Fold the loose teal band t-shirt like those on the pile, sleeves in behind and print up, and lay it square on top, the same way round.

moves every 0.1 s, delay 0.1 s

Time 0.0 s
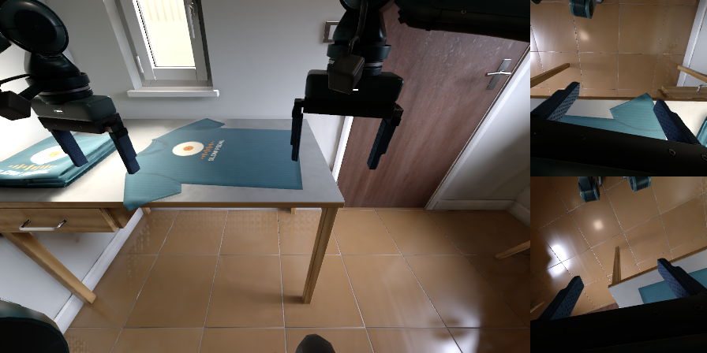C536 R528544320500600500402500521110e588501278 L423554331500600500402500522110e380507270 E512536

hold
B502501501
B507505503
B515511506
B523516508
B531521511
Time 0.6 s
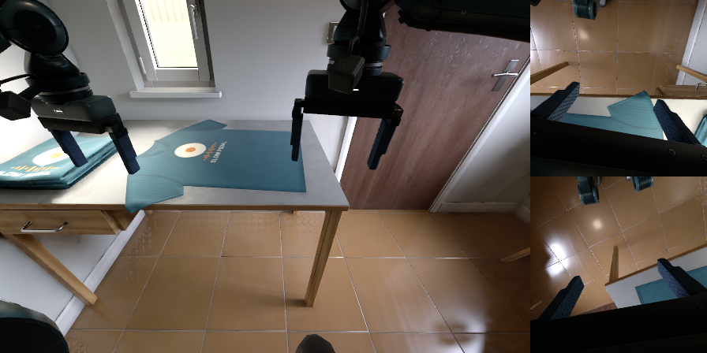C536 R528544320500600500402500521110e589501276 L423554331500600500402500522110e381507269 E512536

B537526514
B542530516
B546533517
B551536519
B553538520
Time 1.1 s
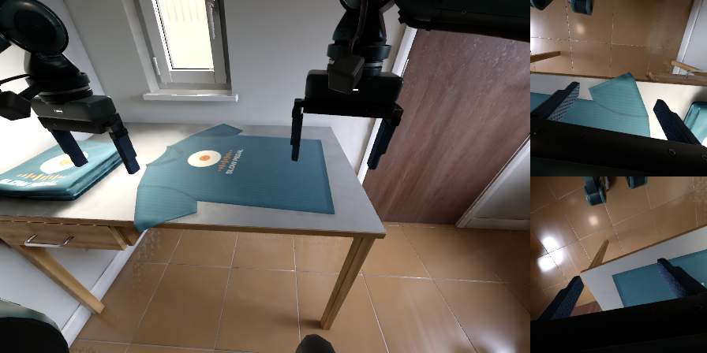C536 R528544320500600500402500521110e588501278 L423554331500600500402500522110e380507270 E512536

B555539521
B555539521
B556539521
B554538520
B551537520
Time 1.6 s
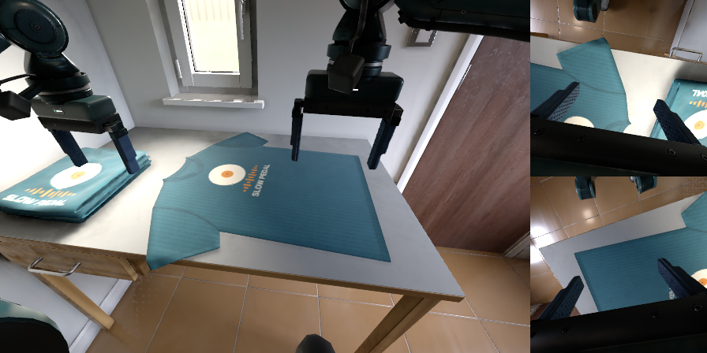C536 R528544320500600500402500521110e590501274 L423554331500600500402500522110e382507268 E512536

B547534518
B543531516
B537526514
B531521512
B524516509
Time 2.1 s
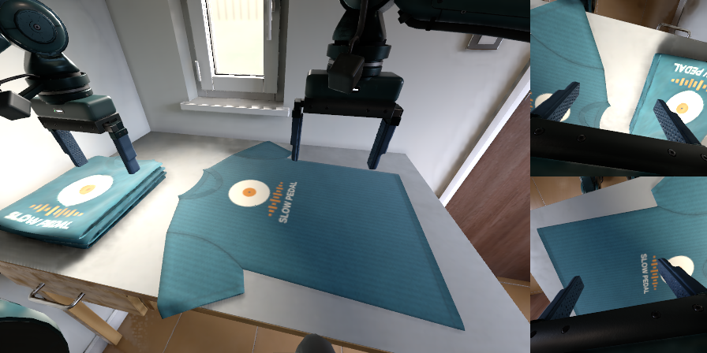C536 R528544320500600500402500521110e588501278 L423554331500600500402500522110e380507270 E512536

B517512506
B509507504
hold
hold
hold
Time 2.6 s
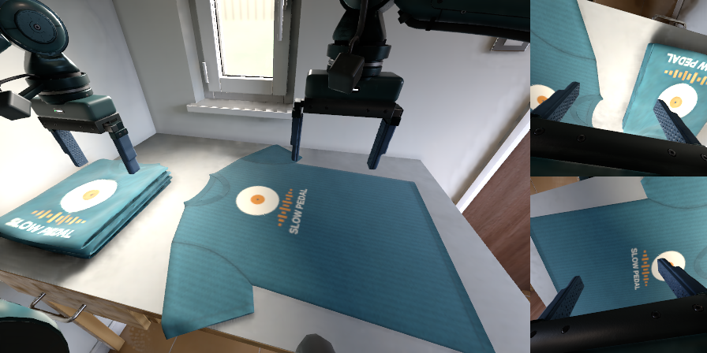C536 R528544320500600500402500521110e588501278 L423554331500600500402500522110e380507271 E512536

hold
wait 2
E502500
E518500
E548500
E581499
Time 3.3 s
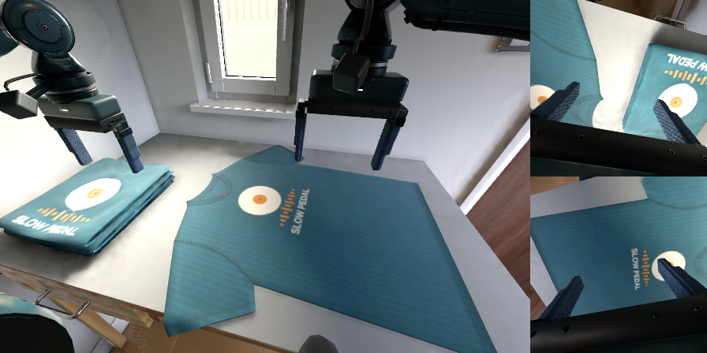C536 R537544317500600500405500531110e593501269 L434554338500600500405500532110e385507282 E518536

E606499
E614499
E602499
E571499
hold
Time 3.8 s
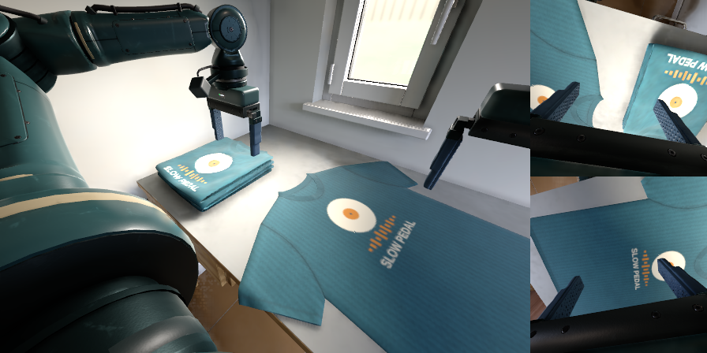C536 R574544289500600500430500572110e601501221 L492554356500600500431500572110e423507329 E546536

hold
hold
hold
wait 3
E489503
E464510
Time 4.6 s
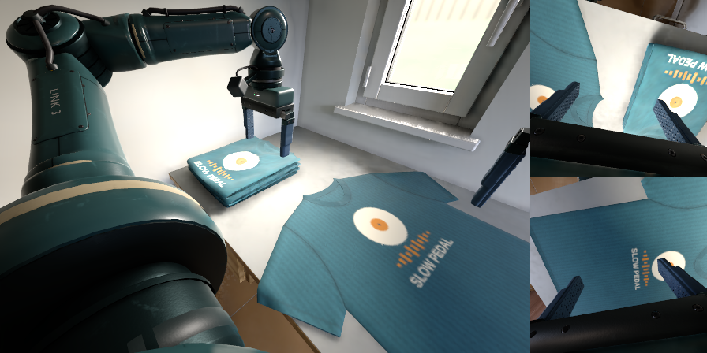C536 R577544285500600500434500575110e601501215 L499554356500600500435500576110e429507333 E549535

E429519
E396528
E374534
E368536
E379533
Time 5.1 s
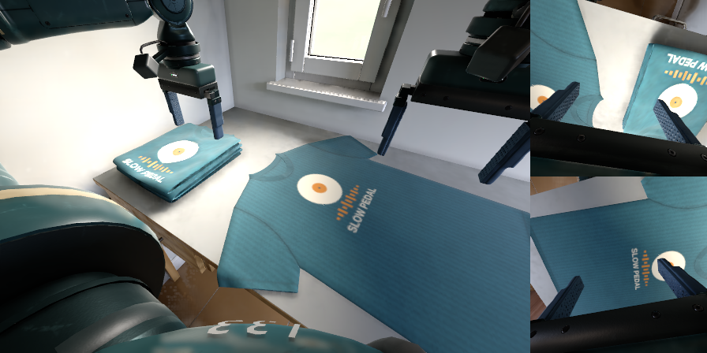C543 R546541313500600500409500541110e596498260 L445551345500600500409500541110e391504294 E524542

E404526
E440516
hold
hold
hold
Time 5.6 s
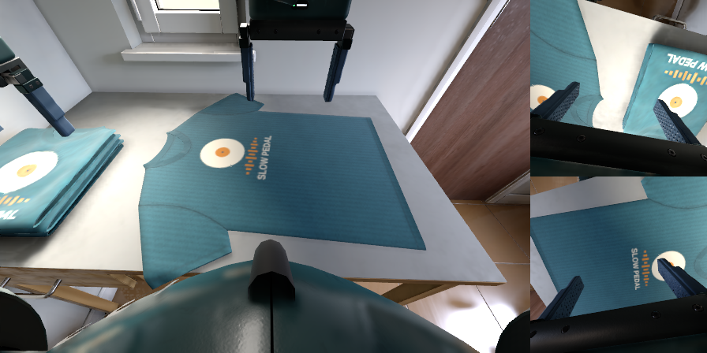C549 R508539326500600500400500501110e576496298 L403549315500600500400500502110e374502247 E500549

hold
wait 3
R499500499500500501500
R496501498499501503500
R493502496497501505500
R489502493495502508500e504503501
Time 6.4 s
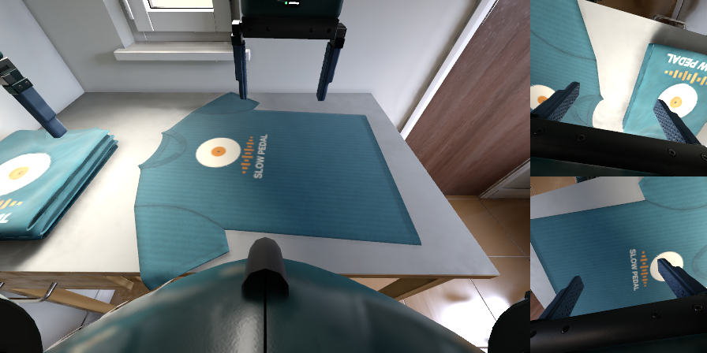C549 R506539326496600498400496501110e576497298 L403549315500600500400500501110e374502247 E500549

R485502490493503511500e506503500
R481501488491505514500e508505500
R478499486489506517500e510508501
R475494484487508520500e512509501
R473489483485510522500e513511502
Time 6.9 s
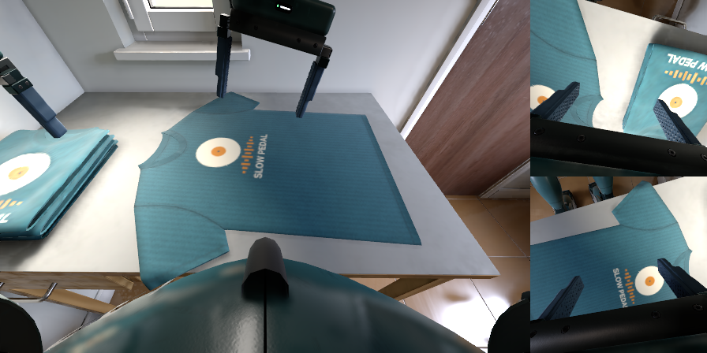C549 R496539319469594483405471513110e580500299 L403549315500600500400500501110e374502247 E500549

R471484483483512524500e514511501
R471478485480513525500e515513501
R472471488477515526500e516515501
R475464494474518526500e517516500
R479458500470521527500e518517499
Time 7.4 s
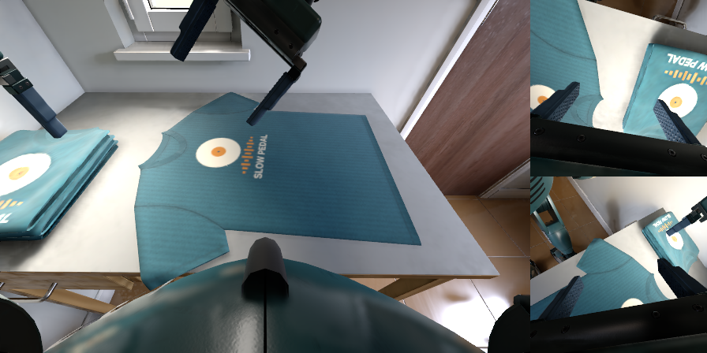C549 R482526312427560468433446552110e588507299 L403549315500600500400500501110e374502247 E500549

R485454508467522527500e519517497
R492453519465524526500e520518496
R500454530462525525500e520520496
R509458540458526524500e520520495
R518467549456527523500e520519493
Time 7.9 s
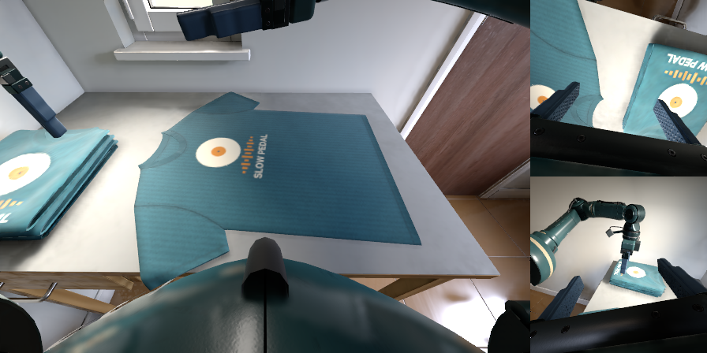C549 R479502323401502487487479597110e598516297 L403549315500600500400500501110e374502247 E500549

R527478557454527521500e521519491
R535492562453528520500e520518490
R543507563452528518500
R548523560452528515500
R553535555453528513500
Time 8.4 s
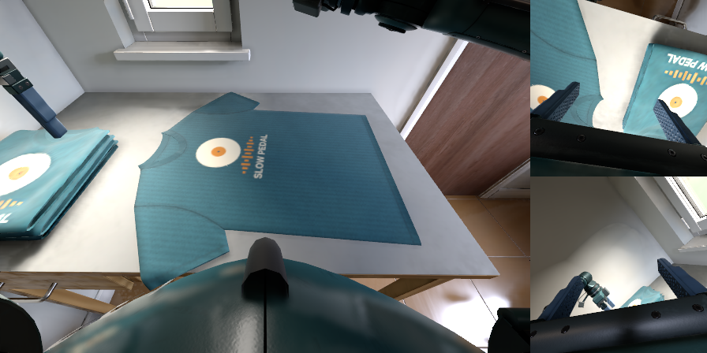C549 R498501354413482546527561574110e608524291 L403549315500600500400500501110e374502247 E500549

R556546547454528511500e517512486
R558554536456528508500e516513486
R559561524457527505500e514509486
R558562511460526503500e514507485
R558562499461526502500
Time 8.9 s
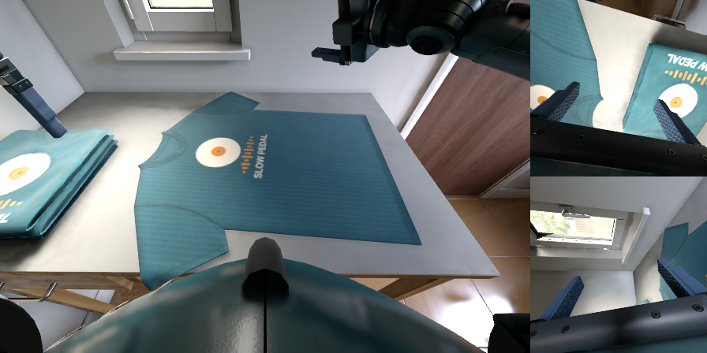C549 R528528370446524580532595493110e616529283 L403549315500600500400500501110e374502247 E500549

R555559489463524500500
R553555479465522499500
R549550471466521498500
R545545464468519497500e508505488
R540539459469517496500
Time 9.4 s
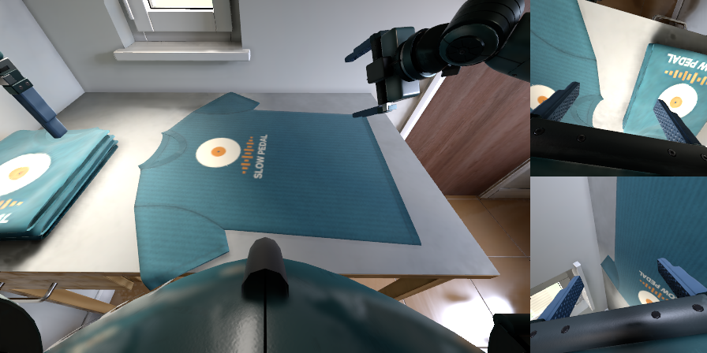C549 R554556359476572565516569429110e622531276 L403549315500600500400500501110e374502247 E500549

R536533457471514496500
R532526456473513496500
R528521456476511495500
R524516459478509495500
R521511462480508496500
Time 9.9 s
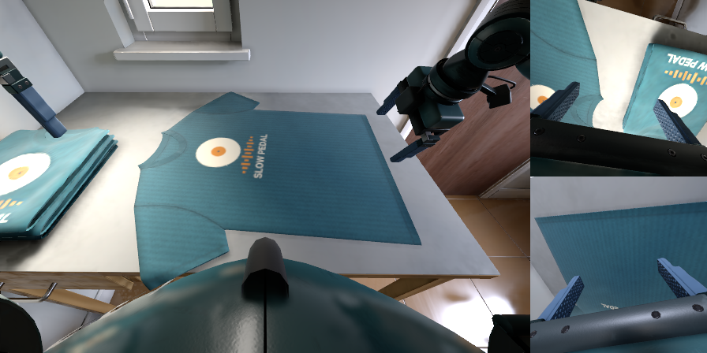C549 R570570336492596528500529404110e626532269 L403549315500600500400500501110e374502247 E500549

R518507466483506496500
R515505470485505496500
R512503475488504497500
R510502481490503498500
R507501486493502498500
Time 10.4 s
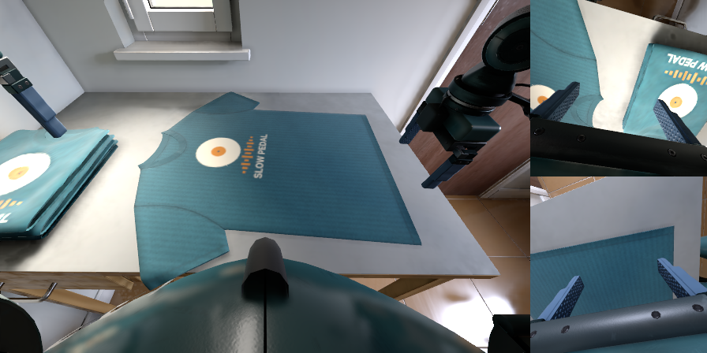C549 R577573321499600504492504400110e627532266 L403549315500600500400500501110e374502247 E500549

R504500491495501499500
hold
hold
hold
R500504500500500500494 L506506505500508500494
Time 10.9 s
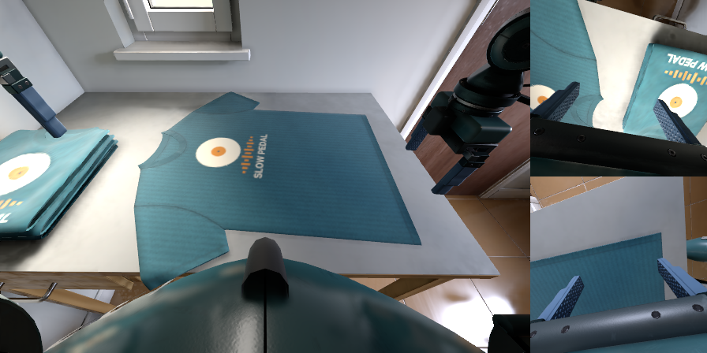C549 R578573319500600500491500400110e628532266 L403549315500600500400500501110e374502247 E500549

R500507500500500500489 L511512509500515500489
R500509500 L514516511500519500500
R500509501500500500494 L513515511500519500494
R500509500 L513516511500519500500
R500509500500500500495 L512516511500519500494
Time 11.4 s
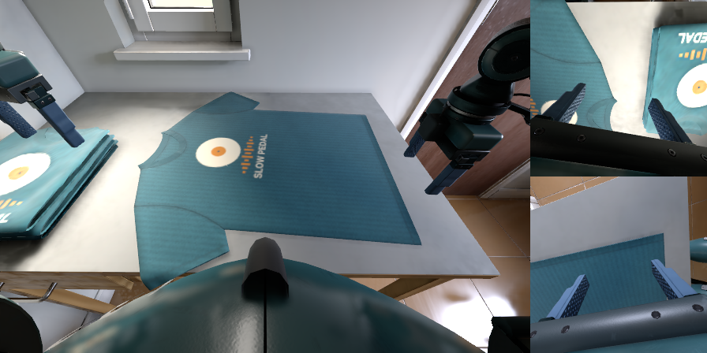C549 R578577319500600500491500400093e628533265 L409556320500600499405500532093e376500254 E500549

R500509500 L511516510500519500500
R500508500501500500494 L511516509501519500495
R500509500 L511517509501519500500
R500509500500500500495 L510516508500519500494
R500509500 L509516508500519499500
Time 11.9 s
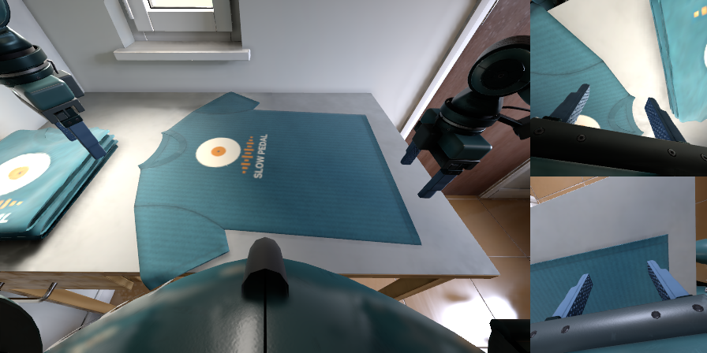C549 R578581319500600500491500400077e628535265 L415565325499600500422500562076e379500261 E500549

R500508500500500500494 L509517508500519499495
R500509500 L508518507500519500500
R500509500500500500495 L508518507500519500494
R500509500 L507518506501519500500
R500508500500500500494 L506517506501519500495
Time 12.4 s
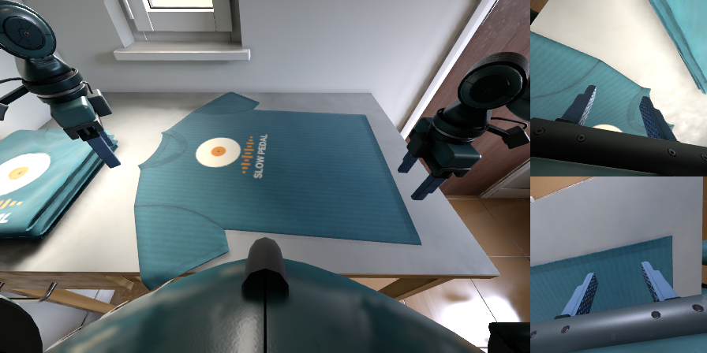C549 R578586319500600500491500400066e628536265 L419574329500600500447500585065e380502267 E500549

R500509500 L506517505500519500500
R500509500 L505518505500519500497
R500509500 L505519504500517500500
R500509500500500499495 L504519504500515500500
R501509500 L504519503500514500500
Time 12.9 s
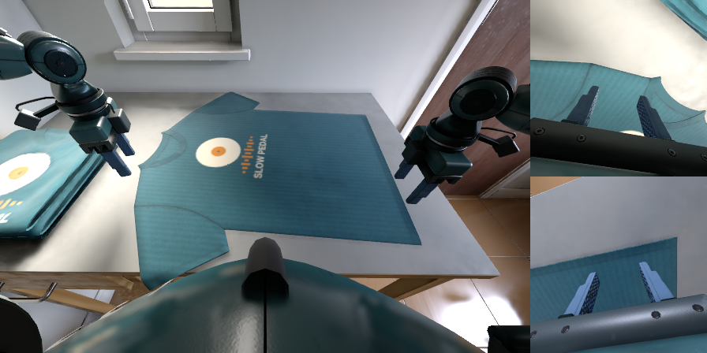C549 R578591319500600500491500400055e628537265 L422583331500600500477500597057e382505273 E500549

R500509500 L504519503500514500495
R500509500 L503519503500514500500
R500509500500500500495 L503519503501513500500
R500509500 L502520502500513500500
R500508500 L502519501500513500500
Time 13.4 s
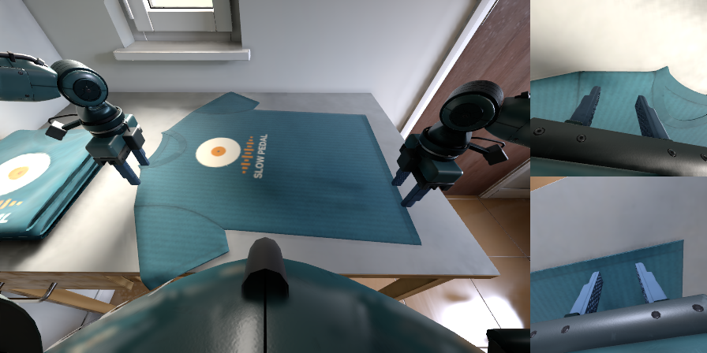C549 R578595319501600500491500400050e628539265 L423593333500600500501500600052e383509278 E500549

R500505500 L501512501500508500500
L500504501500503500497
L500500500
hold
L500500500
hold
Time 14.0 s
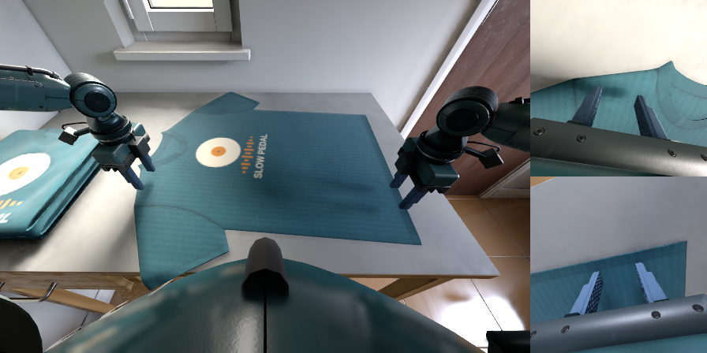C549 R578597319501600500491500400050e628539265 L424596333500600500509500600049e384510279 E500549

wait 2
R500501500 L500501500
R500504500 L500504500
R500506500 L500506500
R500506500 L500506500
R500506500 L500506500
R500506500 L500506500
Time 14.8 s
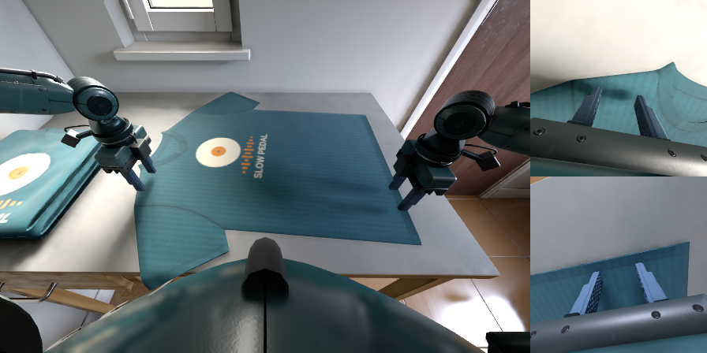C549 R578599319501600500491500400050e628540265 L424599333500600500509500600049e384511280 E500549

R500506500 L500506500
R500506500 L500506500
R500506500 L500506500
R500506500 L500506500
R500500500 L500500500
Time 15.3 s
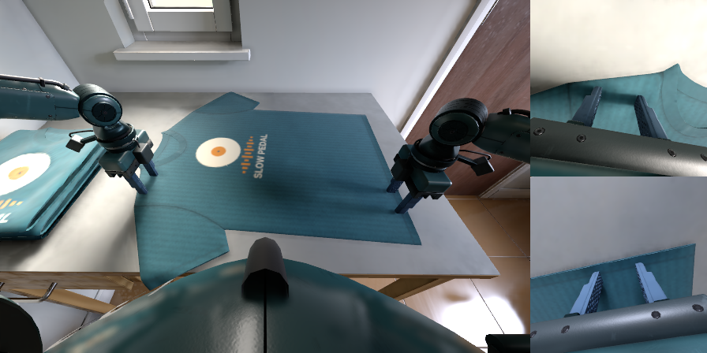C549 R578602319501600500491500400050e628540265 L424601333500600500509500600049e384512281 E500549

hold
hold
hold
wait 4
R500501500 L500501499
R500502500 L500502499
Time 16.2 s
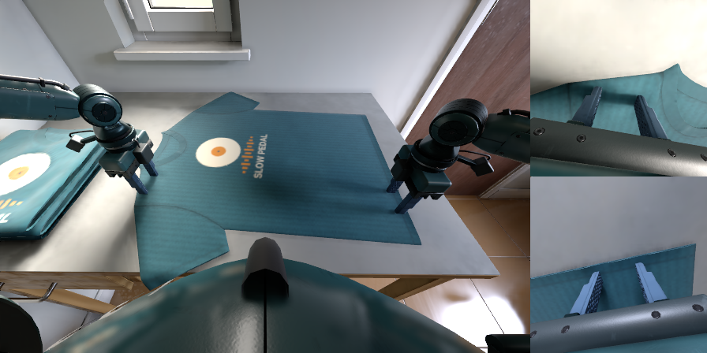C549 R578601319501600500491500400050e628540265 L424601333500600500509500600049e384512281 E500549

R500503500 L500503500
L500503500500500500500
R500503500
hold
hold
R500503500500500501495 L500503500500500500496
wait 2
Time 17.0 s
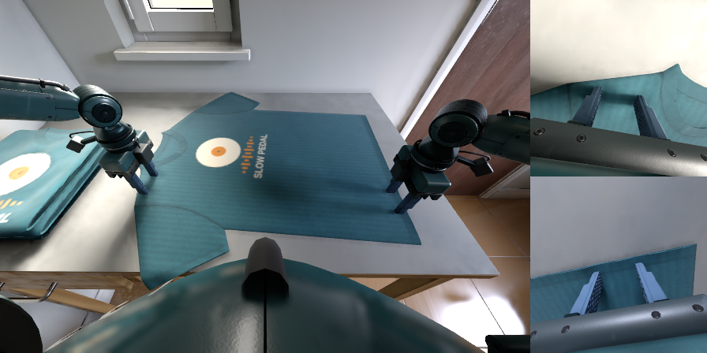C549 R578602320500600501491501400046e628541264 L424601333500600500509500600046e384512281 E500549

hold
R500503499499500500496 L500504500500500500495
L500503500
R500503499499500500495 L500503499499500500496
hold
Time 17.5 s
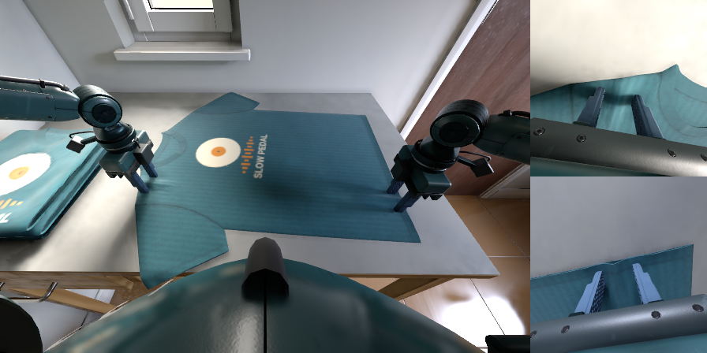C549 R578602320500600501491501400038e628541264 L424601333500600500509500600038e384512281 E500549

R500504499499500500496 L500503500500500500495
hold
R500503499499500499495 L499503500500500500496
hold
R501503499499500500496 L499504500499500500495
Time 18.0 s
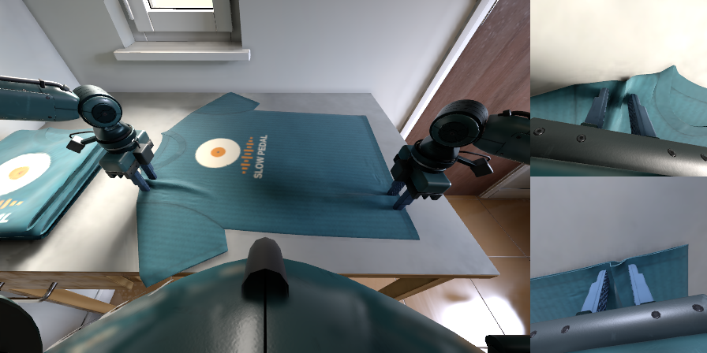C549 R578602319501600501491501400029e628541265 L424601333500600501509499600030e384512281 E500549

hold
R501503500500500500495 L499503499500500500496
hold
R500504499499500500496 L499503499500500501495
L500503499499500501500
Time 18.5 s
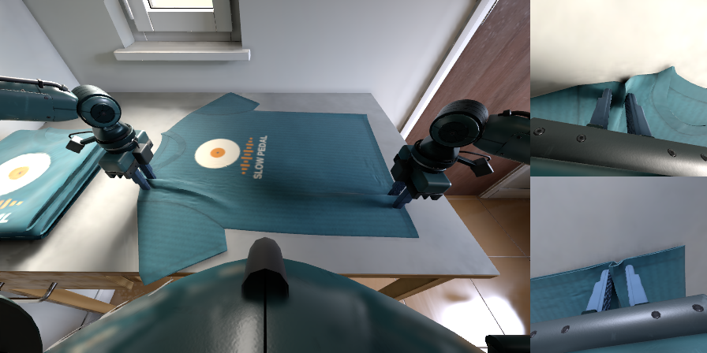C549 R578602319500600501491501400018e628541265 L424601333501600501509499600018e384512280 E500549

R500503499499500500495 L500504500499500500496
hold
R501503500500500500496 L499503500500500500495
hold
R501503499499500500497 L499503499499500501497
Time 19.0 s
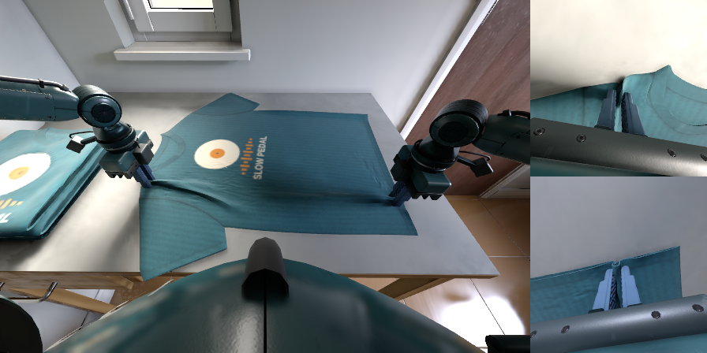C549 R578602320500600501491501400010e628541264 L424601333501600501509499600009e384512280 E500549

hold
L499504500
L499504500500499500500
R500504500
L499503500
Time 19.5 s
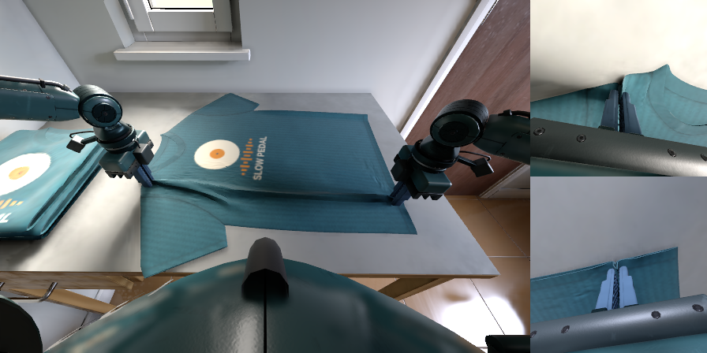C549 R578602319500600501491501400005e628541265 L424601333500600500509499600004e384512281 E500549

hold
R501503500
hold
hold
hold
hold
L499504500
hold
hold
L499503500
hold
hold
hold
hold
L499504500
hold
hold
L499503500
R500504500
hold
R500503500
L500504500
hold
hold
L499503500
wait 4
L499504500
hold
hold
L499503500
hold
hold
hold
L499504500
hold
hold
L499503500
R500504500
hold
R501503500
L499504500
hold
hold
L499503500
hold
hold
hold
L499504500
hold
hold
R500504500 L499503500
hold
R500503500
hold
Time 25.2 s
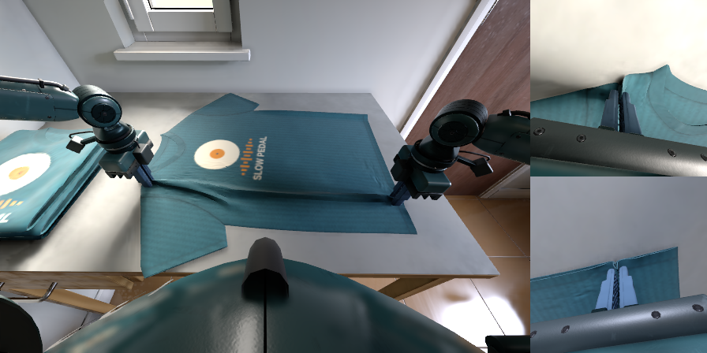C549 R578602319500600500491500400005e628541265 L424601333500600501509499600004e384512281 E500549

L499504500
hold
hold
L499503500
hold
hold
hold
L499504500
hold
hold
L499503500
hold
hold
hold
L499504500
hold
hold
L499503500
hold
hold
L499504500
hold
hold
L499503500
hold
hold
hold
L499504500
hold
hold
L499503500
hold
hold
hold
L499504500
hold
hold
L499503500
R500504500
hold
R501503500
L499504500
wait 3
L499503500
R500498500e500496500 L499498500e501496501
R500491500e500488500 L499491500e501489501
R500482500e500482500 L500482500e500482500
R500475500500500500495e500479500 L500475500e500478499
R500476500e500479499 L500476500e500478499
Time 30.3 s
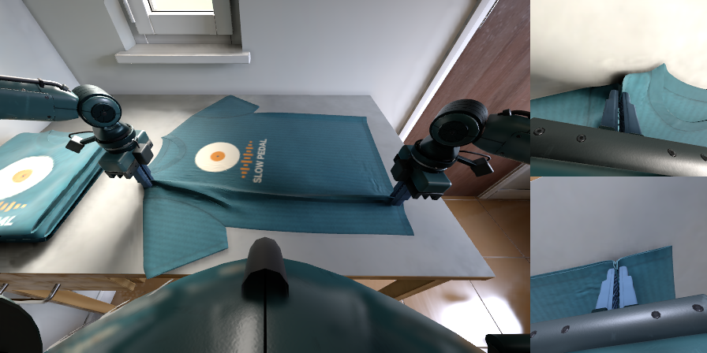C549 R578601319500600500491500400005e628539264 L424601333500600500509500600004e384510280 E500549

R501479500e500480500 L500479500e500480500
R501481499e500480500 L500481500e500480500
R500481500e500480500 L500481500e500481501
R500480500e500480500 L500480500e500479500
R500480500e500480500 L499480500e500479500
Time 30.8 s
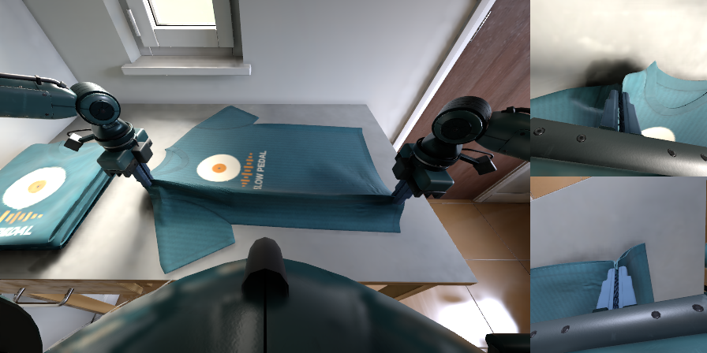C549 R578601319500600500491500400003e628539264 L424600333500600500509500600004e384510280 E500549

R500479500e500479500 L500479500e500479500
R500479500e500479500 L500479500e500479500
R500480500e500479500 L500480500e500480501
R500483500e500479500 L500483500e501480502
R500489500e500483500 L500489500e501484502
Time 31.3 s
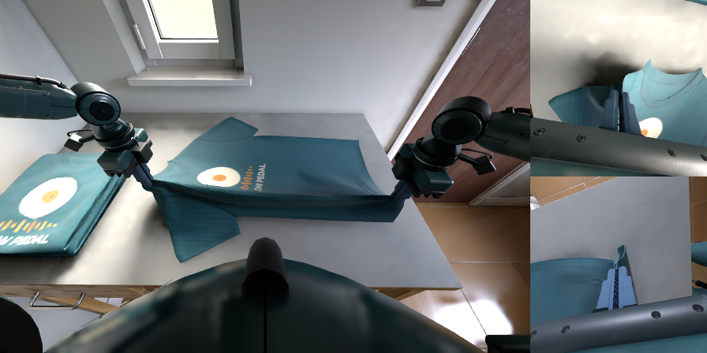C549 R578601319500600500491500400003e628539264 L424601333500600500509500600004e384510280 E500549

hold
R500499500500500499500
hold
R500499500
hold
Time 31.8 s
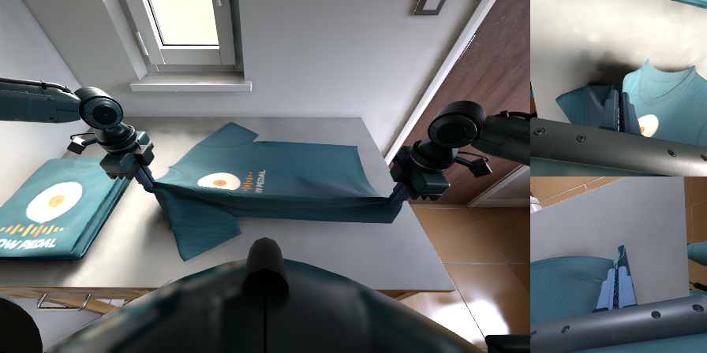C549 R578602319501600500491500400003e628540265 L424602333500600500509500600004e384512281 E500549

L499499500
hold
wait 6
R500498501 L500498501
R500489506501500500500 L500489506
R500479511 L501479511501500500500
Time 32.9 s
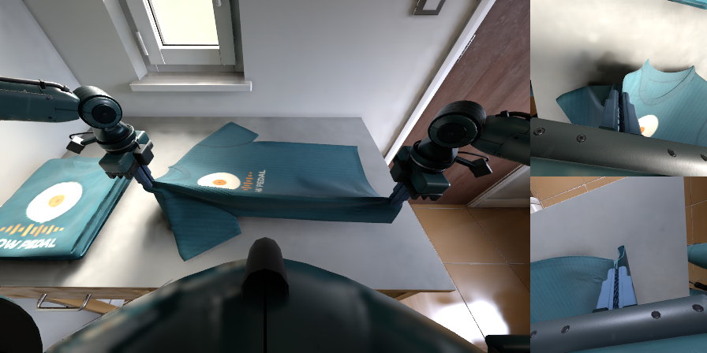C549 R578602319501600500491500400003e628540265 L424601333500600500509500600004e384511281 E500549

R501475514502500500500 L501475514502500500500
R501475515 L500475515502500500500
R500476516502500500500 L500476515502500500500
R500477516502500500500 L500477515502500500500
R500480516502499500500 L501479515502500500500
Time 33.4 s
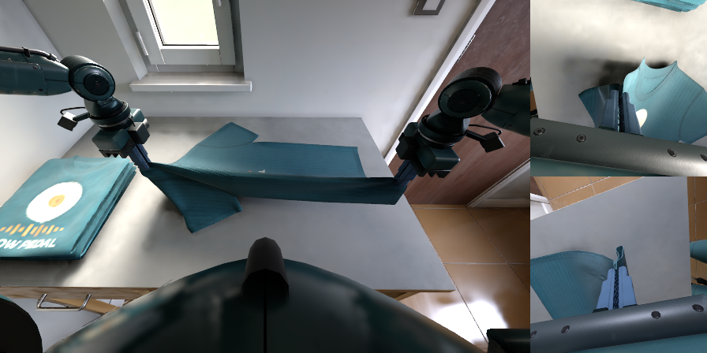C549 R578589327500600504491504400003e626537269 L424589340500600503509497600004e386507280 E500549

R500481517502499500500 L500481515502500500500
R500482517502500500500 L500483516502500500500
R500483517502500500500 L500484516502500500500
R500485517502500500500 L500485516502500500500
R500486518503499500500 L500486516503500500500
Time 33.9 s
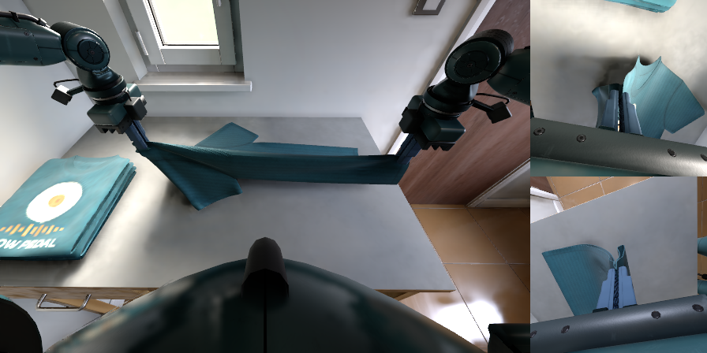C549 R578580336500600507492507401003e623535275 L424580349501600507509493599004e389505282 E500549

R500487519503499499500 L500487516503499500500
R501487519503500499500 L500487517
R500488519503500500500 L500488517502500500500
R500488519503499500500e493491509 L501489517503500500500
R500489519e492491510 L500489517503499500500
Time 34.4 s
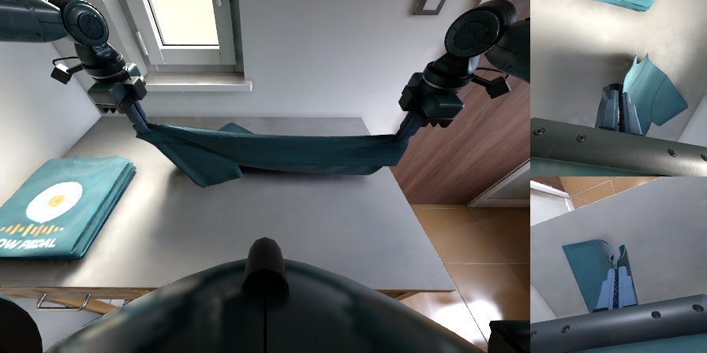C549 R579573346500599511493511401003e619532280 L424573357501599511508489599004e393504285 E500549

R501490520503500499500e492494510 L500490518503499500500
R500492521503500500500 L500491518
R500492521503499500500 L501492518503500500500
R500493521503499500500 L500493518
R500494520 L499494517503500500500
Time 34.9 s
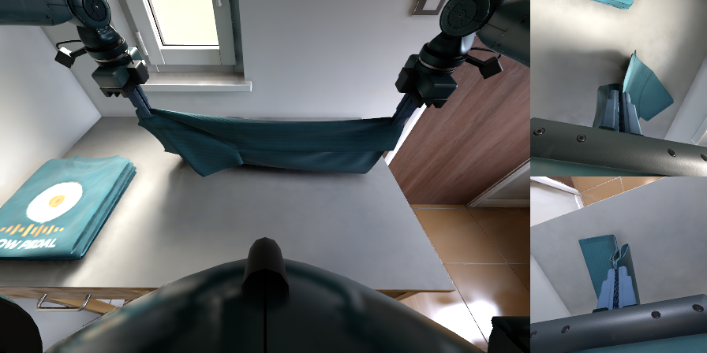C549 R579569356501599516494516401003e615530286 L425568367501599515507485599004e398504290 E500549

R500496513502500500500 L500497511
L500499504
hold
hold
hold
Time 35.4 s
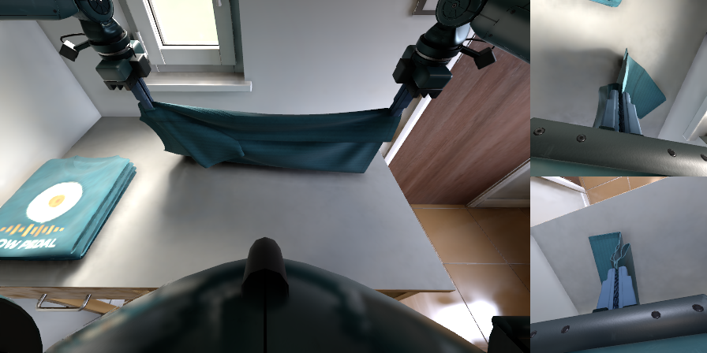C549 R579567361501598518494518402003e613530287 L425567370501599517507483598004e399504291 E500549

hold
hold
hold
hold
hold
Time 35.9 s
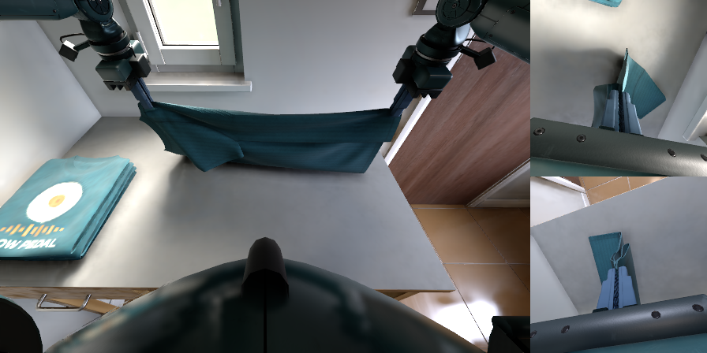C549 R579567361501598518494518402003e613530287 L424567370501599517507483598004e399504291 E500549

hold
hold
hold
hold
hold
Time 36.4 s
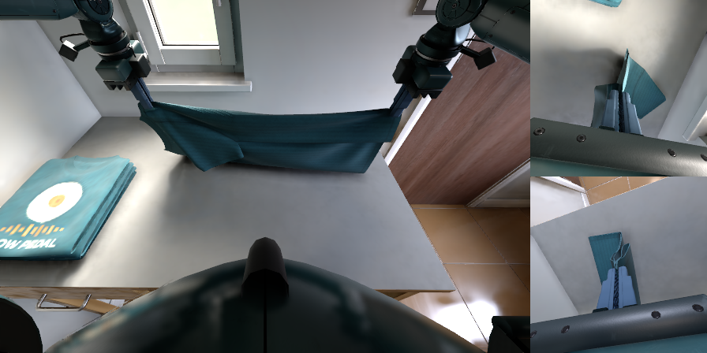C549 R579567361501598518494518402003e613530287 L424567370501599517507483598004e399504291 E500549

hold
hold
hold
hold
hold
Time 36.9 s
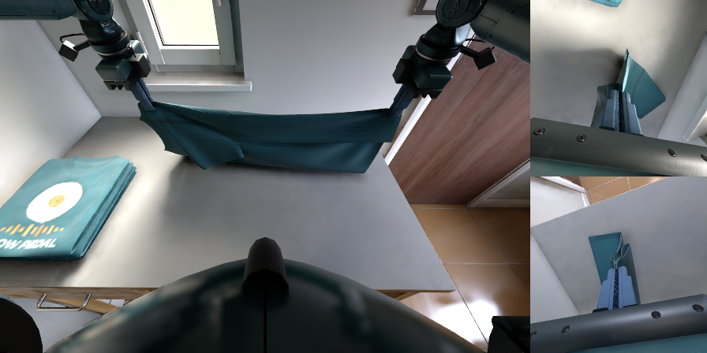C549 R579567361501598518494518402003e613530287 L424567370501599517507483598004e399504291 E500549

hold
hold
R500501500 L500501500
R501506499 L499506499500499500500
R501512499 L498511498501499500500
R501515498 L498514497
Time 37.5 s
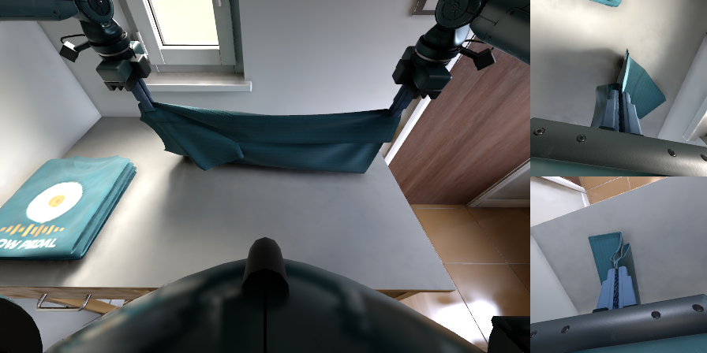C549 R579570360501598518494518402003e614531287 L424570370501598518506482598004e398505291 E500549

R501515497501500499500 L498514496501499500500
R501514495 L499514494
R501513494501499500500 L499513493501499500500
R501513493501499500500 L499513491
R501513491502499500500 L499512488502500499500
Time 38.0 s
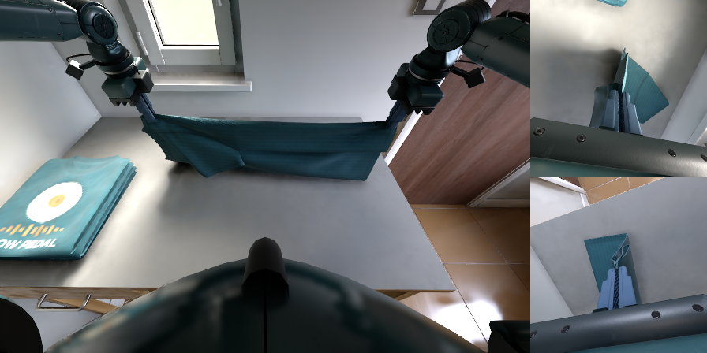C549 R579576358501598519495519402003e616534284 L424576367501598519505481598004e395506289 E500549

R500511487 L500511485
R500511483502500500500 L500511482502500500500
R500511481502500500500 L500511480502499500500
R500512481502500500500 L500511478502499500500
R500511481502500500500 L500511479502500500500
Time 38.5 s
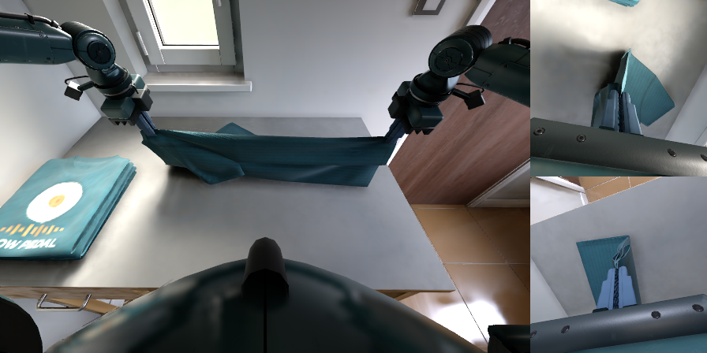C549 R579582350501597522495522403003e622537277 L424582359501597523504477597004e389506283 E500549

R501512481502499500500 L499512479
R501513483502499500500 L500513480502500500500
R500514484502499500500 L500514481502499500500
R500515484502500500500 L500515482502499500500
R500516484502500500500 L499515482502500500500
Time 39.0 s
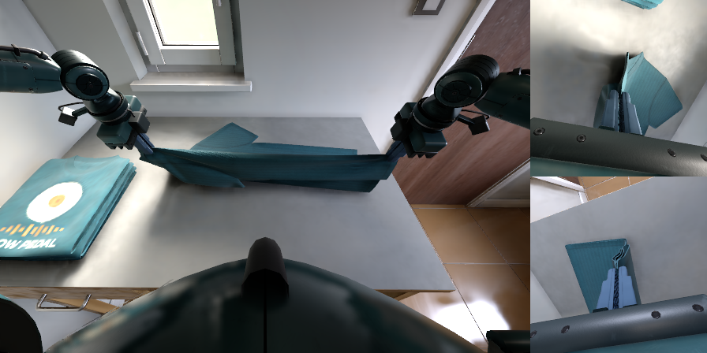C549 R579589341501597526496526404003e626539269 L424589348501596526503474596004e384507277 E500549

R501516484502500500500 L499516482502500500500
R500516485503499500500 L500516482502499500500
R500516485 L500516483502499500500
R500516485502500499500 L500516483502500500500
R501515486503500500500 L500515483502500500500
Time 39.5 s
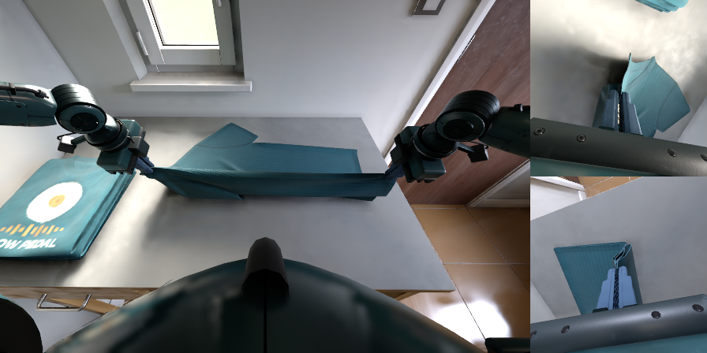C549 R579598333501596530497530405003e629541262 L424597339501595530503470595004e379510273 E500549

R501515486503499500500 L499515483502500500500
R500513486502499500500 L500513484502500500500
R500513487502500500500 L500513485502500500500
R500512488503500500500 L500513486503499500500
R501512487503500500500 L499512486
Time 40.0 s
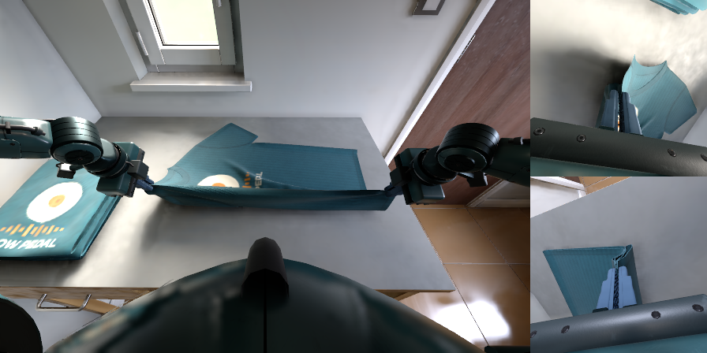C549 R579606325501594534497534406003e631542255 L424605330501594535502465594004e376514269 E500549

R500511487 L499511486502500500500
R500511487502500500500 L499511485502500500500e491514490
R500511487503500499500 L500511485503500500500
R500510485503500500500 L500510484503500500500
R501510485503500500500 L500510483503500500500
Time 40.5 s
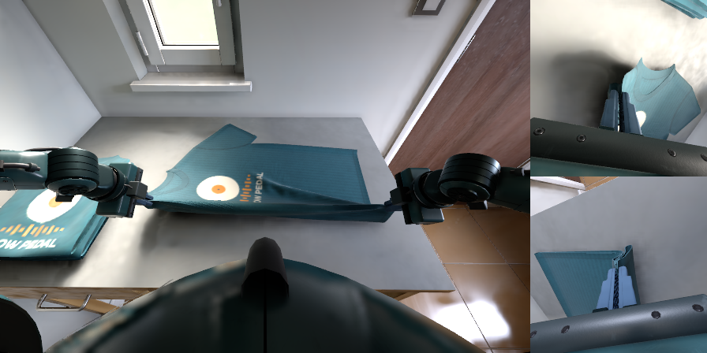C549 R579611319501592538498538408003e632543250 L424611324501592539502461592004e372521264 E500549

R501510484503499500500 L500510482503499500500
R500509484503499500500 L499510481e494509489
R500509484503500500500 L499509482502500500500e495507489
R500509484503500500500 L500509482503500500500e495510488
R500509484503500500500 L500509482503500500500e495512487
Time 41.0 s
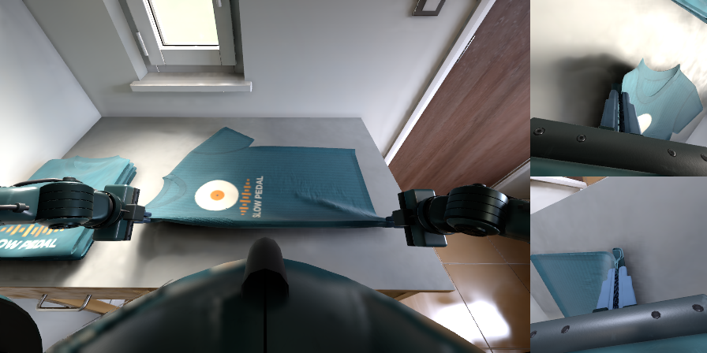C549 R579616311501590543498543410003e633542243 L423616315501590543501457590004e368526258 E500549

R500508484503500500500 L499509483503499501500e495511489
R500508485503500500500 L499508484503499501500e496507491
R501509487503500500500 L500509485502500500500e496506491
R501509487503500499500 L500508486502500500500
R500508488503500499500 L500508486502500500500
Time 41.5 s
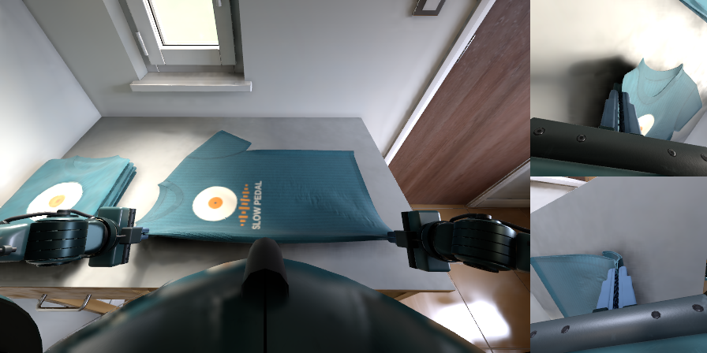C549 R579620303501588547498547412003e634540238 L423620306501588548501452588004e366531253 E500549

R500508488503500500500 L499509486502500500500e497509489
R500508488 L499509487502500500500e498506493
R501508488502499500500 L500508488502500500500e499505496
R501507490503499500500 L500508488502500500500e499505496
R501508490503500500500 L500508489503500500500e499505498
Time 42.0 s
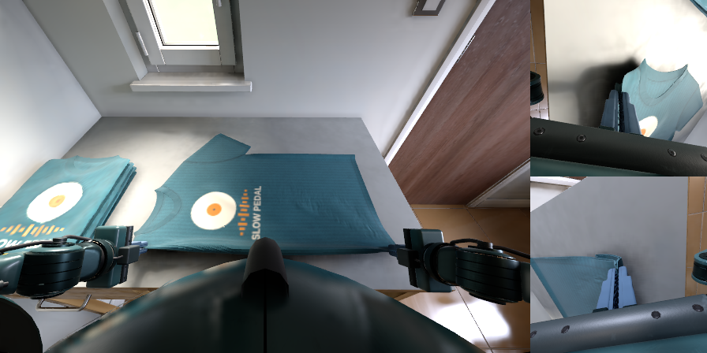C549 R579625297501586551499551414003e634540236 L423625300501586551500449586004e365535249 E500549

R500508490502500500500 L500508489e499506498
R499507491502500500500 L500507491502500500500e499504500
R499504494 L499504494
L499502497
hold
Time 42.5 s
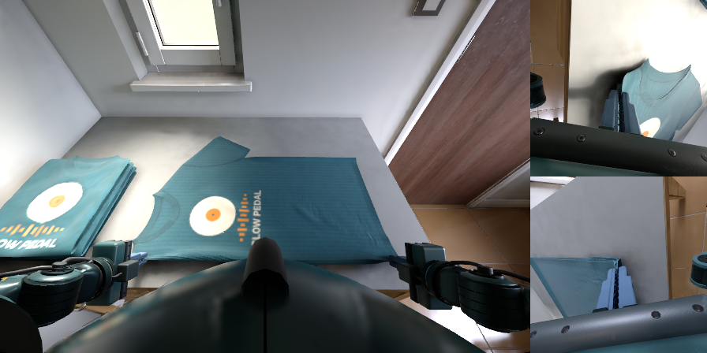C549 R579628293500584554499554416003e634540236 L423628296501584554500446584004e365537247 E500549

hold
hold
hold
R500500500500500500523 L500500500500500500522
hold
hold
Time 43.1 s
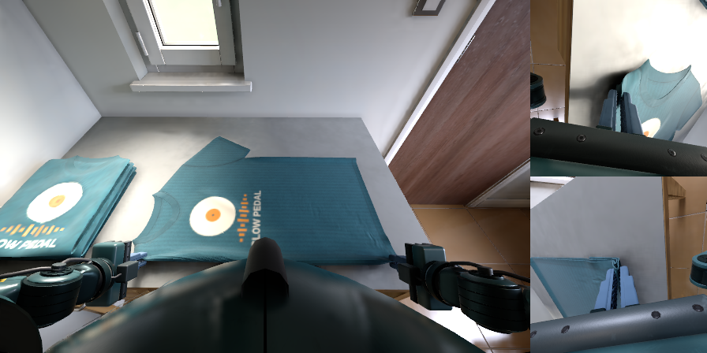C549 R579628293500584554499554416016e634540236 L423628296501584554500446584016e365537248 E500549

hold
hold
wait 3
R501499500 L499500500
R503499500 L496499500500500501500e499499495
R507498500e500498499 L493498500e499495494
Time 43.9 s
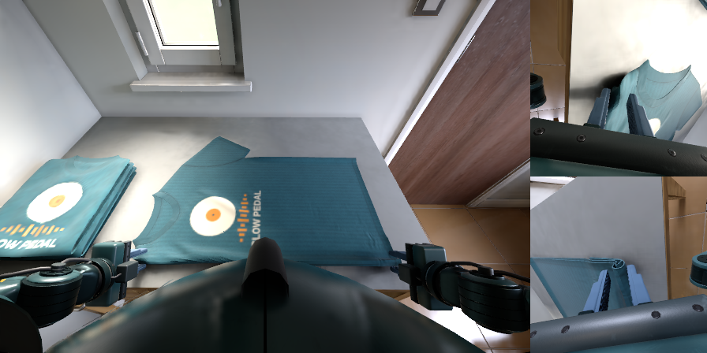C549 R579628293500584554499554416026e634540235 L423628296501584554501446584026e365537246 E500549

R512497500499500499500e500493487 L490496500499500500500e502478509
R515495499 L486495500e505464519
R517493500499500501500 L482493500498500501500e508459521
R517493500 L481492499e510463515
R516493500499500500500 L484492500
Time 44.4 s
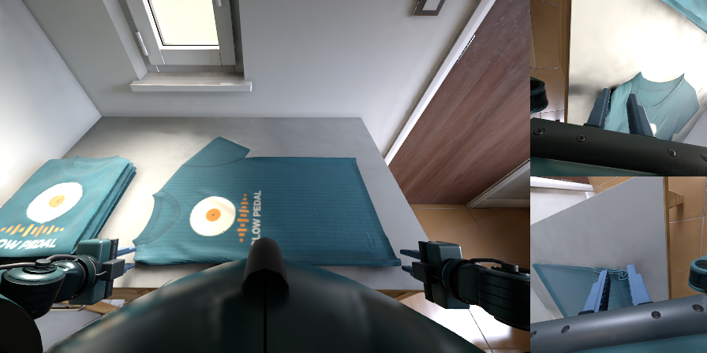C549 R587624293500585553499553415026e633534226 L414624295500585553501447585026e368521253 E500549

R512492500 L487491500499500500500
R509489501498500500500 L490488501497500500500
R507486503497500500503 L492485502497499500503
R506483505496501500500 L494483505497500500500
R504481507496500500500 L495482508497500500500
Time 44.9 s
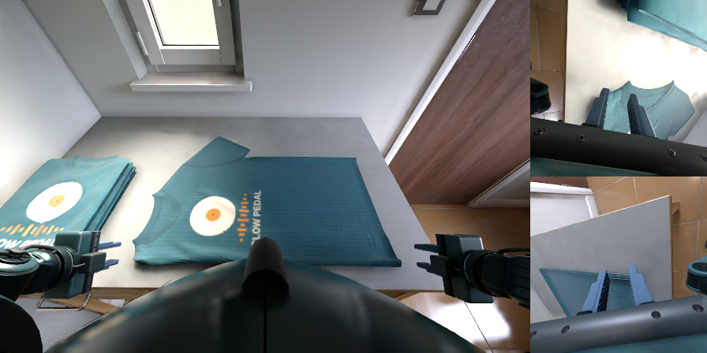C549 R592618294501587549499549413029e632529221 L410618296500587549501451587029e374506256 E500549

R503483509497500500500 L497483509496500500500
R502487511497500500503 L499487510496500500503
R500493513495500500500 L501493512495500500500
R498497516494500500503 L502497516494500500503
R496499520493500500500 L505499520493500500500
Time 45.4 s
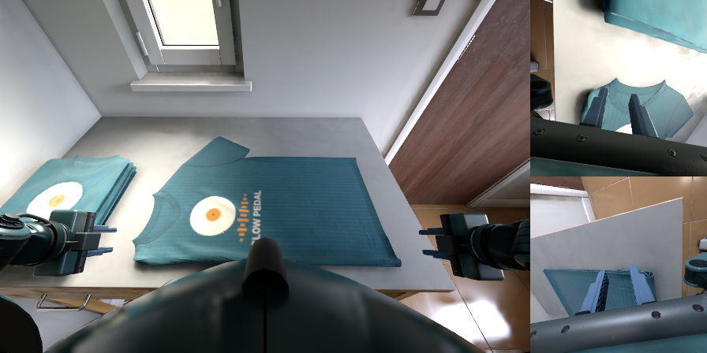C549 R592612301501591541499541409035e633531224 L410612303500591541501459591035e384494263 E500549

R494499524493500500500 L507499524493500500500e527489532
R492499528493500500500 L509499528493500500500e529491532
R490499530493500500505 L510499530493500500505e532492531
R491500528493500500500 L510500529494500500500e525497524
R492500524494500500500 L509499526496500500500e512502514
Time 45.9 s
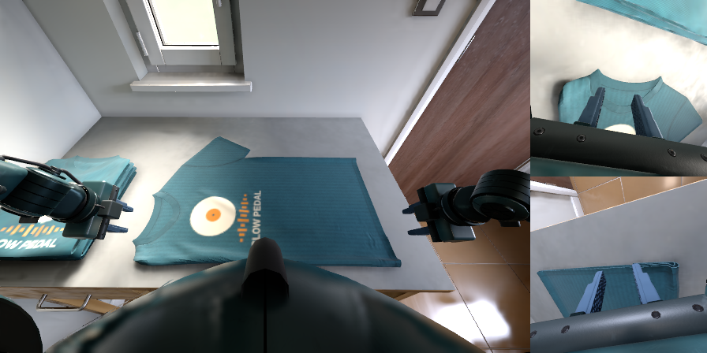C549 R588612314501595530499530405040e633541242 L414612316499595530501470595040e399490279 E500549

R492499522495500500500 L507499523496500500500e502506508
R492499523496500500500 L507499524496500500500e500508508
R492500525495500500505 L508500526495500499505e497512509
R492500526494500500500 L508501527494500500500e491517508
R492500526493500500500 L509501526493500500500e486523507
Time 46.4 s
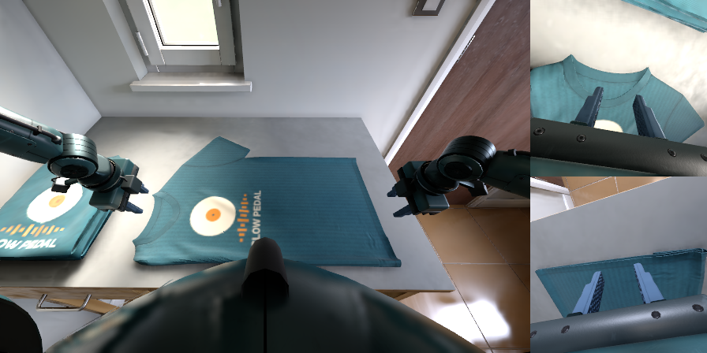C549 R584612327500598521499521402045e630547258 L418612329500598521501479598045e398495284 E500549

R492500525493500500500 L508501523493499500500e486525507
R493501523494500500500 L507501522494499500500e490524508
R494503521495500500500 L506503521495500500500e494524510
R494504520495500499503 L506505520495500500504e497524512
R494505519495500499500 L506507519495500500500e502520513
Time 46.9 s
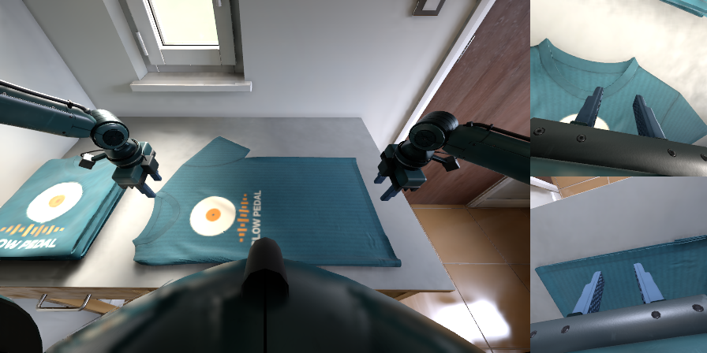C549 R581613339500600509499509400046e623551273 L422613340499600510501490600048e394508289 E500549

R494507518495500500504 L506508518495500500500
R495508517495500500500 L506508517495500500500
R495508517495500500500 L506508516495500500500
R496506512 L504507512496500500500
R499503506499500500500 L502503506
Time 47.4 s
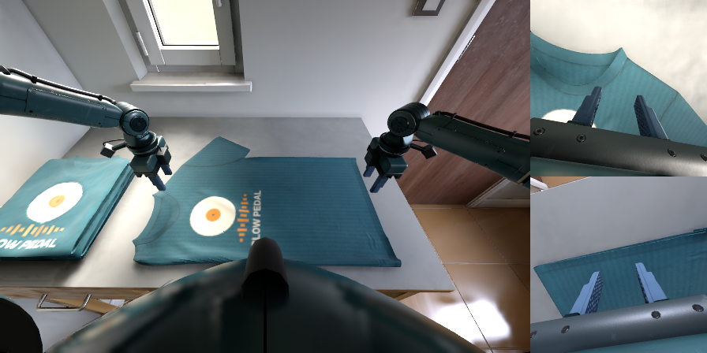C549 R578617347500600500499500400050e615554283 L425617349499600500501500600049e399516296 E500549

hold
hold
hold
B505500500
B517500500
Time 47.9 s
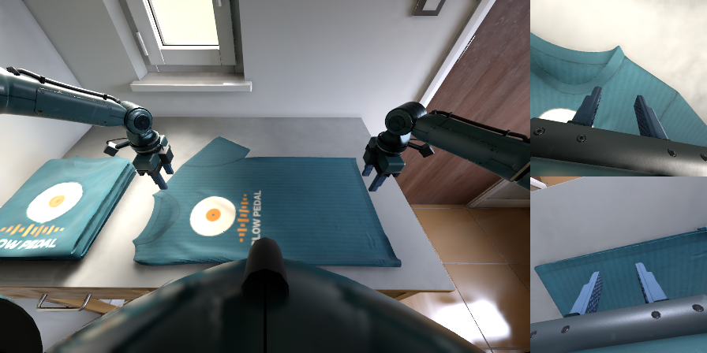C549 R579617348500600501499501400050e615554283 L425617349499600500501500600049e399516297 E500549

B530500500
B535500500
B527500500
hold
hold
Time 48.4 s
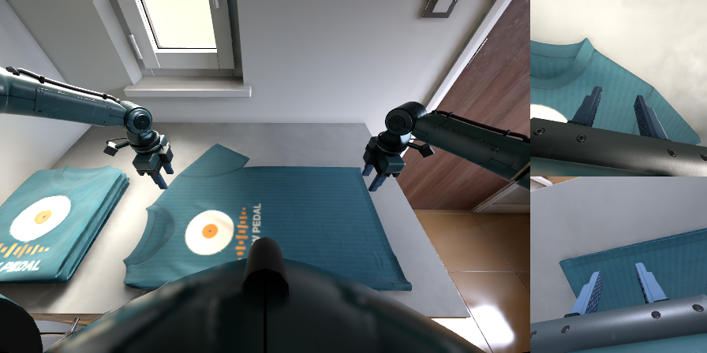C549 R579618347500600500499500400050e615554283 L425617349499600500501500600049e399516296 E500549

hold
hold
hold
hold
R500508498 L499508498e506499504
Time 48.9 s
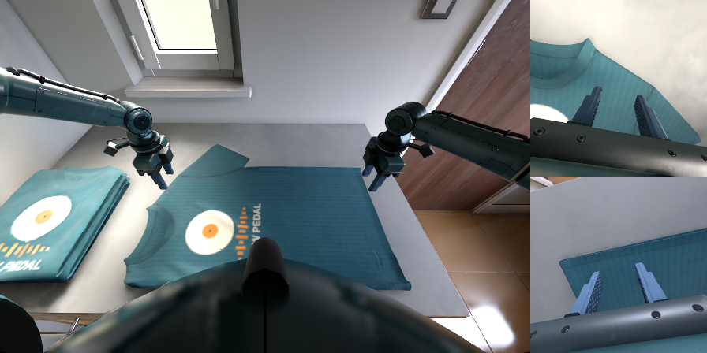C549 R579617347500600501499501400050e615554283 L425617349499600500501500600049e399516297 E500549

R499517497 L498515496e510498506
R499521496 L498512497e507499504
R499517496 Le502499501
R500509497
R500504499
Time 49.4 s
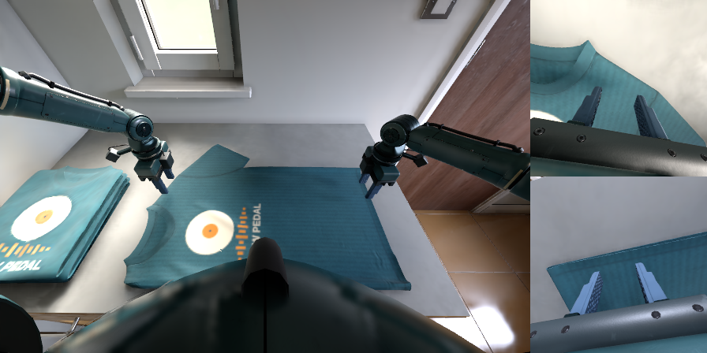C549 R578625346500600501499501400050e615557282 L424622348499600500501500600049e402516298 E500549

R500501500
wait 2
R500501500 L500501499
R500502500
R500502500 L499501499
hold
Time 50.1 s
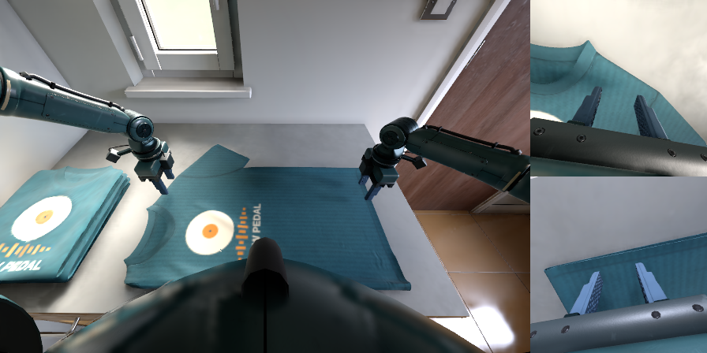C549 R578626346500600501499501400050e615557282 L424622348499600500501500600049e402516298 E500549

hold
hold
L500487499e491498493
L500473498
R500500500 L500465498500500499500
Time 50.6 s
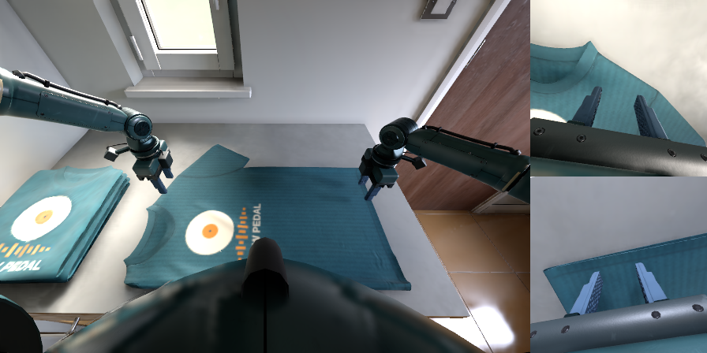C549 R578626346500600501499501400050e615557282 L424616347499600500501500600049e399514296 E500549

L500465497
L499466497
L500465496
L500465496
L500467497500501500500
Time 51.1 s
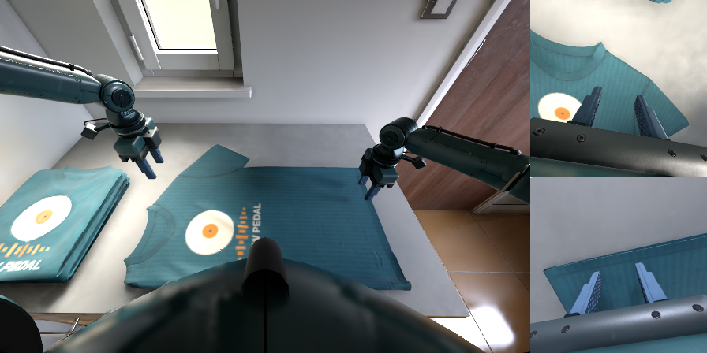C549 R578626346500600501499501400050e614557282 L424598345500600500501500600049e395505288 E500549

L499479499
hold
hold
hold
hold
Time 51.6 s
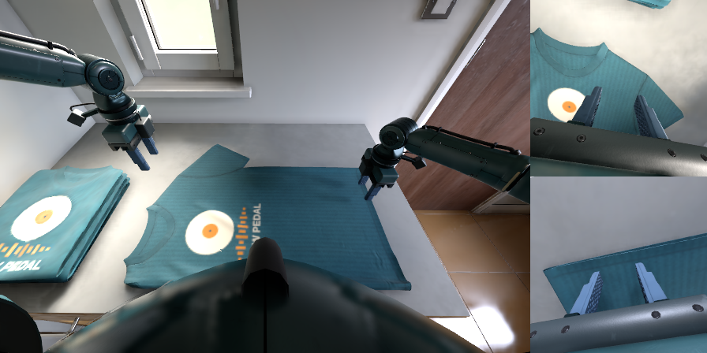C549 R578626346500600501499501400050e614557282 L424593345500600500502500600049e394503286 E500549

L499499499500499500500
L494498499500498500500
L487495499501497501500
L481491498502496501500
L475488496502494501500
L469487494502492501500
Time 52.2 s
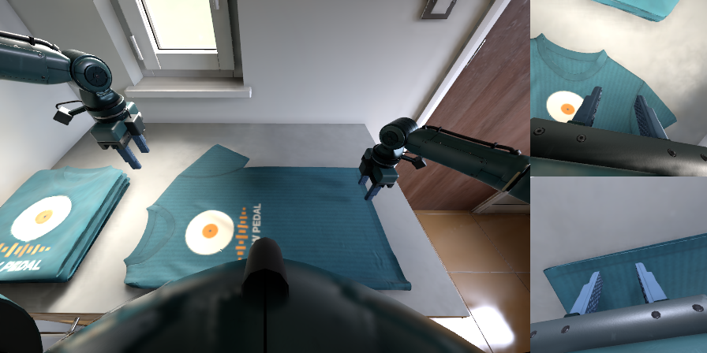C549 R578626346500600501499501400050e614557282 L416590344499600502496498600049e390502281 E500549

L465486491502491501500
L462486488503490501500
L461486485503489501500
L461488482502488500500
L462491479502488499500
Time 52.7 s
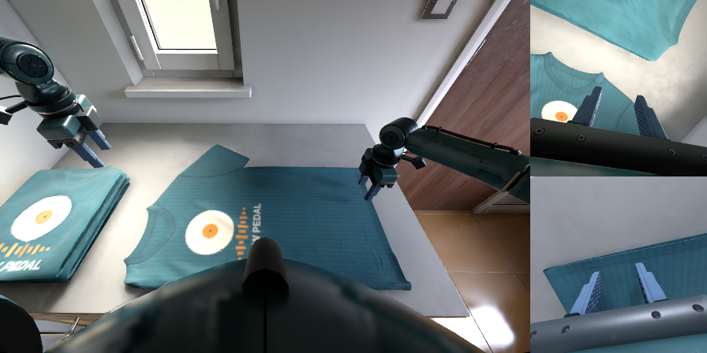C549 R578626346500600501499501400050e614557282 L395582336498600507475493597049e380502266 E500549

L465496477502488497500
L470500475502488496500
L477505475501489495500
L483510477501490494500
L489514480500491493500e485535473
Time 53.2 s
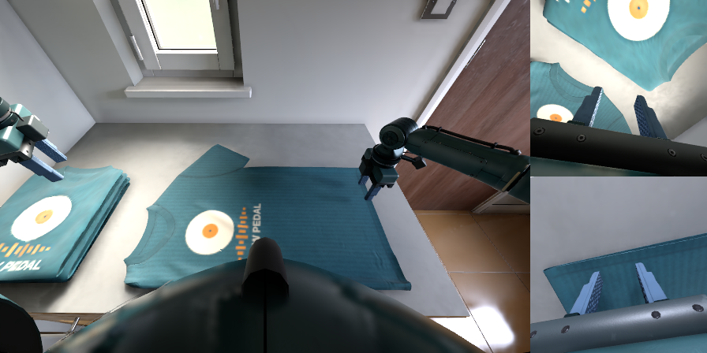C549 R578626346500600501499501400050e614557282 L383584325504599510457492590049e369513248 E500549

L493518483500493493500e487540478
L496521487499495493500e490544484
L500524492499498494500e494543492
L504526496498500495500
L509525501497502496500e499543505
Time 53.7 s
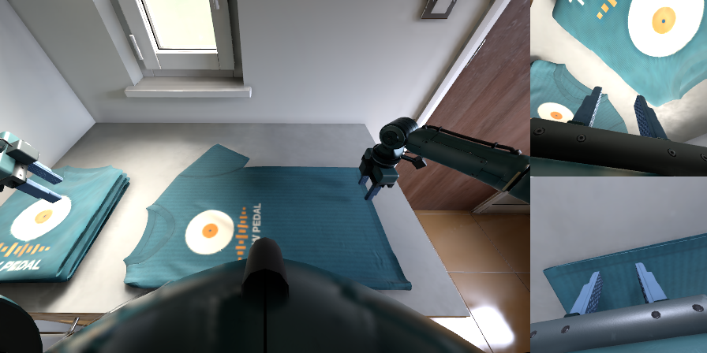C549 R578625346500600501499501400050e615557282 L383594320515598510451499587049e364534240 E500549

L514524505497504496500e503546513
L522523512497507496500e506544520
L527522515497509498500e509539525
L529514519498510500500e511531528
L532510520499511501500e513526532
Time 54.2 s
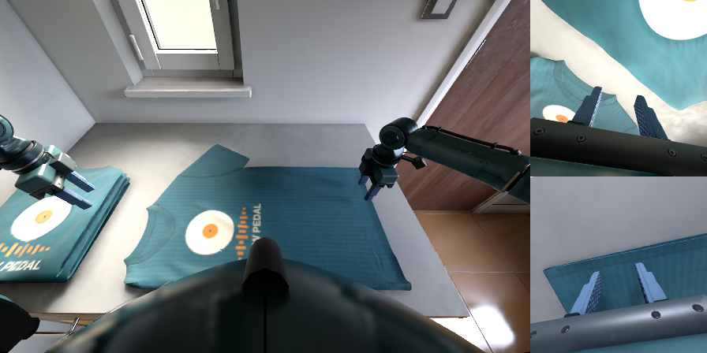C549 R578626346500600501499501400050e614557282 L394605326521598503463506593049e368555251 E500549

L532506522499511502500e514519533
L532502522499512503500e515513534
L531497522500512504500e516509534
L530494521501511505500e517506533
L528492520501510505500e517503531
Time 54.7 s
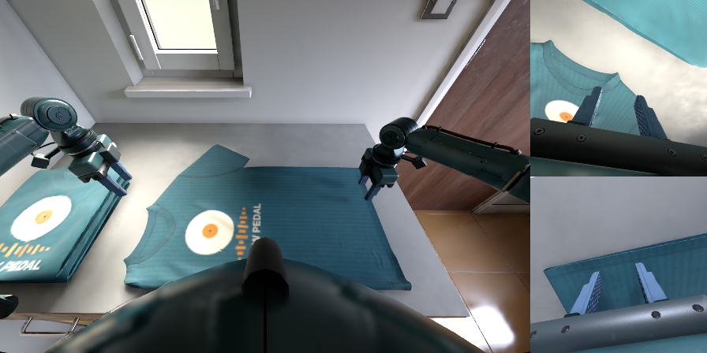C549 R578626346500600501499501400050e615557282 L410605337514599498482504598049e376562268 E500549

L525490519501510505500e516499529
L522490516501509506500e514497525
L519489514502508506500e513495522
L515490511501506505500e511494518
L512491510501505504500
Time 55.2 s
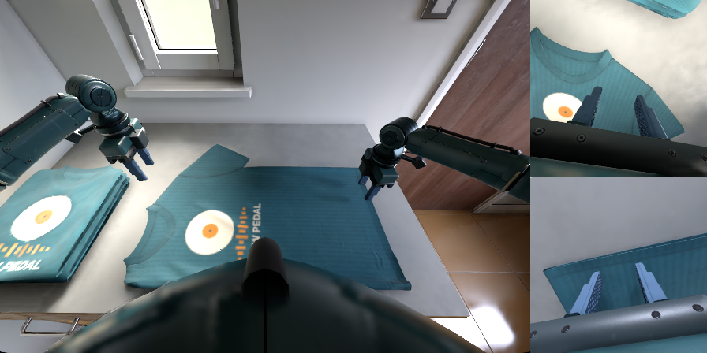C549 R578626346500600501499501400050e614557282 L421600345504600499497501600049e383561281 E500549

L509494507501504503500
L506495505501503502500
hold
hold
hold
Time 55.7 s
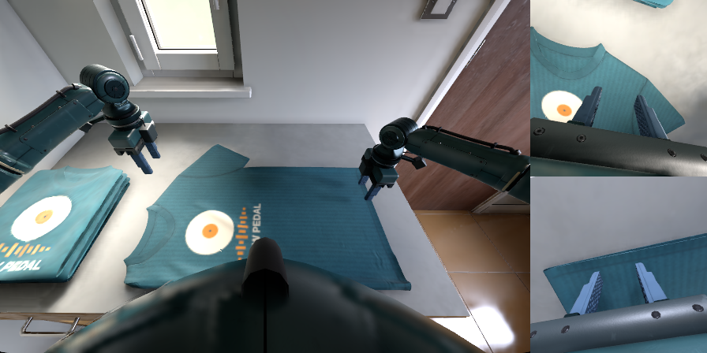C549 R578626346500600501499501400050e614557282 L424598348500600500501500600049e386560284 E500549

L500516500
L500532500500500501500
L500539499
R500501500 L499536500
L499532500
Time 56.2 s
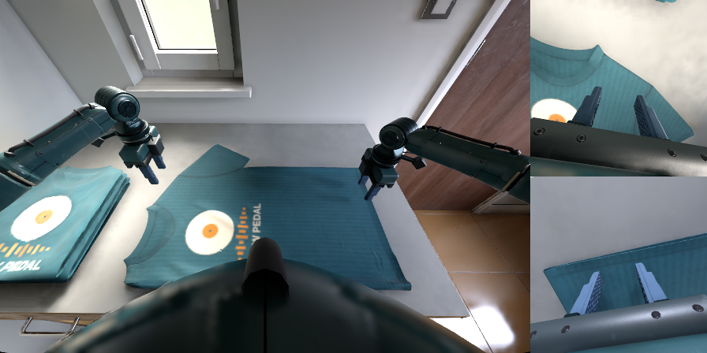C549 R578626346500600501499501400050e614557282 L423611348500600500501500600049e386565282 E500549

R499502500499500501500 L500529499
R499502500 L500526499
R500502500 L500523500
R501502500 L500519500
R500503500 L500515500
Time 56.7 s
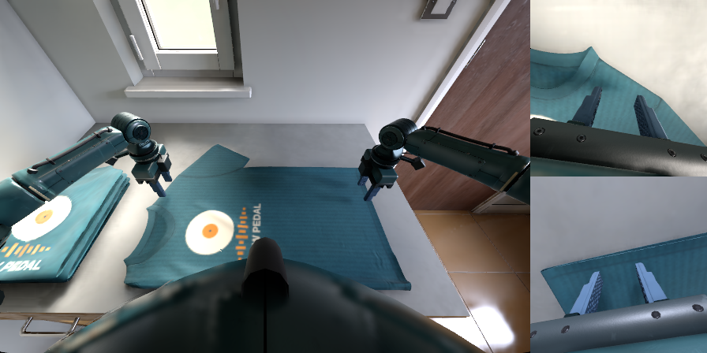C549 R578627346499600500499500400050e614558283 L424625347500600500501500600049e388569281 E500549

R500503500 L500511500
R500503500 L500509500501500500500
R500503500 L500508500
R500504500 L499507500
R500504500 L500505500
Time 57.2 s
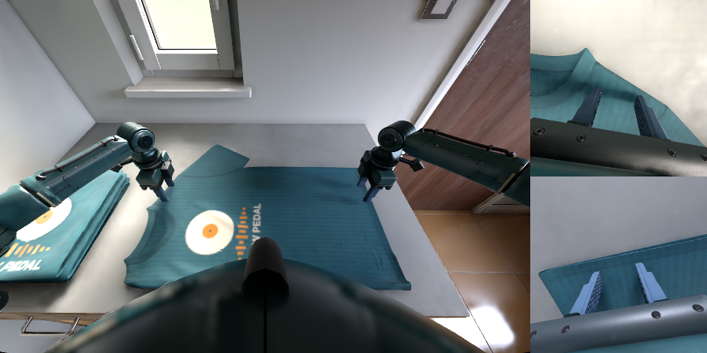C549 R578629346499600500499500400050e614559283 L424629348500600500501500600049e388571280 E500549

R500505499 L500503500
hold
hold
L500500500
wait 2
R500501500 L500502500
R500503500 L500503500
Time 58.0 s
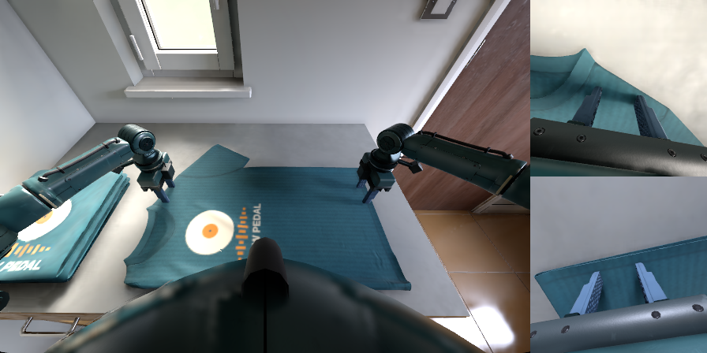C549 R578630346499600500499500400050e614559283 L423631348500600500501500600049e388571280 E500549

R500504500 L500504500
R500504500 L500505500
R500504501
R500504501 L500504500
R500505500
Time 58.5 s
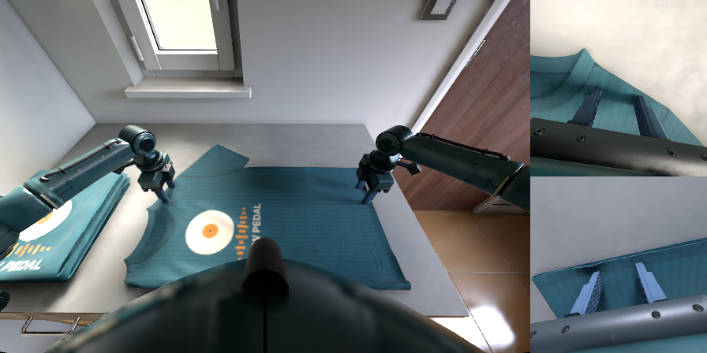C549 R578632346499600500499500400050e613560283 L424631348500600501501499600049e389572281 E500549

hold
R500504500
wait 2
R500504500499500500494 L500503500500500500495
hold
R500503500 L500504500
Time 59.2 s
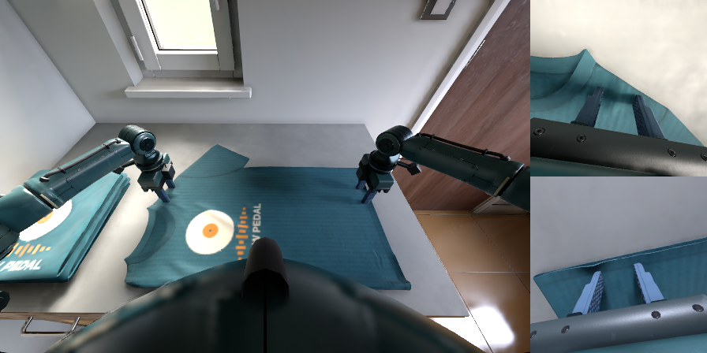C549 R578632346499600501499501400044e613560283 L424631348500600500501500600044e389572281 E500549

hold
R500504499499500500495 L500504500500500501494
hold
R500504499499500500494 L500503500500500500495
hold
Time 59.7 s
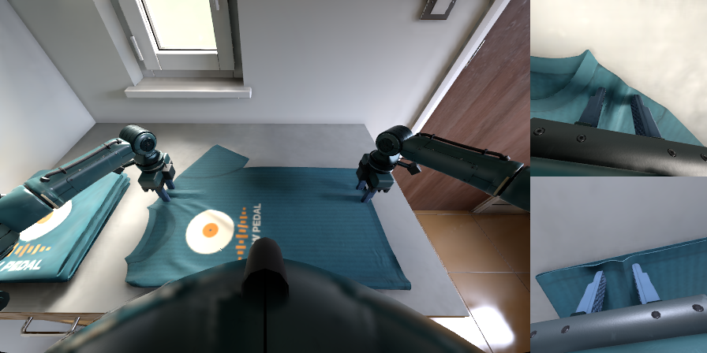C549 R578632346499600501499501400034e613560283 L424631348499600501501499600034e389572281 E500549

R500504499499500499495 L500504500500500500494
hold
R500504498499499500494 L500504500500500500495
hold
R500504498499500500495 L500504500499500500494
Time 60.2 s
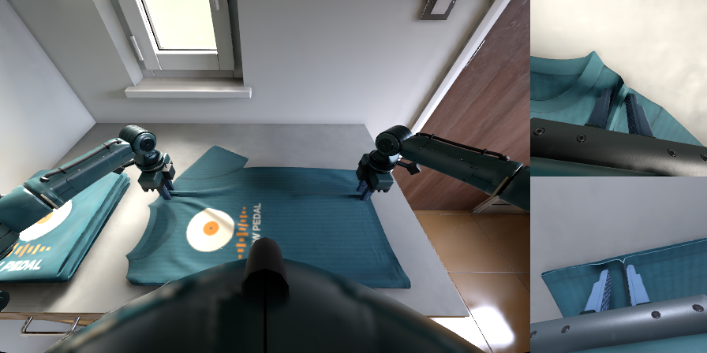C549 R578632346499600501499501400024e613560283 L424631348500600501501499600024e389572281 E500549

hold
R500505499499500500494 L499504500500500500495
hold
R500504499499500500495 L499504499500500500495
hold
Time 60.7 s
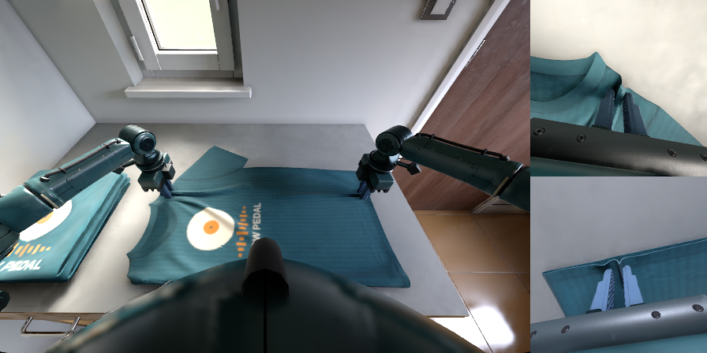C549 R578632346499600501499501400009e613560283 L424631348500600501501499600010e389572281 E500549

R501504499499500500497 L500504500500500501497
hold
hold
hold
hold
hold
hold
R500505499
hold
R501504499
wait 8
R501505499
hold
hold
R501504499
hold
hold
hold
hold
hold
R501505499
hold
hold
R501504499
hold
hold
hold
hold
hold
R501505499
hold
hold
R501504499
hold
hold
hold
hold
hold
R501505499
hold
hold
R501504499
hold
hold
hold
hold
hold
R501505499
hold
hold
R501504499
hold
hold
R500501501500500500500
hold
hold
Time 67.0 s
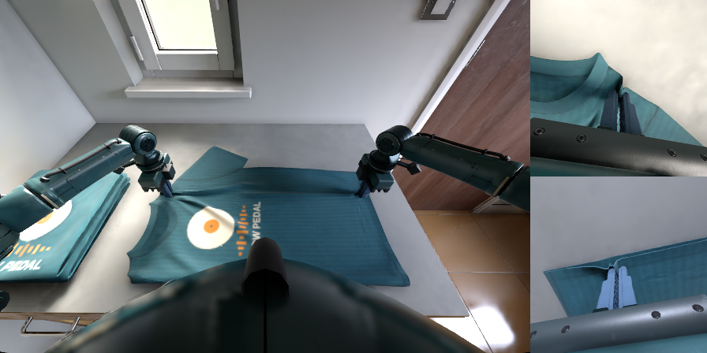C549 R578631346499600501499501400003e613560283 L424631348499600501501499600005e389572281 E500549

R500501500
hold
hold
R500501501
hold
R500501501500500500517
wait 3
R500501500500500500520
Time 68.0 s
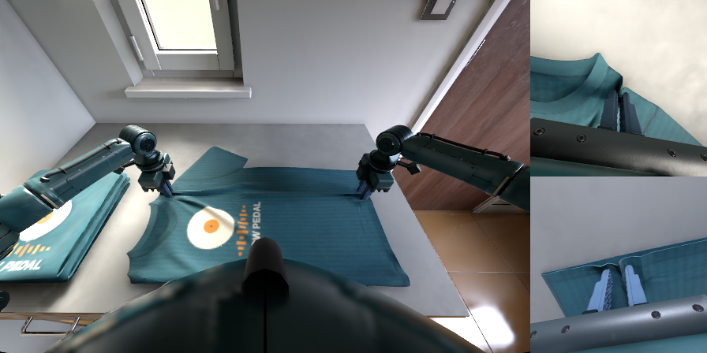C549 R578631346499600501499501400020e613560283 L424631348499600501501499600005e389572281 E500549

hold
hold
hold
R500501501500500500520
hold
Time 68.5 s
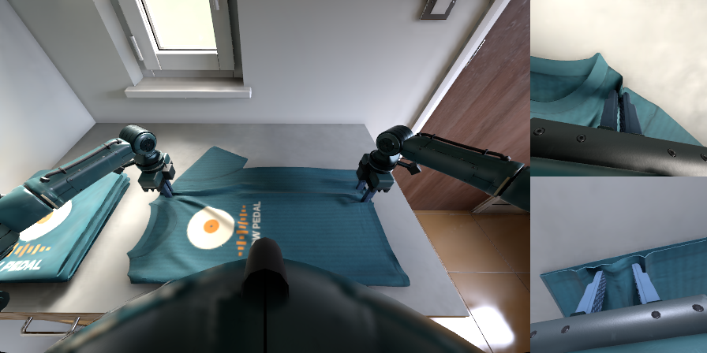C549 R578631346499600501499501400044e613560283 L424631348499600501501499600005e389572281 E500549

hold
hold
R499501500499500500520
hold
R500501500500500500500
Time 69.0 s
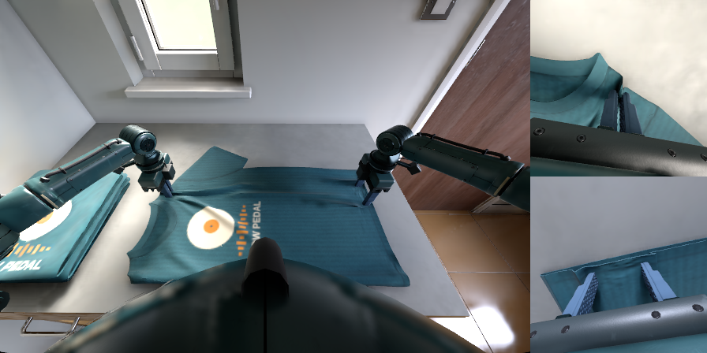C549 R578631346499600500499500400073e613560283 L424631348499600501501499600005e389572281 E500549

hold
hold
hold
R500501501499500499500
R500503500
R500504500
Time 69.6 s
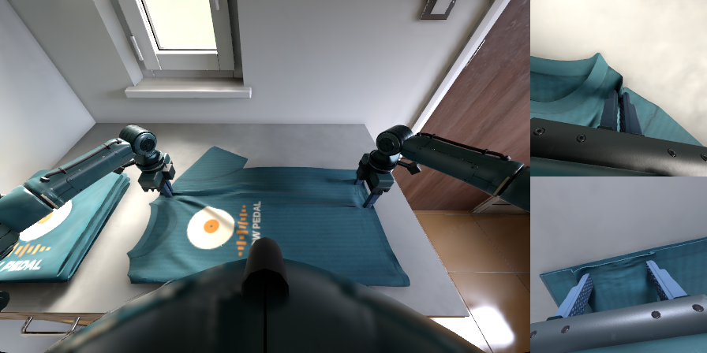C549 R578631346499600500499500400079e613560283 L424631348499600501501499600005e389572281 E500549

R500504500
R500505500
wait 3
R500506500
hold
R500505500
hold
hold
R500505500499500500495
hold
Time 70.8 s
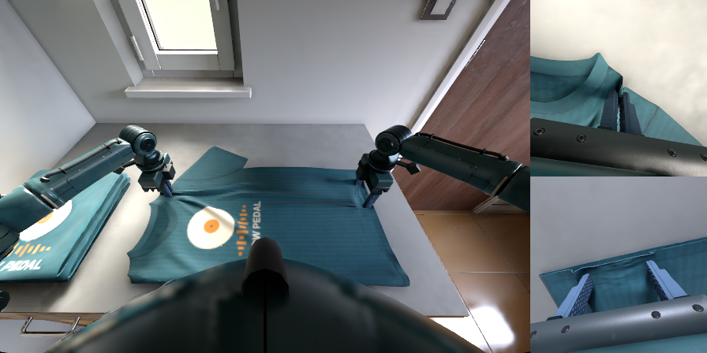C549 R578631347499600500499500400075e613560283 L424631348499600501501499600005e389572281 E500549

hold
hold
R500506500500500500496
hold
R500505499499500499495
hold
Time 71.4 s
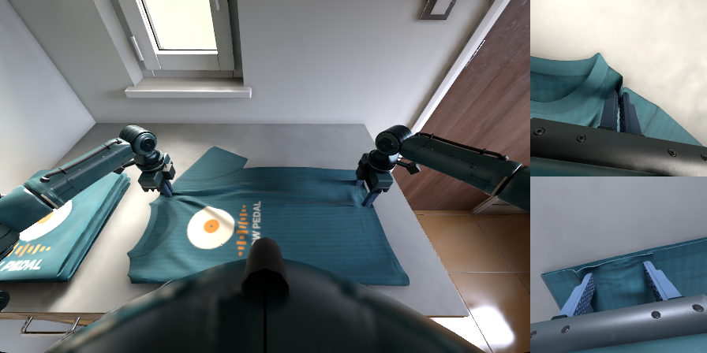C549 R578632347499600500499500400067e613560284 L424631348499600501501499600005e389572281 E500549

R500506499499500500496
hold
R500505499500500500495
hold
R500506499499500500495
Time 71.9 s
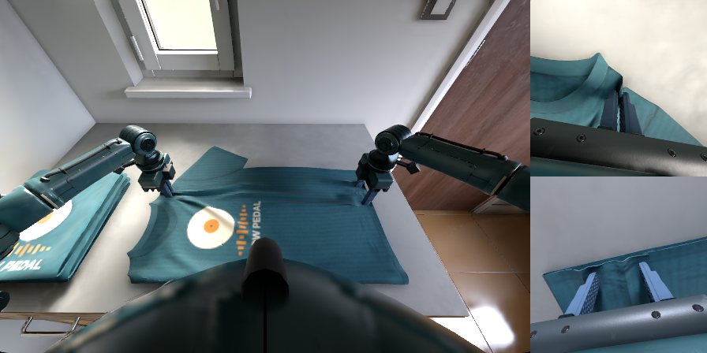C549 R578631347500600501498501400059e613560283 L424631348499600501501499600005e389572281 E500549

hold
R500506500500499500496
hold
R501505499499500500495
hold
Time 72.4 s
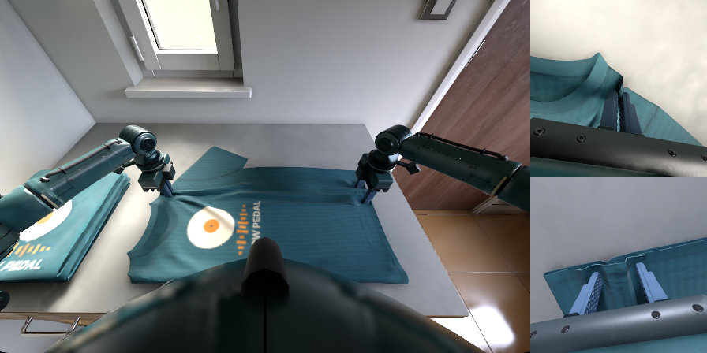C549 R578632347499600500499500400047e613560283 L424631348499600501501499600005e389572281 E500549

R500505500500500499495
hold
R500506499500500500496
hold
R501505500499500500495
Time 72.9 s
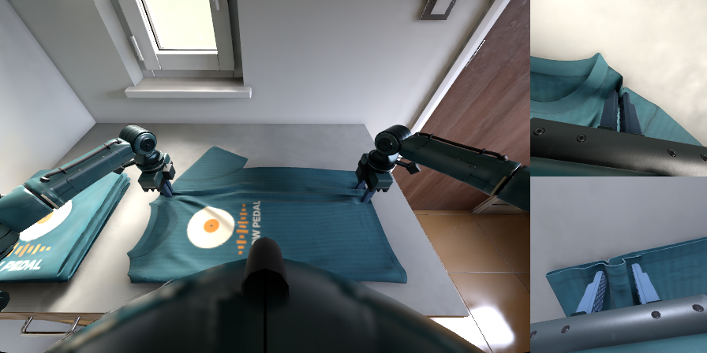C549 R578632347499600500499500400039e613560283 L424631348499600501501499600005e389572281 E500549

hold
hold
hold
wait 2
R500506500500500500495
hold
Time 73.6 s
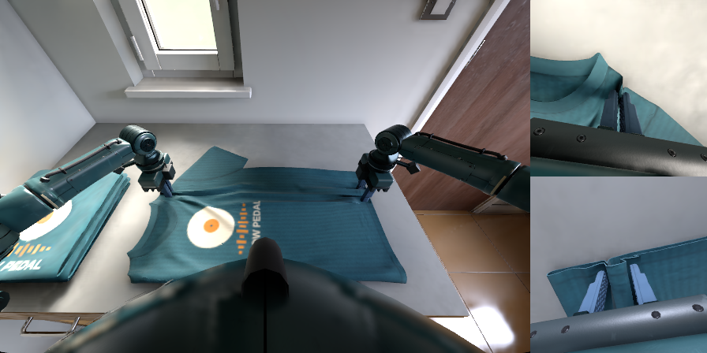C549 R578632347499600500499500400031e613560284 L424631348499600501501499600005e389572281 E500549

R501505499
hold
R500506500500500499496
hold
R500505500500499500495
hold
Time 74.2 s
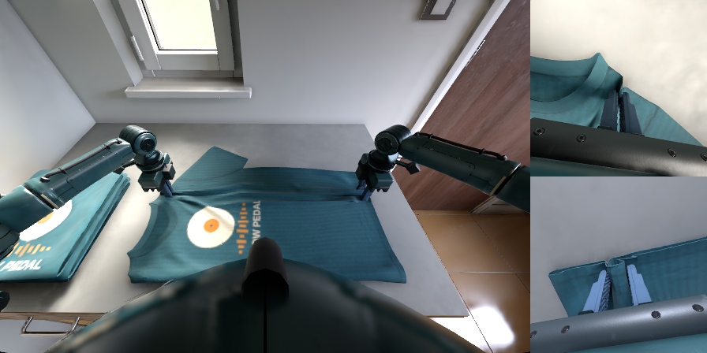C549 R578632347500600500499500400023e613560284 L424631348499600501501499600005e389572281 E500549

R501506500500500500495
hold
R501505500500500500495
hold
R500505501500500500496
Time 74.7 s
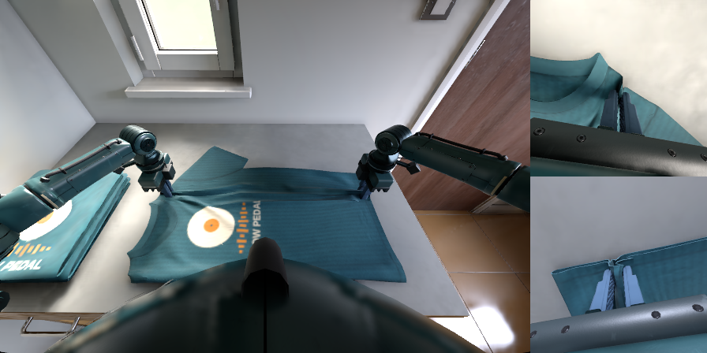C549 R578631346499600500499500400014e613560283 L424631348499600501501499600005e389572281 E500549

hold
R500506501500500499497
hold
R500505501501500500497
hold
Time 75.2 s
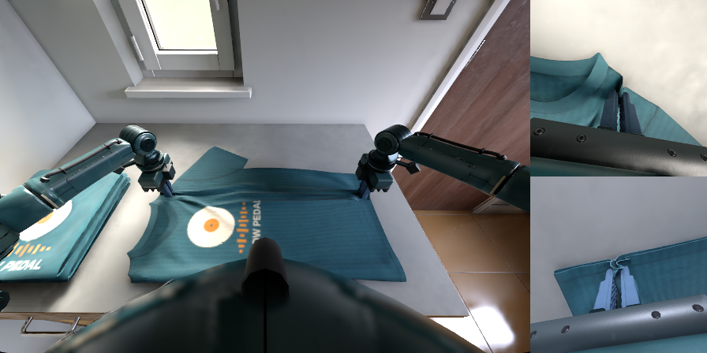C549 R578631346500600499499499400005e613560284 L424631348499600501501499600005e389572281 E500549

hold
hold
hold
R501505501500500500490
hold
hold
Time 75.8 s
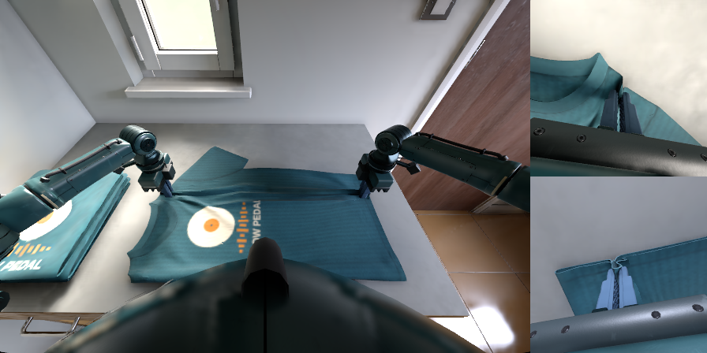C549 R578631346499600499499499400004e613560284 L424631348499600501501499600005e389572281 E500549

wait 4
R500506501
hold
hold
L500504500499500500497
hold
hold
L500504500500500500504
hold
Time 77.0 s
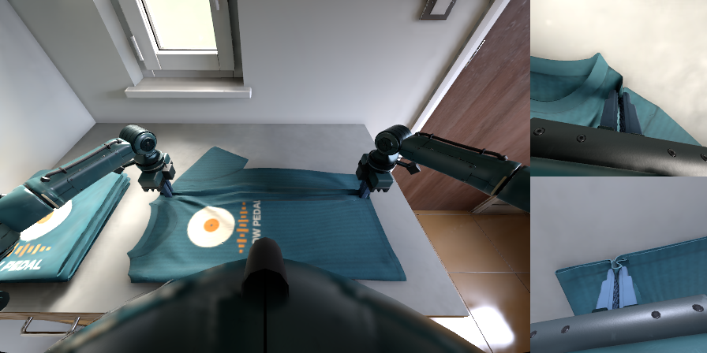C549 R578631346500600499499499400004e613560284 L424631348500600500501500600004e389572281 E500549

L500504500500500500504
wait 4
R501499501 L499498500
R501492500 L499492500
R501486499 L500486500499499500500
R500482497 L500483498
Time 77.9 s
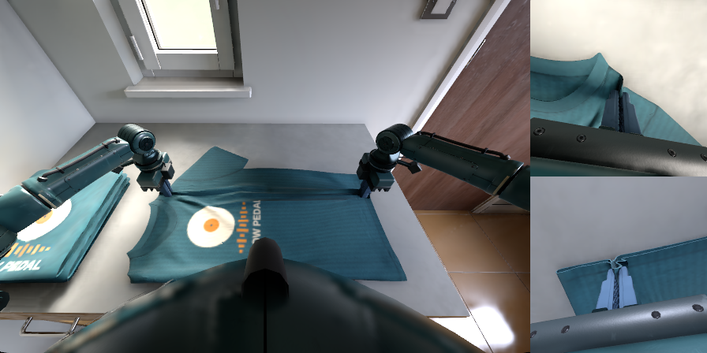C549 R578628346500600500499500400004e614559282 L424628347500600500501500600003e388571280 E500549

R500481497 L500482497
R500481496500499499500 L500481497
R501480495 L500480496
R501478494 L500478495
R501477492 L500477493
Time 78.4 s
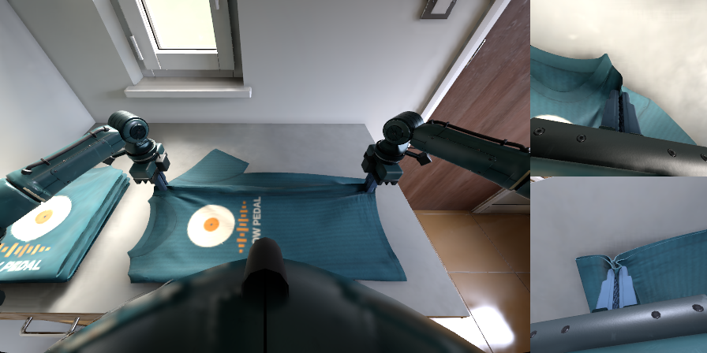C549 R578619344501600500499500400004e617555280 L423619346499600500501500600003e386567280 E500549

R500476491 L499476491
R501475490 L499475490
R500475488 L500475489
R501476487 L500476487499500499500
R500478488 L500478488
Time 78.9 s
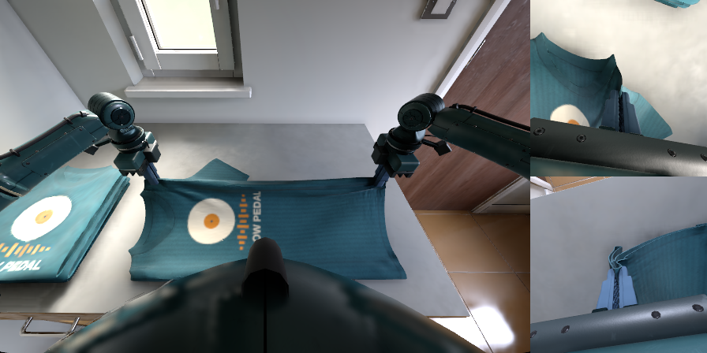C549 R578606338500600500500500400004e620551277 L423606340499600500501500600003e382563278 E500549

R501486492 L500485492
R500495497
hold
hold
hold
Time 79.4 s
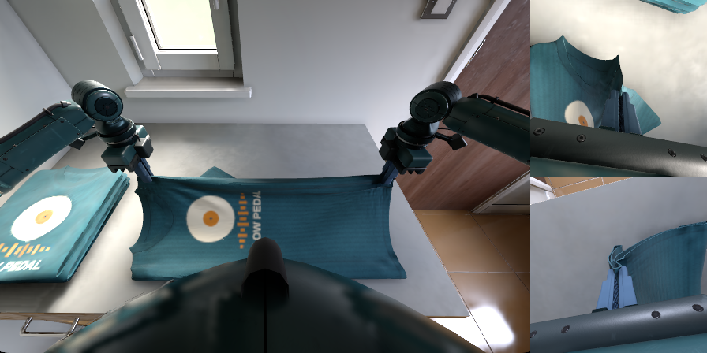C549 R578602335500600500499500400004e621549275 L423601337500600499501501600003e381562277 E500549

hold
hold
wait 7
R500498499 L499498499
R500489493 L500490493
R500479486 L500480486
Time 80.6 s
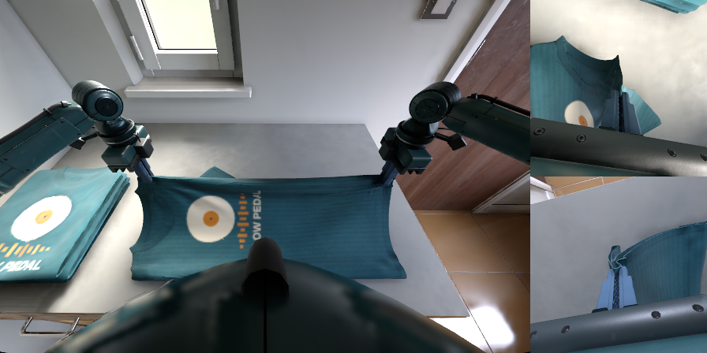C549 R578601335500600500499500400004e622549275 L423601337500600499501501600003e380561276 E500549

R500475481 L500475481e490486492
R500476480500501501500 L500476481500500500500e488480491
R500477481 L500477481
R501478481 L500479481500500500500
R501480481 L500480480e491487489
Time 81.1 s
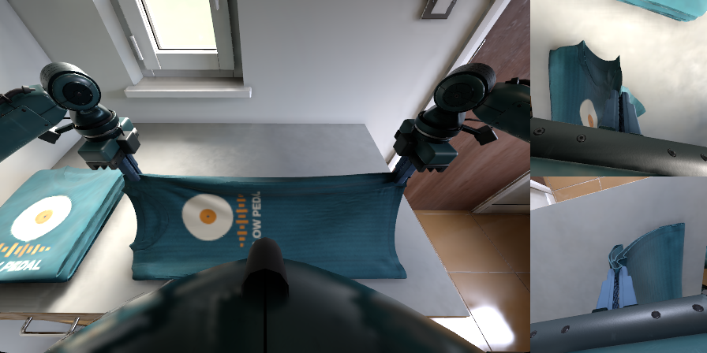C549 R578589326500600501499500400004e626544269 L423589328500600500501500600003e375554272 E500549

R500482481 L500482480e491484489
R500484480 L500484481500500500500e492486489
R500486480 L500486481
R500488480 L500488480
R500489480 L500489480
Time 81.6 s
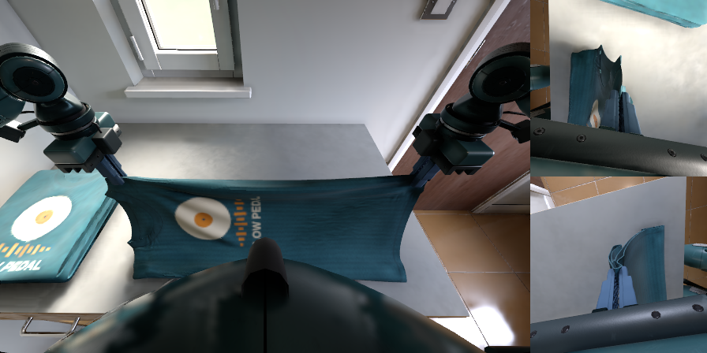C549 R578580315500600501499501400004e629541262 L423581317500600500501500600003e371548266 E500549

R500490480 L500490480
R500490480 L500490480
R500491479 L500490479
R500491479 L500490479
R501492479 L500492479
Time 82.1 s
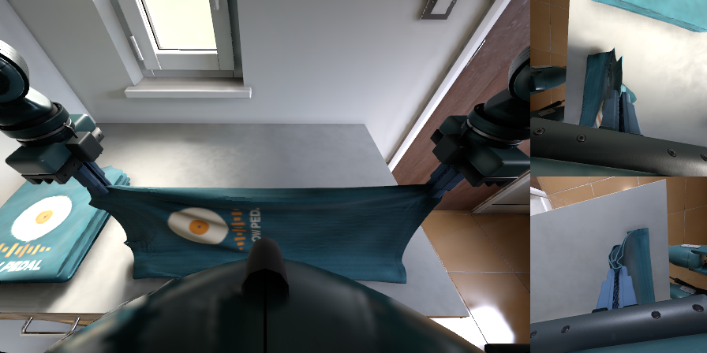C549 R578575305500600500499500400004e631539255 L423575307499600500501500600003e368544259 E500549

R500493479 L500493479
R500494479 L500494479
R500494479 L500494479
R500496479 L500496479
R500498480 L500498480
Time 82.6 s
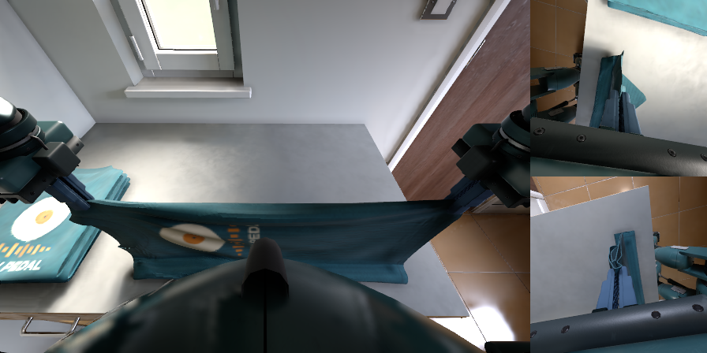C549 R578572294500600500499500400004e633537246 L423572296499600500501500600003e366540251 E500549

R500499487 L500499487
hold
hold
hold
hold
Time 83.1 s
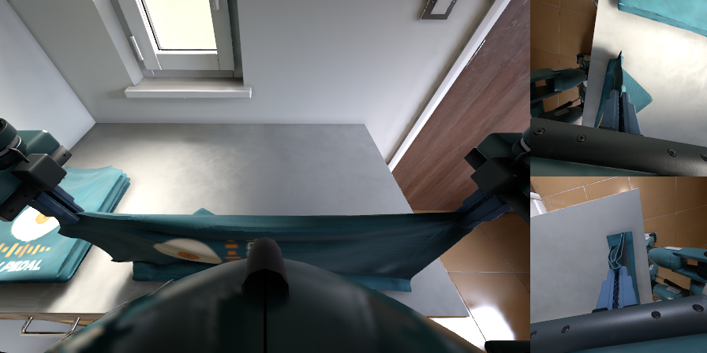C549 R578572289500600500499500400004e634536244 L423572291499600500501500600003e365539248 E500549

hold
hold
hold
hold
hold
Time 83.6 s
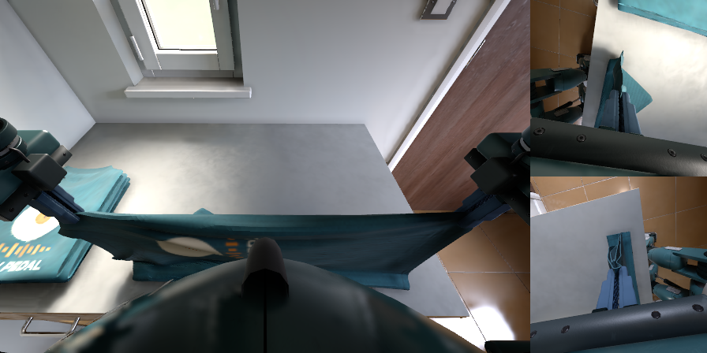C549 R578572289500600500499500400004e634536244 L423572291499600500501500600003e365539248 E500549

hold
hold
hold
hold
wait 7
R500497498 L500497500
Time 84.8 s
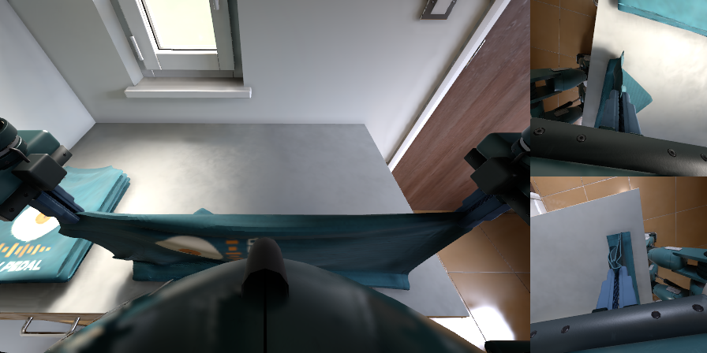C549 R578572289500600500499500400004e634536244 L423572291499600500501500600003e365539248 E500549

R500494497 L500494501500501499500
R500492497500501500500 L500492502
R500492497 L500492502500501500500
R500493497500501500500 L500492501500501500500
R501494497 L500493501
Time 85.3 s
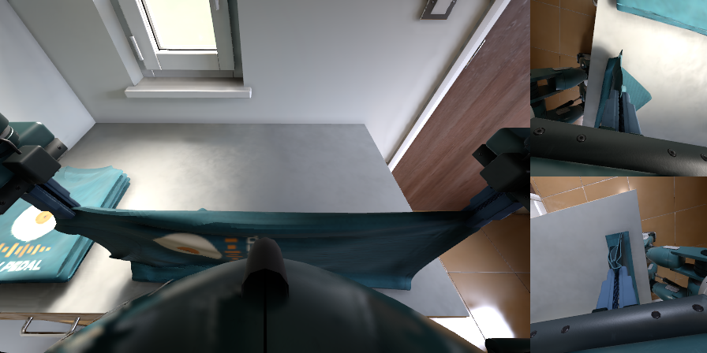C549 R578568288500600500498500400004e634536243 L423568292500600500503500600003e365539249 E500549

R501496498 L499496501500501500500
hold
L500500500
hold
hold
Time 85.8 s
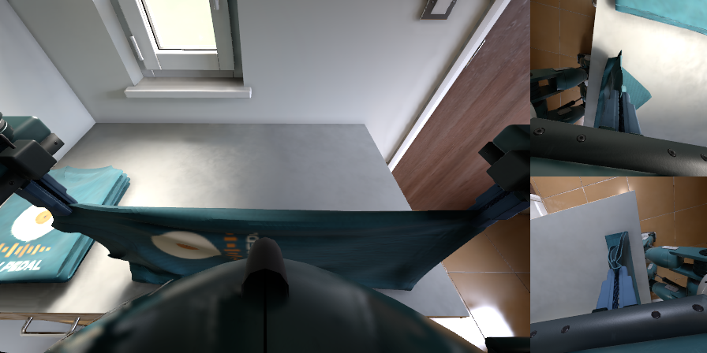C549 R578567287500600500497500400004e634536243 L423567292500600500504500600003e366539250 E500549

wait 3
B494500500
B480500500
B464500500
B455500500
B457500499
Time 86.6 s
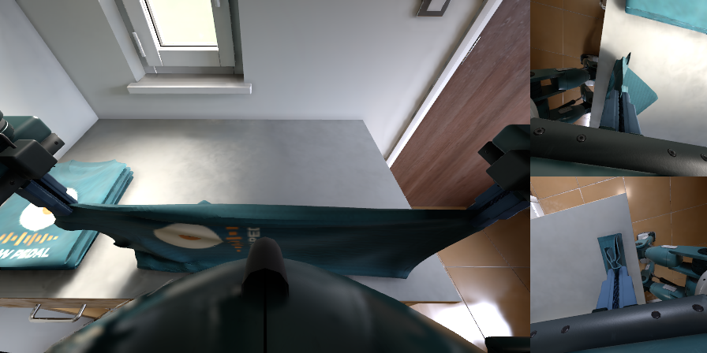C549 R578567287500600500497500400004e634536243 L423567292500600500504500600003e366539250 E500549

B469500499
R500500502 B486500500
hold
hold
hold
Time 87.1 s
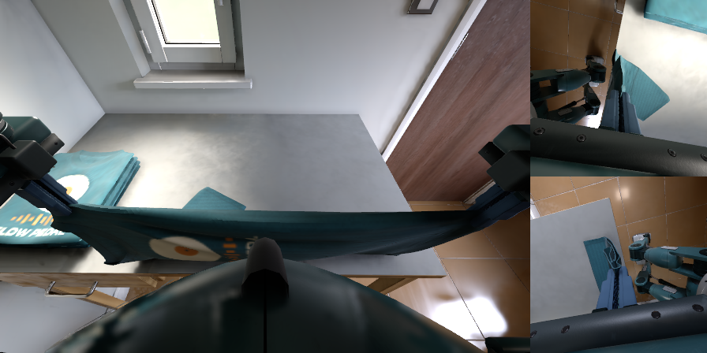C549 R578567287500600500497500400004e634536243 L423567292500600500503500600003e366539250 E500549

hold
hold
hold
hold
hold
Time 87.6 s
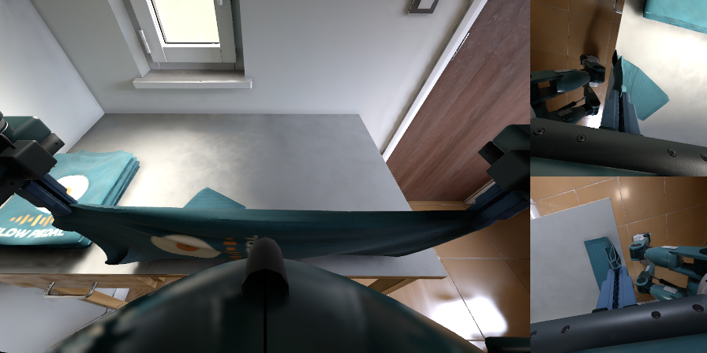C549 R578567287500600500497500400004e634536243 L423567292500600500504500600003e366539250 E500549

hold
hold
hold
hold
hold
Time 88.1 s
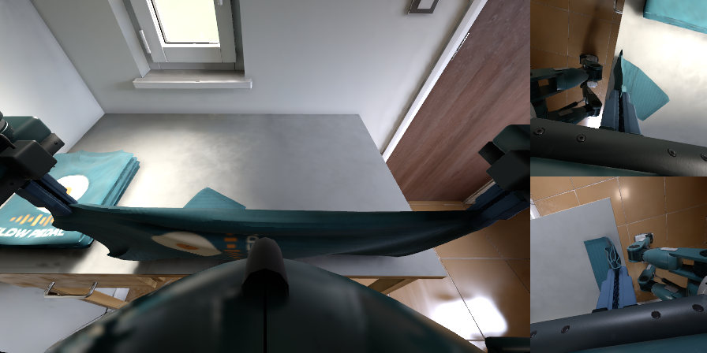C549 R578567287500600500497500400004e634536243 L423567292500600500503500600003e366539250 E500549

hold
hold
hold
hold
hold
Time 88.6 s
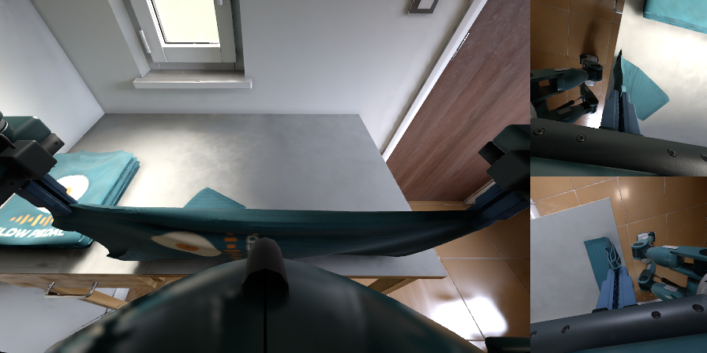C549 R578567287500600500497500400004e634536243 L423567292500600500503500600003e366539250 E500549

hold
hold
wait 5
R500505500 L500505500
R500511499 L500511499
R500514499 L500514499
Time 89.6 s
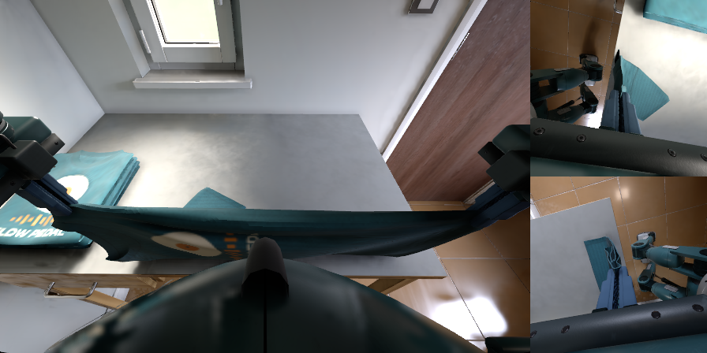C549 R578569287500600500497500400004e634536242 L423569292500600500504500600003e365539249 E500549

R500514499 L500514499
R499513500 L500514500
R500513500 L500513500
R500513502 L500513502
R500513505499501500500 L500513505499500500500
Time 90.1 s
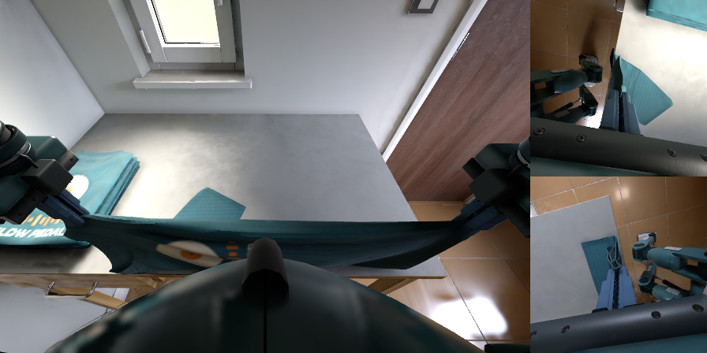C549 R578576287500600500497500400004e634536240 L423576292500600500503500600003e365539246 E500549

R500513509 L499513509
R500513512 L500513513
R500513514 L500513514
R500513515499500500500 L500514514499500500500
R500514515 L499514515
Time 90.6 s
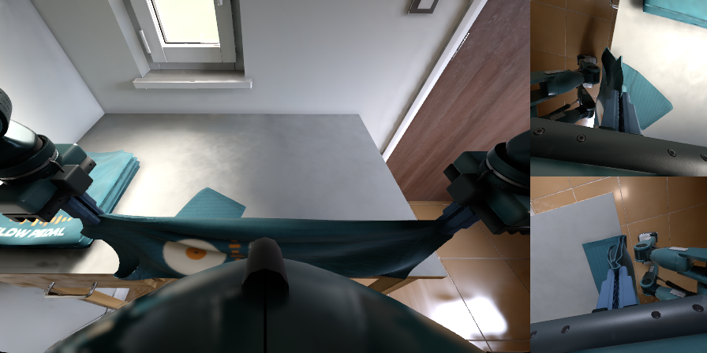C549 R578583293500600499497499400004e633538246 L423583297500600499503501600003e366543251 E500549

R500515515498500500500 L500515515498500501500
R500515515 L500515515498500501500
R500515516498500500500 L500515516
R500516517 L499516517499500500500
R500516517498500500500 L499516517498500500500
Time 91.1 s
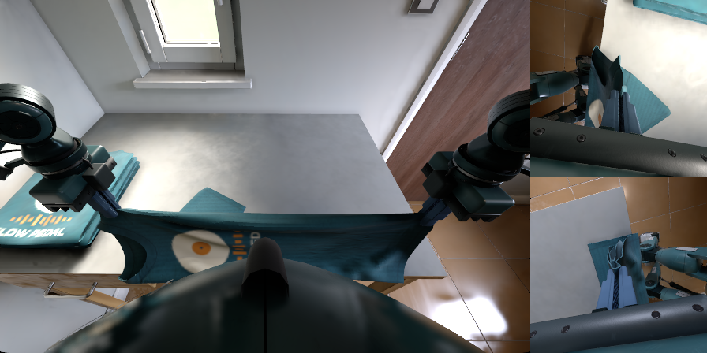C549 R578591301499600495497495400004e632542253 L423591306500600496503504600003e368548258 E500549

R500516518498500500500 L500516517498500500500
R500516518 L500516517498500500500
R500516517499500500500 L500516517498500500500
R500515517498500500500 L499515517
R500514516 L500515516499500501500
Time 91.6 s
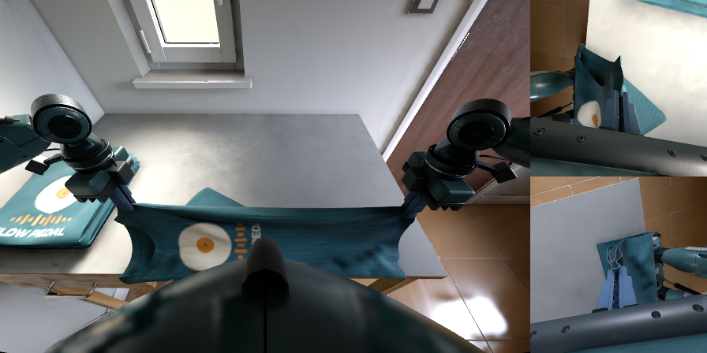C549 R578599310499600492497492400004e629547261 L423599315500600492504508600003e372554265 E500549

R500514516498500499500 L500515516498500501500
R500514515498500500500 L500514516498500500500
R500514516498500500500 L499514516498500500500
R500513516e493504513 L500514515
R500513515498500500500e493503513 L500513515499500500500
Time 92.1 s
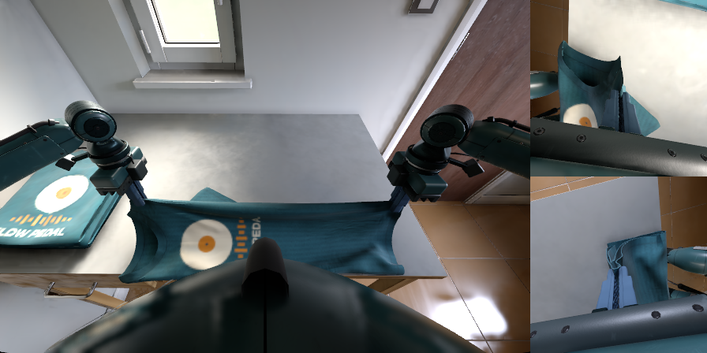C549 R578606318499599488497488401004e625551268 L423607323500599488504512599003e376559271 E500549

R500513515498500500500 L500513515498500500500
R500513515498500500500 L499513515
R500512514 L500512515498500501500
R500511514498500500500 L500511514498500500500
R500511514 L500511514
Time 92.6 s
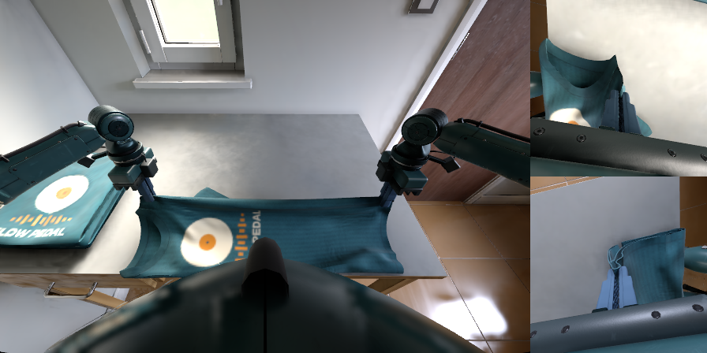C549 R578613326499599485497485401004e621554275 L423613331500599485503515599003e381562277 E500549

R500511514498500500500 L499512514499500500500
R500511514498500500500 L500511514498500501500
R500510514498500500500 L500511513
R500510513498500500500 L500510513498500500500
R500509513 L499510513
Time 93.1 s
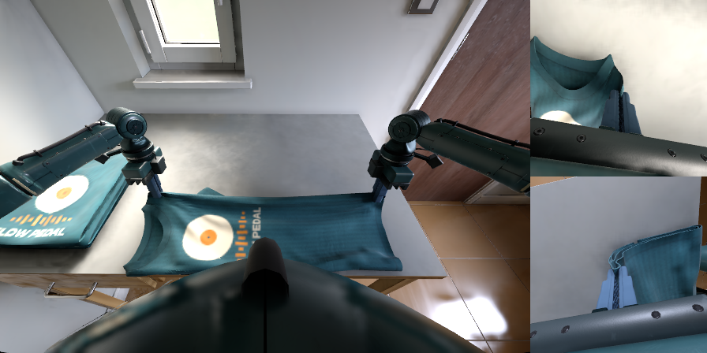C549 R578619334499598481497481402004e616557281 L423619338499598482503518598003e387565283 E500549

R500509513498500500500 L500509513498500500500
R500509513 L500509513
R500508512498500500500 L500508513498500500500
R500507512 L500508512
R500506512498500499500 L500507512499500501500
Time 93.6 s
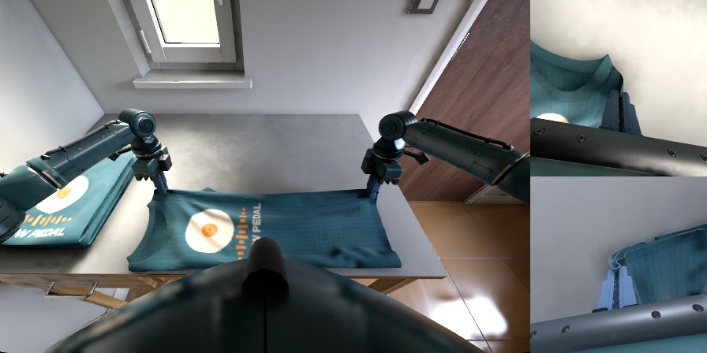C549 R578624340499598478497478402004e610559286 L423624345500598478503522597003e393566288 E500549

R500506512 L500506512499500501500
R499505512499500500500 L500505512
R500505511499500500500 L499506511499500500500
R500505511 L499505511499500500500
R500505511499500500500 L500505511499500500500
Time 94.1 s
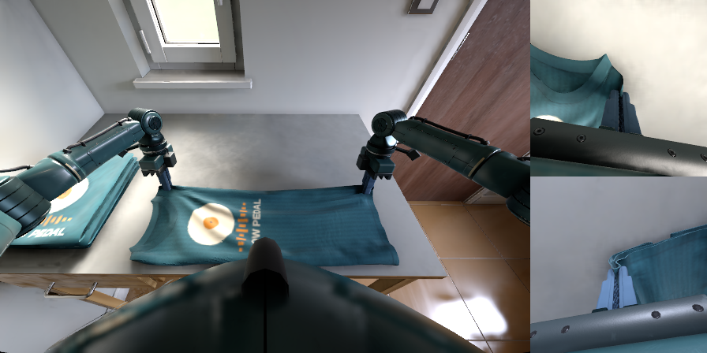C549 R578627346499597476497476403004e604561292 L423627351499597476503524597003e400567294 E500549

R500504511 L500504511499500500500
R500503510499500500500 L500504509
R500502506499500500500 L500502506499500501500
hold
R500500500 L500500500500500500500
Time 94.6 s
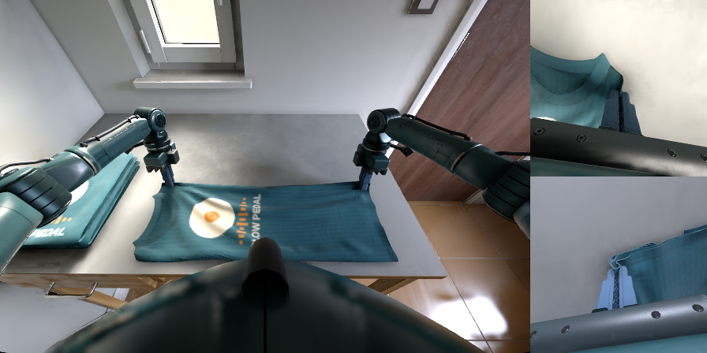C549 R578628351499597474497474403004e600561295 L424628355499597474503526597003e405566297 E500549

hold
hold
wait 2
R500500501
hold
hold
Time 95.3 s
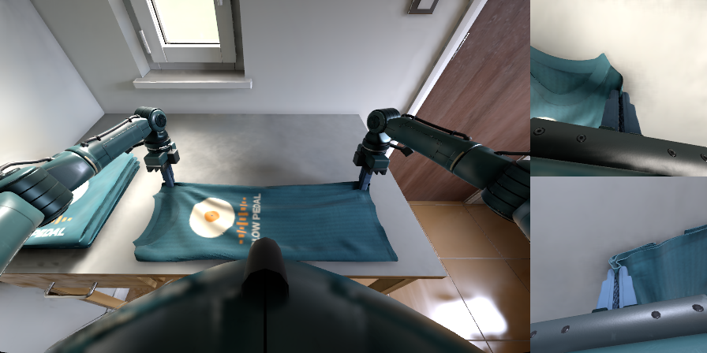C549 R578628351499597474497474403004e600561295 L423628355499597474503526597003e404566297 E500549

hold
R501500503 L499500503
R501500505 L499500506
R501500506 L499500507
R501500506 L498500506
R501500506 L498500506
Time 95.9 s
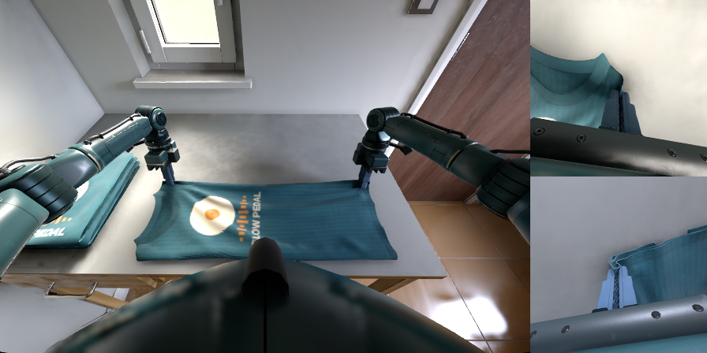C549 R579629353499597474497474403004e597561296 L423628357499597474503526597003e407566299 E500549

R501500506499500500500 L499500507
R502500506 L499501507
R502500506 L499501506
L499500504
hold
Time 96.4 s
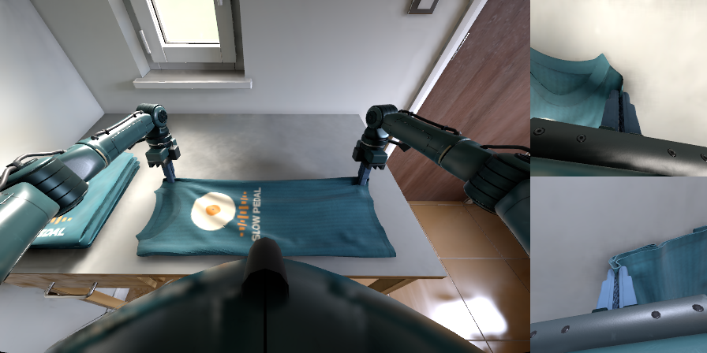C549 R579629356499596474497474404004e594561299 L423629361500597474503526597003e411565301 E500549

R500500500
hold
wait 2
R500500500500500500524 L499501500500500500524
hold
hold
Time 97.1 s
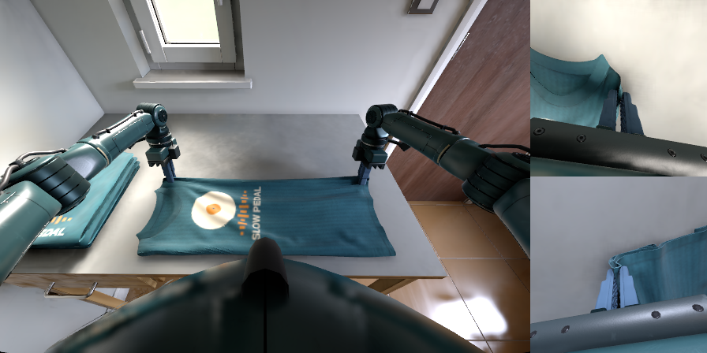C549 R579629356499597474497474404015e594561299 L422629361500597474503526597016e411565301 E500549

hold
hold
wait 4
R501499500 L499499500
R503499501 L497499501
R506498501 L493498501
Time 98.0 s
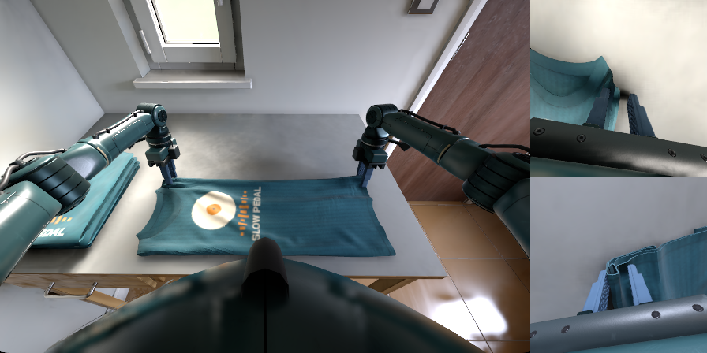C549 R580628356499596474497474404028e594561299 L422628361499597474503526597027e411564301 E500549

R509497502 L491497502
R512496502 L487496502
R515496503 L485495503
R517495504 L482495503
R518494504 L482495504
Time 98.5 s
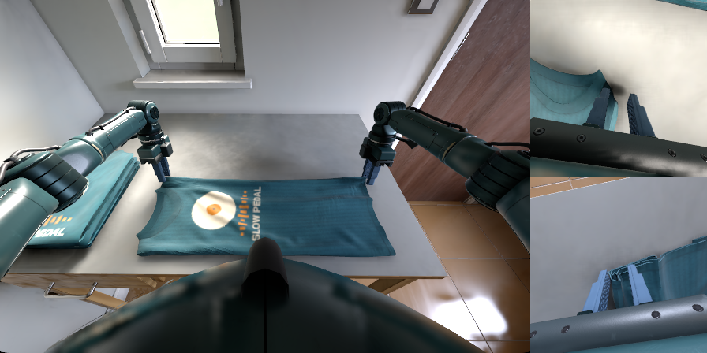C549 R586626357499596474497474404028e595559299 L415626362500597474503526597027e410562302 E500549

R511496502 L488497503
L496498501
hold
hold
R501501500
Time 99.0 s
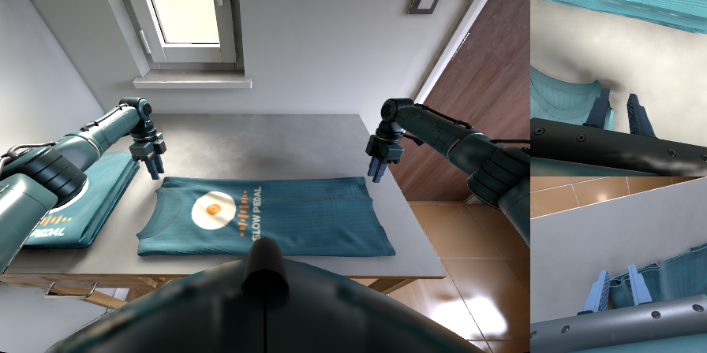C549 R589625358499596474497474404028e595559299 L412625363500597474503526597027e411561302 E500549

R501500500
R500496500e500493501 L500497500e501494501
R499489500e500487501 L500490500e501487501
R500482501e500480500 L500482500e501480501
R500477500e501477500 L500476500e500476501
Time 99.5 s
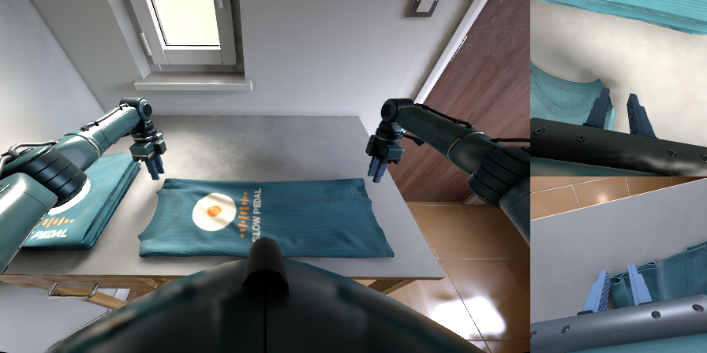C549 R589626358499596474497474404028e595558299 L412626363500597474503526597027e411561303 E500549

R500471500e502474500 L500471500e498474500
R500470500e503474499 L500470500e497474500
R500475500e501476500 L500475499e499477500
R500478500e500477500 L500477500e500477500
R500478500e500477500 L500478500e501477500
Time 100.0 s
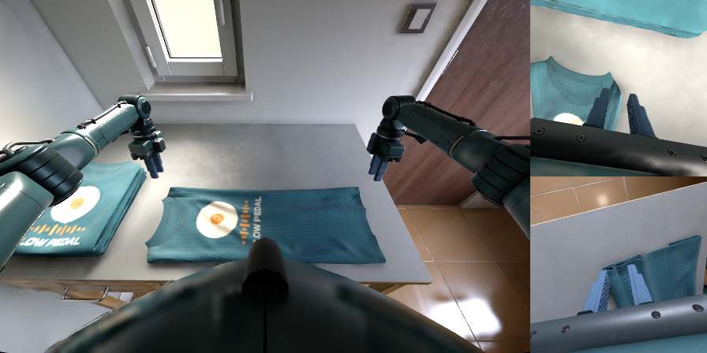C549 R589624358499596474497474404028e595558299 L412624363499597474503526597027e410561302 E500549

R500477500e500477500 L500476500e501476501
R500477500e500477500 L500477500e501477501
R500478500e500478500 L500478500e501477501
R500481500e499479500 L500482500e502478501
R500487500e498483501 L500487500e503483501
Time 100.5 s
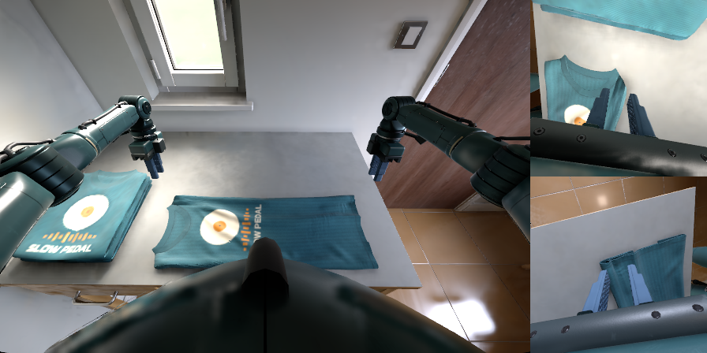C549 R589624358499596474497474404028e595558299 L412624363500597474503526597027e410560302 E500549

hold
hold
hold
hold
R500499500
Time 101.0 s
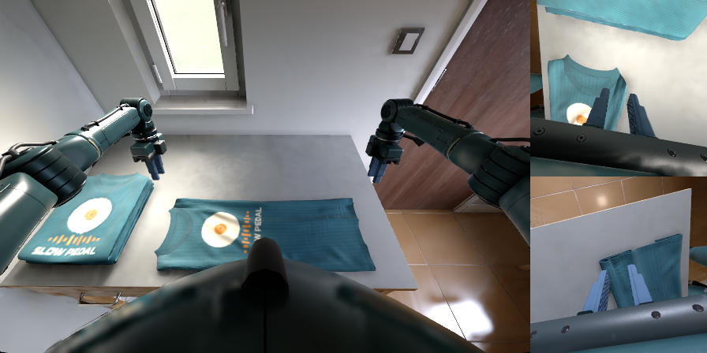C549 R589626358499596474497474404028e595558299 L412626363500597474503526597027e411561303 E500549

hold
B502505500
B504513500
B506522500
B508528500
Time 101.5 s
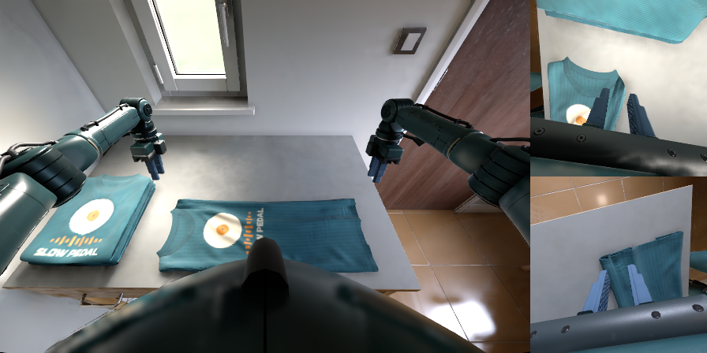C549 R589626358499596474497474404028e594558299 L412625363499597474503526597027e410561302 E500549

B509531500
B509531500
L500500500 B508528500
B507524500
B505517500
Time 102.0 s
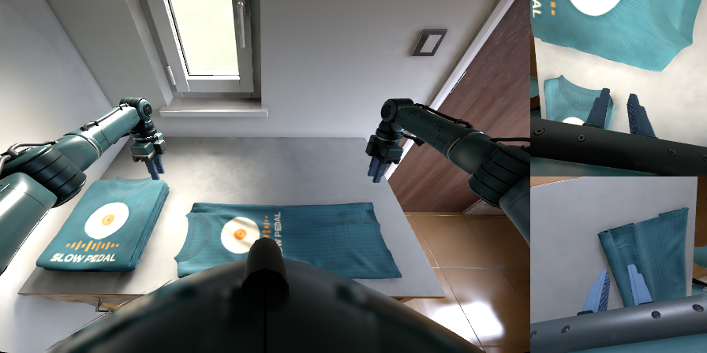C549 R589626358499596474497474404028e595558299 L412626363500597474503526597027e411561302 E500549

hold
hold
hold
hold
hold
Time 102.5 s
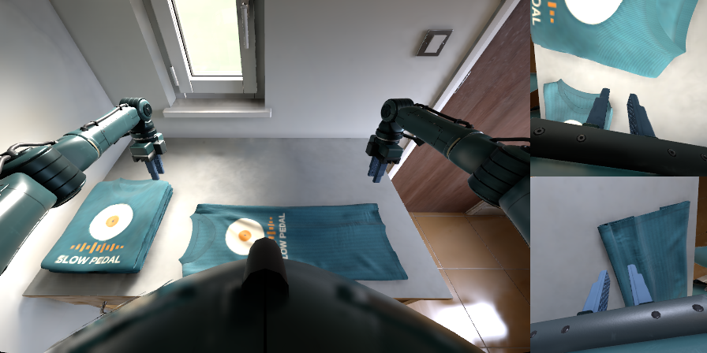C549 R589626358499596474497474404028e594558299 L412625363499597474503526597027e410561303 E500549

hold
hold
R492501498501496501503 L516501491501496501504
R483501497501492501500 L530501481501492501500
R478501496502489502505 L539502474501489501505
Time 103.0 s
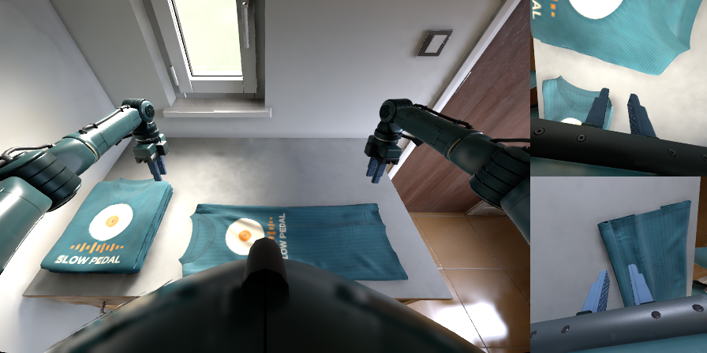C549 R586626357500597475503475403031e596558298 L418626359500597475498525597031e405564299 E500549

R477502496502488502500 L542501473502488502500
R477504496502488502503 L545503472502488502503
R476504496502488502500 L544503472502487502500
R476503496502488502503 L543503472501487501503
R477503496502487502500 L543503473501487501500e500510494
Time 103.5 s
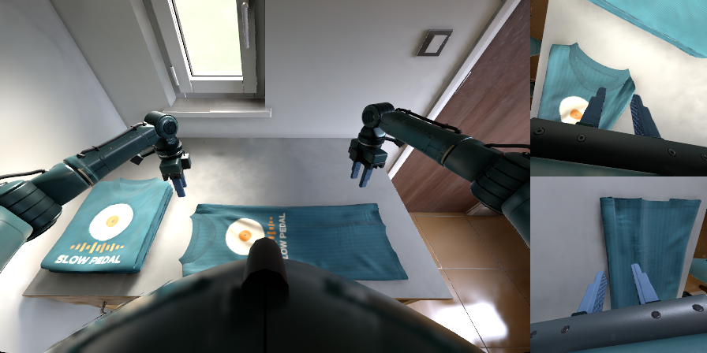C549 R574627355502598479524479405041e596560298 L440627345501598479476520595040e400571291 E500549

R478504497502487503503 L541504474501487502503
R478505497502488503500 L541505474502487502500
R478505497502488502503 L540505475502488502503
R479505496502488502500 L538505477501488502500
R480505497502488502503 L536505478501487502503
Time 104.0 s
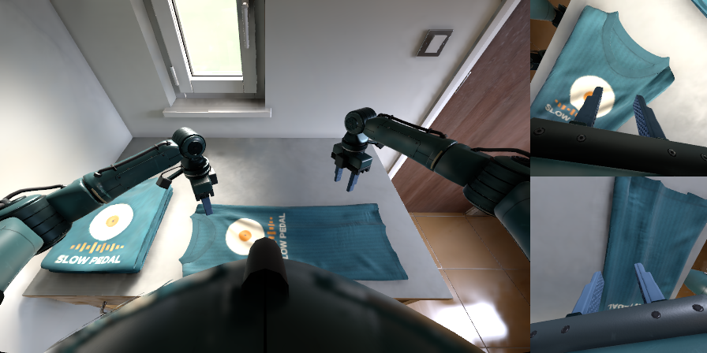C549 R562629354502598483546484413047e594562298 L460629331502599483455516588046e403577290 E500549

R480505497501487502500 L536506478502487502500
R480505497502487502503 L535505478502488501504
R481506497502488502500e496500502 L533505479502488501500
R482506497502488502503 L531506481502487502503
R482506498502488503500 L531507481501487502500
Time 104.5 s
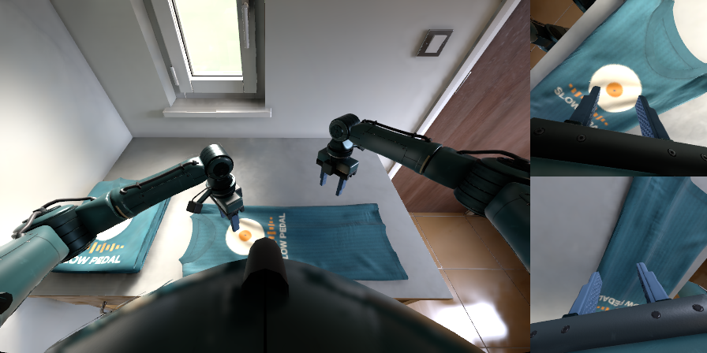C549 R552632352503599487565488425056e591563299 L478632320502599487435511575056e411584289 E500549

R483506498502488503503 L530506482501487502503
R484506498502488502500 L529506483502488502500
R484506497502487502503 L527506485502488502503
R484507497502487502500 L526507485502488502500
R485507498502488502503 L524507486502487502503
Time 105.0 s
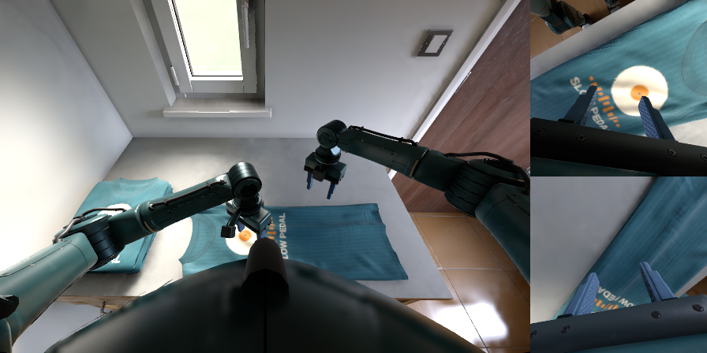C549 R543636351501600491581494441062e589565300 L493636312501600491420506559062e422590289 E500549

R485507498502488502500 L524507487502487502500
R486507498502488502500 L522507488502488502500
R486507498502489502500 L522507489501490501500e518506498
R487507498501490501505 L521508489501491501504
R488508498501490500500 L520508490502491500500
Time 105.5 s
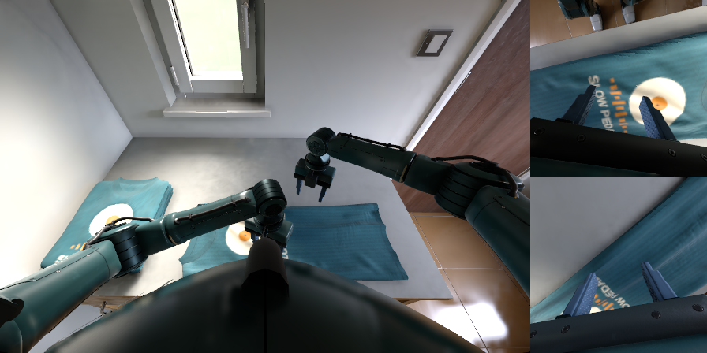C549 R536639350500600494591498459070e585567300 L504639305500600494409502542069e432595287 E500549

R489509499501491500500 L519509489502490500500
R489510498501491500500 L519509490501490500500
R489510498501491501504 L518510491501491500504
R489510499502490501500 L517510491501491500500
R490510499502490500500 L516511491501490501500
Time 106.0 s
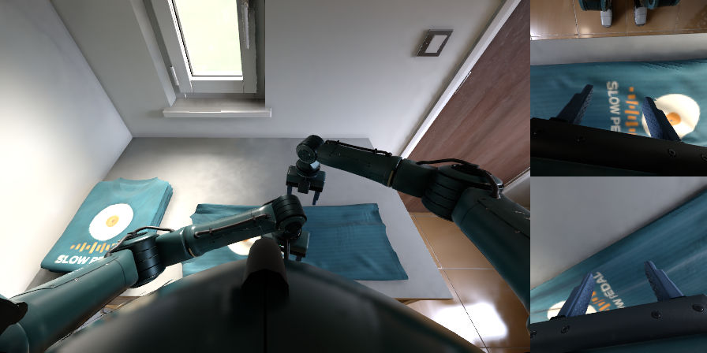C549 R530644349500600496597499475074e581570301 L514644300500600496403501525073e441599283 E500549

R490511499501490500500 L515511492502490501500
R490512499501491501504 L515512493502491500505
R492512499502491501500 L513511494502491500500
R492511499502490500500 L512511495501491500500
R492511499501490500500 L511512496501490500500
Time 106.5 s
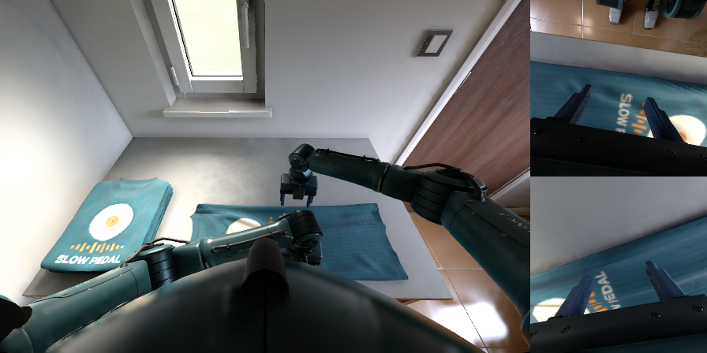C549 R525650349500600499600500492078e577572301 L521650297500600499400500508078e448601279 E500549

R494509499501493500500 L508510497501492500500
L504505498
R499501500500499501503 L501501500501499500503
hold
R500500500500500500500
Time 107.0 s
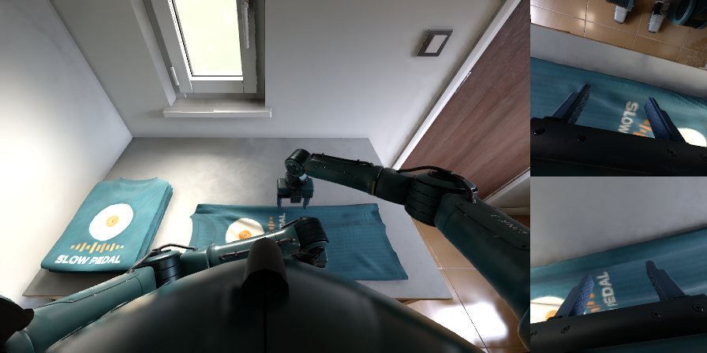C549 R524653349500600500600500499081e576573301 L523653296500600500400500501081e450602277 E500549

hold
hold
R500500500
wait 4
R500500499
hold
hold
hold
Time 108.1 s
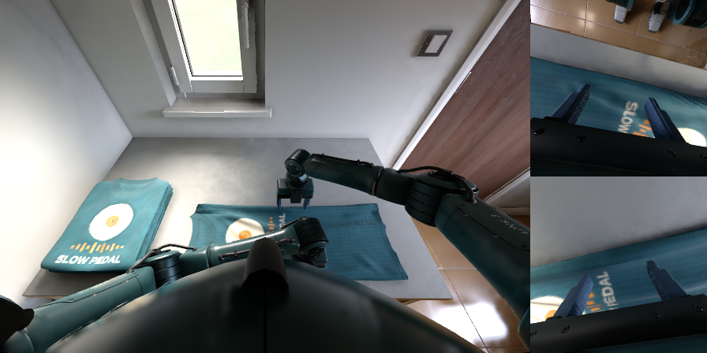C549 R524653348500600500600500499081e576573301 L523653296500600500400500501081e450602277 E500549

R500505501 L500505500
R500510502 L500509501
R500512503 L500512501499501500500
R500511504 L500512501
R500512503 L500512501
R500511502 L500511501
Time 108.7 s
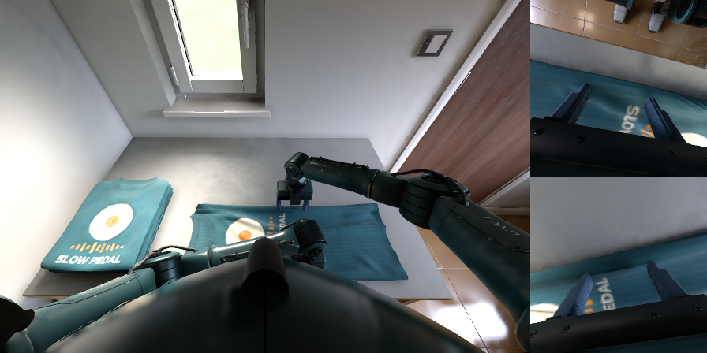C549 R524658350500600500600500499081e572576300 L523658297500600499400500502081e450603276 E500549

R500507502 L500507501500500500497
R500502501500500500497
R500500500
hold
L500500500
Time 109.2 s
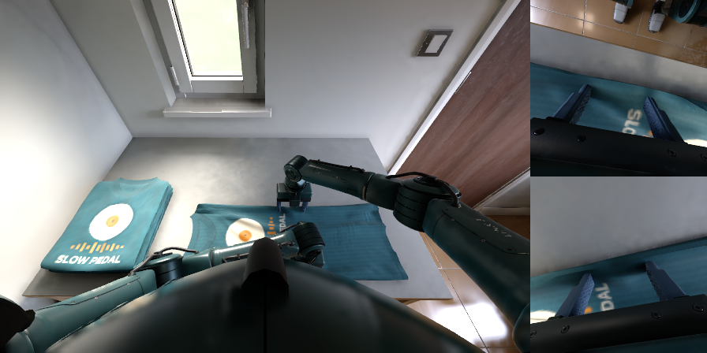C549 R524660350500600500600500499078e571577300 L523660297500600499400500502078e451603276 E500549

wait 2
R500501500500500500503 L500501500
R500503500 L500503500
R500505500 L500504500
R500505500500500500497 L500505500
R500505500 L500505500
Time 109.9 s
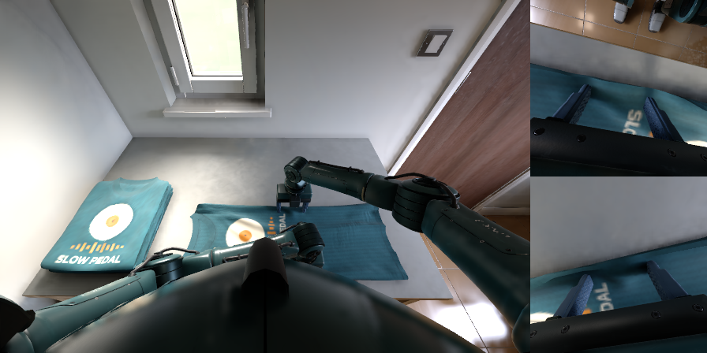C549 R524662350500600500600500499078e571577300 L523661297500600499400500502078e451603276 E500549

R500506500
R500506500
R500505500
L500505500
R500504499500500500503
L500504500
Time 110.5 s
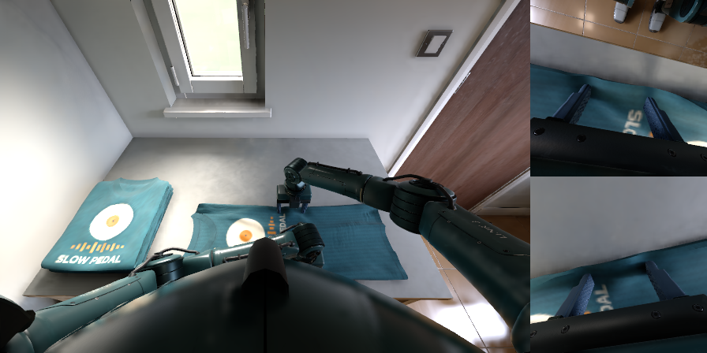C549 R524663351500600500600500499078e570578300 L524661297500600500400500502078e451603276 E500549

R500505500
hold
hold
R500505499500499500495 L500504500500500500497
hold
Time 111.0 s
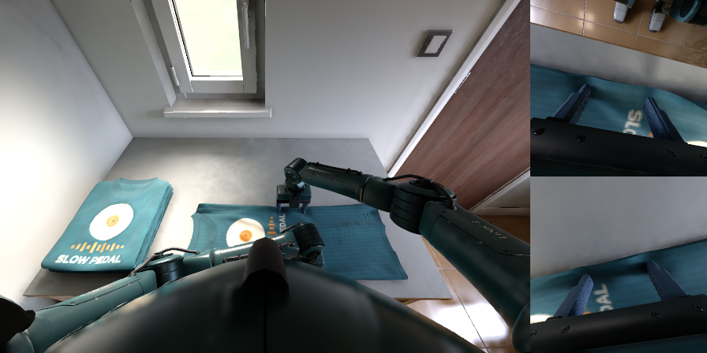C549 R524663351500600500600500499076e570578300 L524661297500600500400500502076e451603276 E500549

hold
hold
R501505499499500499496 L499505500500500501495
hold
hold
R502505499500500500500 L499504500
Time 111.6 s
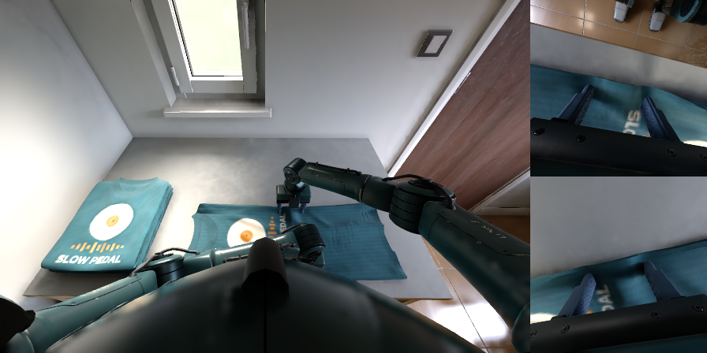C549 R524663351500600500600500499072e570578300 L524661297500600500400500502071e451603276 E500549

R502505499500500500495 L499504500499500500496
hold
L498505500
hold
R501505499499500500495 L499505500500500501495
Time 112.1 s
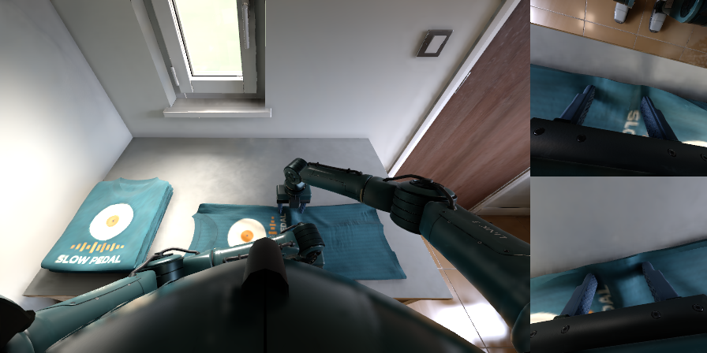C549 R524663351500600501600500499068e570578300 L524661297500600500400500502068e451603276 E500549

hold
L499504500
hold
R501506499500500499496 L499505500500500500496
hold
R502505499
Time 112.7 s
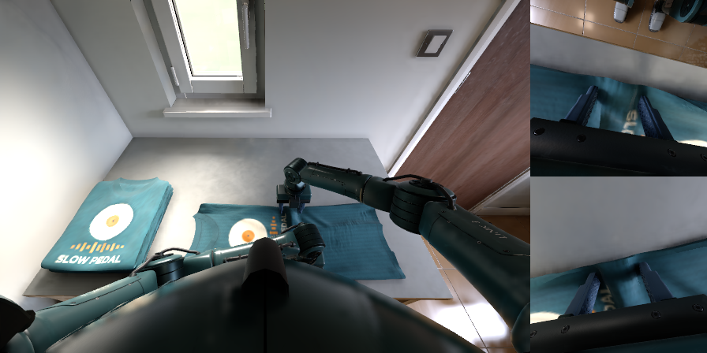C549 R524663351500600501600500499060e570578300 L524661297500600500400500502060e451603276 E500549

hold
R502505499499500500495 L499505500499500500495
hold
hold
hold
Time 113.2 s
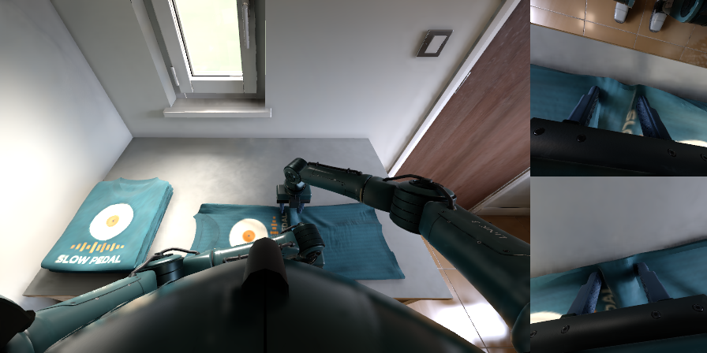C549 R524663351500600500600500499055e570578300 L524661297500600500400500502056e451603276 E500549

R501506499500500500496 L499504500500500501495
hold
R501505499 L499505500
hold
R501505499499500499495 L499505500499500500496
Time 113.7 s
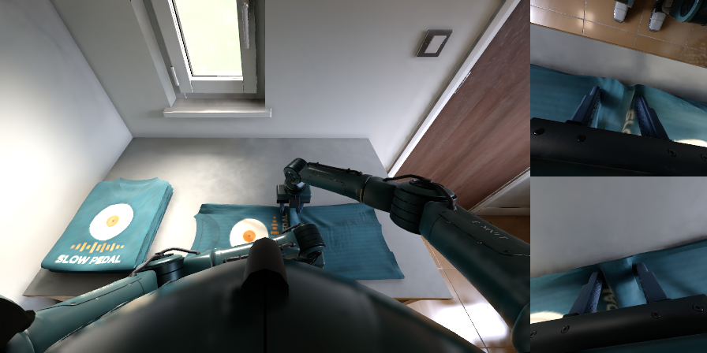C549 R524663351500600501600500499052e570578300 L524661297500600500400500502051e451603276 E500549

hold
hold
hold
R502506499500500500495 L499505500500500500495
hold
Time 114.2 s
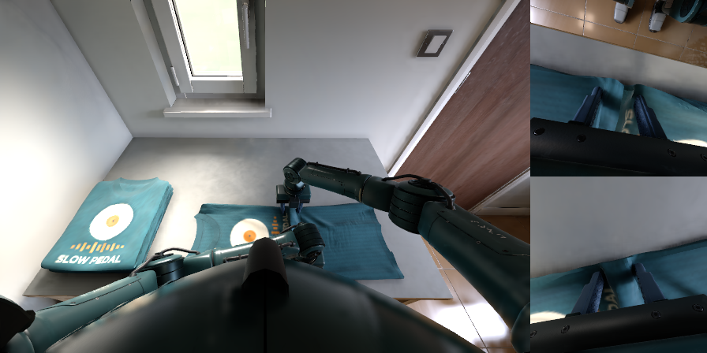C549 R524663351500600500600500499044e570578300 L524661297500600500400500502044e451603276 E500549

R502505499 L498504500
hold
R502505499499501500496 L499505500500500501496
hold
hold
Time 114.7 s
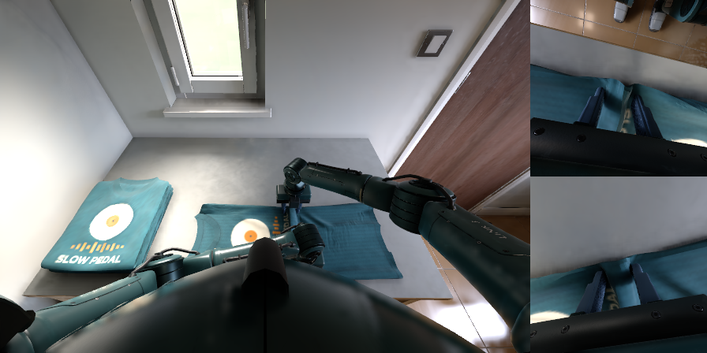C549 R524663351500600500600500499040e570578300 L524661297500600500400500502040e451603276 E500549

R501506499
R501506499500500500495 L499505500499500500495
hold
hold
R502505499
R500501501 L500500501500500500500
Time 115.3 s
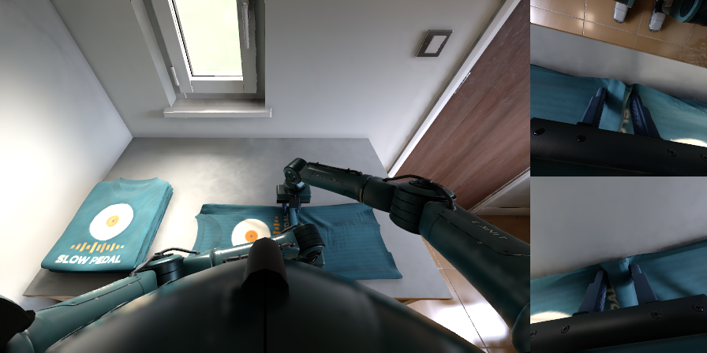C549 R524663351500600501600500499036e570578300 L524661297500600500400500502036e451603276 E500549

hold
hold
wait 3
L500502500
R500503500 L500503500
R500504500 L500504500
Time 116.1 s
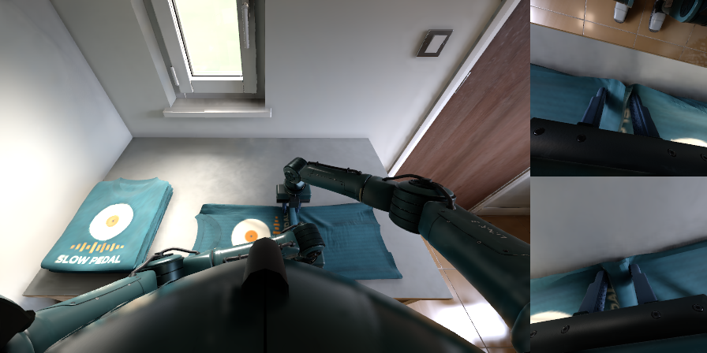C549 R524663351500600500600500499035e570578300 L524661297500600500400500502035e451603276 E500549

R500505500
L500504500
L500505500
hold
hold
R500505500
hold
R500505500500500500494 L500504500499500500494
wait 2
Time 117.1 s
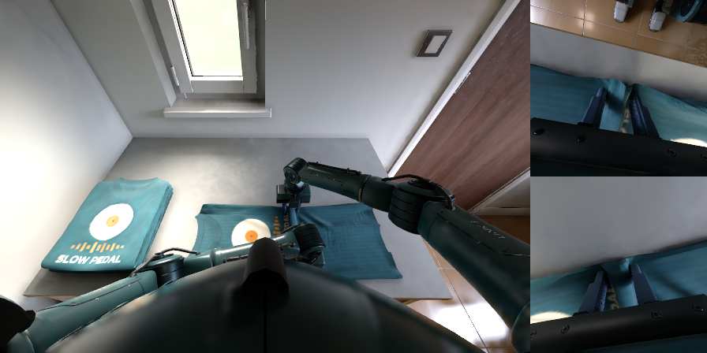C549 R524663351500600500600500499030e569578300 L524661297500600500400500502030e451603276 E500549

L499505500500500500500
R501505500500500500496 L499505500500500500496
L499504500
R501505500500500500495 L499504500500500500495
hold
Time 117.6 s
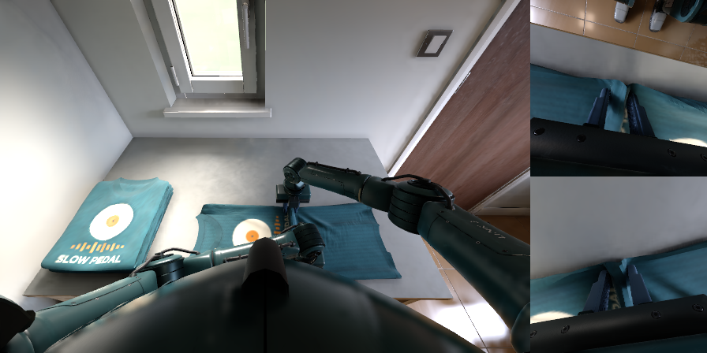C549 R524663351500600501600500499023e569578300 L524661297500600500400500502023e451603276 E500549

R501505499500500500495 L499505500500500501495
hold
R501506499500500500495 L499505500499500500495
hold
R501505499499500500495 L499504500500500500495
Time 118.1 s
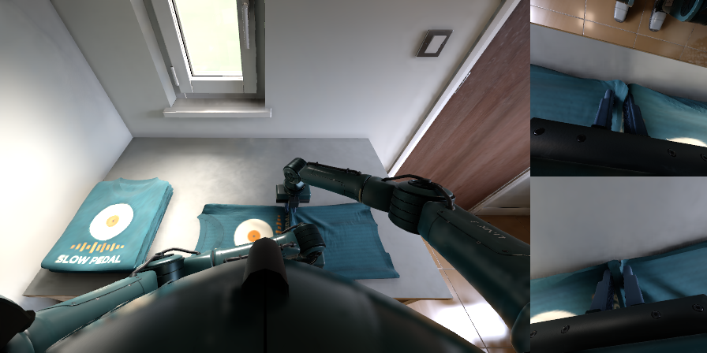C549 R523663351500600501600500499015e569578300 L524661298501600500400501502015e451603276 E500549

L499504500500500501500
R501505499500500500494 L499505500500500501494
R501505499500500500494 L499505500499500500494
hold
R501506499
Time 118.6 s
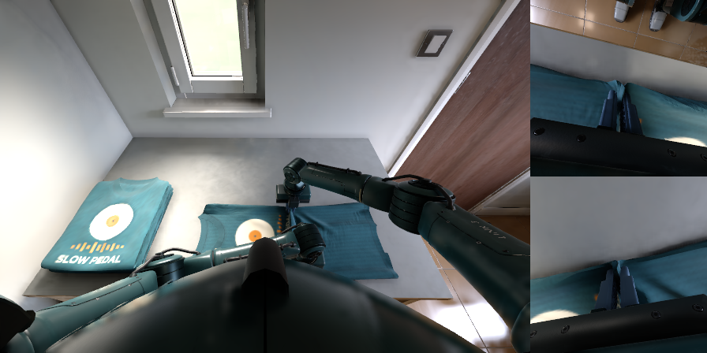C549 R524663351500600501600500499007e569578300 L524661298501600500400501502006e451603276 E500549

hold
hold
R501505499
hold
L499504500
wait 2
R499500499 L495500500500499501500
R497494499 L492496500
R494488500499500500500 L490491500500499501500
R492484501 L489488499
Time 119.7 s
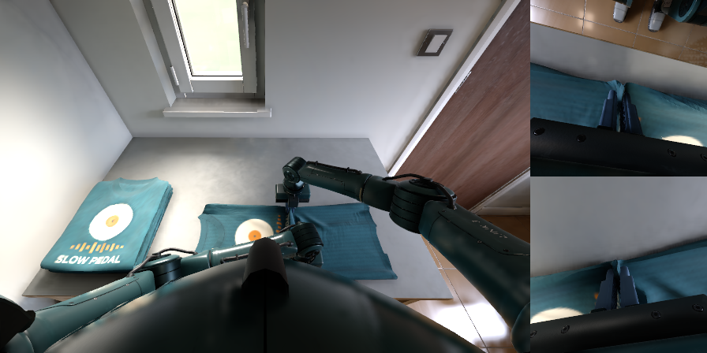C549 R522660350500600500600500499006e570577300 L521659297500600500400500501006e449603275 E500549

R489483500 L488486499
R488482500500500501500 L487485500
R486481500500500502500 L485483500
R484480501500500503500 L483481500
R481480501 L482480500
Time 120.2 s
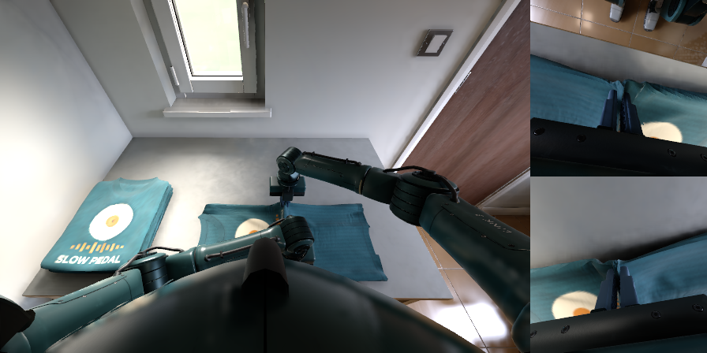C549 R516651351497600500600503499006e569574302 L514651297500600500400500501006e442603276 E500549

R479480500500500502500 L480479500
R476478500500500502500 L478478500
R475477501500500502500 L477476500
R472476501500500502500 L475474500e477492508
R473477500500500502500 L475475500e475486514
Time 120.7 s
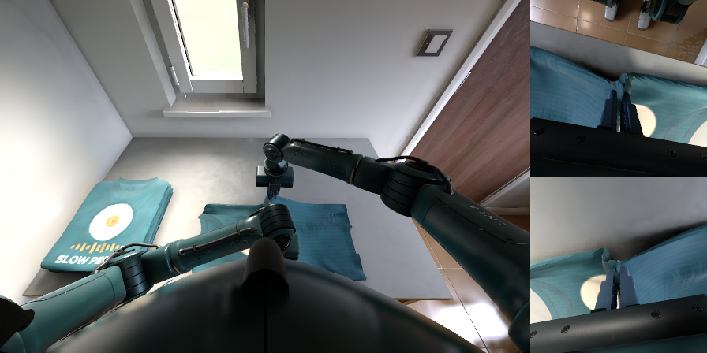C549 R503639351494600500600506499006e563570305 L502639297500600500400500501006e431601278 E500549

R482485500 L484484500e483488511
hold
L500500500
hold
hold
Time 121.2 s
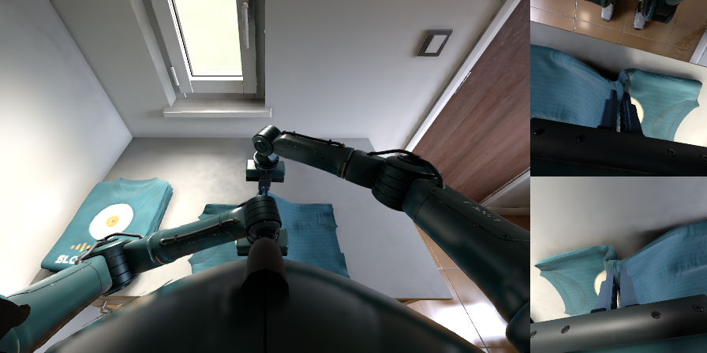C549 R499635351493600500600507499006e560568306 L498635297499600500400499501006e427598281 E500549

R500500500
hold
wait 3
R491492500500500501500 L492492500e490493506
R481484500500501503500 L483484500e481486511
R476479500500501503500 L478480501e476481513
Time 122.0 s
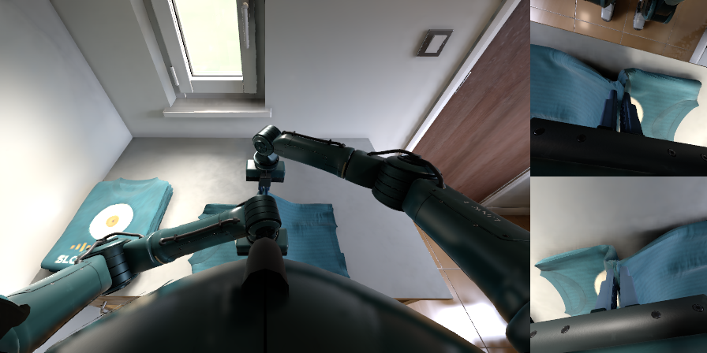C549 R495632351491600500600509498006e558567307 L495632297499600500400499501006e423596283 E500549

R477480500500501503500 L479480500500501500500e476480513
R479479500500501503500 L480480500e477478512
R480479500500501503500 L480480500499501500500e477477511
R480480500500501503500 L480480500499501499500e477475510
R480480500500501503500 L481480500e478475509
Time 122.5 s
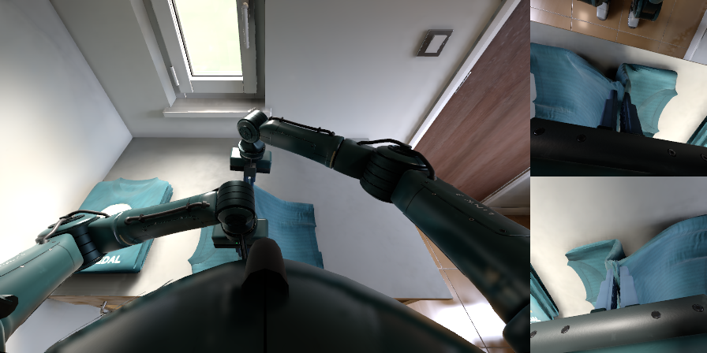C549 R485623351487599500599513497006e552563308 L485622297499600500400499503006e411584289 E500549

R481479501500501504500 L481479501500501500500e479474508
R482479500500501504500 L481479501e480473506
R484479501501502503500 L481479500500501500500e479473504
R484479500501501503500 L482479500e480473503
R485479500500501503500 L482479500e481476500
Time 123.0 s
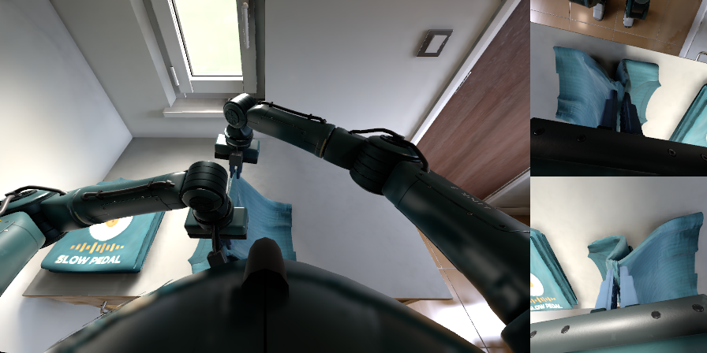C549 R476612352481598501598519495006e547559309 L475612297500600500400500505006e400570292 E500549

R485479500500501503500 L482479501499501500500e482476498
R485478501500502503500 L482479501500502500500e483473498
R486479501500503504500 L482478501500503501500
R486478501501504504500 L482478500500504502500
R486478501501504504500 L482478501500504502500e487479495
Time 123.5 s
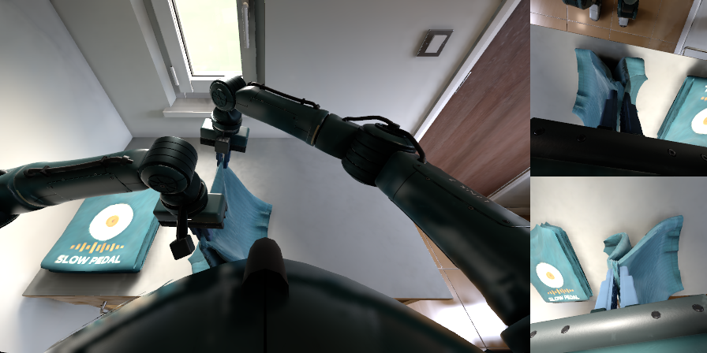C549 R467599352475597502596526491006e543554310 L465599297498600500400498509006e391558291 E500549

R486477501501503503500 L482477502500503502500e486474495
R487477501500503503500 L482477502500503502500e487476494
R489478501500503504500 L483478502500503502500e489481493
R491478501500504504500 L484478502500504502500e490480493
R492479501501504504500 L486479502500504502500e490478493
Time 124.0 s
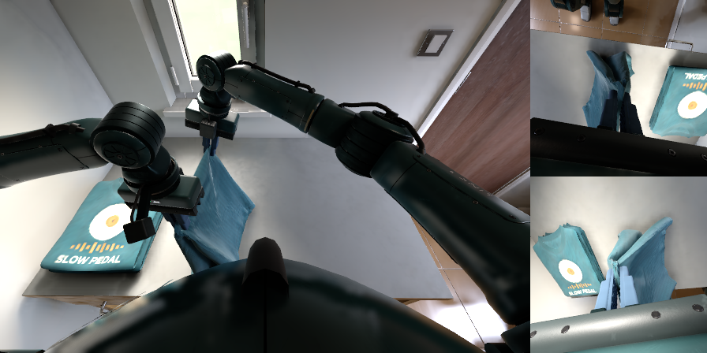C549 R462589353469595504594531486006e540549310 L456589298495600501401495514006e385547287 E500549

R495480501501504503500 L487480502500504502500e493481494
R498481502501505503500 L487481503501505502500e493482493
R500482502500506503500e503497501 L488482504501506503500e494481494
R500482502500507502500e503490502 L488482505501507504500e495482496
R501483502501507502500 L489482506501507504500e496484496
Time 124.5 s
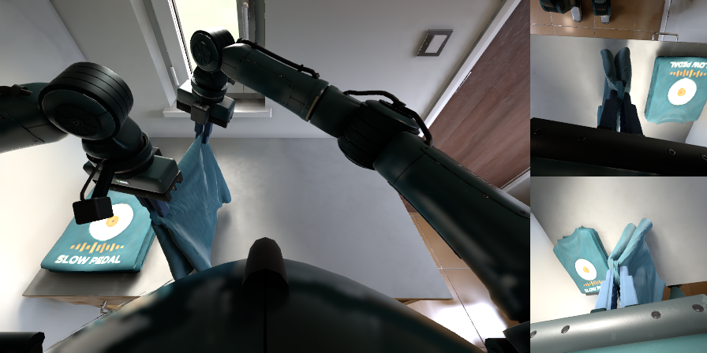C549 R460578353465593508591536478006e540545311 L450579300491600502403491523006e381537284 E500549

R503483503501508502500 L489483506501507503500e496482494
R504484503501508503500 L490484507501507503500e497480494
R505484503501507503500 L491485507501508504500e499482496
R506486503501506502500 L492486507501507504500e500488498
R504491503500504501500 L495491504e500494499
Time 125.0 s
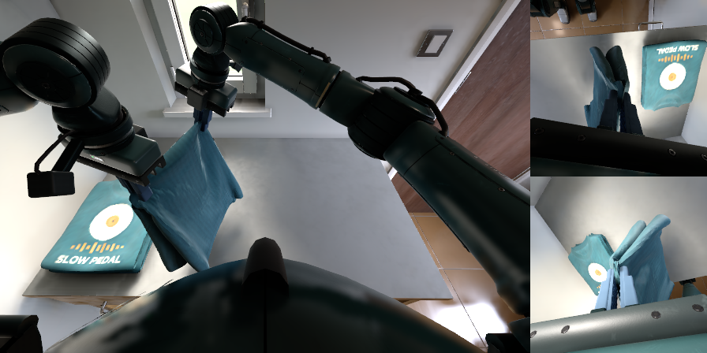C549 R462570355463592514586540467006e544541312 L444570303485599506408484535006e380528282 E500549

R501496501 L498496502500502501500
hold
hold
hold
hold
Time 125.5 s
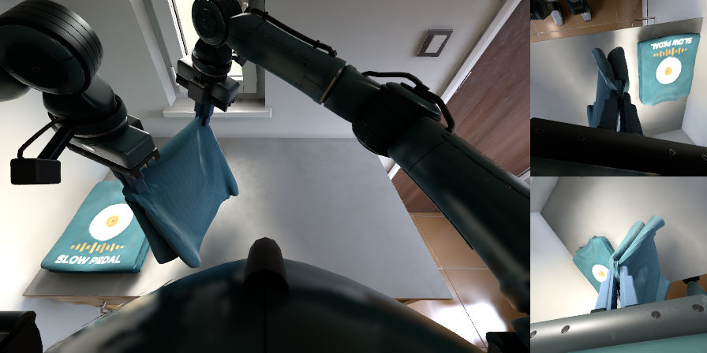C549 R462568355463591515585540465006e545541312 L443569304484598506409482538006e380528282 E500549

hold
hold
hold
hold
hold
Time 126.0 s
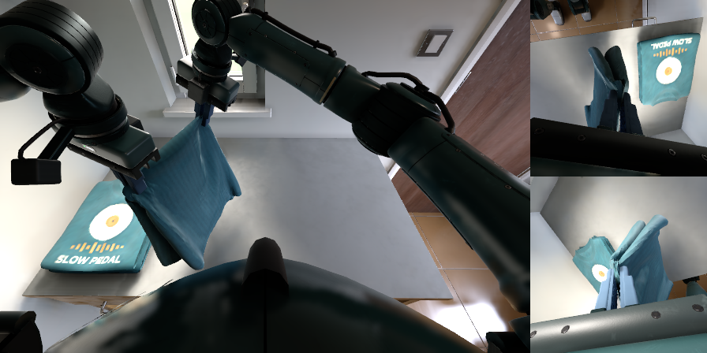C549 R462568355463591515585540465006e544541312 L443569304484598506409482538006e380528282 E500549

hold
hold
hold
hold
hold
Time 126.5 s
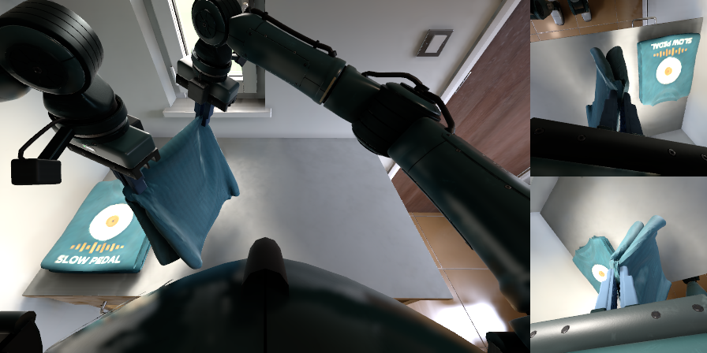C549 R462568355463591515585540465006e544541312 L443569304484598506409482538006e380528282 E500549

hold
hold
hold
hold
hold
R504498503500504502500 L497498505501504502500e501493499
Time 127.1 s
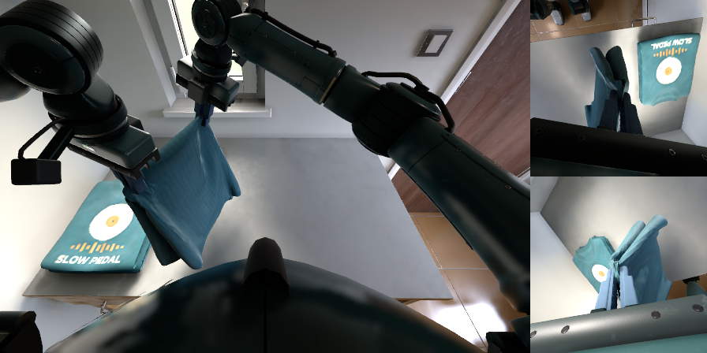C549 R462568355463591515585540465006e544541312 L443569304484598506409482538006e380528282 E500549

R507496506501507503500 L494496511502507504500e502488499
R509495508501509503500 L493495515502508506500e502486500
R509495508501509503500 L493495516501508506500e504485501
R509496508501509503500 L492495517501509506500e504487501
R509496509501509503500 L492495517502509506500e504487500
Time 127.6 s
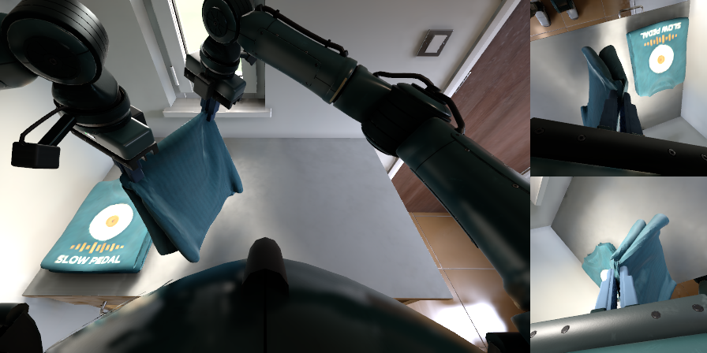C549 R467566359461589522577545454006e550541312 L440567311476596511417474549006e382521282 E500549

R508496508501508503500 L493496518502508506500e505490502
R509496509501508503500 L495496518502508506500e505493504
R509496510501509503500 L495496520502509506500e507492505
R509497510501509503500 L496497520502509506500e507489504
R509498510501509503500 L496498522503509506500e506491504
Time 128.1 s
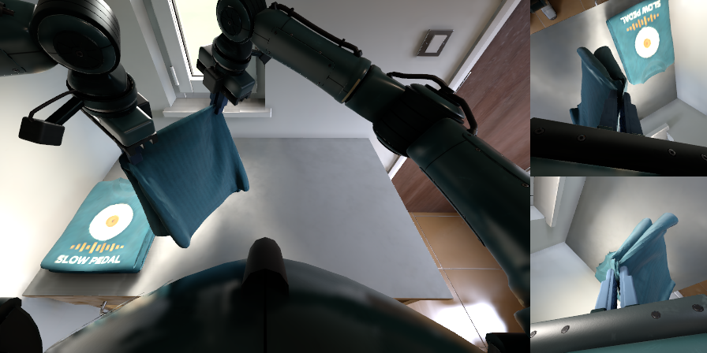C549 R471564363460587530566550444006e554542312 L437565321468593518428464560006e384516283 E500549

R510499511502509503500 L497498523504508506500
R509498512503509503500 L497498525504508505500
R510498513503509503500 L497498526504509505500
R510498513502509503500 L497498528504509506500
R510499513502509503500 L497498529505509506500
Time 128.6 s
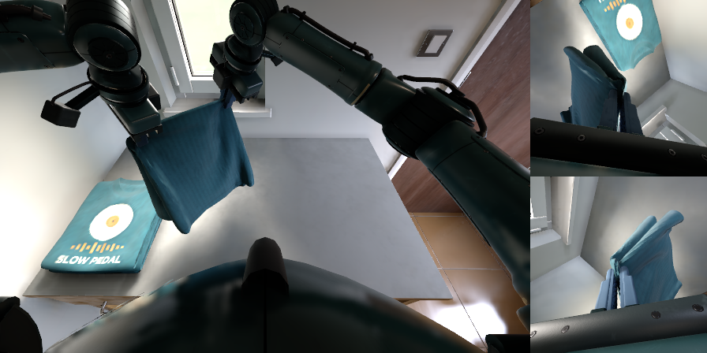C549 R476564370461583539554555437006e558543312 L436564334463588529442453567006e388515286 E500549

R511498514503510503500 L498498530505508505500
R511498514503510503500 L498498530504509505500
R510498514503509503500 L498498530504509506500e508497506
R510499514503509503500 L498498531504509506500
R511499515503510503500 L498498531505508505500
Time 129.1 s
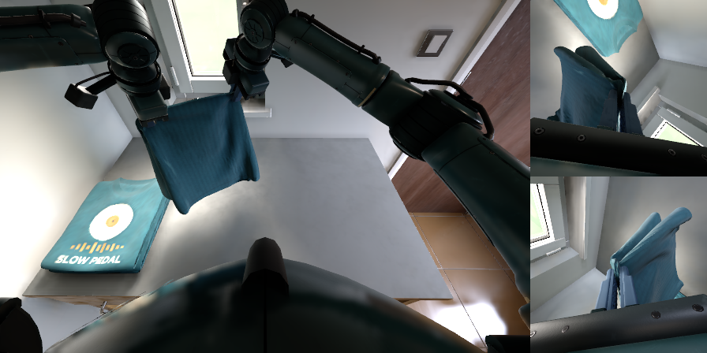C549 R482563377464579550540561432006e561544312 L435563350460582541458444571006e391515290 E500549

R510498514503510503500 L499499531504508505500
R509499513502509503500 L499498530504509506500
R508499513502509503500 L499498530504509506500
R508499513503509503500 L499498529505509505500
R506499512503509502500 L500499528504508505500
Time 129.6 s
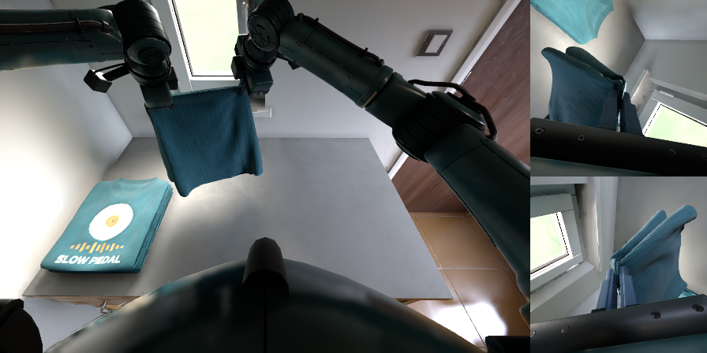C549 R487562384469575558525566429006e562544312 L435562366460575553474435572006e395516293 E500549

R506499511503509502500 L500499526504507504500
R506499511503508501500 L501499526504507503500
R506499510503507501500 L501499525504506502500
R506498510503507501500 L501499525503506502500
R506499511504507501500 L501499525503506502500
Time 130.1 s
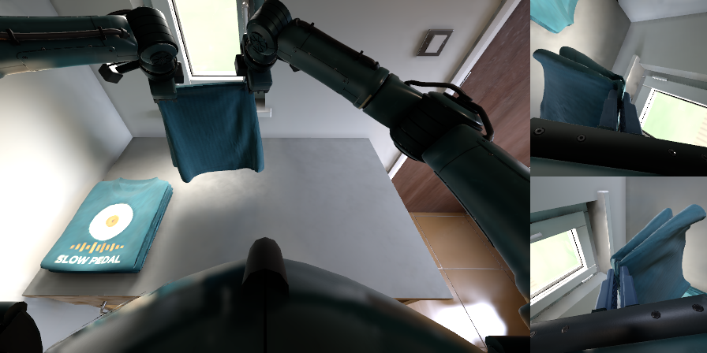C549 R490562389476571566514570429006e561544312 L435562380463570561485430570006e398518297 E500549

R506499511504507501500 L502499525504506502500
R506499510503507501500 L502499525504506502500
R506499509503507501500 L503499524503506502500
R506499509503507501500 L503499524503506502500
R505499509503507501500 L503499523503505502500
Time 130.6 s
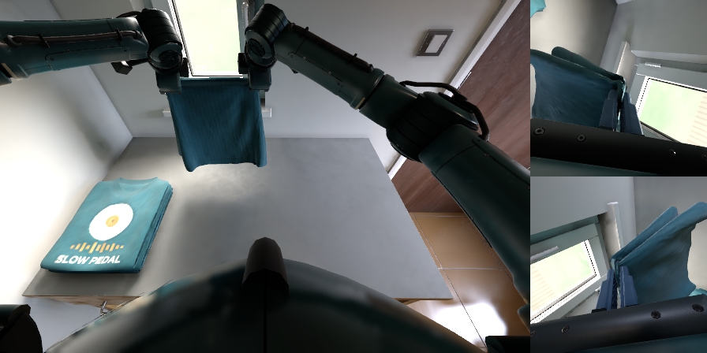C549 R493562395484567572504574432006e559544312 L437561393468565569495426568006e402520300 E500549

R505499509503506501500 L503499523504505502500
R505499509503506501500 L503499523504506502500
R506499509503507500500 L504499523503506502500e510503506
R505498509503507500500 L504498524503506502500e513502508
R504498508504507501500 L504499523503506502500e513503508
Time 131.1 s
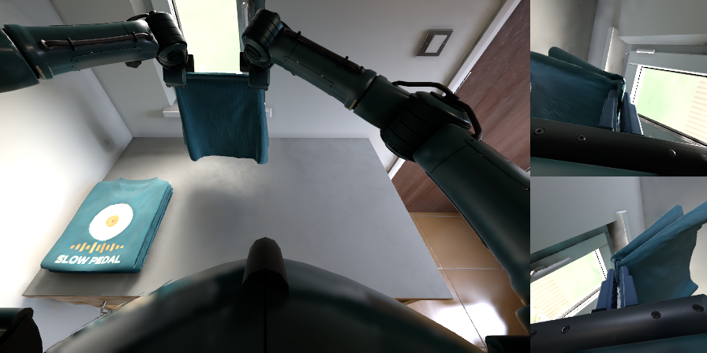C549 R495561399492564577496577436006e556544312 L439561405474561575504423564006e408522304 E500549

R504499508504507501500 L504500522503505502500e513504507
R504500508503507501500 L505500522504505502500
R504499508503507501500 L505499522504506502500
R504498507503507501500 L505499521503506502500
R503498507503507501500 L505498521503505502500
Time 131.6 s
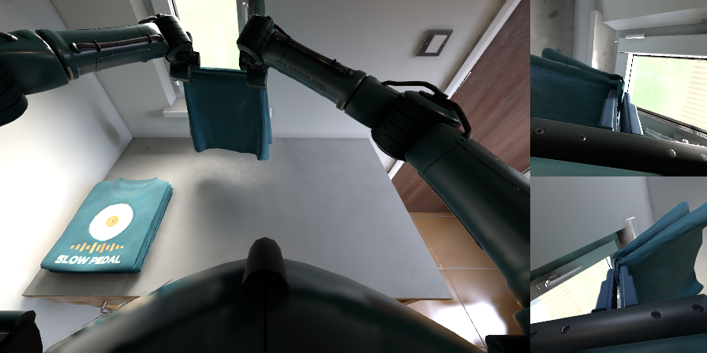C549 R497561404500559581487580441006e552544312 L442561416480556581513420559006e415525307 E500549

R503498507503507501500 L505499521504505502500
R502499506503507501500 L505499520504505502500
R502499503 L503500512502504502500
R501499501501502500500 L501498505
hold
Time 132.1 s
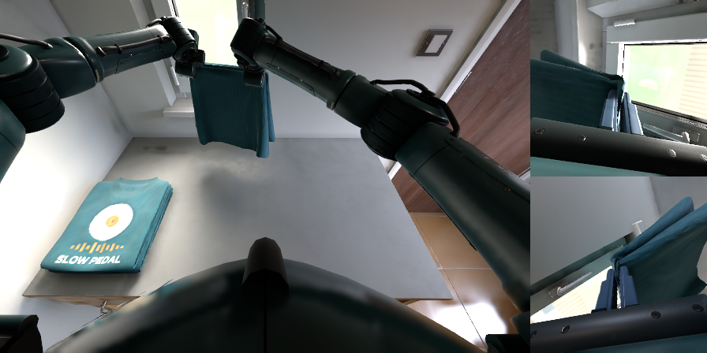C549 R498561406507556582481582446006e549543312 L445560424485552584519418554006e421528310 E500549

R500500499
hold
hold
L499500500
hold
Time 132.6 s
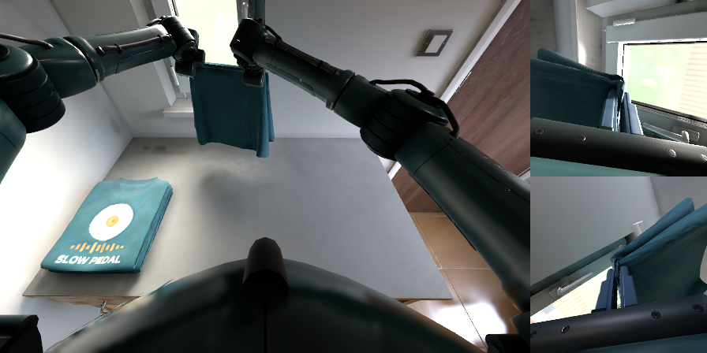C549 R498561406507556582481582446006e549543312 L445560424485552584519418554006e421528310 E500549

hold
hold
hold
hold
hold
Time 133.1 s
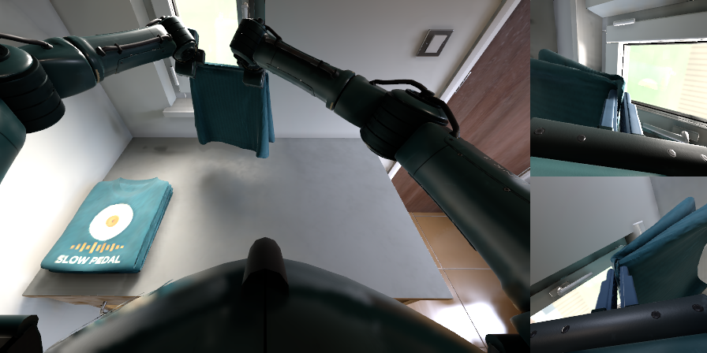C549 R498561406507556582481582446006e549543312 L445560424485552584519418554006e421528310 E500549

hold
hold
hold
hold
hold
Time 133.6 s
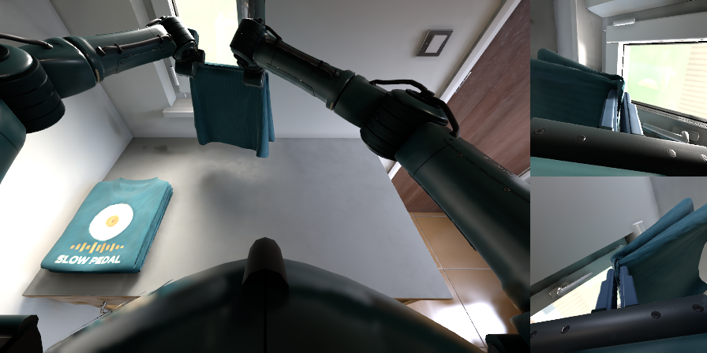C549 R498561406507556582481582446006e549543312 L445560424485552584519418554006e421528310 E500549

Le499507501
Le498513501
L499501500e498518501
L499501500e499521502
Re501499500 Le500520501
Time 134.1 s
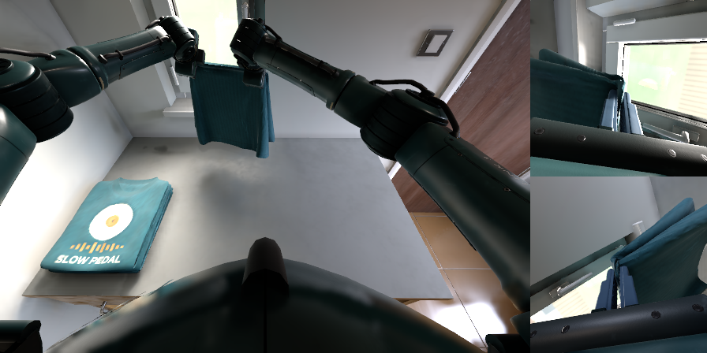C549 R498561406507556582481582446006e549543312 L445560424485552584519418554006e420535310 E500549

Le503518500
Le504518500
L500500500e505522501
Le507523501
Le507518500
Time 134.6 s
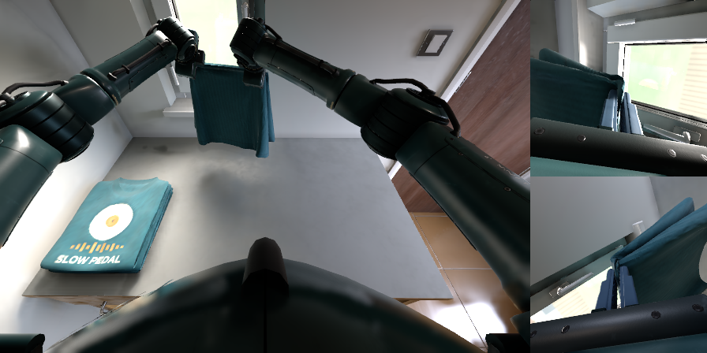C549 R498561406507556582481582446006e549543312 L445560424485552584518418554006e422545310 E500549

Le509518500
L500500500e510516501
Le512517501
Le513516500
L500500500e514514501
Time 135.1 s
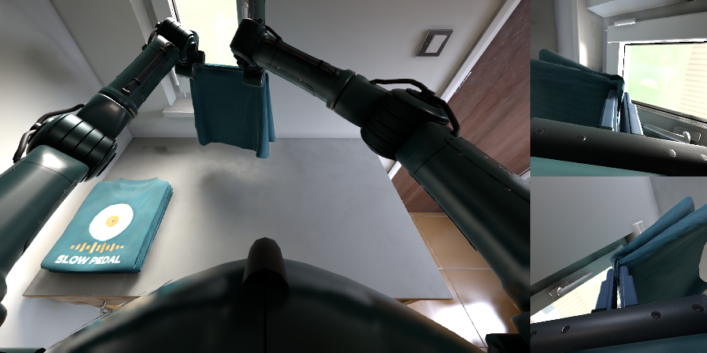C549 R498561406507556582481582446006e549543312 L445560424485552584518418554006e427554310 E500549

L501500501e516512500
Le517512500
hold
hold
L499499500
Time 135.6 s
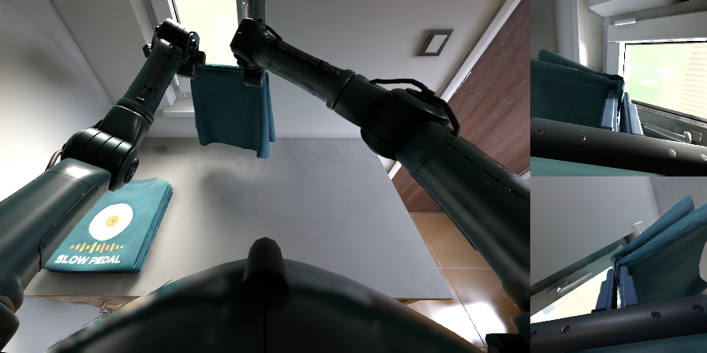C549 R498561406507556582481582446006e549543312 L445560424485552584518418554006e433558310 E500549

hold
hold
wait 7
B501504505
B502510513
B503517522
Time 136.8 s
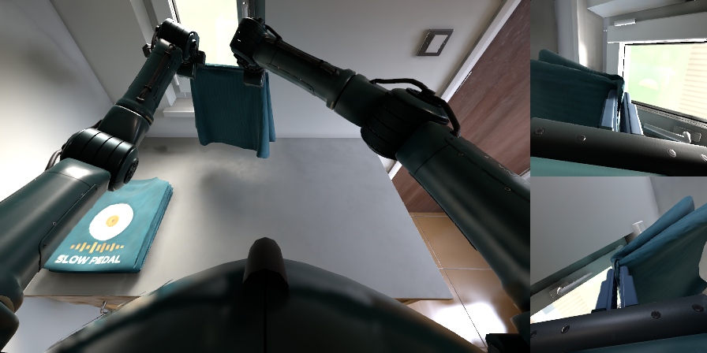C549 R497561406507556582481582446006e547543313 L445560424485552584518418554006e431558309 E500549

B504524529
B504529535
B505533540
B505535543
B506536545
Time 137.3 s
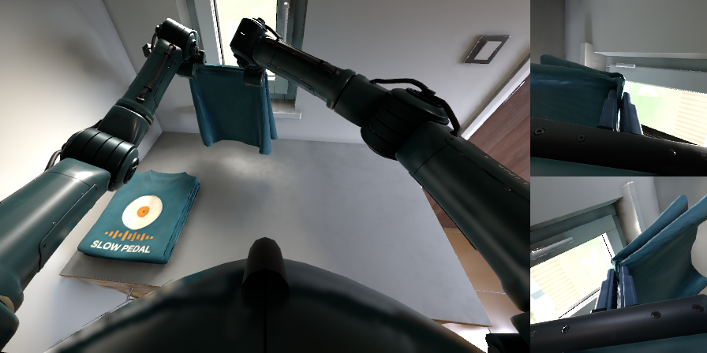C549 R497561406507556582481582446006e545543313 L445560424485552584518418554006e429558309 E500549

B505535545
B505534543
B504531539
B504526532
B503521526
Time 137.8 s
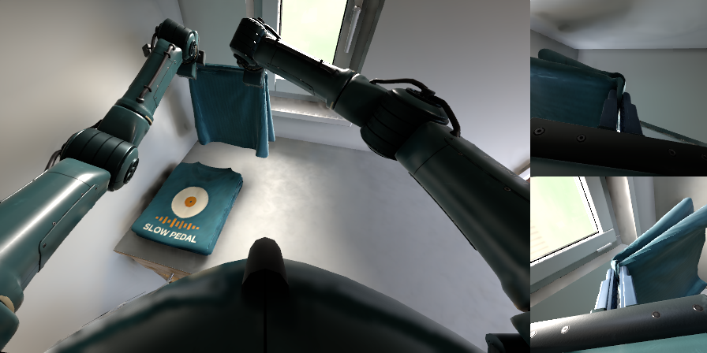C549 R498561406507556582481582446006e547543313 L445560424485552584518418554006e431558309 E500549

B503514518
B502507509
hold
hold
hold
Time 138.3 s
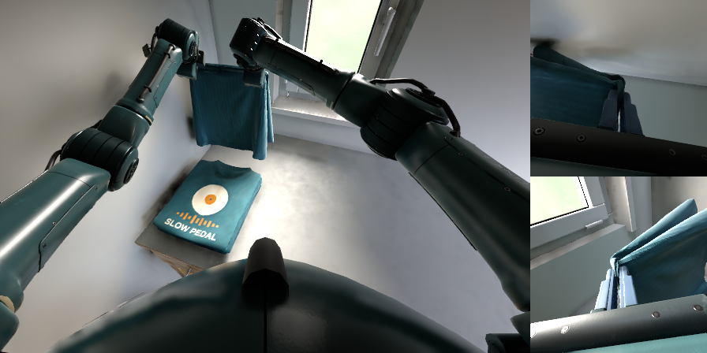C549 R498561406507556582481582446006e549543312 L445560424485552584518418554006e433558310 E500549

hold
hold
hold
hold
L500500500500500500500
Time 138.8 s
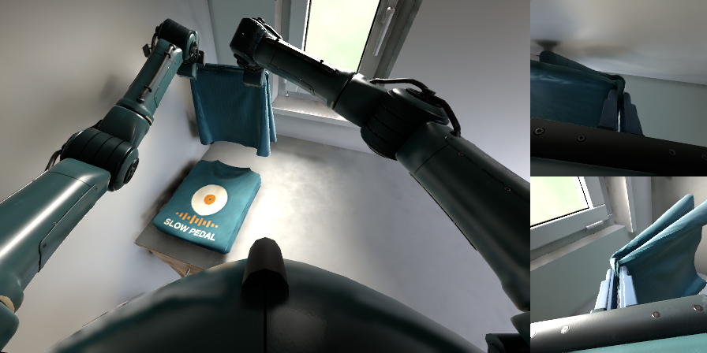C549 R498561406507556582481582446006e549543312 L445560424485552584518418554006e433558310 E500549

R500500500
hold
hold
hold
hold
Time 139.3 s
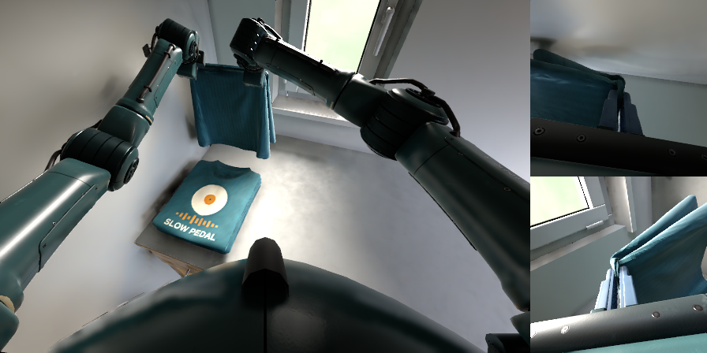C549 R498561406507556582481582446006e549543312 L445560424485552584518418554006e433558310 E500549

hold
hold
hold
hold
hold
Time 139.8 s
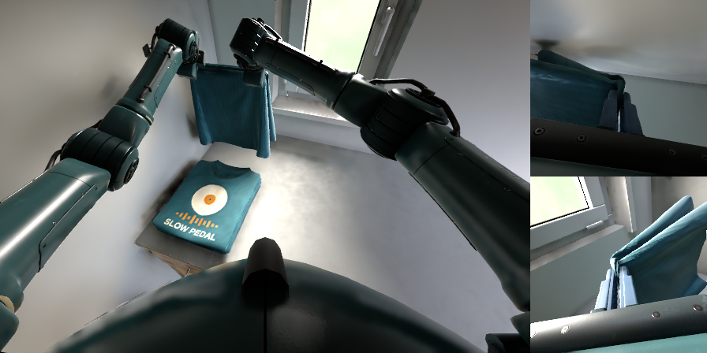C549 R498561406507556582481582446006e549543312 L445560424485552584518418554006e433558310 E500549

hold
hold
hold
hold
hold
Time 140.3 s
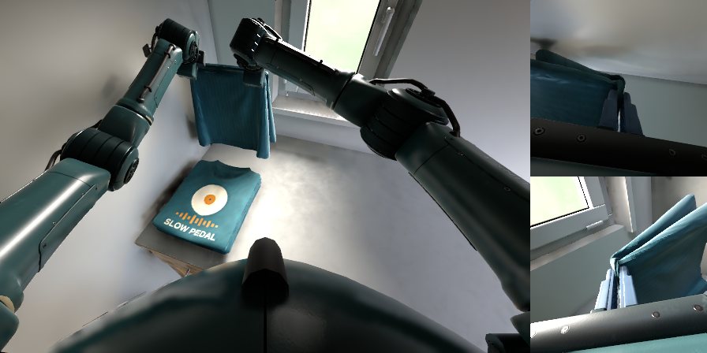C549 R498561406507556582481582446006e549543312 L445560424485552584518418554006e433558310 E500549

hold
hold
hold
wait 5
R500506499 L500507499500501500500
R500513498500499501500 L501514498500502499500
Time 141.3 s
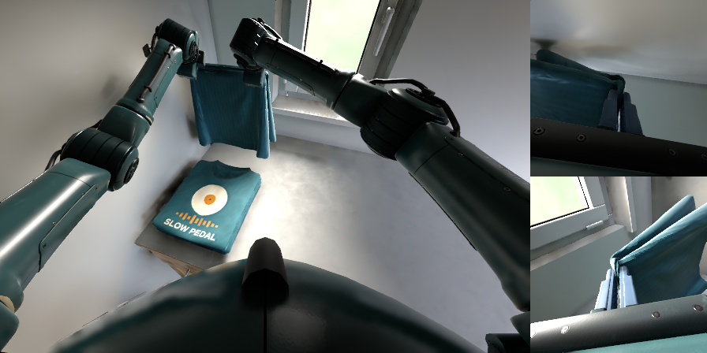C549 R497561406507556582481582446006e549543312 L445561424486552584519418554006e433558310 E500549

R501518497 L501518498500502499500
R501516497501499501500 L501516497500502499500
R499515496501498501500 L500516496499502499500
R499514495 L499516495499502499500
R499515494 L499516495500502499500
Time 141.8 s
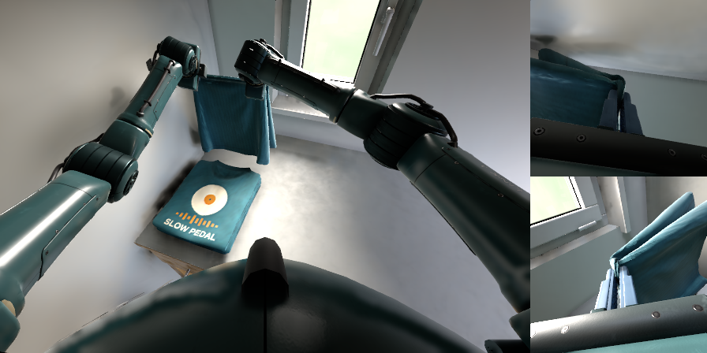C549 R497570404504556583481582446006e552549312 L445570422490554584519418554006e430564307 E500549

R499515494501499500500 L499515494500502498500
R498514494501499501500 L499514494500503498500
R498514494500498501500 L499513494
R498513493 L498514493499501500500
R497513492 L498513492
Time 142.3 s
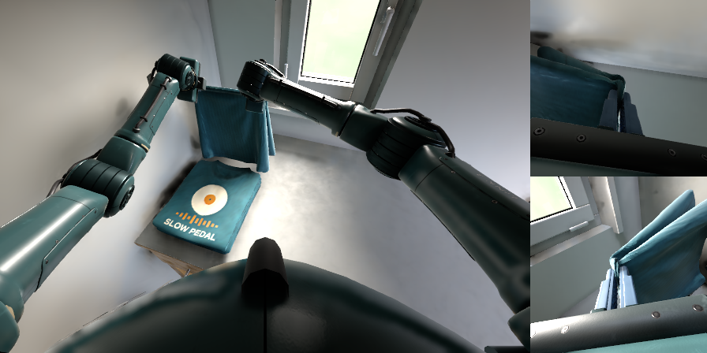C549 R496578401502556583481582446006e555554311 L445577419495554584519418554006e427571304 E500549

R497512490 L497512490500500500500
R496511489 L496512489
R496511488 L495511488
R496511487 L496511488
R496512487 L495511487
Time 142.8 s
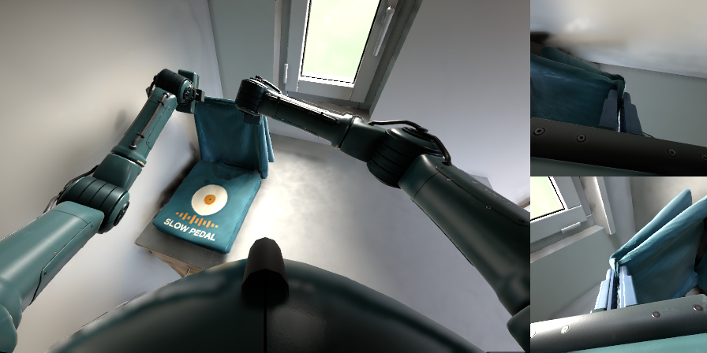C549 R494584395501556583481582446006e556558310 L443584413495554584519418554006e423578299 E500549

R496511487 L496511487
R496511487 L495511487
R496512488 L496512488
R496512488 L496512488
R495511488 L496512488
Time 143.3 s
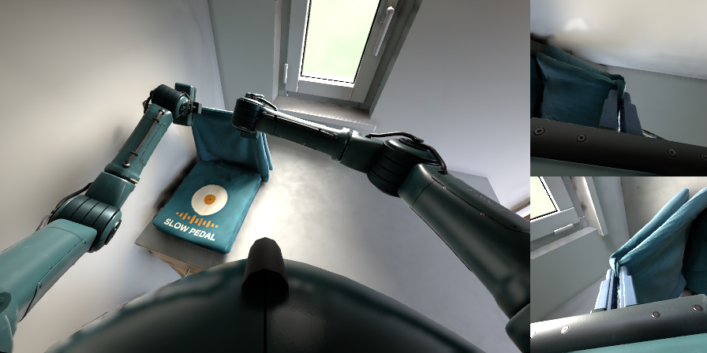C549 R492590389502556583481582446006e557562308 L441590407495554584519418554006e418584293 E500549

R495512487e501505498 L495512487
R495512487 L496512487
R496511487 L495511488
R496511487 L496511488
R496512487 L495512487
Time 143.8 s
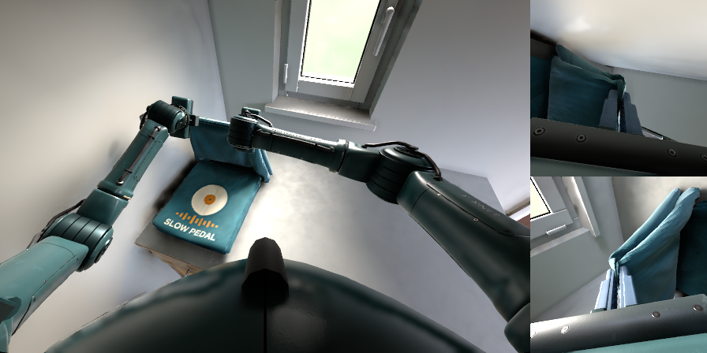C549 R490596382501556583481582446006e557566307 L438596400495554584519418554006e414589287 E500549

R496512487 L495512487
R495512487 L495512487
R495512486 L495512487
R495512486 L495512486
R495511487501500500500 L496510487
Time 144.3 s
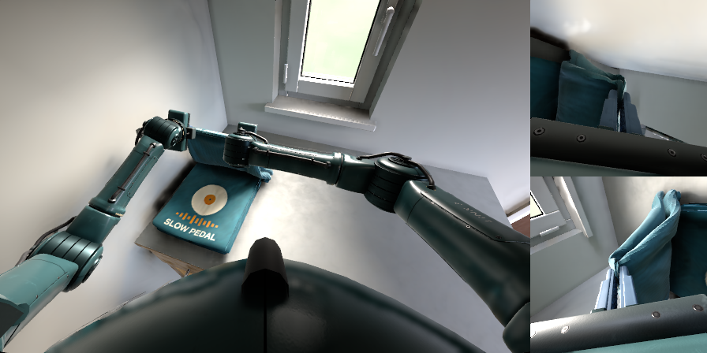C549 R487602375501556583481582446006e556570305 L436602393495554584519418554006e410593280 E500549

R497507492 L497507492
R499502497
L500500500
hold
hold
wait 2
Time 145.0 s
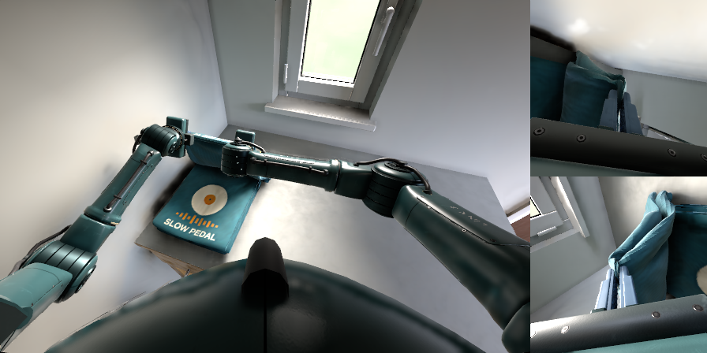C549 R486604373502555583481582446006e556572305 L435604391495554584519418554006e409594278 E500549

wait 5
R500500499 L500501499
R498505494 L498505494
R496509489 L495509489
R495512486 L494512486
R495511486 L494512486
R496512486 L495512486
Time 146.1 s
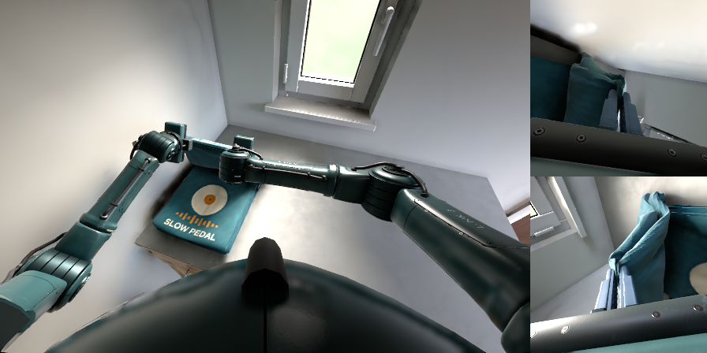C549 R485608369502555583481582446006e555574303 L433608387495554584519418554006e406596272 E500549

R495512486 L495511486
R495511486 L495511486
R495511485e497504497 L495511486e496506484
R495511485 L495512486500501500500e496506484
R495511486 L495512486
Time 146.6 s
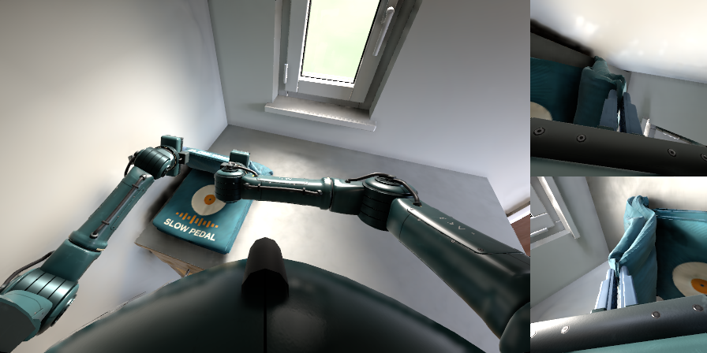C549 R482614361502555583481582446006e554578301 L431614379495554584519418554006e403598264 E500549

R495512486 L494511486
R495511486 L494511486
R495511486 L495511486
R495511485 L495511486
R495511485 L495511486
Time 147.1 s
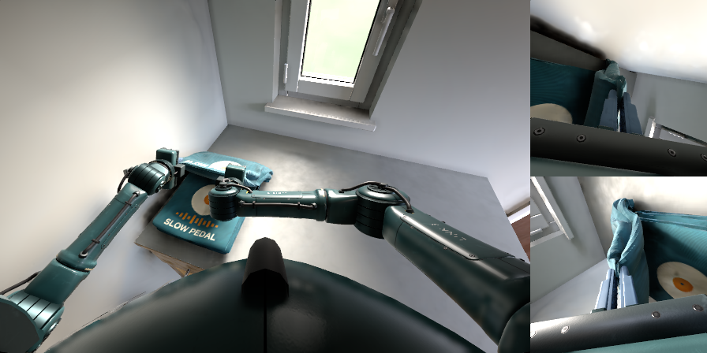C549 R480620354502555583481582446006e552582298 L428620372495554584519418554006e400600256 E500549

R495510486 L495511486
R495510486 L494511485
R495511485 L494510485
R495511485 L494510485
R495511485 L495511485
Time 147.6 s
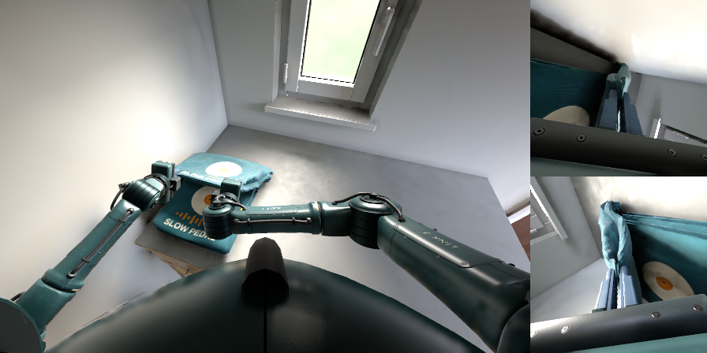C549 R477626347502556583481582446006e549586295 L425626365495554584519418554006e397600248 E500549

R495510485 L495511485
R495510484 L494511485
R495511484 L494511485
R495511485e494504495 L494511485
R495511485 L495510485
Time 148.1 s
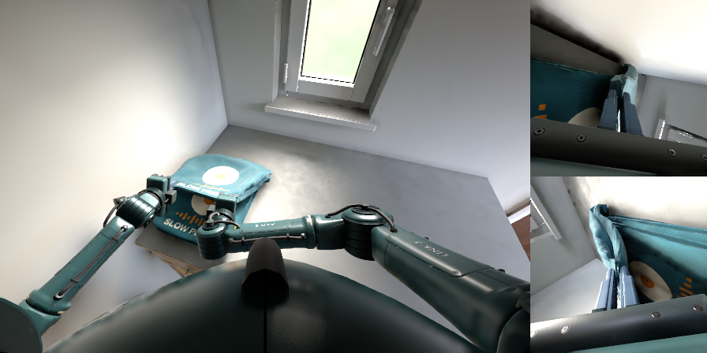C549 R474631339502556583481582446006e546589292 L422631357495554584519418554006e396600240 E500549

R494509486 L495510485
R495509485 L495510485
R495509485 L495510486
R495509486 L495509486
R495508487 L495508487
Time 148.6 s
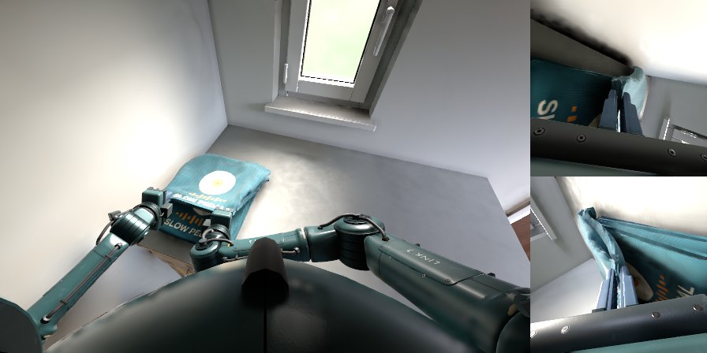C549 R471637331502556583481582446006e543592288 L420637349495554584519418554006e395599232 E500549

R496507487 L495508487
R496507487 L496507488
R496507488 L496506488
R496506489 L496506488
R496505489 L496506488
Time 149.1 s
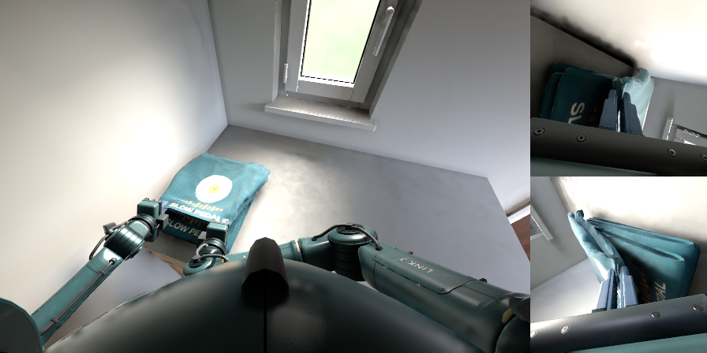C549 R469641325502556583481582445006e540595285 L417640343495554584519418554006e394598226 E500549

R497505489 L496506490
R498504493 L498504494
hold
hold
hold
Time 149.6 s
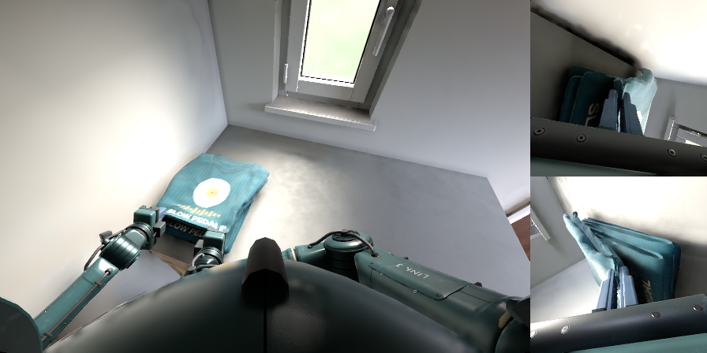C549 R468642322502556583481582445006e539596283 L416642340495554584519418554006e394598223 E500549

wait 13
R499501497 L498501497
R498503494 L498503494
R497504493 L497504492
R497504493501500501500 L498503493500501501500
R498503493 L498504493
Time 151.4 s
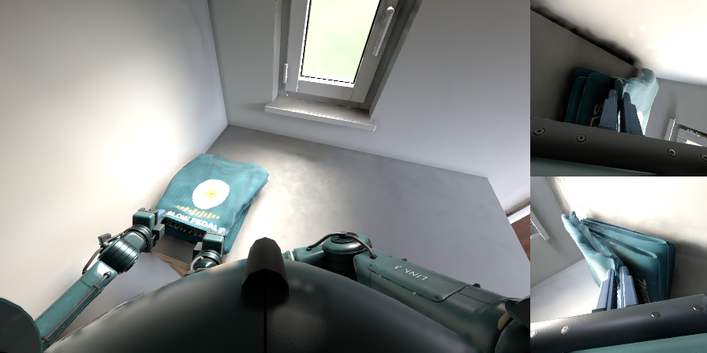C549 R467644320502556583481582446006e538597282 L415644337495554584519418554006e394597221 E500549

R498503493 L497504493
R497503493 L497504493
R497504493 L498504493
hold
L499503496
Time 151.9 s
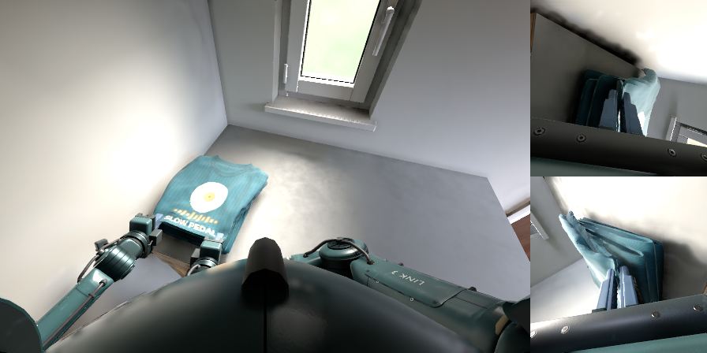C549 R466645316501555583481582446006e536598280 L414645334495553584520418553006e394596218 E500549

hold
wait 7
R500500499
R499498498 L499501497499499499500
R499496496500499499518e498497503 L499500496498499499518
R499496496 L499499496
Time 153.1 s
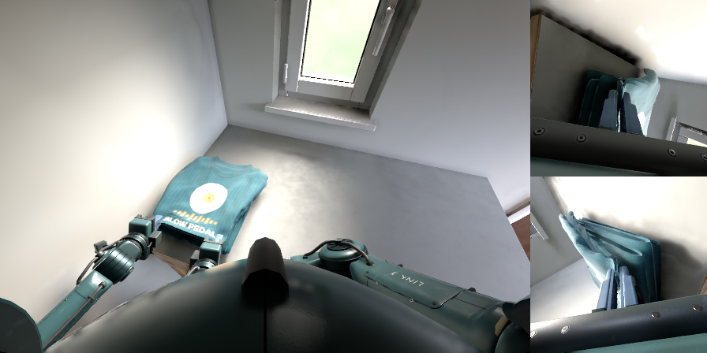C549 R466645316501555583481582446007e536597280 L414645333495554584519418554006e394596217 E500549

R500497498 L499499497
R500498500 L499500498
R500498500 L499500499
hold
hold
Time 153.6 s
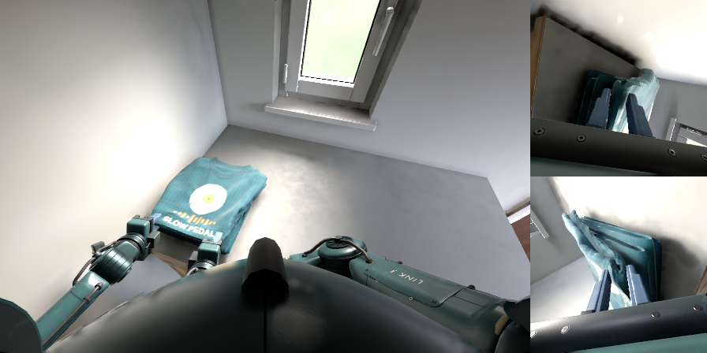C549 R465644315501555583482582446024e536597281 L414644333495555583519418555024e393595217 E500549

R500500499498500501500 L499500499498500501500
R499500498495500501500 L499500497496500502500
R499499496494500502500 L499499495494500502500
R499497494495500502500 L499498494494500502500
R499496491495500502500 L499496492494500502500
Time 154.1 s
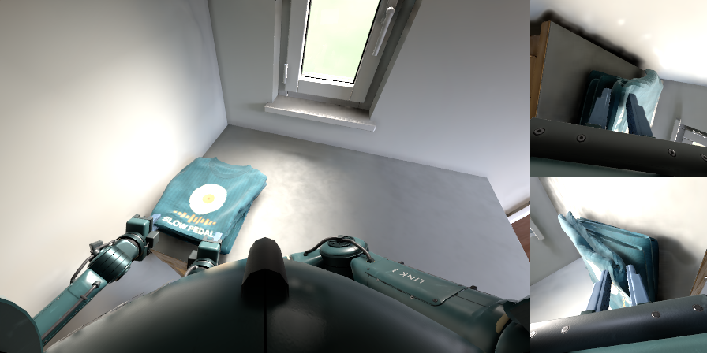C549 R465643313500560580480578441024e538597281 L413644331494560580520422560024e390592219 E500549

R499495490494500502500 L500494491495500502500e493493499
R499495488494500502500 L499493489495500502500e493492497
R499494486494501501500 L499492487495500502500
R498493485495501501500 L499492485494500502500
R498492485495500502500 L498492486495500501500
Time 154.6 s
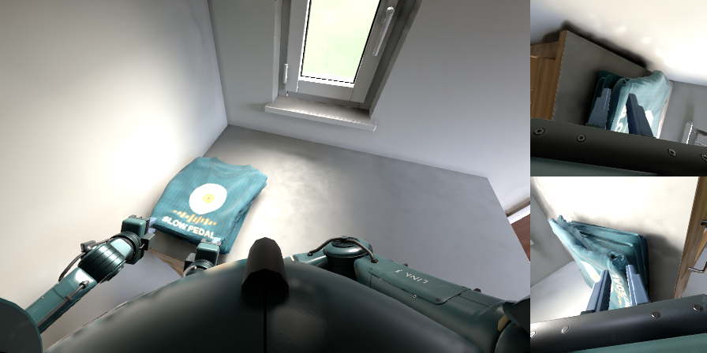C549 R465640307498568573477571433024e538598280 L413641325491567574523429567024e385587218 E500549

R499494490 L499495491497500501500
hold
hold
L500500500
R501500500 L501499500500500499500
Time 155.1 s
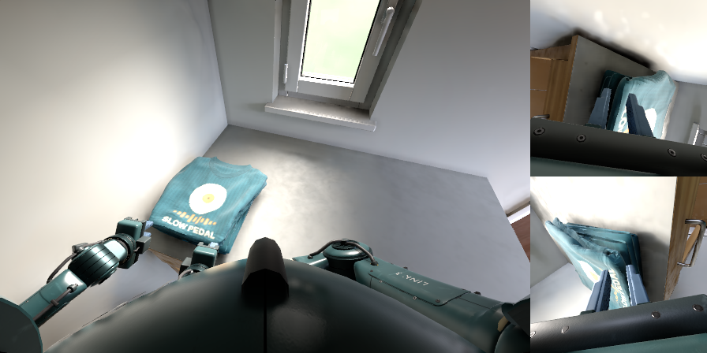C549 R464638304497570571476568431024e538598280 L413639322490570571524432570024e383585217 E500549

R507496499498501500500 L505493501499499497500
R514491499497501501503 L510487502499499495503
R517488499497501501500 L513484504499499494500
R518489499497502501500 L514484504499499494500
R517489499497502501500 L514484505498499493500
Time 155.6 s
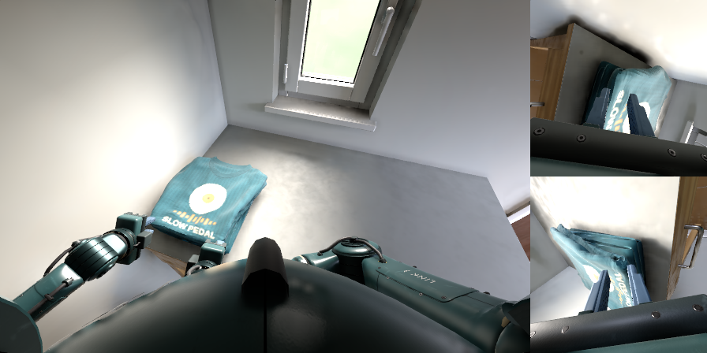C549 R470634303497573568474565429027e544599281 L417633323495571570517432571027e382584220 E500549

R518490500497502500503e514498506 L515485505498499493503
R517490501497502500500 L515485506499499494500
R517490501497502501500 L515487506499499494500
R517491500497502501500 L515488506499499493500
R517492501496502501503 L516489506499499493503
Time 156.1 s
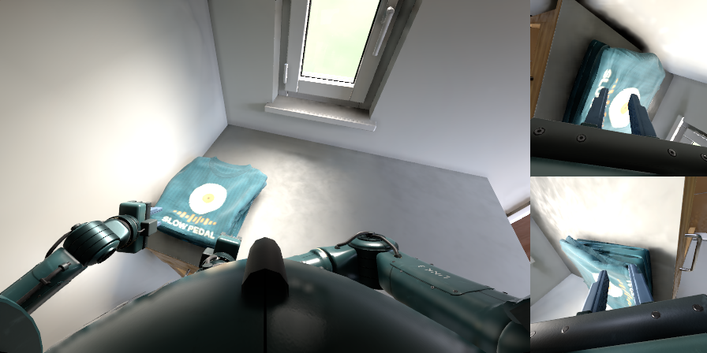C549 R480628304498577564470561426030e552598283 L425625326503573568508432573030e382586225 E500549

R516493501496502501500 L516491506498499494500
R516493502497502501500 L517493507498499494500
R516495502497502500500 L517495507499499493500
R516496502497501500503 L517497507499498493500
R516497502496500501500 L515500507496493495500
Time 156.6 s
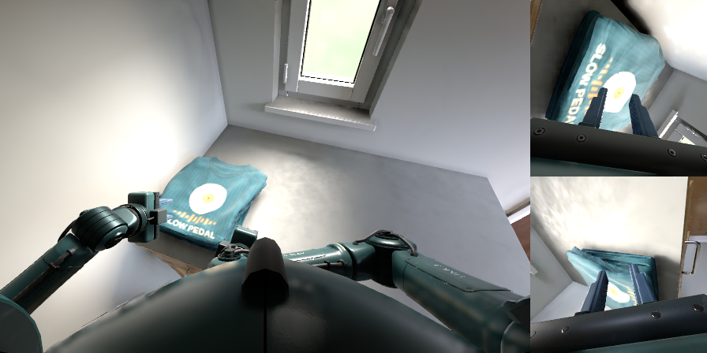C549 R489625304499581558468555423036e560598284 L435622329510575566497434575033e386591231 E500549

R515497503495499503500 L515501508494489496503
R515498503494498503500 L515501508493486496500
R515498503494497503500 L516502508493486495500
R514498503495497503500 L517502508493486496500
R514498504495498504504e523494501 L517502509493486496500
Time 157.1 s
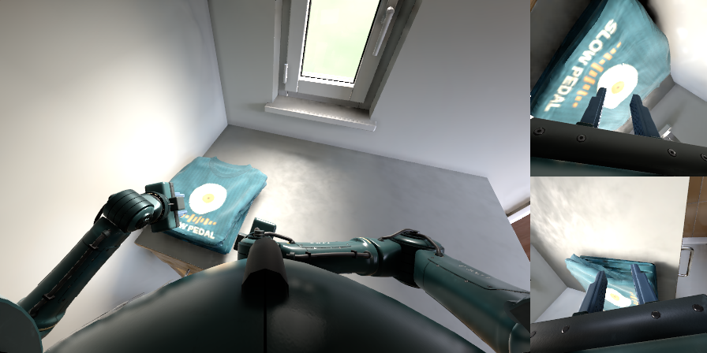C549 R496624306493586551468546417036e571596283 L442623333502581558476444579036e399602242 E500549

R515499504494498504500e524493500 L517501510493486496500
R515498505494498503500 L517502510493486496503
R514498505494497503500 L518502510493486496500
R514498505494497503500 L518502510493486496500
R515499506494498503500 L519502511492486496500
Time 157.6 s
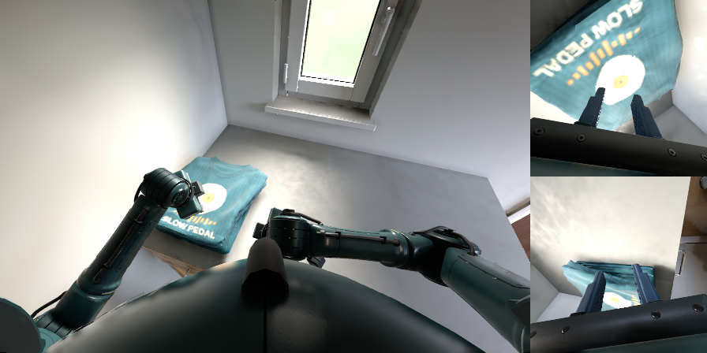C549 R503622308485590541469536412040e583593282 L451623338495588547452457577039e416608256 E500549

R515499506495498503503 L519502511492486496500
R515499506495498503500 L519502511493486496500
R515499506494497504500 L520502512494486496500
R514499507494497504500 L520502513493486496500
R514499508494498503500 L521502513493486496503
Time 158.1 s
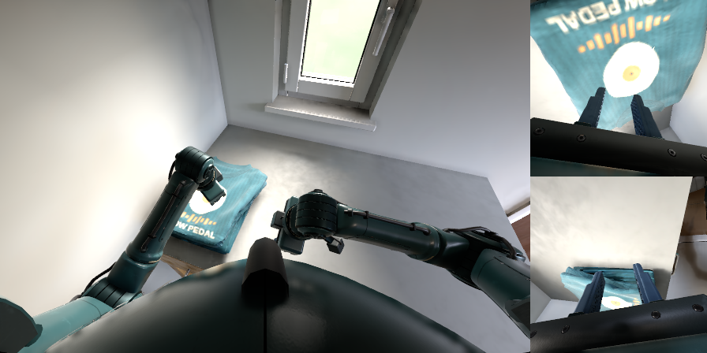C549 R511622311478592532471525407043e594588280 L461624344492594533431471567039e432607268 E500549

R514499508495498503500 L521503513493486496500
R515499508495498503503 L521503514493486495500
R515499508494497503500 L522503514493486495500
R514499509494497503500 L523504515493485496500
R514499509494498504500 L523504515493486496500
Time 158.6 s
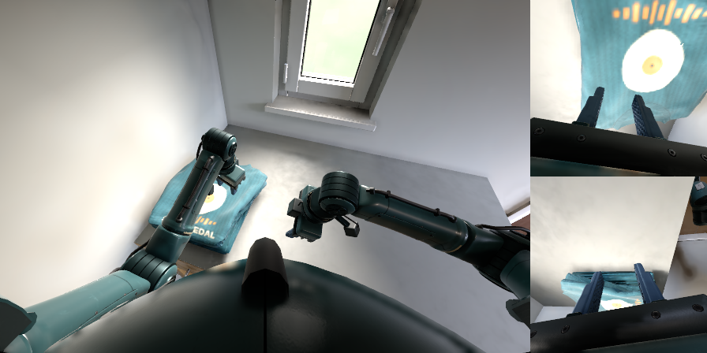C549 R519621316472594521475514404046e602583277 L473626352493598517414485549042e447602279 E500549

R514499509495498504503 L523504515493486496500
R514499509495498503500 L523504516494486496503
R514499510494497503500 L524504517494486496500
R514500511494497503500 L524505517493486496500
R513500510495498503500 L523505516494487496500
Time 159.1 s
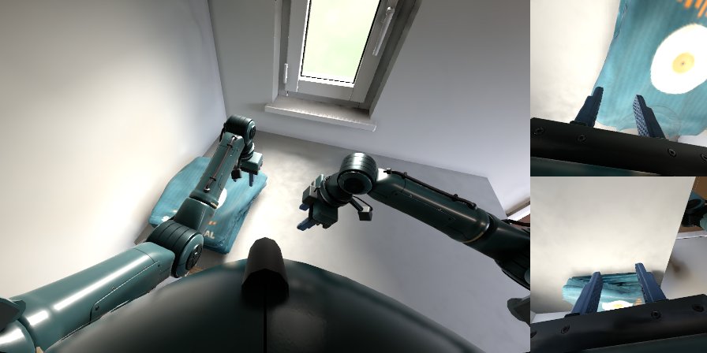C549 R526621321465593510479503402049e607579276 L485628360497600503404497527045e459590290 E500549

R508500506497499502500 L515503509496492497500
hold
L500500500
hold
hold
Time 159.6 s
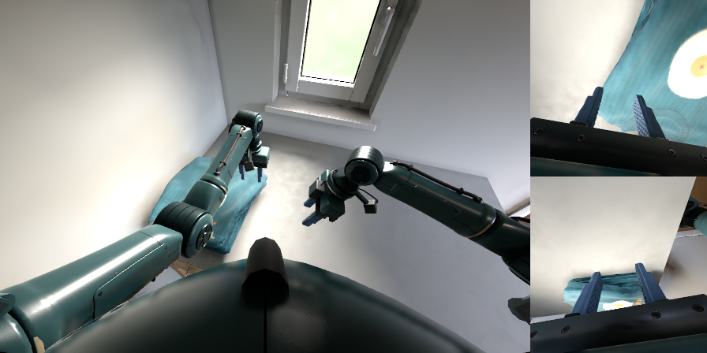C549 R528621322464593508480500402049e608578275 L489629362500600499402500521045e462585293 E500549

B501501499
B502502498
R500500500 B504504496
B506505495
B507506494
B507507494
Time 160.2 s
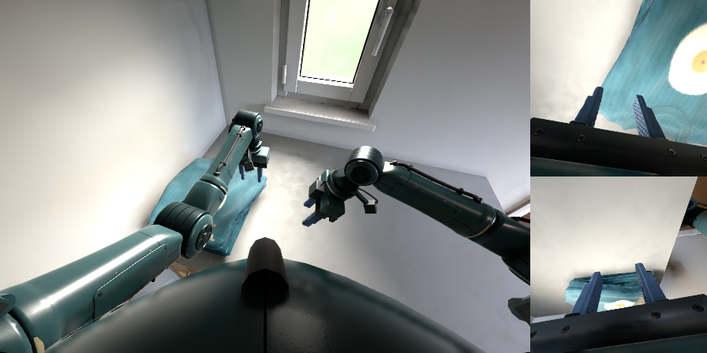C549 R528621322464593508480500402049e608578275 L489629362500600500402500521045e462585293 E500549

B507507493
B506507494
B506505495
B504504496
B503503497
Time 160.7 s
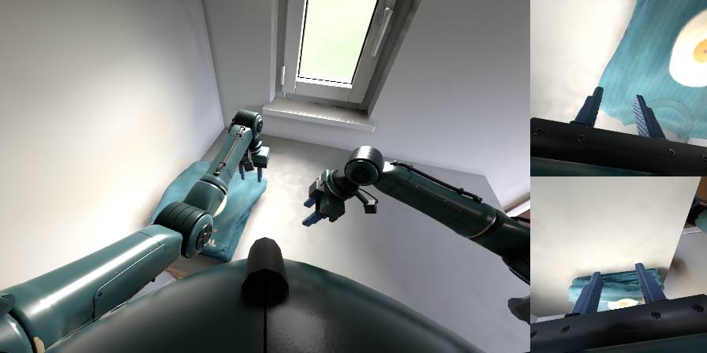C549 R528621322464593508480500402049e609578275 L489629362500600499402500521045e462585293 E500549

hold
hold
hold
hold
hold
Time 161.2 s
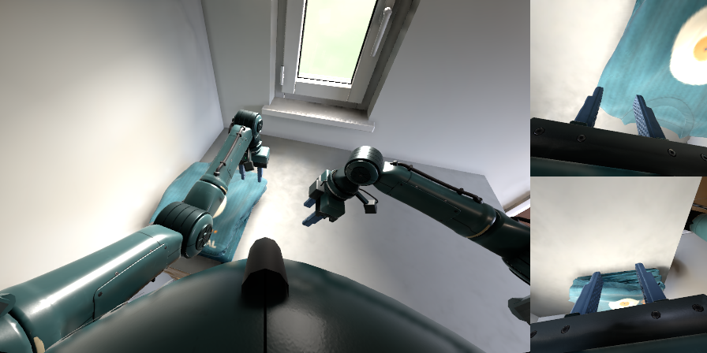C549 R528621322464593508480500402049e608578275 L489629362500600499402500521045e462585293 E500549

hold
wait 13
L490500503503501500500
L480500507505503500500
L475500509507503500500
L476500509507503499500
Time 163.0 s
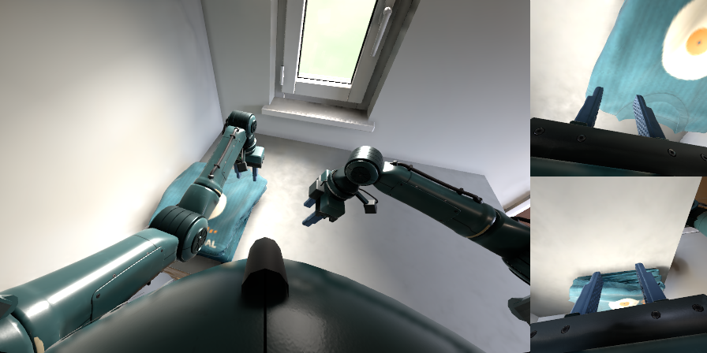C549 R528621322464593508480500402049e609578275 L483629365500600506403499523045e458589292 E500549

L476500508507503500500
L476500508507503500500
L476500509507503500500
L476500509507503500500
L476500509507503500500
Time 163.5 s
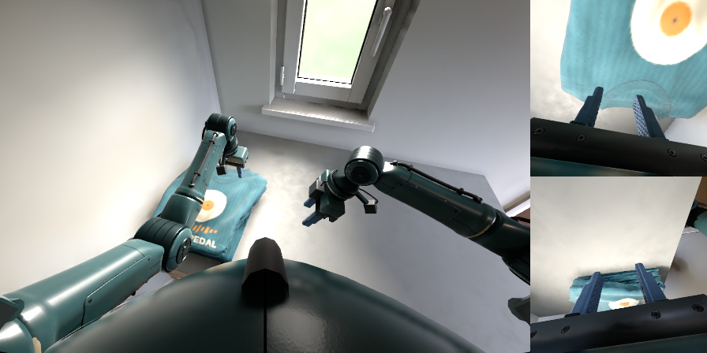C549 R528621322464593508480500402049e608578275 L470628369501598518404496528045e449593289 E500549

L476500508506503499500
L476500508506503499500
L476499509507503500500
L476500508507503500500
L476499508507503500500
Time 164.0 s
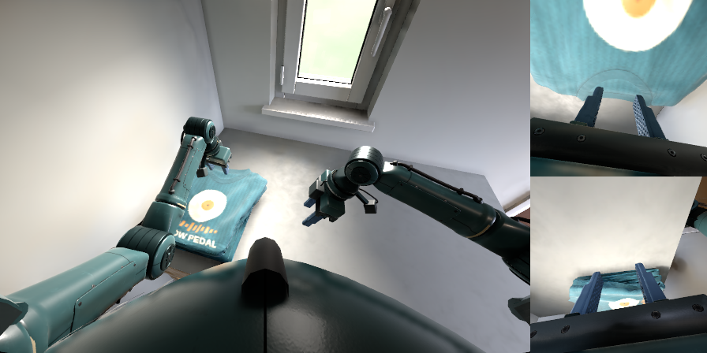C549 R528621322464593508480500402049e608578275 L458628374504595530406493533045e441596286 E500549

L476499509507503500500
L477499509507503500500
L476500508507503500500
L476500508507503500500
L476499508507503500500
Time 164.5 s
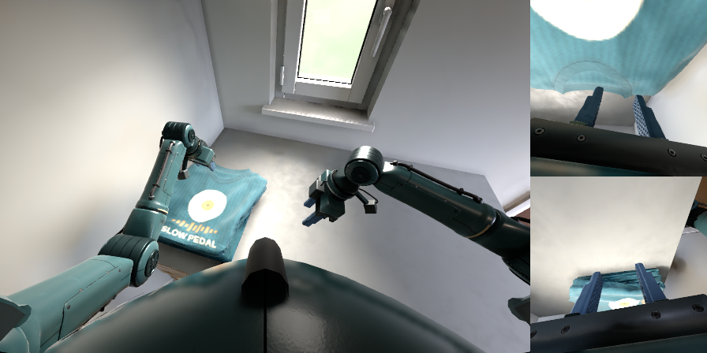C549 R528621322464593508480500402049e608578275 L445628378506591541408489537045e433598283 E500549

L478499508506503499500
L486499505504502500500
L494500502
hold
hold
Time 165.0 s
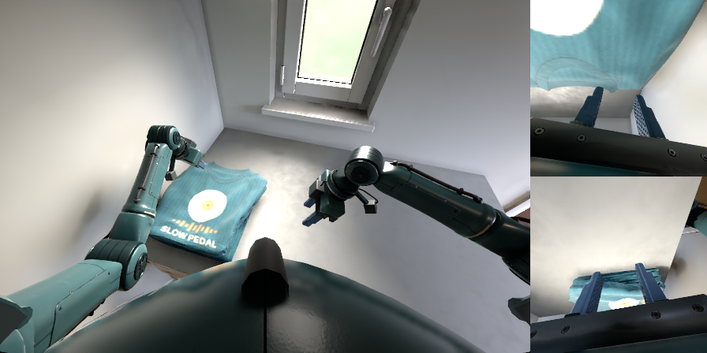C549 R528621322464593508480500402049e608578275 L439628380507588546409487539045e429598282 E500549

L498499493501493498496
L495498486501486496492
L493498482501482496500
L493498482502482496497
L494499483502482496500
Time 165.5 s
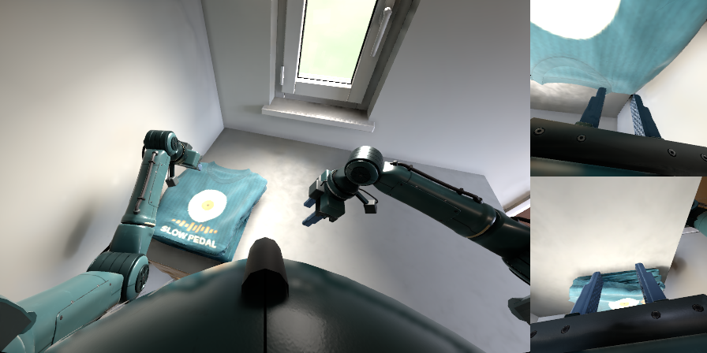C549 R528621322464593508480500402049e608578275 L437627374501587549402492517034e431603275 E500549

L493499483502482496496
L493499483502482496500
L492499483502483496496
L492499484501483496500
L493500484501482496497
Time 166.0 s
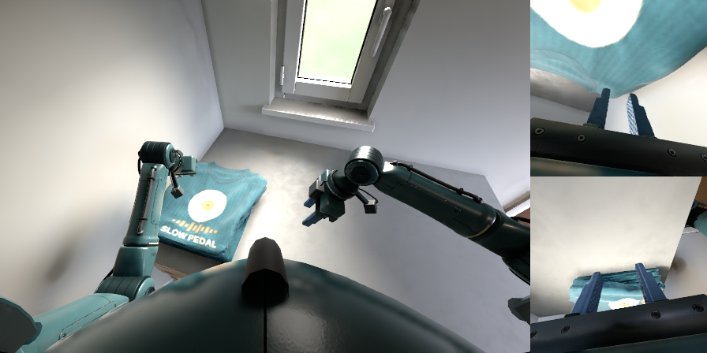C549 R528621322464593508480500402049e608578275 L433627365492586551401499485026e435608267 E500549

L493500484502482496500
L492499483502483496496
L492499483501483496500
L492500484501482496496
L492500484502482497500
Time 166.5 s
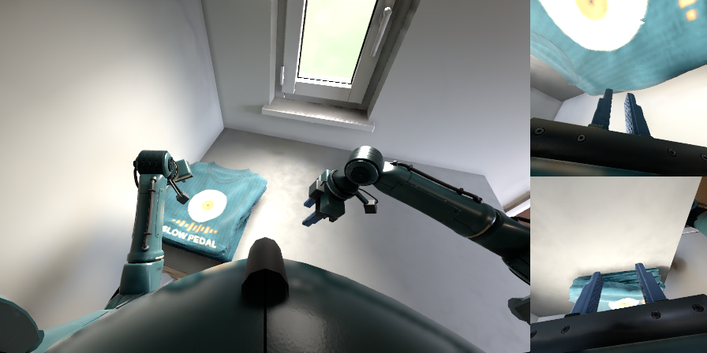C549 R528621322464593508480500402049e608578275 L429626357483585549411508455015e441611261 E500549

L492500484502482497497
L492500484501483496500
L492500484501483496500e507502492
L490501484502484497500e502502491
L490502485502485497496e498503490
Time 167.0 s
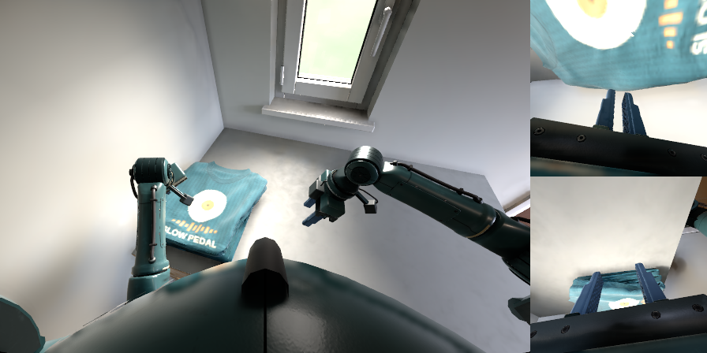C549 R528621322464593508480500402049e608578275 L424627348474585545430515430012e446612255 E500549

L487504486501486497500e498502491
L485506487501487497500e499502493
L483508487501487497500e496502492
L481509487501486497500e496502492
L480509488501486497500
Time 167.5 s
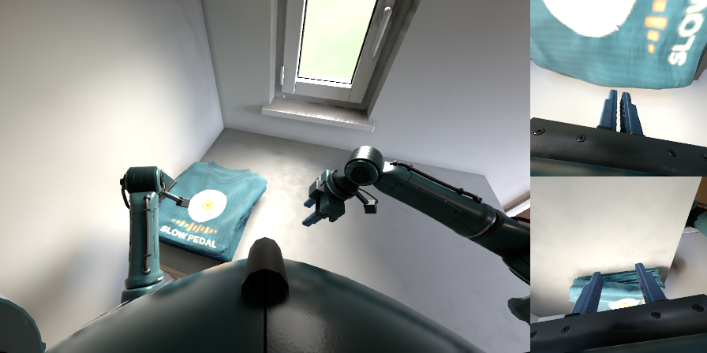C549 R528621322464593508480500402049e608578275 L416630341468586539450520416007e444613251 E500549

L479511489501486497493
L479512489502487497500
L480511490502488497500
L488506494501492498500
L496502498
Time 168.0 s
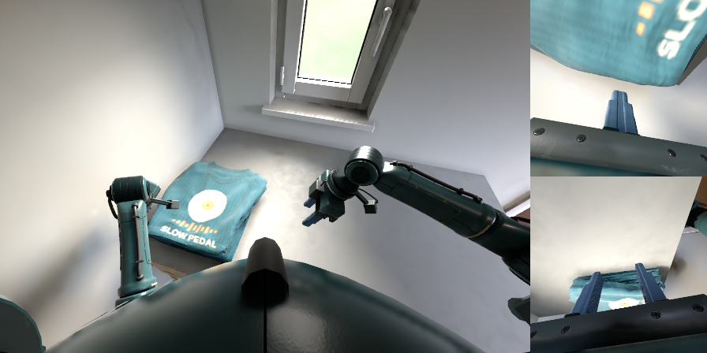C549 R528621322464593508480500402049e609578275 L406635336465587534471525408000e445614249 E500549

hold
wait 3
L500501500
L500503500
L500506500
L500507500
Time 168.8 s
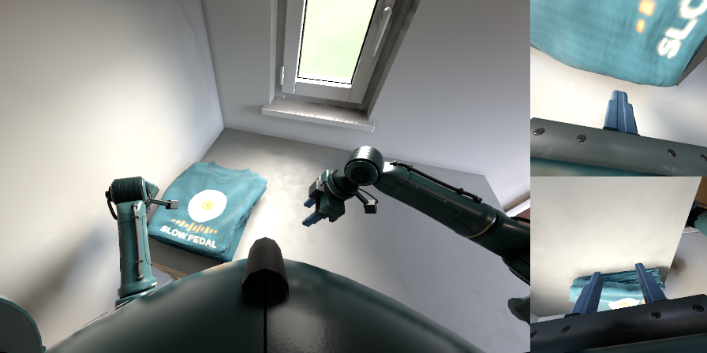C549 R528621322464593508480500402049e608579275 L406636336465587534471524407000e445614249 E500549

L500506500
L500506501
L500506500
L500506500
L500506500
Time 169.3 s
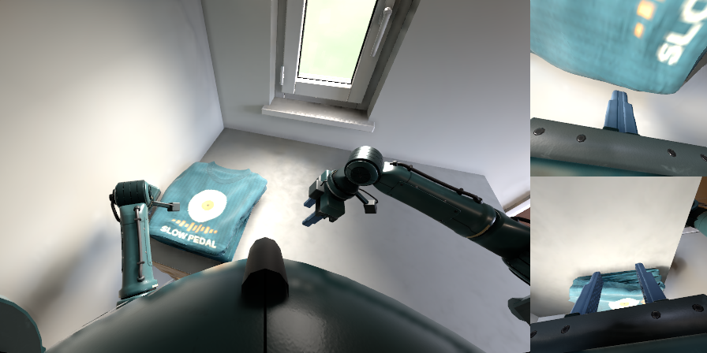C549 R528621322464593508480500402049e608578275 L406639336465587534471524407000e445614248 E500549

L500506501
L500506500
L500506500
L500506500
L500506501
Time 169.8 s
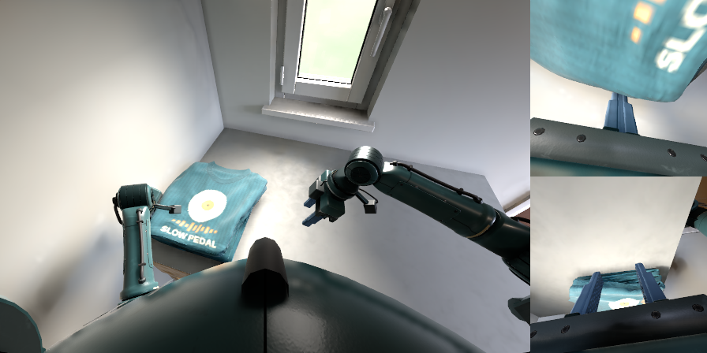C549 R528621322464593508480500402049e608578275 L406643337465587534471524407000e445614247 E500549

L500506501e496501499
L500506501e493501498
L500506501e493501498
L500505501e496500499
L500505501
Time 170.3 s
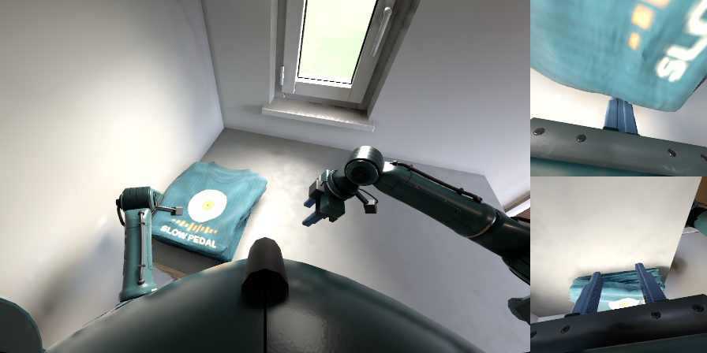C549 R528620322464593508480500402049e608578275 L406645337465587534471524407000e443614247 E500549

L500506501
L500506501
L500506501
L501506501
L501506501
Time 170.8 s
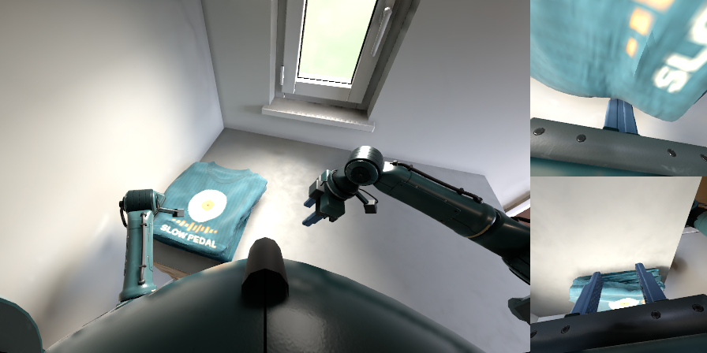C549 R528621322464593508480500402049e608578275 L406648338465587534471524407000e443614247 E500549

L501505502
L501505503
L501503504
L501501505
L501500506
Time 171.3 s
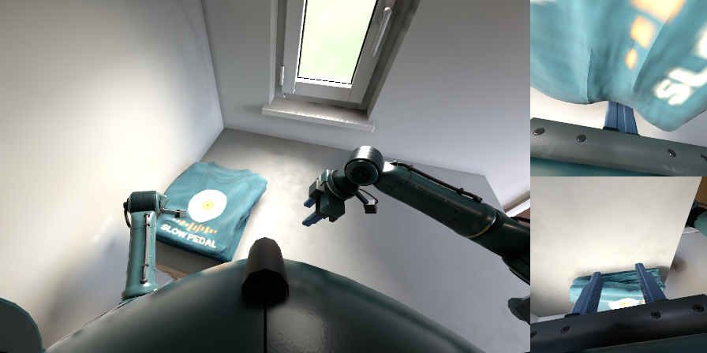C549 R528621322464593508480500402049e608578275 L407651339465587534471524407000e443614248 E500549

L502501506499499500500
L502501505
L502500505
L501500505
L502500506
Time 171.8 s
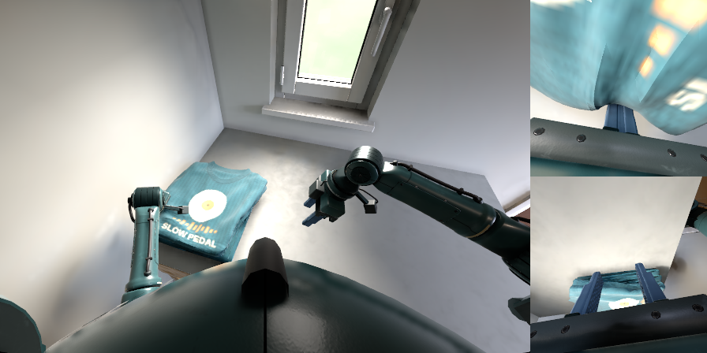C549 R528621322464593508480500402049e608578275 L408651342465588533472524407000e444613251 E500549

L502500506
L502500506
L502500506
L502500506
L502501506499501501500
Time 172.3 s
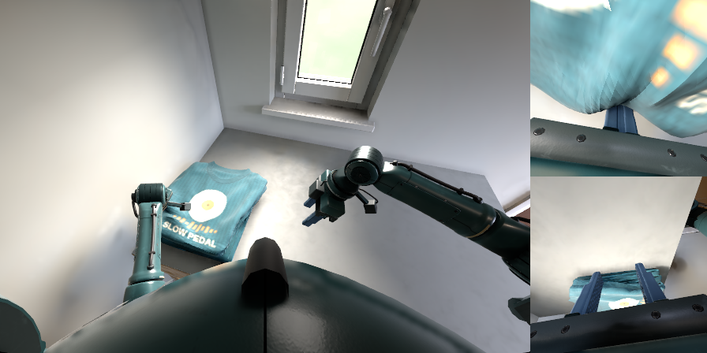C549 R528621322464593508480500402049e608578275 L409651345464588533472524407000e444613254 E500549

L502501506
L501500506500500500500
L501500505
L502500505
L502500506
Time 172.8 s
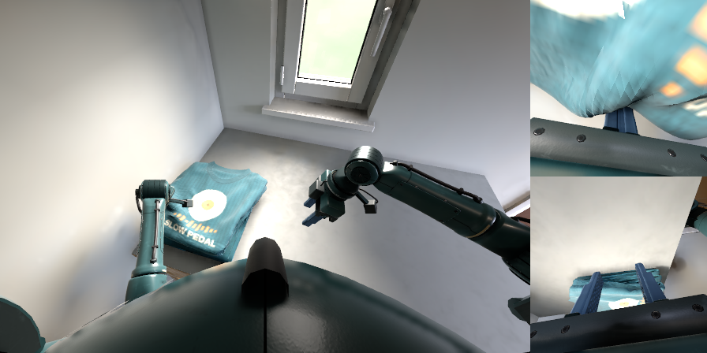C549 R528621322464593508480500402049e608578275 L409651348464588532471523407000e444612256 E500549

L502500506
L501501506
L502501506
L502500506
L502500506499500500500
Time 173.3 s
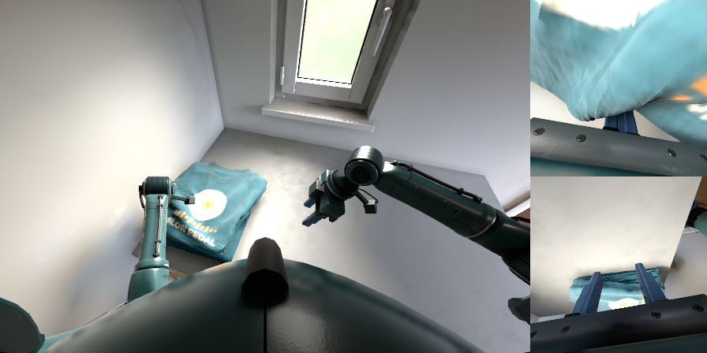C549 R528621322464593508480500402049e608578275 L410651351464588532472523407000e444611259 E500549

L501500506
L501500506
L502500505
L502500506
L502501506
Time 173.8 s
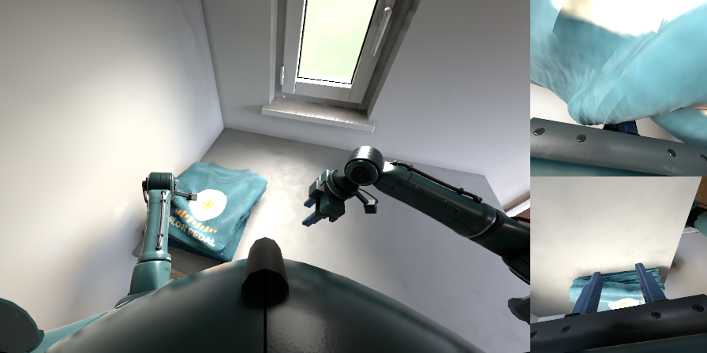C549 R528621322464593508480500402049e608578275 L411651354464588532471522407000e444610262 E500549

L502501506
L502500506
L502500506
L502500506
L502500505
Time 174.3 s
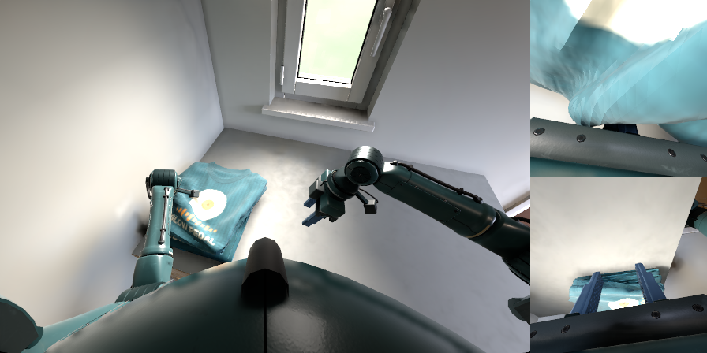C549 R528621322464593508480500402049e608578275 L412651357464588532472522407000e444609265 E500549

L502500505
L501500506
L501500506
L502500506
L502501506
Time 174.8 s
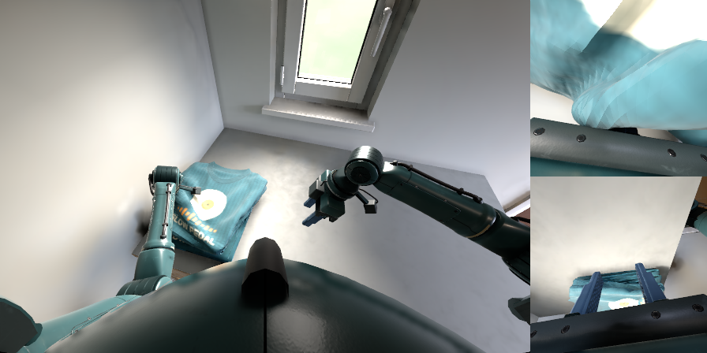C549 R528621322464593508480500402049e608578275 L413651360464588532471522407000e445608268 E500549

L502500506
L502500505
L502500506
L502500506
L501500506
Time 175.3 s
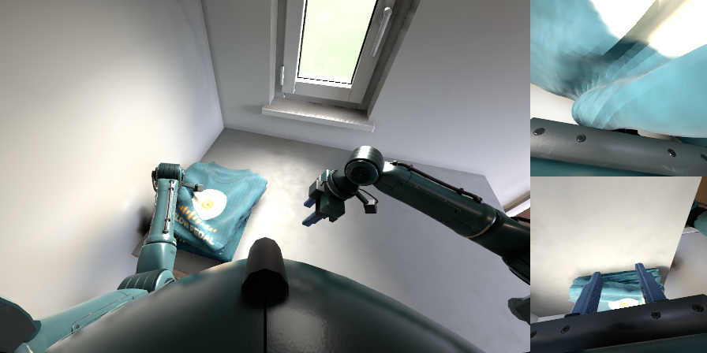C549 R528621322464593508480500402049e608578275 L414651363464588532471522407000e445606271 E500549

L501500506
L502500506499500501500
L502501506
L502500506
L502501505
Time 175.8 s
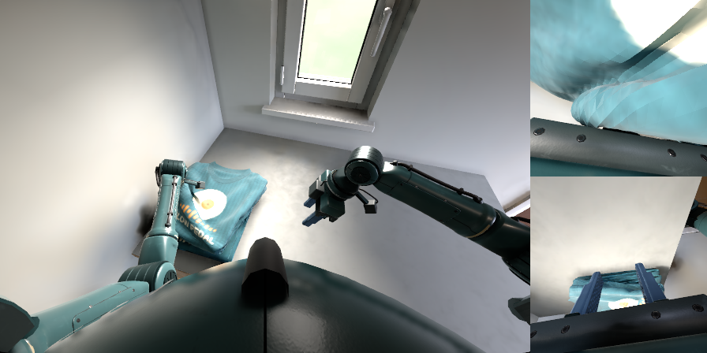C549 R528621322464593508480500402049e608578275 L415651366463588531471521407000e445605274 E500549

L502500506
L502500506
L502500506
L502501505
L502501506
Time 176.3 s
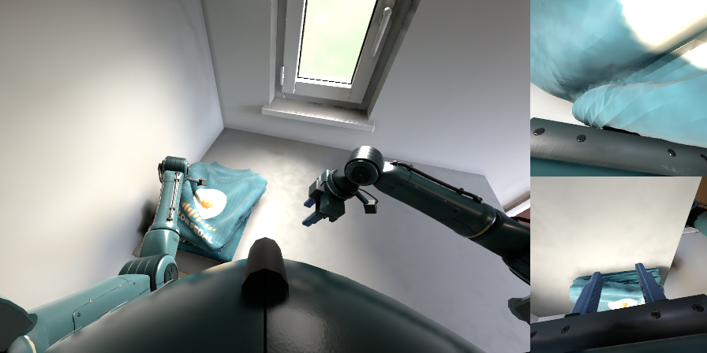C549 R528621322464593508480500402049e608578275 L416651369463588531471521407000e445603277 E500549

L502500507
L501500506
L501500506
L502501506
L502500506
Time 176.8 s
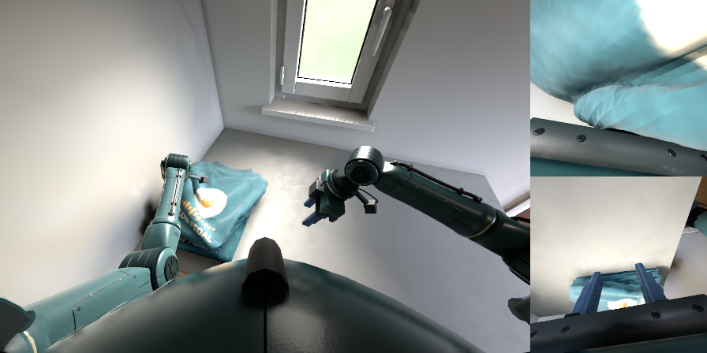C549 R528621322464593508480500402049e608578275 L417651372463588531471521407000e445601280 E500549

L502501505
L502500506
L502500506
L502500506
L502501505
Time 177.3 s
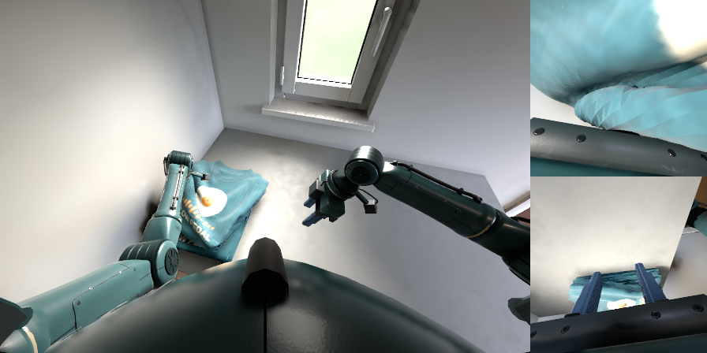C549 R528621322464593508480500402049e608578275 L418651375463588531471521407000e445599283 E500549

hold
hold
hold
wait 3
L499501496
L497500492
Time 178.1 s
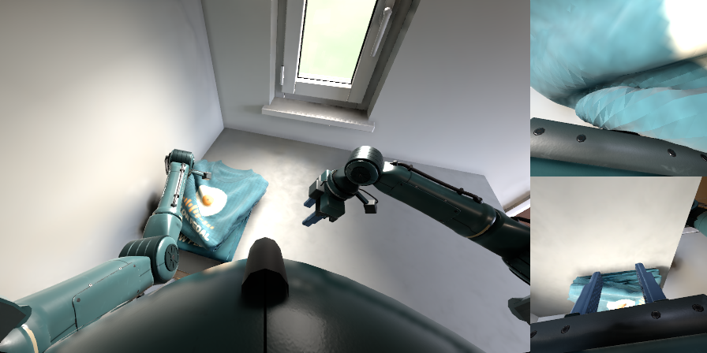C549 R528621322464593508480500402049e608578275 L418651375463588531471521407000e445599283 E500549

L496500489
L496500489
L497500489
L497500489
L496500489
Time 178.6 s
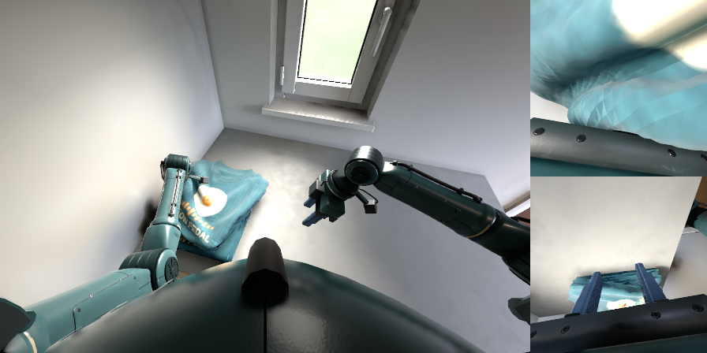C549 R528621322464593508480500402049e608578275 L416651369464588531471521407000e445603277 E500549

L496500489
L496499489
L497500489501500499500
L497500489
L497500489
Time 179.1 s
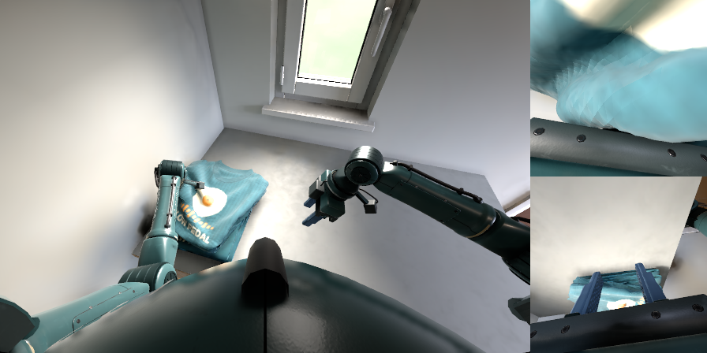C549 R528621322464593508480500402049e608578275 L414651364464588532471522407000e445606271 E500549

L497500489
L497500489
L497500489e496505489
L497500489
L496500488
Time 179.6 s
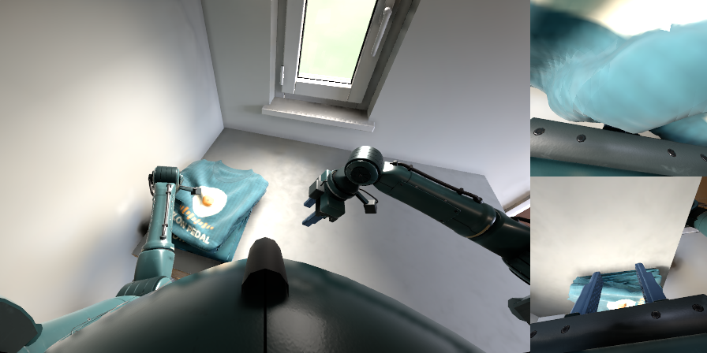C549 R528621322464593508480500402049e608578275 L413651358464588532471522407000e444609266 E500549

L496500489
L496500489
L497500489501500500500
L497500489
L497500489
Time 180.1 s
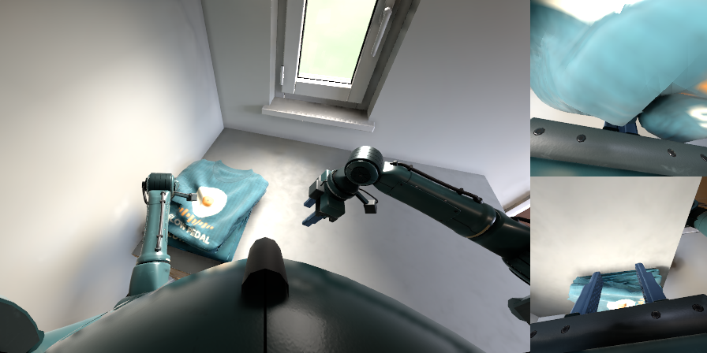C549 R528621322464593508480500402049e608578275 L411651352464588533471523407000e444611260 E500549

L496500489
L496500489
L496500489
L497500489
L497500489
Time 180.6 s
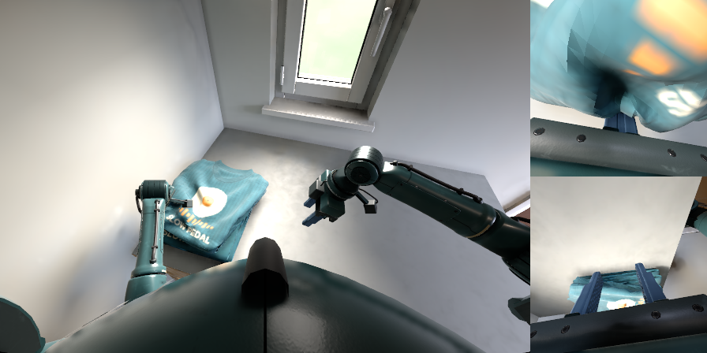C549 R528621322464593508480500402049e608578275 L409651346464588533471523407000e444613255 E500549

L497500489
L497500489
L497500489501500499500
L497500489
L497500489
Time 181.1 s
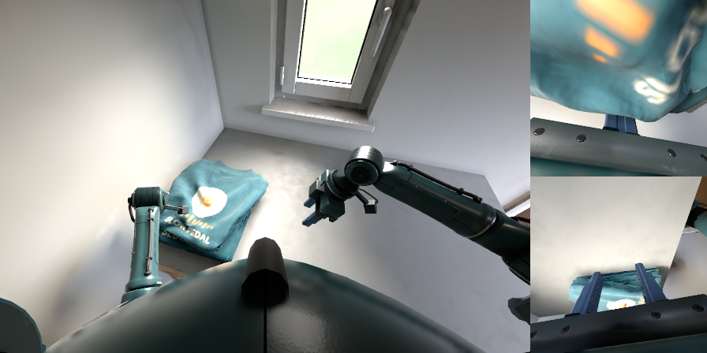C549 R528621322464593508480500402049e608578275 L407651340465588534472524407000e444614249 E500549

L498500493
hold
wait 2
L499500499
L499500497
L498500495
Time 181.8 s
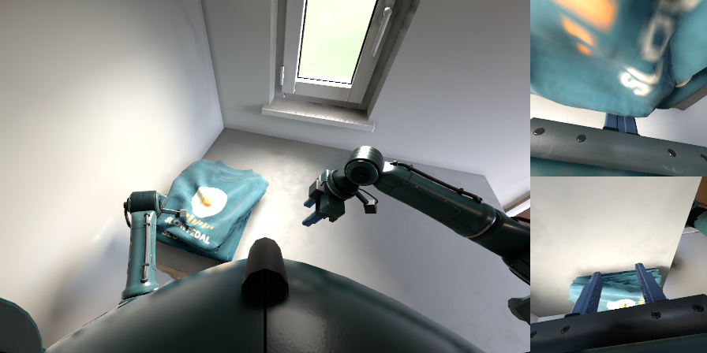C549 R528621322464593508480500402049e608578275 L407651338465588533472524407000e443614247 E500549

L498500494
L498500494500500501500
L499500494
L499500495
L498499495
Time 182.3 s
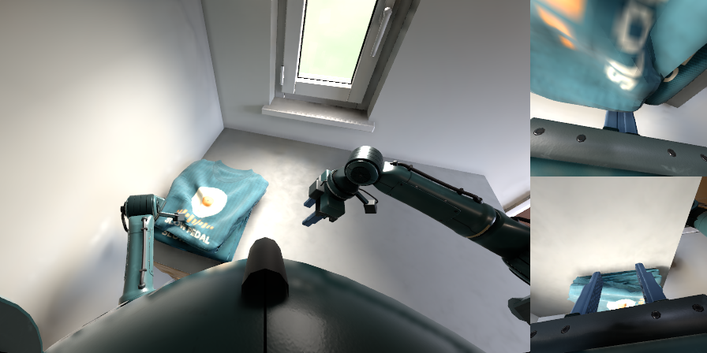C549 R528621322464593508480500402049e608578275 L406651335464587534471524407000e443614244 E500549

L498499494
L498500494
L498501494
L498500494
L498499494
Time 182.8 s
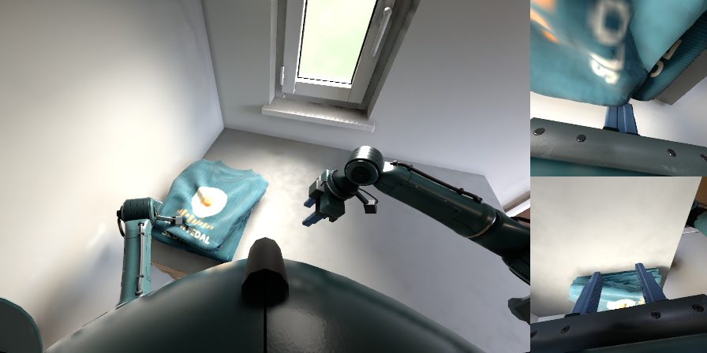C549 R528621322464593508480500402049e608578275 L405651332464587533471524407000e443615241 E500549

L498500495
L499500496
L499500498
L500500499
hold
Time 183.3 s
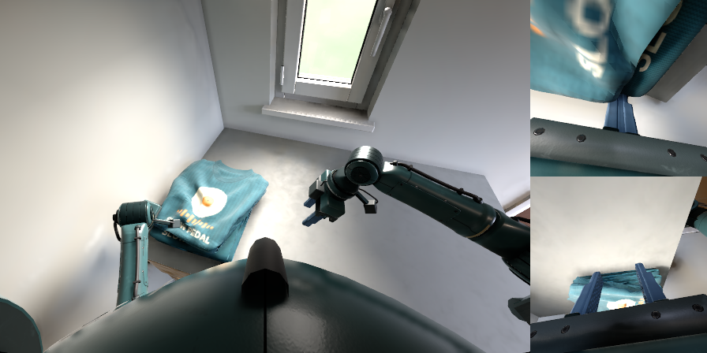C549 R528621322464593508480500402049e608578275 L404651330464587533472524407000e443615240 E500549

hold
hold
R487502500500501499500 L502489496499500500500
R473504500500502498504 L503479493
R466504499500502498500 L504475492498501499500
R467504500500503498505 L504477493e497500502
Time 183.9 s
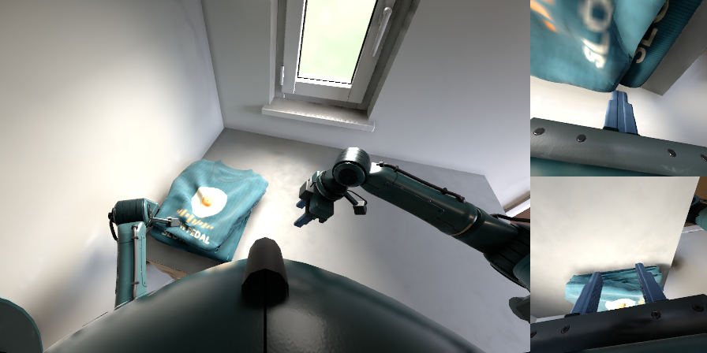C549 R519622322465593508478500403053e601582280 L405644328465588532471523407000e444615239 E500549

R468505500500503498500 L505480496498500499500
R467505500499502498500 L505483497497500499511
R467504499499502498500 L505486499496501499500
R467504499500503499504 L506489500495502498522
R467504499500503499500 L506491502494502498500
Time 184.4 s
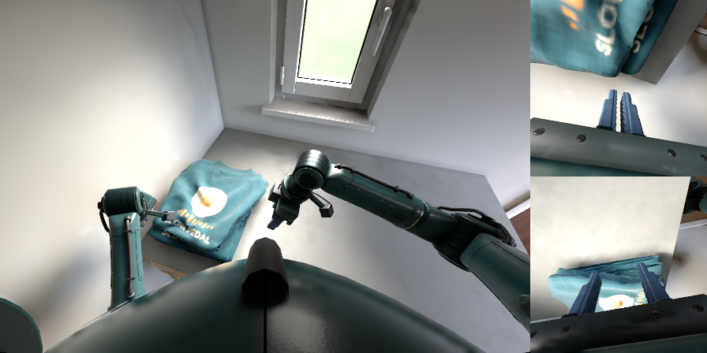C549 R501625322469595509472500404058e586586287 L408635326468591527470517406021e443615243 E500549

R467505500500502498500 L507491505494502498516
R468505500500502498500 L507492507494502498500
R467504499500503498503 L508493509494501498513
R467504499500503498500 L509494511494501498500
R467504500500502498500 L510494514494502498513
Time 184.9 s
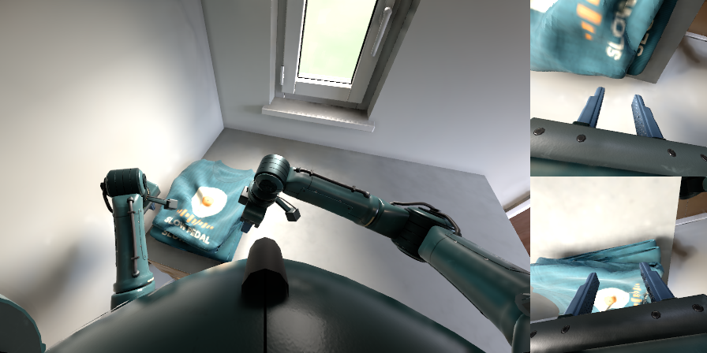C549 R485627322472596509468500405061e569588292 L412632330471594519468509406044e443613253 E500549

R468505500500502499500 L510495516495502498500
R468504500500502499504 L509496518495502498512
R468504499500503498500 L510498520494502498500
R469504499500503498500 L510499520494502499500
R480502500 L507499513497501499500
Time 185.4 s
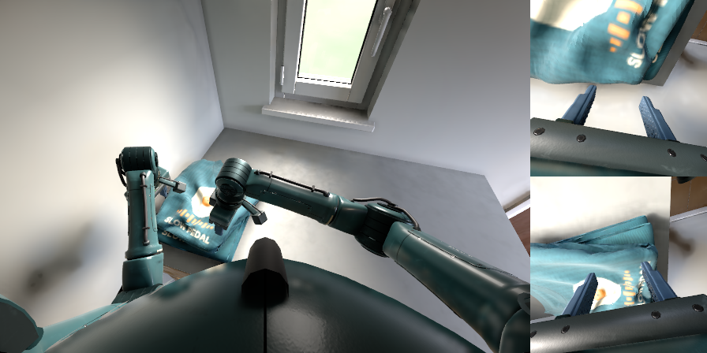C549 R468629322476597510464500407065e551588294 L417630340475596510464500407064e443609266 E500549

hold
hold
hold
R499508499 L500509500500501500500
R497516499500501500500 L500516501
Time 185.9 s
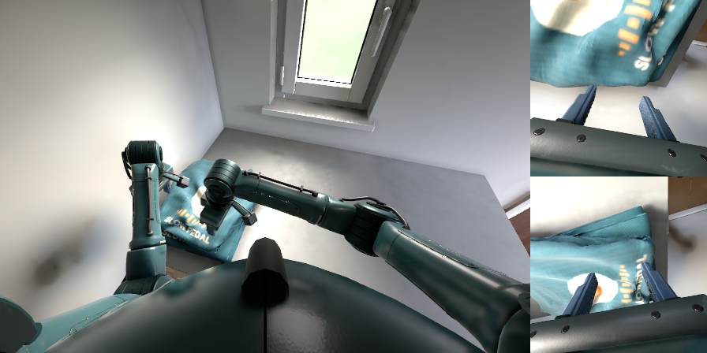C549 R466630322476597510464500407065e549588294 L418630341475596510463500407064e443608267 E500549

R497520498500502500500 L499520500500502500500
R497519498 L499519500500502499500
R497519498500502501500 L499520500500502499500
R497519499 L500519501500502500500
R497519499499502500500 L500519501500502500500
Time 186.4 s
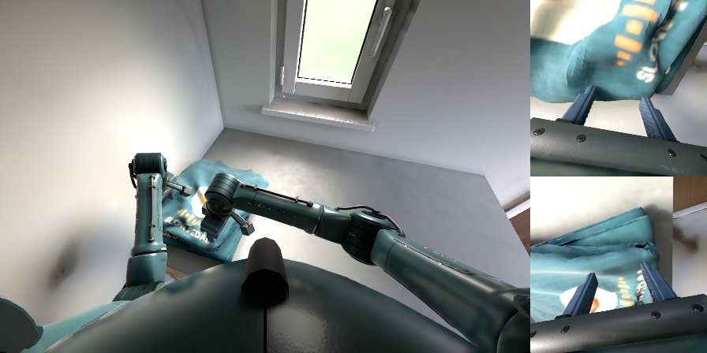C549 R465641321476596510461500408065e548591290 L418641341476597510460500408064e443609264 E500549

R497518499 L500517501
R498511499500501500500 L499511500
L500505500500501500500
hold
hold
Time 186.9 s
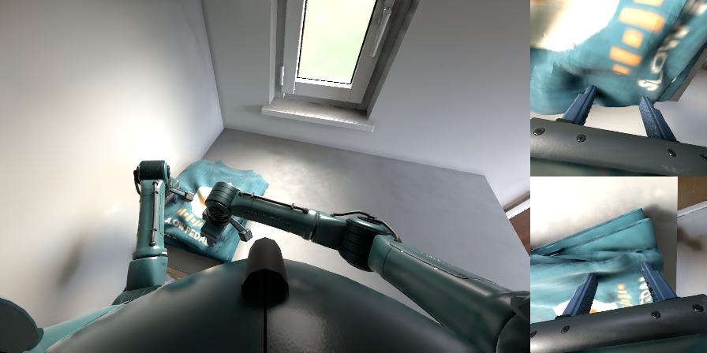C549 R464645321476596511459500409065e547592289 L417645342476597511459500409064e443610263 E500549

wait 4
R500502500
hold
R499503500
hold
R500503500
R500503500
hold
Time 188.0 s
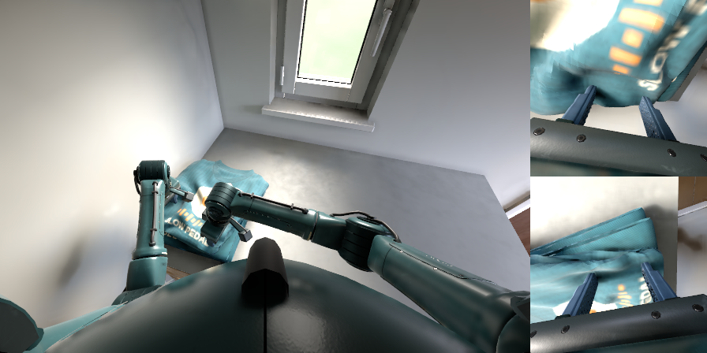C549 R464646321476596511459500409065e546592289 L417645342476597511459500409064e443610263 E500549

hold
R500503500
R499504500500500500495 L500504500500500500496
hold
R500503500
L500504499
R500503501499500500496 L500504499499500500495
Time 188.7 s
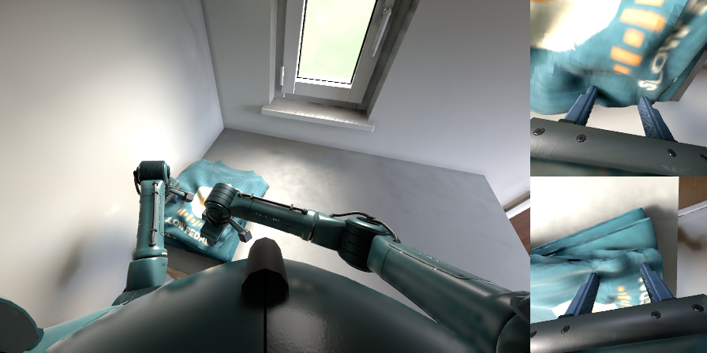C549 R463646321476596511460500409060e546592289 L417645342476596512459501409061e443610263 E500549

R500504501
R500504500500500500495 L500504499499500500496
hold
R500503500500500500496 L500504499499500500495
hold
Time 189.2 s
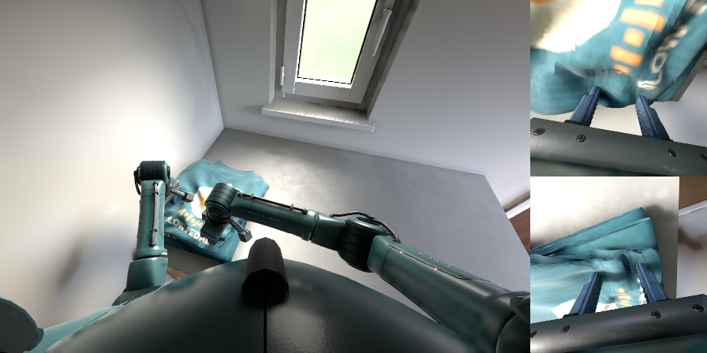C549 R463646321475596511460500408049e546592289 L417645342476596512459501409049e443610263 E500549

R500504500499501500495 L500504499499500499495
hold
R501504500500500499496 L499505499499500500496
hold
R501504500499500500495 L500504499499500500495
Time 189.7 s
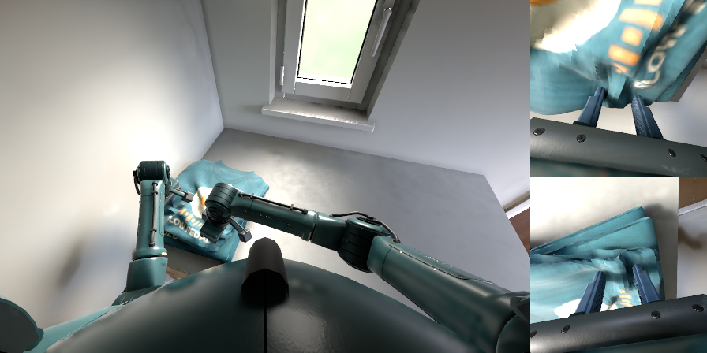C549 R463646321476596511459500409041e546592289 L417645342476596511459501409041e443610263 E500549

R500504500499500500500
R501504500500500499495 L500504500499500500496
R501504500500500499500
R500504499499500500496 L500504499499500500495
hold
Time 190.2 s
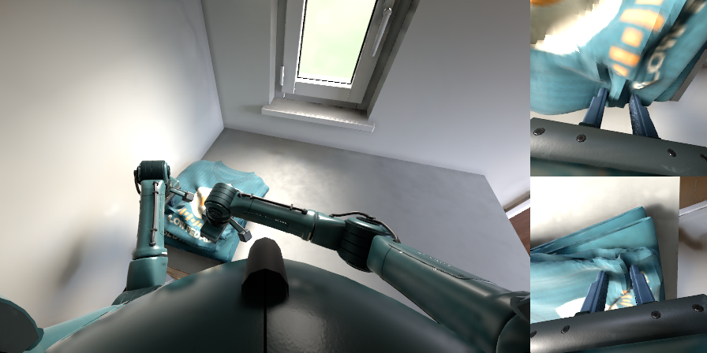C549 R463646321476596511459500409029e546592289 L417645342476596511459500409029e443610264 E500549

R501504499499500500495 L500505499499500500495
hold
R500505500500500499495 L500504499500500499496
hold
R501504499499500500495 L499505499499500500495
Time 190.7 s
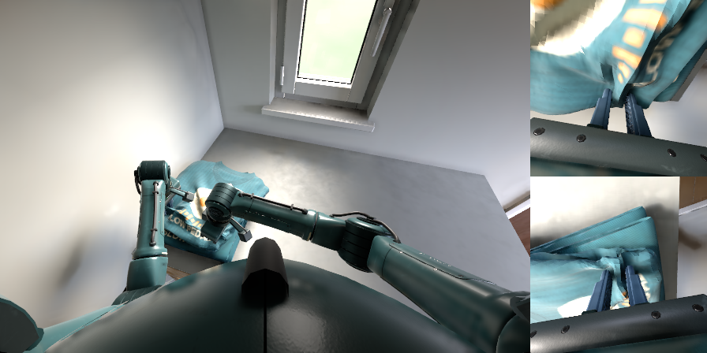C549 R463646321476596511459500409021e546592289 L417645342477597512459501409021e443610263 E500549

R501504499499500500500
R501504499499500500495 L500504499499500500495
hold
R500505499499500499493 L500504499499500500494
R500505499499500499493 L500504499499500500494
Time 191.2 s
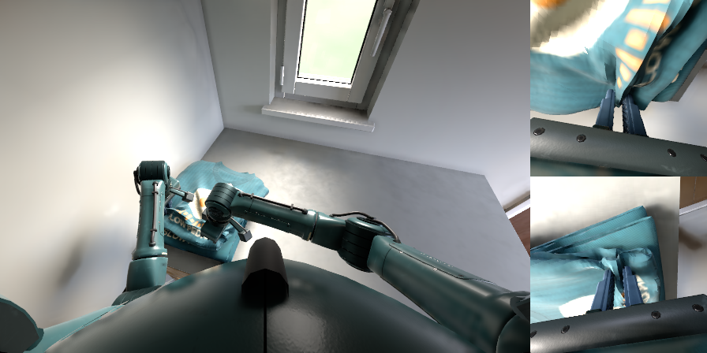C549 R463646321475596511459500409011e546592289 L417645342476596511459501409008e443610263 E500549

R501504499499500500495
R501504499499500500495
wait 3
L500505499
hold
hold
L500504499
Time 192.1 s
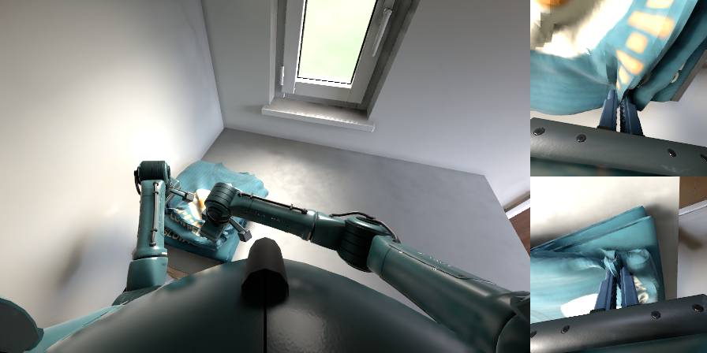C549 R463646321475596511459500409008e546592289 L417645342476596511459501409006e443610263 E500549

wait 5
R501505499
hold
hold
R501504499
L499505499
hold
L500504499
hold
R501505499
hold
hold
hold
R501504499
hold
hold
R501505499
hold
hold
hold
R501504499
hold
hold
hold
R501505499
hold
hold
hold
R501504499
hold
hold
hold
R501505500
hold
R501504499
hold
hold
hold
hold
R501505499
hold
hold
hold
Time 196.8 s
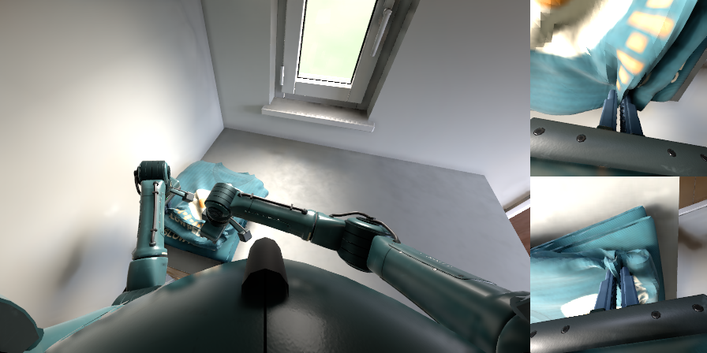C549 R463646321475596511459500409008e546592289 L417645342476596511459500409006e443610263 E500549

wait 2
R503494503501500499500 L501495504502500499500
R505484506502501499500 L503484508504500498500
R505477509503501499500 L505477511505500498500
R505474509504500499500 L505474510505500498500
R505473509504500499500 L505474510505500498500
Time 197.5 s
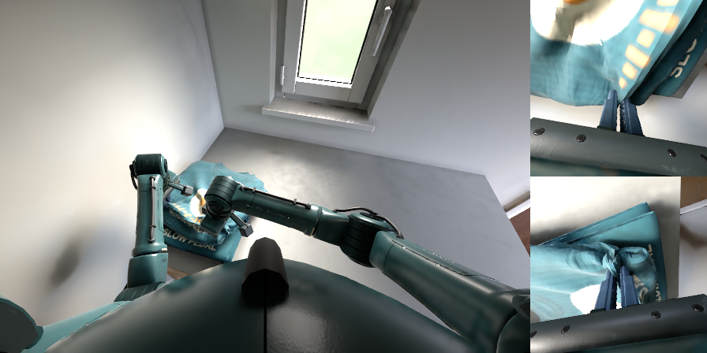C549 R465637324477596515459504409007e548590291 L419637345479596517459507409006e444609265 E500549

R505474509504500499500 L504475510505500499500
R505474509503500499500 L505475511506500499500
R505474509503501498500 L505475510505501498500
R505473509504501498500 L504474510505501498500
R504474508504500499500 L504475511505500498500
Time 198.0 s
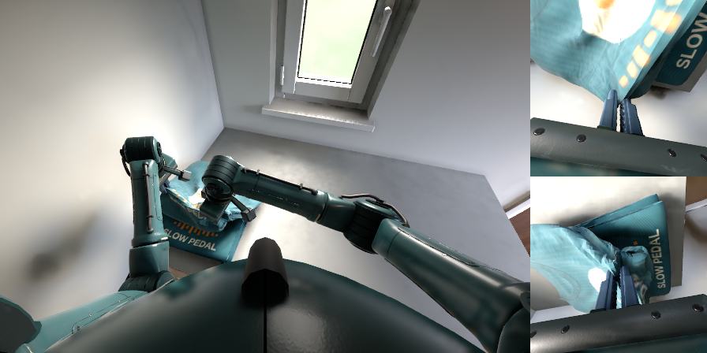C549 R468624328479596521458511410007e549585296 L421623350482595526459517411006e445607270 E500549

R504474508504500499500 L505475510506500498500
R504476508503500499500 L505477509505500499500
R502484505502500499500 L503485506503500499500
R501495502
hold
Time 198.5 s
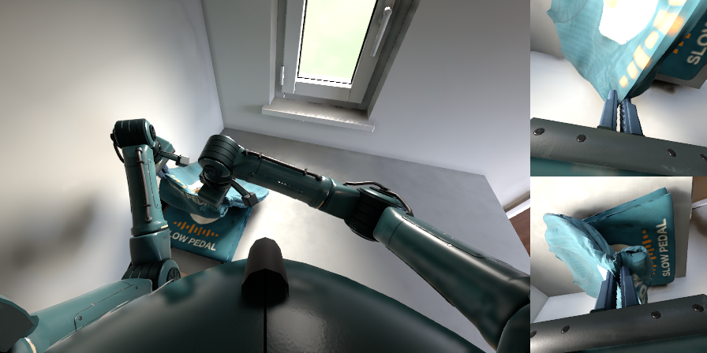C549 R469614331480595525458515411007e549581298 L423614354484593532459524412006e446604274 E500549

L499500500
hold
hold
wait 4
R502487507502500500500 L503488507504501499500
R505475515504501499500 L505475513507501498500
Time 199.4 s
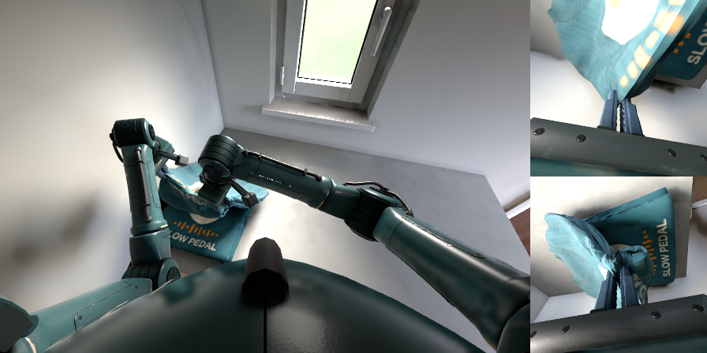C549 R470613332481595526458516411007e549581299 L423613355485593534459525412006e446604275 E500549

R506468518505501499500 L506468516509501498500
R506469517505501499500 L506469516508501497500
R505470515505501499500 L507470516508501497500
R506470514505502499500 L507469516509501497500
R505471513505502499500 L507470515509501498500
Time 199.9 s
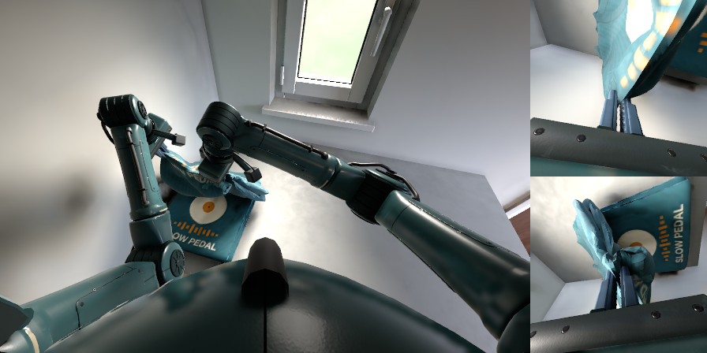C549 R473595342483592535456525414007e549573304 L427595363490586549459542419006e448599282 E500549

R505471512505501499500e502481509 L507470515509501497500
R505471510505501499500 L508471515508501497500
R505471508505501499500 L508471515508501497500
R504472505505502499500 L508471514509502498500
R503472503505502499500 L508471514509502498500
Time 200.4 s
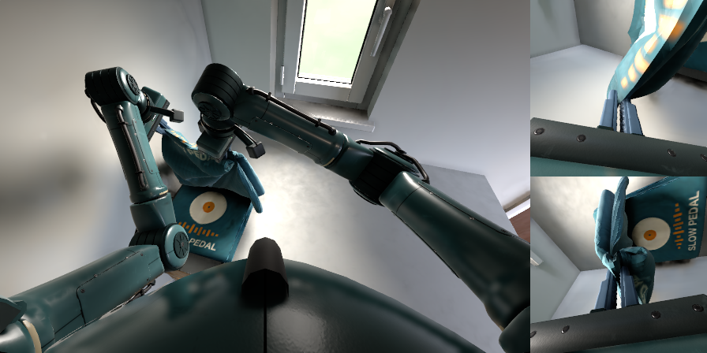C549 R475582345485589542455532417007e549564307 L431581370495579561459554426006e450593288 E500549

R504471502504504499500e499481506 L510470514507504497500
R505470501503507500500e501473508 L513469515506506496500
R507469499502508500500e504466509 L515468514506508496500
R508468498502509500500e506462508 L517467514506508497500
R509467497501509500500e506461506 L519467513506508497500
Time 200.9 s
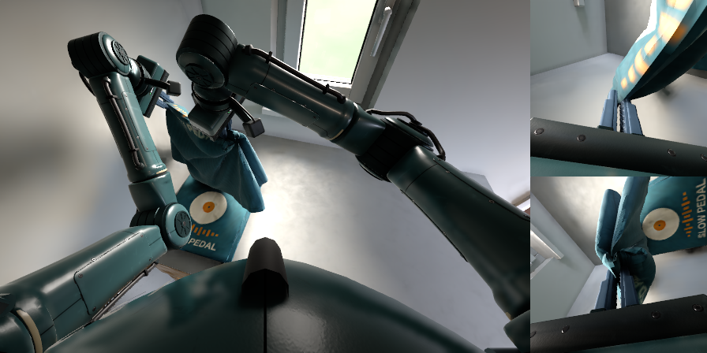C549 R478566345490587548446536424007e550549311 L438565377506572569455564437006e452585296 E500549

R509469497501509500500e507461504 L521468512505508497500
R510473497502508500500e507464502 L521472510505508496500e503489508
R511476497502508500500e507468500 L522476508506508496500
R511482496501509500500e505477500 L521482504506508496500e506493504
R511488496501509500500e506483499 L522487501505509497490
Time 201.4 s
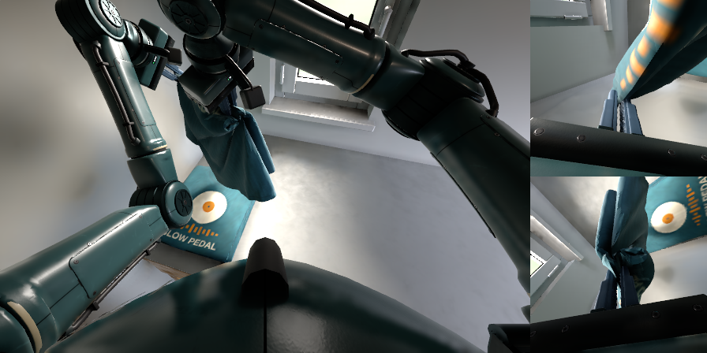C549 R483552343498586551435537434007e553531312 L449550382521564574452572451006e454577301 E500549

R510494495501511503500e508486499 L521492497503510500500
R510500494499512505500e509491499 L521500494500512502500e497501500
R509499493498513506500e510490499 L522500493499513503500e492500500
R509500491498513506500e511488499 L523501492499513504500e494500500
R509501489499514507500e511488498 L525501491499514504500e500499500
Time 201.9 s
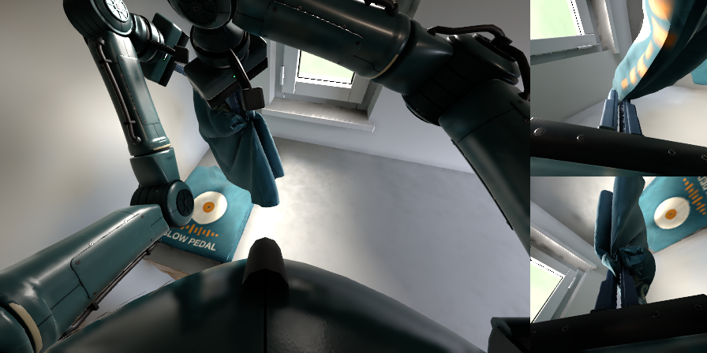C549 R488552340501587549420530448007e558526312 L460550379533564569440571463005e453578301 E500549

R510500488499514507500e512488497 L527501491499514503500e499499501
R510500487498513506500e512487497 L529501490499514503500e495500501
R510501486498513506500e512487496 L529501489499513504500e491500502
R510501485498513507500e512486496 L530501489499513504500e493498502
R511501483498514507500e513486495 L532502488499513504500e499498501
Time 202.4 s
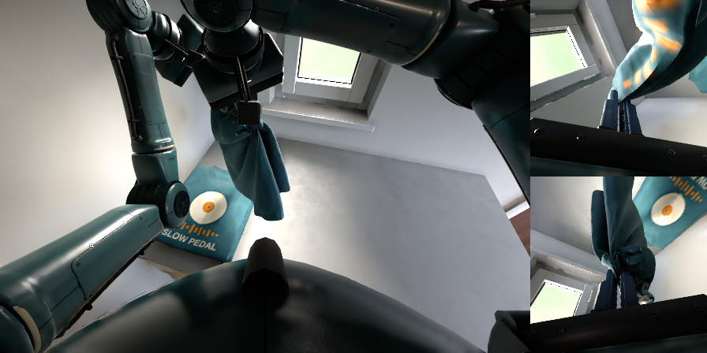C549 R493552333502589546407518468007e565519310 L475550374544568558428566477005e451577301 E500549

R510501482499514507500e512484494 L534501488499514503500e498497502
R510502481499513506500e512484494 L535502487499514503500e493496503
R510502481498513506500e512484493 L534502487499513503500e490495504
R511502480498514507500e512484492 L536503485499513504500e491493505
R511503478498514507500e512485492 L538503485499514504500e492491506
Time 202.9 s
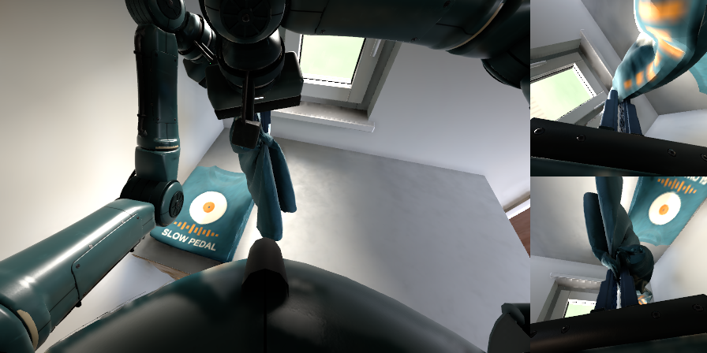C549 R498553323501590543401506491007e571511307 L493552367551573546420560494005e448575303 E500549

R511502477498513506500e511490494 L539503485499514503500e494489506
R510503477498513506500e510496496 L539504484499513503500e500489505
R511504477498513507500e509499497 L540504483499513503500e510491504
R511505476498513507500 L542504482499514503500e513490504
R511504476499513506500 L540504483499513503500e511488504
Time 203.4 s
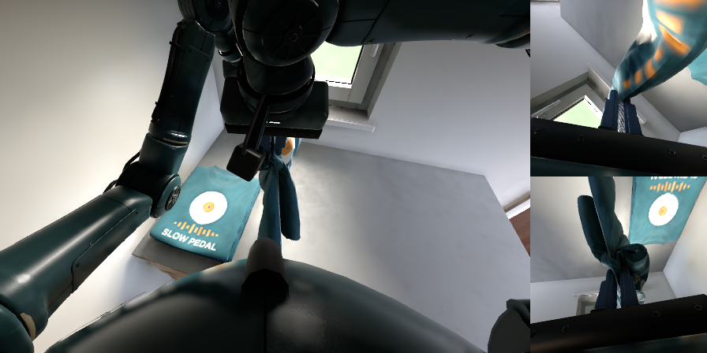C549 R504555311500592540401494514007e576509304 L514554358555577531417554513004e450570305 E500549

R507502484499509504500 L526503489499508502500e506491503
hold
hold
R499500501
hold
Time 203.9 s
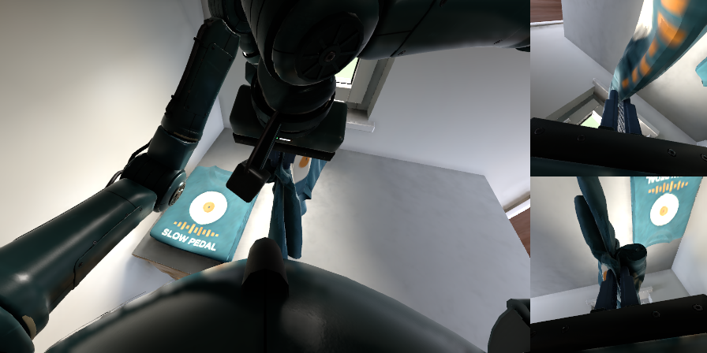C549 R505556307500592539403491521007e578508304 L520555355556579526417553518004e451568306 E500549

hold
R500500500
hold
hold
hold
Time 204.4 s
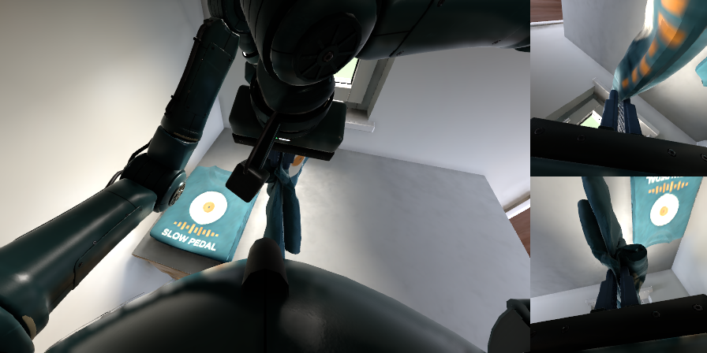C549 R505556307500592539403491521007e577509304 L520555355556579526417553518004e451568306 E500549

hold
hold
hold
hold
hold
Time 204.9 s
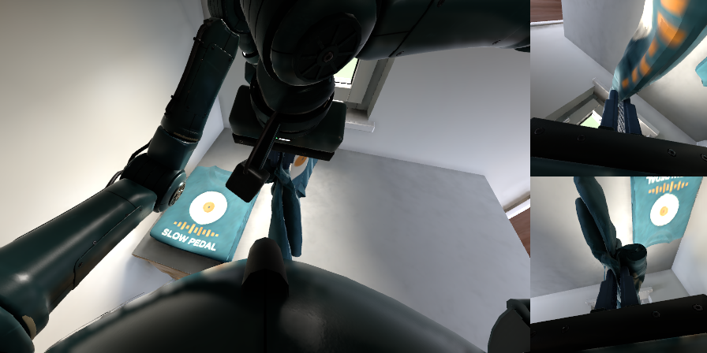C549 R505556307500592539403491521007e577509304 L520555355556579526417553518004e451568306 E500549

hold
hold
hold
hold
hold
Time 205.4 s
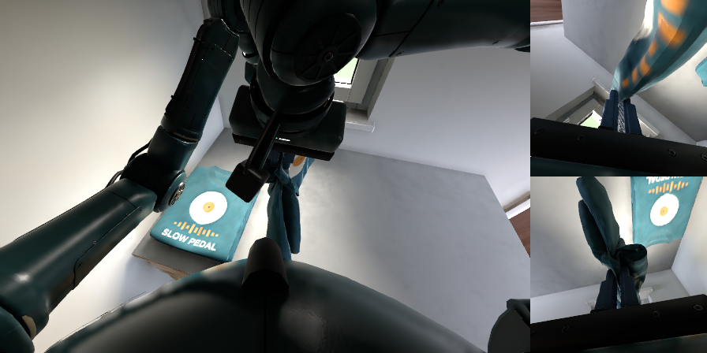C549 R505556307500592539403491521007e577509304 L520555355556579526417553518004e451568306 E500549

hold
hold
hold
hold
hold
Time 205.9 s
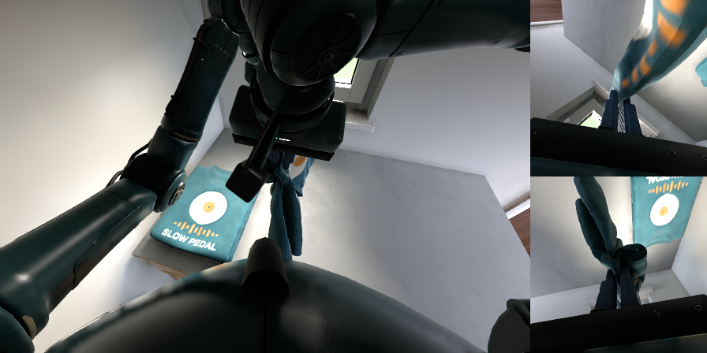C549 R505556307500592539403491521007e577509304 L520555355556579526417553518004e451568306 E500549

hold
hold
hold
hold
hold
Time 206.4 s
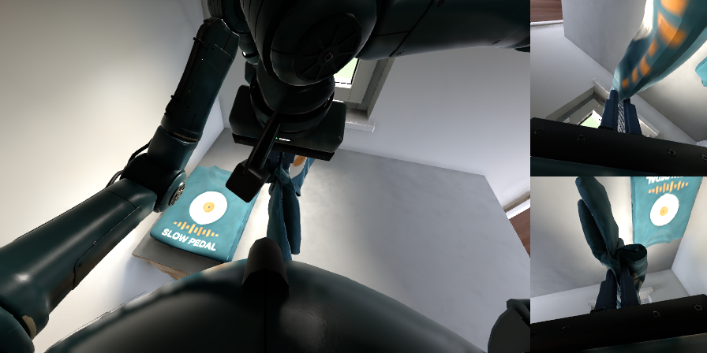C549 R505556307500592539403491521007e577509304 L520555355556579526417553518004e451568306 E500549

hold
hold
hold
hold
hold
hold
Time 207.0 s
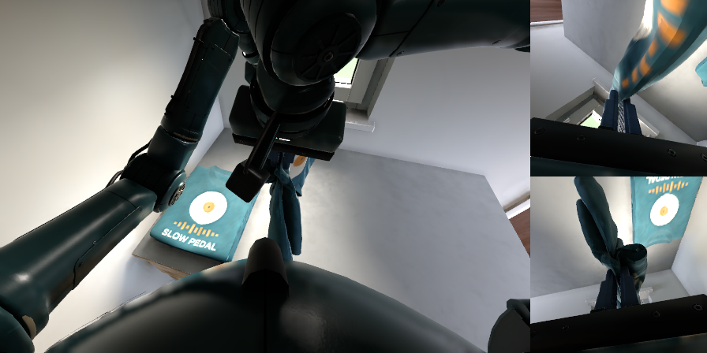C549 R505556307500592539403491521007e577509304 L520555355556579526417553518004e451568306 E500549

hold
hold
hold
R488508503 L489508503501501503500
R476517507500501501500 L477517506501501505500
R472522508501501502500 L472523508501501506500
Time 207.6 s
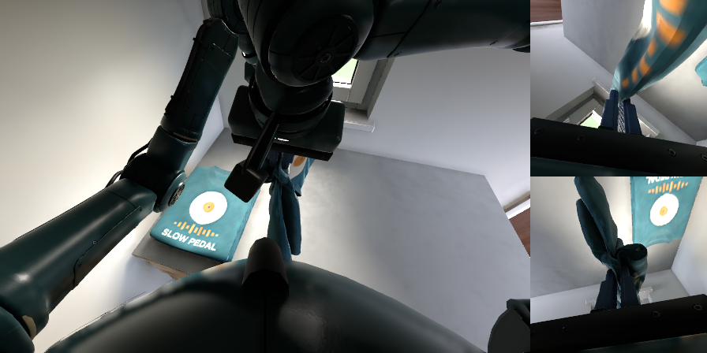C549 R501559308499592538403491521007e572510306 L516558357553580527415550519004e448569306 E500549

R476522507 L476523507501501506500
R482523504501500502500 L483524504502501506500
R486525503500500502500 L487525503502501506500
R490526502500501502500 L490526502501501506500
R495526501 L494527501501501506500
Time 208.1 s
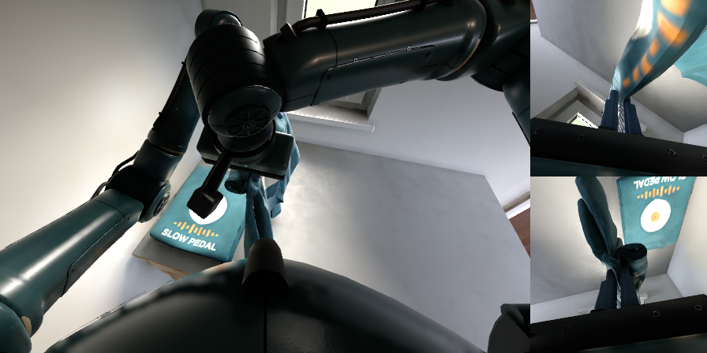C549 R492570310497592539403488522007e564517309 L507570359546584528411541521004e442575304 E500549

R501528498500500500500 L499529499501500506500
R506530496500499498500 L503531497502499506500
R511532495500499497500 L508533495502499506500
R515533494499499496500 L511534494501500506500
R519532494499500496500e505511501 L514533494501500506500
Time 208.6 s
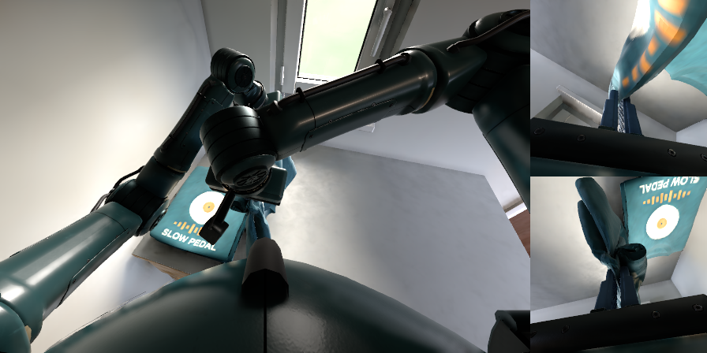C549 R494586309500592539403491521007e564525311 L508586358537588531407531521004e442581300 E500549

R520529494499500497500 L515530494501499505500
R520527494500499497500 L515528494501499505500
R520526494500499498500 L516526495501499505500
R522523494499499498500 L517524495501498504500
R524522494499498498500 L519523494501498504500
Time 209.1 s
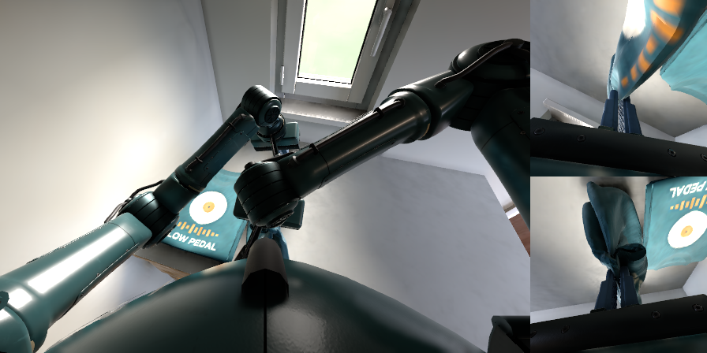C549 R504601306504593538402496520007e570531311 L516601355528590532405522520004e447585296 E500549

R525521494500498498500 L520521494501498504500
R526520493500498498500 L522520494501498505500
R528518493 L523519494501499504500
R528516494499499498500 L522516494501499504500
R518510496 L514510496
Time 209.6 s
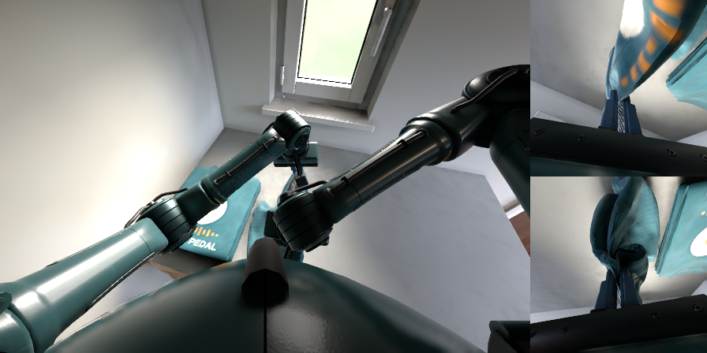C549 R518612302505593537401499516007e581536309 L527612352520592535403515517004e457586294 E500549

R507503498
hold
hold
hold
hold
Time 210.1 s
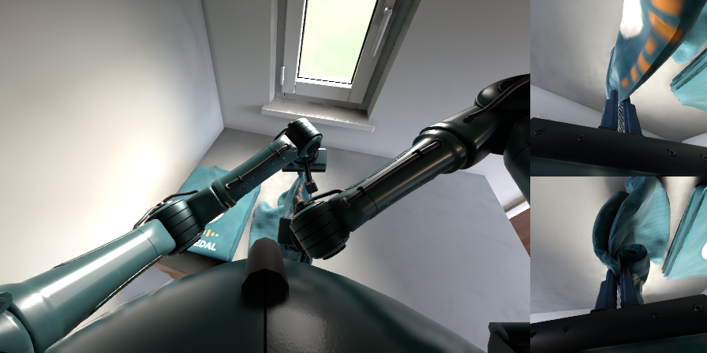C549 R521613301506593537401500516007e582536308 L530613352519592535402514516004e458586294 E500549

hold
hold
B499498499
B498493495
B495486490
L501500499500499501500 B492478484
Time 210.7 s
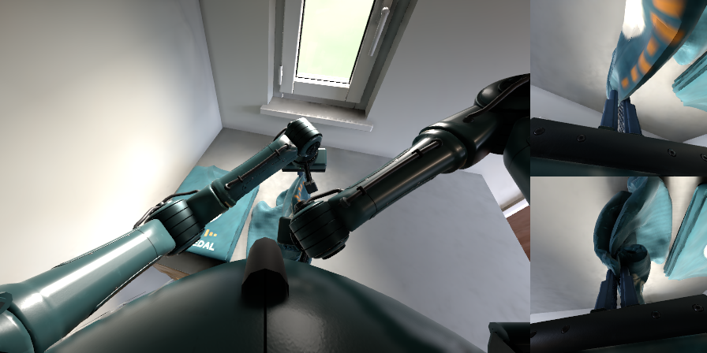C549 R521613301506593537401500516007e583536308 L530613352519592535402514516004e459586294 E500549

B490472480
B489468478
B488467477
B487467477
L500499500 B488469478
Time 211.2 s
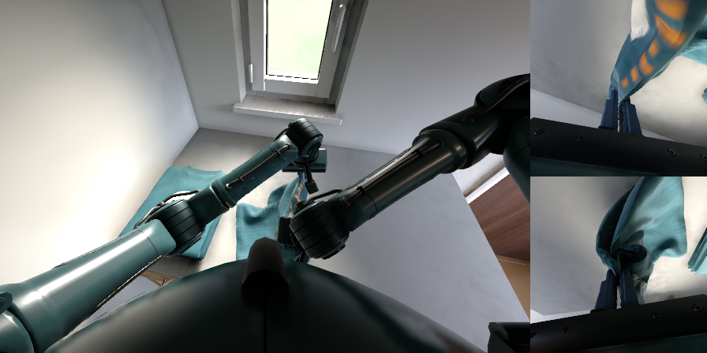C549 R521613301506593537401500516007e582536308 L530613352518592535402514515004e458585294 E500549

B490473481
L500500501500501500500 B493479485
B495486490
hold
hold
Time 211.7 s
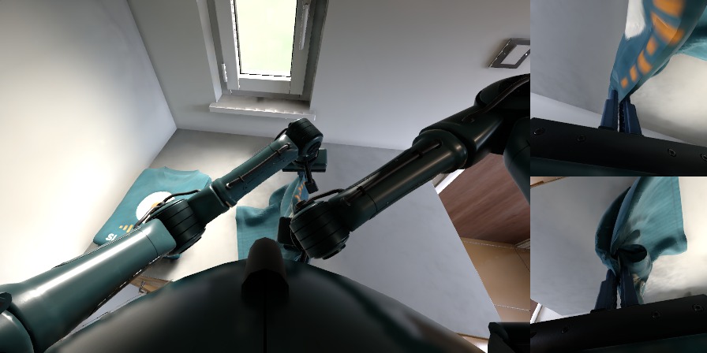C549 R521613301506593537401500516007e582536308 L530613352518592535402513516004e458585294 E500549

hold
L499500500
hold
hold
hold
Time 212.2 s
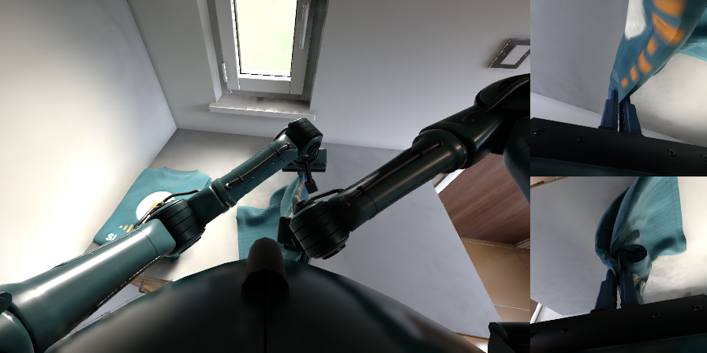C549 R521613301506593537401500516007e582536308 L530613352519592535402514516004e458585294 E500549

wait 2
R505512501501499500500 L503512501500499499500
R509524503501498500500 L505524503501497497500
R512530504501497500500 L507531504501497496500
R512530504501497500500 L507530504501497496500
R512530503501497500500e508513496 L506529504501496496500
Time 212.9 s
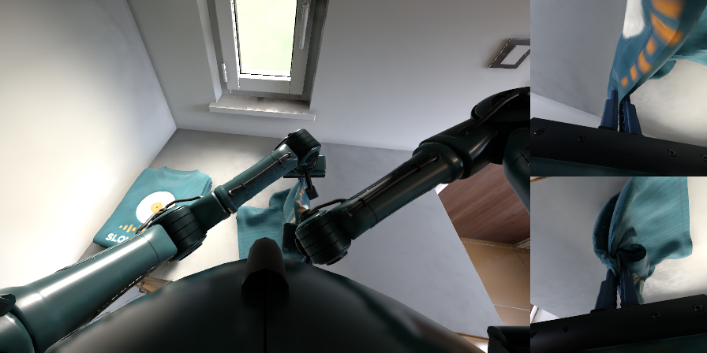C549 R525623303505592538401500512007e586543306 L532623353521591536402518513004e459589291 E500549

R512530503501497500500e507515495 L506530504501496496500
R511529504501497500500e514524490 L506529504501497496500
R511527503501497500500e518529486 L506527503501497497500
R507517502e513520489 L504517502501498498500
hold
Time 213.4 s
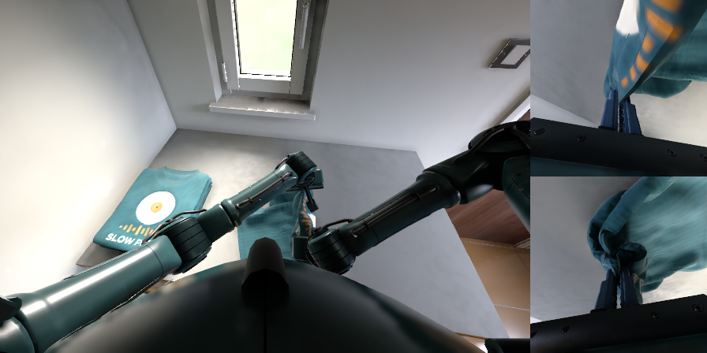C549 R530637304503592540400500507007e592553302 L535637355525589539403524507004e462591287 E500549

hold
hold
R500500500
hold
L500500500
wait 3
B500495495
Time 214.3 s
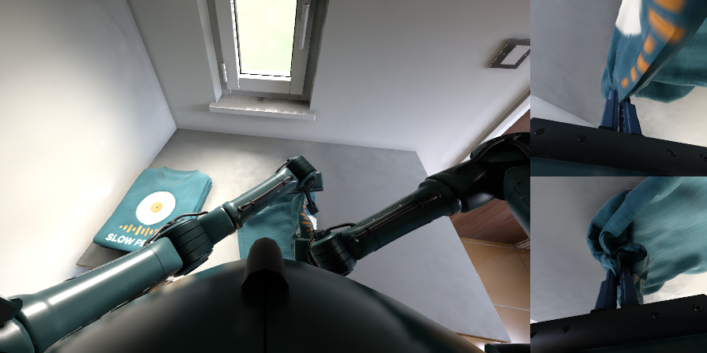C549 R531638304503592540400500507007e593554302 L536638355525589539403524507004e462591287 E500549

B501486487
B501477478
B501472474
B501473475
B501477479
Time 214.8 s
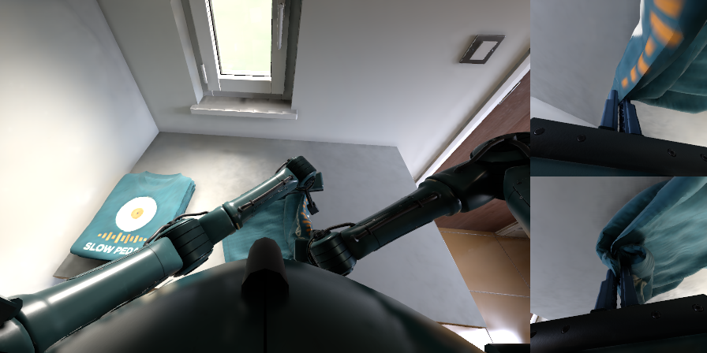C549 R530638304503592540400500507007e592554302 L535638355525589539403524506004e462591287 E500549

B501485486
hold
hold
hold
hold
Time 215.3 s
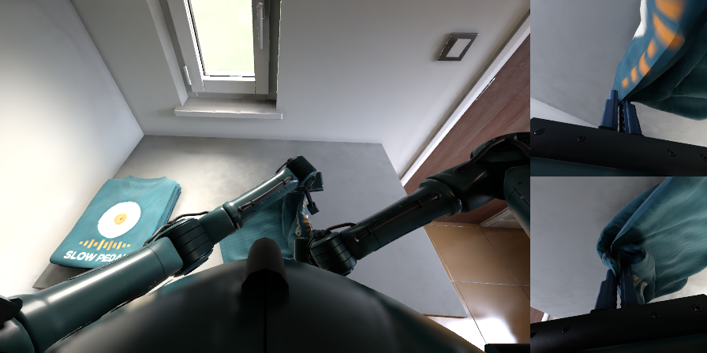C549 R531638304503592540400500507007e593554302 L536638355525589539403524506004e462591287 E500549

hold
hold
hold
hold
R501517501e504518493 L502517501500500499500
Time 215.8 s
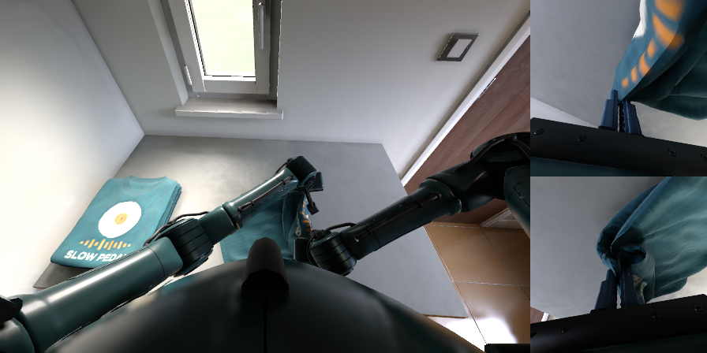C549 R531638304503592540400500507007e593554302 L536638355525589539403524506004e462591287 E500549

R503533503e503529489 L503533502
R504538503e503530488 L503538502500500499500
R503532503e504526487 L503531503500500498500
R502524501 L502524502500500498500
R501516501500499500540 L502516501500500498540
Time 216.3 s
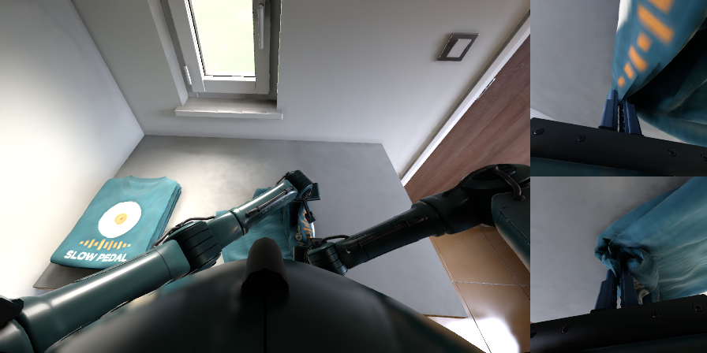C549 R532655306503591540400500507007e594567296 L537654357527588539404527506004e467591286 E500549

R500508500500499500540 L501508500500500499540
R500503500500500500540 L500503500500500500540
R500500500500500501531
R500500500
R500500500500500500500
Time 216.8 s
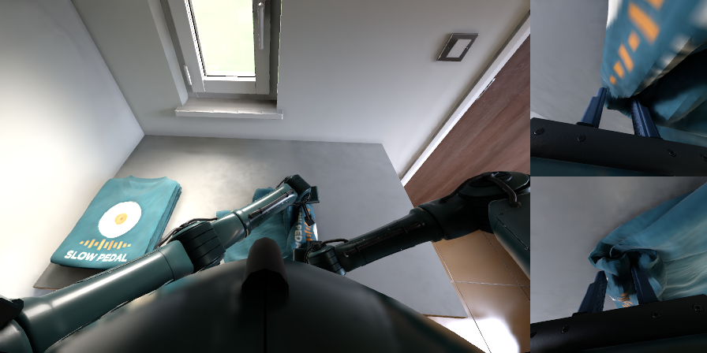C549 R532656306502591540400500506045e594568295 L538656357528588539404528506045e468591285 E500549

hold
hold
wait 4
R499499500500500500506 L499499500500500500506
R497490499499500500500 L497490499499501502500
R495479497498500500509 L494479497498501504510
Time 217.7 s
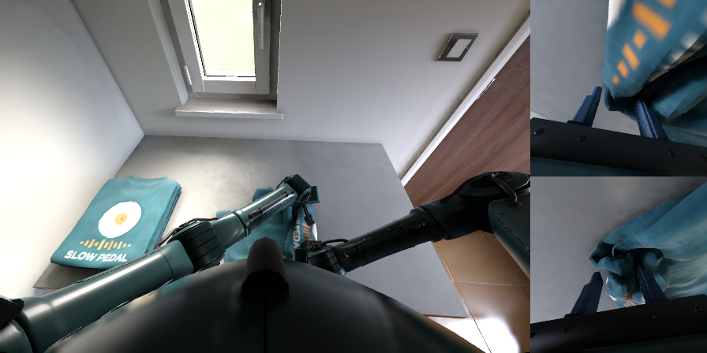C549 R532655306503591540400500506055e594567296 L537655357527588539404527506054e467591286 E500549

R491465496497500500500e500483508 L491465496497501505500
R488457494496500500505e497479510 L487457495497500505505
R485457493496500500500e493480511 L485457494497501505500
R483465492497501500500e489486511 L483464493497501505500
R482476492497502500500 L482475493497502504500
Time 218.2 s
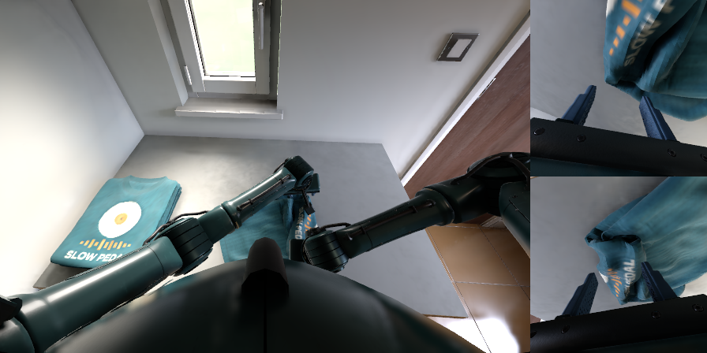C549 R525635303502594535400500506065e592559300 L530635354519592534402518507065e459591289 E500549

R480484493497503500500 L482483494497503504500
R478488493497503500500 L480489494496503504500
R476490492497503500503 L479489495496503504503
R473491491496504501500 L477490494497504504500
R470492491496504501500e470504509 L475491494497504504500
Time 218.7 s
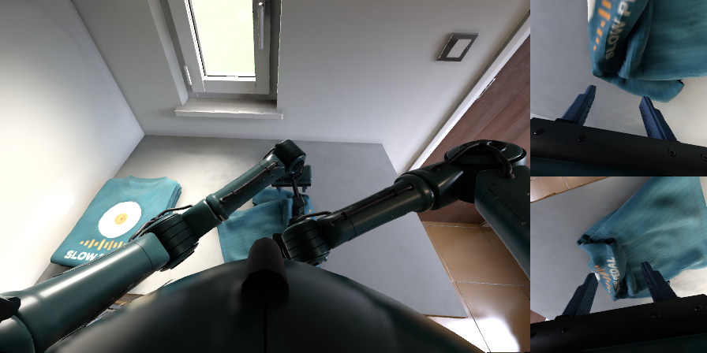C549 R515629299503595530401500511068e581560305 L520628351515595528401512511068e452591290 E500549

R467492491497503501500e466503509 L473493494497504504500
R465492492497503500500 L472493495497504504500
R463494490497504500500 L470494494497504504500
R461495490497504501500 L469495494497503504500
R459496490497503501500 L467496494497503504500e476499500
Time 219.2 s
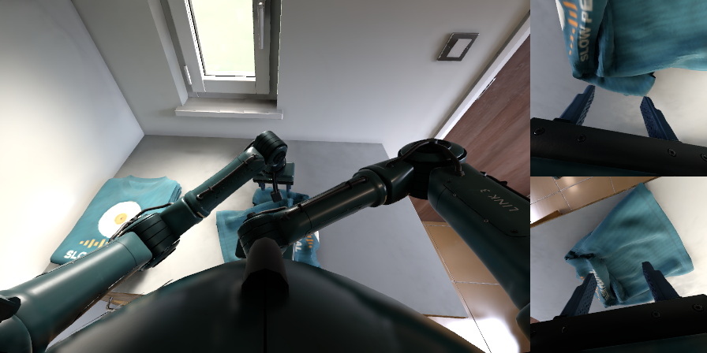C549 R497625294504597523402500518068e562563308 L506625348510597523402506518068e441592290 E500549

R456497490497503501503 L466497495496504504503e474498500
R454498489497503501500e454504495 L464498495497504504500e474498498
R455498489497503501500e457503493 L465499495497503504500
R471499493498502501500 L477500496
R489500497 L492500499499501501500
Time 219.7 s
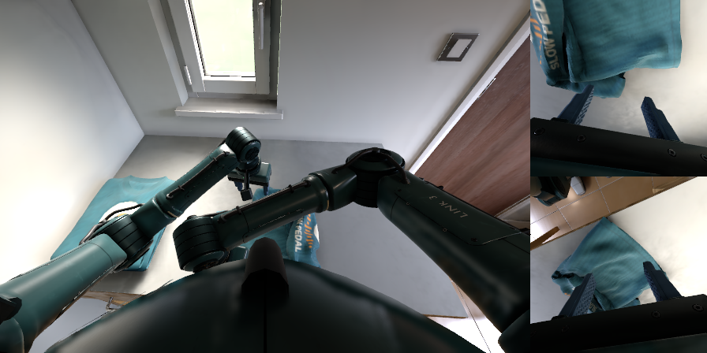C549 R475624289505598517403500523071e541566306 L488624345505598517403500523071e429592289 E500549

L500500500
hold
hold
hold
hold
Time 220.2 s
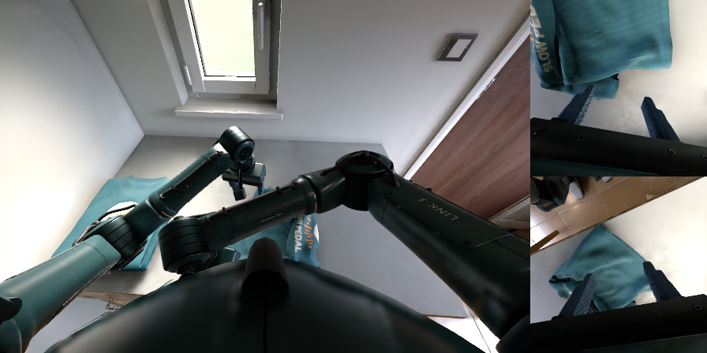C549 R474624289504598517403500524071e541566306 L487624345504598517403500524071e429592289 E500549

R509509498499494500497 L490509500500495500497
R517518495497487500494 L479518499499491500495
R520523493496484499500 L474523499499489500500
R518522494496484499496 L475522499499489500500
R517522495496484500500 L477522499499490501500
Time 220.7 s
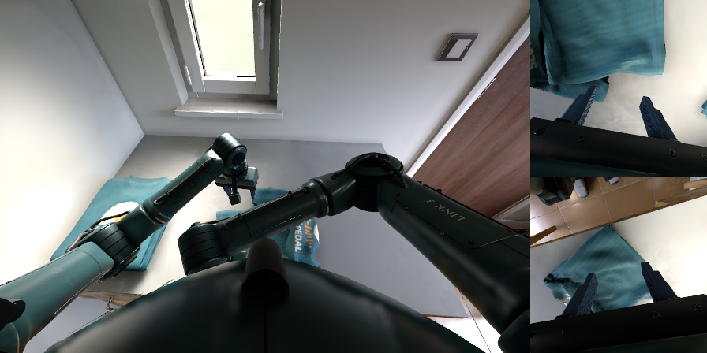C549 R481632287501599513400501504061e549568306 L478632345502599516400501510066e424595284 E500549

R516522495496484500497 L479522499499490501496
R513522496497484500500 L483521500499489500500
R510522496497484499497 L485522499499489500500
R508522497496484499500e506501500 L488521499499490500500
R506521498496486500500e504501500 L491521499499490501500
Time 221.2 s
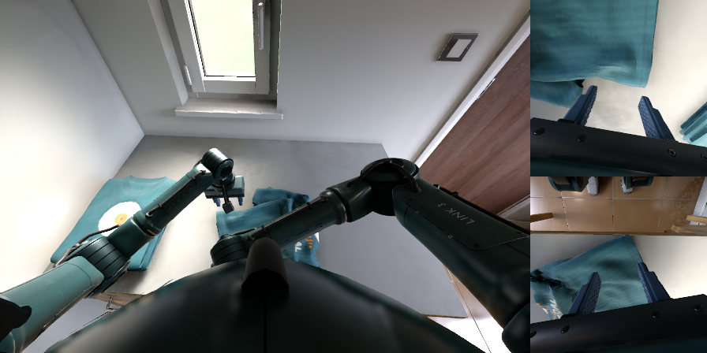C549 R487642284499600508403501477055e555570305 L470642344499599514400500493062e421598279 E500549

R504520499498491500500 L494521500
R503521499 L496522500500498500497
R502521499 L496521500
R501521500 L497520500
R501520499 L498520499
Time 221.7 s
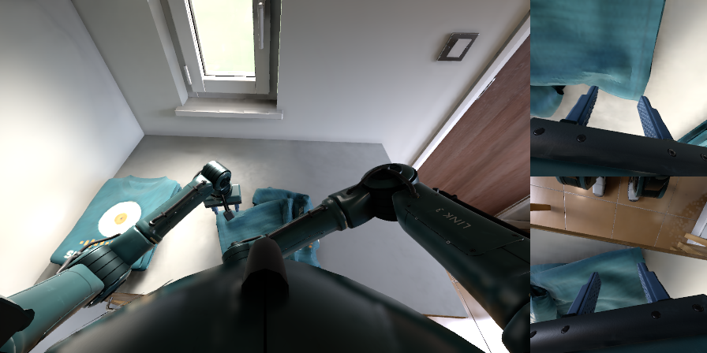C549 R488653284498600505406500467055e556574303 L467653345498599514401500485059e422600277 E500549

R500518500 L499519499
R500512500 L499512500
hold
L500500500
hold
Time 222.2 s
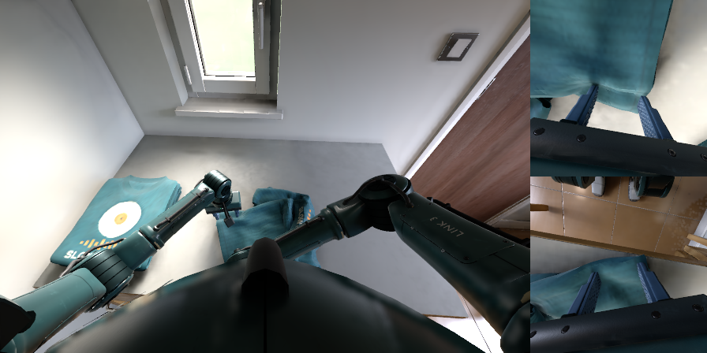C549 R488659284498600505406500467055e555577302 L467659345498599514401500486059e423601276 E500549

L500500500
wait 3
R500501500 L500501500
R500502500 L500503500
R500503500 L500504500
R500503500 L500504500
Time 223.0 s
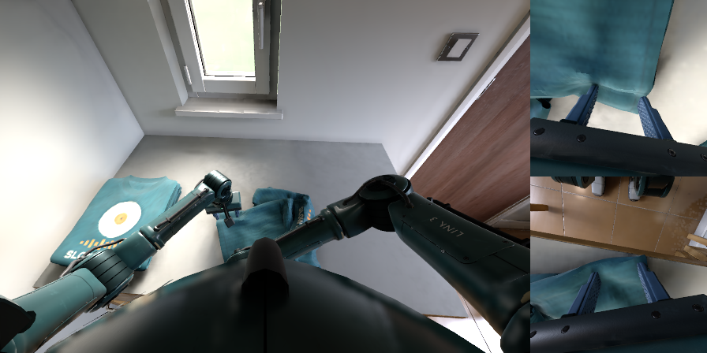C549 R488660284498600505406500467055e555577302 L467660345498599514401500486059e423601276 E500549

R500503500 L500503501
R500503500500500500495 L500503501500500500496
R500503500 L500503501
R499503500 L500503500
hold
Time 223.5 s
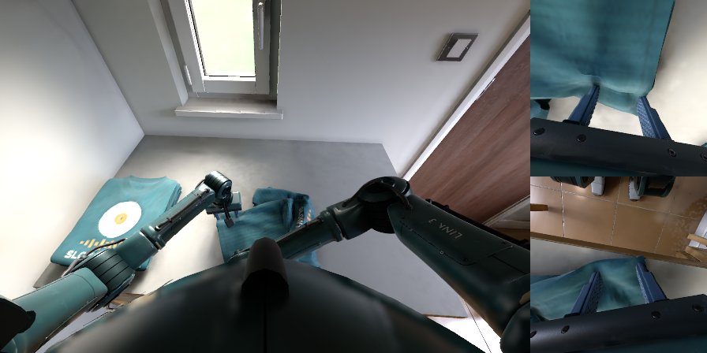C549 R488661284498600506406500467050e555578301 L467660345498599514401500486055e424601276 E500549

R500502501499500500497 L500503500500500500495
hold
R500502501500500500500
hold
R500502500500500500496 L500504500500500499496
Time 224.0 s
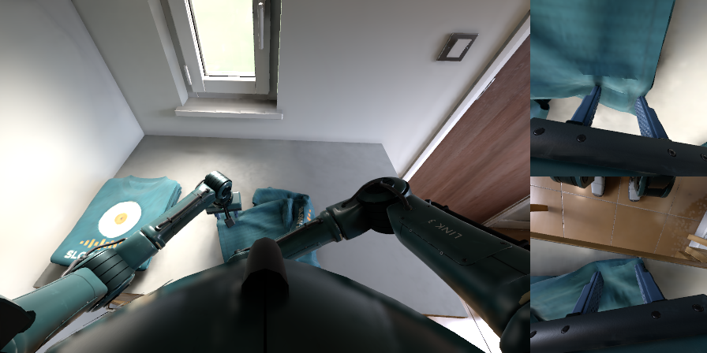C549 R488662284499600505406500467047e555578301 L467660345498599514401500486051e424601276 E500549

hold
R500502500 L500503500
hold
R500503500500500500496 L500503500500500500495
hold
hold
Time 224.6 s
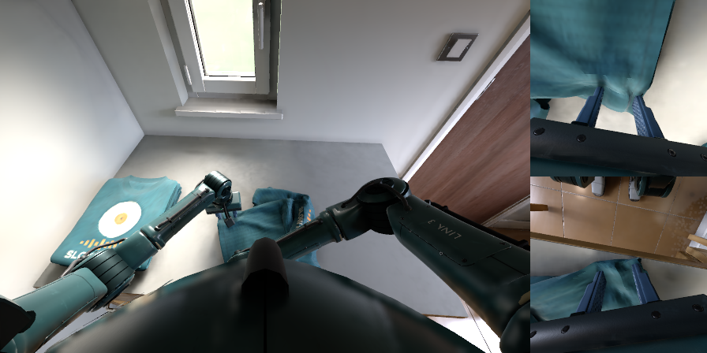C549 R488662284499600506406501467039e555578301 L467660345498599514401500486043e423601276 E500549

hold
R500502500499500501496 L501503500500500500496
hold
R500503500500500500496 L500503500500500500495
hold
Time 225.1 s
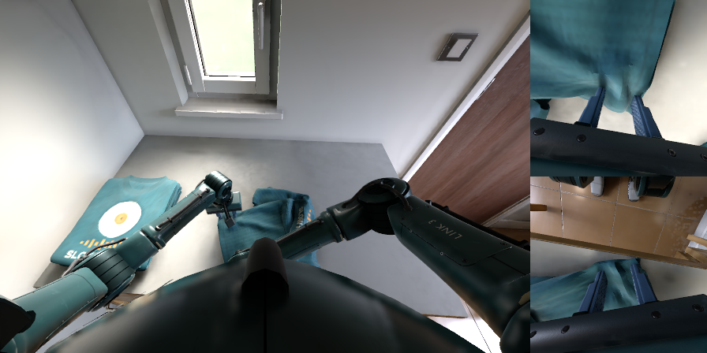C549 R488662284498600505406500467032e555578301 L467660345497599514401499486035e424601276 E500549

R500502501500500500496 L500503500500500499496
hold
R501503501500500500496 L500504499500500500495
hold
R501503501500500500496 L500503499500500500495
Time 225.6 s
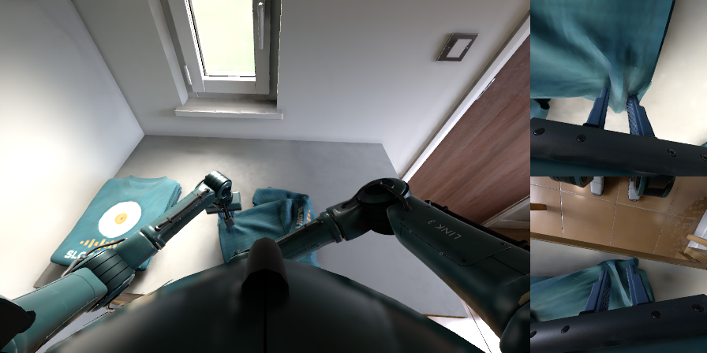C549 R488662284498600505406500466025e555578301 L467660345497599514401500486027e423601276 E500549

hold
R501502501500501499496 L500504500500500499496
hold
R501503500500500500496 L500504500499500500495
hold
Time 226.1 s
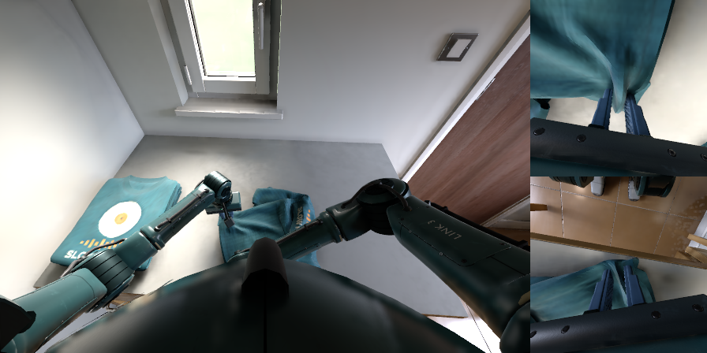C549 R488662284498600506406500467014e555579301 L467660345498599514401500486015e424601276 E500549

R501503501500500500496 L501503499500500500495
hold
R501503501500500499495 L500504500500499500495
R501503501500500499495 L500504500500500500495
hold
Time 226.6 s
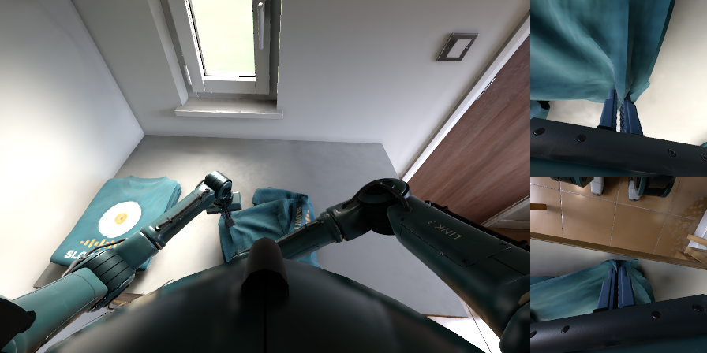C549 R488662284498600506406500466003e555579301 L467660345497599514401499485006e424601276 E500549

L500503500500500499500
hold
L500504500
hold
hold
hold
L500503500
hold
hold
hold
L500504500
hold
hold
L500503500
hold
hold
L500504500
hold
hold
L500503500
hold
hold
L500504500
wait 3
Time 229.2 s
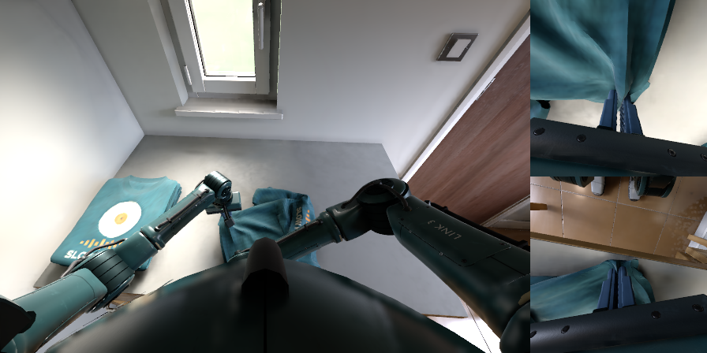C549 R488662284498600506406500466003e555579301 L467660345498599514401500485006e423601276 E500549

L500503500
hold
hold
L500504500
hold
hold
L500503500
hold
L500504500
hold
hold
hold
L500503500
hold
hold
hold
L500504500
hold
hold
hold
L500503500
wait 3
L500504500
hold
hold
R500502500500501500497 L500504500499500500497
hold
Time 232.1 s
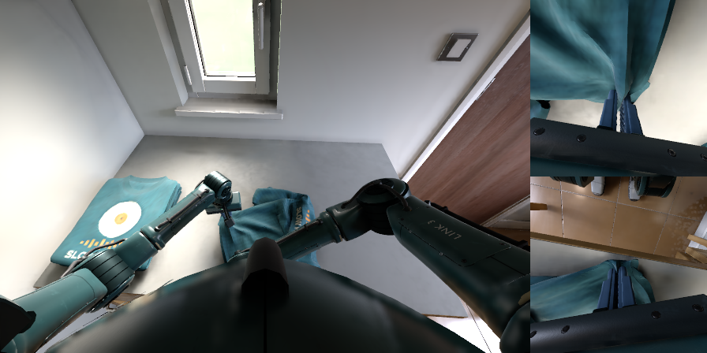C549 R488662284498600506406500467002e555579301 L467660345498599514401500485005e424601276 E500549

L500504500500500500500
R500501501 L500502500
R500490501 L500493501500497500500
R499478503500501500500 L501482502500494500500
R498471504501501501500 L501474505501492500500
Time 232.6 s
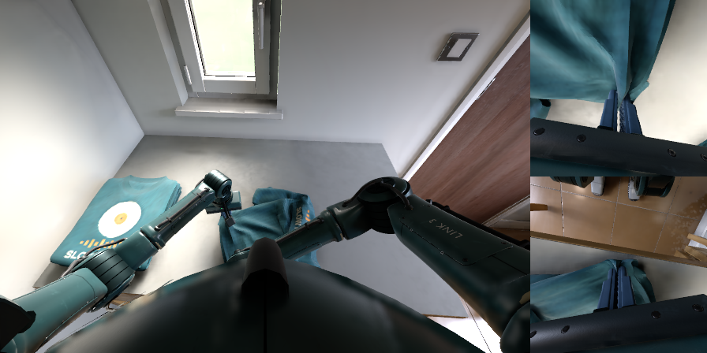C549 R488658284498600506405500467002e556577302 L467657345497599514402500481005e424601276 E500549

R499470505501501501500 L502473505501492500500
R500471506501501500500e502483508 L502473506501492500500
R500471507502502500500e502482509 L502473507501492500500
R500471508503501501500 L503473509502495499500
R501472510503500503500 L504473511503498498500
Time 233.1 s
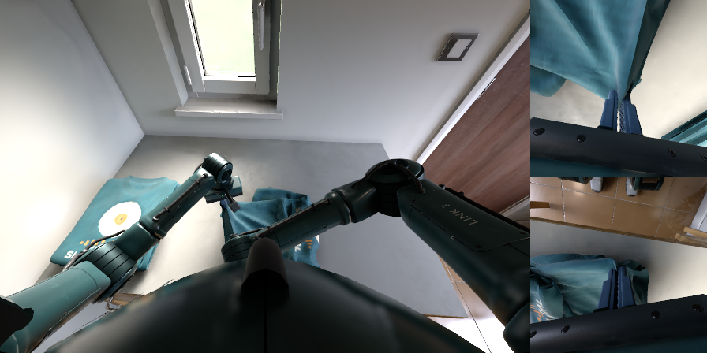C549 R488642288497600509405499469002e558569306 L468643349496599516405501469005e425599280 E500549

R503471512504500504500 L506471513504499497500
R505472513504501504500 L507472514505500496500
R506471515504501504500 L509472516505500496500
R507472517504500504500 L509472517505499496500
R508472519505500503500e518480504 L510471519505499497500
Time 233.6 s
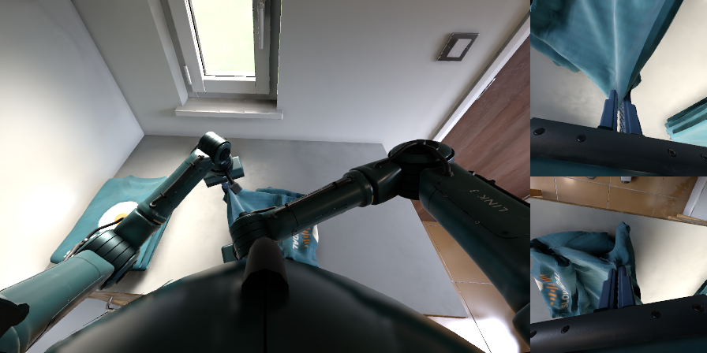C549 R491626296488598517405494469002e566560308 L472626357502597524406510468005e426595285 E500549

R510472519504500503500e519478503 L511471520505500497500
R511472521504500504500e522478501 L512470522505500496500
R511474520504500504500 L512473521505499496500
R507483513 L508483514
L503494505
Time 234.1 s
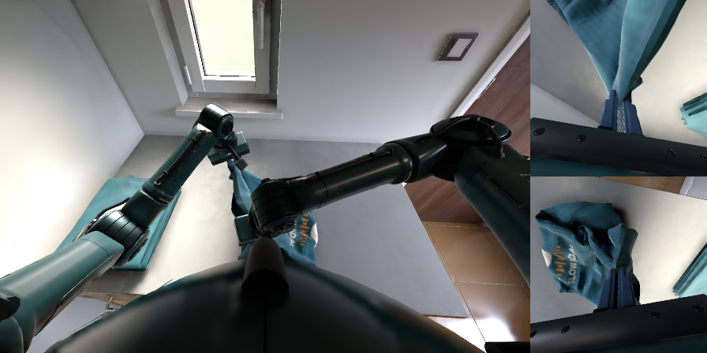C549 R495614304483596523405491469002e576551309 L477614366506595531407517469005e431589292 E500549

hold
L499500500
hold
hold
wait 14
B500498498
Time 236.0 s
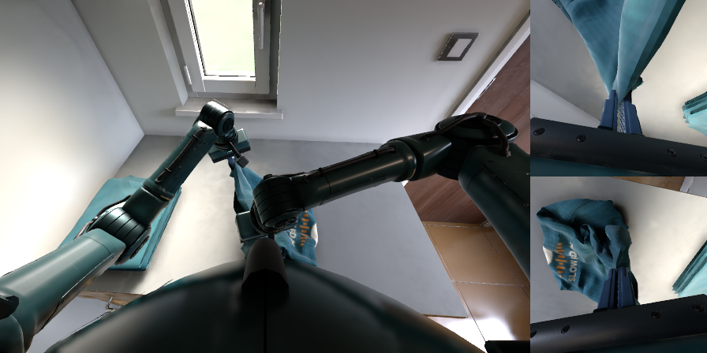C549 R495614304484596523405491469002e576551309 L477614366506595531407517469005e431589292 E500549

B500494495
B500489491
B500485488
B500481484
B500477481
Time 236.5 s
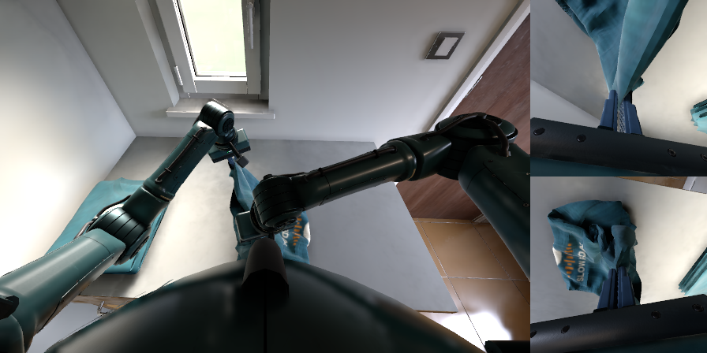C549 R496614304484596523405491469002e576551309 L477614366507595531407517469005e431589292 E500549

B499473478
B499469475
B499467473
B500465471
R500500501500501500500 B500463469
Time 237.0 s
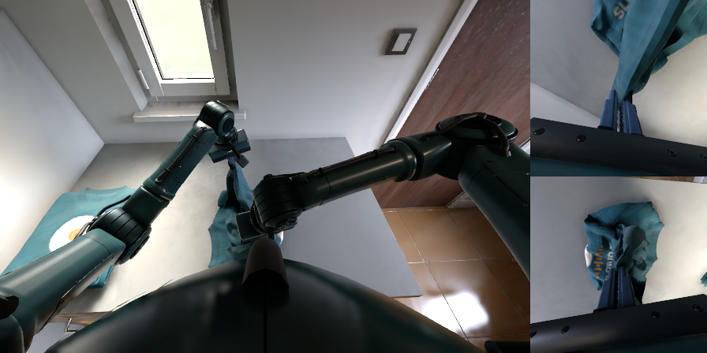C549 R496614304484596523405491469002e573551310 L477614366507595531407517468005e428589291 E500549

B499462468
B499461468
B499460468
L500500500500501499500 B499461468
B499462468
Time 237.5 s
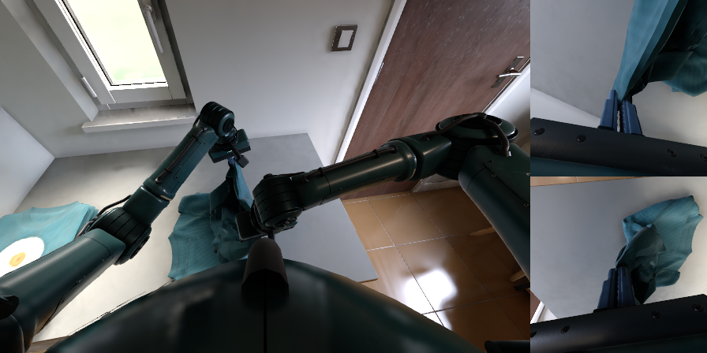C549 R495614305484596523405491470002e576551309 L477614366507595531407517469005e431589292 E500549

B499463469
B499464471
B499466473
B500469475
B500473477
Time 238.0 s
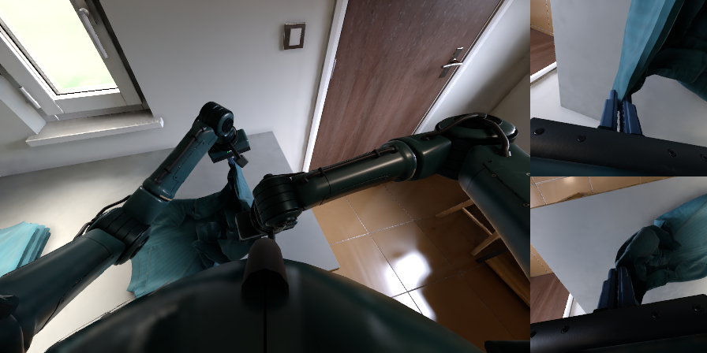C549 R495614305484596523405491470002e574551309 L477614366507595531407517469005e429589291 E500549

B500476480
B499480483
B500484487
B500489490
B500493494
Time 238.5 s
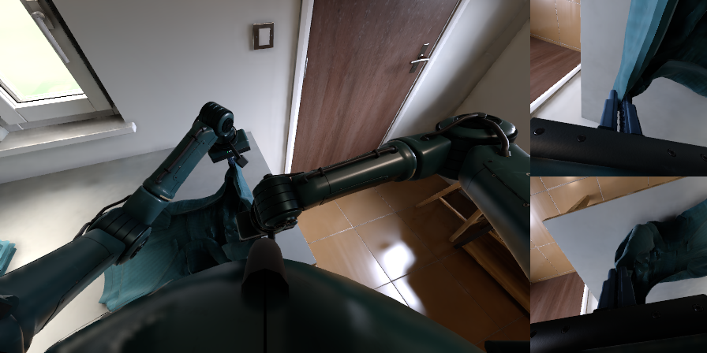C549 R495614305484596523405491470002e576551309 L477614366507595531407517469005e431590292 E500549

hold
hold
hold
hold
hold
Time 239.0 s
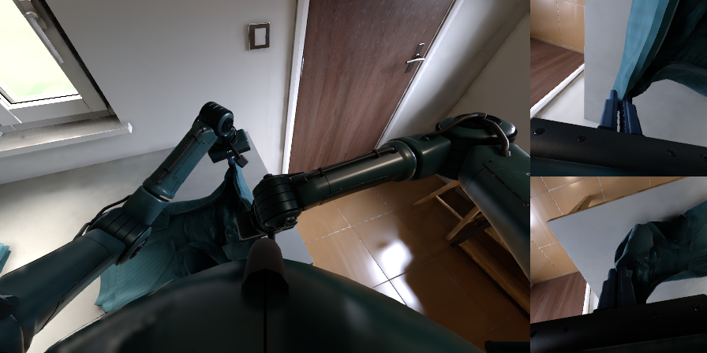C549 R495614305484596523405491470002e576551309 L477614366507595531407517469005e431590292 E500549

hold
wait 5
R514511506501500497500 L512510506502500498500
R527521511502499494500 L524520511505499496500
R534527514503499493500 L530526513506498496500
R531526513503499493500 L529525512506498496500
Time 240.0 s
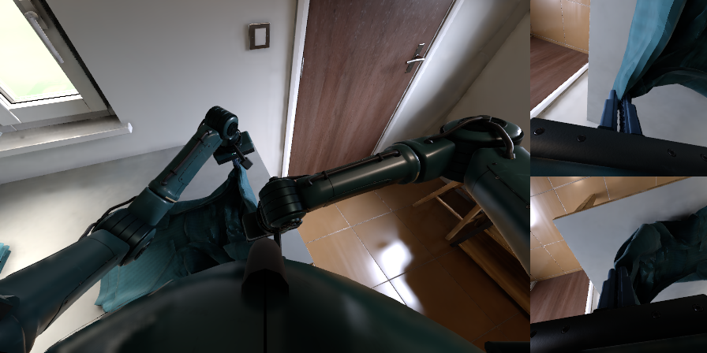C549 R502619308488596525405497469002e581552307 L483619369510593534408522469005e436591291 E500549

R528526511503499492500 L526525512506499496500
R526525511503499492500 L523525511506499495500
R524525510503499492500e506505497 L521525509506498495500
R522526508502499493500e503504498 L520526508506498495500
R520528507501499494500 L518527507505499496500
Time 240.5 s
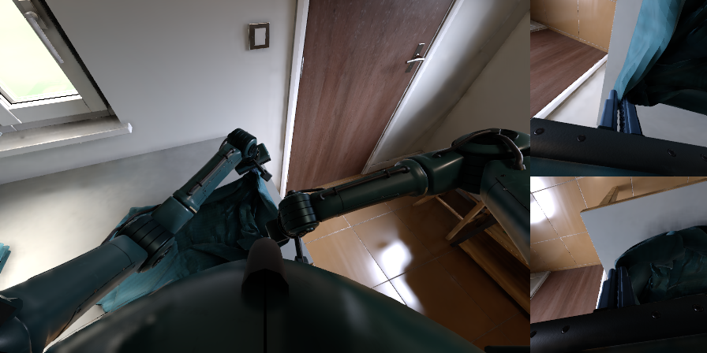C549 R516633313501596530406511467002e585555305 L496633374516589544411532468005e444594289 E500549

R518529506501500496500 L516529506
R516532505500500497500 L516531505502500498500
R515533504500500498500 L515532504503500498500
R514531504500500498500 L513531503503500498500
R512527503500500497500e498511497 L511528503502500498500
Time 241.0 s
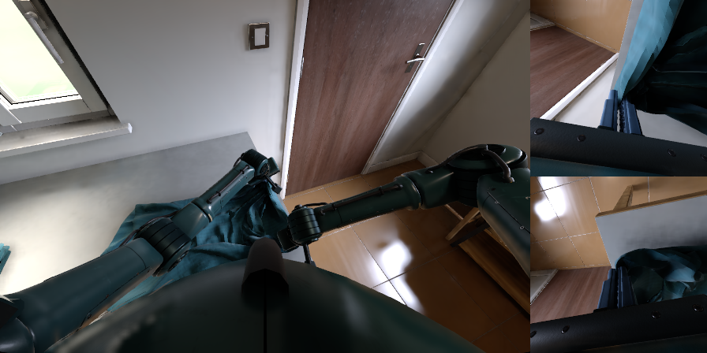C549 R525649316507595530407517467002e587563302 L504649377519585548412537469005e453593288 E500549

R509520502500501497500e494507500 L509520503502499498500
R505513501500501497540 L506513502502499498500
R503507500500500498540 L503506500
R501502500500499499539 L501502500
R500500501500500500500 L500502500500500499500
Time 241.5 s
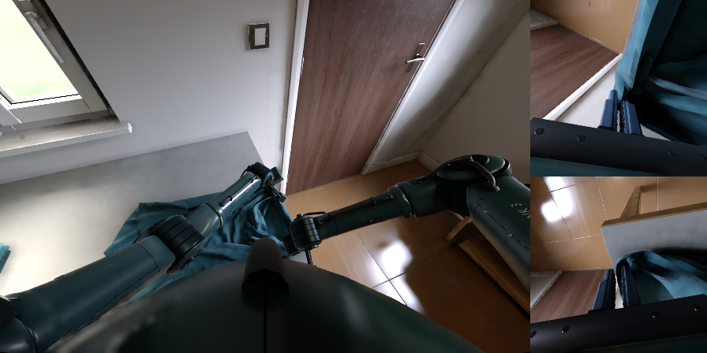C549 R529657317511595530408521467020e585565302 L508656379520584551414540469005e457592289 E500549

hold
hold
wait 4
R500500500
hold
R500500500499500501503
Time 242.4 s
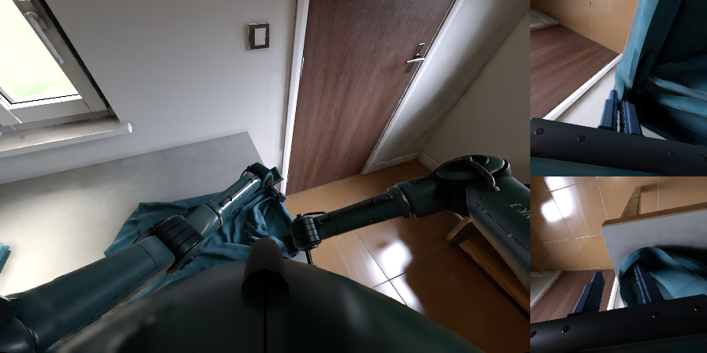C549 R529657317511595530408521467045e585565302 L508656379521583551414540469005e457592289 E500549

R498497499498500502500
R496494499496500503503
R492489498495500504500
R490483498495500505503
R487476497495501505500
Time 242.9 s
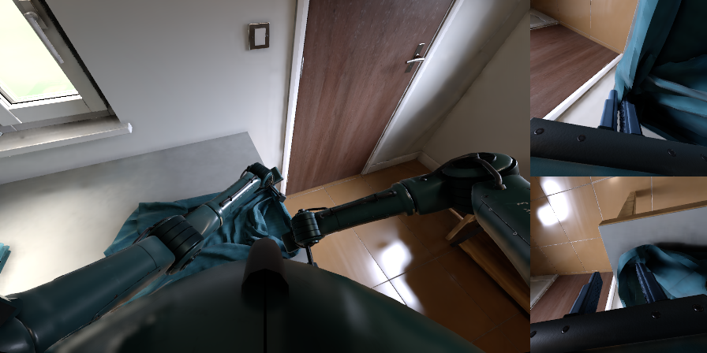C549 R526654316506597524407515466054e587562302 L508656379521583551414540469005e457592289 E500549

R485472497495501504503
R481468496495500504500e497482507
R479464497495500504503
R477461496495500504500
R478461496496501504500
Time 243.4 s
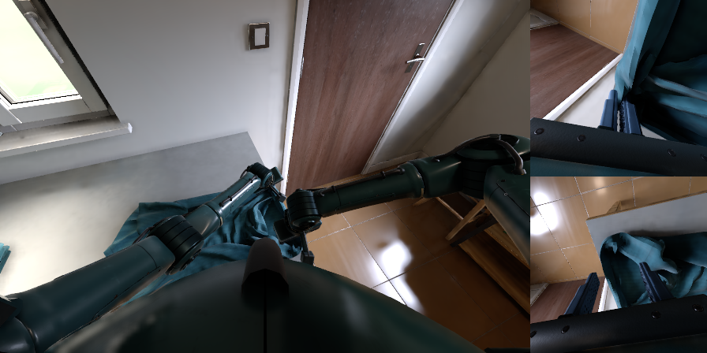C549 R517637315498599516406504466060e586554305 L508656379521583551414540469005e457592289 E500549

R486475497497501503500
R495490499
hold
hold
hold
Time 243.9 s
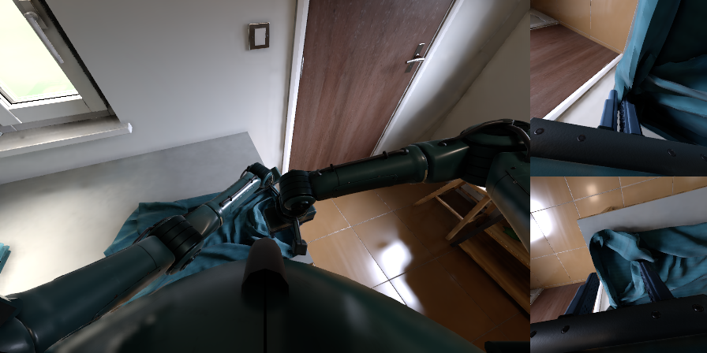C549 R512628314495599513406500467060e586551306 L508656379521583551414540469005e457592289 E500549

hold
R500501501
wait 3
R500501500
hold
hold
R496506501501507500500
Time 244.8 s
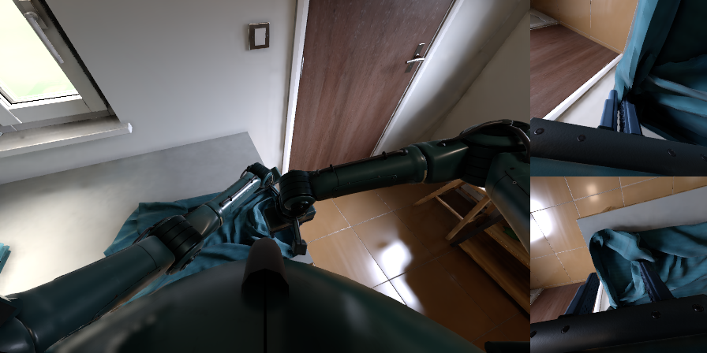C549 R512629314495599513406500467060e586551306 L508656379521583551414540469005e457592289 E500549

R493513501503514500500
R492517501503517500500
R493518501503517500500
R494518501503517501500e487514500
R495518501503517501500
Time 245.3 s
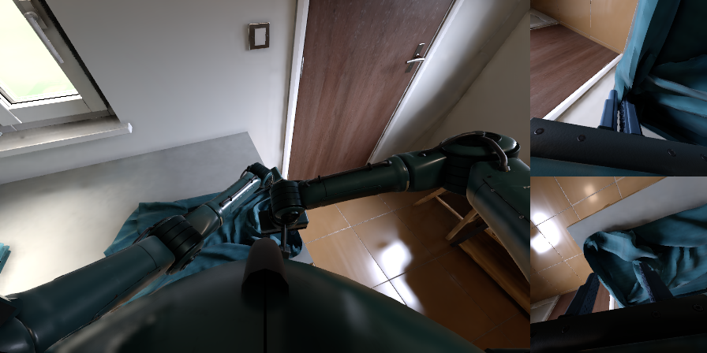C549 R509636314499598517400501491060e579559306 L508656379521583551414540469005e457592289 E500549

R496518502503517500500
R497519501503516500500
R498520501502510500500
R498520501
R498521501
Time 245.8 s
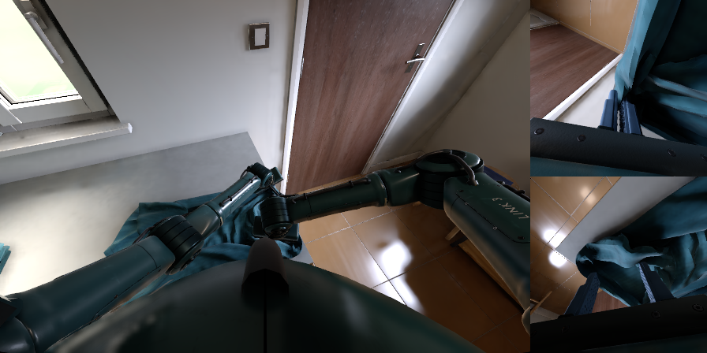C549 R507646315504598521401500516060e575567305 L508656379521583551414540469005e457592289 E500549

R499522501500500500500
R499522501e495509497
R499520501e495508498
R500513501e497505498
Re500502499
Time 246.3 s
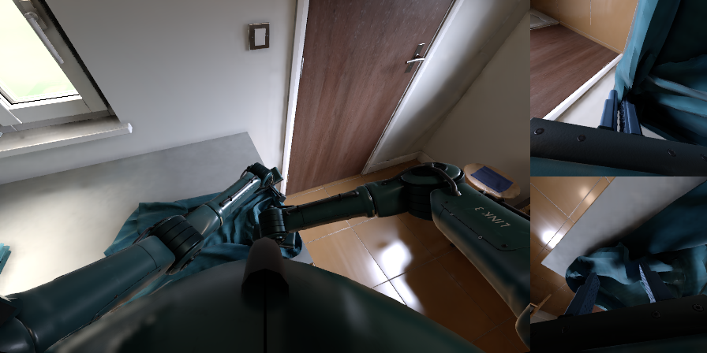C549 R507657315504598521401500516060e572571303 L508656379521583551414540469005e457592289 E500549

hold
hold
hold
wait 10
R500500500500500500496
hold
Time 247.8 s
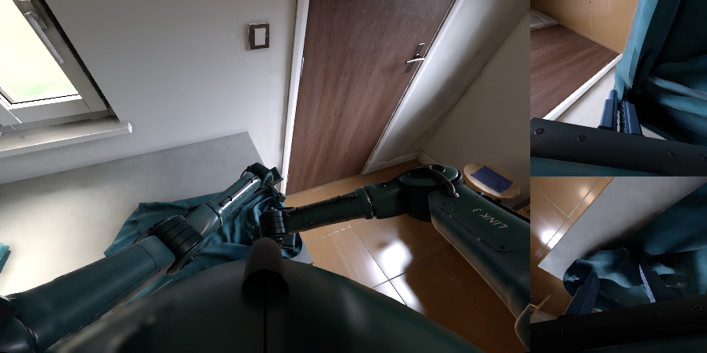C549 R507657315504598521401500516058e572571303 L508656379521583551414540469005e457592289 E500549

R500501500500500500496
R500501500500500500496
R500500500500500500496
R500500500500500500496
R500500501500500500496
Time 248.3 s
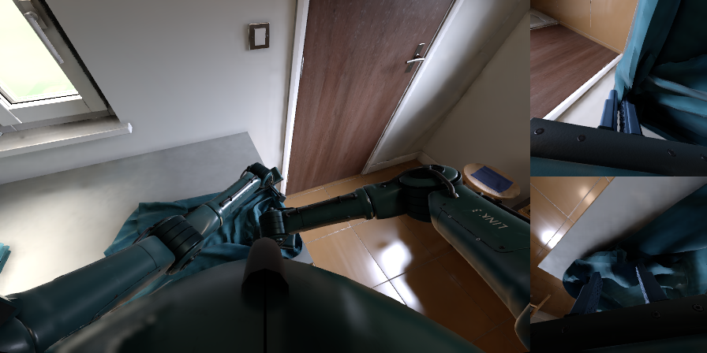C549 R507657315504598521401500516048e572572303 L508656379521583551414540469005e457592289 E500549

R500500501500500500496
R500500500500500500496
R500500500500500500496
R500500500500500500496
R500500500500500500496
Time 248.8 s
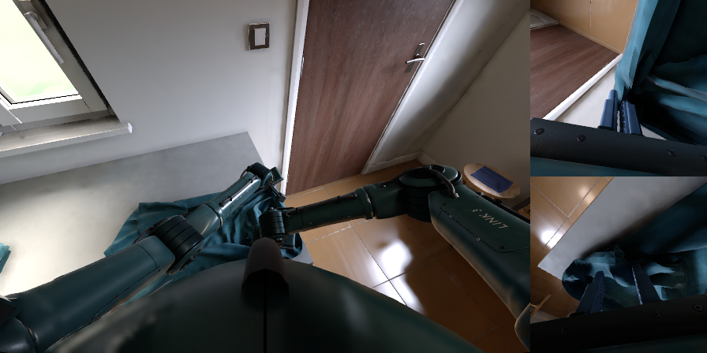C549 R507657315504598521401500516039e572572303 L508656379521583551414540469005e457592289 E500549

R500500500500500500496
R500501500500500500496
R500501500500500500496
R500500500500500500496
R500500500500500500496
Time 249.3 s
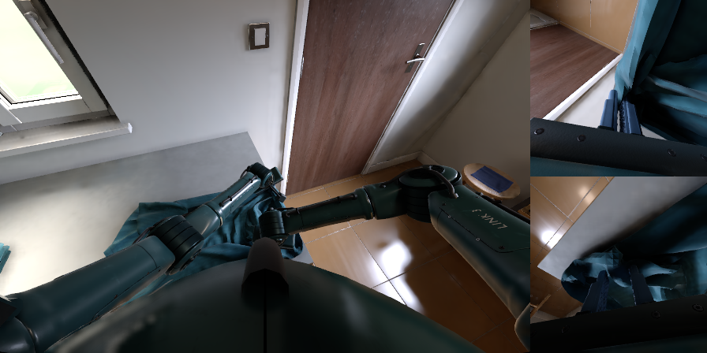C549 R507657315504598521401500516028e572572303 L508656379521583551414540469005e457592289 E500549

R500500501500500500496
R500500501500500500496
R500500500500500500496
hold
hold
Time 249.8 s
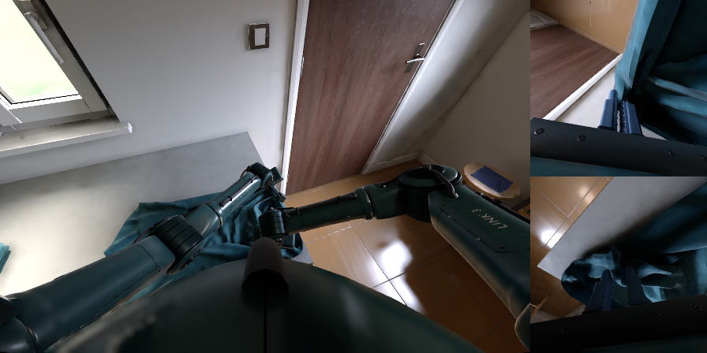C549 R507657315504598521401500516020e572572303 L508656379521583551414540469005e457592289 E500549

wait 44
R500500500499500500496
hold
R500500501500500500496
hold
hold
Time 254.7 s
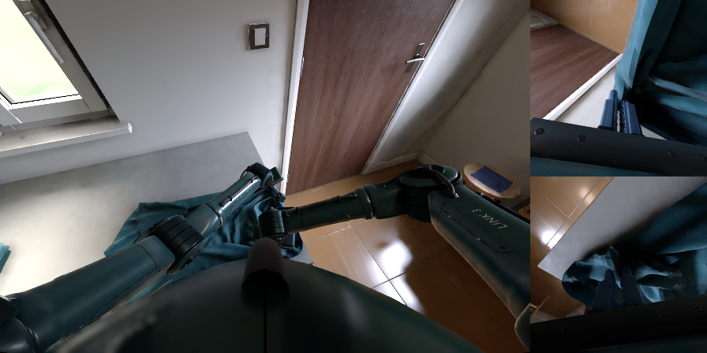C549 R507657315504598521401500516012e572572303 L508656379521583551414540469005e457592289 E500549

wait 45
R500500500500500500497
R500500500500500500497
R500500500500500500497
hold
R501501500500500500497
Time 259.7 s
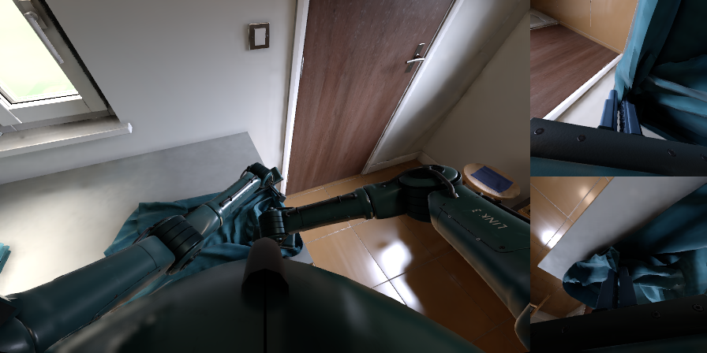C549 R507657315504598521401500516003e572572303 L508656379521583551414540469005e457592289 E500549

hold
hold
R500500500500500500505
hold
hold
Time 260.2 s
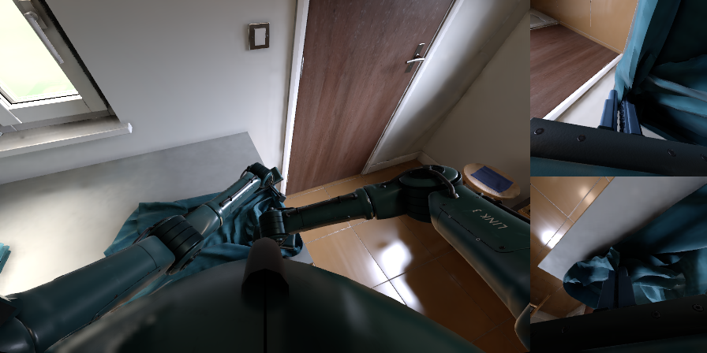C549 R507657315504598521401500516002e572572303 L508656379521583551414540469005e457592289 E500549

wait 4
R504490501499502501500
R509481501498504501500
R512477500498505500500
R512480499498505500500
R513484499498505500500e514490500
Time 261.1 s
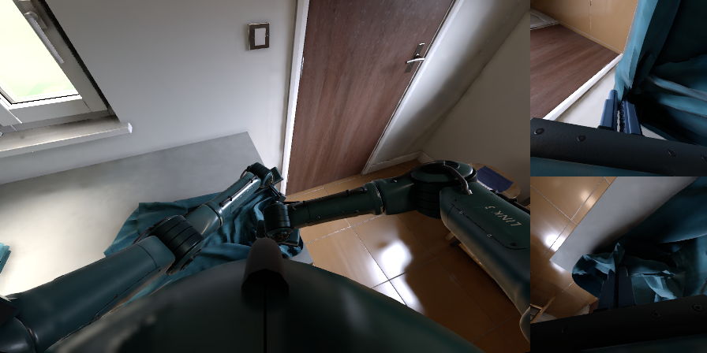C549 R510650315504598519402500521002e578568303 L508656379521583551414540469005e457592289 E500549

R514490498498506501500e513491499
R514495498499507501500
R514499496498509501500
R516501495498510500500
R517501494498510500500
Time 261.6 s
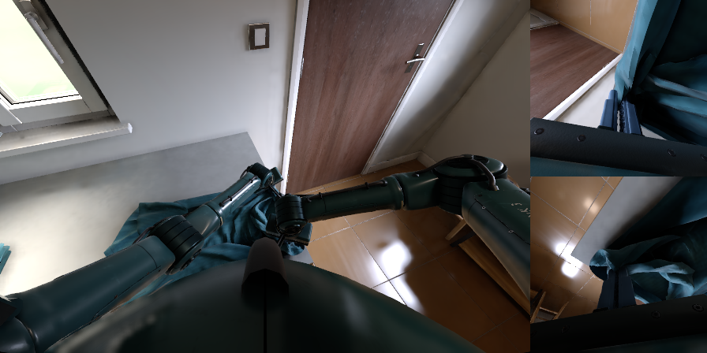C549 R517646314504599515406499533002e585566301 L508656379521583551414540469005e457592289 E500549

R518500493498510501500
R518500492498509501500
R519500490499509501500
R520501489499510500500
R521501488498510501500
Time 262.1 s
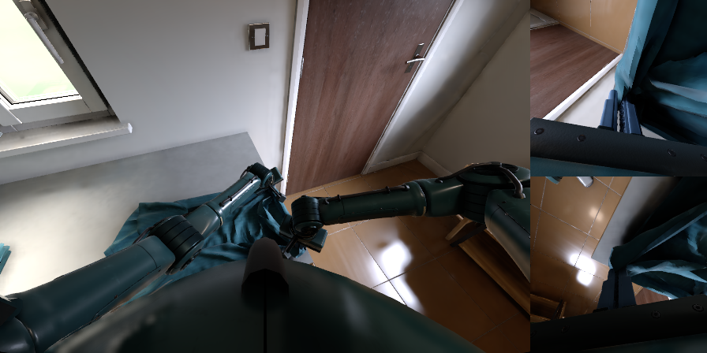C549 R527646309506599511413499549002e594566296 L508656379521583551414540469005e457592289 E500549

R519500489498509501500e518496490
R513500493
R505500497499502500500
hold
hold
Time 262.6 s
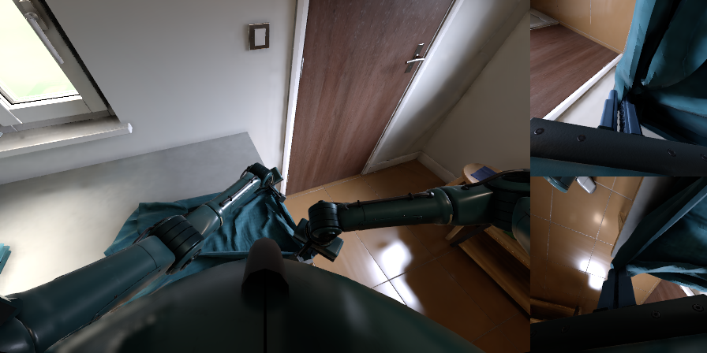C549 R533646306505600508418500558002e600565293 L508656379521583551414540469005e457592289 E500549

hold
hold
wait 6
R501505492500502500490
R502509483499503501500
R502511478499503501500
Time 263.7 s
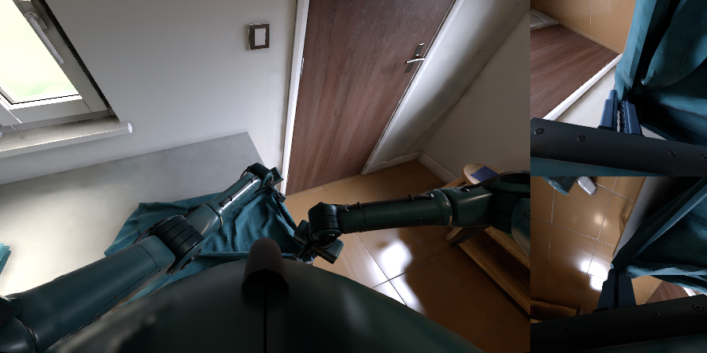C549 R534648302505600508420500559002e600567292 L508656379521583551414540469005e457592289 E500549

R502510480499503501500
R501509482499503501500
R501507485498503501500
R501505489498503501500
R500504493499503501500 L501501500500500500535
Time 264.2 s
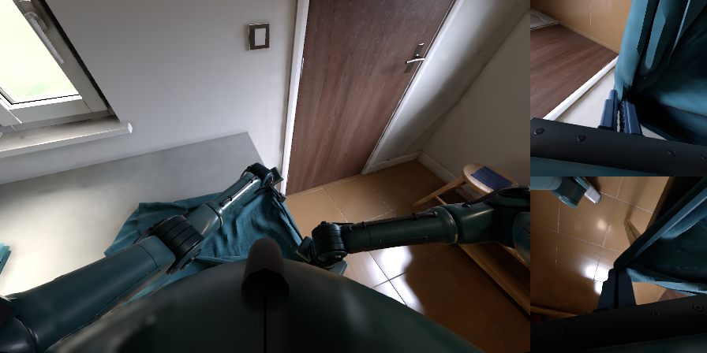C549 R534652294504600505423500563002e602570289 L508656379521583551414540469005e457592289 E500549

hold
R500501499499501500500
hold
hold
L497503499
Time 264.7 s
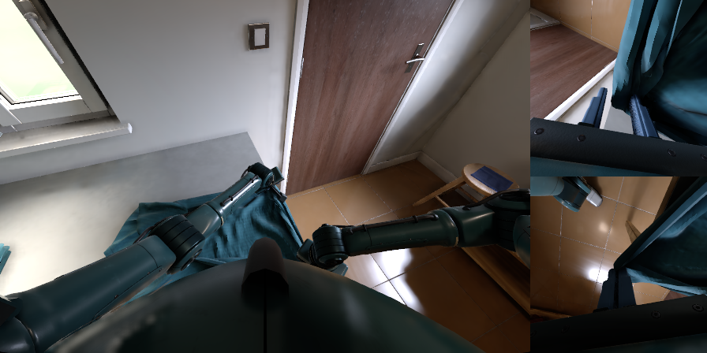C549 R534653293504600504424500565002e602571288 L509656379521583552414541469040e457592289 E500549

hold
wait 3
L497503498499500500503
L496495495499500500503
L496485490
L495471485
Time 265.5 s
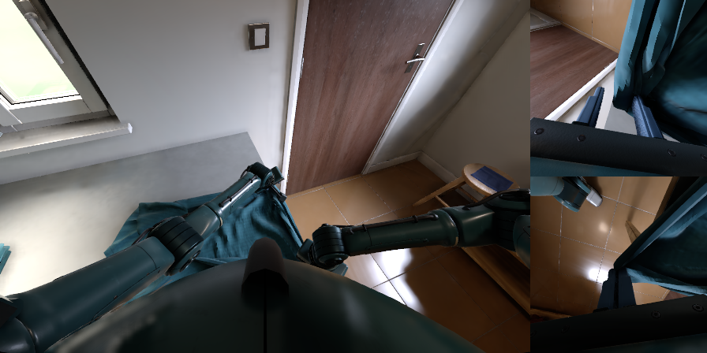C549 R534653293504600504424500565002e602571288 L508654377522583551414541469043e454594287 E500549

R500499500 L495461481e475514489
R500498503501499500500e499496504 L491461481
R500496507501498499500 L489467484500500501504
R500493513501498499500 L485476488498500502500
R500491519501498499500 L483483491496500504500
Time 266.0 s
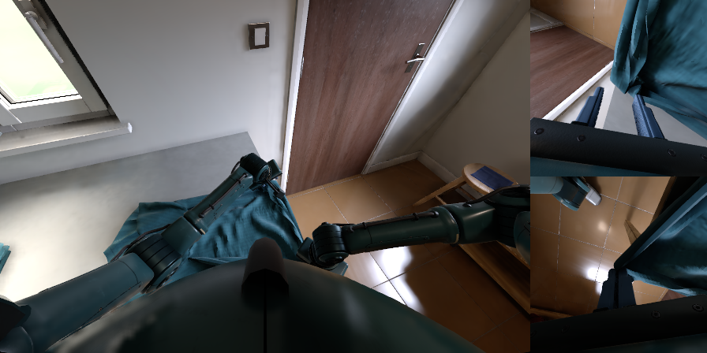C549 R534651295504600505422500563002e601569290 L503635368520584550414540469047e443599282 E500549

R500489524501498499500 L479488492495501505500
R499488527501498499500 L478489491495501505503
R499488529501498499500 L474490490495500505500
R498490529501497499500e494489509 L473491489496500506500
R498492528502497499500e493490509 L471492489496501506500
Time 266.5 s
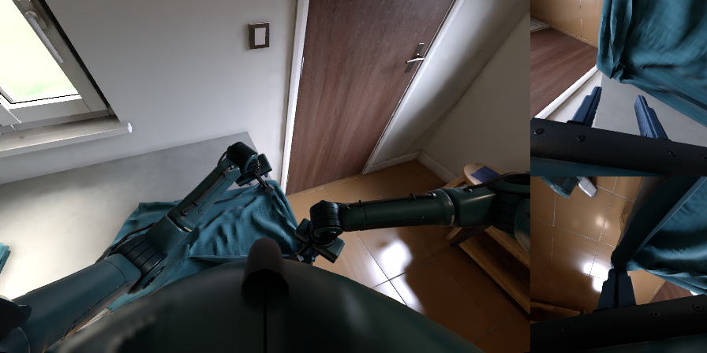C549 R534645308506600507420500560002e599564294 L492630363514589544410530467050e436599282 E500549

R498495526502498499500e493493508 L469492488495501505503
R497498525502497499500 L466492487495500505500
R497501524501496499500 L465492486495500505500
R497504523501495499500 L462493486495501505500
R496506523502495500500 L460495485495501505504
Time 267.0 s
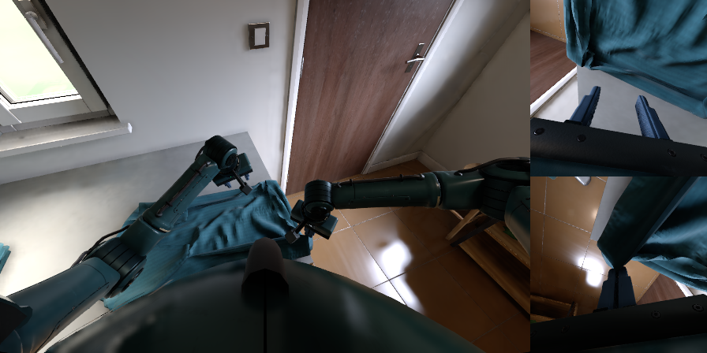C549 R533644321507599510417501555002e595562298 L474626357505593536408519466053e425599280 E500549

R496509523502495499500 L458496484495500505500e470496491
R496511522502495499500 L457496483496500505500
R496513522502495499500 L453496483496501506500
R496515522502495499500 L452498482495501506503
R495517523502495499500e483505506 L450498481495500505500
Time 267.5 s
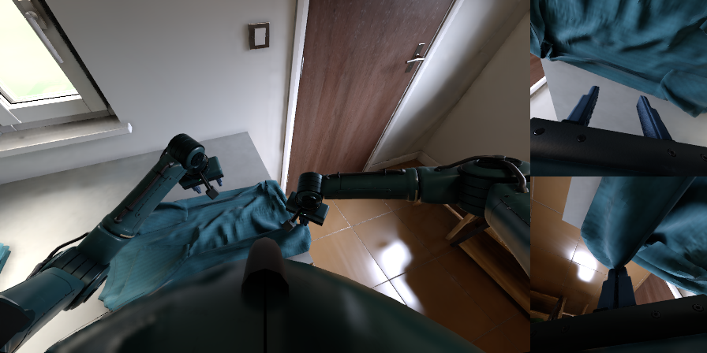C549 R531650333508599513412500548002e588565300 L451624348497596529406507467060e409596274 E500549

R495517522502495499500 L452499482495500505500
R497510514 L468499489
R499504504 L488500496
hold
hold
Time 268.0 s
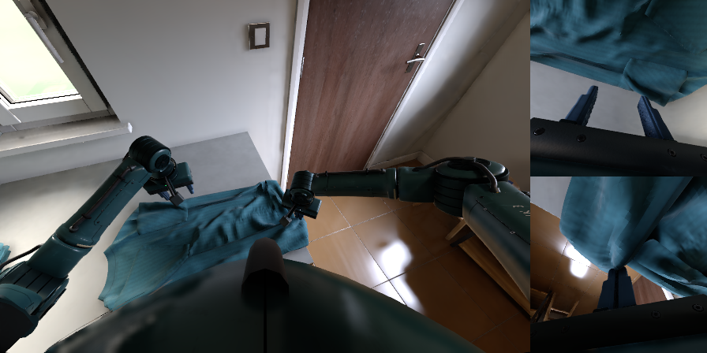C549 R529655340508598516410500543002e584566302 L435624342492597524406500467060e400594268 E500549

R500500500
hold
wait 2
R500500500500500500538 L496504499
L492507498499500500500
L490509497
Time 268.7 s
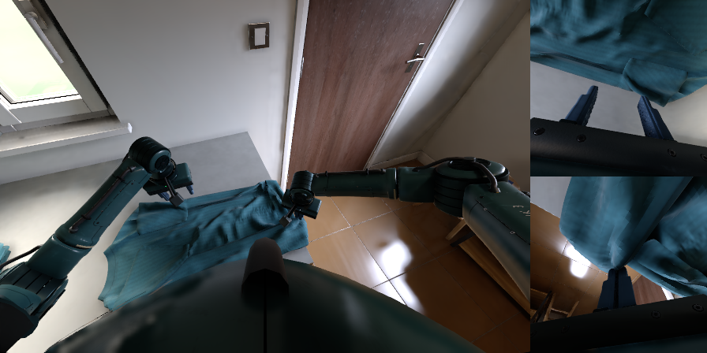C549 R529655340508598516410500543012e584566302 L434625342492597524406500467060e400594268 E500549

L490509497499500500497
L490509497
R500499500500500500512 L490508497499500499500
R500493501 L490509497
R499484501 L490509497
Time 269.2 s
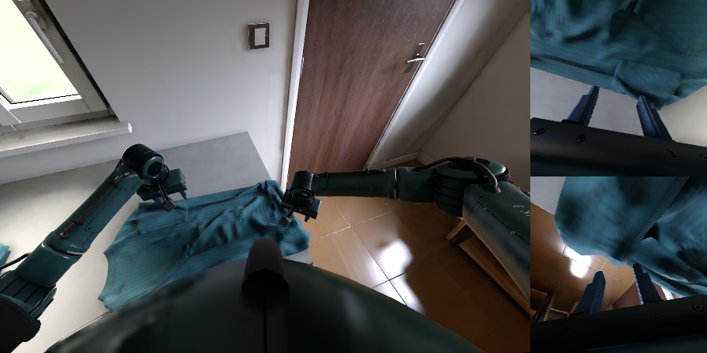C549 R529653340508598516410500543042e584566302 L428630340493597522406500467057e397594264 E500549

R498475502 L490509498499500500500
R497470503500500500503 L490509497
R496472504 L490509497499500500497
R495480504500499500500e498488505 L490508497499500500500
R492489507501493500500 L490508498
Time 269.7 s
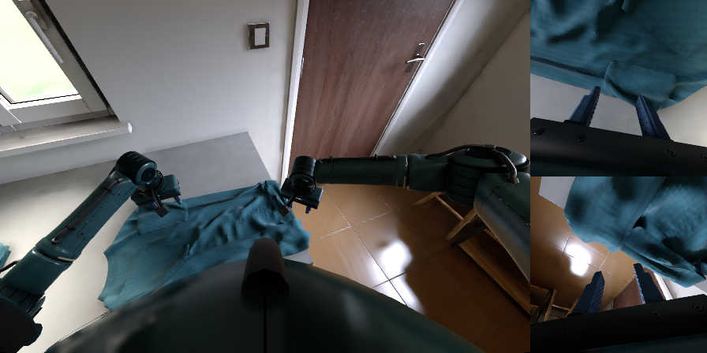C549 R528641342508598516410500543045e586560303 L424634339493598521406500467054e395594261 E500549

R489496509503486500500 L490509498499500500500
R484500511505482500500 L490509497
R479500514505481500503 L490509497499500499500
R474501517505482500500 L490509497
R469501518505482500500 L490509497499500500497
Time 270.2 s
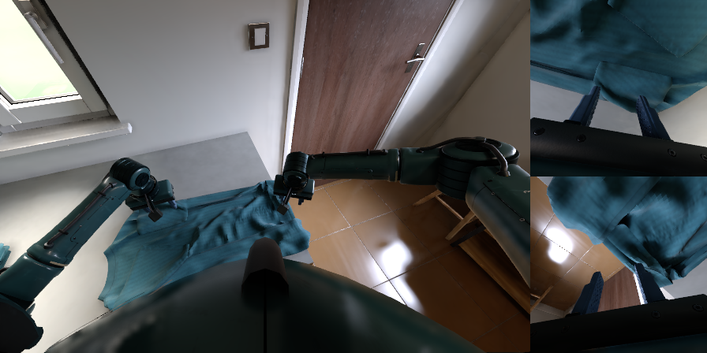C549 R519640348502597525401498515048e580559306 L419639338494598519406500467054e393593258 E500549

R464502520505482500500e470501508 L490508498499500500500
R461502522505482500500e465501508 L490509497
R457502525505482500500e461503506 L490509497499500500500
R454504526505482500503e458508502 L490509497
R450505527505482501500e451508500 L490508498499500500500
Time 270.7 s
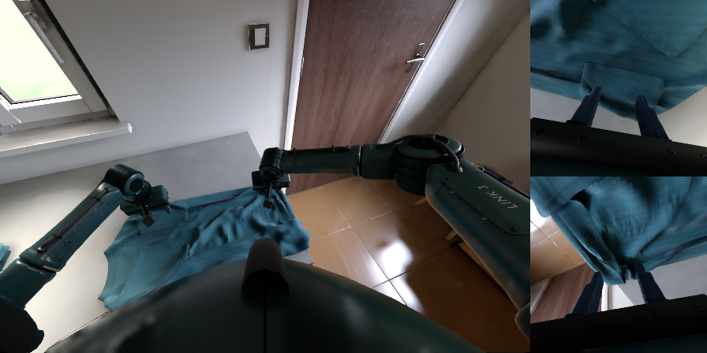C549 R498642360493594533402499482050e561561309 L414644337493598517406500467051e391593256 E500549

R452505526504483501500 L491508498
R468502517503489500500 L494505498
R488501506
hold
hold
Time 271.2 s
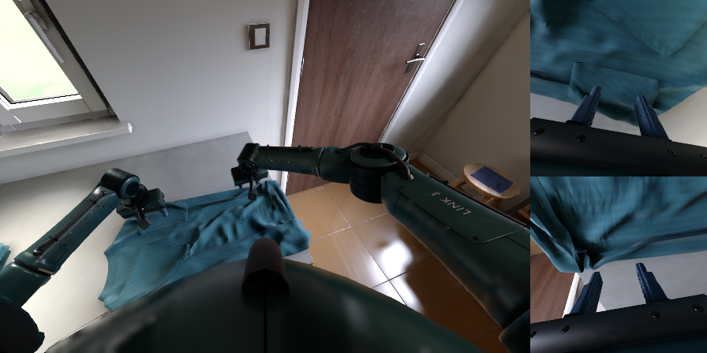C549 R485643368488593535406500466051e547563308 L411646336494598517406499467051e390592255 E500549

hold
hold
L500508500500499499500
L500517500
L499522499
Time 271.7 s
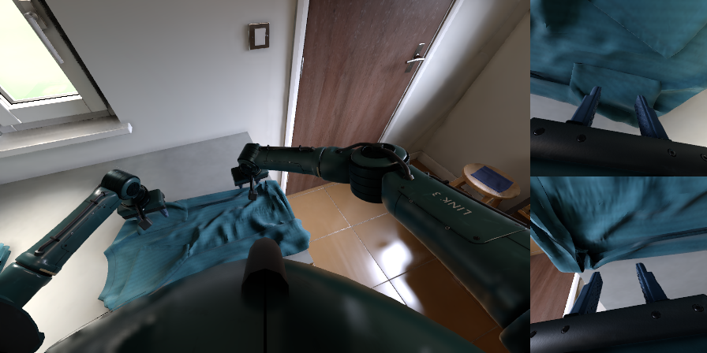C549 R485643368487593535406500466051e547563308 L411649336494598516406500466051e391593255 E500549

L499521499
L499520499
L499518499499500500500
L499512500
L500504500500500500500
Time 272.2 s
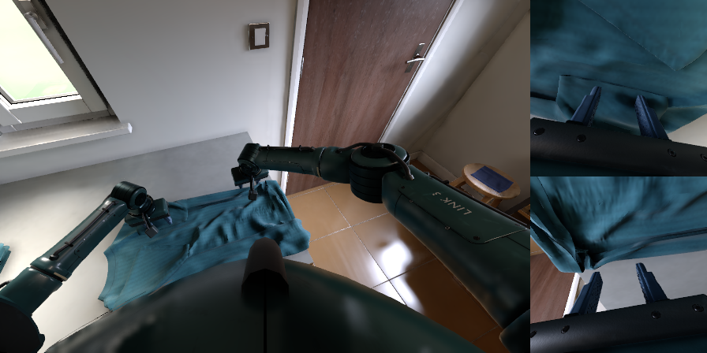C549 R485643368487593535406500466051e547563308 L410659336494599515406500466051e394595254 E500549

hold
hold
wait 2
L500501500
hold
L500502501
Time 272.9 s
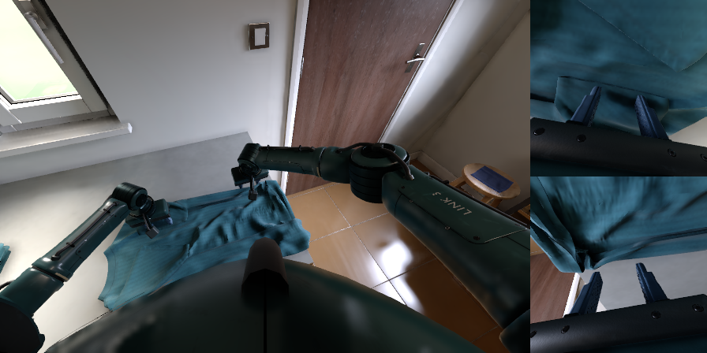C549 R485643368487593535406500466051e547563308 L411659336494599516406500466051e394595254 E500549

L500502501500500500497
L500502500
L500502500500500500497
L500502500
L500502500
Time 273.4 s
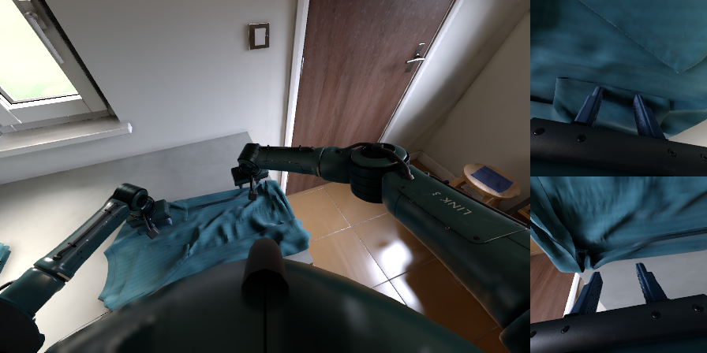C549 R485643368487593535406500466051e547563308 L411660336495599516406500466045e394596255 E500549

L499502500
L499502500500500500494
L500502501
hold
L500502500
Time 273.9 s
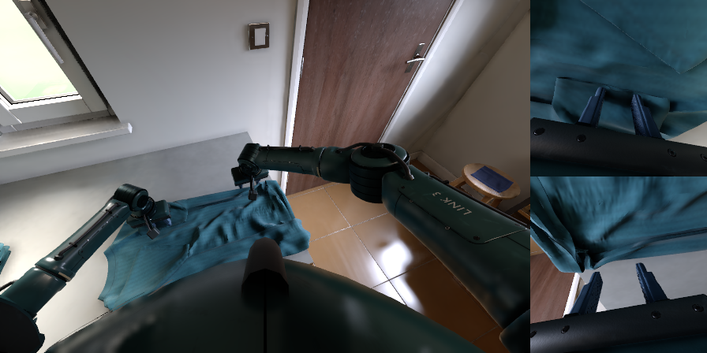C549 R485643368487593535406500466051e547563308 L410661336494599516406500466039e395596255 E500549

L500502500500500500495
L500501500
hold
hold
L500502500500500500495
hold
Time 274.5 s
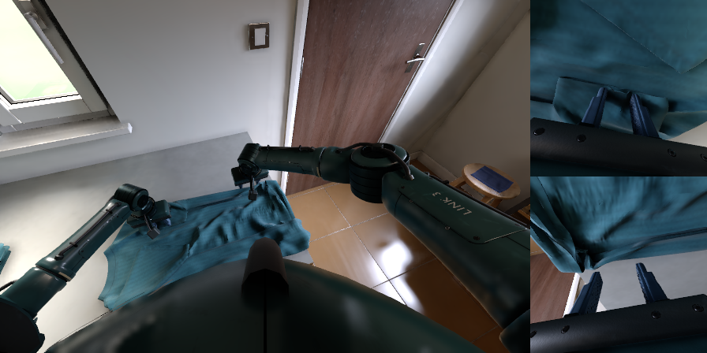C549 R485643368487593535406500466051e547563308 L410661336494599516406500466029e395596255 E500549

hold
hold
L499502500500500500495
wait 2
L500501499
L500502499500500500495
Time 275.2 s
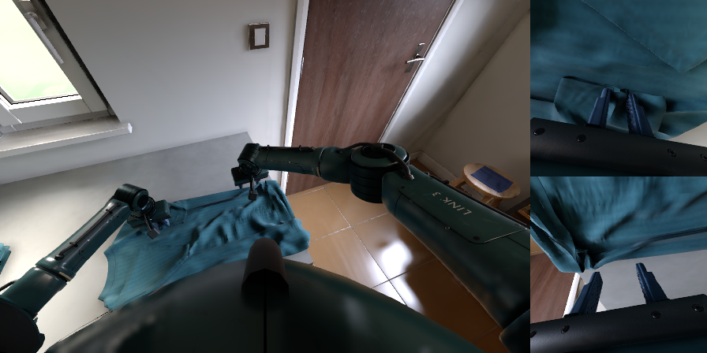C549 R485643368487593535406500466051e547563308 L410661336495599516406500466024e395596255 E500549

hold
hold
hold
L500502500500500500495
hold
L500502500500500500495
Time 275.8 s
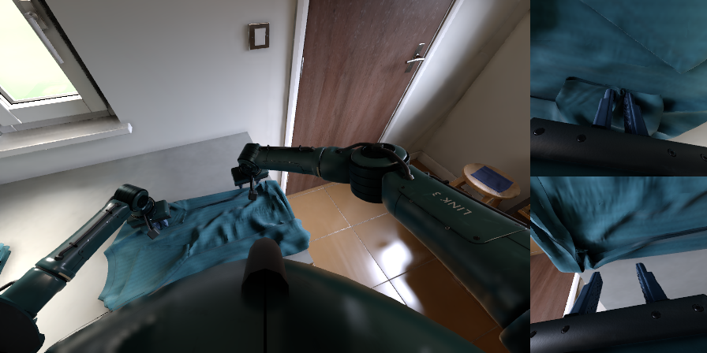C549 R485643368487593535406500466051e547563308 L410661336494599516406500466015e395596255 E500549

hold
L500501499499500500495
L500502499499500500495
L499502500500500500500
hold
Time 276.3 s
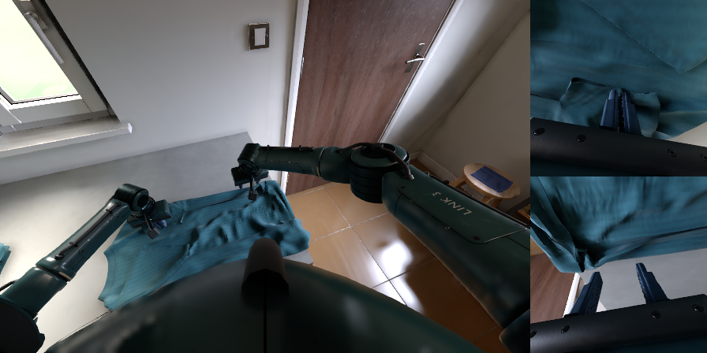C549 R485643368487593535406500466051e547563308 L411661336495599516406500466004e395596255 E500549

hold
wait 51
L501494497
L501487493500499500500
L502484491500498500500
L503485490
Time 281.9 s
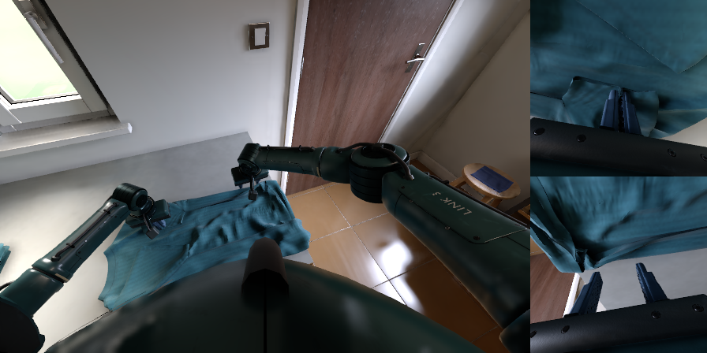C549 R485643368487593535406500466051e547563307 L411657334494599516406500465004e393595253 E500549

L504488489500498501500
L504492488
L505496488500498500500
L505498487499497500500
L505500485499496500500
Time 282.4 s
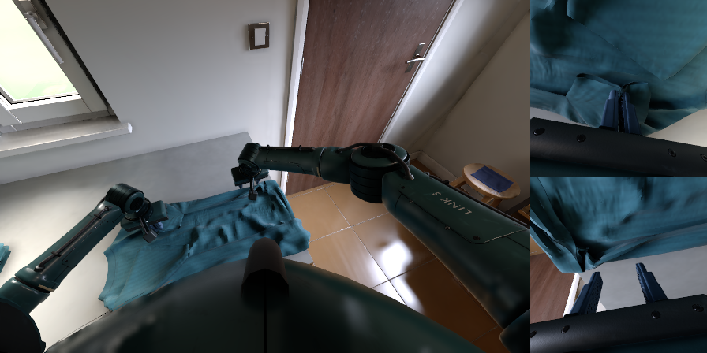C549 R485643368487593535406500466051e547563308 L413653328493599516408500462004e391594248 E500549

L506500485499495499500
L507501484499496499500
L508501483499496499500
L508501481499496500500
L508501480499496500500
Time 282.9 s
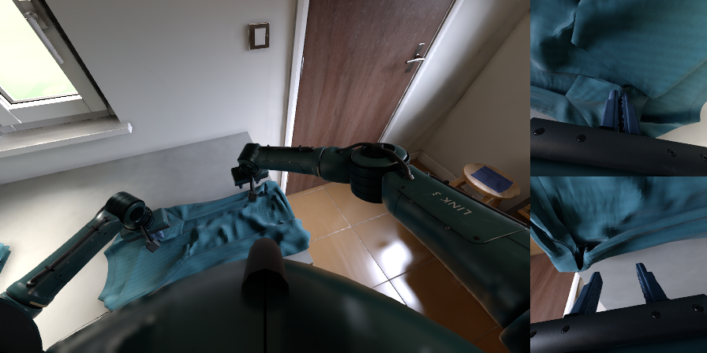C549 R485643368487593535406500466051e547563308 L416653320493599514411500455004e390595242 E500549

L508502480499496500500
L509502479499496499500
L510503478499496499500
L509503479499496500500
L506502486
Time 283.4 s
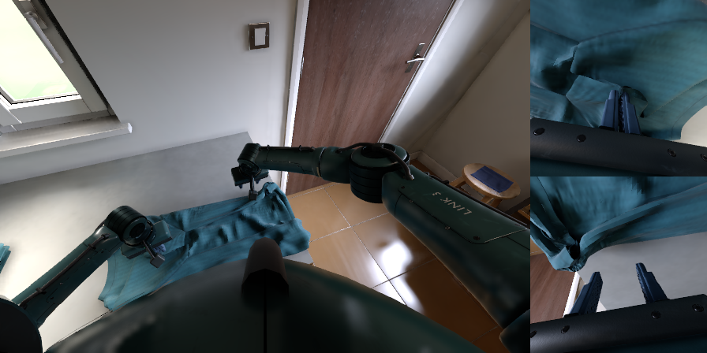C549 R485643368487593535406500466051e547563308 L421654309493599512414500449004e390595235 E500549

L502501495500499500500
hold
hold
hold
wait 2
L505501496500498500500
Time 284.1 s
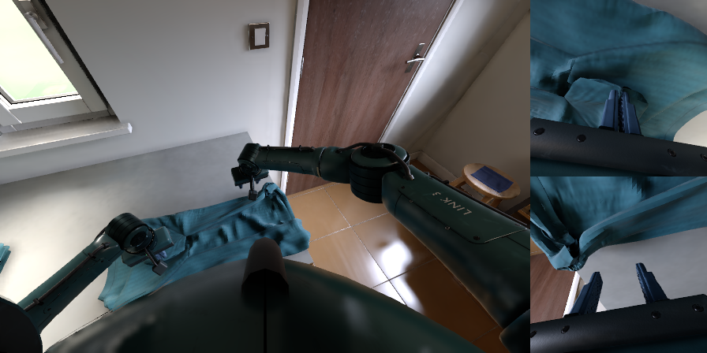C549 R485643368487593535406500466051e547563308 L422654307493599512415500447004e390595234 E500549

L509502493500495500500
L512503492500494500500
L511503493500493500500
L511503492500493500500
L510502493500494500500
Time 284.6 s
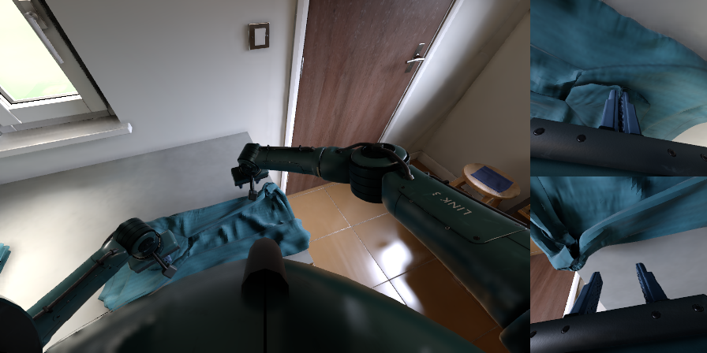C549 R485643368487593535406500466051e547563307 L427656303491599511421500438004e394598231 E500549

L507501495
L502500498500499500500
hold
L500500500
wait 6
L500502500
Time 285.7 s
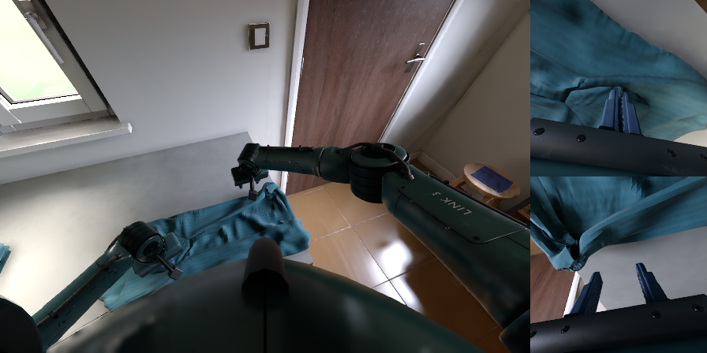C549 R485643368487593535406500466051e547563308 L429656302491599511423500436004e395599231 E500549

L499505501
L499507501
L500507501
L500507500
L499507500
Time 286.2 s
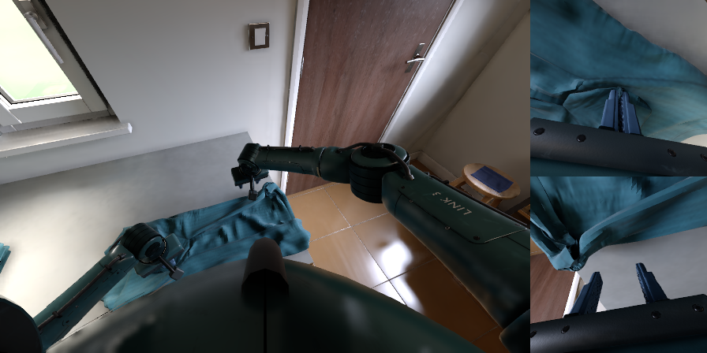C549 R485643368487593535406500466051e547563308 L428659302491599510423500436004e396600231 E500549

L499507500
L499507500
L499506500
hold
L499504500
L499503500
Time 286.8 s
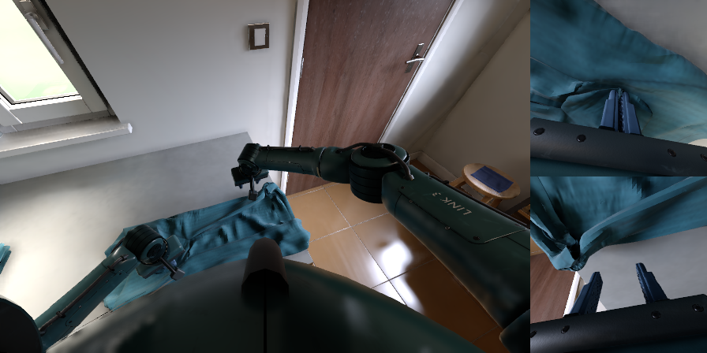C549 R485643368487593535406500466051e547563308 L428661303491599511423500436004e396600231 E500549

hold
hold
L499503500
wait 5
R500500499500500500490
R501501487499500500500
R502501474498500499481
R503501468497500499500
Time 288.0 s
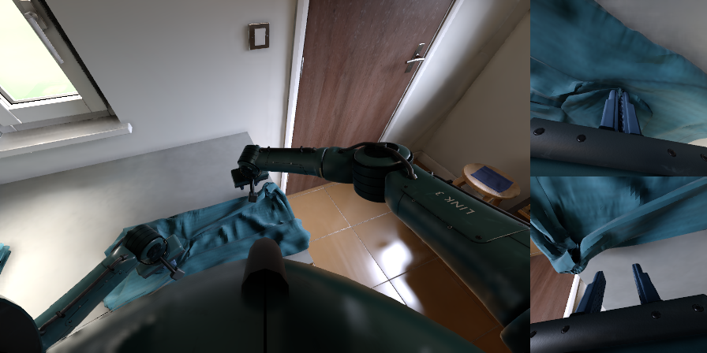C549 R485643362488593534406500466032e550563308 L428660303491599511423500436004e396600231 E500549

R502500469497500499488
R501501472497500499500
R500501474497500499489e507496501
R500501476497500499500
R500500479497500499489
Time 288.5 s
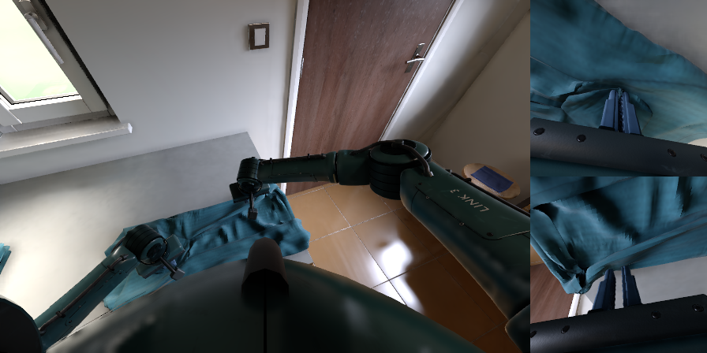C549 R485643348489595530406499466010e556562309 L428661303491599511423500436004e396600231 E500549

R499501482497500498500
R498502484497500498500
R496505487
R496509490
R496516491
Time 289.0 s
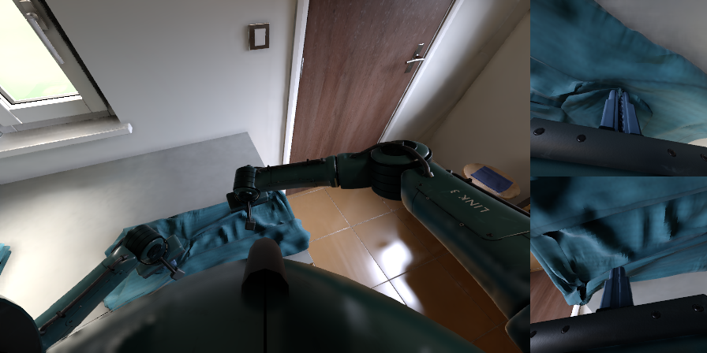C549 R484645340491596526406500466000e555563308 L428661303491599511423500436004e396600231 E500549

R497522492
R496526494
R495527496
R497518498e494508496
R499507499e498502499
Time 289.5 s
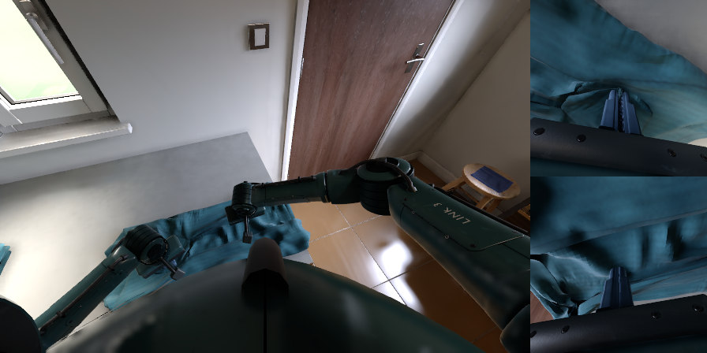C549 R483657337491596526406500466000e551570305 L428661303491599511423500436004e396600231 E500549

Re500498501
hold
hold
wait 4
R500501501
R500503501
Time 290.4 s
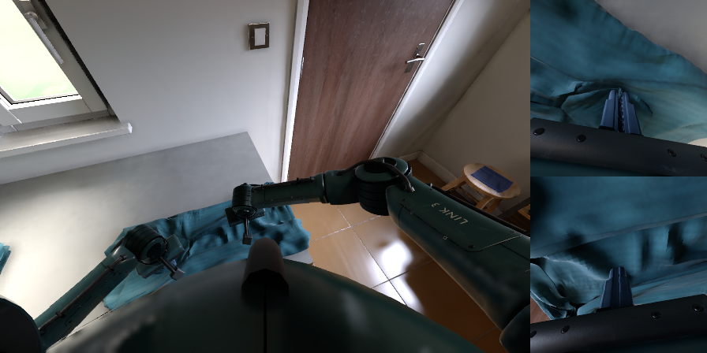C549 R483657337491596526406500466000e551570306 L428660303491599511423500436004e396600231 E500549

R500504500
R500504500
R500504500
R499504500
R500504500
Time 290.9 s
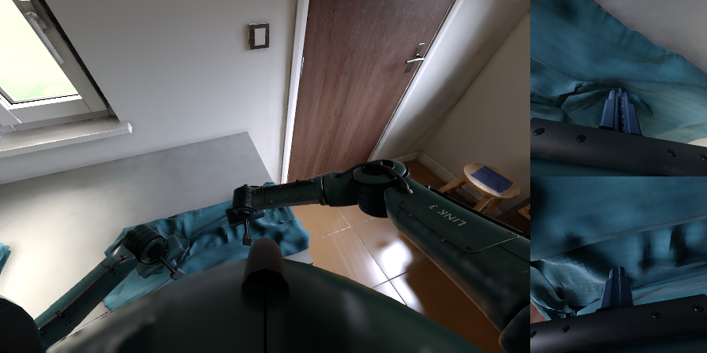C549 R482659337491596526406500466000e551571305 L428660303491599511423500436004e396600231 E500549

R500503501
R500504501
R499504500
R500504500
R500504500
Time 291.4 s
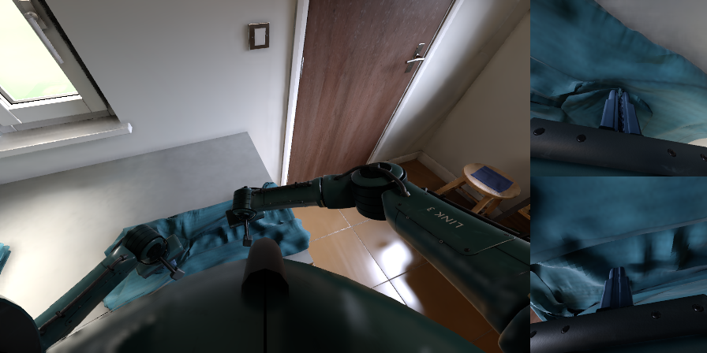C549 R483661337491596526406500466000e550572304 L428660303491599511423500436004e396600231 E500549

R500504500
R499504500
R499503501
R500503501
R500500500
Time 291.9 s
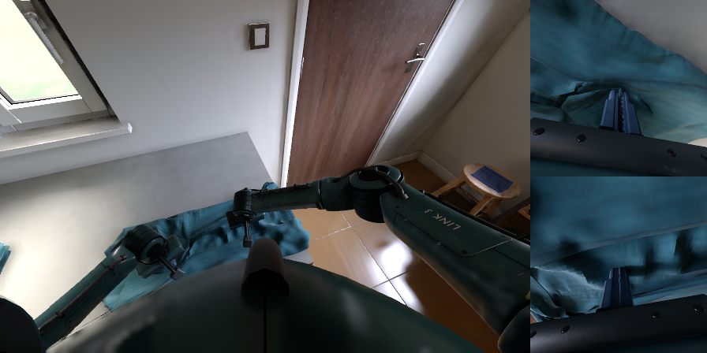C549 R482662337491596526406500466000e549573304 L428660303491599511423500436004e396600231 E500549

hold
hold
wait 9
R505501503
R510501506
R514501509
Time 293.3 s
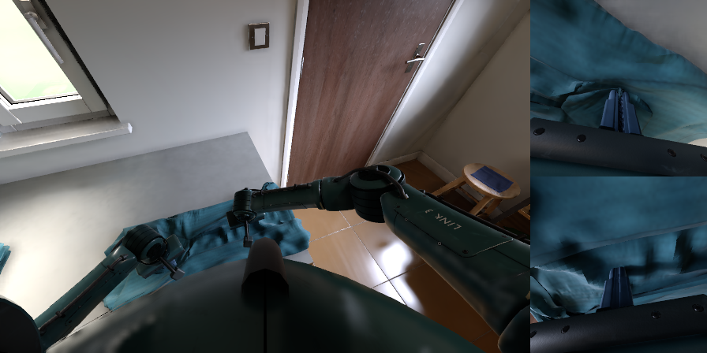C549 R484662338491596526406500466000e551573304 L428660303491599511423500436004e396600231 E500549

R515501510
R516501510
R516502510
R516502510
R518501510500500500500
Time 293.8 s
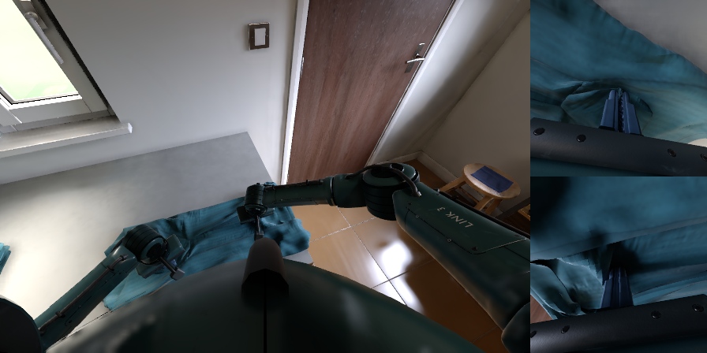C549 R491662342491596526406500466000e557572305 L428660303491599511423500436004e396600231 E500549

R519502511
R519502511
R519502511e511495501
R521502512
R522502513
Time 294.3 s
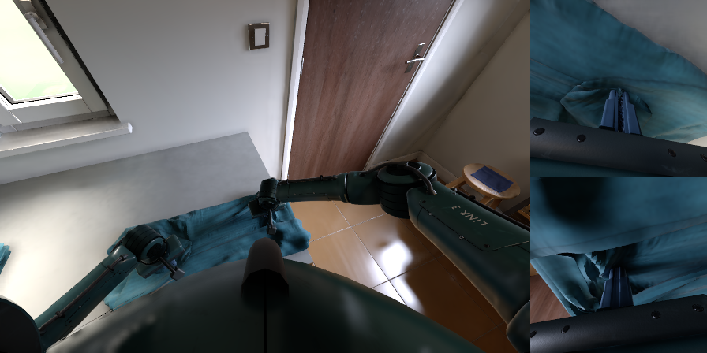C549 R500662347490596526406499466000e563570305 L428661303492599511423500436004e396600231 E500549

R523502514
R524503514
R525503514
R525503514499500499500
R523503514
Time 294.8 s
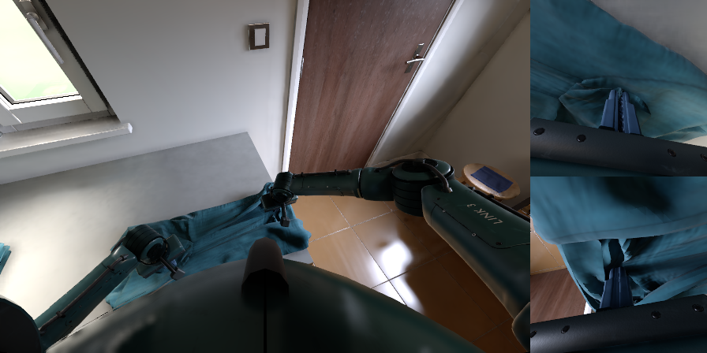C549 R512662354490596526406500466000e570569305 L428661303491599511423500436004e396600231 E500549

R523502514
R525502514e510497499
R526502515e509497499
R527502516e508499499
R525501515e508500498
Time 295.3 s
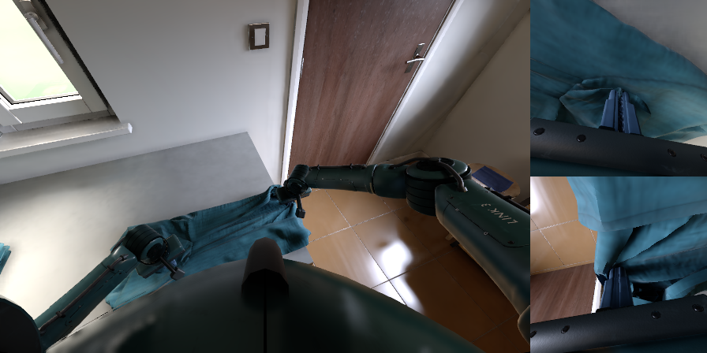C549 R525663361491596526406500466000e575568304 L428661303491599511423500436004e396600231 E500549

R523500514e507500498
R515500510e504500499
R505501504e501500500
hold
hold
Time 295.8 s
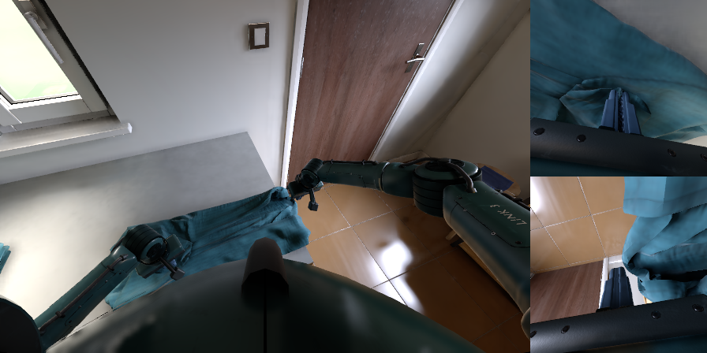C549 R532662365491596526406500466000e576568303 L428660303491599511423500436004e396600231 E500549

hold
hold
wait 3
R507496497498500504500 L499502500500500500531
R515492493496500507510
R520489492495500509507 L499500500
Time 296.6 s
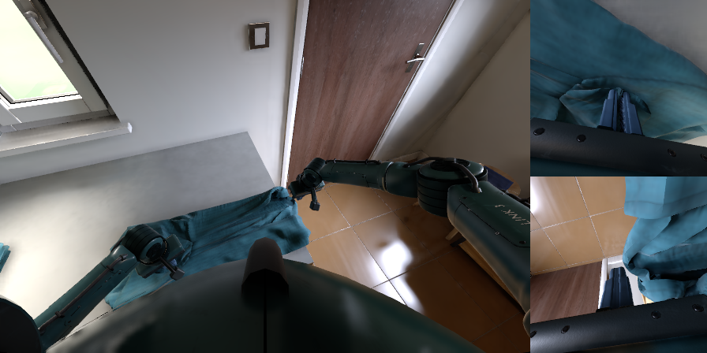C549 R535661364486596523406495466000e582567302 L428660303492599511423500436015e396600231 E500549

R517489492494499509508 L500499499
R516490491494499509500 L500497500
R515491490494500509503 L500495500500500501503
R514492490495500508500 L501488502
R512492490495500508500 L503480503500500500500
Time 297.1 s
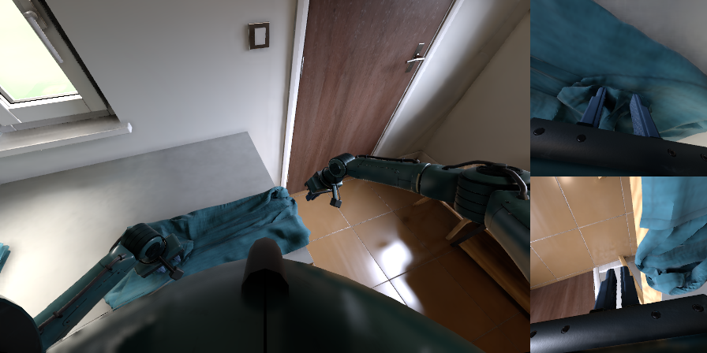C549 R543655359471595514408477467008e594566297 L428657302491599511423500436036e396600231 E500549

R508494489495500509500 L506470506
R506497487494500509507 L509465508500500500504
R504499486495499508500 L511467510
R504499486495499507506 L512474511
R502499484495499507500 L514485513502501499500
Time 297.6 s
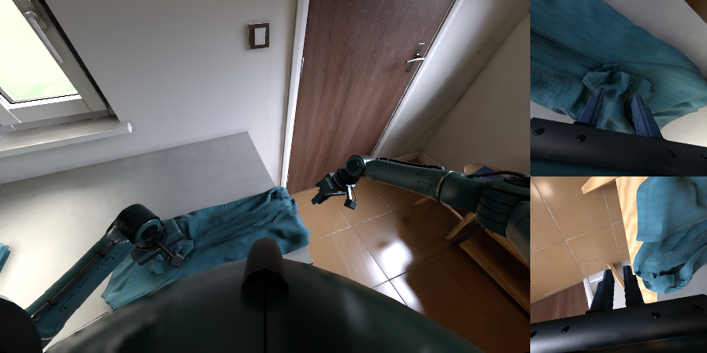C549 R547653353458590506413461469021e600568291 L433642306491599511423500437040e397601238 E500549

R502499484496499507506e509501492 L516492515504503498504
R502499482496499507500 L520496517504504498500
R503499482496499507505 L523496521504504498500
R502499482495499507500 L527497524505504499500
R502499483495498508506 L530497526505505499504
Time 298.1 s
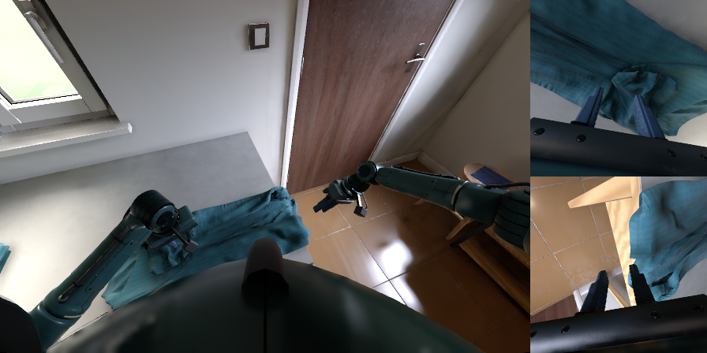C549 R548653344447585499419449471032e605569286 L444639316494598518419506442044e404604246 E500549

R502498483496498508500 L533497527505505498500
R502499483496499507505 L535497529505504498500
R501499483495499507500 L536497530505504498500
R501499485495499507506 L538498531505504498504
R501499486496499507500 L538498531505504498500
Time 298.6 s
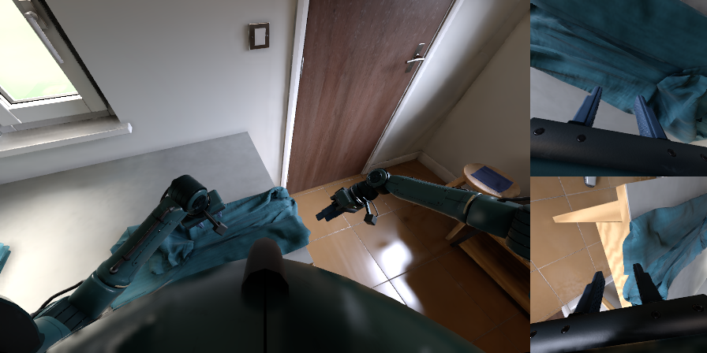C549 R549652335436577491428436473049e608572281 L462637331499596527415514449052e417607260 E500549

R500498488496499507505 L539498532505504498500e525497527
R501499489496499507500 L538498531505505498500
R500499491496499507506 L537499530506505498504
R500499493495499507500 L536499529506504498500
R499498496496499507500 L534499527505504498500
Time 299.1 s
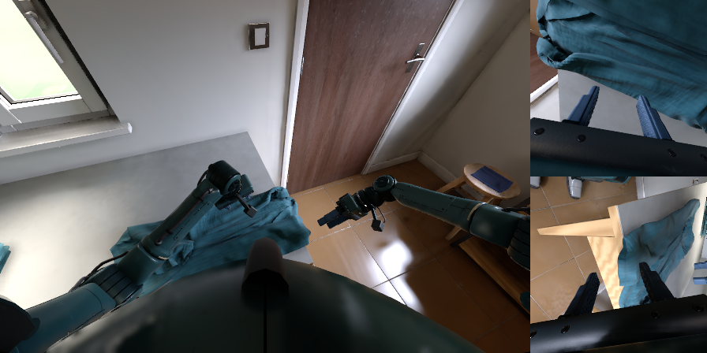C549 R549651330427567484437426477060e608575279 L482636347505593536412521457056e431605272 E500549

L532499526505504498500
R499500499499500502500 L530499523505504498504
L527499520505504498500
R500500500 L523499518505504498500
L519500515503503499500
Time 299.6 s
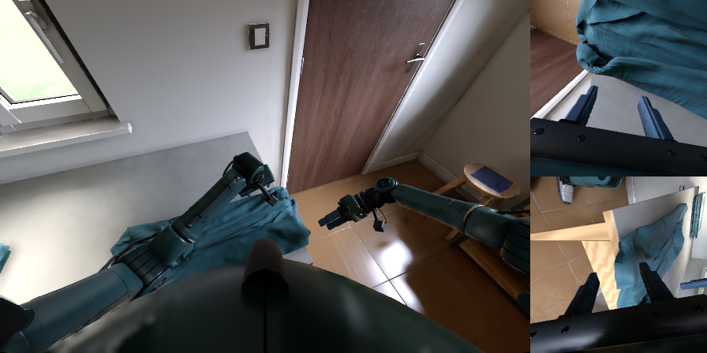C549 R549651329425563483440423478060e607576279 L497636359510590543410527466060e441601280 E500549

L517500512
L516501510
L514502510
L512503508
L510503507
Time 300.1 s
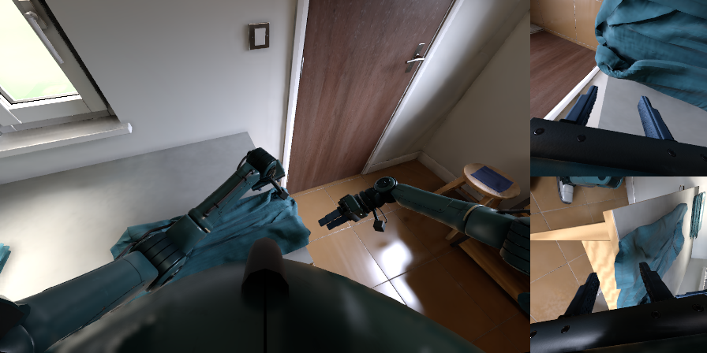C549 R549651330425564483440423478060e607576279 L505637364511589543409527467060e449597284 E500549

L506502504
hold
hold
hold
hold
R496500497499500501505 L507506501
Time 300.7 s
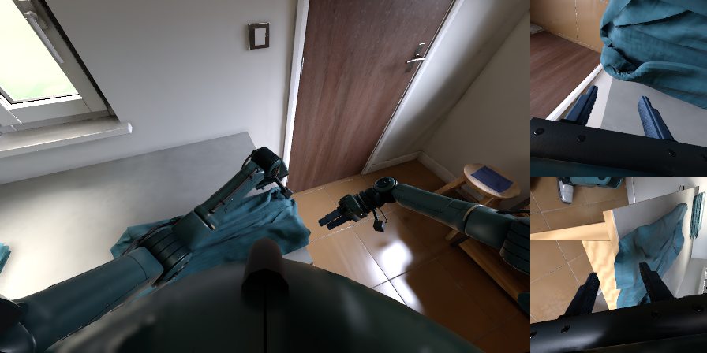C549 R549651330425564483440423478060e607576279 L507637365511589544410527467060e451597285 E500549

R492501495499500503510 L515512503501500499500
R490503494499499504500e497503501 L518516503
R490504494499500503505 L515516503501500499503
R489504494498500503500 L511516503
R487505494498500503500 L508515502500501499500
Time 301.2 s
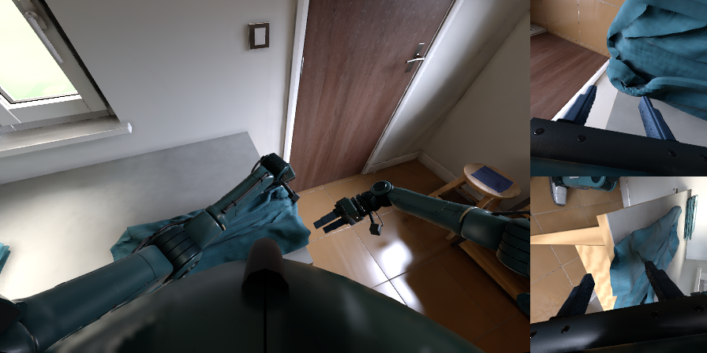C549 R544652327422559481444419480075e606578279 L514644367512589545410529467063e457595285 E500549

R486506495 L506516501
R486508496500500501500 L504516501
R486509496 L502516501
R485511496 L501515502
R483513496 L501515502
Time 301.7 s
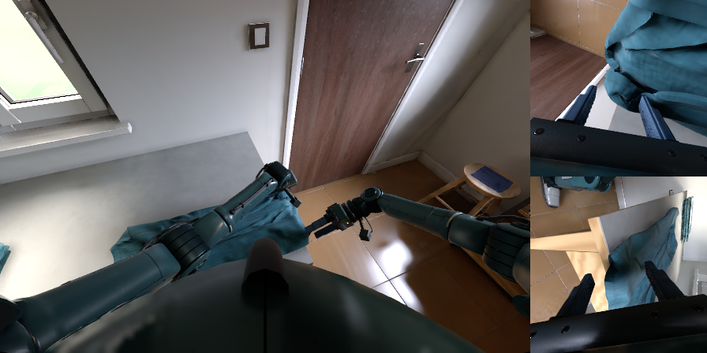C549 R537657324420557480446418481075e602582279 L516653368513589544410529468063e461594286 E500549

R484513496 L500514502
R489508498 L499510501
hold
R500501500
hold
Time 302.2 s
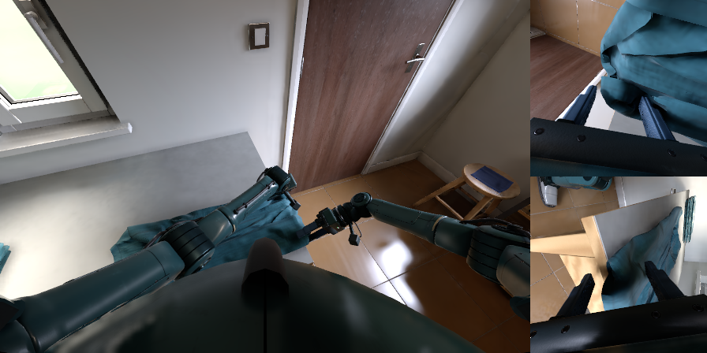C549 R532660324420557480446418481075e599584280 L516656368513589544410529468063e462593286 E500549

hold
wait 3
R500500501500500500491 L500503500500500500492
hold
hold
R500500500 L500502500
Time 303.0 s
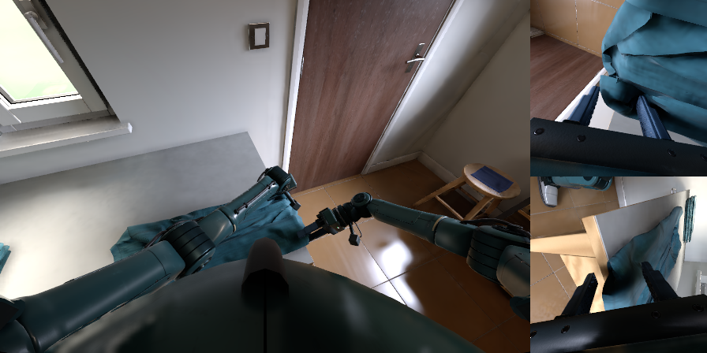C549 R532660324420557480446418481066e599584280 L516656368512589544410528468055e463592286 E500549

R500500500500500500491 L500502500500500499493
L500503500
R500500500
hold
R500500500500500500491 L501502500500500500490
L501503500500500500490
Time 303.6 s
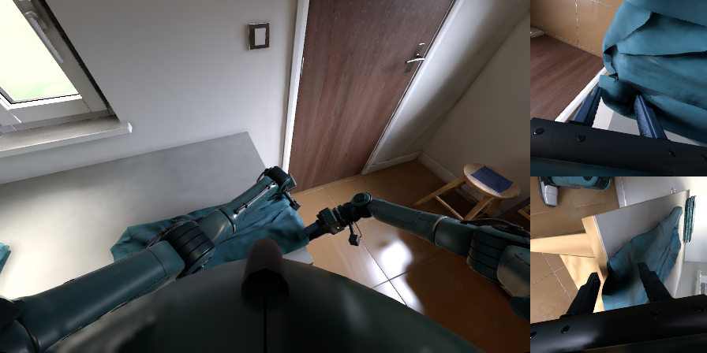C549 R532660324420557480446418480048e599584280 L516657368512589544410528468039e463592286 E500549

L501502500
hold
R500500500500500500491 L500502499500500499494
hold
L500502500
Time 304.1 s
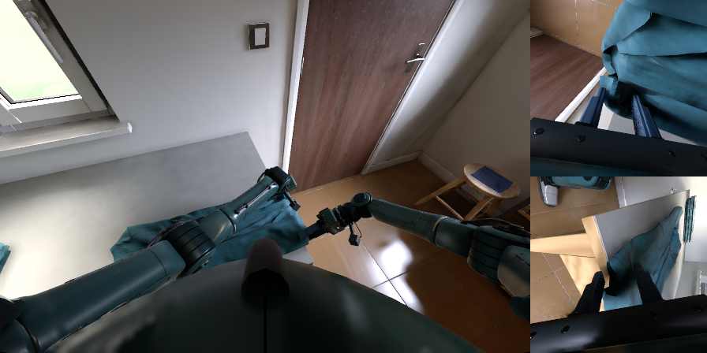C549 R532660323420557481446418480039e600584280 L516657368512589544410529468033e463592286 E500549

hold
hold
R499501500500500500490 L501502500500500500492
hold
L501502500
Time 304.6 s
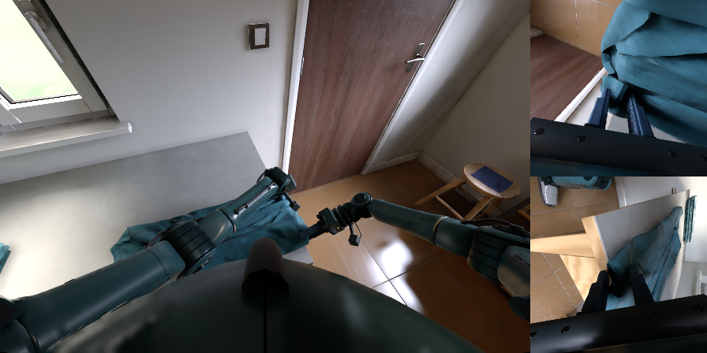C549 R532660323420557481446418480029e599584280 L516657368512589544410529468025e463592286 E500549

hold
hold
R500500500500500500490 L500502500500500499493
R500500500500500500490
hold
hold
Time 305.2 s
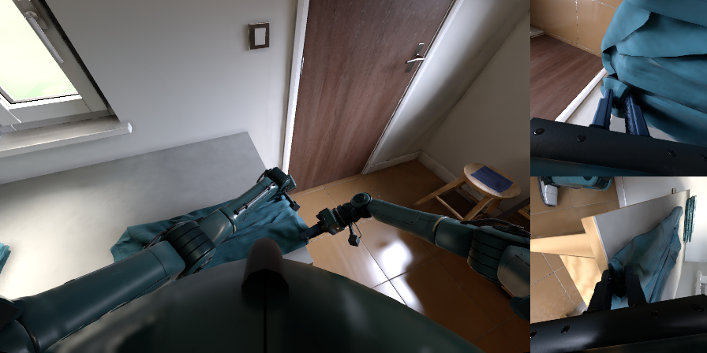C549 R532660323421558481446418480019e599584280 L516657368513589545410529468018e463592286 E500549

R500500501500500500490 L500502500500500500492
R500500500500500500490
L500502500
R500500500500500500504
hold
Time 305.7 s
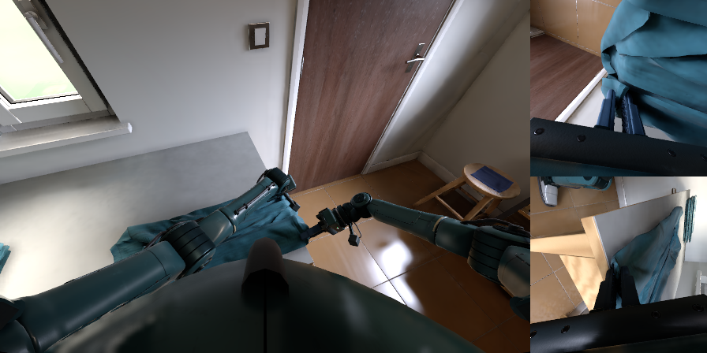C549 R532660323421558481446418480008e600584280 L516658368513589545410529468011e463592286 E500549

R500500501500500500495 L500502500500500500495
R500500500500500500494 L500502500500500500495
R500500500
hold
hold
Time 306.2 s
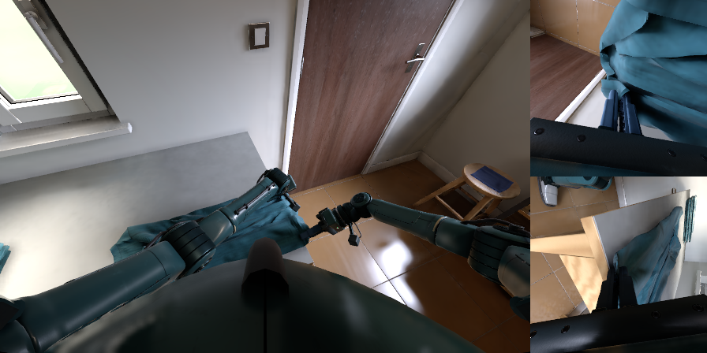C549 R532660323421558481446418480005e600584280 L516658369513588545410529468005e463592286 E500549

L500502499500500500490
hold
L499502500
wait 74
R499489500500500498500 L497492499499500501500
R498478499501500496500e517481500 L495483499498500502500
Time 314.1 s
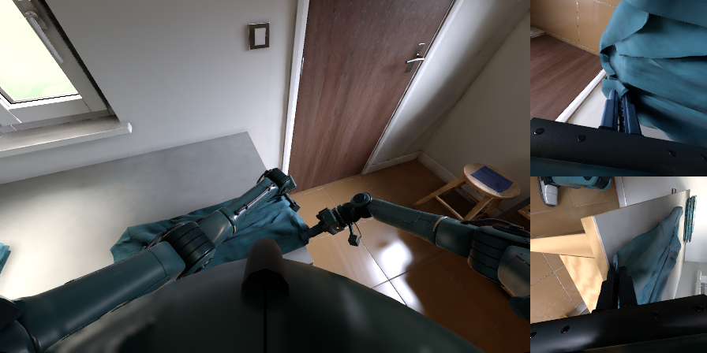C549 R532660323421558481446418480005e601583280 L516658368513588545410529468004e462593286 E500549

R496473498502501495500e520477501 L493477500499500502500e489500503
R495473496502501495500 L493476500499499503500e489499504
R493473496502501495500 L492477498
R493474496503501495500 L492477498499500502500
R492475496504501493500 L491477497498501502500
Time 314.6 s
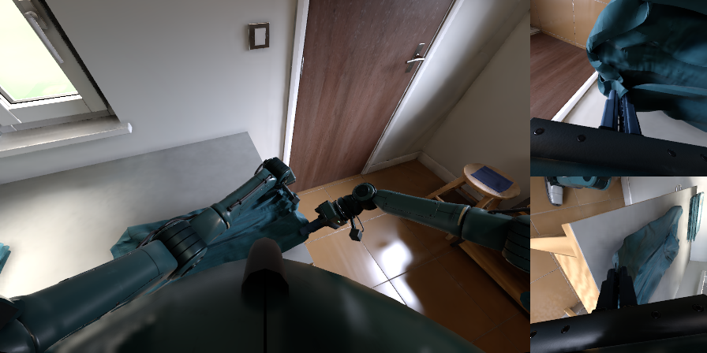C549 R529646322426565484438424479005e609572279 L512646367509590543409525467004e457594287 E500549

R491476495505502490500 L491476497498502502500
R490476495505503489500 L490477496499503502500
R488476494505504489500 L489477495499503501500
R487476493505504489500 L488476494499502501500
R485476491506504489500 L488476494498502501500
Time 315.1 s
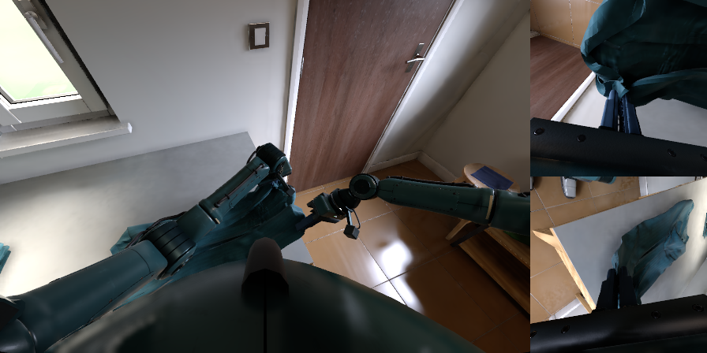C549 R523633319438578494425438476005e613560283 L507634365508591541407522470004e451594287 E500549

R484476490506504489500 L486476494498503502500
R482476490505504489500e489482518 L485476493
R480476489505504488500 L484476492499502501500
R479476488506504488500 L484477491499503501500
R478477487506504489500 L483476491498503502500
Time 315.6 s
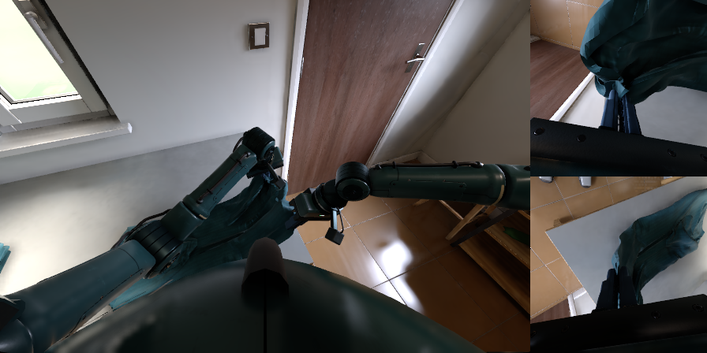C549 R513620313454589505413457476005e607552292 L499621361508592538405519474004e444595288 E500549

R478478487505504490500 L484477491
R485486491503503494500 L490485494499501501500
hold
R500500500 L500500500
R501500500500500500500
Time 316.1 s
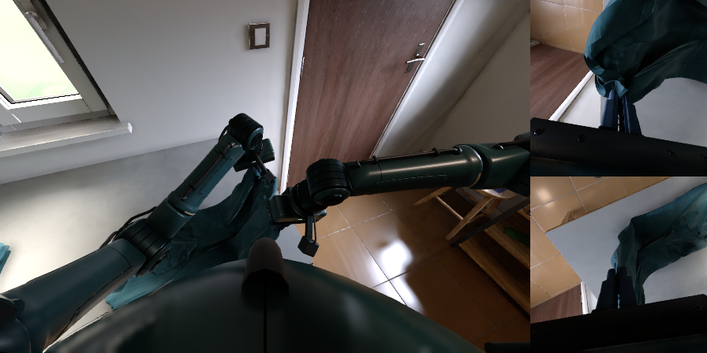C549 R506613309465593513408468478005e599550299 L494614358507593537404517476004e441594288 E500549

R500500500
L500500500500501500500
hold
L500500500
hold
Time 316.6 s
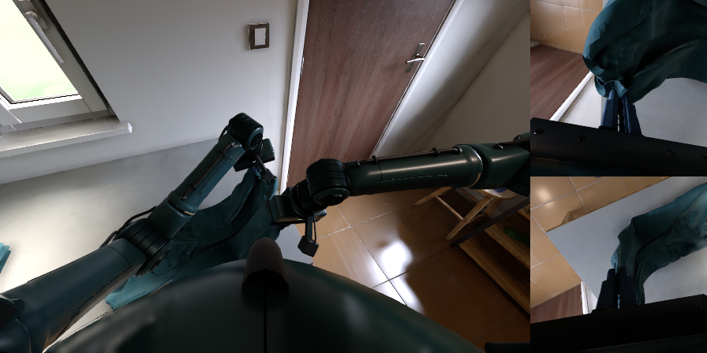C549 R506613309465593513408468478005e599550299 L494614358508593536404517477004e441594288 E500549

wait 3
B500503502
B499508506
B497514511
B496520516
B495525519
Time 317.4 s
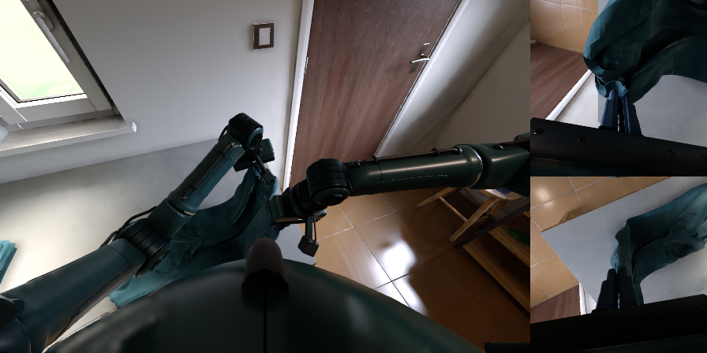C549 R506613309465593513408468478005e597550299 L494614358508593536404517477004e439594288 E500549

B495529523
B494532525
B493535528
B493537529
B493538529
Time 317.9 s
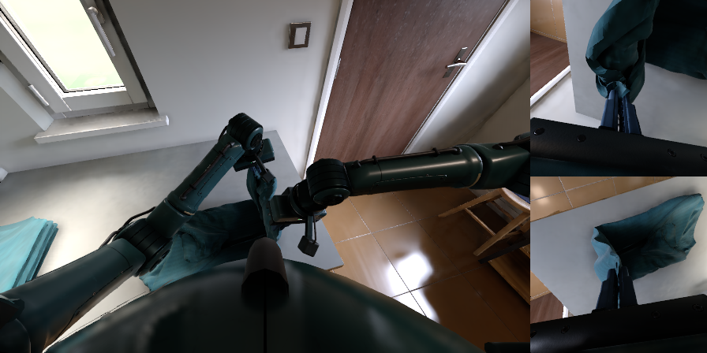C549 R506613309465593513408468478005e596550300 L494614358508593536404517477004e438594287 E500549

B493537529
B493535528
B493533526
B494530523
B495526521
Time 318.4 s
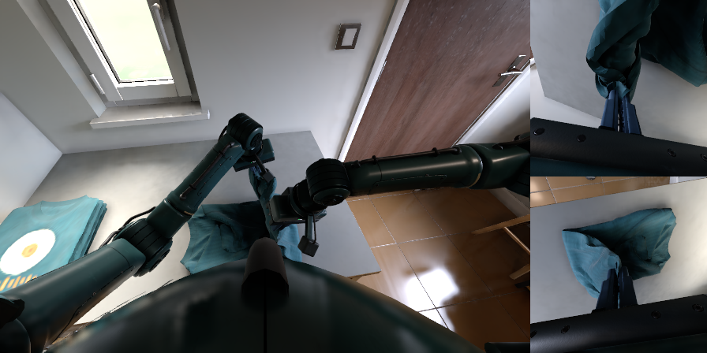C549 R506613309465593513408468478005e597550299 L494614358508593537404517477004e439594288 E500549

B496522517
B497516513
B498510508
B499504504
hold
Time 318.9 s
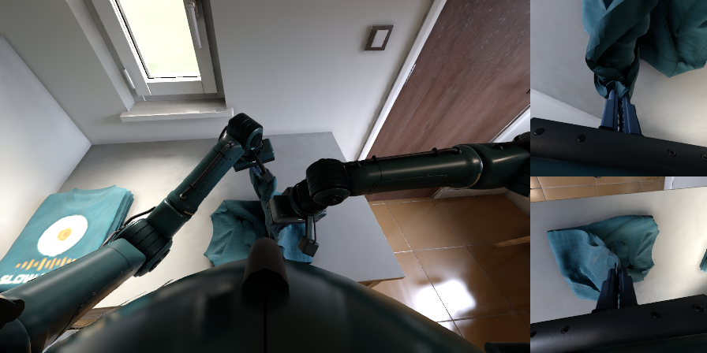C549 R506613309465593513408468478005e599550299 L494614358508593537404517477004e441594288 E500549

hold
hold
hold
hold
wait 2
R487504496500502495500 L493504498499502499500
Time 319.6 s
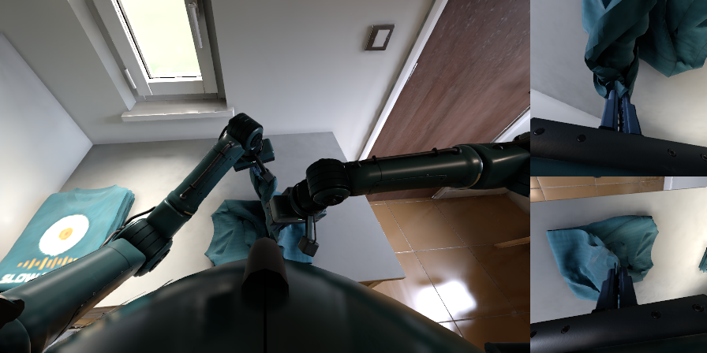C549 R506613309465593513408468478005e599550299 L494614358508593537404517477004e441594288 E500549

R475509492500504490500 L486508496499504498500
R469512490500505487500 L482512495498505497500
R471513491501505487500 L482513495498506497500
R475514492501505487500 L484515495498506497500
R477516493500505488500 L485516496499506497500
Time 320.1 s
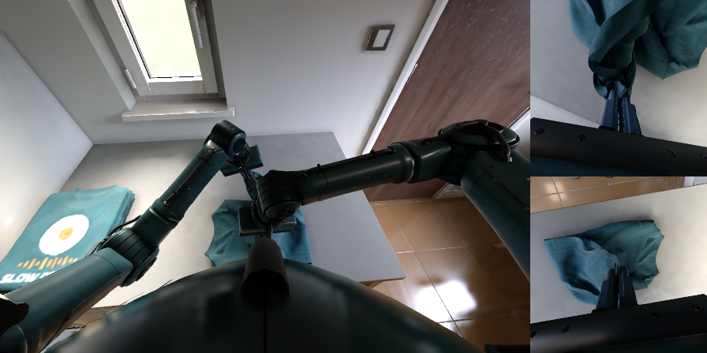C549 R493620305486598514402488486005e572554309 L486620356515593533403521485004e432597284 E500549

R479517495500505488500e450505505 L485517496498505497500
R481518496500504488500 L486517497498505498500
R482519497500503490500 L486520497
R483521497499501493500 L485522498499502500500
R484523498499500495500 L485525498498501500500
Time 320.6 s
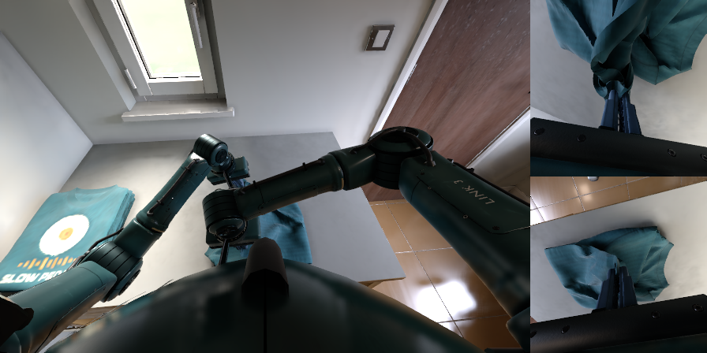C549 R482630303506599513401507492005e550558309 L479630354520594529403524492004e426600278 E500549

R486526498499500496500 L485526498
R488527499499500496500 L487528498498500501500
R490526499499500496500 L489527498
R492526499 L491527498499500501500
R494526499e488511493 L493526499500500502500
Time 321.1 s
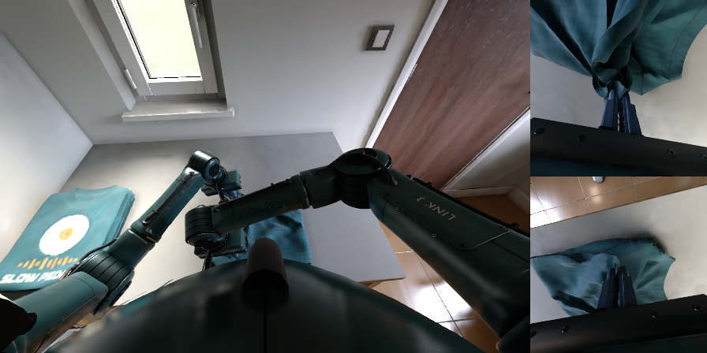C549 R477644302513599511401514492005e539566305 L472644354520595526403523492004e423602274 E500549

R495526500 L495526499
R496523500 L496524499
R498514500 L497515499500500501500
hold
hold
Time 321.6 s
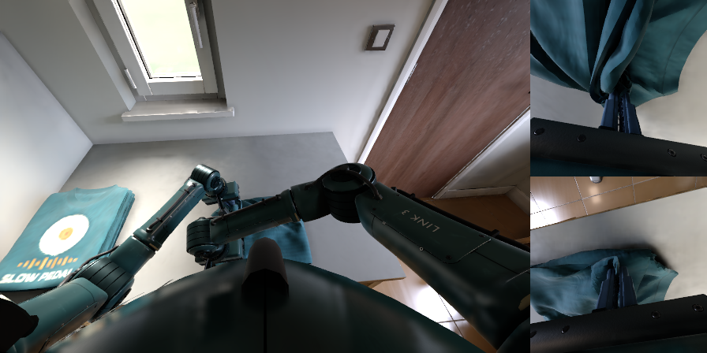C549 R475653302513599511401514492005e536570302 L470653353518595526402520492004e424603273 E500549

R500500500
hold
hold
hold
R499500499 L499500501
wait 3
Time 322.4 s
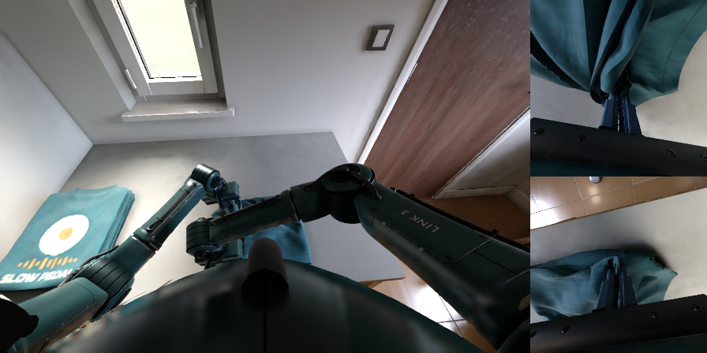C549 R475653301513599511401514492005e536570302 L470653354518595526402520492004e424603273 E500549

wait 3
R498500500500500500521 L498500500500500500522
R496499500 L496500499
R495499500 L494500499
R495499500 L495500499500501499500
R495499500 L496499500
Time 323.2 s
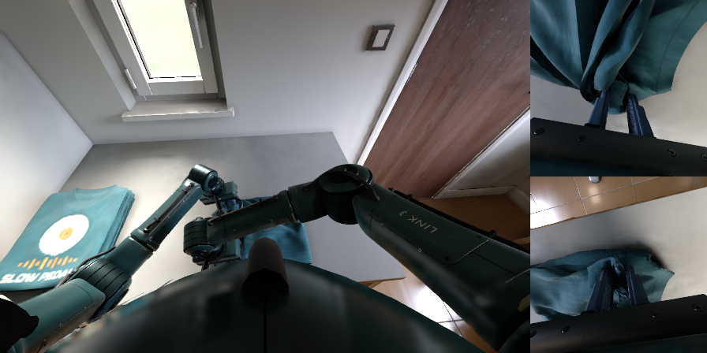C549 R473653302513599511401514492026e535571302 L468653353518595526403521492026e422603272 E500549

R496497500500500500503 L497498500500500500503
R496492500501500502500 L497492500499500503500
R496485500501500504503 L496485499499500505503
R497477499500500505500 L496476500499500506500
R497471500500500504503 L497471500498500506503
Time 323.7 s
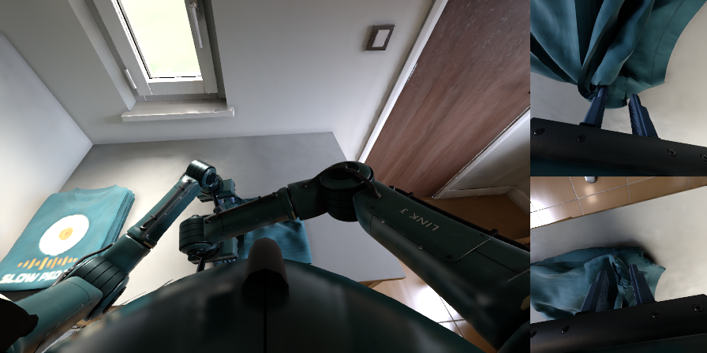C549 R471647301508599512401509492032e536568303 L466647353513596525402515492032e421602274 E500549

R497472499500500504500e508486508 L498472501498500506500
R498477500500500505514e507488507 L498477501498501507513
R499486500500500505500e508492505 L498485500498500506500
R499491500501500504518 L499490500499500506518
R499495500501500504500 L499494501499500506500
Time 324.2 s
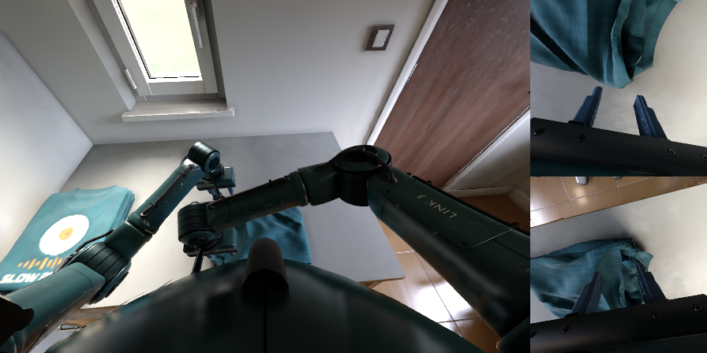C549 R470636301500599513400501492057e540563306 L465636353502597522400504492057e422598279 E500549

R499496500500500504518 L500496501499500506518
R501497500500500504500 L501497501499500505500
R501498500500500504500 L501498501499500505500
L500499501499500503500
hold
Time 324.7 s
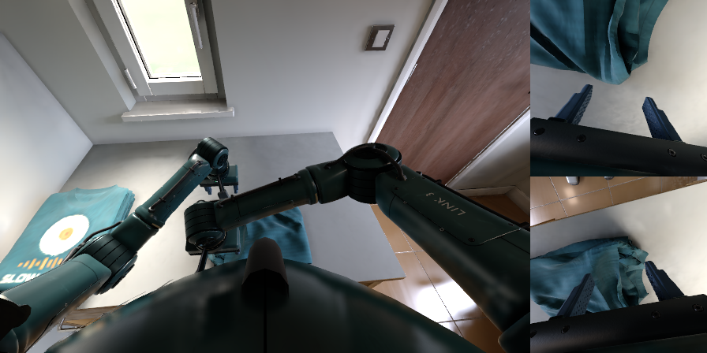C549 R470635301494599513400495492075e544563307 L465635354493598521400495492075e425597282 E500549

hold
hold
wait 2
R499509502502500499500 L501509499501500499500
R498518503503500498500 L501517499501500498500
R498523504503500497500 L500522498501500497500
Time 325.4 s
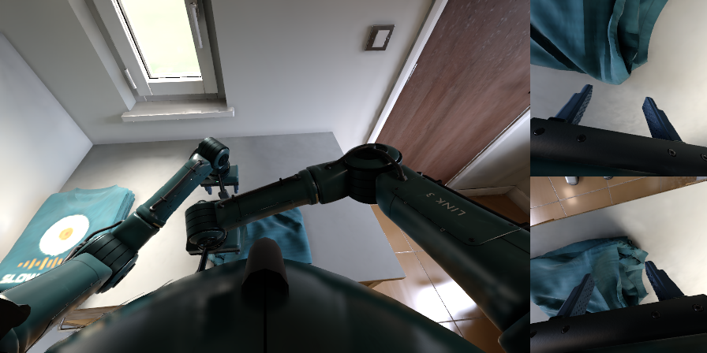C549 R469637302495599515400496492075e543565306 L466637353495598521400496492075e425598281 E500549

R498522505503500497500 L500521499502500497500
R498522505504500497500 L501521498502500497500
R498522504504500497500 L501521498502500497500
R498521504504500497500 L501521499502500497500
R498521504503500497500e487507493 L500521499502500497500
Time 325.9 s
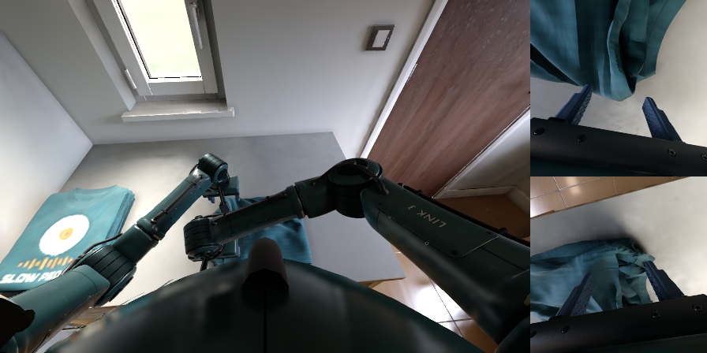C549 R469649304501598521400502492075e537570303 L466648353500597524400502492075e424601276 E500549

R498521505503499497500e487507493 L501520499502500496500
R498520504503500497500e488508492 L501520498
R498513502 L501512499501500498500
R499505501501500500500
R501501501500500500497 L500501500
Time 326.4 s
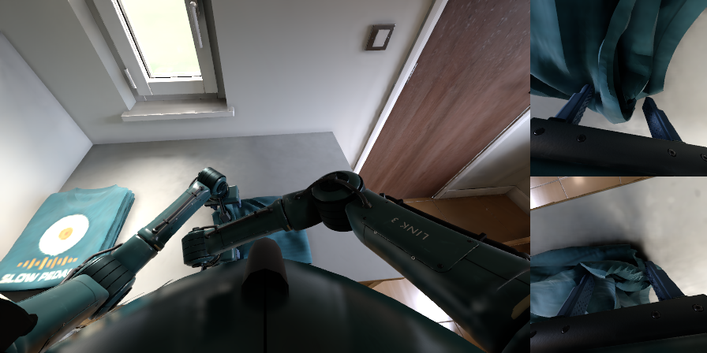C549 R468658306505597525401507492075e532573299 L466656353504596526401507492075e424603273 E500549

R501500500500500500496
hold
R500499500500500500503
hold
hold
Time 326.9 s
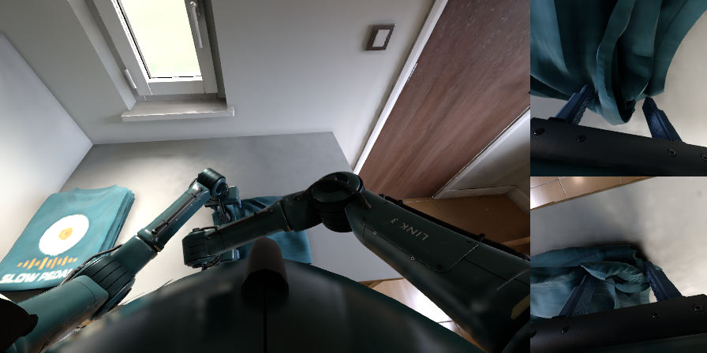C549 R468658306505597525401507492074e532573300 L467657353505596526401507492075e424603273 E500549

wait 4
R500501500
R500502501 L500502500
R500504501 L500503501
R500504501 L500504501
R500504501 L500504501500500500497
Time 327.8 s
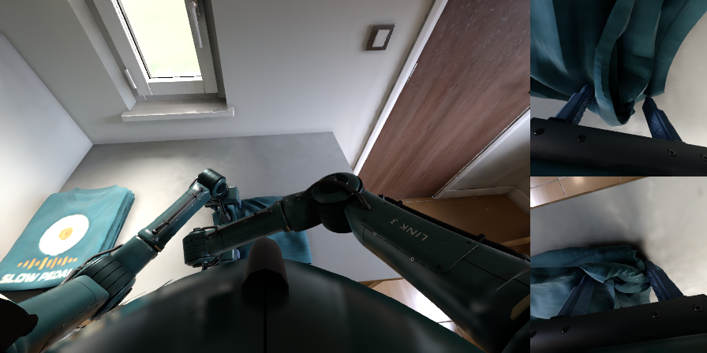C549 R468659306505597525401507492074e532574299 L467658353505596526401507492075e424603274 E500549

R500504501 L500505501500500500496
R500505501 L500505501
R500505501 L500505501500500500503
R500505501500500500494 L499505501500500500497
R500504501
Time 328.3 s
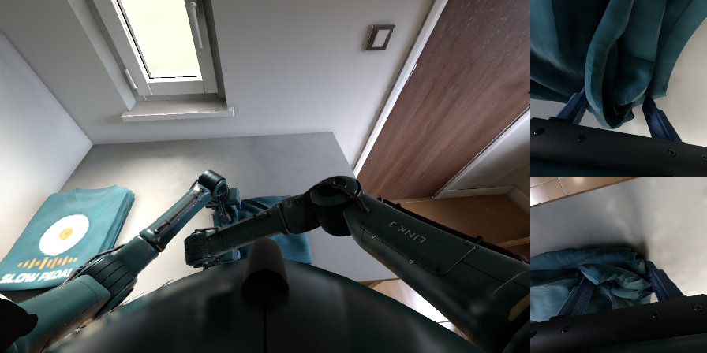C549 R468661307505597525401507492069e531575299 L467659354505596527401508492070e425603274 E500549

R500504501
L499504500
R500503502500500501495 L498505500499500501496
R500503502
R499504501
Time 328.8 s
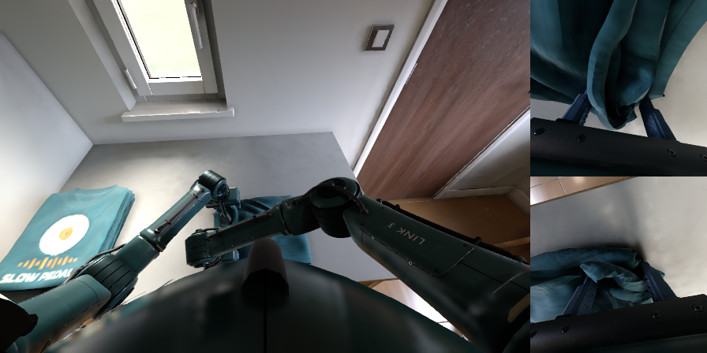C549 R468662307505597525401507492064e531575299 L467659354506596526401508492064e425603274 E500549

L497505500500499502500
R499503501500500500495 L498505501500499502495
L498506500
R499504501500499501495 L497506500499500501495
hold
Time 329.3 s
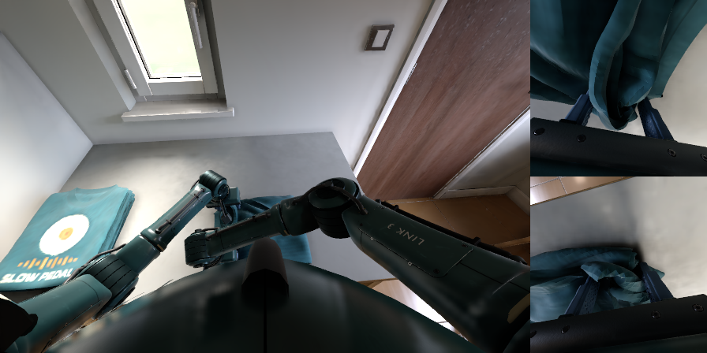C549 R468662307506597525401509492055e531575298 L467659354506596527401509492056e425603274 E500549

R499504501500500502495 L496505500499500502495
L496506500
R498503500499500501494 L496506500499499502494
hold
R497504500499500502495 L496506499500500502495
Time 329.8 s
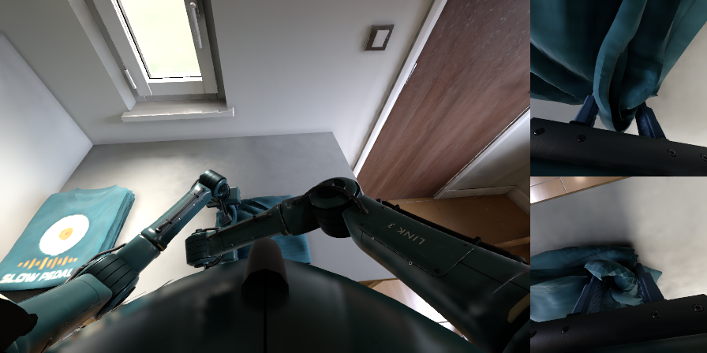C549 R468662307507597525401509492046e531575298 L467659354506596526401509492046e425603275 E500549

L496506499500500502500
R497504500500500502495 L495506499499500502495
hold
R497504499500500502494 L495507499499500502495
hold
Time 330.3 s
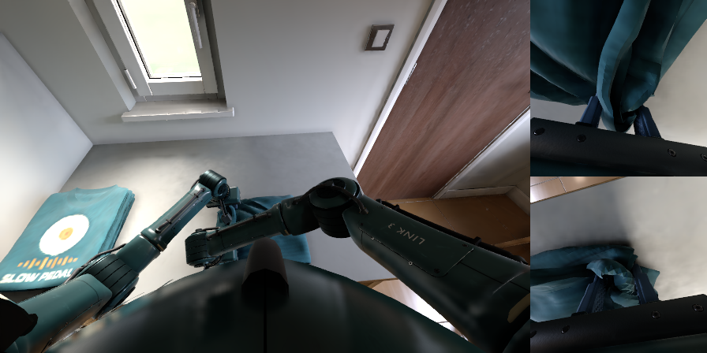C549 R468662308506596526401508492033e531575298 L467659354506596527401509492033e425603274 E500549

R498504499499500502495 L496507499499499502494
hold
R497505499499500501494 L495507499499500502495
hold
R497504499499499502494 L495507498499500502494
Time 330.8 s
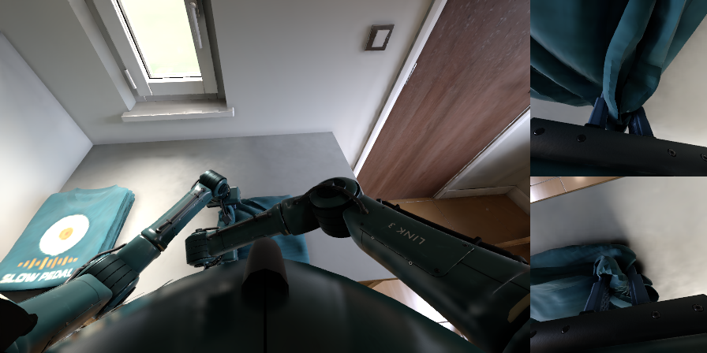C549 R468662308507596526401509492025e531575298 L468659355506596527401509492024e425603275 E500549

hold
R497504499499500502493 L495507498499499502494
hold
R498505499499500501493 L496507499498500501494
hold
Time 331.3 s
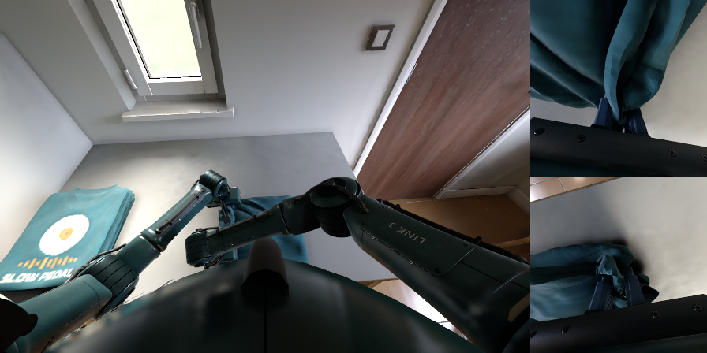C549 R468661308506596526401508492014e531575299 L467659355506596527401508492011e425603274 E500549

R498504498499500501493 L496507499499500502494
R498504498499500501493 L496507498499500502494
R498505498499500501494 L497507498
R498505498499500501495
R498505498499500501495
R498505498499500502495
R498505498499500502495
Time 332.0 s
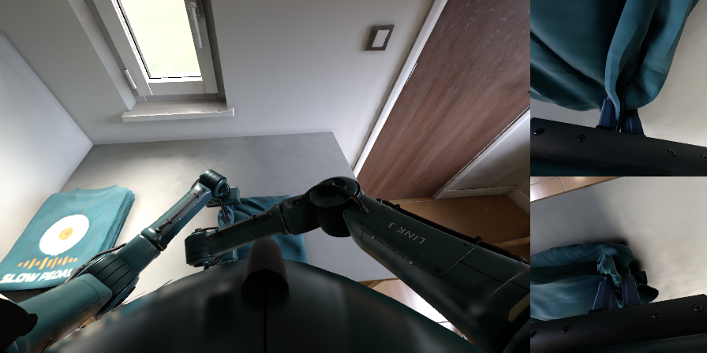C549 R468661308506596526401509492010e531575299 L467659355505596527401508492008e425603275 E500549

hold
hold
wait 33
R499495498498499501500 L497497498499499500500
R500485498498499500500 L496487498
R502479498 L497480499500499499500
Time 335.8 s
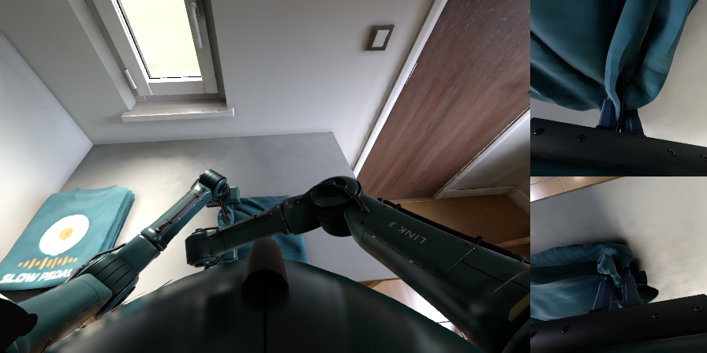C549 R468659307505597525401508491009e533573300 L467658354505596526401508491008e425603274 E500549

R503475499500499499500 L498477500500498498500
R504475499500498499500 L499477500
R503475500e505483509 L499476500500499499500
R503475500499499499500 L499476500500499498500
R503475500 L499476500500499498500
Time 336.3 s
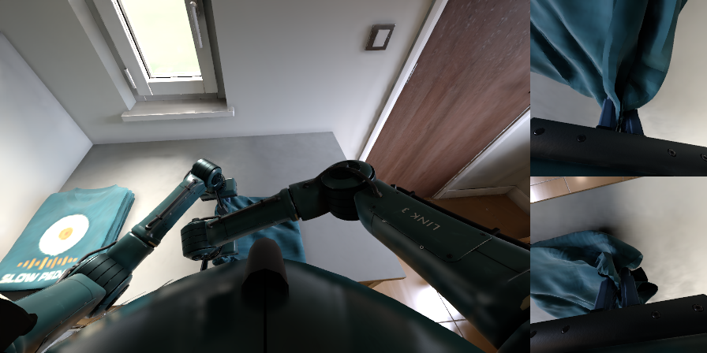C549 R470646307505597525401508489008e536566304 L466646353507596527401510489008e422601274 E500549

R504475499499499499500 L499477500500499498500
R504477500500499499500 L499478500500498498500
R502486500500499499500 L499487500
hold
R500500500 L500500500
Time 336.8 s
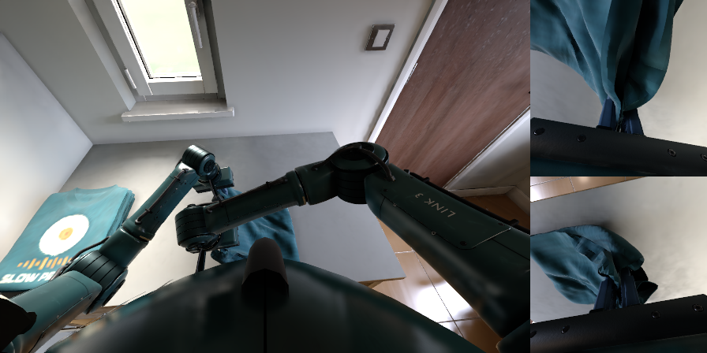C549 R471636307506597524401509487008e538562306 L465636353510596527402513487008e421600275 E500549

hold
hold
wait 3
R500486499501499498500 L500486500501499499500
R500472499502498497500 L500472501
R501465499502498497500e498477506 L500464501502498498500
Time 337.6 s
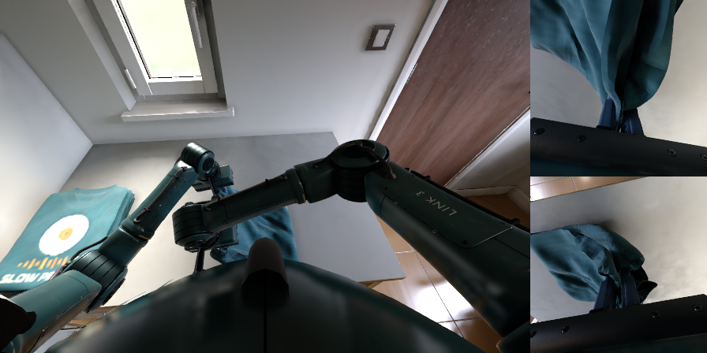C549 R471630307507596525402511486008e538559307 L465631353510596528402514486008e420600276 E500549

R501467499502498497500 L500467500502498497500
R501468499502498497500 L499468500502498497500
R500469499502497497500 L498468501501498498500
R501471500503498498500 L498470501501498498500
R501473500503498498500 L498472500502498498500
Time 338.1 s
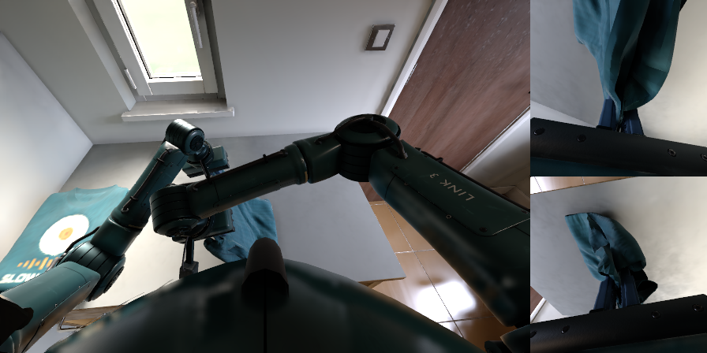C549 R472614306510595530403515483008e537549309 L465614353513594531403519484008e420597280 E500549

R501475500502498497500 L498474499502498497500
R500476500502498497500 L497476500502498497500
R500478500502498497500 L497478500502498498500
R501481500502497497500 L497481499502497498500
R501482501503494496500e496483500 L496482499502494497500
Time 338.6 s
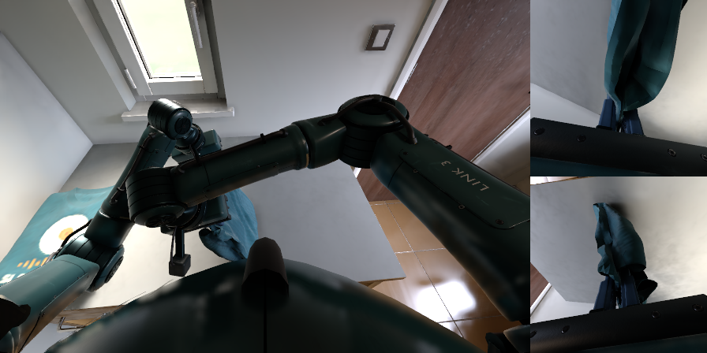C549 R472602306513593534404520480008e536543310 L463602352516592535405523481008e419595282 E500549

R501484502504491494500 L495484499502491496500e497498501
R500484501504489493500 L493484498502489495500e491495500
R500485501503489493500 L491484497502489495500e486493499
R501485501503490494500 L490485496503489496500e483493499
R501485502503490494500 L489485496503489496500e481492498
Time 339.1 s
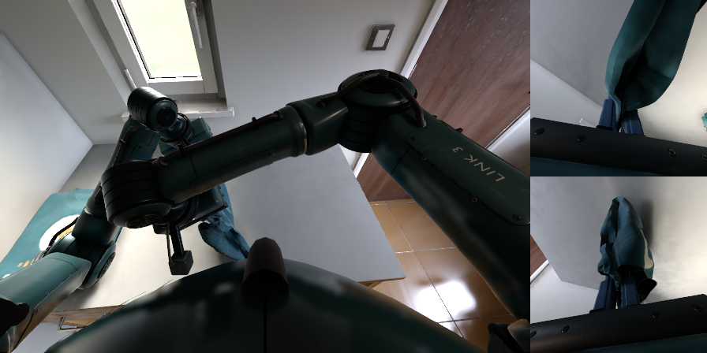C549 R472593307515589543412532464008e533534309 L459593351515589542412532464007e414592282 E500549

R500486502503489494500e496482498 L488486495502489496500e480491497
R500486502503489493500e496475496 L486486494502489495500e479491496
R500487502504489493500e496478496 L485487494503489495500e478491494
R500489502503489494500e498485497 L483488493503490496500e478491492
R500490503503489494500 L483489492502490496500e477490491
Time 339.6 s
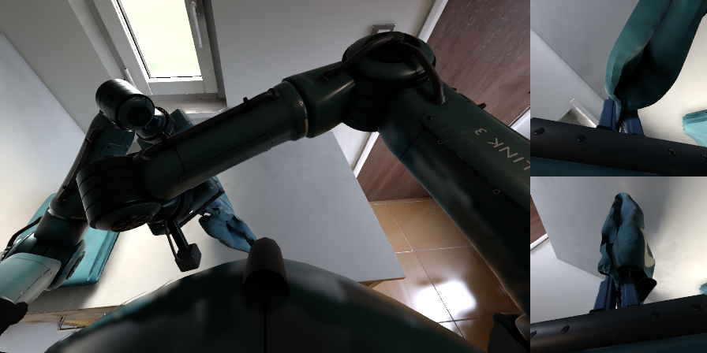C549 R472587308516585550424543451008e531525307 L452587348514586548422540451007e403588280 E500549

R501490503503490494500 L482491492502489496500e477490489
R500492502503489494500 L481492492502489495500e480493487
R500493502504489494500 L480493491502489495500e480493485
R500495503504489494500 L479495490503489496500e478492482
R500496503503490494500 L480496491503490497500e481493482
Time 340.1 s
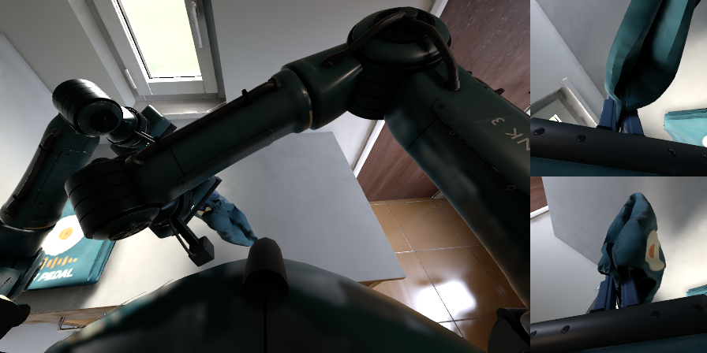C549 R473583309514580558439553441008e531520306 L442583343511583554436548439007e392583273 E500549

R500498502502494496500 L487498494501493498500
hold
hold
hold
hold
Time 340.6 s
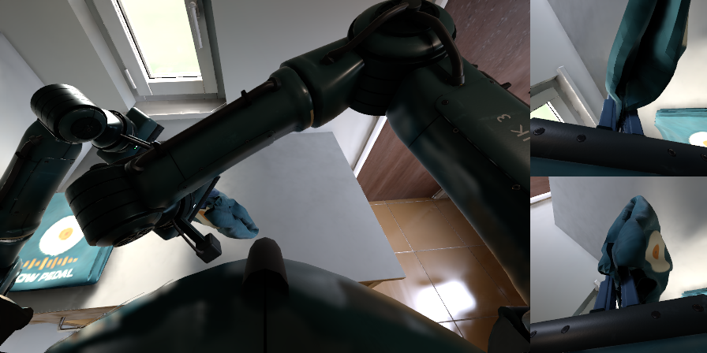C549 R473583310513579560444556439008e530519306 L438583342509583555441549436007e389583270 E500549

hold
hold
R500500500500499499500
hold
hold
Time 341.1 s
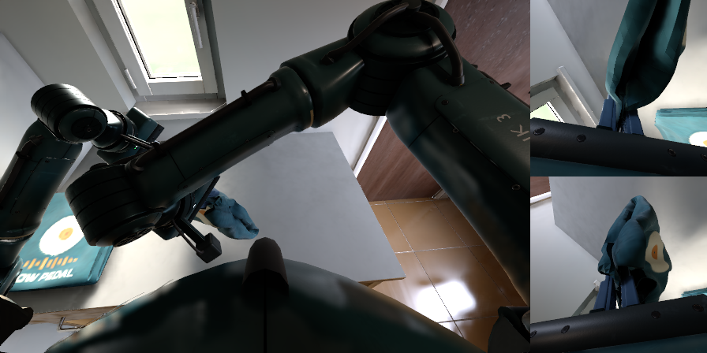C549 R472583310513579560445556439008e530519306 L438583342509583555441549436007e389583270 E500549

hold
hold
hold
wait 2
B500501501
B499504504
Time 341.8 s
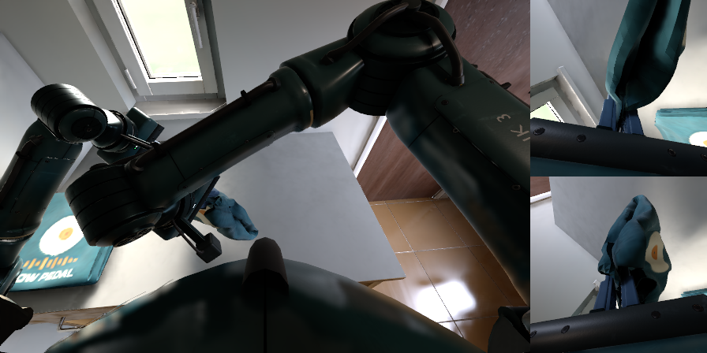C549 R472583310513579560445556439008e530519306 L438583342509583555441549436007e389583270 E500549

B498509508
L499500499501500499500 B498514512
B497519516
L499500500 B496523520
B495527524
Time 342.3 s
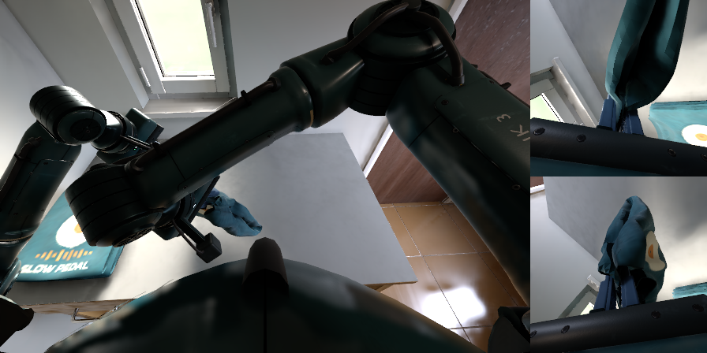C549 R472583310513579560445556439008e530519306 L438583342510582556441550437007e389583269 E500549

B495530527
B494533529
B494536531
R500499499 B493538533
B493538534
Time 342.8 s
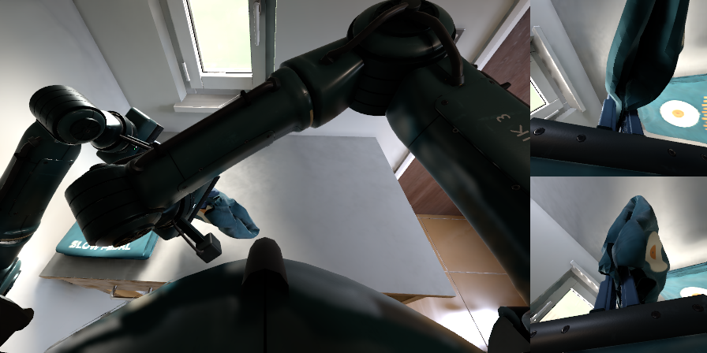C549 R472583310513579560445556439008e530519306 L438582342510582556441550437007e389583269 E500549

B492538535
B493538534
B493538533
B494536532
B494534530
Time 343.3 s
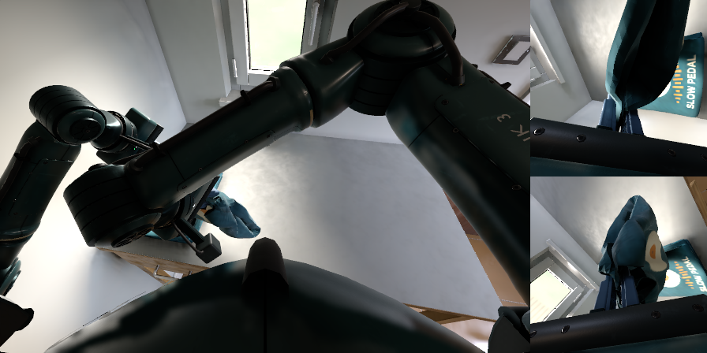C549 R473582310514578561445557439008e533519306 L439583342510582556441550437007e392583271 E500549

B494531527
B495527524
B496523521
B497520518
B497516514
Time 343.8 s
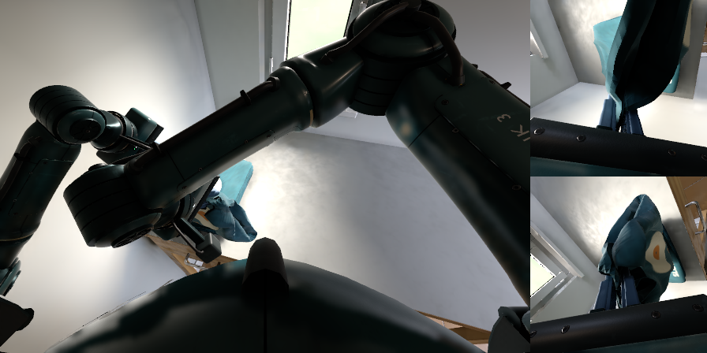C549 R473582310513578561445557439008e530519306 L439583342510582556441550437007e389583269 E500549

B498510509
B499505505
hold
hold
hold
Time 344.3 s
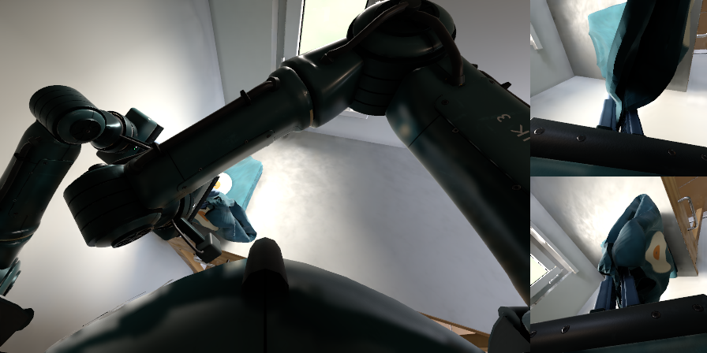C549 R473582310513578561445557439008e530519306 L438583342510582556441550437007e389583269 E500549

hold
hold
hold
hold
hold
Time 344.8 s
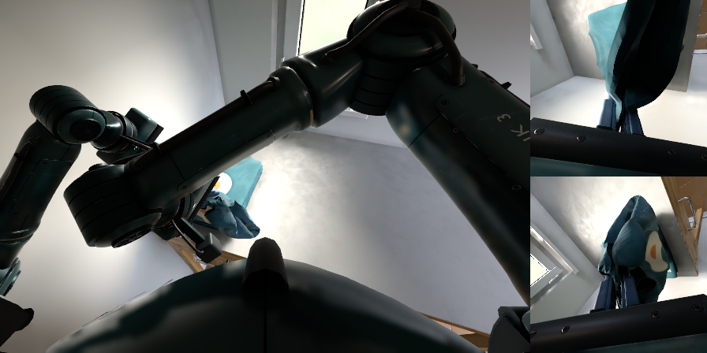C549 R473582310513578561445557439008e530519306 L439583342510582556441550437007e389583270 E500549

hold
hold
hold
hold
hold
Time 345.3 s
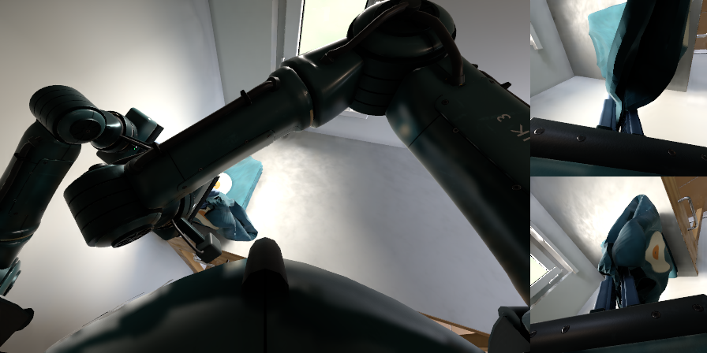C549 R473582310513578561445557439008e530519306 L439582342510582556441550437007e389583270 E500549

hold
hold
hold
hold
hold
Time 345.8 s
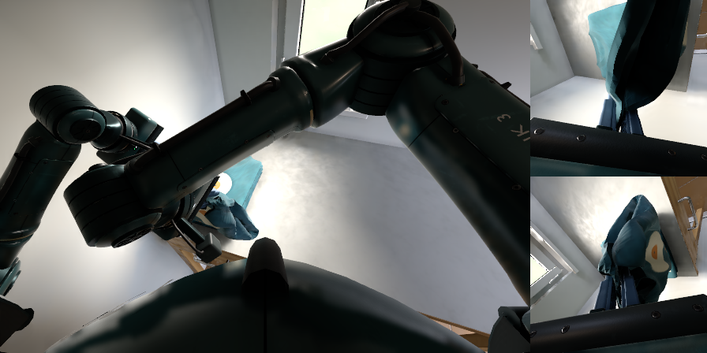C549 R473582310513578561445557439008e530519306 L439583342510582556441550437007e389583270 E500549

hold
hold
hold
Le508508501
Le518518502
Le525523503
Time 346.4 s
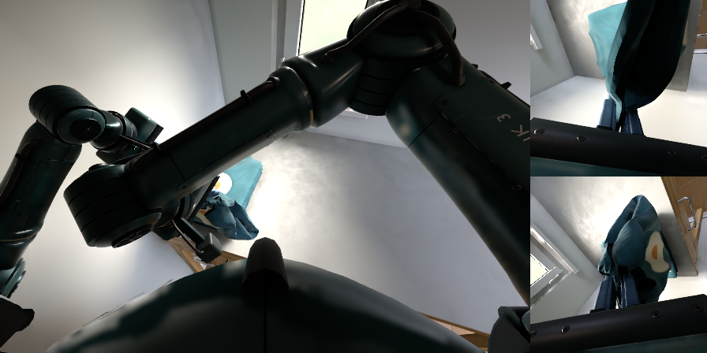C549 R473582310513578561445557439008e530519306 L438582342510582556441550437007e392586270 E500549

Le528523503
Le529521504
Le522515503
L500500500
hold
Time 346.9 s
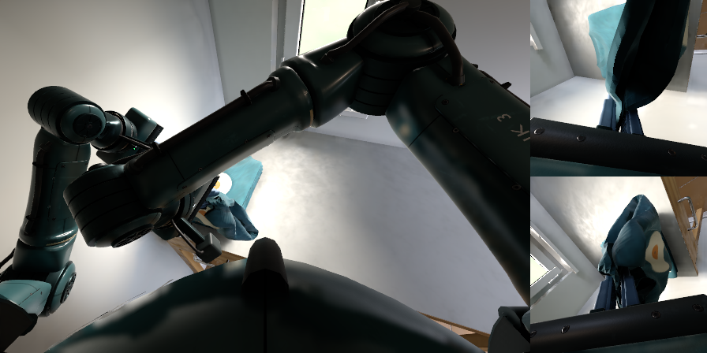C549 R472582310513578561445557439008e530519306 L438582342510582556441550437007e403595271 E500549

hold
hold
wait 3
R496502501498497501500 L494502498501497499500e491498492
R492503503497494502500 L487503495503494498500e481496483
R490504503497493502500 L483504493503493498500e476495478
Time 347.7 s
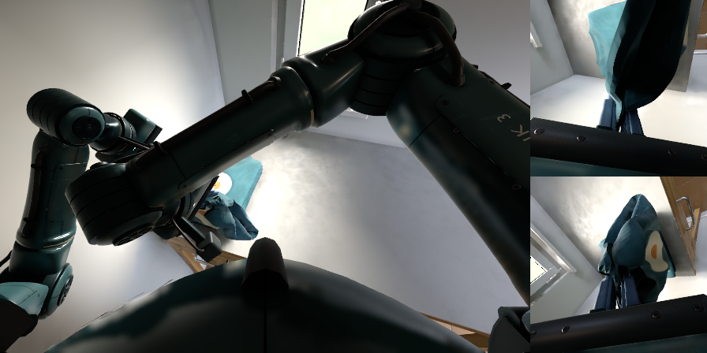C549 R471583310510580559446554436008e531520306 L436583341509581558444552435007e400594268 E500549

R490504503497493502500 L483504494503493498500e478494478
R490504503496493502500 L484504494503493498500e484497478
R490505504496493502500 L484504494504493498500
R490505503496493502500 L484504494504493498500
R490504503496494502500 L484504494503493498500
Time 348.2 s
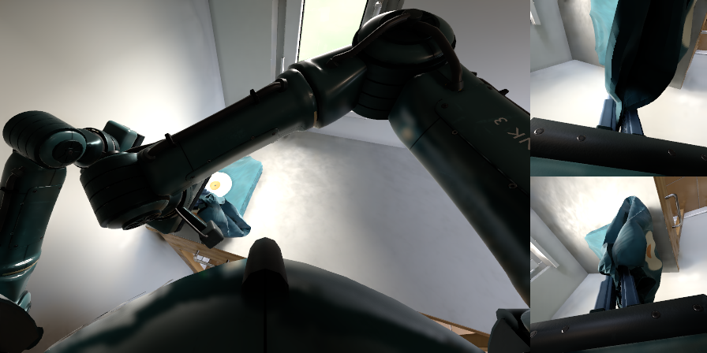C549 R466586312500583555452548427008e533522307 L428586338504577563454558433007e392593257 E500549

R490504503496494503500 L484504494503493498500
R491504503496493503500 L484504494503493498500
R491504503496493502500 L484504494504493498500
R491504502496493502500 L484503494504494498500
R494502501 L490502496502496498500
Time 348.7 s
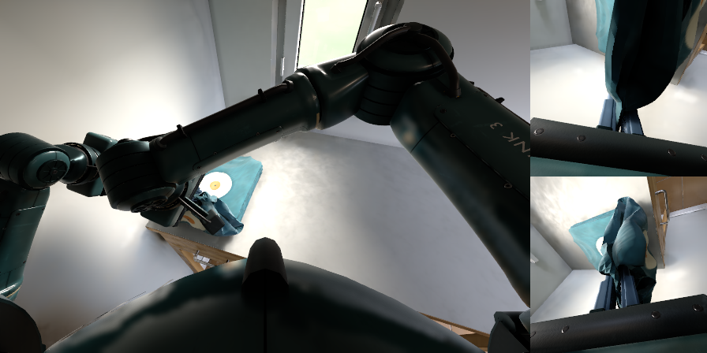C549 R461588314490587549459541419008e535525309 L419588335499573568465564431007e392596246 E500549

R498500500
L500500500500499500500
hold
L500500500
hold
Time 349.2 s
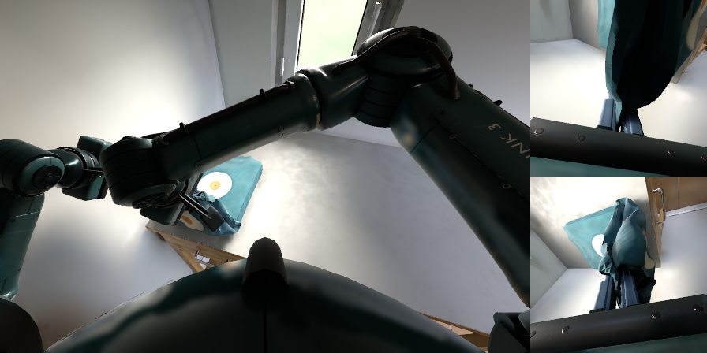C549 R460588314489587548460541418008e536525309 L418588334499573569466564431007e392596245 E500549

R500500500
hold
R501501500 L501500500
hold
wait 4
R500504500499499500500 L499504501
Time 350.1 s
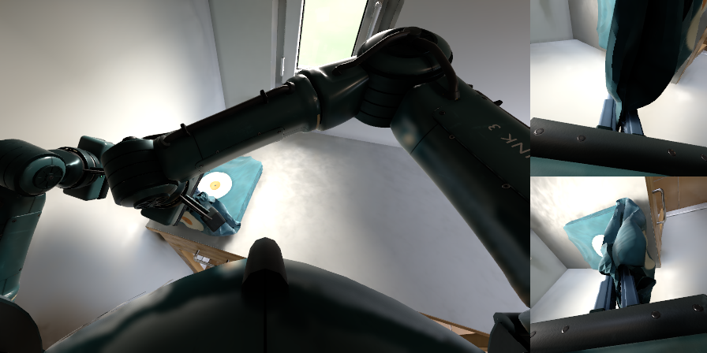C549 R461588314489587548460541418008e536525309 L419588334499573569466564431007e392596245 E500549

R499508501 L499509501
R499510502499499500500 L499511502499499500500
R500509503 L499510502
R501508504499498501500 L499508503499499500500
R501508506 L500508504
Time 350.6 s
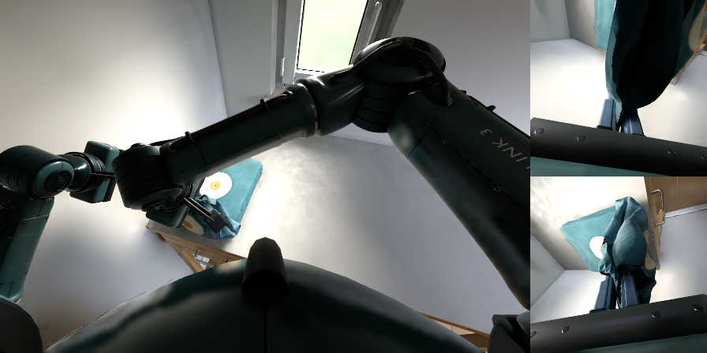C549 R460592315488587547461539417008e536528309 L418593335498574568467563430007e393597243 E500549

R502507509499498501500 L501506507499498500500
R504506514499497500500 L502506511498497501500
R506505520499496500500 L504505516498496501500
R508505525499496500500 L506505520498496501500
R508506527499496500500 L506505522498497501500
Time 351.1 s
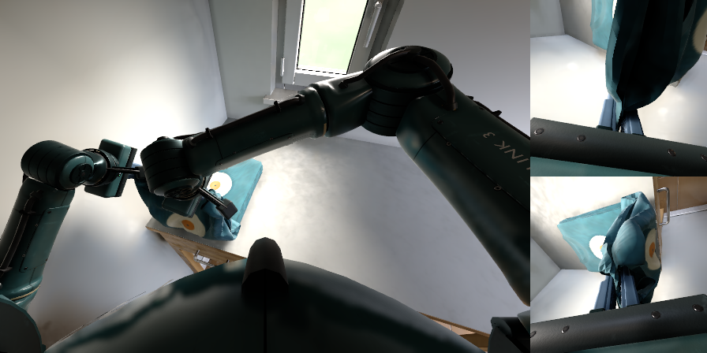C549 R463596324485588545464538415008e542530311 L420596342494576565469561427007e396598251 E500549

R508506527499497500500e513501502 L505506521498497501500
R508507525498497501500 L506507520498497501500e508499522
R508507524498497501500 L506508520497497501500
R508507524498497501500 L506508520497497501500
R508509522498497500500 L507510519497497500500
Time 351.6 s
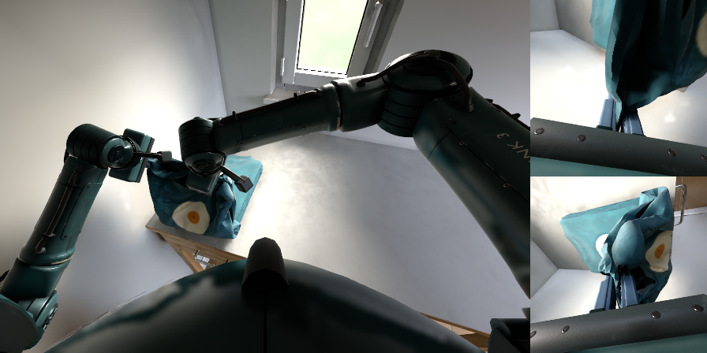C549 R467599337482589542468536412008e549532312 L423599353489579561472556422007e401597263 E500549

R508509522499497500500 L506509518497497501500
R508510521499497500500 L507510517497498501500
R507511520498498501500 L506511516497498501500
R507512518497499501500 L506512516496499501500
R506512516496499501500 L505512515496499501500
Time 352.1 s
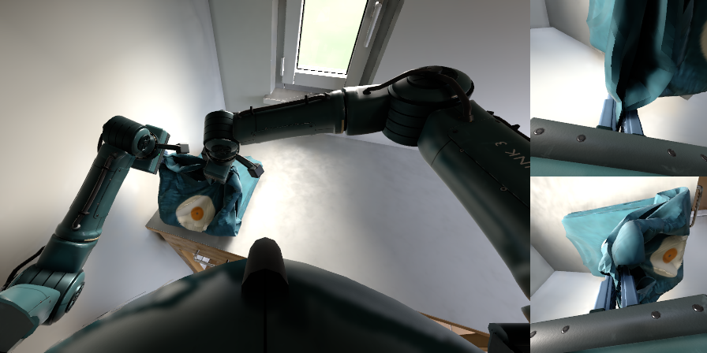C549 R471605348480590539471533410008e553537312 L426605362486582555473551418007e407597271 E500549

R506512515496499501500 L505513514496499501500
R505513514497499501500 L505514513495499502500
R505513512497499501500 L505513512495499502500
R503508507 L503508507
R502503503 L501503502
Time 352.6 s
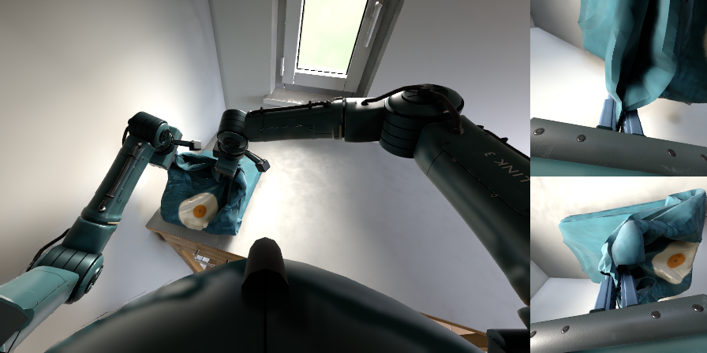C549 R474611354478592534472527408008e554542312 L429611368483586549473544414007e412595277 E500549

L500500500
hold
L500500500
hold
hold
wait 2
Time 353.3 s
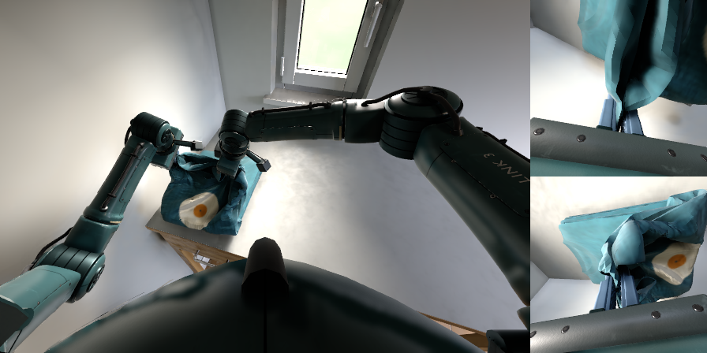C549 R474611355478591534472527408008e554542312 L429611368483585549473544414007e412595277 E500549

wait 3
B507498500
B521496500
R500501501 B536493500
B544491500
B541491500
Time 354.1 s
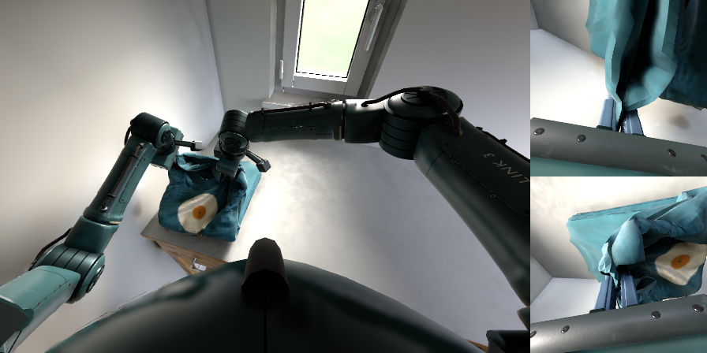C549 R474611354478592534472527408008e553542309 L429611368483585549473544414007e411595274 E500549

B529494500
hold
hold
hold
hold
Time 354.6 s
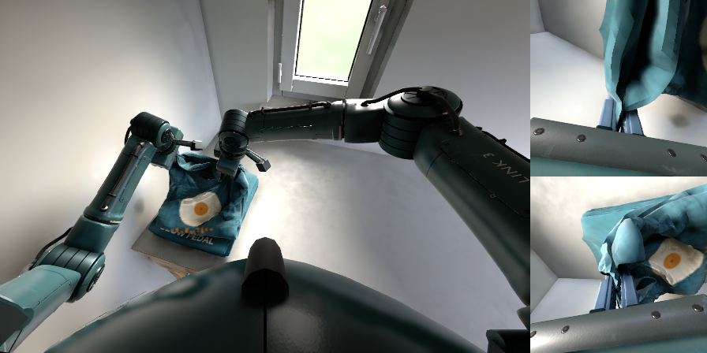C549 R474611355478591534472528408008e554542313 L429611369483585549473544414007e412595278 E500549

hold
hold
hold
hold
hold
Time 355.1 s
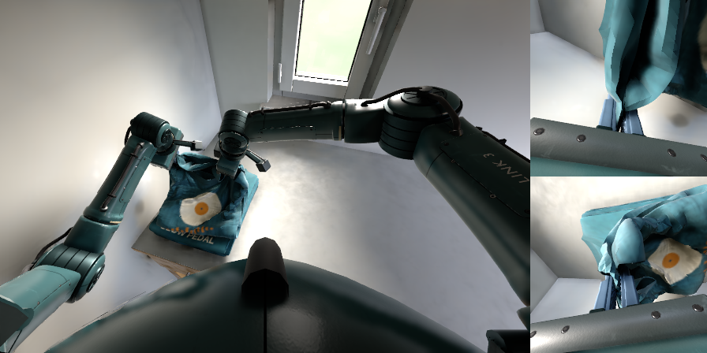C549 R474611355478591534472527408008e554542312 L429611368483585549473544414007e412595277 E500549

hold
hold
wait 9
R502510505498500500500 L502510505497500501500
R504520510497500501500 L504520510495500502500
R505525513497499501500 L505525513494500502500
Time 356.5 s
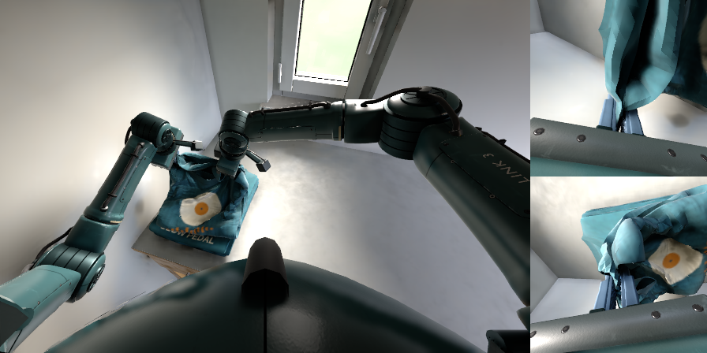C549 R474614356478592533471526408008e553545312 L430613370482586547473542413007e414595280 E500549

R505524512497499501500 L505525512494500502500
R504523510497499501500 L504523510494500502500
R504523510497500501500 L503523509494500502500
R503522510497500501500 L503523509494499501500
R502522509496500501500 L503523509494499501500
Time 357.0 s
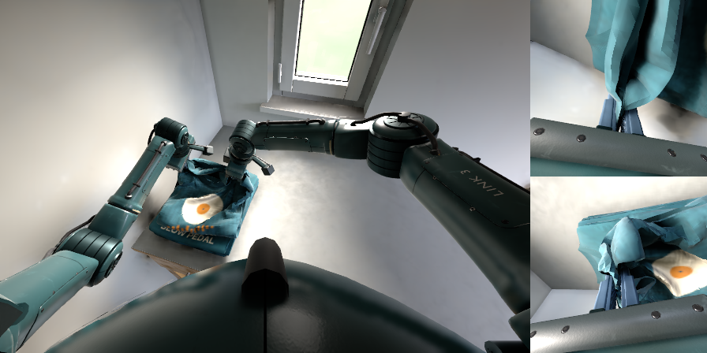C549 R477626362476593528471521407008e550554311 L432626376479590538472531409007e421593285 E500549

R502522507496500501500 L503522508494500502500
R502522507497500501500 L502522507495500502500
R502521507497499501500 L502522506495500502500
R502519506497499501500 L501520505495500501500
R501512503 L501512503496500501500
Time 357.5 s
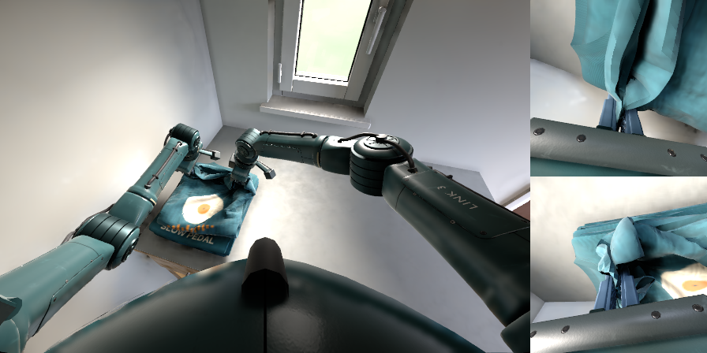C549 R478638366475594522471515405008e544562308 L433638380476593528471521407007e428589291 E500549

hold
L500500500
hold
hold
hold
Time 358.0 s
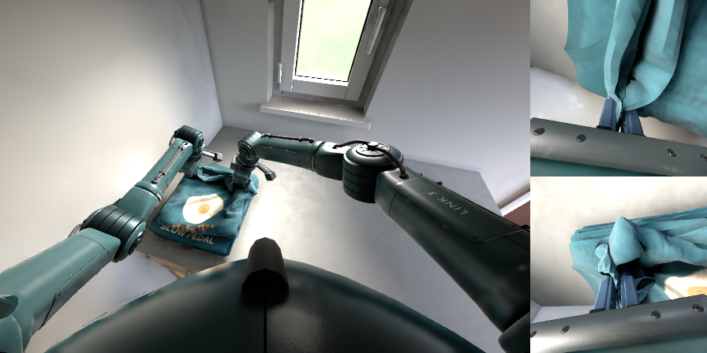C549 R478640367475594522471514405008e544563307 L433640380476593526471519406007e429588292 E500549

L499501500
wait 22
R500491498501500500500e507491504 L499491498502500499500
R499482496502500500500e512484507 L498481496504500499500
R499477493502500499500 L498476494505500499500
R499477492502500499500 L498476493506500498500
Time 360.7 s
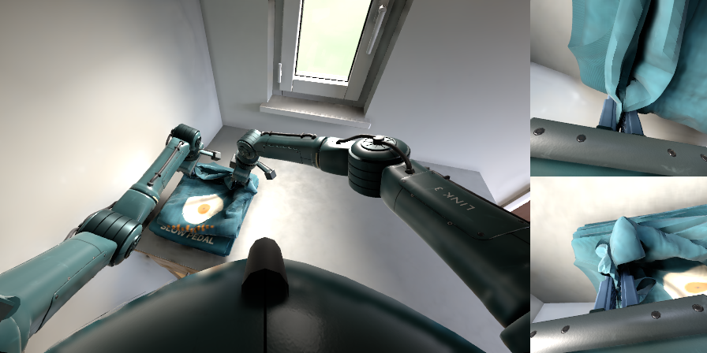C549 R478635366475594524471516406008e548558309 L433635379477593530471523407007e425591289 E500549

R498476491502500499500 L497476492506500498500e483505488
R498476490502500499500 L497476490505500499500
R497477488503500499500 L497476489505500499500
R497477488503500499500 L496476488506500498500
R495476486503500499500 L495476486506500498500
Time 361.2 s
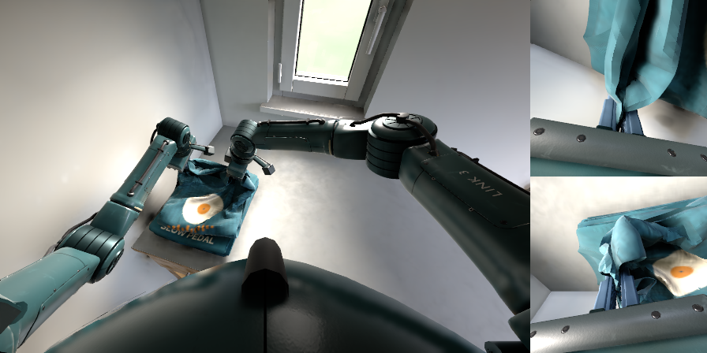C549 R476622360476593529471522407008e553549312 L431622374480590540472534410007e417594282 E500549

R495476484503500499500 L495476484506500498500
R495476481502500499500 L494476482506500498500
R495477481502499499500 L495478481505500498500
R496486488e500487501 L497486488503500499500
R499495496 L498495496
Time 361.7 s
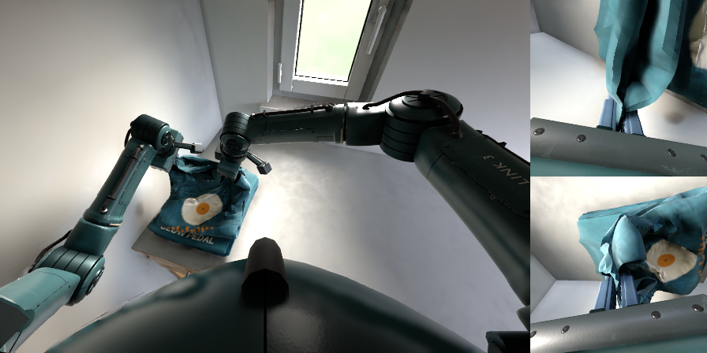C549 R473610352478592533472527408008e555541313 L429610365483586549473544414007e411596275 E500549

R500500500500500500500
hold
hold
hold
hold
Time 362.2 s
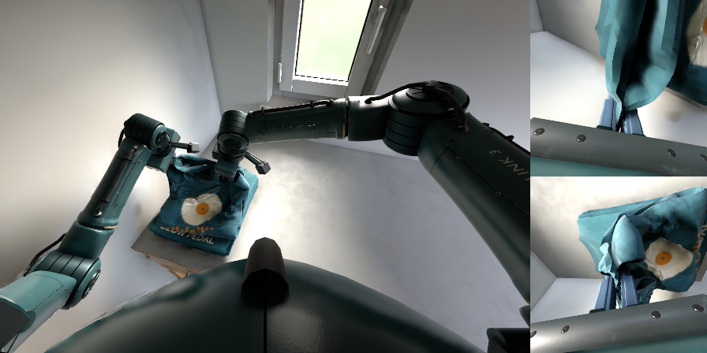C549 R473610351478592534471527408008e555541312 L428610365483586549473544414007e411596275 E500549

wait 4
B494501500
B481504500
B464507500
B452509500
B447510500
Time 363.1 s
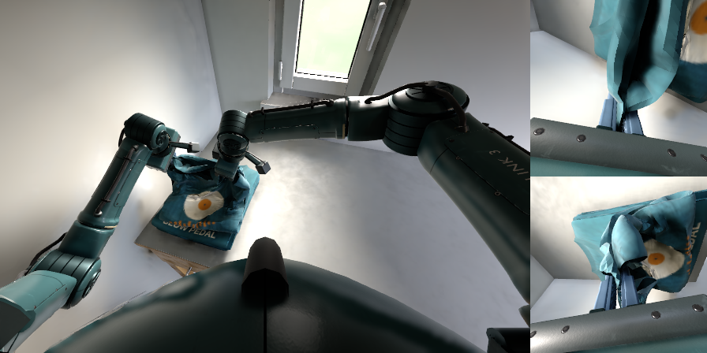C549 R473610351478592533471526408008e554541309 L428610365483586549473543414007e410596272 E500549

B450509500
B460507500
B476504500
hold
hold
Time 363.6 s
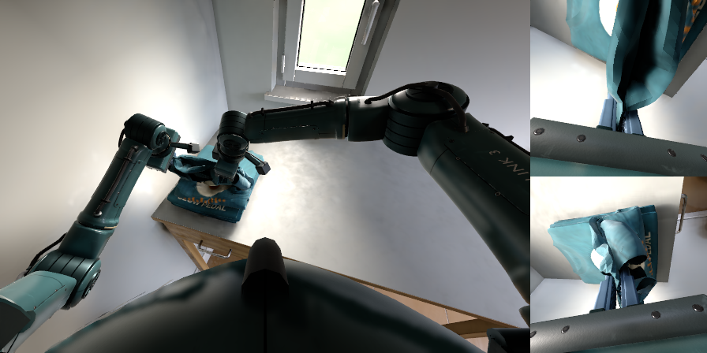C549 R473609352478591534471527408008e555541314 L428609365483585549473544414007e411596276 E500549

hold
hold
hold
hold
hold
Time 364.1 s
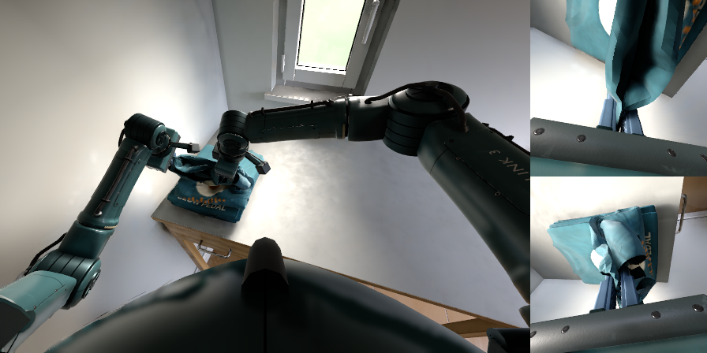C549 R473610351478591534471527408008e555541313 L428610365483586549473544414007e411596275 E500549

hold
hold
R496491492501501499500 L497491493503501499500
R493483484503502499500 L494482486505502498500
R490478478504502498500 L491478482506502498500
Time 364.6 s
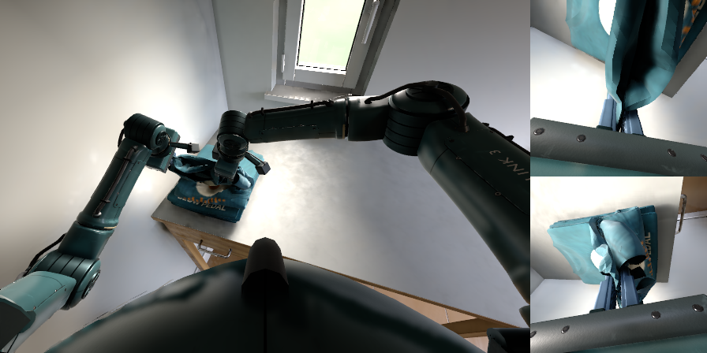C549 R472606348479591536470529409008e554538312 L427606362485584552472547416007e408597272 E500549

R490480478504502498500 L491480482506502498500
R490481478504502498500 L492482483506502498500
R491483478503502499500 L492482483506502498500
R491483477504502499500 L493482482506502498500
R492485477504502498500 L493484481505502498500
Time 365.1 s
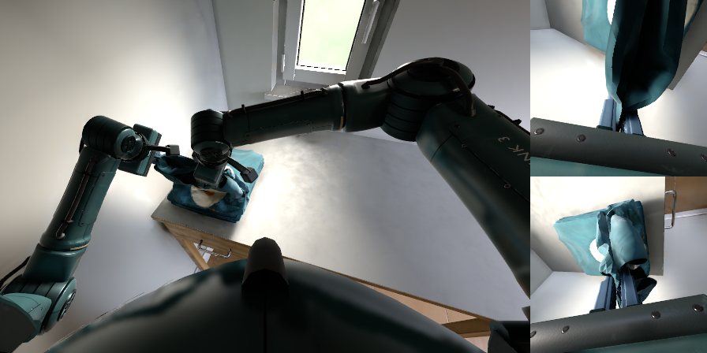C549 R467598338482589541468534412008e549532312 L423597354489579560471556422007e402598263 E500549

R490485475503503498500e485487497 L493485481504503499500
R490485473502504499500e483486496 L493485480504503499500
R490485471502504499500e481487495 L493485479504504499500
R490487471502504499500e482490495 L493487479503504498500
R491490475502504499500e483493495 L494489481503504498500
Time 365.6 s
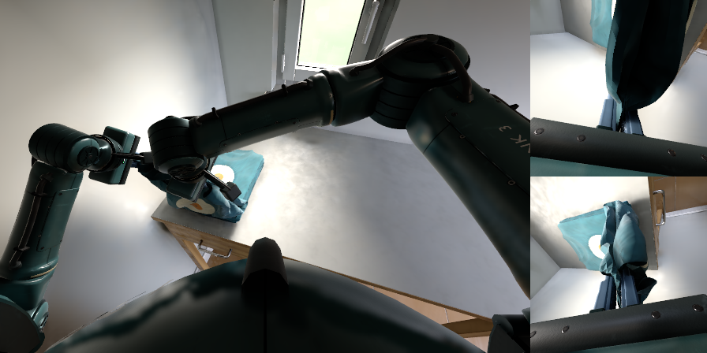C549 R462590324487588547463539416008e540526310 L420590343495575566468562428007e396597253 E500549

R493494479501504500500e484494495 L495493484503504499500
R495499484e489500497 L495500486
R496504488499501501500e494504499 L495505488
R497510491498500501500e496507500 L497510491
R497513493498500501500e496508500 L498512494
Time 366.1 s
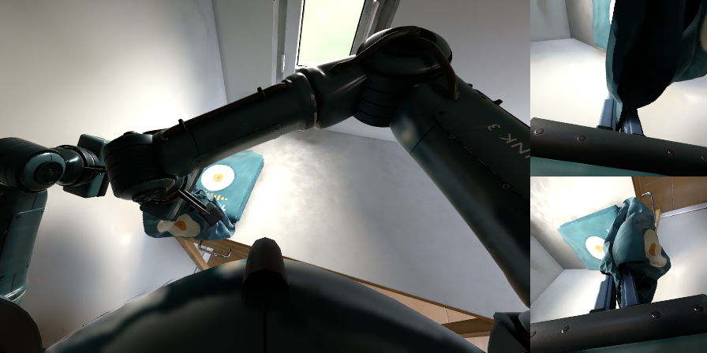C549 R459589315489588547459539417008e535526309 L417589335499573569466564431007e394598244 E500549

R498514496498499501500e500507501 L499514497499500500500
R500514500 L499514499498499501500
R501514502499499501500 L500515501497499501500
R501514503 L501515501497499502500
R502514503498500500500 L501514501
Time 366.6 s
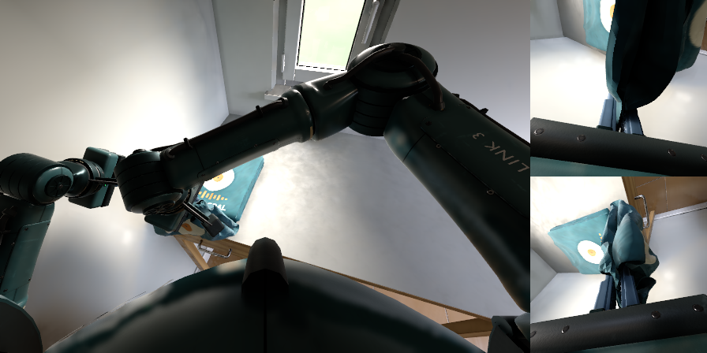C549 R458596314487589544460536416008e535530309 L416596334497575566466561429007e396600241 E500549

R502513504498499500500 L500513502498499501500
R503512508499498501500 L501512505497498501500
R504511513499497501500 L503511509497497502500
R507511518498496501500 L505511513497496502500e504500517
R509510522498496501500 L506510517497496501500
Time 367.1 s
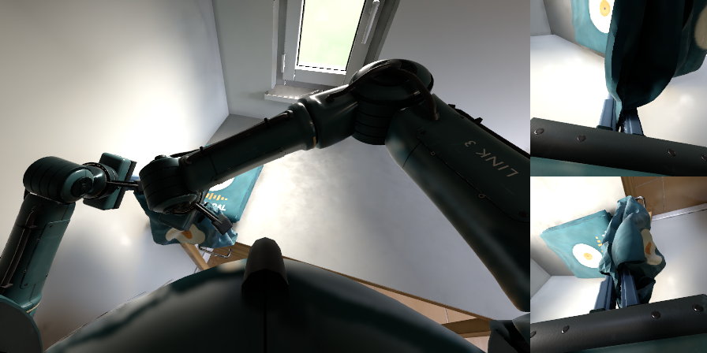C549 R460603318484590541462533414008e539534311 L417603337493578562467557425007e398600244 E500549

R511509528499496501500 L507509521497496501500
R511508529499496500500 L508508522498497501500
R508505520499497500500 L506505515499498501500
hold
hold
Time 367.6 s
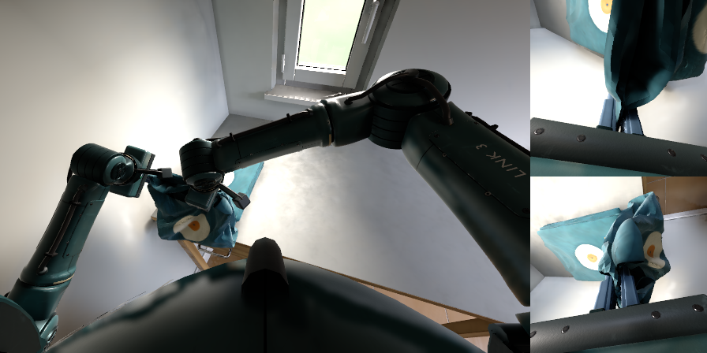C549 R465607330481590538467531411008e546537312 L421607346488580558470553421007e402601253 E500549

hold
R500500500
hold
hold
hold
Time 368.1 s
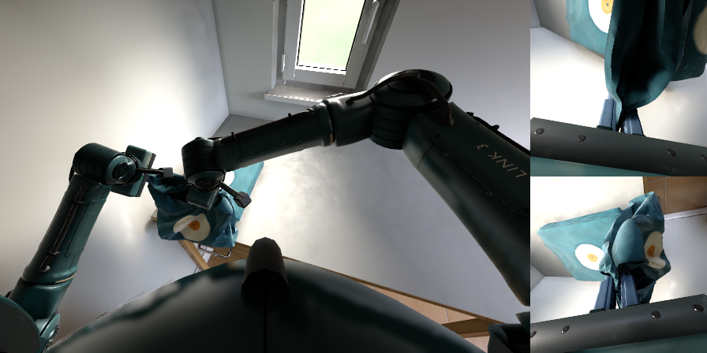C549 R465607330481590538467531411008e546537312 L421607346488580558470553421007e402601253 E500549

hold
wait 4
B502500500
B510498500
B525495500
B540492499
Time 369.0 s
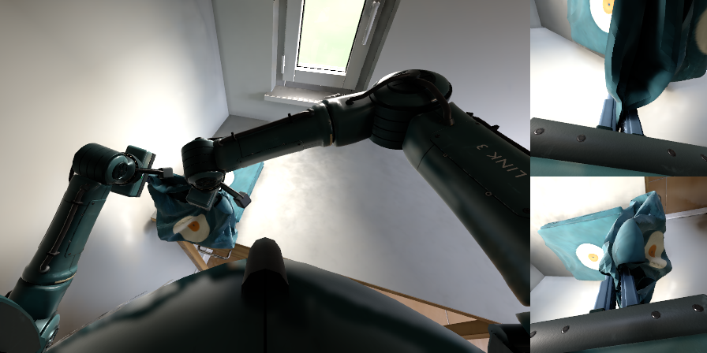C549 R465607330481590539467531411008e547537313 L421607346488580559470554421007e402601255 E500549

B551491499
B554490499
B551491500
B540493500
B525495500
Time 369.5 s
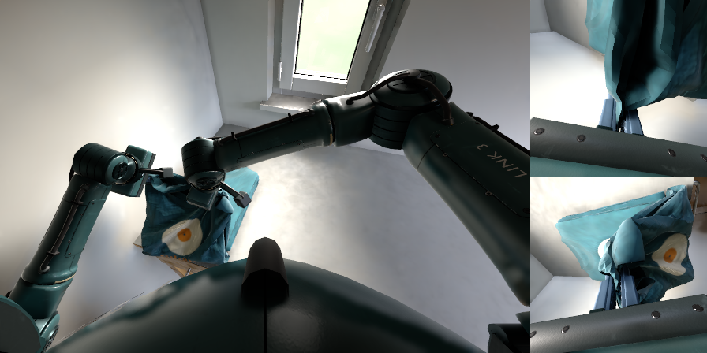C549 R464607330481591538467531411008e546537311 L420607345488580558470553421007e401601253 E500549

hold
hold
hold
hold
hold
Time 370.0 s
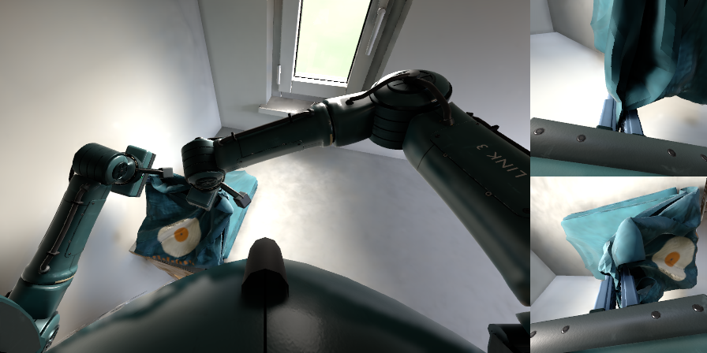C549 R465607330481590538467531411008e546537312 L421607346488580558470553421007e402601253 E500549

hold
hold
hold
hold
hold
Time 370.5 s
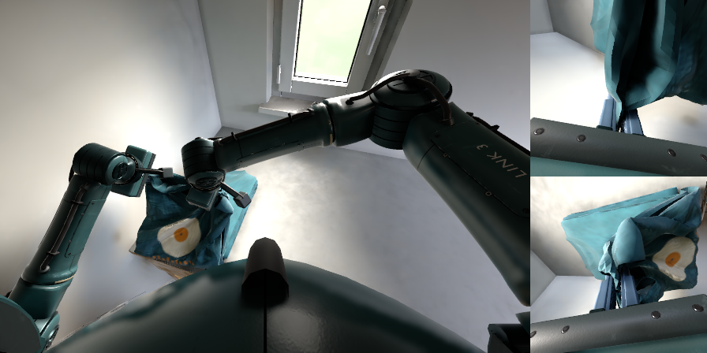C549 R465607330481590538467531411008e546537312 L421607346488580558470553421007e402601253 E500549

hold
R499505495498499501500 L499504496497499501500
R497511490496498501500 L498509492494498502500
R497514488496497501500 L499511492492497502500
R498513490495497501500 L499511494492497502500
R499513493495497502500 L499511496492497503500
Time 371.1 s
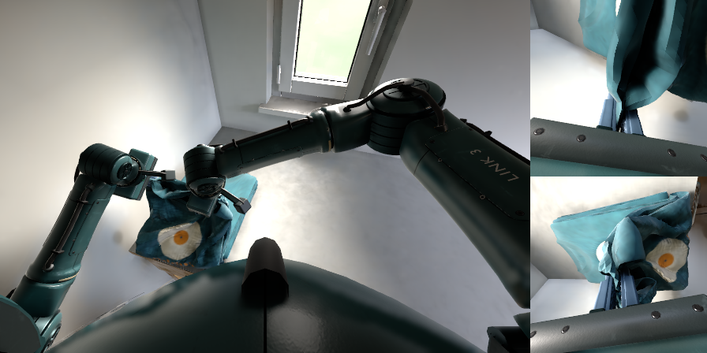C549 R463612326478592533470525408008e547540312 L420611343484585550472544415007e402601255 E500549

R499512496495497502500 L500511497492497503500
R500512499496498501500 L501511499494498502500
R502511502 L502510503496499501500
R503511505498500501500 L503511507497500501500
R503510508498500501500 L504510511497500501500
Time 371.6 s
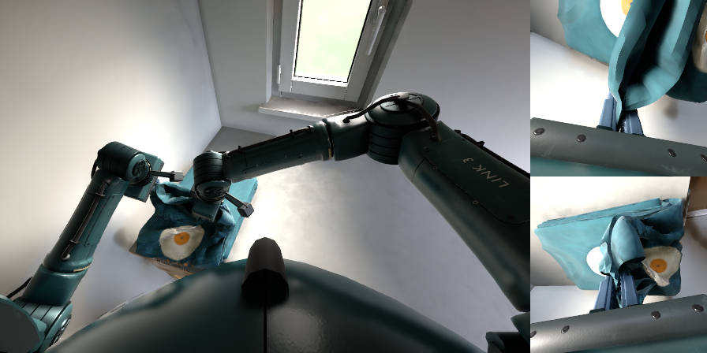C549 R464618326476593527471520406008e548545312 L421617344480589541473535410007e405601259 E500549

R504510511498500501500 L504510513497500501500
R504510511498499500500 L504510514497500501500
R504510511498500500500 L505511513497500501500
R503510510498500501500 L504511512497500501500
R503511509498500501500 L504511511497500501500
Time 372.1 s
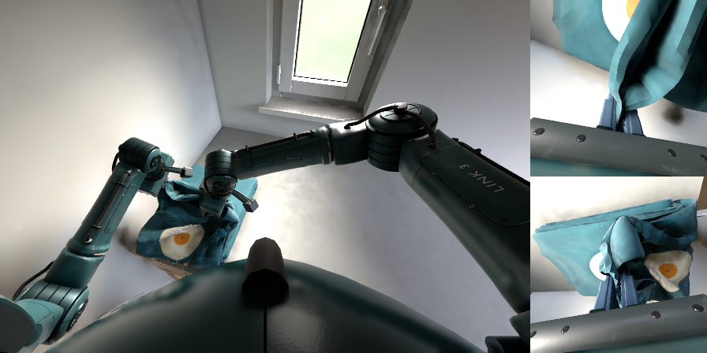C549 R466623332475594524471516406008e550549311 L423622350478591536472530409007e409601265 E500549

R504511509498499501500 L504511511497500501500
R504511508498499500500e502505499 L504512511496500501500
R504512508497500500500e500505499 L504512510496500501500
R503513508e498505499 L503512509496500501500
R503513508498500501500 L503513509497500501500
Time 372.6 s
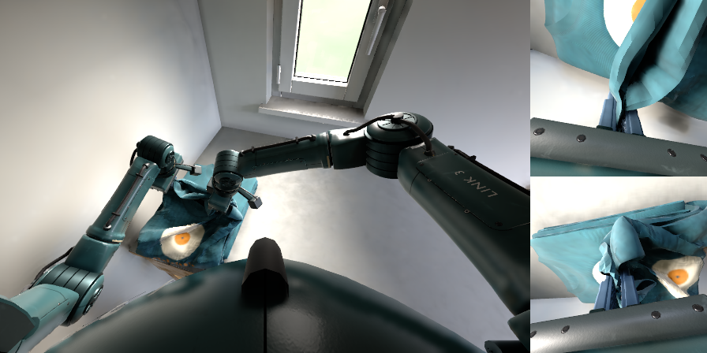C549 R468630336474594521471513405008e550552311 L425628356477592530472523407007e413600271 E500549

R502512507498499501500 L503513508497500501500
R502513506498500501500 L502513506497500501500
R501514504498500501500 L501514504496500501500
R501514503497500501500 L501515504496500501500
R501514502 L501514503496500501500
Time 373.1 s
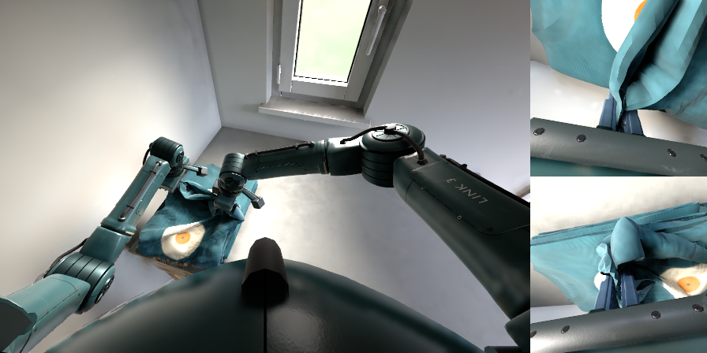C549 R469637339473595517471509405008e550557310 L426635359475594525471517406007e417599275 E500549

R501514502498500501500 L501514502497500501500
R500509501 L500509501498500501500
R500504500
L500500500
hold
hold
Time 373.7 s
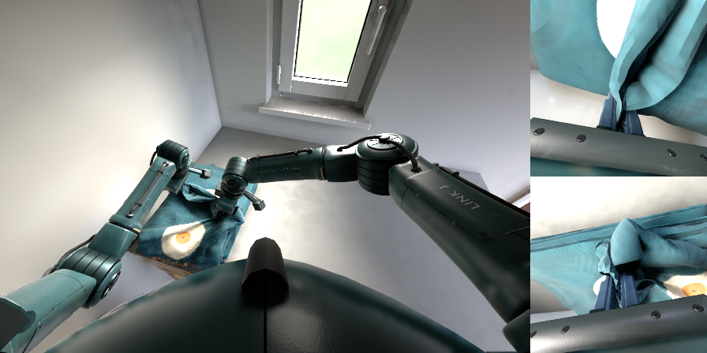C549 R469640340472595516471508405008e549560309 L427639360474594522471514405007e418599276 E500549

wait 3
R501500502499500500510 L500500503500500500508
R501500504499500500514 L501500505500500500515
R502500506 L502499506
R501499505499499499507 L501499505500500500507
R501499504 L501499504
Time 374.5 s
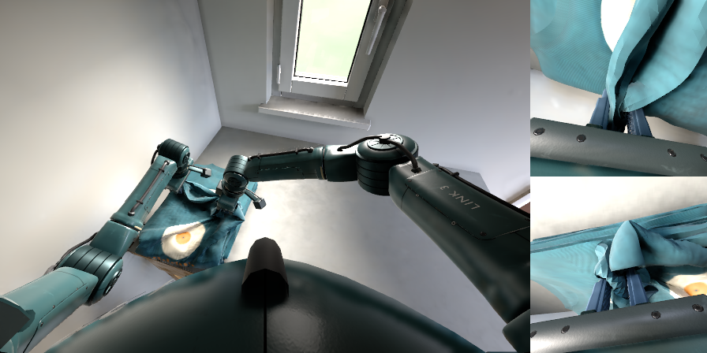C549 R469640341472595515471507405027e549560309 L427639362474594522471514405026e419598278 E500549

R500499503500500500507 L501500503500500500507
R501500503 L501500502
R501500502500500500500 L501500502
hold
hold
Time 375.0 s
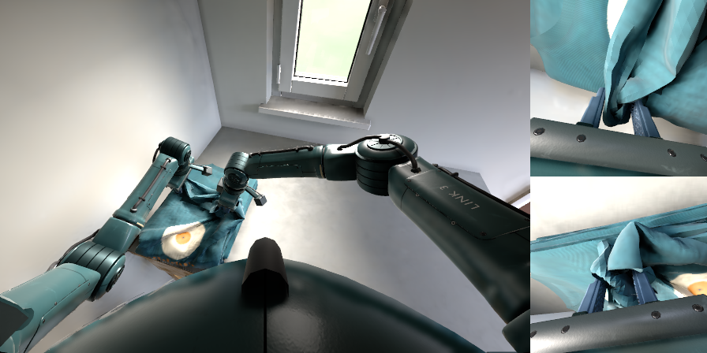C549 R470640343473595515471507404036e549560309 L427639363474594522471514405036e420598279 E500549

hold
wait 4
R501497500500500500503 L501497500500500500503
R502493500500500500506 L502493500500500500506
R503491500 L503490500e498496503
R503490500 L504490500e498496503
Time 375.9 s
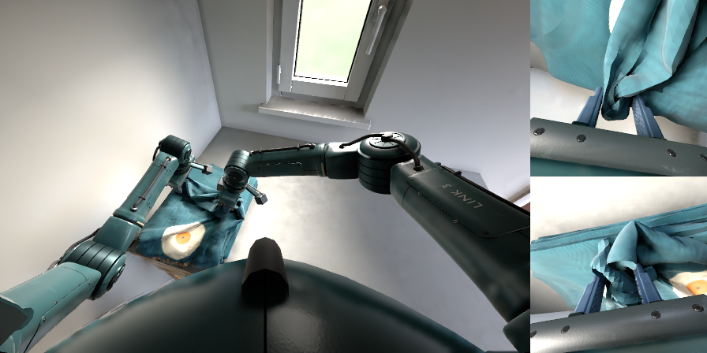C549 R471638343473595515471507404042e550559309 L428637363474594522471514405042e420597279 E500549

R503489499 L503489499
R504488499 L503489499
R504488498 L503487499
R504487498 L504486499
R504486498 L504485498
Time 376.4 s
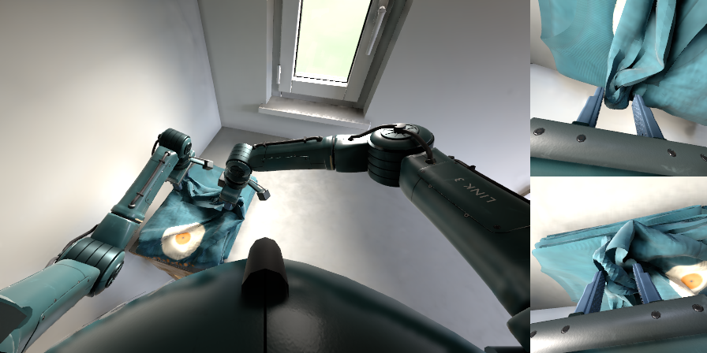C549 R472632342472595515471507404042e554555311 L430630362474594522471514405042e419596281 E500549

R504484498e507487503 L504484498
R504483497 L504483497
R504484497 L503484497
R502490498 L502490498
hold
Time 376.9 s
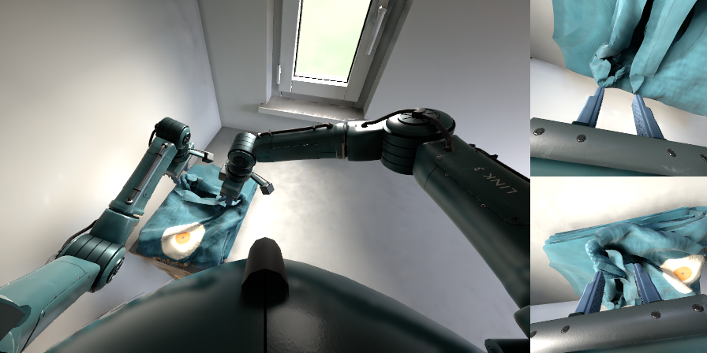C549 R474624341472595515471507404042e557549312 L431622361474594522471514405042e419595282 E500549

hold
R500500500
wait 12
R503503500 L498503497499500500500
R506506501 L497507495
R509508501500501500500 L496509493499500500500
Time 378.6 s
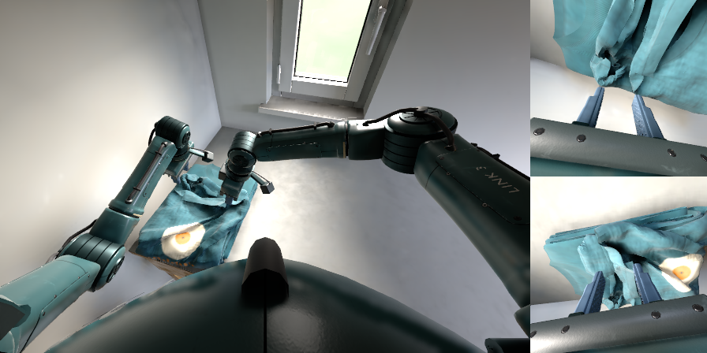C549 R475624341472595515471507404042e558550312 L431623360474594521471513405042e419596281 E500549

R509508501501501500497 L496509493499500500497
R508508500 L495508493498500500500
R508509500 L495509493
R508509501 L495509493
R508507501 L496508494499500500500
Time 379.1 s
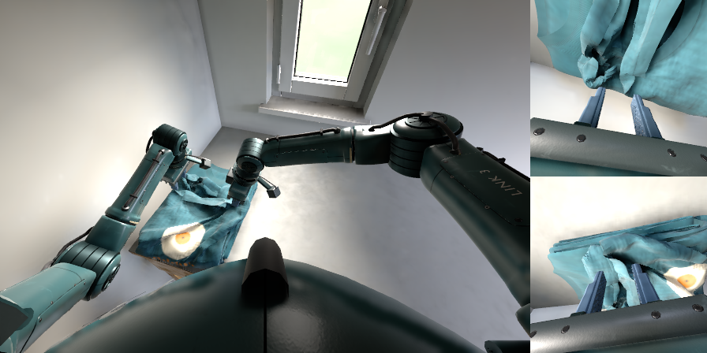C549 R479629341473595516470507405039e561552311 L429628357474595519471511405039e417598278 E500549

R505504500 L498505496
hold
hold
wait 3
L501499500
hold
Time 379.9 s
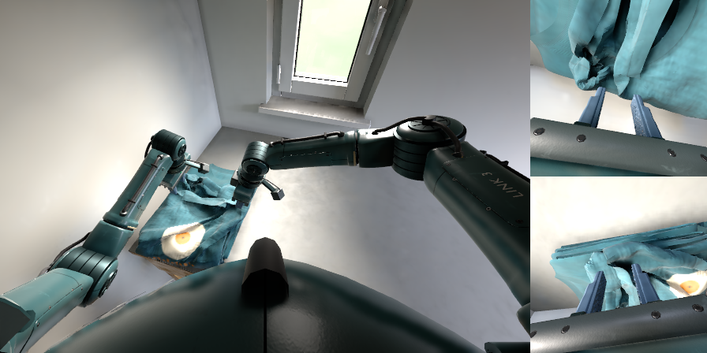C549 R481630341473595516470507405039e562553311 L428630355474595518471511405039e417598277 E500549

hold
hold
R497508502 L497509501499500501500
R495516503499500501503 L495518501499500501503
R494519503 L494521501
R495516503 L495518501499500500500
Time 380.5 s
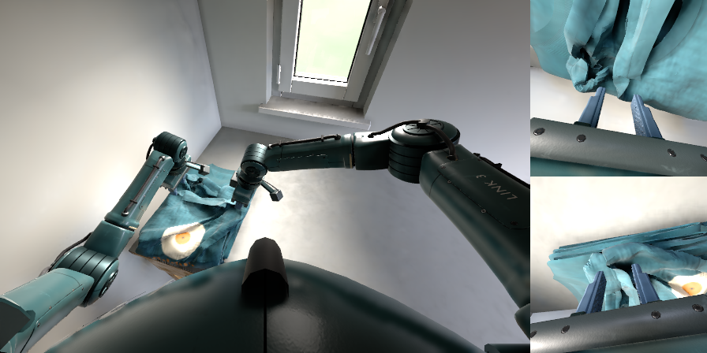C549 R480635342472595515470506405042e560556310 L427634356473595517471509405042e417599276 E500549

R496513502 L495514501499500501500
R497511501499500500500 L497512501499500501500
R498508501e495502499 L498509500499500501500
R498505501 L498506500
R499502501 L499503500499500500500
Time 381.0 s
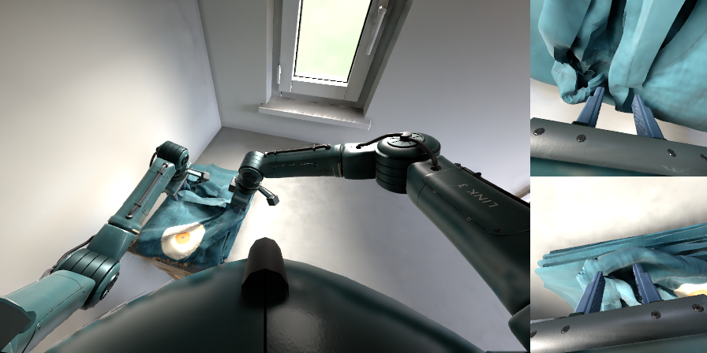C549 R478641343472595514470505405042e557559309 L425641356472595516471507405042e418599276 E500549

hold
hold
hold
R500500500500500501495 L500500500500500500494
hold
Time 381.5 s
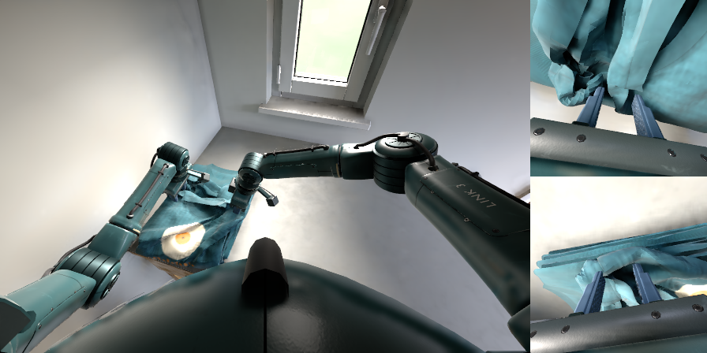C549 R478641343471595514470505405038e557559309 L425641356472595515471507405040e418599276 E500549

hold
hold
R500500500500499499493 L500500500500500500495
hold
R500500501500500500500
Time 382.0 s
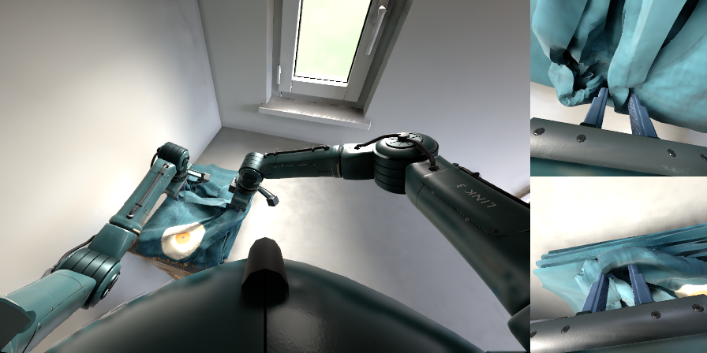C549 R478641343472595514471505404030e557559309 L425641356472595515471506405031e418599276 E500549

hold
R501500501500500500496 L500500501500500500494
R500500501500500500500
R500500501500500500494 L500499501500500500495
R500500501 L500499501
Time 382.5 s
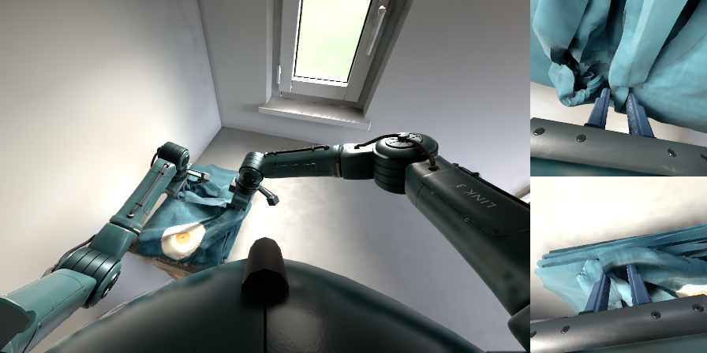C549 R478641343471595514471505404020e557559309 L425641357472595515471506405020e418599276 E500549

R501500502500500500495 L501500501500500500495
R501500502 L501501501
R501500502500500500495 L500500502500500500495
R501500503
L500500501
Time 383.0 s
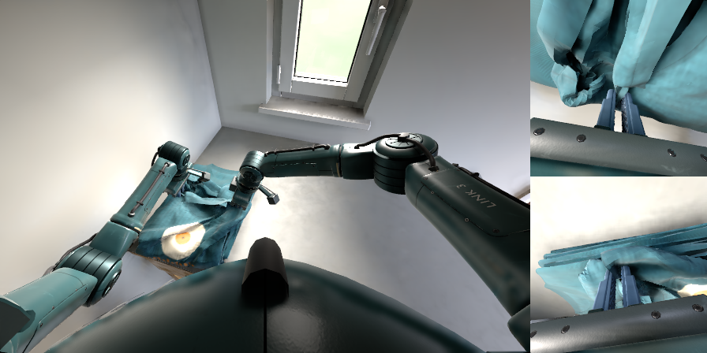C549 R478641345471595514471505404011e557560309 L425641357472595515471506405010e419599277 E500549

hold
hold
R499500500500500500495 L500500500500500500495
R500500500500500500495 L500500500500500500495
R500500500
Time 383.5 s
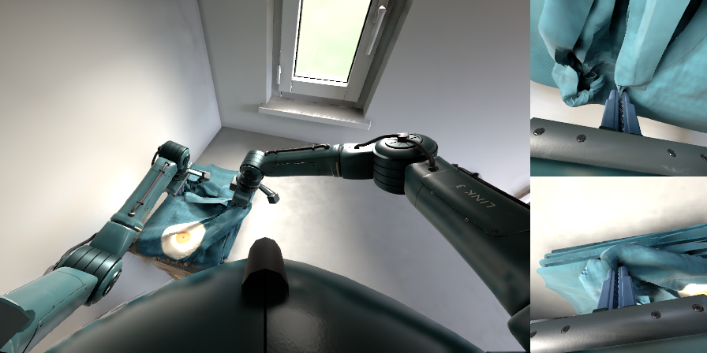C549 R478641345471595514471505404003e557560309 L425641357472595515471506405003e419599277 E500549

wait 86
R500495501 L500495502
R500491501499500500500 L500489503
R501489502 L501486505499500501500e498493508
R501490503499500500500 L501488506
R502491504 L500490507
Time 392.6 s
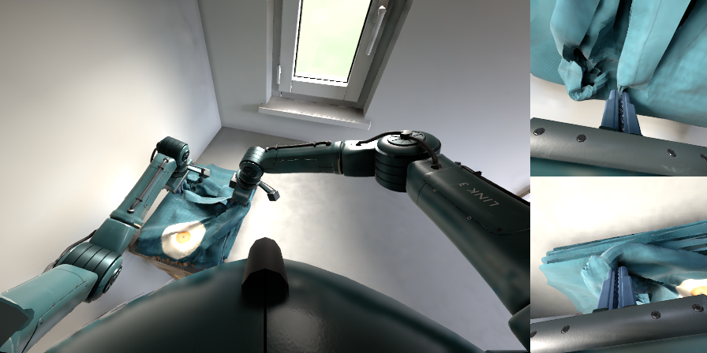C549 R479638345471595513471504404003e557558310 L426637359471595514471505405003e418596280 E500549

R502493504499501500500 L501493506499500500500
R502495505 L502494508
R501497506501500500500 L502496509501500500500
R502498507 L502497510502501499500
R502498508502500501500 L502497510502501499500
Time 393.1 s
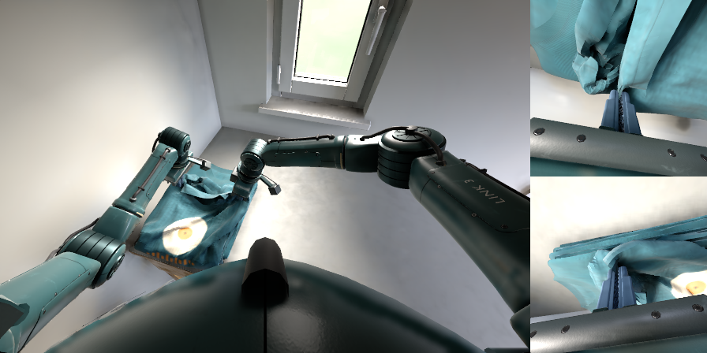C549 R479635348471595513471504405003e558557310 L426634363471595514471505404003e420594284 E500549

R503497510 L503497512502500499500
R503498511502500500500 L503497513502500500500
R503498511 L503497513502500500500
R503498511502500500500 L503498514503500499500
R504498513 L503498515
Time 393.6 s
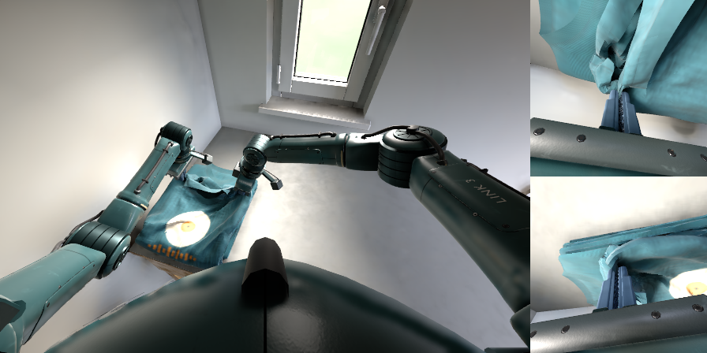C549 R481634353471594516470507405003e558557310 L428632369473595517471509405003e423591288 E500549

R504499514501500501500 L504498515502500500500
R504499515501499501500e497499501 L504498517502500500500
R504500515502499500500 L504500517503500499500
R505499516502500500500 L505499518
R504499515 L504499517502500499500
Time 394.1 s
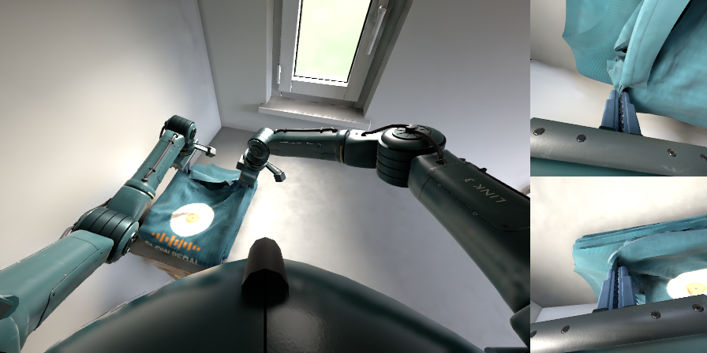C549 R483633361470594518471509405003e557556310 L430631377474594521471513405003e427587293 E500549

R503500510501500500500 L503499511
R501500504501500500500 L501500504
hold
R500500500
hold
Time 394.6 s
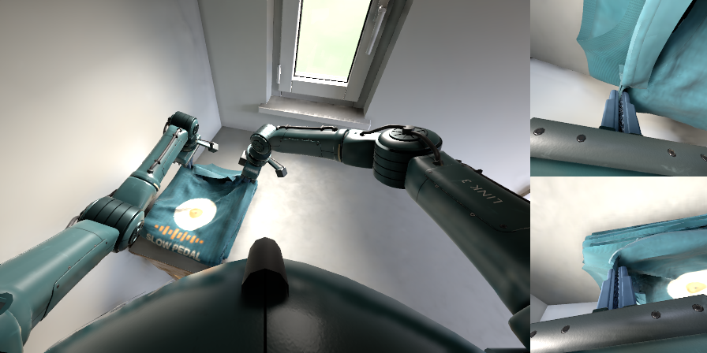C549 R484633364470593519471510405003e556557310 L431631381474594522471514405003e429585295 E500549

hold
R500500500
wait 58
R502501506501500500500 L501501505502500500500
R503501511502500500500 L503502510503500500500
R504502513503500500500 L504502512504500499500
R504503513503500500500 L504502512504500499500
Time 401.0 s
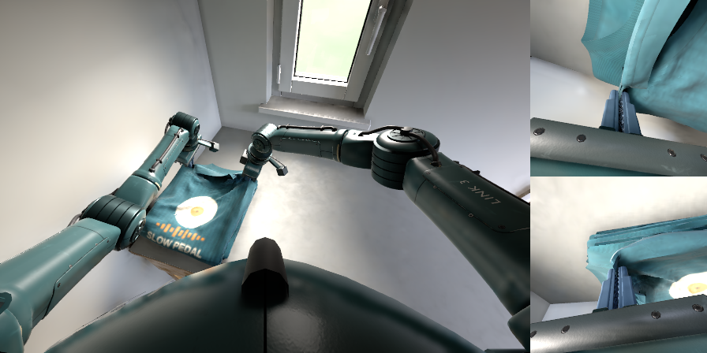C549 R486633368470593522471513405003e555558310 L432632385475593526471519406003e430584296 E500549

R504503513503500500500 L503503511504500499500
R503503512503500500500 L503504510504501499500
R502503510504500500500 L503504509504501499500
R502504509504499500500 L502504508504500499500
R502504508503499500500 L502504508504500499500
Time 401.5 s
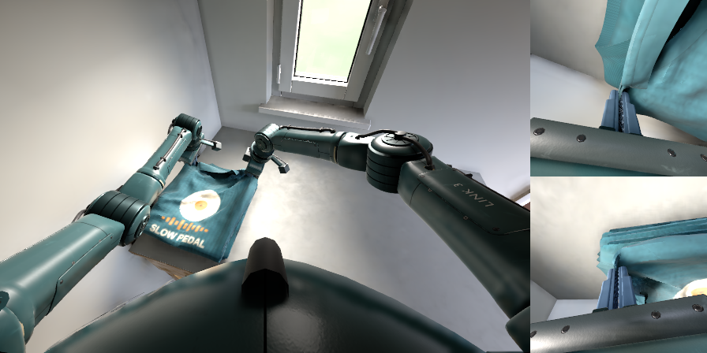C549 R487635373470592527471518406003e554559309 L433633389477592532471525407003e432583298 E500549

R502505508503500500500 L502505507503500498500
R501505506 L502505505503500499500
R502506505502500500500 L502506504503500499500
R502506505502500500500 L502507504
R502507505 L501507504502500499500
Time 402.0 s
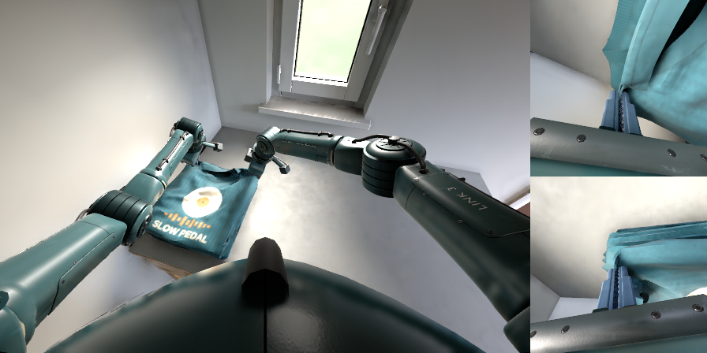C549 R488638376470590530472522407003e552562309 L434636392479591536472530409003e433583298 E500549

R501507504502500500500 L501507504
R500508503 L500508503502500500500
R501509503502500499500 L501508503502500500500
R501509503 L501509502502500499500
R500509502 L501510502502500499500
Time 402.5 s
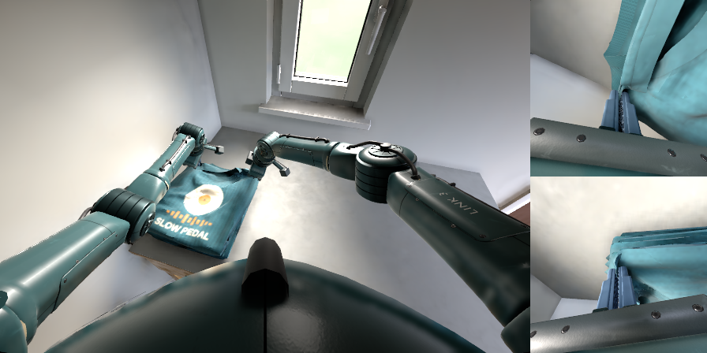C549 R489642378471590533472525407003e549564307 L434640394479590539472533410003e434582298 E500549

R500509501501500500500 L500509501
R500506501 L500506500501500500500
hold
hold
hold
hold
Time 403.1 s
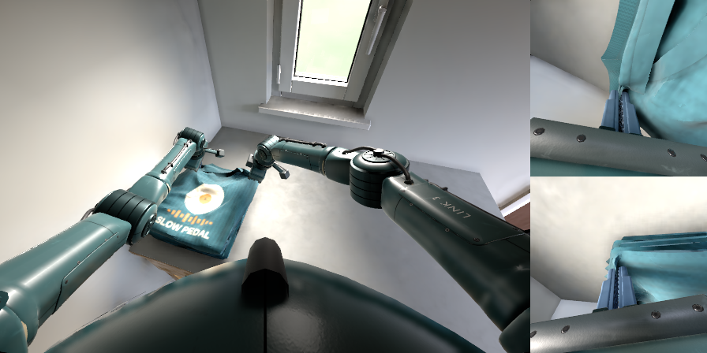C549 R489645378471590534472525408003e548566307 L434643394480589540473534410003e435583298 E500549

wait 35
R501500502501500499511 L501500503501500500511
R501499504502500499519 L501499505501500499519
R501498505 L502498506501500499500
R501498505502500500514 L501498505501500499514
R501498505 L501498505502501500500
R502498505502500499500 L501498505502500500500
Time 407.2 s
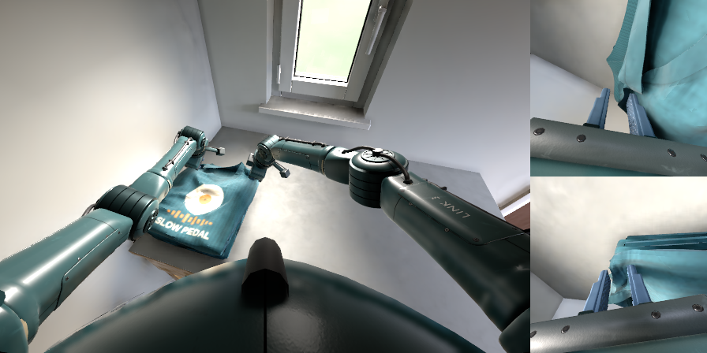C549 R489644380472589536472528408030e547566307 L435642396481589542473536411030e436581299 E500549

R501498505502500499500 L502498505502500499500
R501498505502500500500 L503498506503500499500
R501497506502500500500 L502499507503500499500
R502498507503500500500 L502498507503500499500
R502498507503500500500 L503497507503500499500
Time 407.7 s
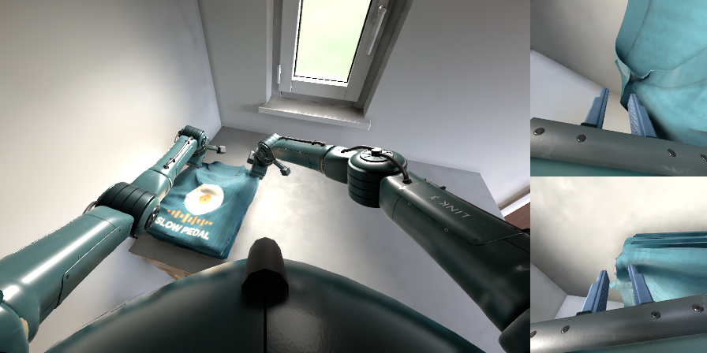C549 R490643383472588539472532409030e546565307 L436641400482587546473541413030e437579301 E500549

R502498506503500500500 L502498505503500499500
R501497504 L502497505503500499500
R501496503502500500500 L501497503502500499500
R501495501e504493503 L501496501
R502493499500500500500 L501494499
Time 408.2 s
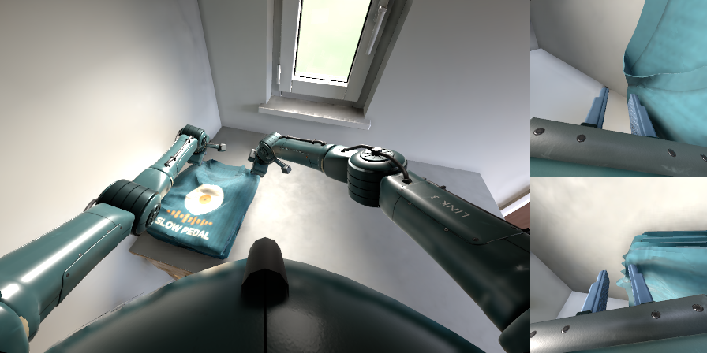C549 R491641386472586543472536411030e547564307 L437640402483585550474545415030e437579301 E500549

R502491498 L502491498499500501500
R503489497499500500500 L503489497
R503487496499500500500 L504487496
R504485494498500500500 L504485495499500500500
R504483493 L503483494498500500500
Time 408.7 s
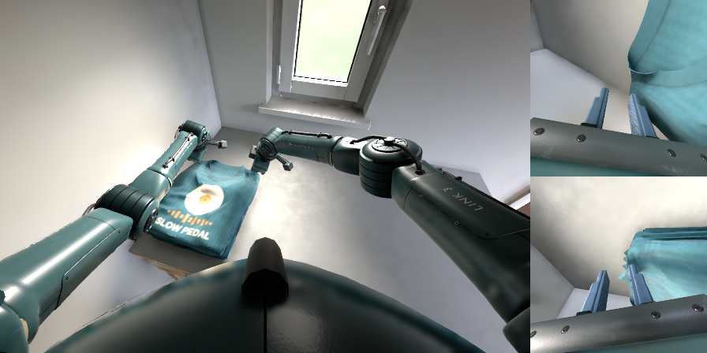C549 R492636384472587542472534410030e553559309 L439634400483585549473544414030e435582299 E500549

R504484493 L503483493
R502490495499500500500 L502490495
hold
hold
R500500501
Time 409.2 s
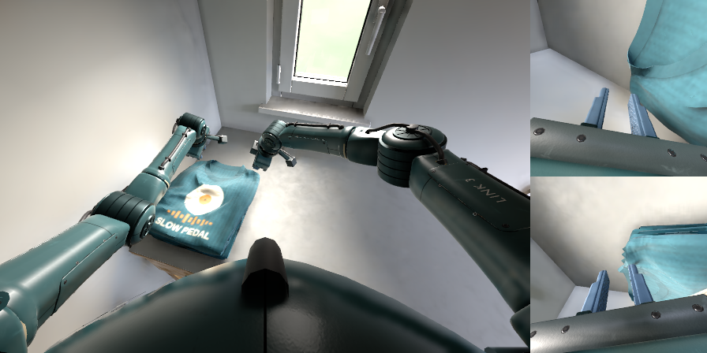C549 R493630382472587540472533410030e558556310 L439629398483586548473542413030e434583297 E500549

hold
R500500498 L501499499
R501498491499500500500 L500498494498500501500e495501499
R502496483497500500500 L498498488496500501500
R502495479497500500500 L496497485495500501500
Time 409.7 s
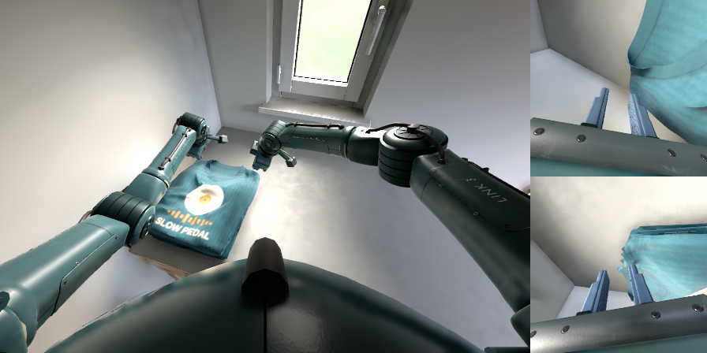C549 R493630379472588539472532409030e561555310 L440628396482587546473541413030e432584297 E500549

R501496478497500500500e515491500 L497497484495500501500
R501496478496500500500e512490501 L498497484494500501500
R501495478496500500500 L497497484494500501500
R501496477496500500500 L497496485495500501500
R501495478496500501500 L497496485495500501500
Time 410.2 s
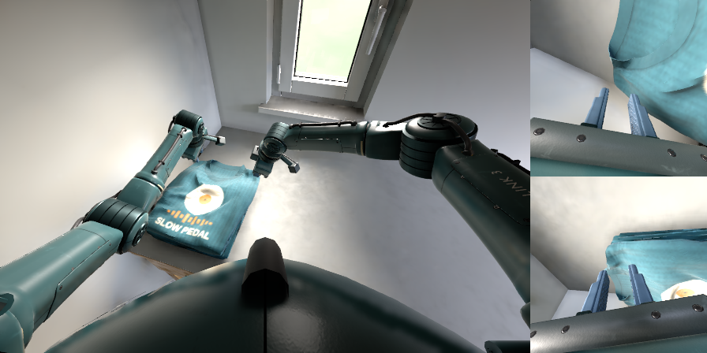C549 R493627368472590534472526408030e567550311 L438627388481591538472532409030e429587294 E500549

R501495477496500500500 L498497484495500501500
R501495478497501500500 L498497484495500501500
R501495478497500500500 L498497484494500501500
R502496478496500500500 L497496485494500501500
R501495478496500500500 L497496485495500501500
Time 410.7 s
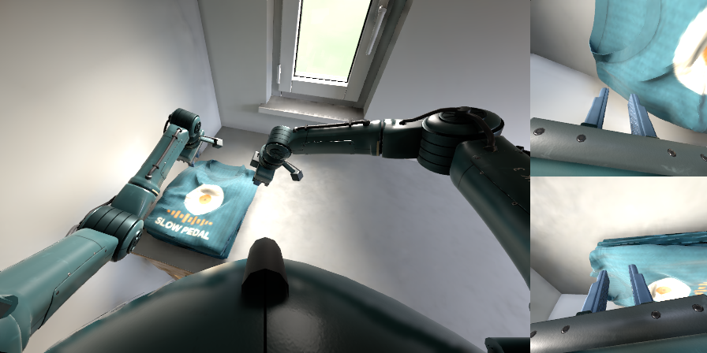C549 R494624355471592528472520406030e573548310 L437625379479594528471522407030e427588292 E500549

R501496478496500500500e507494499 L497497485495500501500
R500495478496500501500e507494499 L498497484495500501500
R501496479497500500500e507494499 L498497485495500501500
R501497487498500500500 L498498491
R500499495
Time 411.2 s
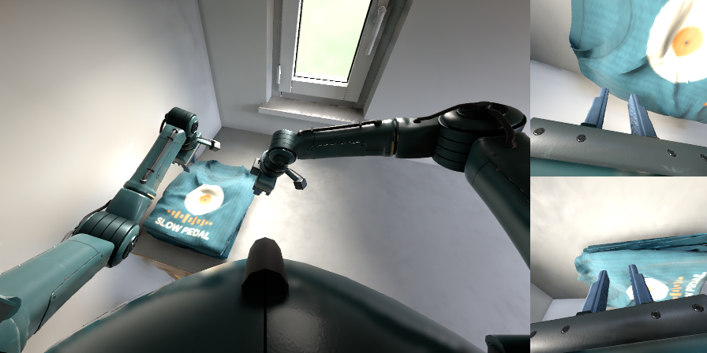C549 R494622345471593523471515405030e576546310 L435623372477595522471515405030e425590290 E500549

L500500500499500500500
hold
hold
L500500500500500500503
R500500500 L499502500
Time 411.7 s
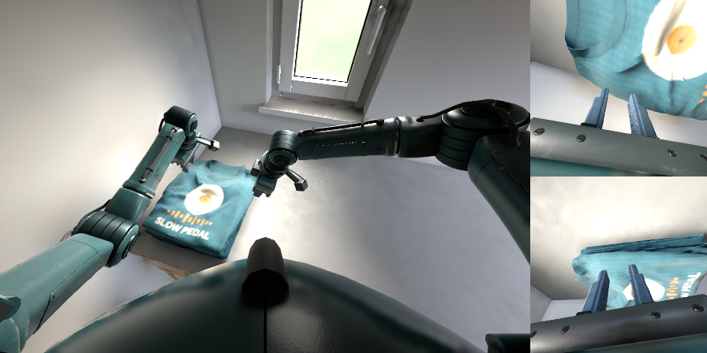C549 R494622345471593522471514405030e577546309 L435623372477595521471514405030e425590290 E500549

L499505500499500499500
L498506500498500499500
L499506501498500499500
L498506501498500499500
L498506501
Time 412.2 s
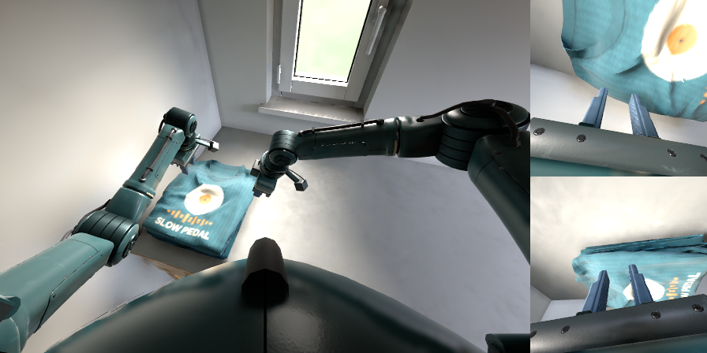C549 R494622345471593522472514405030e577546309 L435626372479596518471512405033e426589291 E500549

L498505500498500499500
L499505500
L499506500498500499500
L499506500498500499503
L498506501
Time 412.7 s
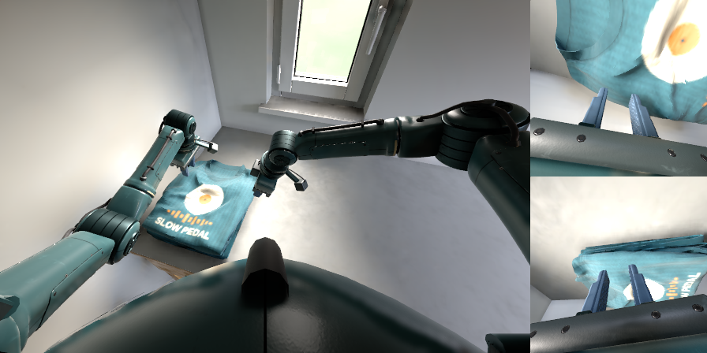C549 R494622345471593522472514405030e577546309 L434629372480597515471509405034e426589292 E500549

L498506501499500499500
L499506500498500499500
L499505500
L499505501498500500500
L499506501
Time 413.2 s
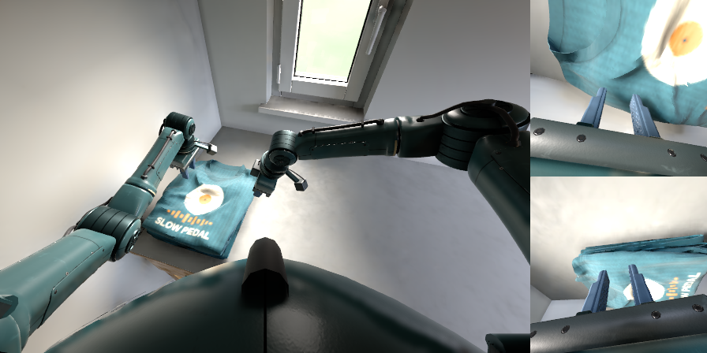C549 R494622345471593522472514405030e577546309 L433631372481597512471507404036e427588293 E500549

L500506500499500499500
L500506499
L499506500
L500506500
L500506500
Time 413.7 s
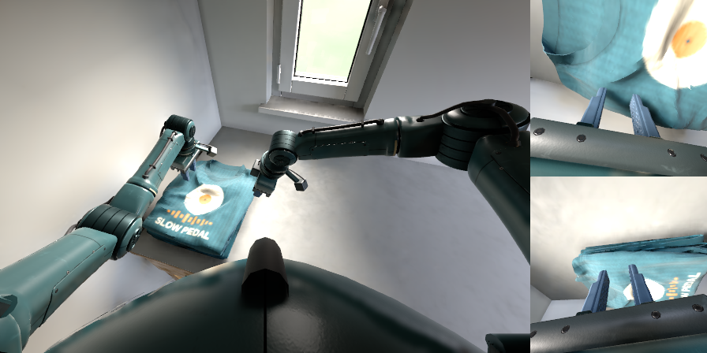C549 R494622345471593522472514405030e577546309 L433634373482598511471505404036e427588293 E500549

L500506500
L500506500
L500506500
L500506500
L500506500
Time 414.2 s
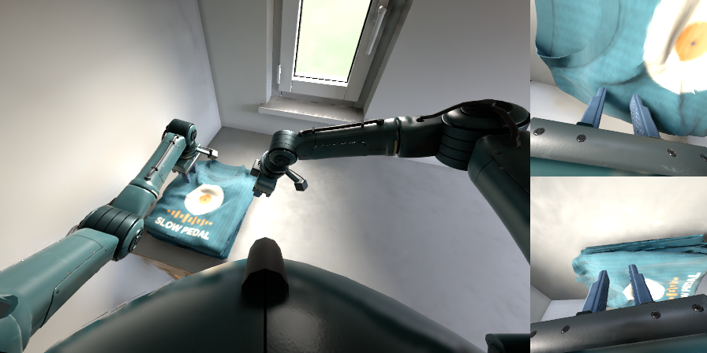C549 R494622345471593522472514405030e577546309 L433638373482598511471505404036e428588292 E500549

L500506500
L500506500
L500506500
L500506500
L500506500
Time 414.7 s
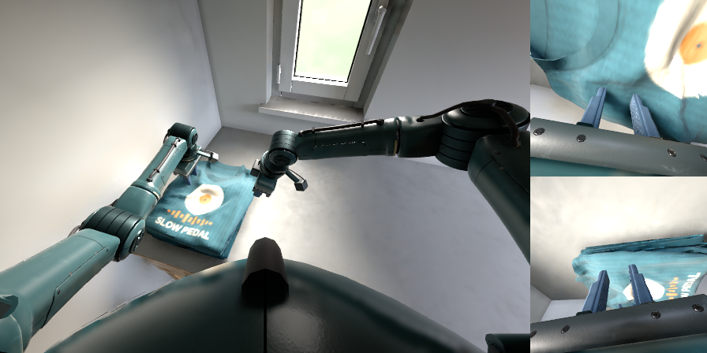C549 R494622345471593522472514405030e577546309 L433641373482598511471506404036e429588292 E500549

L500506499
L500506499
L500507500
L500507500
L500506500
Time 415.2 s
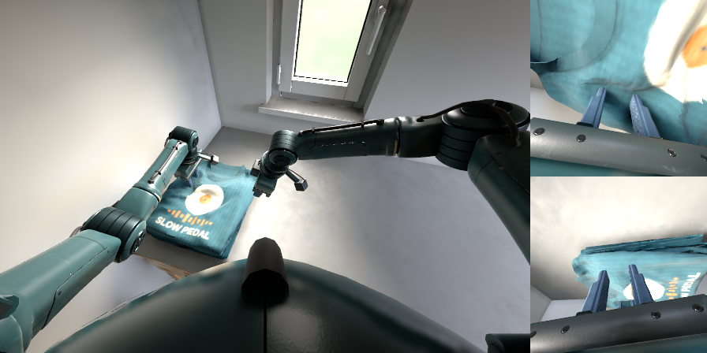C549 R494622345471593522472514405030e577546310 L433643373482598511471506404036e429589292 E500549

L500500500
hold
hold
hold
hold
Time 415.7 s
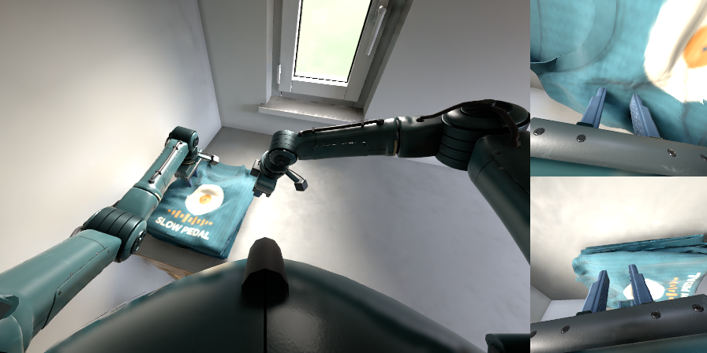C549 R494622345471593522472514405030e576546310 L433643373482598511471506404036e429589292 E500549

hold
L500492500
L500482500
L500476501
L500475501
L499475501
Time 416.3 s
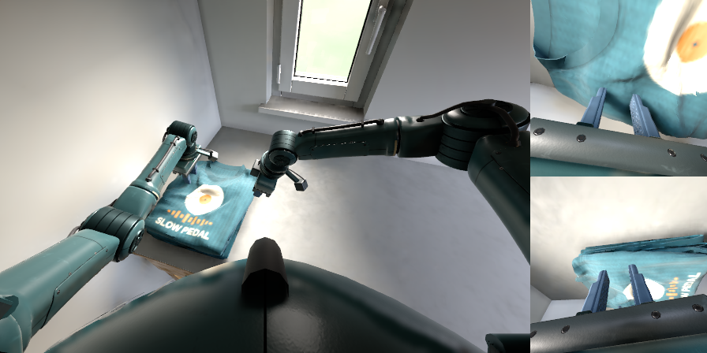C549 R494622345471593522472514405030e577546309 L433636373482598511471506404036e428588293 E500549

L499476500
L500476500
L500477500
L500485501
hold
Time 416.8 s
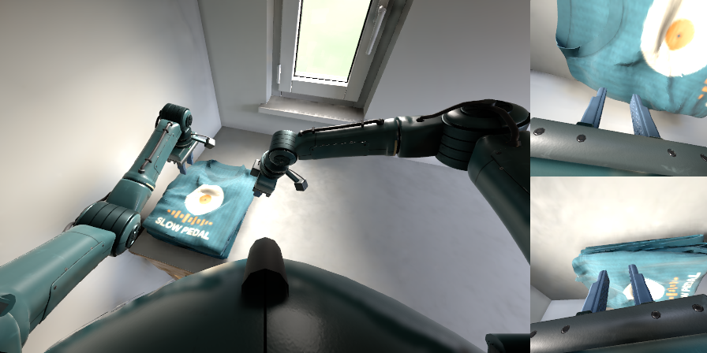C549 R494622345471593522472514405030e577546309 L433623373482598511471506404036e427586294 E500549

hold
hold
hold
hold
L497500490501500499500
L493499481503500498503
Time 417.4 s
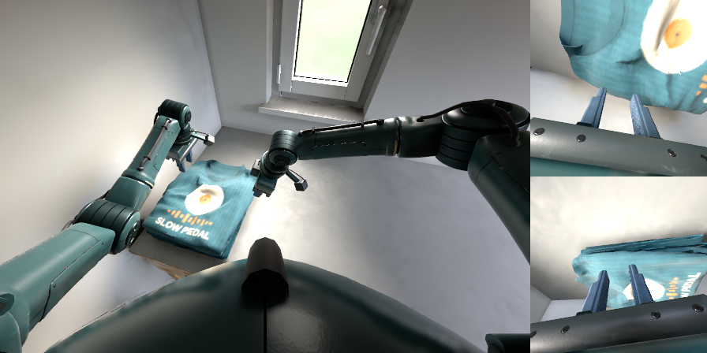C549 R494622344471593522472514405030e576546309 L432623371483598512471506404036e426587293 E500549

L490498476503500498500
L490498476503500498504
L491499476503500497500
L491499476503501497500
L491498477502501498500e483510477
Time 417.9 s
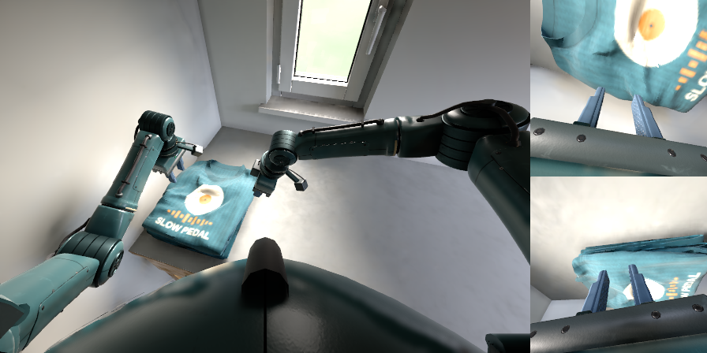C549 R494622345471593522472514405030e577546309 L427622359487598518471514405040e418596280 E500549

L491498477502500498503
L491498477503500497500
L491499476503500497500
L491499476503500498500
L492499478502500498500
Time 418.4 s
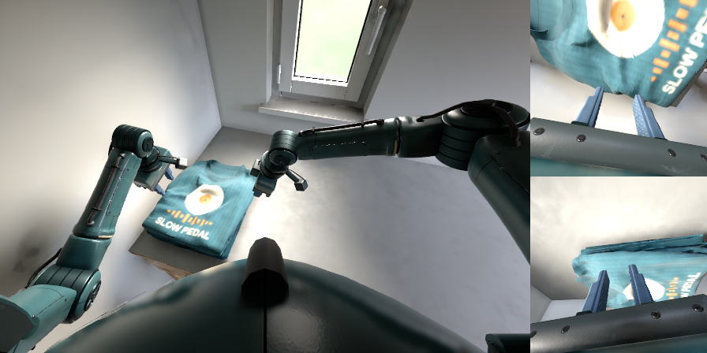C549 R494622345471593522472514405030e577546309 L423621347491597523472520406043e410601267 E500549

L495499487
hold
L500500500500500500500
hold
hold
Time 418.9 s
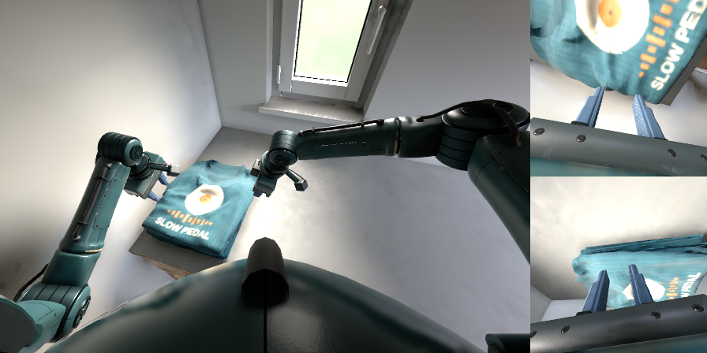C549 R494622345471593522471514405030e577546309 L421621343493597524472521406043e409602264 E500549

R502495495501500500510 L501495498502500500508
R504490491502500499520 L502489497505500500515
R506486489503500499500 L503486495506500500500
R506486489503500499530 L503486495506499500508
R506487489503500499500 L503486496506499500500
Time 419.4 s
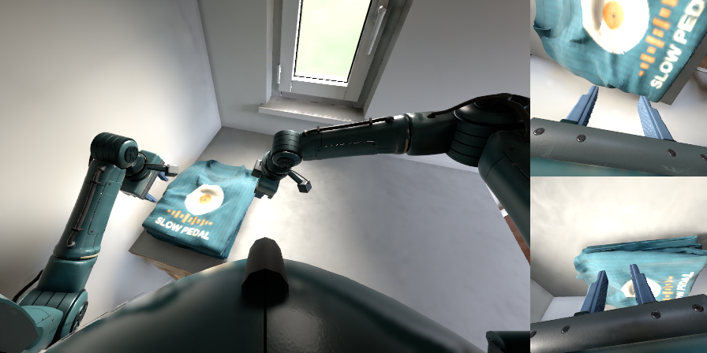C549 R496617340472592526472518406042e580542309 L422616341493595531472528408066e408602261 E500549

R505487489503500499528 L502486496506500500507
R505487488503500499500 L503486496506500500500
R505487488502500499520 L503487496506499500506
R505487488502501499500 L503486496506499500500
R505488490503500499500 L503487496505500501500
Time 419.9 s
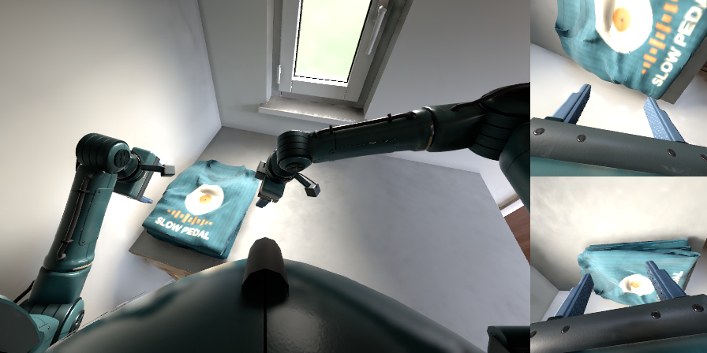C549 R499610334473592530472523407080e584538308 L424609339492591542473538412079e408603258 E500549

R503493493 L502492497503500501500
R501497498
hold
hold
hold
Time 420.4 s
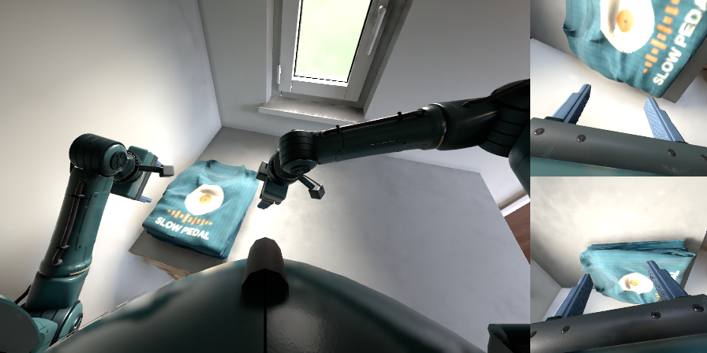C549 R500608332474591532472524407080e585537307 L424607338492589544473540413079e408604257 E500549

hold
B496500500
B485501500
B469503500
B454505500
B445506500
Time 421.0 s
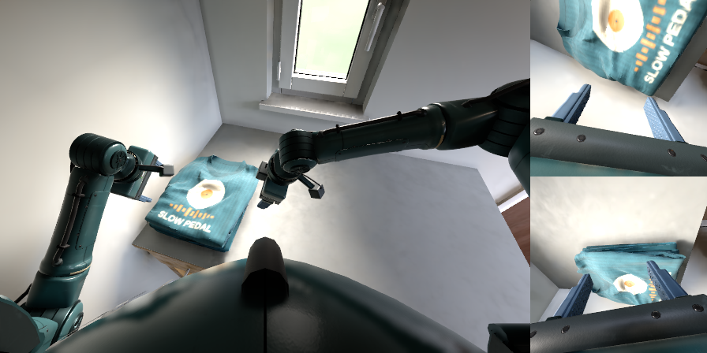C549 R500608332474591532472524407080e585537307 L424607338491590544473540412079e408603257 E500549

B443505500
B449505500
L500500501 B459504500
B473503500
hold
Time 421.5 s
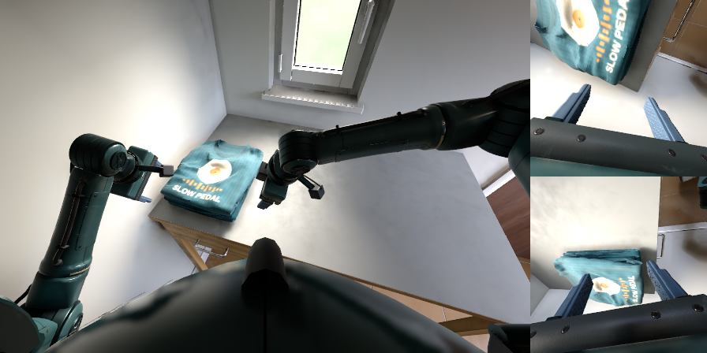C549 R500608333474591532472525407080e585537308 L424607339492589544473541413079e408604258 E500549

hold
hold
hold
hold
hold
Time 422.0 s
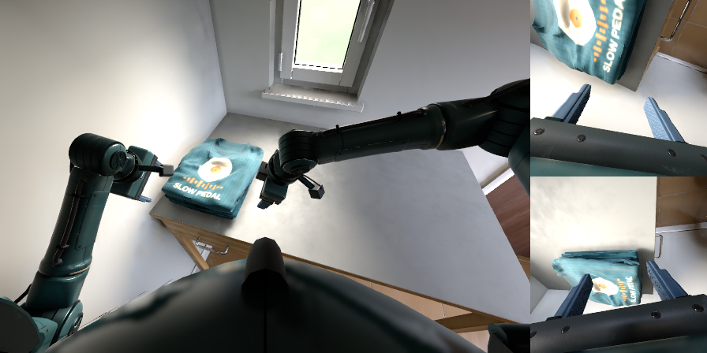C549 R500608332474591532472524407080e585537307 L424607338492589544473540413079e408604258 E500549

hold
hold
hold
hold
hold
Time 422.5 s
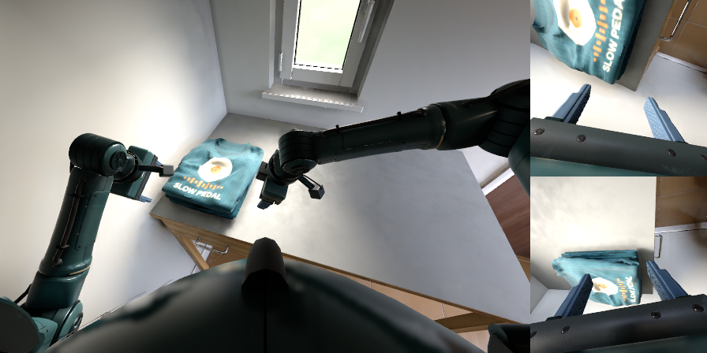C549 R500608332474591532472524407080e585537307 L424607338492589544473540413079e408603258 E500549

hold
hold
hold
hold
hold
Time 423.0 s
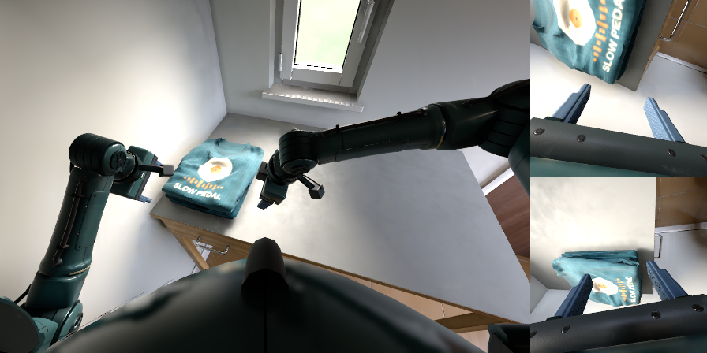C549 R500608332474591532472524407080e585537307 L424607338492589544473540413079e408603258 E500549

hold
hold
hold
hold
hold
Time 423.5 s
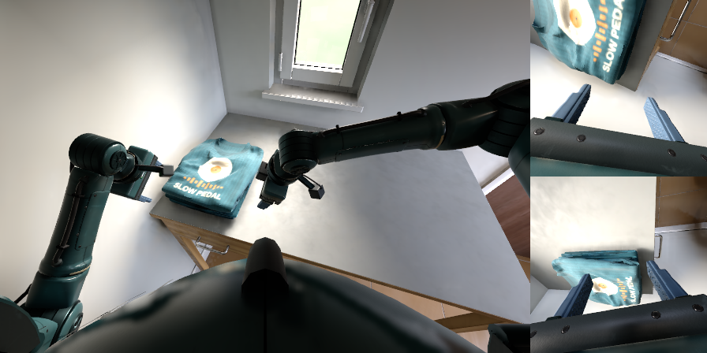C549 R500608332474591532472524407080e585537307 L424607338492589544473540413079e408603258 E500549

done
